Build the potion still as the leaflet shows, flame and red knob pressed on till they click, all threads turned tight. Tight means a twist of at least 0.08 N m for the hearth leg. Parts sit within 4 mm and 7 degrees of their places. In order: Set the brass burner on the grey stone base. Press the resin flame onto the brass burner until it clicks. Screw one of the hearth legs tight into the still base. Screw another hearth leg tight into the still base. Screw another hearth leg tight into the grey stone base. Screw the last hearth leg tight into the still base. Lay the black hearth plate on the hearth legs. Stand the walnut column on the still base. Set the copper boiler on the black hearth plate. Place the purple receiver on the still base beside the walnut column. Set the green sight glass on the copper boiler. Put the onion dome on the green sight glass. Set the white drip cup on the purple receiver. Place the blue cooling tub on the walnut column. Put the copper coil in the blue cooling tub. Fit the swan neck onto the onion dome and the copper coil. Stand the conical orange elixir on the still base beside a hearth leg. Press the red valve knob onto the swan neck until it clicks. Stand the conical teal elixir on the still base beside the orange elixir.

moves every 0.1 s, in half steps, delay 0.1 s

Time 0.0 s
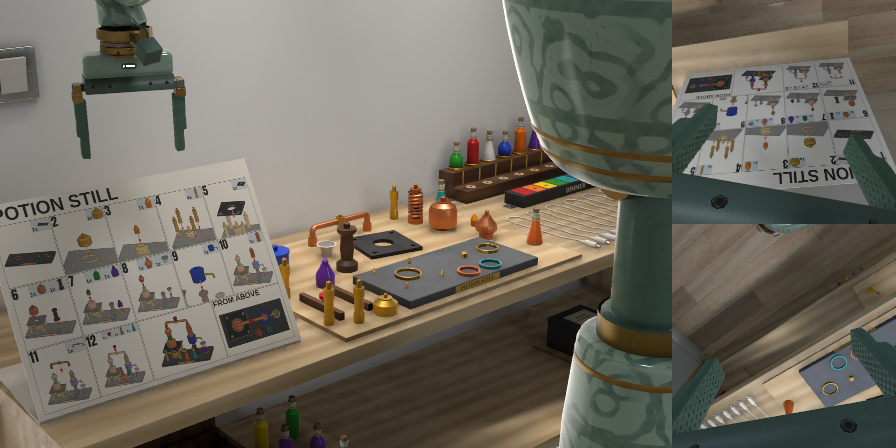C519 R608599636500600500405500469110e674515627 L437582571500600500405500468110e468513507

hold
B501499501
B504496505
B509491511
B513487516
B517483520
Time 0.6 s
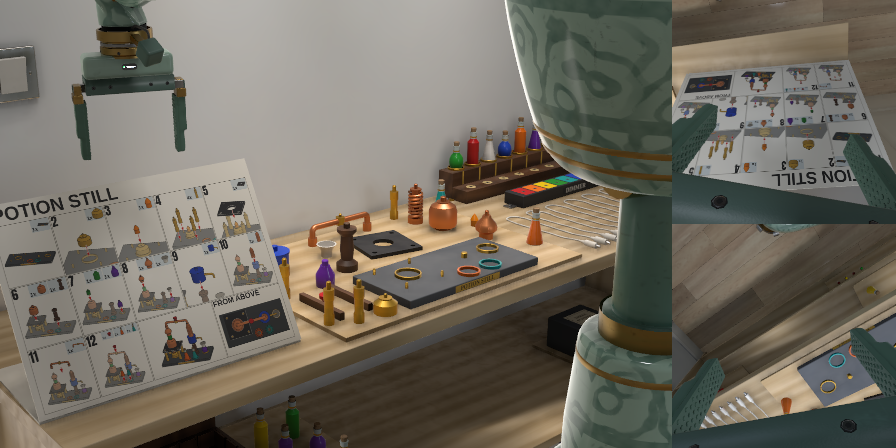C519 R607598639500600501406501467110e673515630 L437583570500600501406500466110e470513507

B521479524
B524476528
B527474532
B529472534
B530470536
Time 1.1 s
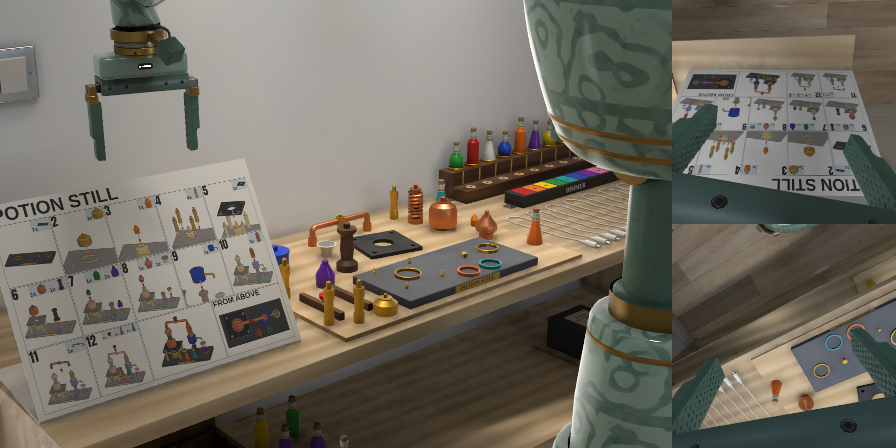C519 R604599655500600500410500457110e671515651 L442582569500600501410500457110e480513509

B531469537
B532470537
B531471536
L499500499 B530471535
B528473533
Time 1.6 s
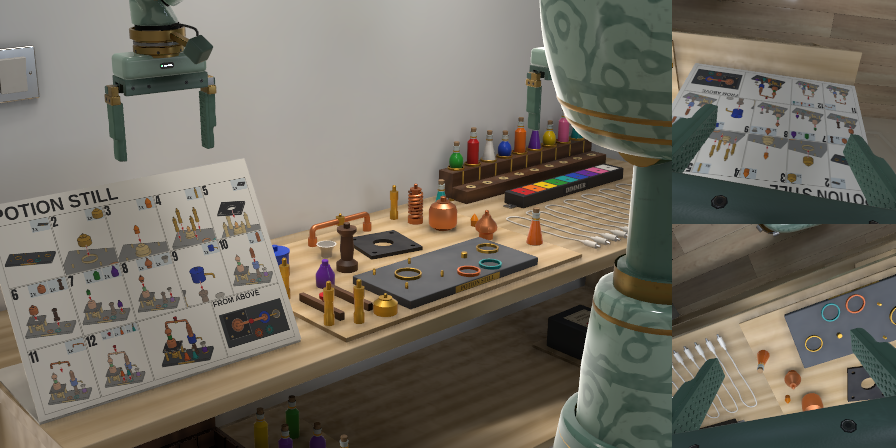C519 R597599676500600500416500446110e663515681 L448582569500600500416500445110e493513514

B525475529
B522478525
B518481522
B514486518
R500498497 B510490513
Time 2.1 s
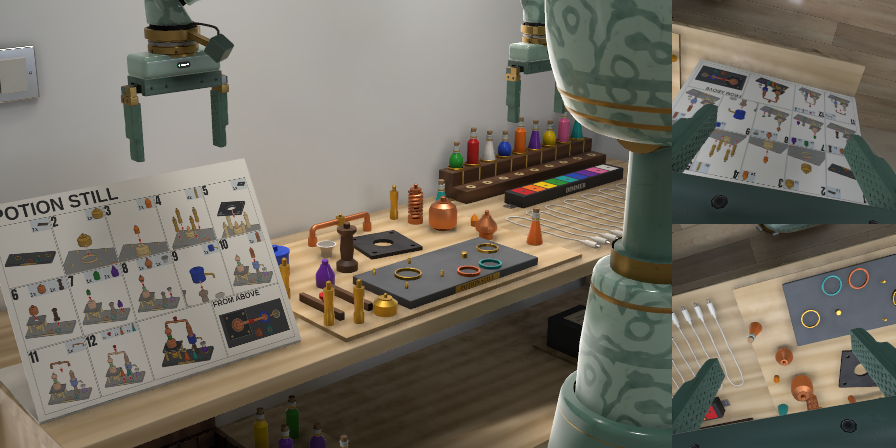C519 R590599691500600500422500438110e655515703 L452582569500600500422500437110e503513520

B506494507
L500500497
hold
hold
hold
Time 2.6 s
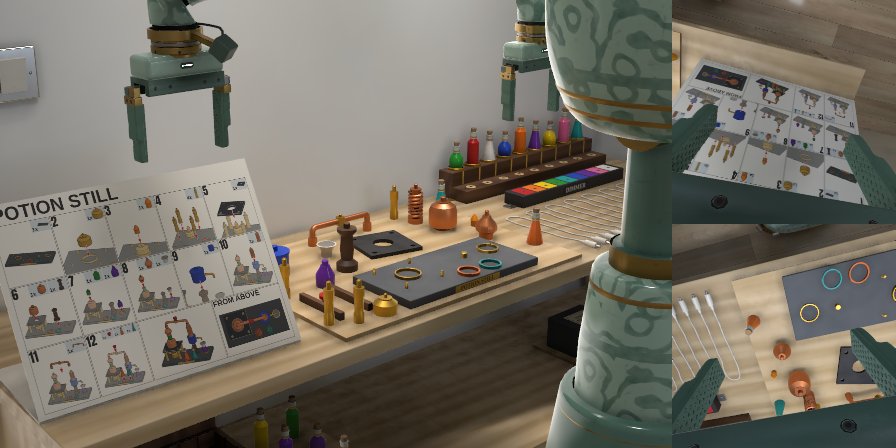C519 R589599693500600500423500436110e653515708 L453582569500600500423500436110e506513521

hold
hold
hold
R502498499 L502498499
Re503504503 Le497502497
R500498500e502508506 L500498500e496506495
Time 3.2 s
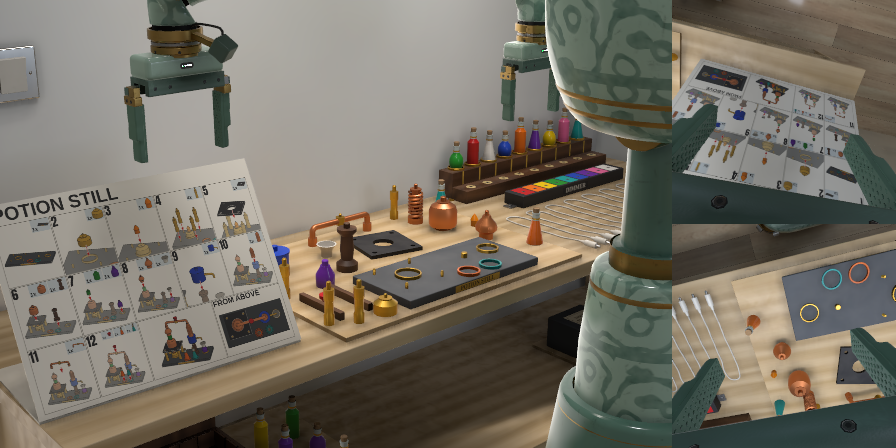C519 R589599693500600500423500436110e653515708 L453582569500600500423500436110e506513521

Re502510506 Le496508495
Re502508506 Le498506494
Re502510506 Le498506494
Re504514507 Le496508493
Re504516507 Le495508494
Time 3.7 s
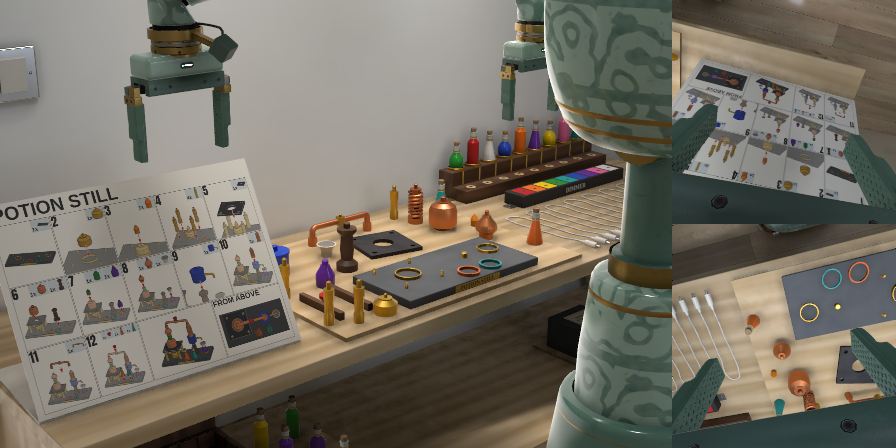C519 R588598693500600500423500436110e654517710 L453582569500600500423500436110e505515520

Re505516509 L500498500e495510494
Re505516509 Le495510494
Re505518509 Le496510493
Re504518507 Le496510493
Re504518507 Le495508494
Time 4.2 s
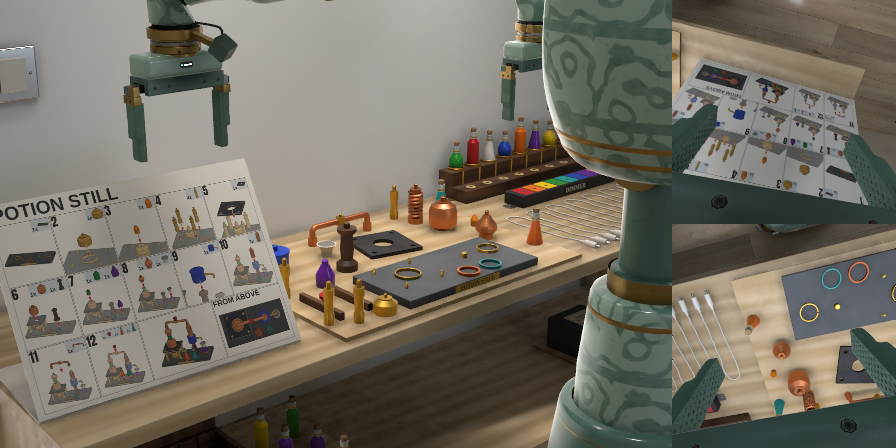C519 R588598693500600500423500436110e655521712 L453582569499600500423500436110e504517518

R502498499e504518507 Le496508495
Re504516507 Le496506495
Re501518507 Le496506495
R501500502e502520509 Le496504495
Re502522509 Le497500497
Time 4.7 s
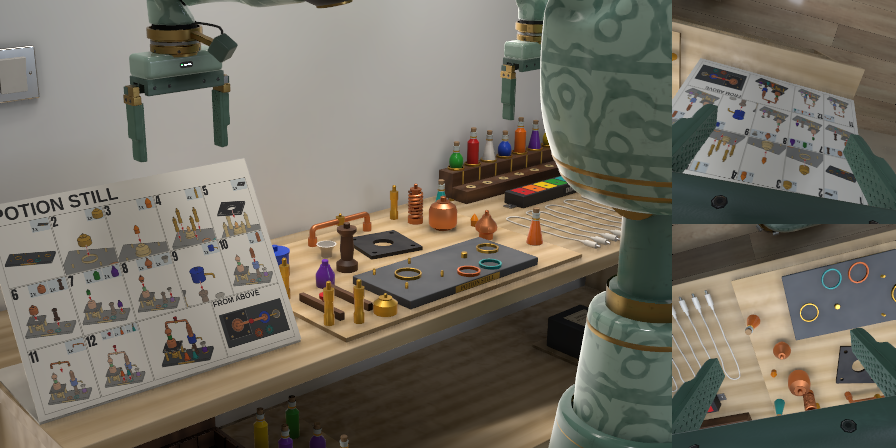C519 R588598693500600500423500436110e656526714 L453582569499600500423500436110e502519517

Re501522507 Le497490500
Re501522507 Le498482501
Re501522507 Le500484503
Re501522507 Le503492503
Re499522506 Le503500503
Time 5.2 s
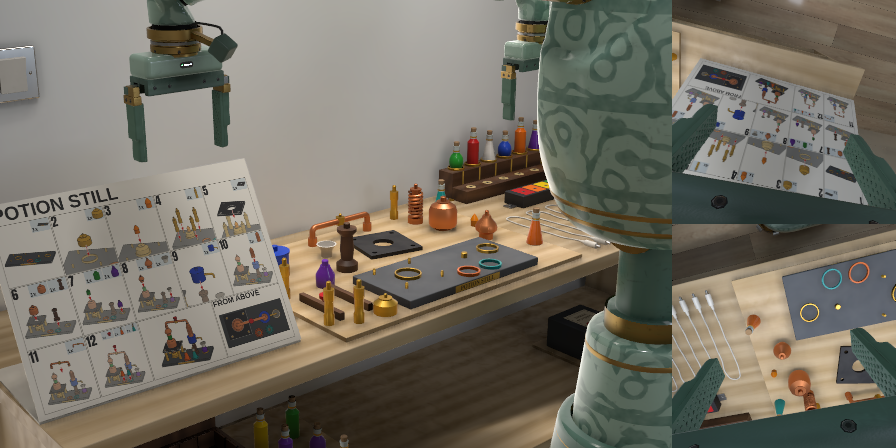C519 R589598693500600500423500436110e656532716 L453582569499600500423500436110e502516517

R500500500e499520506 Le503504503
Re498516504 Le504504502
R502502499e498514504 L502502499e503506503
Re498512504 Le503506503
hold
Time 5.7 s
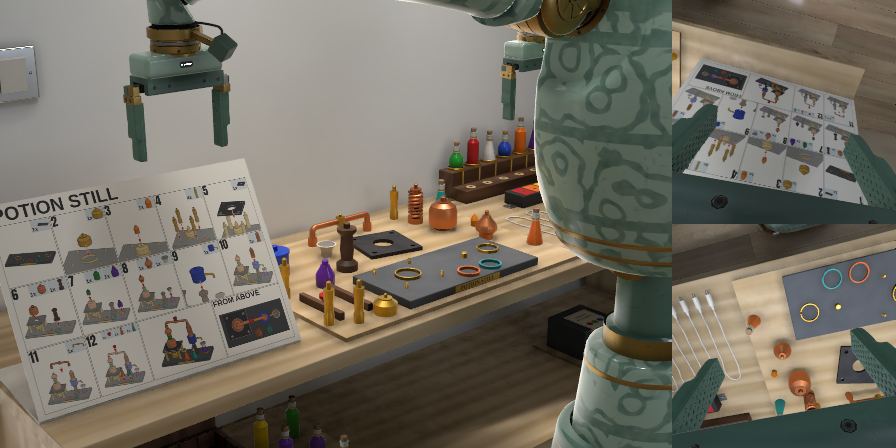C519 R589598693500600500423500436110e656537717 L453582569499600500423500436110e503517517

Re498508501 Le501506502
hold
hold
Re500504500 Le500500500
hold
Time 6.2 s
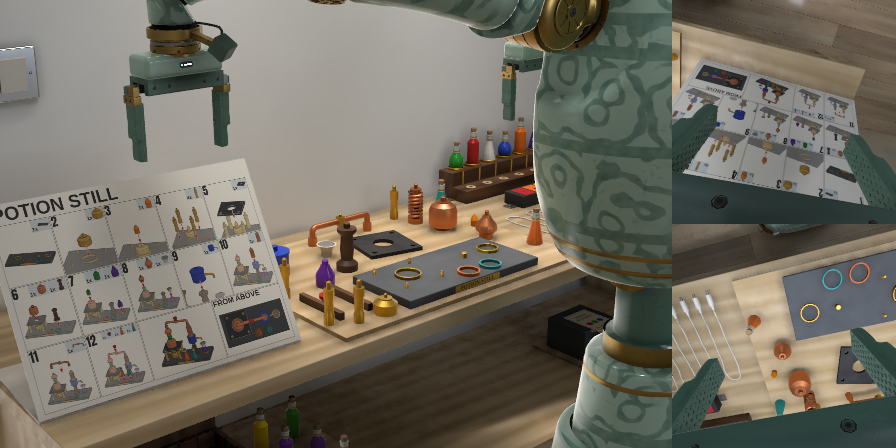C519 R589598693500600500423500436110e656538718 L453582569500600500423500436110e503518517

hold
L500500500
hold
R500502500 L500502500
R500510500e498502501 L500508500e501500504
R500522500e497508503 L500520500e502502506
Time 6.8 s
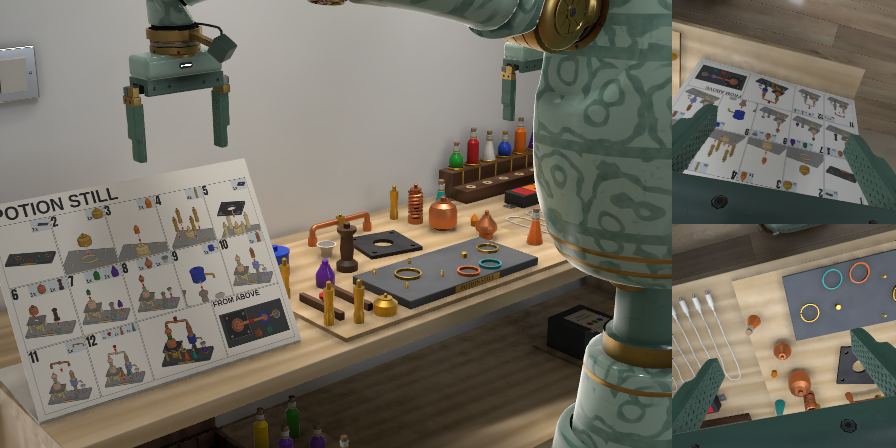C519 R588599693500600500423500436110e656539718 L453583569500600500423500436110e503518518

R500534500e497520505 L500534500e501512507
R501544502e497530505 L501544502e501522507
R502554499e495538507 L501554502e498532507
R500548500e495538507 L500548500e498532507
R500544500e495538507 L500544500e499530506
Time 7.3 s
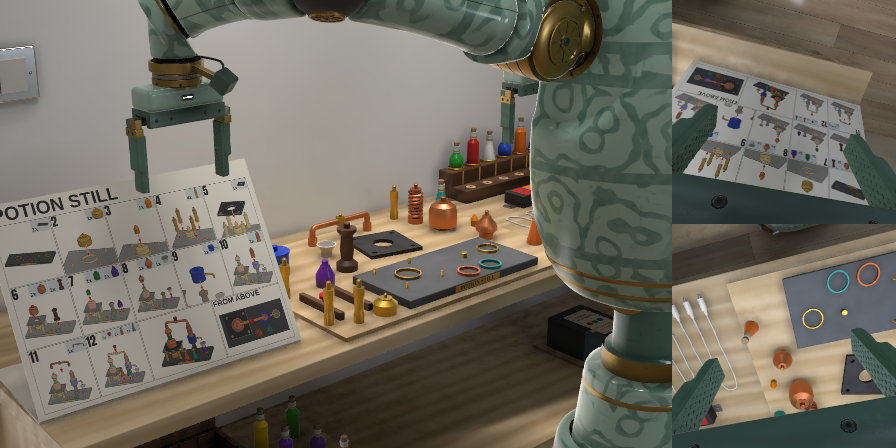C519 R588610693500600500423500436110e655545719 L453594569500600500423500436110e503523519

R503544500e495540507 L502542499e499530506
R500542500e495540507 L502542499e499530506
R500538500e495538507 L500538500e499528506
R500538500e495536507 L500540500e498528507
R502538499e495534507 L502538499e499528508
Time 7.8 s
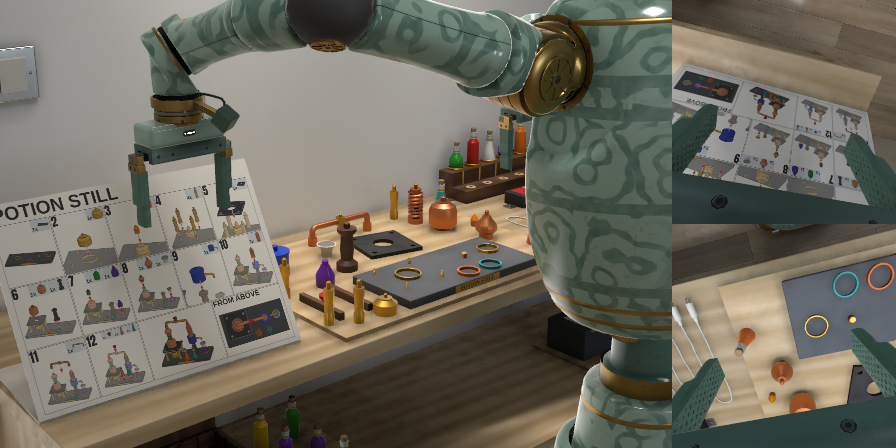C519 R588621693500600500423500436110e654556721 L453605569500600500423500436110e503531521

R502540499e495538509 L502538499e501528507
R503542500499500498500e495542509 L500540500e501530507
R501540502e495540509 L500542500e499530508
R500542500e493540511 L502542499e501530507
R500536497e493538511 L502536499e502528509
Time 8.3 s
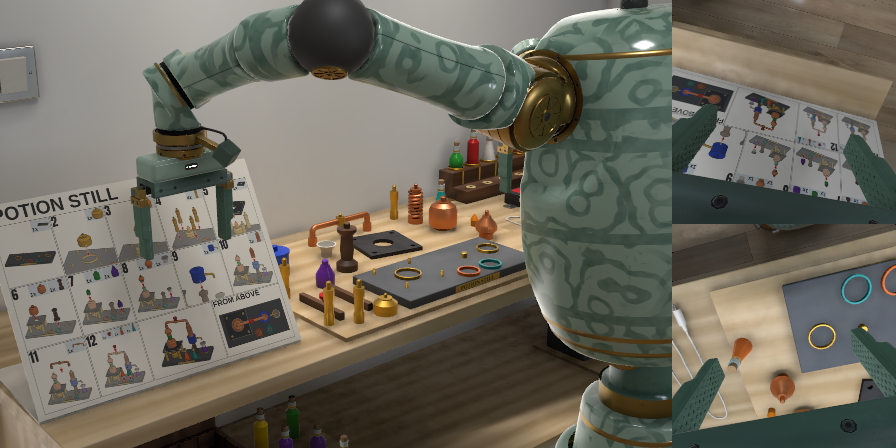C519 R589632693501600500423500436110e653566723 L453616569500600500423500436110e503538522

R502526499e495530509 L502526499e505522509
R500512500501500502500
R502502499
hold
hold
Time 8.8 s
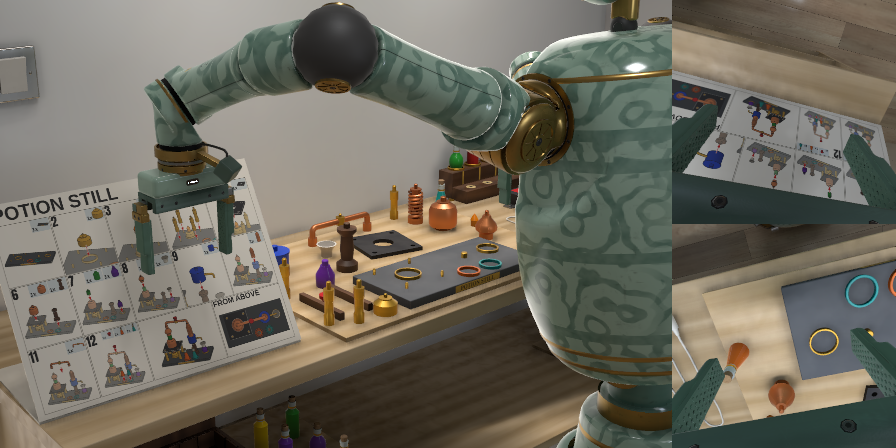C519 R589637693500600500423500436110e653572725 L453620569499600500423500436110e505542524

hold
R499502498500500500460 L500502500500506500460
R487504485500498500460 L502500499500532500460
R472506469501494502460 L502500499500562500460
R451510453505484503486 L500500500500578500478
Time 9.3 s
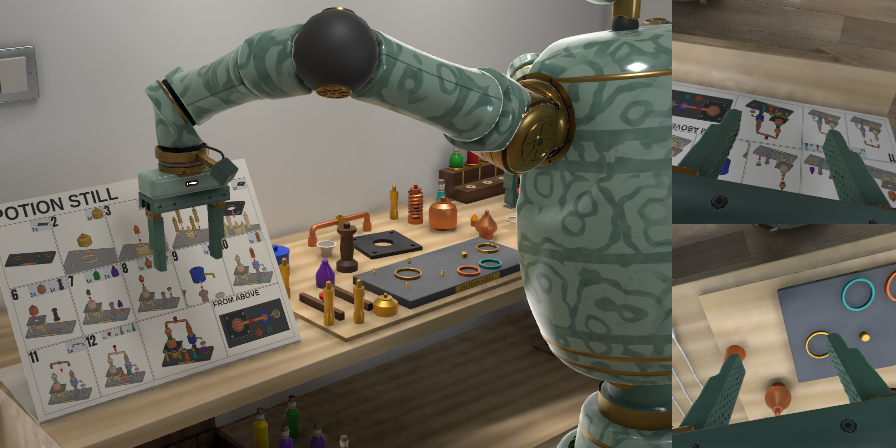C519 R587637691500600500424500435062e651572725 L453621569500600500414500449062e504544523

R438514440508472506500 L500502500500580500500
R432514434508466509500 L502502499500580500500
R434514433507464512500 L502500499500574500500
R435514434506462513500 L500498500500548500500
R434514435506462513500
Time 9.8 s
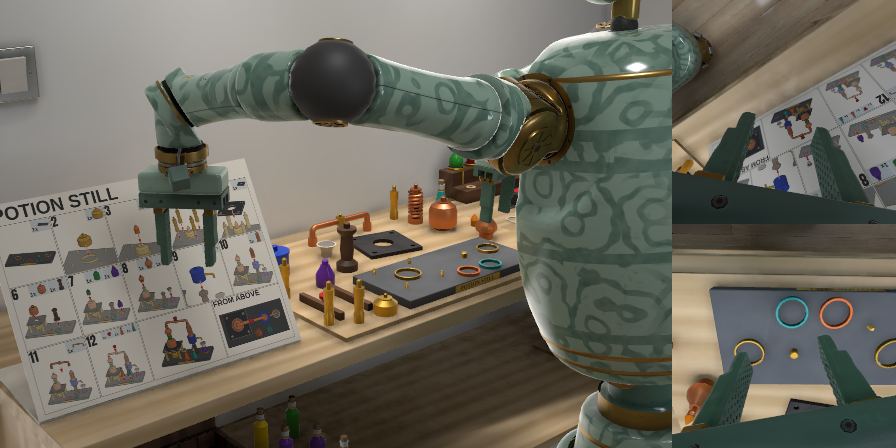C519 R570641675492599506444501417058e628573721 L453621569500600501401500516049e504551519

R432514434506464513500
R434512433504464515500e431516461
R434512433503464513500e437518461 L502500499
R434512433503462513500e440516459
R433514431501462514500
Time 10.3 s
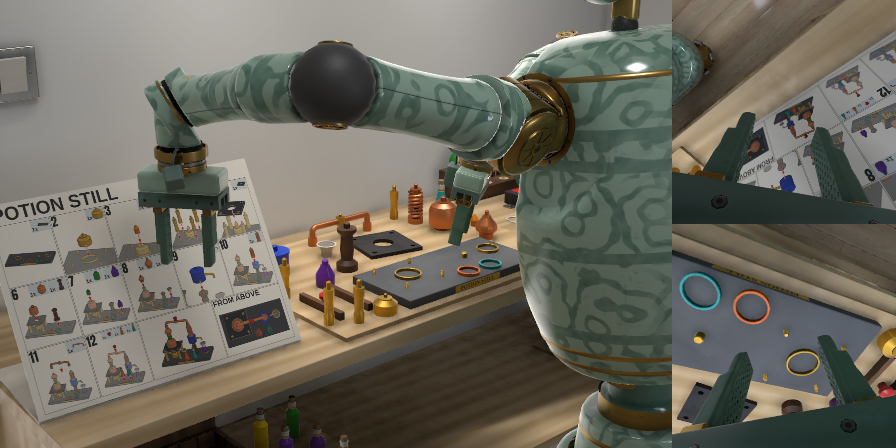C519 R552645658479598506474501403058e608576712 L453621569500600500402500519049e504552519

R433512431500464516500
R434514433500464516500
R434514433499464514500
R437520436497468513500
R440522443498476510500e467534454
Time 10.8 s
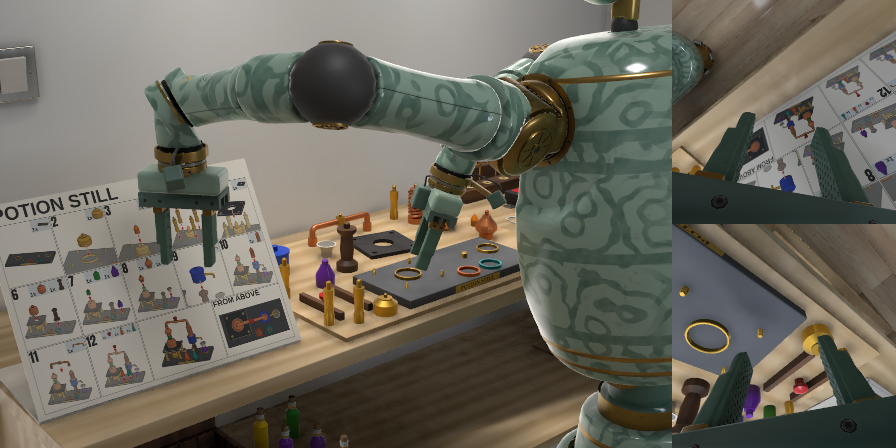C519 R533649640467594497507500400058e594580700 L453621569500600500402500519049e504552519

R458526462499486506500
R473524480
R488516495
hold
hold
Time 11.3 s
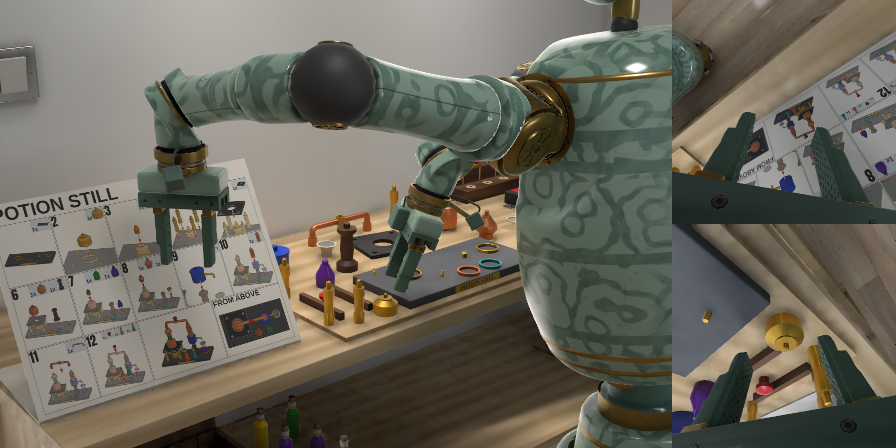C519 R525654633464593494516500401058e588586691 L453621569500600501402500519049e504552519

hold
hold
hold
R496510498500500503500
R489520496
R486530496
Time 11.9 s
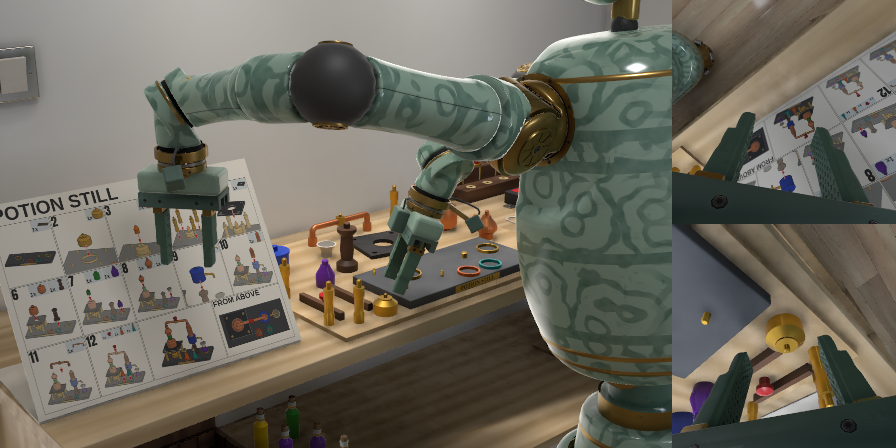C519 R524656633463593494516500401058e588587691 L453621569500600501402500519049e504552519

R485536494
R489532496
R492522499
R494512499
hold
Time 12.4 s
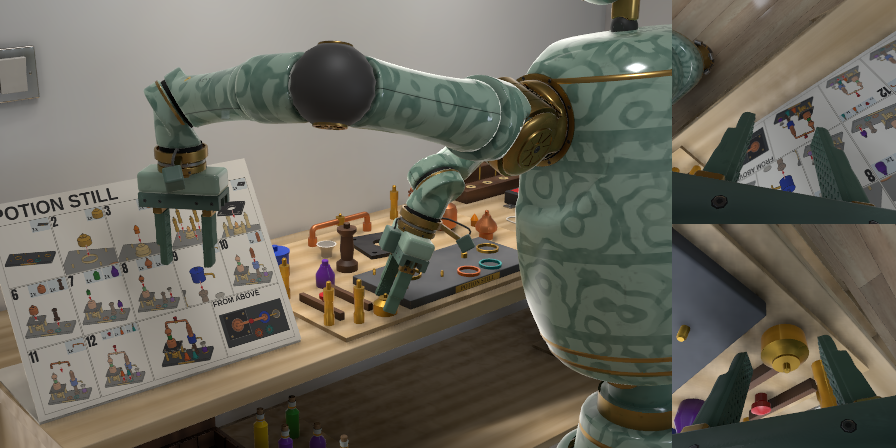C519 R521664632463593494516500401058e587592688 L453621569500600501402500519049e504552519

R499502498
R500500500500500500475
hold
hold
hold
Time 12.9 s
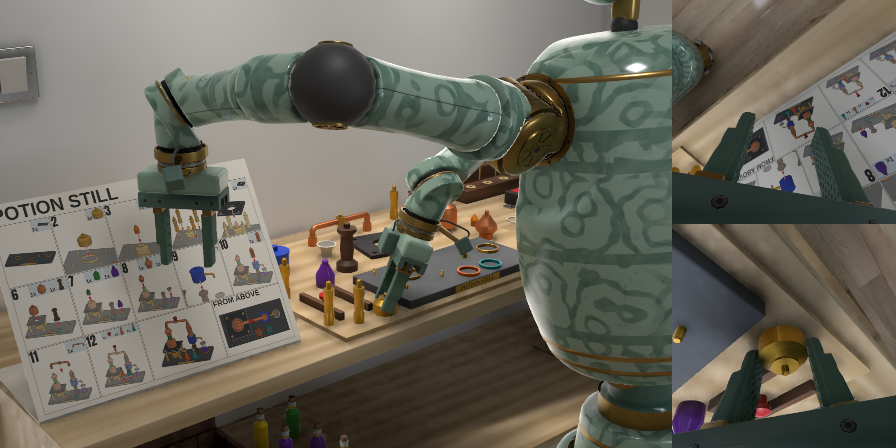C519 R521664632463593494516500401039e587592687 L453621569500600501402500519049e504552519

R502496499
R502482499
R503464503
R507444518500506500500
R514434535500514500500e515462534
R520446556500520500500
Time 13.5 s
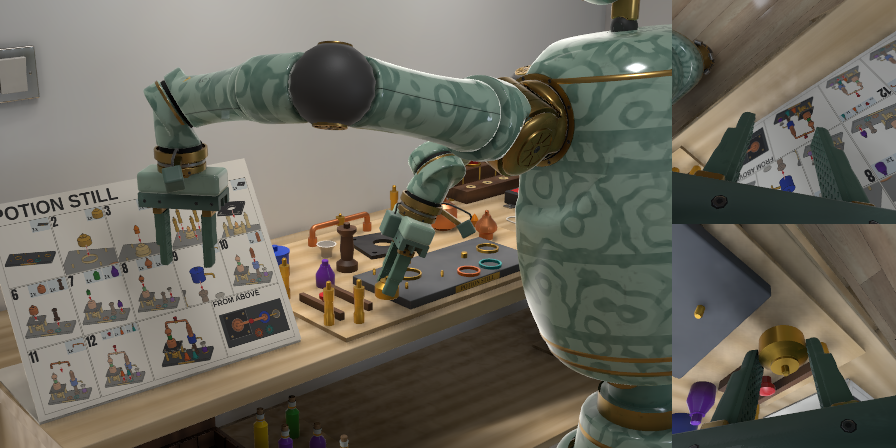C519 R522655634462593495513500401039e587588689 L453621569500600501402500519049e504552519

R525468568500522500500
R520484562500520500500
R515494547500516500500
R515500547500516500500
R520504556500516500500
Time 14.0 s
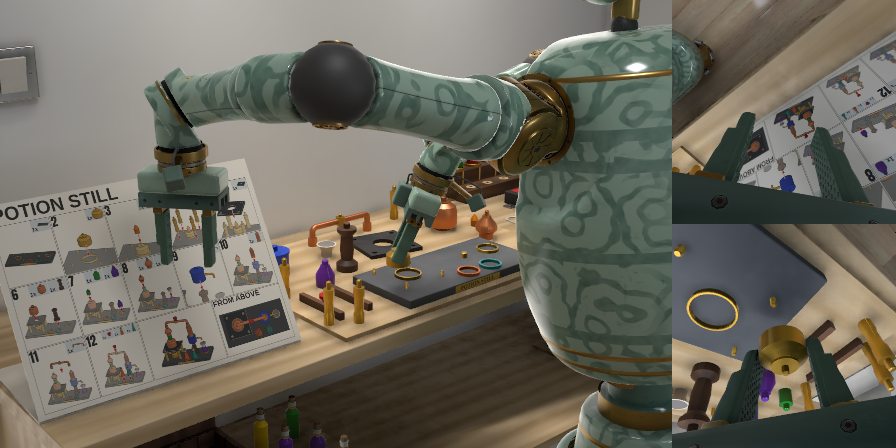C519 R527649649462592501496500400039e595582700 L453621569500600501402500519049e504552519

R522512565500518500500
R522520565500520500500
R516526544502514499500e525520518
R508526519e514524507
R504518505500502500500e503514500
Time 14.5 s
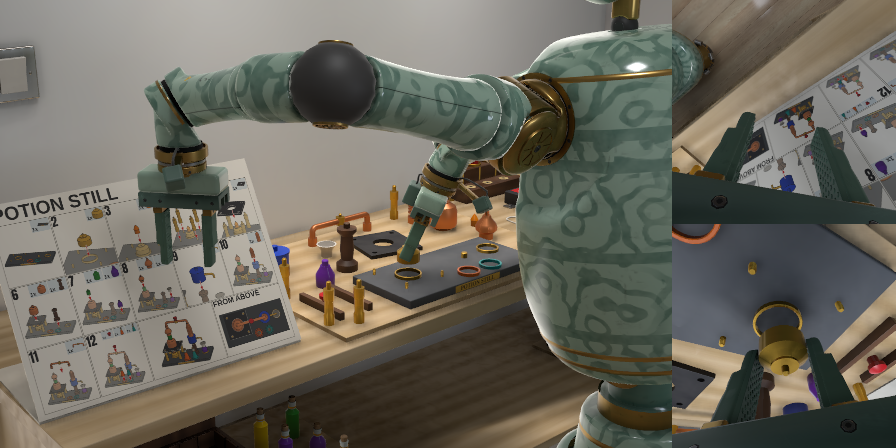C519 R532654663463593507482500402039e603584707 L453621569500600501402500519049e504551519

hold
hold
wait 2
R499506498
R497514497
R499516498
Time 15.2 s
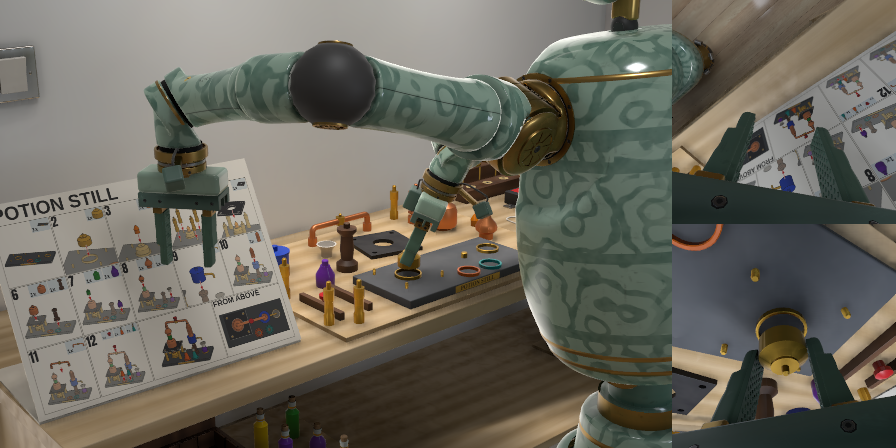C519 R532656663463593507481500402039e603586707 L453621569500600501402500519049e504552519

R502512499
R502510499
R502510499
R500506500
R500502500
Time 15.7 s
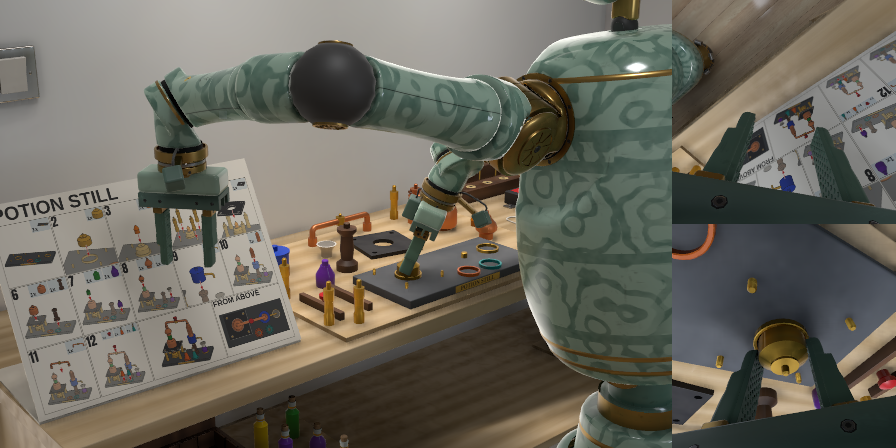C519 R532660663463593507481500402039e603588706 L453621569500600501402500519049e504552519

hold
hold
R502500499500500500511
hold
hold
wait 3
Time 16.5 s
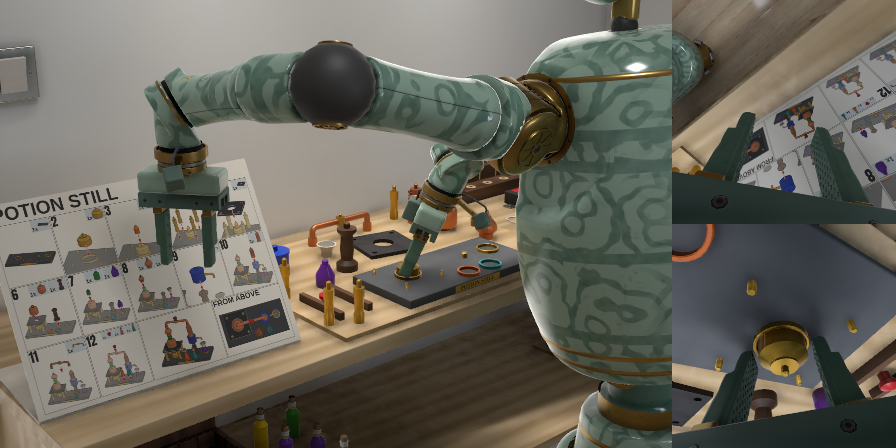C519 R532660663463593507481500402050e603589706 L453621569500600501402500519049e504552519

R500488500
R500472500
R506452513500502500500
R517436533500506497500
R527438555499516493500
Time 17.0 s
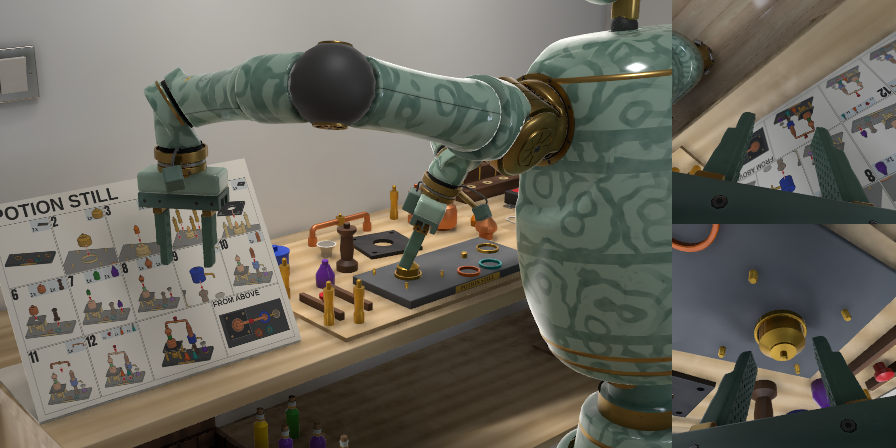C519 R532655664463593507481500402050e604585708 L453621569500600501402500519049e504552519

R537456576497526490500
R541474588495534488479e552482535
R546488594497536487500
R546496594494536487500
R545500592494536487500
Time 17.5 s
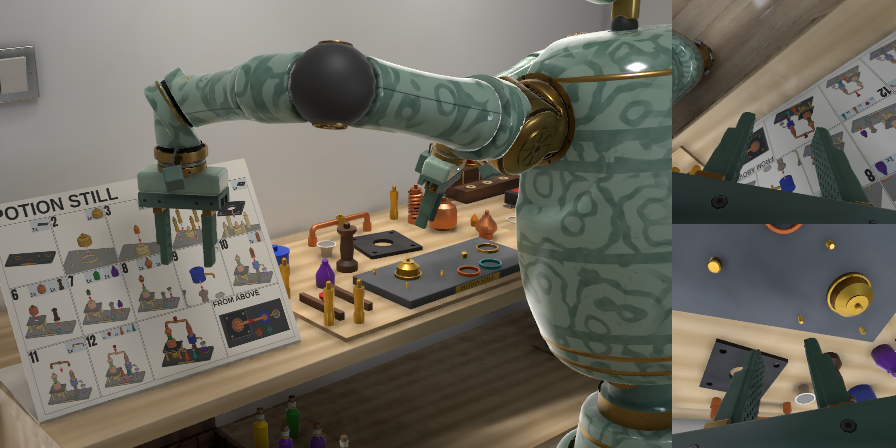C519 R542645684473596512458500409029e616577716 L453621569500600501402500519049e504551519

R544500591493536488500
R547500591493536488500
R547500591494536489500
R545500590492536491500
R543500589490536490500
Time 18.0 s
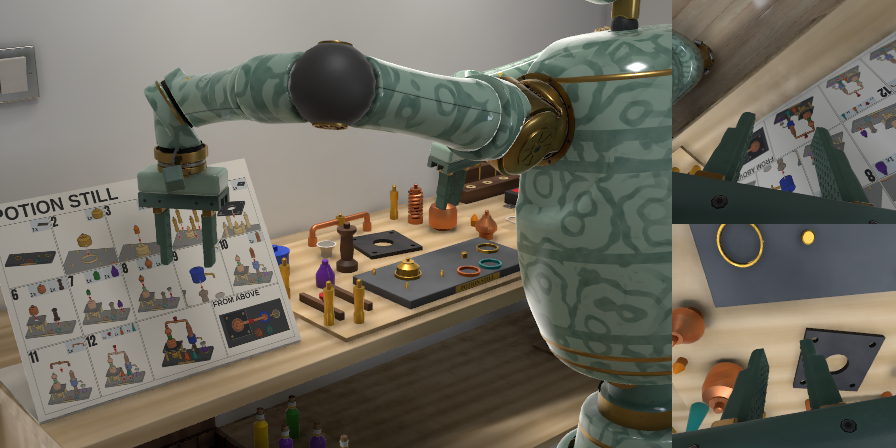C519 R554645708487598512430500428029e629575722 L453621569500600501402500519049e504552519

R543500589490536490500
R543504589491534492500
R544508588491534492500e528514506
R542520582491532495500e519520505
R534534570492526496500e511522501
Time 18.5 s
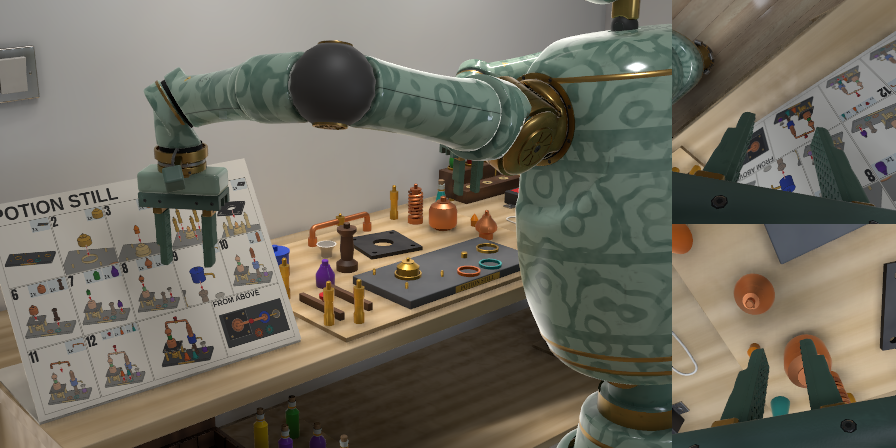C519 R566646732498600504411500454029e638576724 L453621569500600501402500519049e504552519

R524540551496516498500
R512538524499508498500
R504528505
R500512500
hold
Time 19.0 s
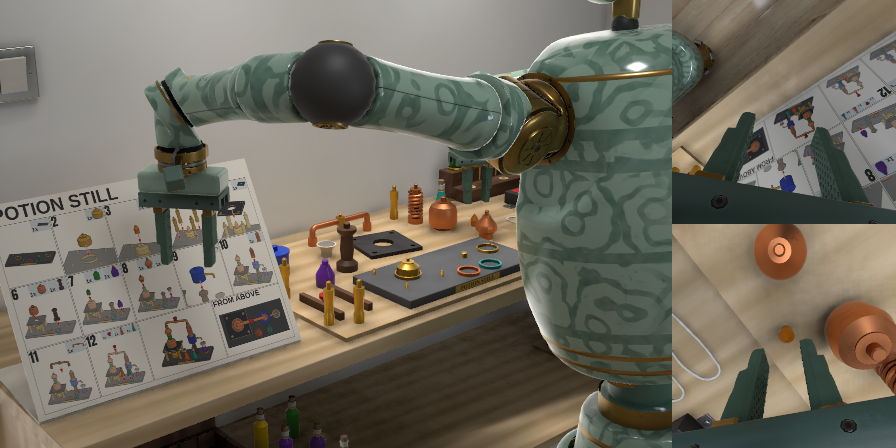C519 R572655743500600500406500467029e639581724 L453621569500600501402500519049e504551519

hold
hold
hold
R499510498 L513504513500498500486
R497524497 L526508528500494500500
R497536497 L541516547498486501500
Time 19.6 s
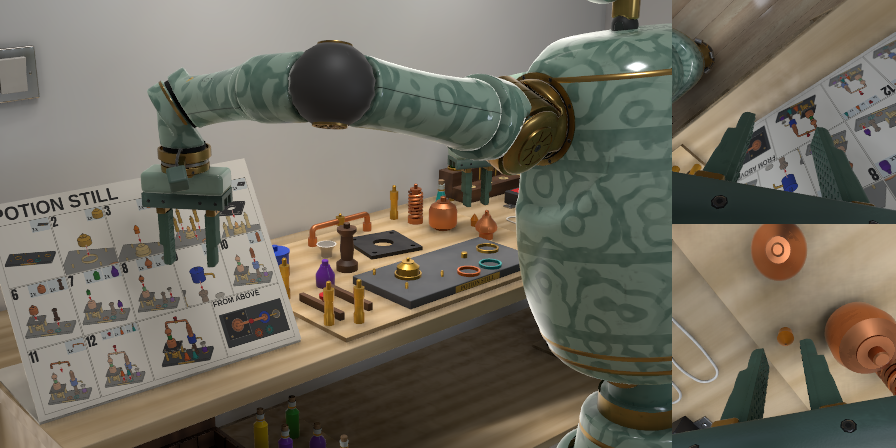C519 R572657743500600500406500467029e639582724 L455622571500600501402500517037e504551519

R497538500 L551520559500474500500
R500534500 L558522567500468500500
R500522500500500500500 L559522568500466500500
R502512499 L560524567500464500500
R500506500500500500479 L560524567502464499500
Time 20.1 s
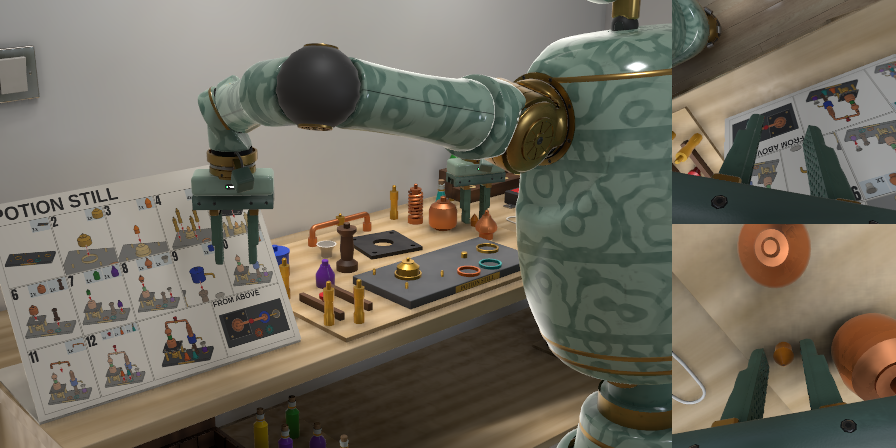C519 R571665742500600500406500467029e637587723 L469627587499600499400499492035e500553523

L559522568502464499500
L559522568500462500500
L559522568501462502500
R502496499 L559522571503464500500
R502482499 L559524571503464500500
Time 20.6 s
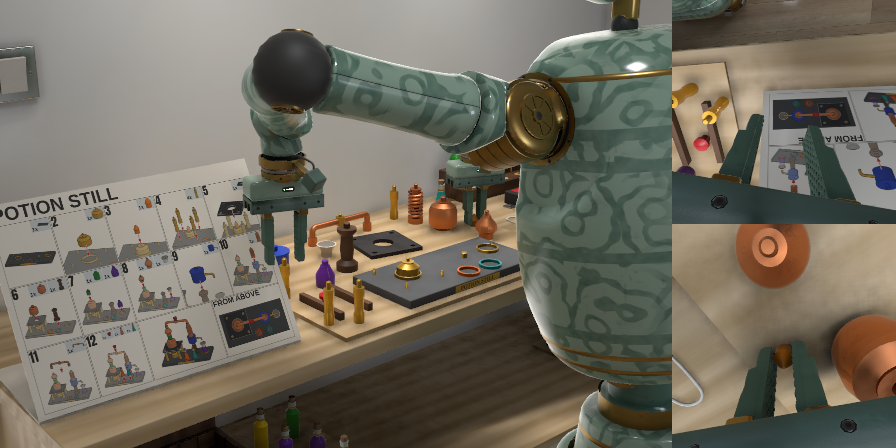C519 R571665742500600500406500467015e637587722 L485634605499600499409499459035e492551537

R499464498 L558526567502466499500
R495440491 L552528560502472499500e487480594
R492424478 L543530552503478500500
R482426453 L528532534503488500500
R470438432 L513526515
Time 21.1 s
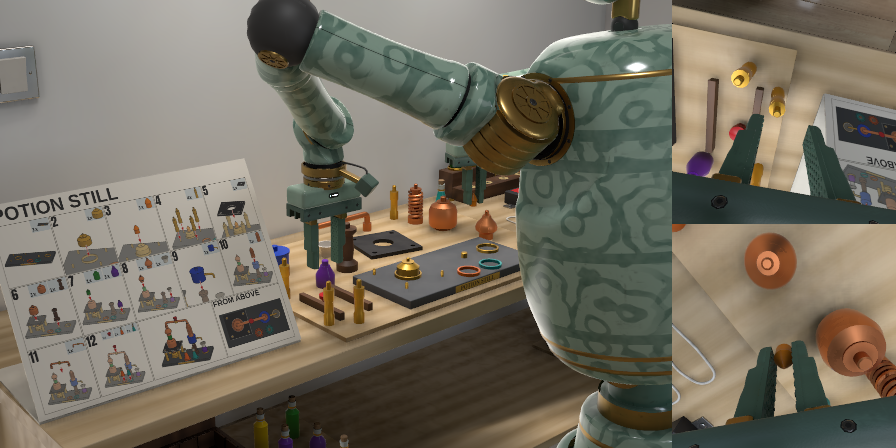C519 R570652739500600500406500467015e639581724 L499642620499600499422499438035e488542563

R461460415 L502514506
R456476406 L500504500
R457490403
R457496403
R457500404
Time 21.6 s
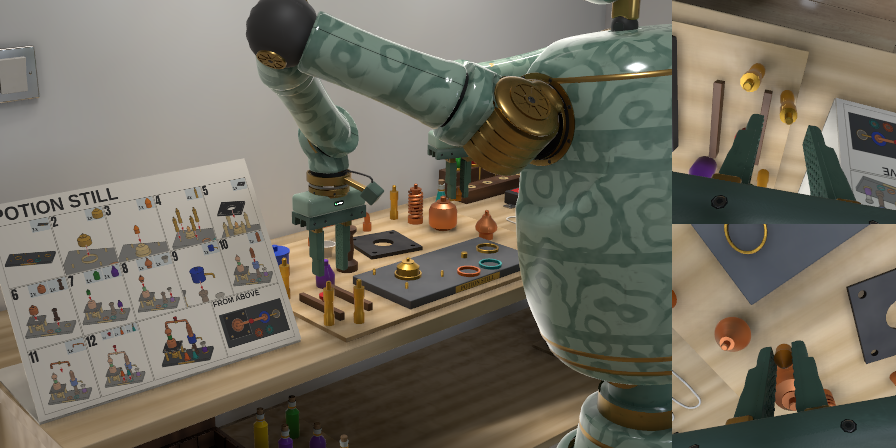C519 R559644716500600500406500467015e631576722 L500644622500600500422500437035e487543568

R457500404
R458500405e441514473
R456498406e438514468
R457500404e437510464 L500500500
R457500404e434508458
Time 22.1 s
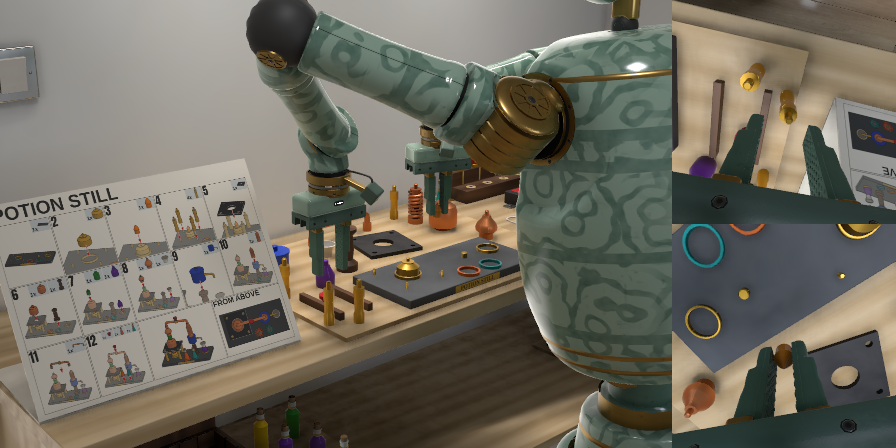C519 R546644691500600500406500467015e615578716 L500644622500600500422499437035e487543567

R457502404e436510454
R458504408e437512448
R463510417
R468516430
R480522454
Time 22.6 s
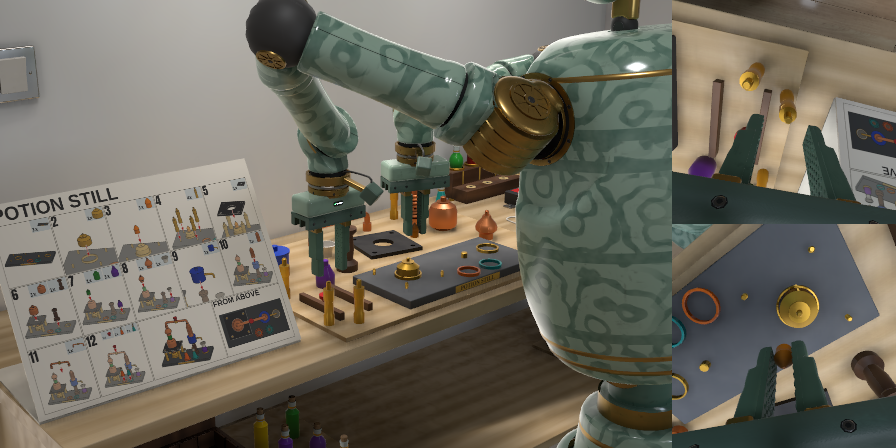C519 R535646668501600500406500467015e598581704 L499645622500600500422500437035e487543568

R491522479
R498514494
R502504499
hold
hold
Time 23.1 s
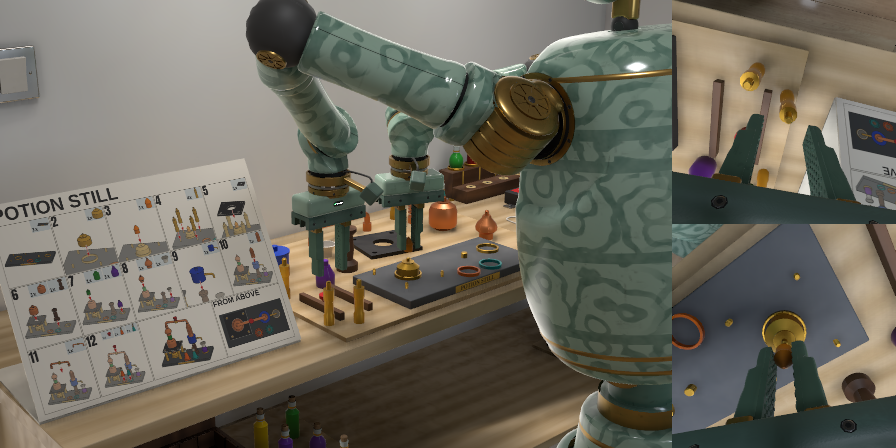C519 R533650663500600500406500467015e594584699 L499645622500600500422500437035e487543568

R500506500
R500514500
R500516497
R502512499
R500510500
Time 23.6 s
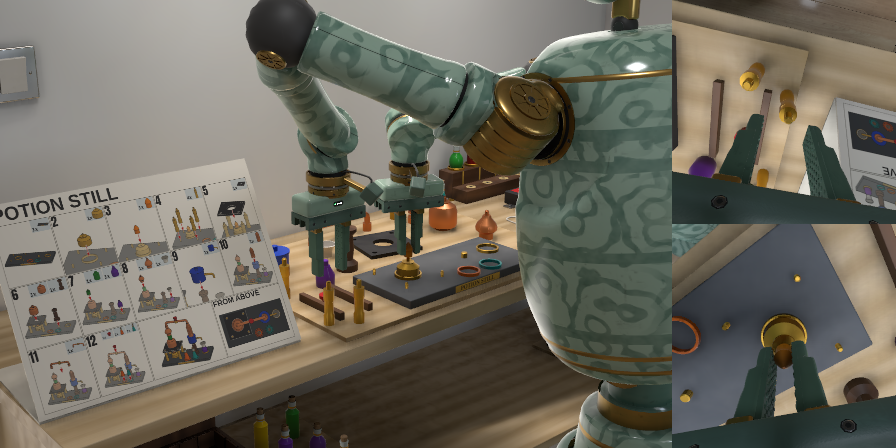C519 R533653663500600500406500467015e594585699 L499645622500600500422500437035e487543567

R500510500
R500510500
R502512499
R502516499
R502520499
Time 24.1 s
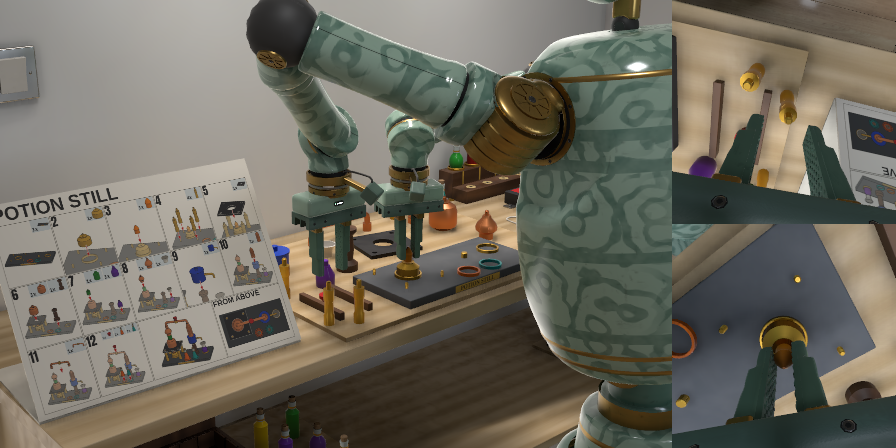C519 R532654663500600500406500467015e594586698 L500644621500600500422500437035e487543568

R503522500
R503520500
R501514502
R501510502
R501506502
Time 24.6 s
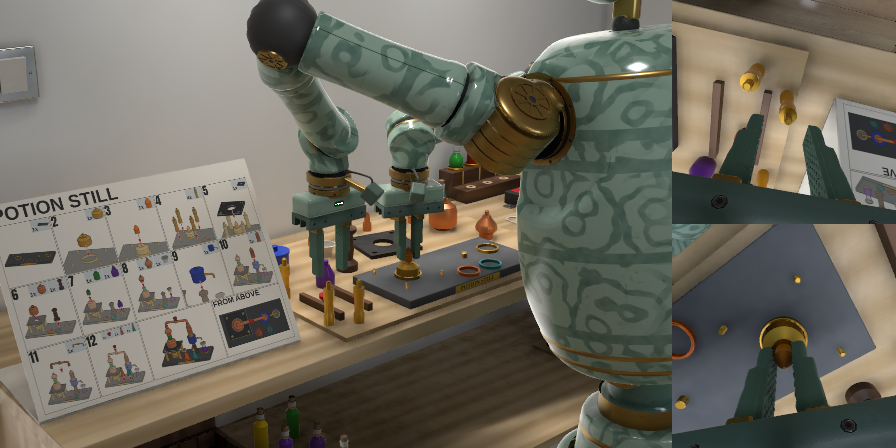C519 R533655663500600500406500467015e594587698 L500645621500600500422500437035e487543568

R501502502
hold
hold
R500502500502500499512
hold
R500500500500500500500
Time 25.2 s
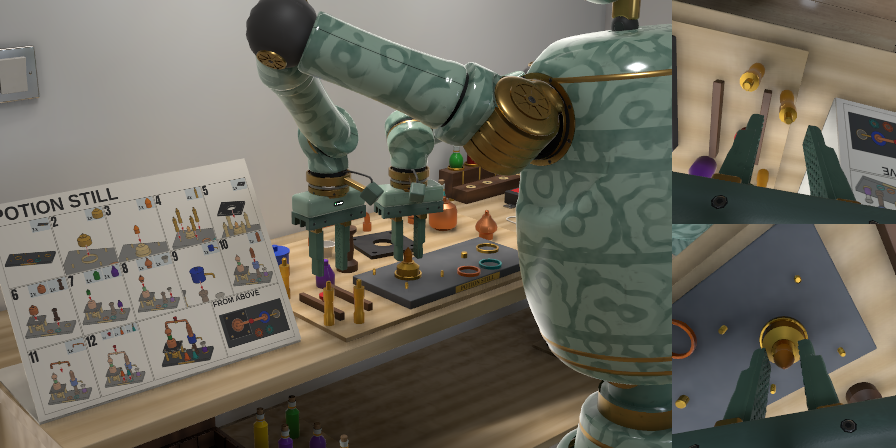C519 R532655663500600500406500467027e594586698 L499645622500600500422500437035e487543567

hold
R503488500 L500506497500498500500
R503472500 L499518496
R509454514 L498532494
R522442536503502500500e525466534 L499542496
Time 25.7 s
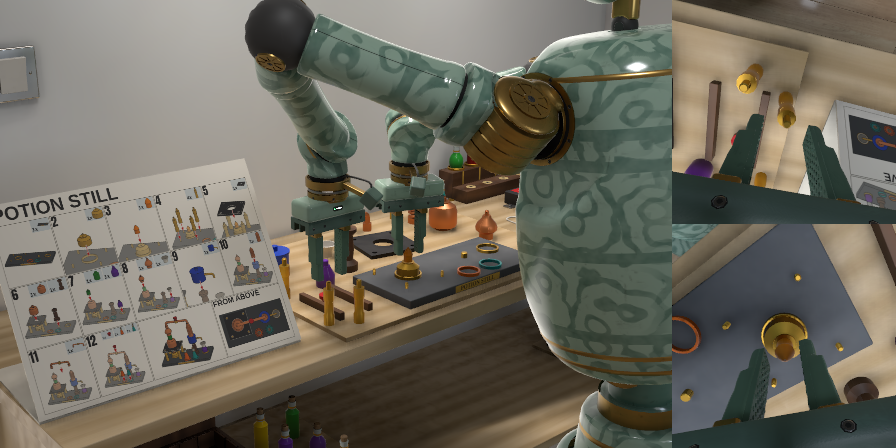C519 R533651663500600500406500467027e594585699 L499647621500600500423500437035e487544568

R535444562506504501500e545466548 L500542497
R547462583507506502500 L502532499
R556478593510506502523 L502520499
R559490597510506502500 L502510499
R557496598510506502500 L500504500500500500474
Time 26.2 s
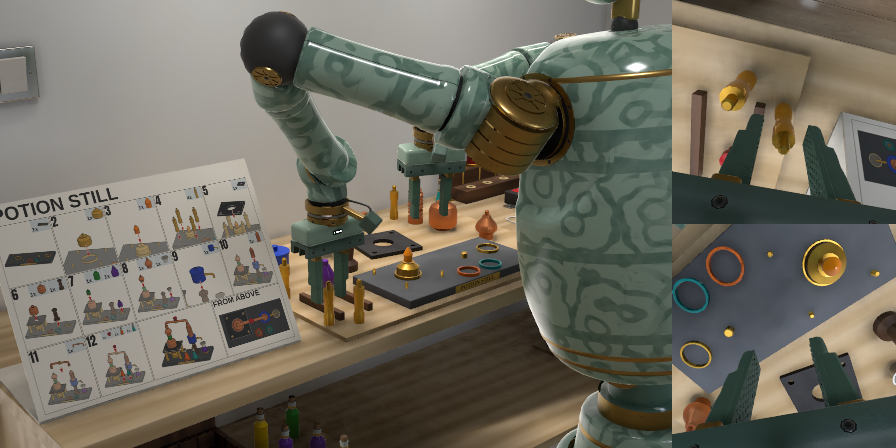C519 R544641682498600506404500471051e607577711 L499656620500600500423500437035e485549571

R556500599510508502500
R559500599511508501500
R559498599511506501500
R557498598511506501500e576496526 L502488499
R557498598511508501500 L502470499
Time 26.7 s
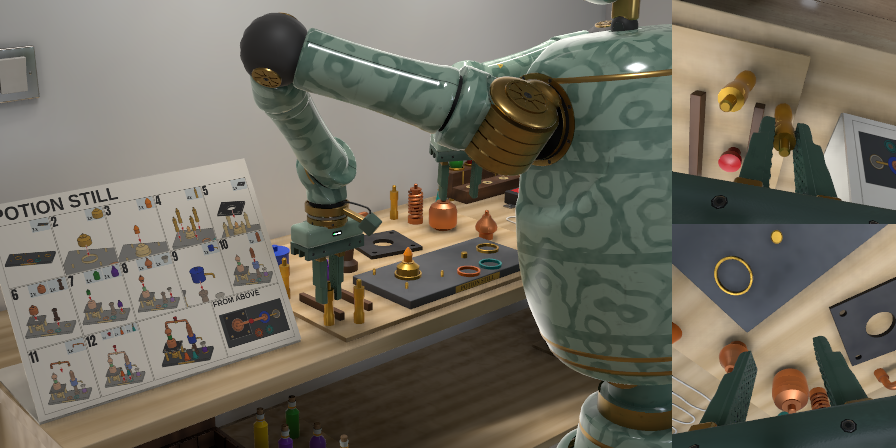C519 R560640709496599515403500477050e627573721 L499656621500600500423500437017e485550572

R557498598510508502500 L503446503500496500500
R557498598510506502500 L508420506500492500500e518456472
R554500593510506500500 L520406518500490500500
R549500584508506501500 L535406530500486500500
R539504566506504501500 L551426543499482498500e519462526
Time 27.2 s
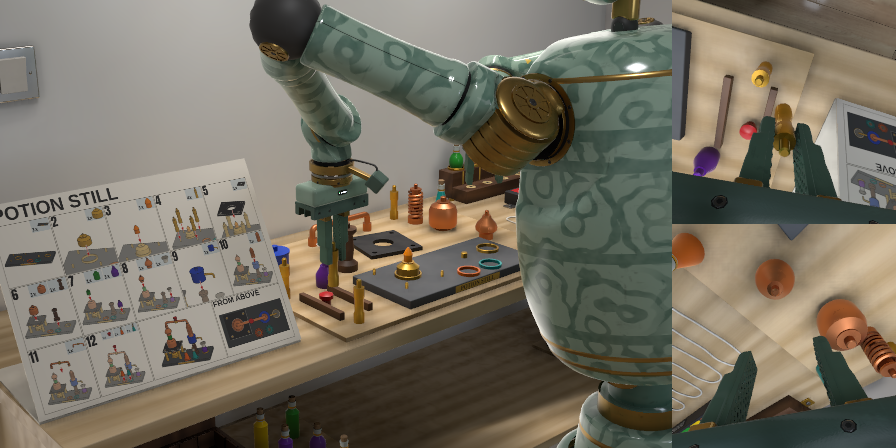C519 R575640734496597524401501483050e646572725 L502638623500600500427500432017e489540567

R530508545 L562452553499482498500e503492539
R515506524 L555476548500486500500e494510544
R505502509 L542490535502490499500e494516536
L538498531502492499500e494520536
L541502534502490499500e494524544
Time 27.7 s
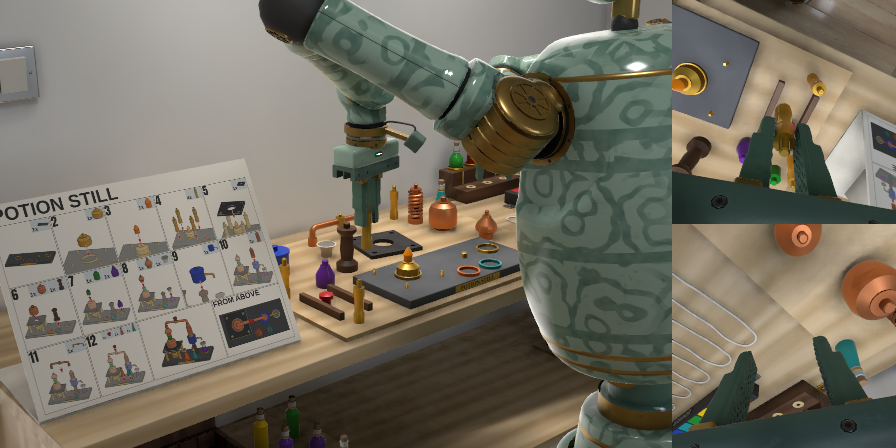C519 R580642743497597525401501484050e653572725 L515629634500600500436500423017e491537576

L553512545500488500500e494532562
L564528556500484500500e499546587
L562548553502484499500e490574579
Re500498500 L543566537502486499500e479608553
L521566516503490500500e478598523
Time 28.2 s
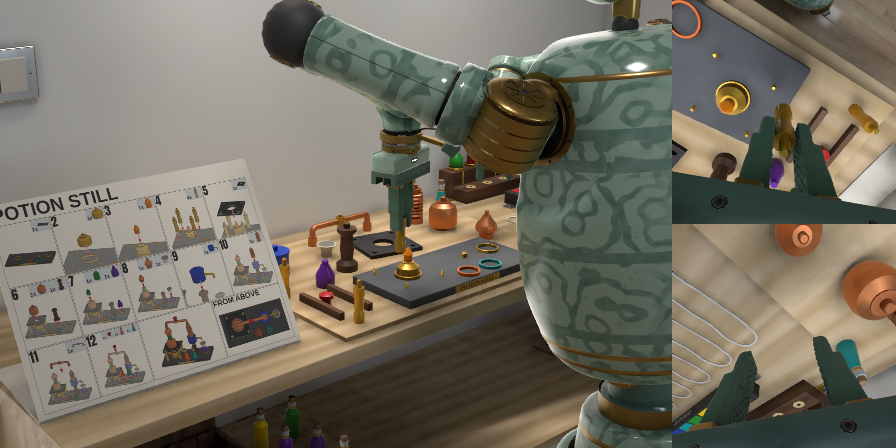C519 R581642743497597526401501484050e653572725 L530636647500600499446499416017e490547594

L505544503503494500500
hold
hold
hold
hold
hold
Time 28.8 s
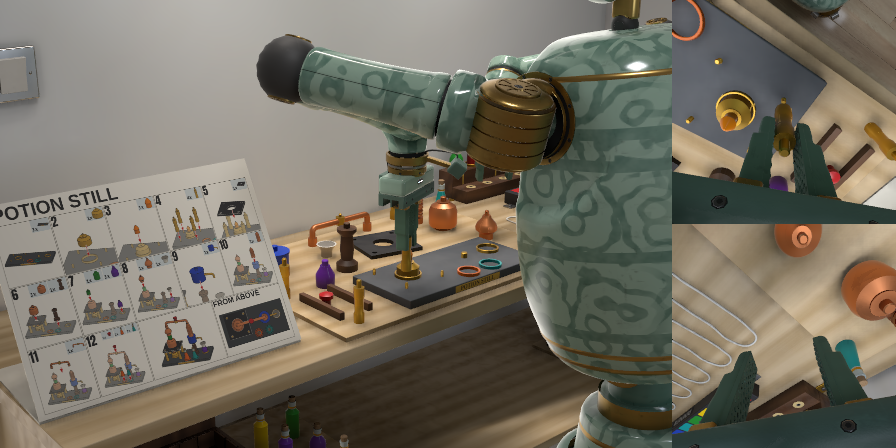C519 R580642742497597526401501484050e652572725 L531644648500600500449500414017e487561597

hold
R502498499
L500498497
R502498499
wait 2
L500482497
L498462494
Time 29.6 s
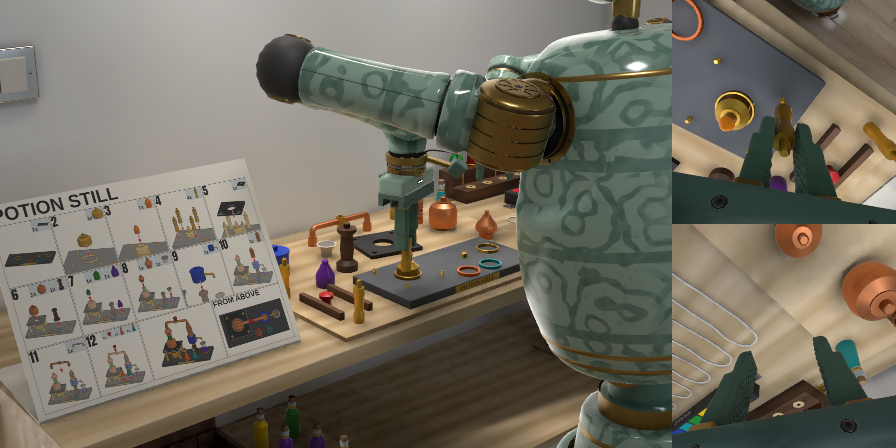C519 R580642742497597526401501484050e653572725 L531644647500600500449500414017e487560597

L493438488e496462467
Re500498500 L485420479e497458453
L472416466e496458436
L465420454e495462419
L454432442e496476407
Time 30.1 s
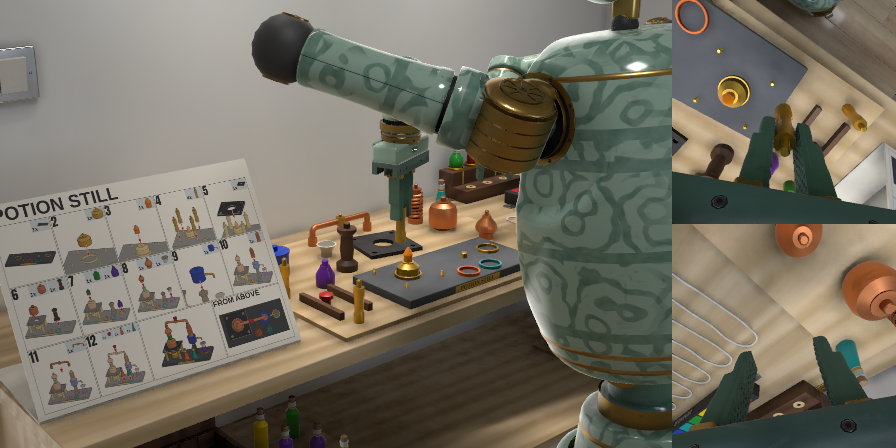C519 R580642742497597525401501484050e653572725 L528628643500600501449501414017e486551587

L449444435e496488397
L451458437e499502408
L457466445
L467476457
L479484471
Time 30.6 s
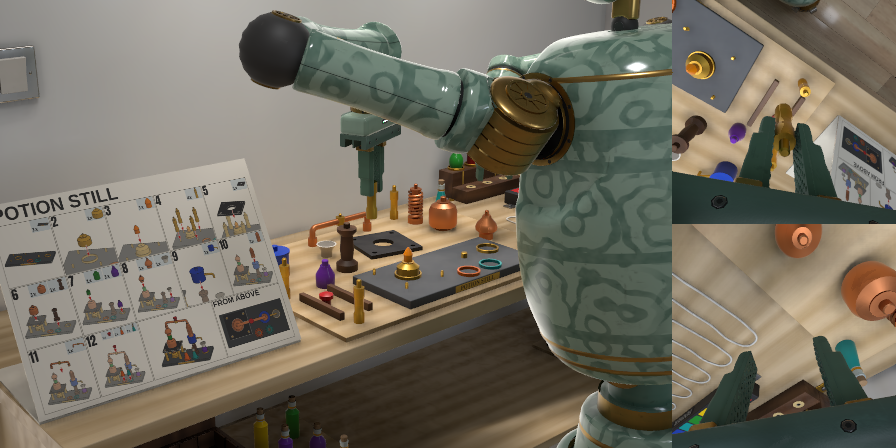C519 R580641742497597526401501484050e653572725 L515614628500600501449501414017e485549562

L490492485
hold
hold
hold
L493504488503500497500
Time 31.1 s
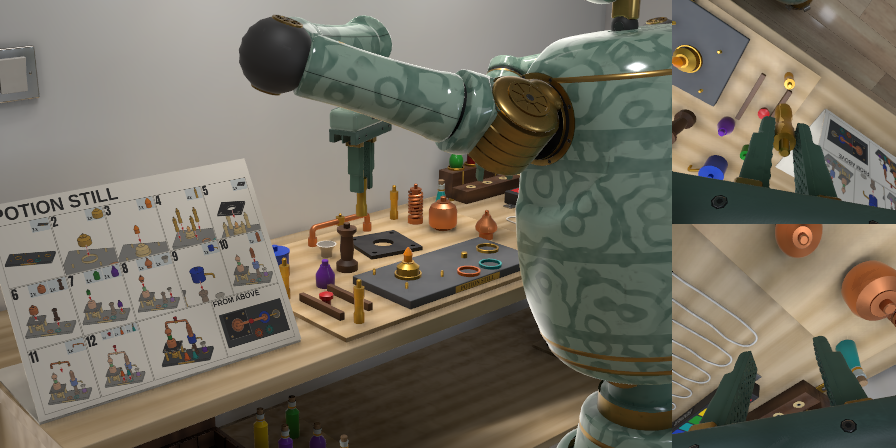C519 R580642742497597526401501484050e653572725 L512612624500600500449500414017e486549557

L487512475506500495500
L478520458515500493500
L472524448522500489500
L469526440525500487500
L468528439526500484500
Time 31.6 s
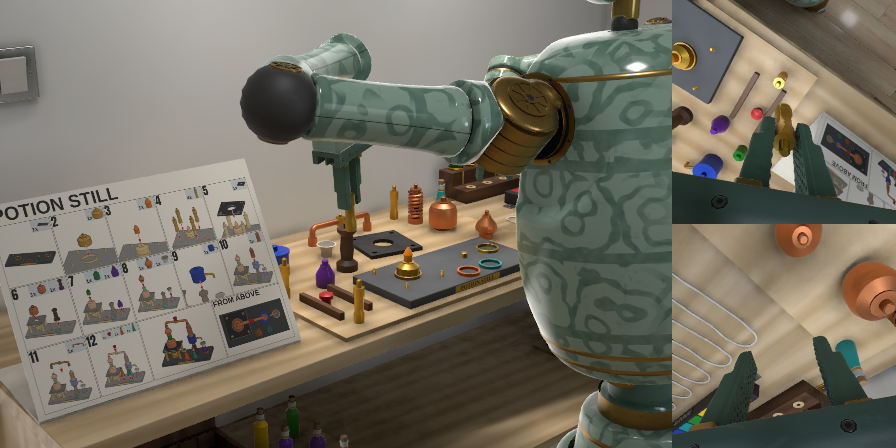C519 R580642742497597526401501484050e653572725 L507616615507599513450515415017e488561540

L471526446523500487500
L476522455518500490500
L482514466512500495500
L488510476507500496500
L494504487
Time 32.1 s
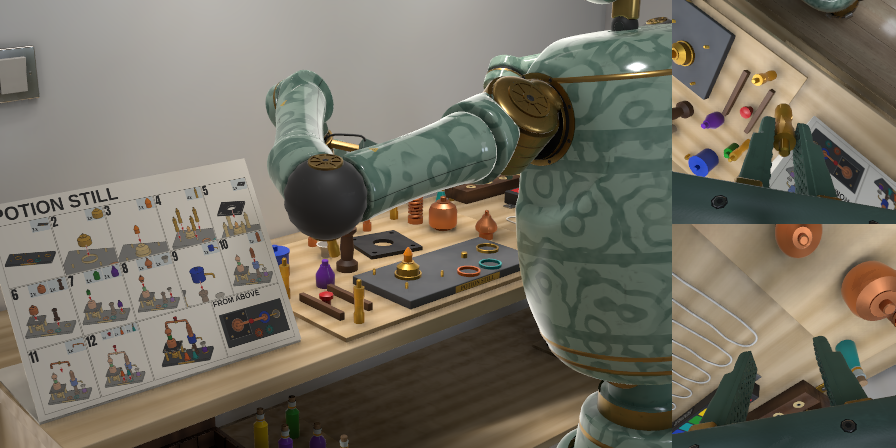C519 R580641742497597526401501484050e653572725 L500622603517594530452534419017e501582517

hold
hold
hold
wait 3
Le500514503
Le499526506
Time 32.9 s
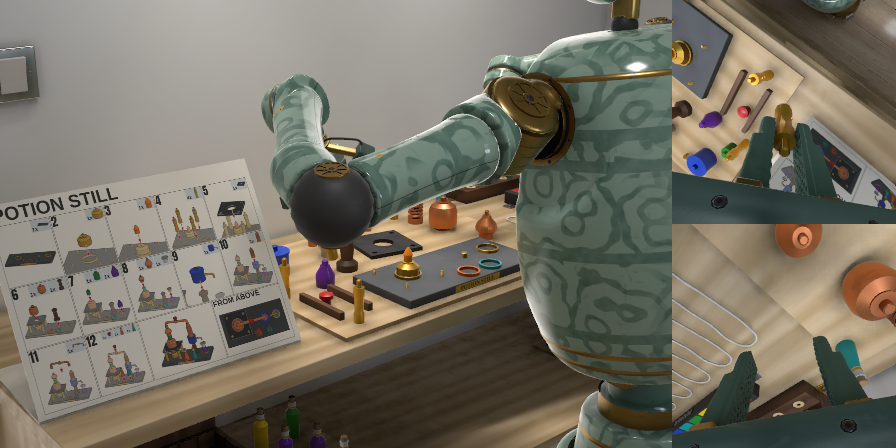C519 R580641742497597526401501484050e653572725 L499623602517594530452535419017e503584516

Le499534511
Le500536510
Le500540513
Le500540516
Le501546517
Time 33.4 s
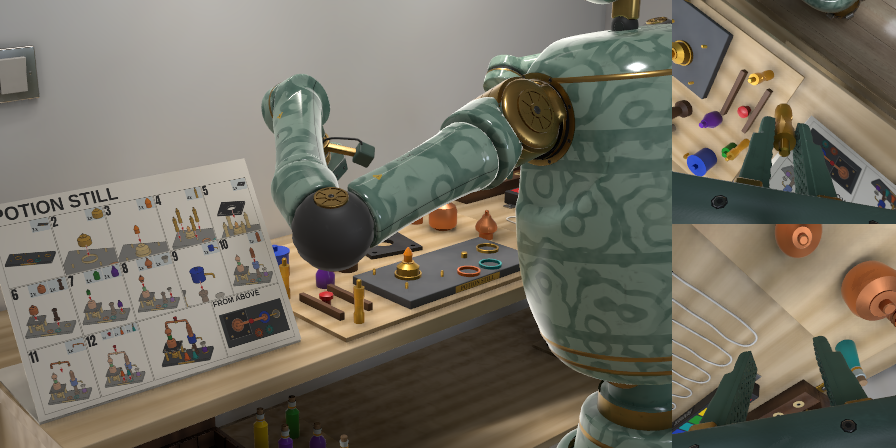C519 R580641742497597526401501484050e653572725 L499623602517594530452535419017e503593518

Le502550522
Le502544522
hold
hold
hold
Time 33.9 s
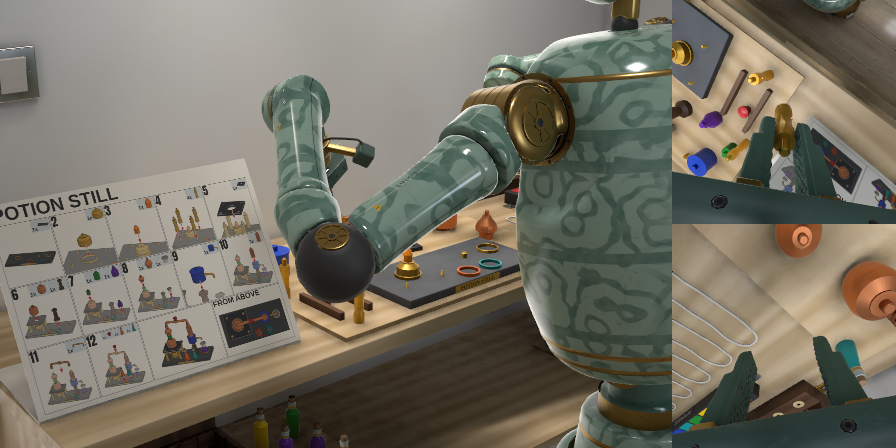C519 R580641742497597526401501484050e653572725 L499623602517594530452535419017e504604522

L510500515498500501500
L520500533
L527500542497500503500e465464526
L528500544495500504500e460454530
L527500542493500504500e458458540
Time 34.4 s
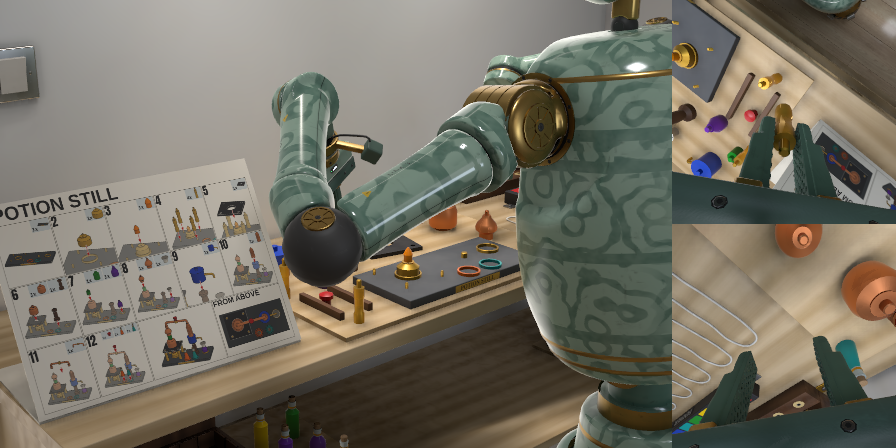C519 R580642742497597526401501484050e653572725 L503623608516595528452532419017e499598525

L528500544493500504500e461498563
L537502555491500505500e461540597
L543504565489500506500e462544620
L547502573486500509500e464524636
L554502578485502510500
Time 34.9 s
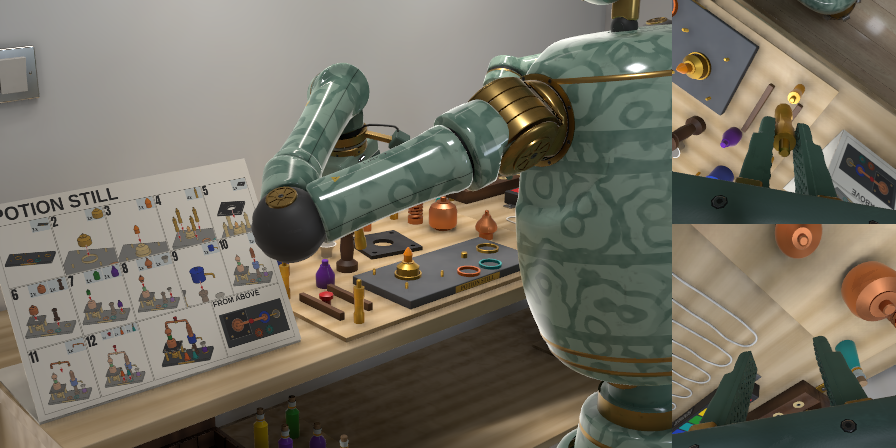C519 R580642742497597526401501484050e653572725 L512624621512597519451523416017e488599546

L560504583485502510500e477478646
L562510581485500510500e487456641
L557526572485500510500e501470624
L548550561486500509500
L536568543491500505500
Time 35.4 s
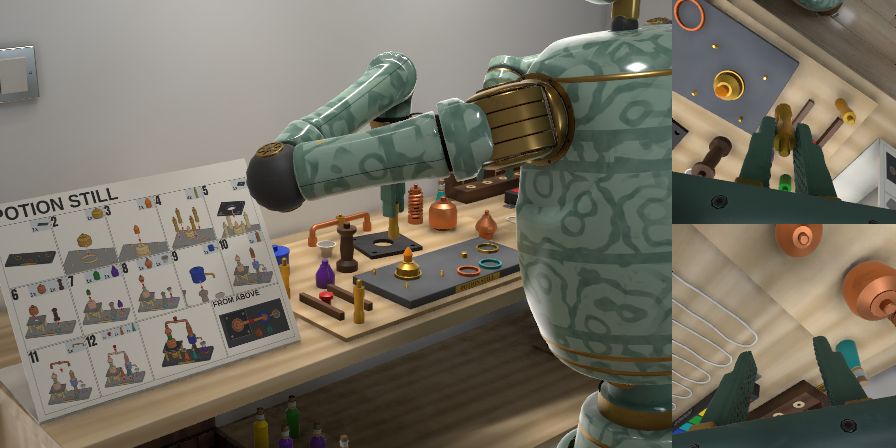C519 R581642742497597526401501484050e653572725 L526628642502600504449504414017e484594584

L521578522
L508568506
L503550500e517550486
L502528499
hold
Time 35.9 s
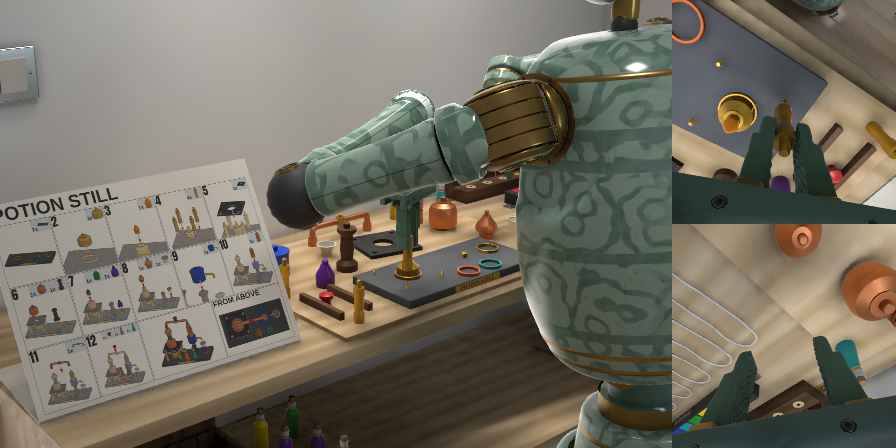C519 R580641742497597526401501484050e653572725 L531645648499600500448500414017e490606591

hold
L499500498
L497508497
L498514494
L499514496
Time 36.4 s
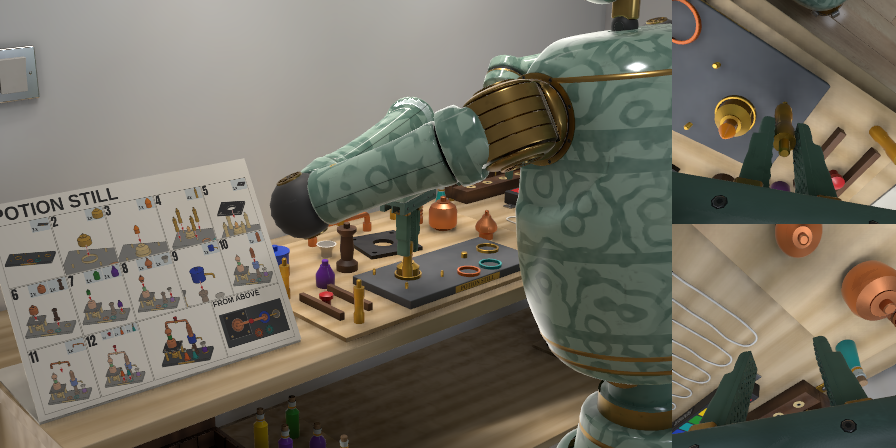C519 R580642742497597526401501484050e653572725 L531647648500600500448500414017e491608590

L500512497
L502510499
L502510499
L500510500
L500508500500504500500
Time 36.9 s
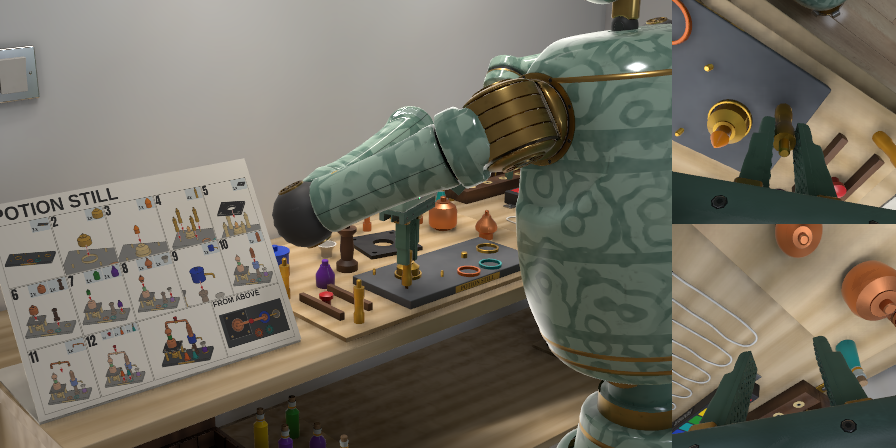C519 R580642742497597526401501484050e653572725 L531651647500600500448500414017e492610588

L502504499500526500500
L500504497500552500500e509518498
L500504497500580500500
L500502497500600500500e516528497
L500502497500608500500
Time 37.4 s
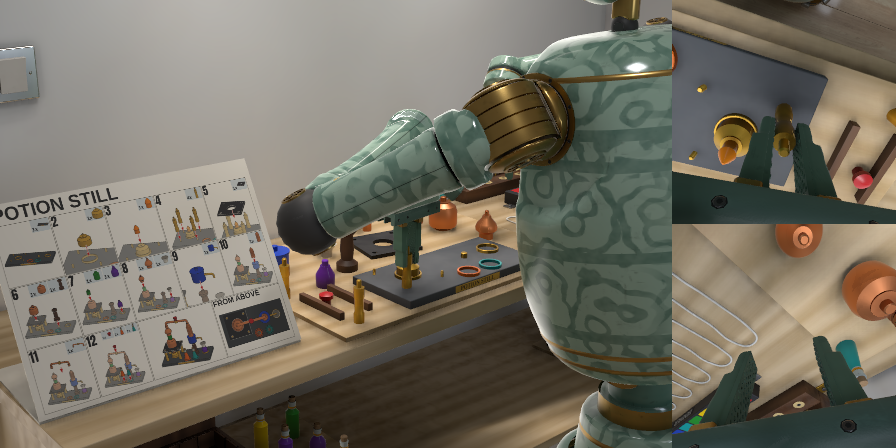C519 R581642742497597526401501484050e653572725 L531652647500600500422500437017e493613588

L500502497500610500500
L500502497500610500500e507510499
L500502497500610500500e502502499
L500502497500610500500e500498500
L500502497498608501500
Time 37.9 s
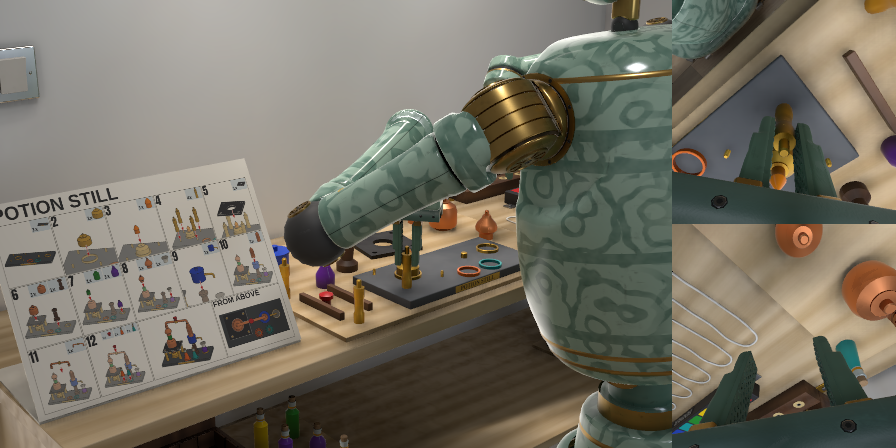C519 R581642742497597526401501484050e653572725 L531652647500600501405500530017e496617588

L500502497498608501500e500500500
L500502497500610500500
L500502497500612500500e500500500
L500502497498610501500e497496500
L500502497498610501500
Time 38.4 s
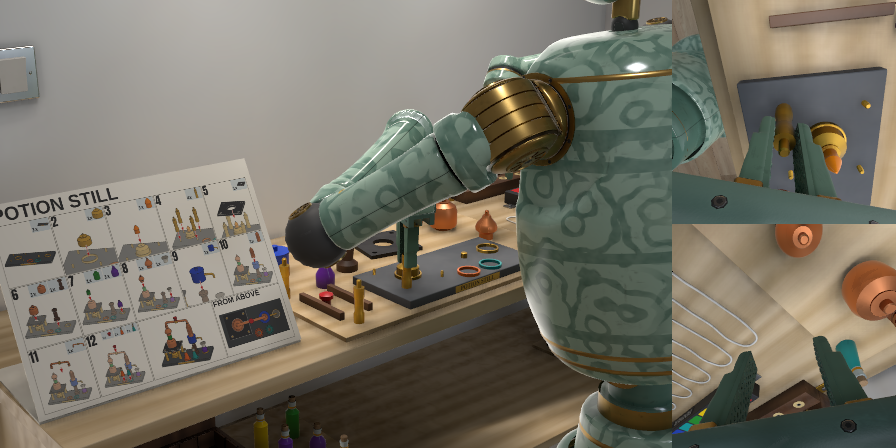C519 R581642742497597526401501484050e653572725 L531652647500600501474499596017e496618588

L500502497500610500500e500500500
L500502497500610500500
L500502497498610501500e500498500
L500502497498610501500e500496500
L500502497500608500500
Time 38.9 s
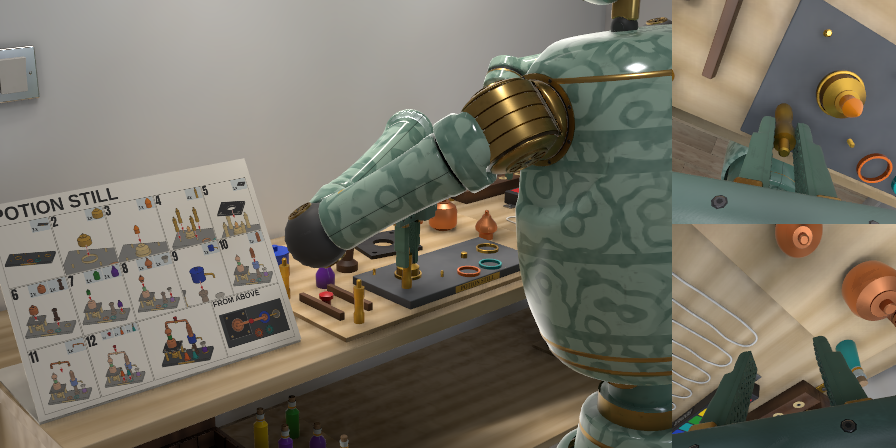C519 R580642742497597526401501484050e653572725 L531652647500600500567500574017e496618588

L500502497500608500500e497500500
L500502497498610501500
L500502497498610501500e500500500
L500502497500610500500e499498498
L500502497500610500500
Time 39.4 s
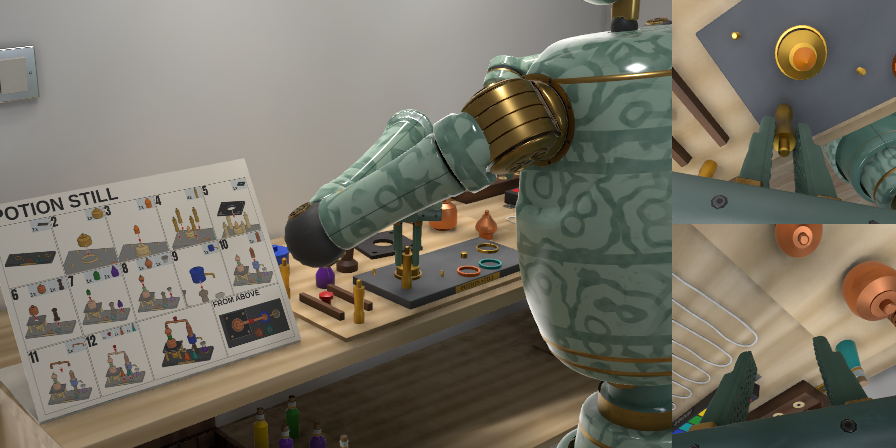C519 R580642742497597526401501484050e653572725 L531652647500600500599500485017e496618588

L500502497498610501500e503504500
L500502497500610500500
L500502497500606500500
L500502497498590501500
L500502497500570500500
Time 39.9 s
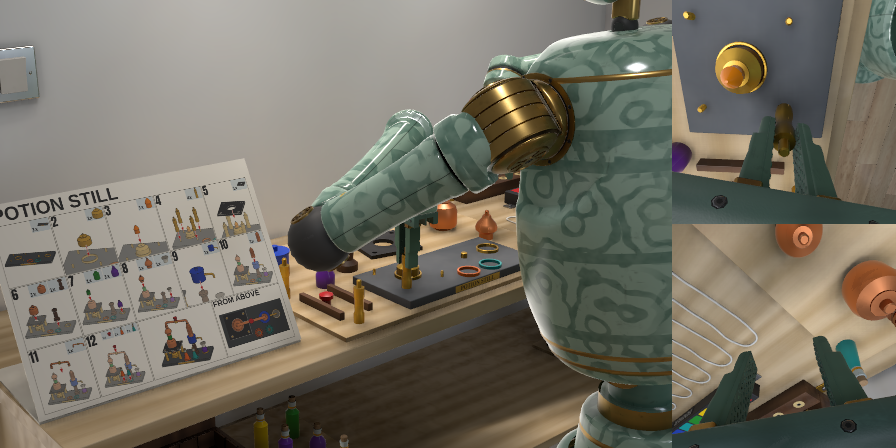C519 R581642742497597526401501484050e653572725 L531652647500600501541501409017e497620587

L500502497499542498500
hold
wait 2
L500498500500500500500
hold
hold
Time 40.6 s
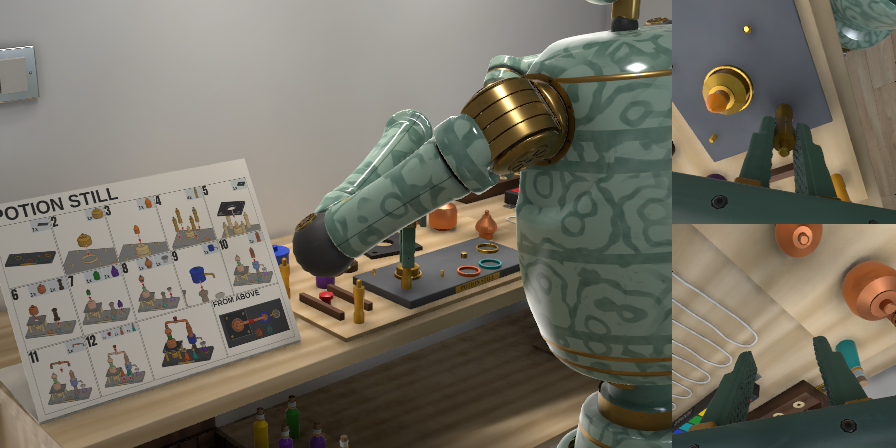C519 R580642742497597526401501484050e653572725 L531652647500600500509500400017e499621587

hold
L500500497500472500511
L500502497500442500500
L500502497500416500500
L500500500500400500500e484476503
L500498500500392500500
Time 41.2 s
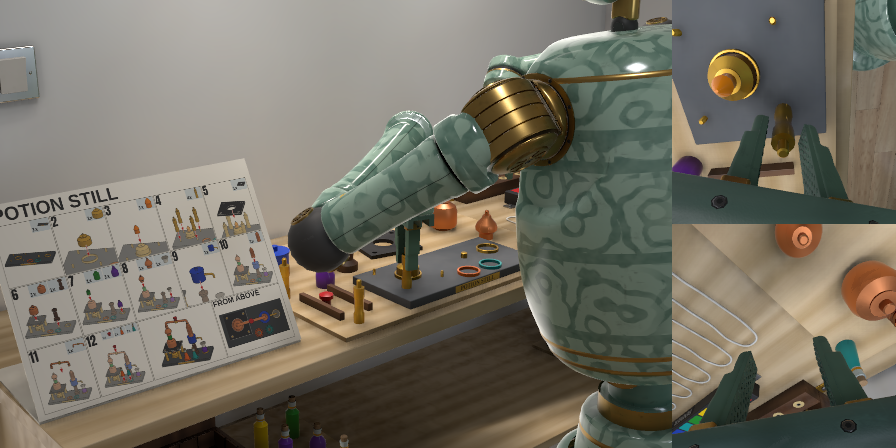C519 R580641742497597526401501484050e653572725 L531652647500600500544500410028e497619587

L500498500500392500500
L499498498500390500500e487476500
L502498499500390500500
L502500499500390500500
L500500500500390500500
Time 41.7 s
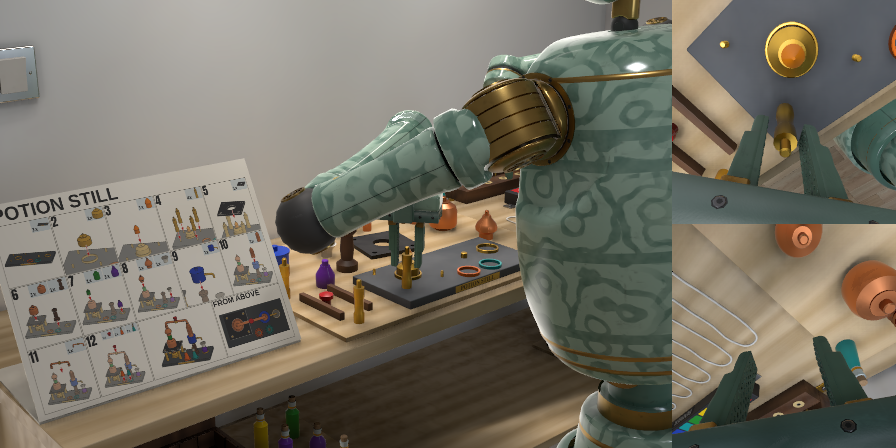C519 R580641742497597526401501484050e653572725 L531652647500600500599500488028e493612588

L500498500500392500500e490482500
L502498499500392500500
L502500499500392500500
L500498500500390500500
L500498500500390500500e493482504
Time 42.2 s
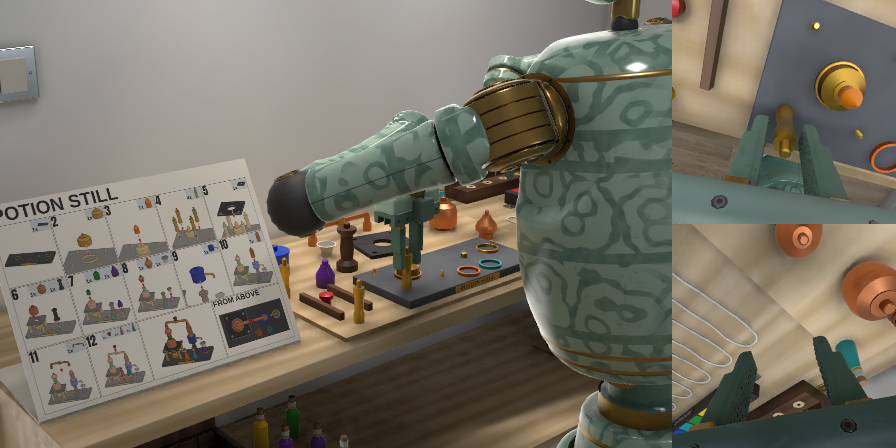C519 R580641742497597526401501484050e653572725 L531652647500600500564500577028e490606589

L500498497500390500500
L500500497500390500500
L500500500500390500500
L500498500498390501500
L500498500498392501500e497484505
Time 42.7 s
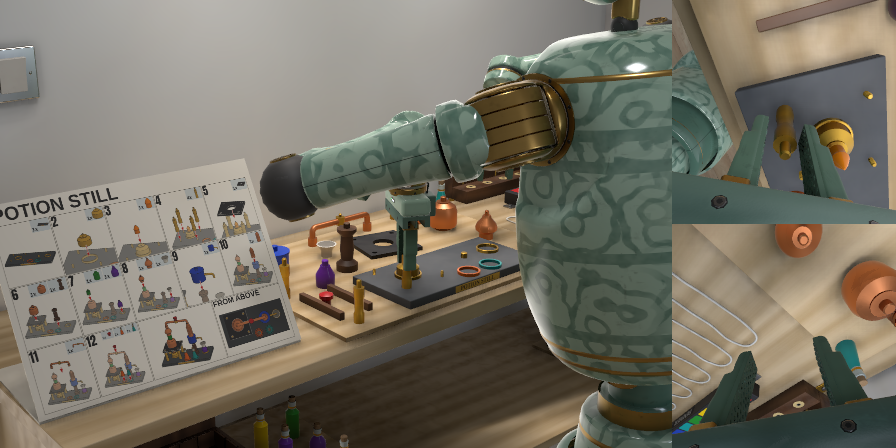C519 R580641742497597526401501484050e653572725 L531652647500600500468500595028e488600589

L502498499500392500500
L502500499500394500500
L500500500500408500500
L500500500500434500481
L502498499500486500500
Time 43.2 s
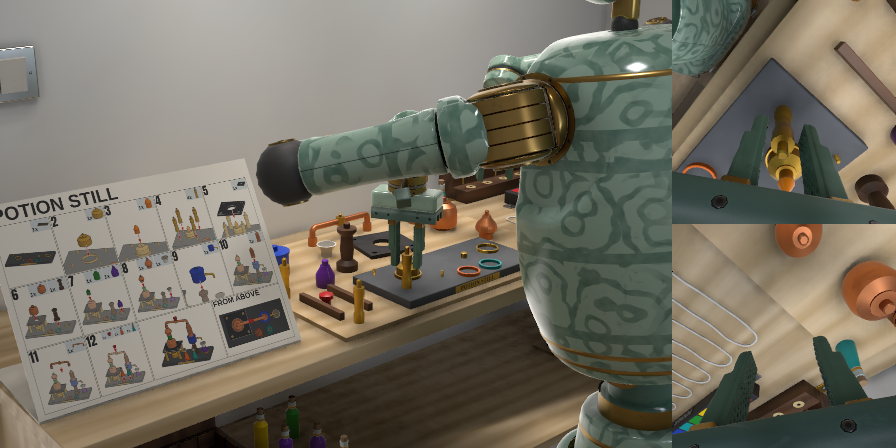C519 R580641742497597526401501484050e653572725 L531652647500600500404500529028e486595591

L499498498500540500500
L499498498500578500500e505518496
L500498500500598500500
L500498500500608500500
L502498499500608500500
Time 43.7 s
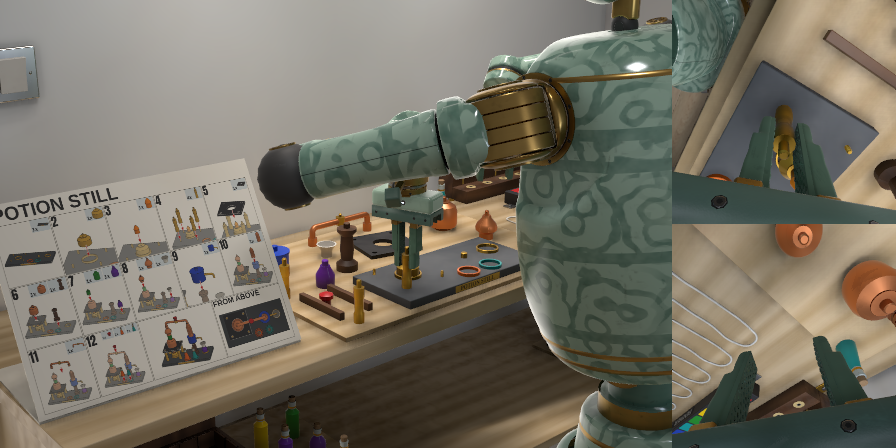C519 R581642742497597526401501484050e653572725 L531652647500600500421500561017e487597590

L502498499500608500500
L502498499500608500500e506524495
L502498499500608500500
L500498497499608498500
L500498497499608498500
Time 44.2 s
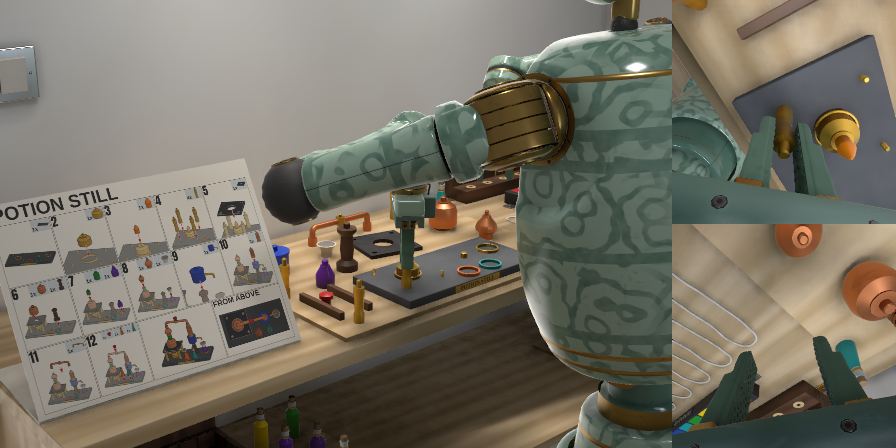C519 R580642742497597526401501484050e653572725 L531652648499600500508500600017e489602589

L500498497500608500500e509522495
L500498497500608500500
L500498497499608498500
L500498497499608498500e510522497
L500498497500608500500
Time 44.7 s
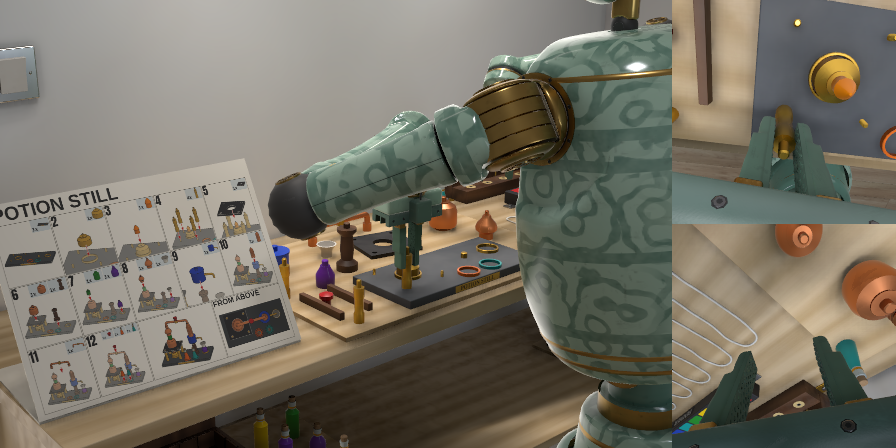C519 R581642742497597526401501484050e653572725 L531652648500600500588500548017e491608588

L500498497500608500500
L500498497500604500500e512524498
L500496497500590500500
L500496497500570500500
L500496497500540500500
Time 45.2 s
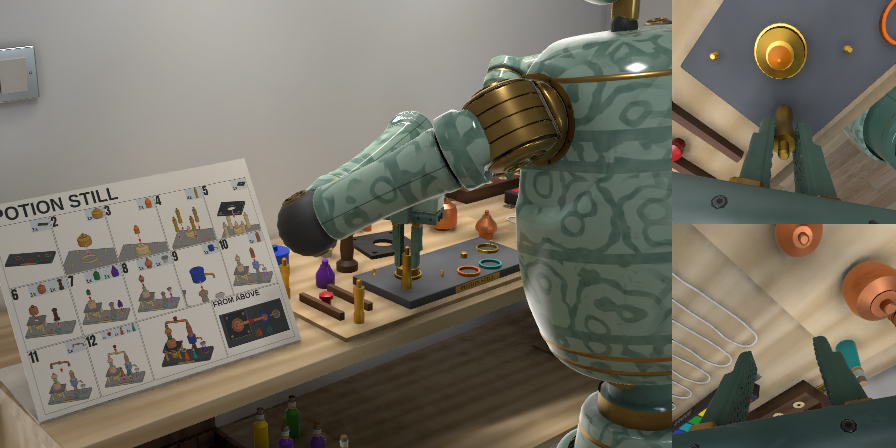C519 R580642742497597525401501484050e653572725 L531652648500600500591500458017e494614588

hold
hold
hold
L500496497500472500511
L500496497500442500500e493488501
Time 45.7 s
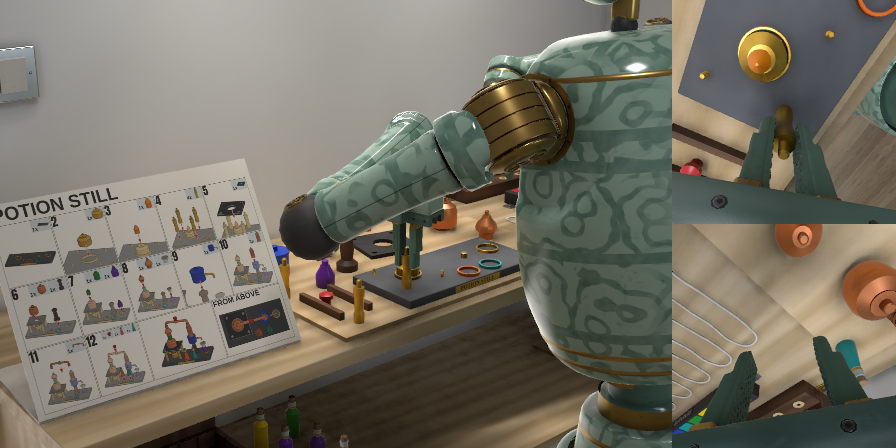C519 R580642742497597526401501484050e653572725 L531652648500600500582500442017e494615588

L499496496500416500500
L500496497500400500500
L500496497500390500500
L500498497500388500500e488476502
L500498497500388500500
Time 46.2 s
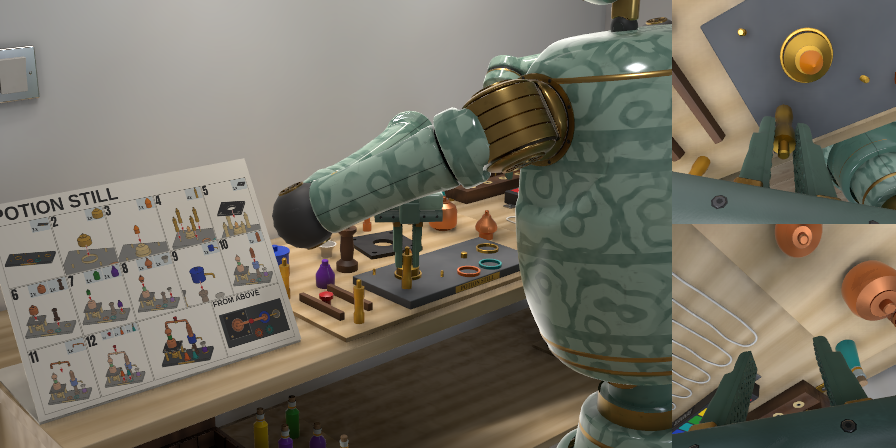C519 R580642742497597526401501484050e653572725 L531652648500600500599500513024e491610588

L499498498500388500500
L499498498500390500500e491478505
L500498500500392500500
L502500499500390500500
L502500499500390500500
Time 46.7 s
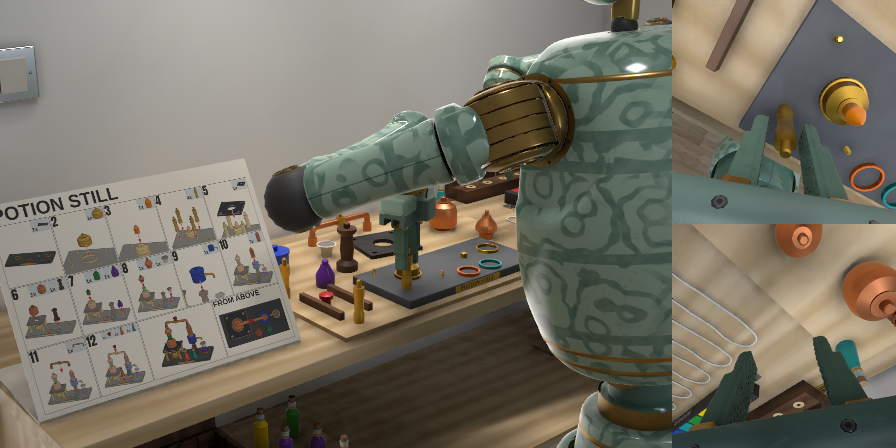C519 R580642742497597526401501484050e653572725 L531652647500600500541500591028e489604589

L502498499500390500500e495484504
L500498500500390500500
L500500500500392500500
L500498500500390500500
L502498499500390500500
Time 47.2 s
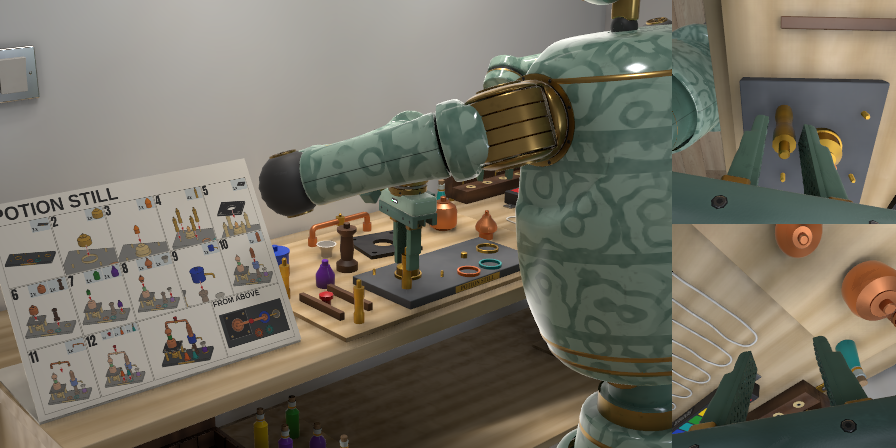C519 R580642742497597526401501484050e653572725 L531652647500600500445500583028e487599590

L502498499500390500500e497484503
L502500499500392500500
L500500500500390500500
L500498500500390500500
L500498500500394500500
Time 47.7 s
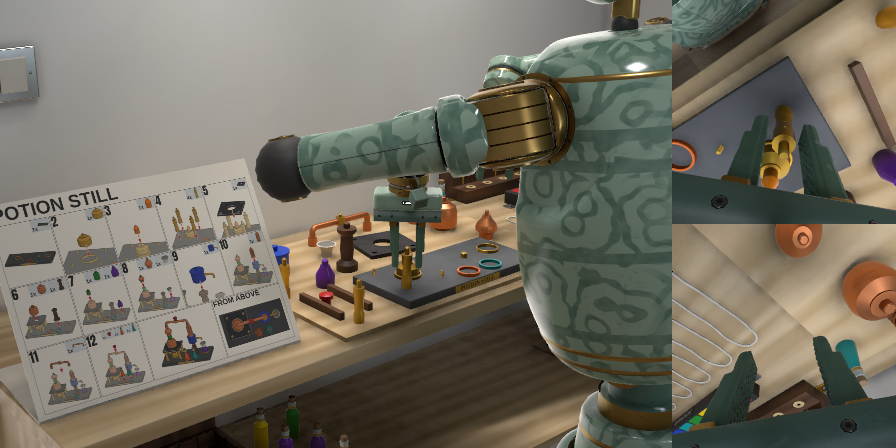C519 R580641742497597526401501484050e653572725 L531652647500600500400500498028e486593591

L502498499500408500500e497492500
L500498497500434500481
L500500497500486500500
L499500498500538500500
L499500498500578500500
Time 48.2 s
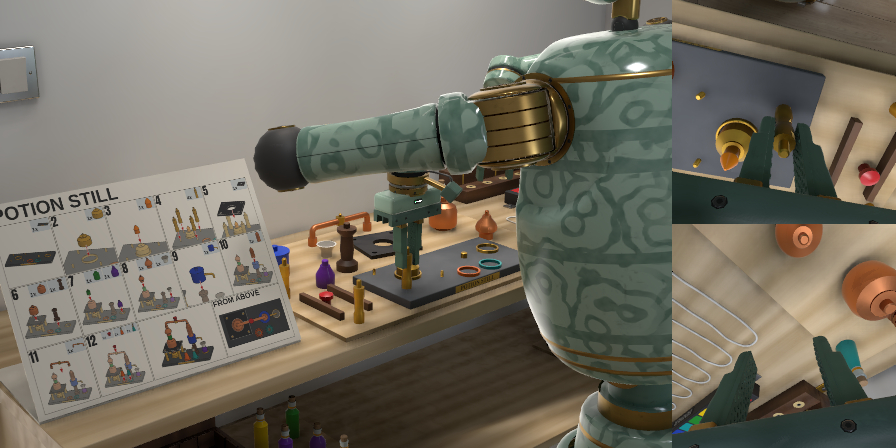C519 R581642742497597526401501484050e653572725 L531652647500600500422500438017e486591592

L499500498500600500500
L499500498500608500500
L499500498500608500500
L500500500500608500500
L500500500500608500500e505524496
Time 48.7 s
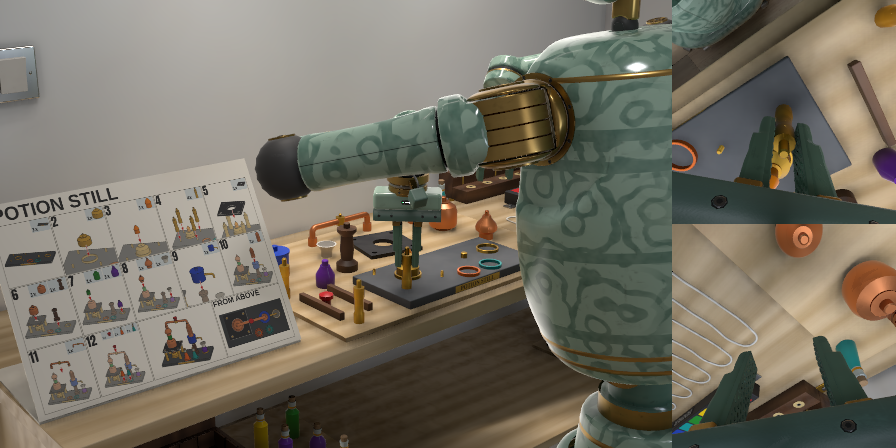C519 R581642742497597526401501484050e653572725 L531652647500600500402500519017e486594591

L502500499500608500500
L502500499500606500500
L502500499499606498500
L502500499499608498500e507522496
L502500499500608500500
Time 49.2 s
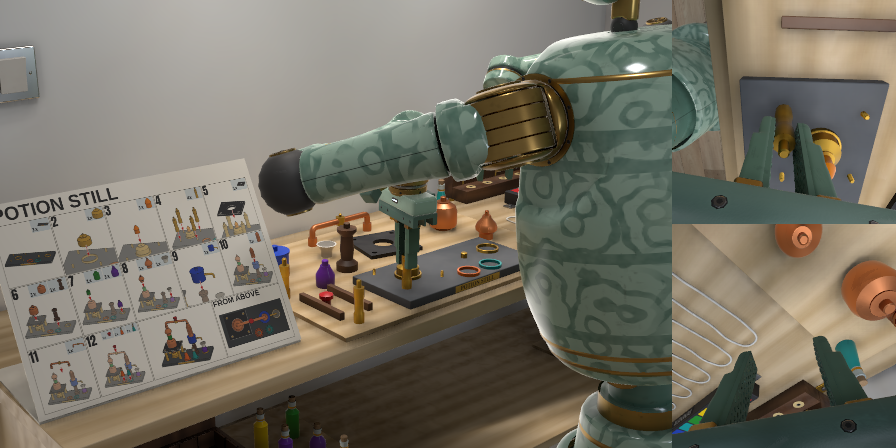C519 R580641742497597526401501484050e653572725 L531652647500600500461500592017e487599590

L502500499500608500500
L500498497499608498500
L500498497499608498500e509524495
L500498497500608500500
L500498497500604500500
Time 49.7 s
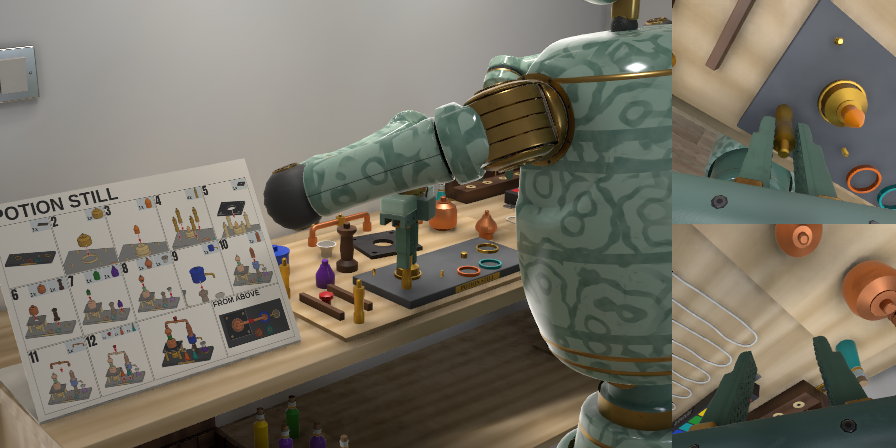C519 R580642743497597525401501484050e653572725 L531652648500600500556500583017e489605589

L500498497500590500500
L500498497500570500500
L500498497499540498500
hold
L500498497500502500500
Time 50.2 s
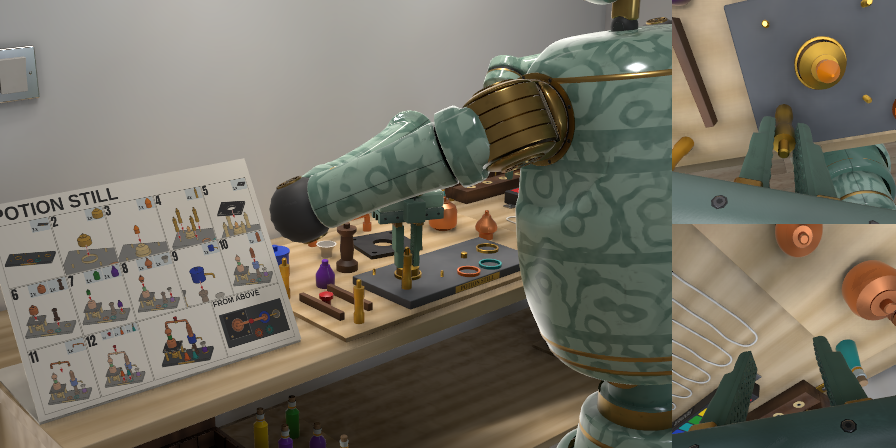C519 R581642742497597526401501484050e653572725 L531652648500600500596500526017e491609588

hold
hold
L500498497500470500511e500498500
L500498497500440500500
L500498497500414500500
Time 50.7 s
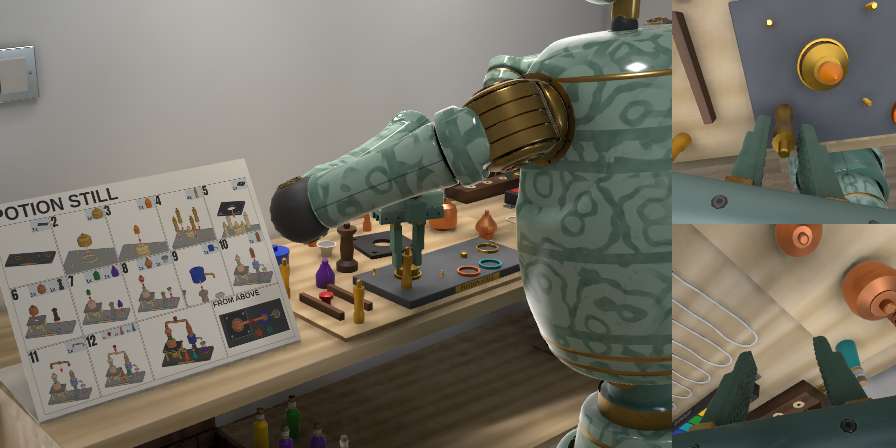C519 R580642742497597526401501484050e653572725 L531652647500600500592500538028e491609588

L500500500500396500500
L500500500500388500500e491480505
L500498500500388500500
L502498499500388500500
L500498500500388500500
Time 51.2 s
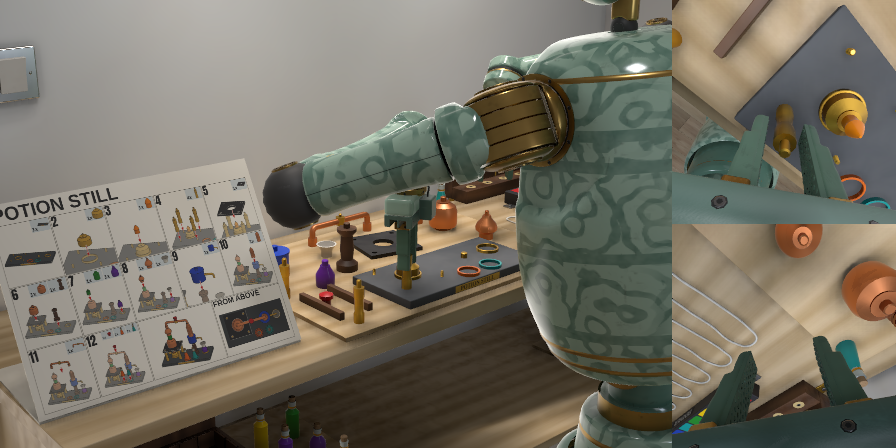C519 R580642742497597526401501484050e653572725 L531652647500600500522500597028e489603589

L500500497500386500500e495482504
L500500497500386500500
L502498499500388500500
L500498500500388500500
L500498500500388500500e498484504
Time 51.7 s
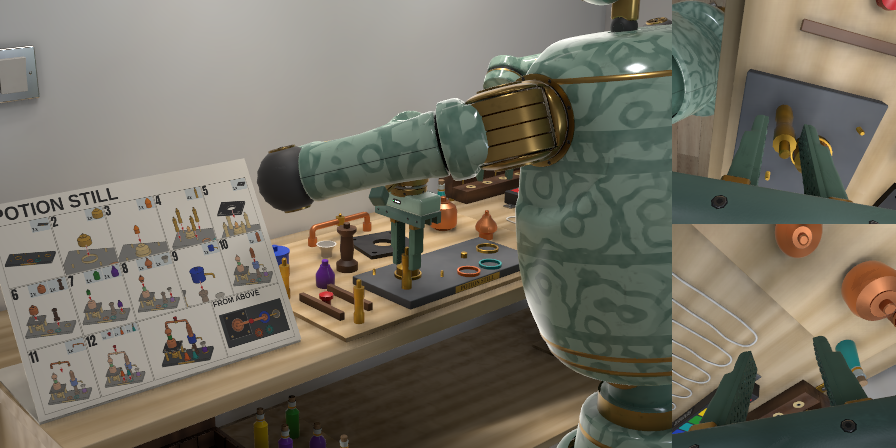C519 R580642742497597526401501484050e653572725 L531652647500600500428500569028e487598590

L500498500500386500500
L502500499500386500500
L502500499500388500500
L500498500500388500500
L500498500500388500500e497486503
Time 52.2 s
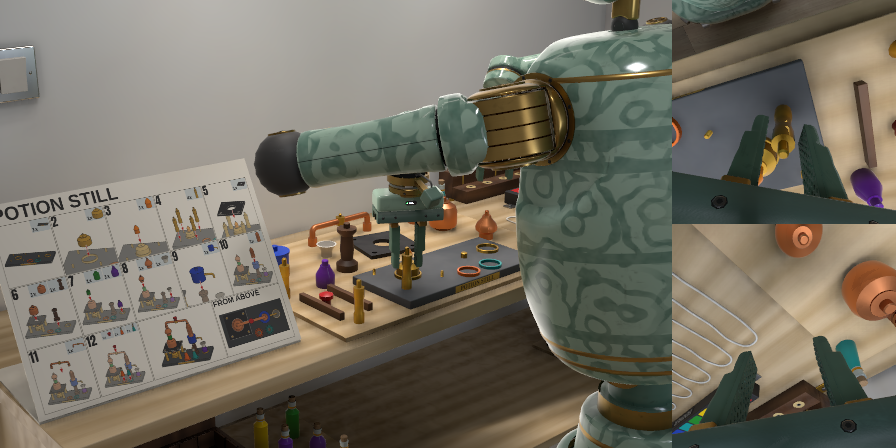C519 R580642742497597526401501484050e653572725 L531652647500600500404500472028e486592591

L502498499500386500500
L502500499500390500500
L500498500500406500500
L500498500500430500481
L500498500500484500500
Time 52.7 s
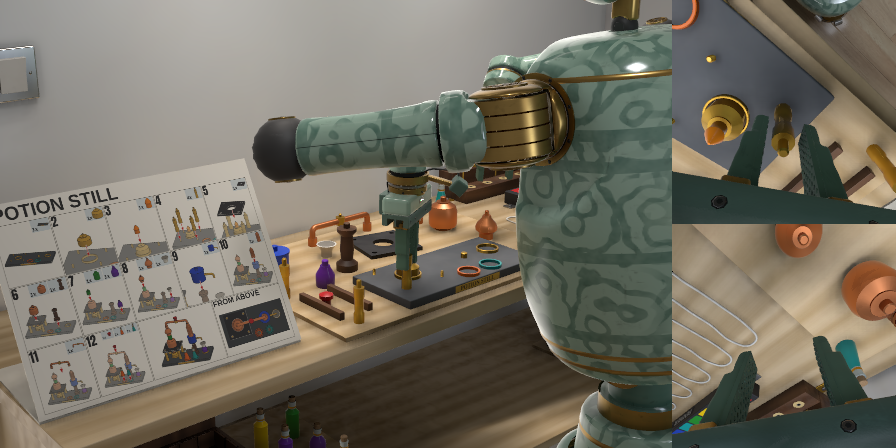C519 R580642742497597526401501484050e653572725 L531652647500600500466500406028e485588592

L502500499500538500500
L500500497500578500500e502520493
L500500497500600500500
L500500497500608500500
L500500497500610500500
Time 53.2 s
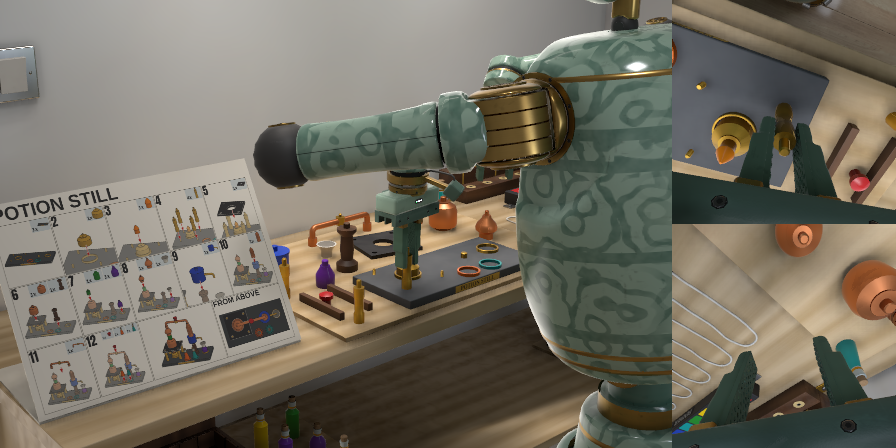C519 R581642742497597526401501484050e653572725 L531652648500600500424500435017e486590592

L500500497499608498500
L500500497499608498500
L500500497500608500500e503524495
L500500497500610500500
L500500497499610498500
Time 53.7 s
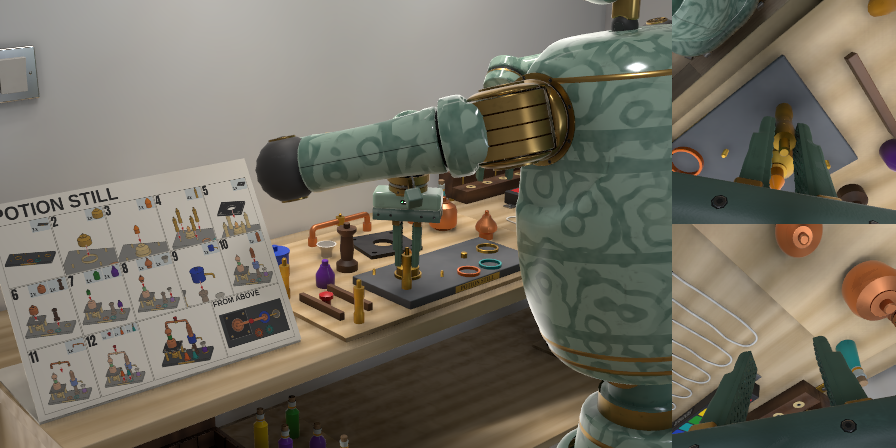C519 R581642742497597526401501484050e653572725 L531652648500600500404500527017e486594591

L500500497500610500500
L500500497500608500500
L499500498500608500500e506524495
L499500498500608500500
L499500498500608500500
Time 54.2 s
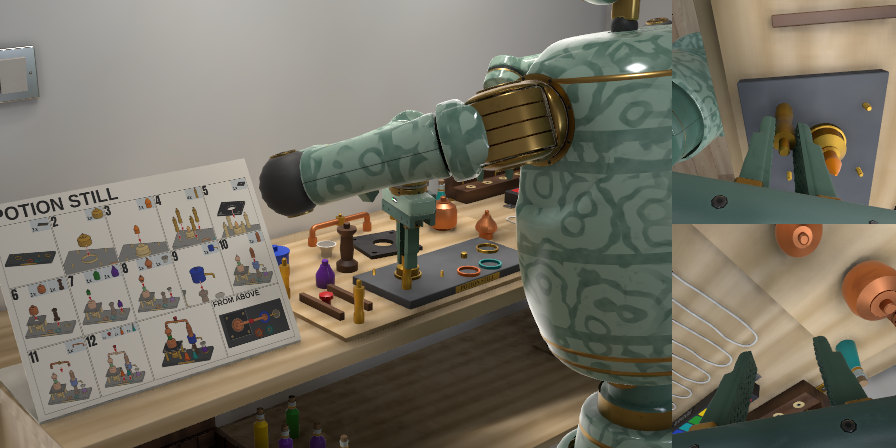C519 R581642742497597526401501484050e653572725 L531652647500600500471500596017e487599590

L499500498500608500500
L499498498500604500500e509522495
L499498498500590500500
L499498498500570500500
L499498498500540500500
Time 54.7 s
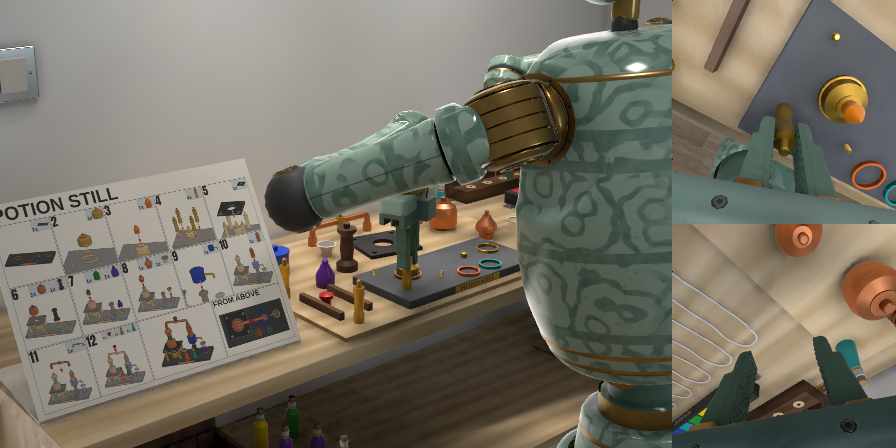C519 R581641742497597526401501484050e653572725 L531652647500600500557500582017e489605589

hold
hold
hold
L499498498500472500511
L499498498500444500500
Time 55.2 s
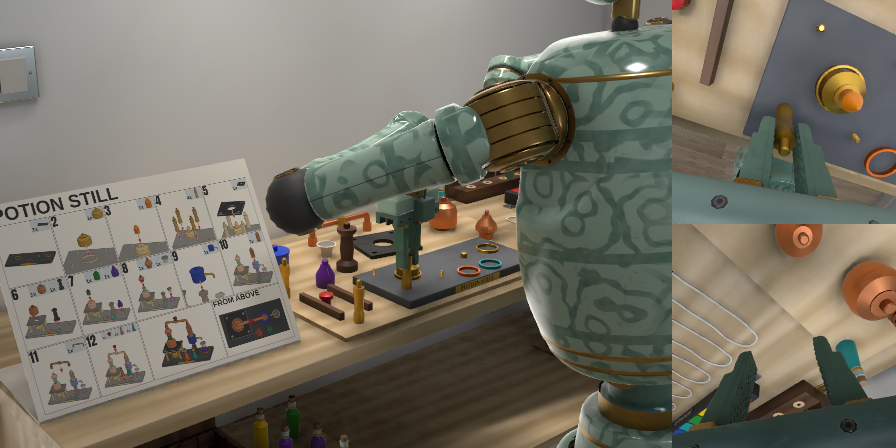C519 R581642742497597526401501484050e653572725 L531652647500600500565500576019e490606589

L500500500500418500500
L502500499500402500500e495486504
L502498499500394500500
L502498499500392500500
L500498500500392500500
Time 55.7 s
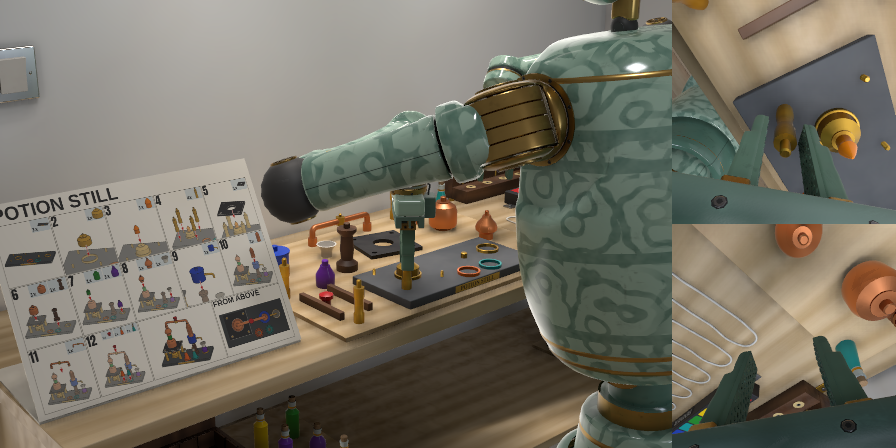C519 R580642742497597526401501484050e653572725 L531652647500600500488500599028e488602589

L500500500500394500500
L500500500500392500500e497486503
L502498499500392500500
L502498499500392500500
L502500499500392500500
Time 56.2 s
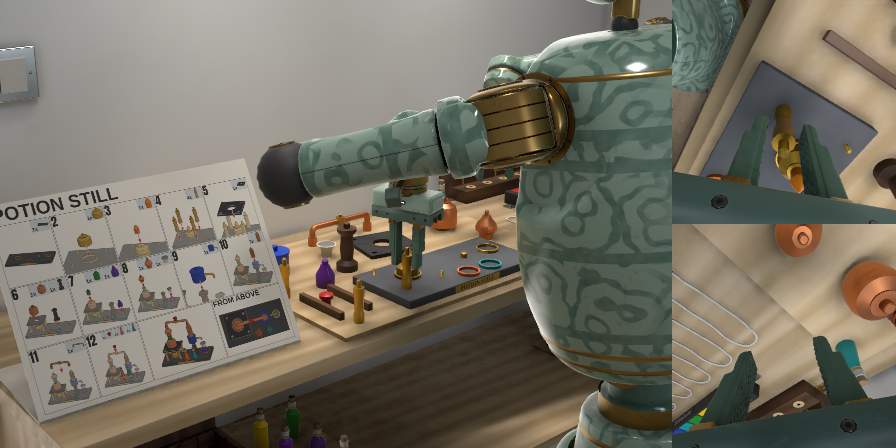C519 R580641742497597526401501484050e653572725 L531652647500600500410499544028e487596590

L500500500500394500500
L500498500500394500500e497486503
L500498500500392500500
L502498499500392500500
L502498499500392500500
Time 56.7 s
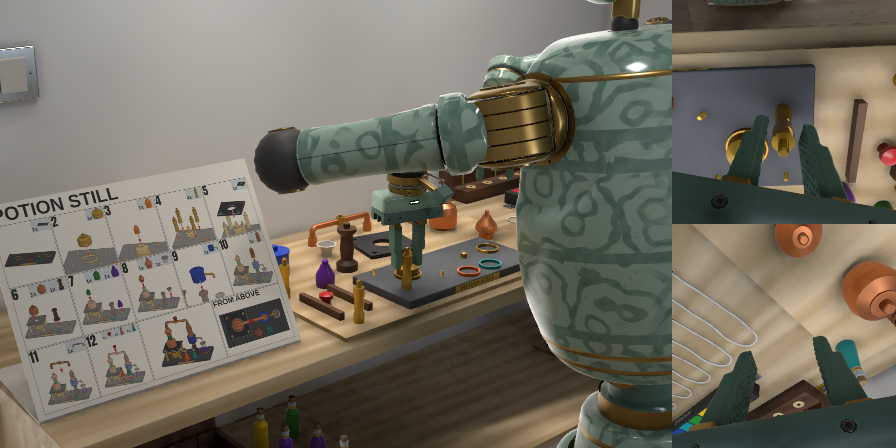C519 R580641742497597526401501484050e653572725 L531652647500600500414500449028e486591592

L502500499500396500500
L499500498501410502500e497492500
L499498498501436502481
L500498500500488500500
L502498499500538500500
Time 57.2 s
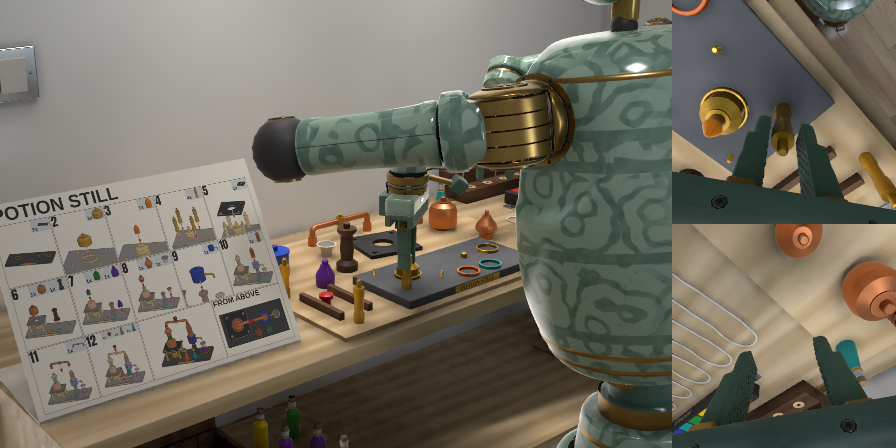C519 R580642742497597526401501484050e653572725 L531652647500600500472500404017e485588592

L502500499500578500500
L502500499499600498500
L502500499499608498500
L502498499500606500500
L500498497500606500500e503522495
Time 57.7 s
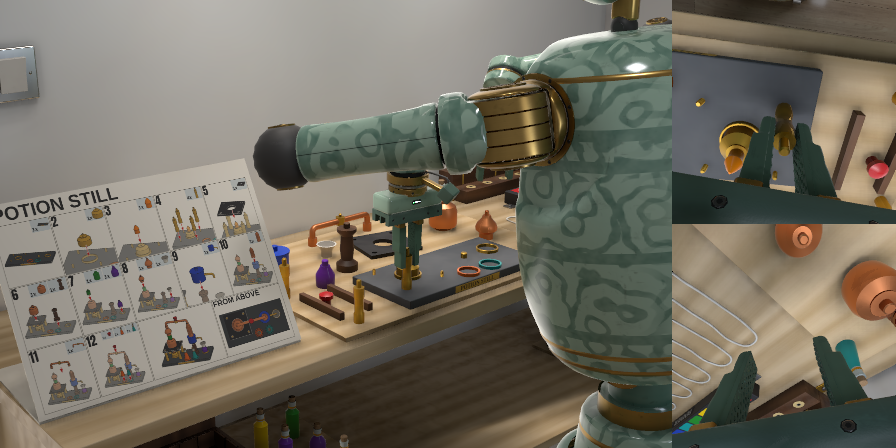C519 R580642742497597526401501484050e653572725 L531652647500600500412500452017e486590592

L500498497499608498500
L500498497499608498500
L500498497500608500500
L500498497500608500500
L500498497500608500500e506522495
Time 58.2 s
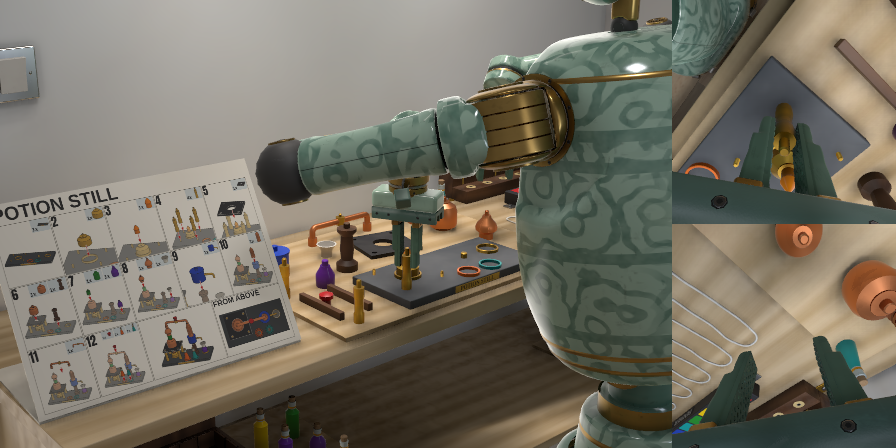C519 R581642742497597526401501484050e653572725 L531652647500600500411500547017e486595591

L499498498500608500500
L499498498500608500500
L499498498500606500500
L499498498500608500500e507520496
L499498498500608500500
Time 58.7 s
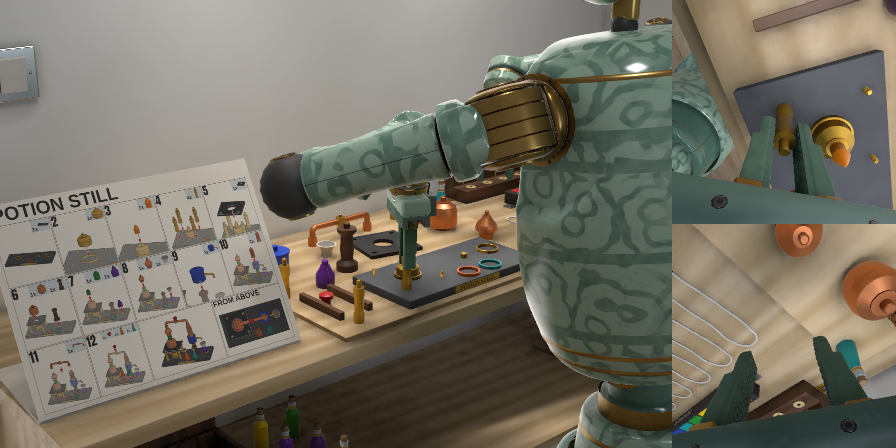C519 R581642742497597526401501484050e653572725 L531652647500600500490500600017e488600589

L499498498500604500500
L499498498500590500500
L499498498500570500500e507516499
L500498500500542500500
L502498499
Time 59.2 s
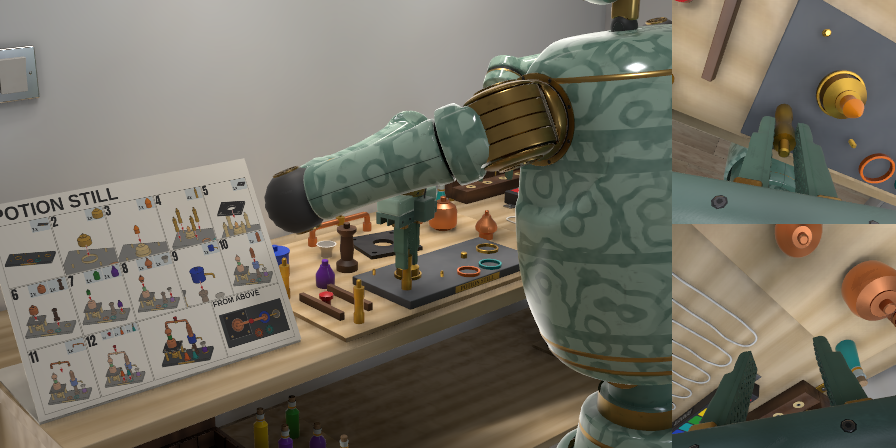C519 R580642742497597526401501484050e653572725 L531652647500600500564500577017e489605589

hold
hold
L502498499500500500511
hold
hold
hold
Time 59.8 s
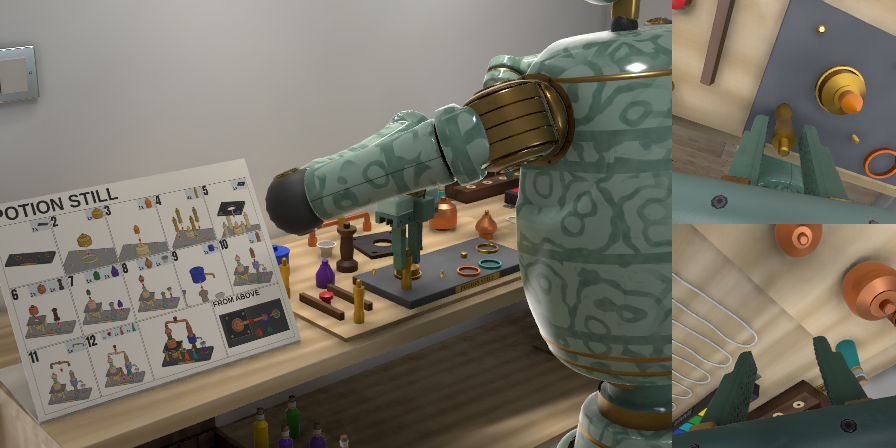C519 R580641742497597526401501484050e653572725 L531652647500600500566500575028e490606589

L499500498500478500500
L499500498500438500500
L500498500500408500500
L502498499500396500500
L502498499500396500500e495484504
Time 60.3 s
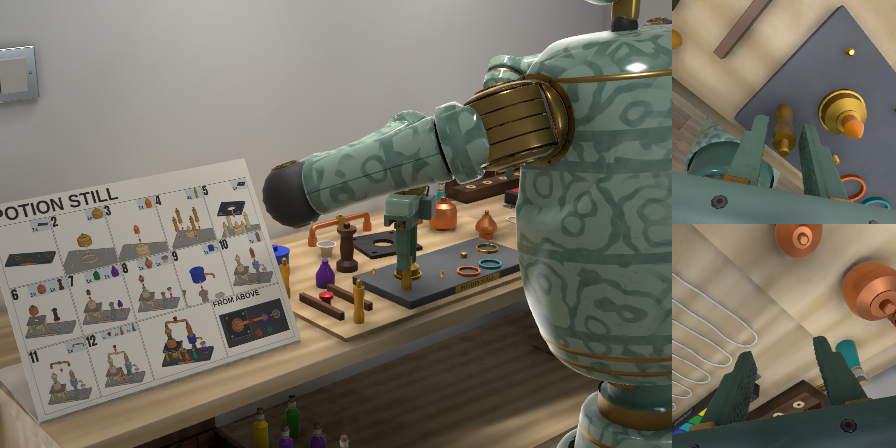C519 R580642742497597526401501484050e653572725 L531652647500600500523500597028e489603589

L502500499500396500500
L502492499500418500500
L500476500500460500500
L499458498500488500500
L498448494500496500500
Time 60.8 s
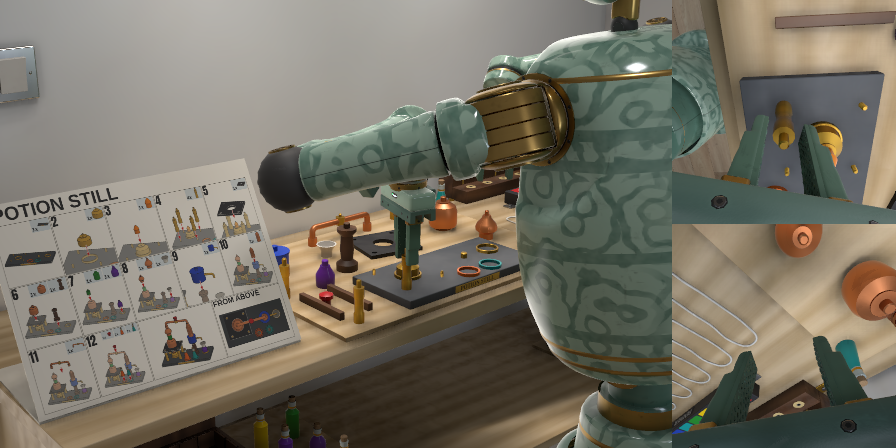C519 R580642742497597526401501484050e653572725 L531649647500600500459500591028e487598590

L488452482500490500500
L472470463498482501500
L458484446497476500500
L448490434499470498500
L446492431500466500508
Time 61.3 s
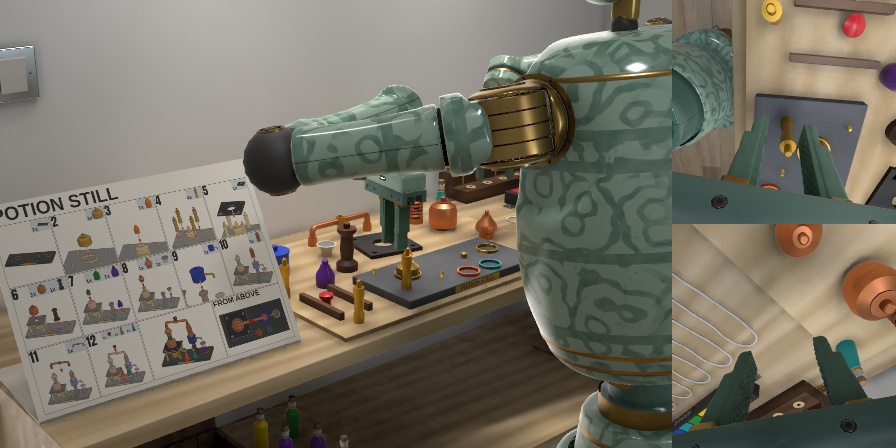C519 R580642742497597526401501484050e653572725 L524640639500600500445500584028e483589582

L447494430500468500500
L453498440498472501500
L462506451498478501500
L476516468500486500500
L489522483500494500500
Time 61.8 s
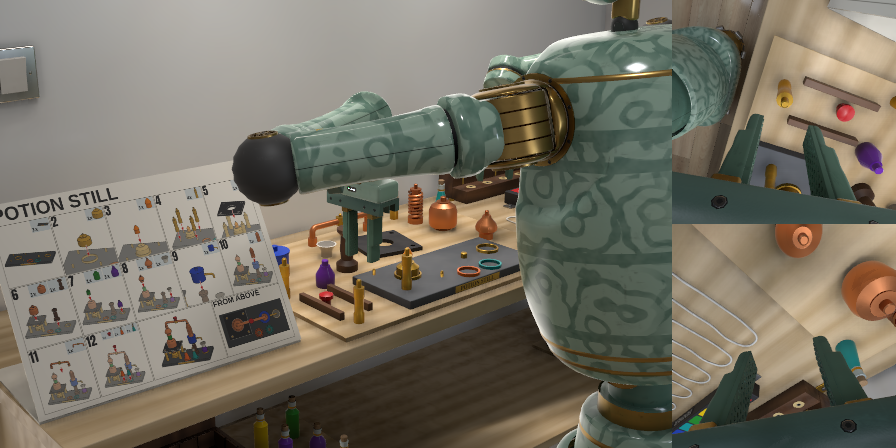C519 R580642742497597526401501484050e653572725 L512640623500600500426500567036e482585559

L496520495
hold
hold
hold
R480498501503496500485 L502514499500498500500
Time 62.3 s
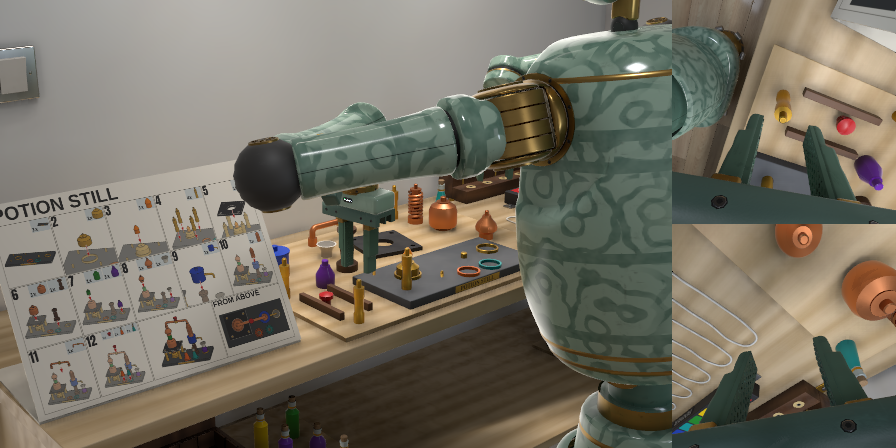C519 R580641742497597526401501484050e653572725 L511644622500600500425500566036e483586556

R457496504506490501500 L502528499
R433496506510480502500 L502542499
R418496511512472505500 L500548500
R411496511516468507500 L500542500
R408494511518466509500 L500528497500500500500
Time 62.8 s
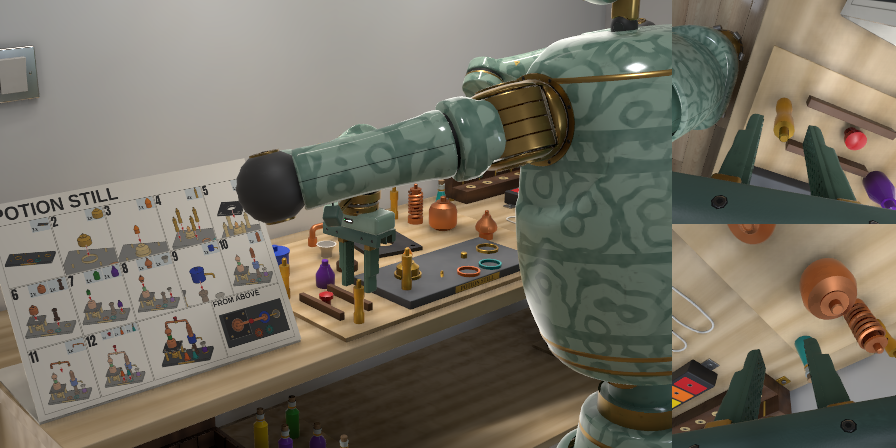C519 R565641745490594532405501469035e643572725 L511653622500600500424500565036e484590556

R405496511516464510500 L500514497
R406496512516464510500 L500506500500500500473
R412502513513468510500
R422508512510472510500 L502500499
R445514512508482506500 L502500499
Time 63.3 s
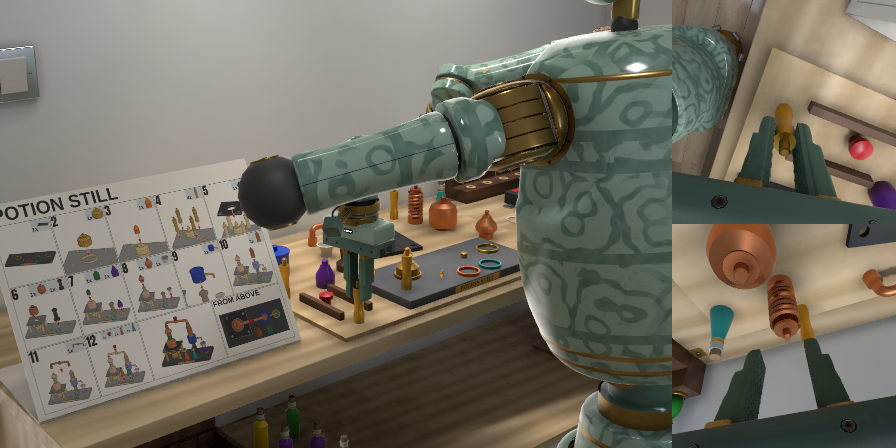C519 R541641748473588538419500441035e628575721 L511656622500600500424500565017e484592556

R468516511 L502498499
R485512507 L501484502
L504468507500498500500
L506458529500492500500
R503498500 L509456552500484500500
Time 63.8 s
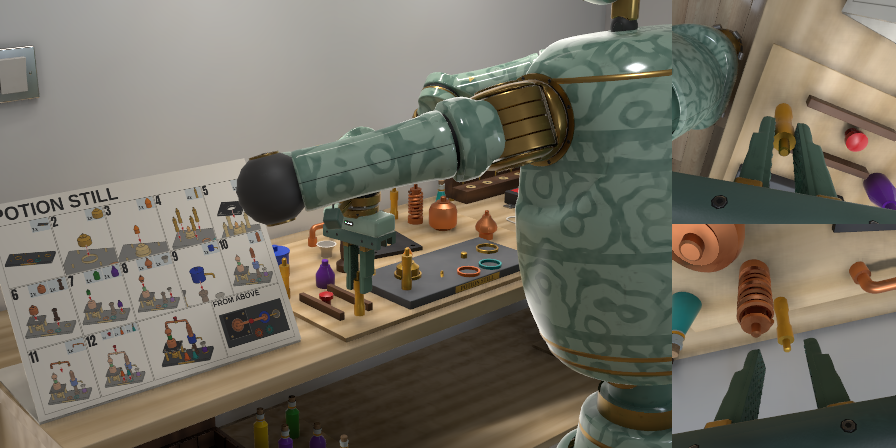C519 R535644750469587539422500437035e621579719 L511652623500600500423500564017e484591556

L510464572500476500500
L512474581500470500500
L513480582500466500500e503502588
L515484584501466502500e507500587
L515488584501466502500
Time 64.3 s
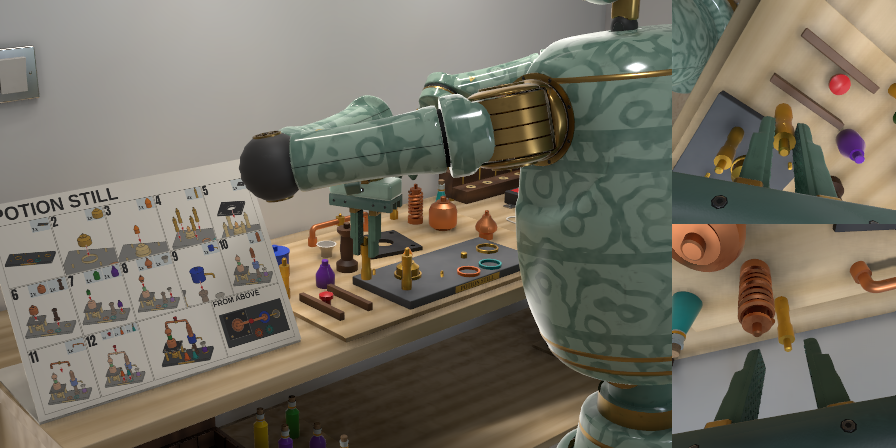C519 R535644751469587539422500437035e622579719 L514644643500600499410501543017e482589576

L515492581501466502500
L511498574503472500500
L510504562503480500500
L506514539500488500500
L504518517
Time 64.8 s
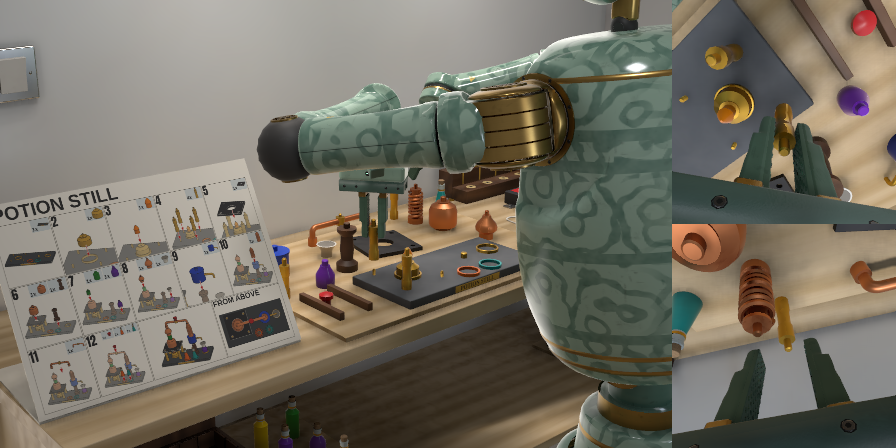C519 R535644751469587539422500437035e622579719 L518644662500600499402500519017e487588596

L503514503
L500504500503500500500
hold
hold
L500504497
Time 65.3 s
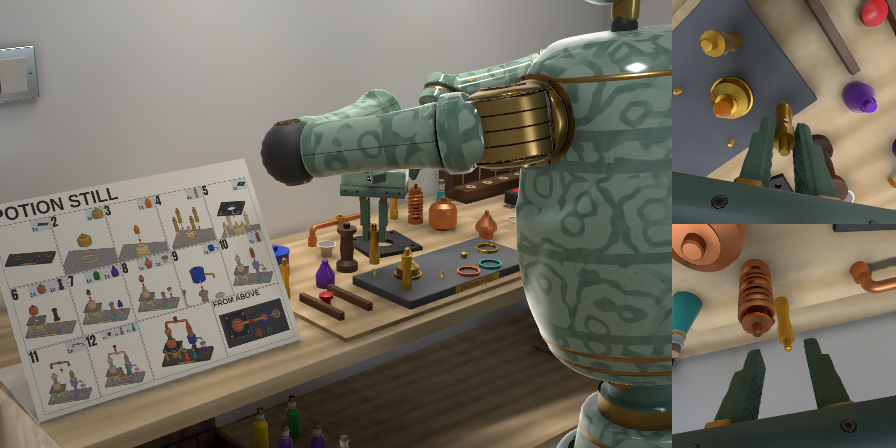C519 R535644751469587539422500437035e622579719 L518647664500600500402500518017e488590598

L499512496
L500514497
L502510499
L500508500
L500508500
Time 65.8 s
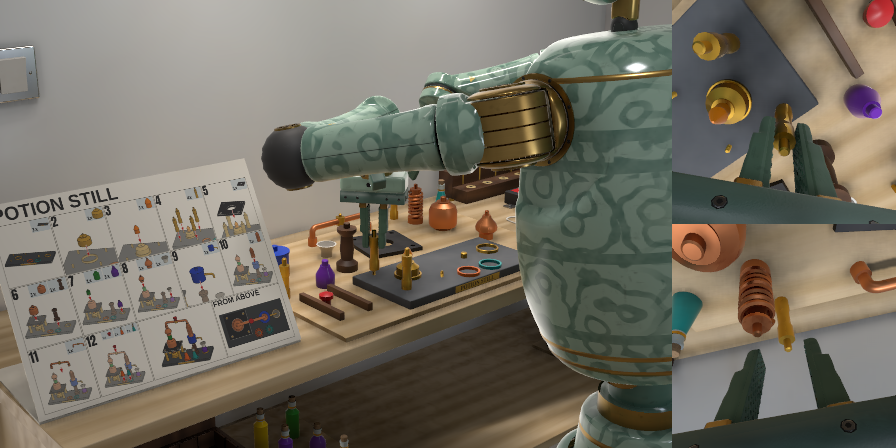C519 R535644751469587539422500437035e622579719 L518649663500600500402500518017e488592598

L502510499
L502508499500504500500
L502504499500526500500
L502502499500552500500
L502502499500578500500
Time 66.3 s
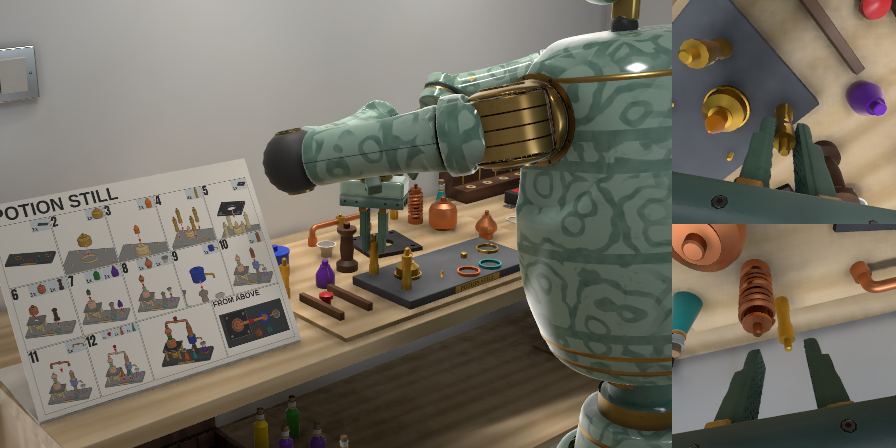C519 R535644751469587539422500437035e622579719 L518651663500600500405500531017e488593598

L502502499499598498500
L502502499499606498500e507528496
L502502499499608498500
L502502499499608498500
L502502499499608498500
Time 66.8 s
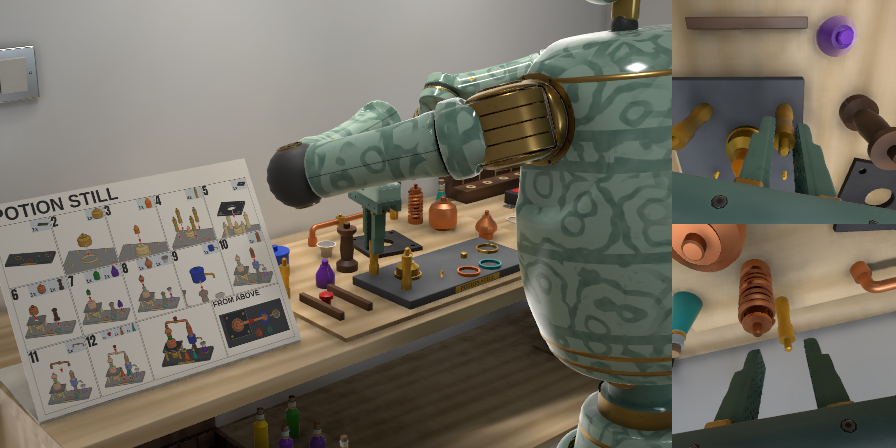C519 R535644751469587539422500437035e622579719 L518651663500600500464500593017e490598597

L502502499499606498500
L502502499499608498500
L502502499499608498500
L502502499499608498500e512526498
L502502499499608498500
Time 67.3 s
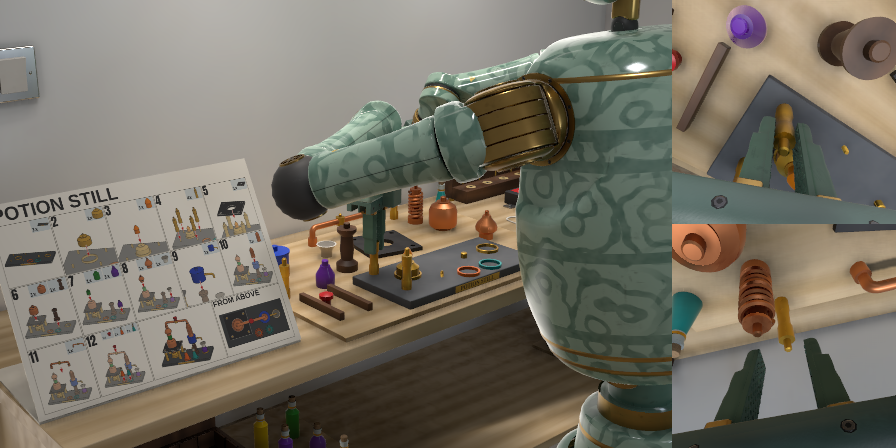C519 R535644751469587539422500437035e622579719 L518651663499600500557500582017e491603597

L502502499499608498500
L502502499499608498500
L502502499499606498500
L502502499499606498500e513528500
L502502499499608498500
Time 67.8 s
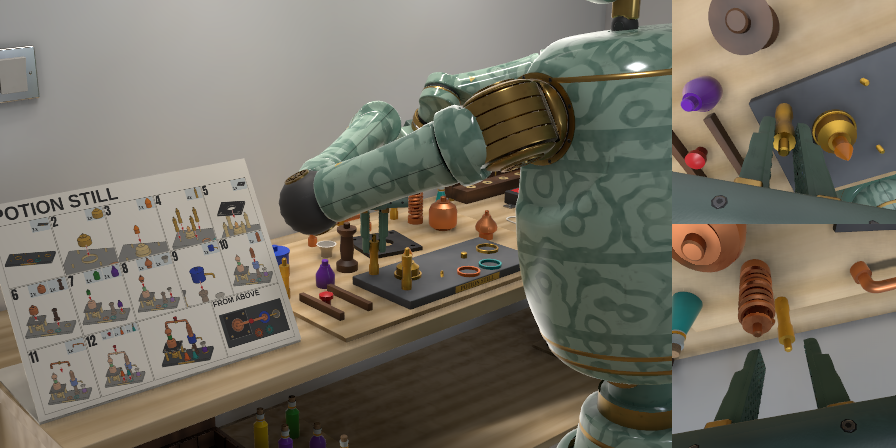C519 R535644751469587539422500437035e622579719 L518651663500600500600500499017e494608596

L502502499499608498500
L502502499500604497500
L502500499499590498500
L502500499499570498500e514522501
L502500499500540500500
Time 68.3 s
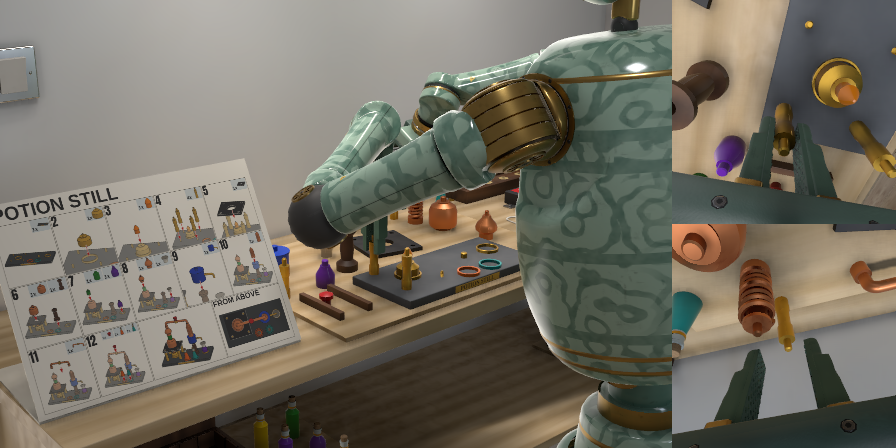C519 R535644751469587539422500437035e622579719 L518651663500600500562500421017e497614597

L502500499500514500500
hold
hold
L502502499500474500511
L502502499500446500500
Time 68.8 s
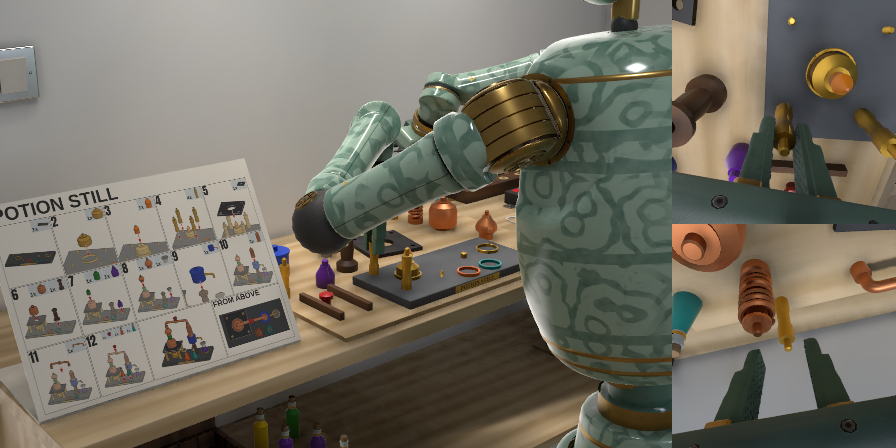C519 R535644751469587539422500437035e622579719 L518651663499600500554500416017e498616597

L500500500500420500500
L500498500500402500500
L500498500500394500500
L499498498500392500500e490482498
L502498499501392502500
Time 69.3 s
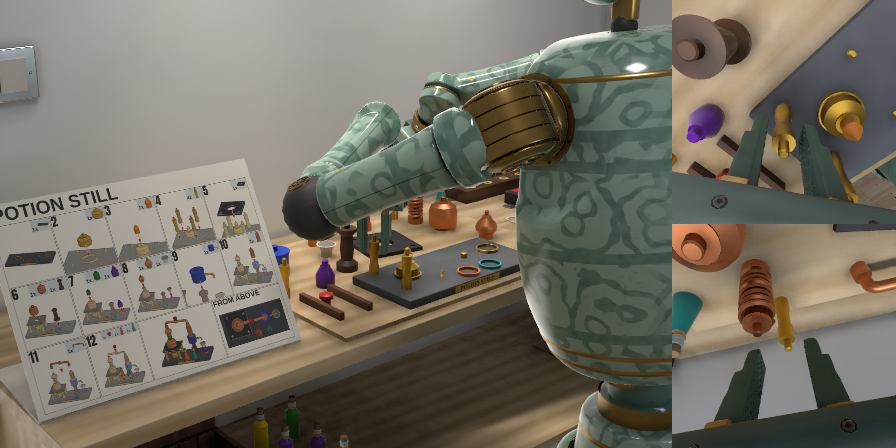C519 R535644751469587539422500437035e622579719 L518652664500600499598500482028e495611597

L502500499501392502500
L500498500500394500500
L500498500500394500500
L502498499500394500500
L502500499500392500500e493484501
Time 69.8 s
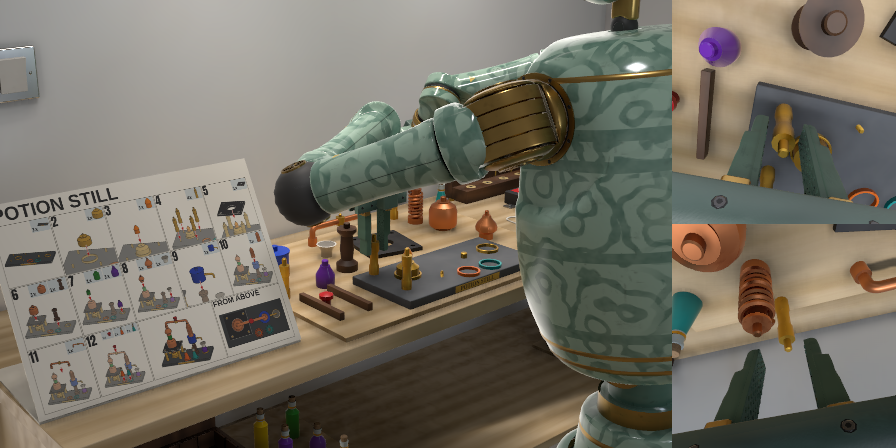C519 R535644751469587539422500437035e622579719 L518652663500600500569500572028e492605597

L500500497498392501500
L499498498498392501500
L500498500501392502500
L500498500501394502500
L502498499500394500500e496486501
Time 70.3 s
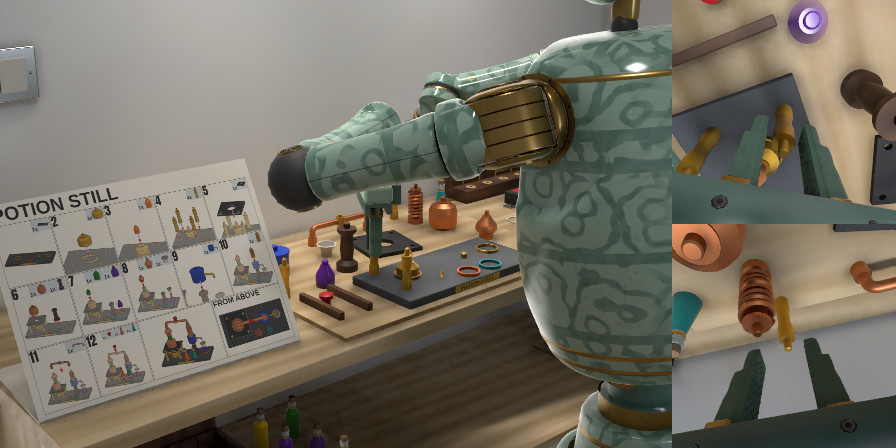C519 R535644751469587539422500437035e622579719 L518652663500600500478500597028e490600597

L502498499500394500500
L502500499500392500500
L500498500500392500500
L500498500500392500500
L502498499500394500500
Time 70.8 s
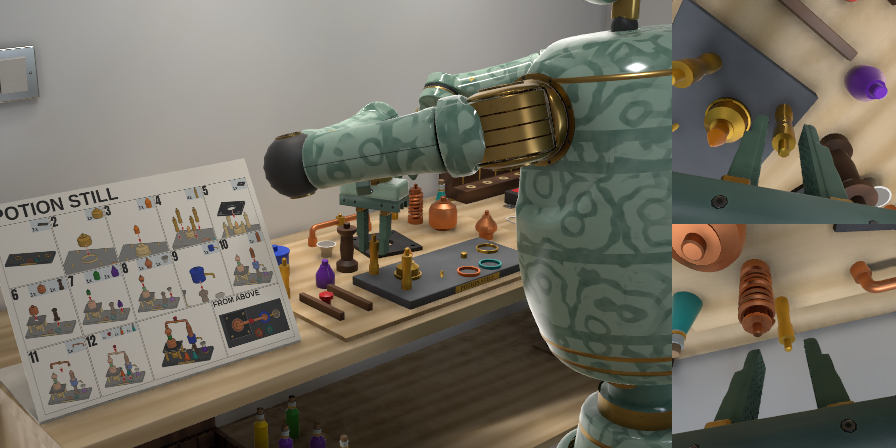C519 R535644751469587539422500437035e622579719 L518652664500600500406500535028e489595597

L502500499500394500500
L502500499500396500500
L500498500500410500500
L500498500500434500481e498494501
L502498499500486500500
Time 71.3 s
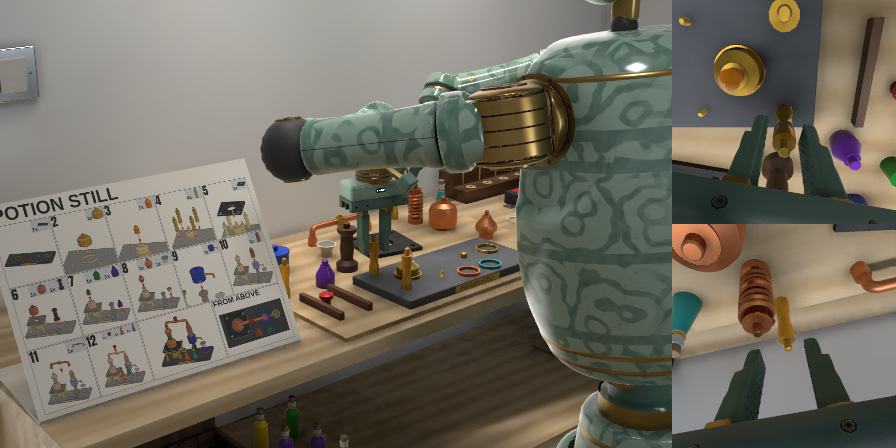C519 R535644751469587539422500437035e622579719 L518652664500600500414500449027e488589598

L502500499500540500500
L502500499500580500500
L502500499500600500500
L502500499499606498500
L502500499499608498500
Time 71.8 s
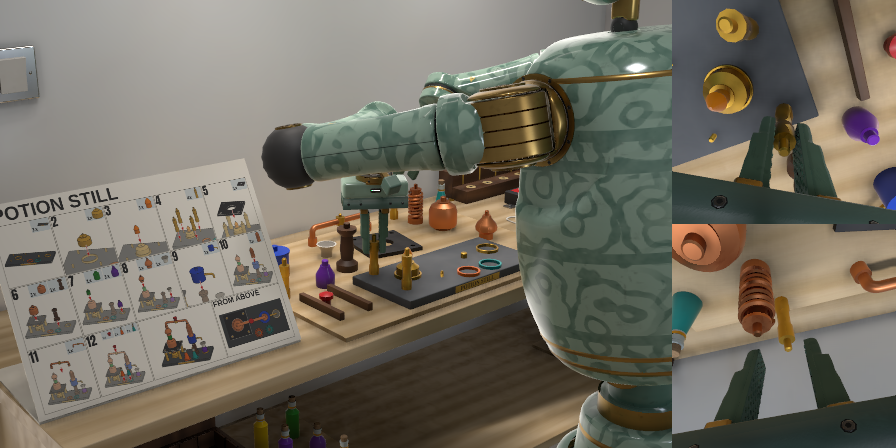C519 R535644751469587539422500437035e622579719 L518652664500600500400500500017e488592598

L502500499500608500500
L502500499500608500500e506526495
L502500499499608498500
L502498499499608498500
L502498499499608498500
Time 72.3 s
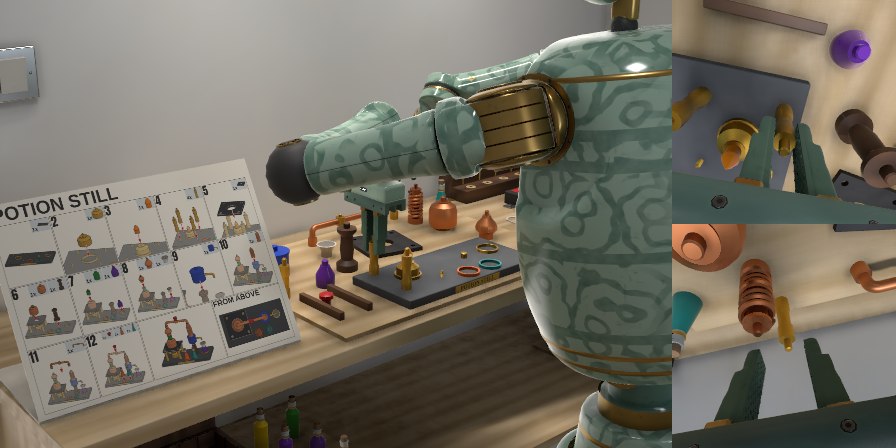C519 R535644751469587539422500437035e622579719 L518652664500600500446500584017e489597597

L502498499499608498500
L502498499499608498500
L502498499499608498500
L500498500499608498500e510526497
L500498500499608498500
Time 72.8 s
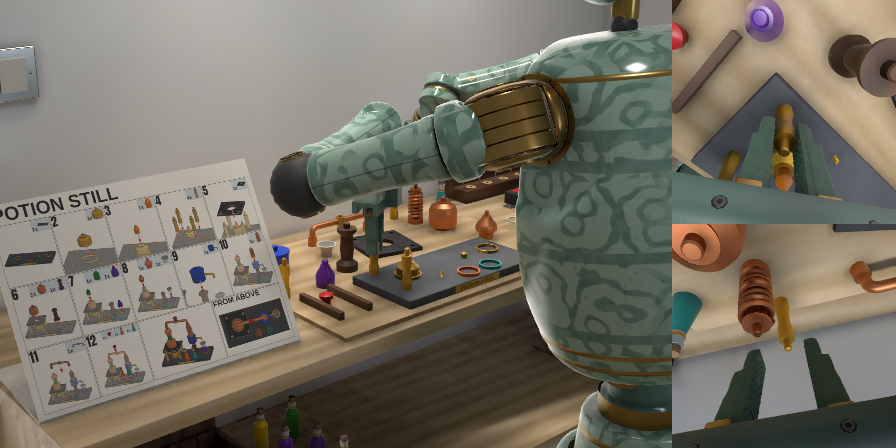C519 R535644751469587539422500437035e622579719 L518652663499600500540500591017e491602597

L500498500499608498500
L500498500499610498500
L500498500500608497500
L500498500502606499500
L500498500500590500500e510522500
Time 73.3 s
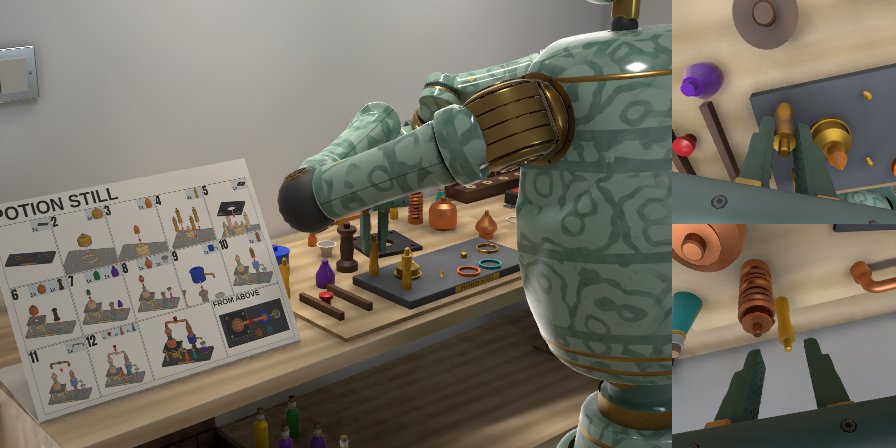C519 R535644751469587539422500437035e622579719 L518652663500600500599500516017e493608596

L500498500500570500500
L502498499502540499500
hold
hold
L502498499500500500500
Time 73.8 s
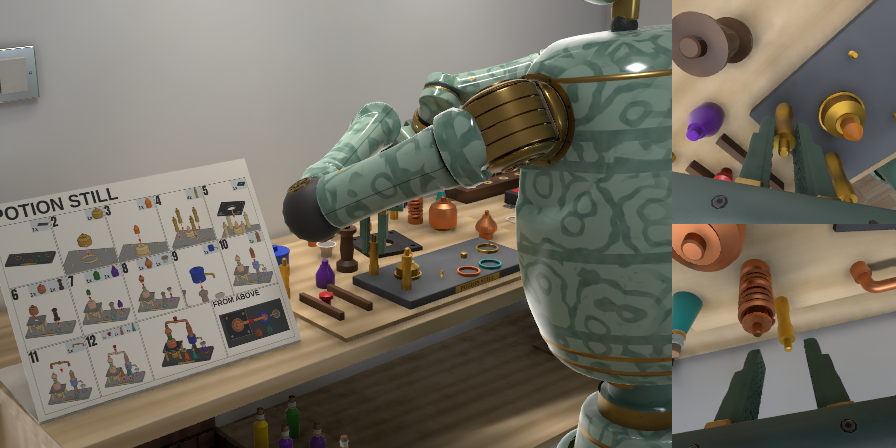C519 R535644751469587539422500437035e622579719 L518652663500600500596500474017e495611596

hold
L500498500500496500511
L500498500500474500500
L502498499500446500500
L502498499500420500500
L502500499500402500500
L500500500500394500500e492484499
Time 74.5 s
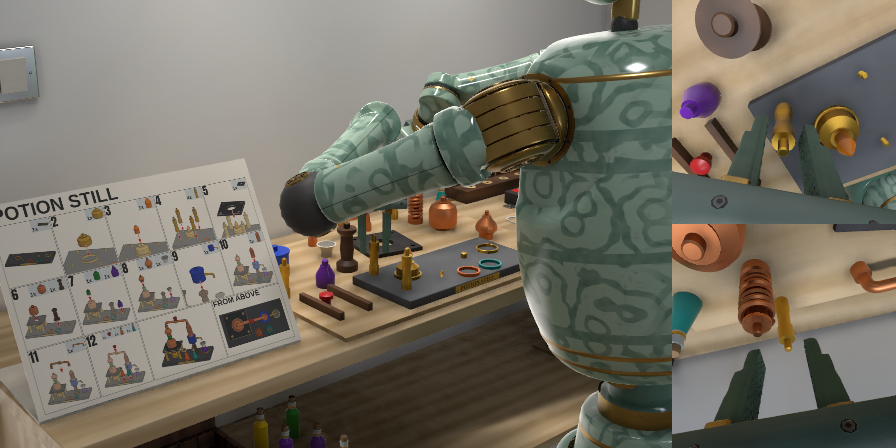C519 R535644751469587539422500437035e622579719 L518652663500600499600500509028e494608596

L500500500500394500500
L500498500501394502500
L500498497500392503500
L502498499498392501500
L500498500500392500500e494484502
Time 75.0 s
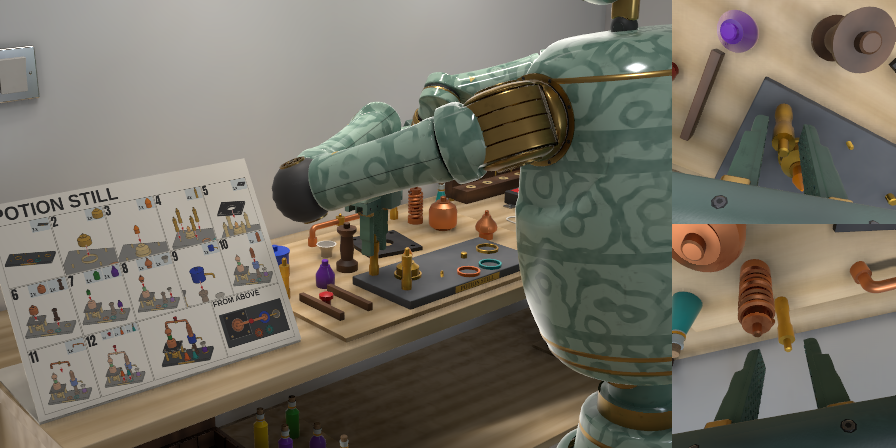C519 R535644751469587539422500437035e622579719 L518652663500600500548500588028e491603597

L500498500500394500500
L500498497500394500500
L502498499500392500500
L502498499500392500500
L500500500500394500500
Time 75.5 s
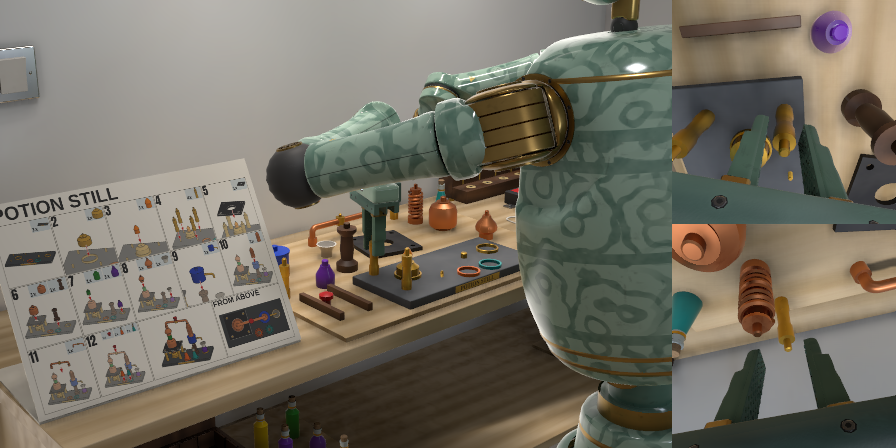C519 R535644751469587539422500437035e622579719 L518652663500600500453500588028e489598597

L500500500500394500500e497486503
L500498500498392501500
L502498499498392501500
L502498499501394502500
L502500499501394502500
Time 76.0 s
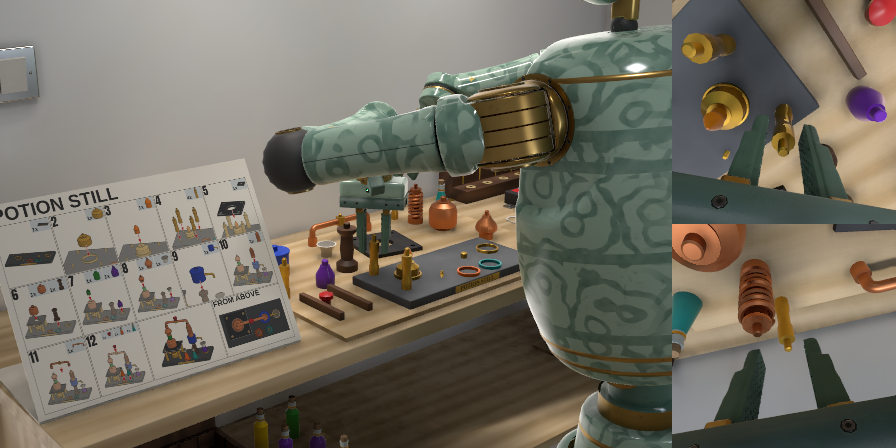C519 R535644751469587539422500437035e622579719 L518652664500600499401500510028e488592598

L500498500500392500500
L500498500500392500500
L502498499500392500500e498486501
L502498499500396500500
L502500499500410500500
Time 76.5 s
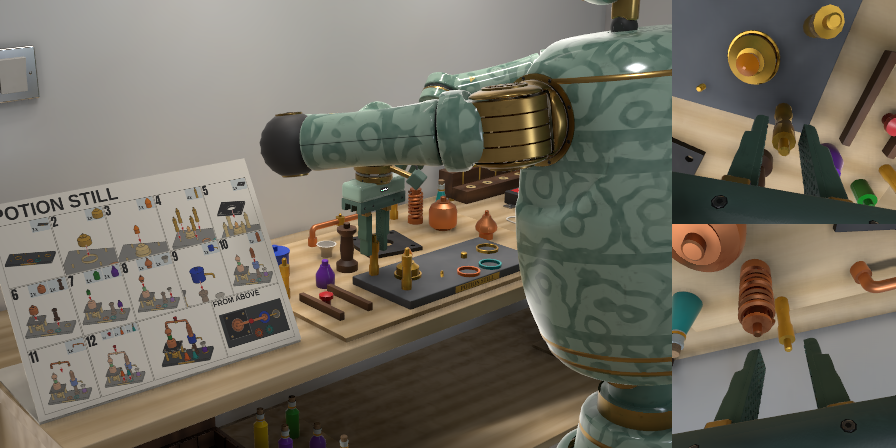C519 R535644751469587539422500437035e622579719 L518652664500600500437500423028e487587599

L500500500500434500481
L500498500500488500500
L500498497500540500500
L502498499500578500500
L502498499500598500500
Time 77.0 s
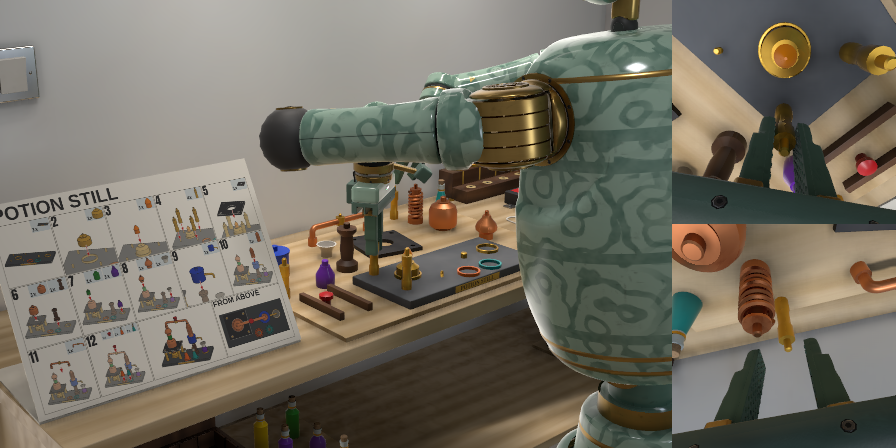C519 R535644751469587539422500437035e622579719 L518652663500600500465500406017e487586599

L502498499500608500500
L502498499500610500500
L502498499500608500500e503526495
L502498499499608498500
L502498499499608498500
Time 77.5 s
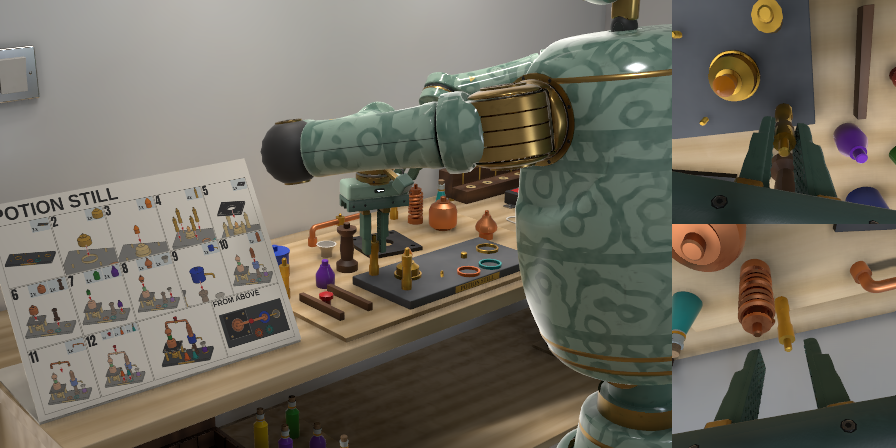C519 R535644751469587539422500437035e622579719 L518652664499600500403499475017e488591598

L502498499500608497500
L502498499500608497500
L502498499500608500500
L502498499500608500500
L502498499499608498500
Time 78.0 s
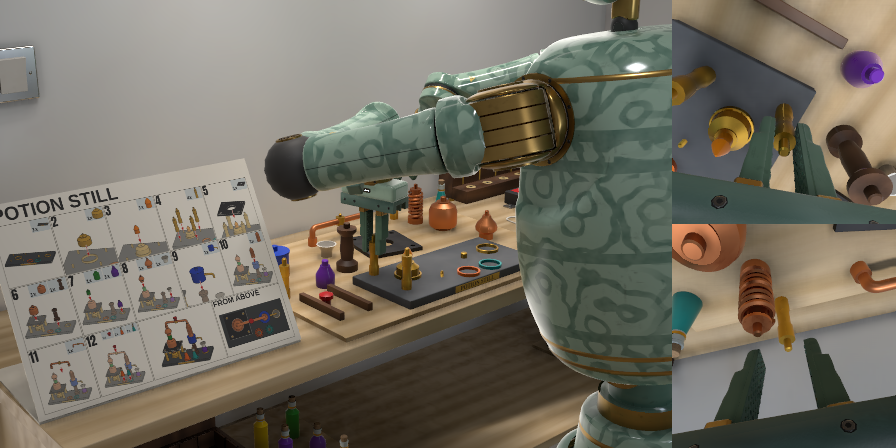C519 R535644751469587539422500437035e622579719 L518652664500600500426500567017e489596597

L502498499499608498500e507524496
L502498499499608498500
L502498499499608498500
L502498499500608497500
L502498499499608498500
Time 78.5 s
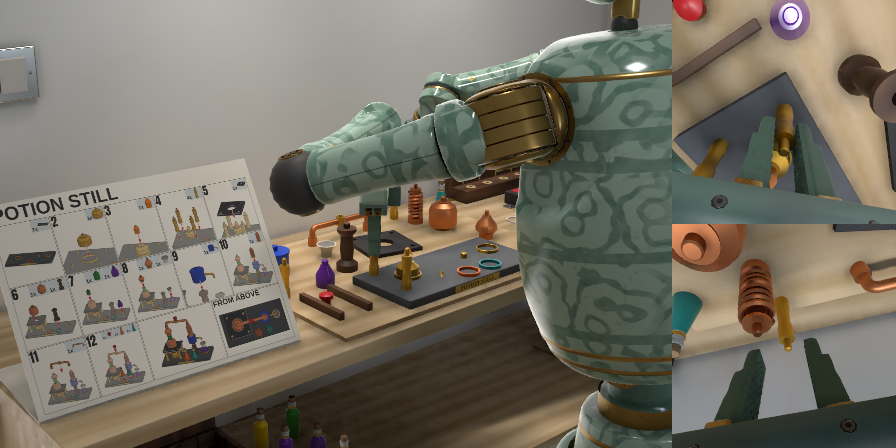C519 R535644751469587539422500437035e622579719 L518652663499600500516500599017e491602597

L502498499499606498500
L500498500499592498500e509522498
L500498500499570498500
L500498500500538500500
L500498500500514500500
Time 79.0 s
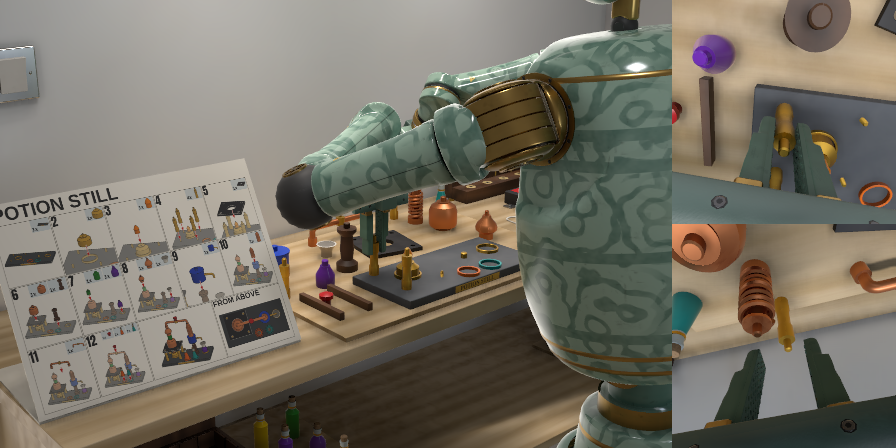C519 R535644751469587539422500437035e622579719 L518652663500600499585500552017e493607596

hold
hold
L500498500500472500511
L500498500500444500500
L502498499500418500500
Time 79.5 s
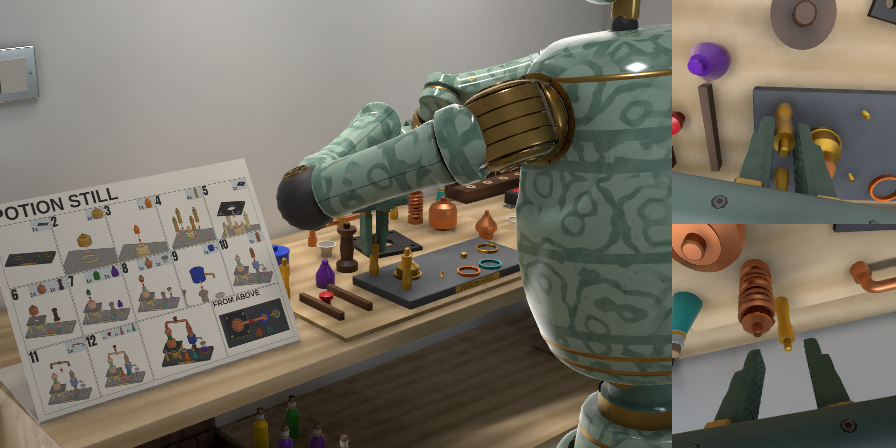C519 R535644751469587539422500437035e622579719 L518652663500600499585500553024e493606597

L502498499500400500500
L502498499501392502500
L500500497500392500500e493484501
L502500499500392500500
L500498500500392500500
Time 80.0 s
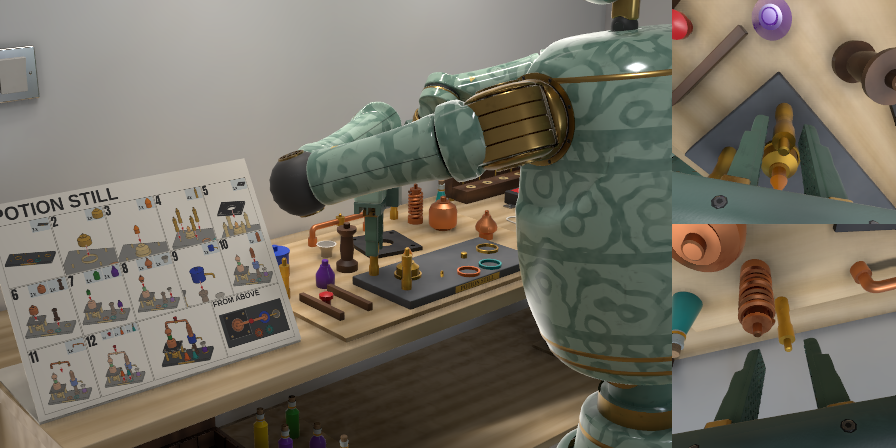C519 R535644751469587539422500437035e622579719 L518652663500600500513500599028e490601597

L500498500498392501500
L502498499500392500500
L502498499500392500500e496484501
L502498499500392500500
L500498500498392501500
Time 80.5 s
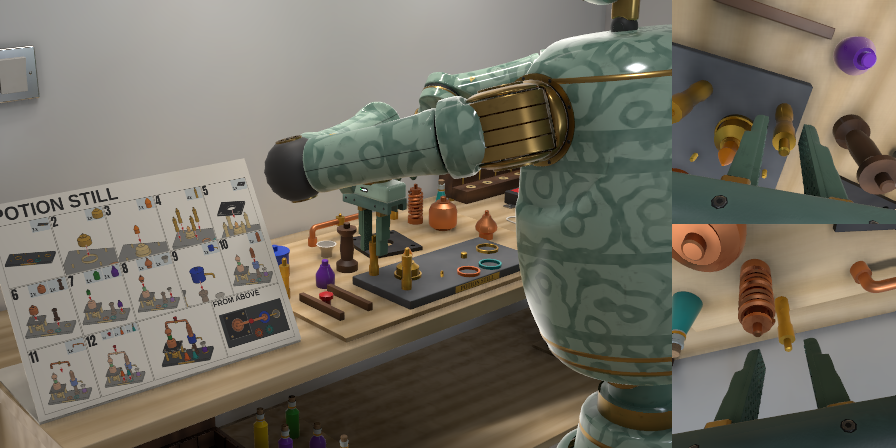C519 R535644751469587539422500437035e622579719 L518652663500600500424500565028e489596597

L500498500500392500500
L502500499500392500500
L500500497500392500500
L500498500501390502500e497486500
L500498500501392502500
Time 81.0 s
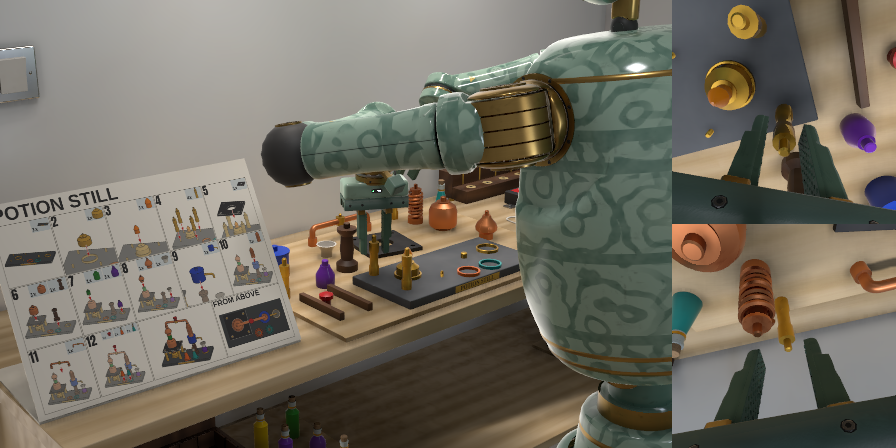C519 R535644751469587539422500437035e622579719 L518652663500600500404500472028e488590598

L502500499498392501500
L502498499500392500500
L500498500500392500500
L502498499500394500500
L502498499500408500500
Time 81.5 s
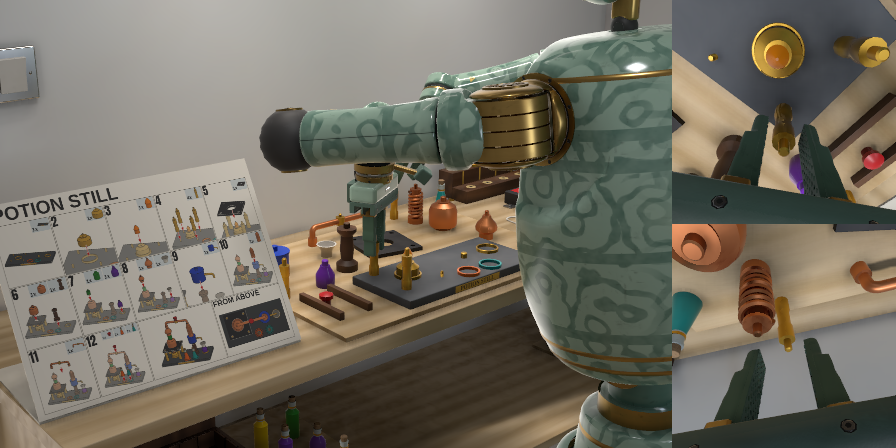C519 R535644751469587539422500437035e622579719 L518652663500600500471500404028e487585599

L502498499500434500481
L502500499500488500500
L500500500500540500500
L502500499500578500500
L502500499500598500500
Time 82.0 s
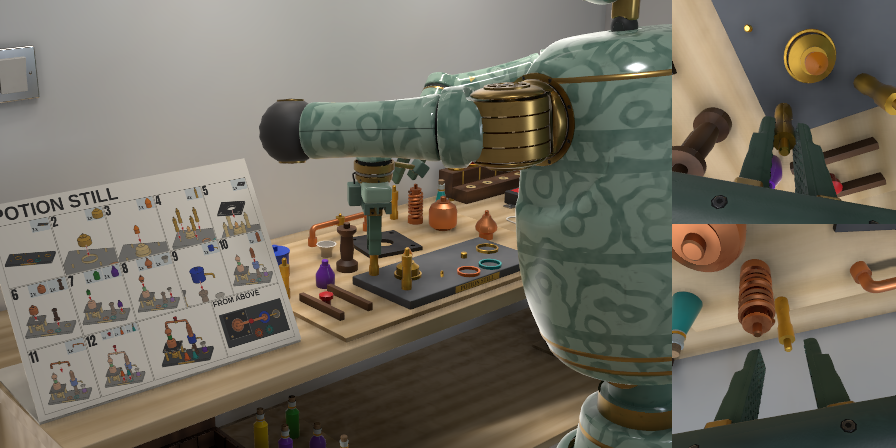C519 R535644751469587539422500437035e622579719 L518652663500600499504499400017e487583600

L502500499502608499500e502526493
L502498499500608497500
L502498499499608498500
L502498499500608500500
L502498499500610500500
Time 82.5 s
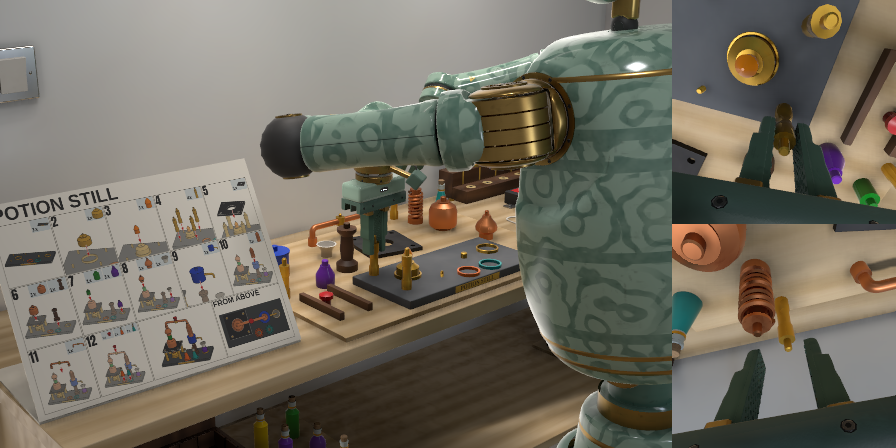C519 R535644751469587539422500437035e622579719 L518652664500600500421500438017e488588598

L502498499499608498500
L502498499499608498500e505526496
L502498499499608498500
L502498499500608500500
L502498499500608500500
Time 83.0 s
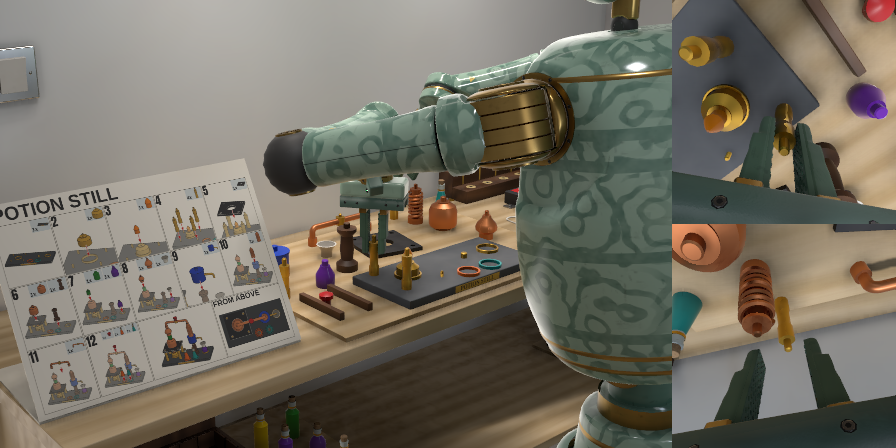C519 R535644751469587539422500437035e622579719 L518652663500600500405500533017e489594598

L502498499499610498500
L502498499499608498500
L502498499499608498500
L502498499500608497500
L502498499500608497500e507526496
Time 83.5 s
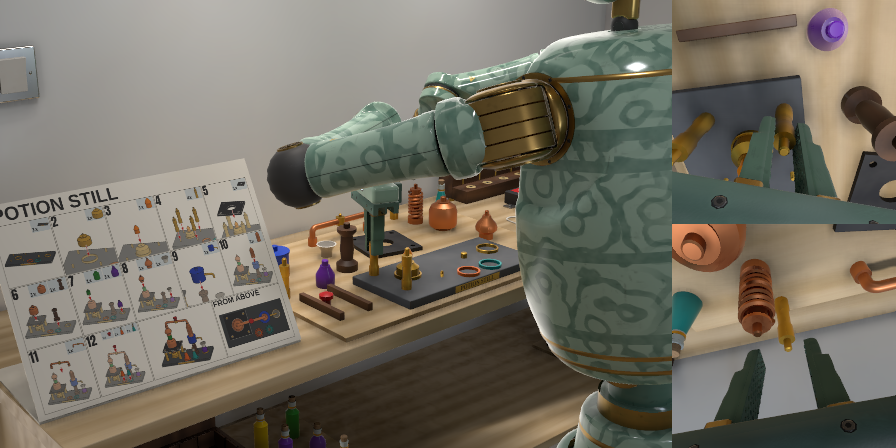C519 R535644751469587539422500437035e622579719 L518652663499600500476500597017e490599597

L502498499499606498500
L502498499499590498500
L502498499500570500500
L502498499500540500500
L502498499499514498500
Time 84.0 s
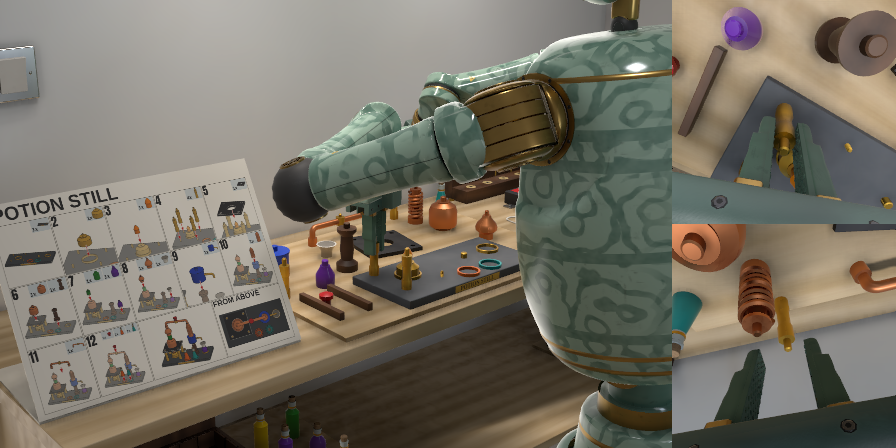C519 R535644751469587539422500437035e622579719 L518652663500600500558500582017e491604596

hold
hold
L502498499500474500511
L502498499500444500500
L500498500500418500500
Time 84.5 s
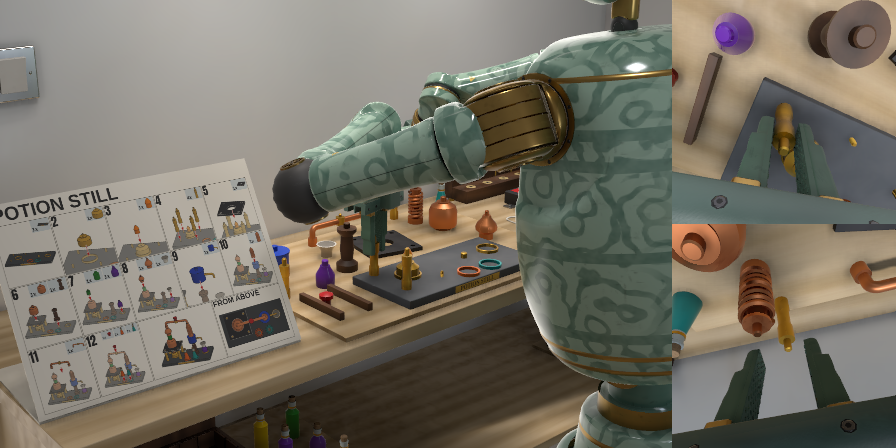C519 R535644751469587539422500437035e622579719 L518652663500600500558500582028e491604597

L499498498500402500500
L499500498500394500500e496486501
L502498499500392500500
L502500499500392500500
L502498499500390500500
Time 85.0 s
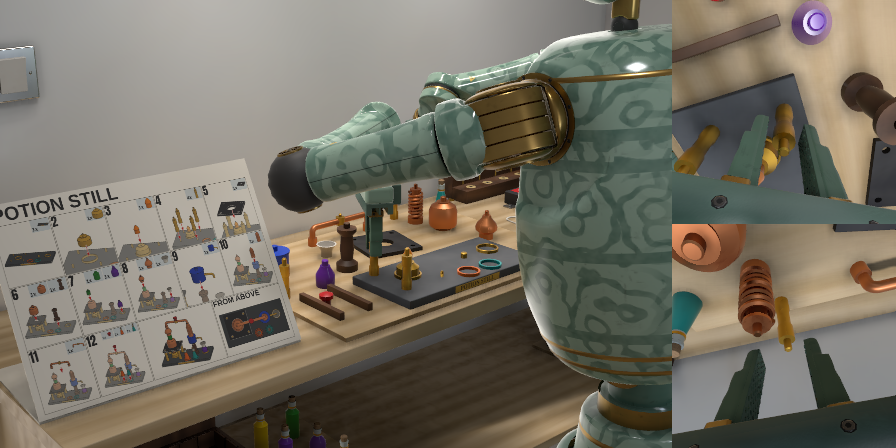C519 R535644751469587539422500437035e622579719 L518652663500600500474500597028e490599597

L502498499500390500500
L500498500500392500500
L500500500500394500500
L500498500500392500500
L502498499500392500500e497486503
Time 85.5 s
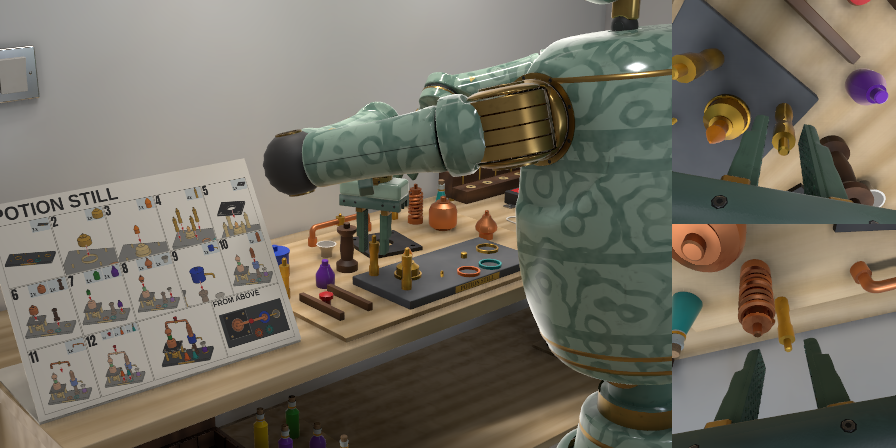C519 R535644751469587539422500437035e622579719 L518652663500600500405500531028e488593597

L502498499500392500500
L500498500498392501500
L500498500500392500500
L502500499500392500500
L500500497500392500500
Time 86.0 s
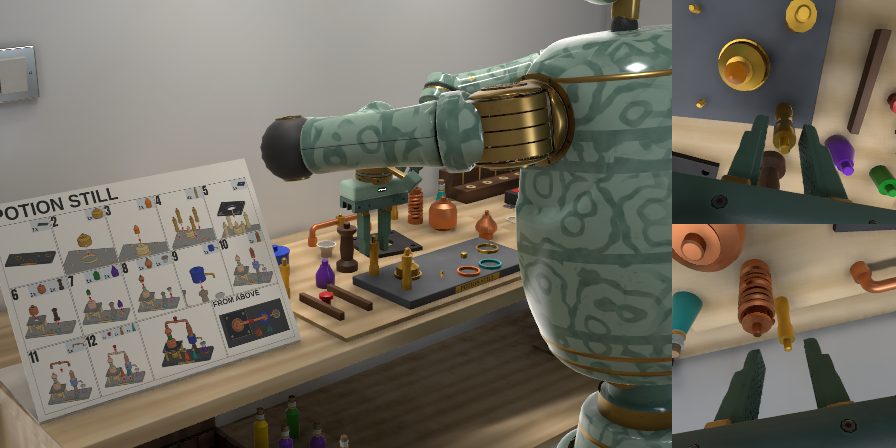C519 R535644751469587539422500437035e622579719 L518652664500600500423500437028e488588599

L502498499500392500500
L500498500501394502500
L500498500500410500500e500490503
L502498499500434500481
L502500499500486500500
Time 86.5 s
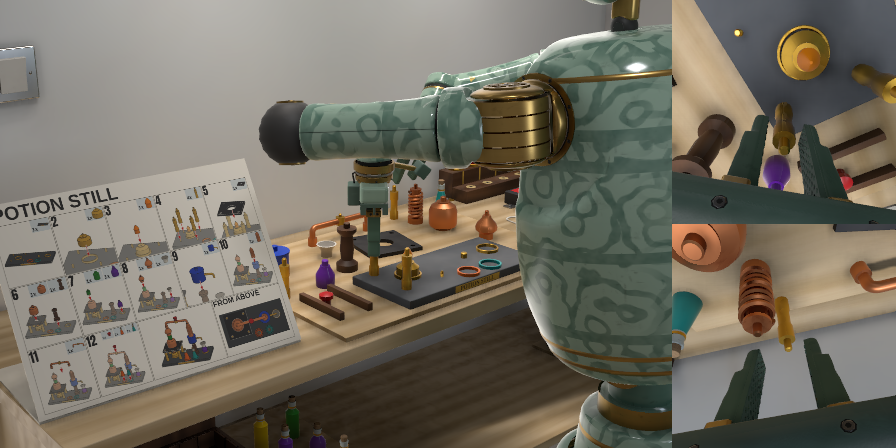C519 R535644751469587539422500437035e622579719 L518652664500600500506500400028e487583599

L502500499500540500500
L502500499500580500500
L502500499500600500500
L502500499500606500500
L502500499500608500500
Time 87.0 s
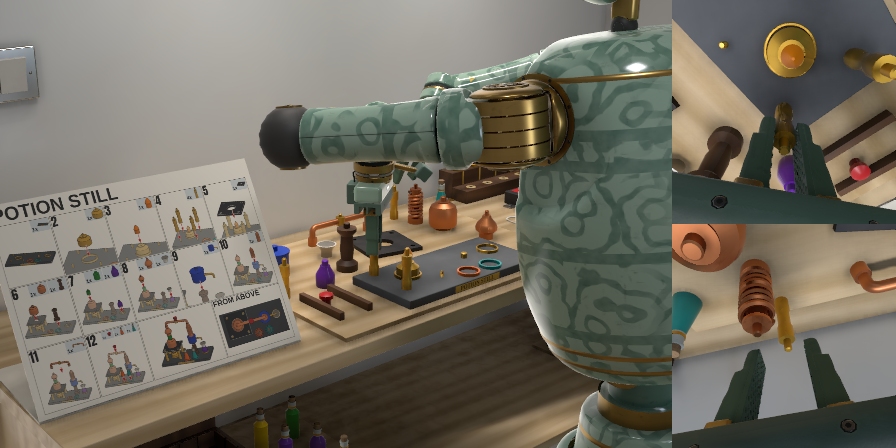C519 R535644751469587539422500437035e622579719 L518652663500600500469500405017e487585599

L502498499499608498500
L502498499499608498500
L502498499500608500500
L502498499500608500500e503526495
L502498499499608498500
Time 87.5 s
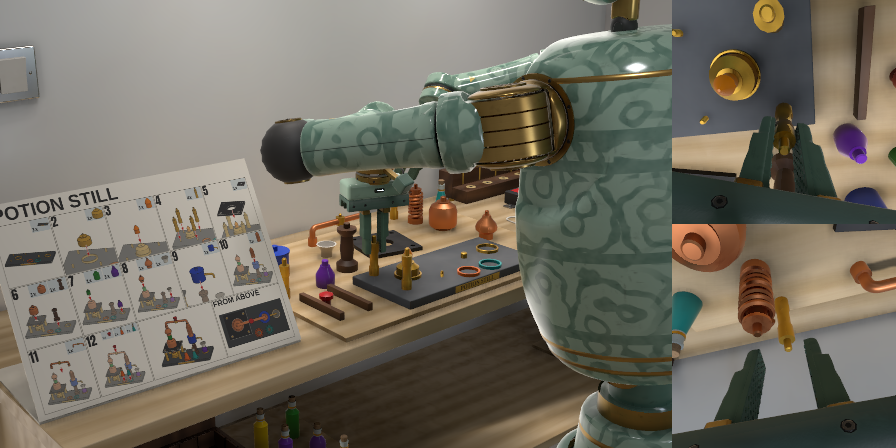C519 R535644751469587539422500437035e622579719 L518652664500600500404500474017e488590598

L502498499499610498500
L502498499499608498500
L502498499499608498500
L502498499499608498500
L500498497500608497500
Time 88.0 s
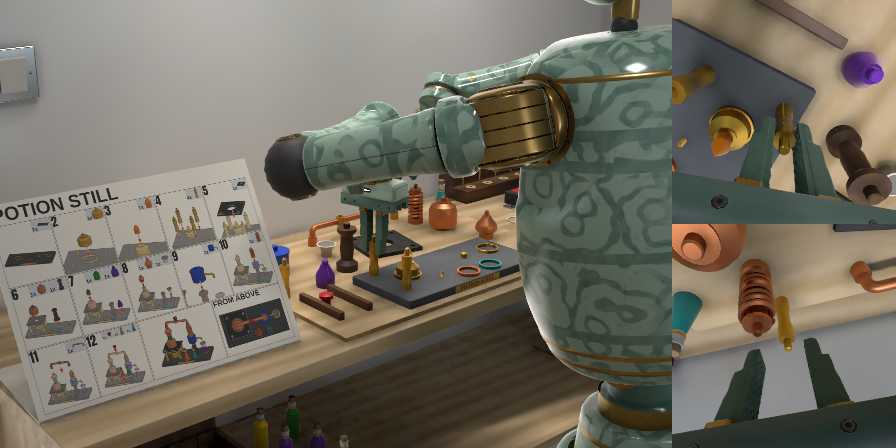C519 R535644751469587539422500437035e622579719 L518652664500600500425500567017e489596598

L502498499500608497500
L502498499500610500500e509524498
L500498500500610500500
L502498499499606498500
L499498498500592500500
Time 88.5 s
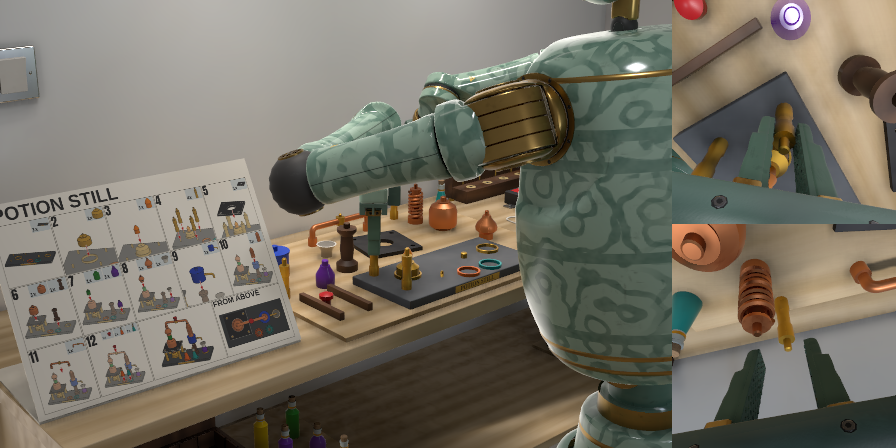C519 R535644751469587539422500437035e622579719 L518652663500600500515500599017e491601597

L502498499500572500500
L502500499500542500500
hold
hold
hold
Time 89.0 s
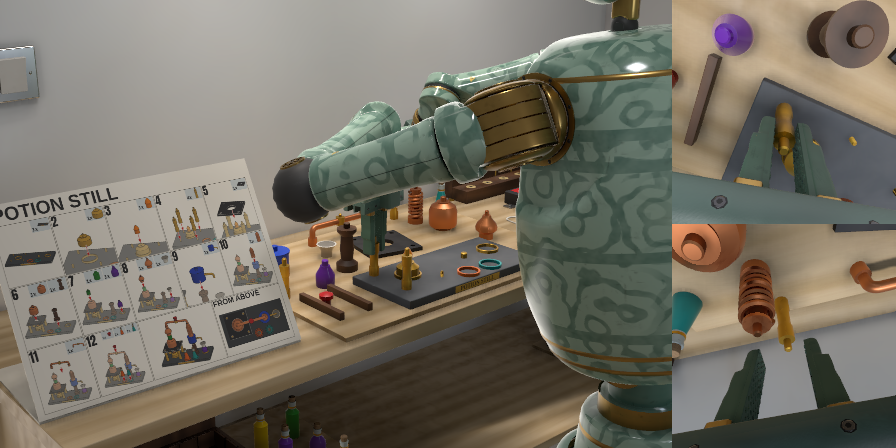C519 R535644751469587539422500437035e622579719 L518652663500600500562500578017e491604596

hold
L502500499500502500511
hold
hold
hold
R500500500 L500498500500494500500
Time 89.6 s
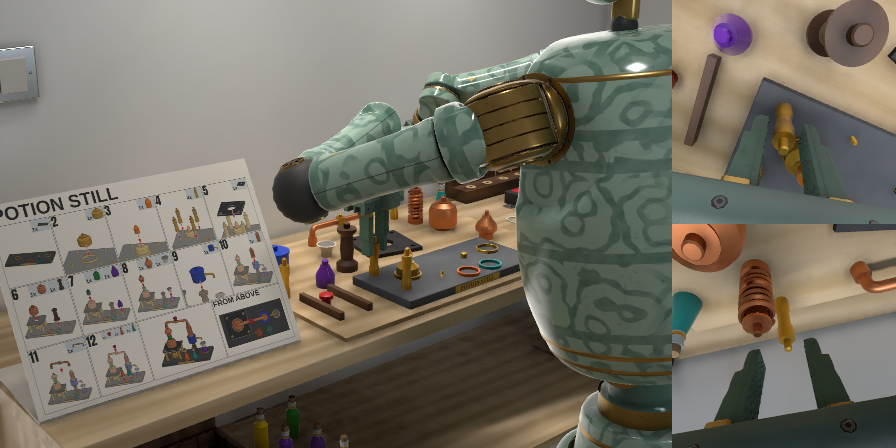C519 R535644751469587539422500437035e622579719 L518652663500600500563500578028e492604596

R494512505 L500498500500458500500
R488526510498498501500 L502498499500422500500e496490501
R483542517 L499498498500404500500
R481548521 L499498498500400500500
R484540518 L500498500498400501500
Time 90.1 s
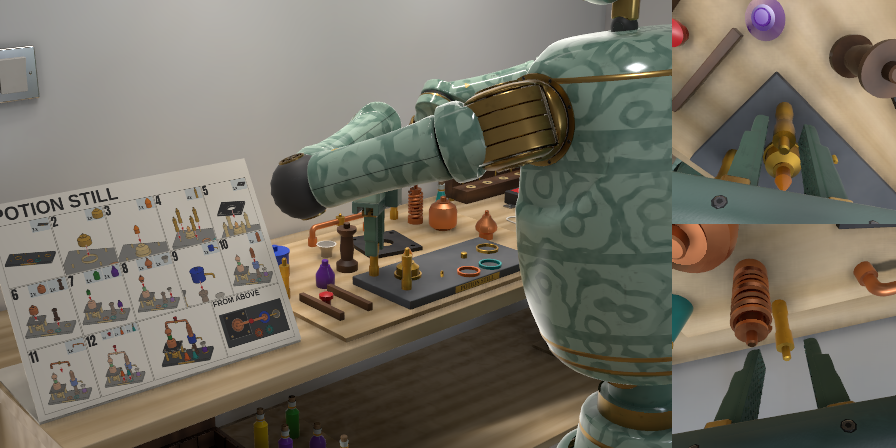C519 R533649753468587538423500437035e619583717 L518652663500600500521500598028e491602596

R489528512 L502496499498406501500
R495516507 L502480499500442500500
R497506503501500502474 L499460496502478499500
L492440484502492496500
L482430468504490492500
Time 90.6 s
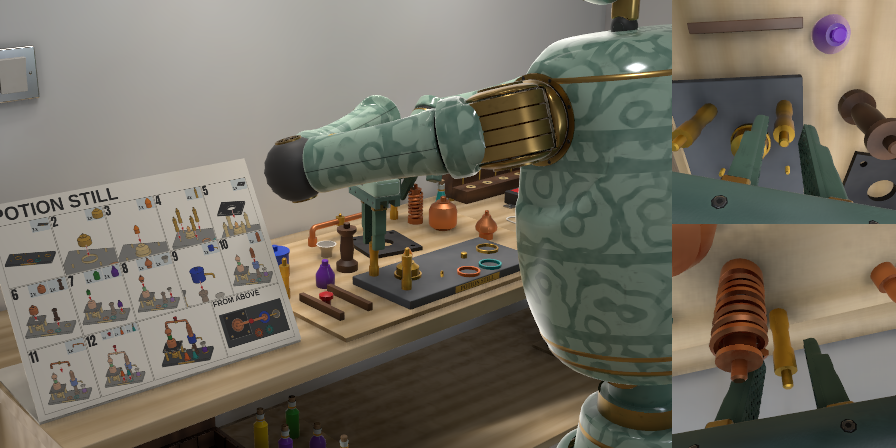C519 R530656756468587538423500436021e614588714 L518648663500600500459500591028e488595597

L472442450505488488500
R502496499 L465462438507486486522
R502480499 L468480446507488486500e486502421
R501458494 L476492458505490491500
R501438479500494500500 L476500458505490491500
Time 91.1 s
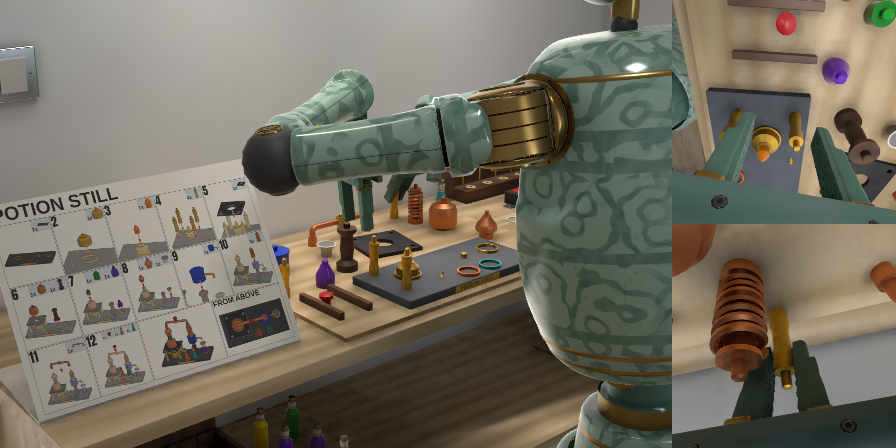C519 R530655756468586539423500436017e614588714 L510635651510599506449500586050e483589580

R500430456500488500500 L472502450507488489500
R502444423500480500500 L466510440508486488500
R501468398500472500500 L465518438508486488500
R501488385499468498500 L476526458506490492500
R503496384499468498500e512496505 L488528479502494496500
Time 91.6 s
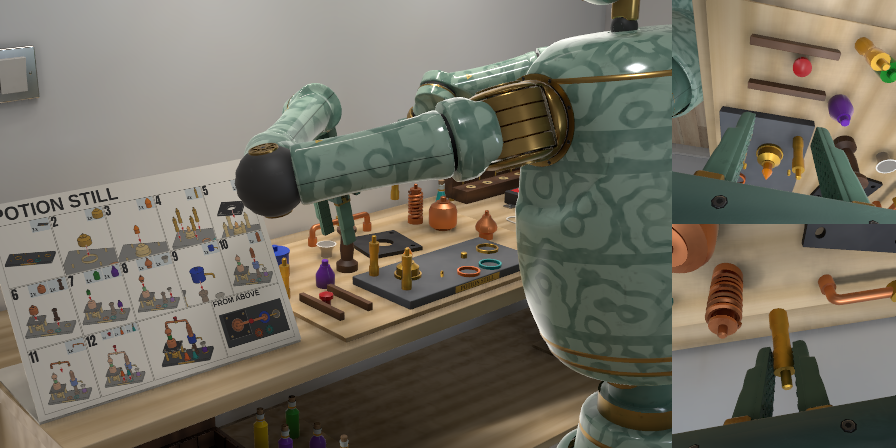C519 R530641741462586534432500426017e621578719 L502637638519597514439500580050e483590559

R504498382500468500500 L498518494
R509500381500468500500
R511500382500468500500 L502500499
R513500380499468498500
R513500380499468498500
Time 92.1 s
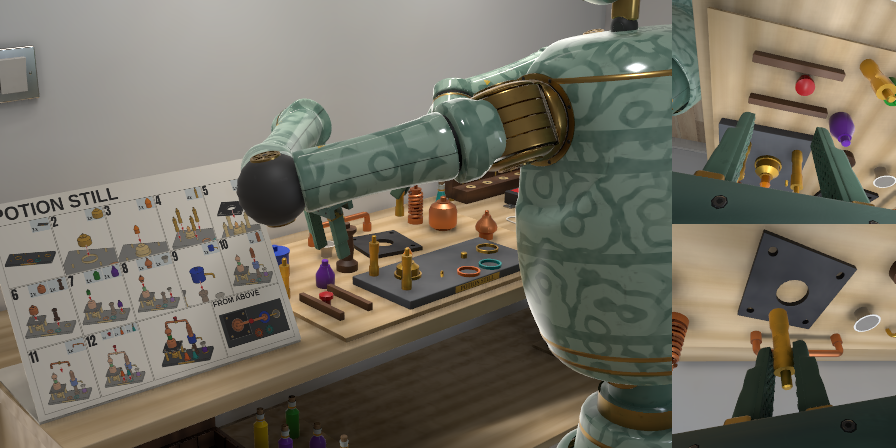C519 R530641711455586523456500410017e622576719 L500641635520597515437501578050e484591555

R513502383500468500500
R513508393498474501500
R512512407498480501500
R507520440499488498500
R504524471
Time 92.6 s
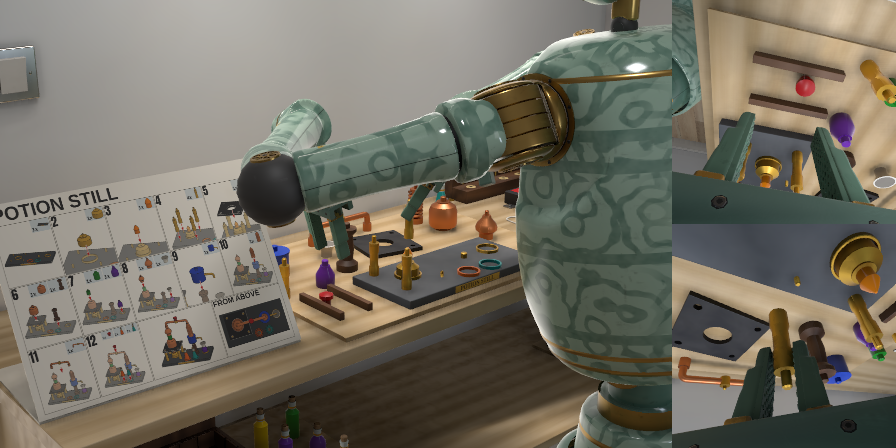C519 R533643682450586511479500402017e617576717 L500641635520597515437501578050e484591555

R501516489
hold
R502500499
hold
hold
R499506498
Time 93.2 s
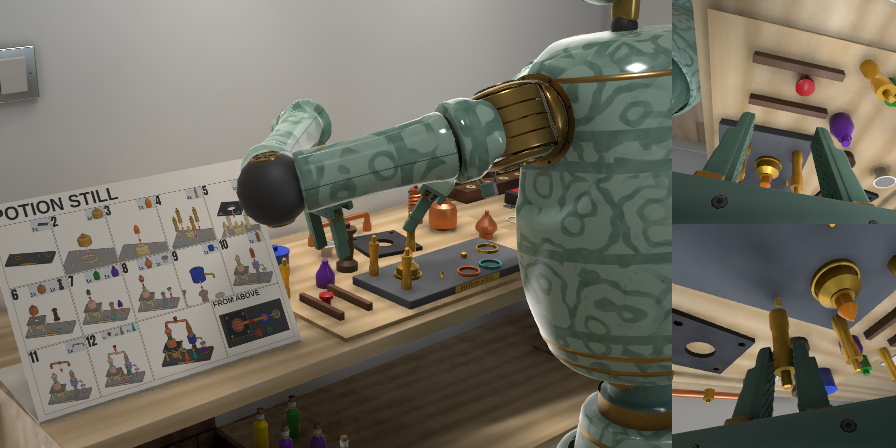C519 R533646678451587509481500402017e615578716 L500641635520597515437501578050e484591555

R497514497
R497516497
R499512498
R502510499
R502510499
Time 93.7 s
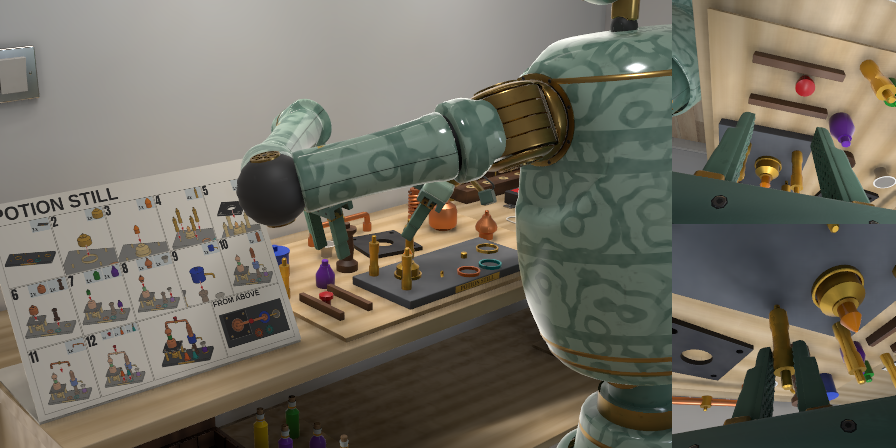C519 R533650678451587509481500402017e614580715 L500641635520597515437501578050e484591555

R502510499
R500510500
hold
hold
R503502500
hold
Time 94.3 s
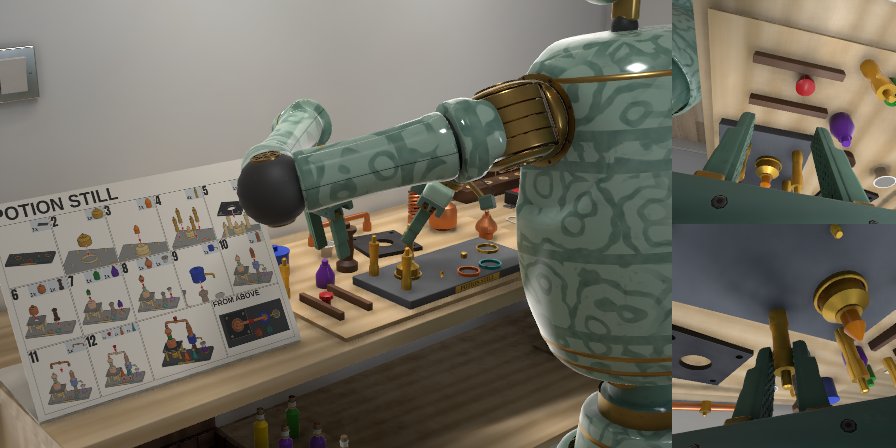C519 R533652678451587509481500402017e614582715 L500641635520597515437501578050e484591555

R500498500
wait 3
R500500500500500500511
hold
hold
R502498499
hold
R503500500499500496500
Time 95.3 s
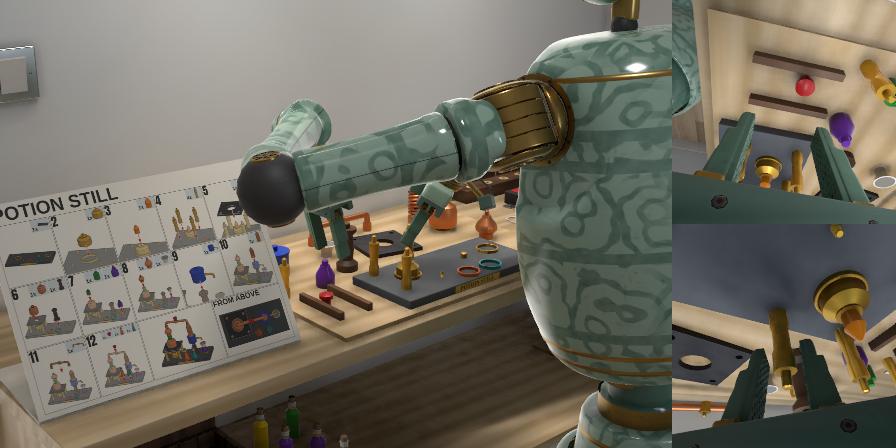C519 R533652678451587509481500402028e614582715 L500641635520597515437501578050e484591555

R503504500498500488500
R503504500497500477500
R504502499496500467500
R503498497494500461500
R505500496493500460500
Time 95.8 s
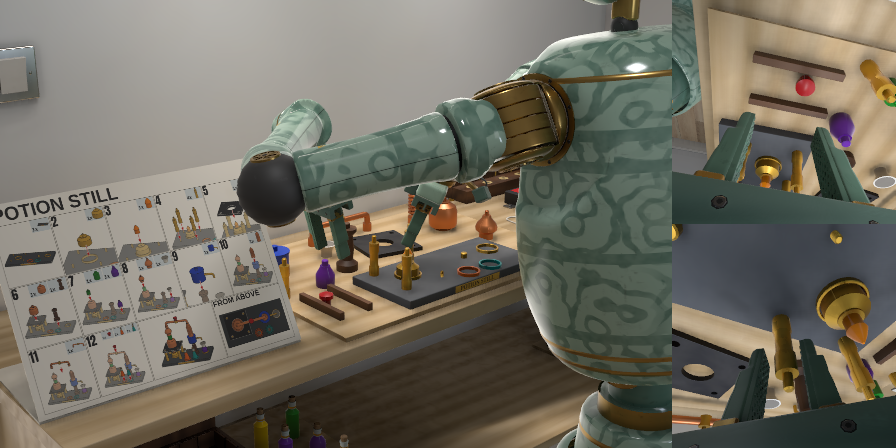C519 R533653678465593507481500402028e609579712 L500641635520597515437501578050e484591555

R504498499494500464500
R504498499493498467500
R504498499496498473500
R502498499498502481481
R502498499498522491500
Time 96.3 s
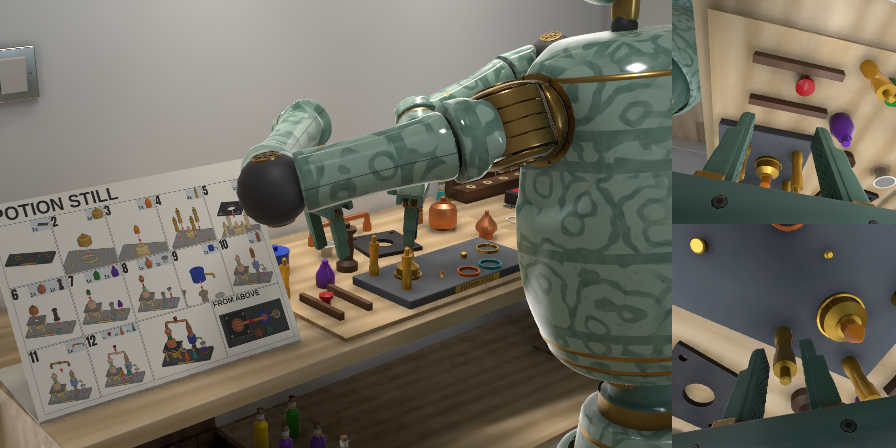C519 R534653678496600501482500402028e599575705 L500641635520597515437501578050e484591555

R502498499499550498500
R500498500500578500500
R500498500500598500500
R500498500500608500500e505520503
R501498502500610500500
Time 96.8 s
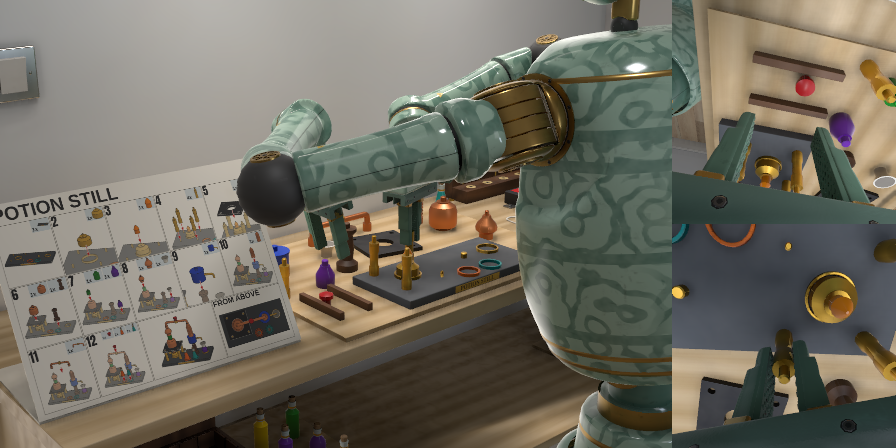C519 R534652678500600500435500424017e598577704 L500641635520597515437501578050e484591555

R501498502500610500500
R501498502500610500500
R501498502500612500500
R501498502500612500500
R501498502500610500500e508526504
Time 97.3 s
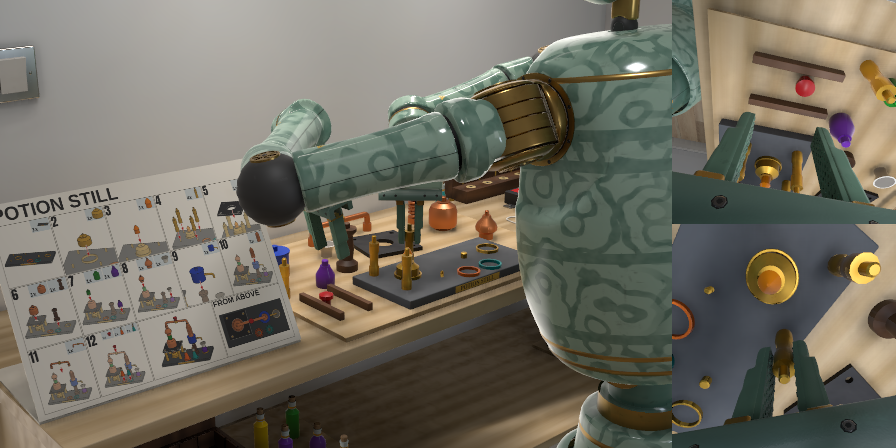C519 R534653677500600500401500515017e599581704 L500641635520597515437501578050e484591555

R501498502500610500500
R503496500500612500500
R503496500500612500500
R503496500500610500500
R503496500500610500500
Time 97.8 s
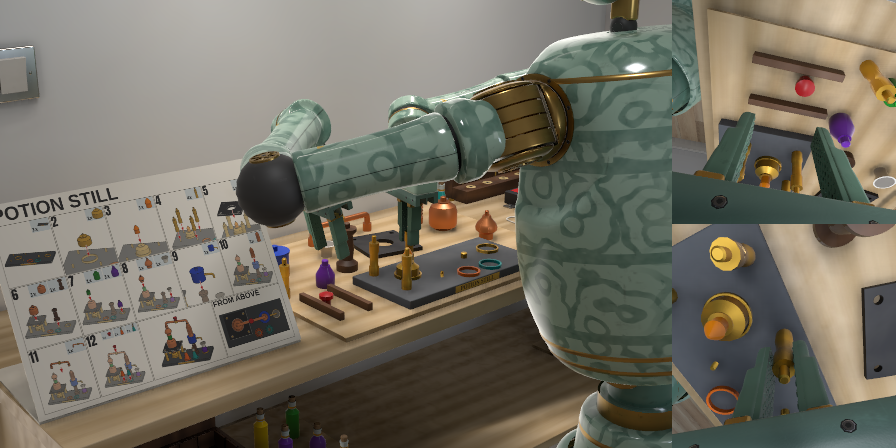C519 R534653678500600500461499592017e600588704 L500641635520597515437501578050e484591555

R503496500498610501500
R503496500498610501500e509532498
R503496500500612500500
R503496500499612498500
R503496500497610500500e503512497
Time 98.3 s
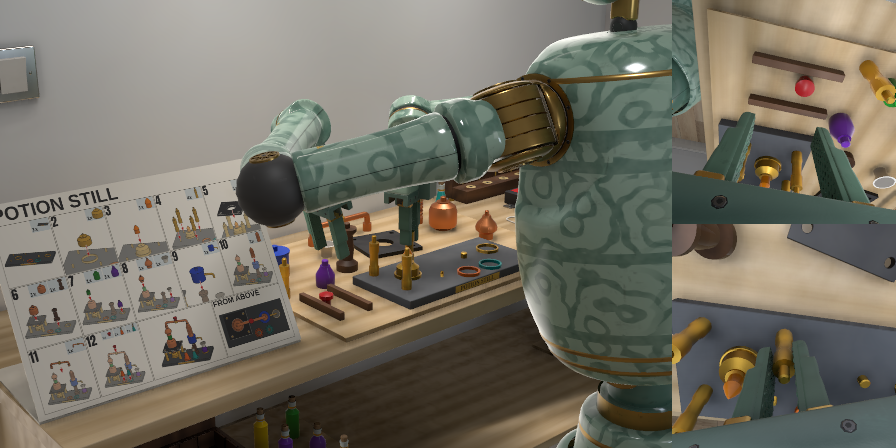C519 R534653678500600501558500582017e602595703 L500641635520597515437501578050e484591555

R502496499500610500500
R502496499500610500500e500502500
R502496499500610500500e500494503
R502496499500610500500e500496503
R502496499500610500500e501500502
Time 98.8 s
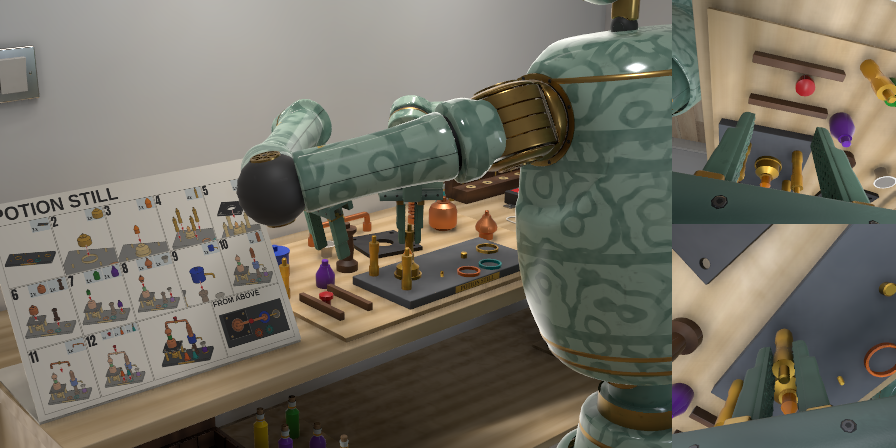C519 R534653678500600500600500494017e602597703 L500641635520597515437501578050e484591555

R502496499499612498500e500496500
R500496500499612498500
R500496500500610500500
R500496500498608501500
R500496500498596501500
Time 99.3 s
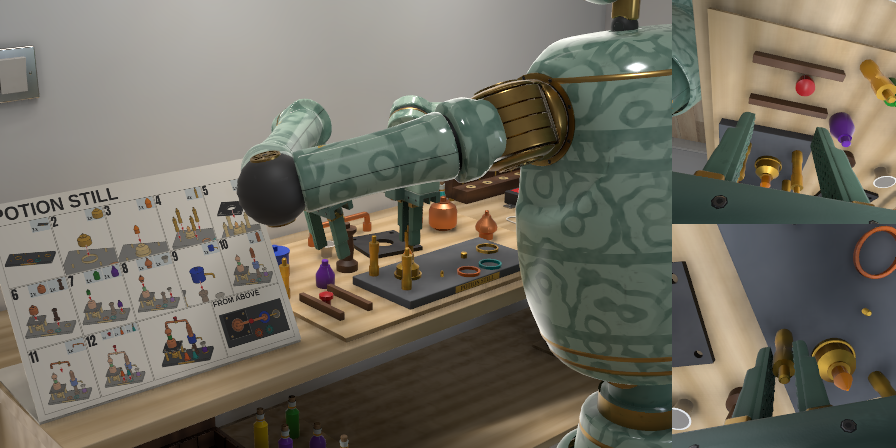C519 R534653678500600501548500412017e602599702 L500641635520597515437501578050e484591555

R500496500500578500500
R500496500500548500500
hold
hold
R500496500498472501511
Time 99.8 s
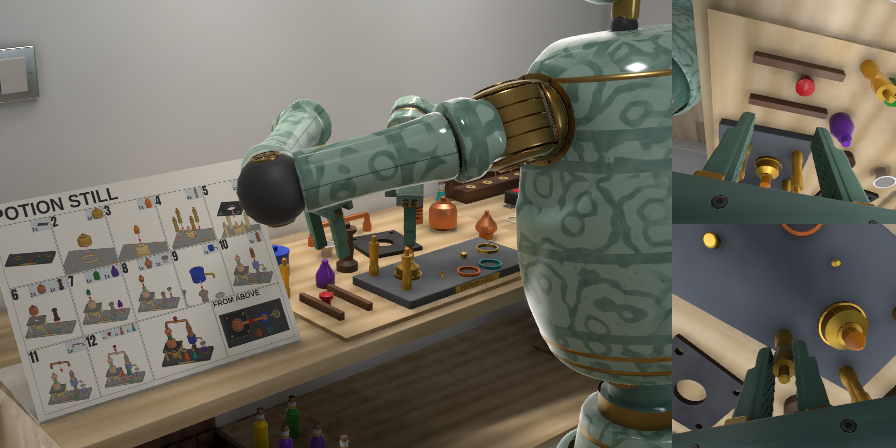C519 R534653677500600500492500400017e602603701 L500641635520597515437501578050e484591555

R500496500498442501500
R500498500500414500500
R502500499500396500500
R502498499500388500500
R503498500501386502500
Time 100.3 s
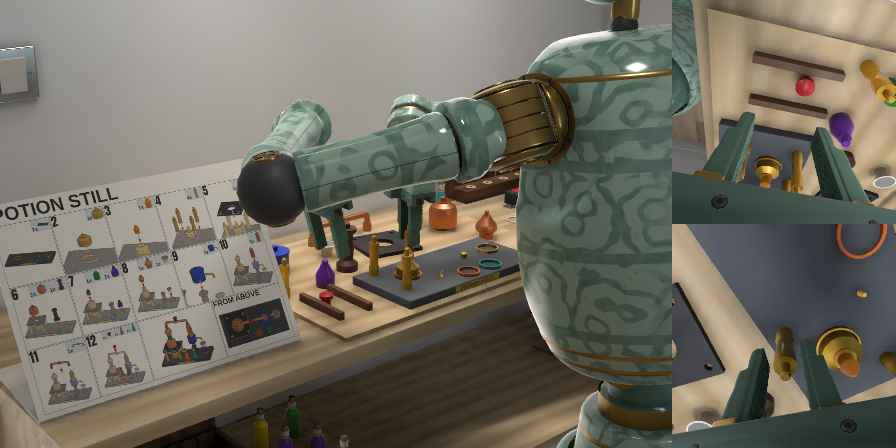C519 R534652678500600500547500412028e602598702 L500641635520597515437501578050e484591555

R502498499501386502500
R502500499500386500500
R500500500500386500500
R500498500500386500500
R502498499500386500500
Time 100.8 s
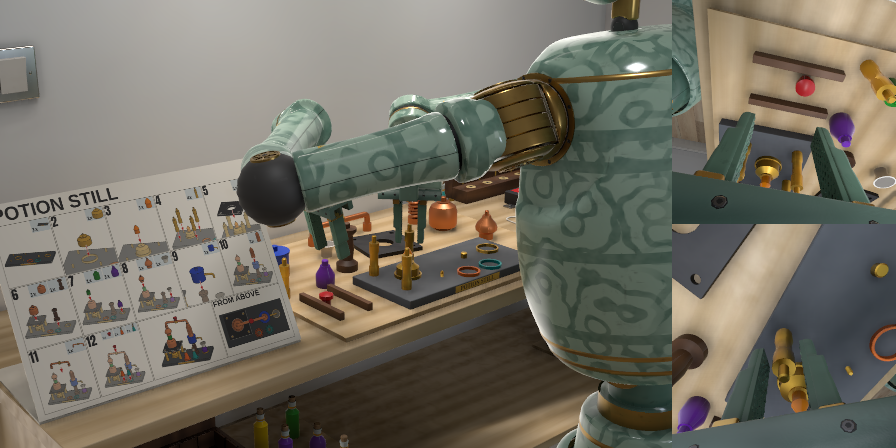C519 R534653678500600500600500497028e601590704 L500641635520597515437501578050e484591555

R502498499501388502500
R500498500501388502500e498484501
R500498500500386500500
R502500499500386500500
R502500499500388500500
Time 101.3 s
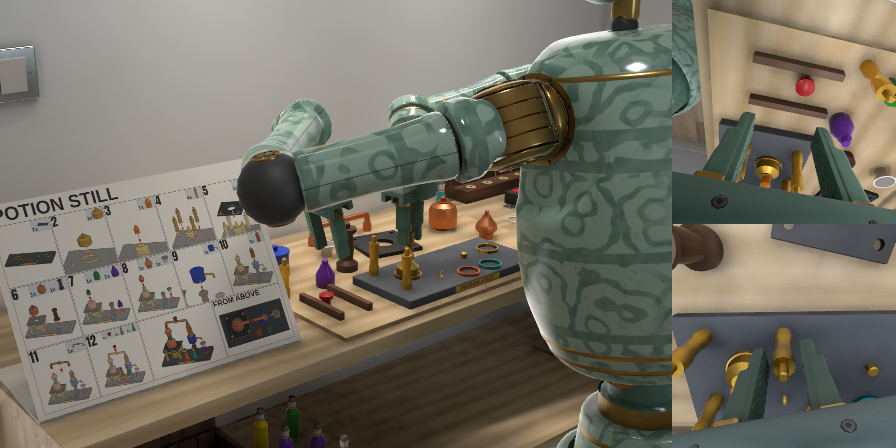C519 R534652678500600500553500585028e600584704 L500641635520597515437501578050e484591555

R502498499500388500500
R502498499500386500500
R500498500498386501500
R500500500498386501500
R502500499500388500500
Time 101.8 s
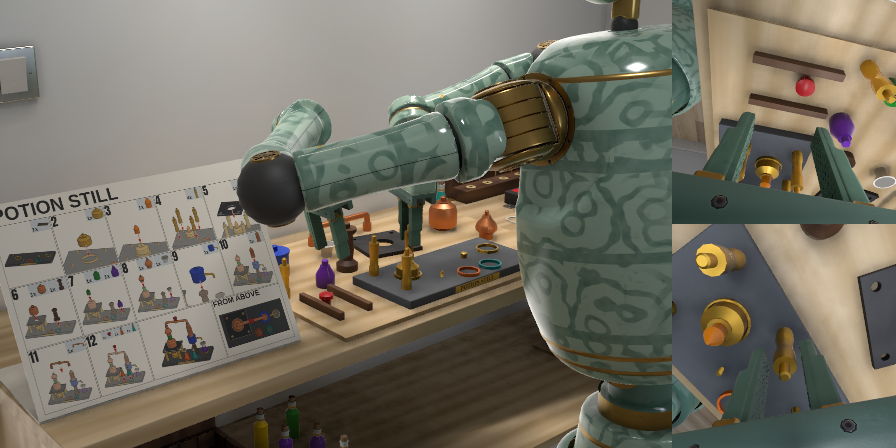C519 R534652678500600500454500589028e599579704 L500641635520597515437501578050e484591555

R502498499500390500500
R500498500500404500500
R500498500500430500481
R500498500500486500500
R502498499500540500500
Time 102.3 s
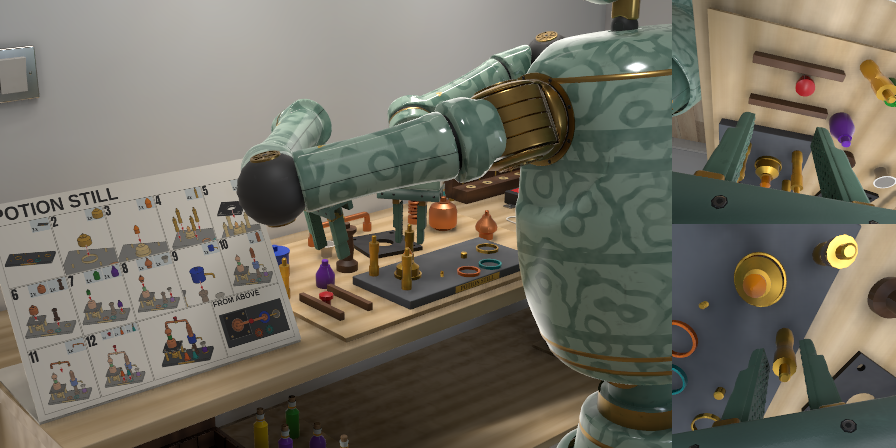C519 R534652678500600500402500520020e598575703 L500641635520597515437501578050e484591555

R503498500500582500500e505518506
R503498500500604500500
R503498500500612500500
R502498499500614500500
R502498499500612500500
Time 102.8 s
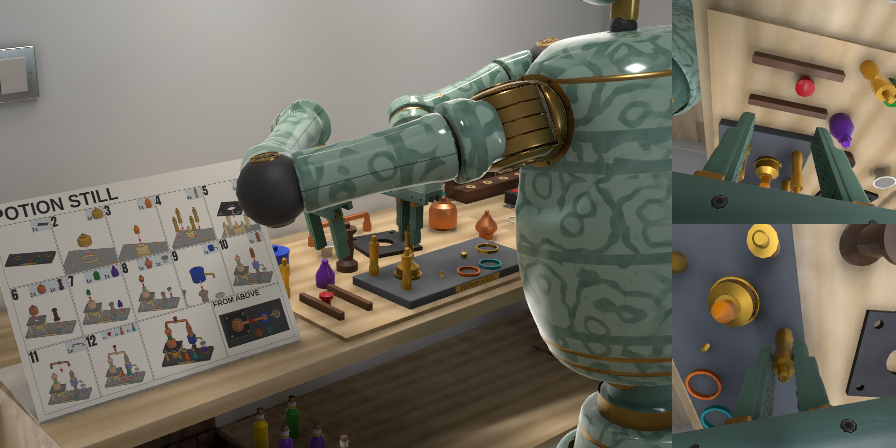C519 R534652678500600500438500578017e599578704 L500641635520597515437501578050e484591555

R502498499500612500500
R503498500499614498500
R503498500499614498500
R503498500500612500500
R503498500500612500500
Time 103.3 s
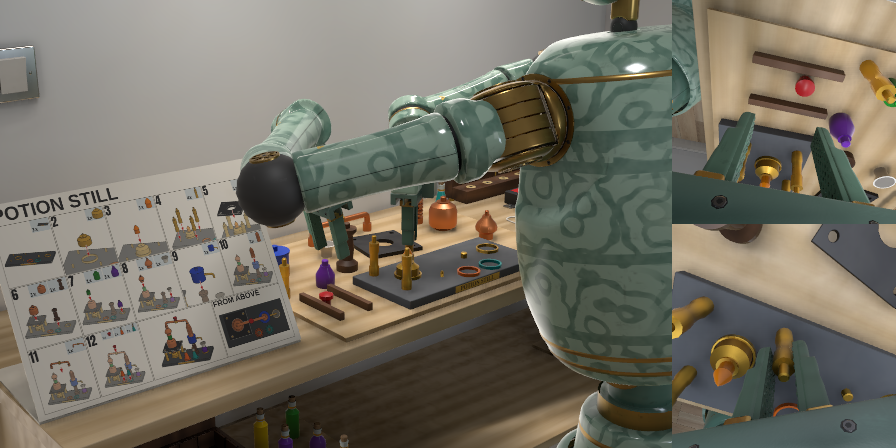C519 R534653678500600500536500593017e600583705 L500641635520597515437501578050e484591555

R502498499499612498500e504528499
R502498499499612498500
R502498499500614500500
R502496499500614500500
R502496499497612500500
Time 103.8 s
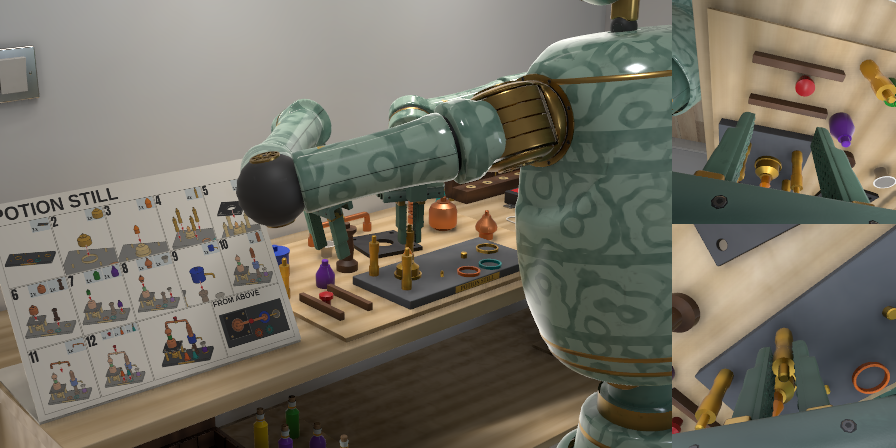C519 R534653678500600501599500517017e601589704 L500641635520597515437501578050e484591555

R500496500498612501500
R501496502500612500500
R501496502500612500500
R500496500498614501500
R500496500498610501500
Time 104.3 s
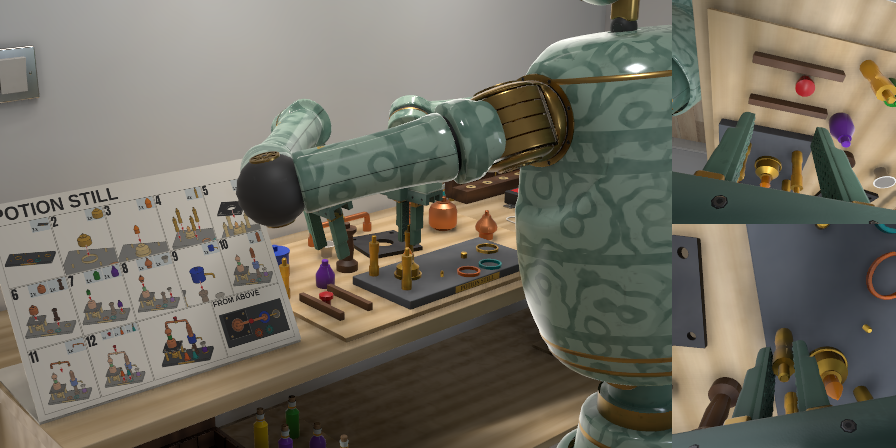C519 R534653678500600501565500424017e602596703 L500641635520597515437501578050e484591555

R500496500500594500500e504528489
R501496502498574501500
R501496502498542501500
hold
hold
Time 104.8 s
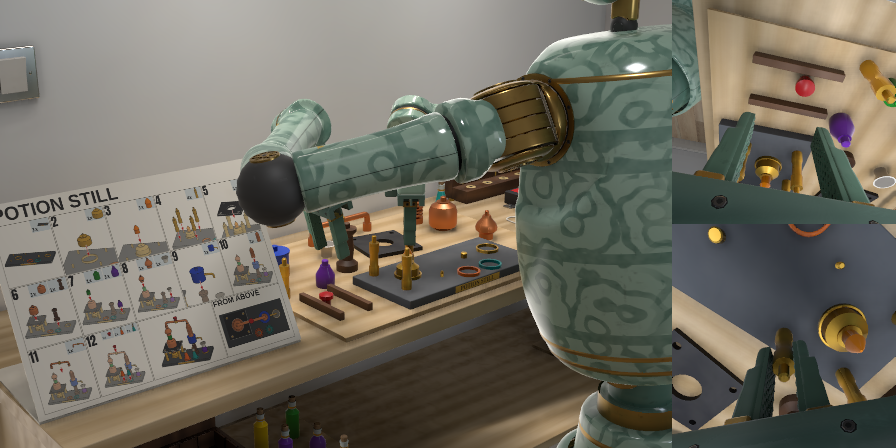C519 R534653678500600500496500400017e602602701 L500641635520597515437501578050e484591555

R501496502500472500511
R501496502500440500500
R501496502500412500500
R502500499500396500500
R500500497500388500500
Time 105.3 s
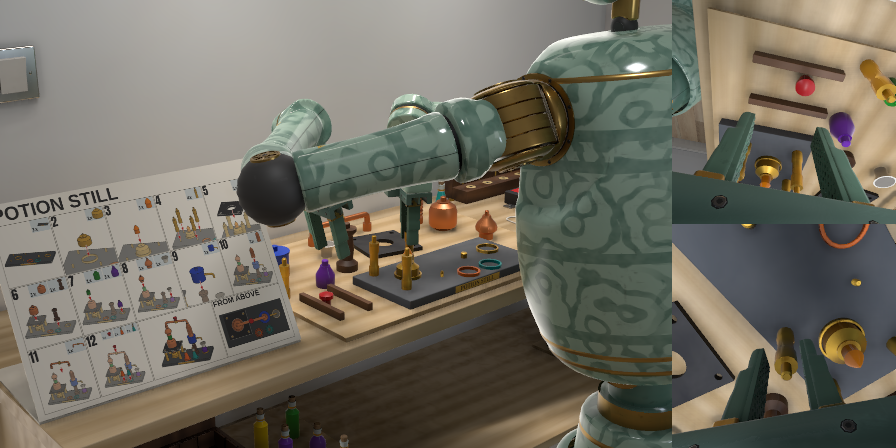C519 R534652678500600500532500405028e602599702 L500641635520597515437501578050e484591555

R500500497500386500500
R502498499500386500500
R502498499500386500500
R502498499498386501500
R502500499498386501500
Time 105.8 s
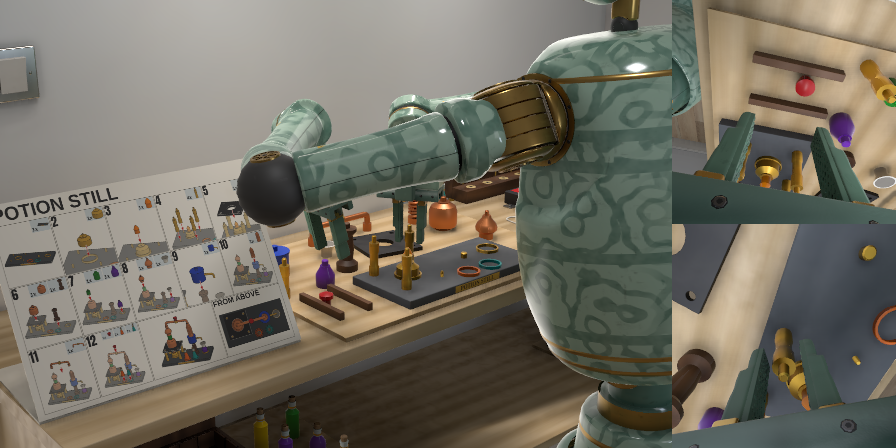C519 R534652678500600500598500479028e601591704 L500641635520597515437501578050e484591555

R500500500501386502500
R502498499501388502500
R502498499500388500500
R500498500500388500500e497484500
R500498500500386500500
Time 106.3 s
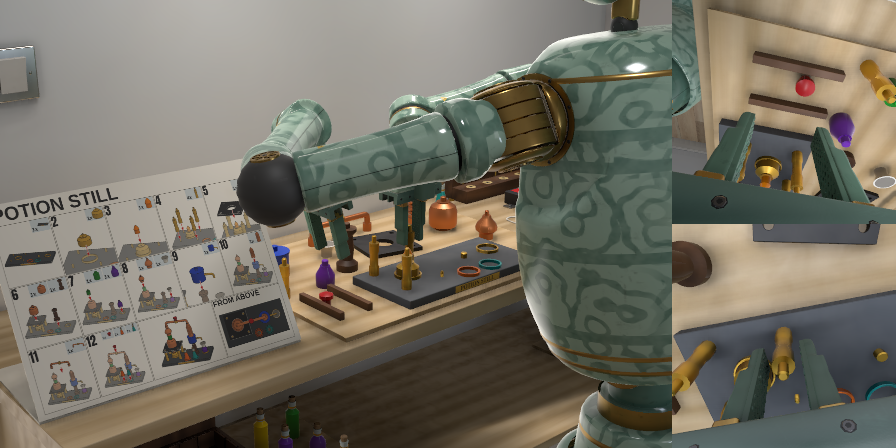C519 R534652678500600500567500574028e600584705 L500641635520597515437501578050e484591555

R502500499500386500500
R502498499500386500500
R500498500500386500500
R500500500500386500500
R500500500498388501500
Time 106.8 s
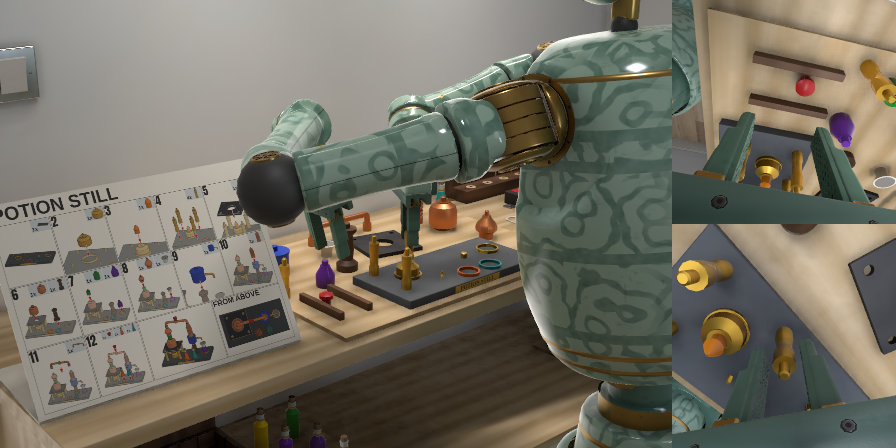C519 R534652678500600500470500595028e599579704 L500641635520597515437501578050e484591555

R502498499498388501500
R503498500500390500500
R502498499500404500500
R500498500500430500481
R500498500500486500500
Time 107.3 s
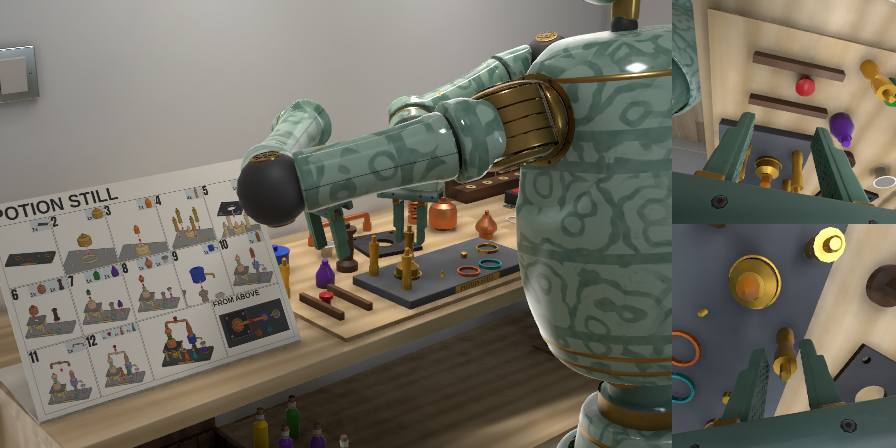C519 R534652678500600500404500527028e598575703 L500641635520597515437501578050e484591555

R502500499500542500500
R503500500500582500500e504518505
R503500500500602500500
R503500500500612500500
R502500499500614500500
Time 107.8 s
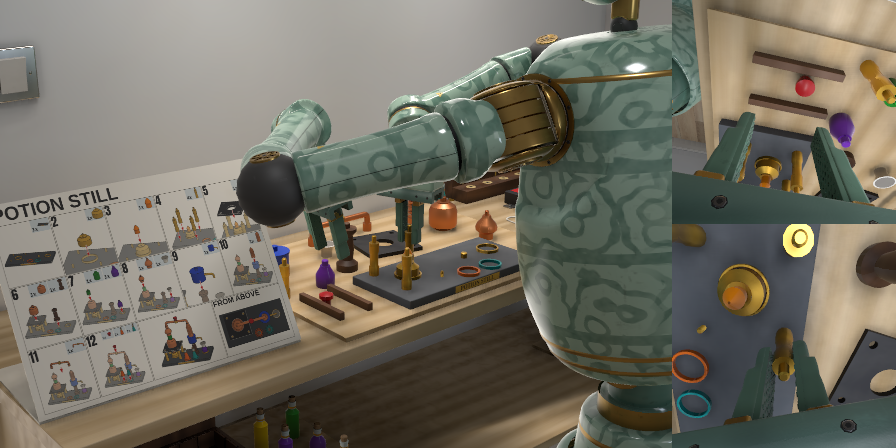C519 R534652678500600500421500561017e598577704 L500641635520597515437501578050e484591555

R502500499500614500500
R502500499500612500500
R503498500500612500500
R503498500500614500500
R503498500499614498500
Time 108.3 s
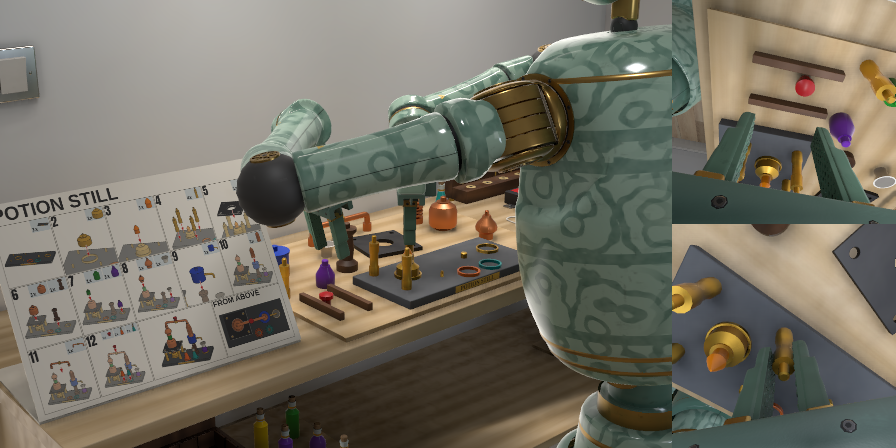C519 R534652678499600500512500599017e599581705 L500641635520597515437501578050e484591555

R502498499499612498500e506528501
R502498499500612500500
R502498499500614500500
R502498499499614498500
R502498499498612501500
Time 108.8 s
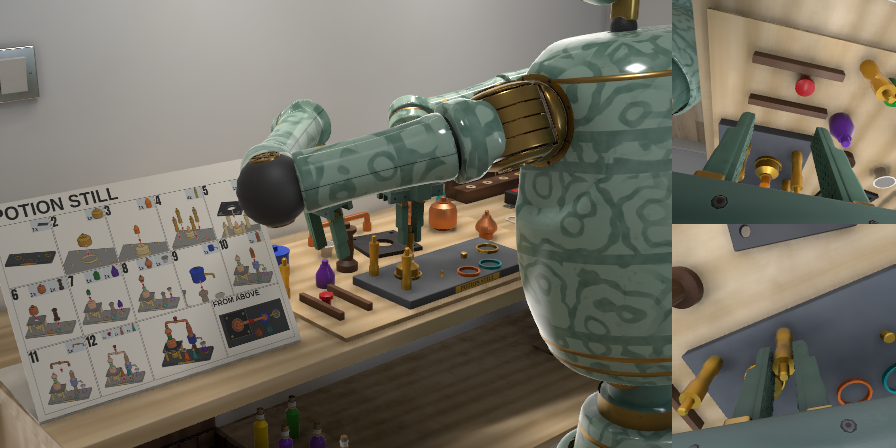C519 R534652678500600501592500540017e600587705 L500641635520597515437501578050e484591555

R502498499498612501500
R500498500500614500500
R500498500500612500500
R500498500498612501500
R500498500498612501500
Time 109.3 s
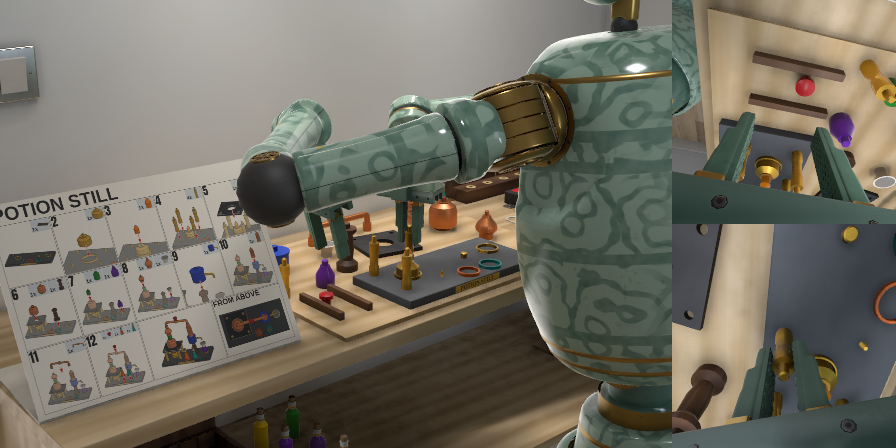C519 R534653678500600501581501442017e601594704 L500641635520597515437501578050e484591555

R500498500498610501500
R501498502498594501500
R501498502498574501500
R500496500500542500500
R500496500500516500500
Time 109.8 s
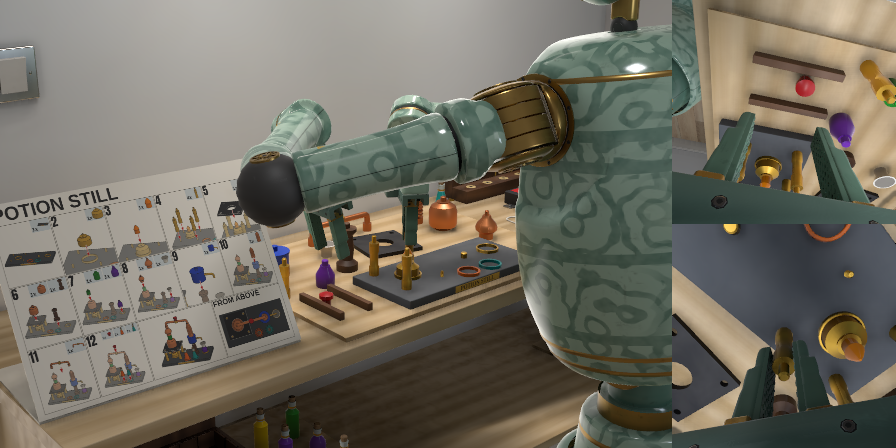C519 R534653678500600500505500400017e602600702 L500641635520597515437501578050e484591555

hold
hold
R501496502500470500511
R501498502500440500500
R502498499500412500500e499484506
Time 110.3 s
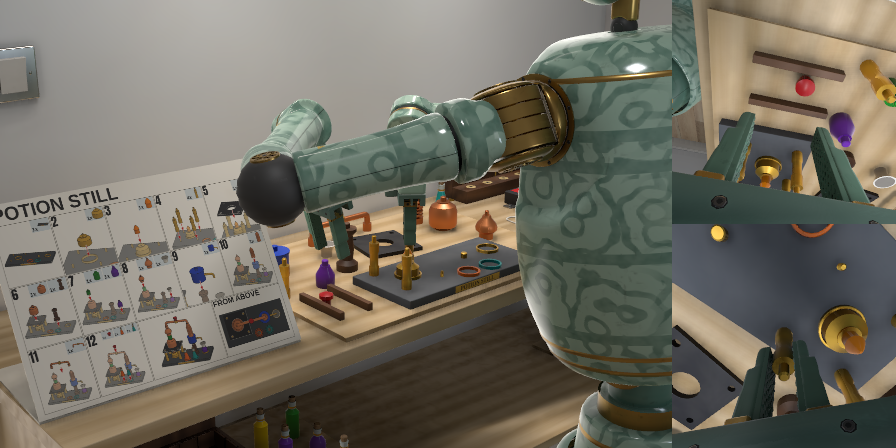C519 R534652678500600500505500400027e602600702 L500641635520597515437501578050e484591555

R502498499500396500500
R502500499500388500500
R502500499500386500500
R502500499500386500500
R502498499500386500500
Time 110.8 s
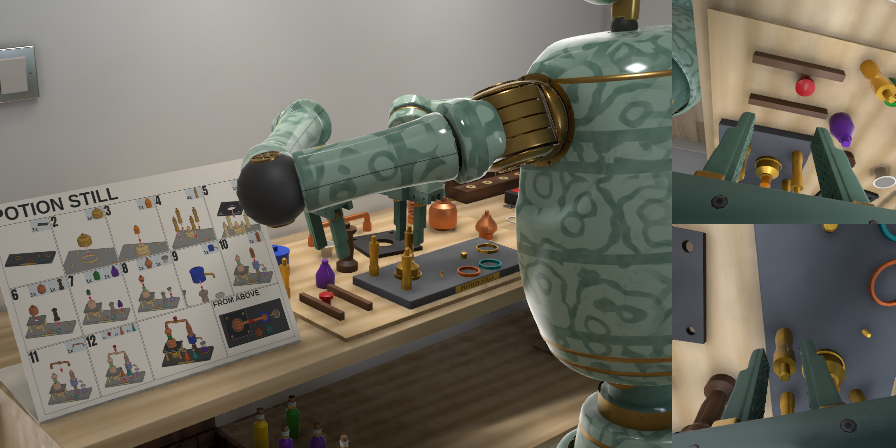C519 R534653678500600500583500444028e601594704 L500641635520597515437501578050e484591555

R500498500500386500500
R502498499500388500500
R502498499498388501500
R502498499498386501500
R500500500501386502500
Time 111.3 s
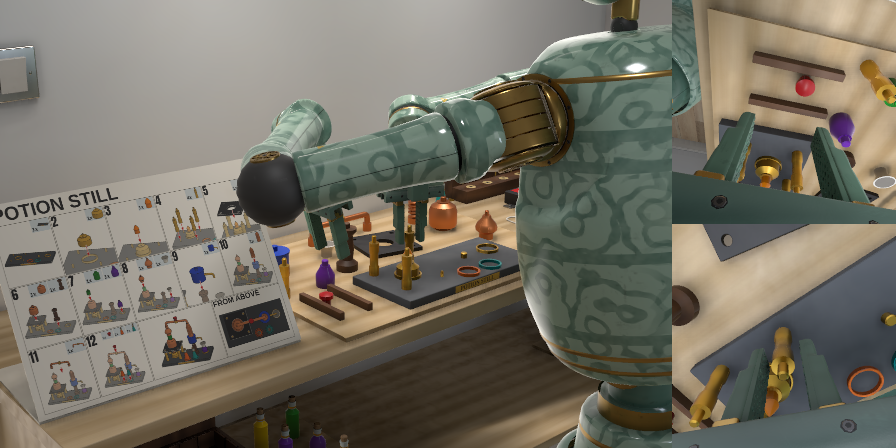C519 R534652678500600500590500543028e600586705 L500641635520597515437501578050e484591555

R500500500501388502500
R500498500500388500500
R502498499500386500500
R502498499500386500500e499488498
R502500499500388500500
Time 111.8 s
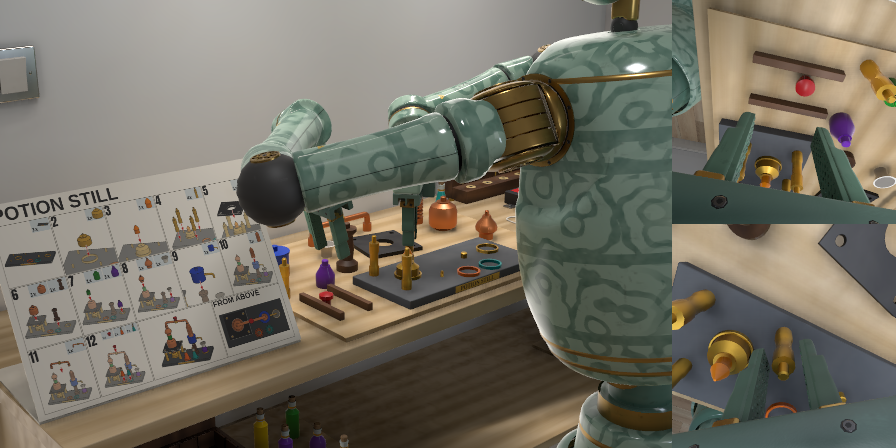C519 R534652678500600500508500600028e599580704 L500641635520597515437501578050e484591555

R500498500498386501500
R500498500498386501500
R502500499500386500500
R502500499501390502500
R502498499500406500500
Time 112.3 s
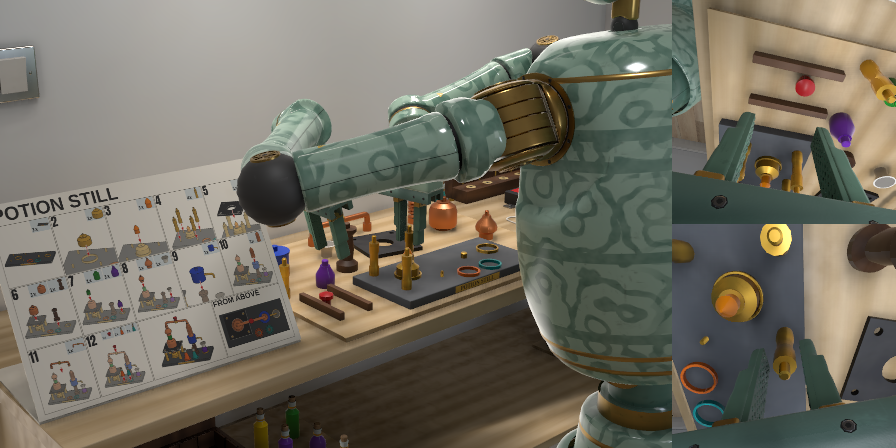C519 R534652678500600500418500557028e598576704 L500641635520597515437501578050e484591555

R501498502500430500481
R500498500500486500500
R502500499500540500500
R502500499500582500500
R502500499500604500500
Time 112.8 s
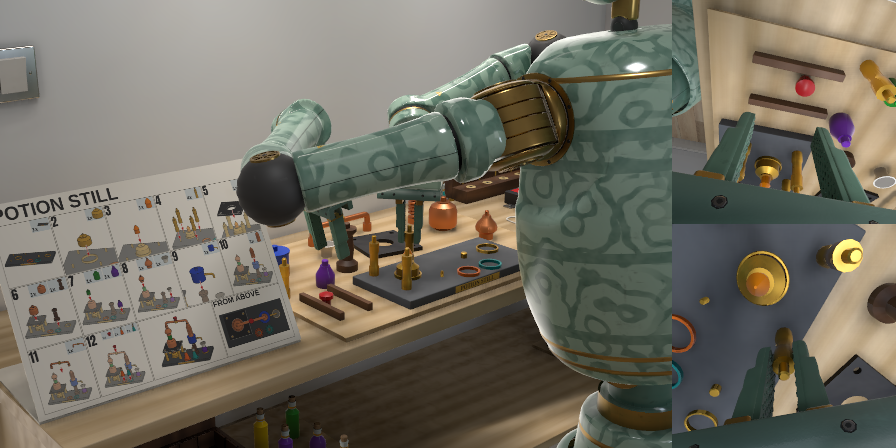C519 R534652678500600500403499525017e598575703 L500641635520597515437501578050e484591555

R502500499500612500500
R503498500499612498500
R502498499499612498500e507524505
R502498499500614500500
R502498499500614500500
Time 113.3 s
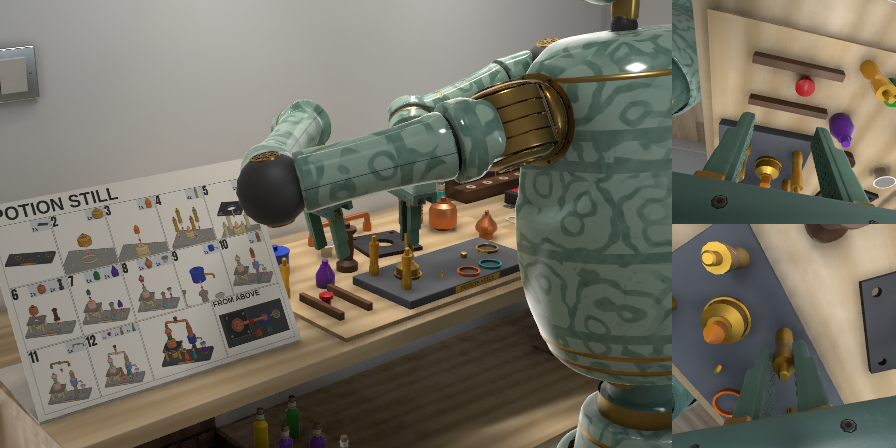C519 R534652678500600500468500595017e599579704 L500641635520597515437501578050e484591555

R502498499500612500500
R502498499500612500500
R502498499499614498500
R502498499498612501500
R502498499500612500500
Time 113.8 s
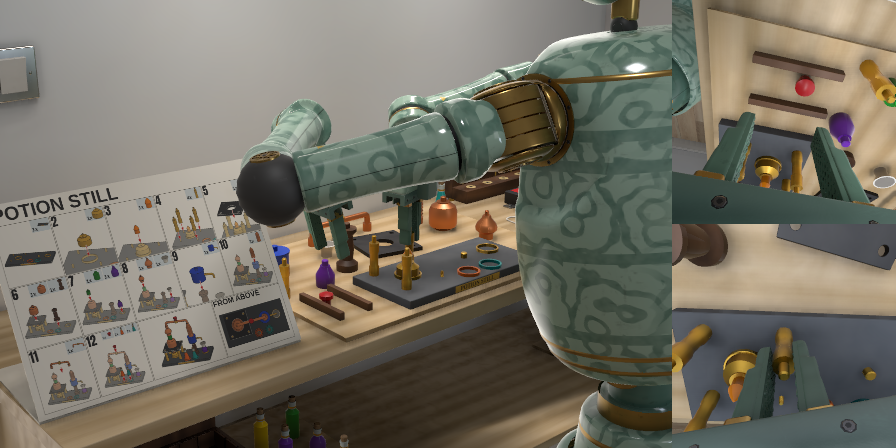C519 R534652678500600500566500575017e600584705 L500641635520597515437501578050e484591555

R502498499499612498500
R502498499498612501500
R502498499500614500500
R500498500499614498500
R500498500498612501500e506534495
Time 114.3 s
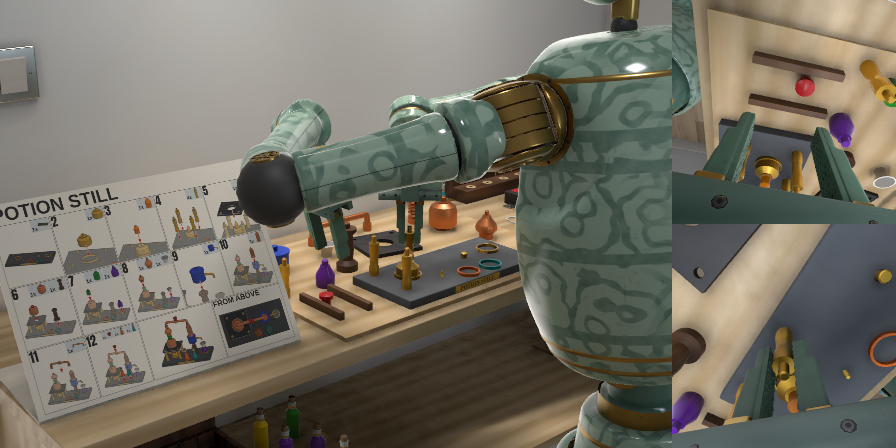C519 R534653678500600501598500482017e601590704 L500641635520597515437501578050e484591555

R500498500498612501500
R500498500498614501500
R500498500500612500500
R500498500499596498500
R500498500499574498500
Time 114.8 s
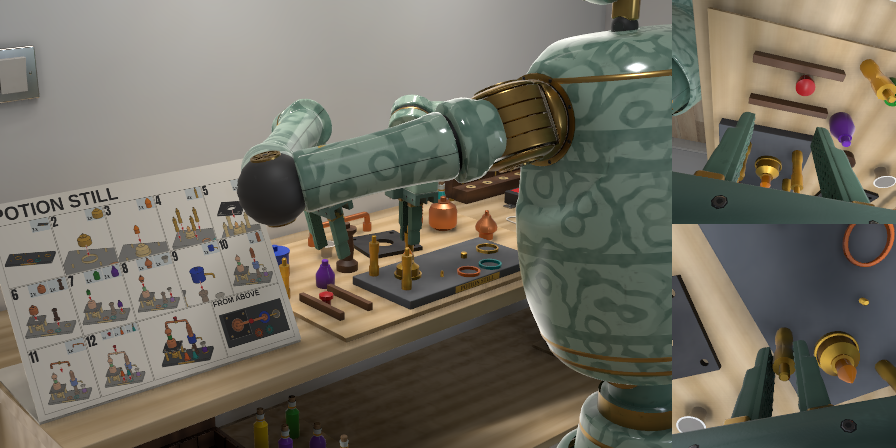C519 R534653678499600500536501407018e602598703 L500641635520597515437501578050e484591555

R501498502500542500500
hold
R500498500500504500500
hold
R500498500500500500511
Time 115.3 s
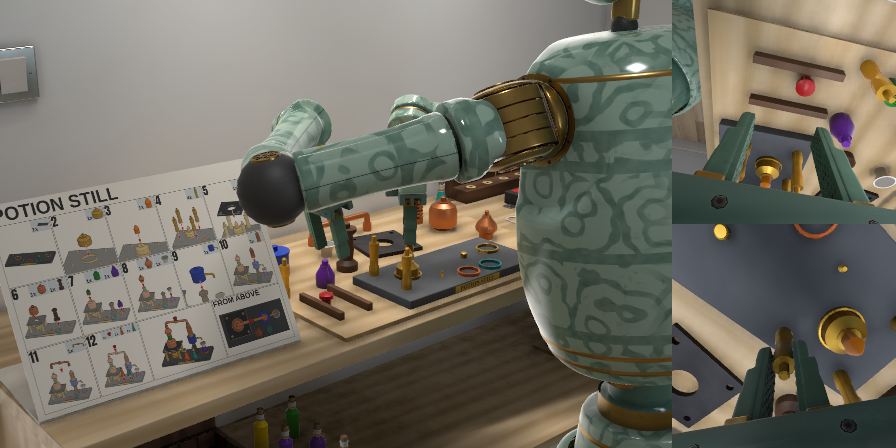C519 R534652678500600500502500400017e602600702 L500641635520597515437501578050e484591555

hold
hold
hold
R502500499500496500500 L500498500500498500486
R502500499500474500500 L500490500500492500500
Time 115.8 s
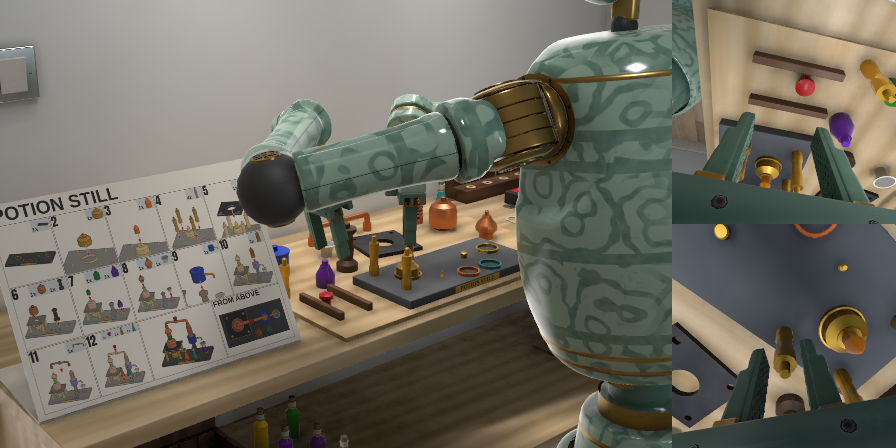C519 R534652678500600500502500400028e602600702 L500641635520597515437501578050e484591555

R502500499500448500500 L498484501500486500500
R502498499500422500500 L497482503501476502500
R500498500501404502500 L497484505501466502500
R500498500501398502500 L495486507502462499500
R502498499500396500500 L491488508500462500500
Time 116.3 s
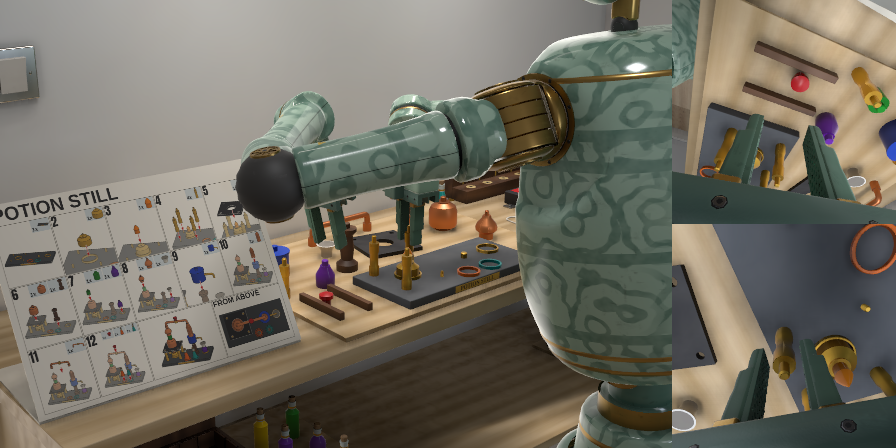C519 R534652678499600500561501420028e602596703 L499638636516597520422500563036e484589554

R502500499500394500500 L488488507500460500500
R500500500500394500500 L489490509500460500500
R500498500500396500500 L489494509500462500500
R502498499500396500500 L486496509500462500500
R502500499500396500500 L486496509500460500500
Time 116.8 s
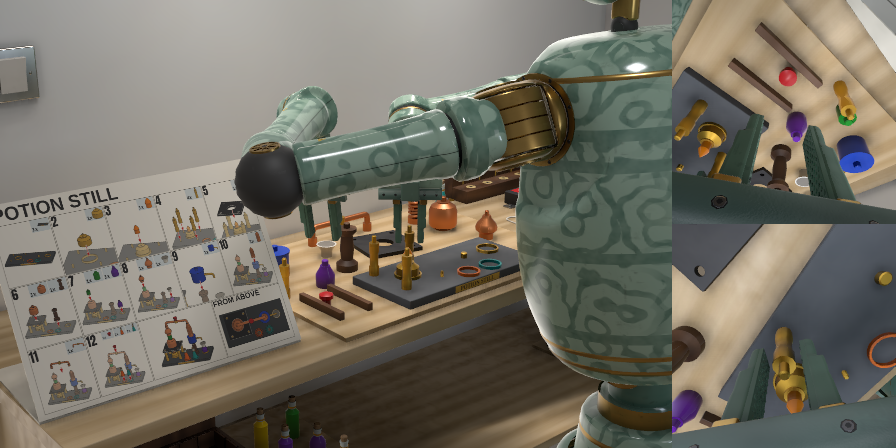C519 R534652678500600500600500504028e601589704 L496636639508597524405500531036e483588554

R500498500500396500500 L486496509500460500500
R500498500498396501500e500486503 L486498509500462500500
R501498502500394503500 L486498509501462502500
R503500500501394502500 L488498510501460502500
R502498499500396500500 L488498510500460500500
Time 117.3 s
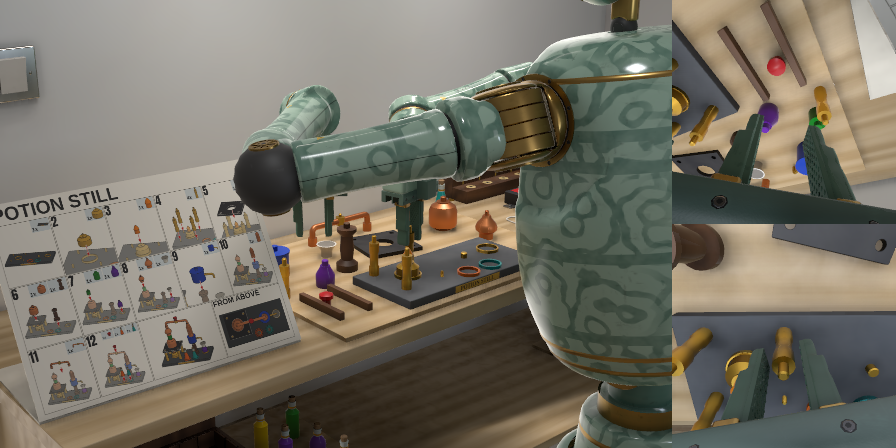C519 R534652678499600500553500585028e600584705 L492635641499597526400500495036e483587555

R500498497500396500500 L485500507500462500500
R500498500500398500500 L485500507500462500500
R502500499500412500500 L488500507500460500500
R500496500500432500500 L488500507500460500500
R503480500500462500500 L488502507500462500500
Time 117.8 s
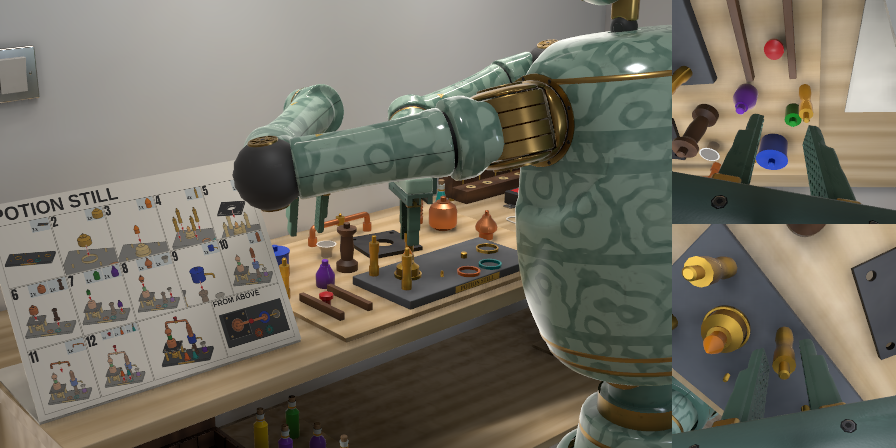C519 R534652678500600500469500595028e599579704 L489635644490597524408501460036e482587559

R501460502 L487504506500462500500
R499442508500510500500 L488506507498460501500
R498434517500524500500 L489506506500460503500
R499444524500532500500 L489506506501462502500
R500460528500538500520 L490508503500462500500
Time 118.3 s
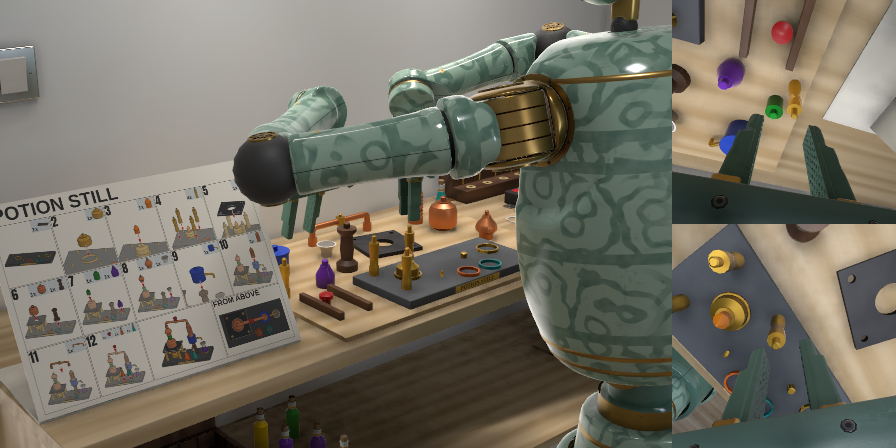C519 R534640680500600500469500595028e600571705 L485637646482597519429500430036e482587564

R500472534500540500500 L491510502500460500500
R498478538500540500500 L493512501500460500500
R498484538500538500500 L493512501500464500500
R497488541500538500500 L496514501500470500500
R499492543500538500500 L496520501500478500500
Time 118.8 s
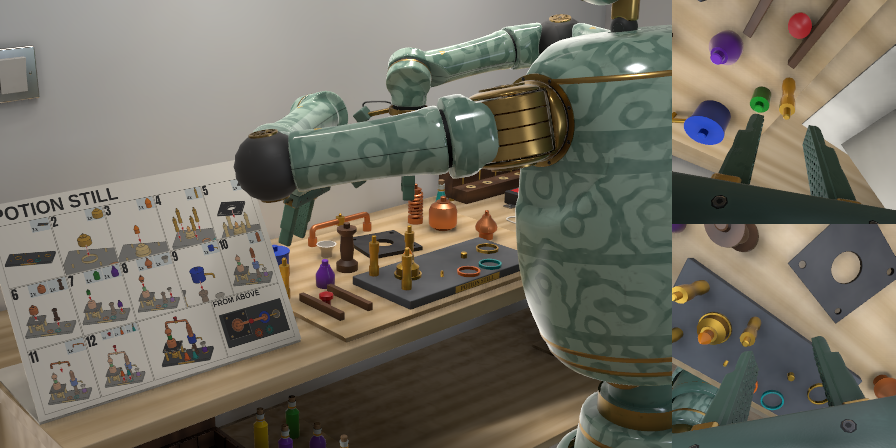C519 R533634690500600500504500600048e603568707 L483640646477597511457500410036e482587569

R499496543500540500500 L497522500500488500500
R497498541502540499500 L499514498
R497500541502538499500
R497502541500536500500 L502498499501500502500
R499506543500538500500
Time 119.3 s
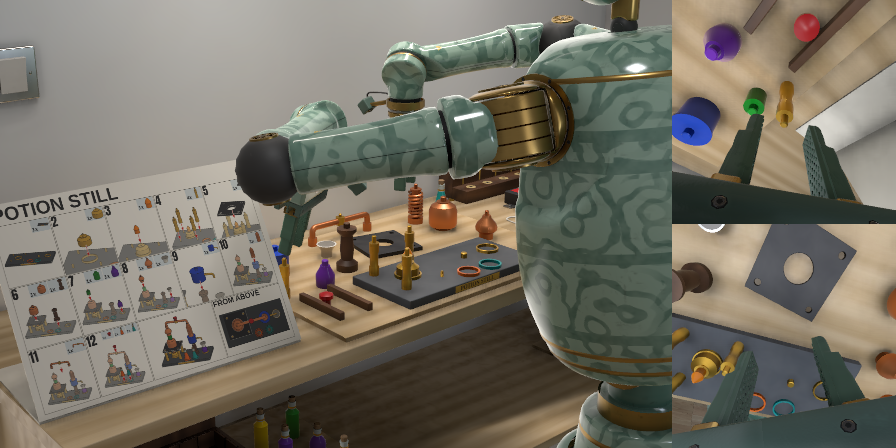C519 R533633701500600500539500592048e604568709 L482644646476597509464500407036e482589570

R497508541500538500500
R497512541500540500500 L500500500
R498516538500540500500
R498522535500538500500
R499528530502538499500
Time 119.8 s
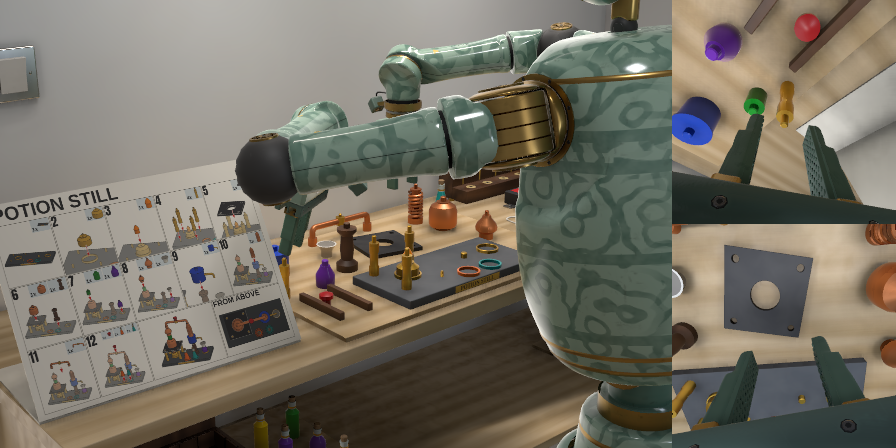C519 R532636712500600499570500572048e604572709 L482644646476597510464501407036e482589570

R498532523502538499500
R500540516501536502500
R499542511501530502500
R502540506500520500500
R500534500500510500500
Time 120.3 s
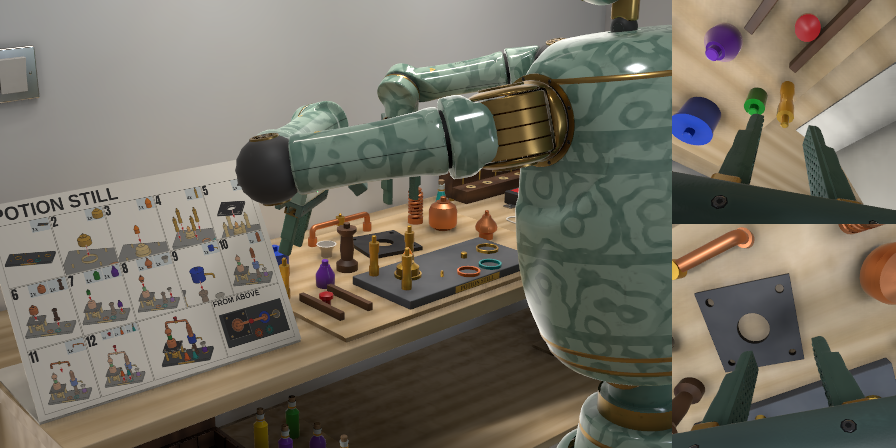C519 R532646717500600500588500547048e603578708 L482644646476597510464501407036e482589570

R500520500
hold
hold
hold
L497512500
L493526501497500500500
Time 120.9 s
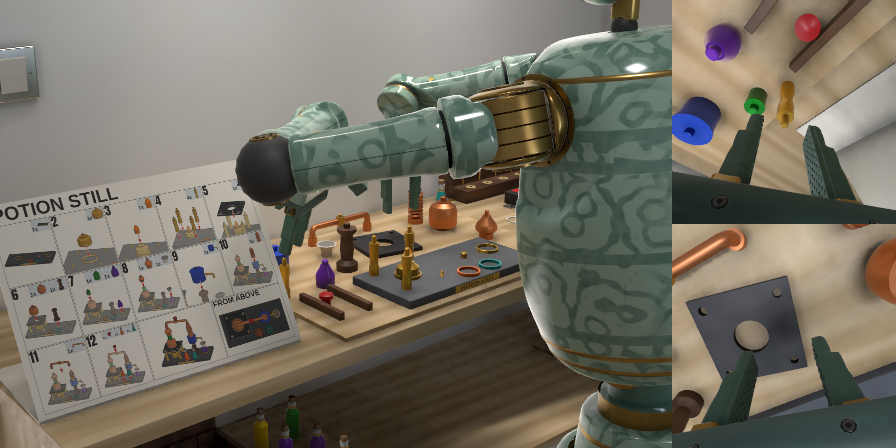C519 R532650717500600500590500544048e602581707 L482644646476597510464501407036e482589570

L490540500
R502500499 L490546500500500500500
L491540502
L494528502
L497516500
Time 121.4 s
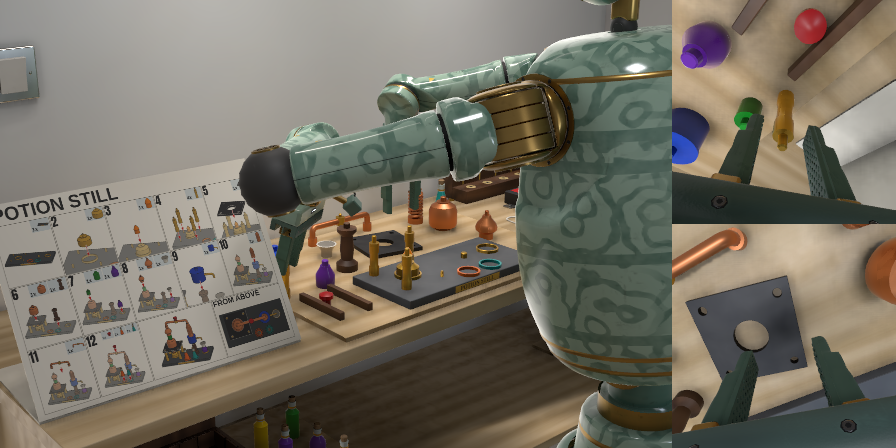C519 R532650717500600500589500545048e602581707 L480654647476597509464500407036e483593571

L500506500
L500500500
hold
L500498500500500500473
hold
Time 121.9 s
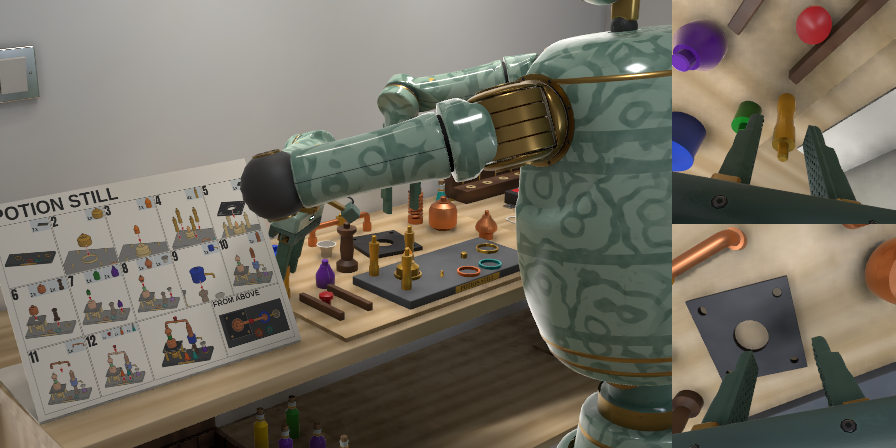C519 R532650717500600500590500545048e602581707 L479656647476597509464500407035e483594571

hold
L502500499
L502496499
L502482499
L502460499
L507432502500502500500
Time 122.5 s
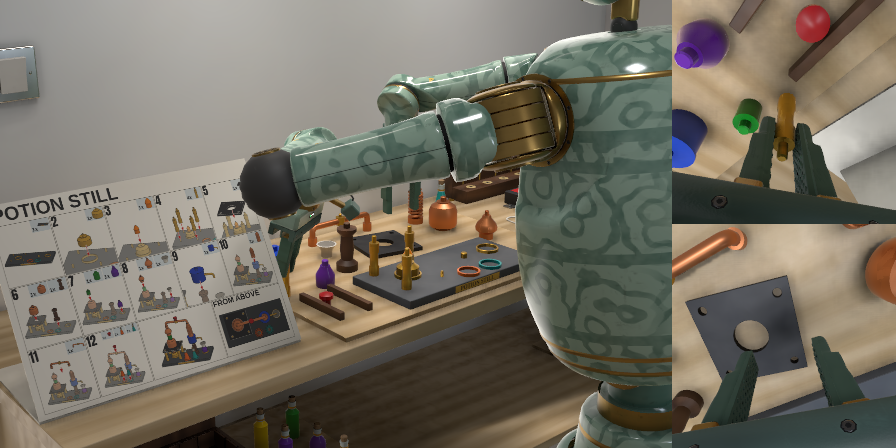C519 R532650717500600500590500545048e602581707 L479654647476597509464500407017e483594571

L515412503500504500500
L535406508500508500500
L558414514500512500500
L582436521500514500500
L597458524500514500500
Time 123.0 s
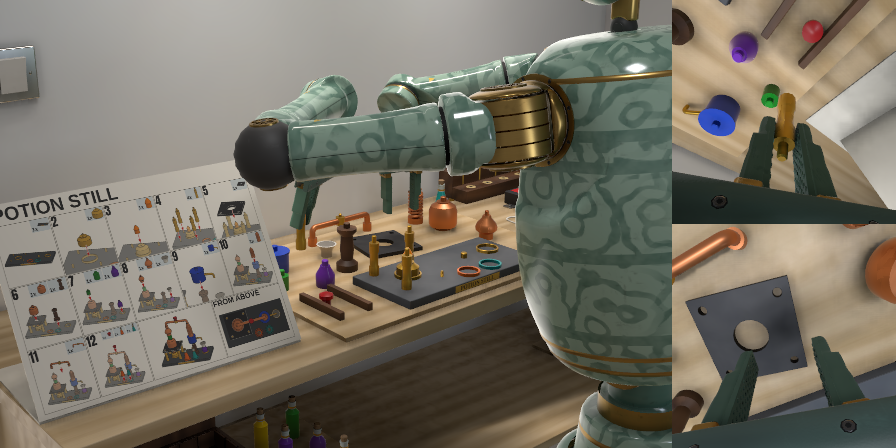C519 R532650717500600500589500545048e602581707 L488632649476597511458500409017e481584573

L606478522498514501500
L610490523499514498500
L610498523499514498500
L610500523500514500500
L608502525502514499500
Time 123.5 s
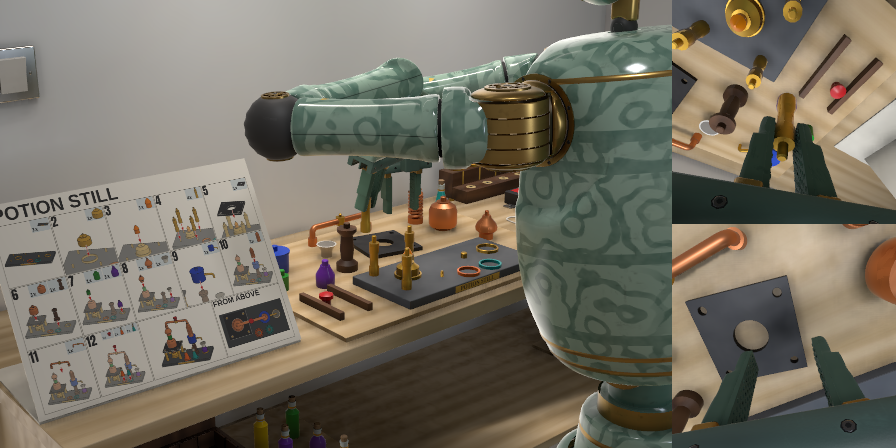C519 R532650717500600500590500545048e602581707 L516629655478597513447499415017e483579589

L607508523500514497500
L604522523499514498500e536512582
L596536519500514500500e542528577
Re502508499 L571556514502510499500e535546552
L543566508502508499500e524556526
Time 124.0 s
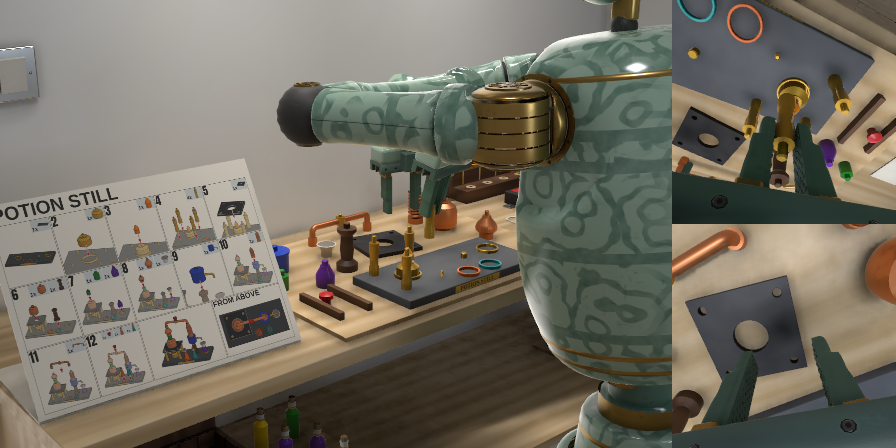C519 R532650717500600500589500545048e602581707 L543635661480597516437499423017e493579611

L518558503e514552507
L506540501
L502520499
hold
hold
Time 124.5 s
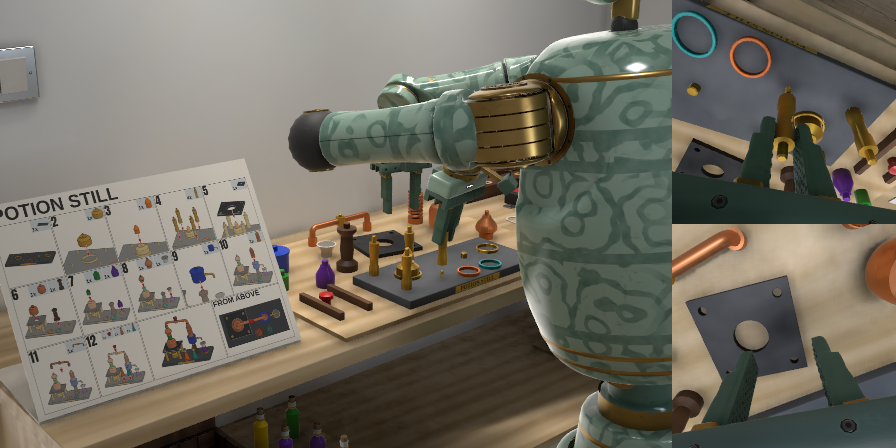C519 R532650717500600500589500545048e603582707 L547646661481597516435500424017e496590614

hold
L499506498
L500512497
L502514499
L502512499
L502510499
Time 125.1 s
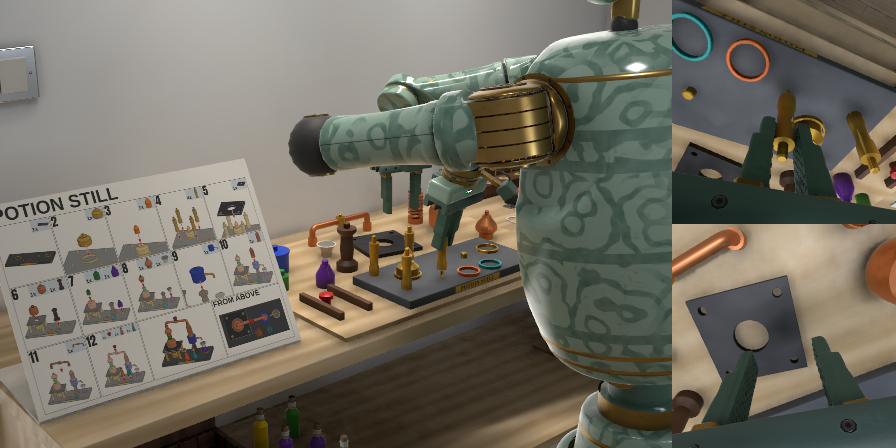C519 R532650717500600500589500545048e603582707 L547649661481597516435500424017e497592614

L502510499
L502510499
L500508500
L500504500
hold
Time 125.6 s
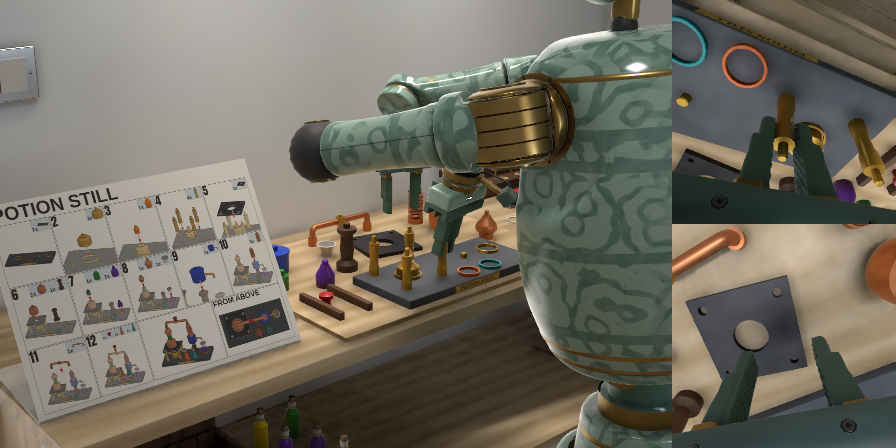C519 R532650717500600500589500545048e603582707 L547651661481597516435500424017e497594613

hold
L500502500500500500511
hold
hold
hold
L502498499499500498500
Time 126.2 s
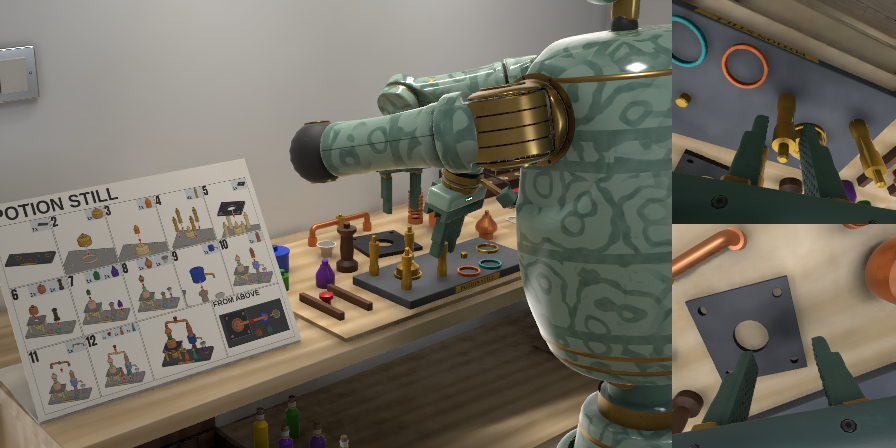C519 R532650717500600500590500545048e603582707 L547652661481597516435500424028e497594613

L502498499496500495500
L502498499491500489500
L500500497486500483500
L500500497485500481500
L502500499485500481500
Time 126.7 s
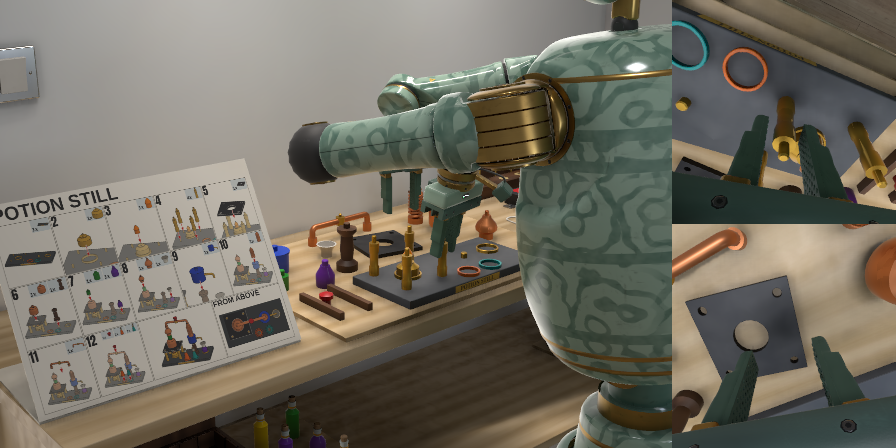C519 R532650717500600500589500545048e603582707 L547652661488599510435500424028e496594612

L504498499489500483500
L502498499491500489500
L500498497495514494481
L502500499499538498500e502516496
L502500499500566500500
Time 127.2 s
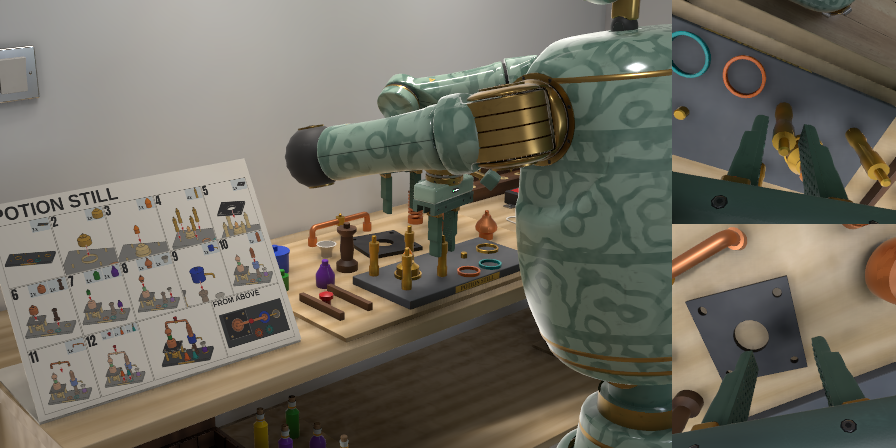C519 R532650717500600500589500545048e603582707 L547651661500600500432500427023e495595610

L502500499500590500500
L502500499500602500500e506524495
L502500499500606500500
L500500497500608500500e508530494
L499500498500606500500
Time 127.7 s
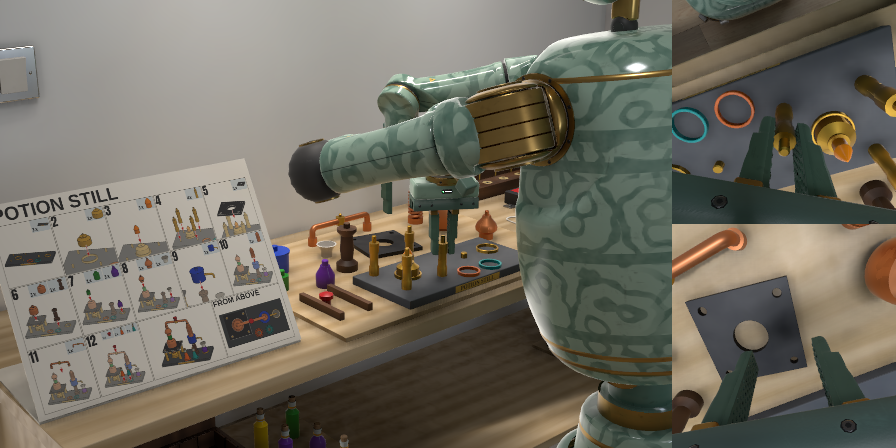C519 R532650717500600500590500545048e603582707 L547652661500600500400500497017e497601609

L499500498500606500500
L499500498500606500500e511528494
L499500498500606500500
L499500498500606500500
L499500498500606500500e513528494
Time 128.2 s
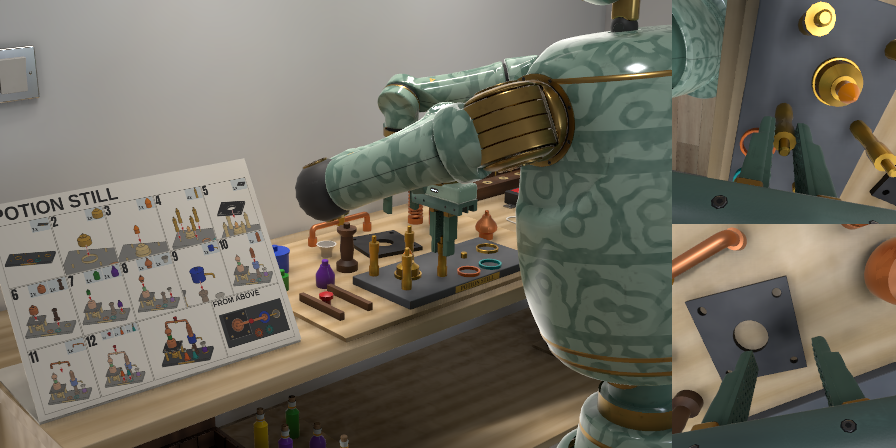C519 R532650717500600500590500545048e603582707 L547652661500600500442500581017e499608608

L499500498500606500500
L499500498500608500500
L500500500500606500500e516528494
L500500500500606500500
L500500500500606500500e509516495
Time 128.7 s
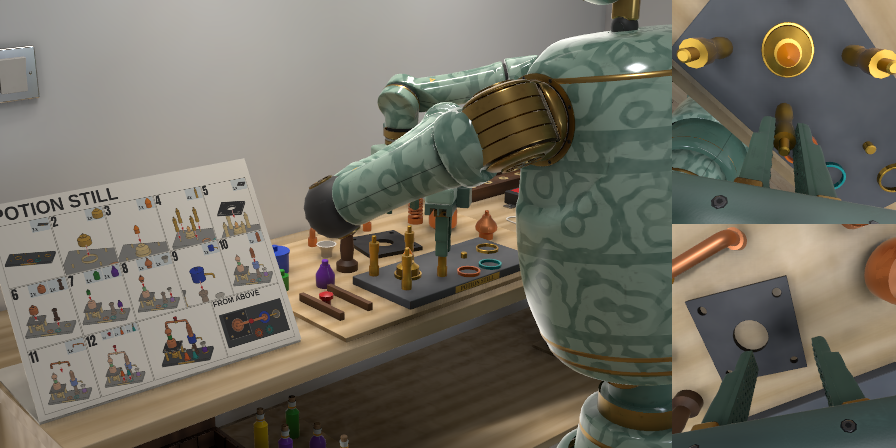C519 R532650717500600500590500545048e603582707 L547652661500600500535500594017e503614607

L500500500500606500500e502506499
L500500500500606500500e502502499
L500500500500608500500e499500498
L500500500500606500500
L500500500500606500500e498500501
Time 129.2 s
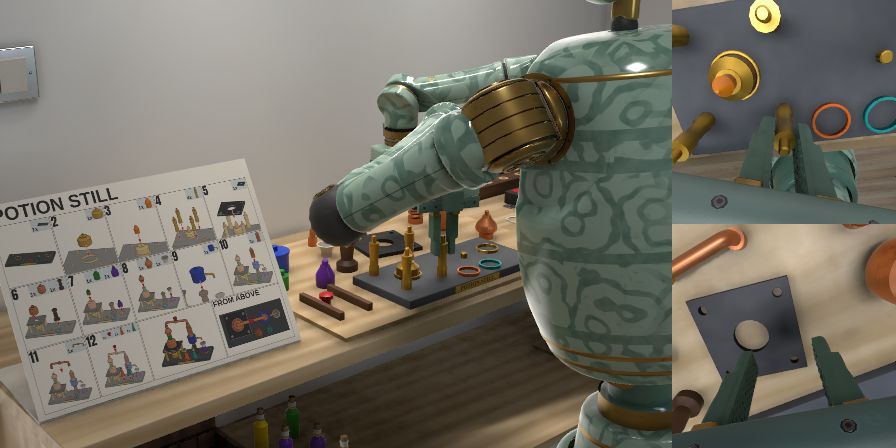C519 R532650717500600500589500545048e603582707 L547652661500600500597500524017e504616606

L500500500500606500500e497496500
L500498500500606500500
L500498500500608500500e500500500
L500498500500608500500
L500498500500606500500
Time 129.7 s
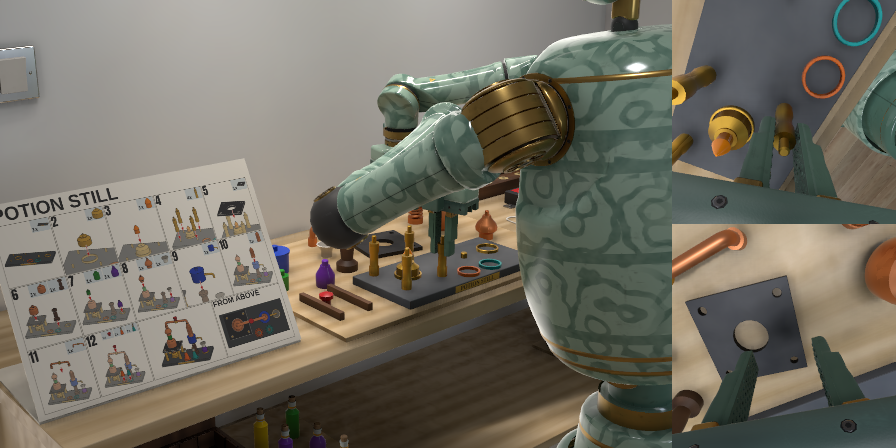C519 R532650717500600500589500545048e603582707 L547652661500600500574500433017e504617606

L500498500500596500500
L501498502500580500500
L501498502500556500500
L502498499500526500500
hold
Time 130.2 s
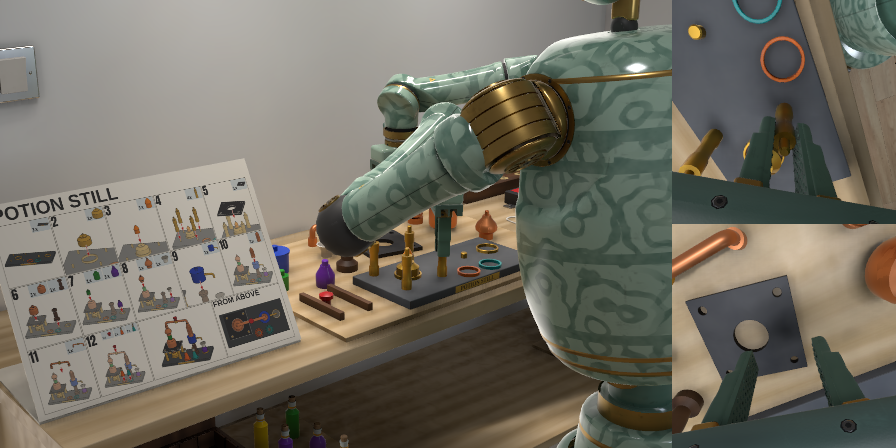C519 R532650717500600500589500545048e603582707 L547652661500600500505500400017e507621606

hold
hold
L502498499500472500511
L502498499500442500500
L500498500500416500500e487480503
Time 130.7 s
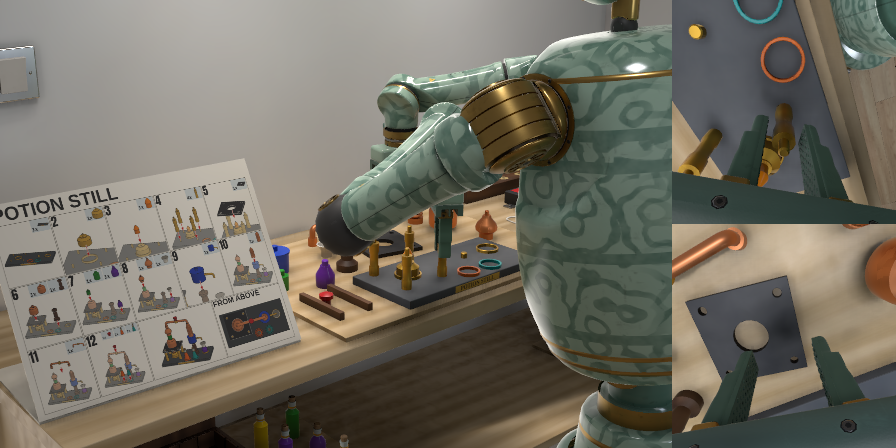C519 R532650717500600500590500545048e603582707 L547652661500600500516500401028e506620606

L500500500500400500500
L500500500500392500500
L500498500500390500500e483474504
L502498499500388500500
L502500499500390500500
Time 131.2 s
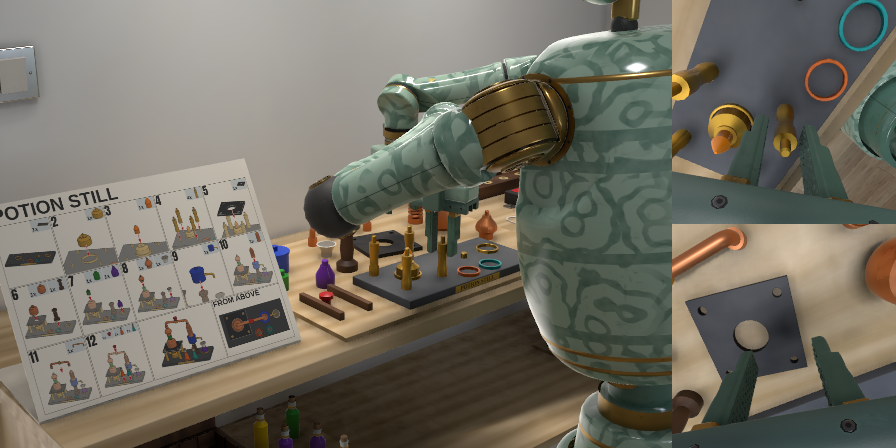C519 R532650717500600500589500545048e603582707 L547652661500600500589500454028e502613607

L502498499500390500500
L500498500500390500500e488476502
L500498500500390500500
L502500499500388500500
L500500497500388500500e490478503
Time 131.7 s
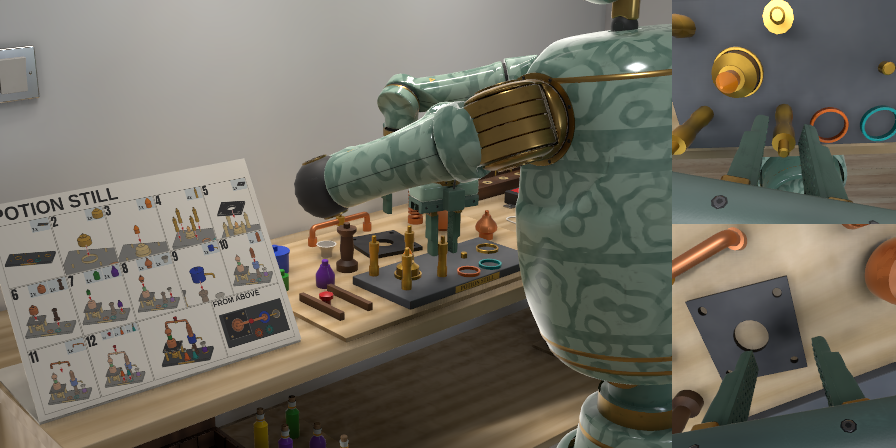C519 R532650717500600500589500545048e603582707 L547652661500600500586500551028e499606608

L500498500500390500500
L500498500500390500500
L502498499500390500500
L502500499500390500500e495478504
L502500499500390500500
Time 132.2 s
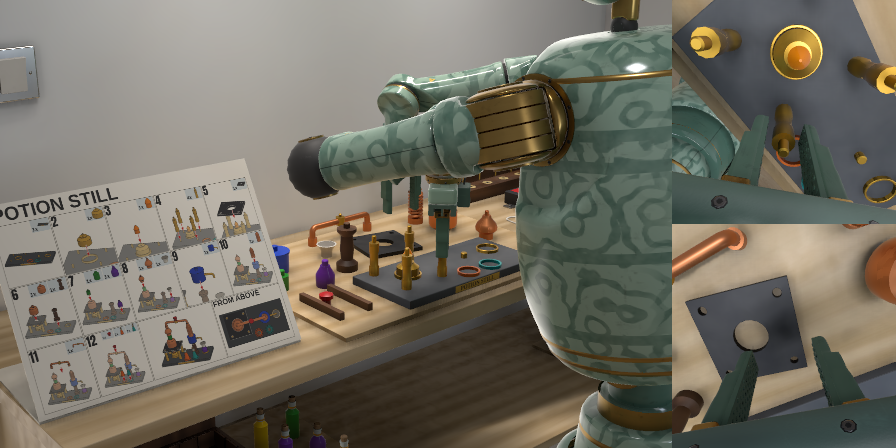C519 R532650717500600500590500545048e603582707 L547652661500600500502500600028e496599610

L502498499500390500500
L502498499500390500500e495478504
L500498500500390500500
L500498500500392500500
L500498500500408500500
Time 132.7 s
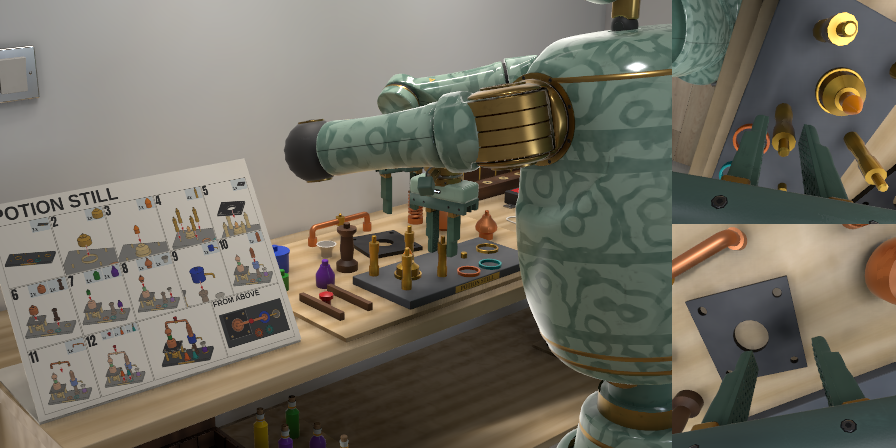C519 R532650717500600500589500545048e603582707 L547652661500600500416500555028e495593611

L500500500500432500481
L502500499500486500500
L500498497500538500500e500514497
L499498498500578500500
L499498498500600500500
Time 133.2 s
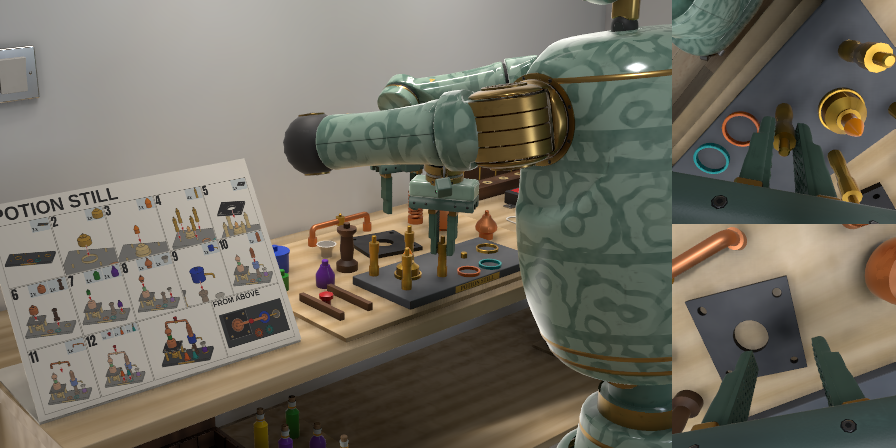C519 R532650717500600500590500545048e603582707 L547652661500600500408500539017e495591611

L499498498500608500500
L499498498500610500500e505526493
L499498498500610500500
L499498498500610500500
L499498498500608500500
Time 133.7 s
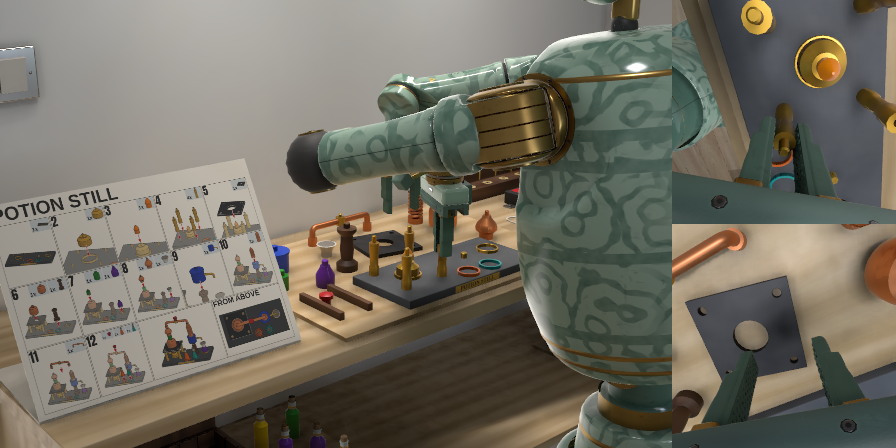C519 R532650717500600500590500545048e603582707 L547652661500600500482500598017e496597610

L500498500500608500500e508528494
L500498500500608500500
L500498500500608500500
L500498500500608500500e509526495
L500498500500608500500
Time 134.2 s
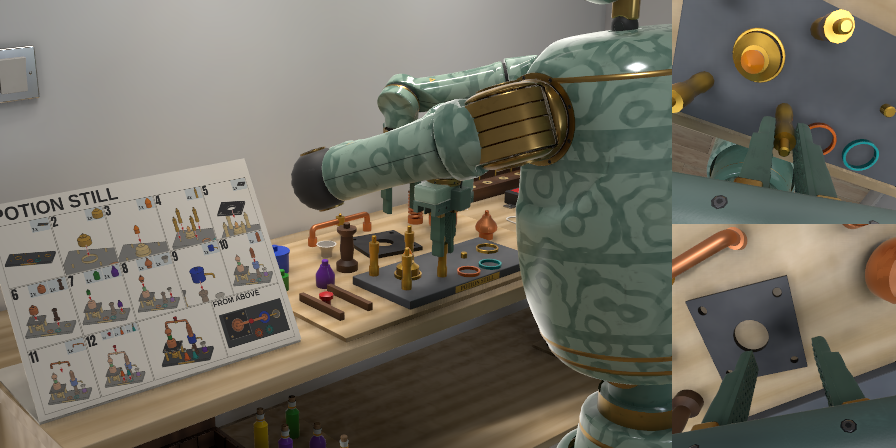C519 R532650717500600500589500545048e603582707 L547652661500600500572500569017e498603609

L500498500500608500500
L500498500500608500500e512528495
L500498500500610500500
L500498500500606500500
L500498500500590500500
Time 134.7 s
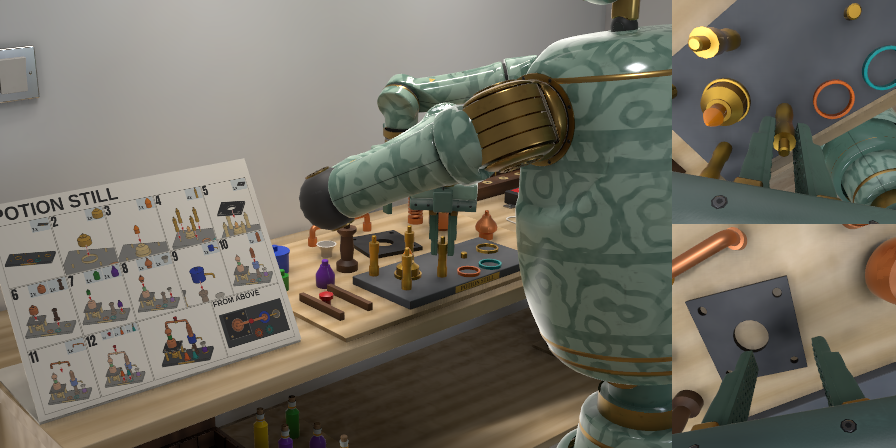C519 R532650717500600500589500545048e603582707 L547652661500600500597500477017e500610607

L500498500500570500500
L500498500500540500500e507514496
L500498500500516500500
hold
hold
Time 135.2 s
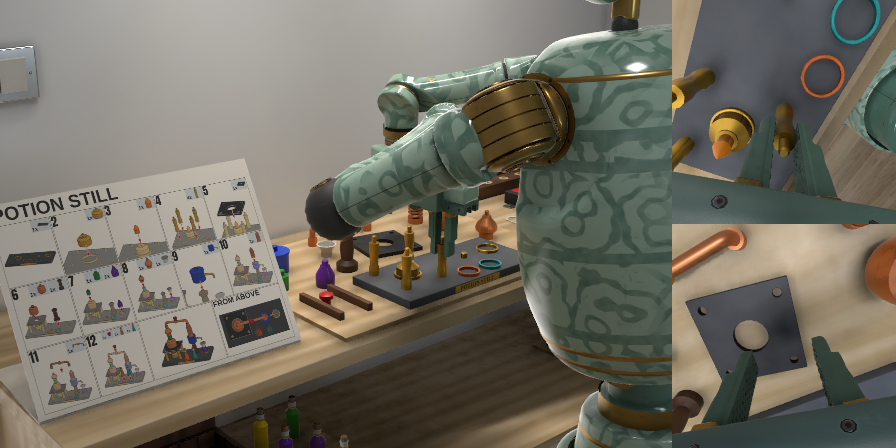C519 R532650717500600500589500545048e603582707 L547652661500600500578500438017e503614607

L500498500500472500511
L500498500500442500500
L502498499500414500500
L502498499500398500500e487478503
L502498499502390499500
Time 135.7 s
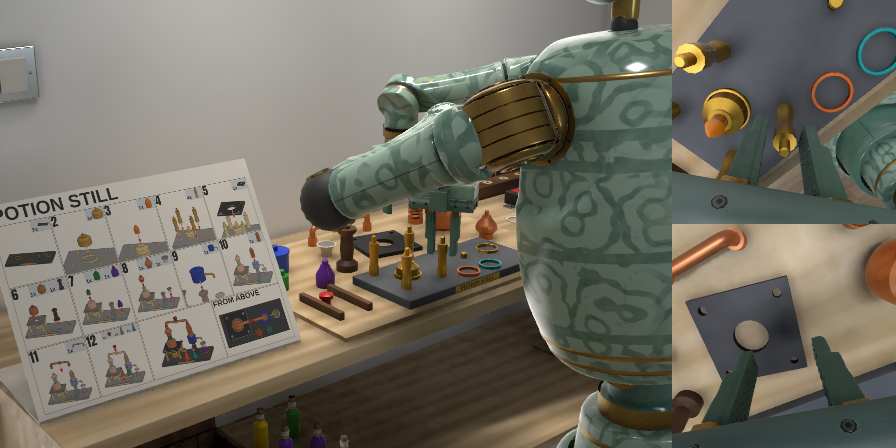C519 R532650717500600500589500545048e603582707 L547652661500600500598501480028e501611607

L502500499500390500500
L502498499500390500500
L500498500500390500500e491476505
L500498500500388500500
L500500500500390500500
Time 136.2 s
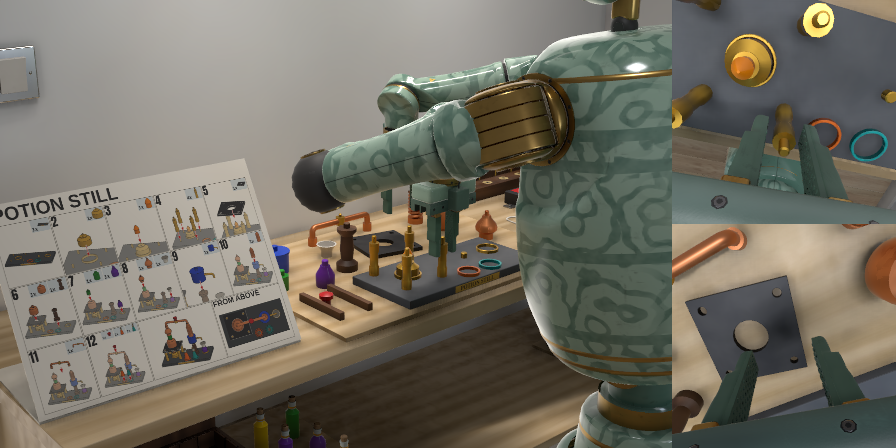C519 R532650717500600500589500545048e603582707 L547652661500600500569500572028e498604609

L502500499500390500500e493476504
L502498499500390500500
L502498499500390500500
L499498498500390500500e494478505
L499498498500388500500
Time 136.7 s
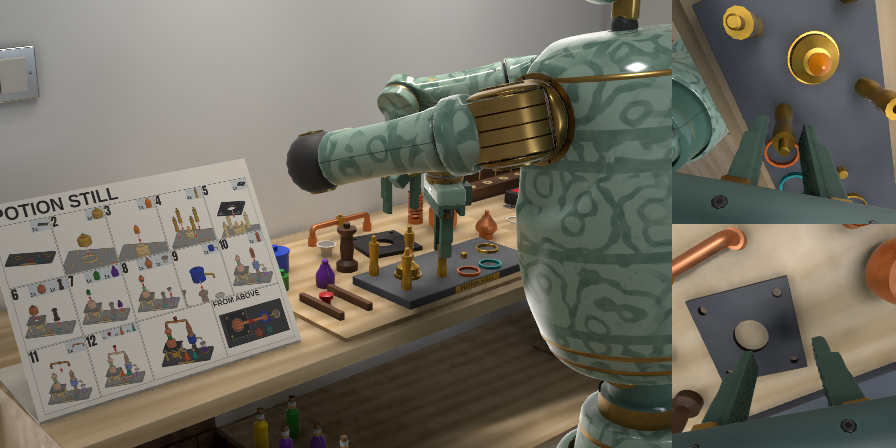C519 R532650717500600500589500545048e603582707 L547652661500600500475500597028e496597610

L502498499500388500500
L502500499500390500500
L502500499500390500500e498480504
L500498500500390500500
L500498500500390500500
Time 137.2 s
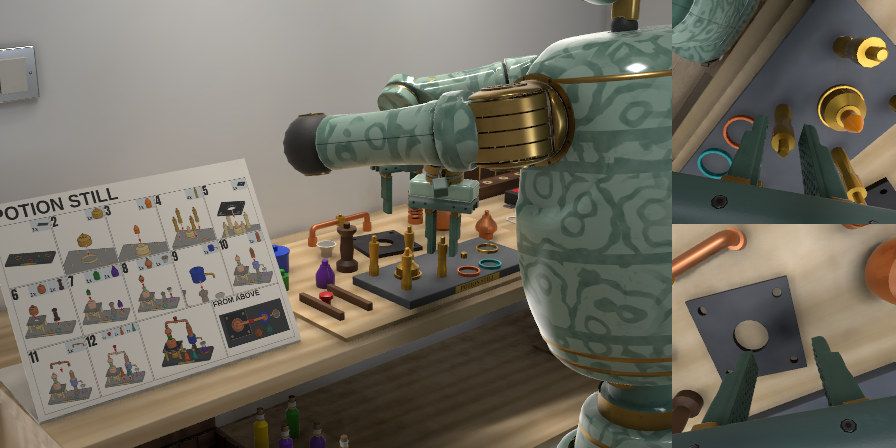C519 R532650717500600500590500545048e603582707 L547652661500600500404500529028e495591612

L500498500500390500500
L502498499502392499500e500484503
L502498499500408500500
L502500499500432500481
L500500500500486500500
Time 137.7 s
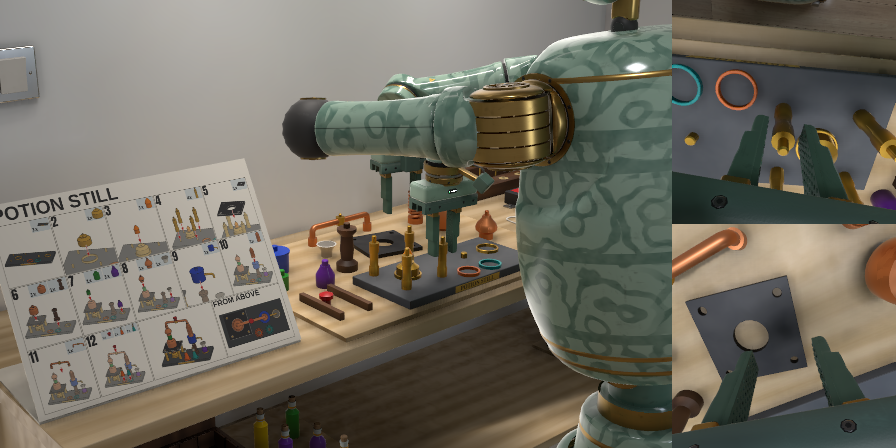C519 R532650717500600500589500545048e603582707 L547652661500600500419500442028e494585613

L500498500500540500500
L500498500500578500500
L500498500500600500500
L500498500500608500500
L500498500500608500500e501530492
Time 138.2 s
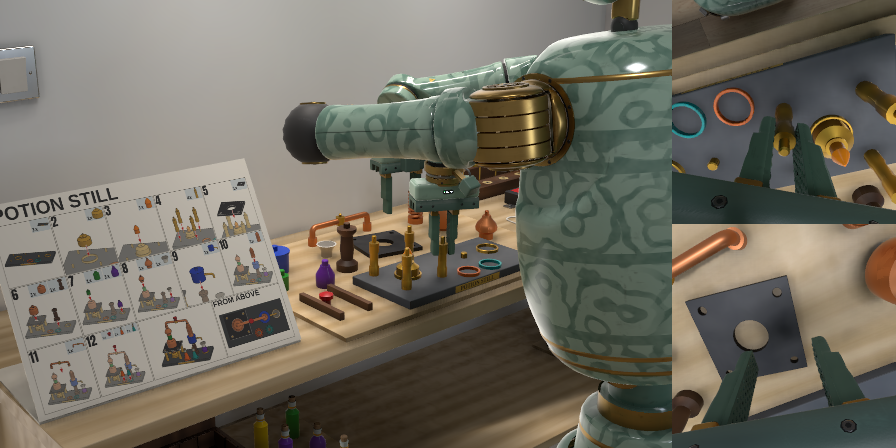C519 R532650717500600500589500545048e603582707 L547652661500600500400500491017e495587613

L499498498500608500500
L499498498500608500500
L500498500500608500500
L500498500500608500500
L500498500500608500500e505528493
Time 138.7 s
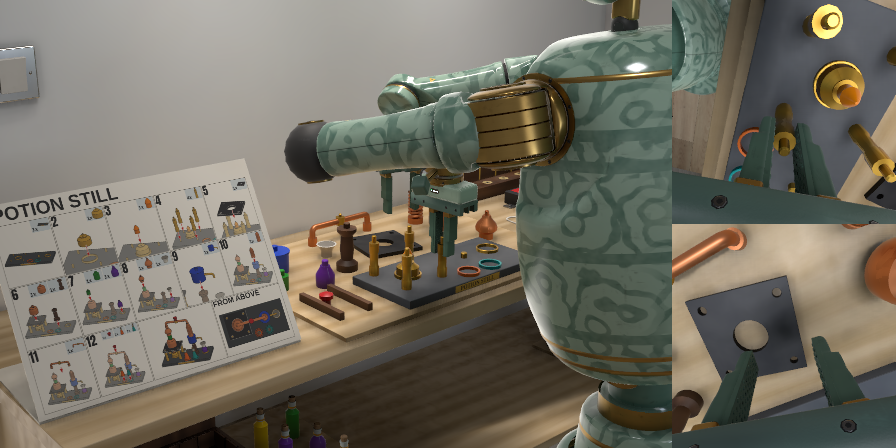C519 R532650717500600500590500545048e603582707 L547652661500600500438500578017e495593611

L499498498500608500500
L499498498500608500500
L500498500500610500500
L500498500500608500500e507526496
L500498500500608500500
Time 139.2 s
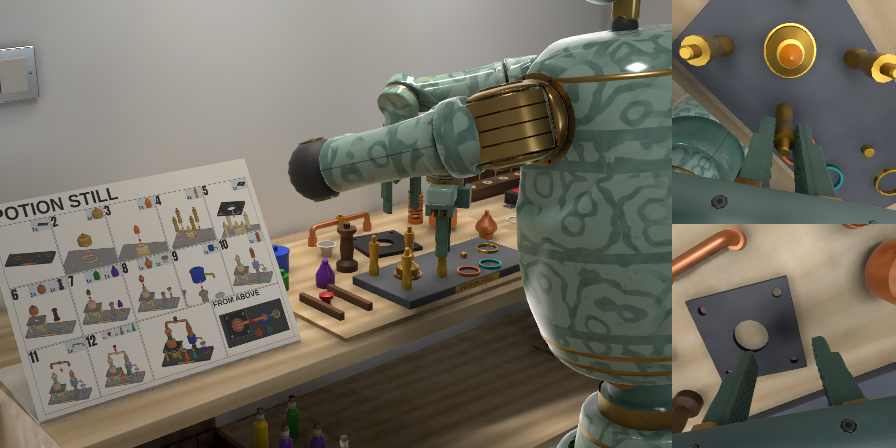C519 R532650717500600500589500545048e603582707 L547652661500600500532500595017e496600609

L500498500500608500500
L500498500500606500500e509526495
L500498500500592500500
L500498500500570500500
L500498500500540500500
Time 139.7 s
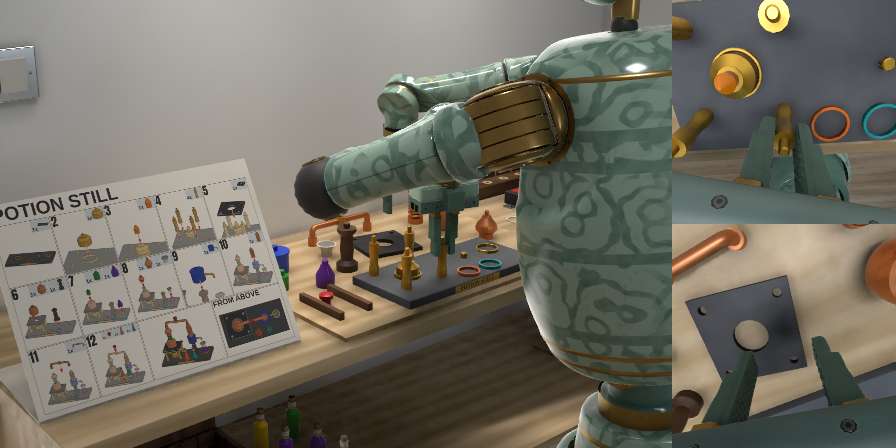C519 R532650717500600500589500545048e603582707 L547652661500600500594500533017e499607608

hold
L500498500500502500500
hold
L500498500500494500511
L500498500500474500500
L500498500500448500500
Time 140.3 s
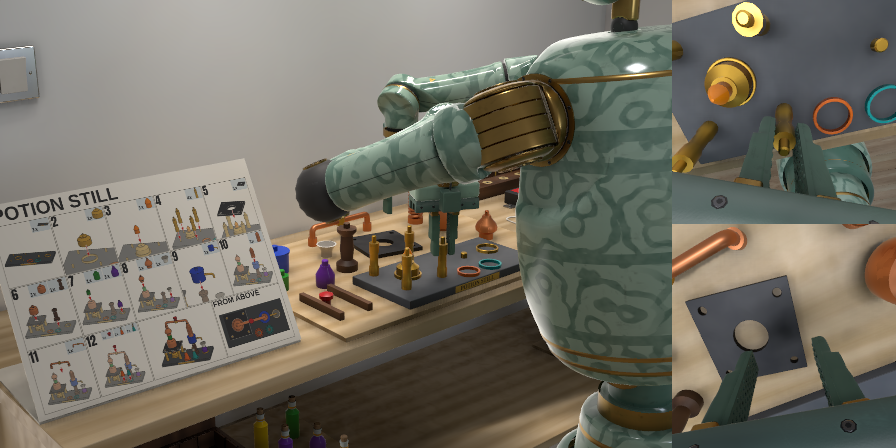C519 R532650717500600500590500545048e603582707 L547652661500600500597500523021e499607608

L502498499500422500500e494484502
L502498499500404500500
L502500499500396500500
L502500499500396500500
L502500499500396500500e493480504
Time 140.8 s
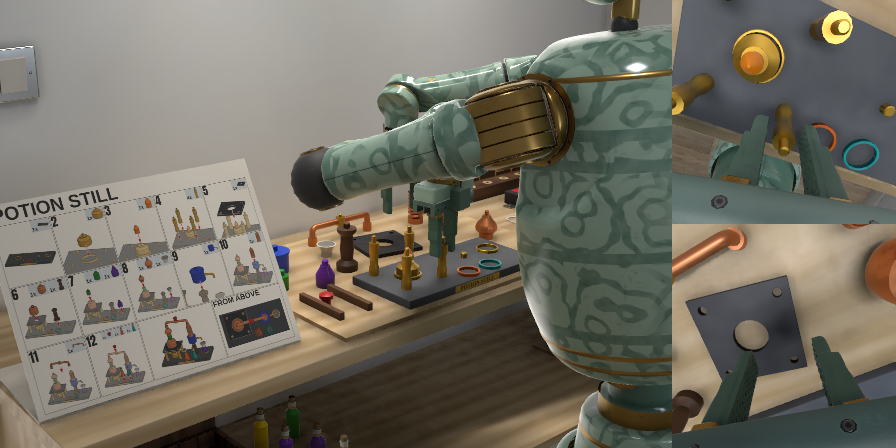C519 R532650717500600500589500545048e603582707 L547652661500600500558500581028e497602609

L502498499500396500500
L500498500500396500500
L500498497500396500500
L500498497500394500500e496482501
L500498500500396500500
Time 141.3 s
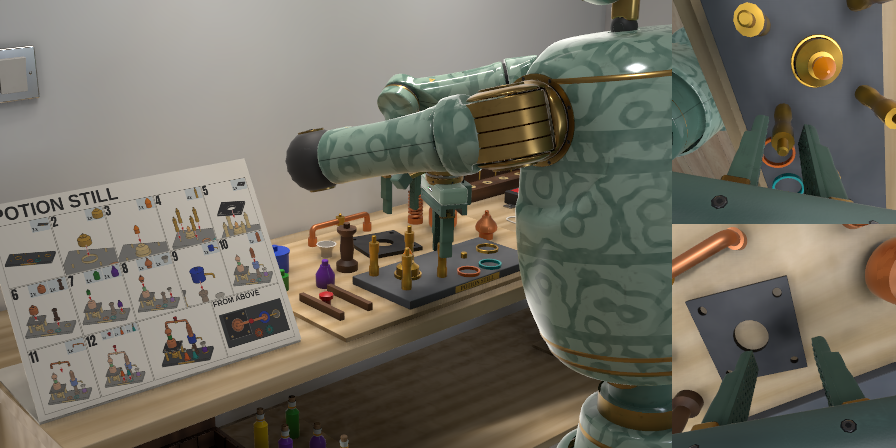C519 R532650717500600500589500545048e603582707 L547652661500600500467500594028e495596610

L500500500500396500500
L500500500500396500500
L502500499500396500500
L502498499500396500500e498480504
L502498499500396500500
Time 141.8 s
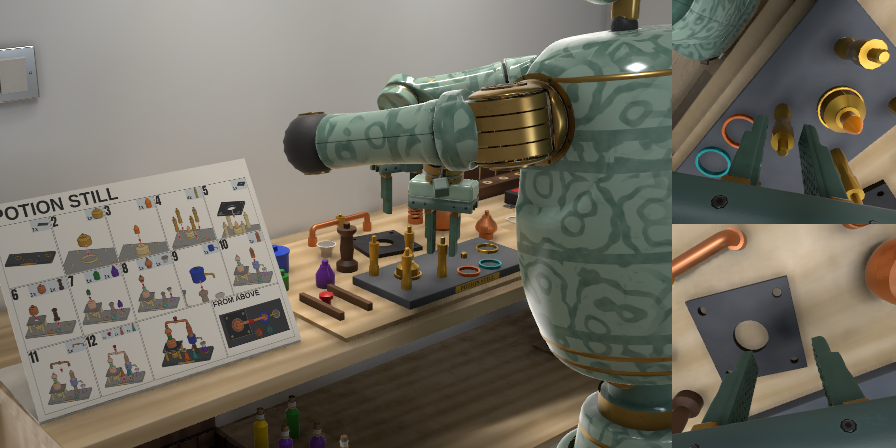C519 R532650717500600500589500545048e603582707 L547652661500600500404500527028e495590612

L502498499502394499500
L500498500500396500500
L500498500500396500500
L500498500500396500500e499480506
L502500499500398500500
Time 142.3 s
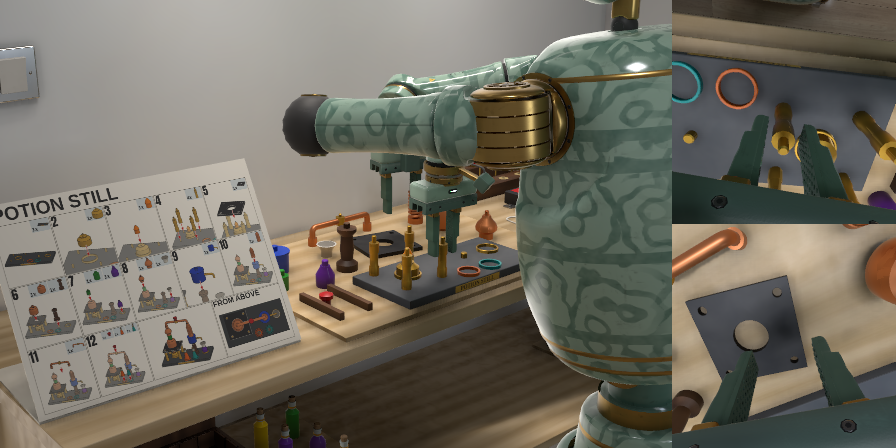C519 R532650717500600500589500545048e603582707 L547652661500600500422500437028e495583613

L502500499500412500500
L500498500500436500481
L502498499500488500500
L502498499500540500500e498514494
L502498499500578500500
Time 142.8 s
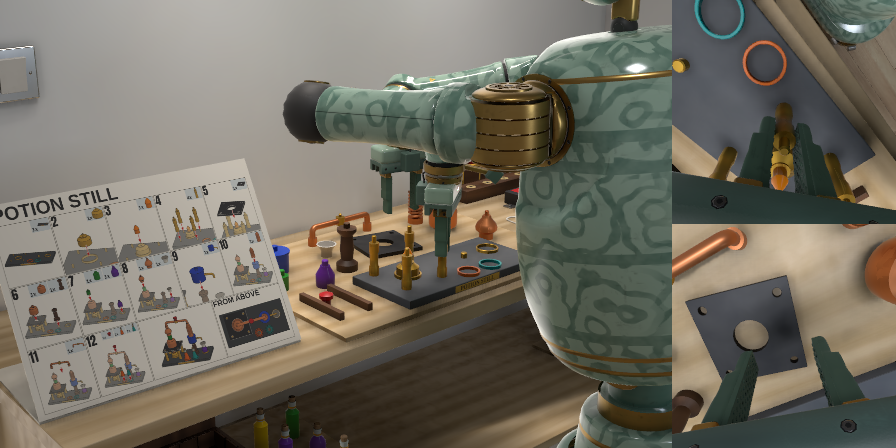C519 R532650717500600500590500545048e603582707 L547652661500600500473500404017e495579614

L502498499500600500500
L502498499500608500500
L502498499500608500500
L502498499500608500500e499528493
L500498497500608500500
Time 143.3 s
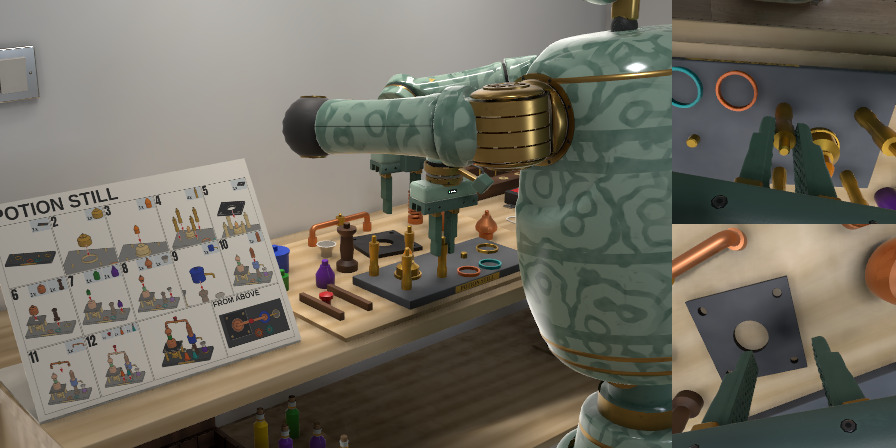C519 R532650717500600500589500545048e603582707 L547652661500600500409500458017e495585613

L500498497500608500500
L500498497500608500500
L499498498500608500500e503526495
L499498498500608500500
L499498498500610500500
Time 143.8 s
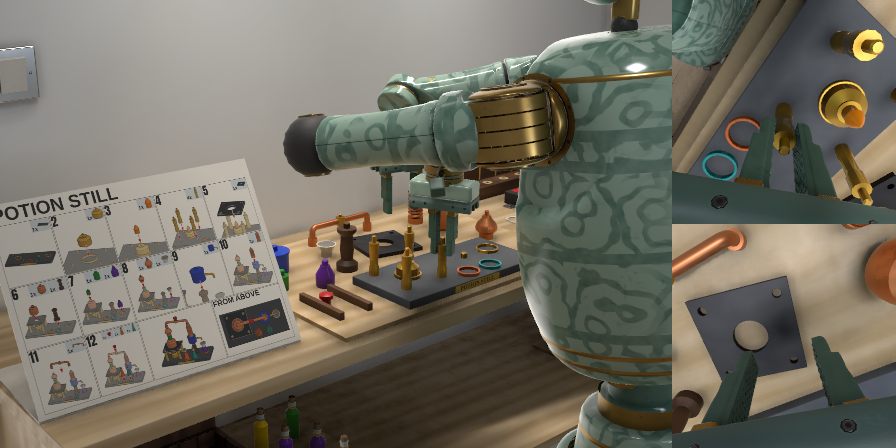C519 R532650717500600500590500545048e603582707 L547652661500600500415500553017e495592611

L499498498500610500500
L499498498500608500500e506526495
L499498498500608500500
L499498498500608500500
L499498498500606500500
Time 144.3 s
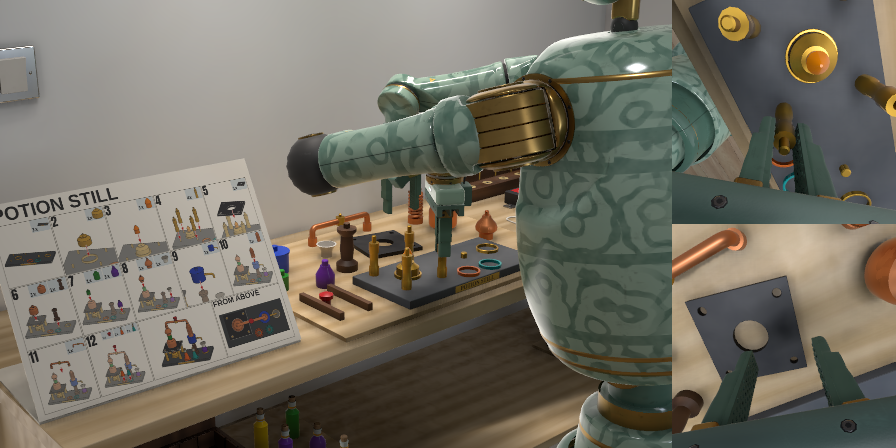C519 R532650717500600500590500545048e603582707 L547652661500600500498500600017e496598610

L500498500500592500500e507522496
L500498500500570500500
L500498500500540500500
hold
hold
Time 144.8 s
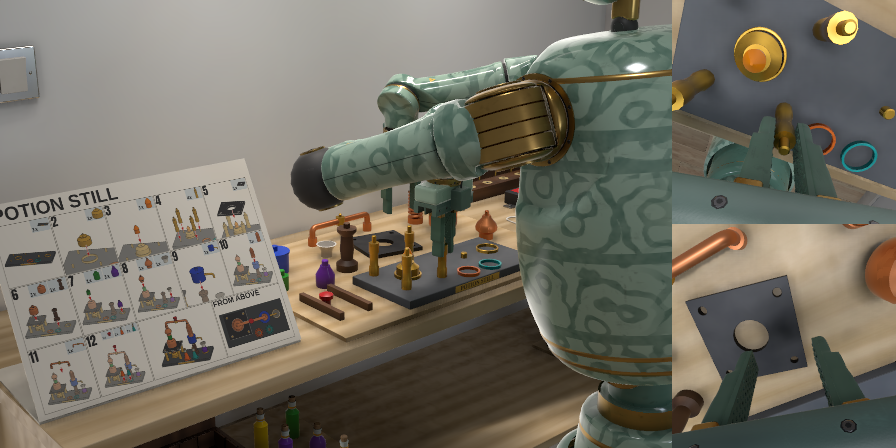C519 R532650717500600500589500545048e603582707 L547652661500600500565500576017e497603609

hold
L500498500500472500511
L500498500500444500500
L500498500500418500500e495484504
L500498500500400500500
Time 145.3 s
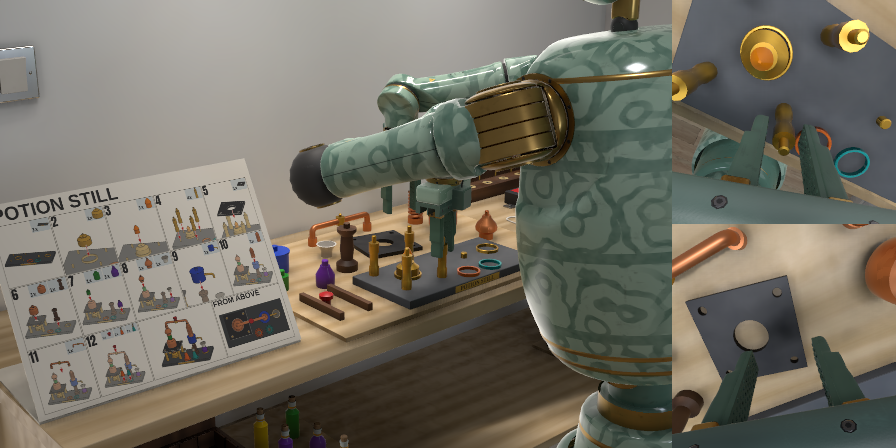C519 R532650717500600500589500545048e603582707 L547652661500600500550500587028e497601609

L500500497500392500500
L502498499500392500500
L502498499500392500500e497478505
L502498499500392500500
L502500499500392500500
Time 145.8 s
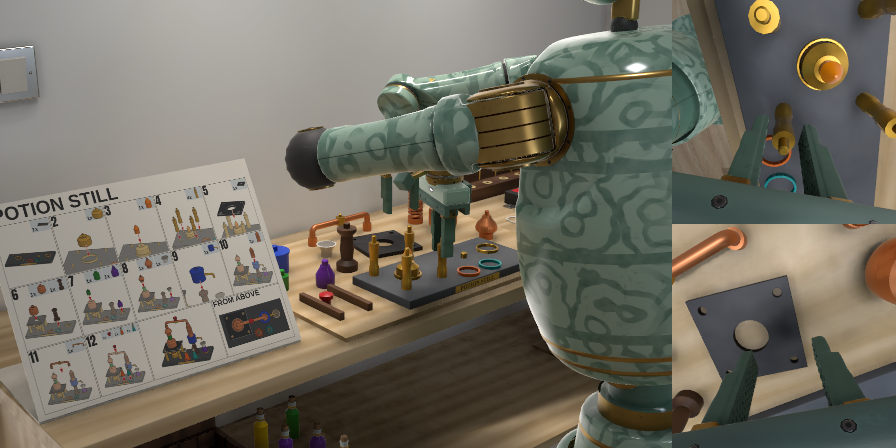C519 R532650717500600500590500545048e603582707 L547652661500600500458499591028e495595610

L500500500500390500500
L500498500500392500500e498482504
L500498500500392500500
L502498499500392500500
L502498499500392500500
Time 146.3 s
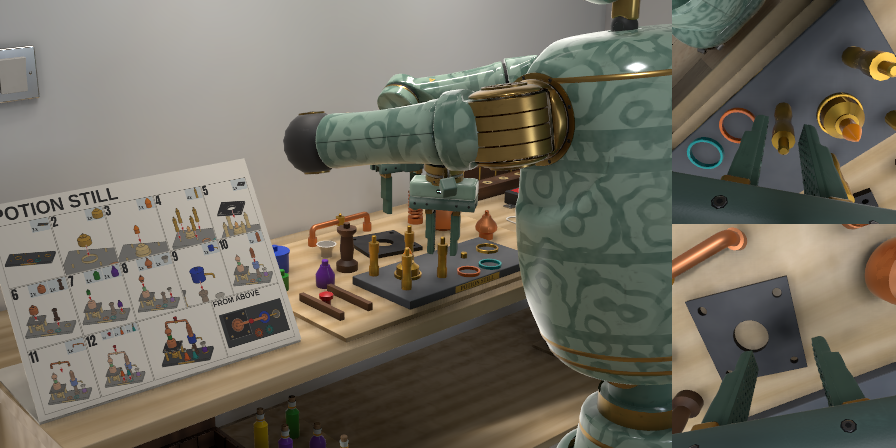C519 R532650717500600500589500545048e603582707 L547652661500600500401500514028e495589612

L502500499502392499500
L500500500502392499500
L499498498500392500500e498480504
L500498497500394500500
L502498499500408500500
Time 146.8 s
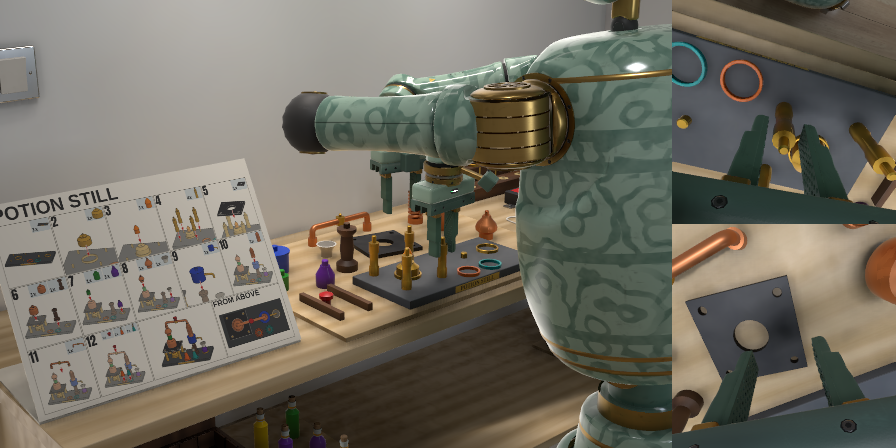C519 R532650717500600500589500545048e603582707 L547652661500600500434500425028e495583613

L500498500500434500481
L502500499500488500500
L502500499500540500500
L502500499500578500500
L502500499500598500500e498528491
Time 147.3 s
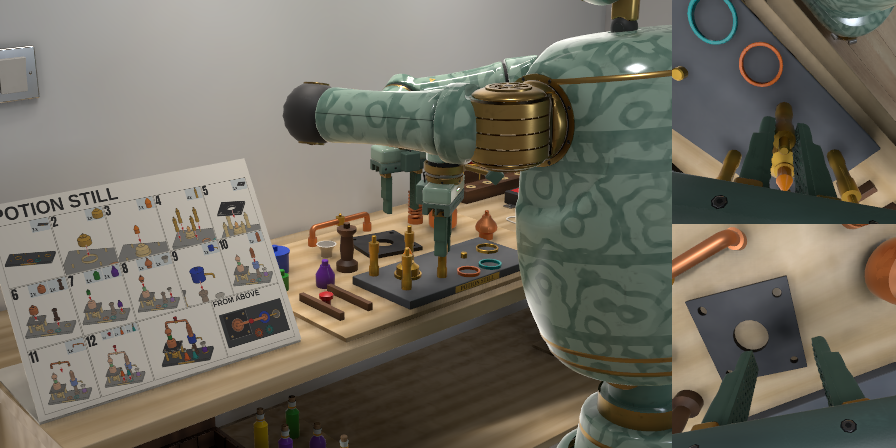C519 R532650717500600500590500545048e603582707 L547652661500600500463500407017e495580614

L502500499500608500500
L502500499500608500500
L502500499500608500500
L500500497500608500500e499526493
L500500497500608500500
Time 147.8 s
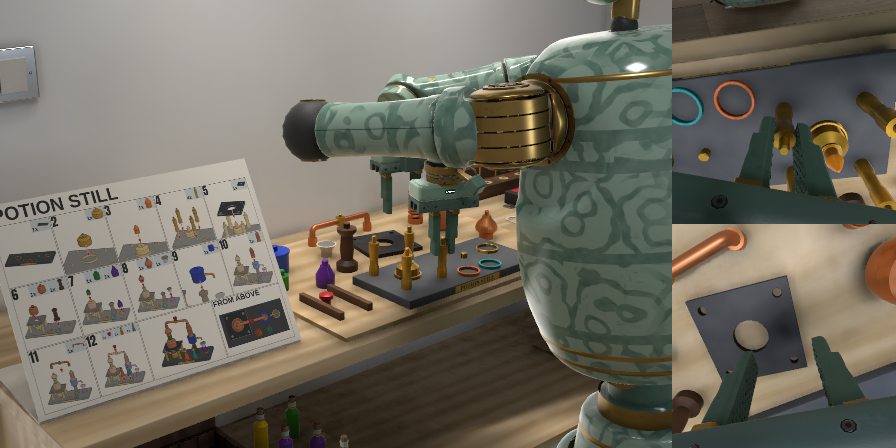C519 R532650717500600500589500545048e603582707 L547652661500600501403500476017e495586612

L499498498500610500500
L499498498500608500500e505530493
L499498498500608500500
L499498498500608500500
L499498498498608501500
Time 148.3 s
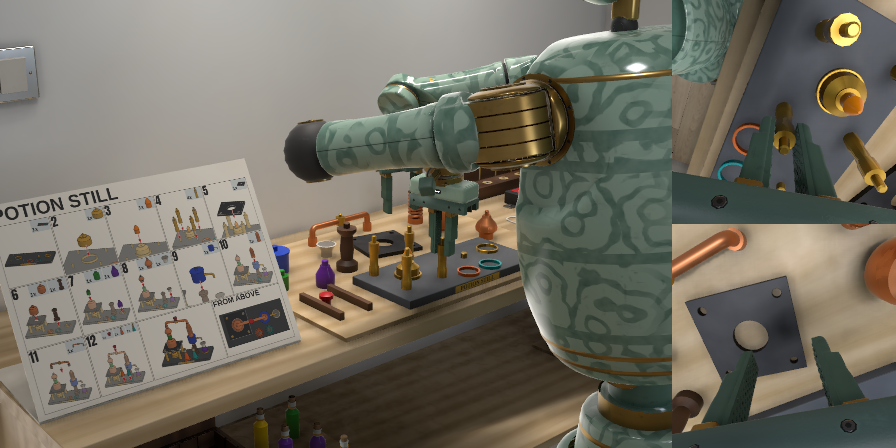C519 R532650717500600500590500545048e603582707 L547652661500600501427500569017e495594611

L499498498498610501500
L499498498500608500500e506526495
L500498500500608500500
L502498499500608500500
L503498497500592500500
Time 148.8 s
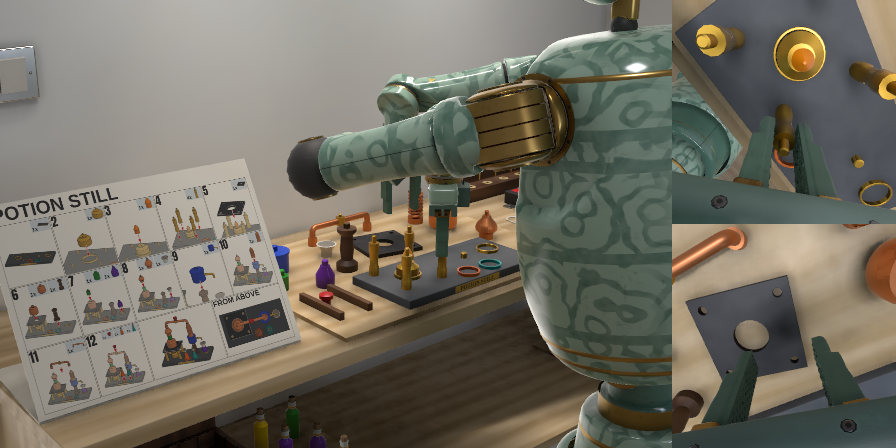C519 R532650717500600500589500545048e603582707 L547652661500600500517500598017e496600609

L502500499500572500500
L502500499500542500500
hold
hold
hold
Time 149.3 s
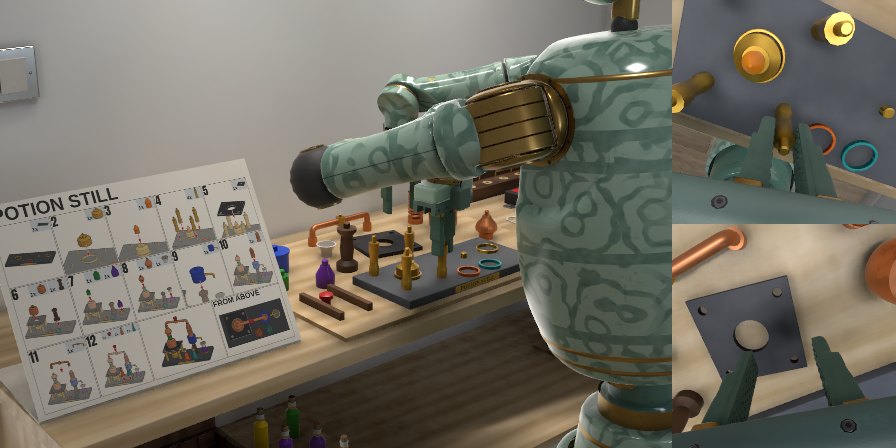C519 R532650717500600500589500545048e603582707 L547652661500600500565500576017e497602609

L502500499500502500511
hold
hold
L500498500
R499508498 L500498500500478500500e500500500
R499526498501498502500 L500498500500438500500
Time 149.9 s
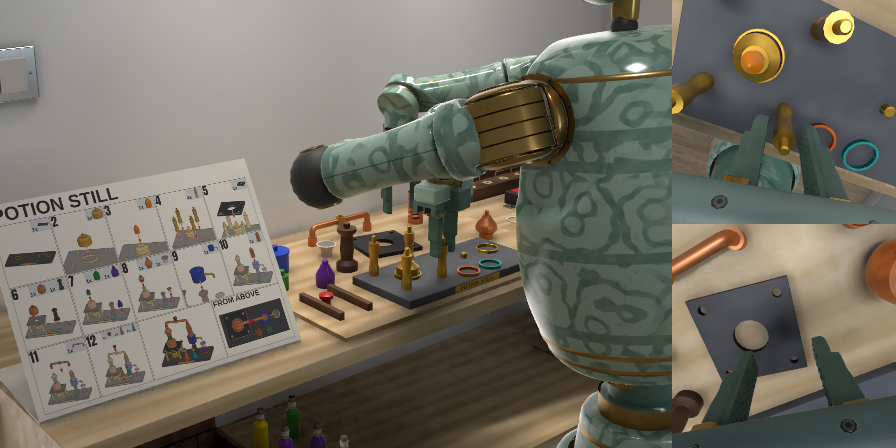C519 R532650717500600500589500545048e603582707 L547652661500600500565500576028e497602609

R500546497 L502500499500408500500
R499560498 L500498500500398500500e494478505
R499558498 L499498498500398500500
R500544500 L500500497500398500500
R502528499 L502490499500420500500
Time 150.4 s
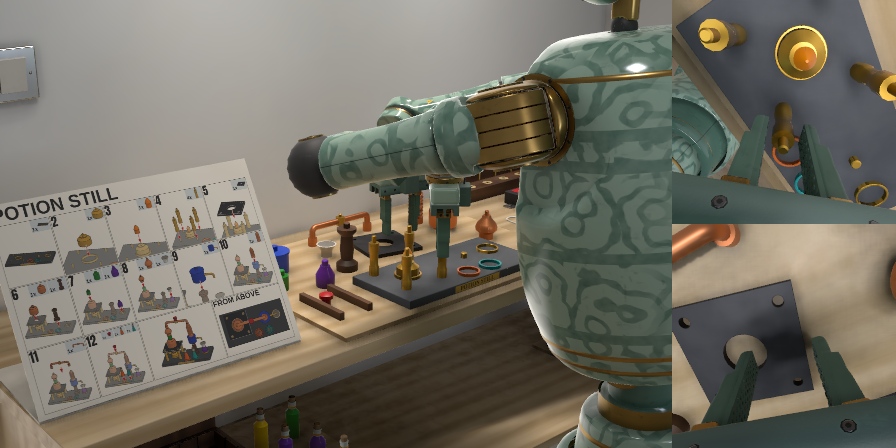C519 R532662717500600500589500545048e601590705 L547652661500600500495500600028e496598610

R502514499 L502474499500458500500
R500504500500500500476 L493456495
L480440488500498497500e480464482
L460440476502496493500e469470453
L439450464505490491500e459478422
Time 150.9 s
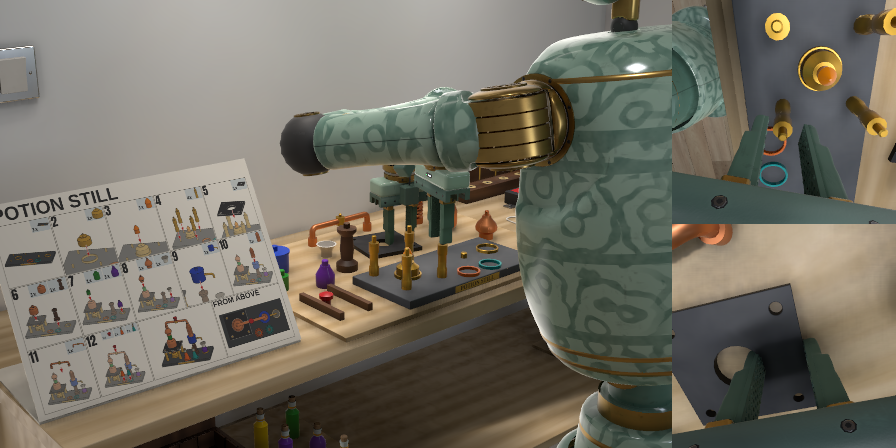C519 R532666717500600500589500546035e600592703 L545643660501600501458500591028e493589609

R500490500 L423466454505488488522e459492399
R502472499 L417482452505486488500
R502446496500498500500 L415492451505486488500
R504422492500496500500 L416498452507486489500
R505410478500492500500 L415502451507486489500
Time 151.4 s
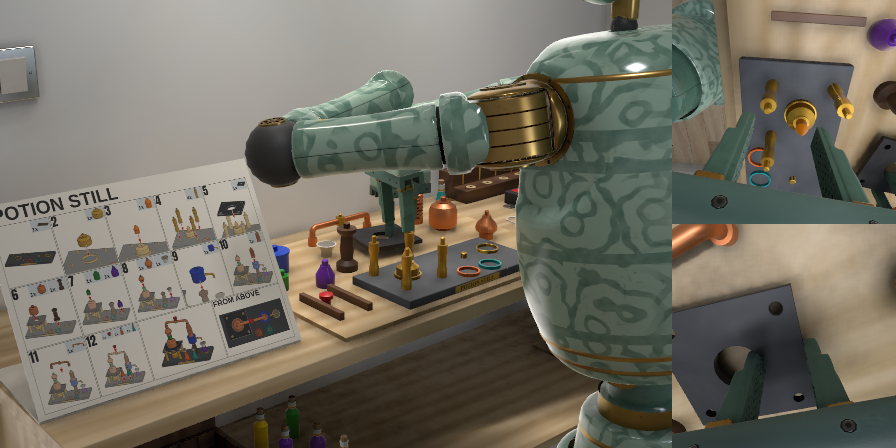C519 R532661717500600500589500546035e601589705 L525635649511599507448500586050e483587583

R510408458500490500500 L414504452507486489500
R515420436499490498500 L421510454507488489500
R518440418499490498500 L431516461506490492500
R519462417499490498500 L451522473505492496500
R515480428500490500500 L474524485503496497500
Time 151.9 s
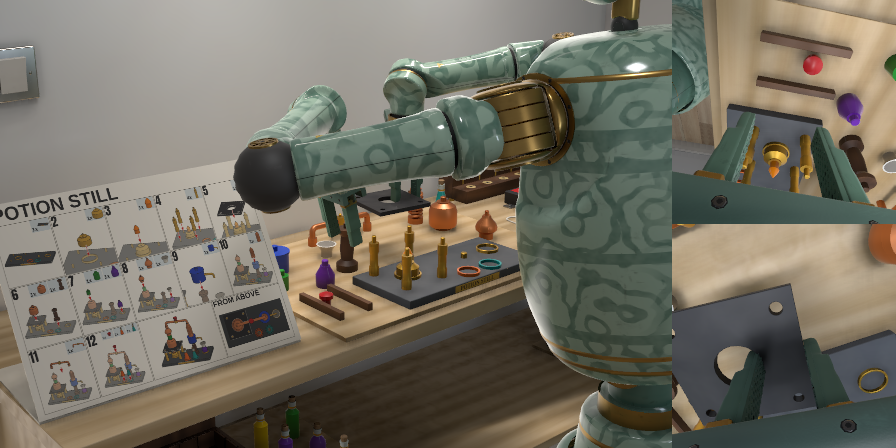C519 R534640704500600501585500553035e606575710 L504637637520597515439500579050e483588558

R511490441 L491520495
R509496451499496498500
R511496444499494498500
R516498425500490500500
R517500414500490500500
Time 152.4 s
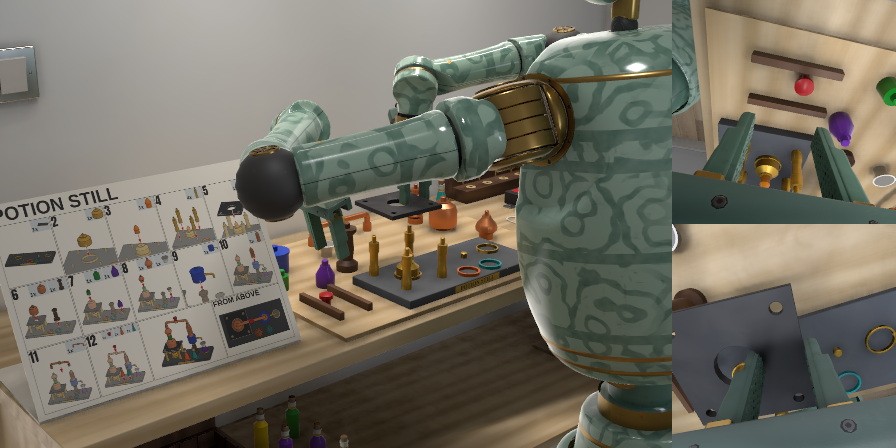C519 R537637688500600501581500558035e605573710 L500641636521596516438500578050e484589554

R518506415498492501500
R513512435 L502500499
R508518462499498498500
R503518482499498498500
hold
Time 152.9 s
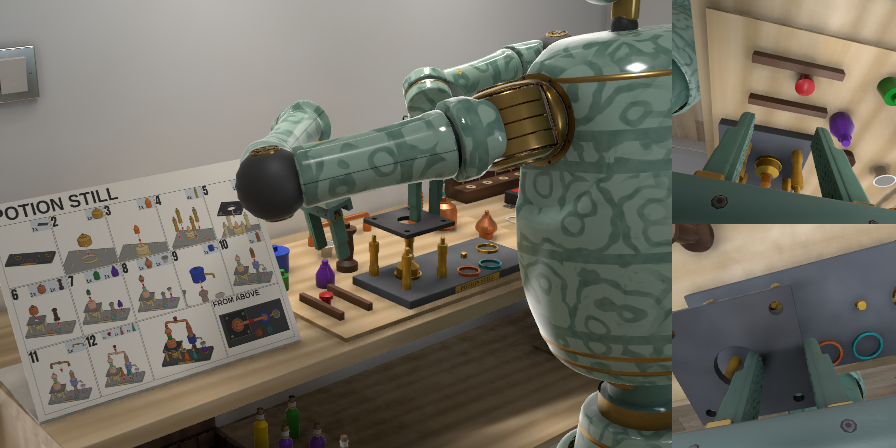C519 R540640670500600500578500563035e601575707 L500641635520597516438500578050e484589554

hold
R503498500
hold
hold
R498508501
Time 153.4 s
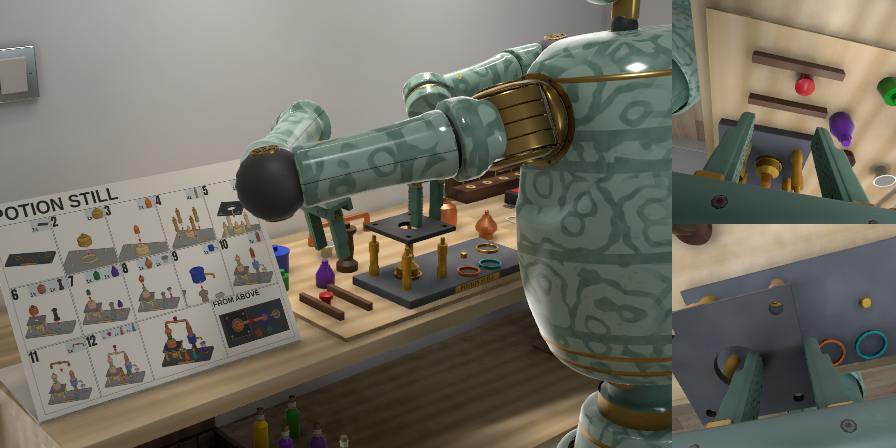C519 R540641669500600500577500564035e601576706 L500641635520597516438500578050e484589554

R497516503498500501500
R498516501
R500514500
R502512499
R502512499
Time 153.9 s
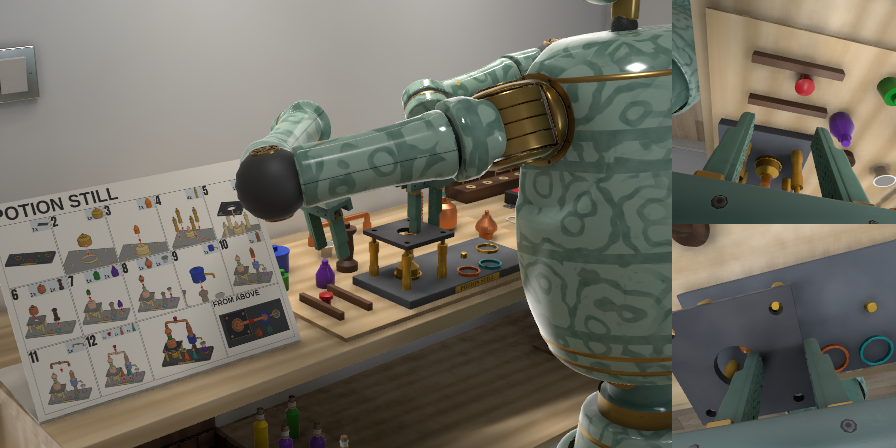C519 R540645669500600499577501563035e601578706 L500642635520597516438500578050e484589554

R500512500
R500512500
hold
hold
hold
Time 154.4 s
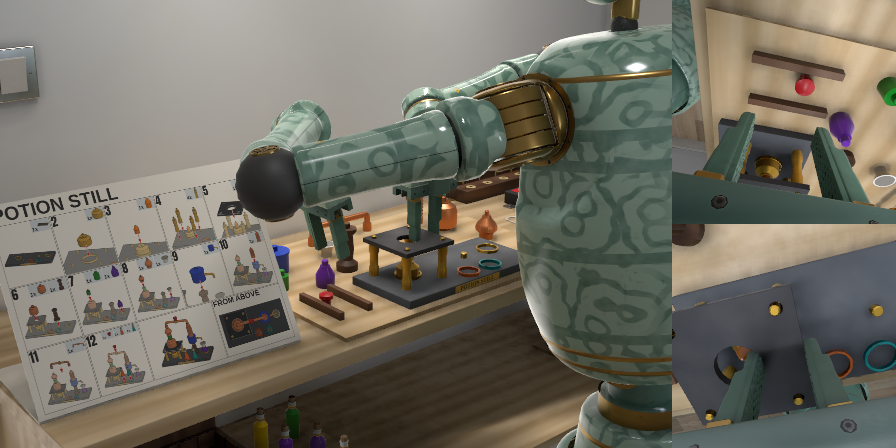C519 R540648669500600499577501564035e601580706 L500641635520597516438500578050e484589554

R502500499500500500512
hold
hold
hold
R501490502 L502496509500498500504
R503472503 L503494529500494500500
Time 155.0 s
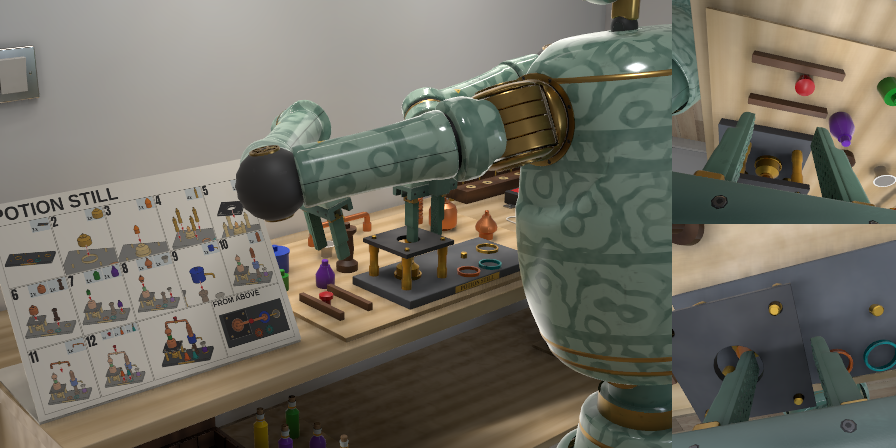C519 R540648669500600499577501564047e601580706 L500642635520597516438500578050e484589554

R504460520500496500500 L505490550500486500500
R509454549500486500500 L507488572500476500500
R516462575500474500530 L509486586498468501500
R520474590500468500500 L510484590498464501500
R521486597500464500500 L508484592501462502500
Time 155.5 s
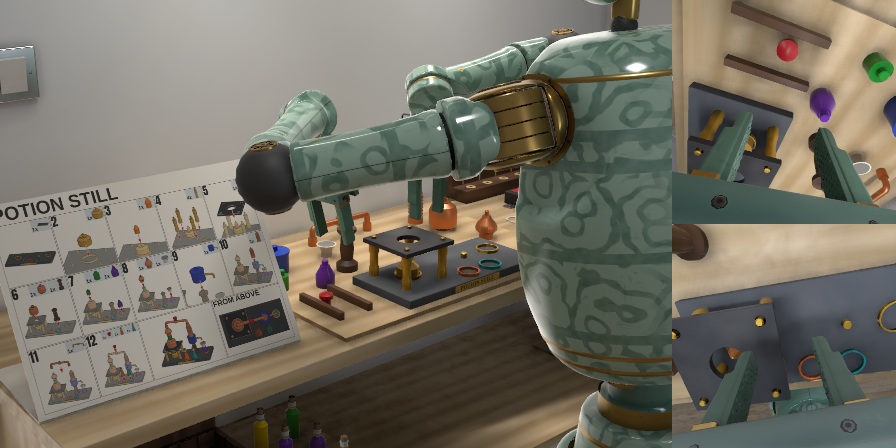C519 R542639678500600499570501571064e606574710 L502639650518597519426501567054e482590568

R521494597500462500500 L507486590501462502500
R519498598500462500500 L507490587501466502500
R519500598500462500500 L508496582501470502500
R520500600501462502500 L507506562501478502500
R519500598501462502500 L505516537503488500500
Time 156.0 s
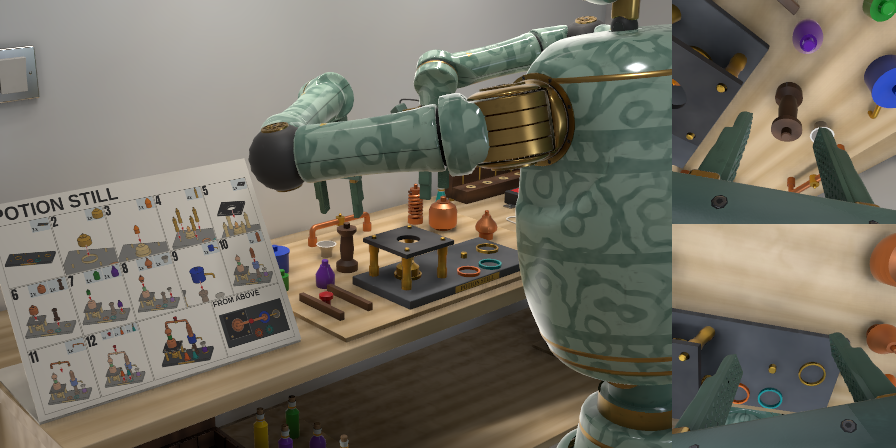C519 R547637705500600499543501590077e618570717 L504637674510597523408500540054e485589590

R521502597502464499500 L504516517
R519506598503462500500
R518514591501466502500 L500500500
R517526580500472500500
R513532557500482500500
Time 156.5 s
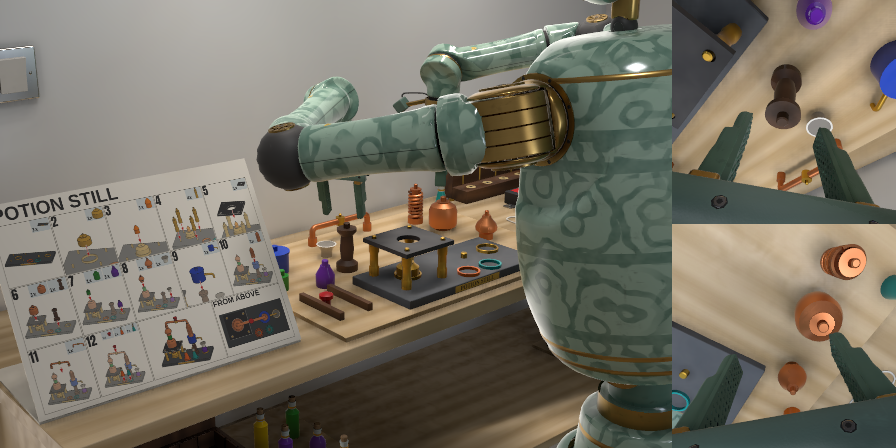C519 R553639731500600499510501599077e623570720 L505639679509597524406500535054e487591595

R506534529
R502526509503498500500
hold
hold
hold
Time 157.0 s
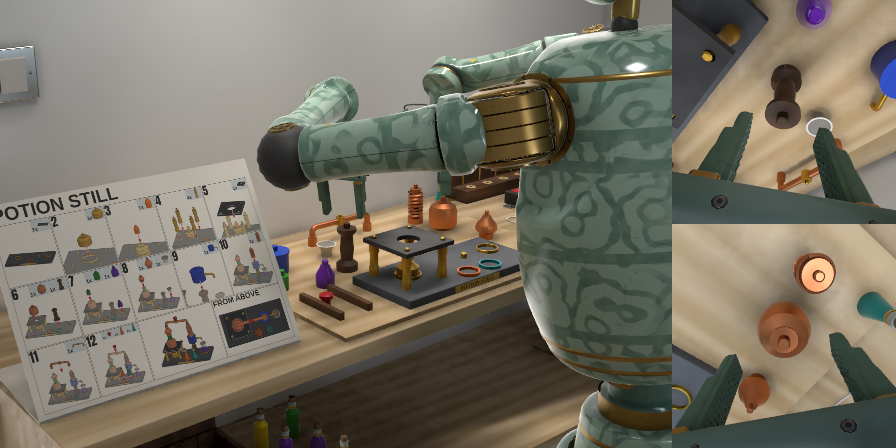C519 R555646739500600500502500600077e623574719 L505639679509597524406500535054e487591595

hold
L503510503
L504522505497502500500
L505534506
L505538509500500500500
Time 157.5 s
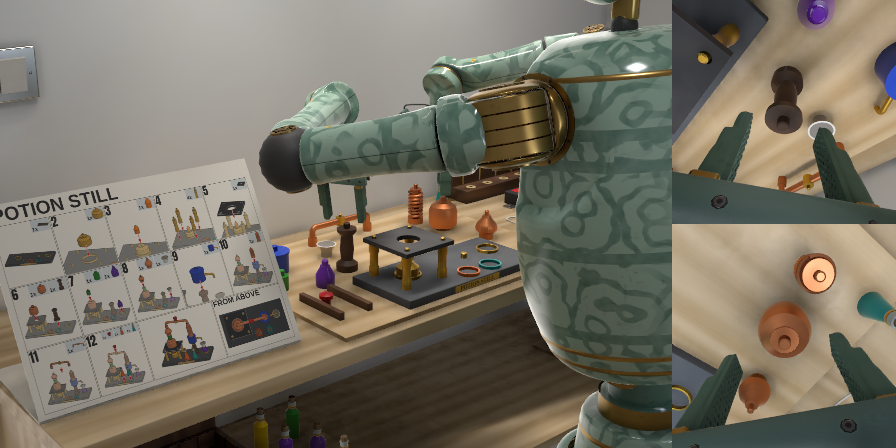C519 R555646739500600500502500600077e623574719 L505642680509597523407501536054e487592595

L504532507
L503522503
L501512502
L501506502
hold
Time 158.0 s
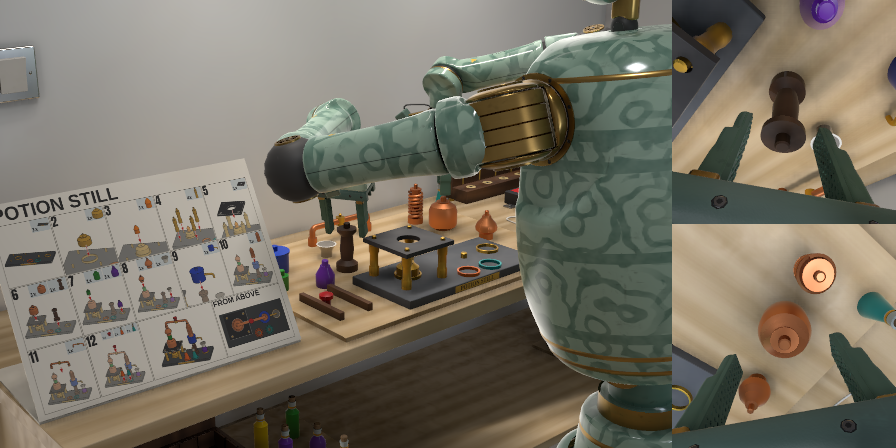C519 R555646739500600500502500600077e623574719 L506649681509597524407500536054e489596597

L502500499
L502500499500500500474
hold
hold
hold
L502496499
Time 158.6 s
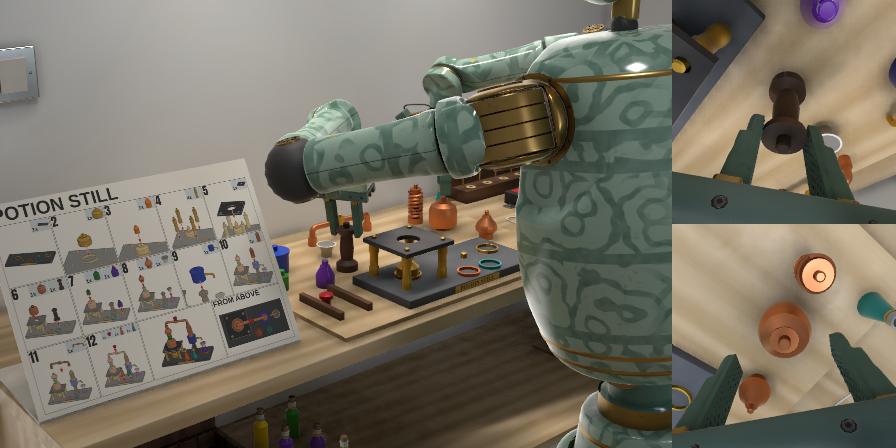C519 R555646739500600500502500600077e623574719 L506649681509597524407500536034e489596597

L502480499500500500493
L503460503500500500504
L508442516
L521432535
L537446560
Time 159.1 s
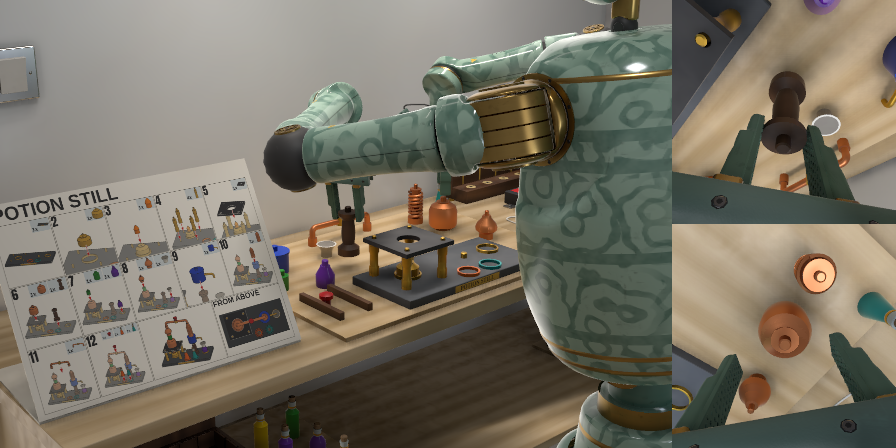C519 R555646739500600500502500600077e623574719 L507640684510597524407501536034e489592599

L551468580
L561486587
L569496580
L583498551
L592498515
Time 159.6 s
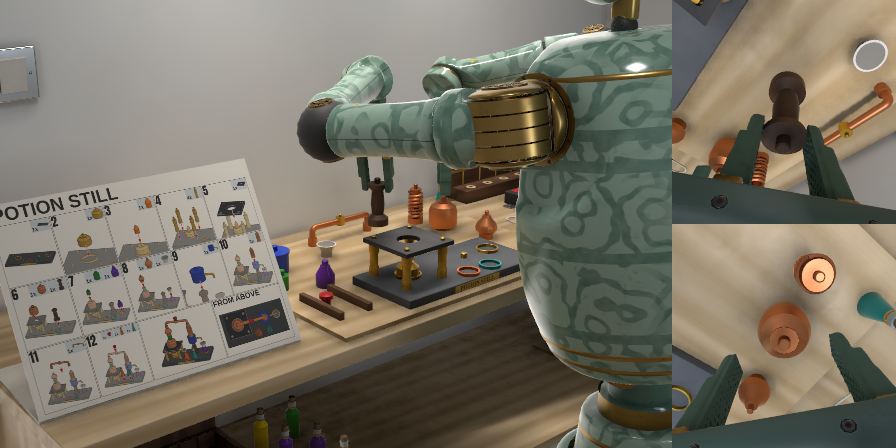C519 R555646739500600500502500600077e623574719 L523635704510597523407501536034e500587619

L595498476
L594500451
L591500438
L590500436
L581506441
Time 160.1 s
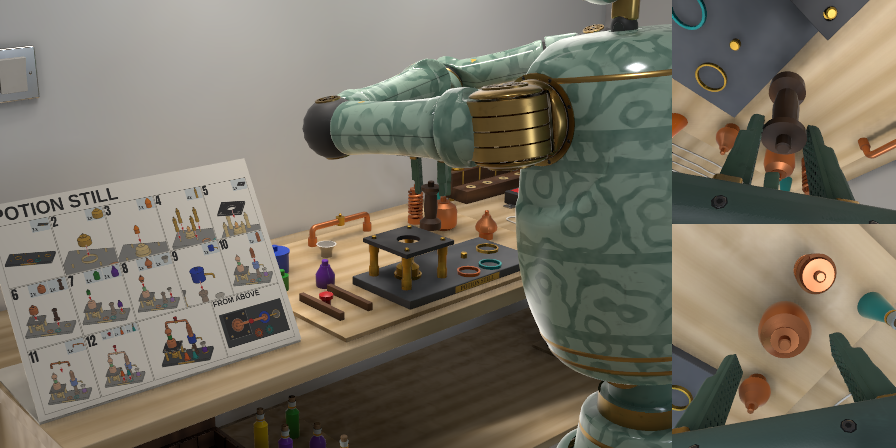C519 R555646739500600500502500600077e623574719 L547635694509597524407500535034e502587621

L570514450
L546522467
L523526484
L508516494
hold
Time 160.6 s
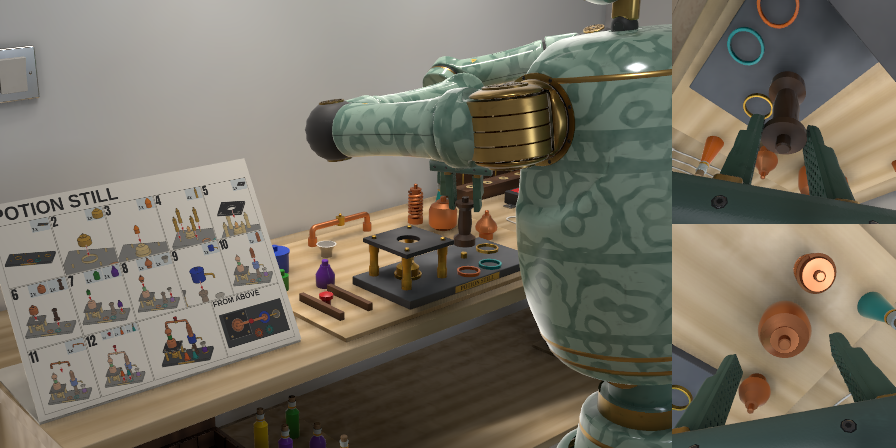C519 R555646739500600500502500600077e623574719 L560640685509597523407501536034e502588622

hold
L500508500
L499518498
L499518498
L500512500
L500510500
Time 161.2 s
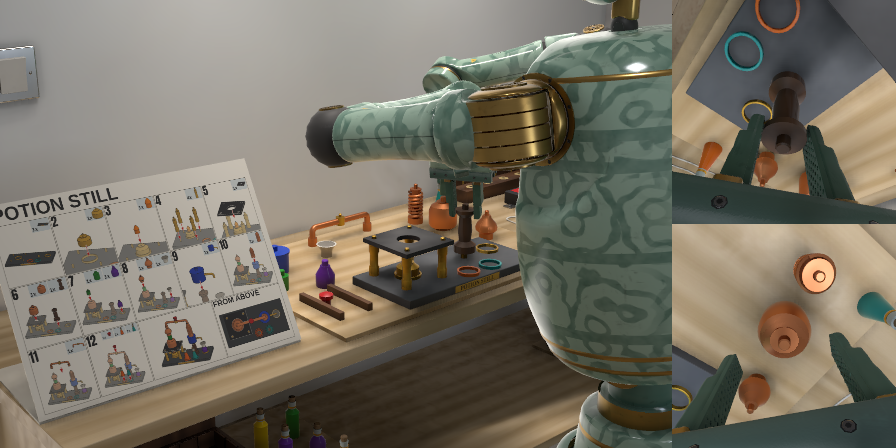C519 R555646739500600500502500600077e623574719 L560643685510597523407501536034e503590622

L502510499
L500510497
L502510499
L500506500
hold
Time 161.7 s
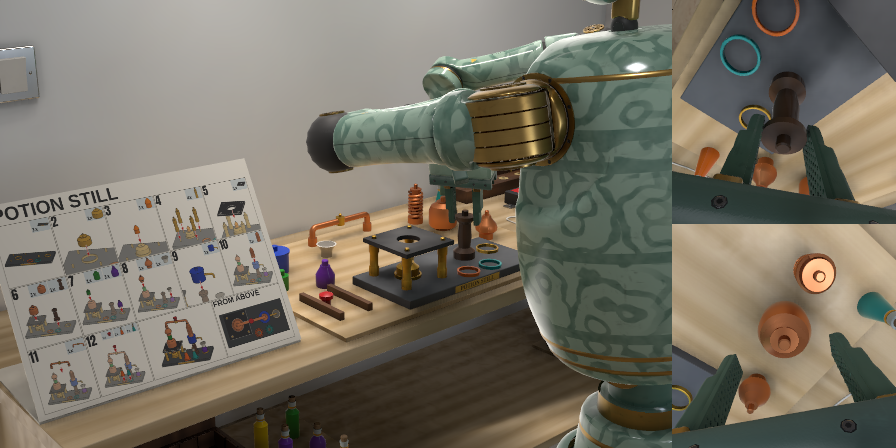C519 R555646739500600500502500600077e623574719 L559646685509597524407500536034e503592621

hold
L500500500500500500512
hold
hold
L502500499
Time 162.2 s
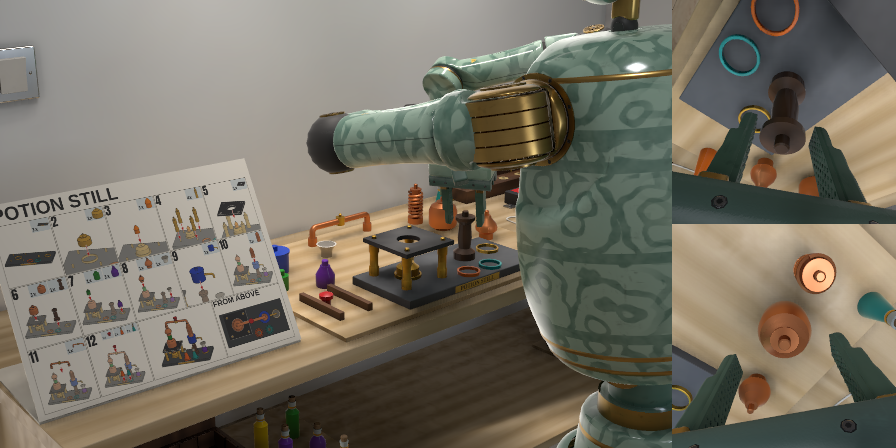C519 R555646739500600500502500600077e623574719 L559646685510597523407501536046e503593621

R500508500500498500500 L500490497
R500526500 L496470495
R500544500 L475452492
R500556500 L446446482
R499558498 L419448471
R499544498 L404458465
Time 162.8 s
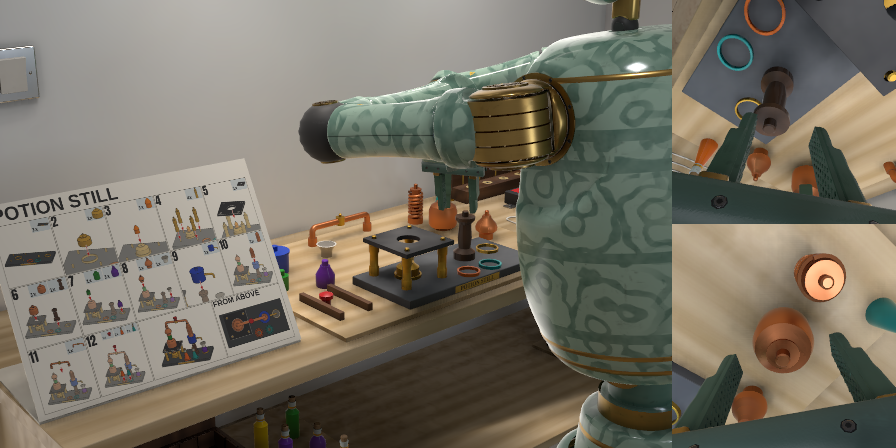C519 R555654739500600500501500600077e621579719 L554638683509597524407500536046e499587618

R499526498 L397468463500500500504
R500512500 L396472462e459494422
R502504499500500500474 L394472463
L394472463
L394472463
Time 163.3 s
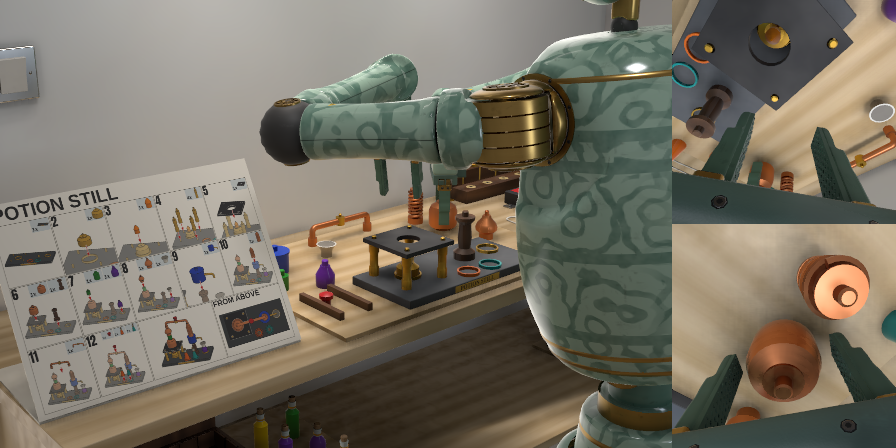C519 R555661739500600500501500600069e620584718 L527628674510597524407501536050e487583598

L396474462
R502490499 L396474462
R502472499500500500493 L395472464
R500444497500496500504 L401474465
R498416491500490500500 L407476465
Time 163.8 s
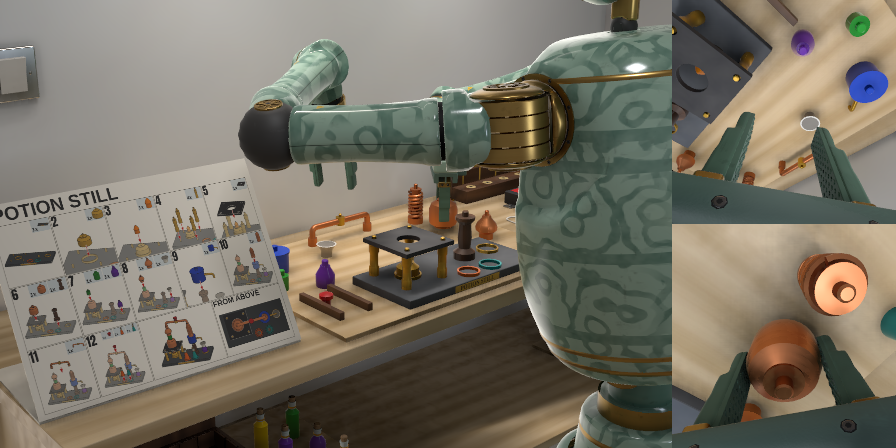C519 R555659739500600500501500600056e620582718 L498621665510597524407501536050e482580581

R494404474500482500500 L425480471
R488406451500474500500 L448484481
R484424427500468500500 L470490489
R479446408500466500500
R474466397500466500500
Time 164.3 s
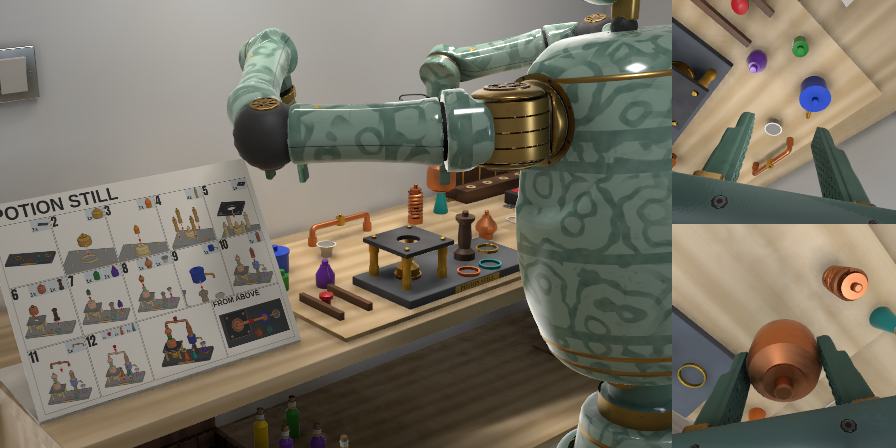C519 R552637729500600500483500599057e622568719 L481617659510597524407501536050e481578575

R473482392499466498500
R472490391497466500500
R472494391498464501500
R472494391498464501500
R472494391500466500500
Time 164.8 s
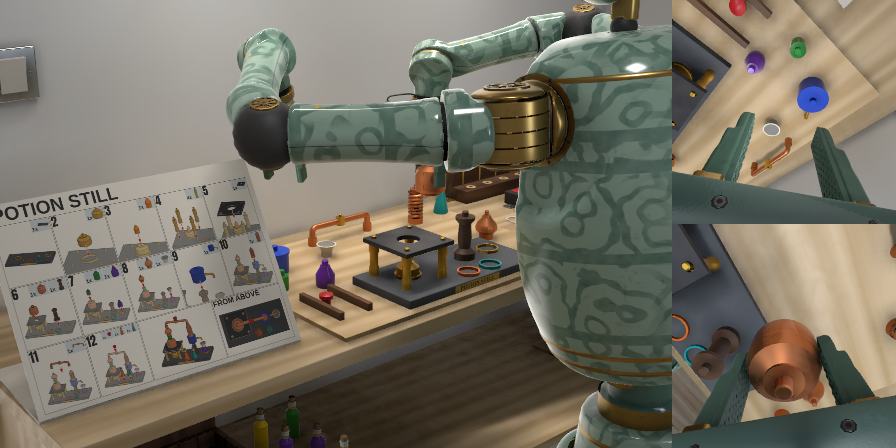C519 R544632701500600500453500588057e614564714 L480617659510597524407500536050e481578575

R472494391500468500500
R472496391500466500500e444508458
R474500397498470501500e450508458
R478508407498478501500e456508459
R484514430498486501500
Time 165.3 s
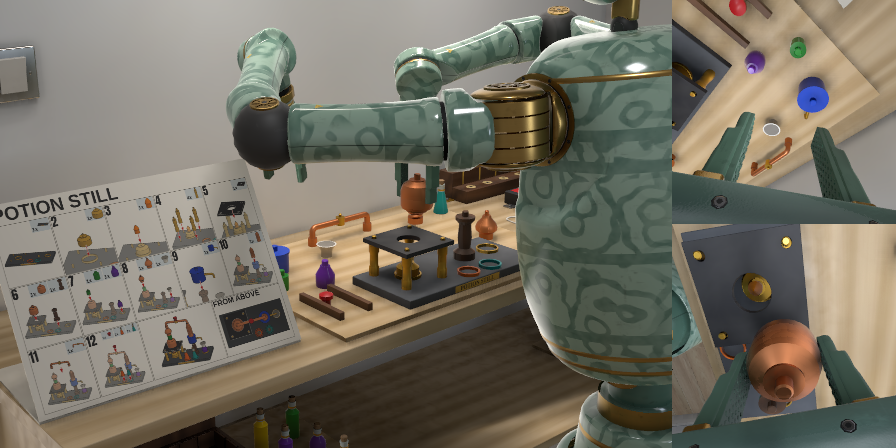C519 R536632673500600500428500570057e600564704 L480617659509597524407500536050e481578575

R490520459
R496516483
R501508494500500500500
hold
hold
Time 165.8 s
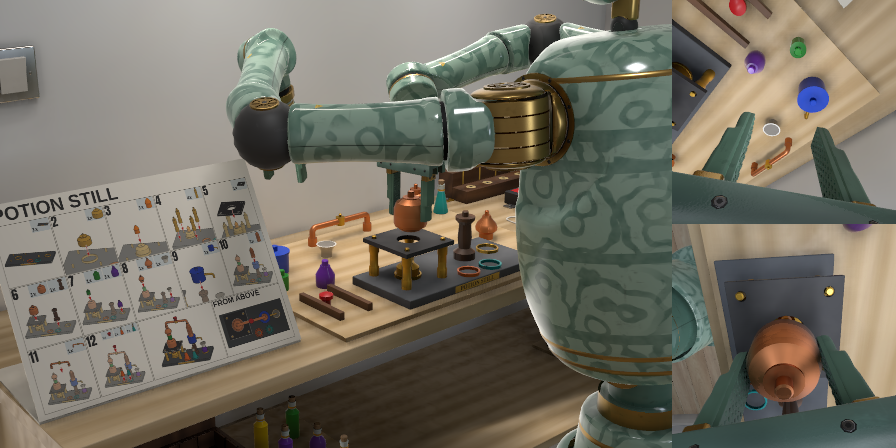C519 R533636663500600500424500565057e594567699 L480617659509597524407500536050e481578575

hold
R498508501
R496518501
R496520501
R500514500
R502510499
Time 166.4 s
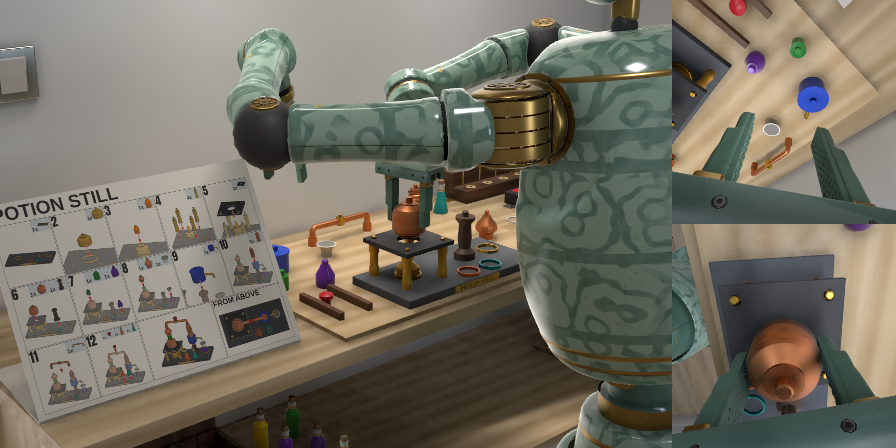C519 R532639663500600500424500565057e593569699 L480617659509597524407500536050e481578575

R502510499
R502510499
R500508500
hold
hold
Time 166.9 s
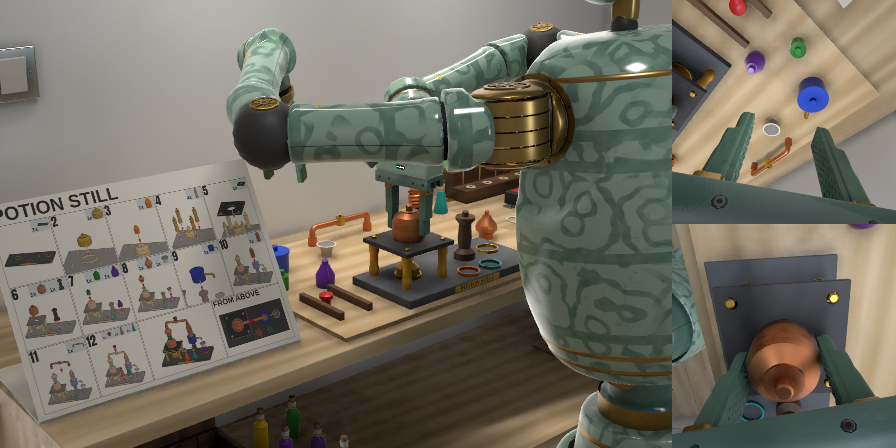C519 R532642663500600500424500565057e593570699 L480617659509597524407500536050e481578575

R502500499500500500512
hold
hold
hold
R500496500
R501480502
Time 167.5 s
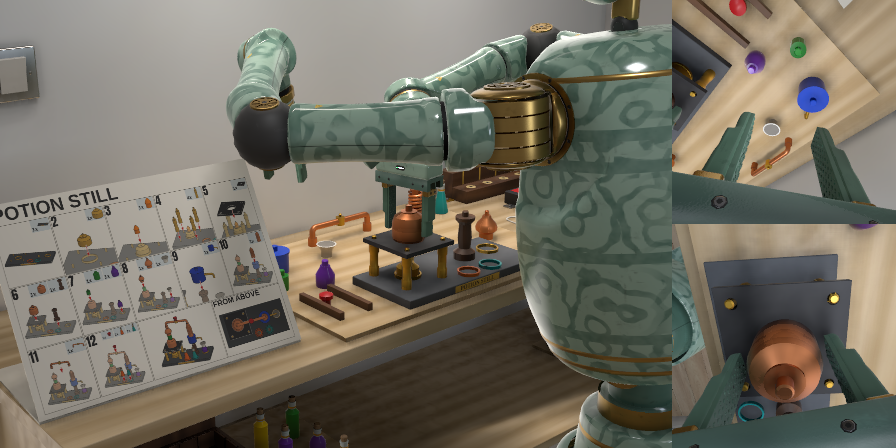C519 R532642663500600500424500565069e593571698 L480617659509597524407500536050e481578575

R504460505
R514440520
R526432541502502499500 L502500499
R540442568505504496500 L511512501
R553460586506506495482 L523530502498500501500
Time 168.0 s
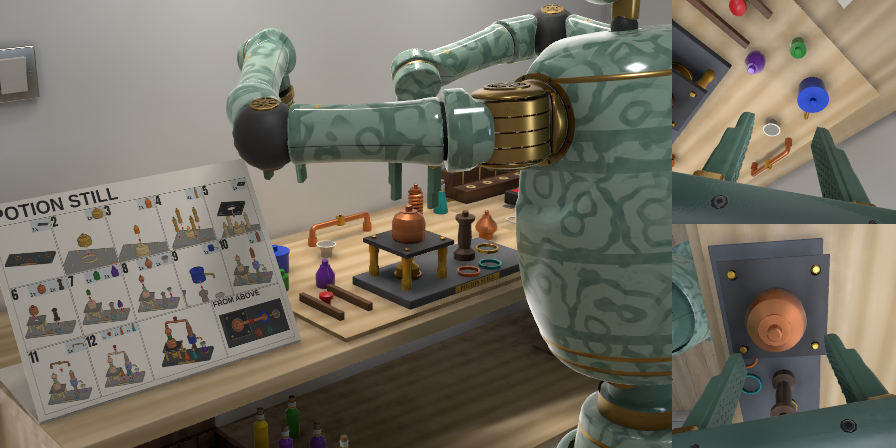C519 R536629669500600501425500566069e597563702 L481617659509597524407500536050e481578575

R559474597508506494500 L535554502494500502500
R560482598508506491500 L545572501491500505500
R560486598508508491500 L550582500491500505500
R560488598508508491500 L547586500490500503500
R561486600509508492500 L537582501491500502500
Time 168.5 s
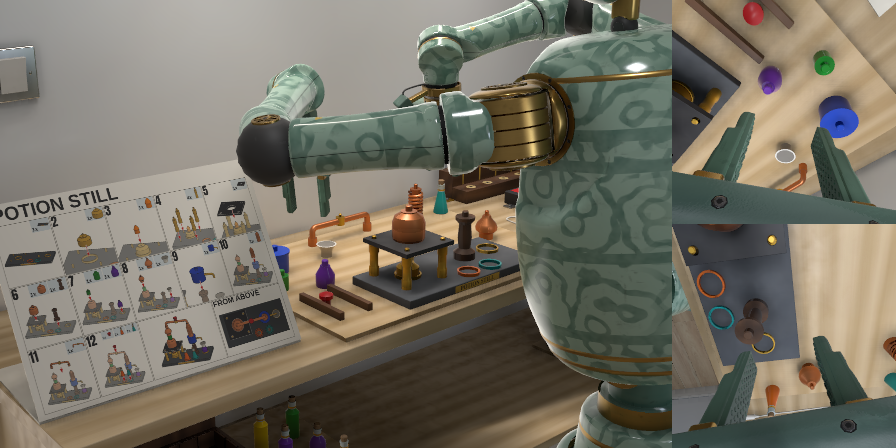C519 R552623694506600507429500570051e614555712 L491634659507598518407500535050e482584577

R561486600508506491500 L525574502493500504500
R560486598508506491500 L513556503
R559486597508508491500 L504536502
R560486598509508492500 L500516500
R559486597509506492500 L502504499
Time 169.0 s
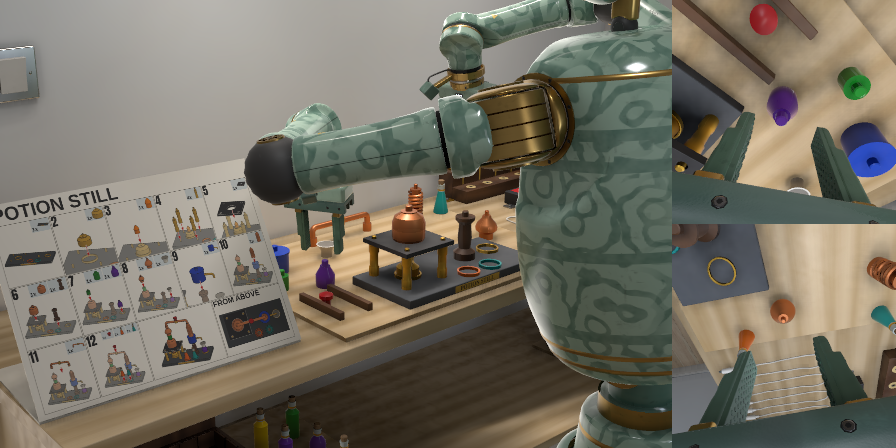C519 R568620720514598512434500575051e629550718 L495650660505599513407500535050e483592581

R555486589506506492500
R548488577505504493500
R536492559505504496500
R523494538
R512496518
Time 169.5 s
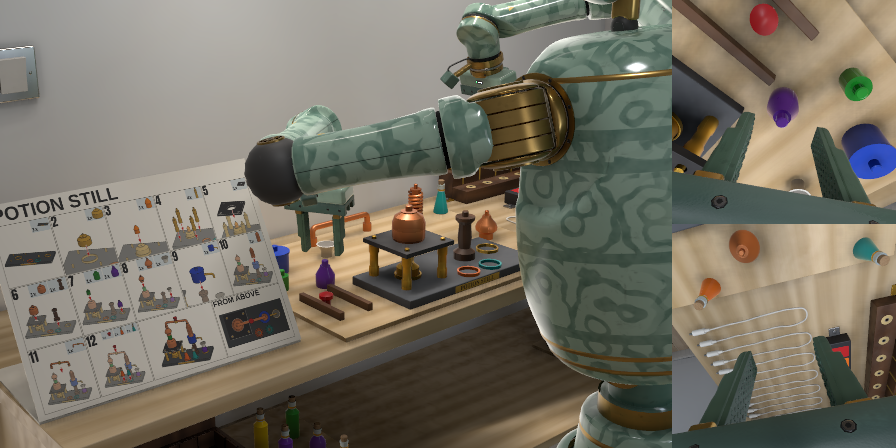C519 R581617740520597516437500578051e639548719 L495650660505599513407500535050e484592581

hold
hold
hold
L503514500
L504530502499500498500
L504546505
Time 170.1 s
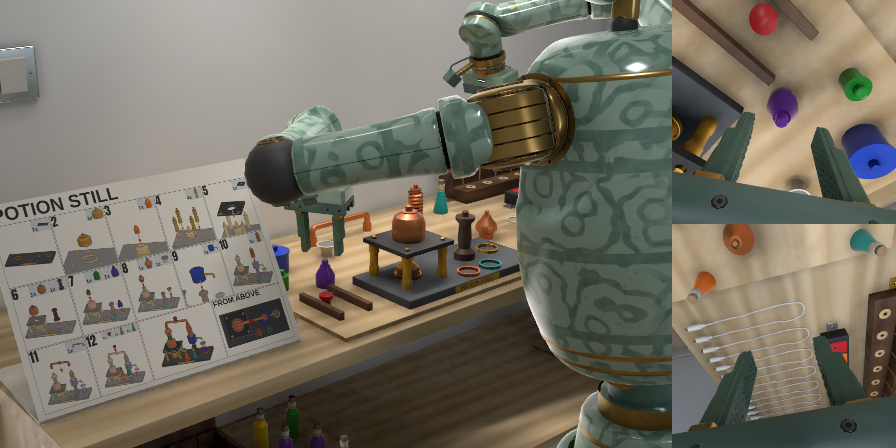C519 R582617742520597516437500578051e640548720 L495651660505599514406499535050e484593581

L504552505
L503542503
L503530503
L503516503
L501508502
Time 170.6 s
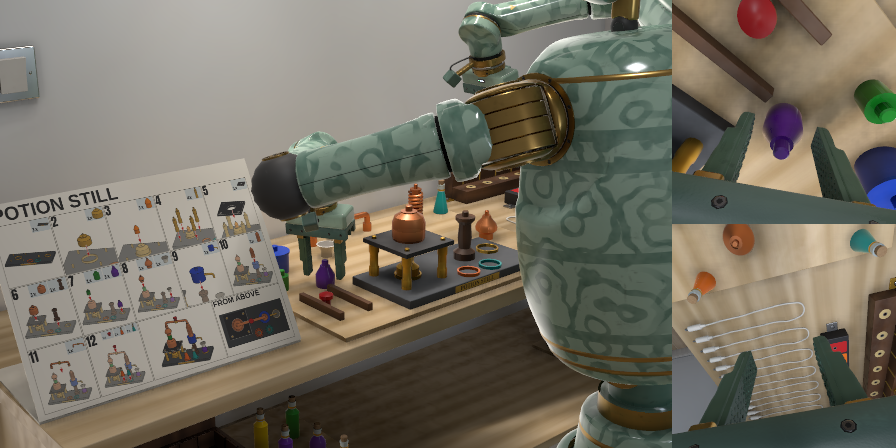C519 R582617741520597516437500578051e640548720 L496662661505599513407501536050e486599583

hold
hold
L500498497500500500477
hold
hold
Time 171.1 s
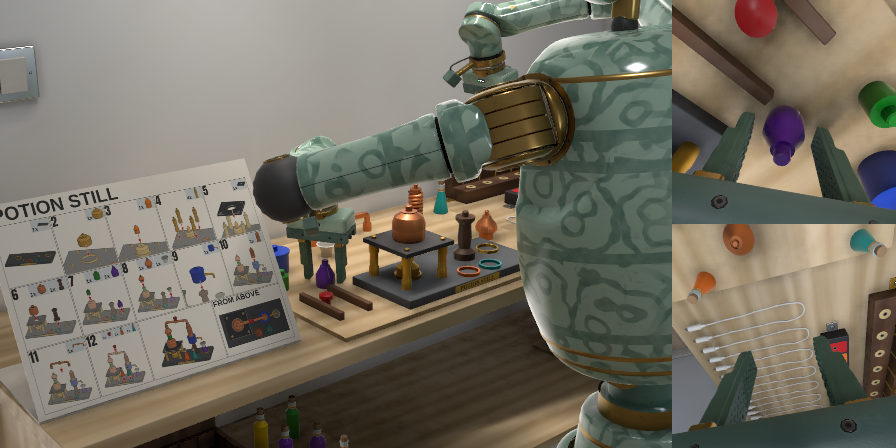C519 R582617741520597516437500578051e640548720 L496663661505599513407501535039e486599583

hold
L500496500
L500480500500500500494
L502460499
L502432499
L501410502
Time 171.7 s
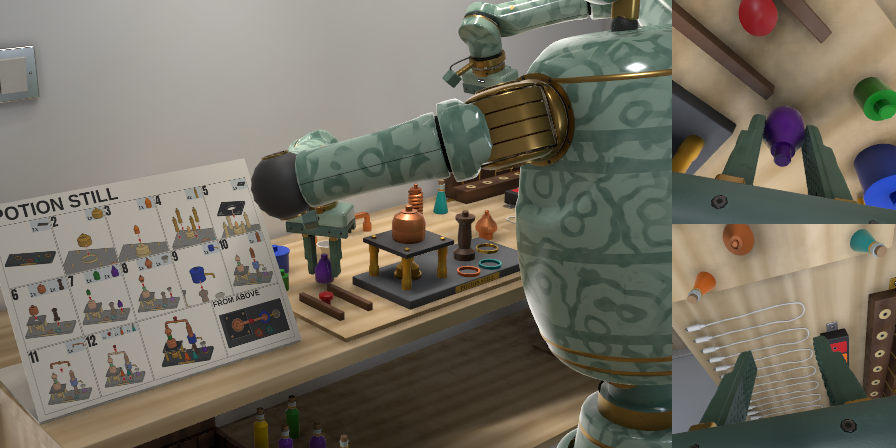C519 R582617742520597516437500578051e640548720 L496659661505599513406500535032e485597583

L504396505
L512394511498502501500
L531410529500506500500
L552432548500510500500
L571460564500512500500
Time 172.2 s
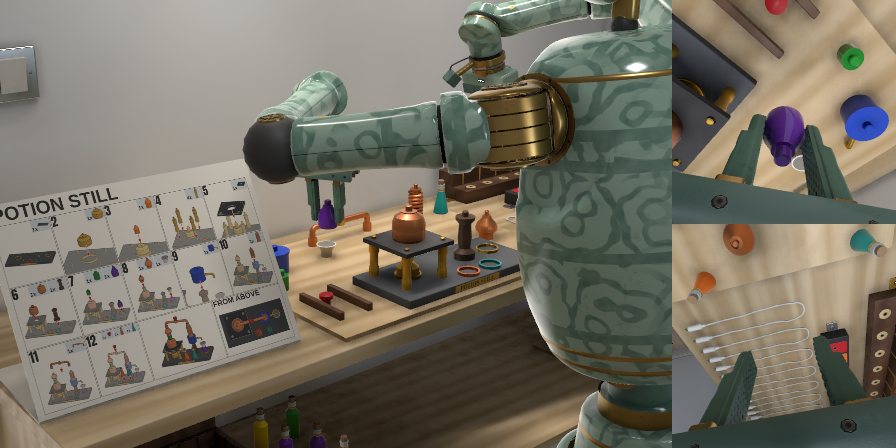C519 R582617741520597516437500578051e640548720 L499635664505599513407500537032e483584586

L579482570500512500500
L583496572500512500500
L584498571500512500500
L589498567503512500500
L594498557503512500500
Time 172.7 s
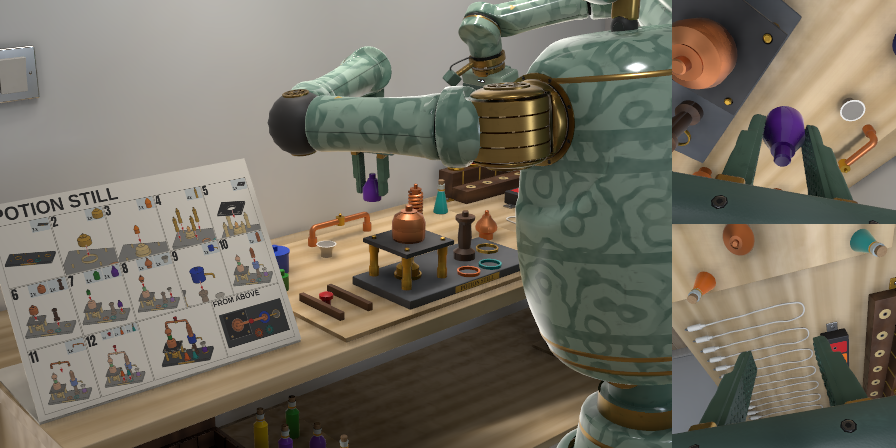C519 R582617741520597516437500578051e640548720 L520630682507599511412501547032e491581608

L601500544502512499500
L606500532502512499500
L607498520502512499500
L610500513500512500500
L610508511500512500500
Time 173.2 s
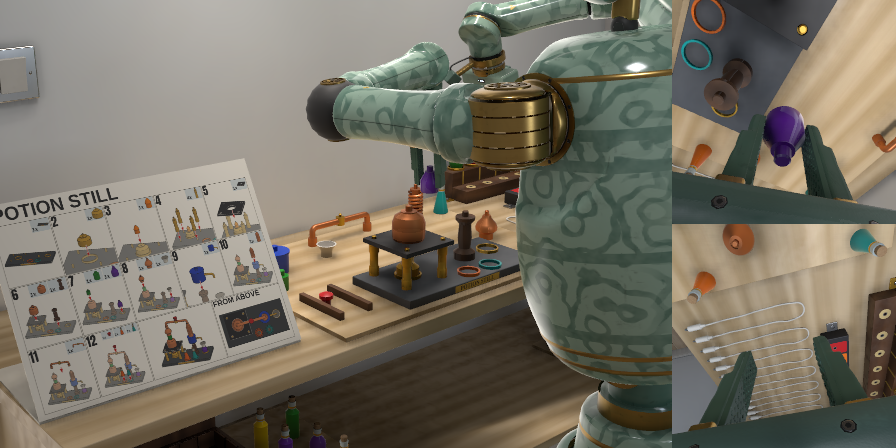C519 R582617742520597516437500578051e640548720 L547630693508599511418500557032e504580625

L604522510502512499500
L582548508502510499500e547542531
L555574504500508500500
L530586501
R500498500 L510582500502502499500
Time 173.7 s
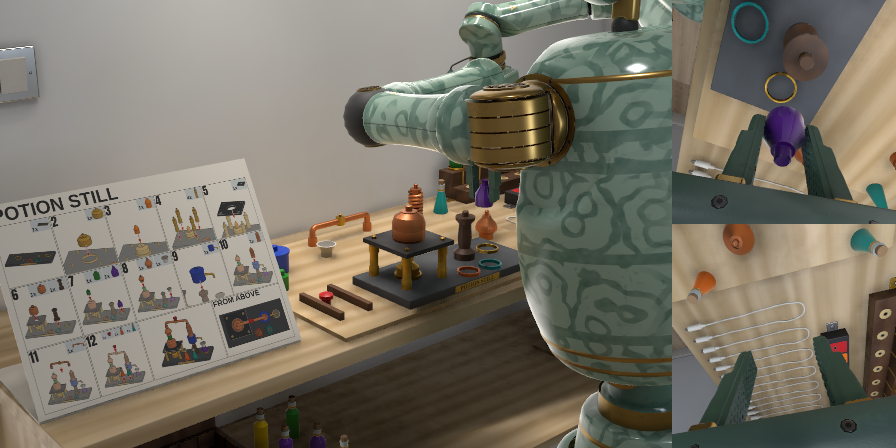C519 R582617741520597516437500578051e640548720 L570640695509599510424500564032e518587635

L502564499
L499542498
L499520498
hold
hold
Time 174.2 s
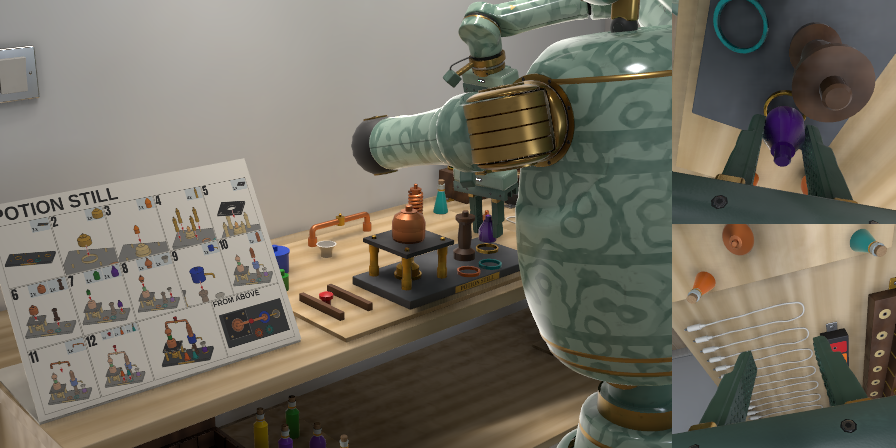C519 R582617742520597516437500578051e640548720 L571655695510599510424501565032e520597634

hold
L500506497
L502514496
L500516497
L500512500
L502512499
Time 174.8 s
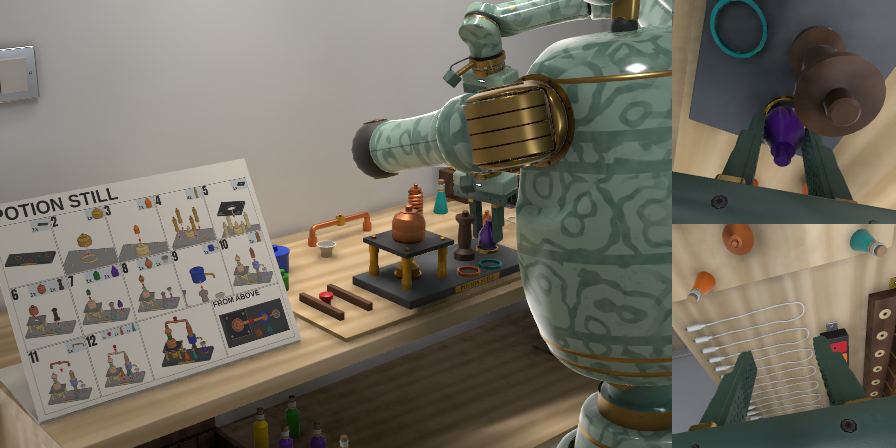C519 R582617742520597516437500578051e640548720 L571657694510599510424501565032e520598633

L502510499
hold
L500500500
hold
hold
L502498499500500500511
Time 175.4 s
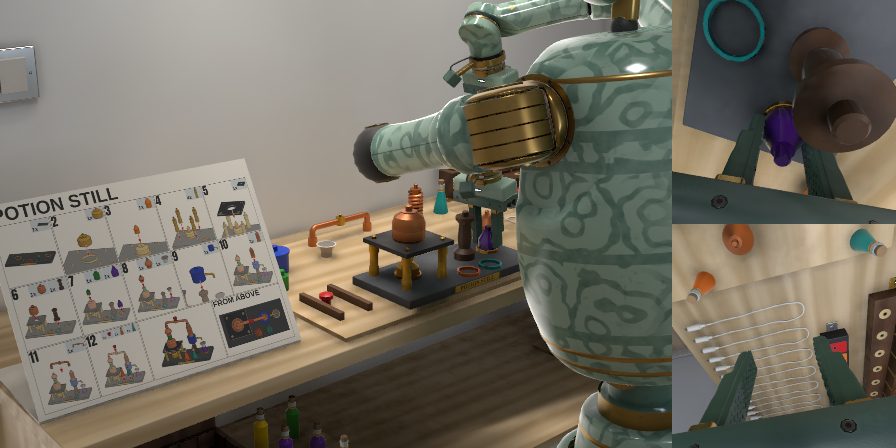C519 R582617742520597516437500578051e640548720 L571659695509599510424501565032e520600633

hold
hold
hold
L500490500
L499474498
L497450497
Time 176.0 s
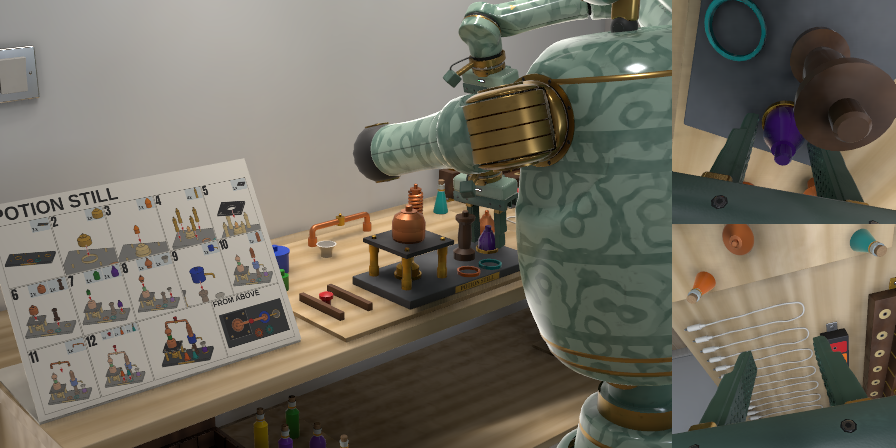C519 R582617742520597516437500578051e640548720 L571659695510599510424501565043e520599633

L495426497500496500500
L485412491502488499500
L470410486504476499500
L454422479504468499500
L440440472503464497500
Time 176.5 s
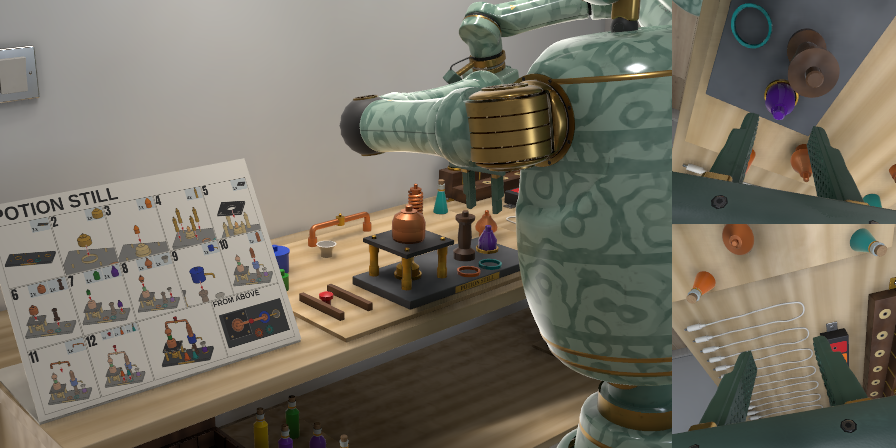C519 R582617742520597516437500578051e640548720 L568640693509599513418500558043e514587633

L431460466505464496500
L424476464505464496500
L420488462504462499500
L419494461504462499500
L419498461504464499500e454502432
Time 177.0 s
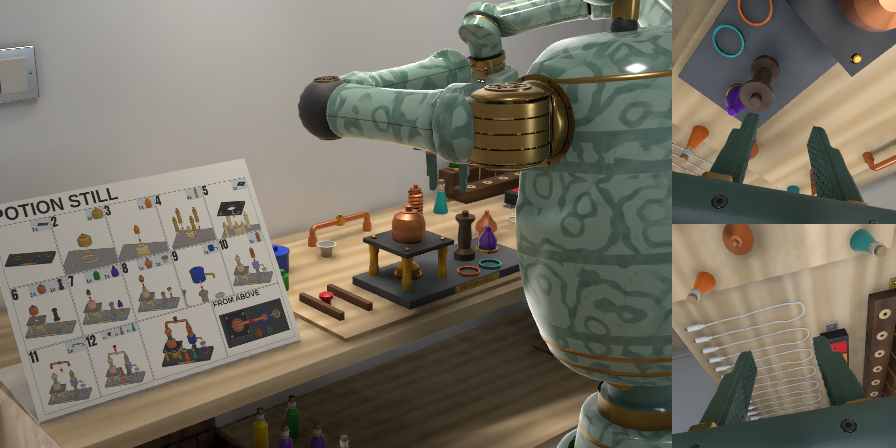C519 R582617742520597516437500578051e640548720 L549630685506598520404500528043e499579619

L419500461504464499500
L420500460506462501500
L418500461506462501500
L419498461506464501500
L419498461504464502500
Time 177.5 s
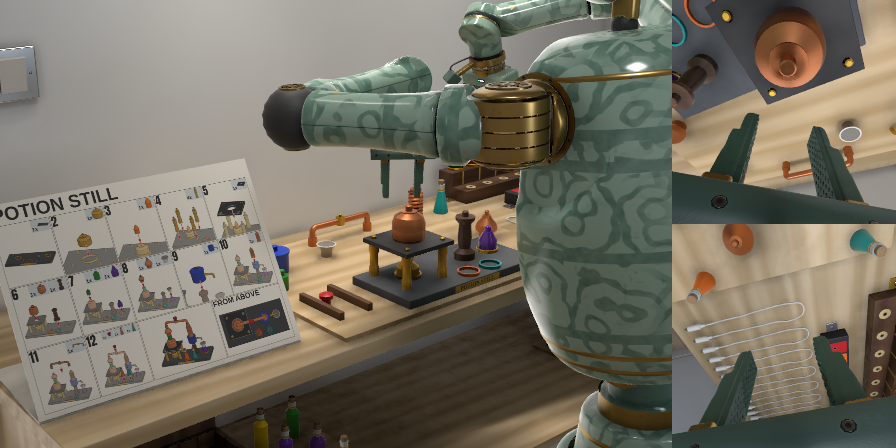C519 R582617742520597516437500578051e640548720 L528630675499596526400500494043e487578601

L419498461504464502500
L420500460504464502500
L419502461505464503500
L417504459505462503500
L419510461505462503500
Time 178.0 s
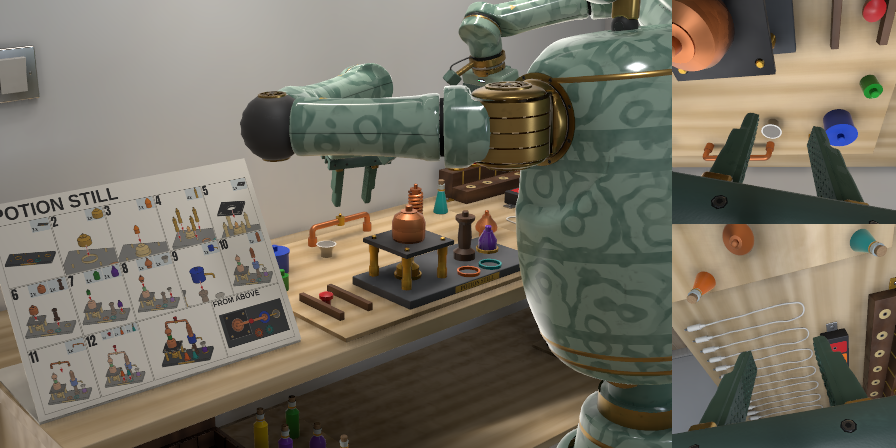C519 R582617742520597516437500578051e640548720 L505630665488595529408500462043e482578583

L421518461504464505500
L425534466504464505500
L435552471504464505500
L449566480503468503500
L468574490503476503500
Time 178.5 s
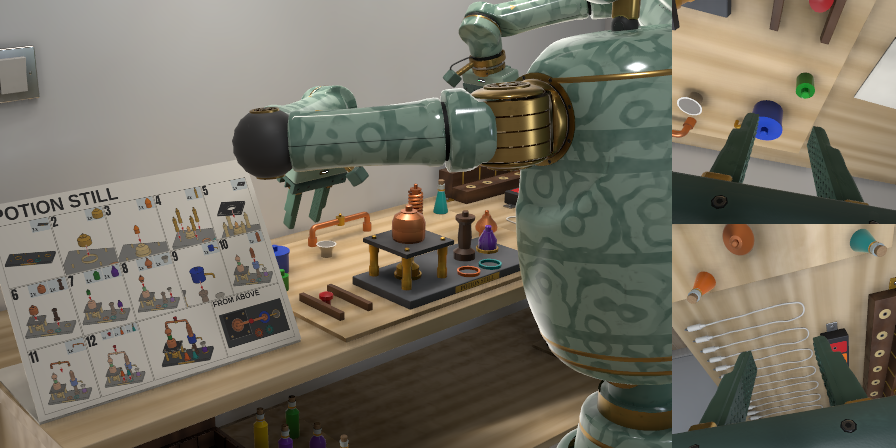C519 R582617742520597516437500578051e640548720 L485637656476593527426500433043e481581571

L483568496503486503500
L494550499501494502500
L500530500
hold
hold
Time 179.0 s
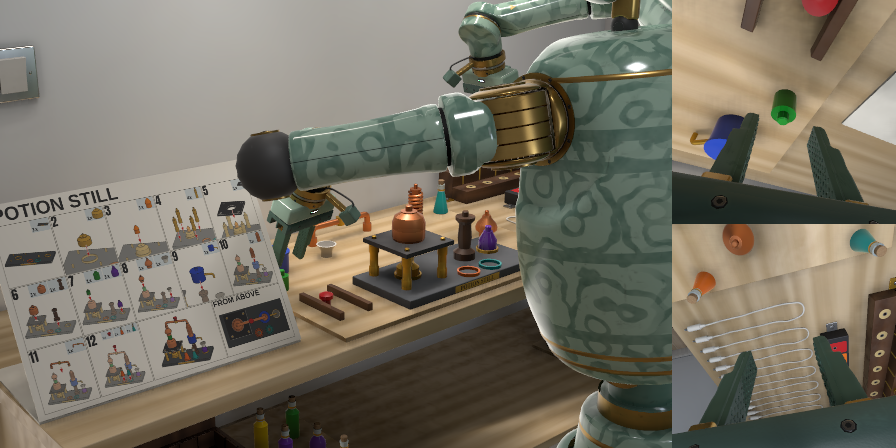C519 R582617742520597516437500578051e640548720 L480653655472593525435500424043e482588572

hold
hold
R497510487500496500512 L497510503
R493524472498490501500 L492524506
R487536459497480503500 L489536509
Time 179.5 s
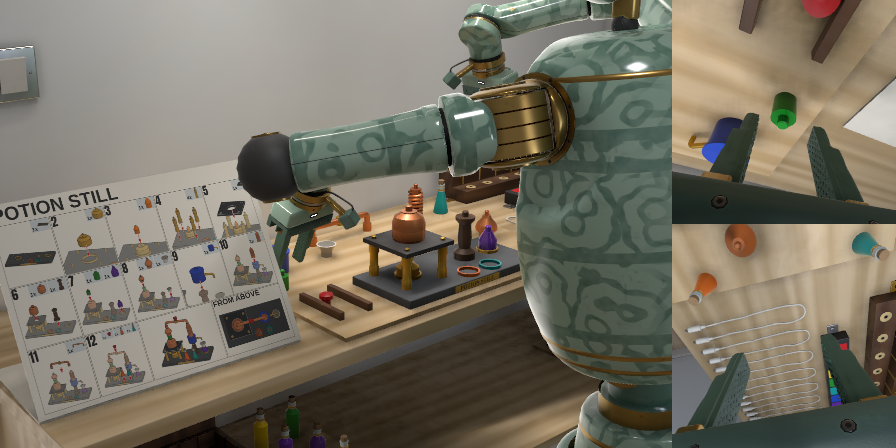C519 R581619740519597517435500576063e640548720 L480654655472593525435500424043e482589572

R485544453494472505500 L488542510
R482550450494466505500 L489536509
R484554449492464506500 L494524505
R485558450492464506500 L495512504
R487560456494466505500 L498506501500500500475
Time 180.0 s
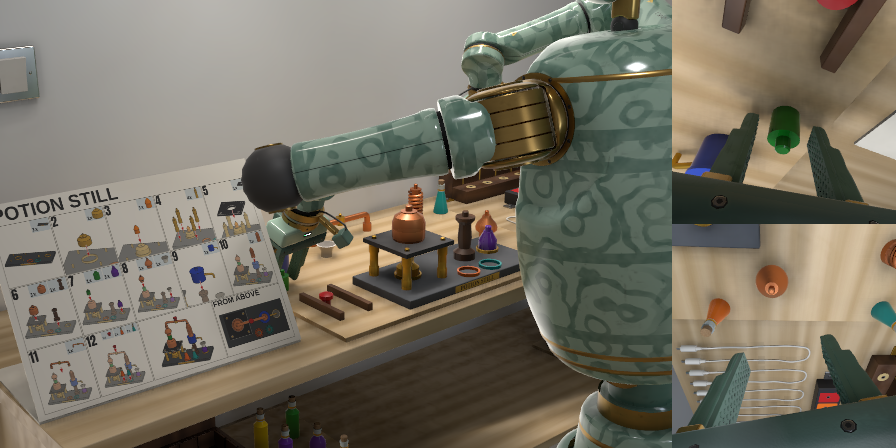C519 R576632727511598516417500556063e639554721 L477663658472593525435500424043e483593575

R489560465493468504500
R492558475493474504500
R495548488497484503500
R500534497 L500496500
R500518500 L502480499
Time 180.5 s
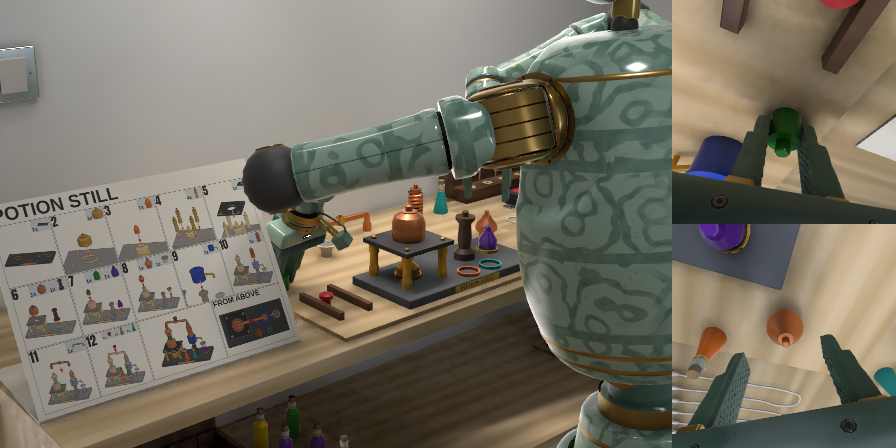C519 R574646721505599513406500535063e637563723 L477664658472593525435500424025e483594575

L504460499
L521434501
L541418505
L563416507
L583424509
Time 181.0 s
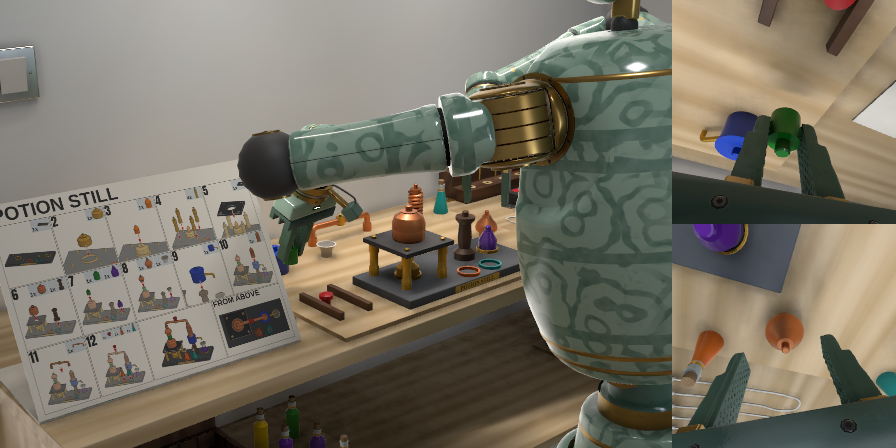C519 R574648721505599513407500536063e637564723 L482649658471593525435500424025e482588575

L594432510e499460543
L597440511e502458553
L600444511
L603446511
L604446510
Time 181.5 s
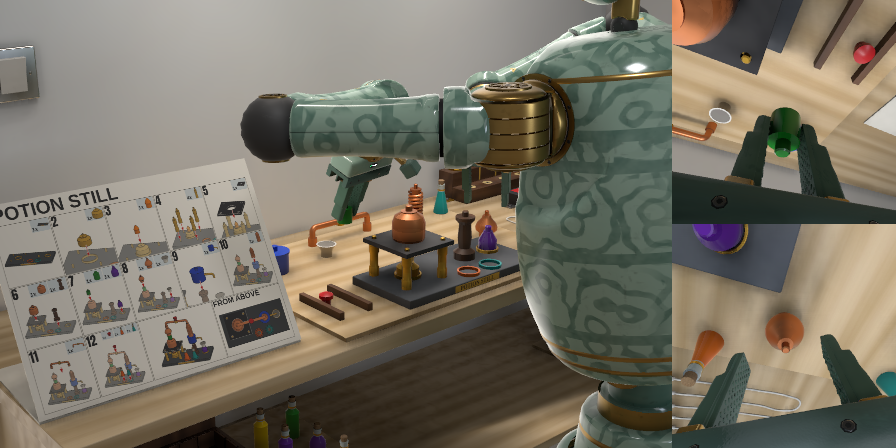C519 R574648721505599513407500536063e637565723 L507632661471593525435500424025e482578585

L601452510
L590462509
L574474509
L548494505
L525508502
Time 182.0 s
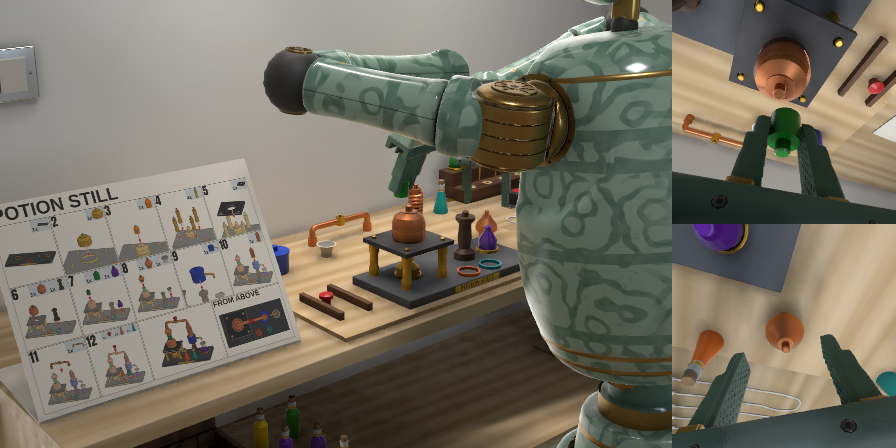C519 R574648721505599513407500536063e637565723 L530623663471593524435500424025e489566603

L510510500
hold
hold
hold
L502506499
L503514500
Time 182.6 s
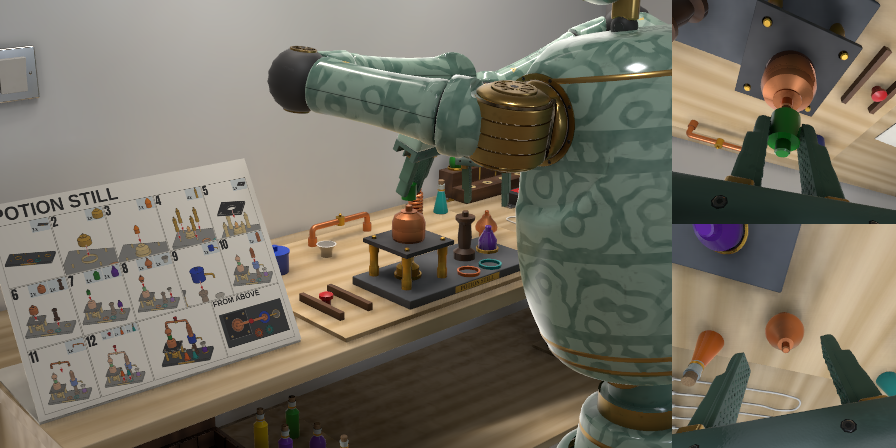C519 R574648721505599513407500536063e637565723 L532625663472593525435500424025e490566606

R502500499 L503516500
L500512500
L500510497
L500510497
L502510499
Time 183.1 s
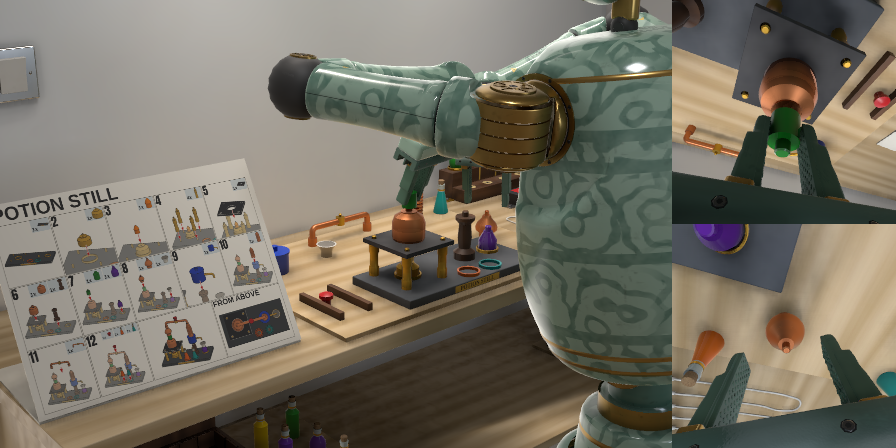C519 R574648721505599513407500536063e637565723 L532628663472593524435500424025e490568607

L500510500
hold
hold
L502500499500500500511
hold
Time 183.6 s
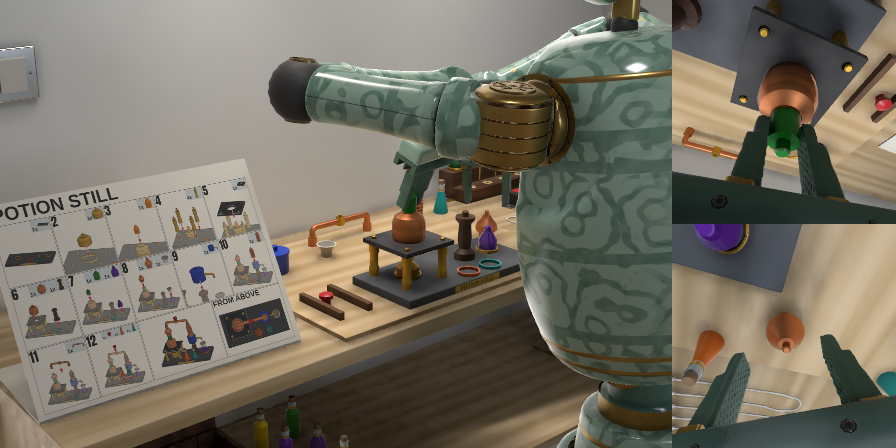C519 R574648721505599513407500536063e637565723 L532630663472593524435500424029e490570607

R500500500 L500496500
R501514504 L498482501
R502532506 L494466505
R504548507498498501500 L474460519501508502500
R502556509 L454464533500516500500e488510476
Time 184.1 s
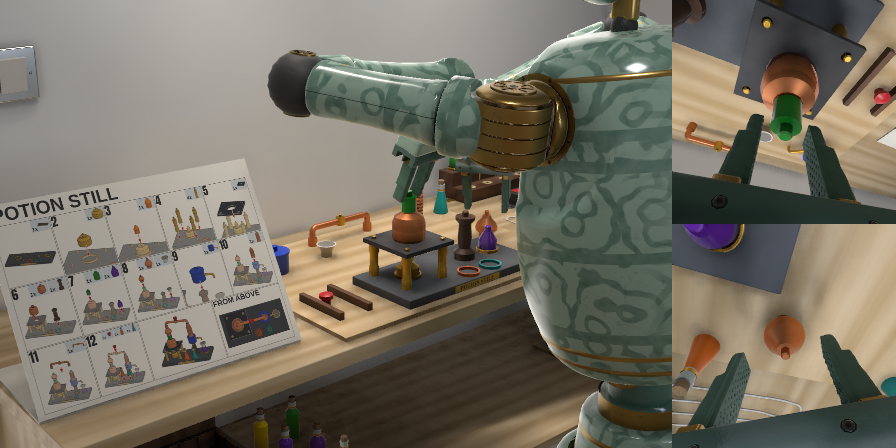C519 R574653722505599513407500535063e636567723 L531625664472593525434500425036e490567606

R502548506500500500500 L447476539500524500500
R500534503 L449488539500532500520
R501518502 L454494538501536502500
R503508500500500500474 L454498535500538500500
L454502535500538500500
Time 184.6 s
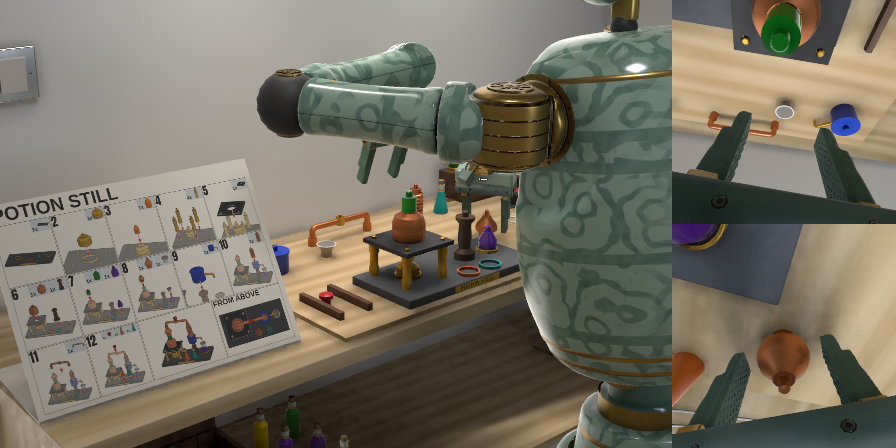C519 R575662723505599513406500535063e635573723 L518621674479593531417500445056e487573600

L452504537501538502500
L455506537501538502500
R500496500 L457510536501536502500
R499482498500500500493 L457514536501536502500
R497462497500500500504 L458520534500538500500
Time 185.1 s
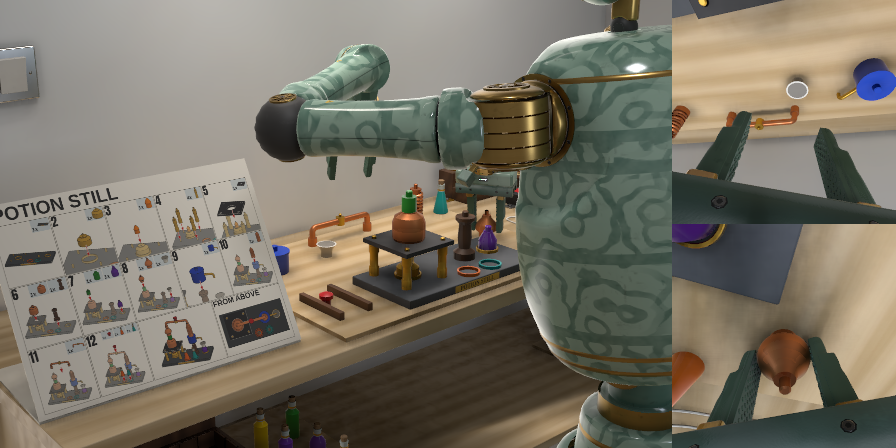C519 R575662723505599513406500535042e635573723 L506623684491593536403500476056e486581597

R491440486500496500500 L463528531500538500500
R483424473500492500500 L466534528501538502500
R470420455500488500500 L471540524501538502500
R462426441500482500500 L478548521501536502500
R456434430500478500500 L486554517500536500500
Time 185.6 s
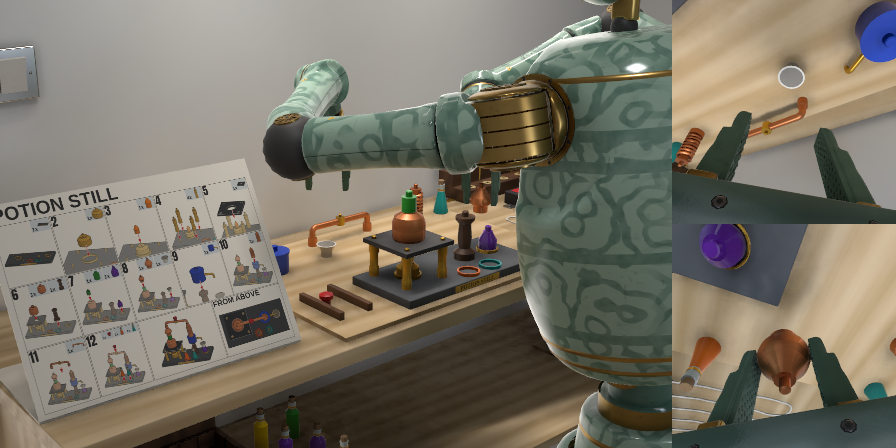C519 R570645717504599513404500529042e634564722 L496632692504593537401500510056e488589600

R452442426500478500500 L490558513500536500500
R449446423500478500500 L495566509501530502500
R448448424500480500500 L499568506501520502500
R448450421499480498500 L503556503
R449450423500478500500 L501538502
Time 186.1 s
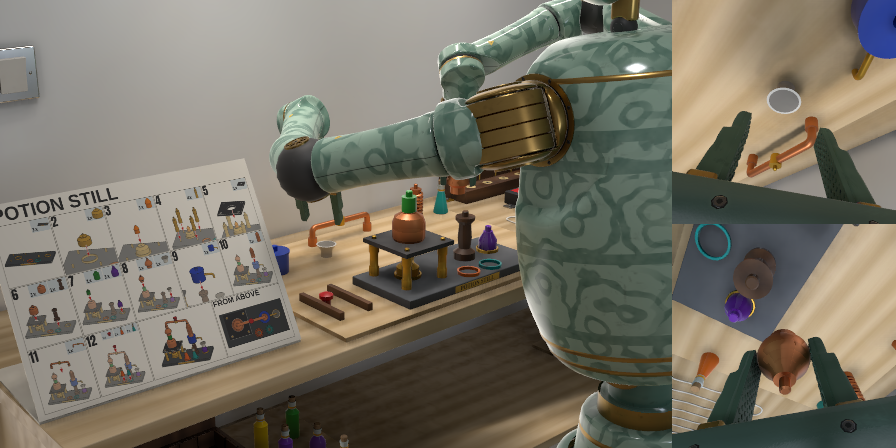C519 R556630697501599514400500509042e621555716 L494649695513593535406500535056e493598604

R449450423498478501500 L500518500
R448450421498478501500 L502504499
R448452421500480500500
R449456425500480500500
R457468435498486501500
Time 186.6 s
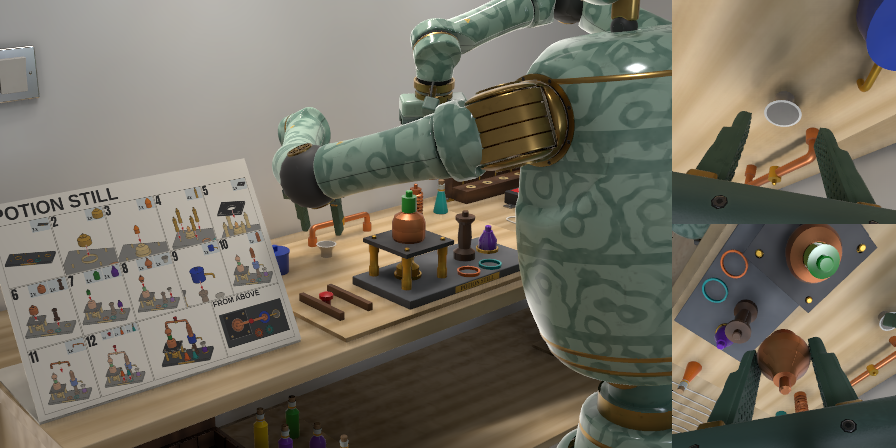C519 R541617677499599514401501490042e606548704 L494653696512593535406499535056e494601604

R465480446498492501500 L500498500500502500500
R479496465
R489508483
R496510495
hold
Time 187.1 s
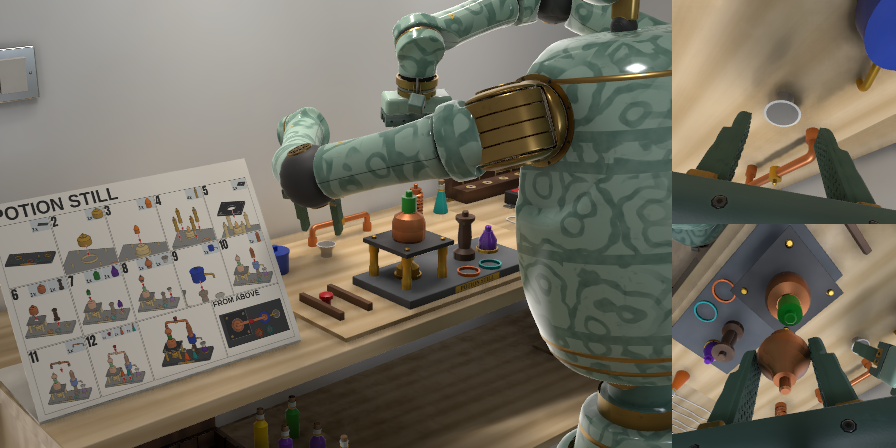C519 R534615667498599513401500484042e597547695 L494652696513593535407499536056e494601604

R502500499501498502500
hold
R502498499500500500500 L502500499
hold
hold
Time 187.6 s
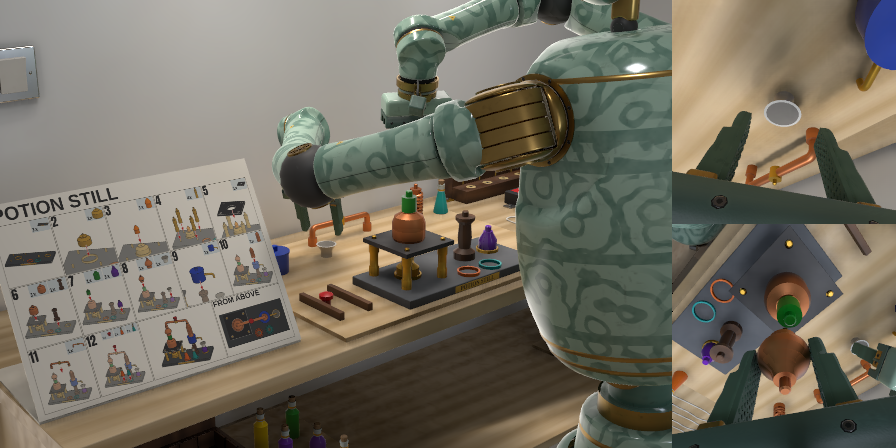C519 R534615667498599513401500484042e597547695 L494653696513593535407499536056e494601604

R497502490
R492508481
R490512482
R494516489
R498516494
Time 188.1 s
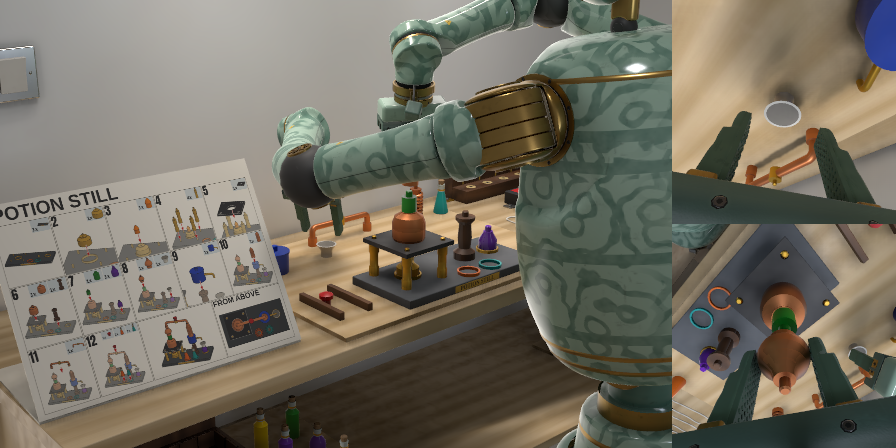C519 R533617664498599513401500484042e595548693 L494653696513593535407499536056e494601604

R500512497
R502510499
R503510500
R501510502
R500510500
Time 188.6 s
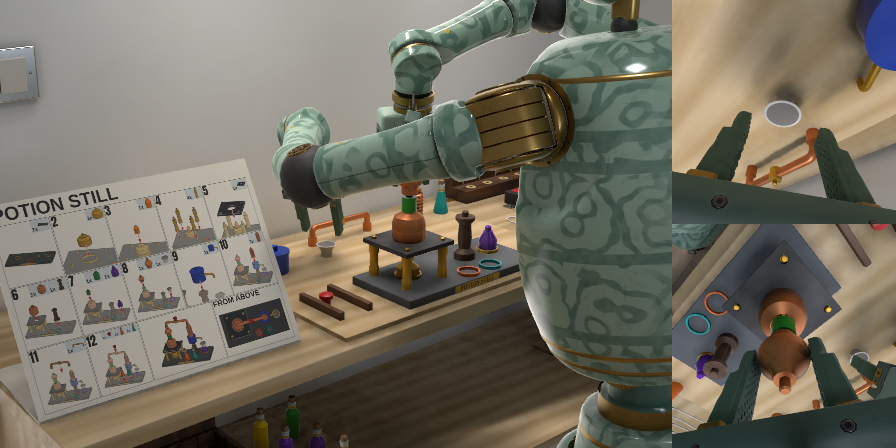C519 R533621663498599513401500484042e594550693 L494653696513593535407499536056e494601604

hold
hold
hold
R502500499500500500512
hold
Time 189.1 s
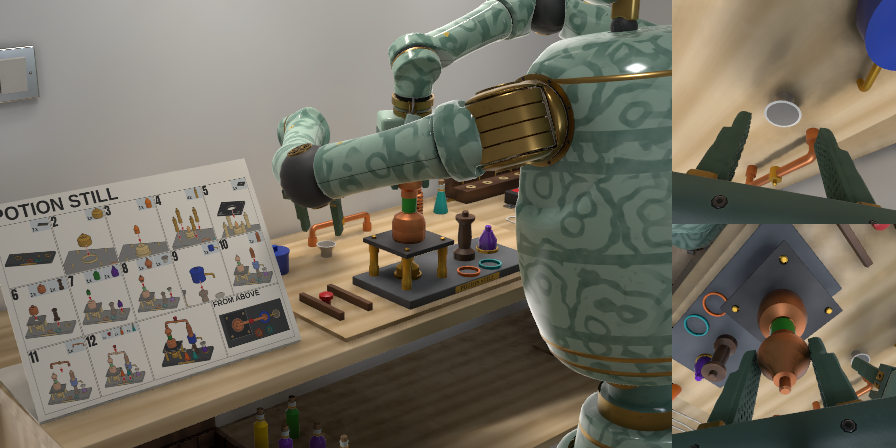C519 R532622663498599513401500484043e593551693 L494653696513593535407499536056e494601604

hold
hold
R501490502 L501504502
R501472502 L504514507502500499500
R505454509e511480504 L506526511
R512442524 L509534514
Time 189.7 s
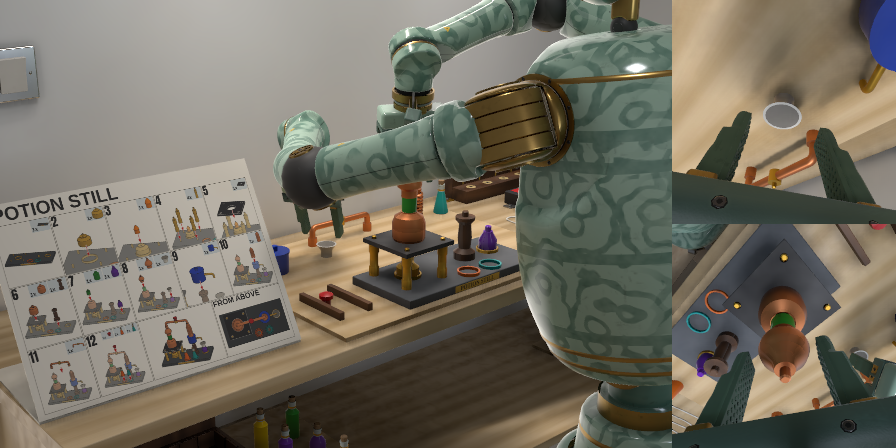C519 R533619664498599513401500484054e594550693 L495655697513593535407500536056e494602605

R521446547501494502500 L506532513500498500500
R534462573503488500500 L506526511
R541480591503486500500 L505516506
R543494596504484499500 L503508503
R543500596506482501496 L501502502500500500475
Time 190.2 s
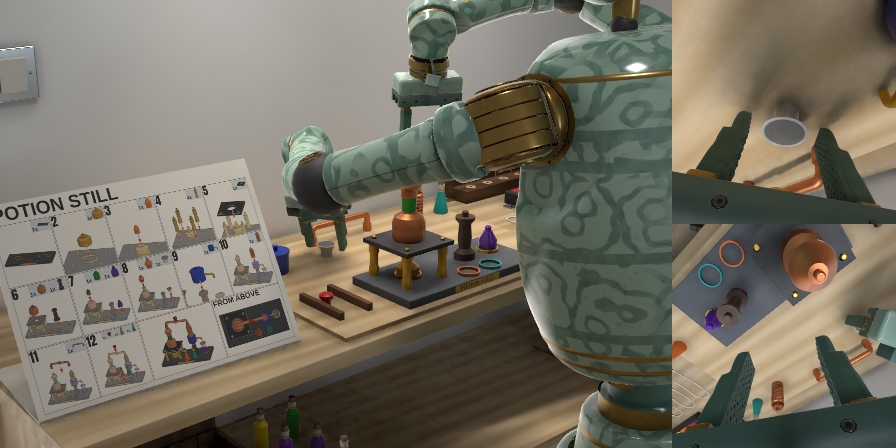C519 R540609681496599515403499476054e606543701 L496662699513593535406500535056e498605608

R543502596506480501500 L500500500
R543500596504480502500
R546500594504482502500
R549500591506482501500 L500488500
R554500590506482501500 L502472499
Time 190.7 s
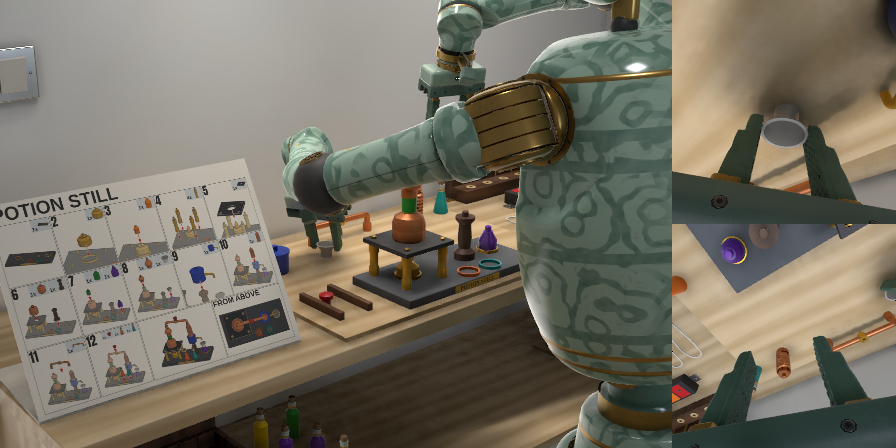C519 R553609706492598517409500459050e625543713 L496662700513593535406500535036e498605609

R558502587504482502500 L500446497
R562502584504482502500 L502422499
R564502584504482502500 L509406505500496500500
R564502584505482503500 L526404512500486500500
R561508577504484502500 L550422523500478500500
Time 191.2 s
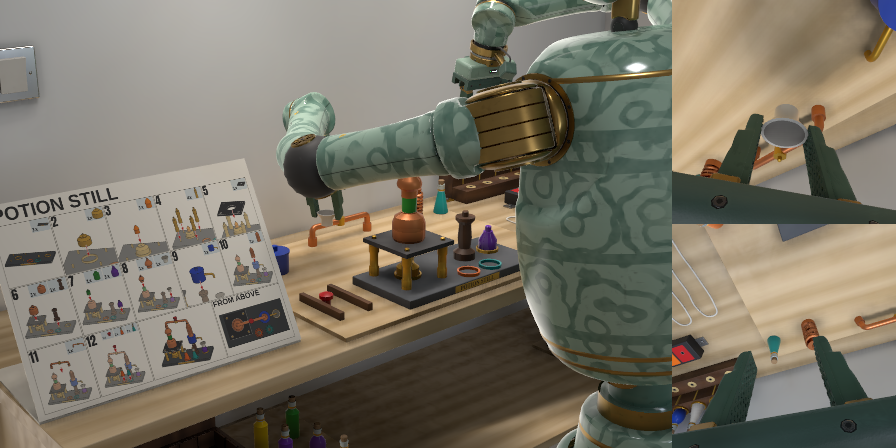C519 R569610729487597519417500444050e646546719 L497644700512593536405500532036e495598608

R553518565504488502500 L575448534500472500500
R538524546503492500500 L589474538500468500500
R520528525 L597490539500468500500
R506522508 L601496531502468499500
R500510500 L603500518502468499500
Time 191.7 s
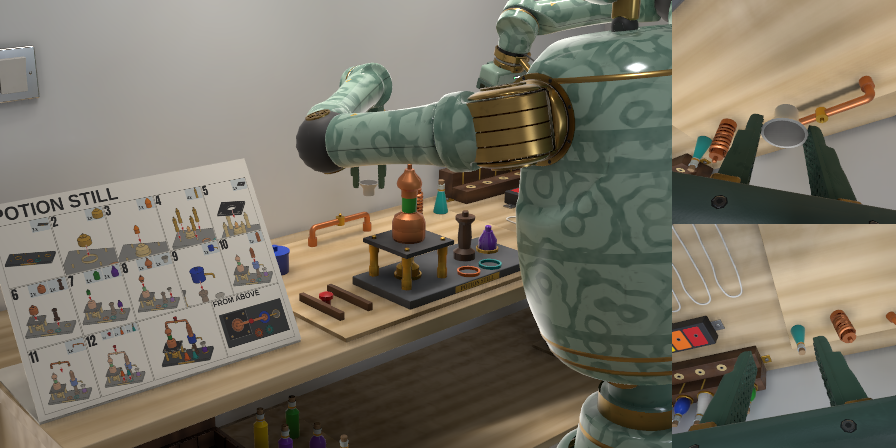C519 R579616742484597520423500437050e659551721 L519634709502593538400500506036e499591617

L605498502500468500500
L604498484500466500500
L602498470499466498500
L600500461499466498500
L599500460499466498500
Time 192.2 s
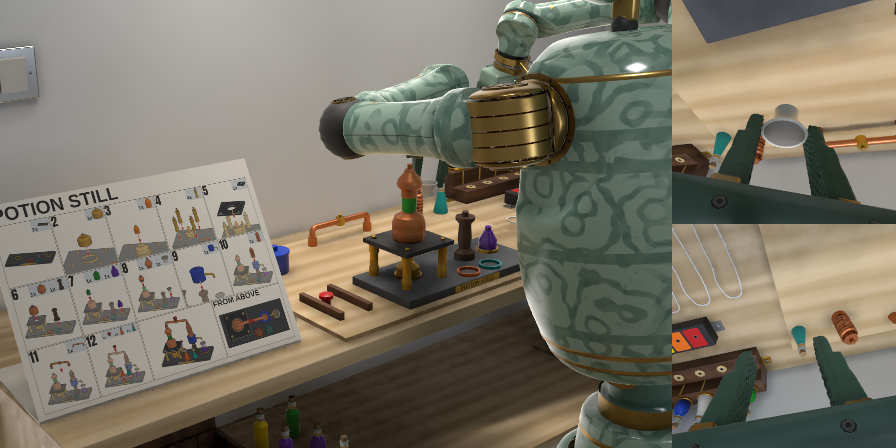C519 R579617742484597520422500437050e659551721 L546634706491593537403500476036e507588627

L599502460500468500500
L590510462500472500500
L579524466499478498500
L555534475500486497500
L527536488
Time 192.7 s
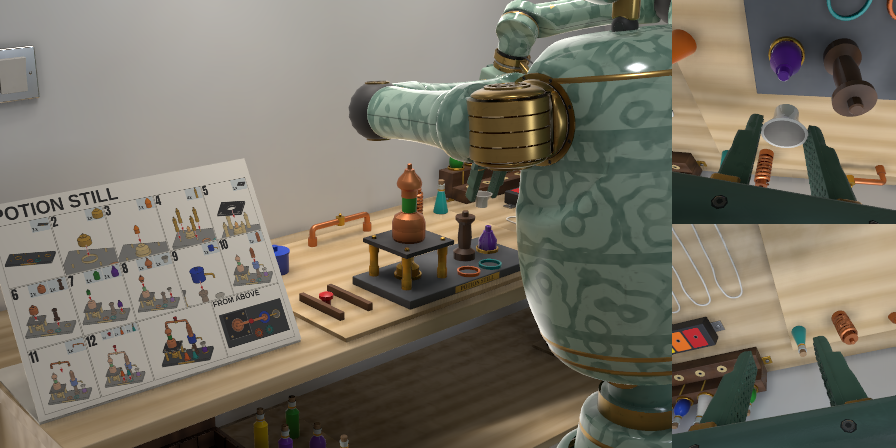C519 R579617742484597520422500437050e659551721 L569638696482593533412500453036e519584636

L507526496500498500500
L502512499
hold
hold
L499498498
hold
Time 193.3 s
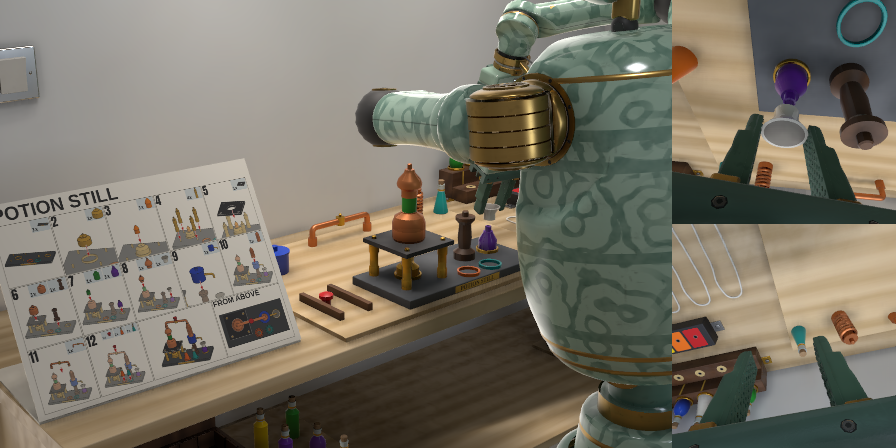C519 R579617742484597520422500437050e659551721 L571643695482593533413500451036e521586637

hold
L500498500
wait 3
L500508497
L500516497
L500518497
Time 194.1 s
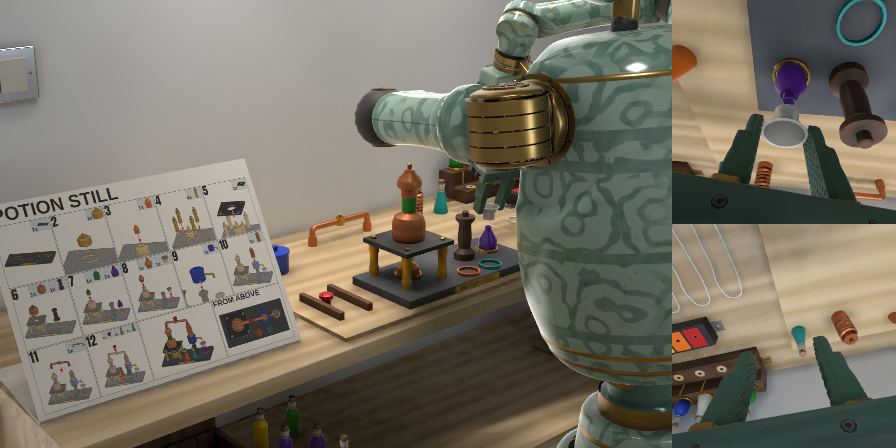C519 R579617742484597520422500437050e659551721 L571643695482593533413500451036e521587637

L500514497
L500510500
L500510500
L502510499
L500510497
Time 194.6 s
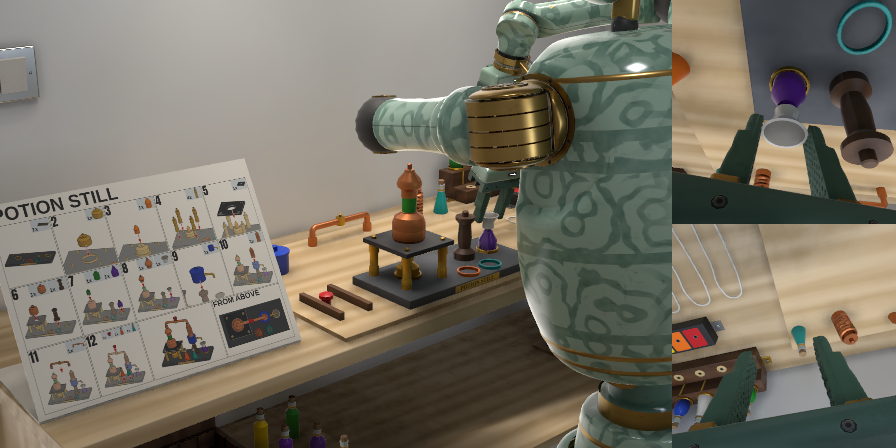C519 R579617742484597520422500437050e659551721 L571647695482593533413500451036e521589637

hold
hold
L500500500
hold
L502500499500500500512
hold
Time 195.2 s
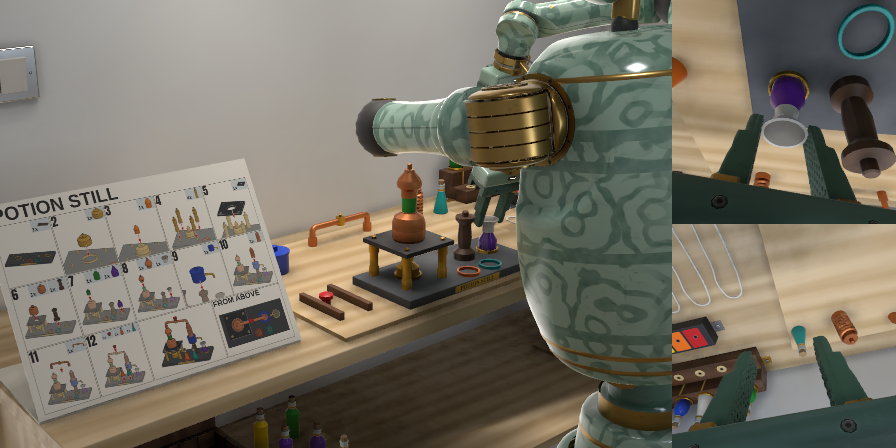C519 R579617742484597520422500437050e659551721 L571649695482593533413500451036e521590637

L500496500
L500478500
L497458500500498500500
L481436502500496500500
L461424509500494500500
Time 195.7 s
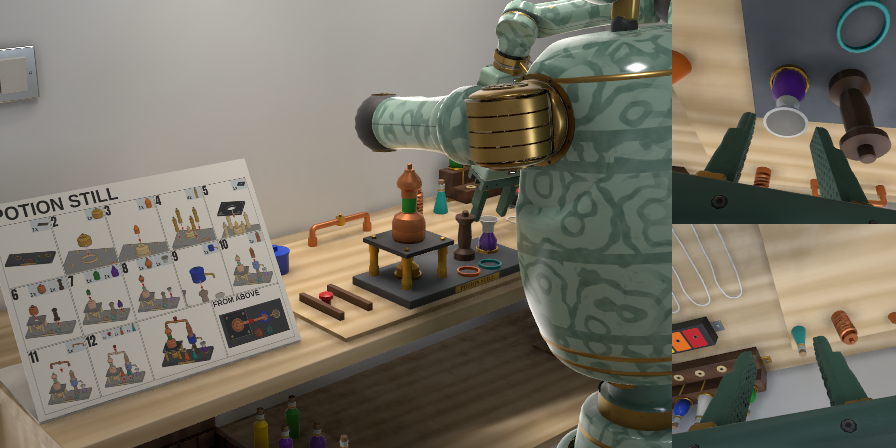C519 R579617742484597520422500437050e659551721 L571645695482593533413500451048e521587637

L429440517500490500500
L404464522500486500526
L391484525500484500500
L390494526500484500500
L390500526500482500500
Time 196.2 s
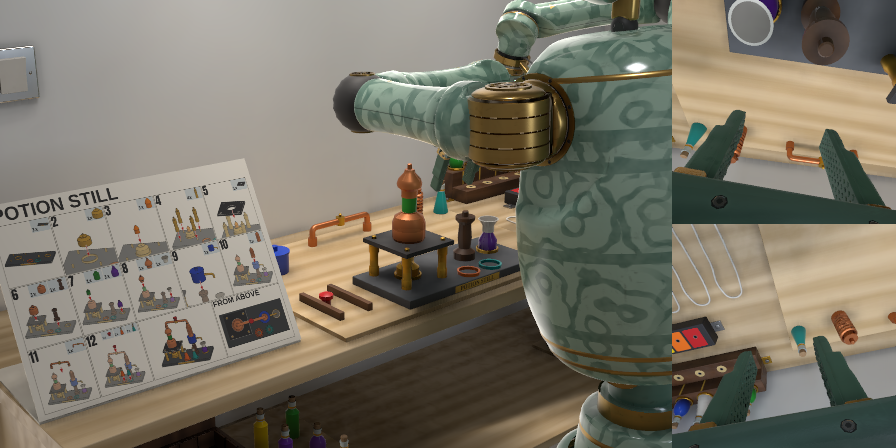C519 R579617742484597520422500437050e659551721 L551632700479593531418501443074e512580632

L387500523498482501500
L386500516498484501500
L386498506501484502500
L391498484501484502500
L394498460501484502500
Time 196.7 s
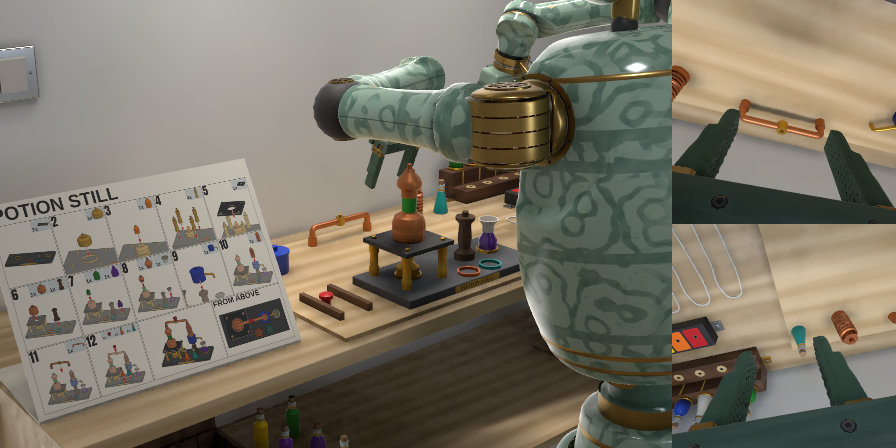C519 R579617742484597520422500437050e659551721 L521632706474593527428500431074e505581626

L402500441500484500500
L409500427500484500500
L412498422500484500500
L414500424500484500500
L416516427498484501500
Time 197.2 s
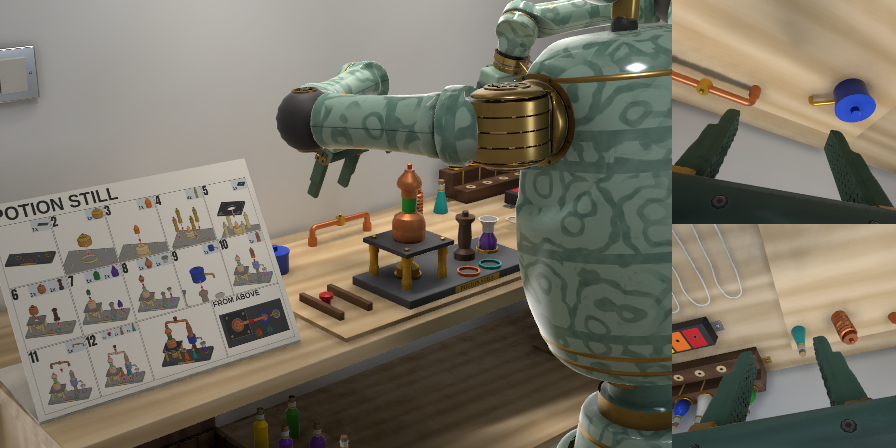C519 R579617742484597520422500437050e659551721 L495632691471593523439500421074e491581608

L422534434498484501500
L441556453500488500500
L463570474500492500500
L481562490
L493544498
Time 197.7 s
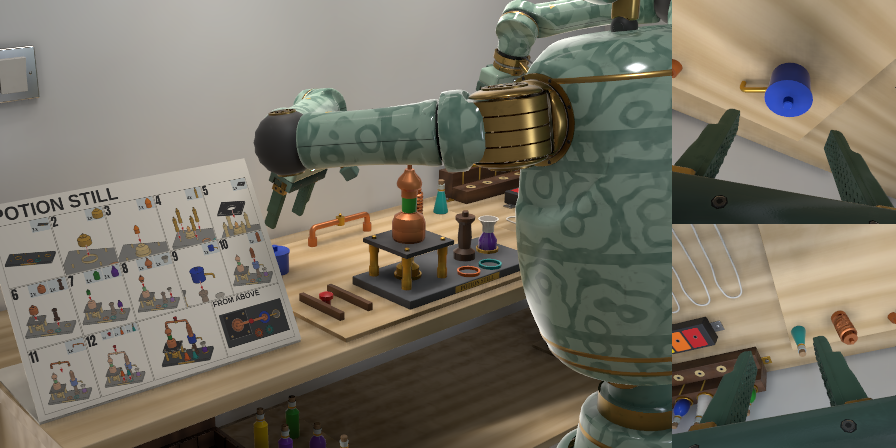C519 R579617742484597520422500437050e659551721 L477643677468593519449500414074e486587595

L498522501
hold
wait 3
L502498499
L503498500
hold
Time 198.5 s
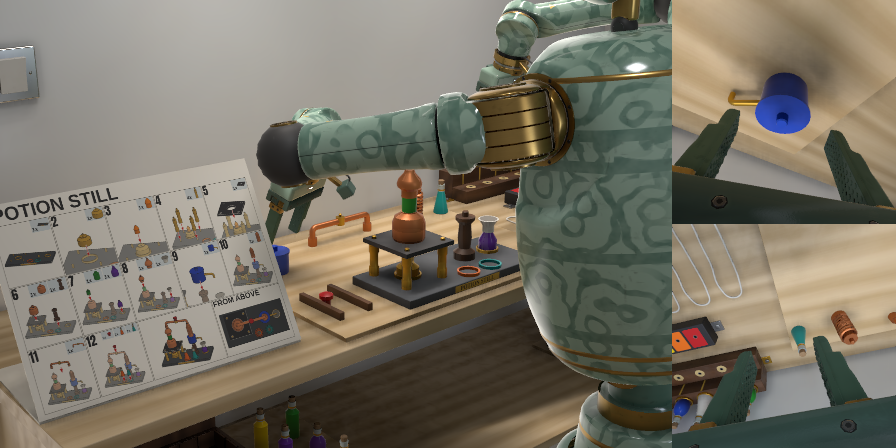C519 R579617742484597520422500437050e659551721 L476649677468593519449500414074e486590595

hold
hold
R487506500 L496510501
R470516501 L491520505
R449530504 L487532506
R433538506 L485536507
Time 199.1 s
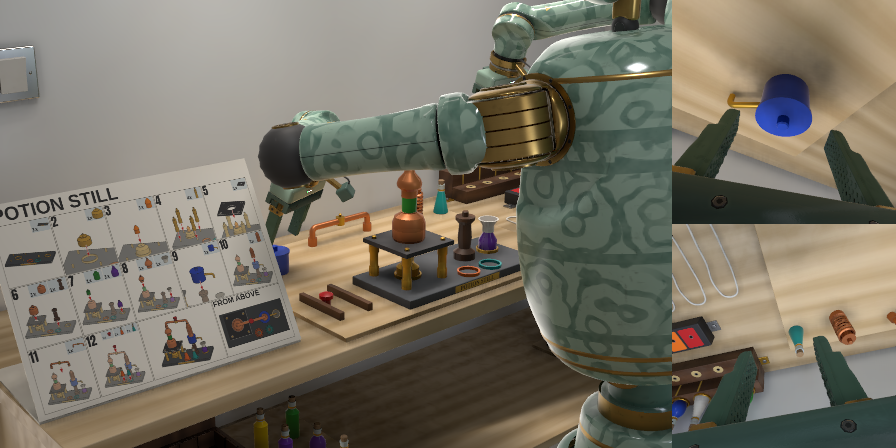C519 R576618742484597520422501437050e655552722 L475651678468593519449500414074e487591596

R420544507500500503500 L488532505
R417546506 L493522504
R417548506 L497512503
R420548507 L498504501500500500474
R430548506
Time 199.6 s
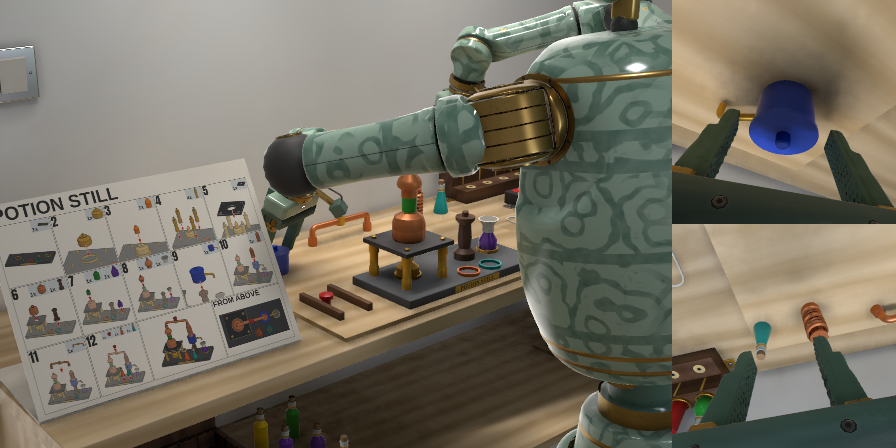C519 R556630745484597520422500437050e634560722 L472658679468593519449500414074e489595597

R445544506
R465534505
R483526504 L500496500
R494514502 L502480499500500500493
L503460500
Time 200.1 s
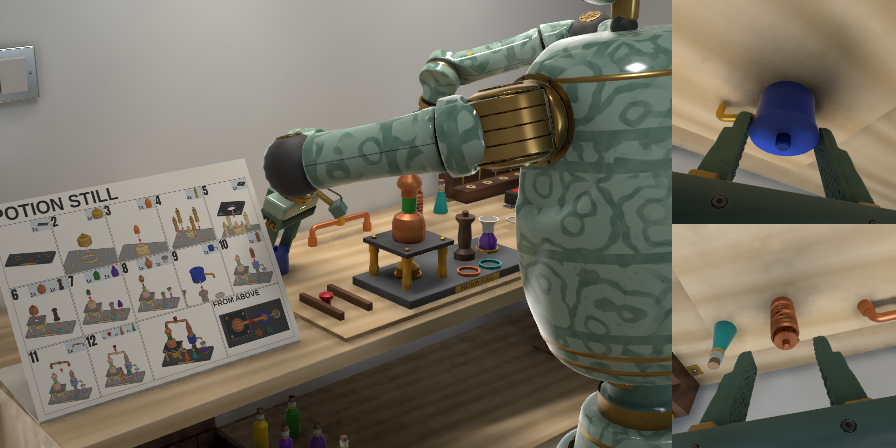C519 R544641746484597520422500437050e620568718 L472659679468593519449500414054e489595598

L507432505500502500500
L515412511500506500500
L536412528500512500500
L557424547500518500500
L577448561500522500500
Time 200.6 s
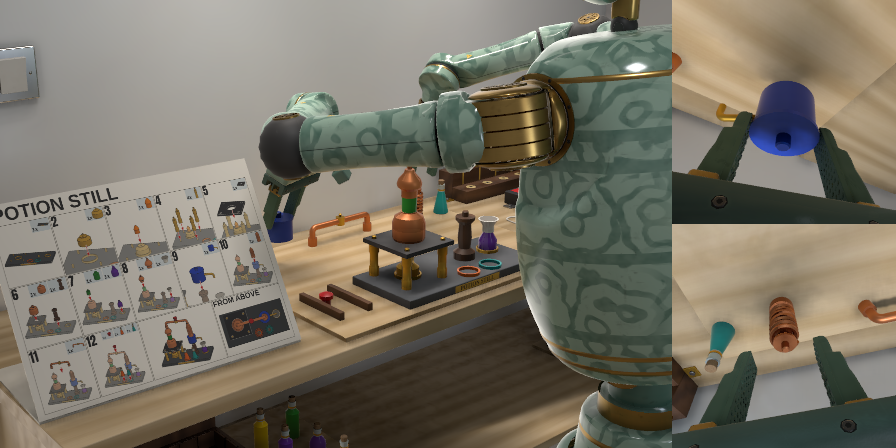C519 R543641746483596520422500437050e620569718 L476641682469593521445500416054e487587599

L586466569500522500500
L590478568500522500500
L593478563500522500500
L601478547501522502500
L605480527503522500500e525484536
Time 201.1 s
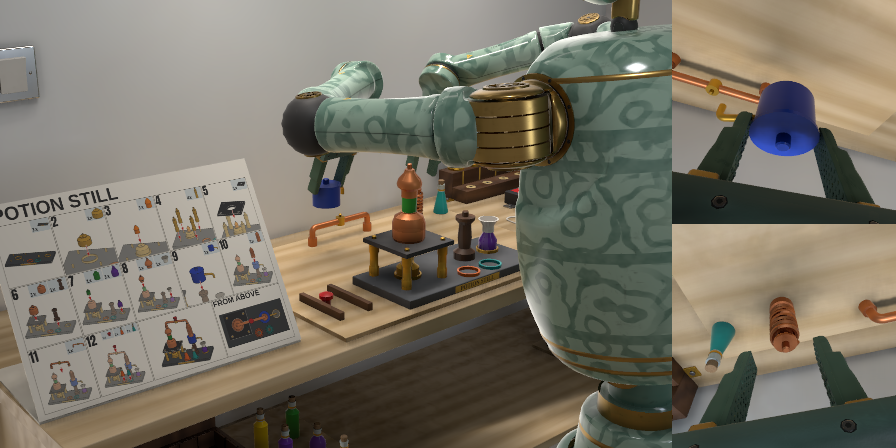C519 R544641747483596520422500437050e620569718 L498632699474593526429500429054e495583615

L609482501502522499500
L608480481499524498500
L608482468499524498500
L606484462500522500500
L605484460500522500500
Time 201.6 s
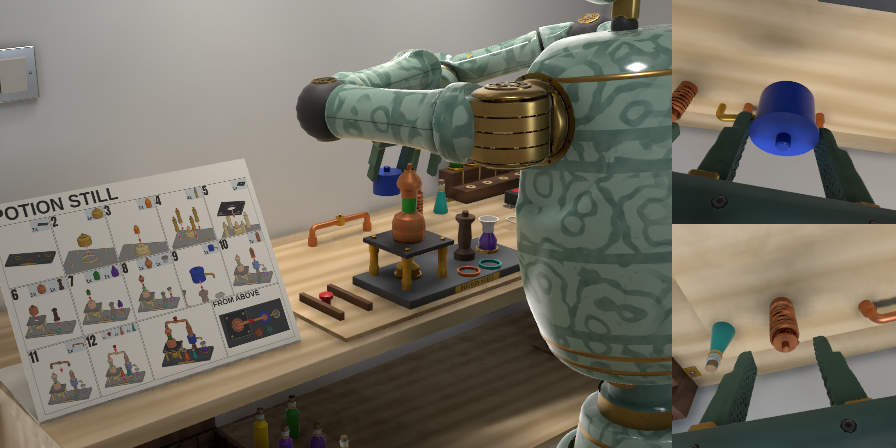C519 R544641747483597520422500437050e620569718 L527627699480593532416500446054e499579620

L605486460499520498500
L596492462499516498500
L581502467499512498500
L553512480
L528520490500502500500
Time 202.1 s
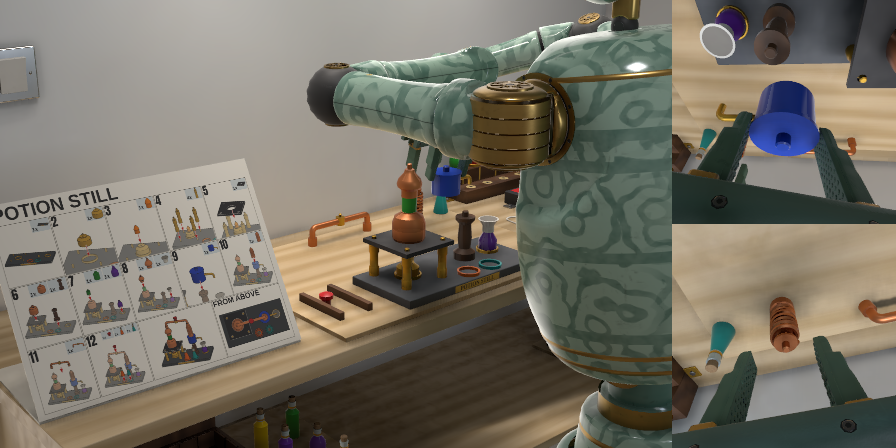C519 R544641747483596520422500437050e620569718 L552625688485593534408500460054e504575625

L509516495
hold
hold
hold
L511502494
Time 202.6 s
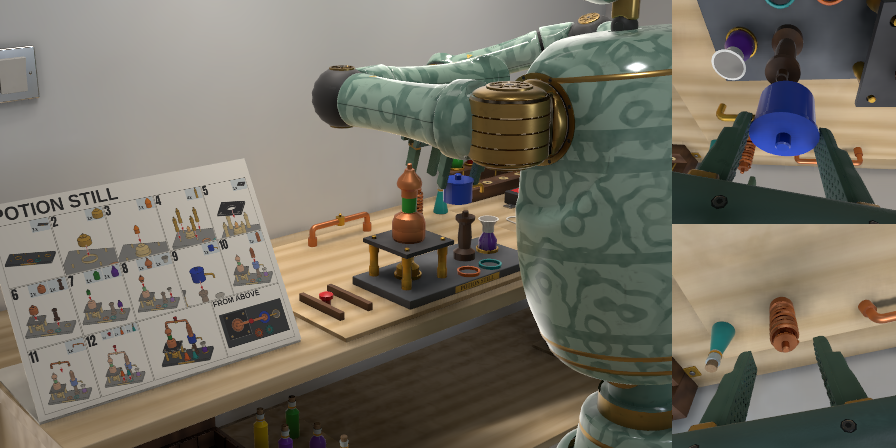C519 R544641747483596520422500437050e620569718 L556628687485593534408500461054e505576626

L521506488
L521510488
L514514491
L506516495
L500514497
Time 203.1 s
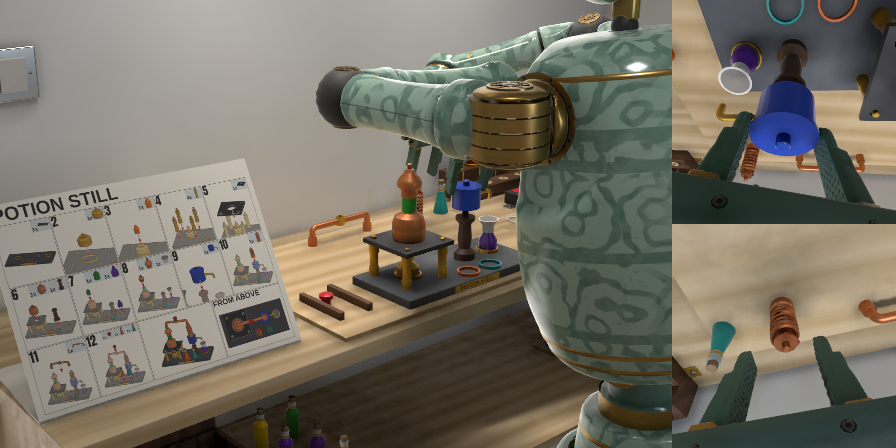C519 R544641747483596520422500437050e620569718 L559631685485593534408500461054e506576628

L502512499
L502510499e500516500
L502510499
L499510498
hold
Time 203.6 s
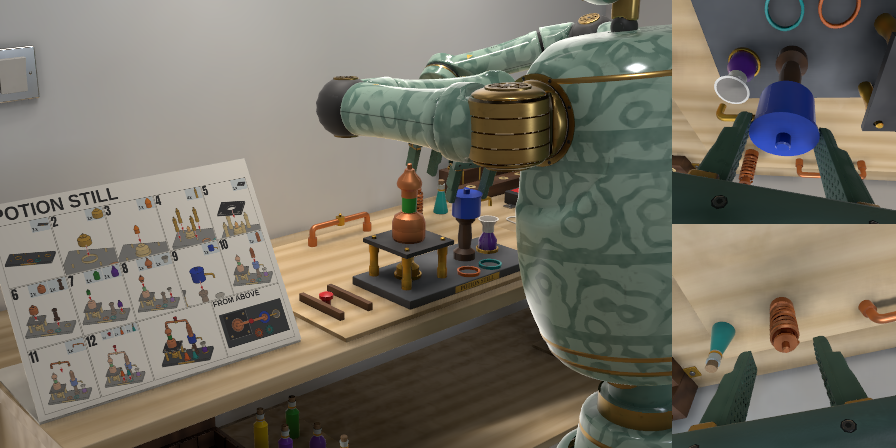C519 R544641747483596520422500437050e620569718 L559634685485593534408500461054e507580628

hold
hold
L500500500500500500511
hold
hold
L502498499
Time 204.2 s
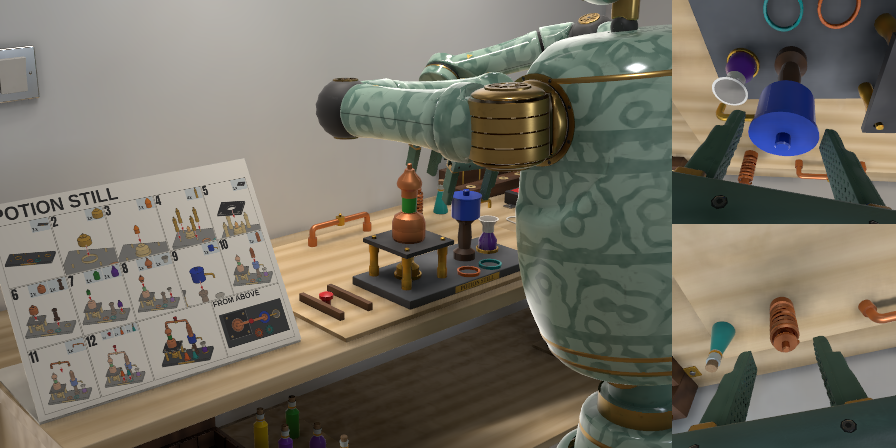C519 R544641747483596520422500437050e620569718 L559635685485593534408500461065e506581627

R500500500 L502496499
R497512503 L502480499
R495528507499500498500 L498460501
R492544509 L482442507497508503500
R491552508 L465432514495516507500
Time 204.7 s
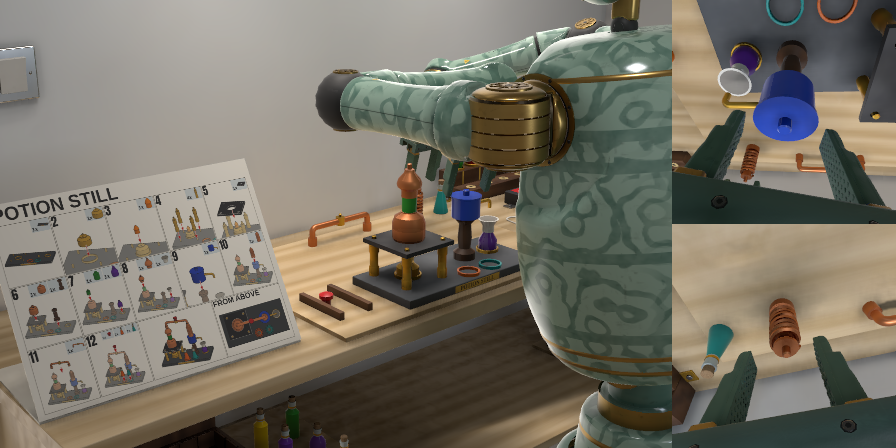C519 R543645748484597520422500437050e619571718 L559629685485593534408500461065e506578627

R494544508 L452442517495524509500
R495530504 L443462519493530511464
R498514504 L437478521493534514500
R498506501500500500475 L437486524495534512500e482522481
L435492525496534514500
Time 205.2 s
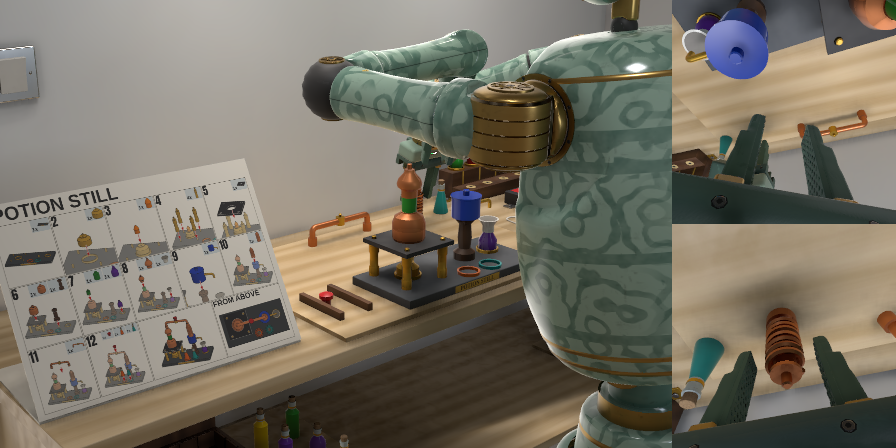C519 R541654750484597520422500437050e615578716 L544618691485593533402489486029e502572623

L432496525497534515500
L432496525497534515500
R500496500 L435498525499534514500
R502480499500500500495 L435498525500534516500
R502460496 L435500525500534516500
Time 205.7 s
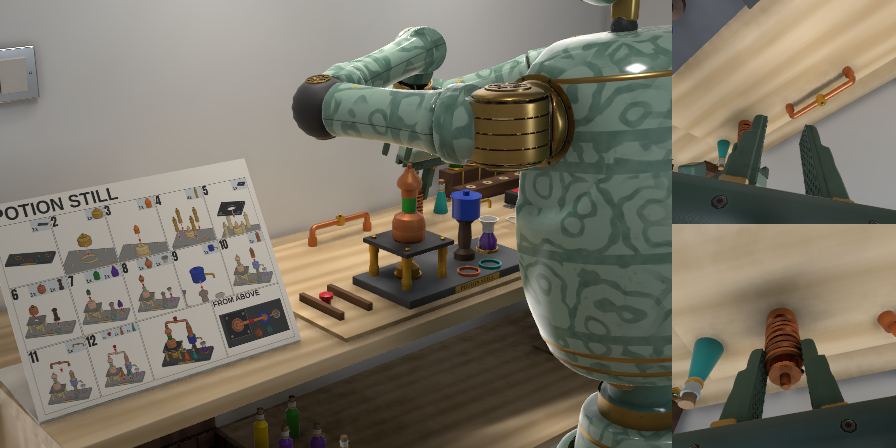C519 R541654749484597519422500437030e615578716 L527617698484592535404477517029e498578619

R508438481 L435502525503534516500
R512422461 L436508527503534516500
R520420439 L439514527504534515500
R526426422500500500500 L441522526504534515500
R530438411 L448534525506534513500
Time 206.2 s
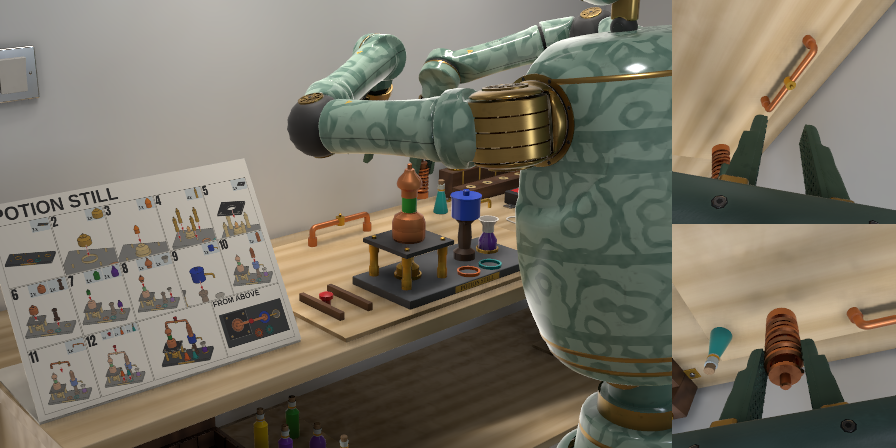C519 R544637740484597520422500437030e621566718 L510620705484589542418464545029e496584616

R530446405 L455544524507536515500
R531452402 L465554521509536514500
R531452402 L476560518509532514500
R532452401 L486572514508526509500
R532454401 L493576511505518506500
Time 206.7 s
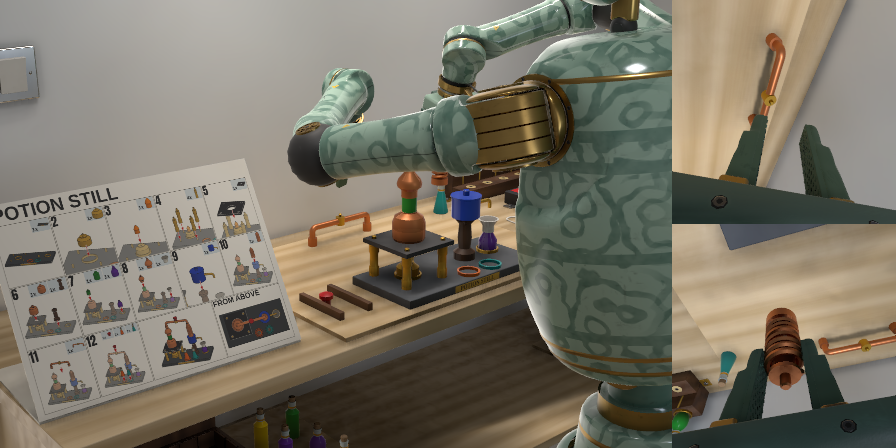C519 R551623715483597520422500437030e628553718 L499633711488585551440452565029e496595612

R531456399 L498564507
R531458402 L501542504
R527468413 L503520500
R524480428
R515498452
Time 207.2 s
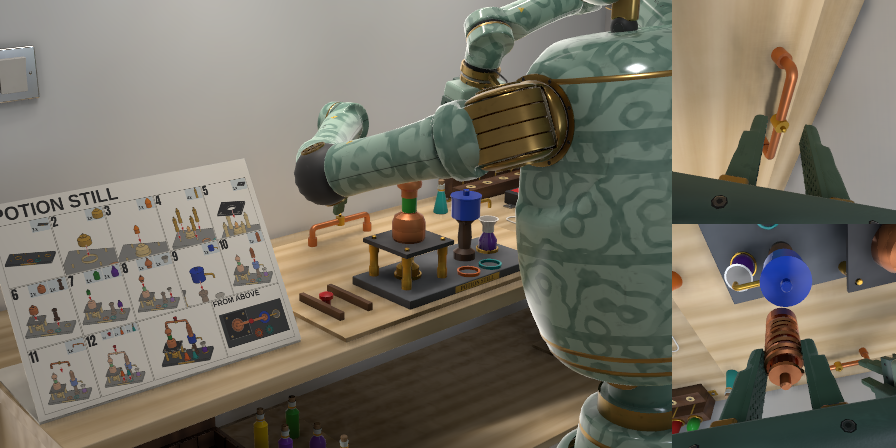C519 R558613691483597520422500437030e629543715 L499646713489584553445450567029e499602612

R507510474
R502510490 L501500502
hold
hold
hold
R502508496
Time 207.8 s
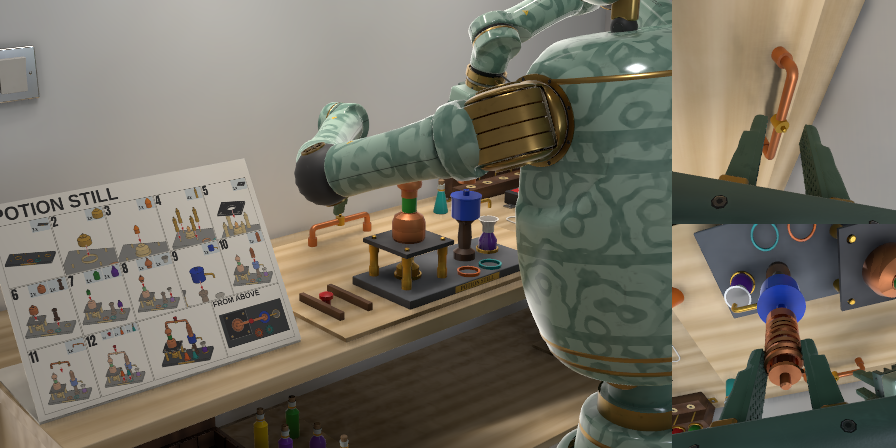C519 R559615686484597519422500437030e627543714 L499646713489584553445450567029e499602612

R501516494
R501516494
R500512497
R500510500
R500512500
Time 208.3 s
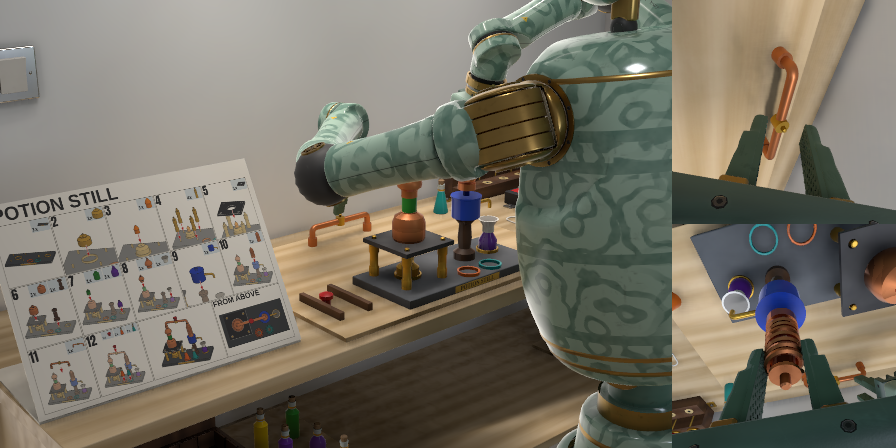C519 R559618685484597519422500437030e625544714 L499646713489584553445450567029e499602612

R502512499
R502510499
hold
hold
R500500500500500500512
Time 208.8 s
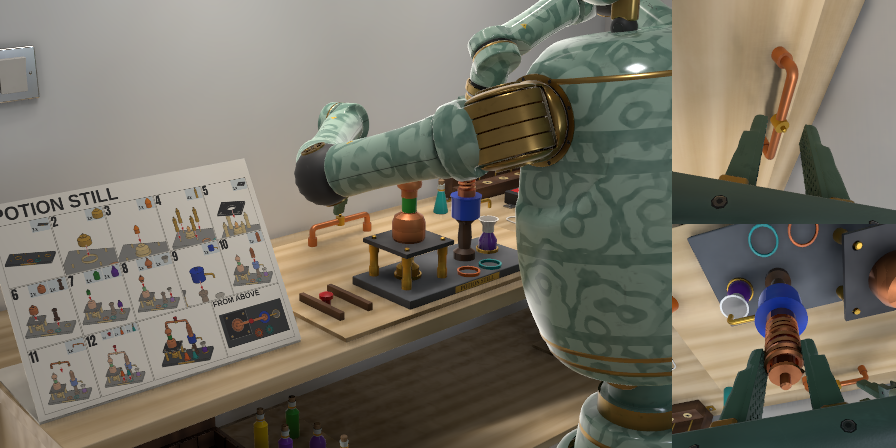C519 R559621685484597519422500437030e625546714 L499646713489584553445450567029e499602612

hold
R502500499
hold
R502496499 L500500500
R500482500 L499512508501500502500
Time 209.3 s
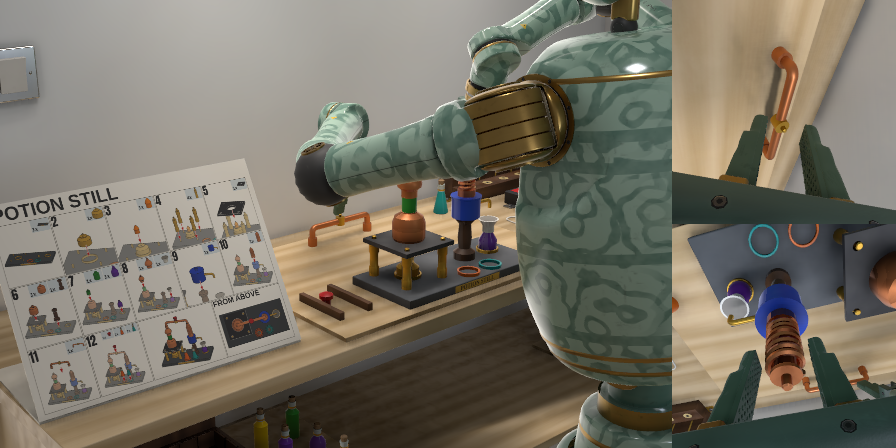C519 R559621685484597519422500437042e625546714 L499646713489584553445450567029e499602612

R503464500 L497530518
R514442507500498500500 L494544528
R527428517500494500500 L494548531
R549434535500490500500 L496542527
R569450549502486499492 L498530520
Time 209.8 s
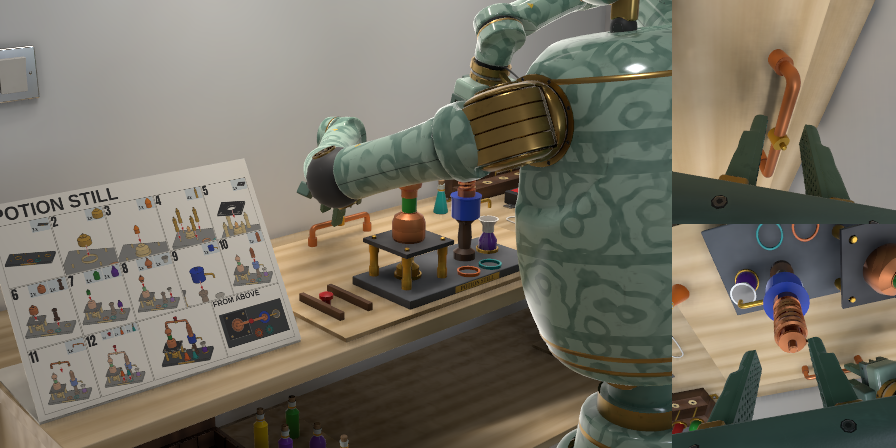C519 R562610687483597519424499435042e631540714 L498654718489584554445450567029e504605617

R581470557502484499500 L499516511
R585486559500482500500 L499506506502500499470
R588500560500482500500
R587514561502482499500
R580534556502484499500
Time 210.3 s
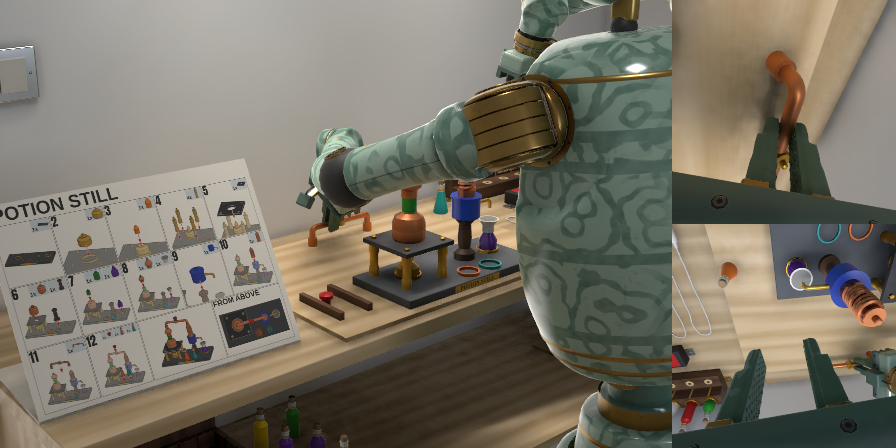C519 R583602701480597516434499425034e661542717 L497659722490583554445450567011e507606620

R570556551502484499500 L499496498
R553578539502482499500 L499480498
R534592526502484499500 L502458499
R518600516502490499500 L505432493
R506602508502494499500 L510412487
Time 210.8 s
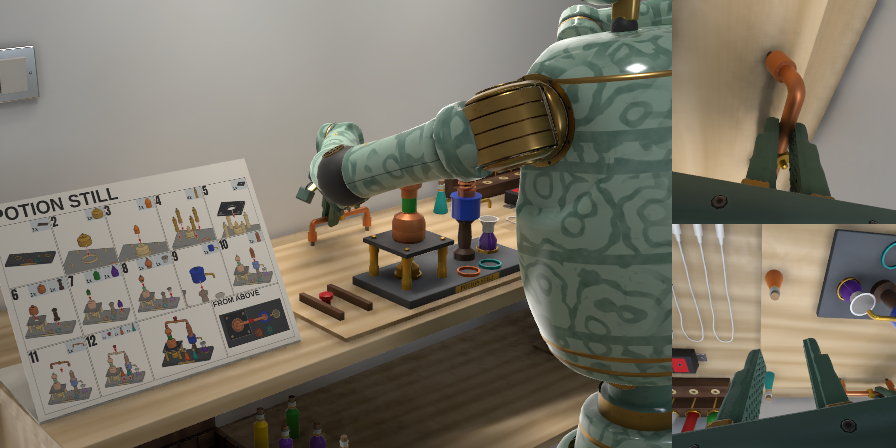C519 R599619713478596514447500415034e682556717 L497655721489583554445450566011e506605619

R501594502e483530514 L520400473
R500582500500500500500e479522512 L531402459
R499560498 L544410446
R499540498 L549422436
R499518498 L554428430
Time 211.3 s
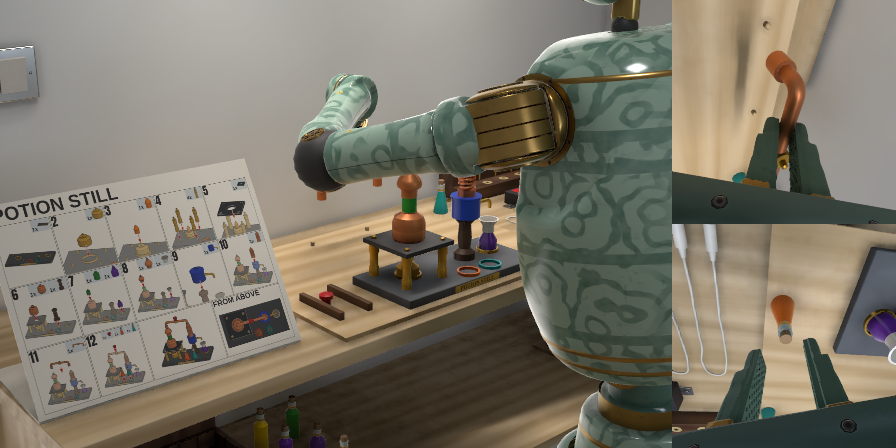C519 R600642714478597513449500414034e678564720 L504631713489583554445449566011e497597613

R500504500 L558434426e469462463
L561438423498502501500
L561442423
L561444423
L561442423
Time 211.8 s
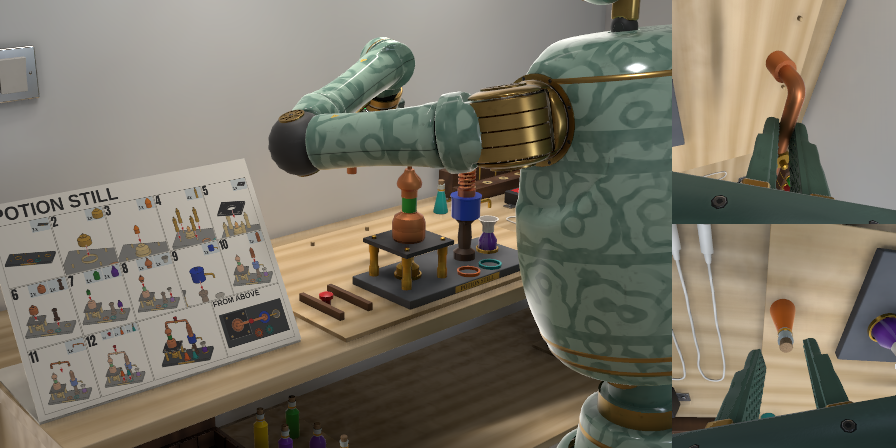C519 R600645714478597513449500414034e678565720 L518614694489583555446449566011e489587603

L560442422
L560446425
L553458433
L544472443
L529492463
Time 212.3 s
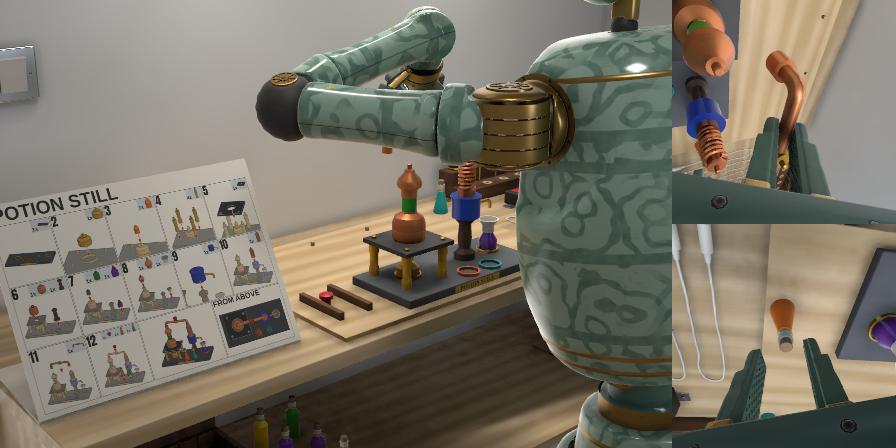C519 R600644714478597513449500414034e678565720 L533600674489583555446449567011e486573599

L516506482
L506510492
L503504497
hold
hold
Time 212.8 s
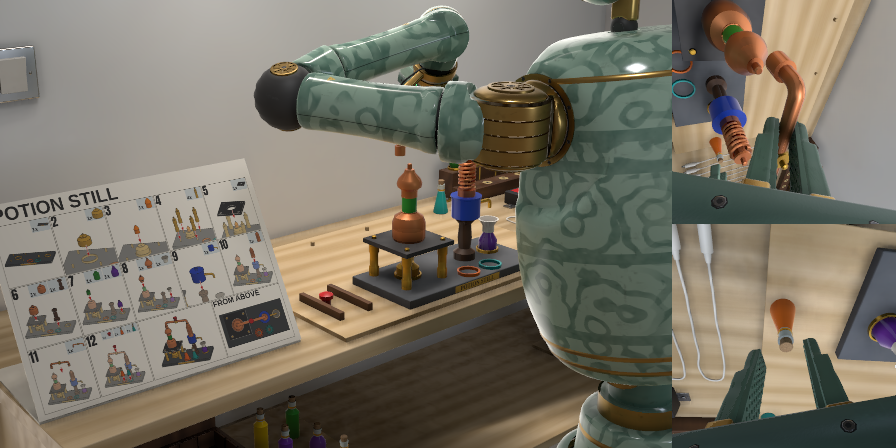C519 R599644714478597513449500414034e678565720 L537600669489583554446450567011e486570598

L511502504
L521506506500502500500
L521512506
L515516503
L508516501500500497500
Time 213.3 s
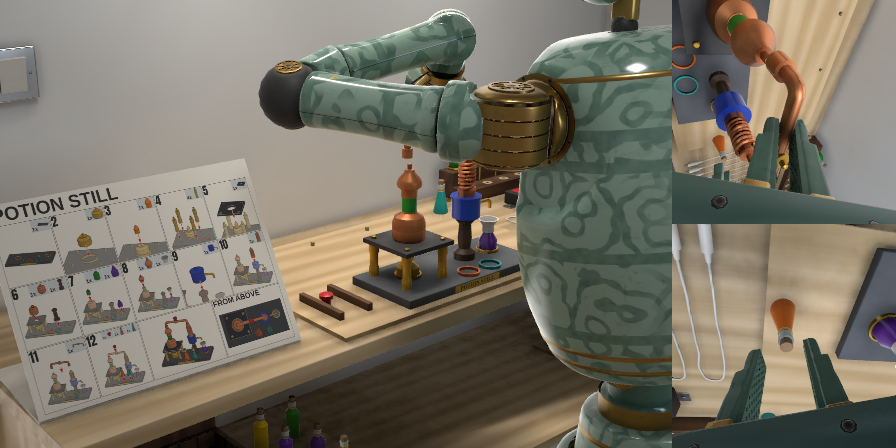C519 R600644714478597513449500414034e678565720 L541602670490584554446450568011e487570601

L503512500
L500510500500500500500
L500510500
L502510499
L502510499
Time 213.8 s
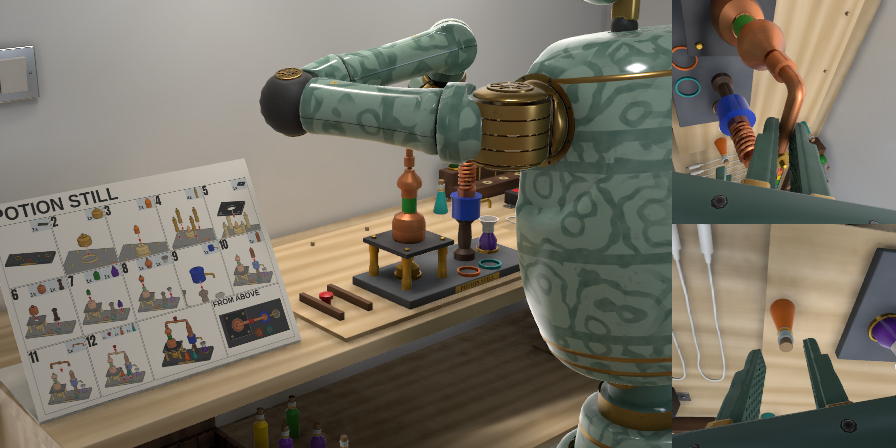C519 R600644714478597513449500414034e678565720 L541606670490584554446450568011e488573602

hold
hold
hold
L500500500500500500511
hold
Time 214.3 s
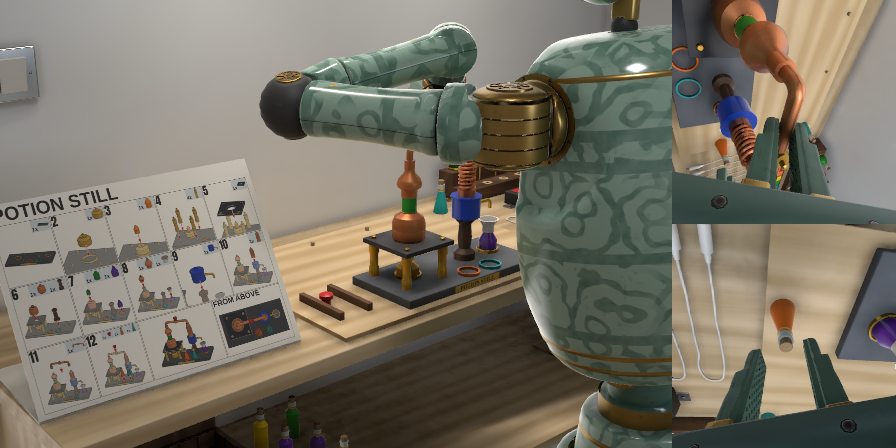C519 R600644714478597513449500414034e678565720 L541607670490584554446450568015e487574602

hold
hold
R499506498 L503490495
R496516501498500501500 L507476486
R493528501 L503464472498500501500e495472488
R491536502 L490462454494498499500
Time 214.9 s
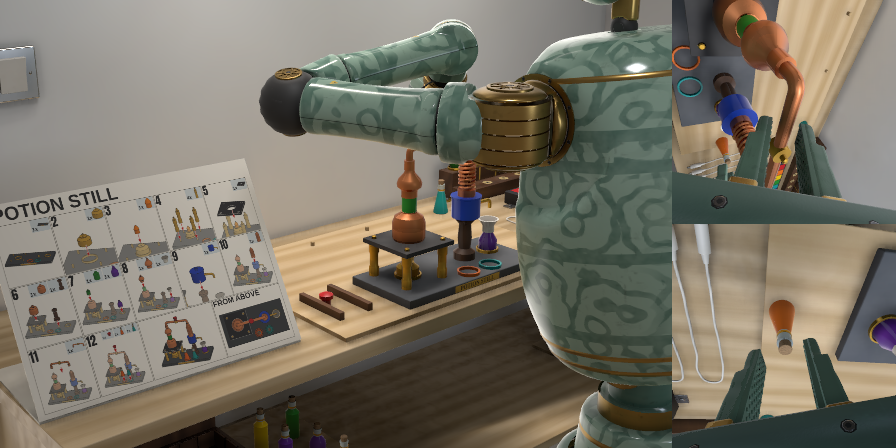C519 R599646714478597513449500414034e677566721 L542605669490584554446450567022e487572601

R490536503 L474472444490496498500
R493528504 L463492445487494497500
R496518501 L462506454486494496500
R498508501 L466508466487494497500
R500502500500500500475 L462512467486494496514
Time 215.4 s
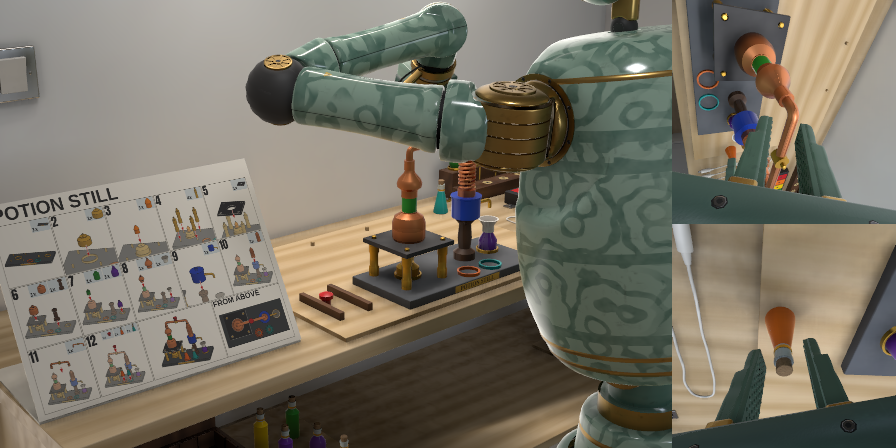C519 R597654715478597513449500414034e673570722 L535600657490588547442457569022e484567589

L446518456481492495500
L428524450475488492500
L418524454474488493500
R500490500 L423522463476490493500
R502472499 L438518476481492495500
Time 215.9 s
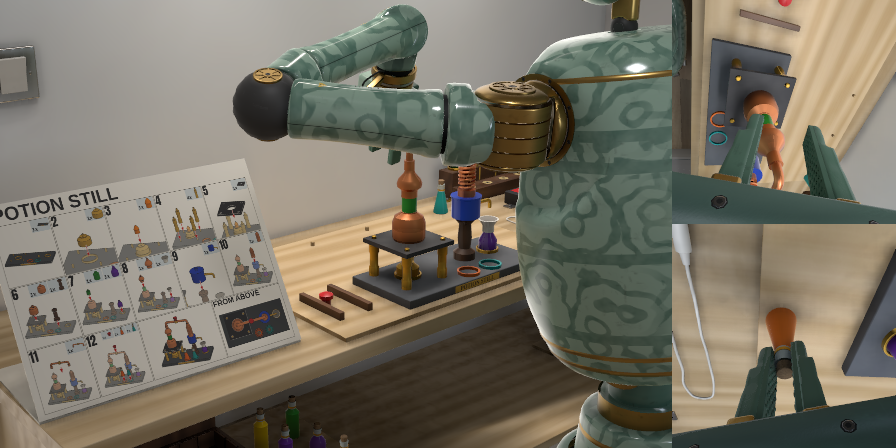C519 R597655715478597513449500414014e673570722 L519605646492595529435473571036e481569574

R502444499 L452514483483492496500
R501416502 L459512488486494496500
R503398500 L454526489485492494500
R502390499 L443552485479490494500
R502388499 L447576486478490492500
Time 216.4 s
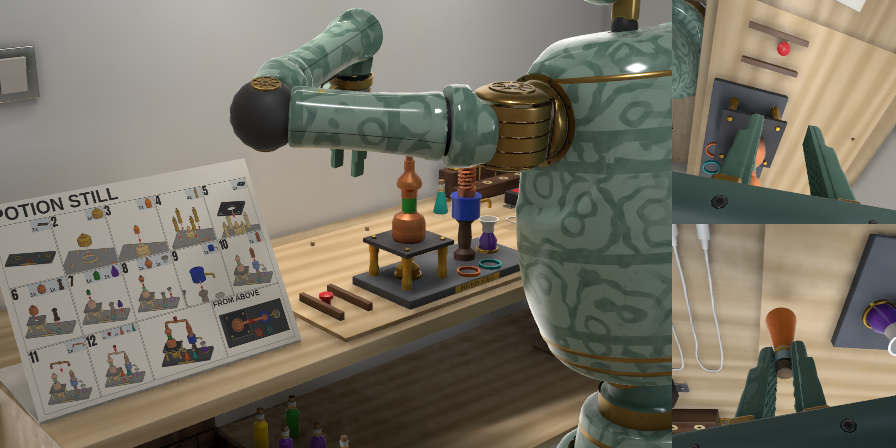C519 R597638715477596513449499414014e678563720 L505610642496599513429487569036e481571569

R500386500 L465594490482492494500
R497386497 L485606494489494496500
R495388491e496450485 L496610495
R484394477e483442486 L500604497e507564496
R471402459 L502594499501500502500
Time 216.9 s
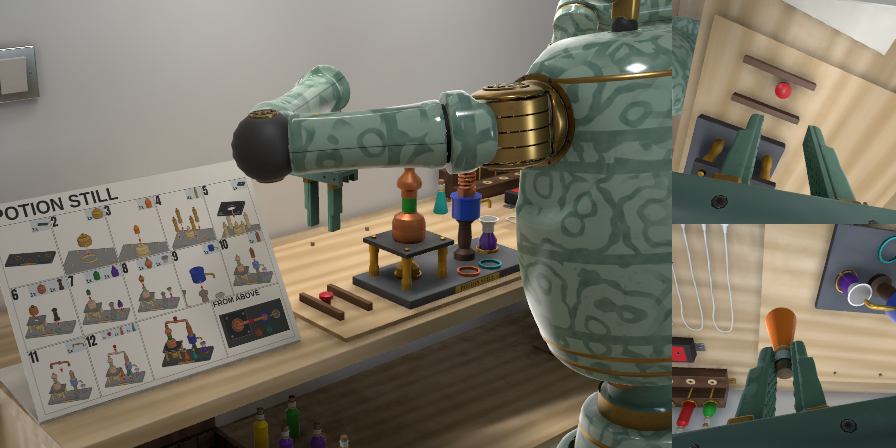C519 R597608715477597513449499414014e681552716 L497635640500600499424501565036e481582569

R456422440 L502578499
R445444426 L500554500
R438468416500500500500 L501530502
R433484410 L503512500
R432498408
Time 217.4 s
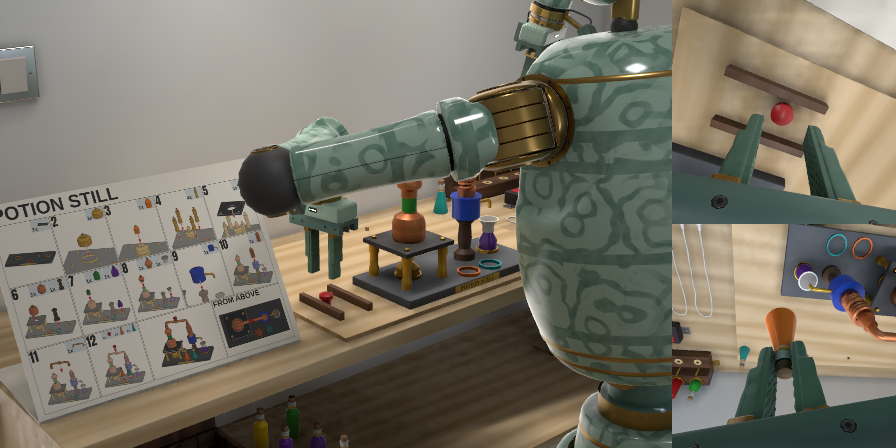C519 R584590699478597513449500414014e665537714 L497653640500600499424500565036e483593569

R432504408
R435516411e397476476 L500498500
R436532413
R445554424
R456578440
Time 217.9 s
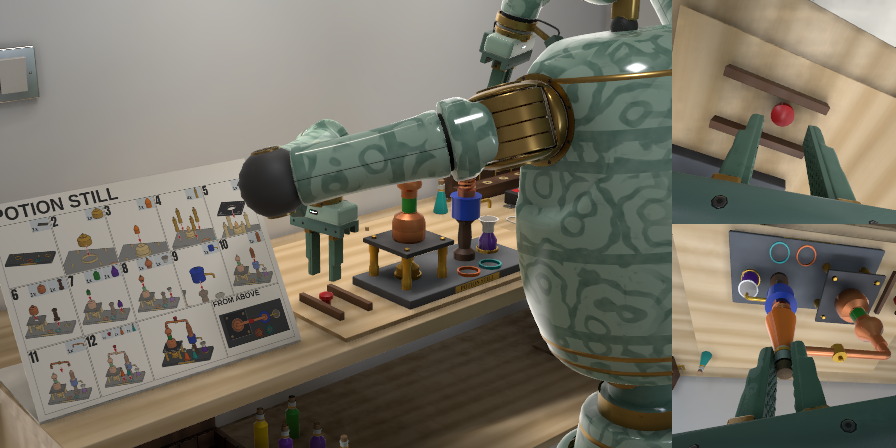C519 R566593675478597514449501414014e637529709 L497654640500600500424500565036e483593569

R470596460
R484608477
R494612489
R499614496
R502608499
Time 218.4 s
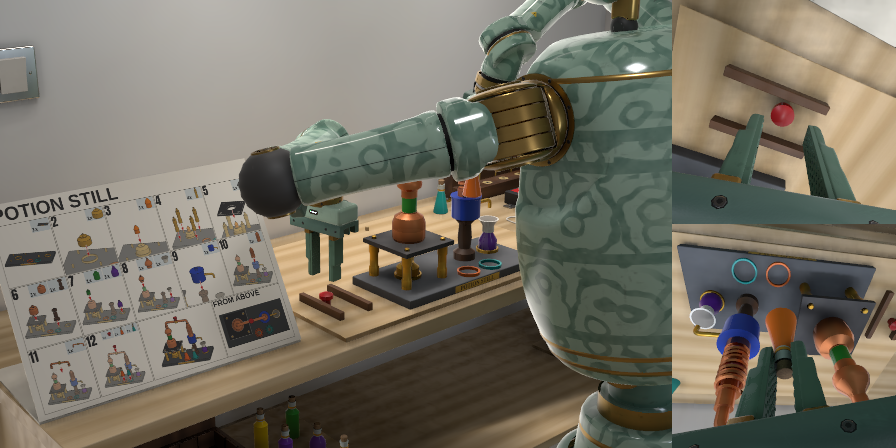C519 R559618666478597513449500414014e618539708 L497654640500600500424500565036e483593569

R502600499
R502580499
R502556499
R502532499
hold
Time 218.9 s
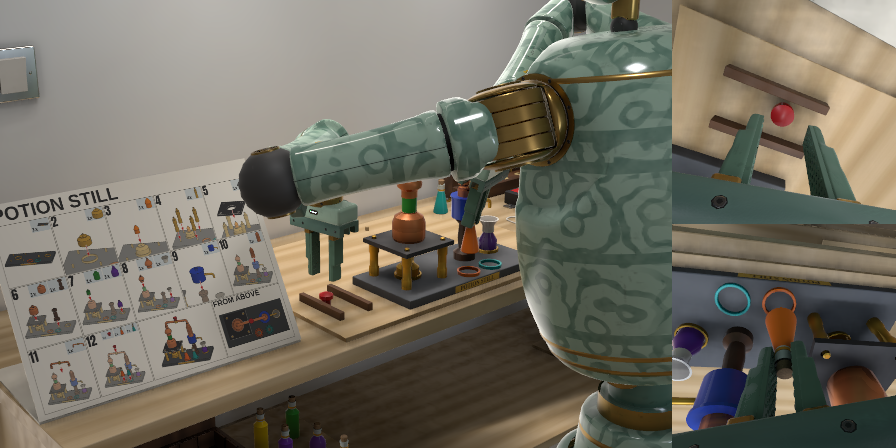C519 R559641666478597513449500414014e609553709 L497654640500600500424500565036e483593569

hold
hold
R501512502
R500524503
R498526501
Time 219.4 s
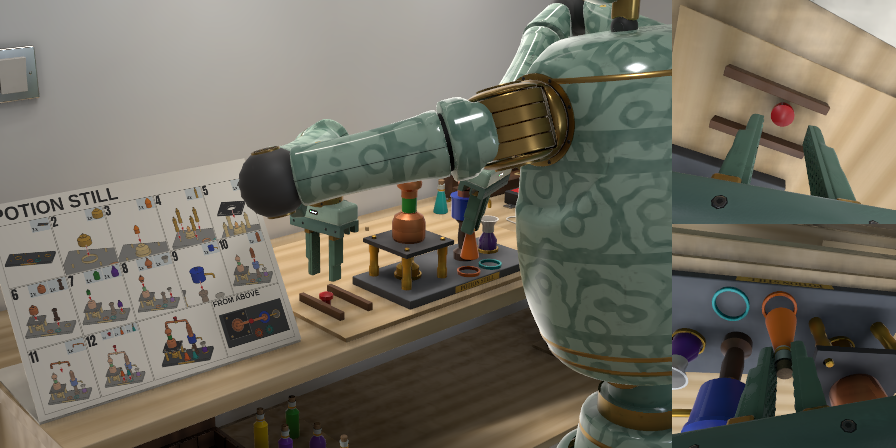C519 R559644666478597513449500414014e609555709 L497654640500600500424500565036e483593569

R500520500
R502516499
R502512499
R500510500
R500510500
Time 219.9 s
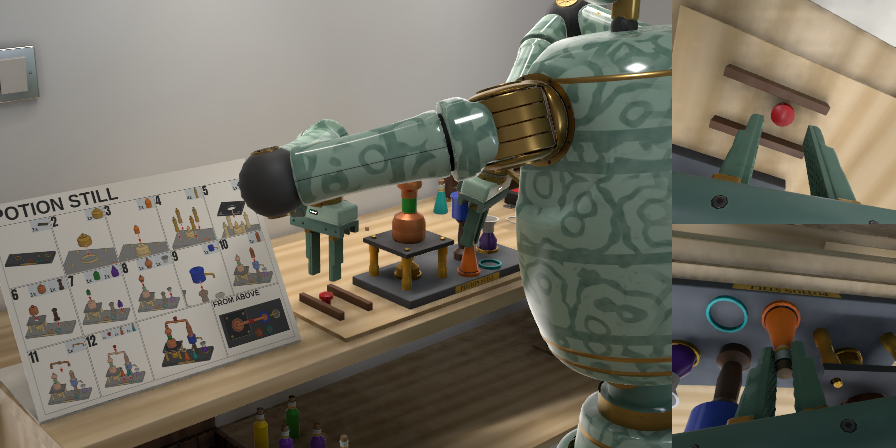C519 R559649666478597513449500414014e607559709 L497654640500600500424500565036e483593569

hold
hold
hold
hold
R502500499500500500512
hold
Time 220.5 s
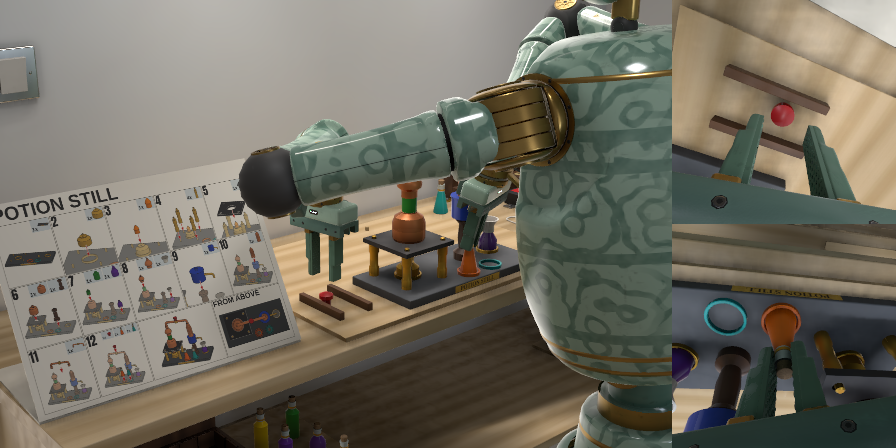C519 R559651666478597513449500414014e607560709 L497654640500600500424500565036e483593569

hold
R500500500
R500490500 L502506499
R500470500 L503516500
R500444500 L503528500
R503418500 L503538500
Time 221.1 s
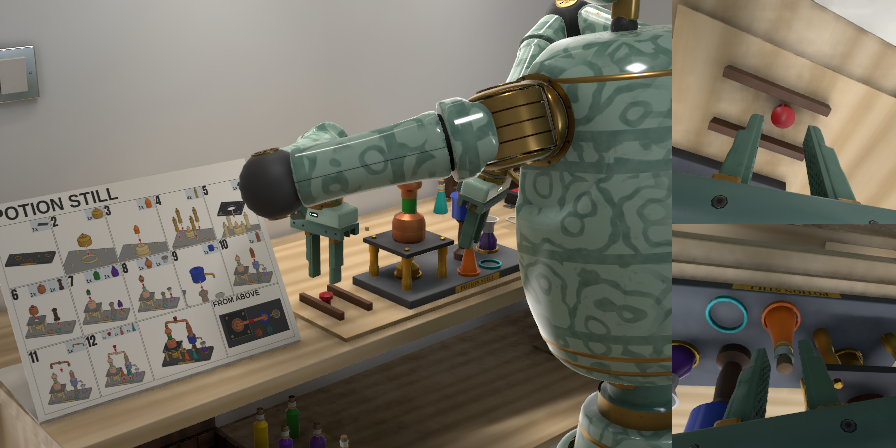C519 R559648666478597513449500414026e607558709 L497655640500600500424500565036e483594569

R503400500 L502538499
R502390499 L502530499
R500386500500500500508 L502518499
R501388502500502500500 L502510499
R500388513500506500500 L500504500500500500476
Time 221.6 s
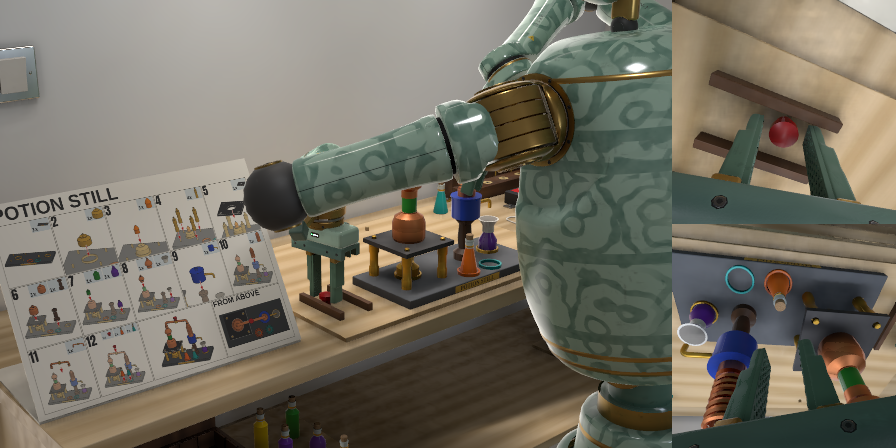C519 R559622666477596513449500414028e616541708 L497664640500600500424500565036e484598570

R500392528500514500500
R498404551501520502500
R496422573503524503500
R497444593503526503500 L502488499
R497468606504526502500 L500468500
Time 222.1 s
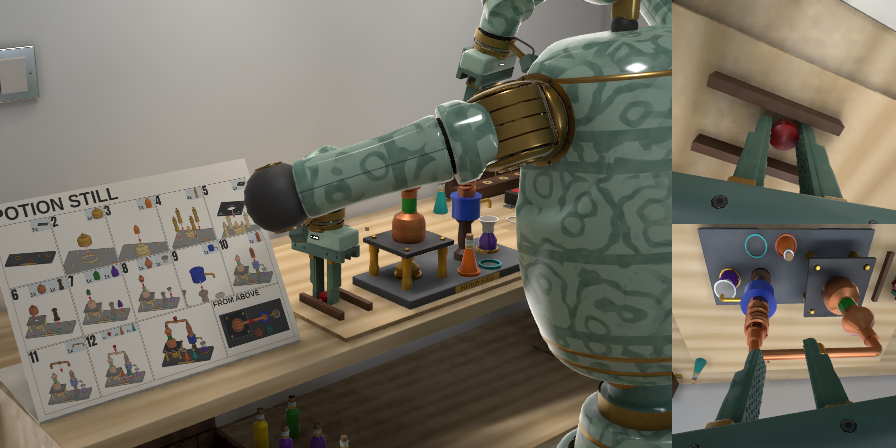C519 R559596676478596517438499422034e630529707 L497664640500600500424500565022e484598570

R495484613504526502500 L500442500
R495496616504528502500 L500416500500500500500
R496500615504528502500 L500398500
R497500616504526502500 L500388500
R497502616504526502500 L503384500
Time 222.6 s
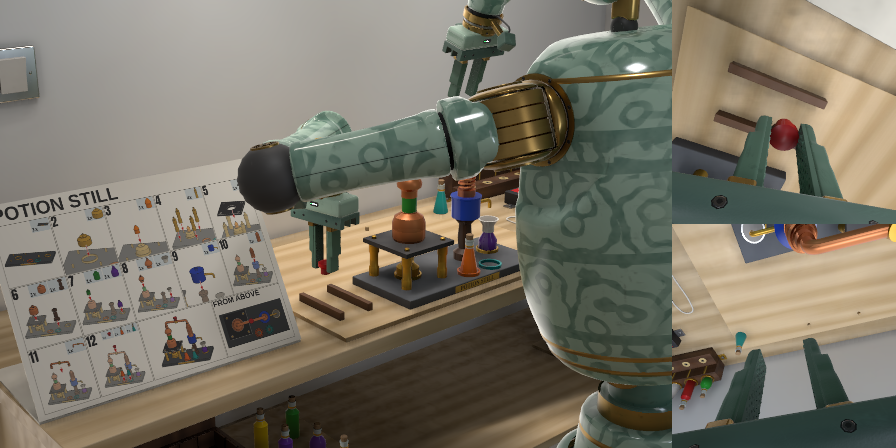C519 R558591706481595524421499439034e638531710 L497647640500600500424499565022e482590569

R496502618505528503500 L504382502499498498500
R495502616505528503500 L509386508499494498500
R496504615504526502500 L521388516500488500500
R496516612506526501500 L539398528500484500500
R495532608506526501500 L556410539500484500500
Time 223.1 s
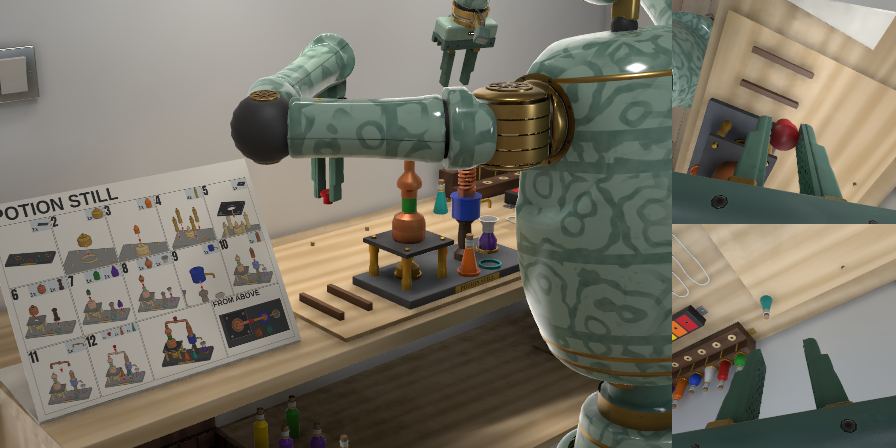C519 R558591736486594530408499460034e637536713 L499617641500600500421500562022e481573572

R496556596506526501500 L571428548499484498500
R497580578507526502500 L580444556500484500500
R498598554504520502500 L587458561500484500500
R497606531504512502500 L591466563500484500500
R499614514503506500500 L593472563502484499500
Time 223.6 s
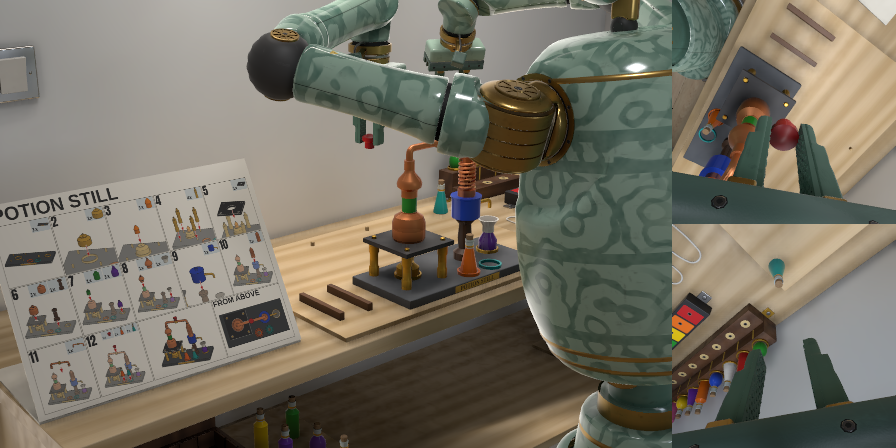C519 R558607759493593535402500481034e629547717 L518600654499600499413500549022e486556591

R499616506 L593476563502484499500e547468583
R498610501 L587482561502486499500e552478582
R498600501501500502500 L579488554502488499500
R498580501 L559500540502492499500
R499554498 L535512523
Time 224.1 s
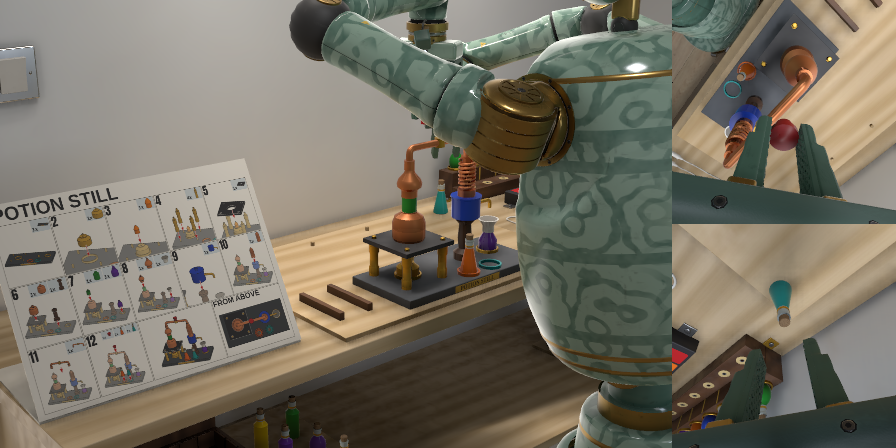C519 R557637762494593536401500484034e626563720 L542594670500600499407500537022e500547612

R500532497 L513514510
L504508502
hold
hold
hold
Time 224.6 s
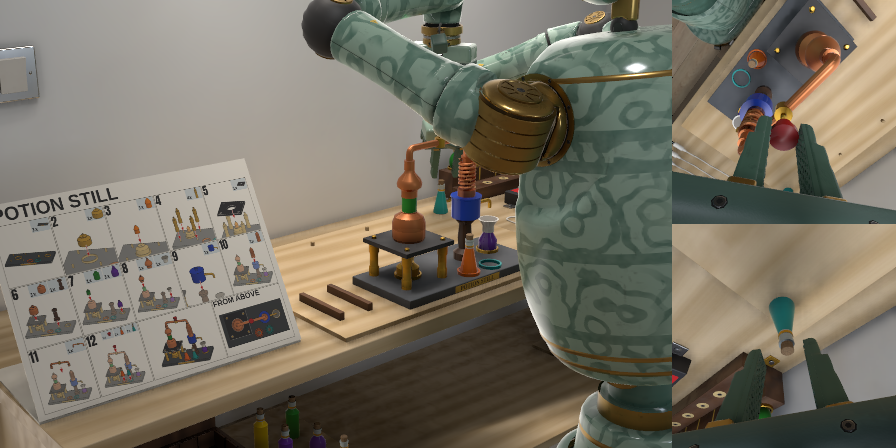C519 R557645762494593537401500484034e625568720 L546596673500600500407500536022e502548617

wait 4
L500508497
L502516496
L502518496
L500512497
L499510498
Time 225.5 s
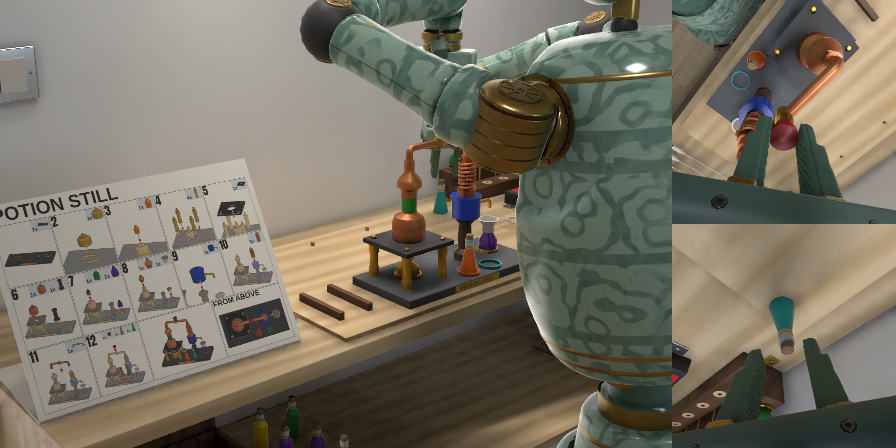C519 R557645762494593537401500484034e625568720 L546599673500600500407500536022e502550617

L502512499
L502512499
L502512499
L500518500
L500522500
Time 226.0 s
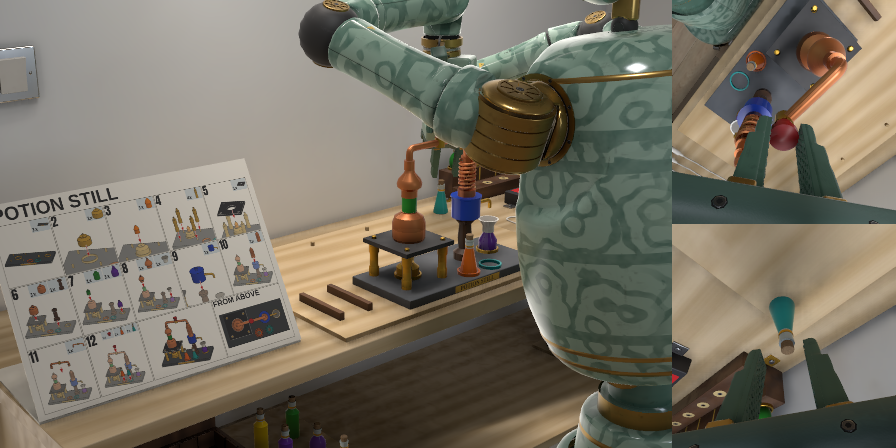C519 R557645762494593537401500484034e625568720 L546601673500600500407500536022e501551617

hold
hold
L500516500
R498500501 L499512498
L500508497
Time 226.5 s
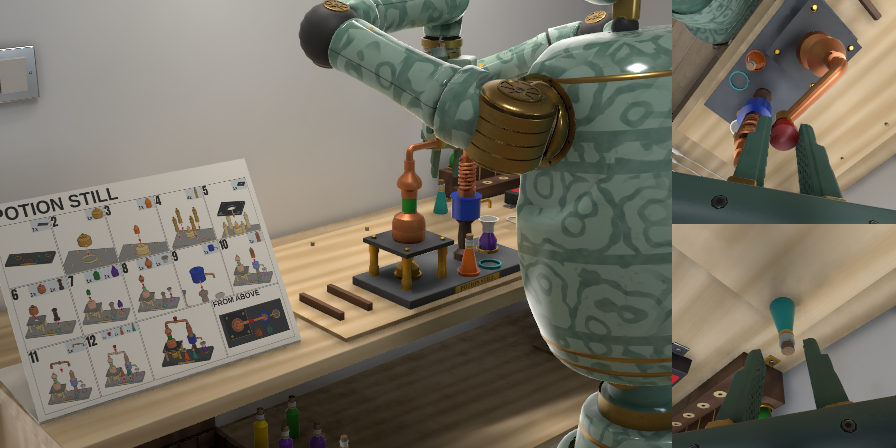C519 R557645762494593537401500484034e624568720 L546601673500600500407500536022e501551617

L502504499
hold
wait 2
L500500500500500500500
hold
hold
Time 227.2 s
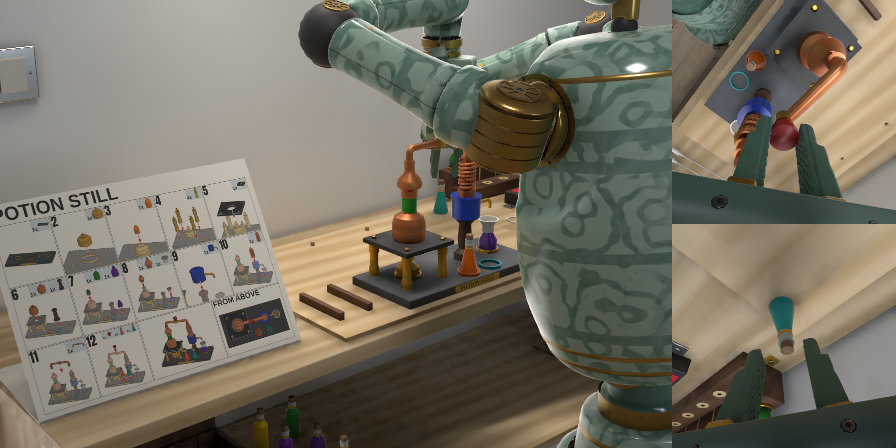C519 R557645762494593537401500484034e624568720 L546601673500600500407500536022e501551617

hold
L502500499500500500511
hold
L502498499
R500506503 L499486498
R496516508 L497470497
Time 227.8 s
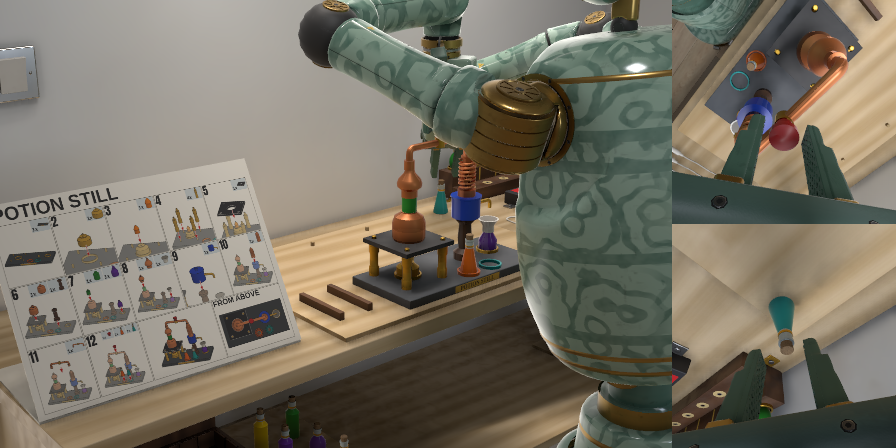C519 R557645762494593537401500484034e624568720 L546601673500600500407500536033e501551617

R495528512 L477458488503500500500
R497536515 L451450475504500499500
R497532513 L425458463507500496500
R496524508 L409472456510500497517
R498516504 L402486451512500495500
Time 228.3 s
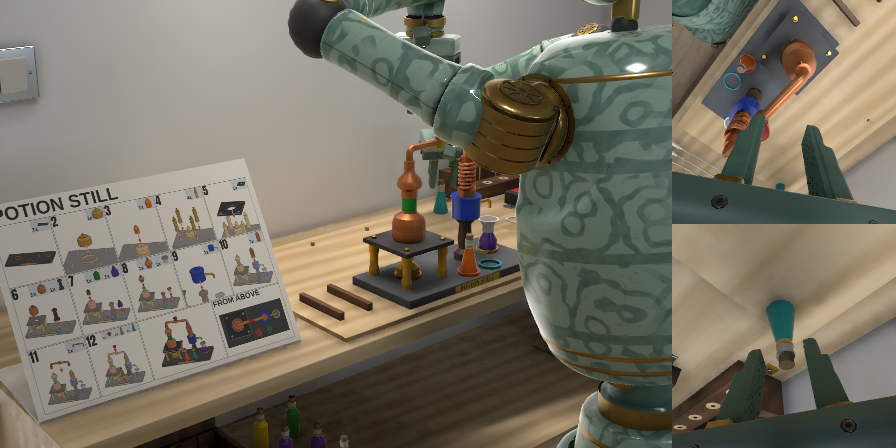C519 R556652765494593537401500484034e621574719 L537591669501600503407500536033e496547607

R500508503500500500475 L401494452512500495500
L402498454510500497500
L404500452510500497500e467542416
L404506452512500495500
L401514452513500497500
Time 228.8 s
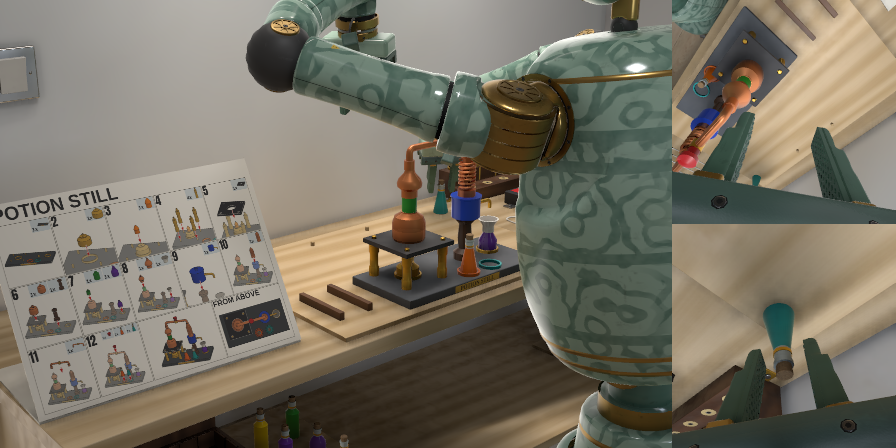C519 R556654766494593537401500484034e620576719 L510589657506599514407500536050e484555583

R500484500 L414528459512500498500
R502466499 L435546468509500498500
R503436500 L462550479
R501410502 L485542491503500500500
R502392499 L499524498
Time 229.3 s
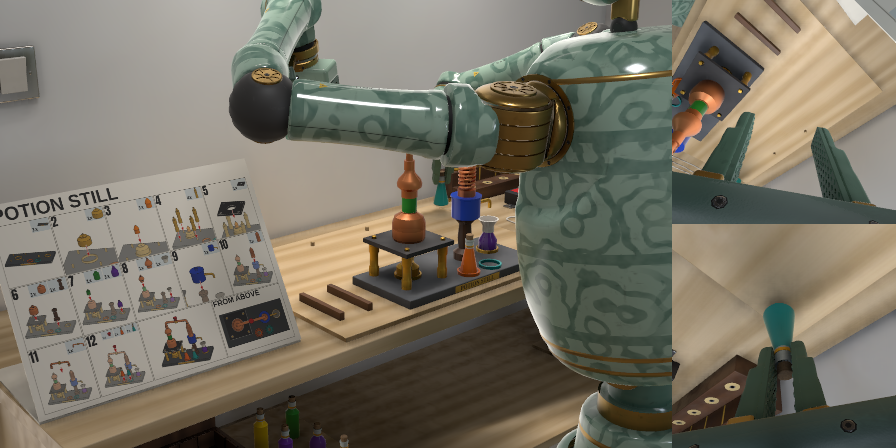C519 R556647766494593537401500484014e622571719 L490598648509597523407500536050e481568566

R502386496502500499500
R506392482 L502500499
R512404459
R521430431
R527460407
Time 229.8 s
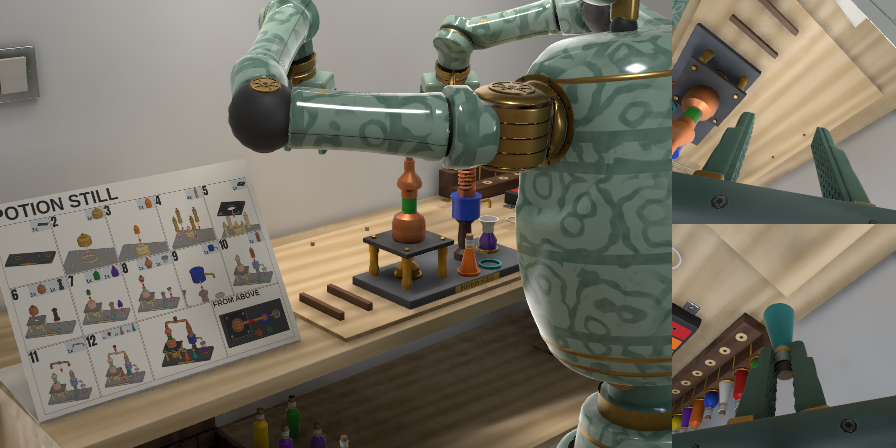C519 R557620762494593537401500484014e627554718 L490602647509597524407500536050e481569565

R530484392
R532496388
R532500385
R531500386
R531500386
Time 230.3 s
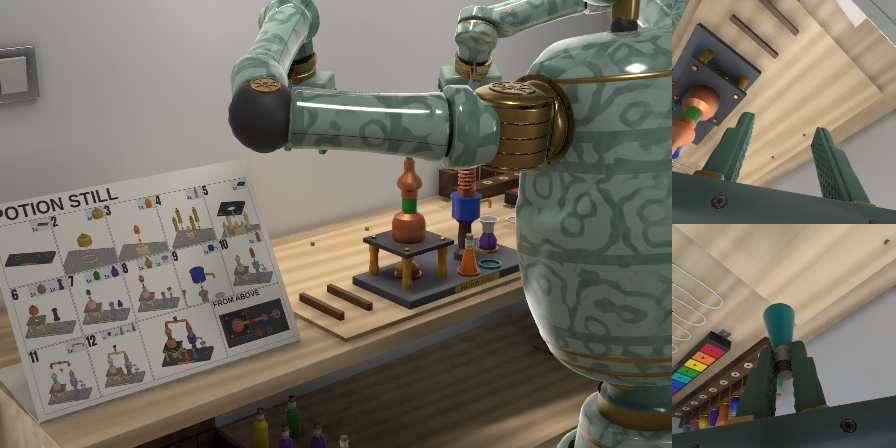C519 R564614735494592538401500484014e637543717 L490602647509597524407500536050e481569565

R531502386
R532502385
R532502385
R531502386
R531502386
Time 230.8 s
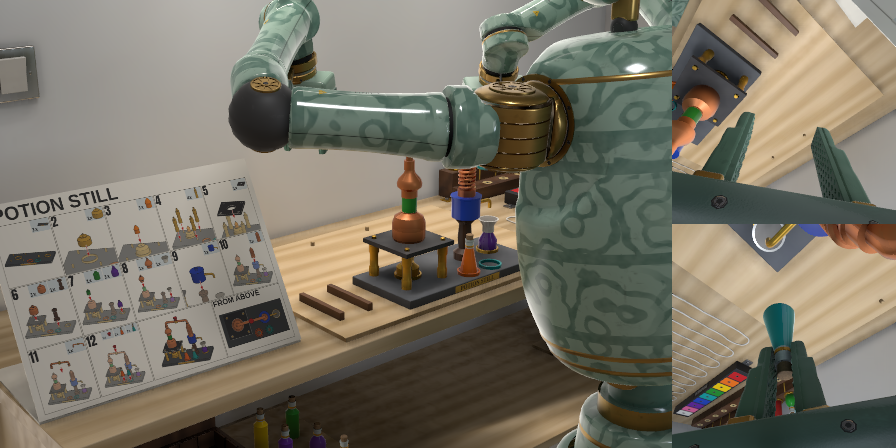C519 R571614705494593537401500484014e636538714 L490602647509597524407500536050e481569565

R531502386
R529502388
R522502401
R512502420
R495500450
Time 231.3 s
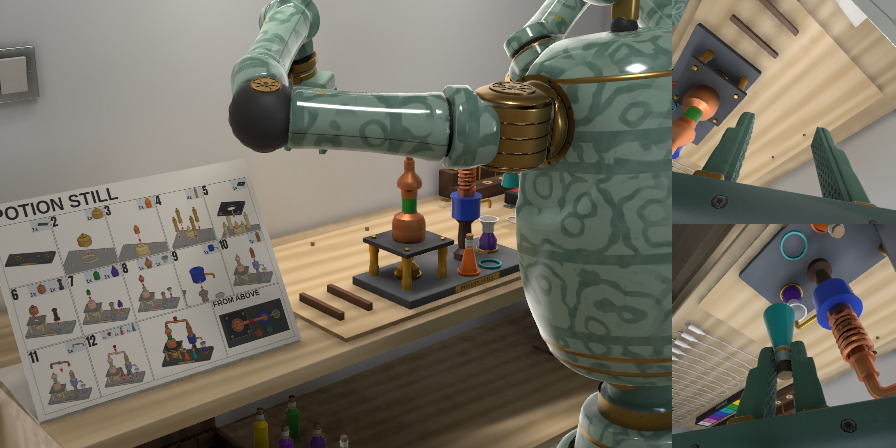C519 R578614677494592538401500484014e623534707 L490602647509597524407500536050e481569565

R481500480
R471510506
R465522521
R468550521
R479582515
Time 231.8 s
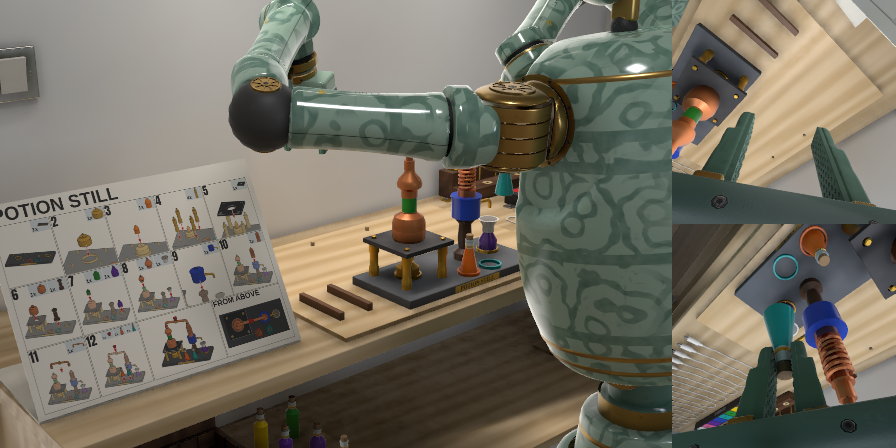C519 R573617673495593537401500484014e616536705 L490602647509597524407500536050e481569565

R488600507
R496596501
R502576499
R503552497
R502528499
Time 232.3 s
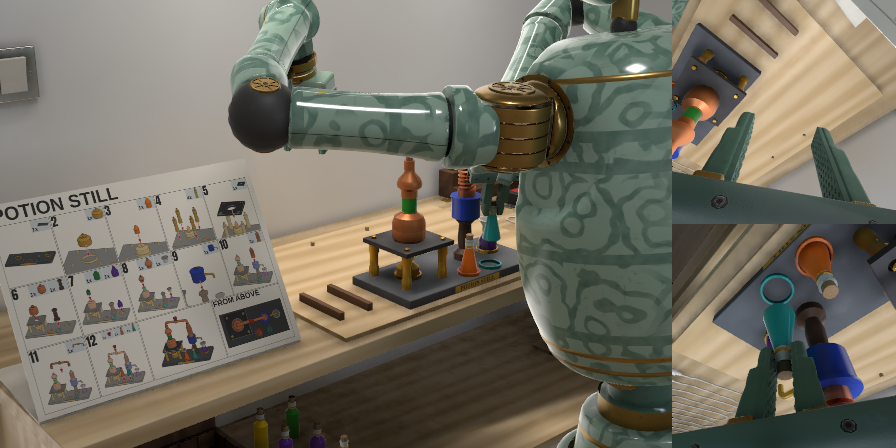C519 R570639675494593537401500484014e607550706 L490602647509597524407500536050e481569565

R502510499
hold
hold
R499510498
R499522498
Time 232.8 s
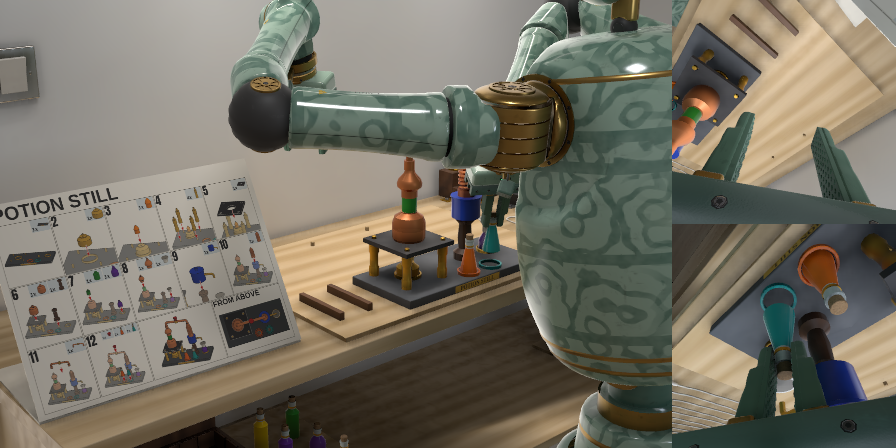C519 R570643675494593537401500484014e605553706 L490602647509597524407500536050e481569565

R500526500
R502520499
R502514499
R502512499
R500510500
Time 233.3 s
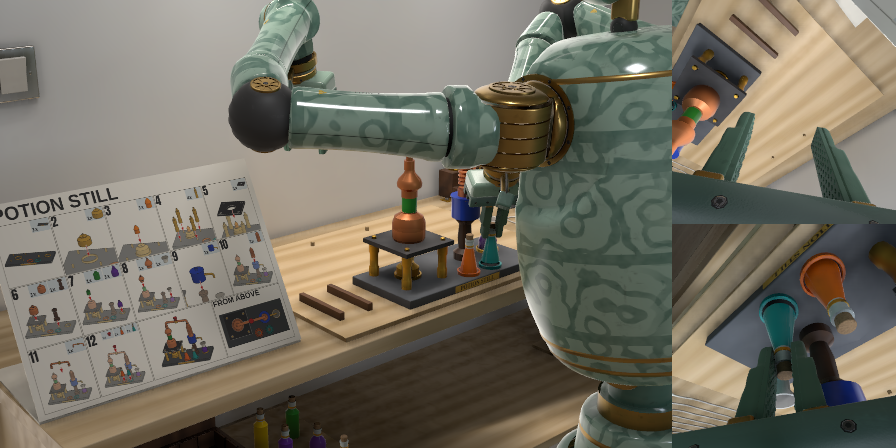C519 R570649675494593537401500484014e603557706 L490602647509597524407500536050e481569565

R500510500
hold
hold
hold
R500500500500500500512
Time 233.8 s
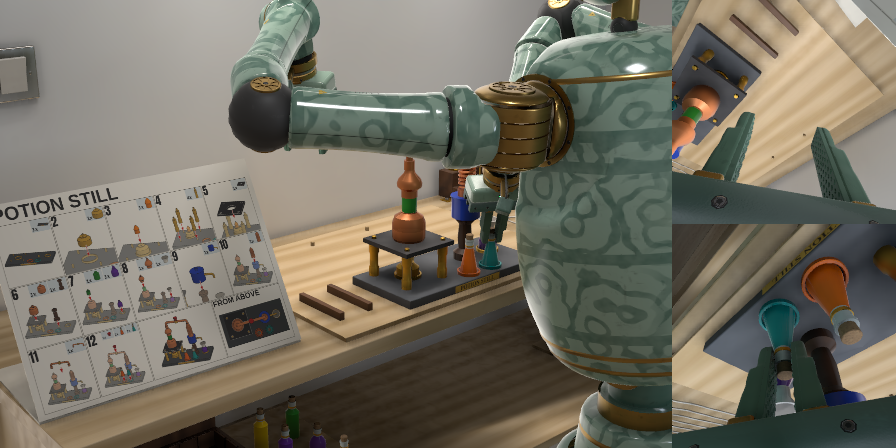C519 R570651675494593537401500484014e603558706 L490602647509597524407500536050e481569565

hold
hold
hold
R502488499
R502470499
R502444499e518466503
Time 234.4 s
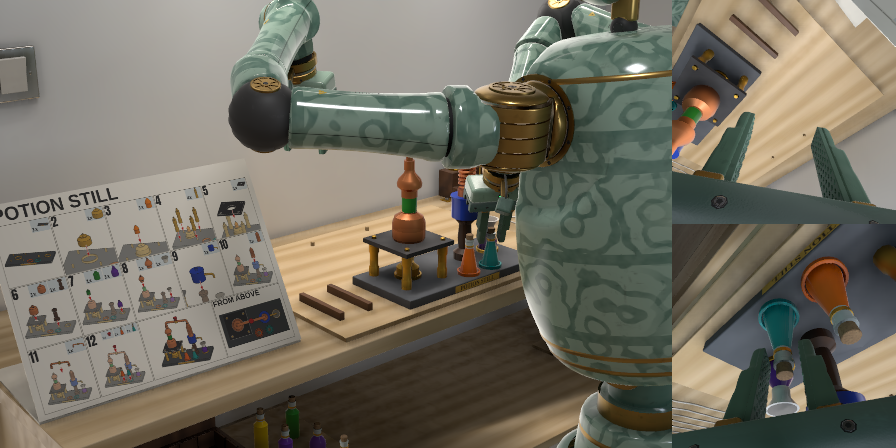C519 R570650675494593537401500484026e603558706 L490602647509597524407500536050e481569565

R502418499e529450504 Le500502500
R501400502
R501390502
R504392507500500500534
R508398516
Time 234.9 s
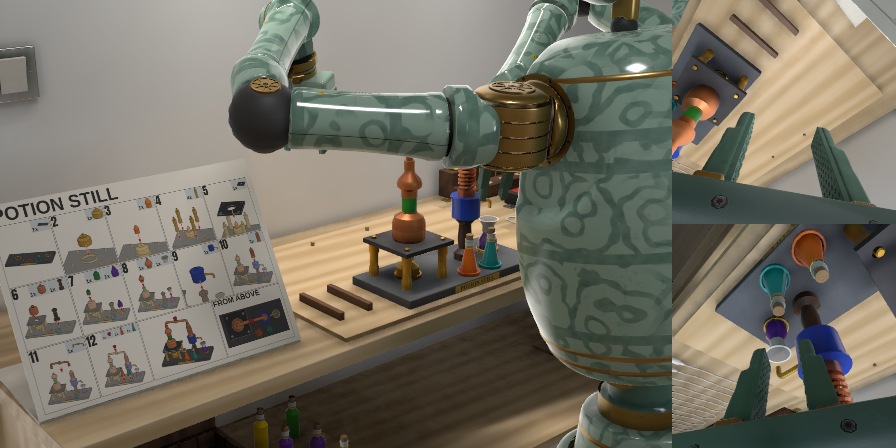C519 R570628675494593537401500484026e611543706 L490602647509597524407500536050e481570565

R515420540499500498500
R524450571496500498500
R534476594493500498500
R536492603494500499500
R535498606496500498500
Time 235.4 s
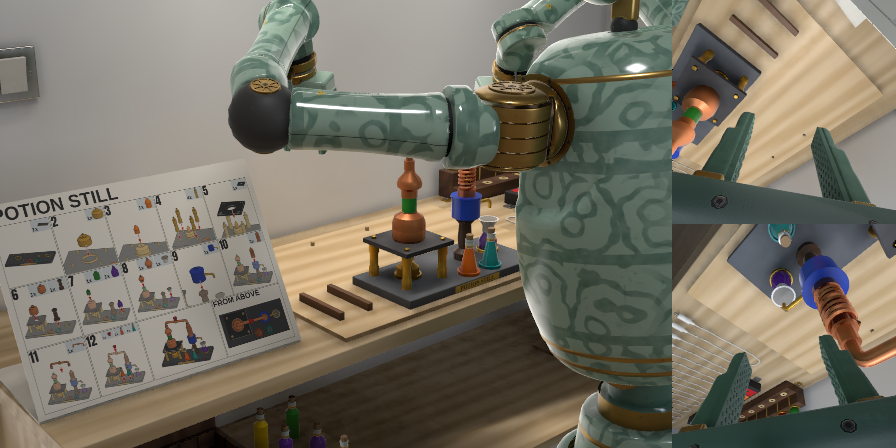C519 R575610689494594534401500484060e633534711 L490602647509597524407500536050e481570565

R535500606496500498500
R537500607496502498500
R537502607496502498500
R533512600494500499500
R529532585496500498500
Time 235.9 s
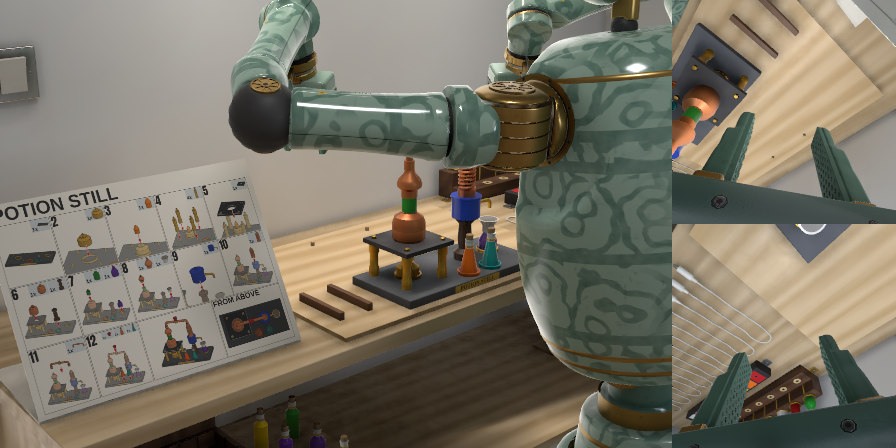C519 R585610717495596528401500484060e656540717 L490602647509597524407500536050e481570565

R520562562499500498500
R510590534500500500500
R505602512500500500500
R503598503
R500582500
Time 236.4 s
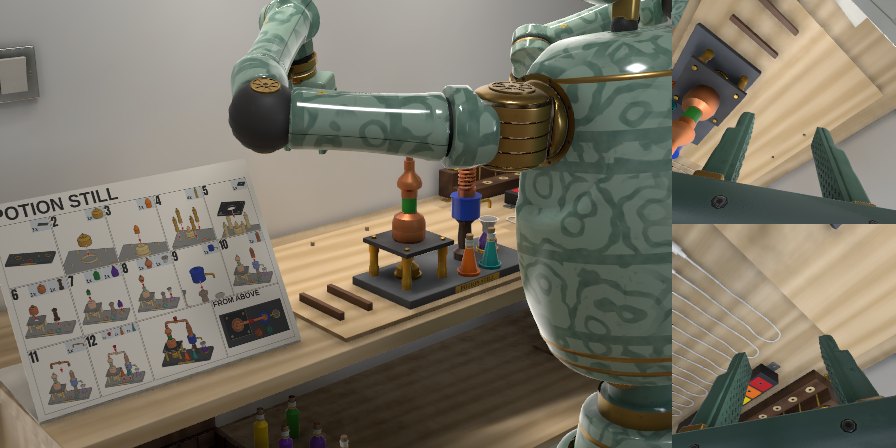C519 R590628731496597525401500484060e660551721 L490602647509597524407500536050e481570565

R499558498
R499532498
hold
hold
hold
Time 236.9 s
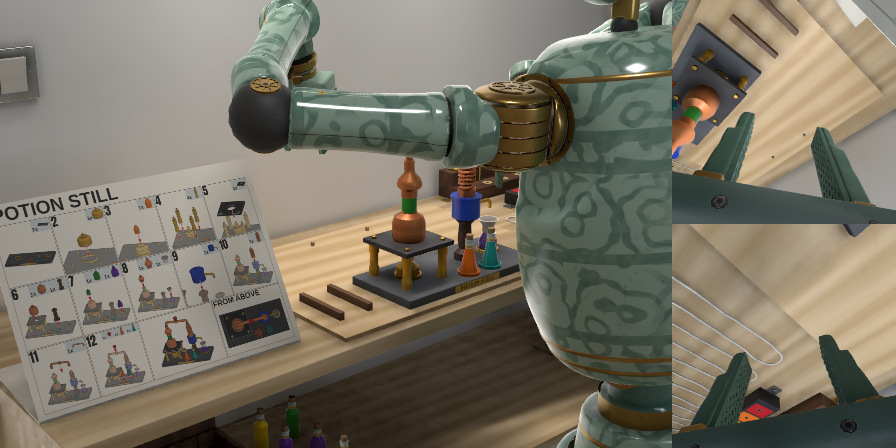C519 R590642731496597526401500484060e657558723 L490602647509597524407500536050e481570565

hold
hold
hold
R502500499
hold
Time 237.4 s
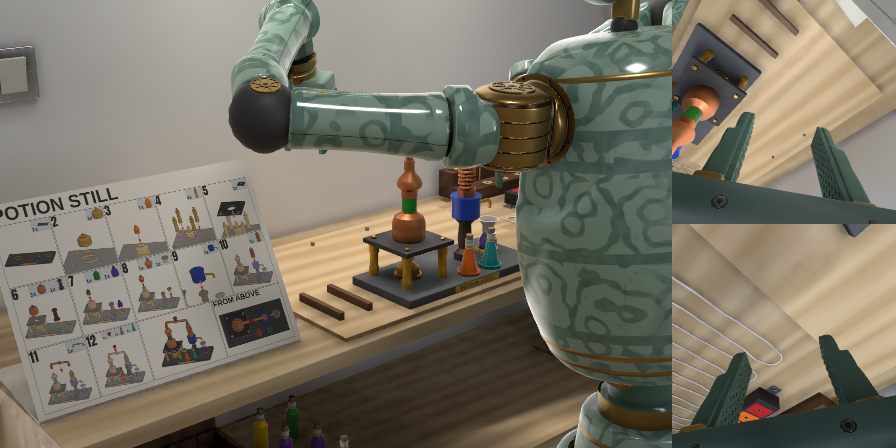C519 R589642731496597526401500484060e657558723 L490602647509597524407500536050e481570565

hold
hold
hold
hold
hold
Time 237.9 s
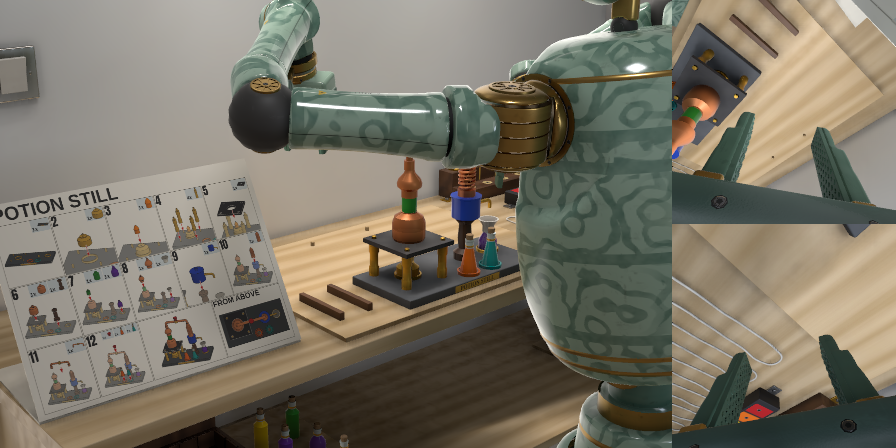C519 R590642731496597526401500484060e657558723 L490602647509597524407500536050e481570565

done
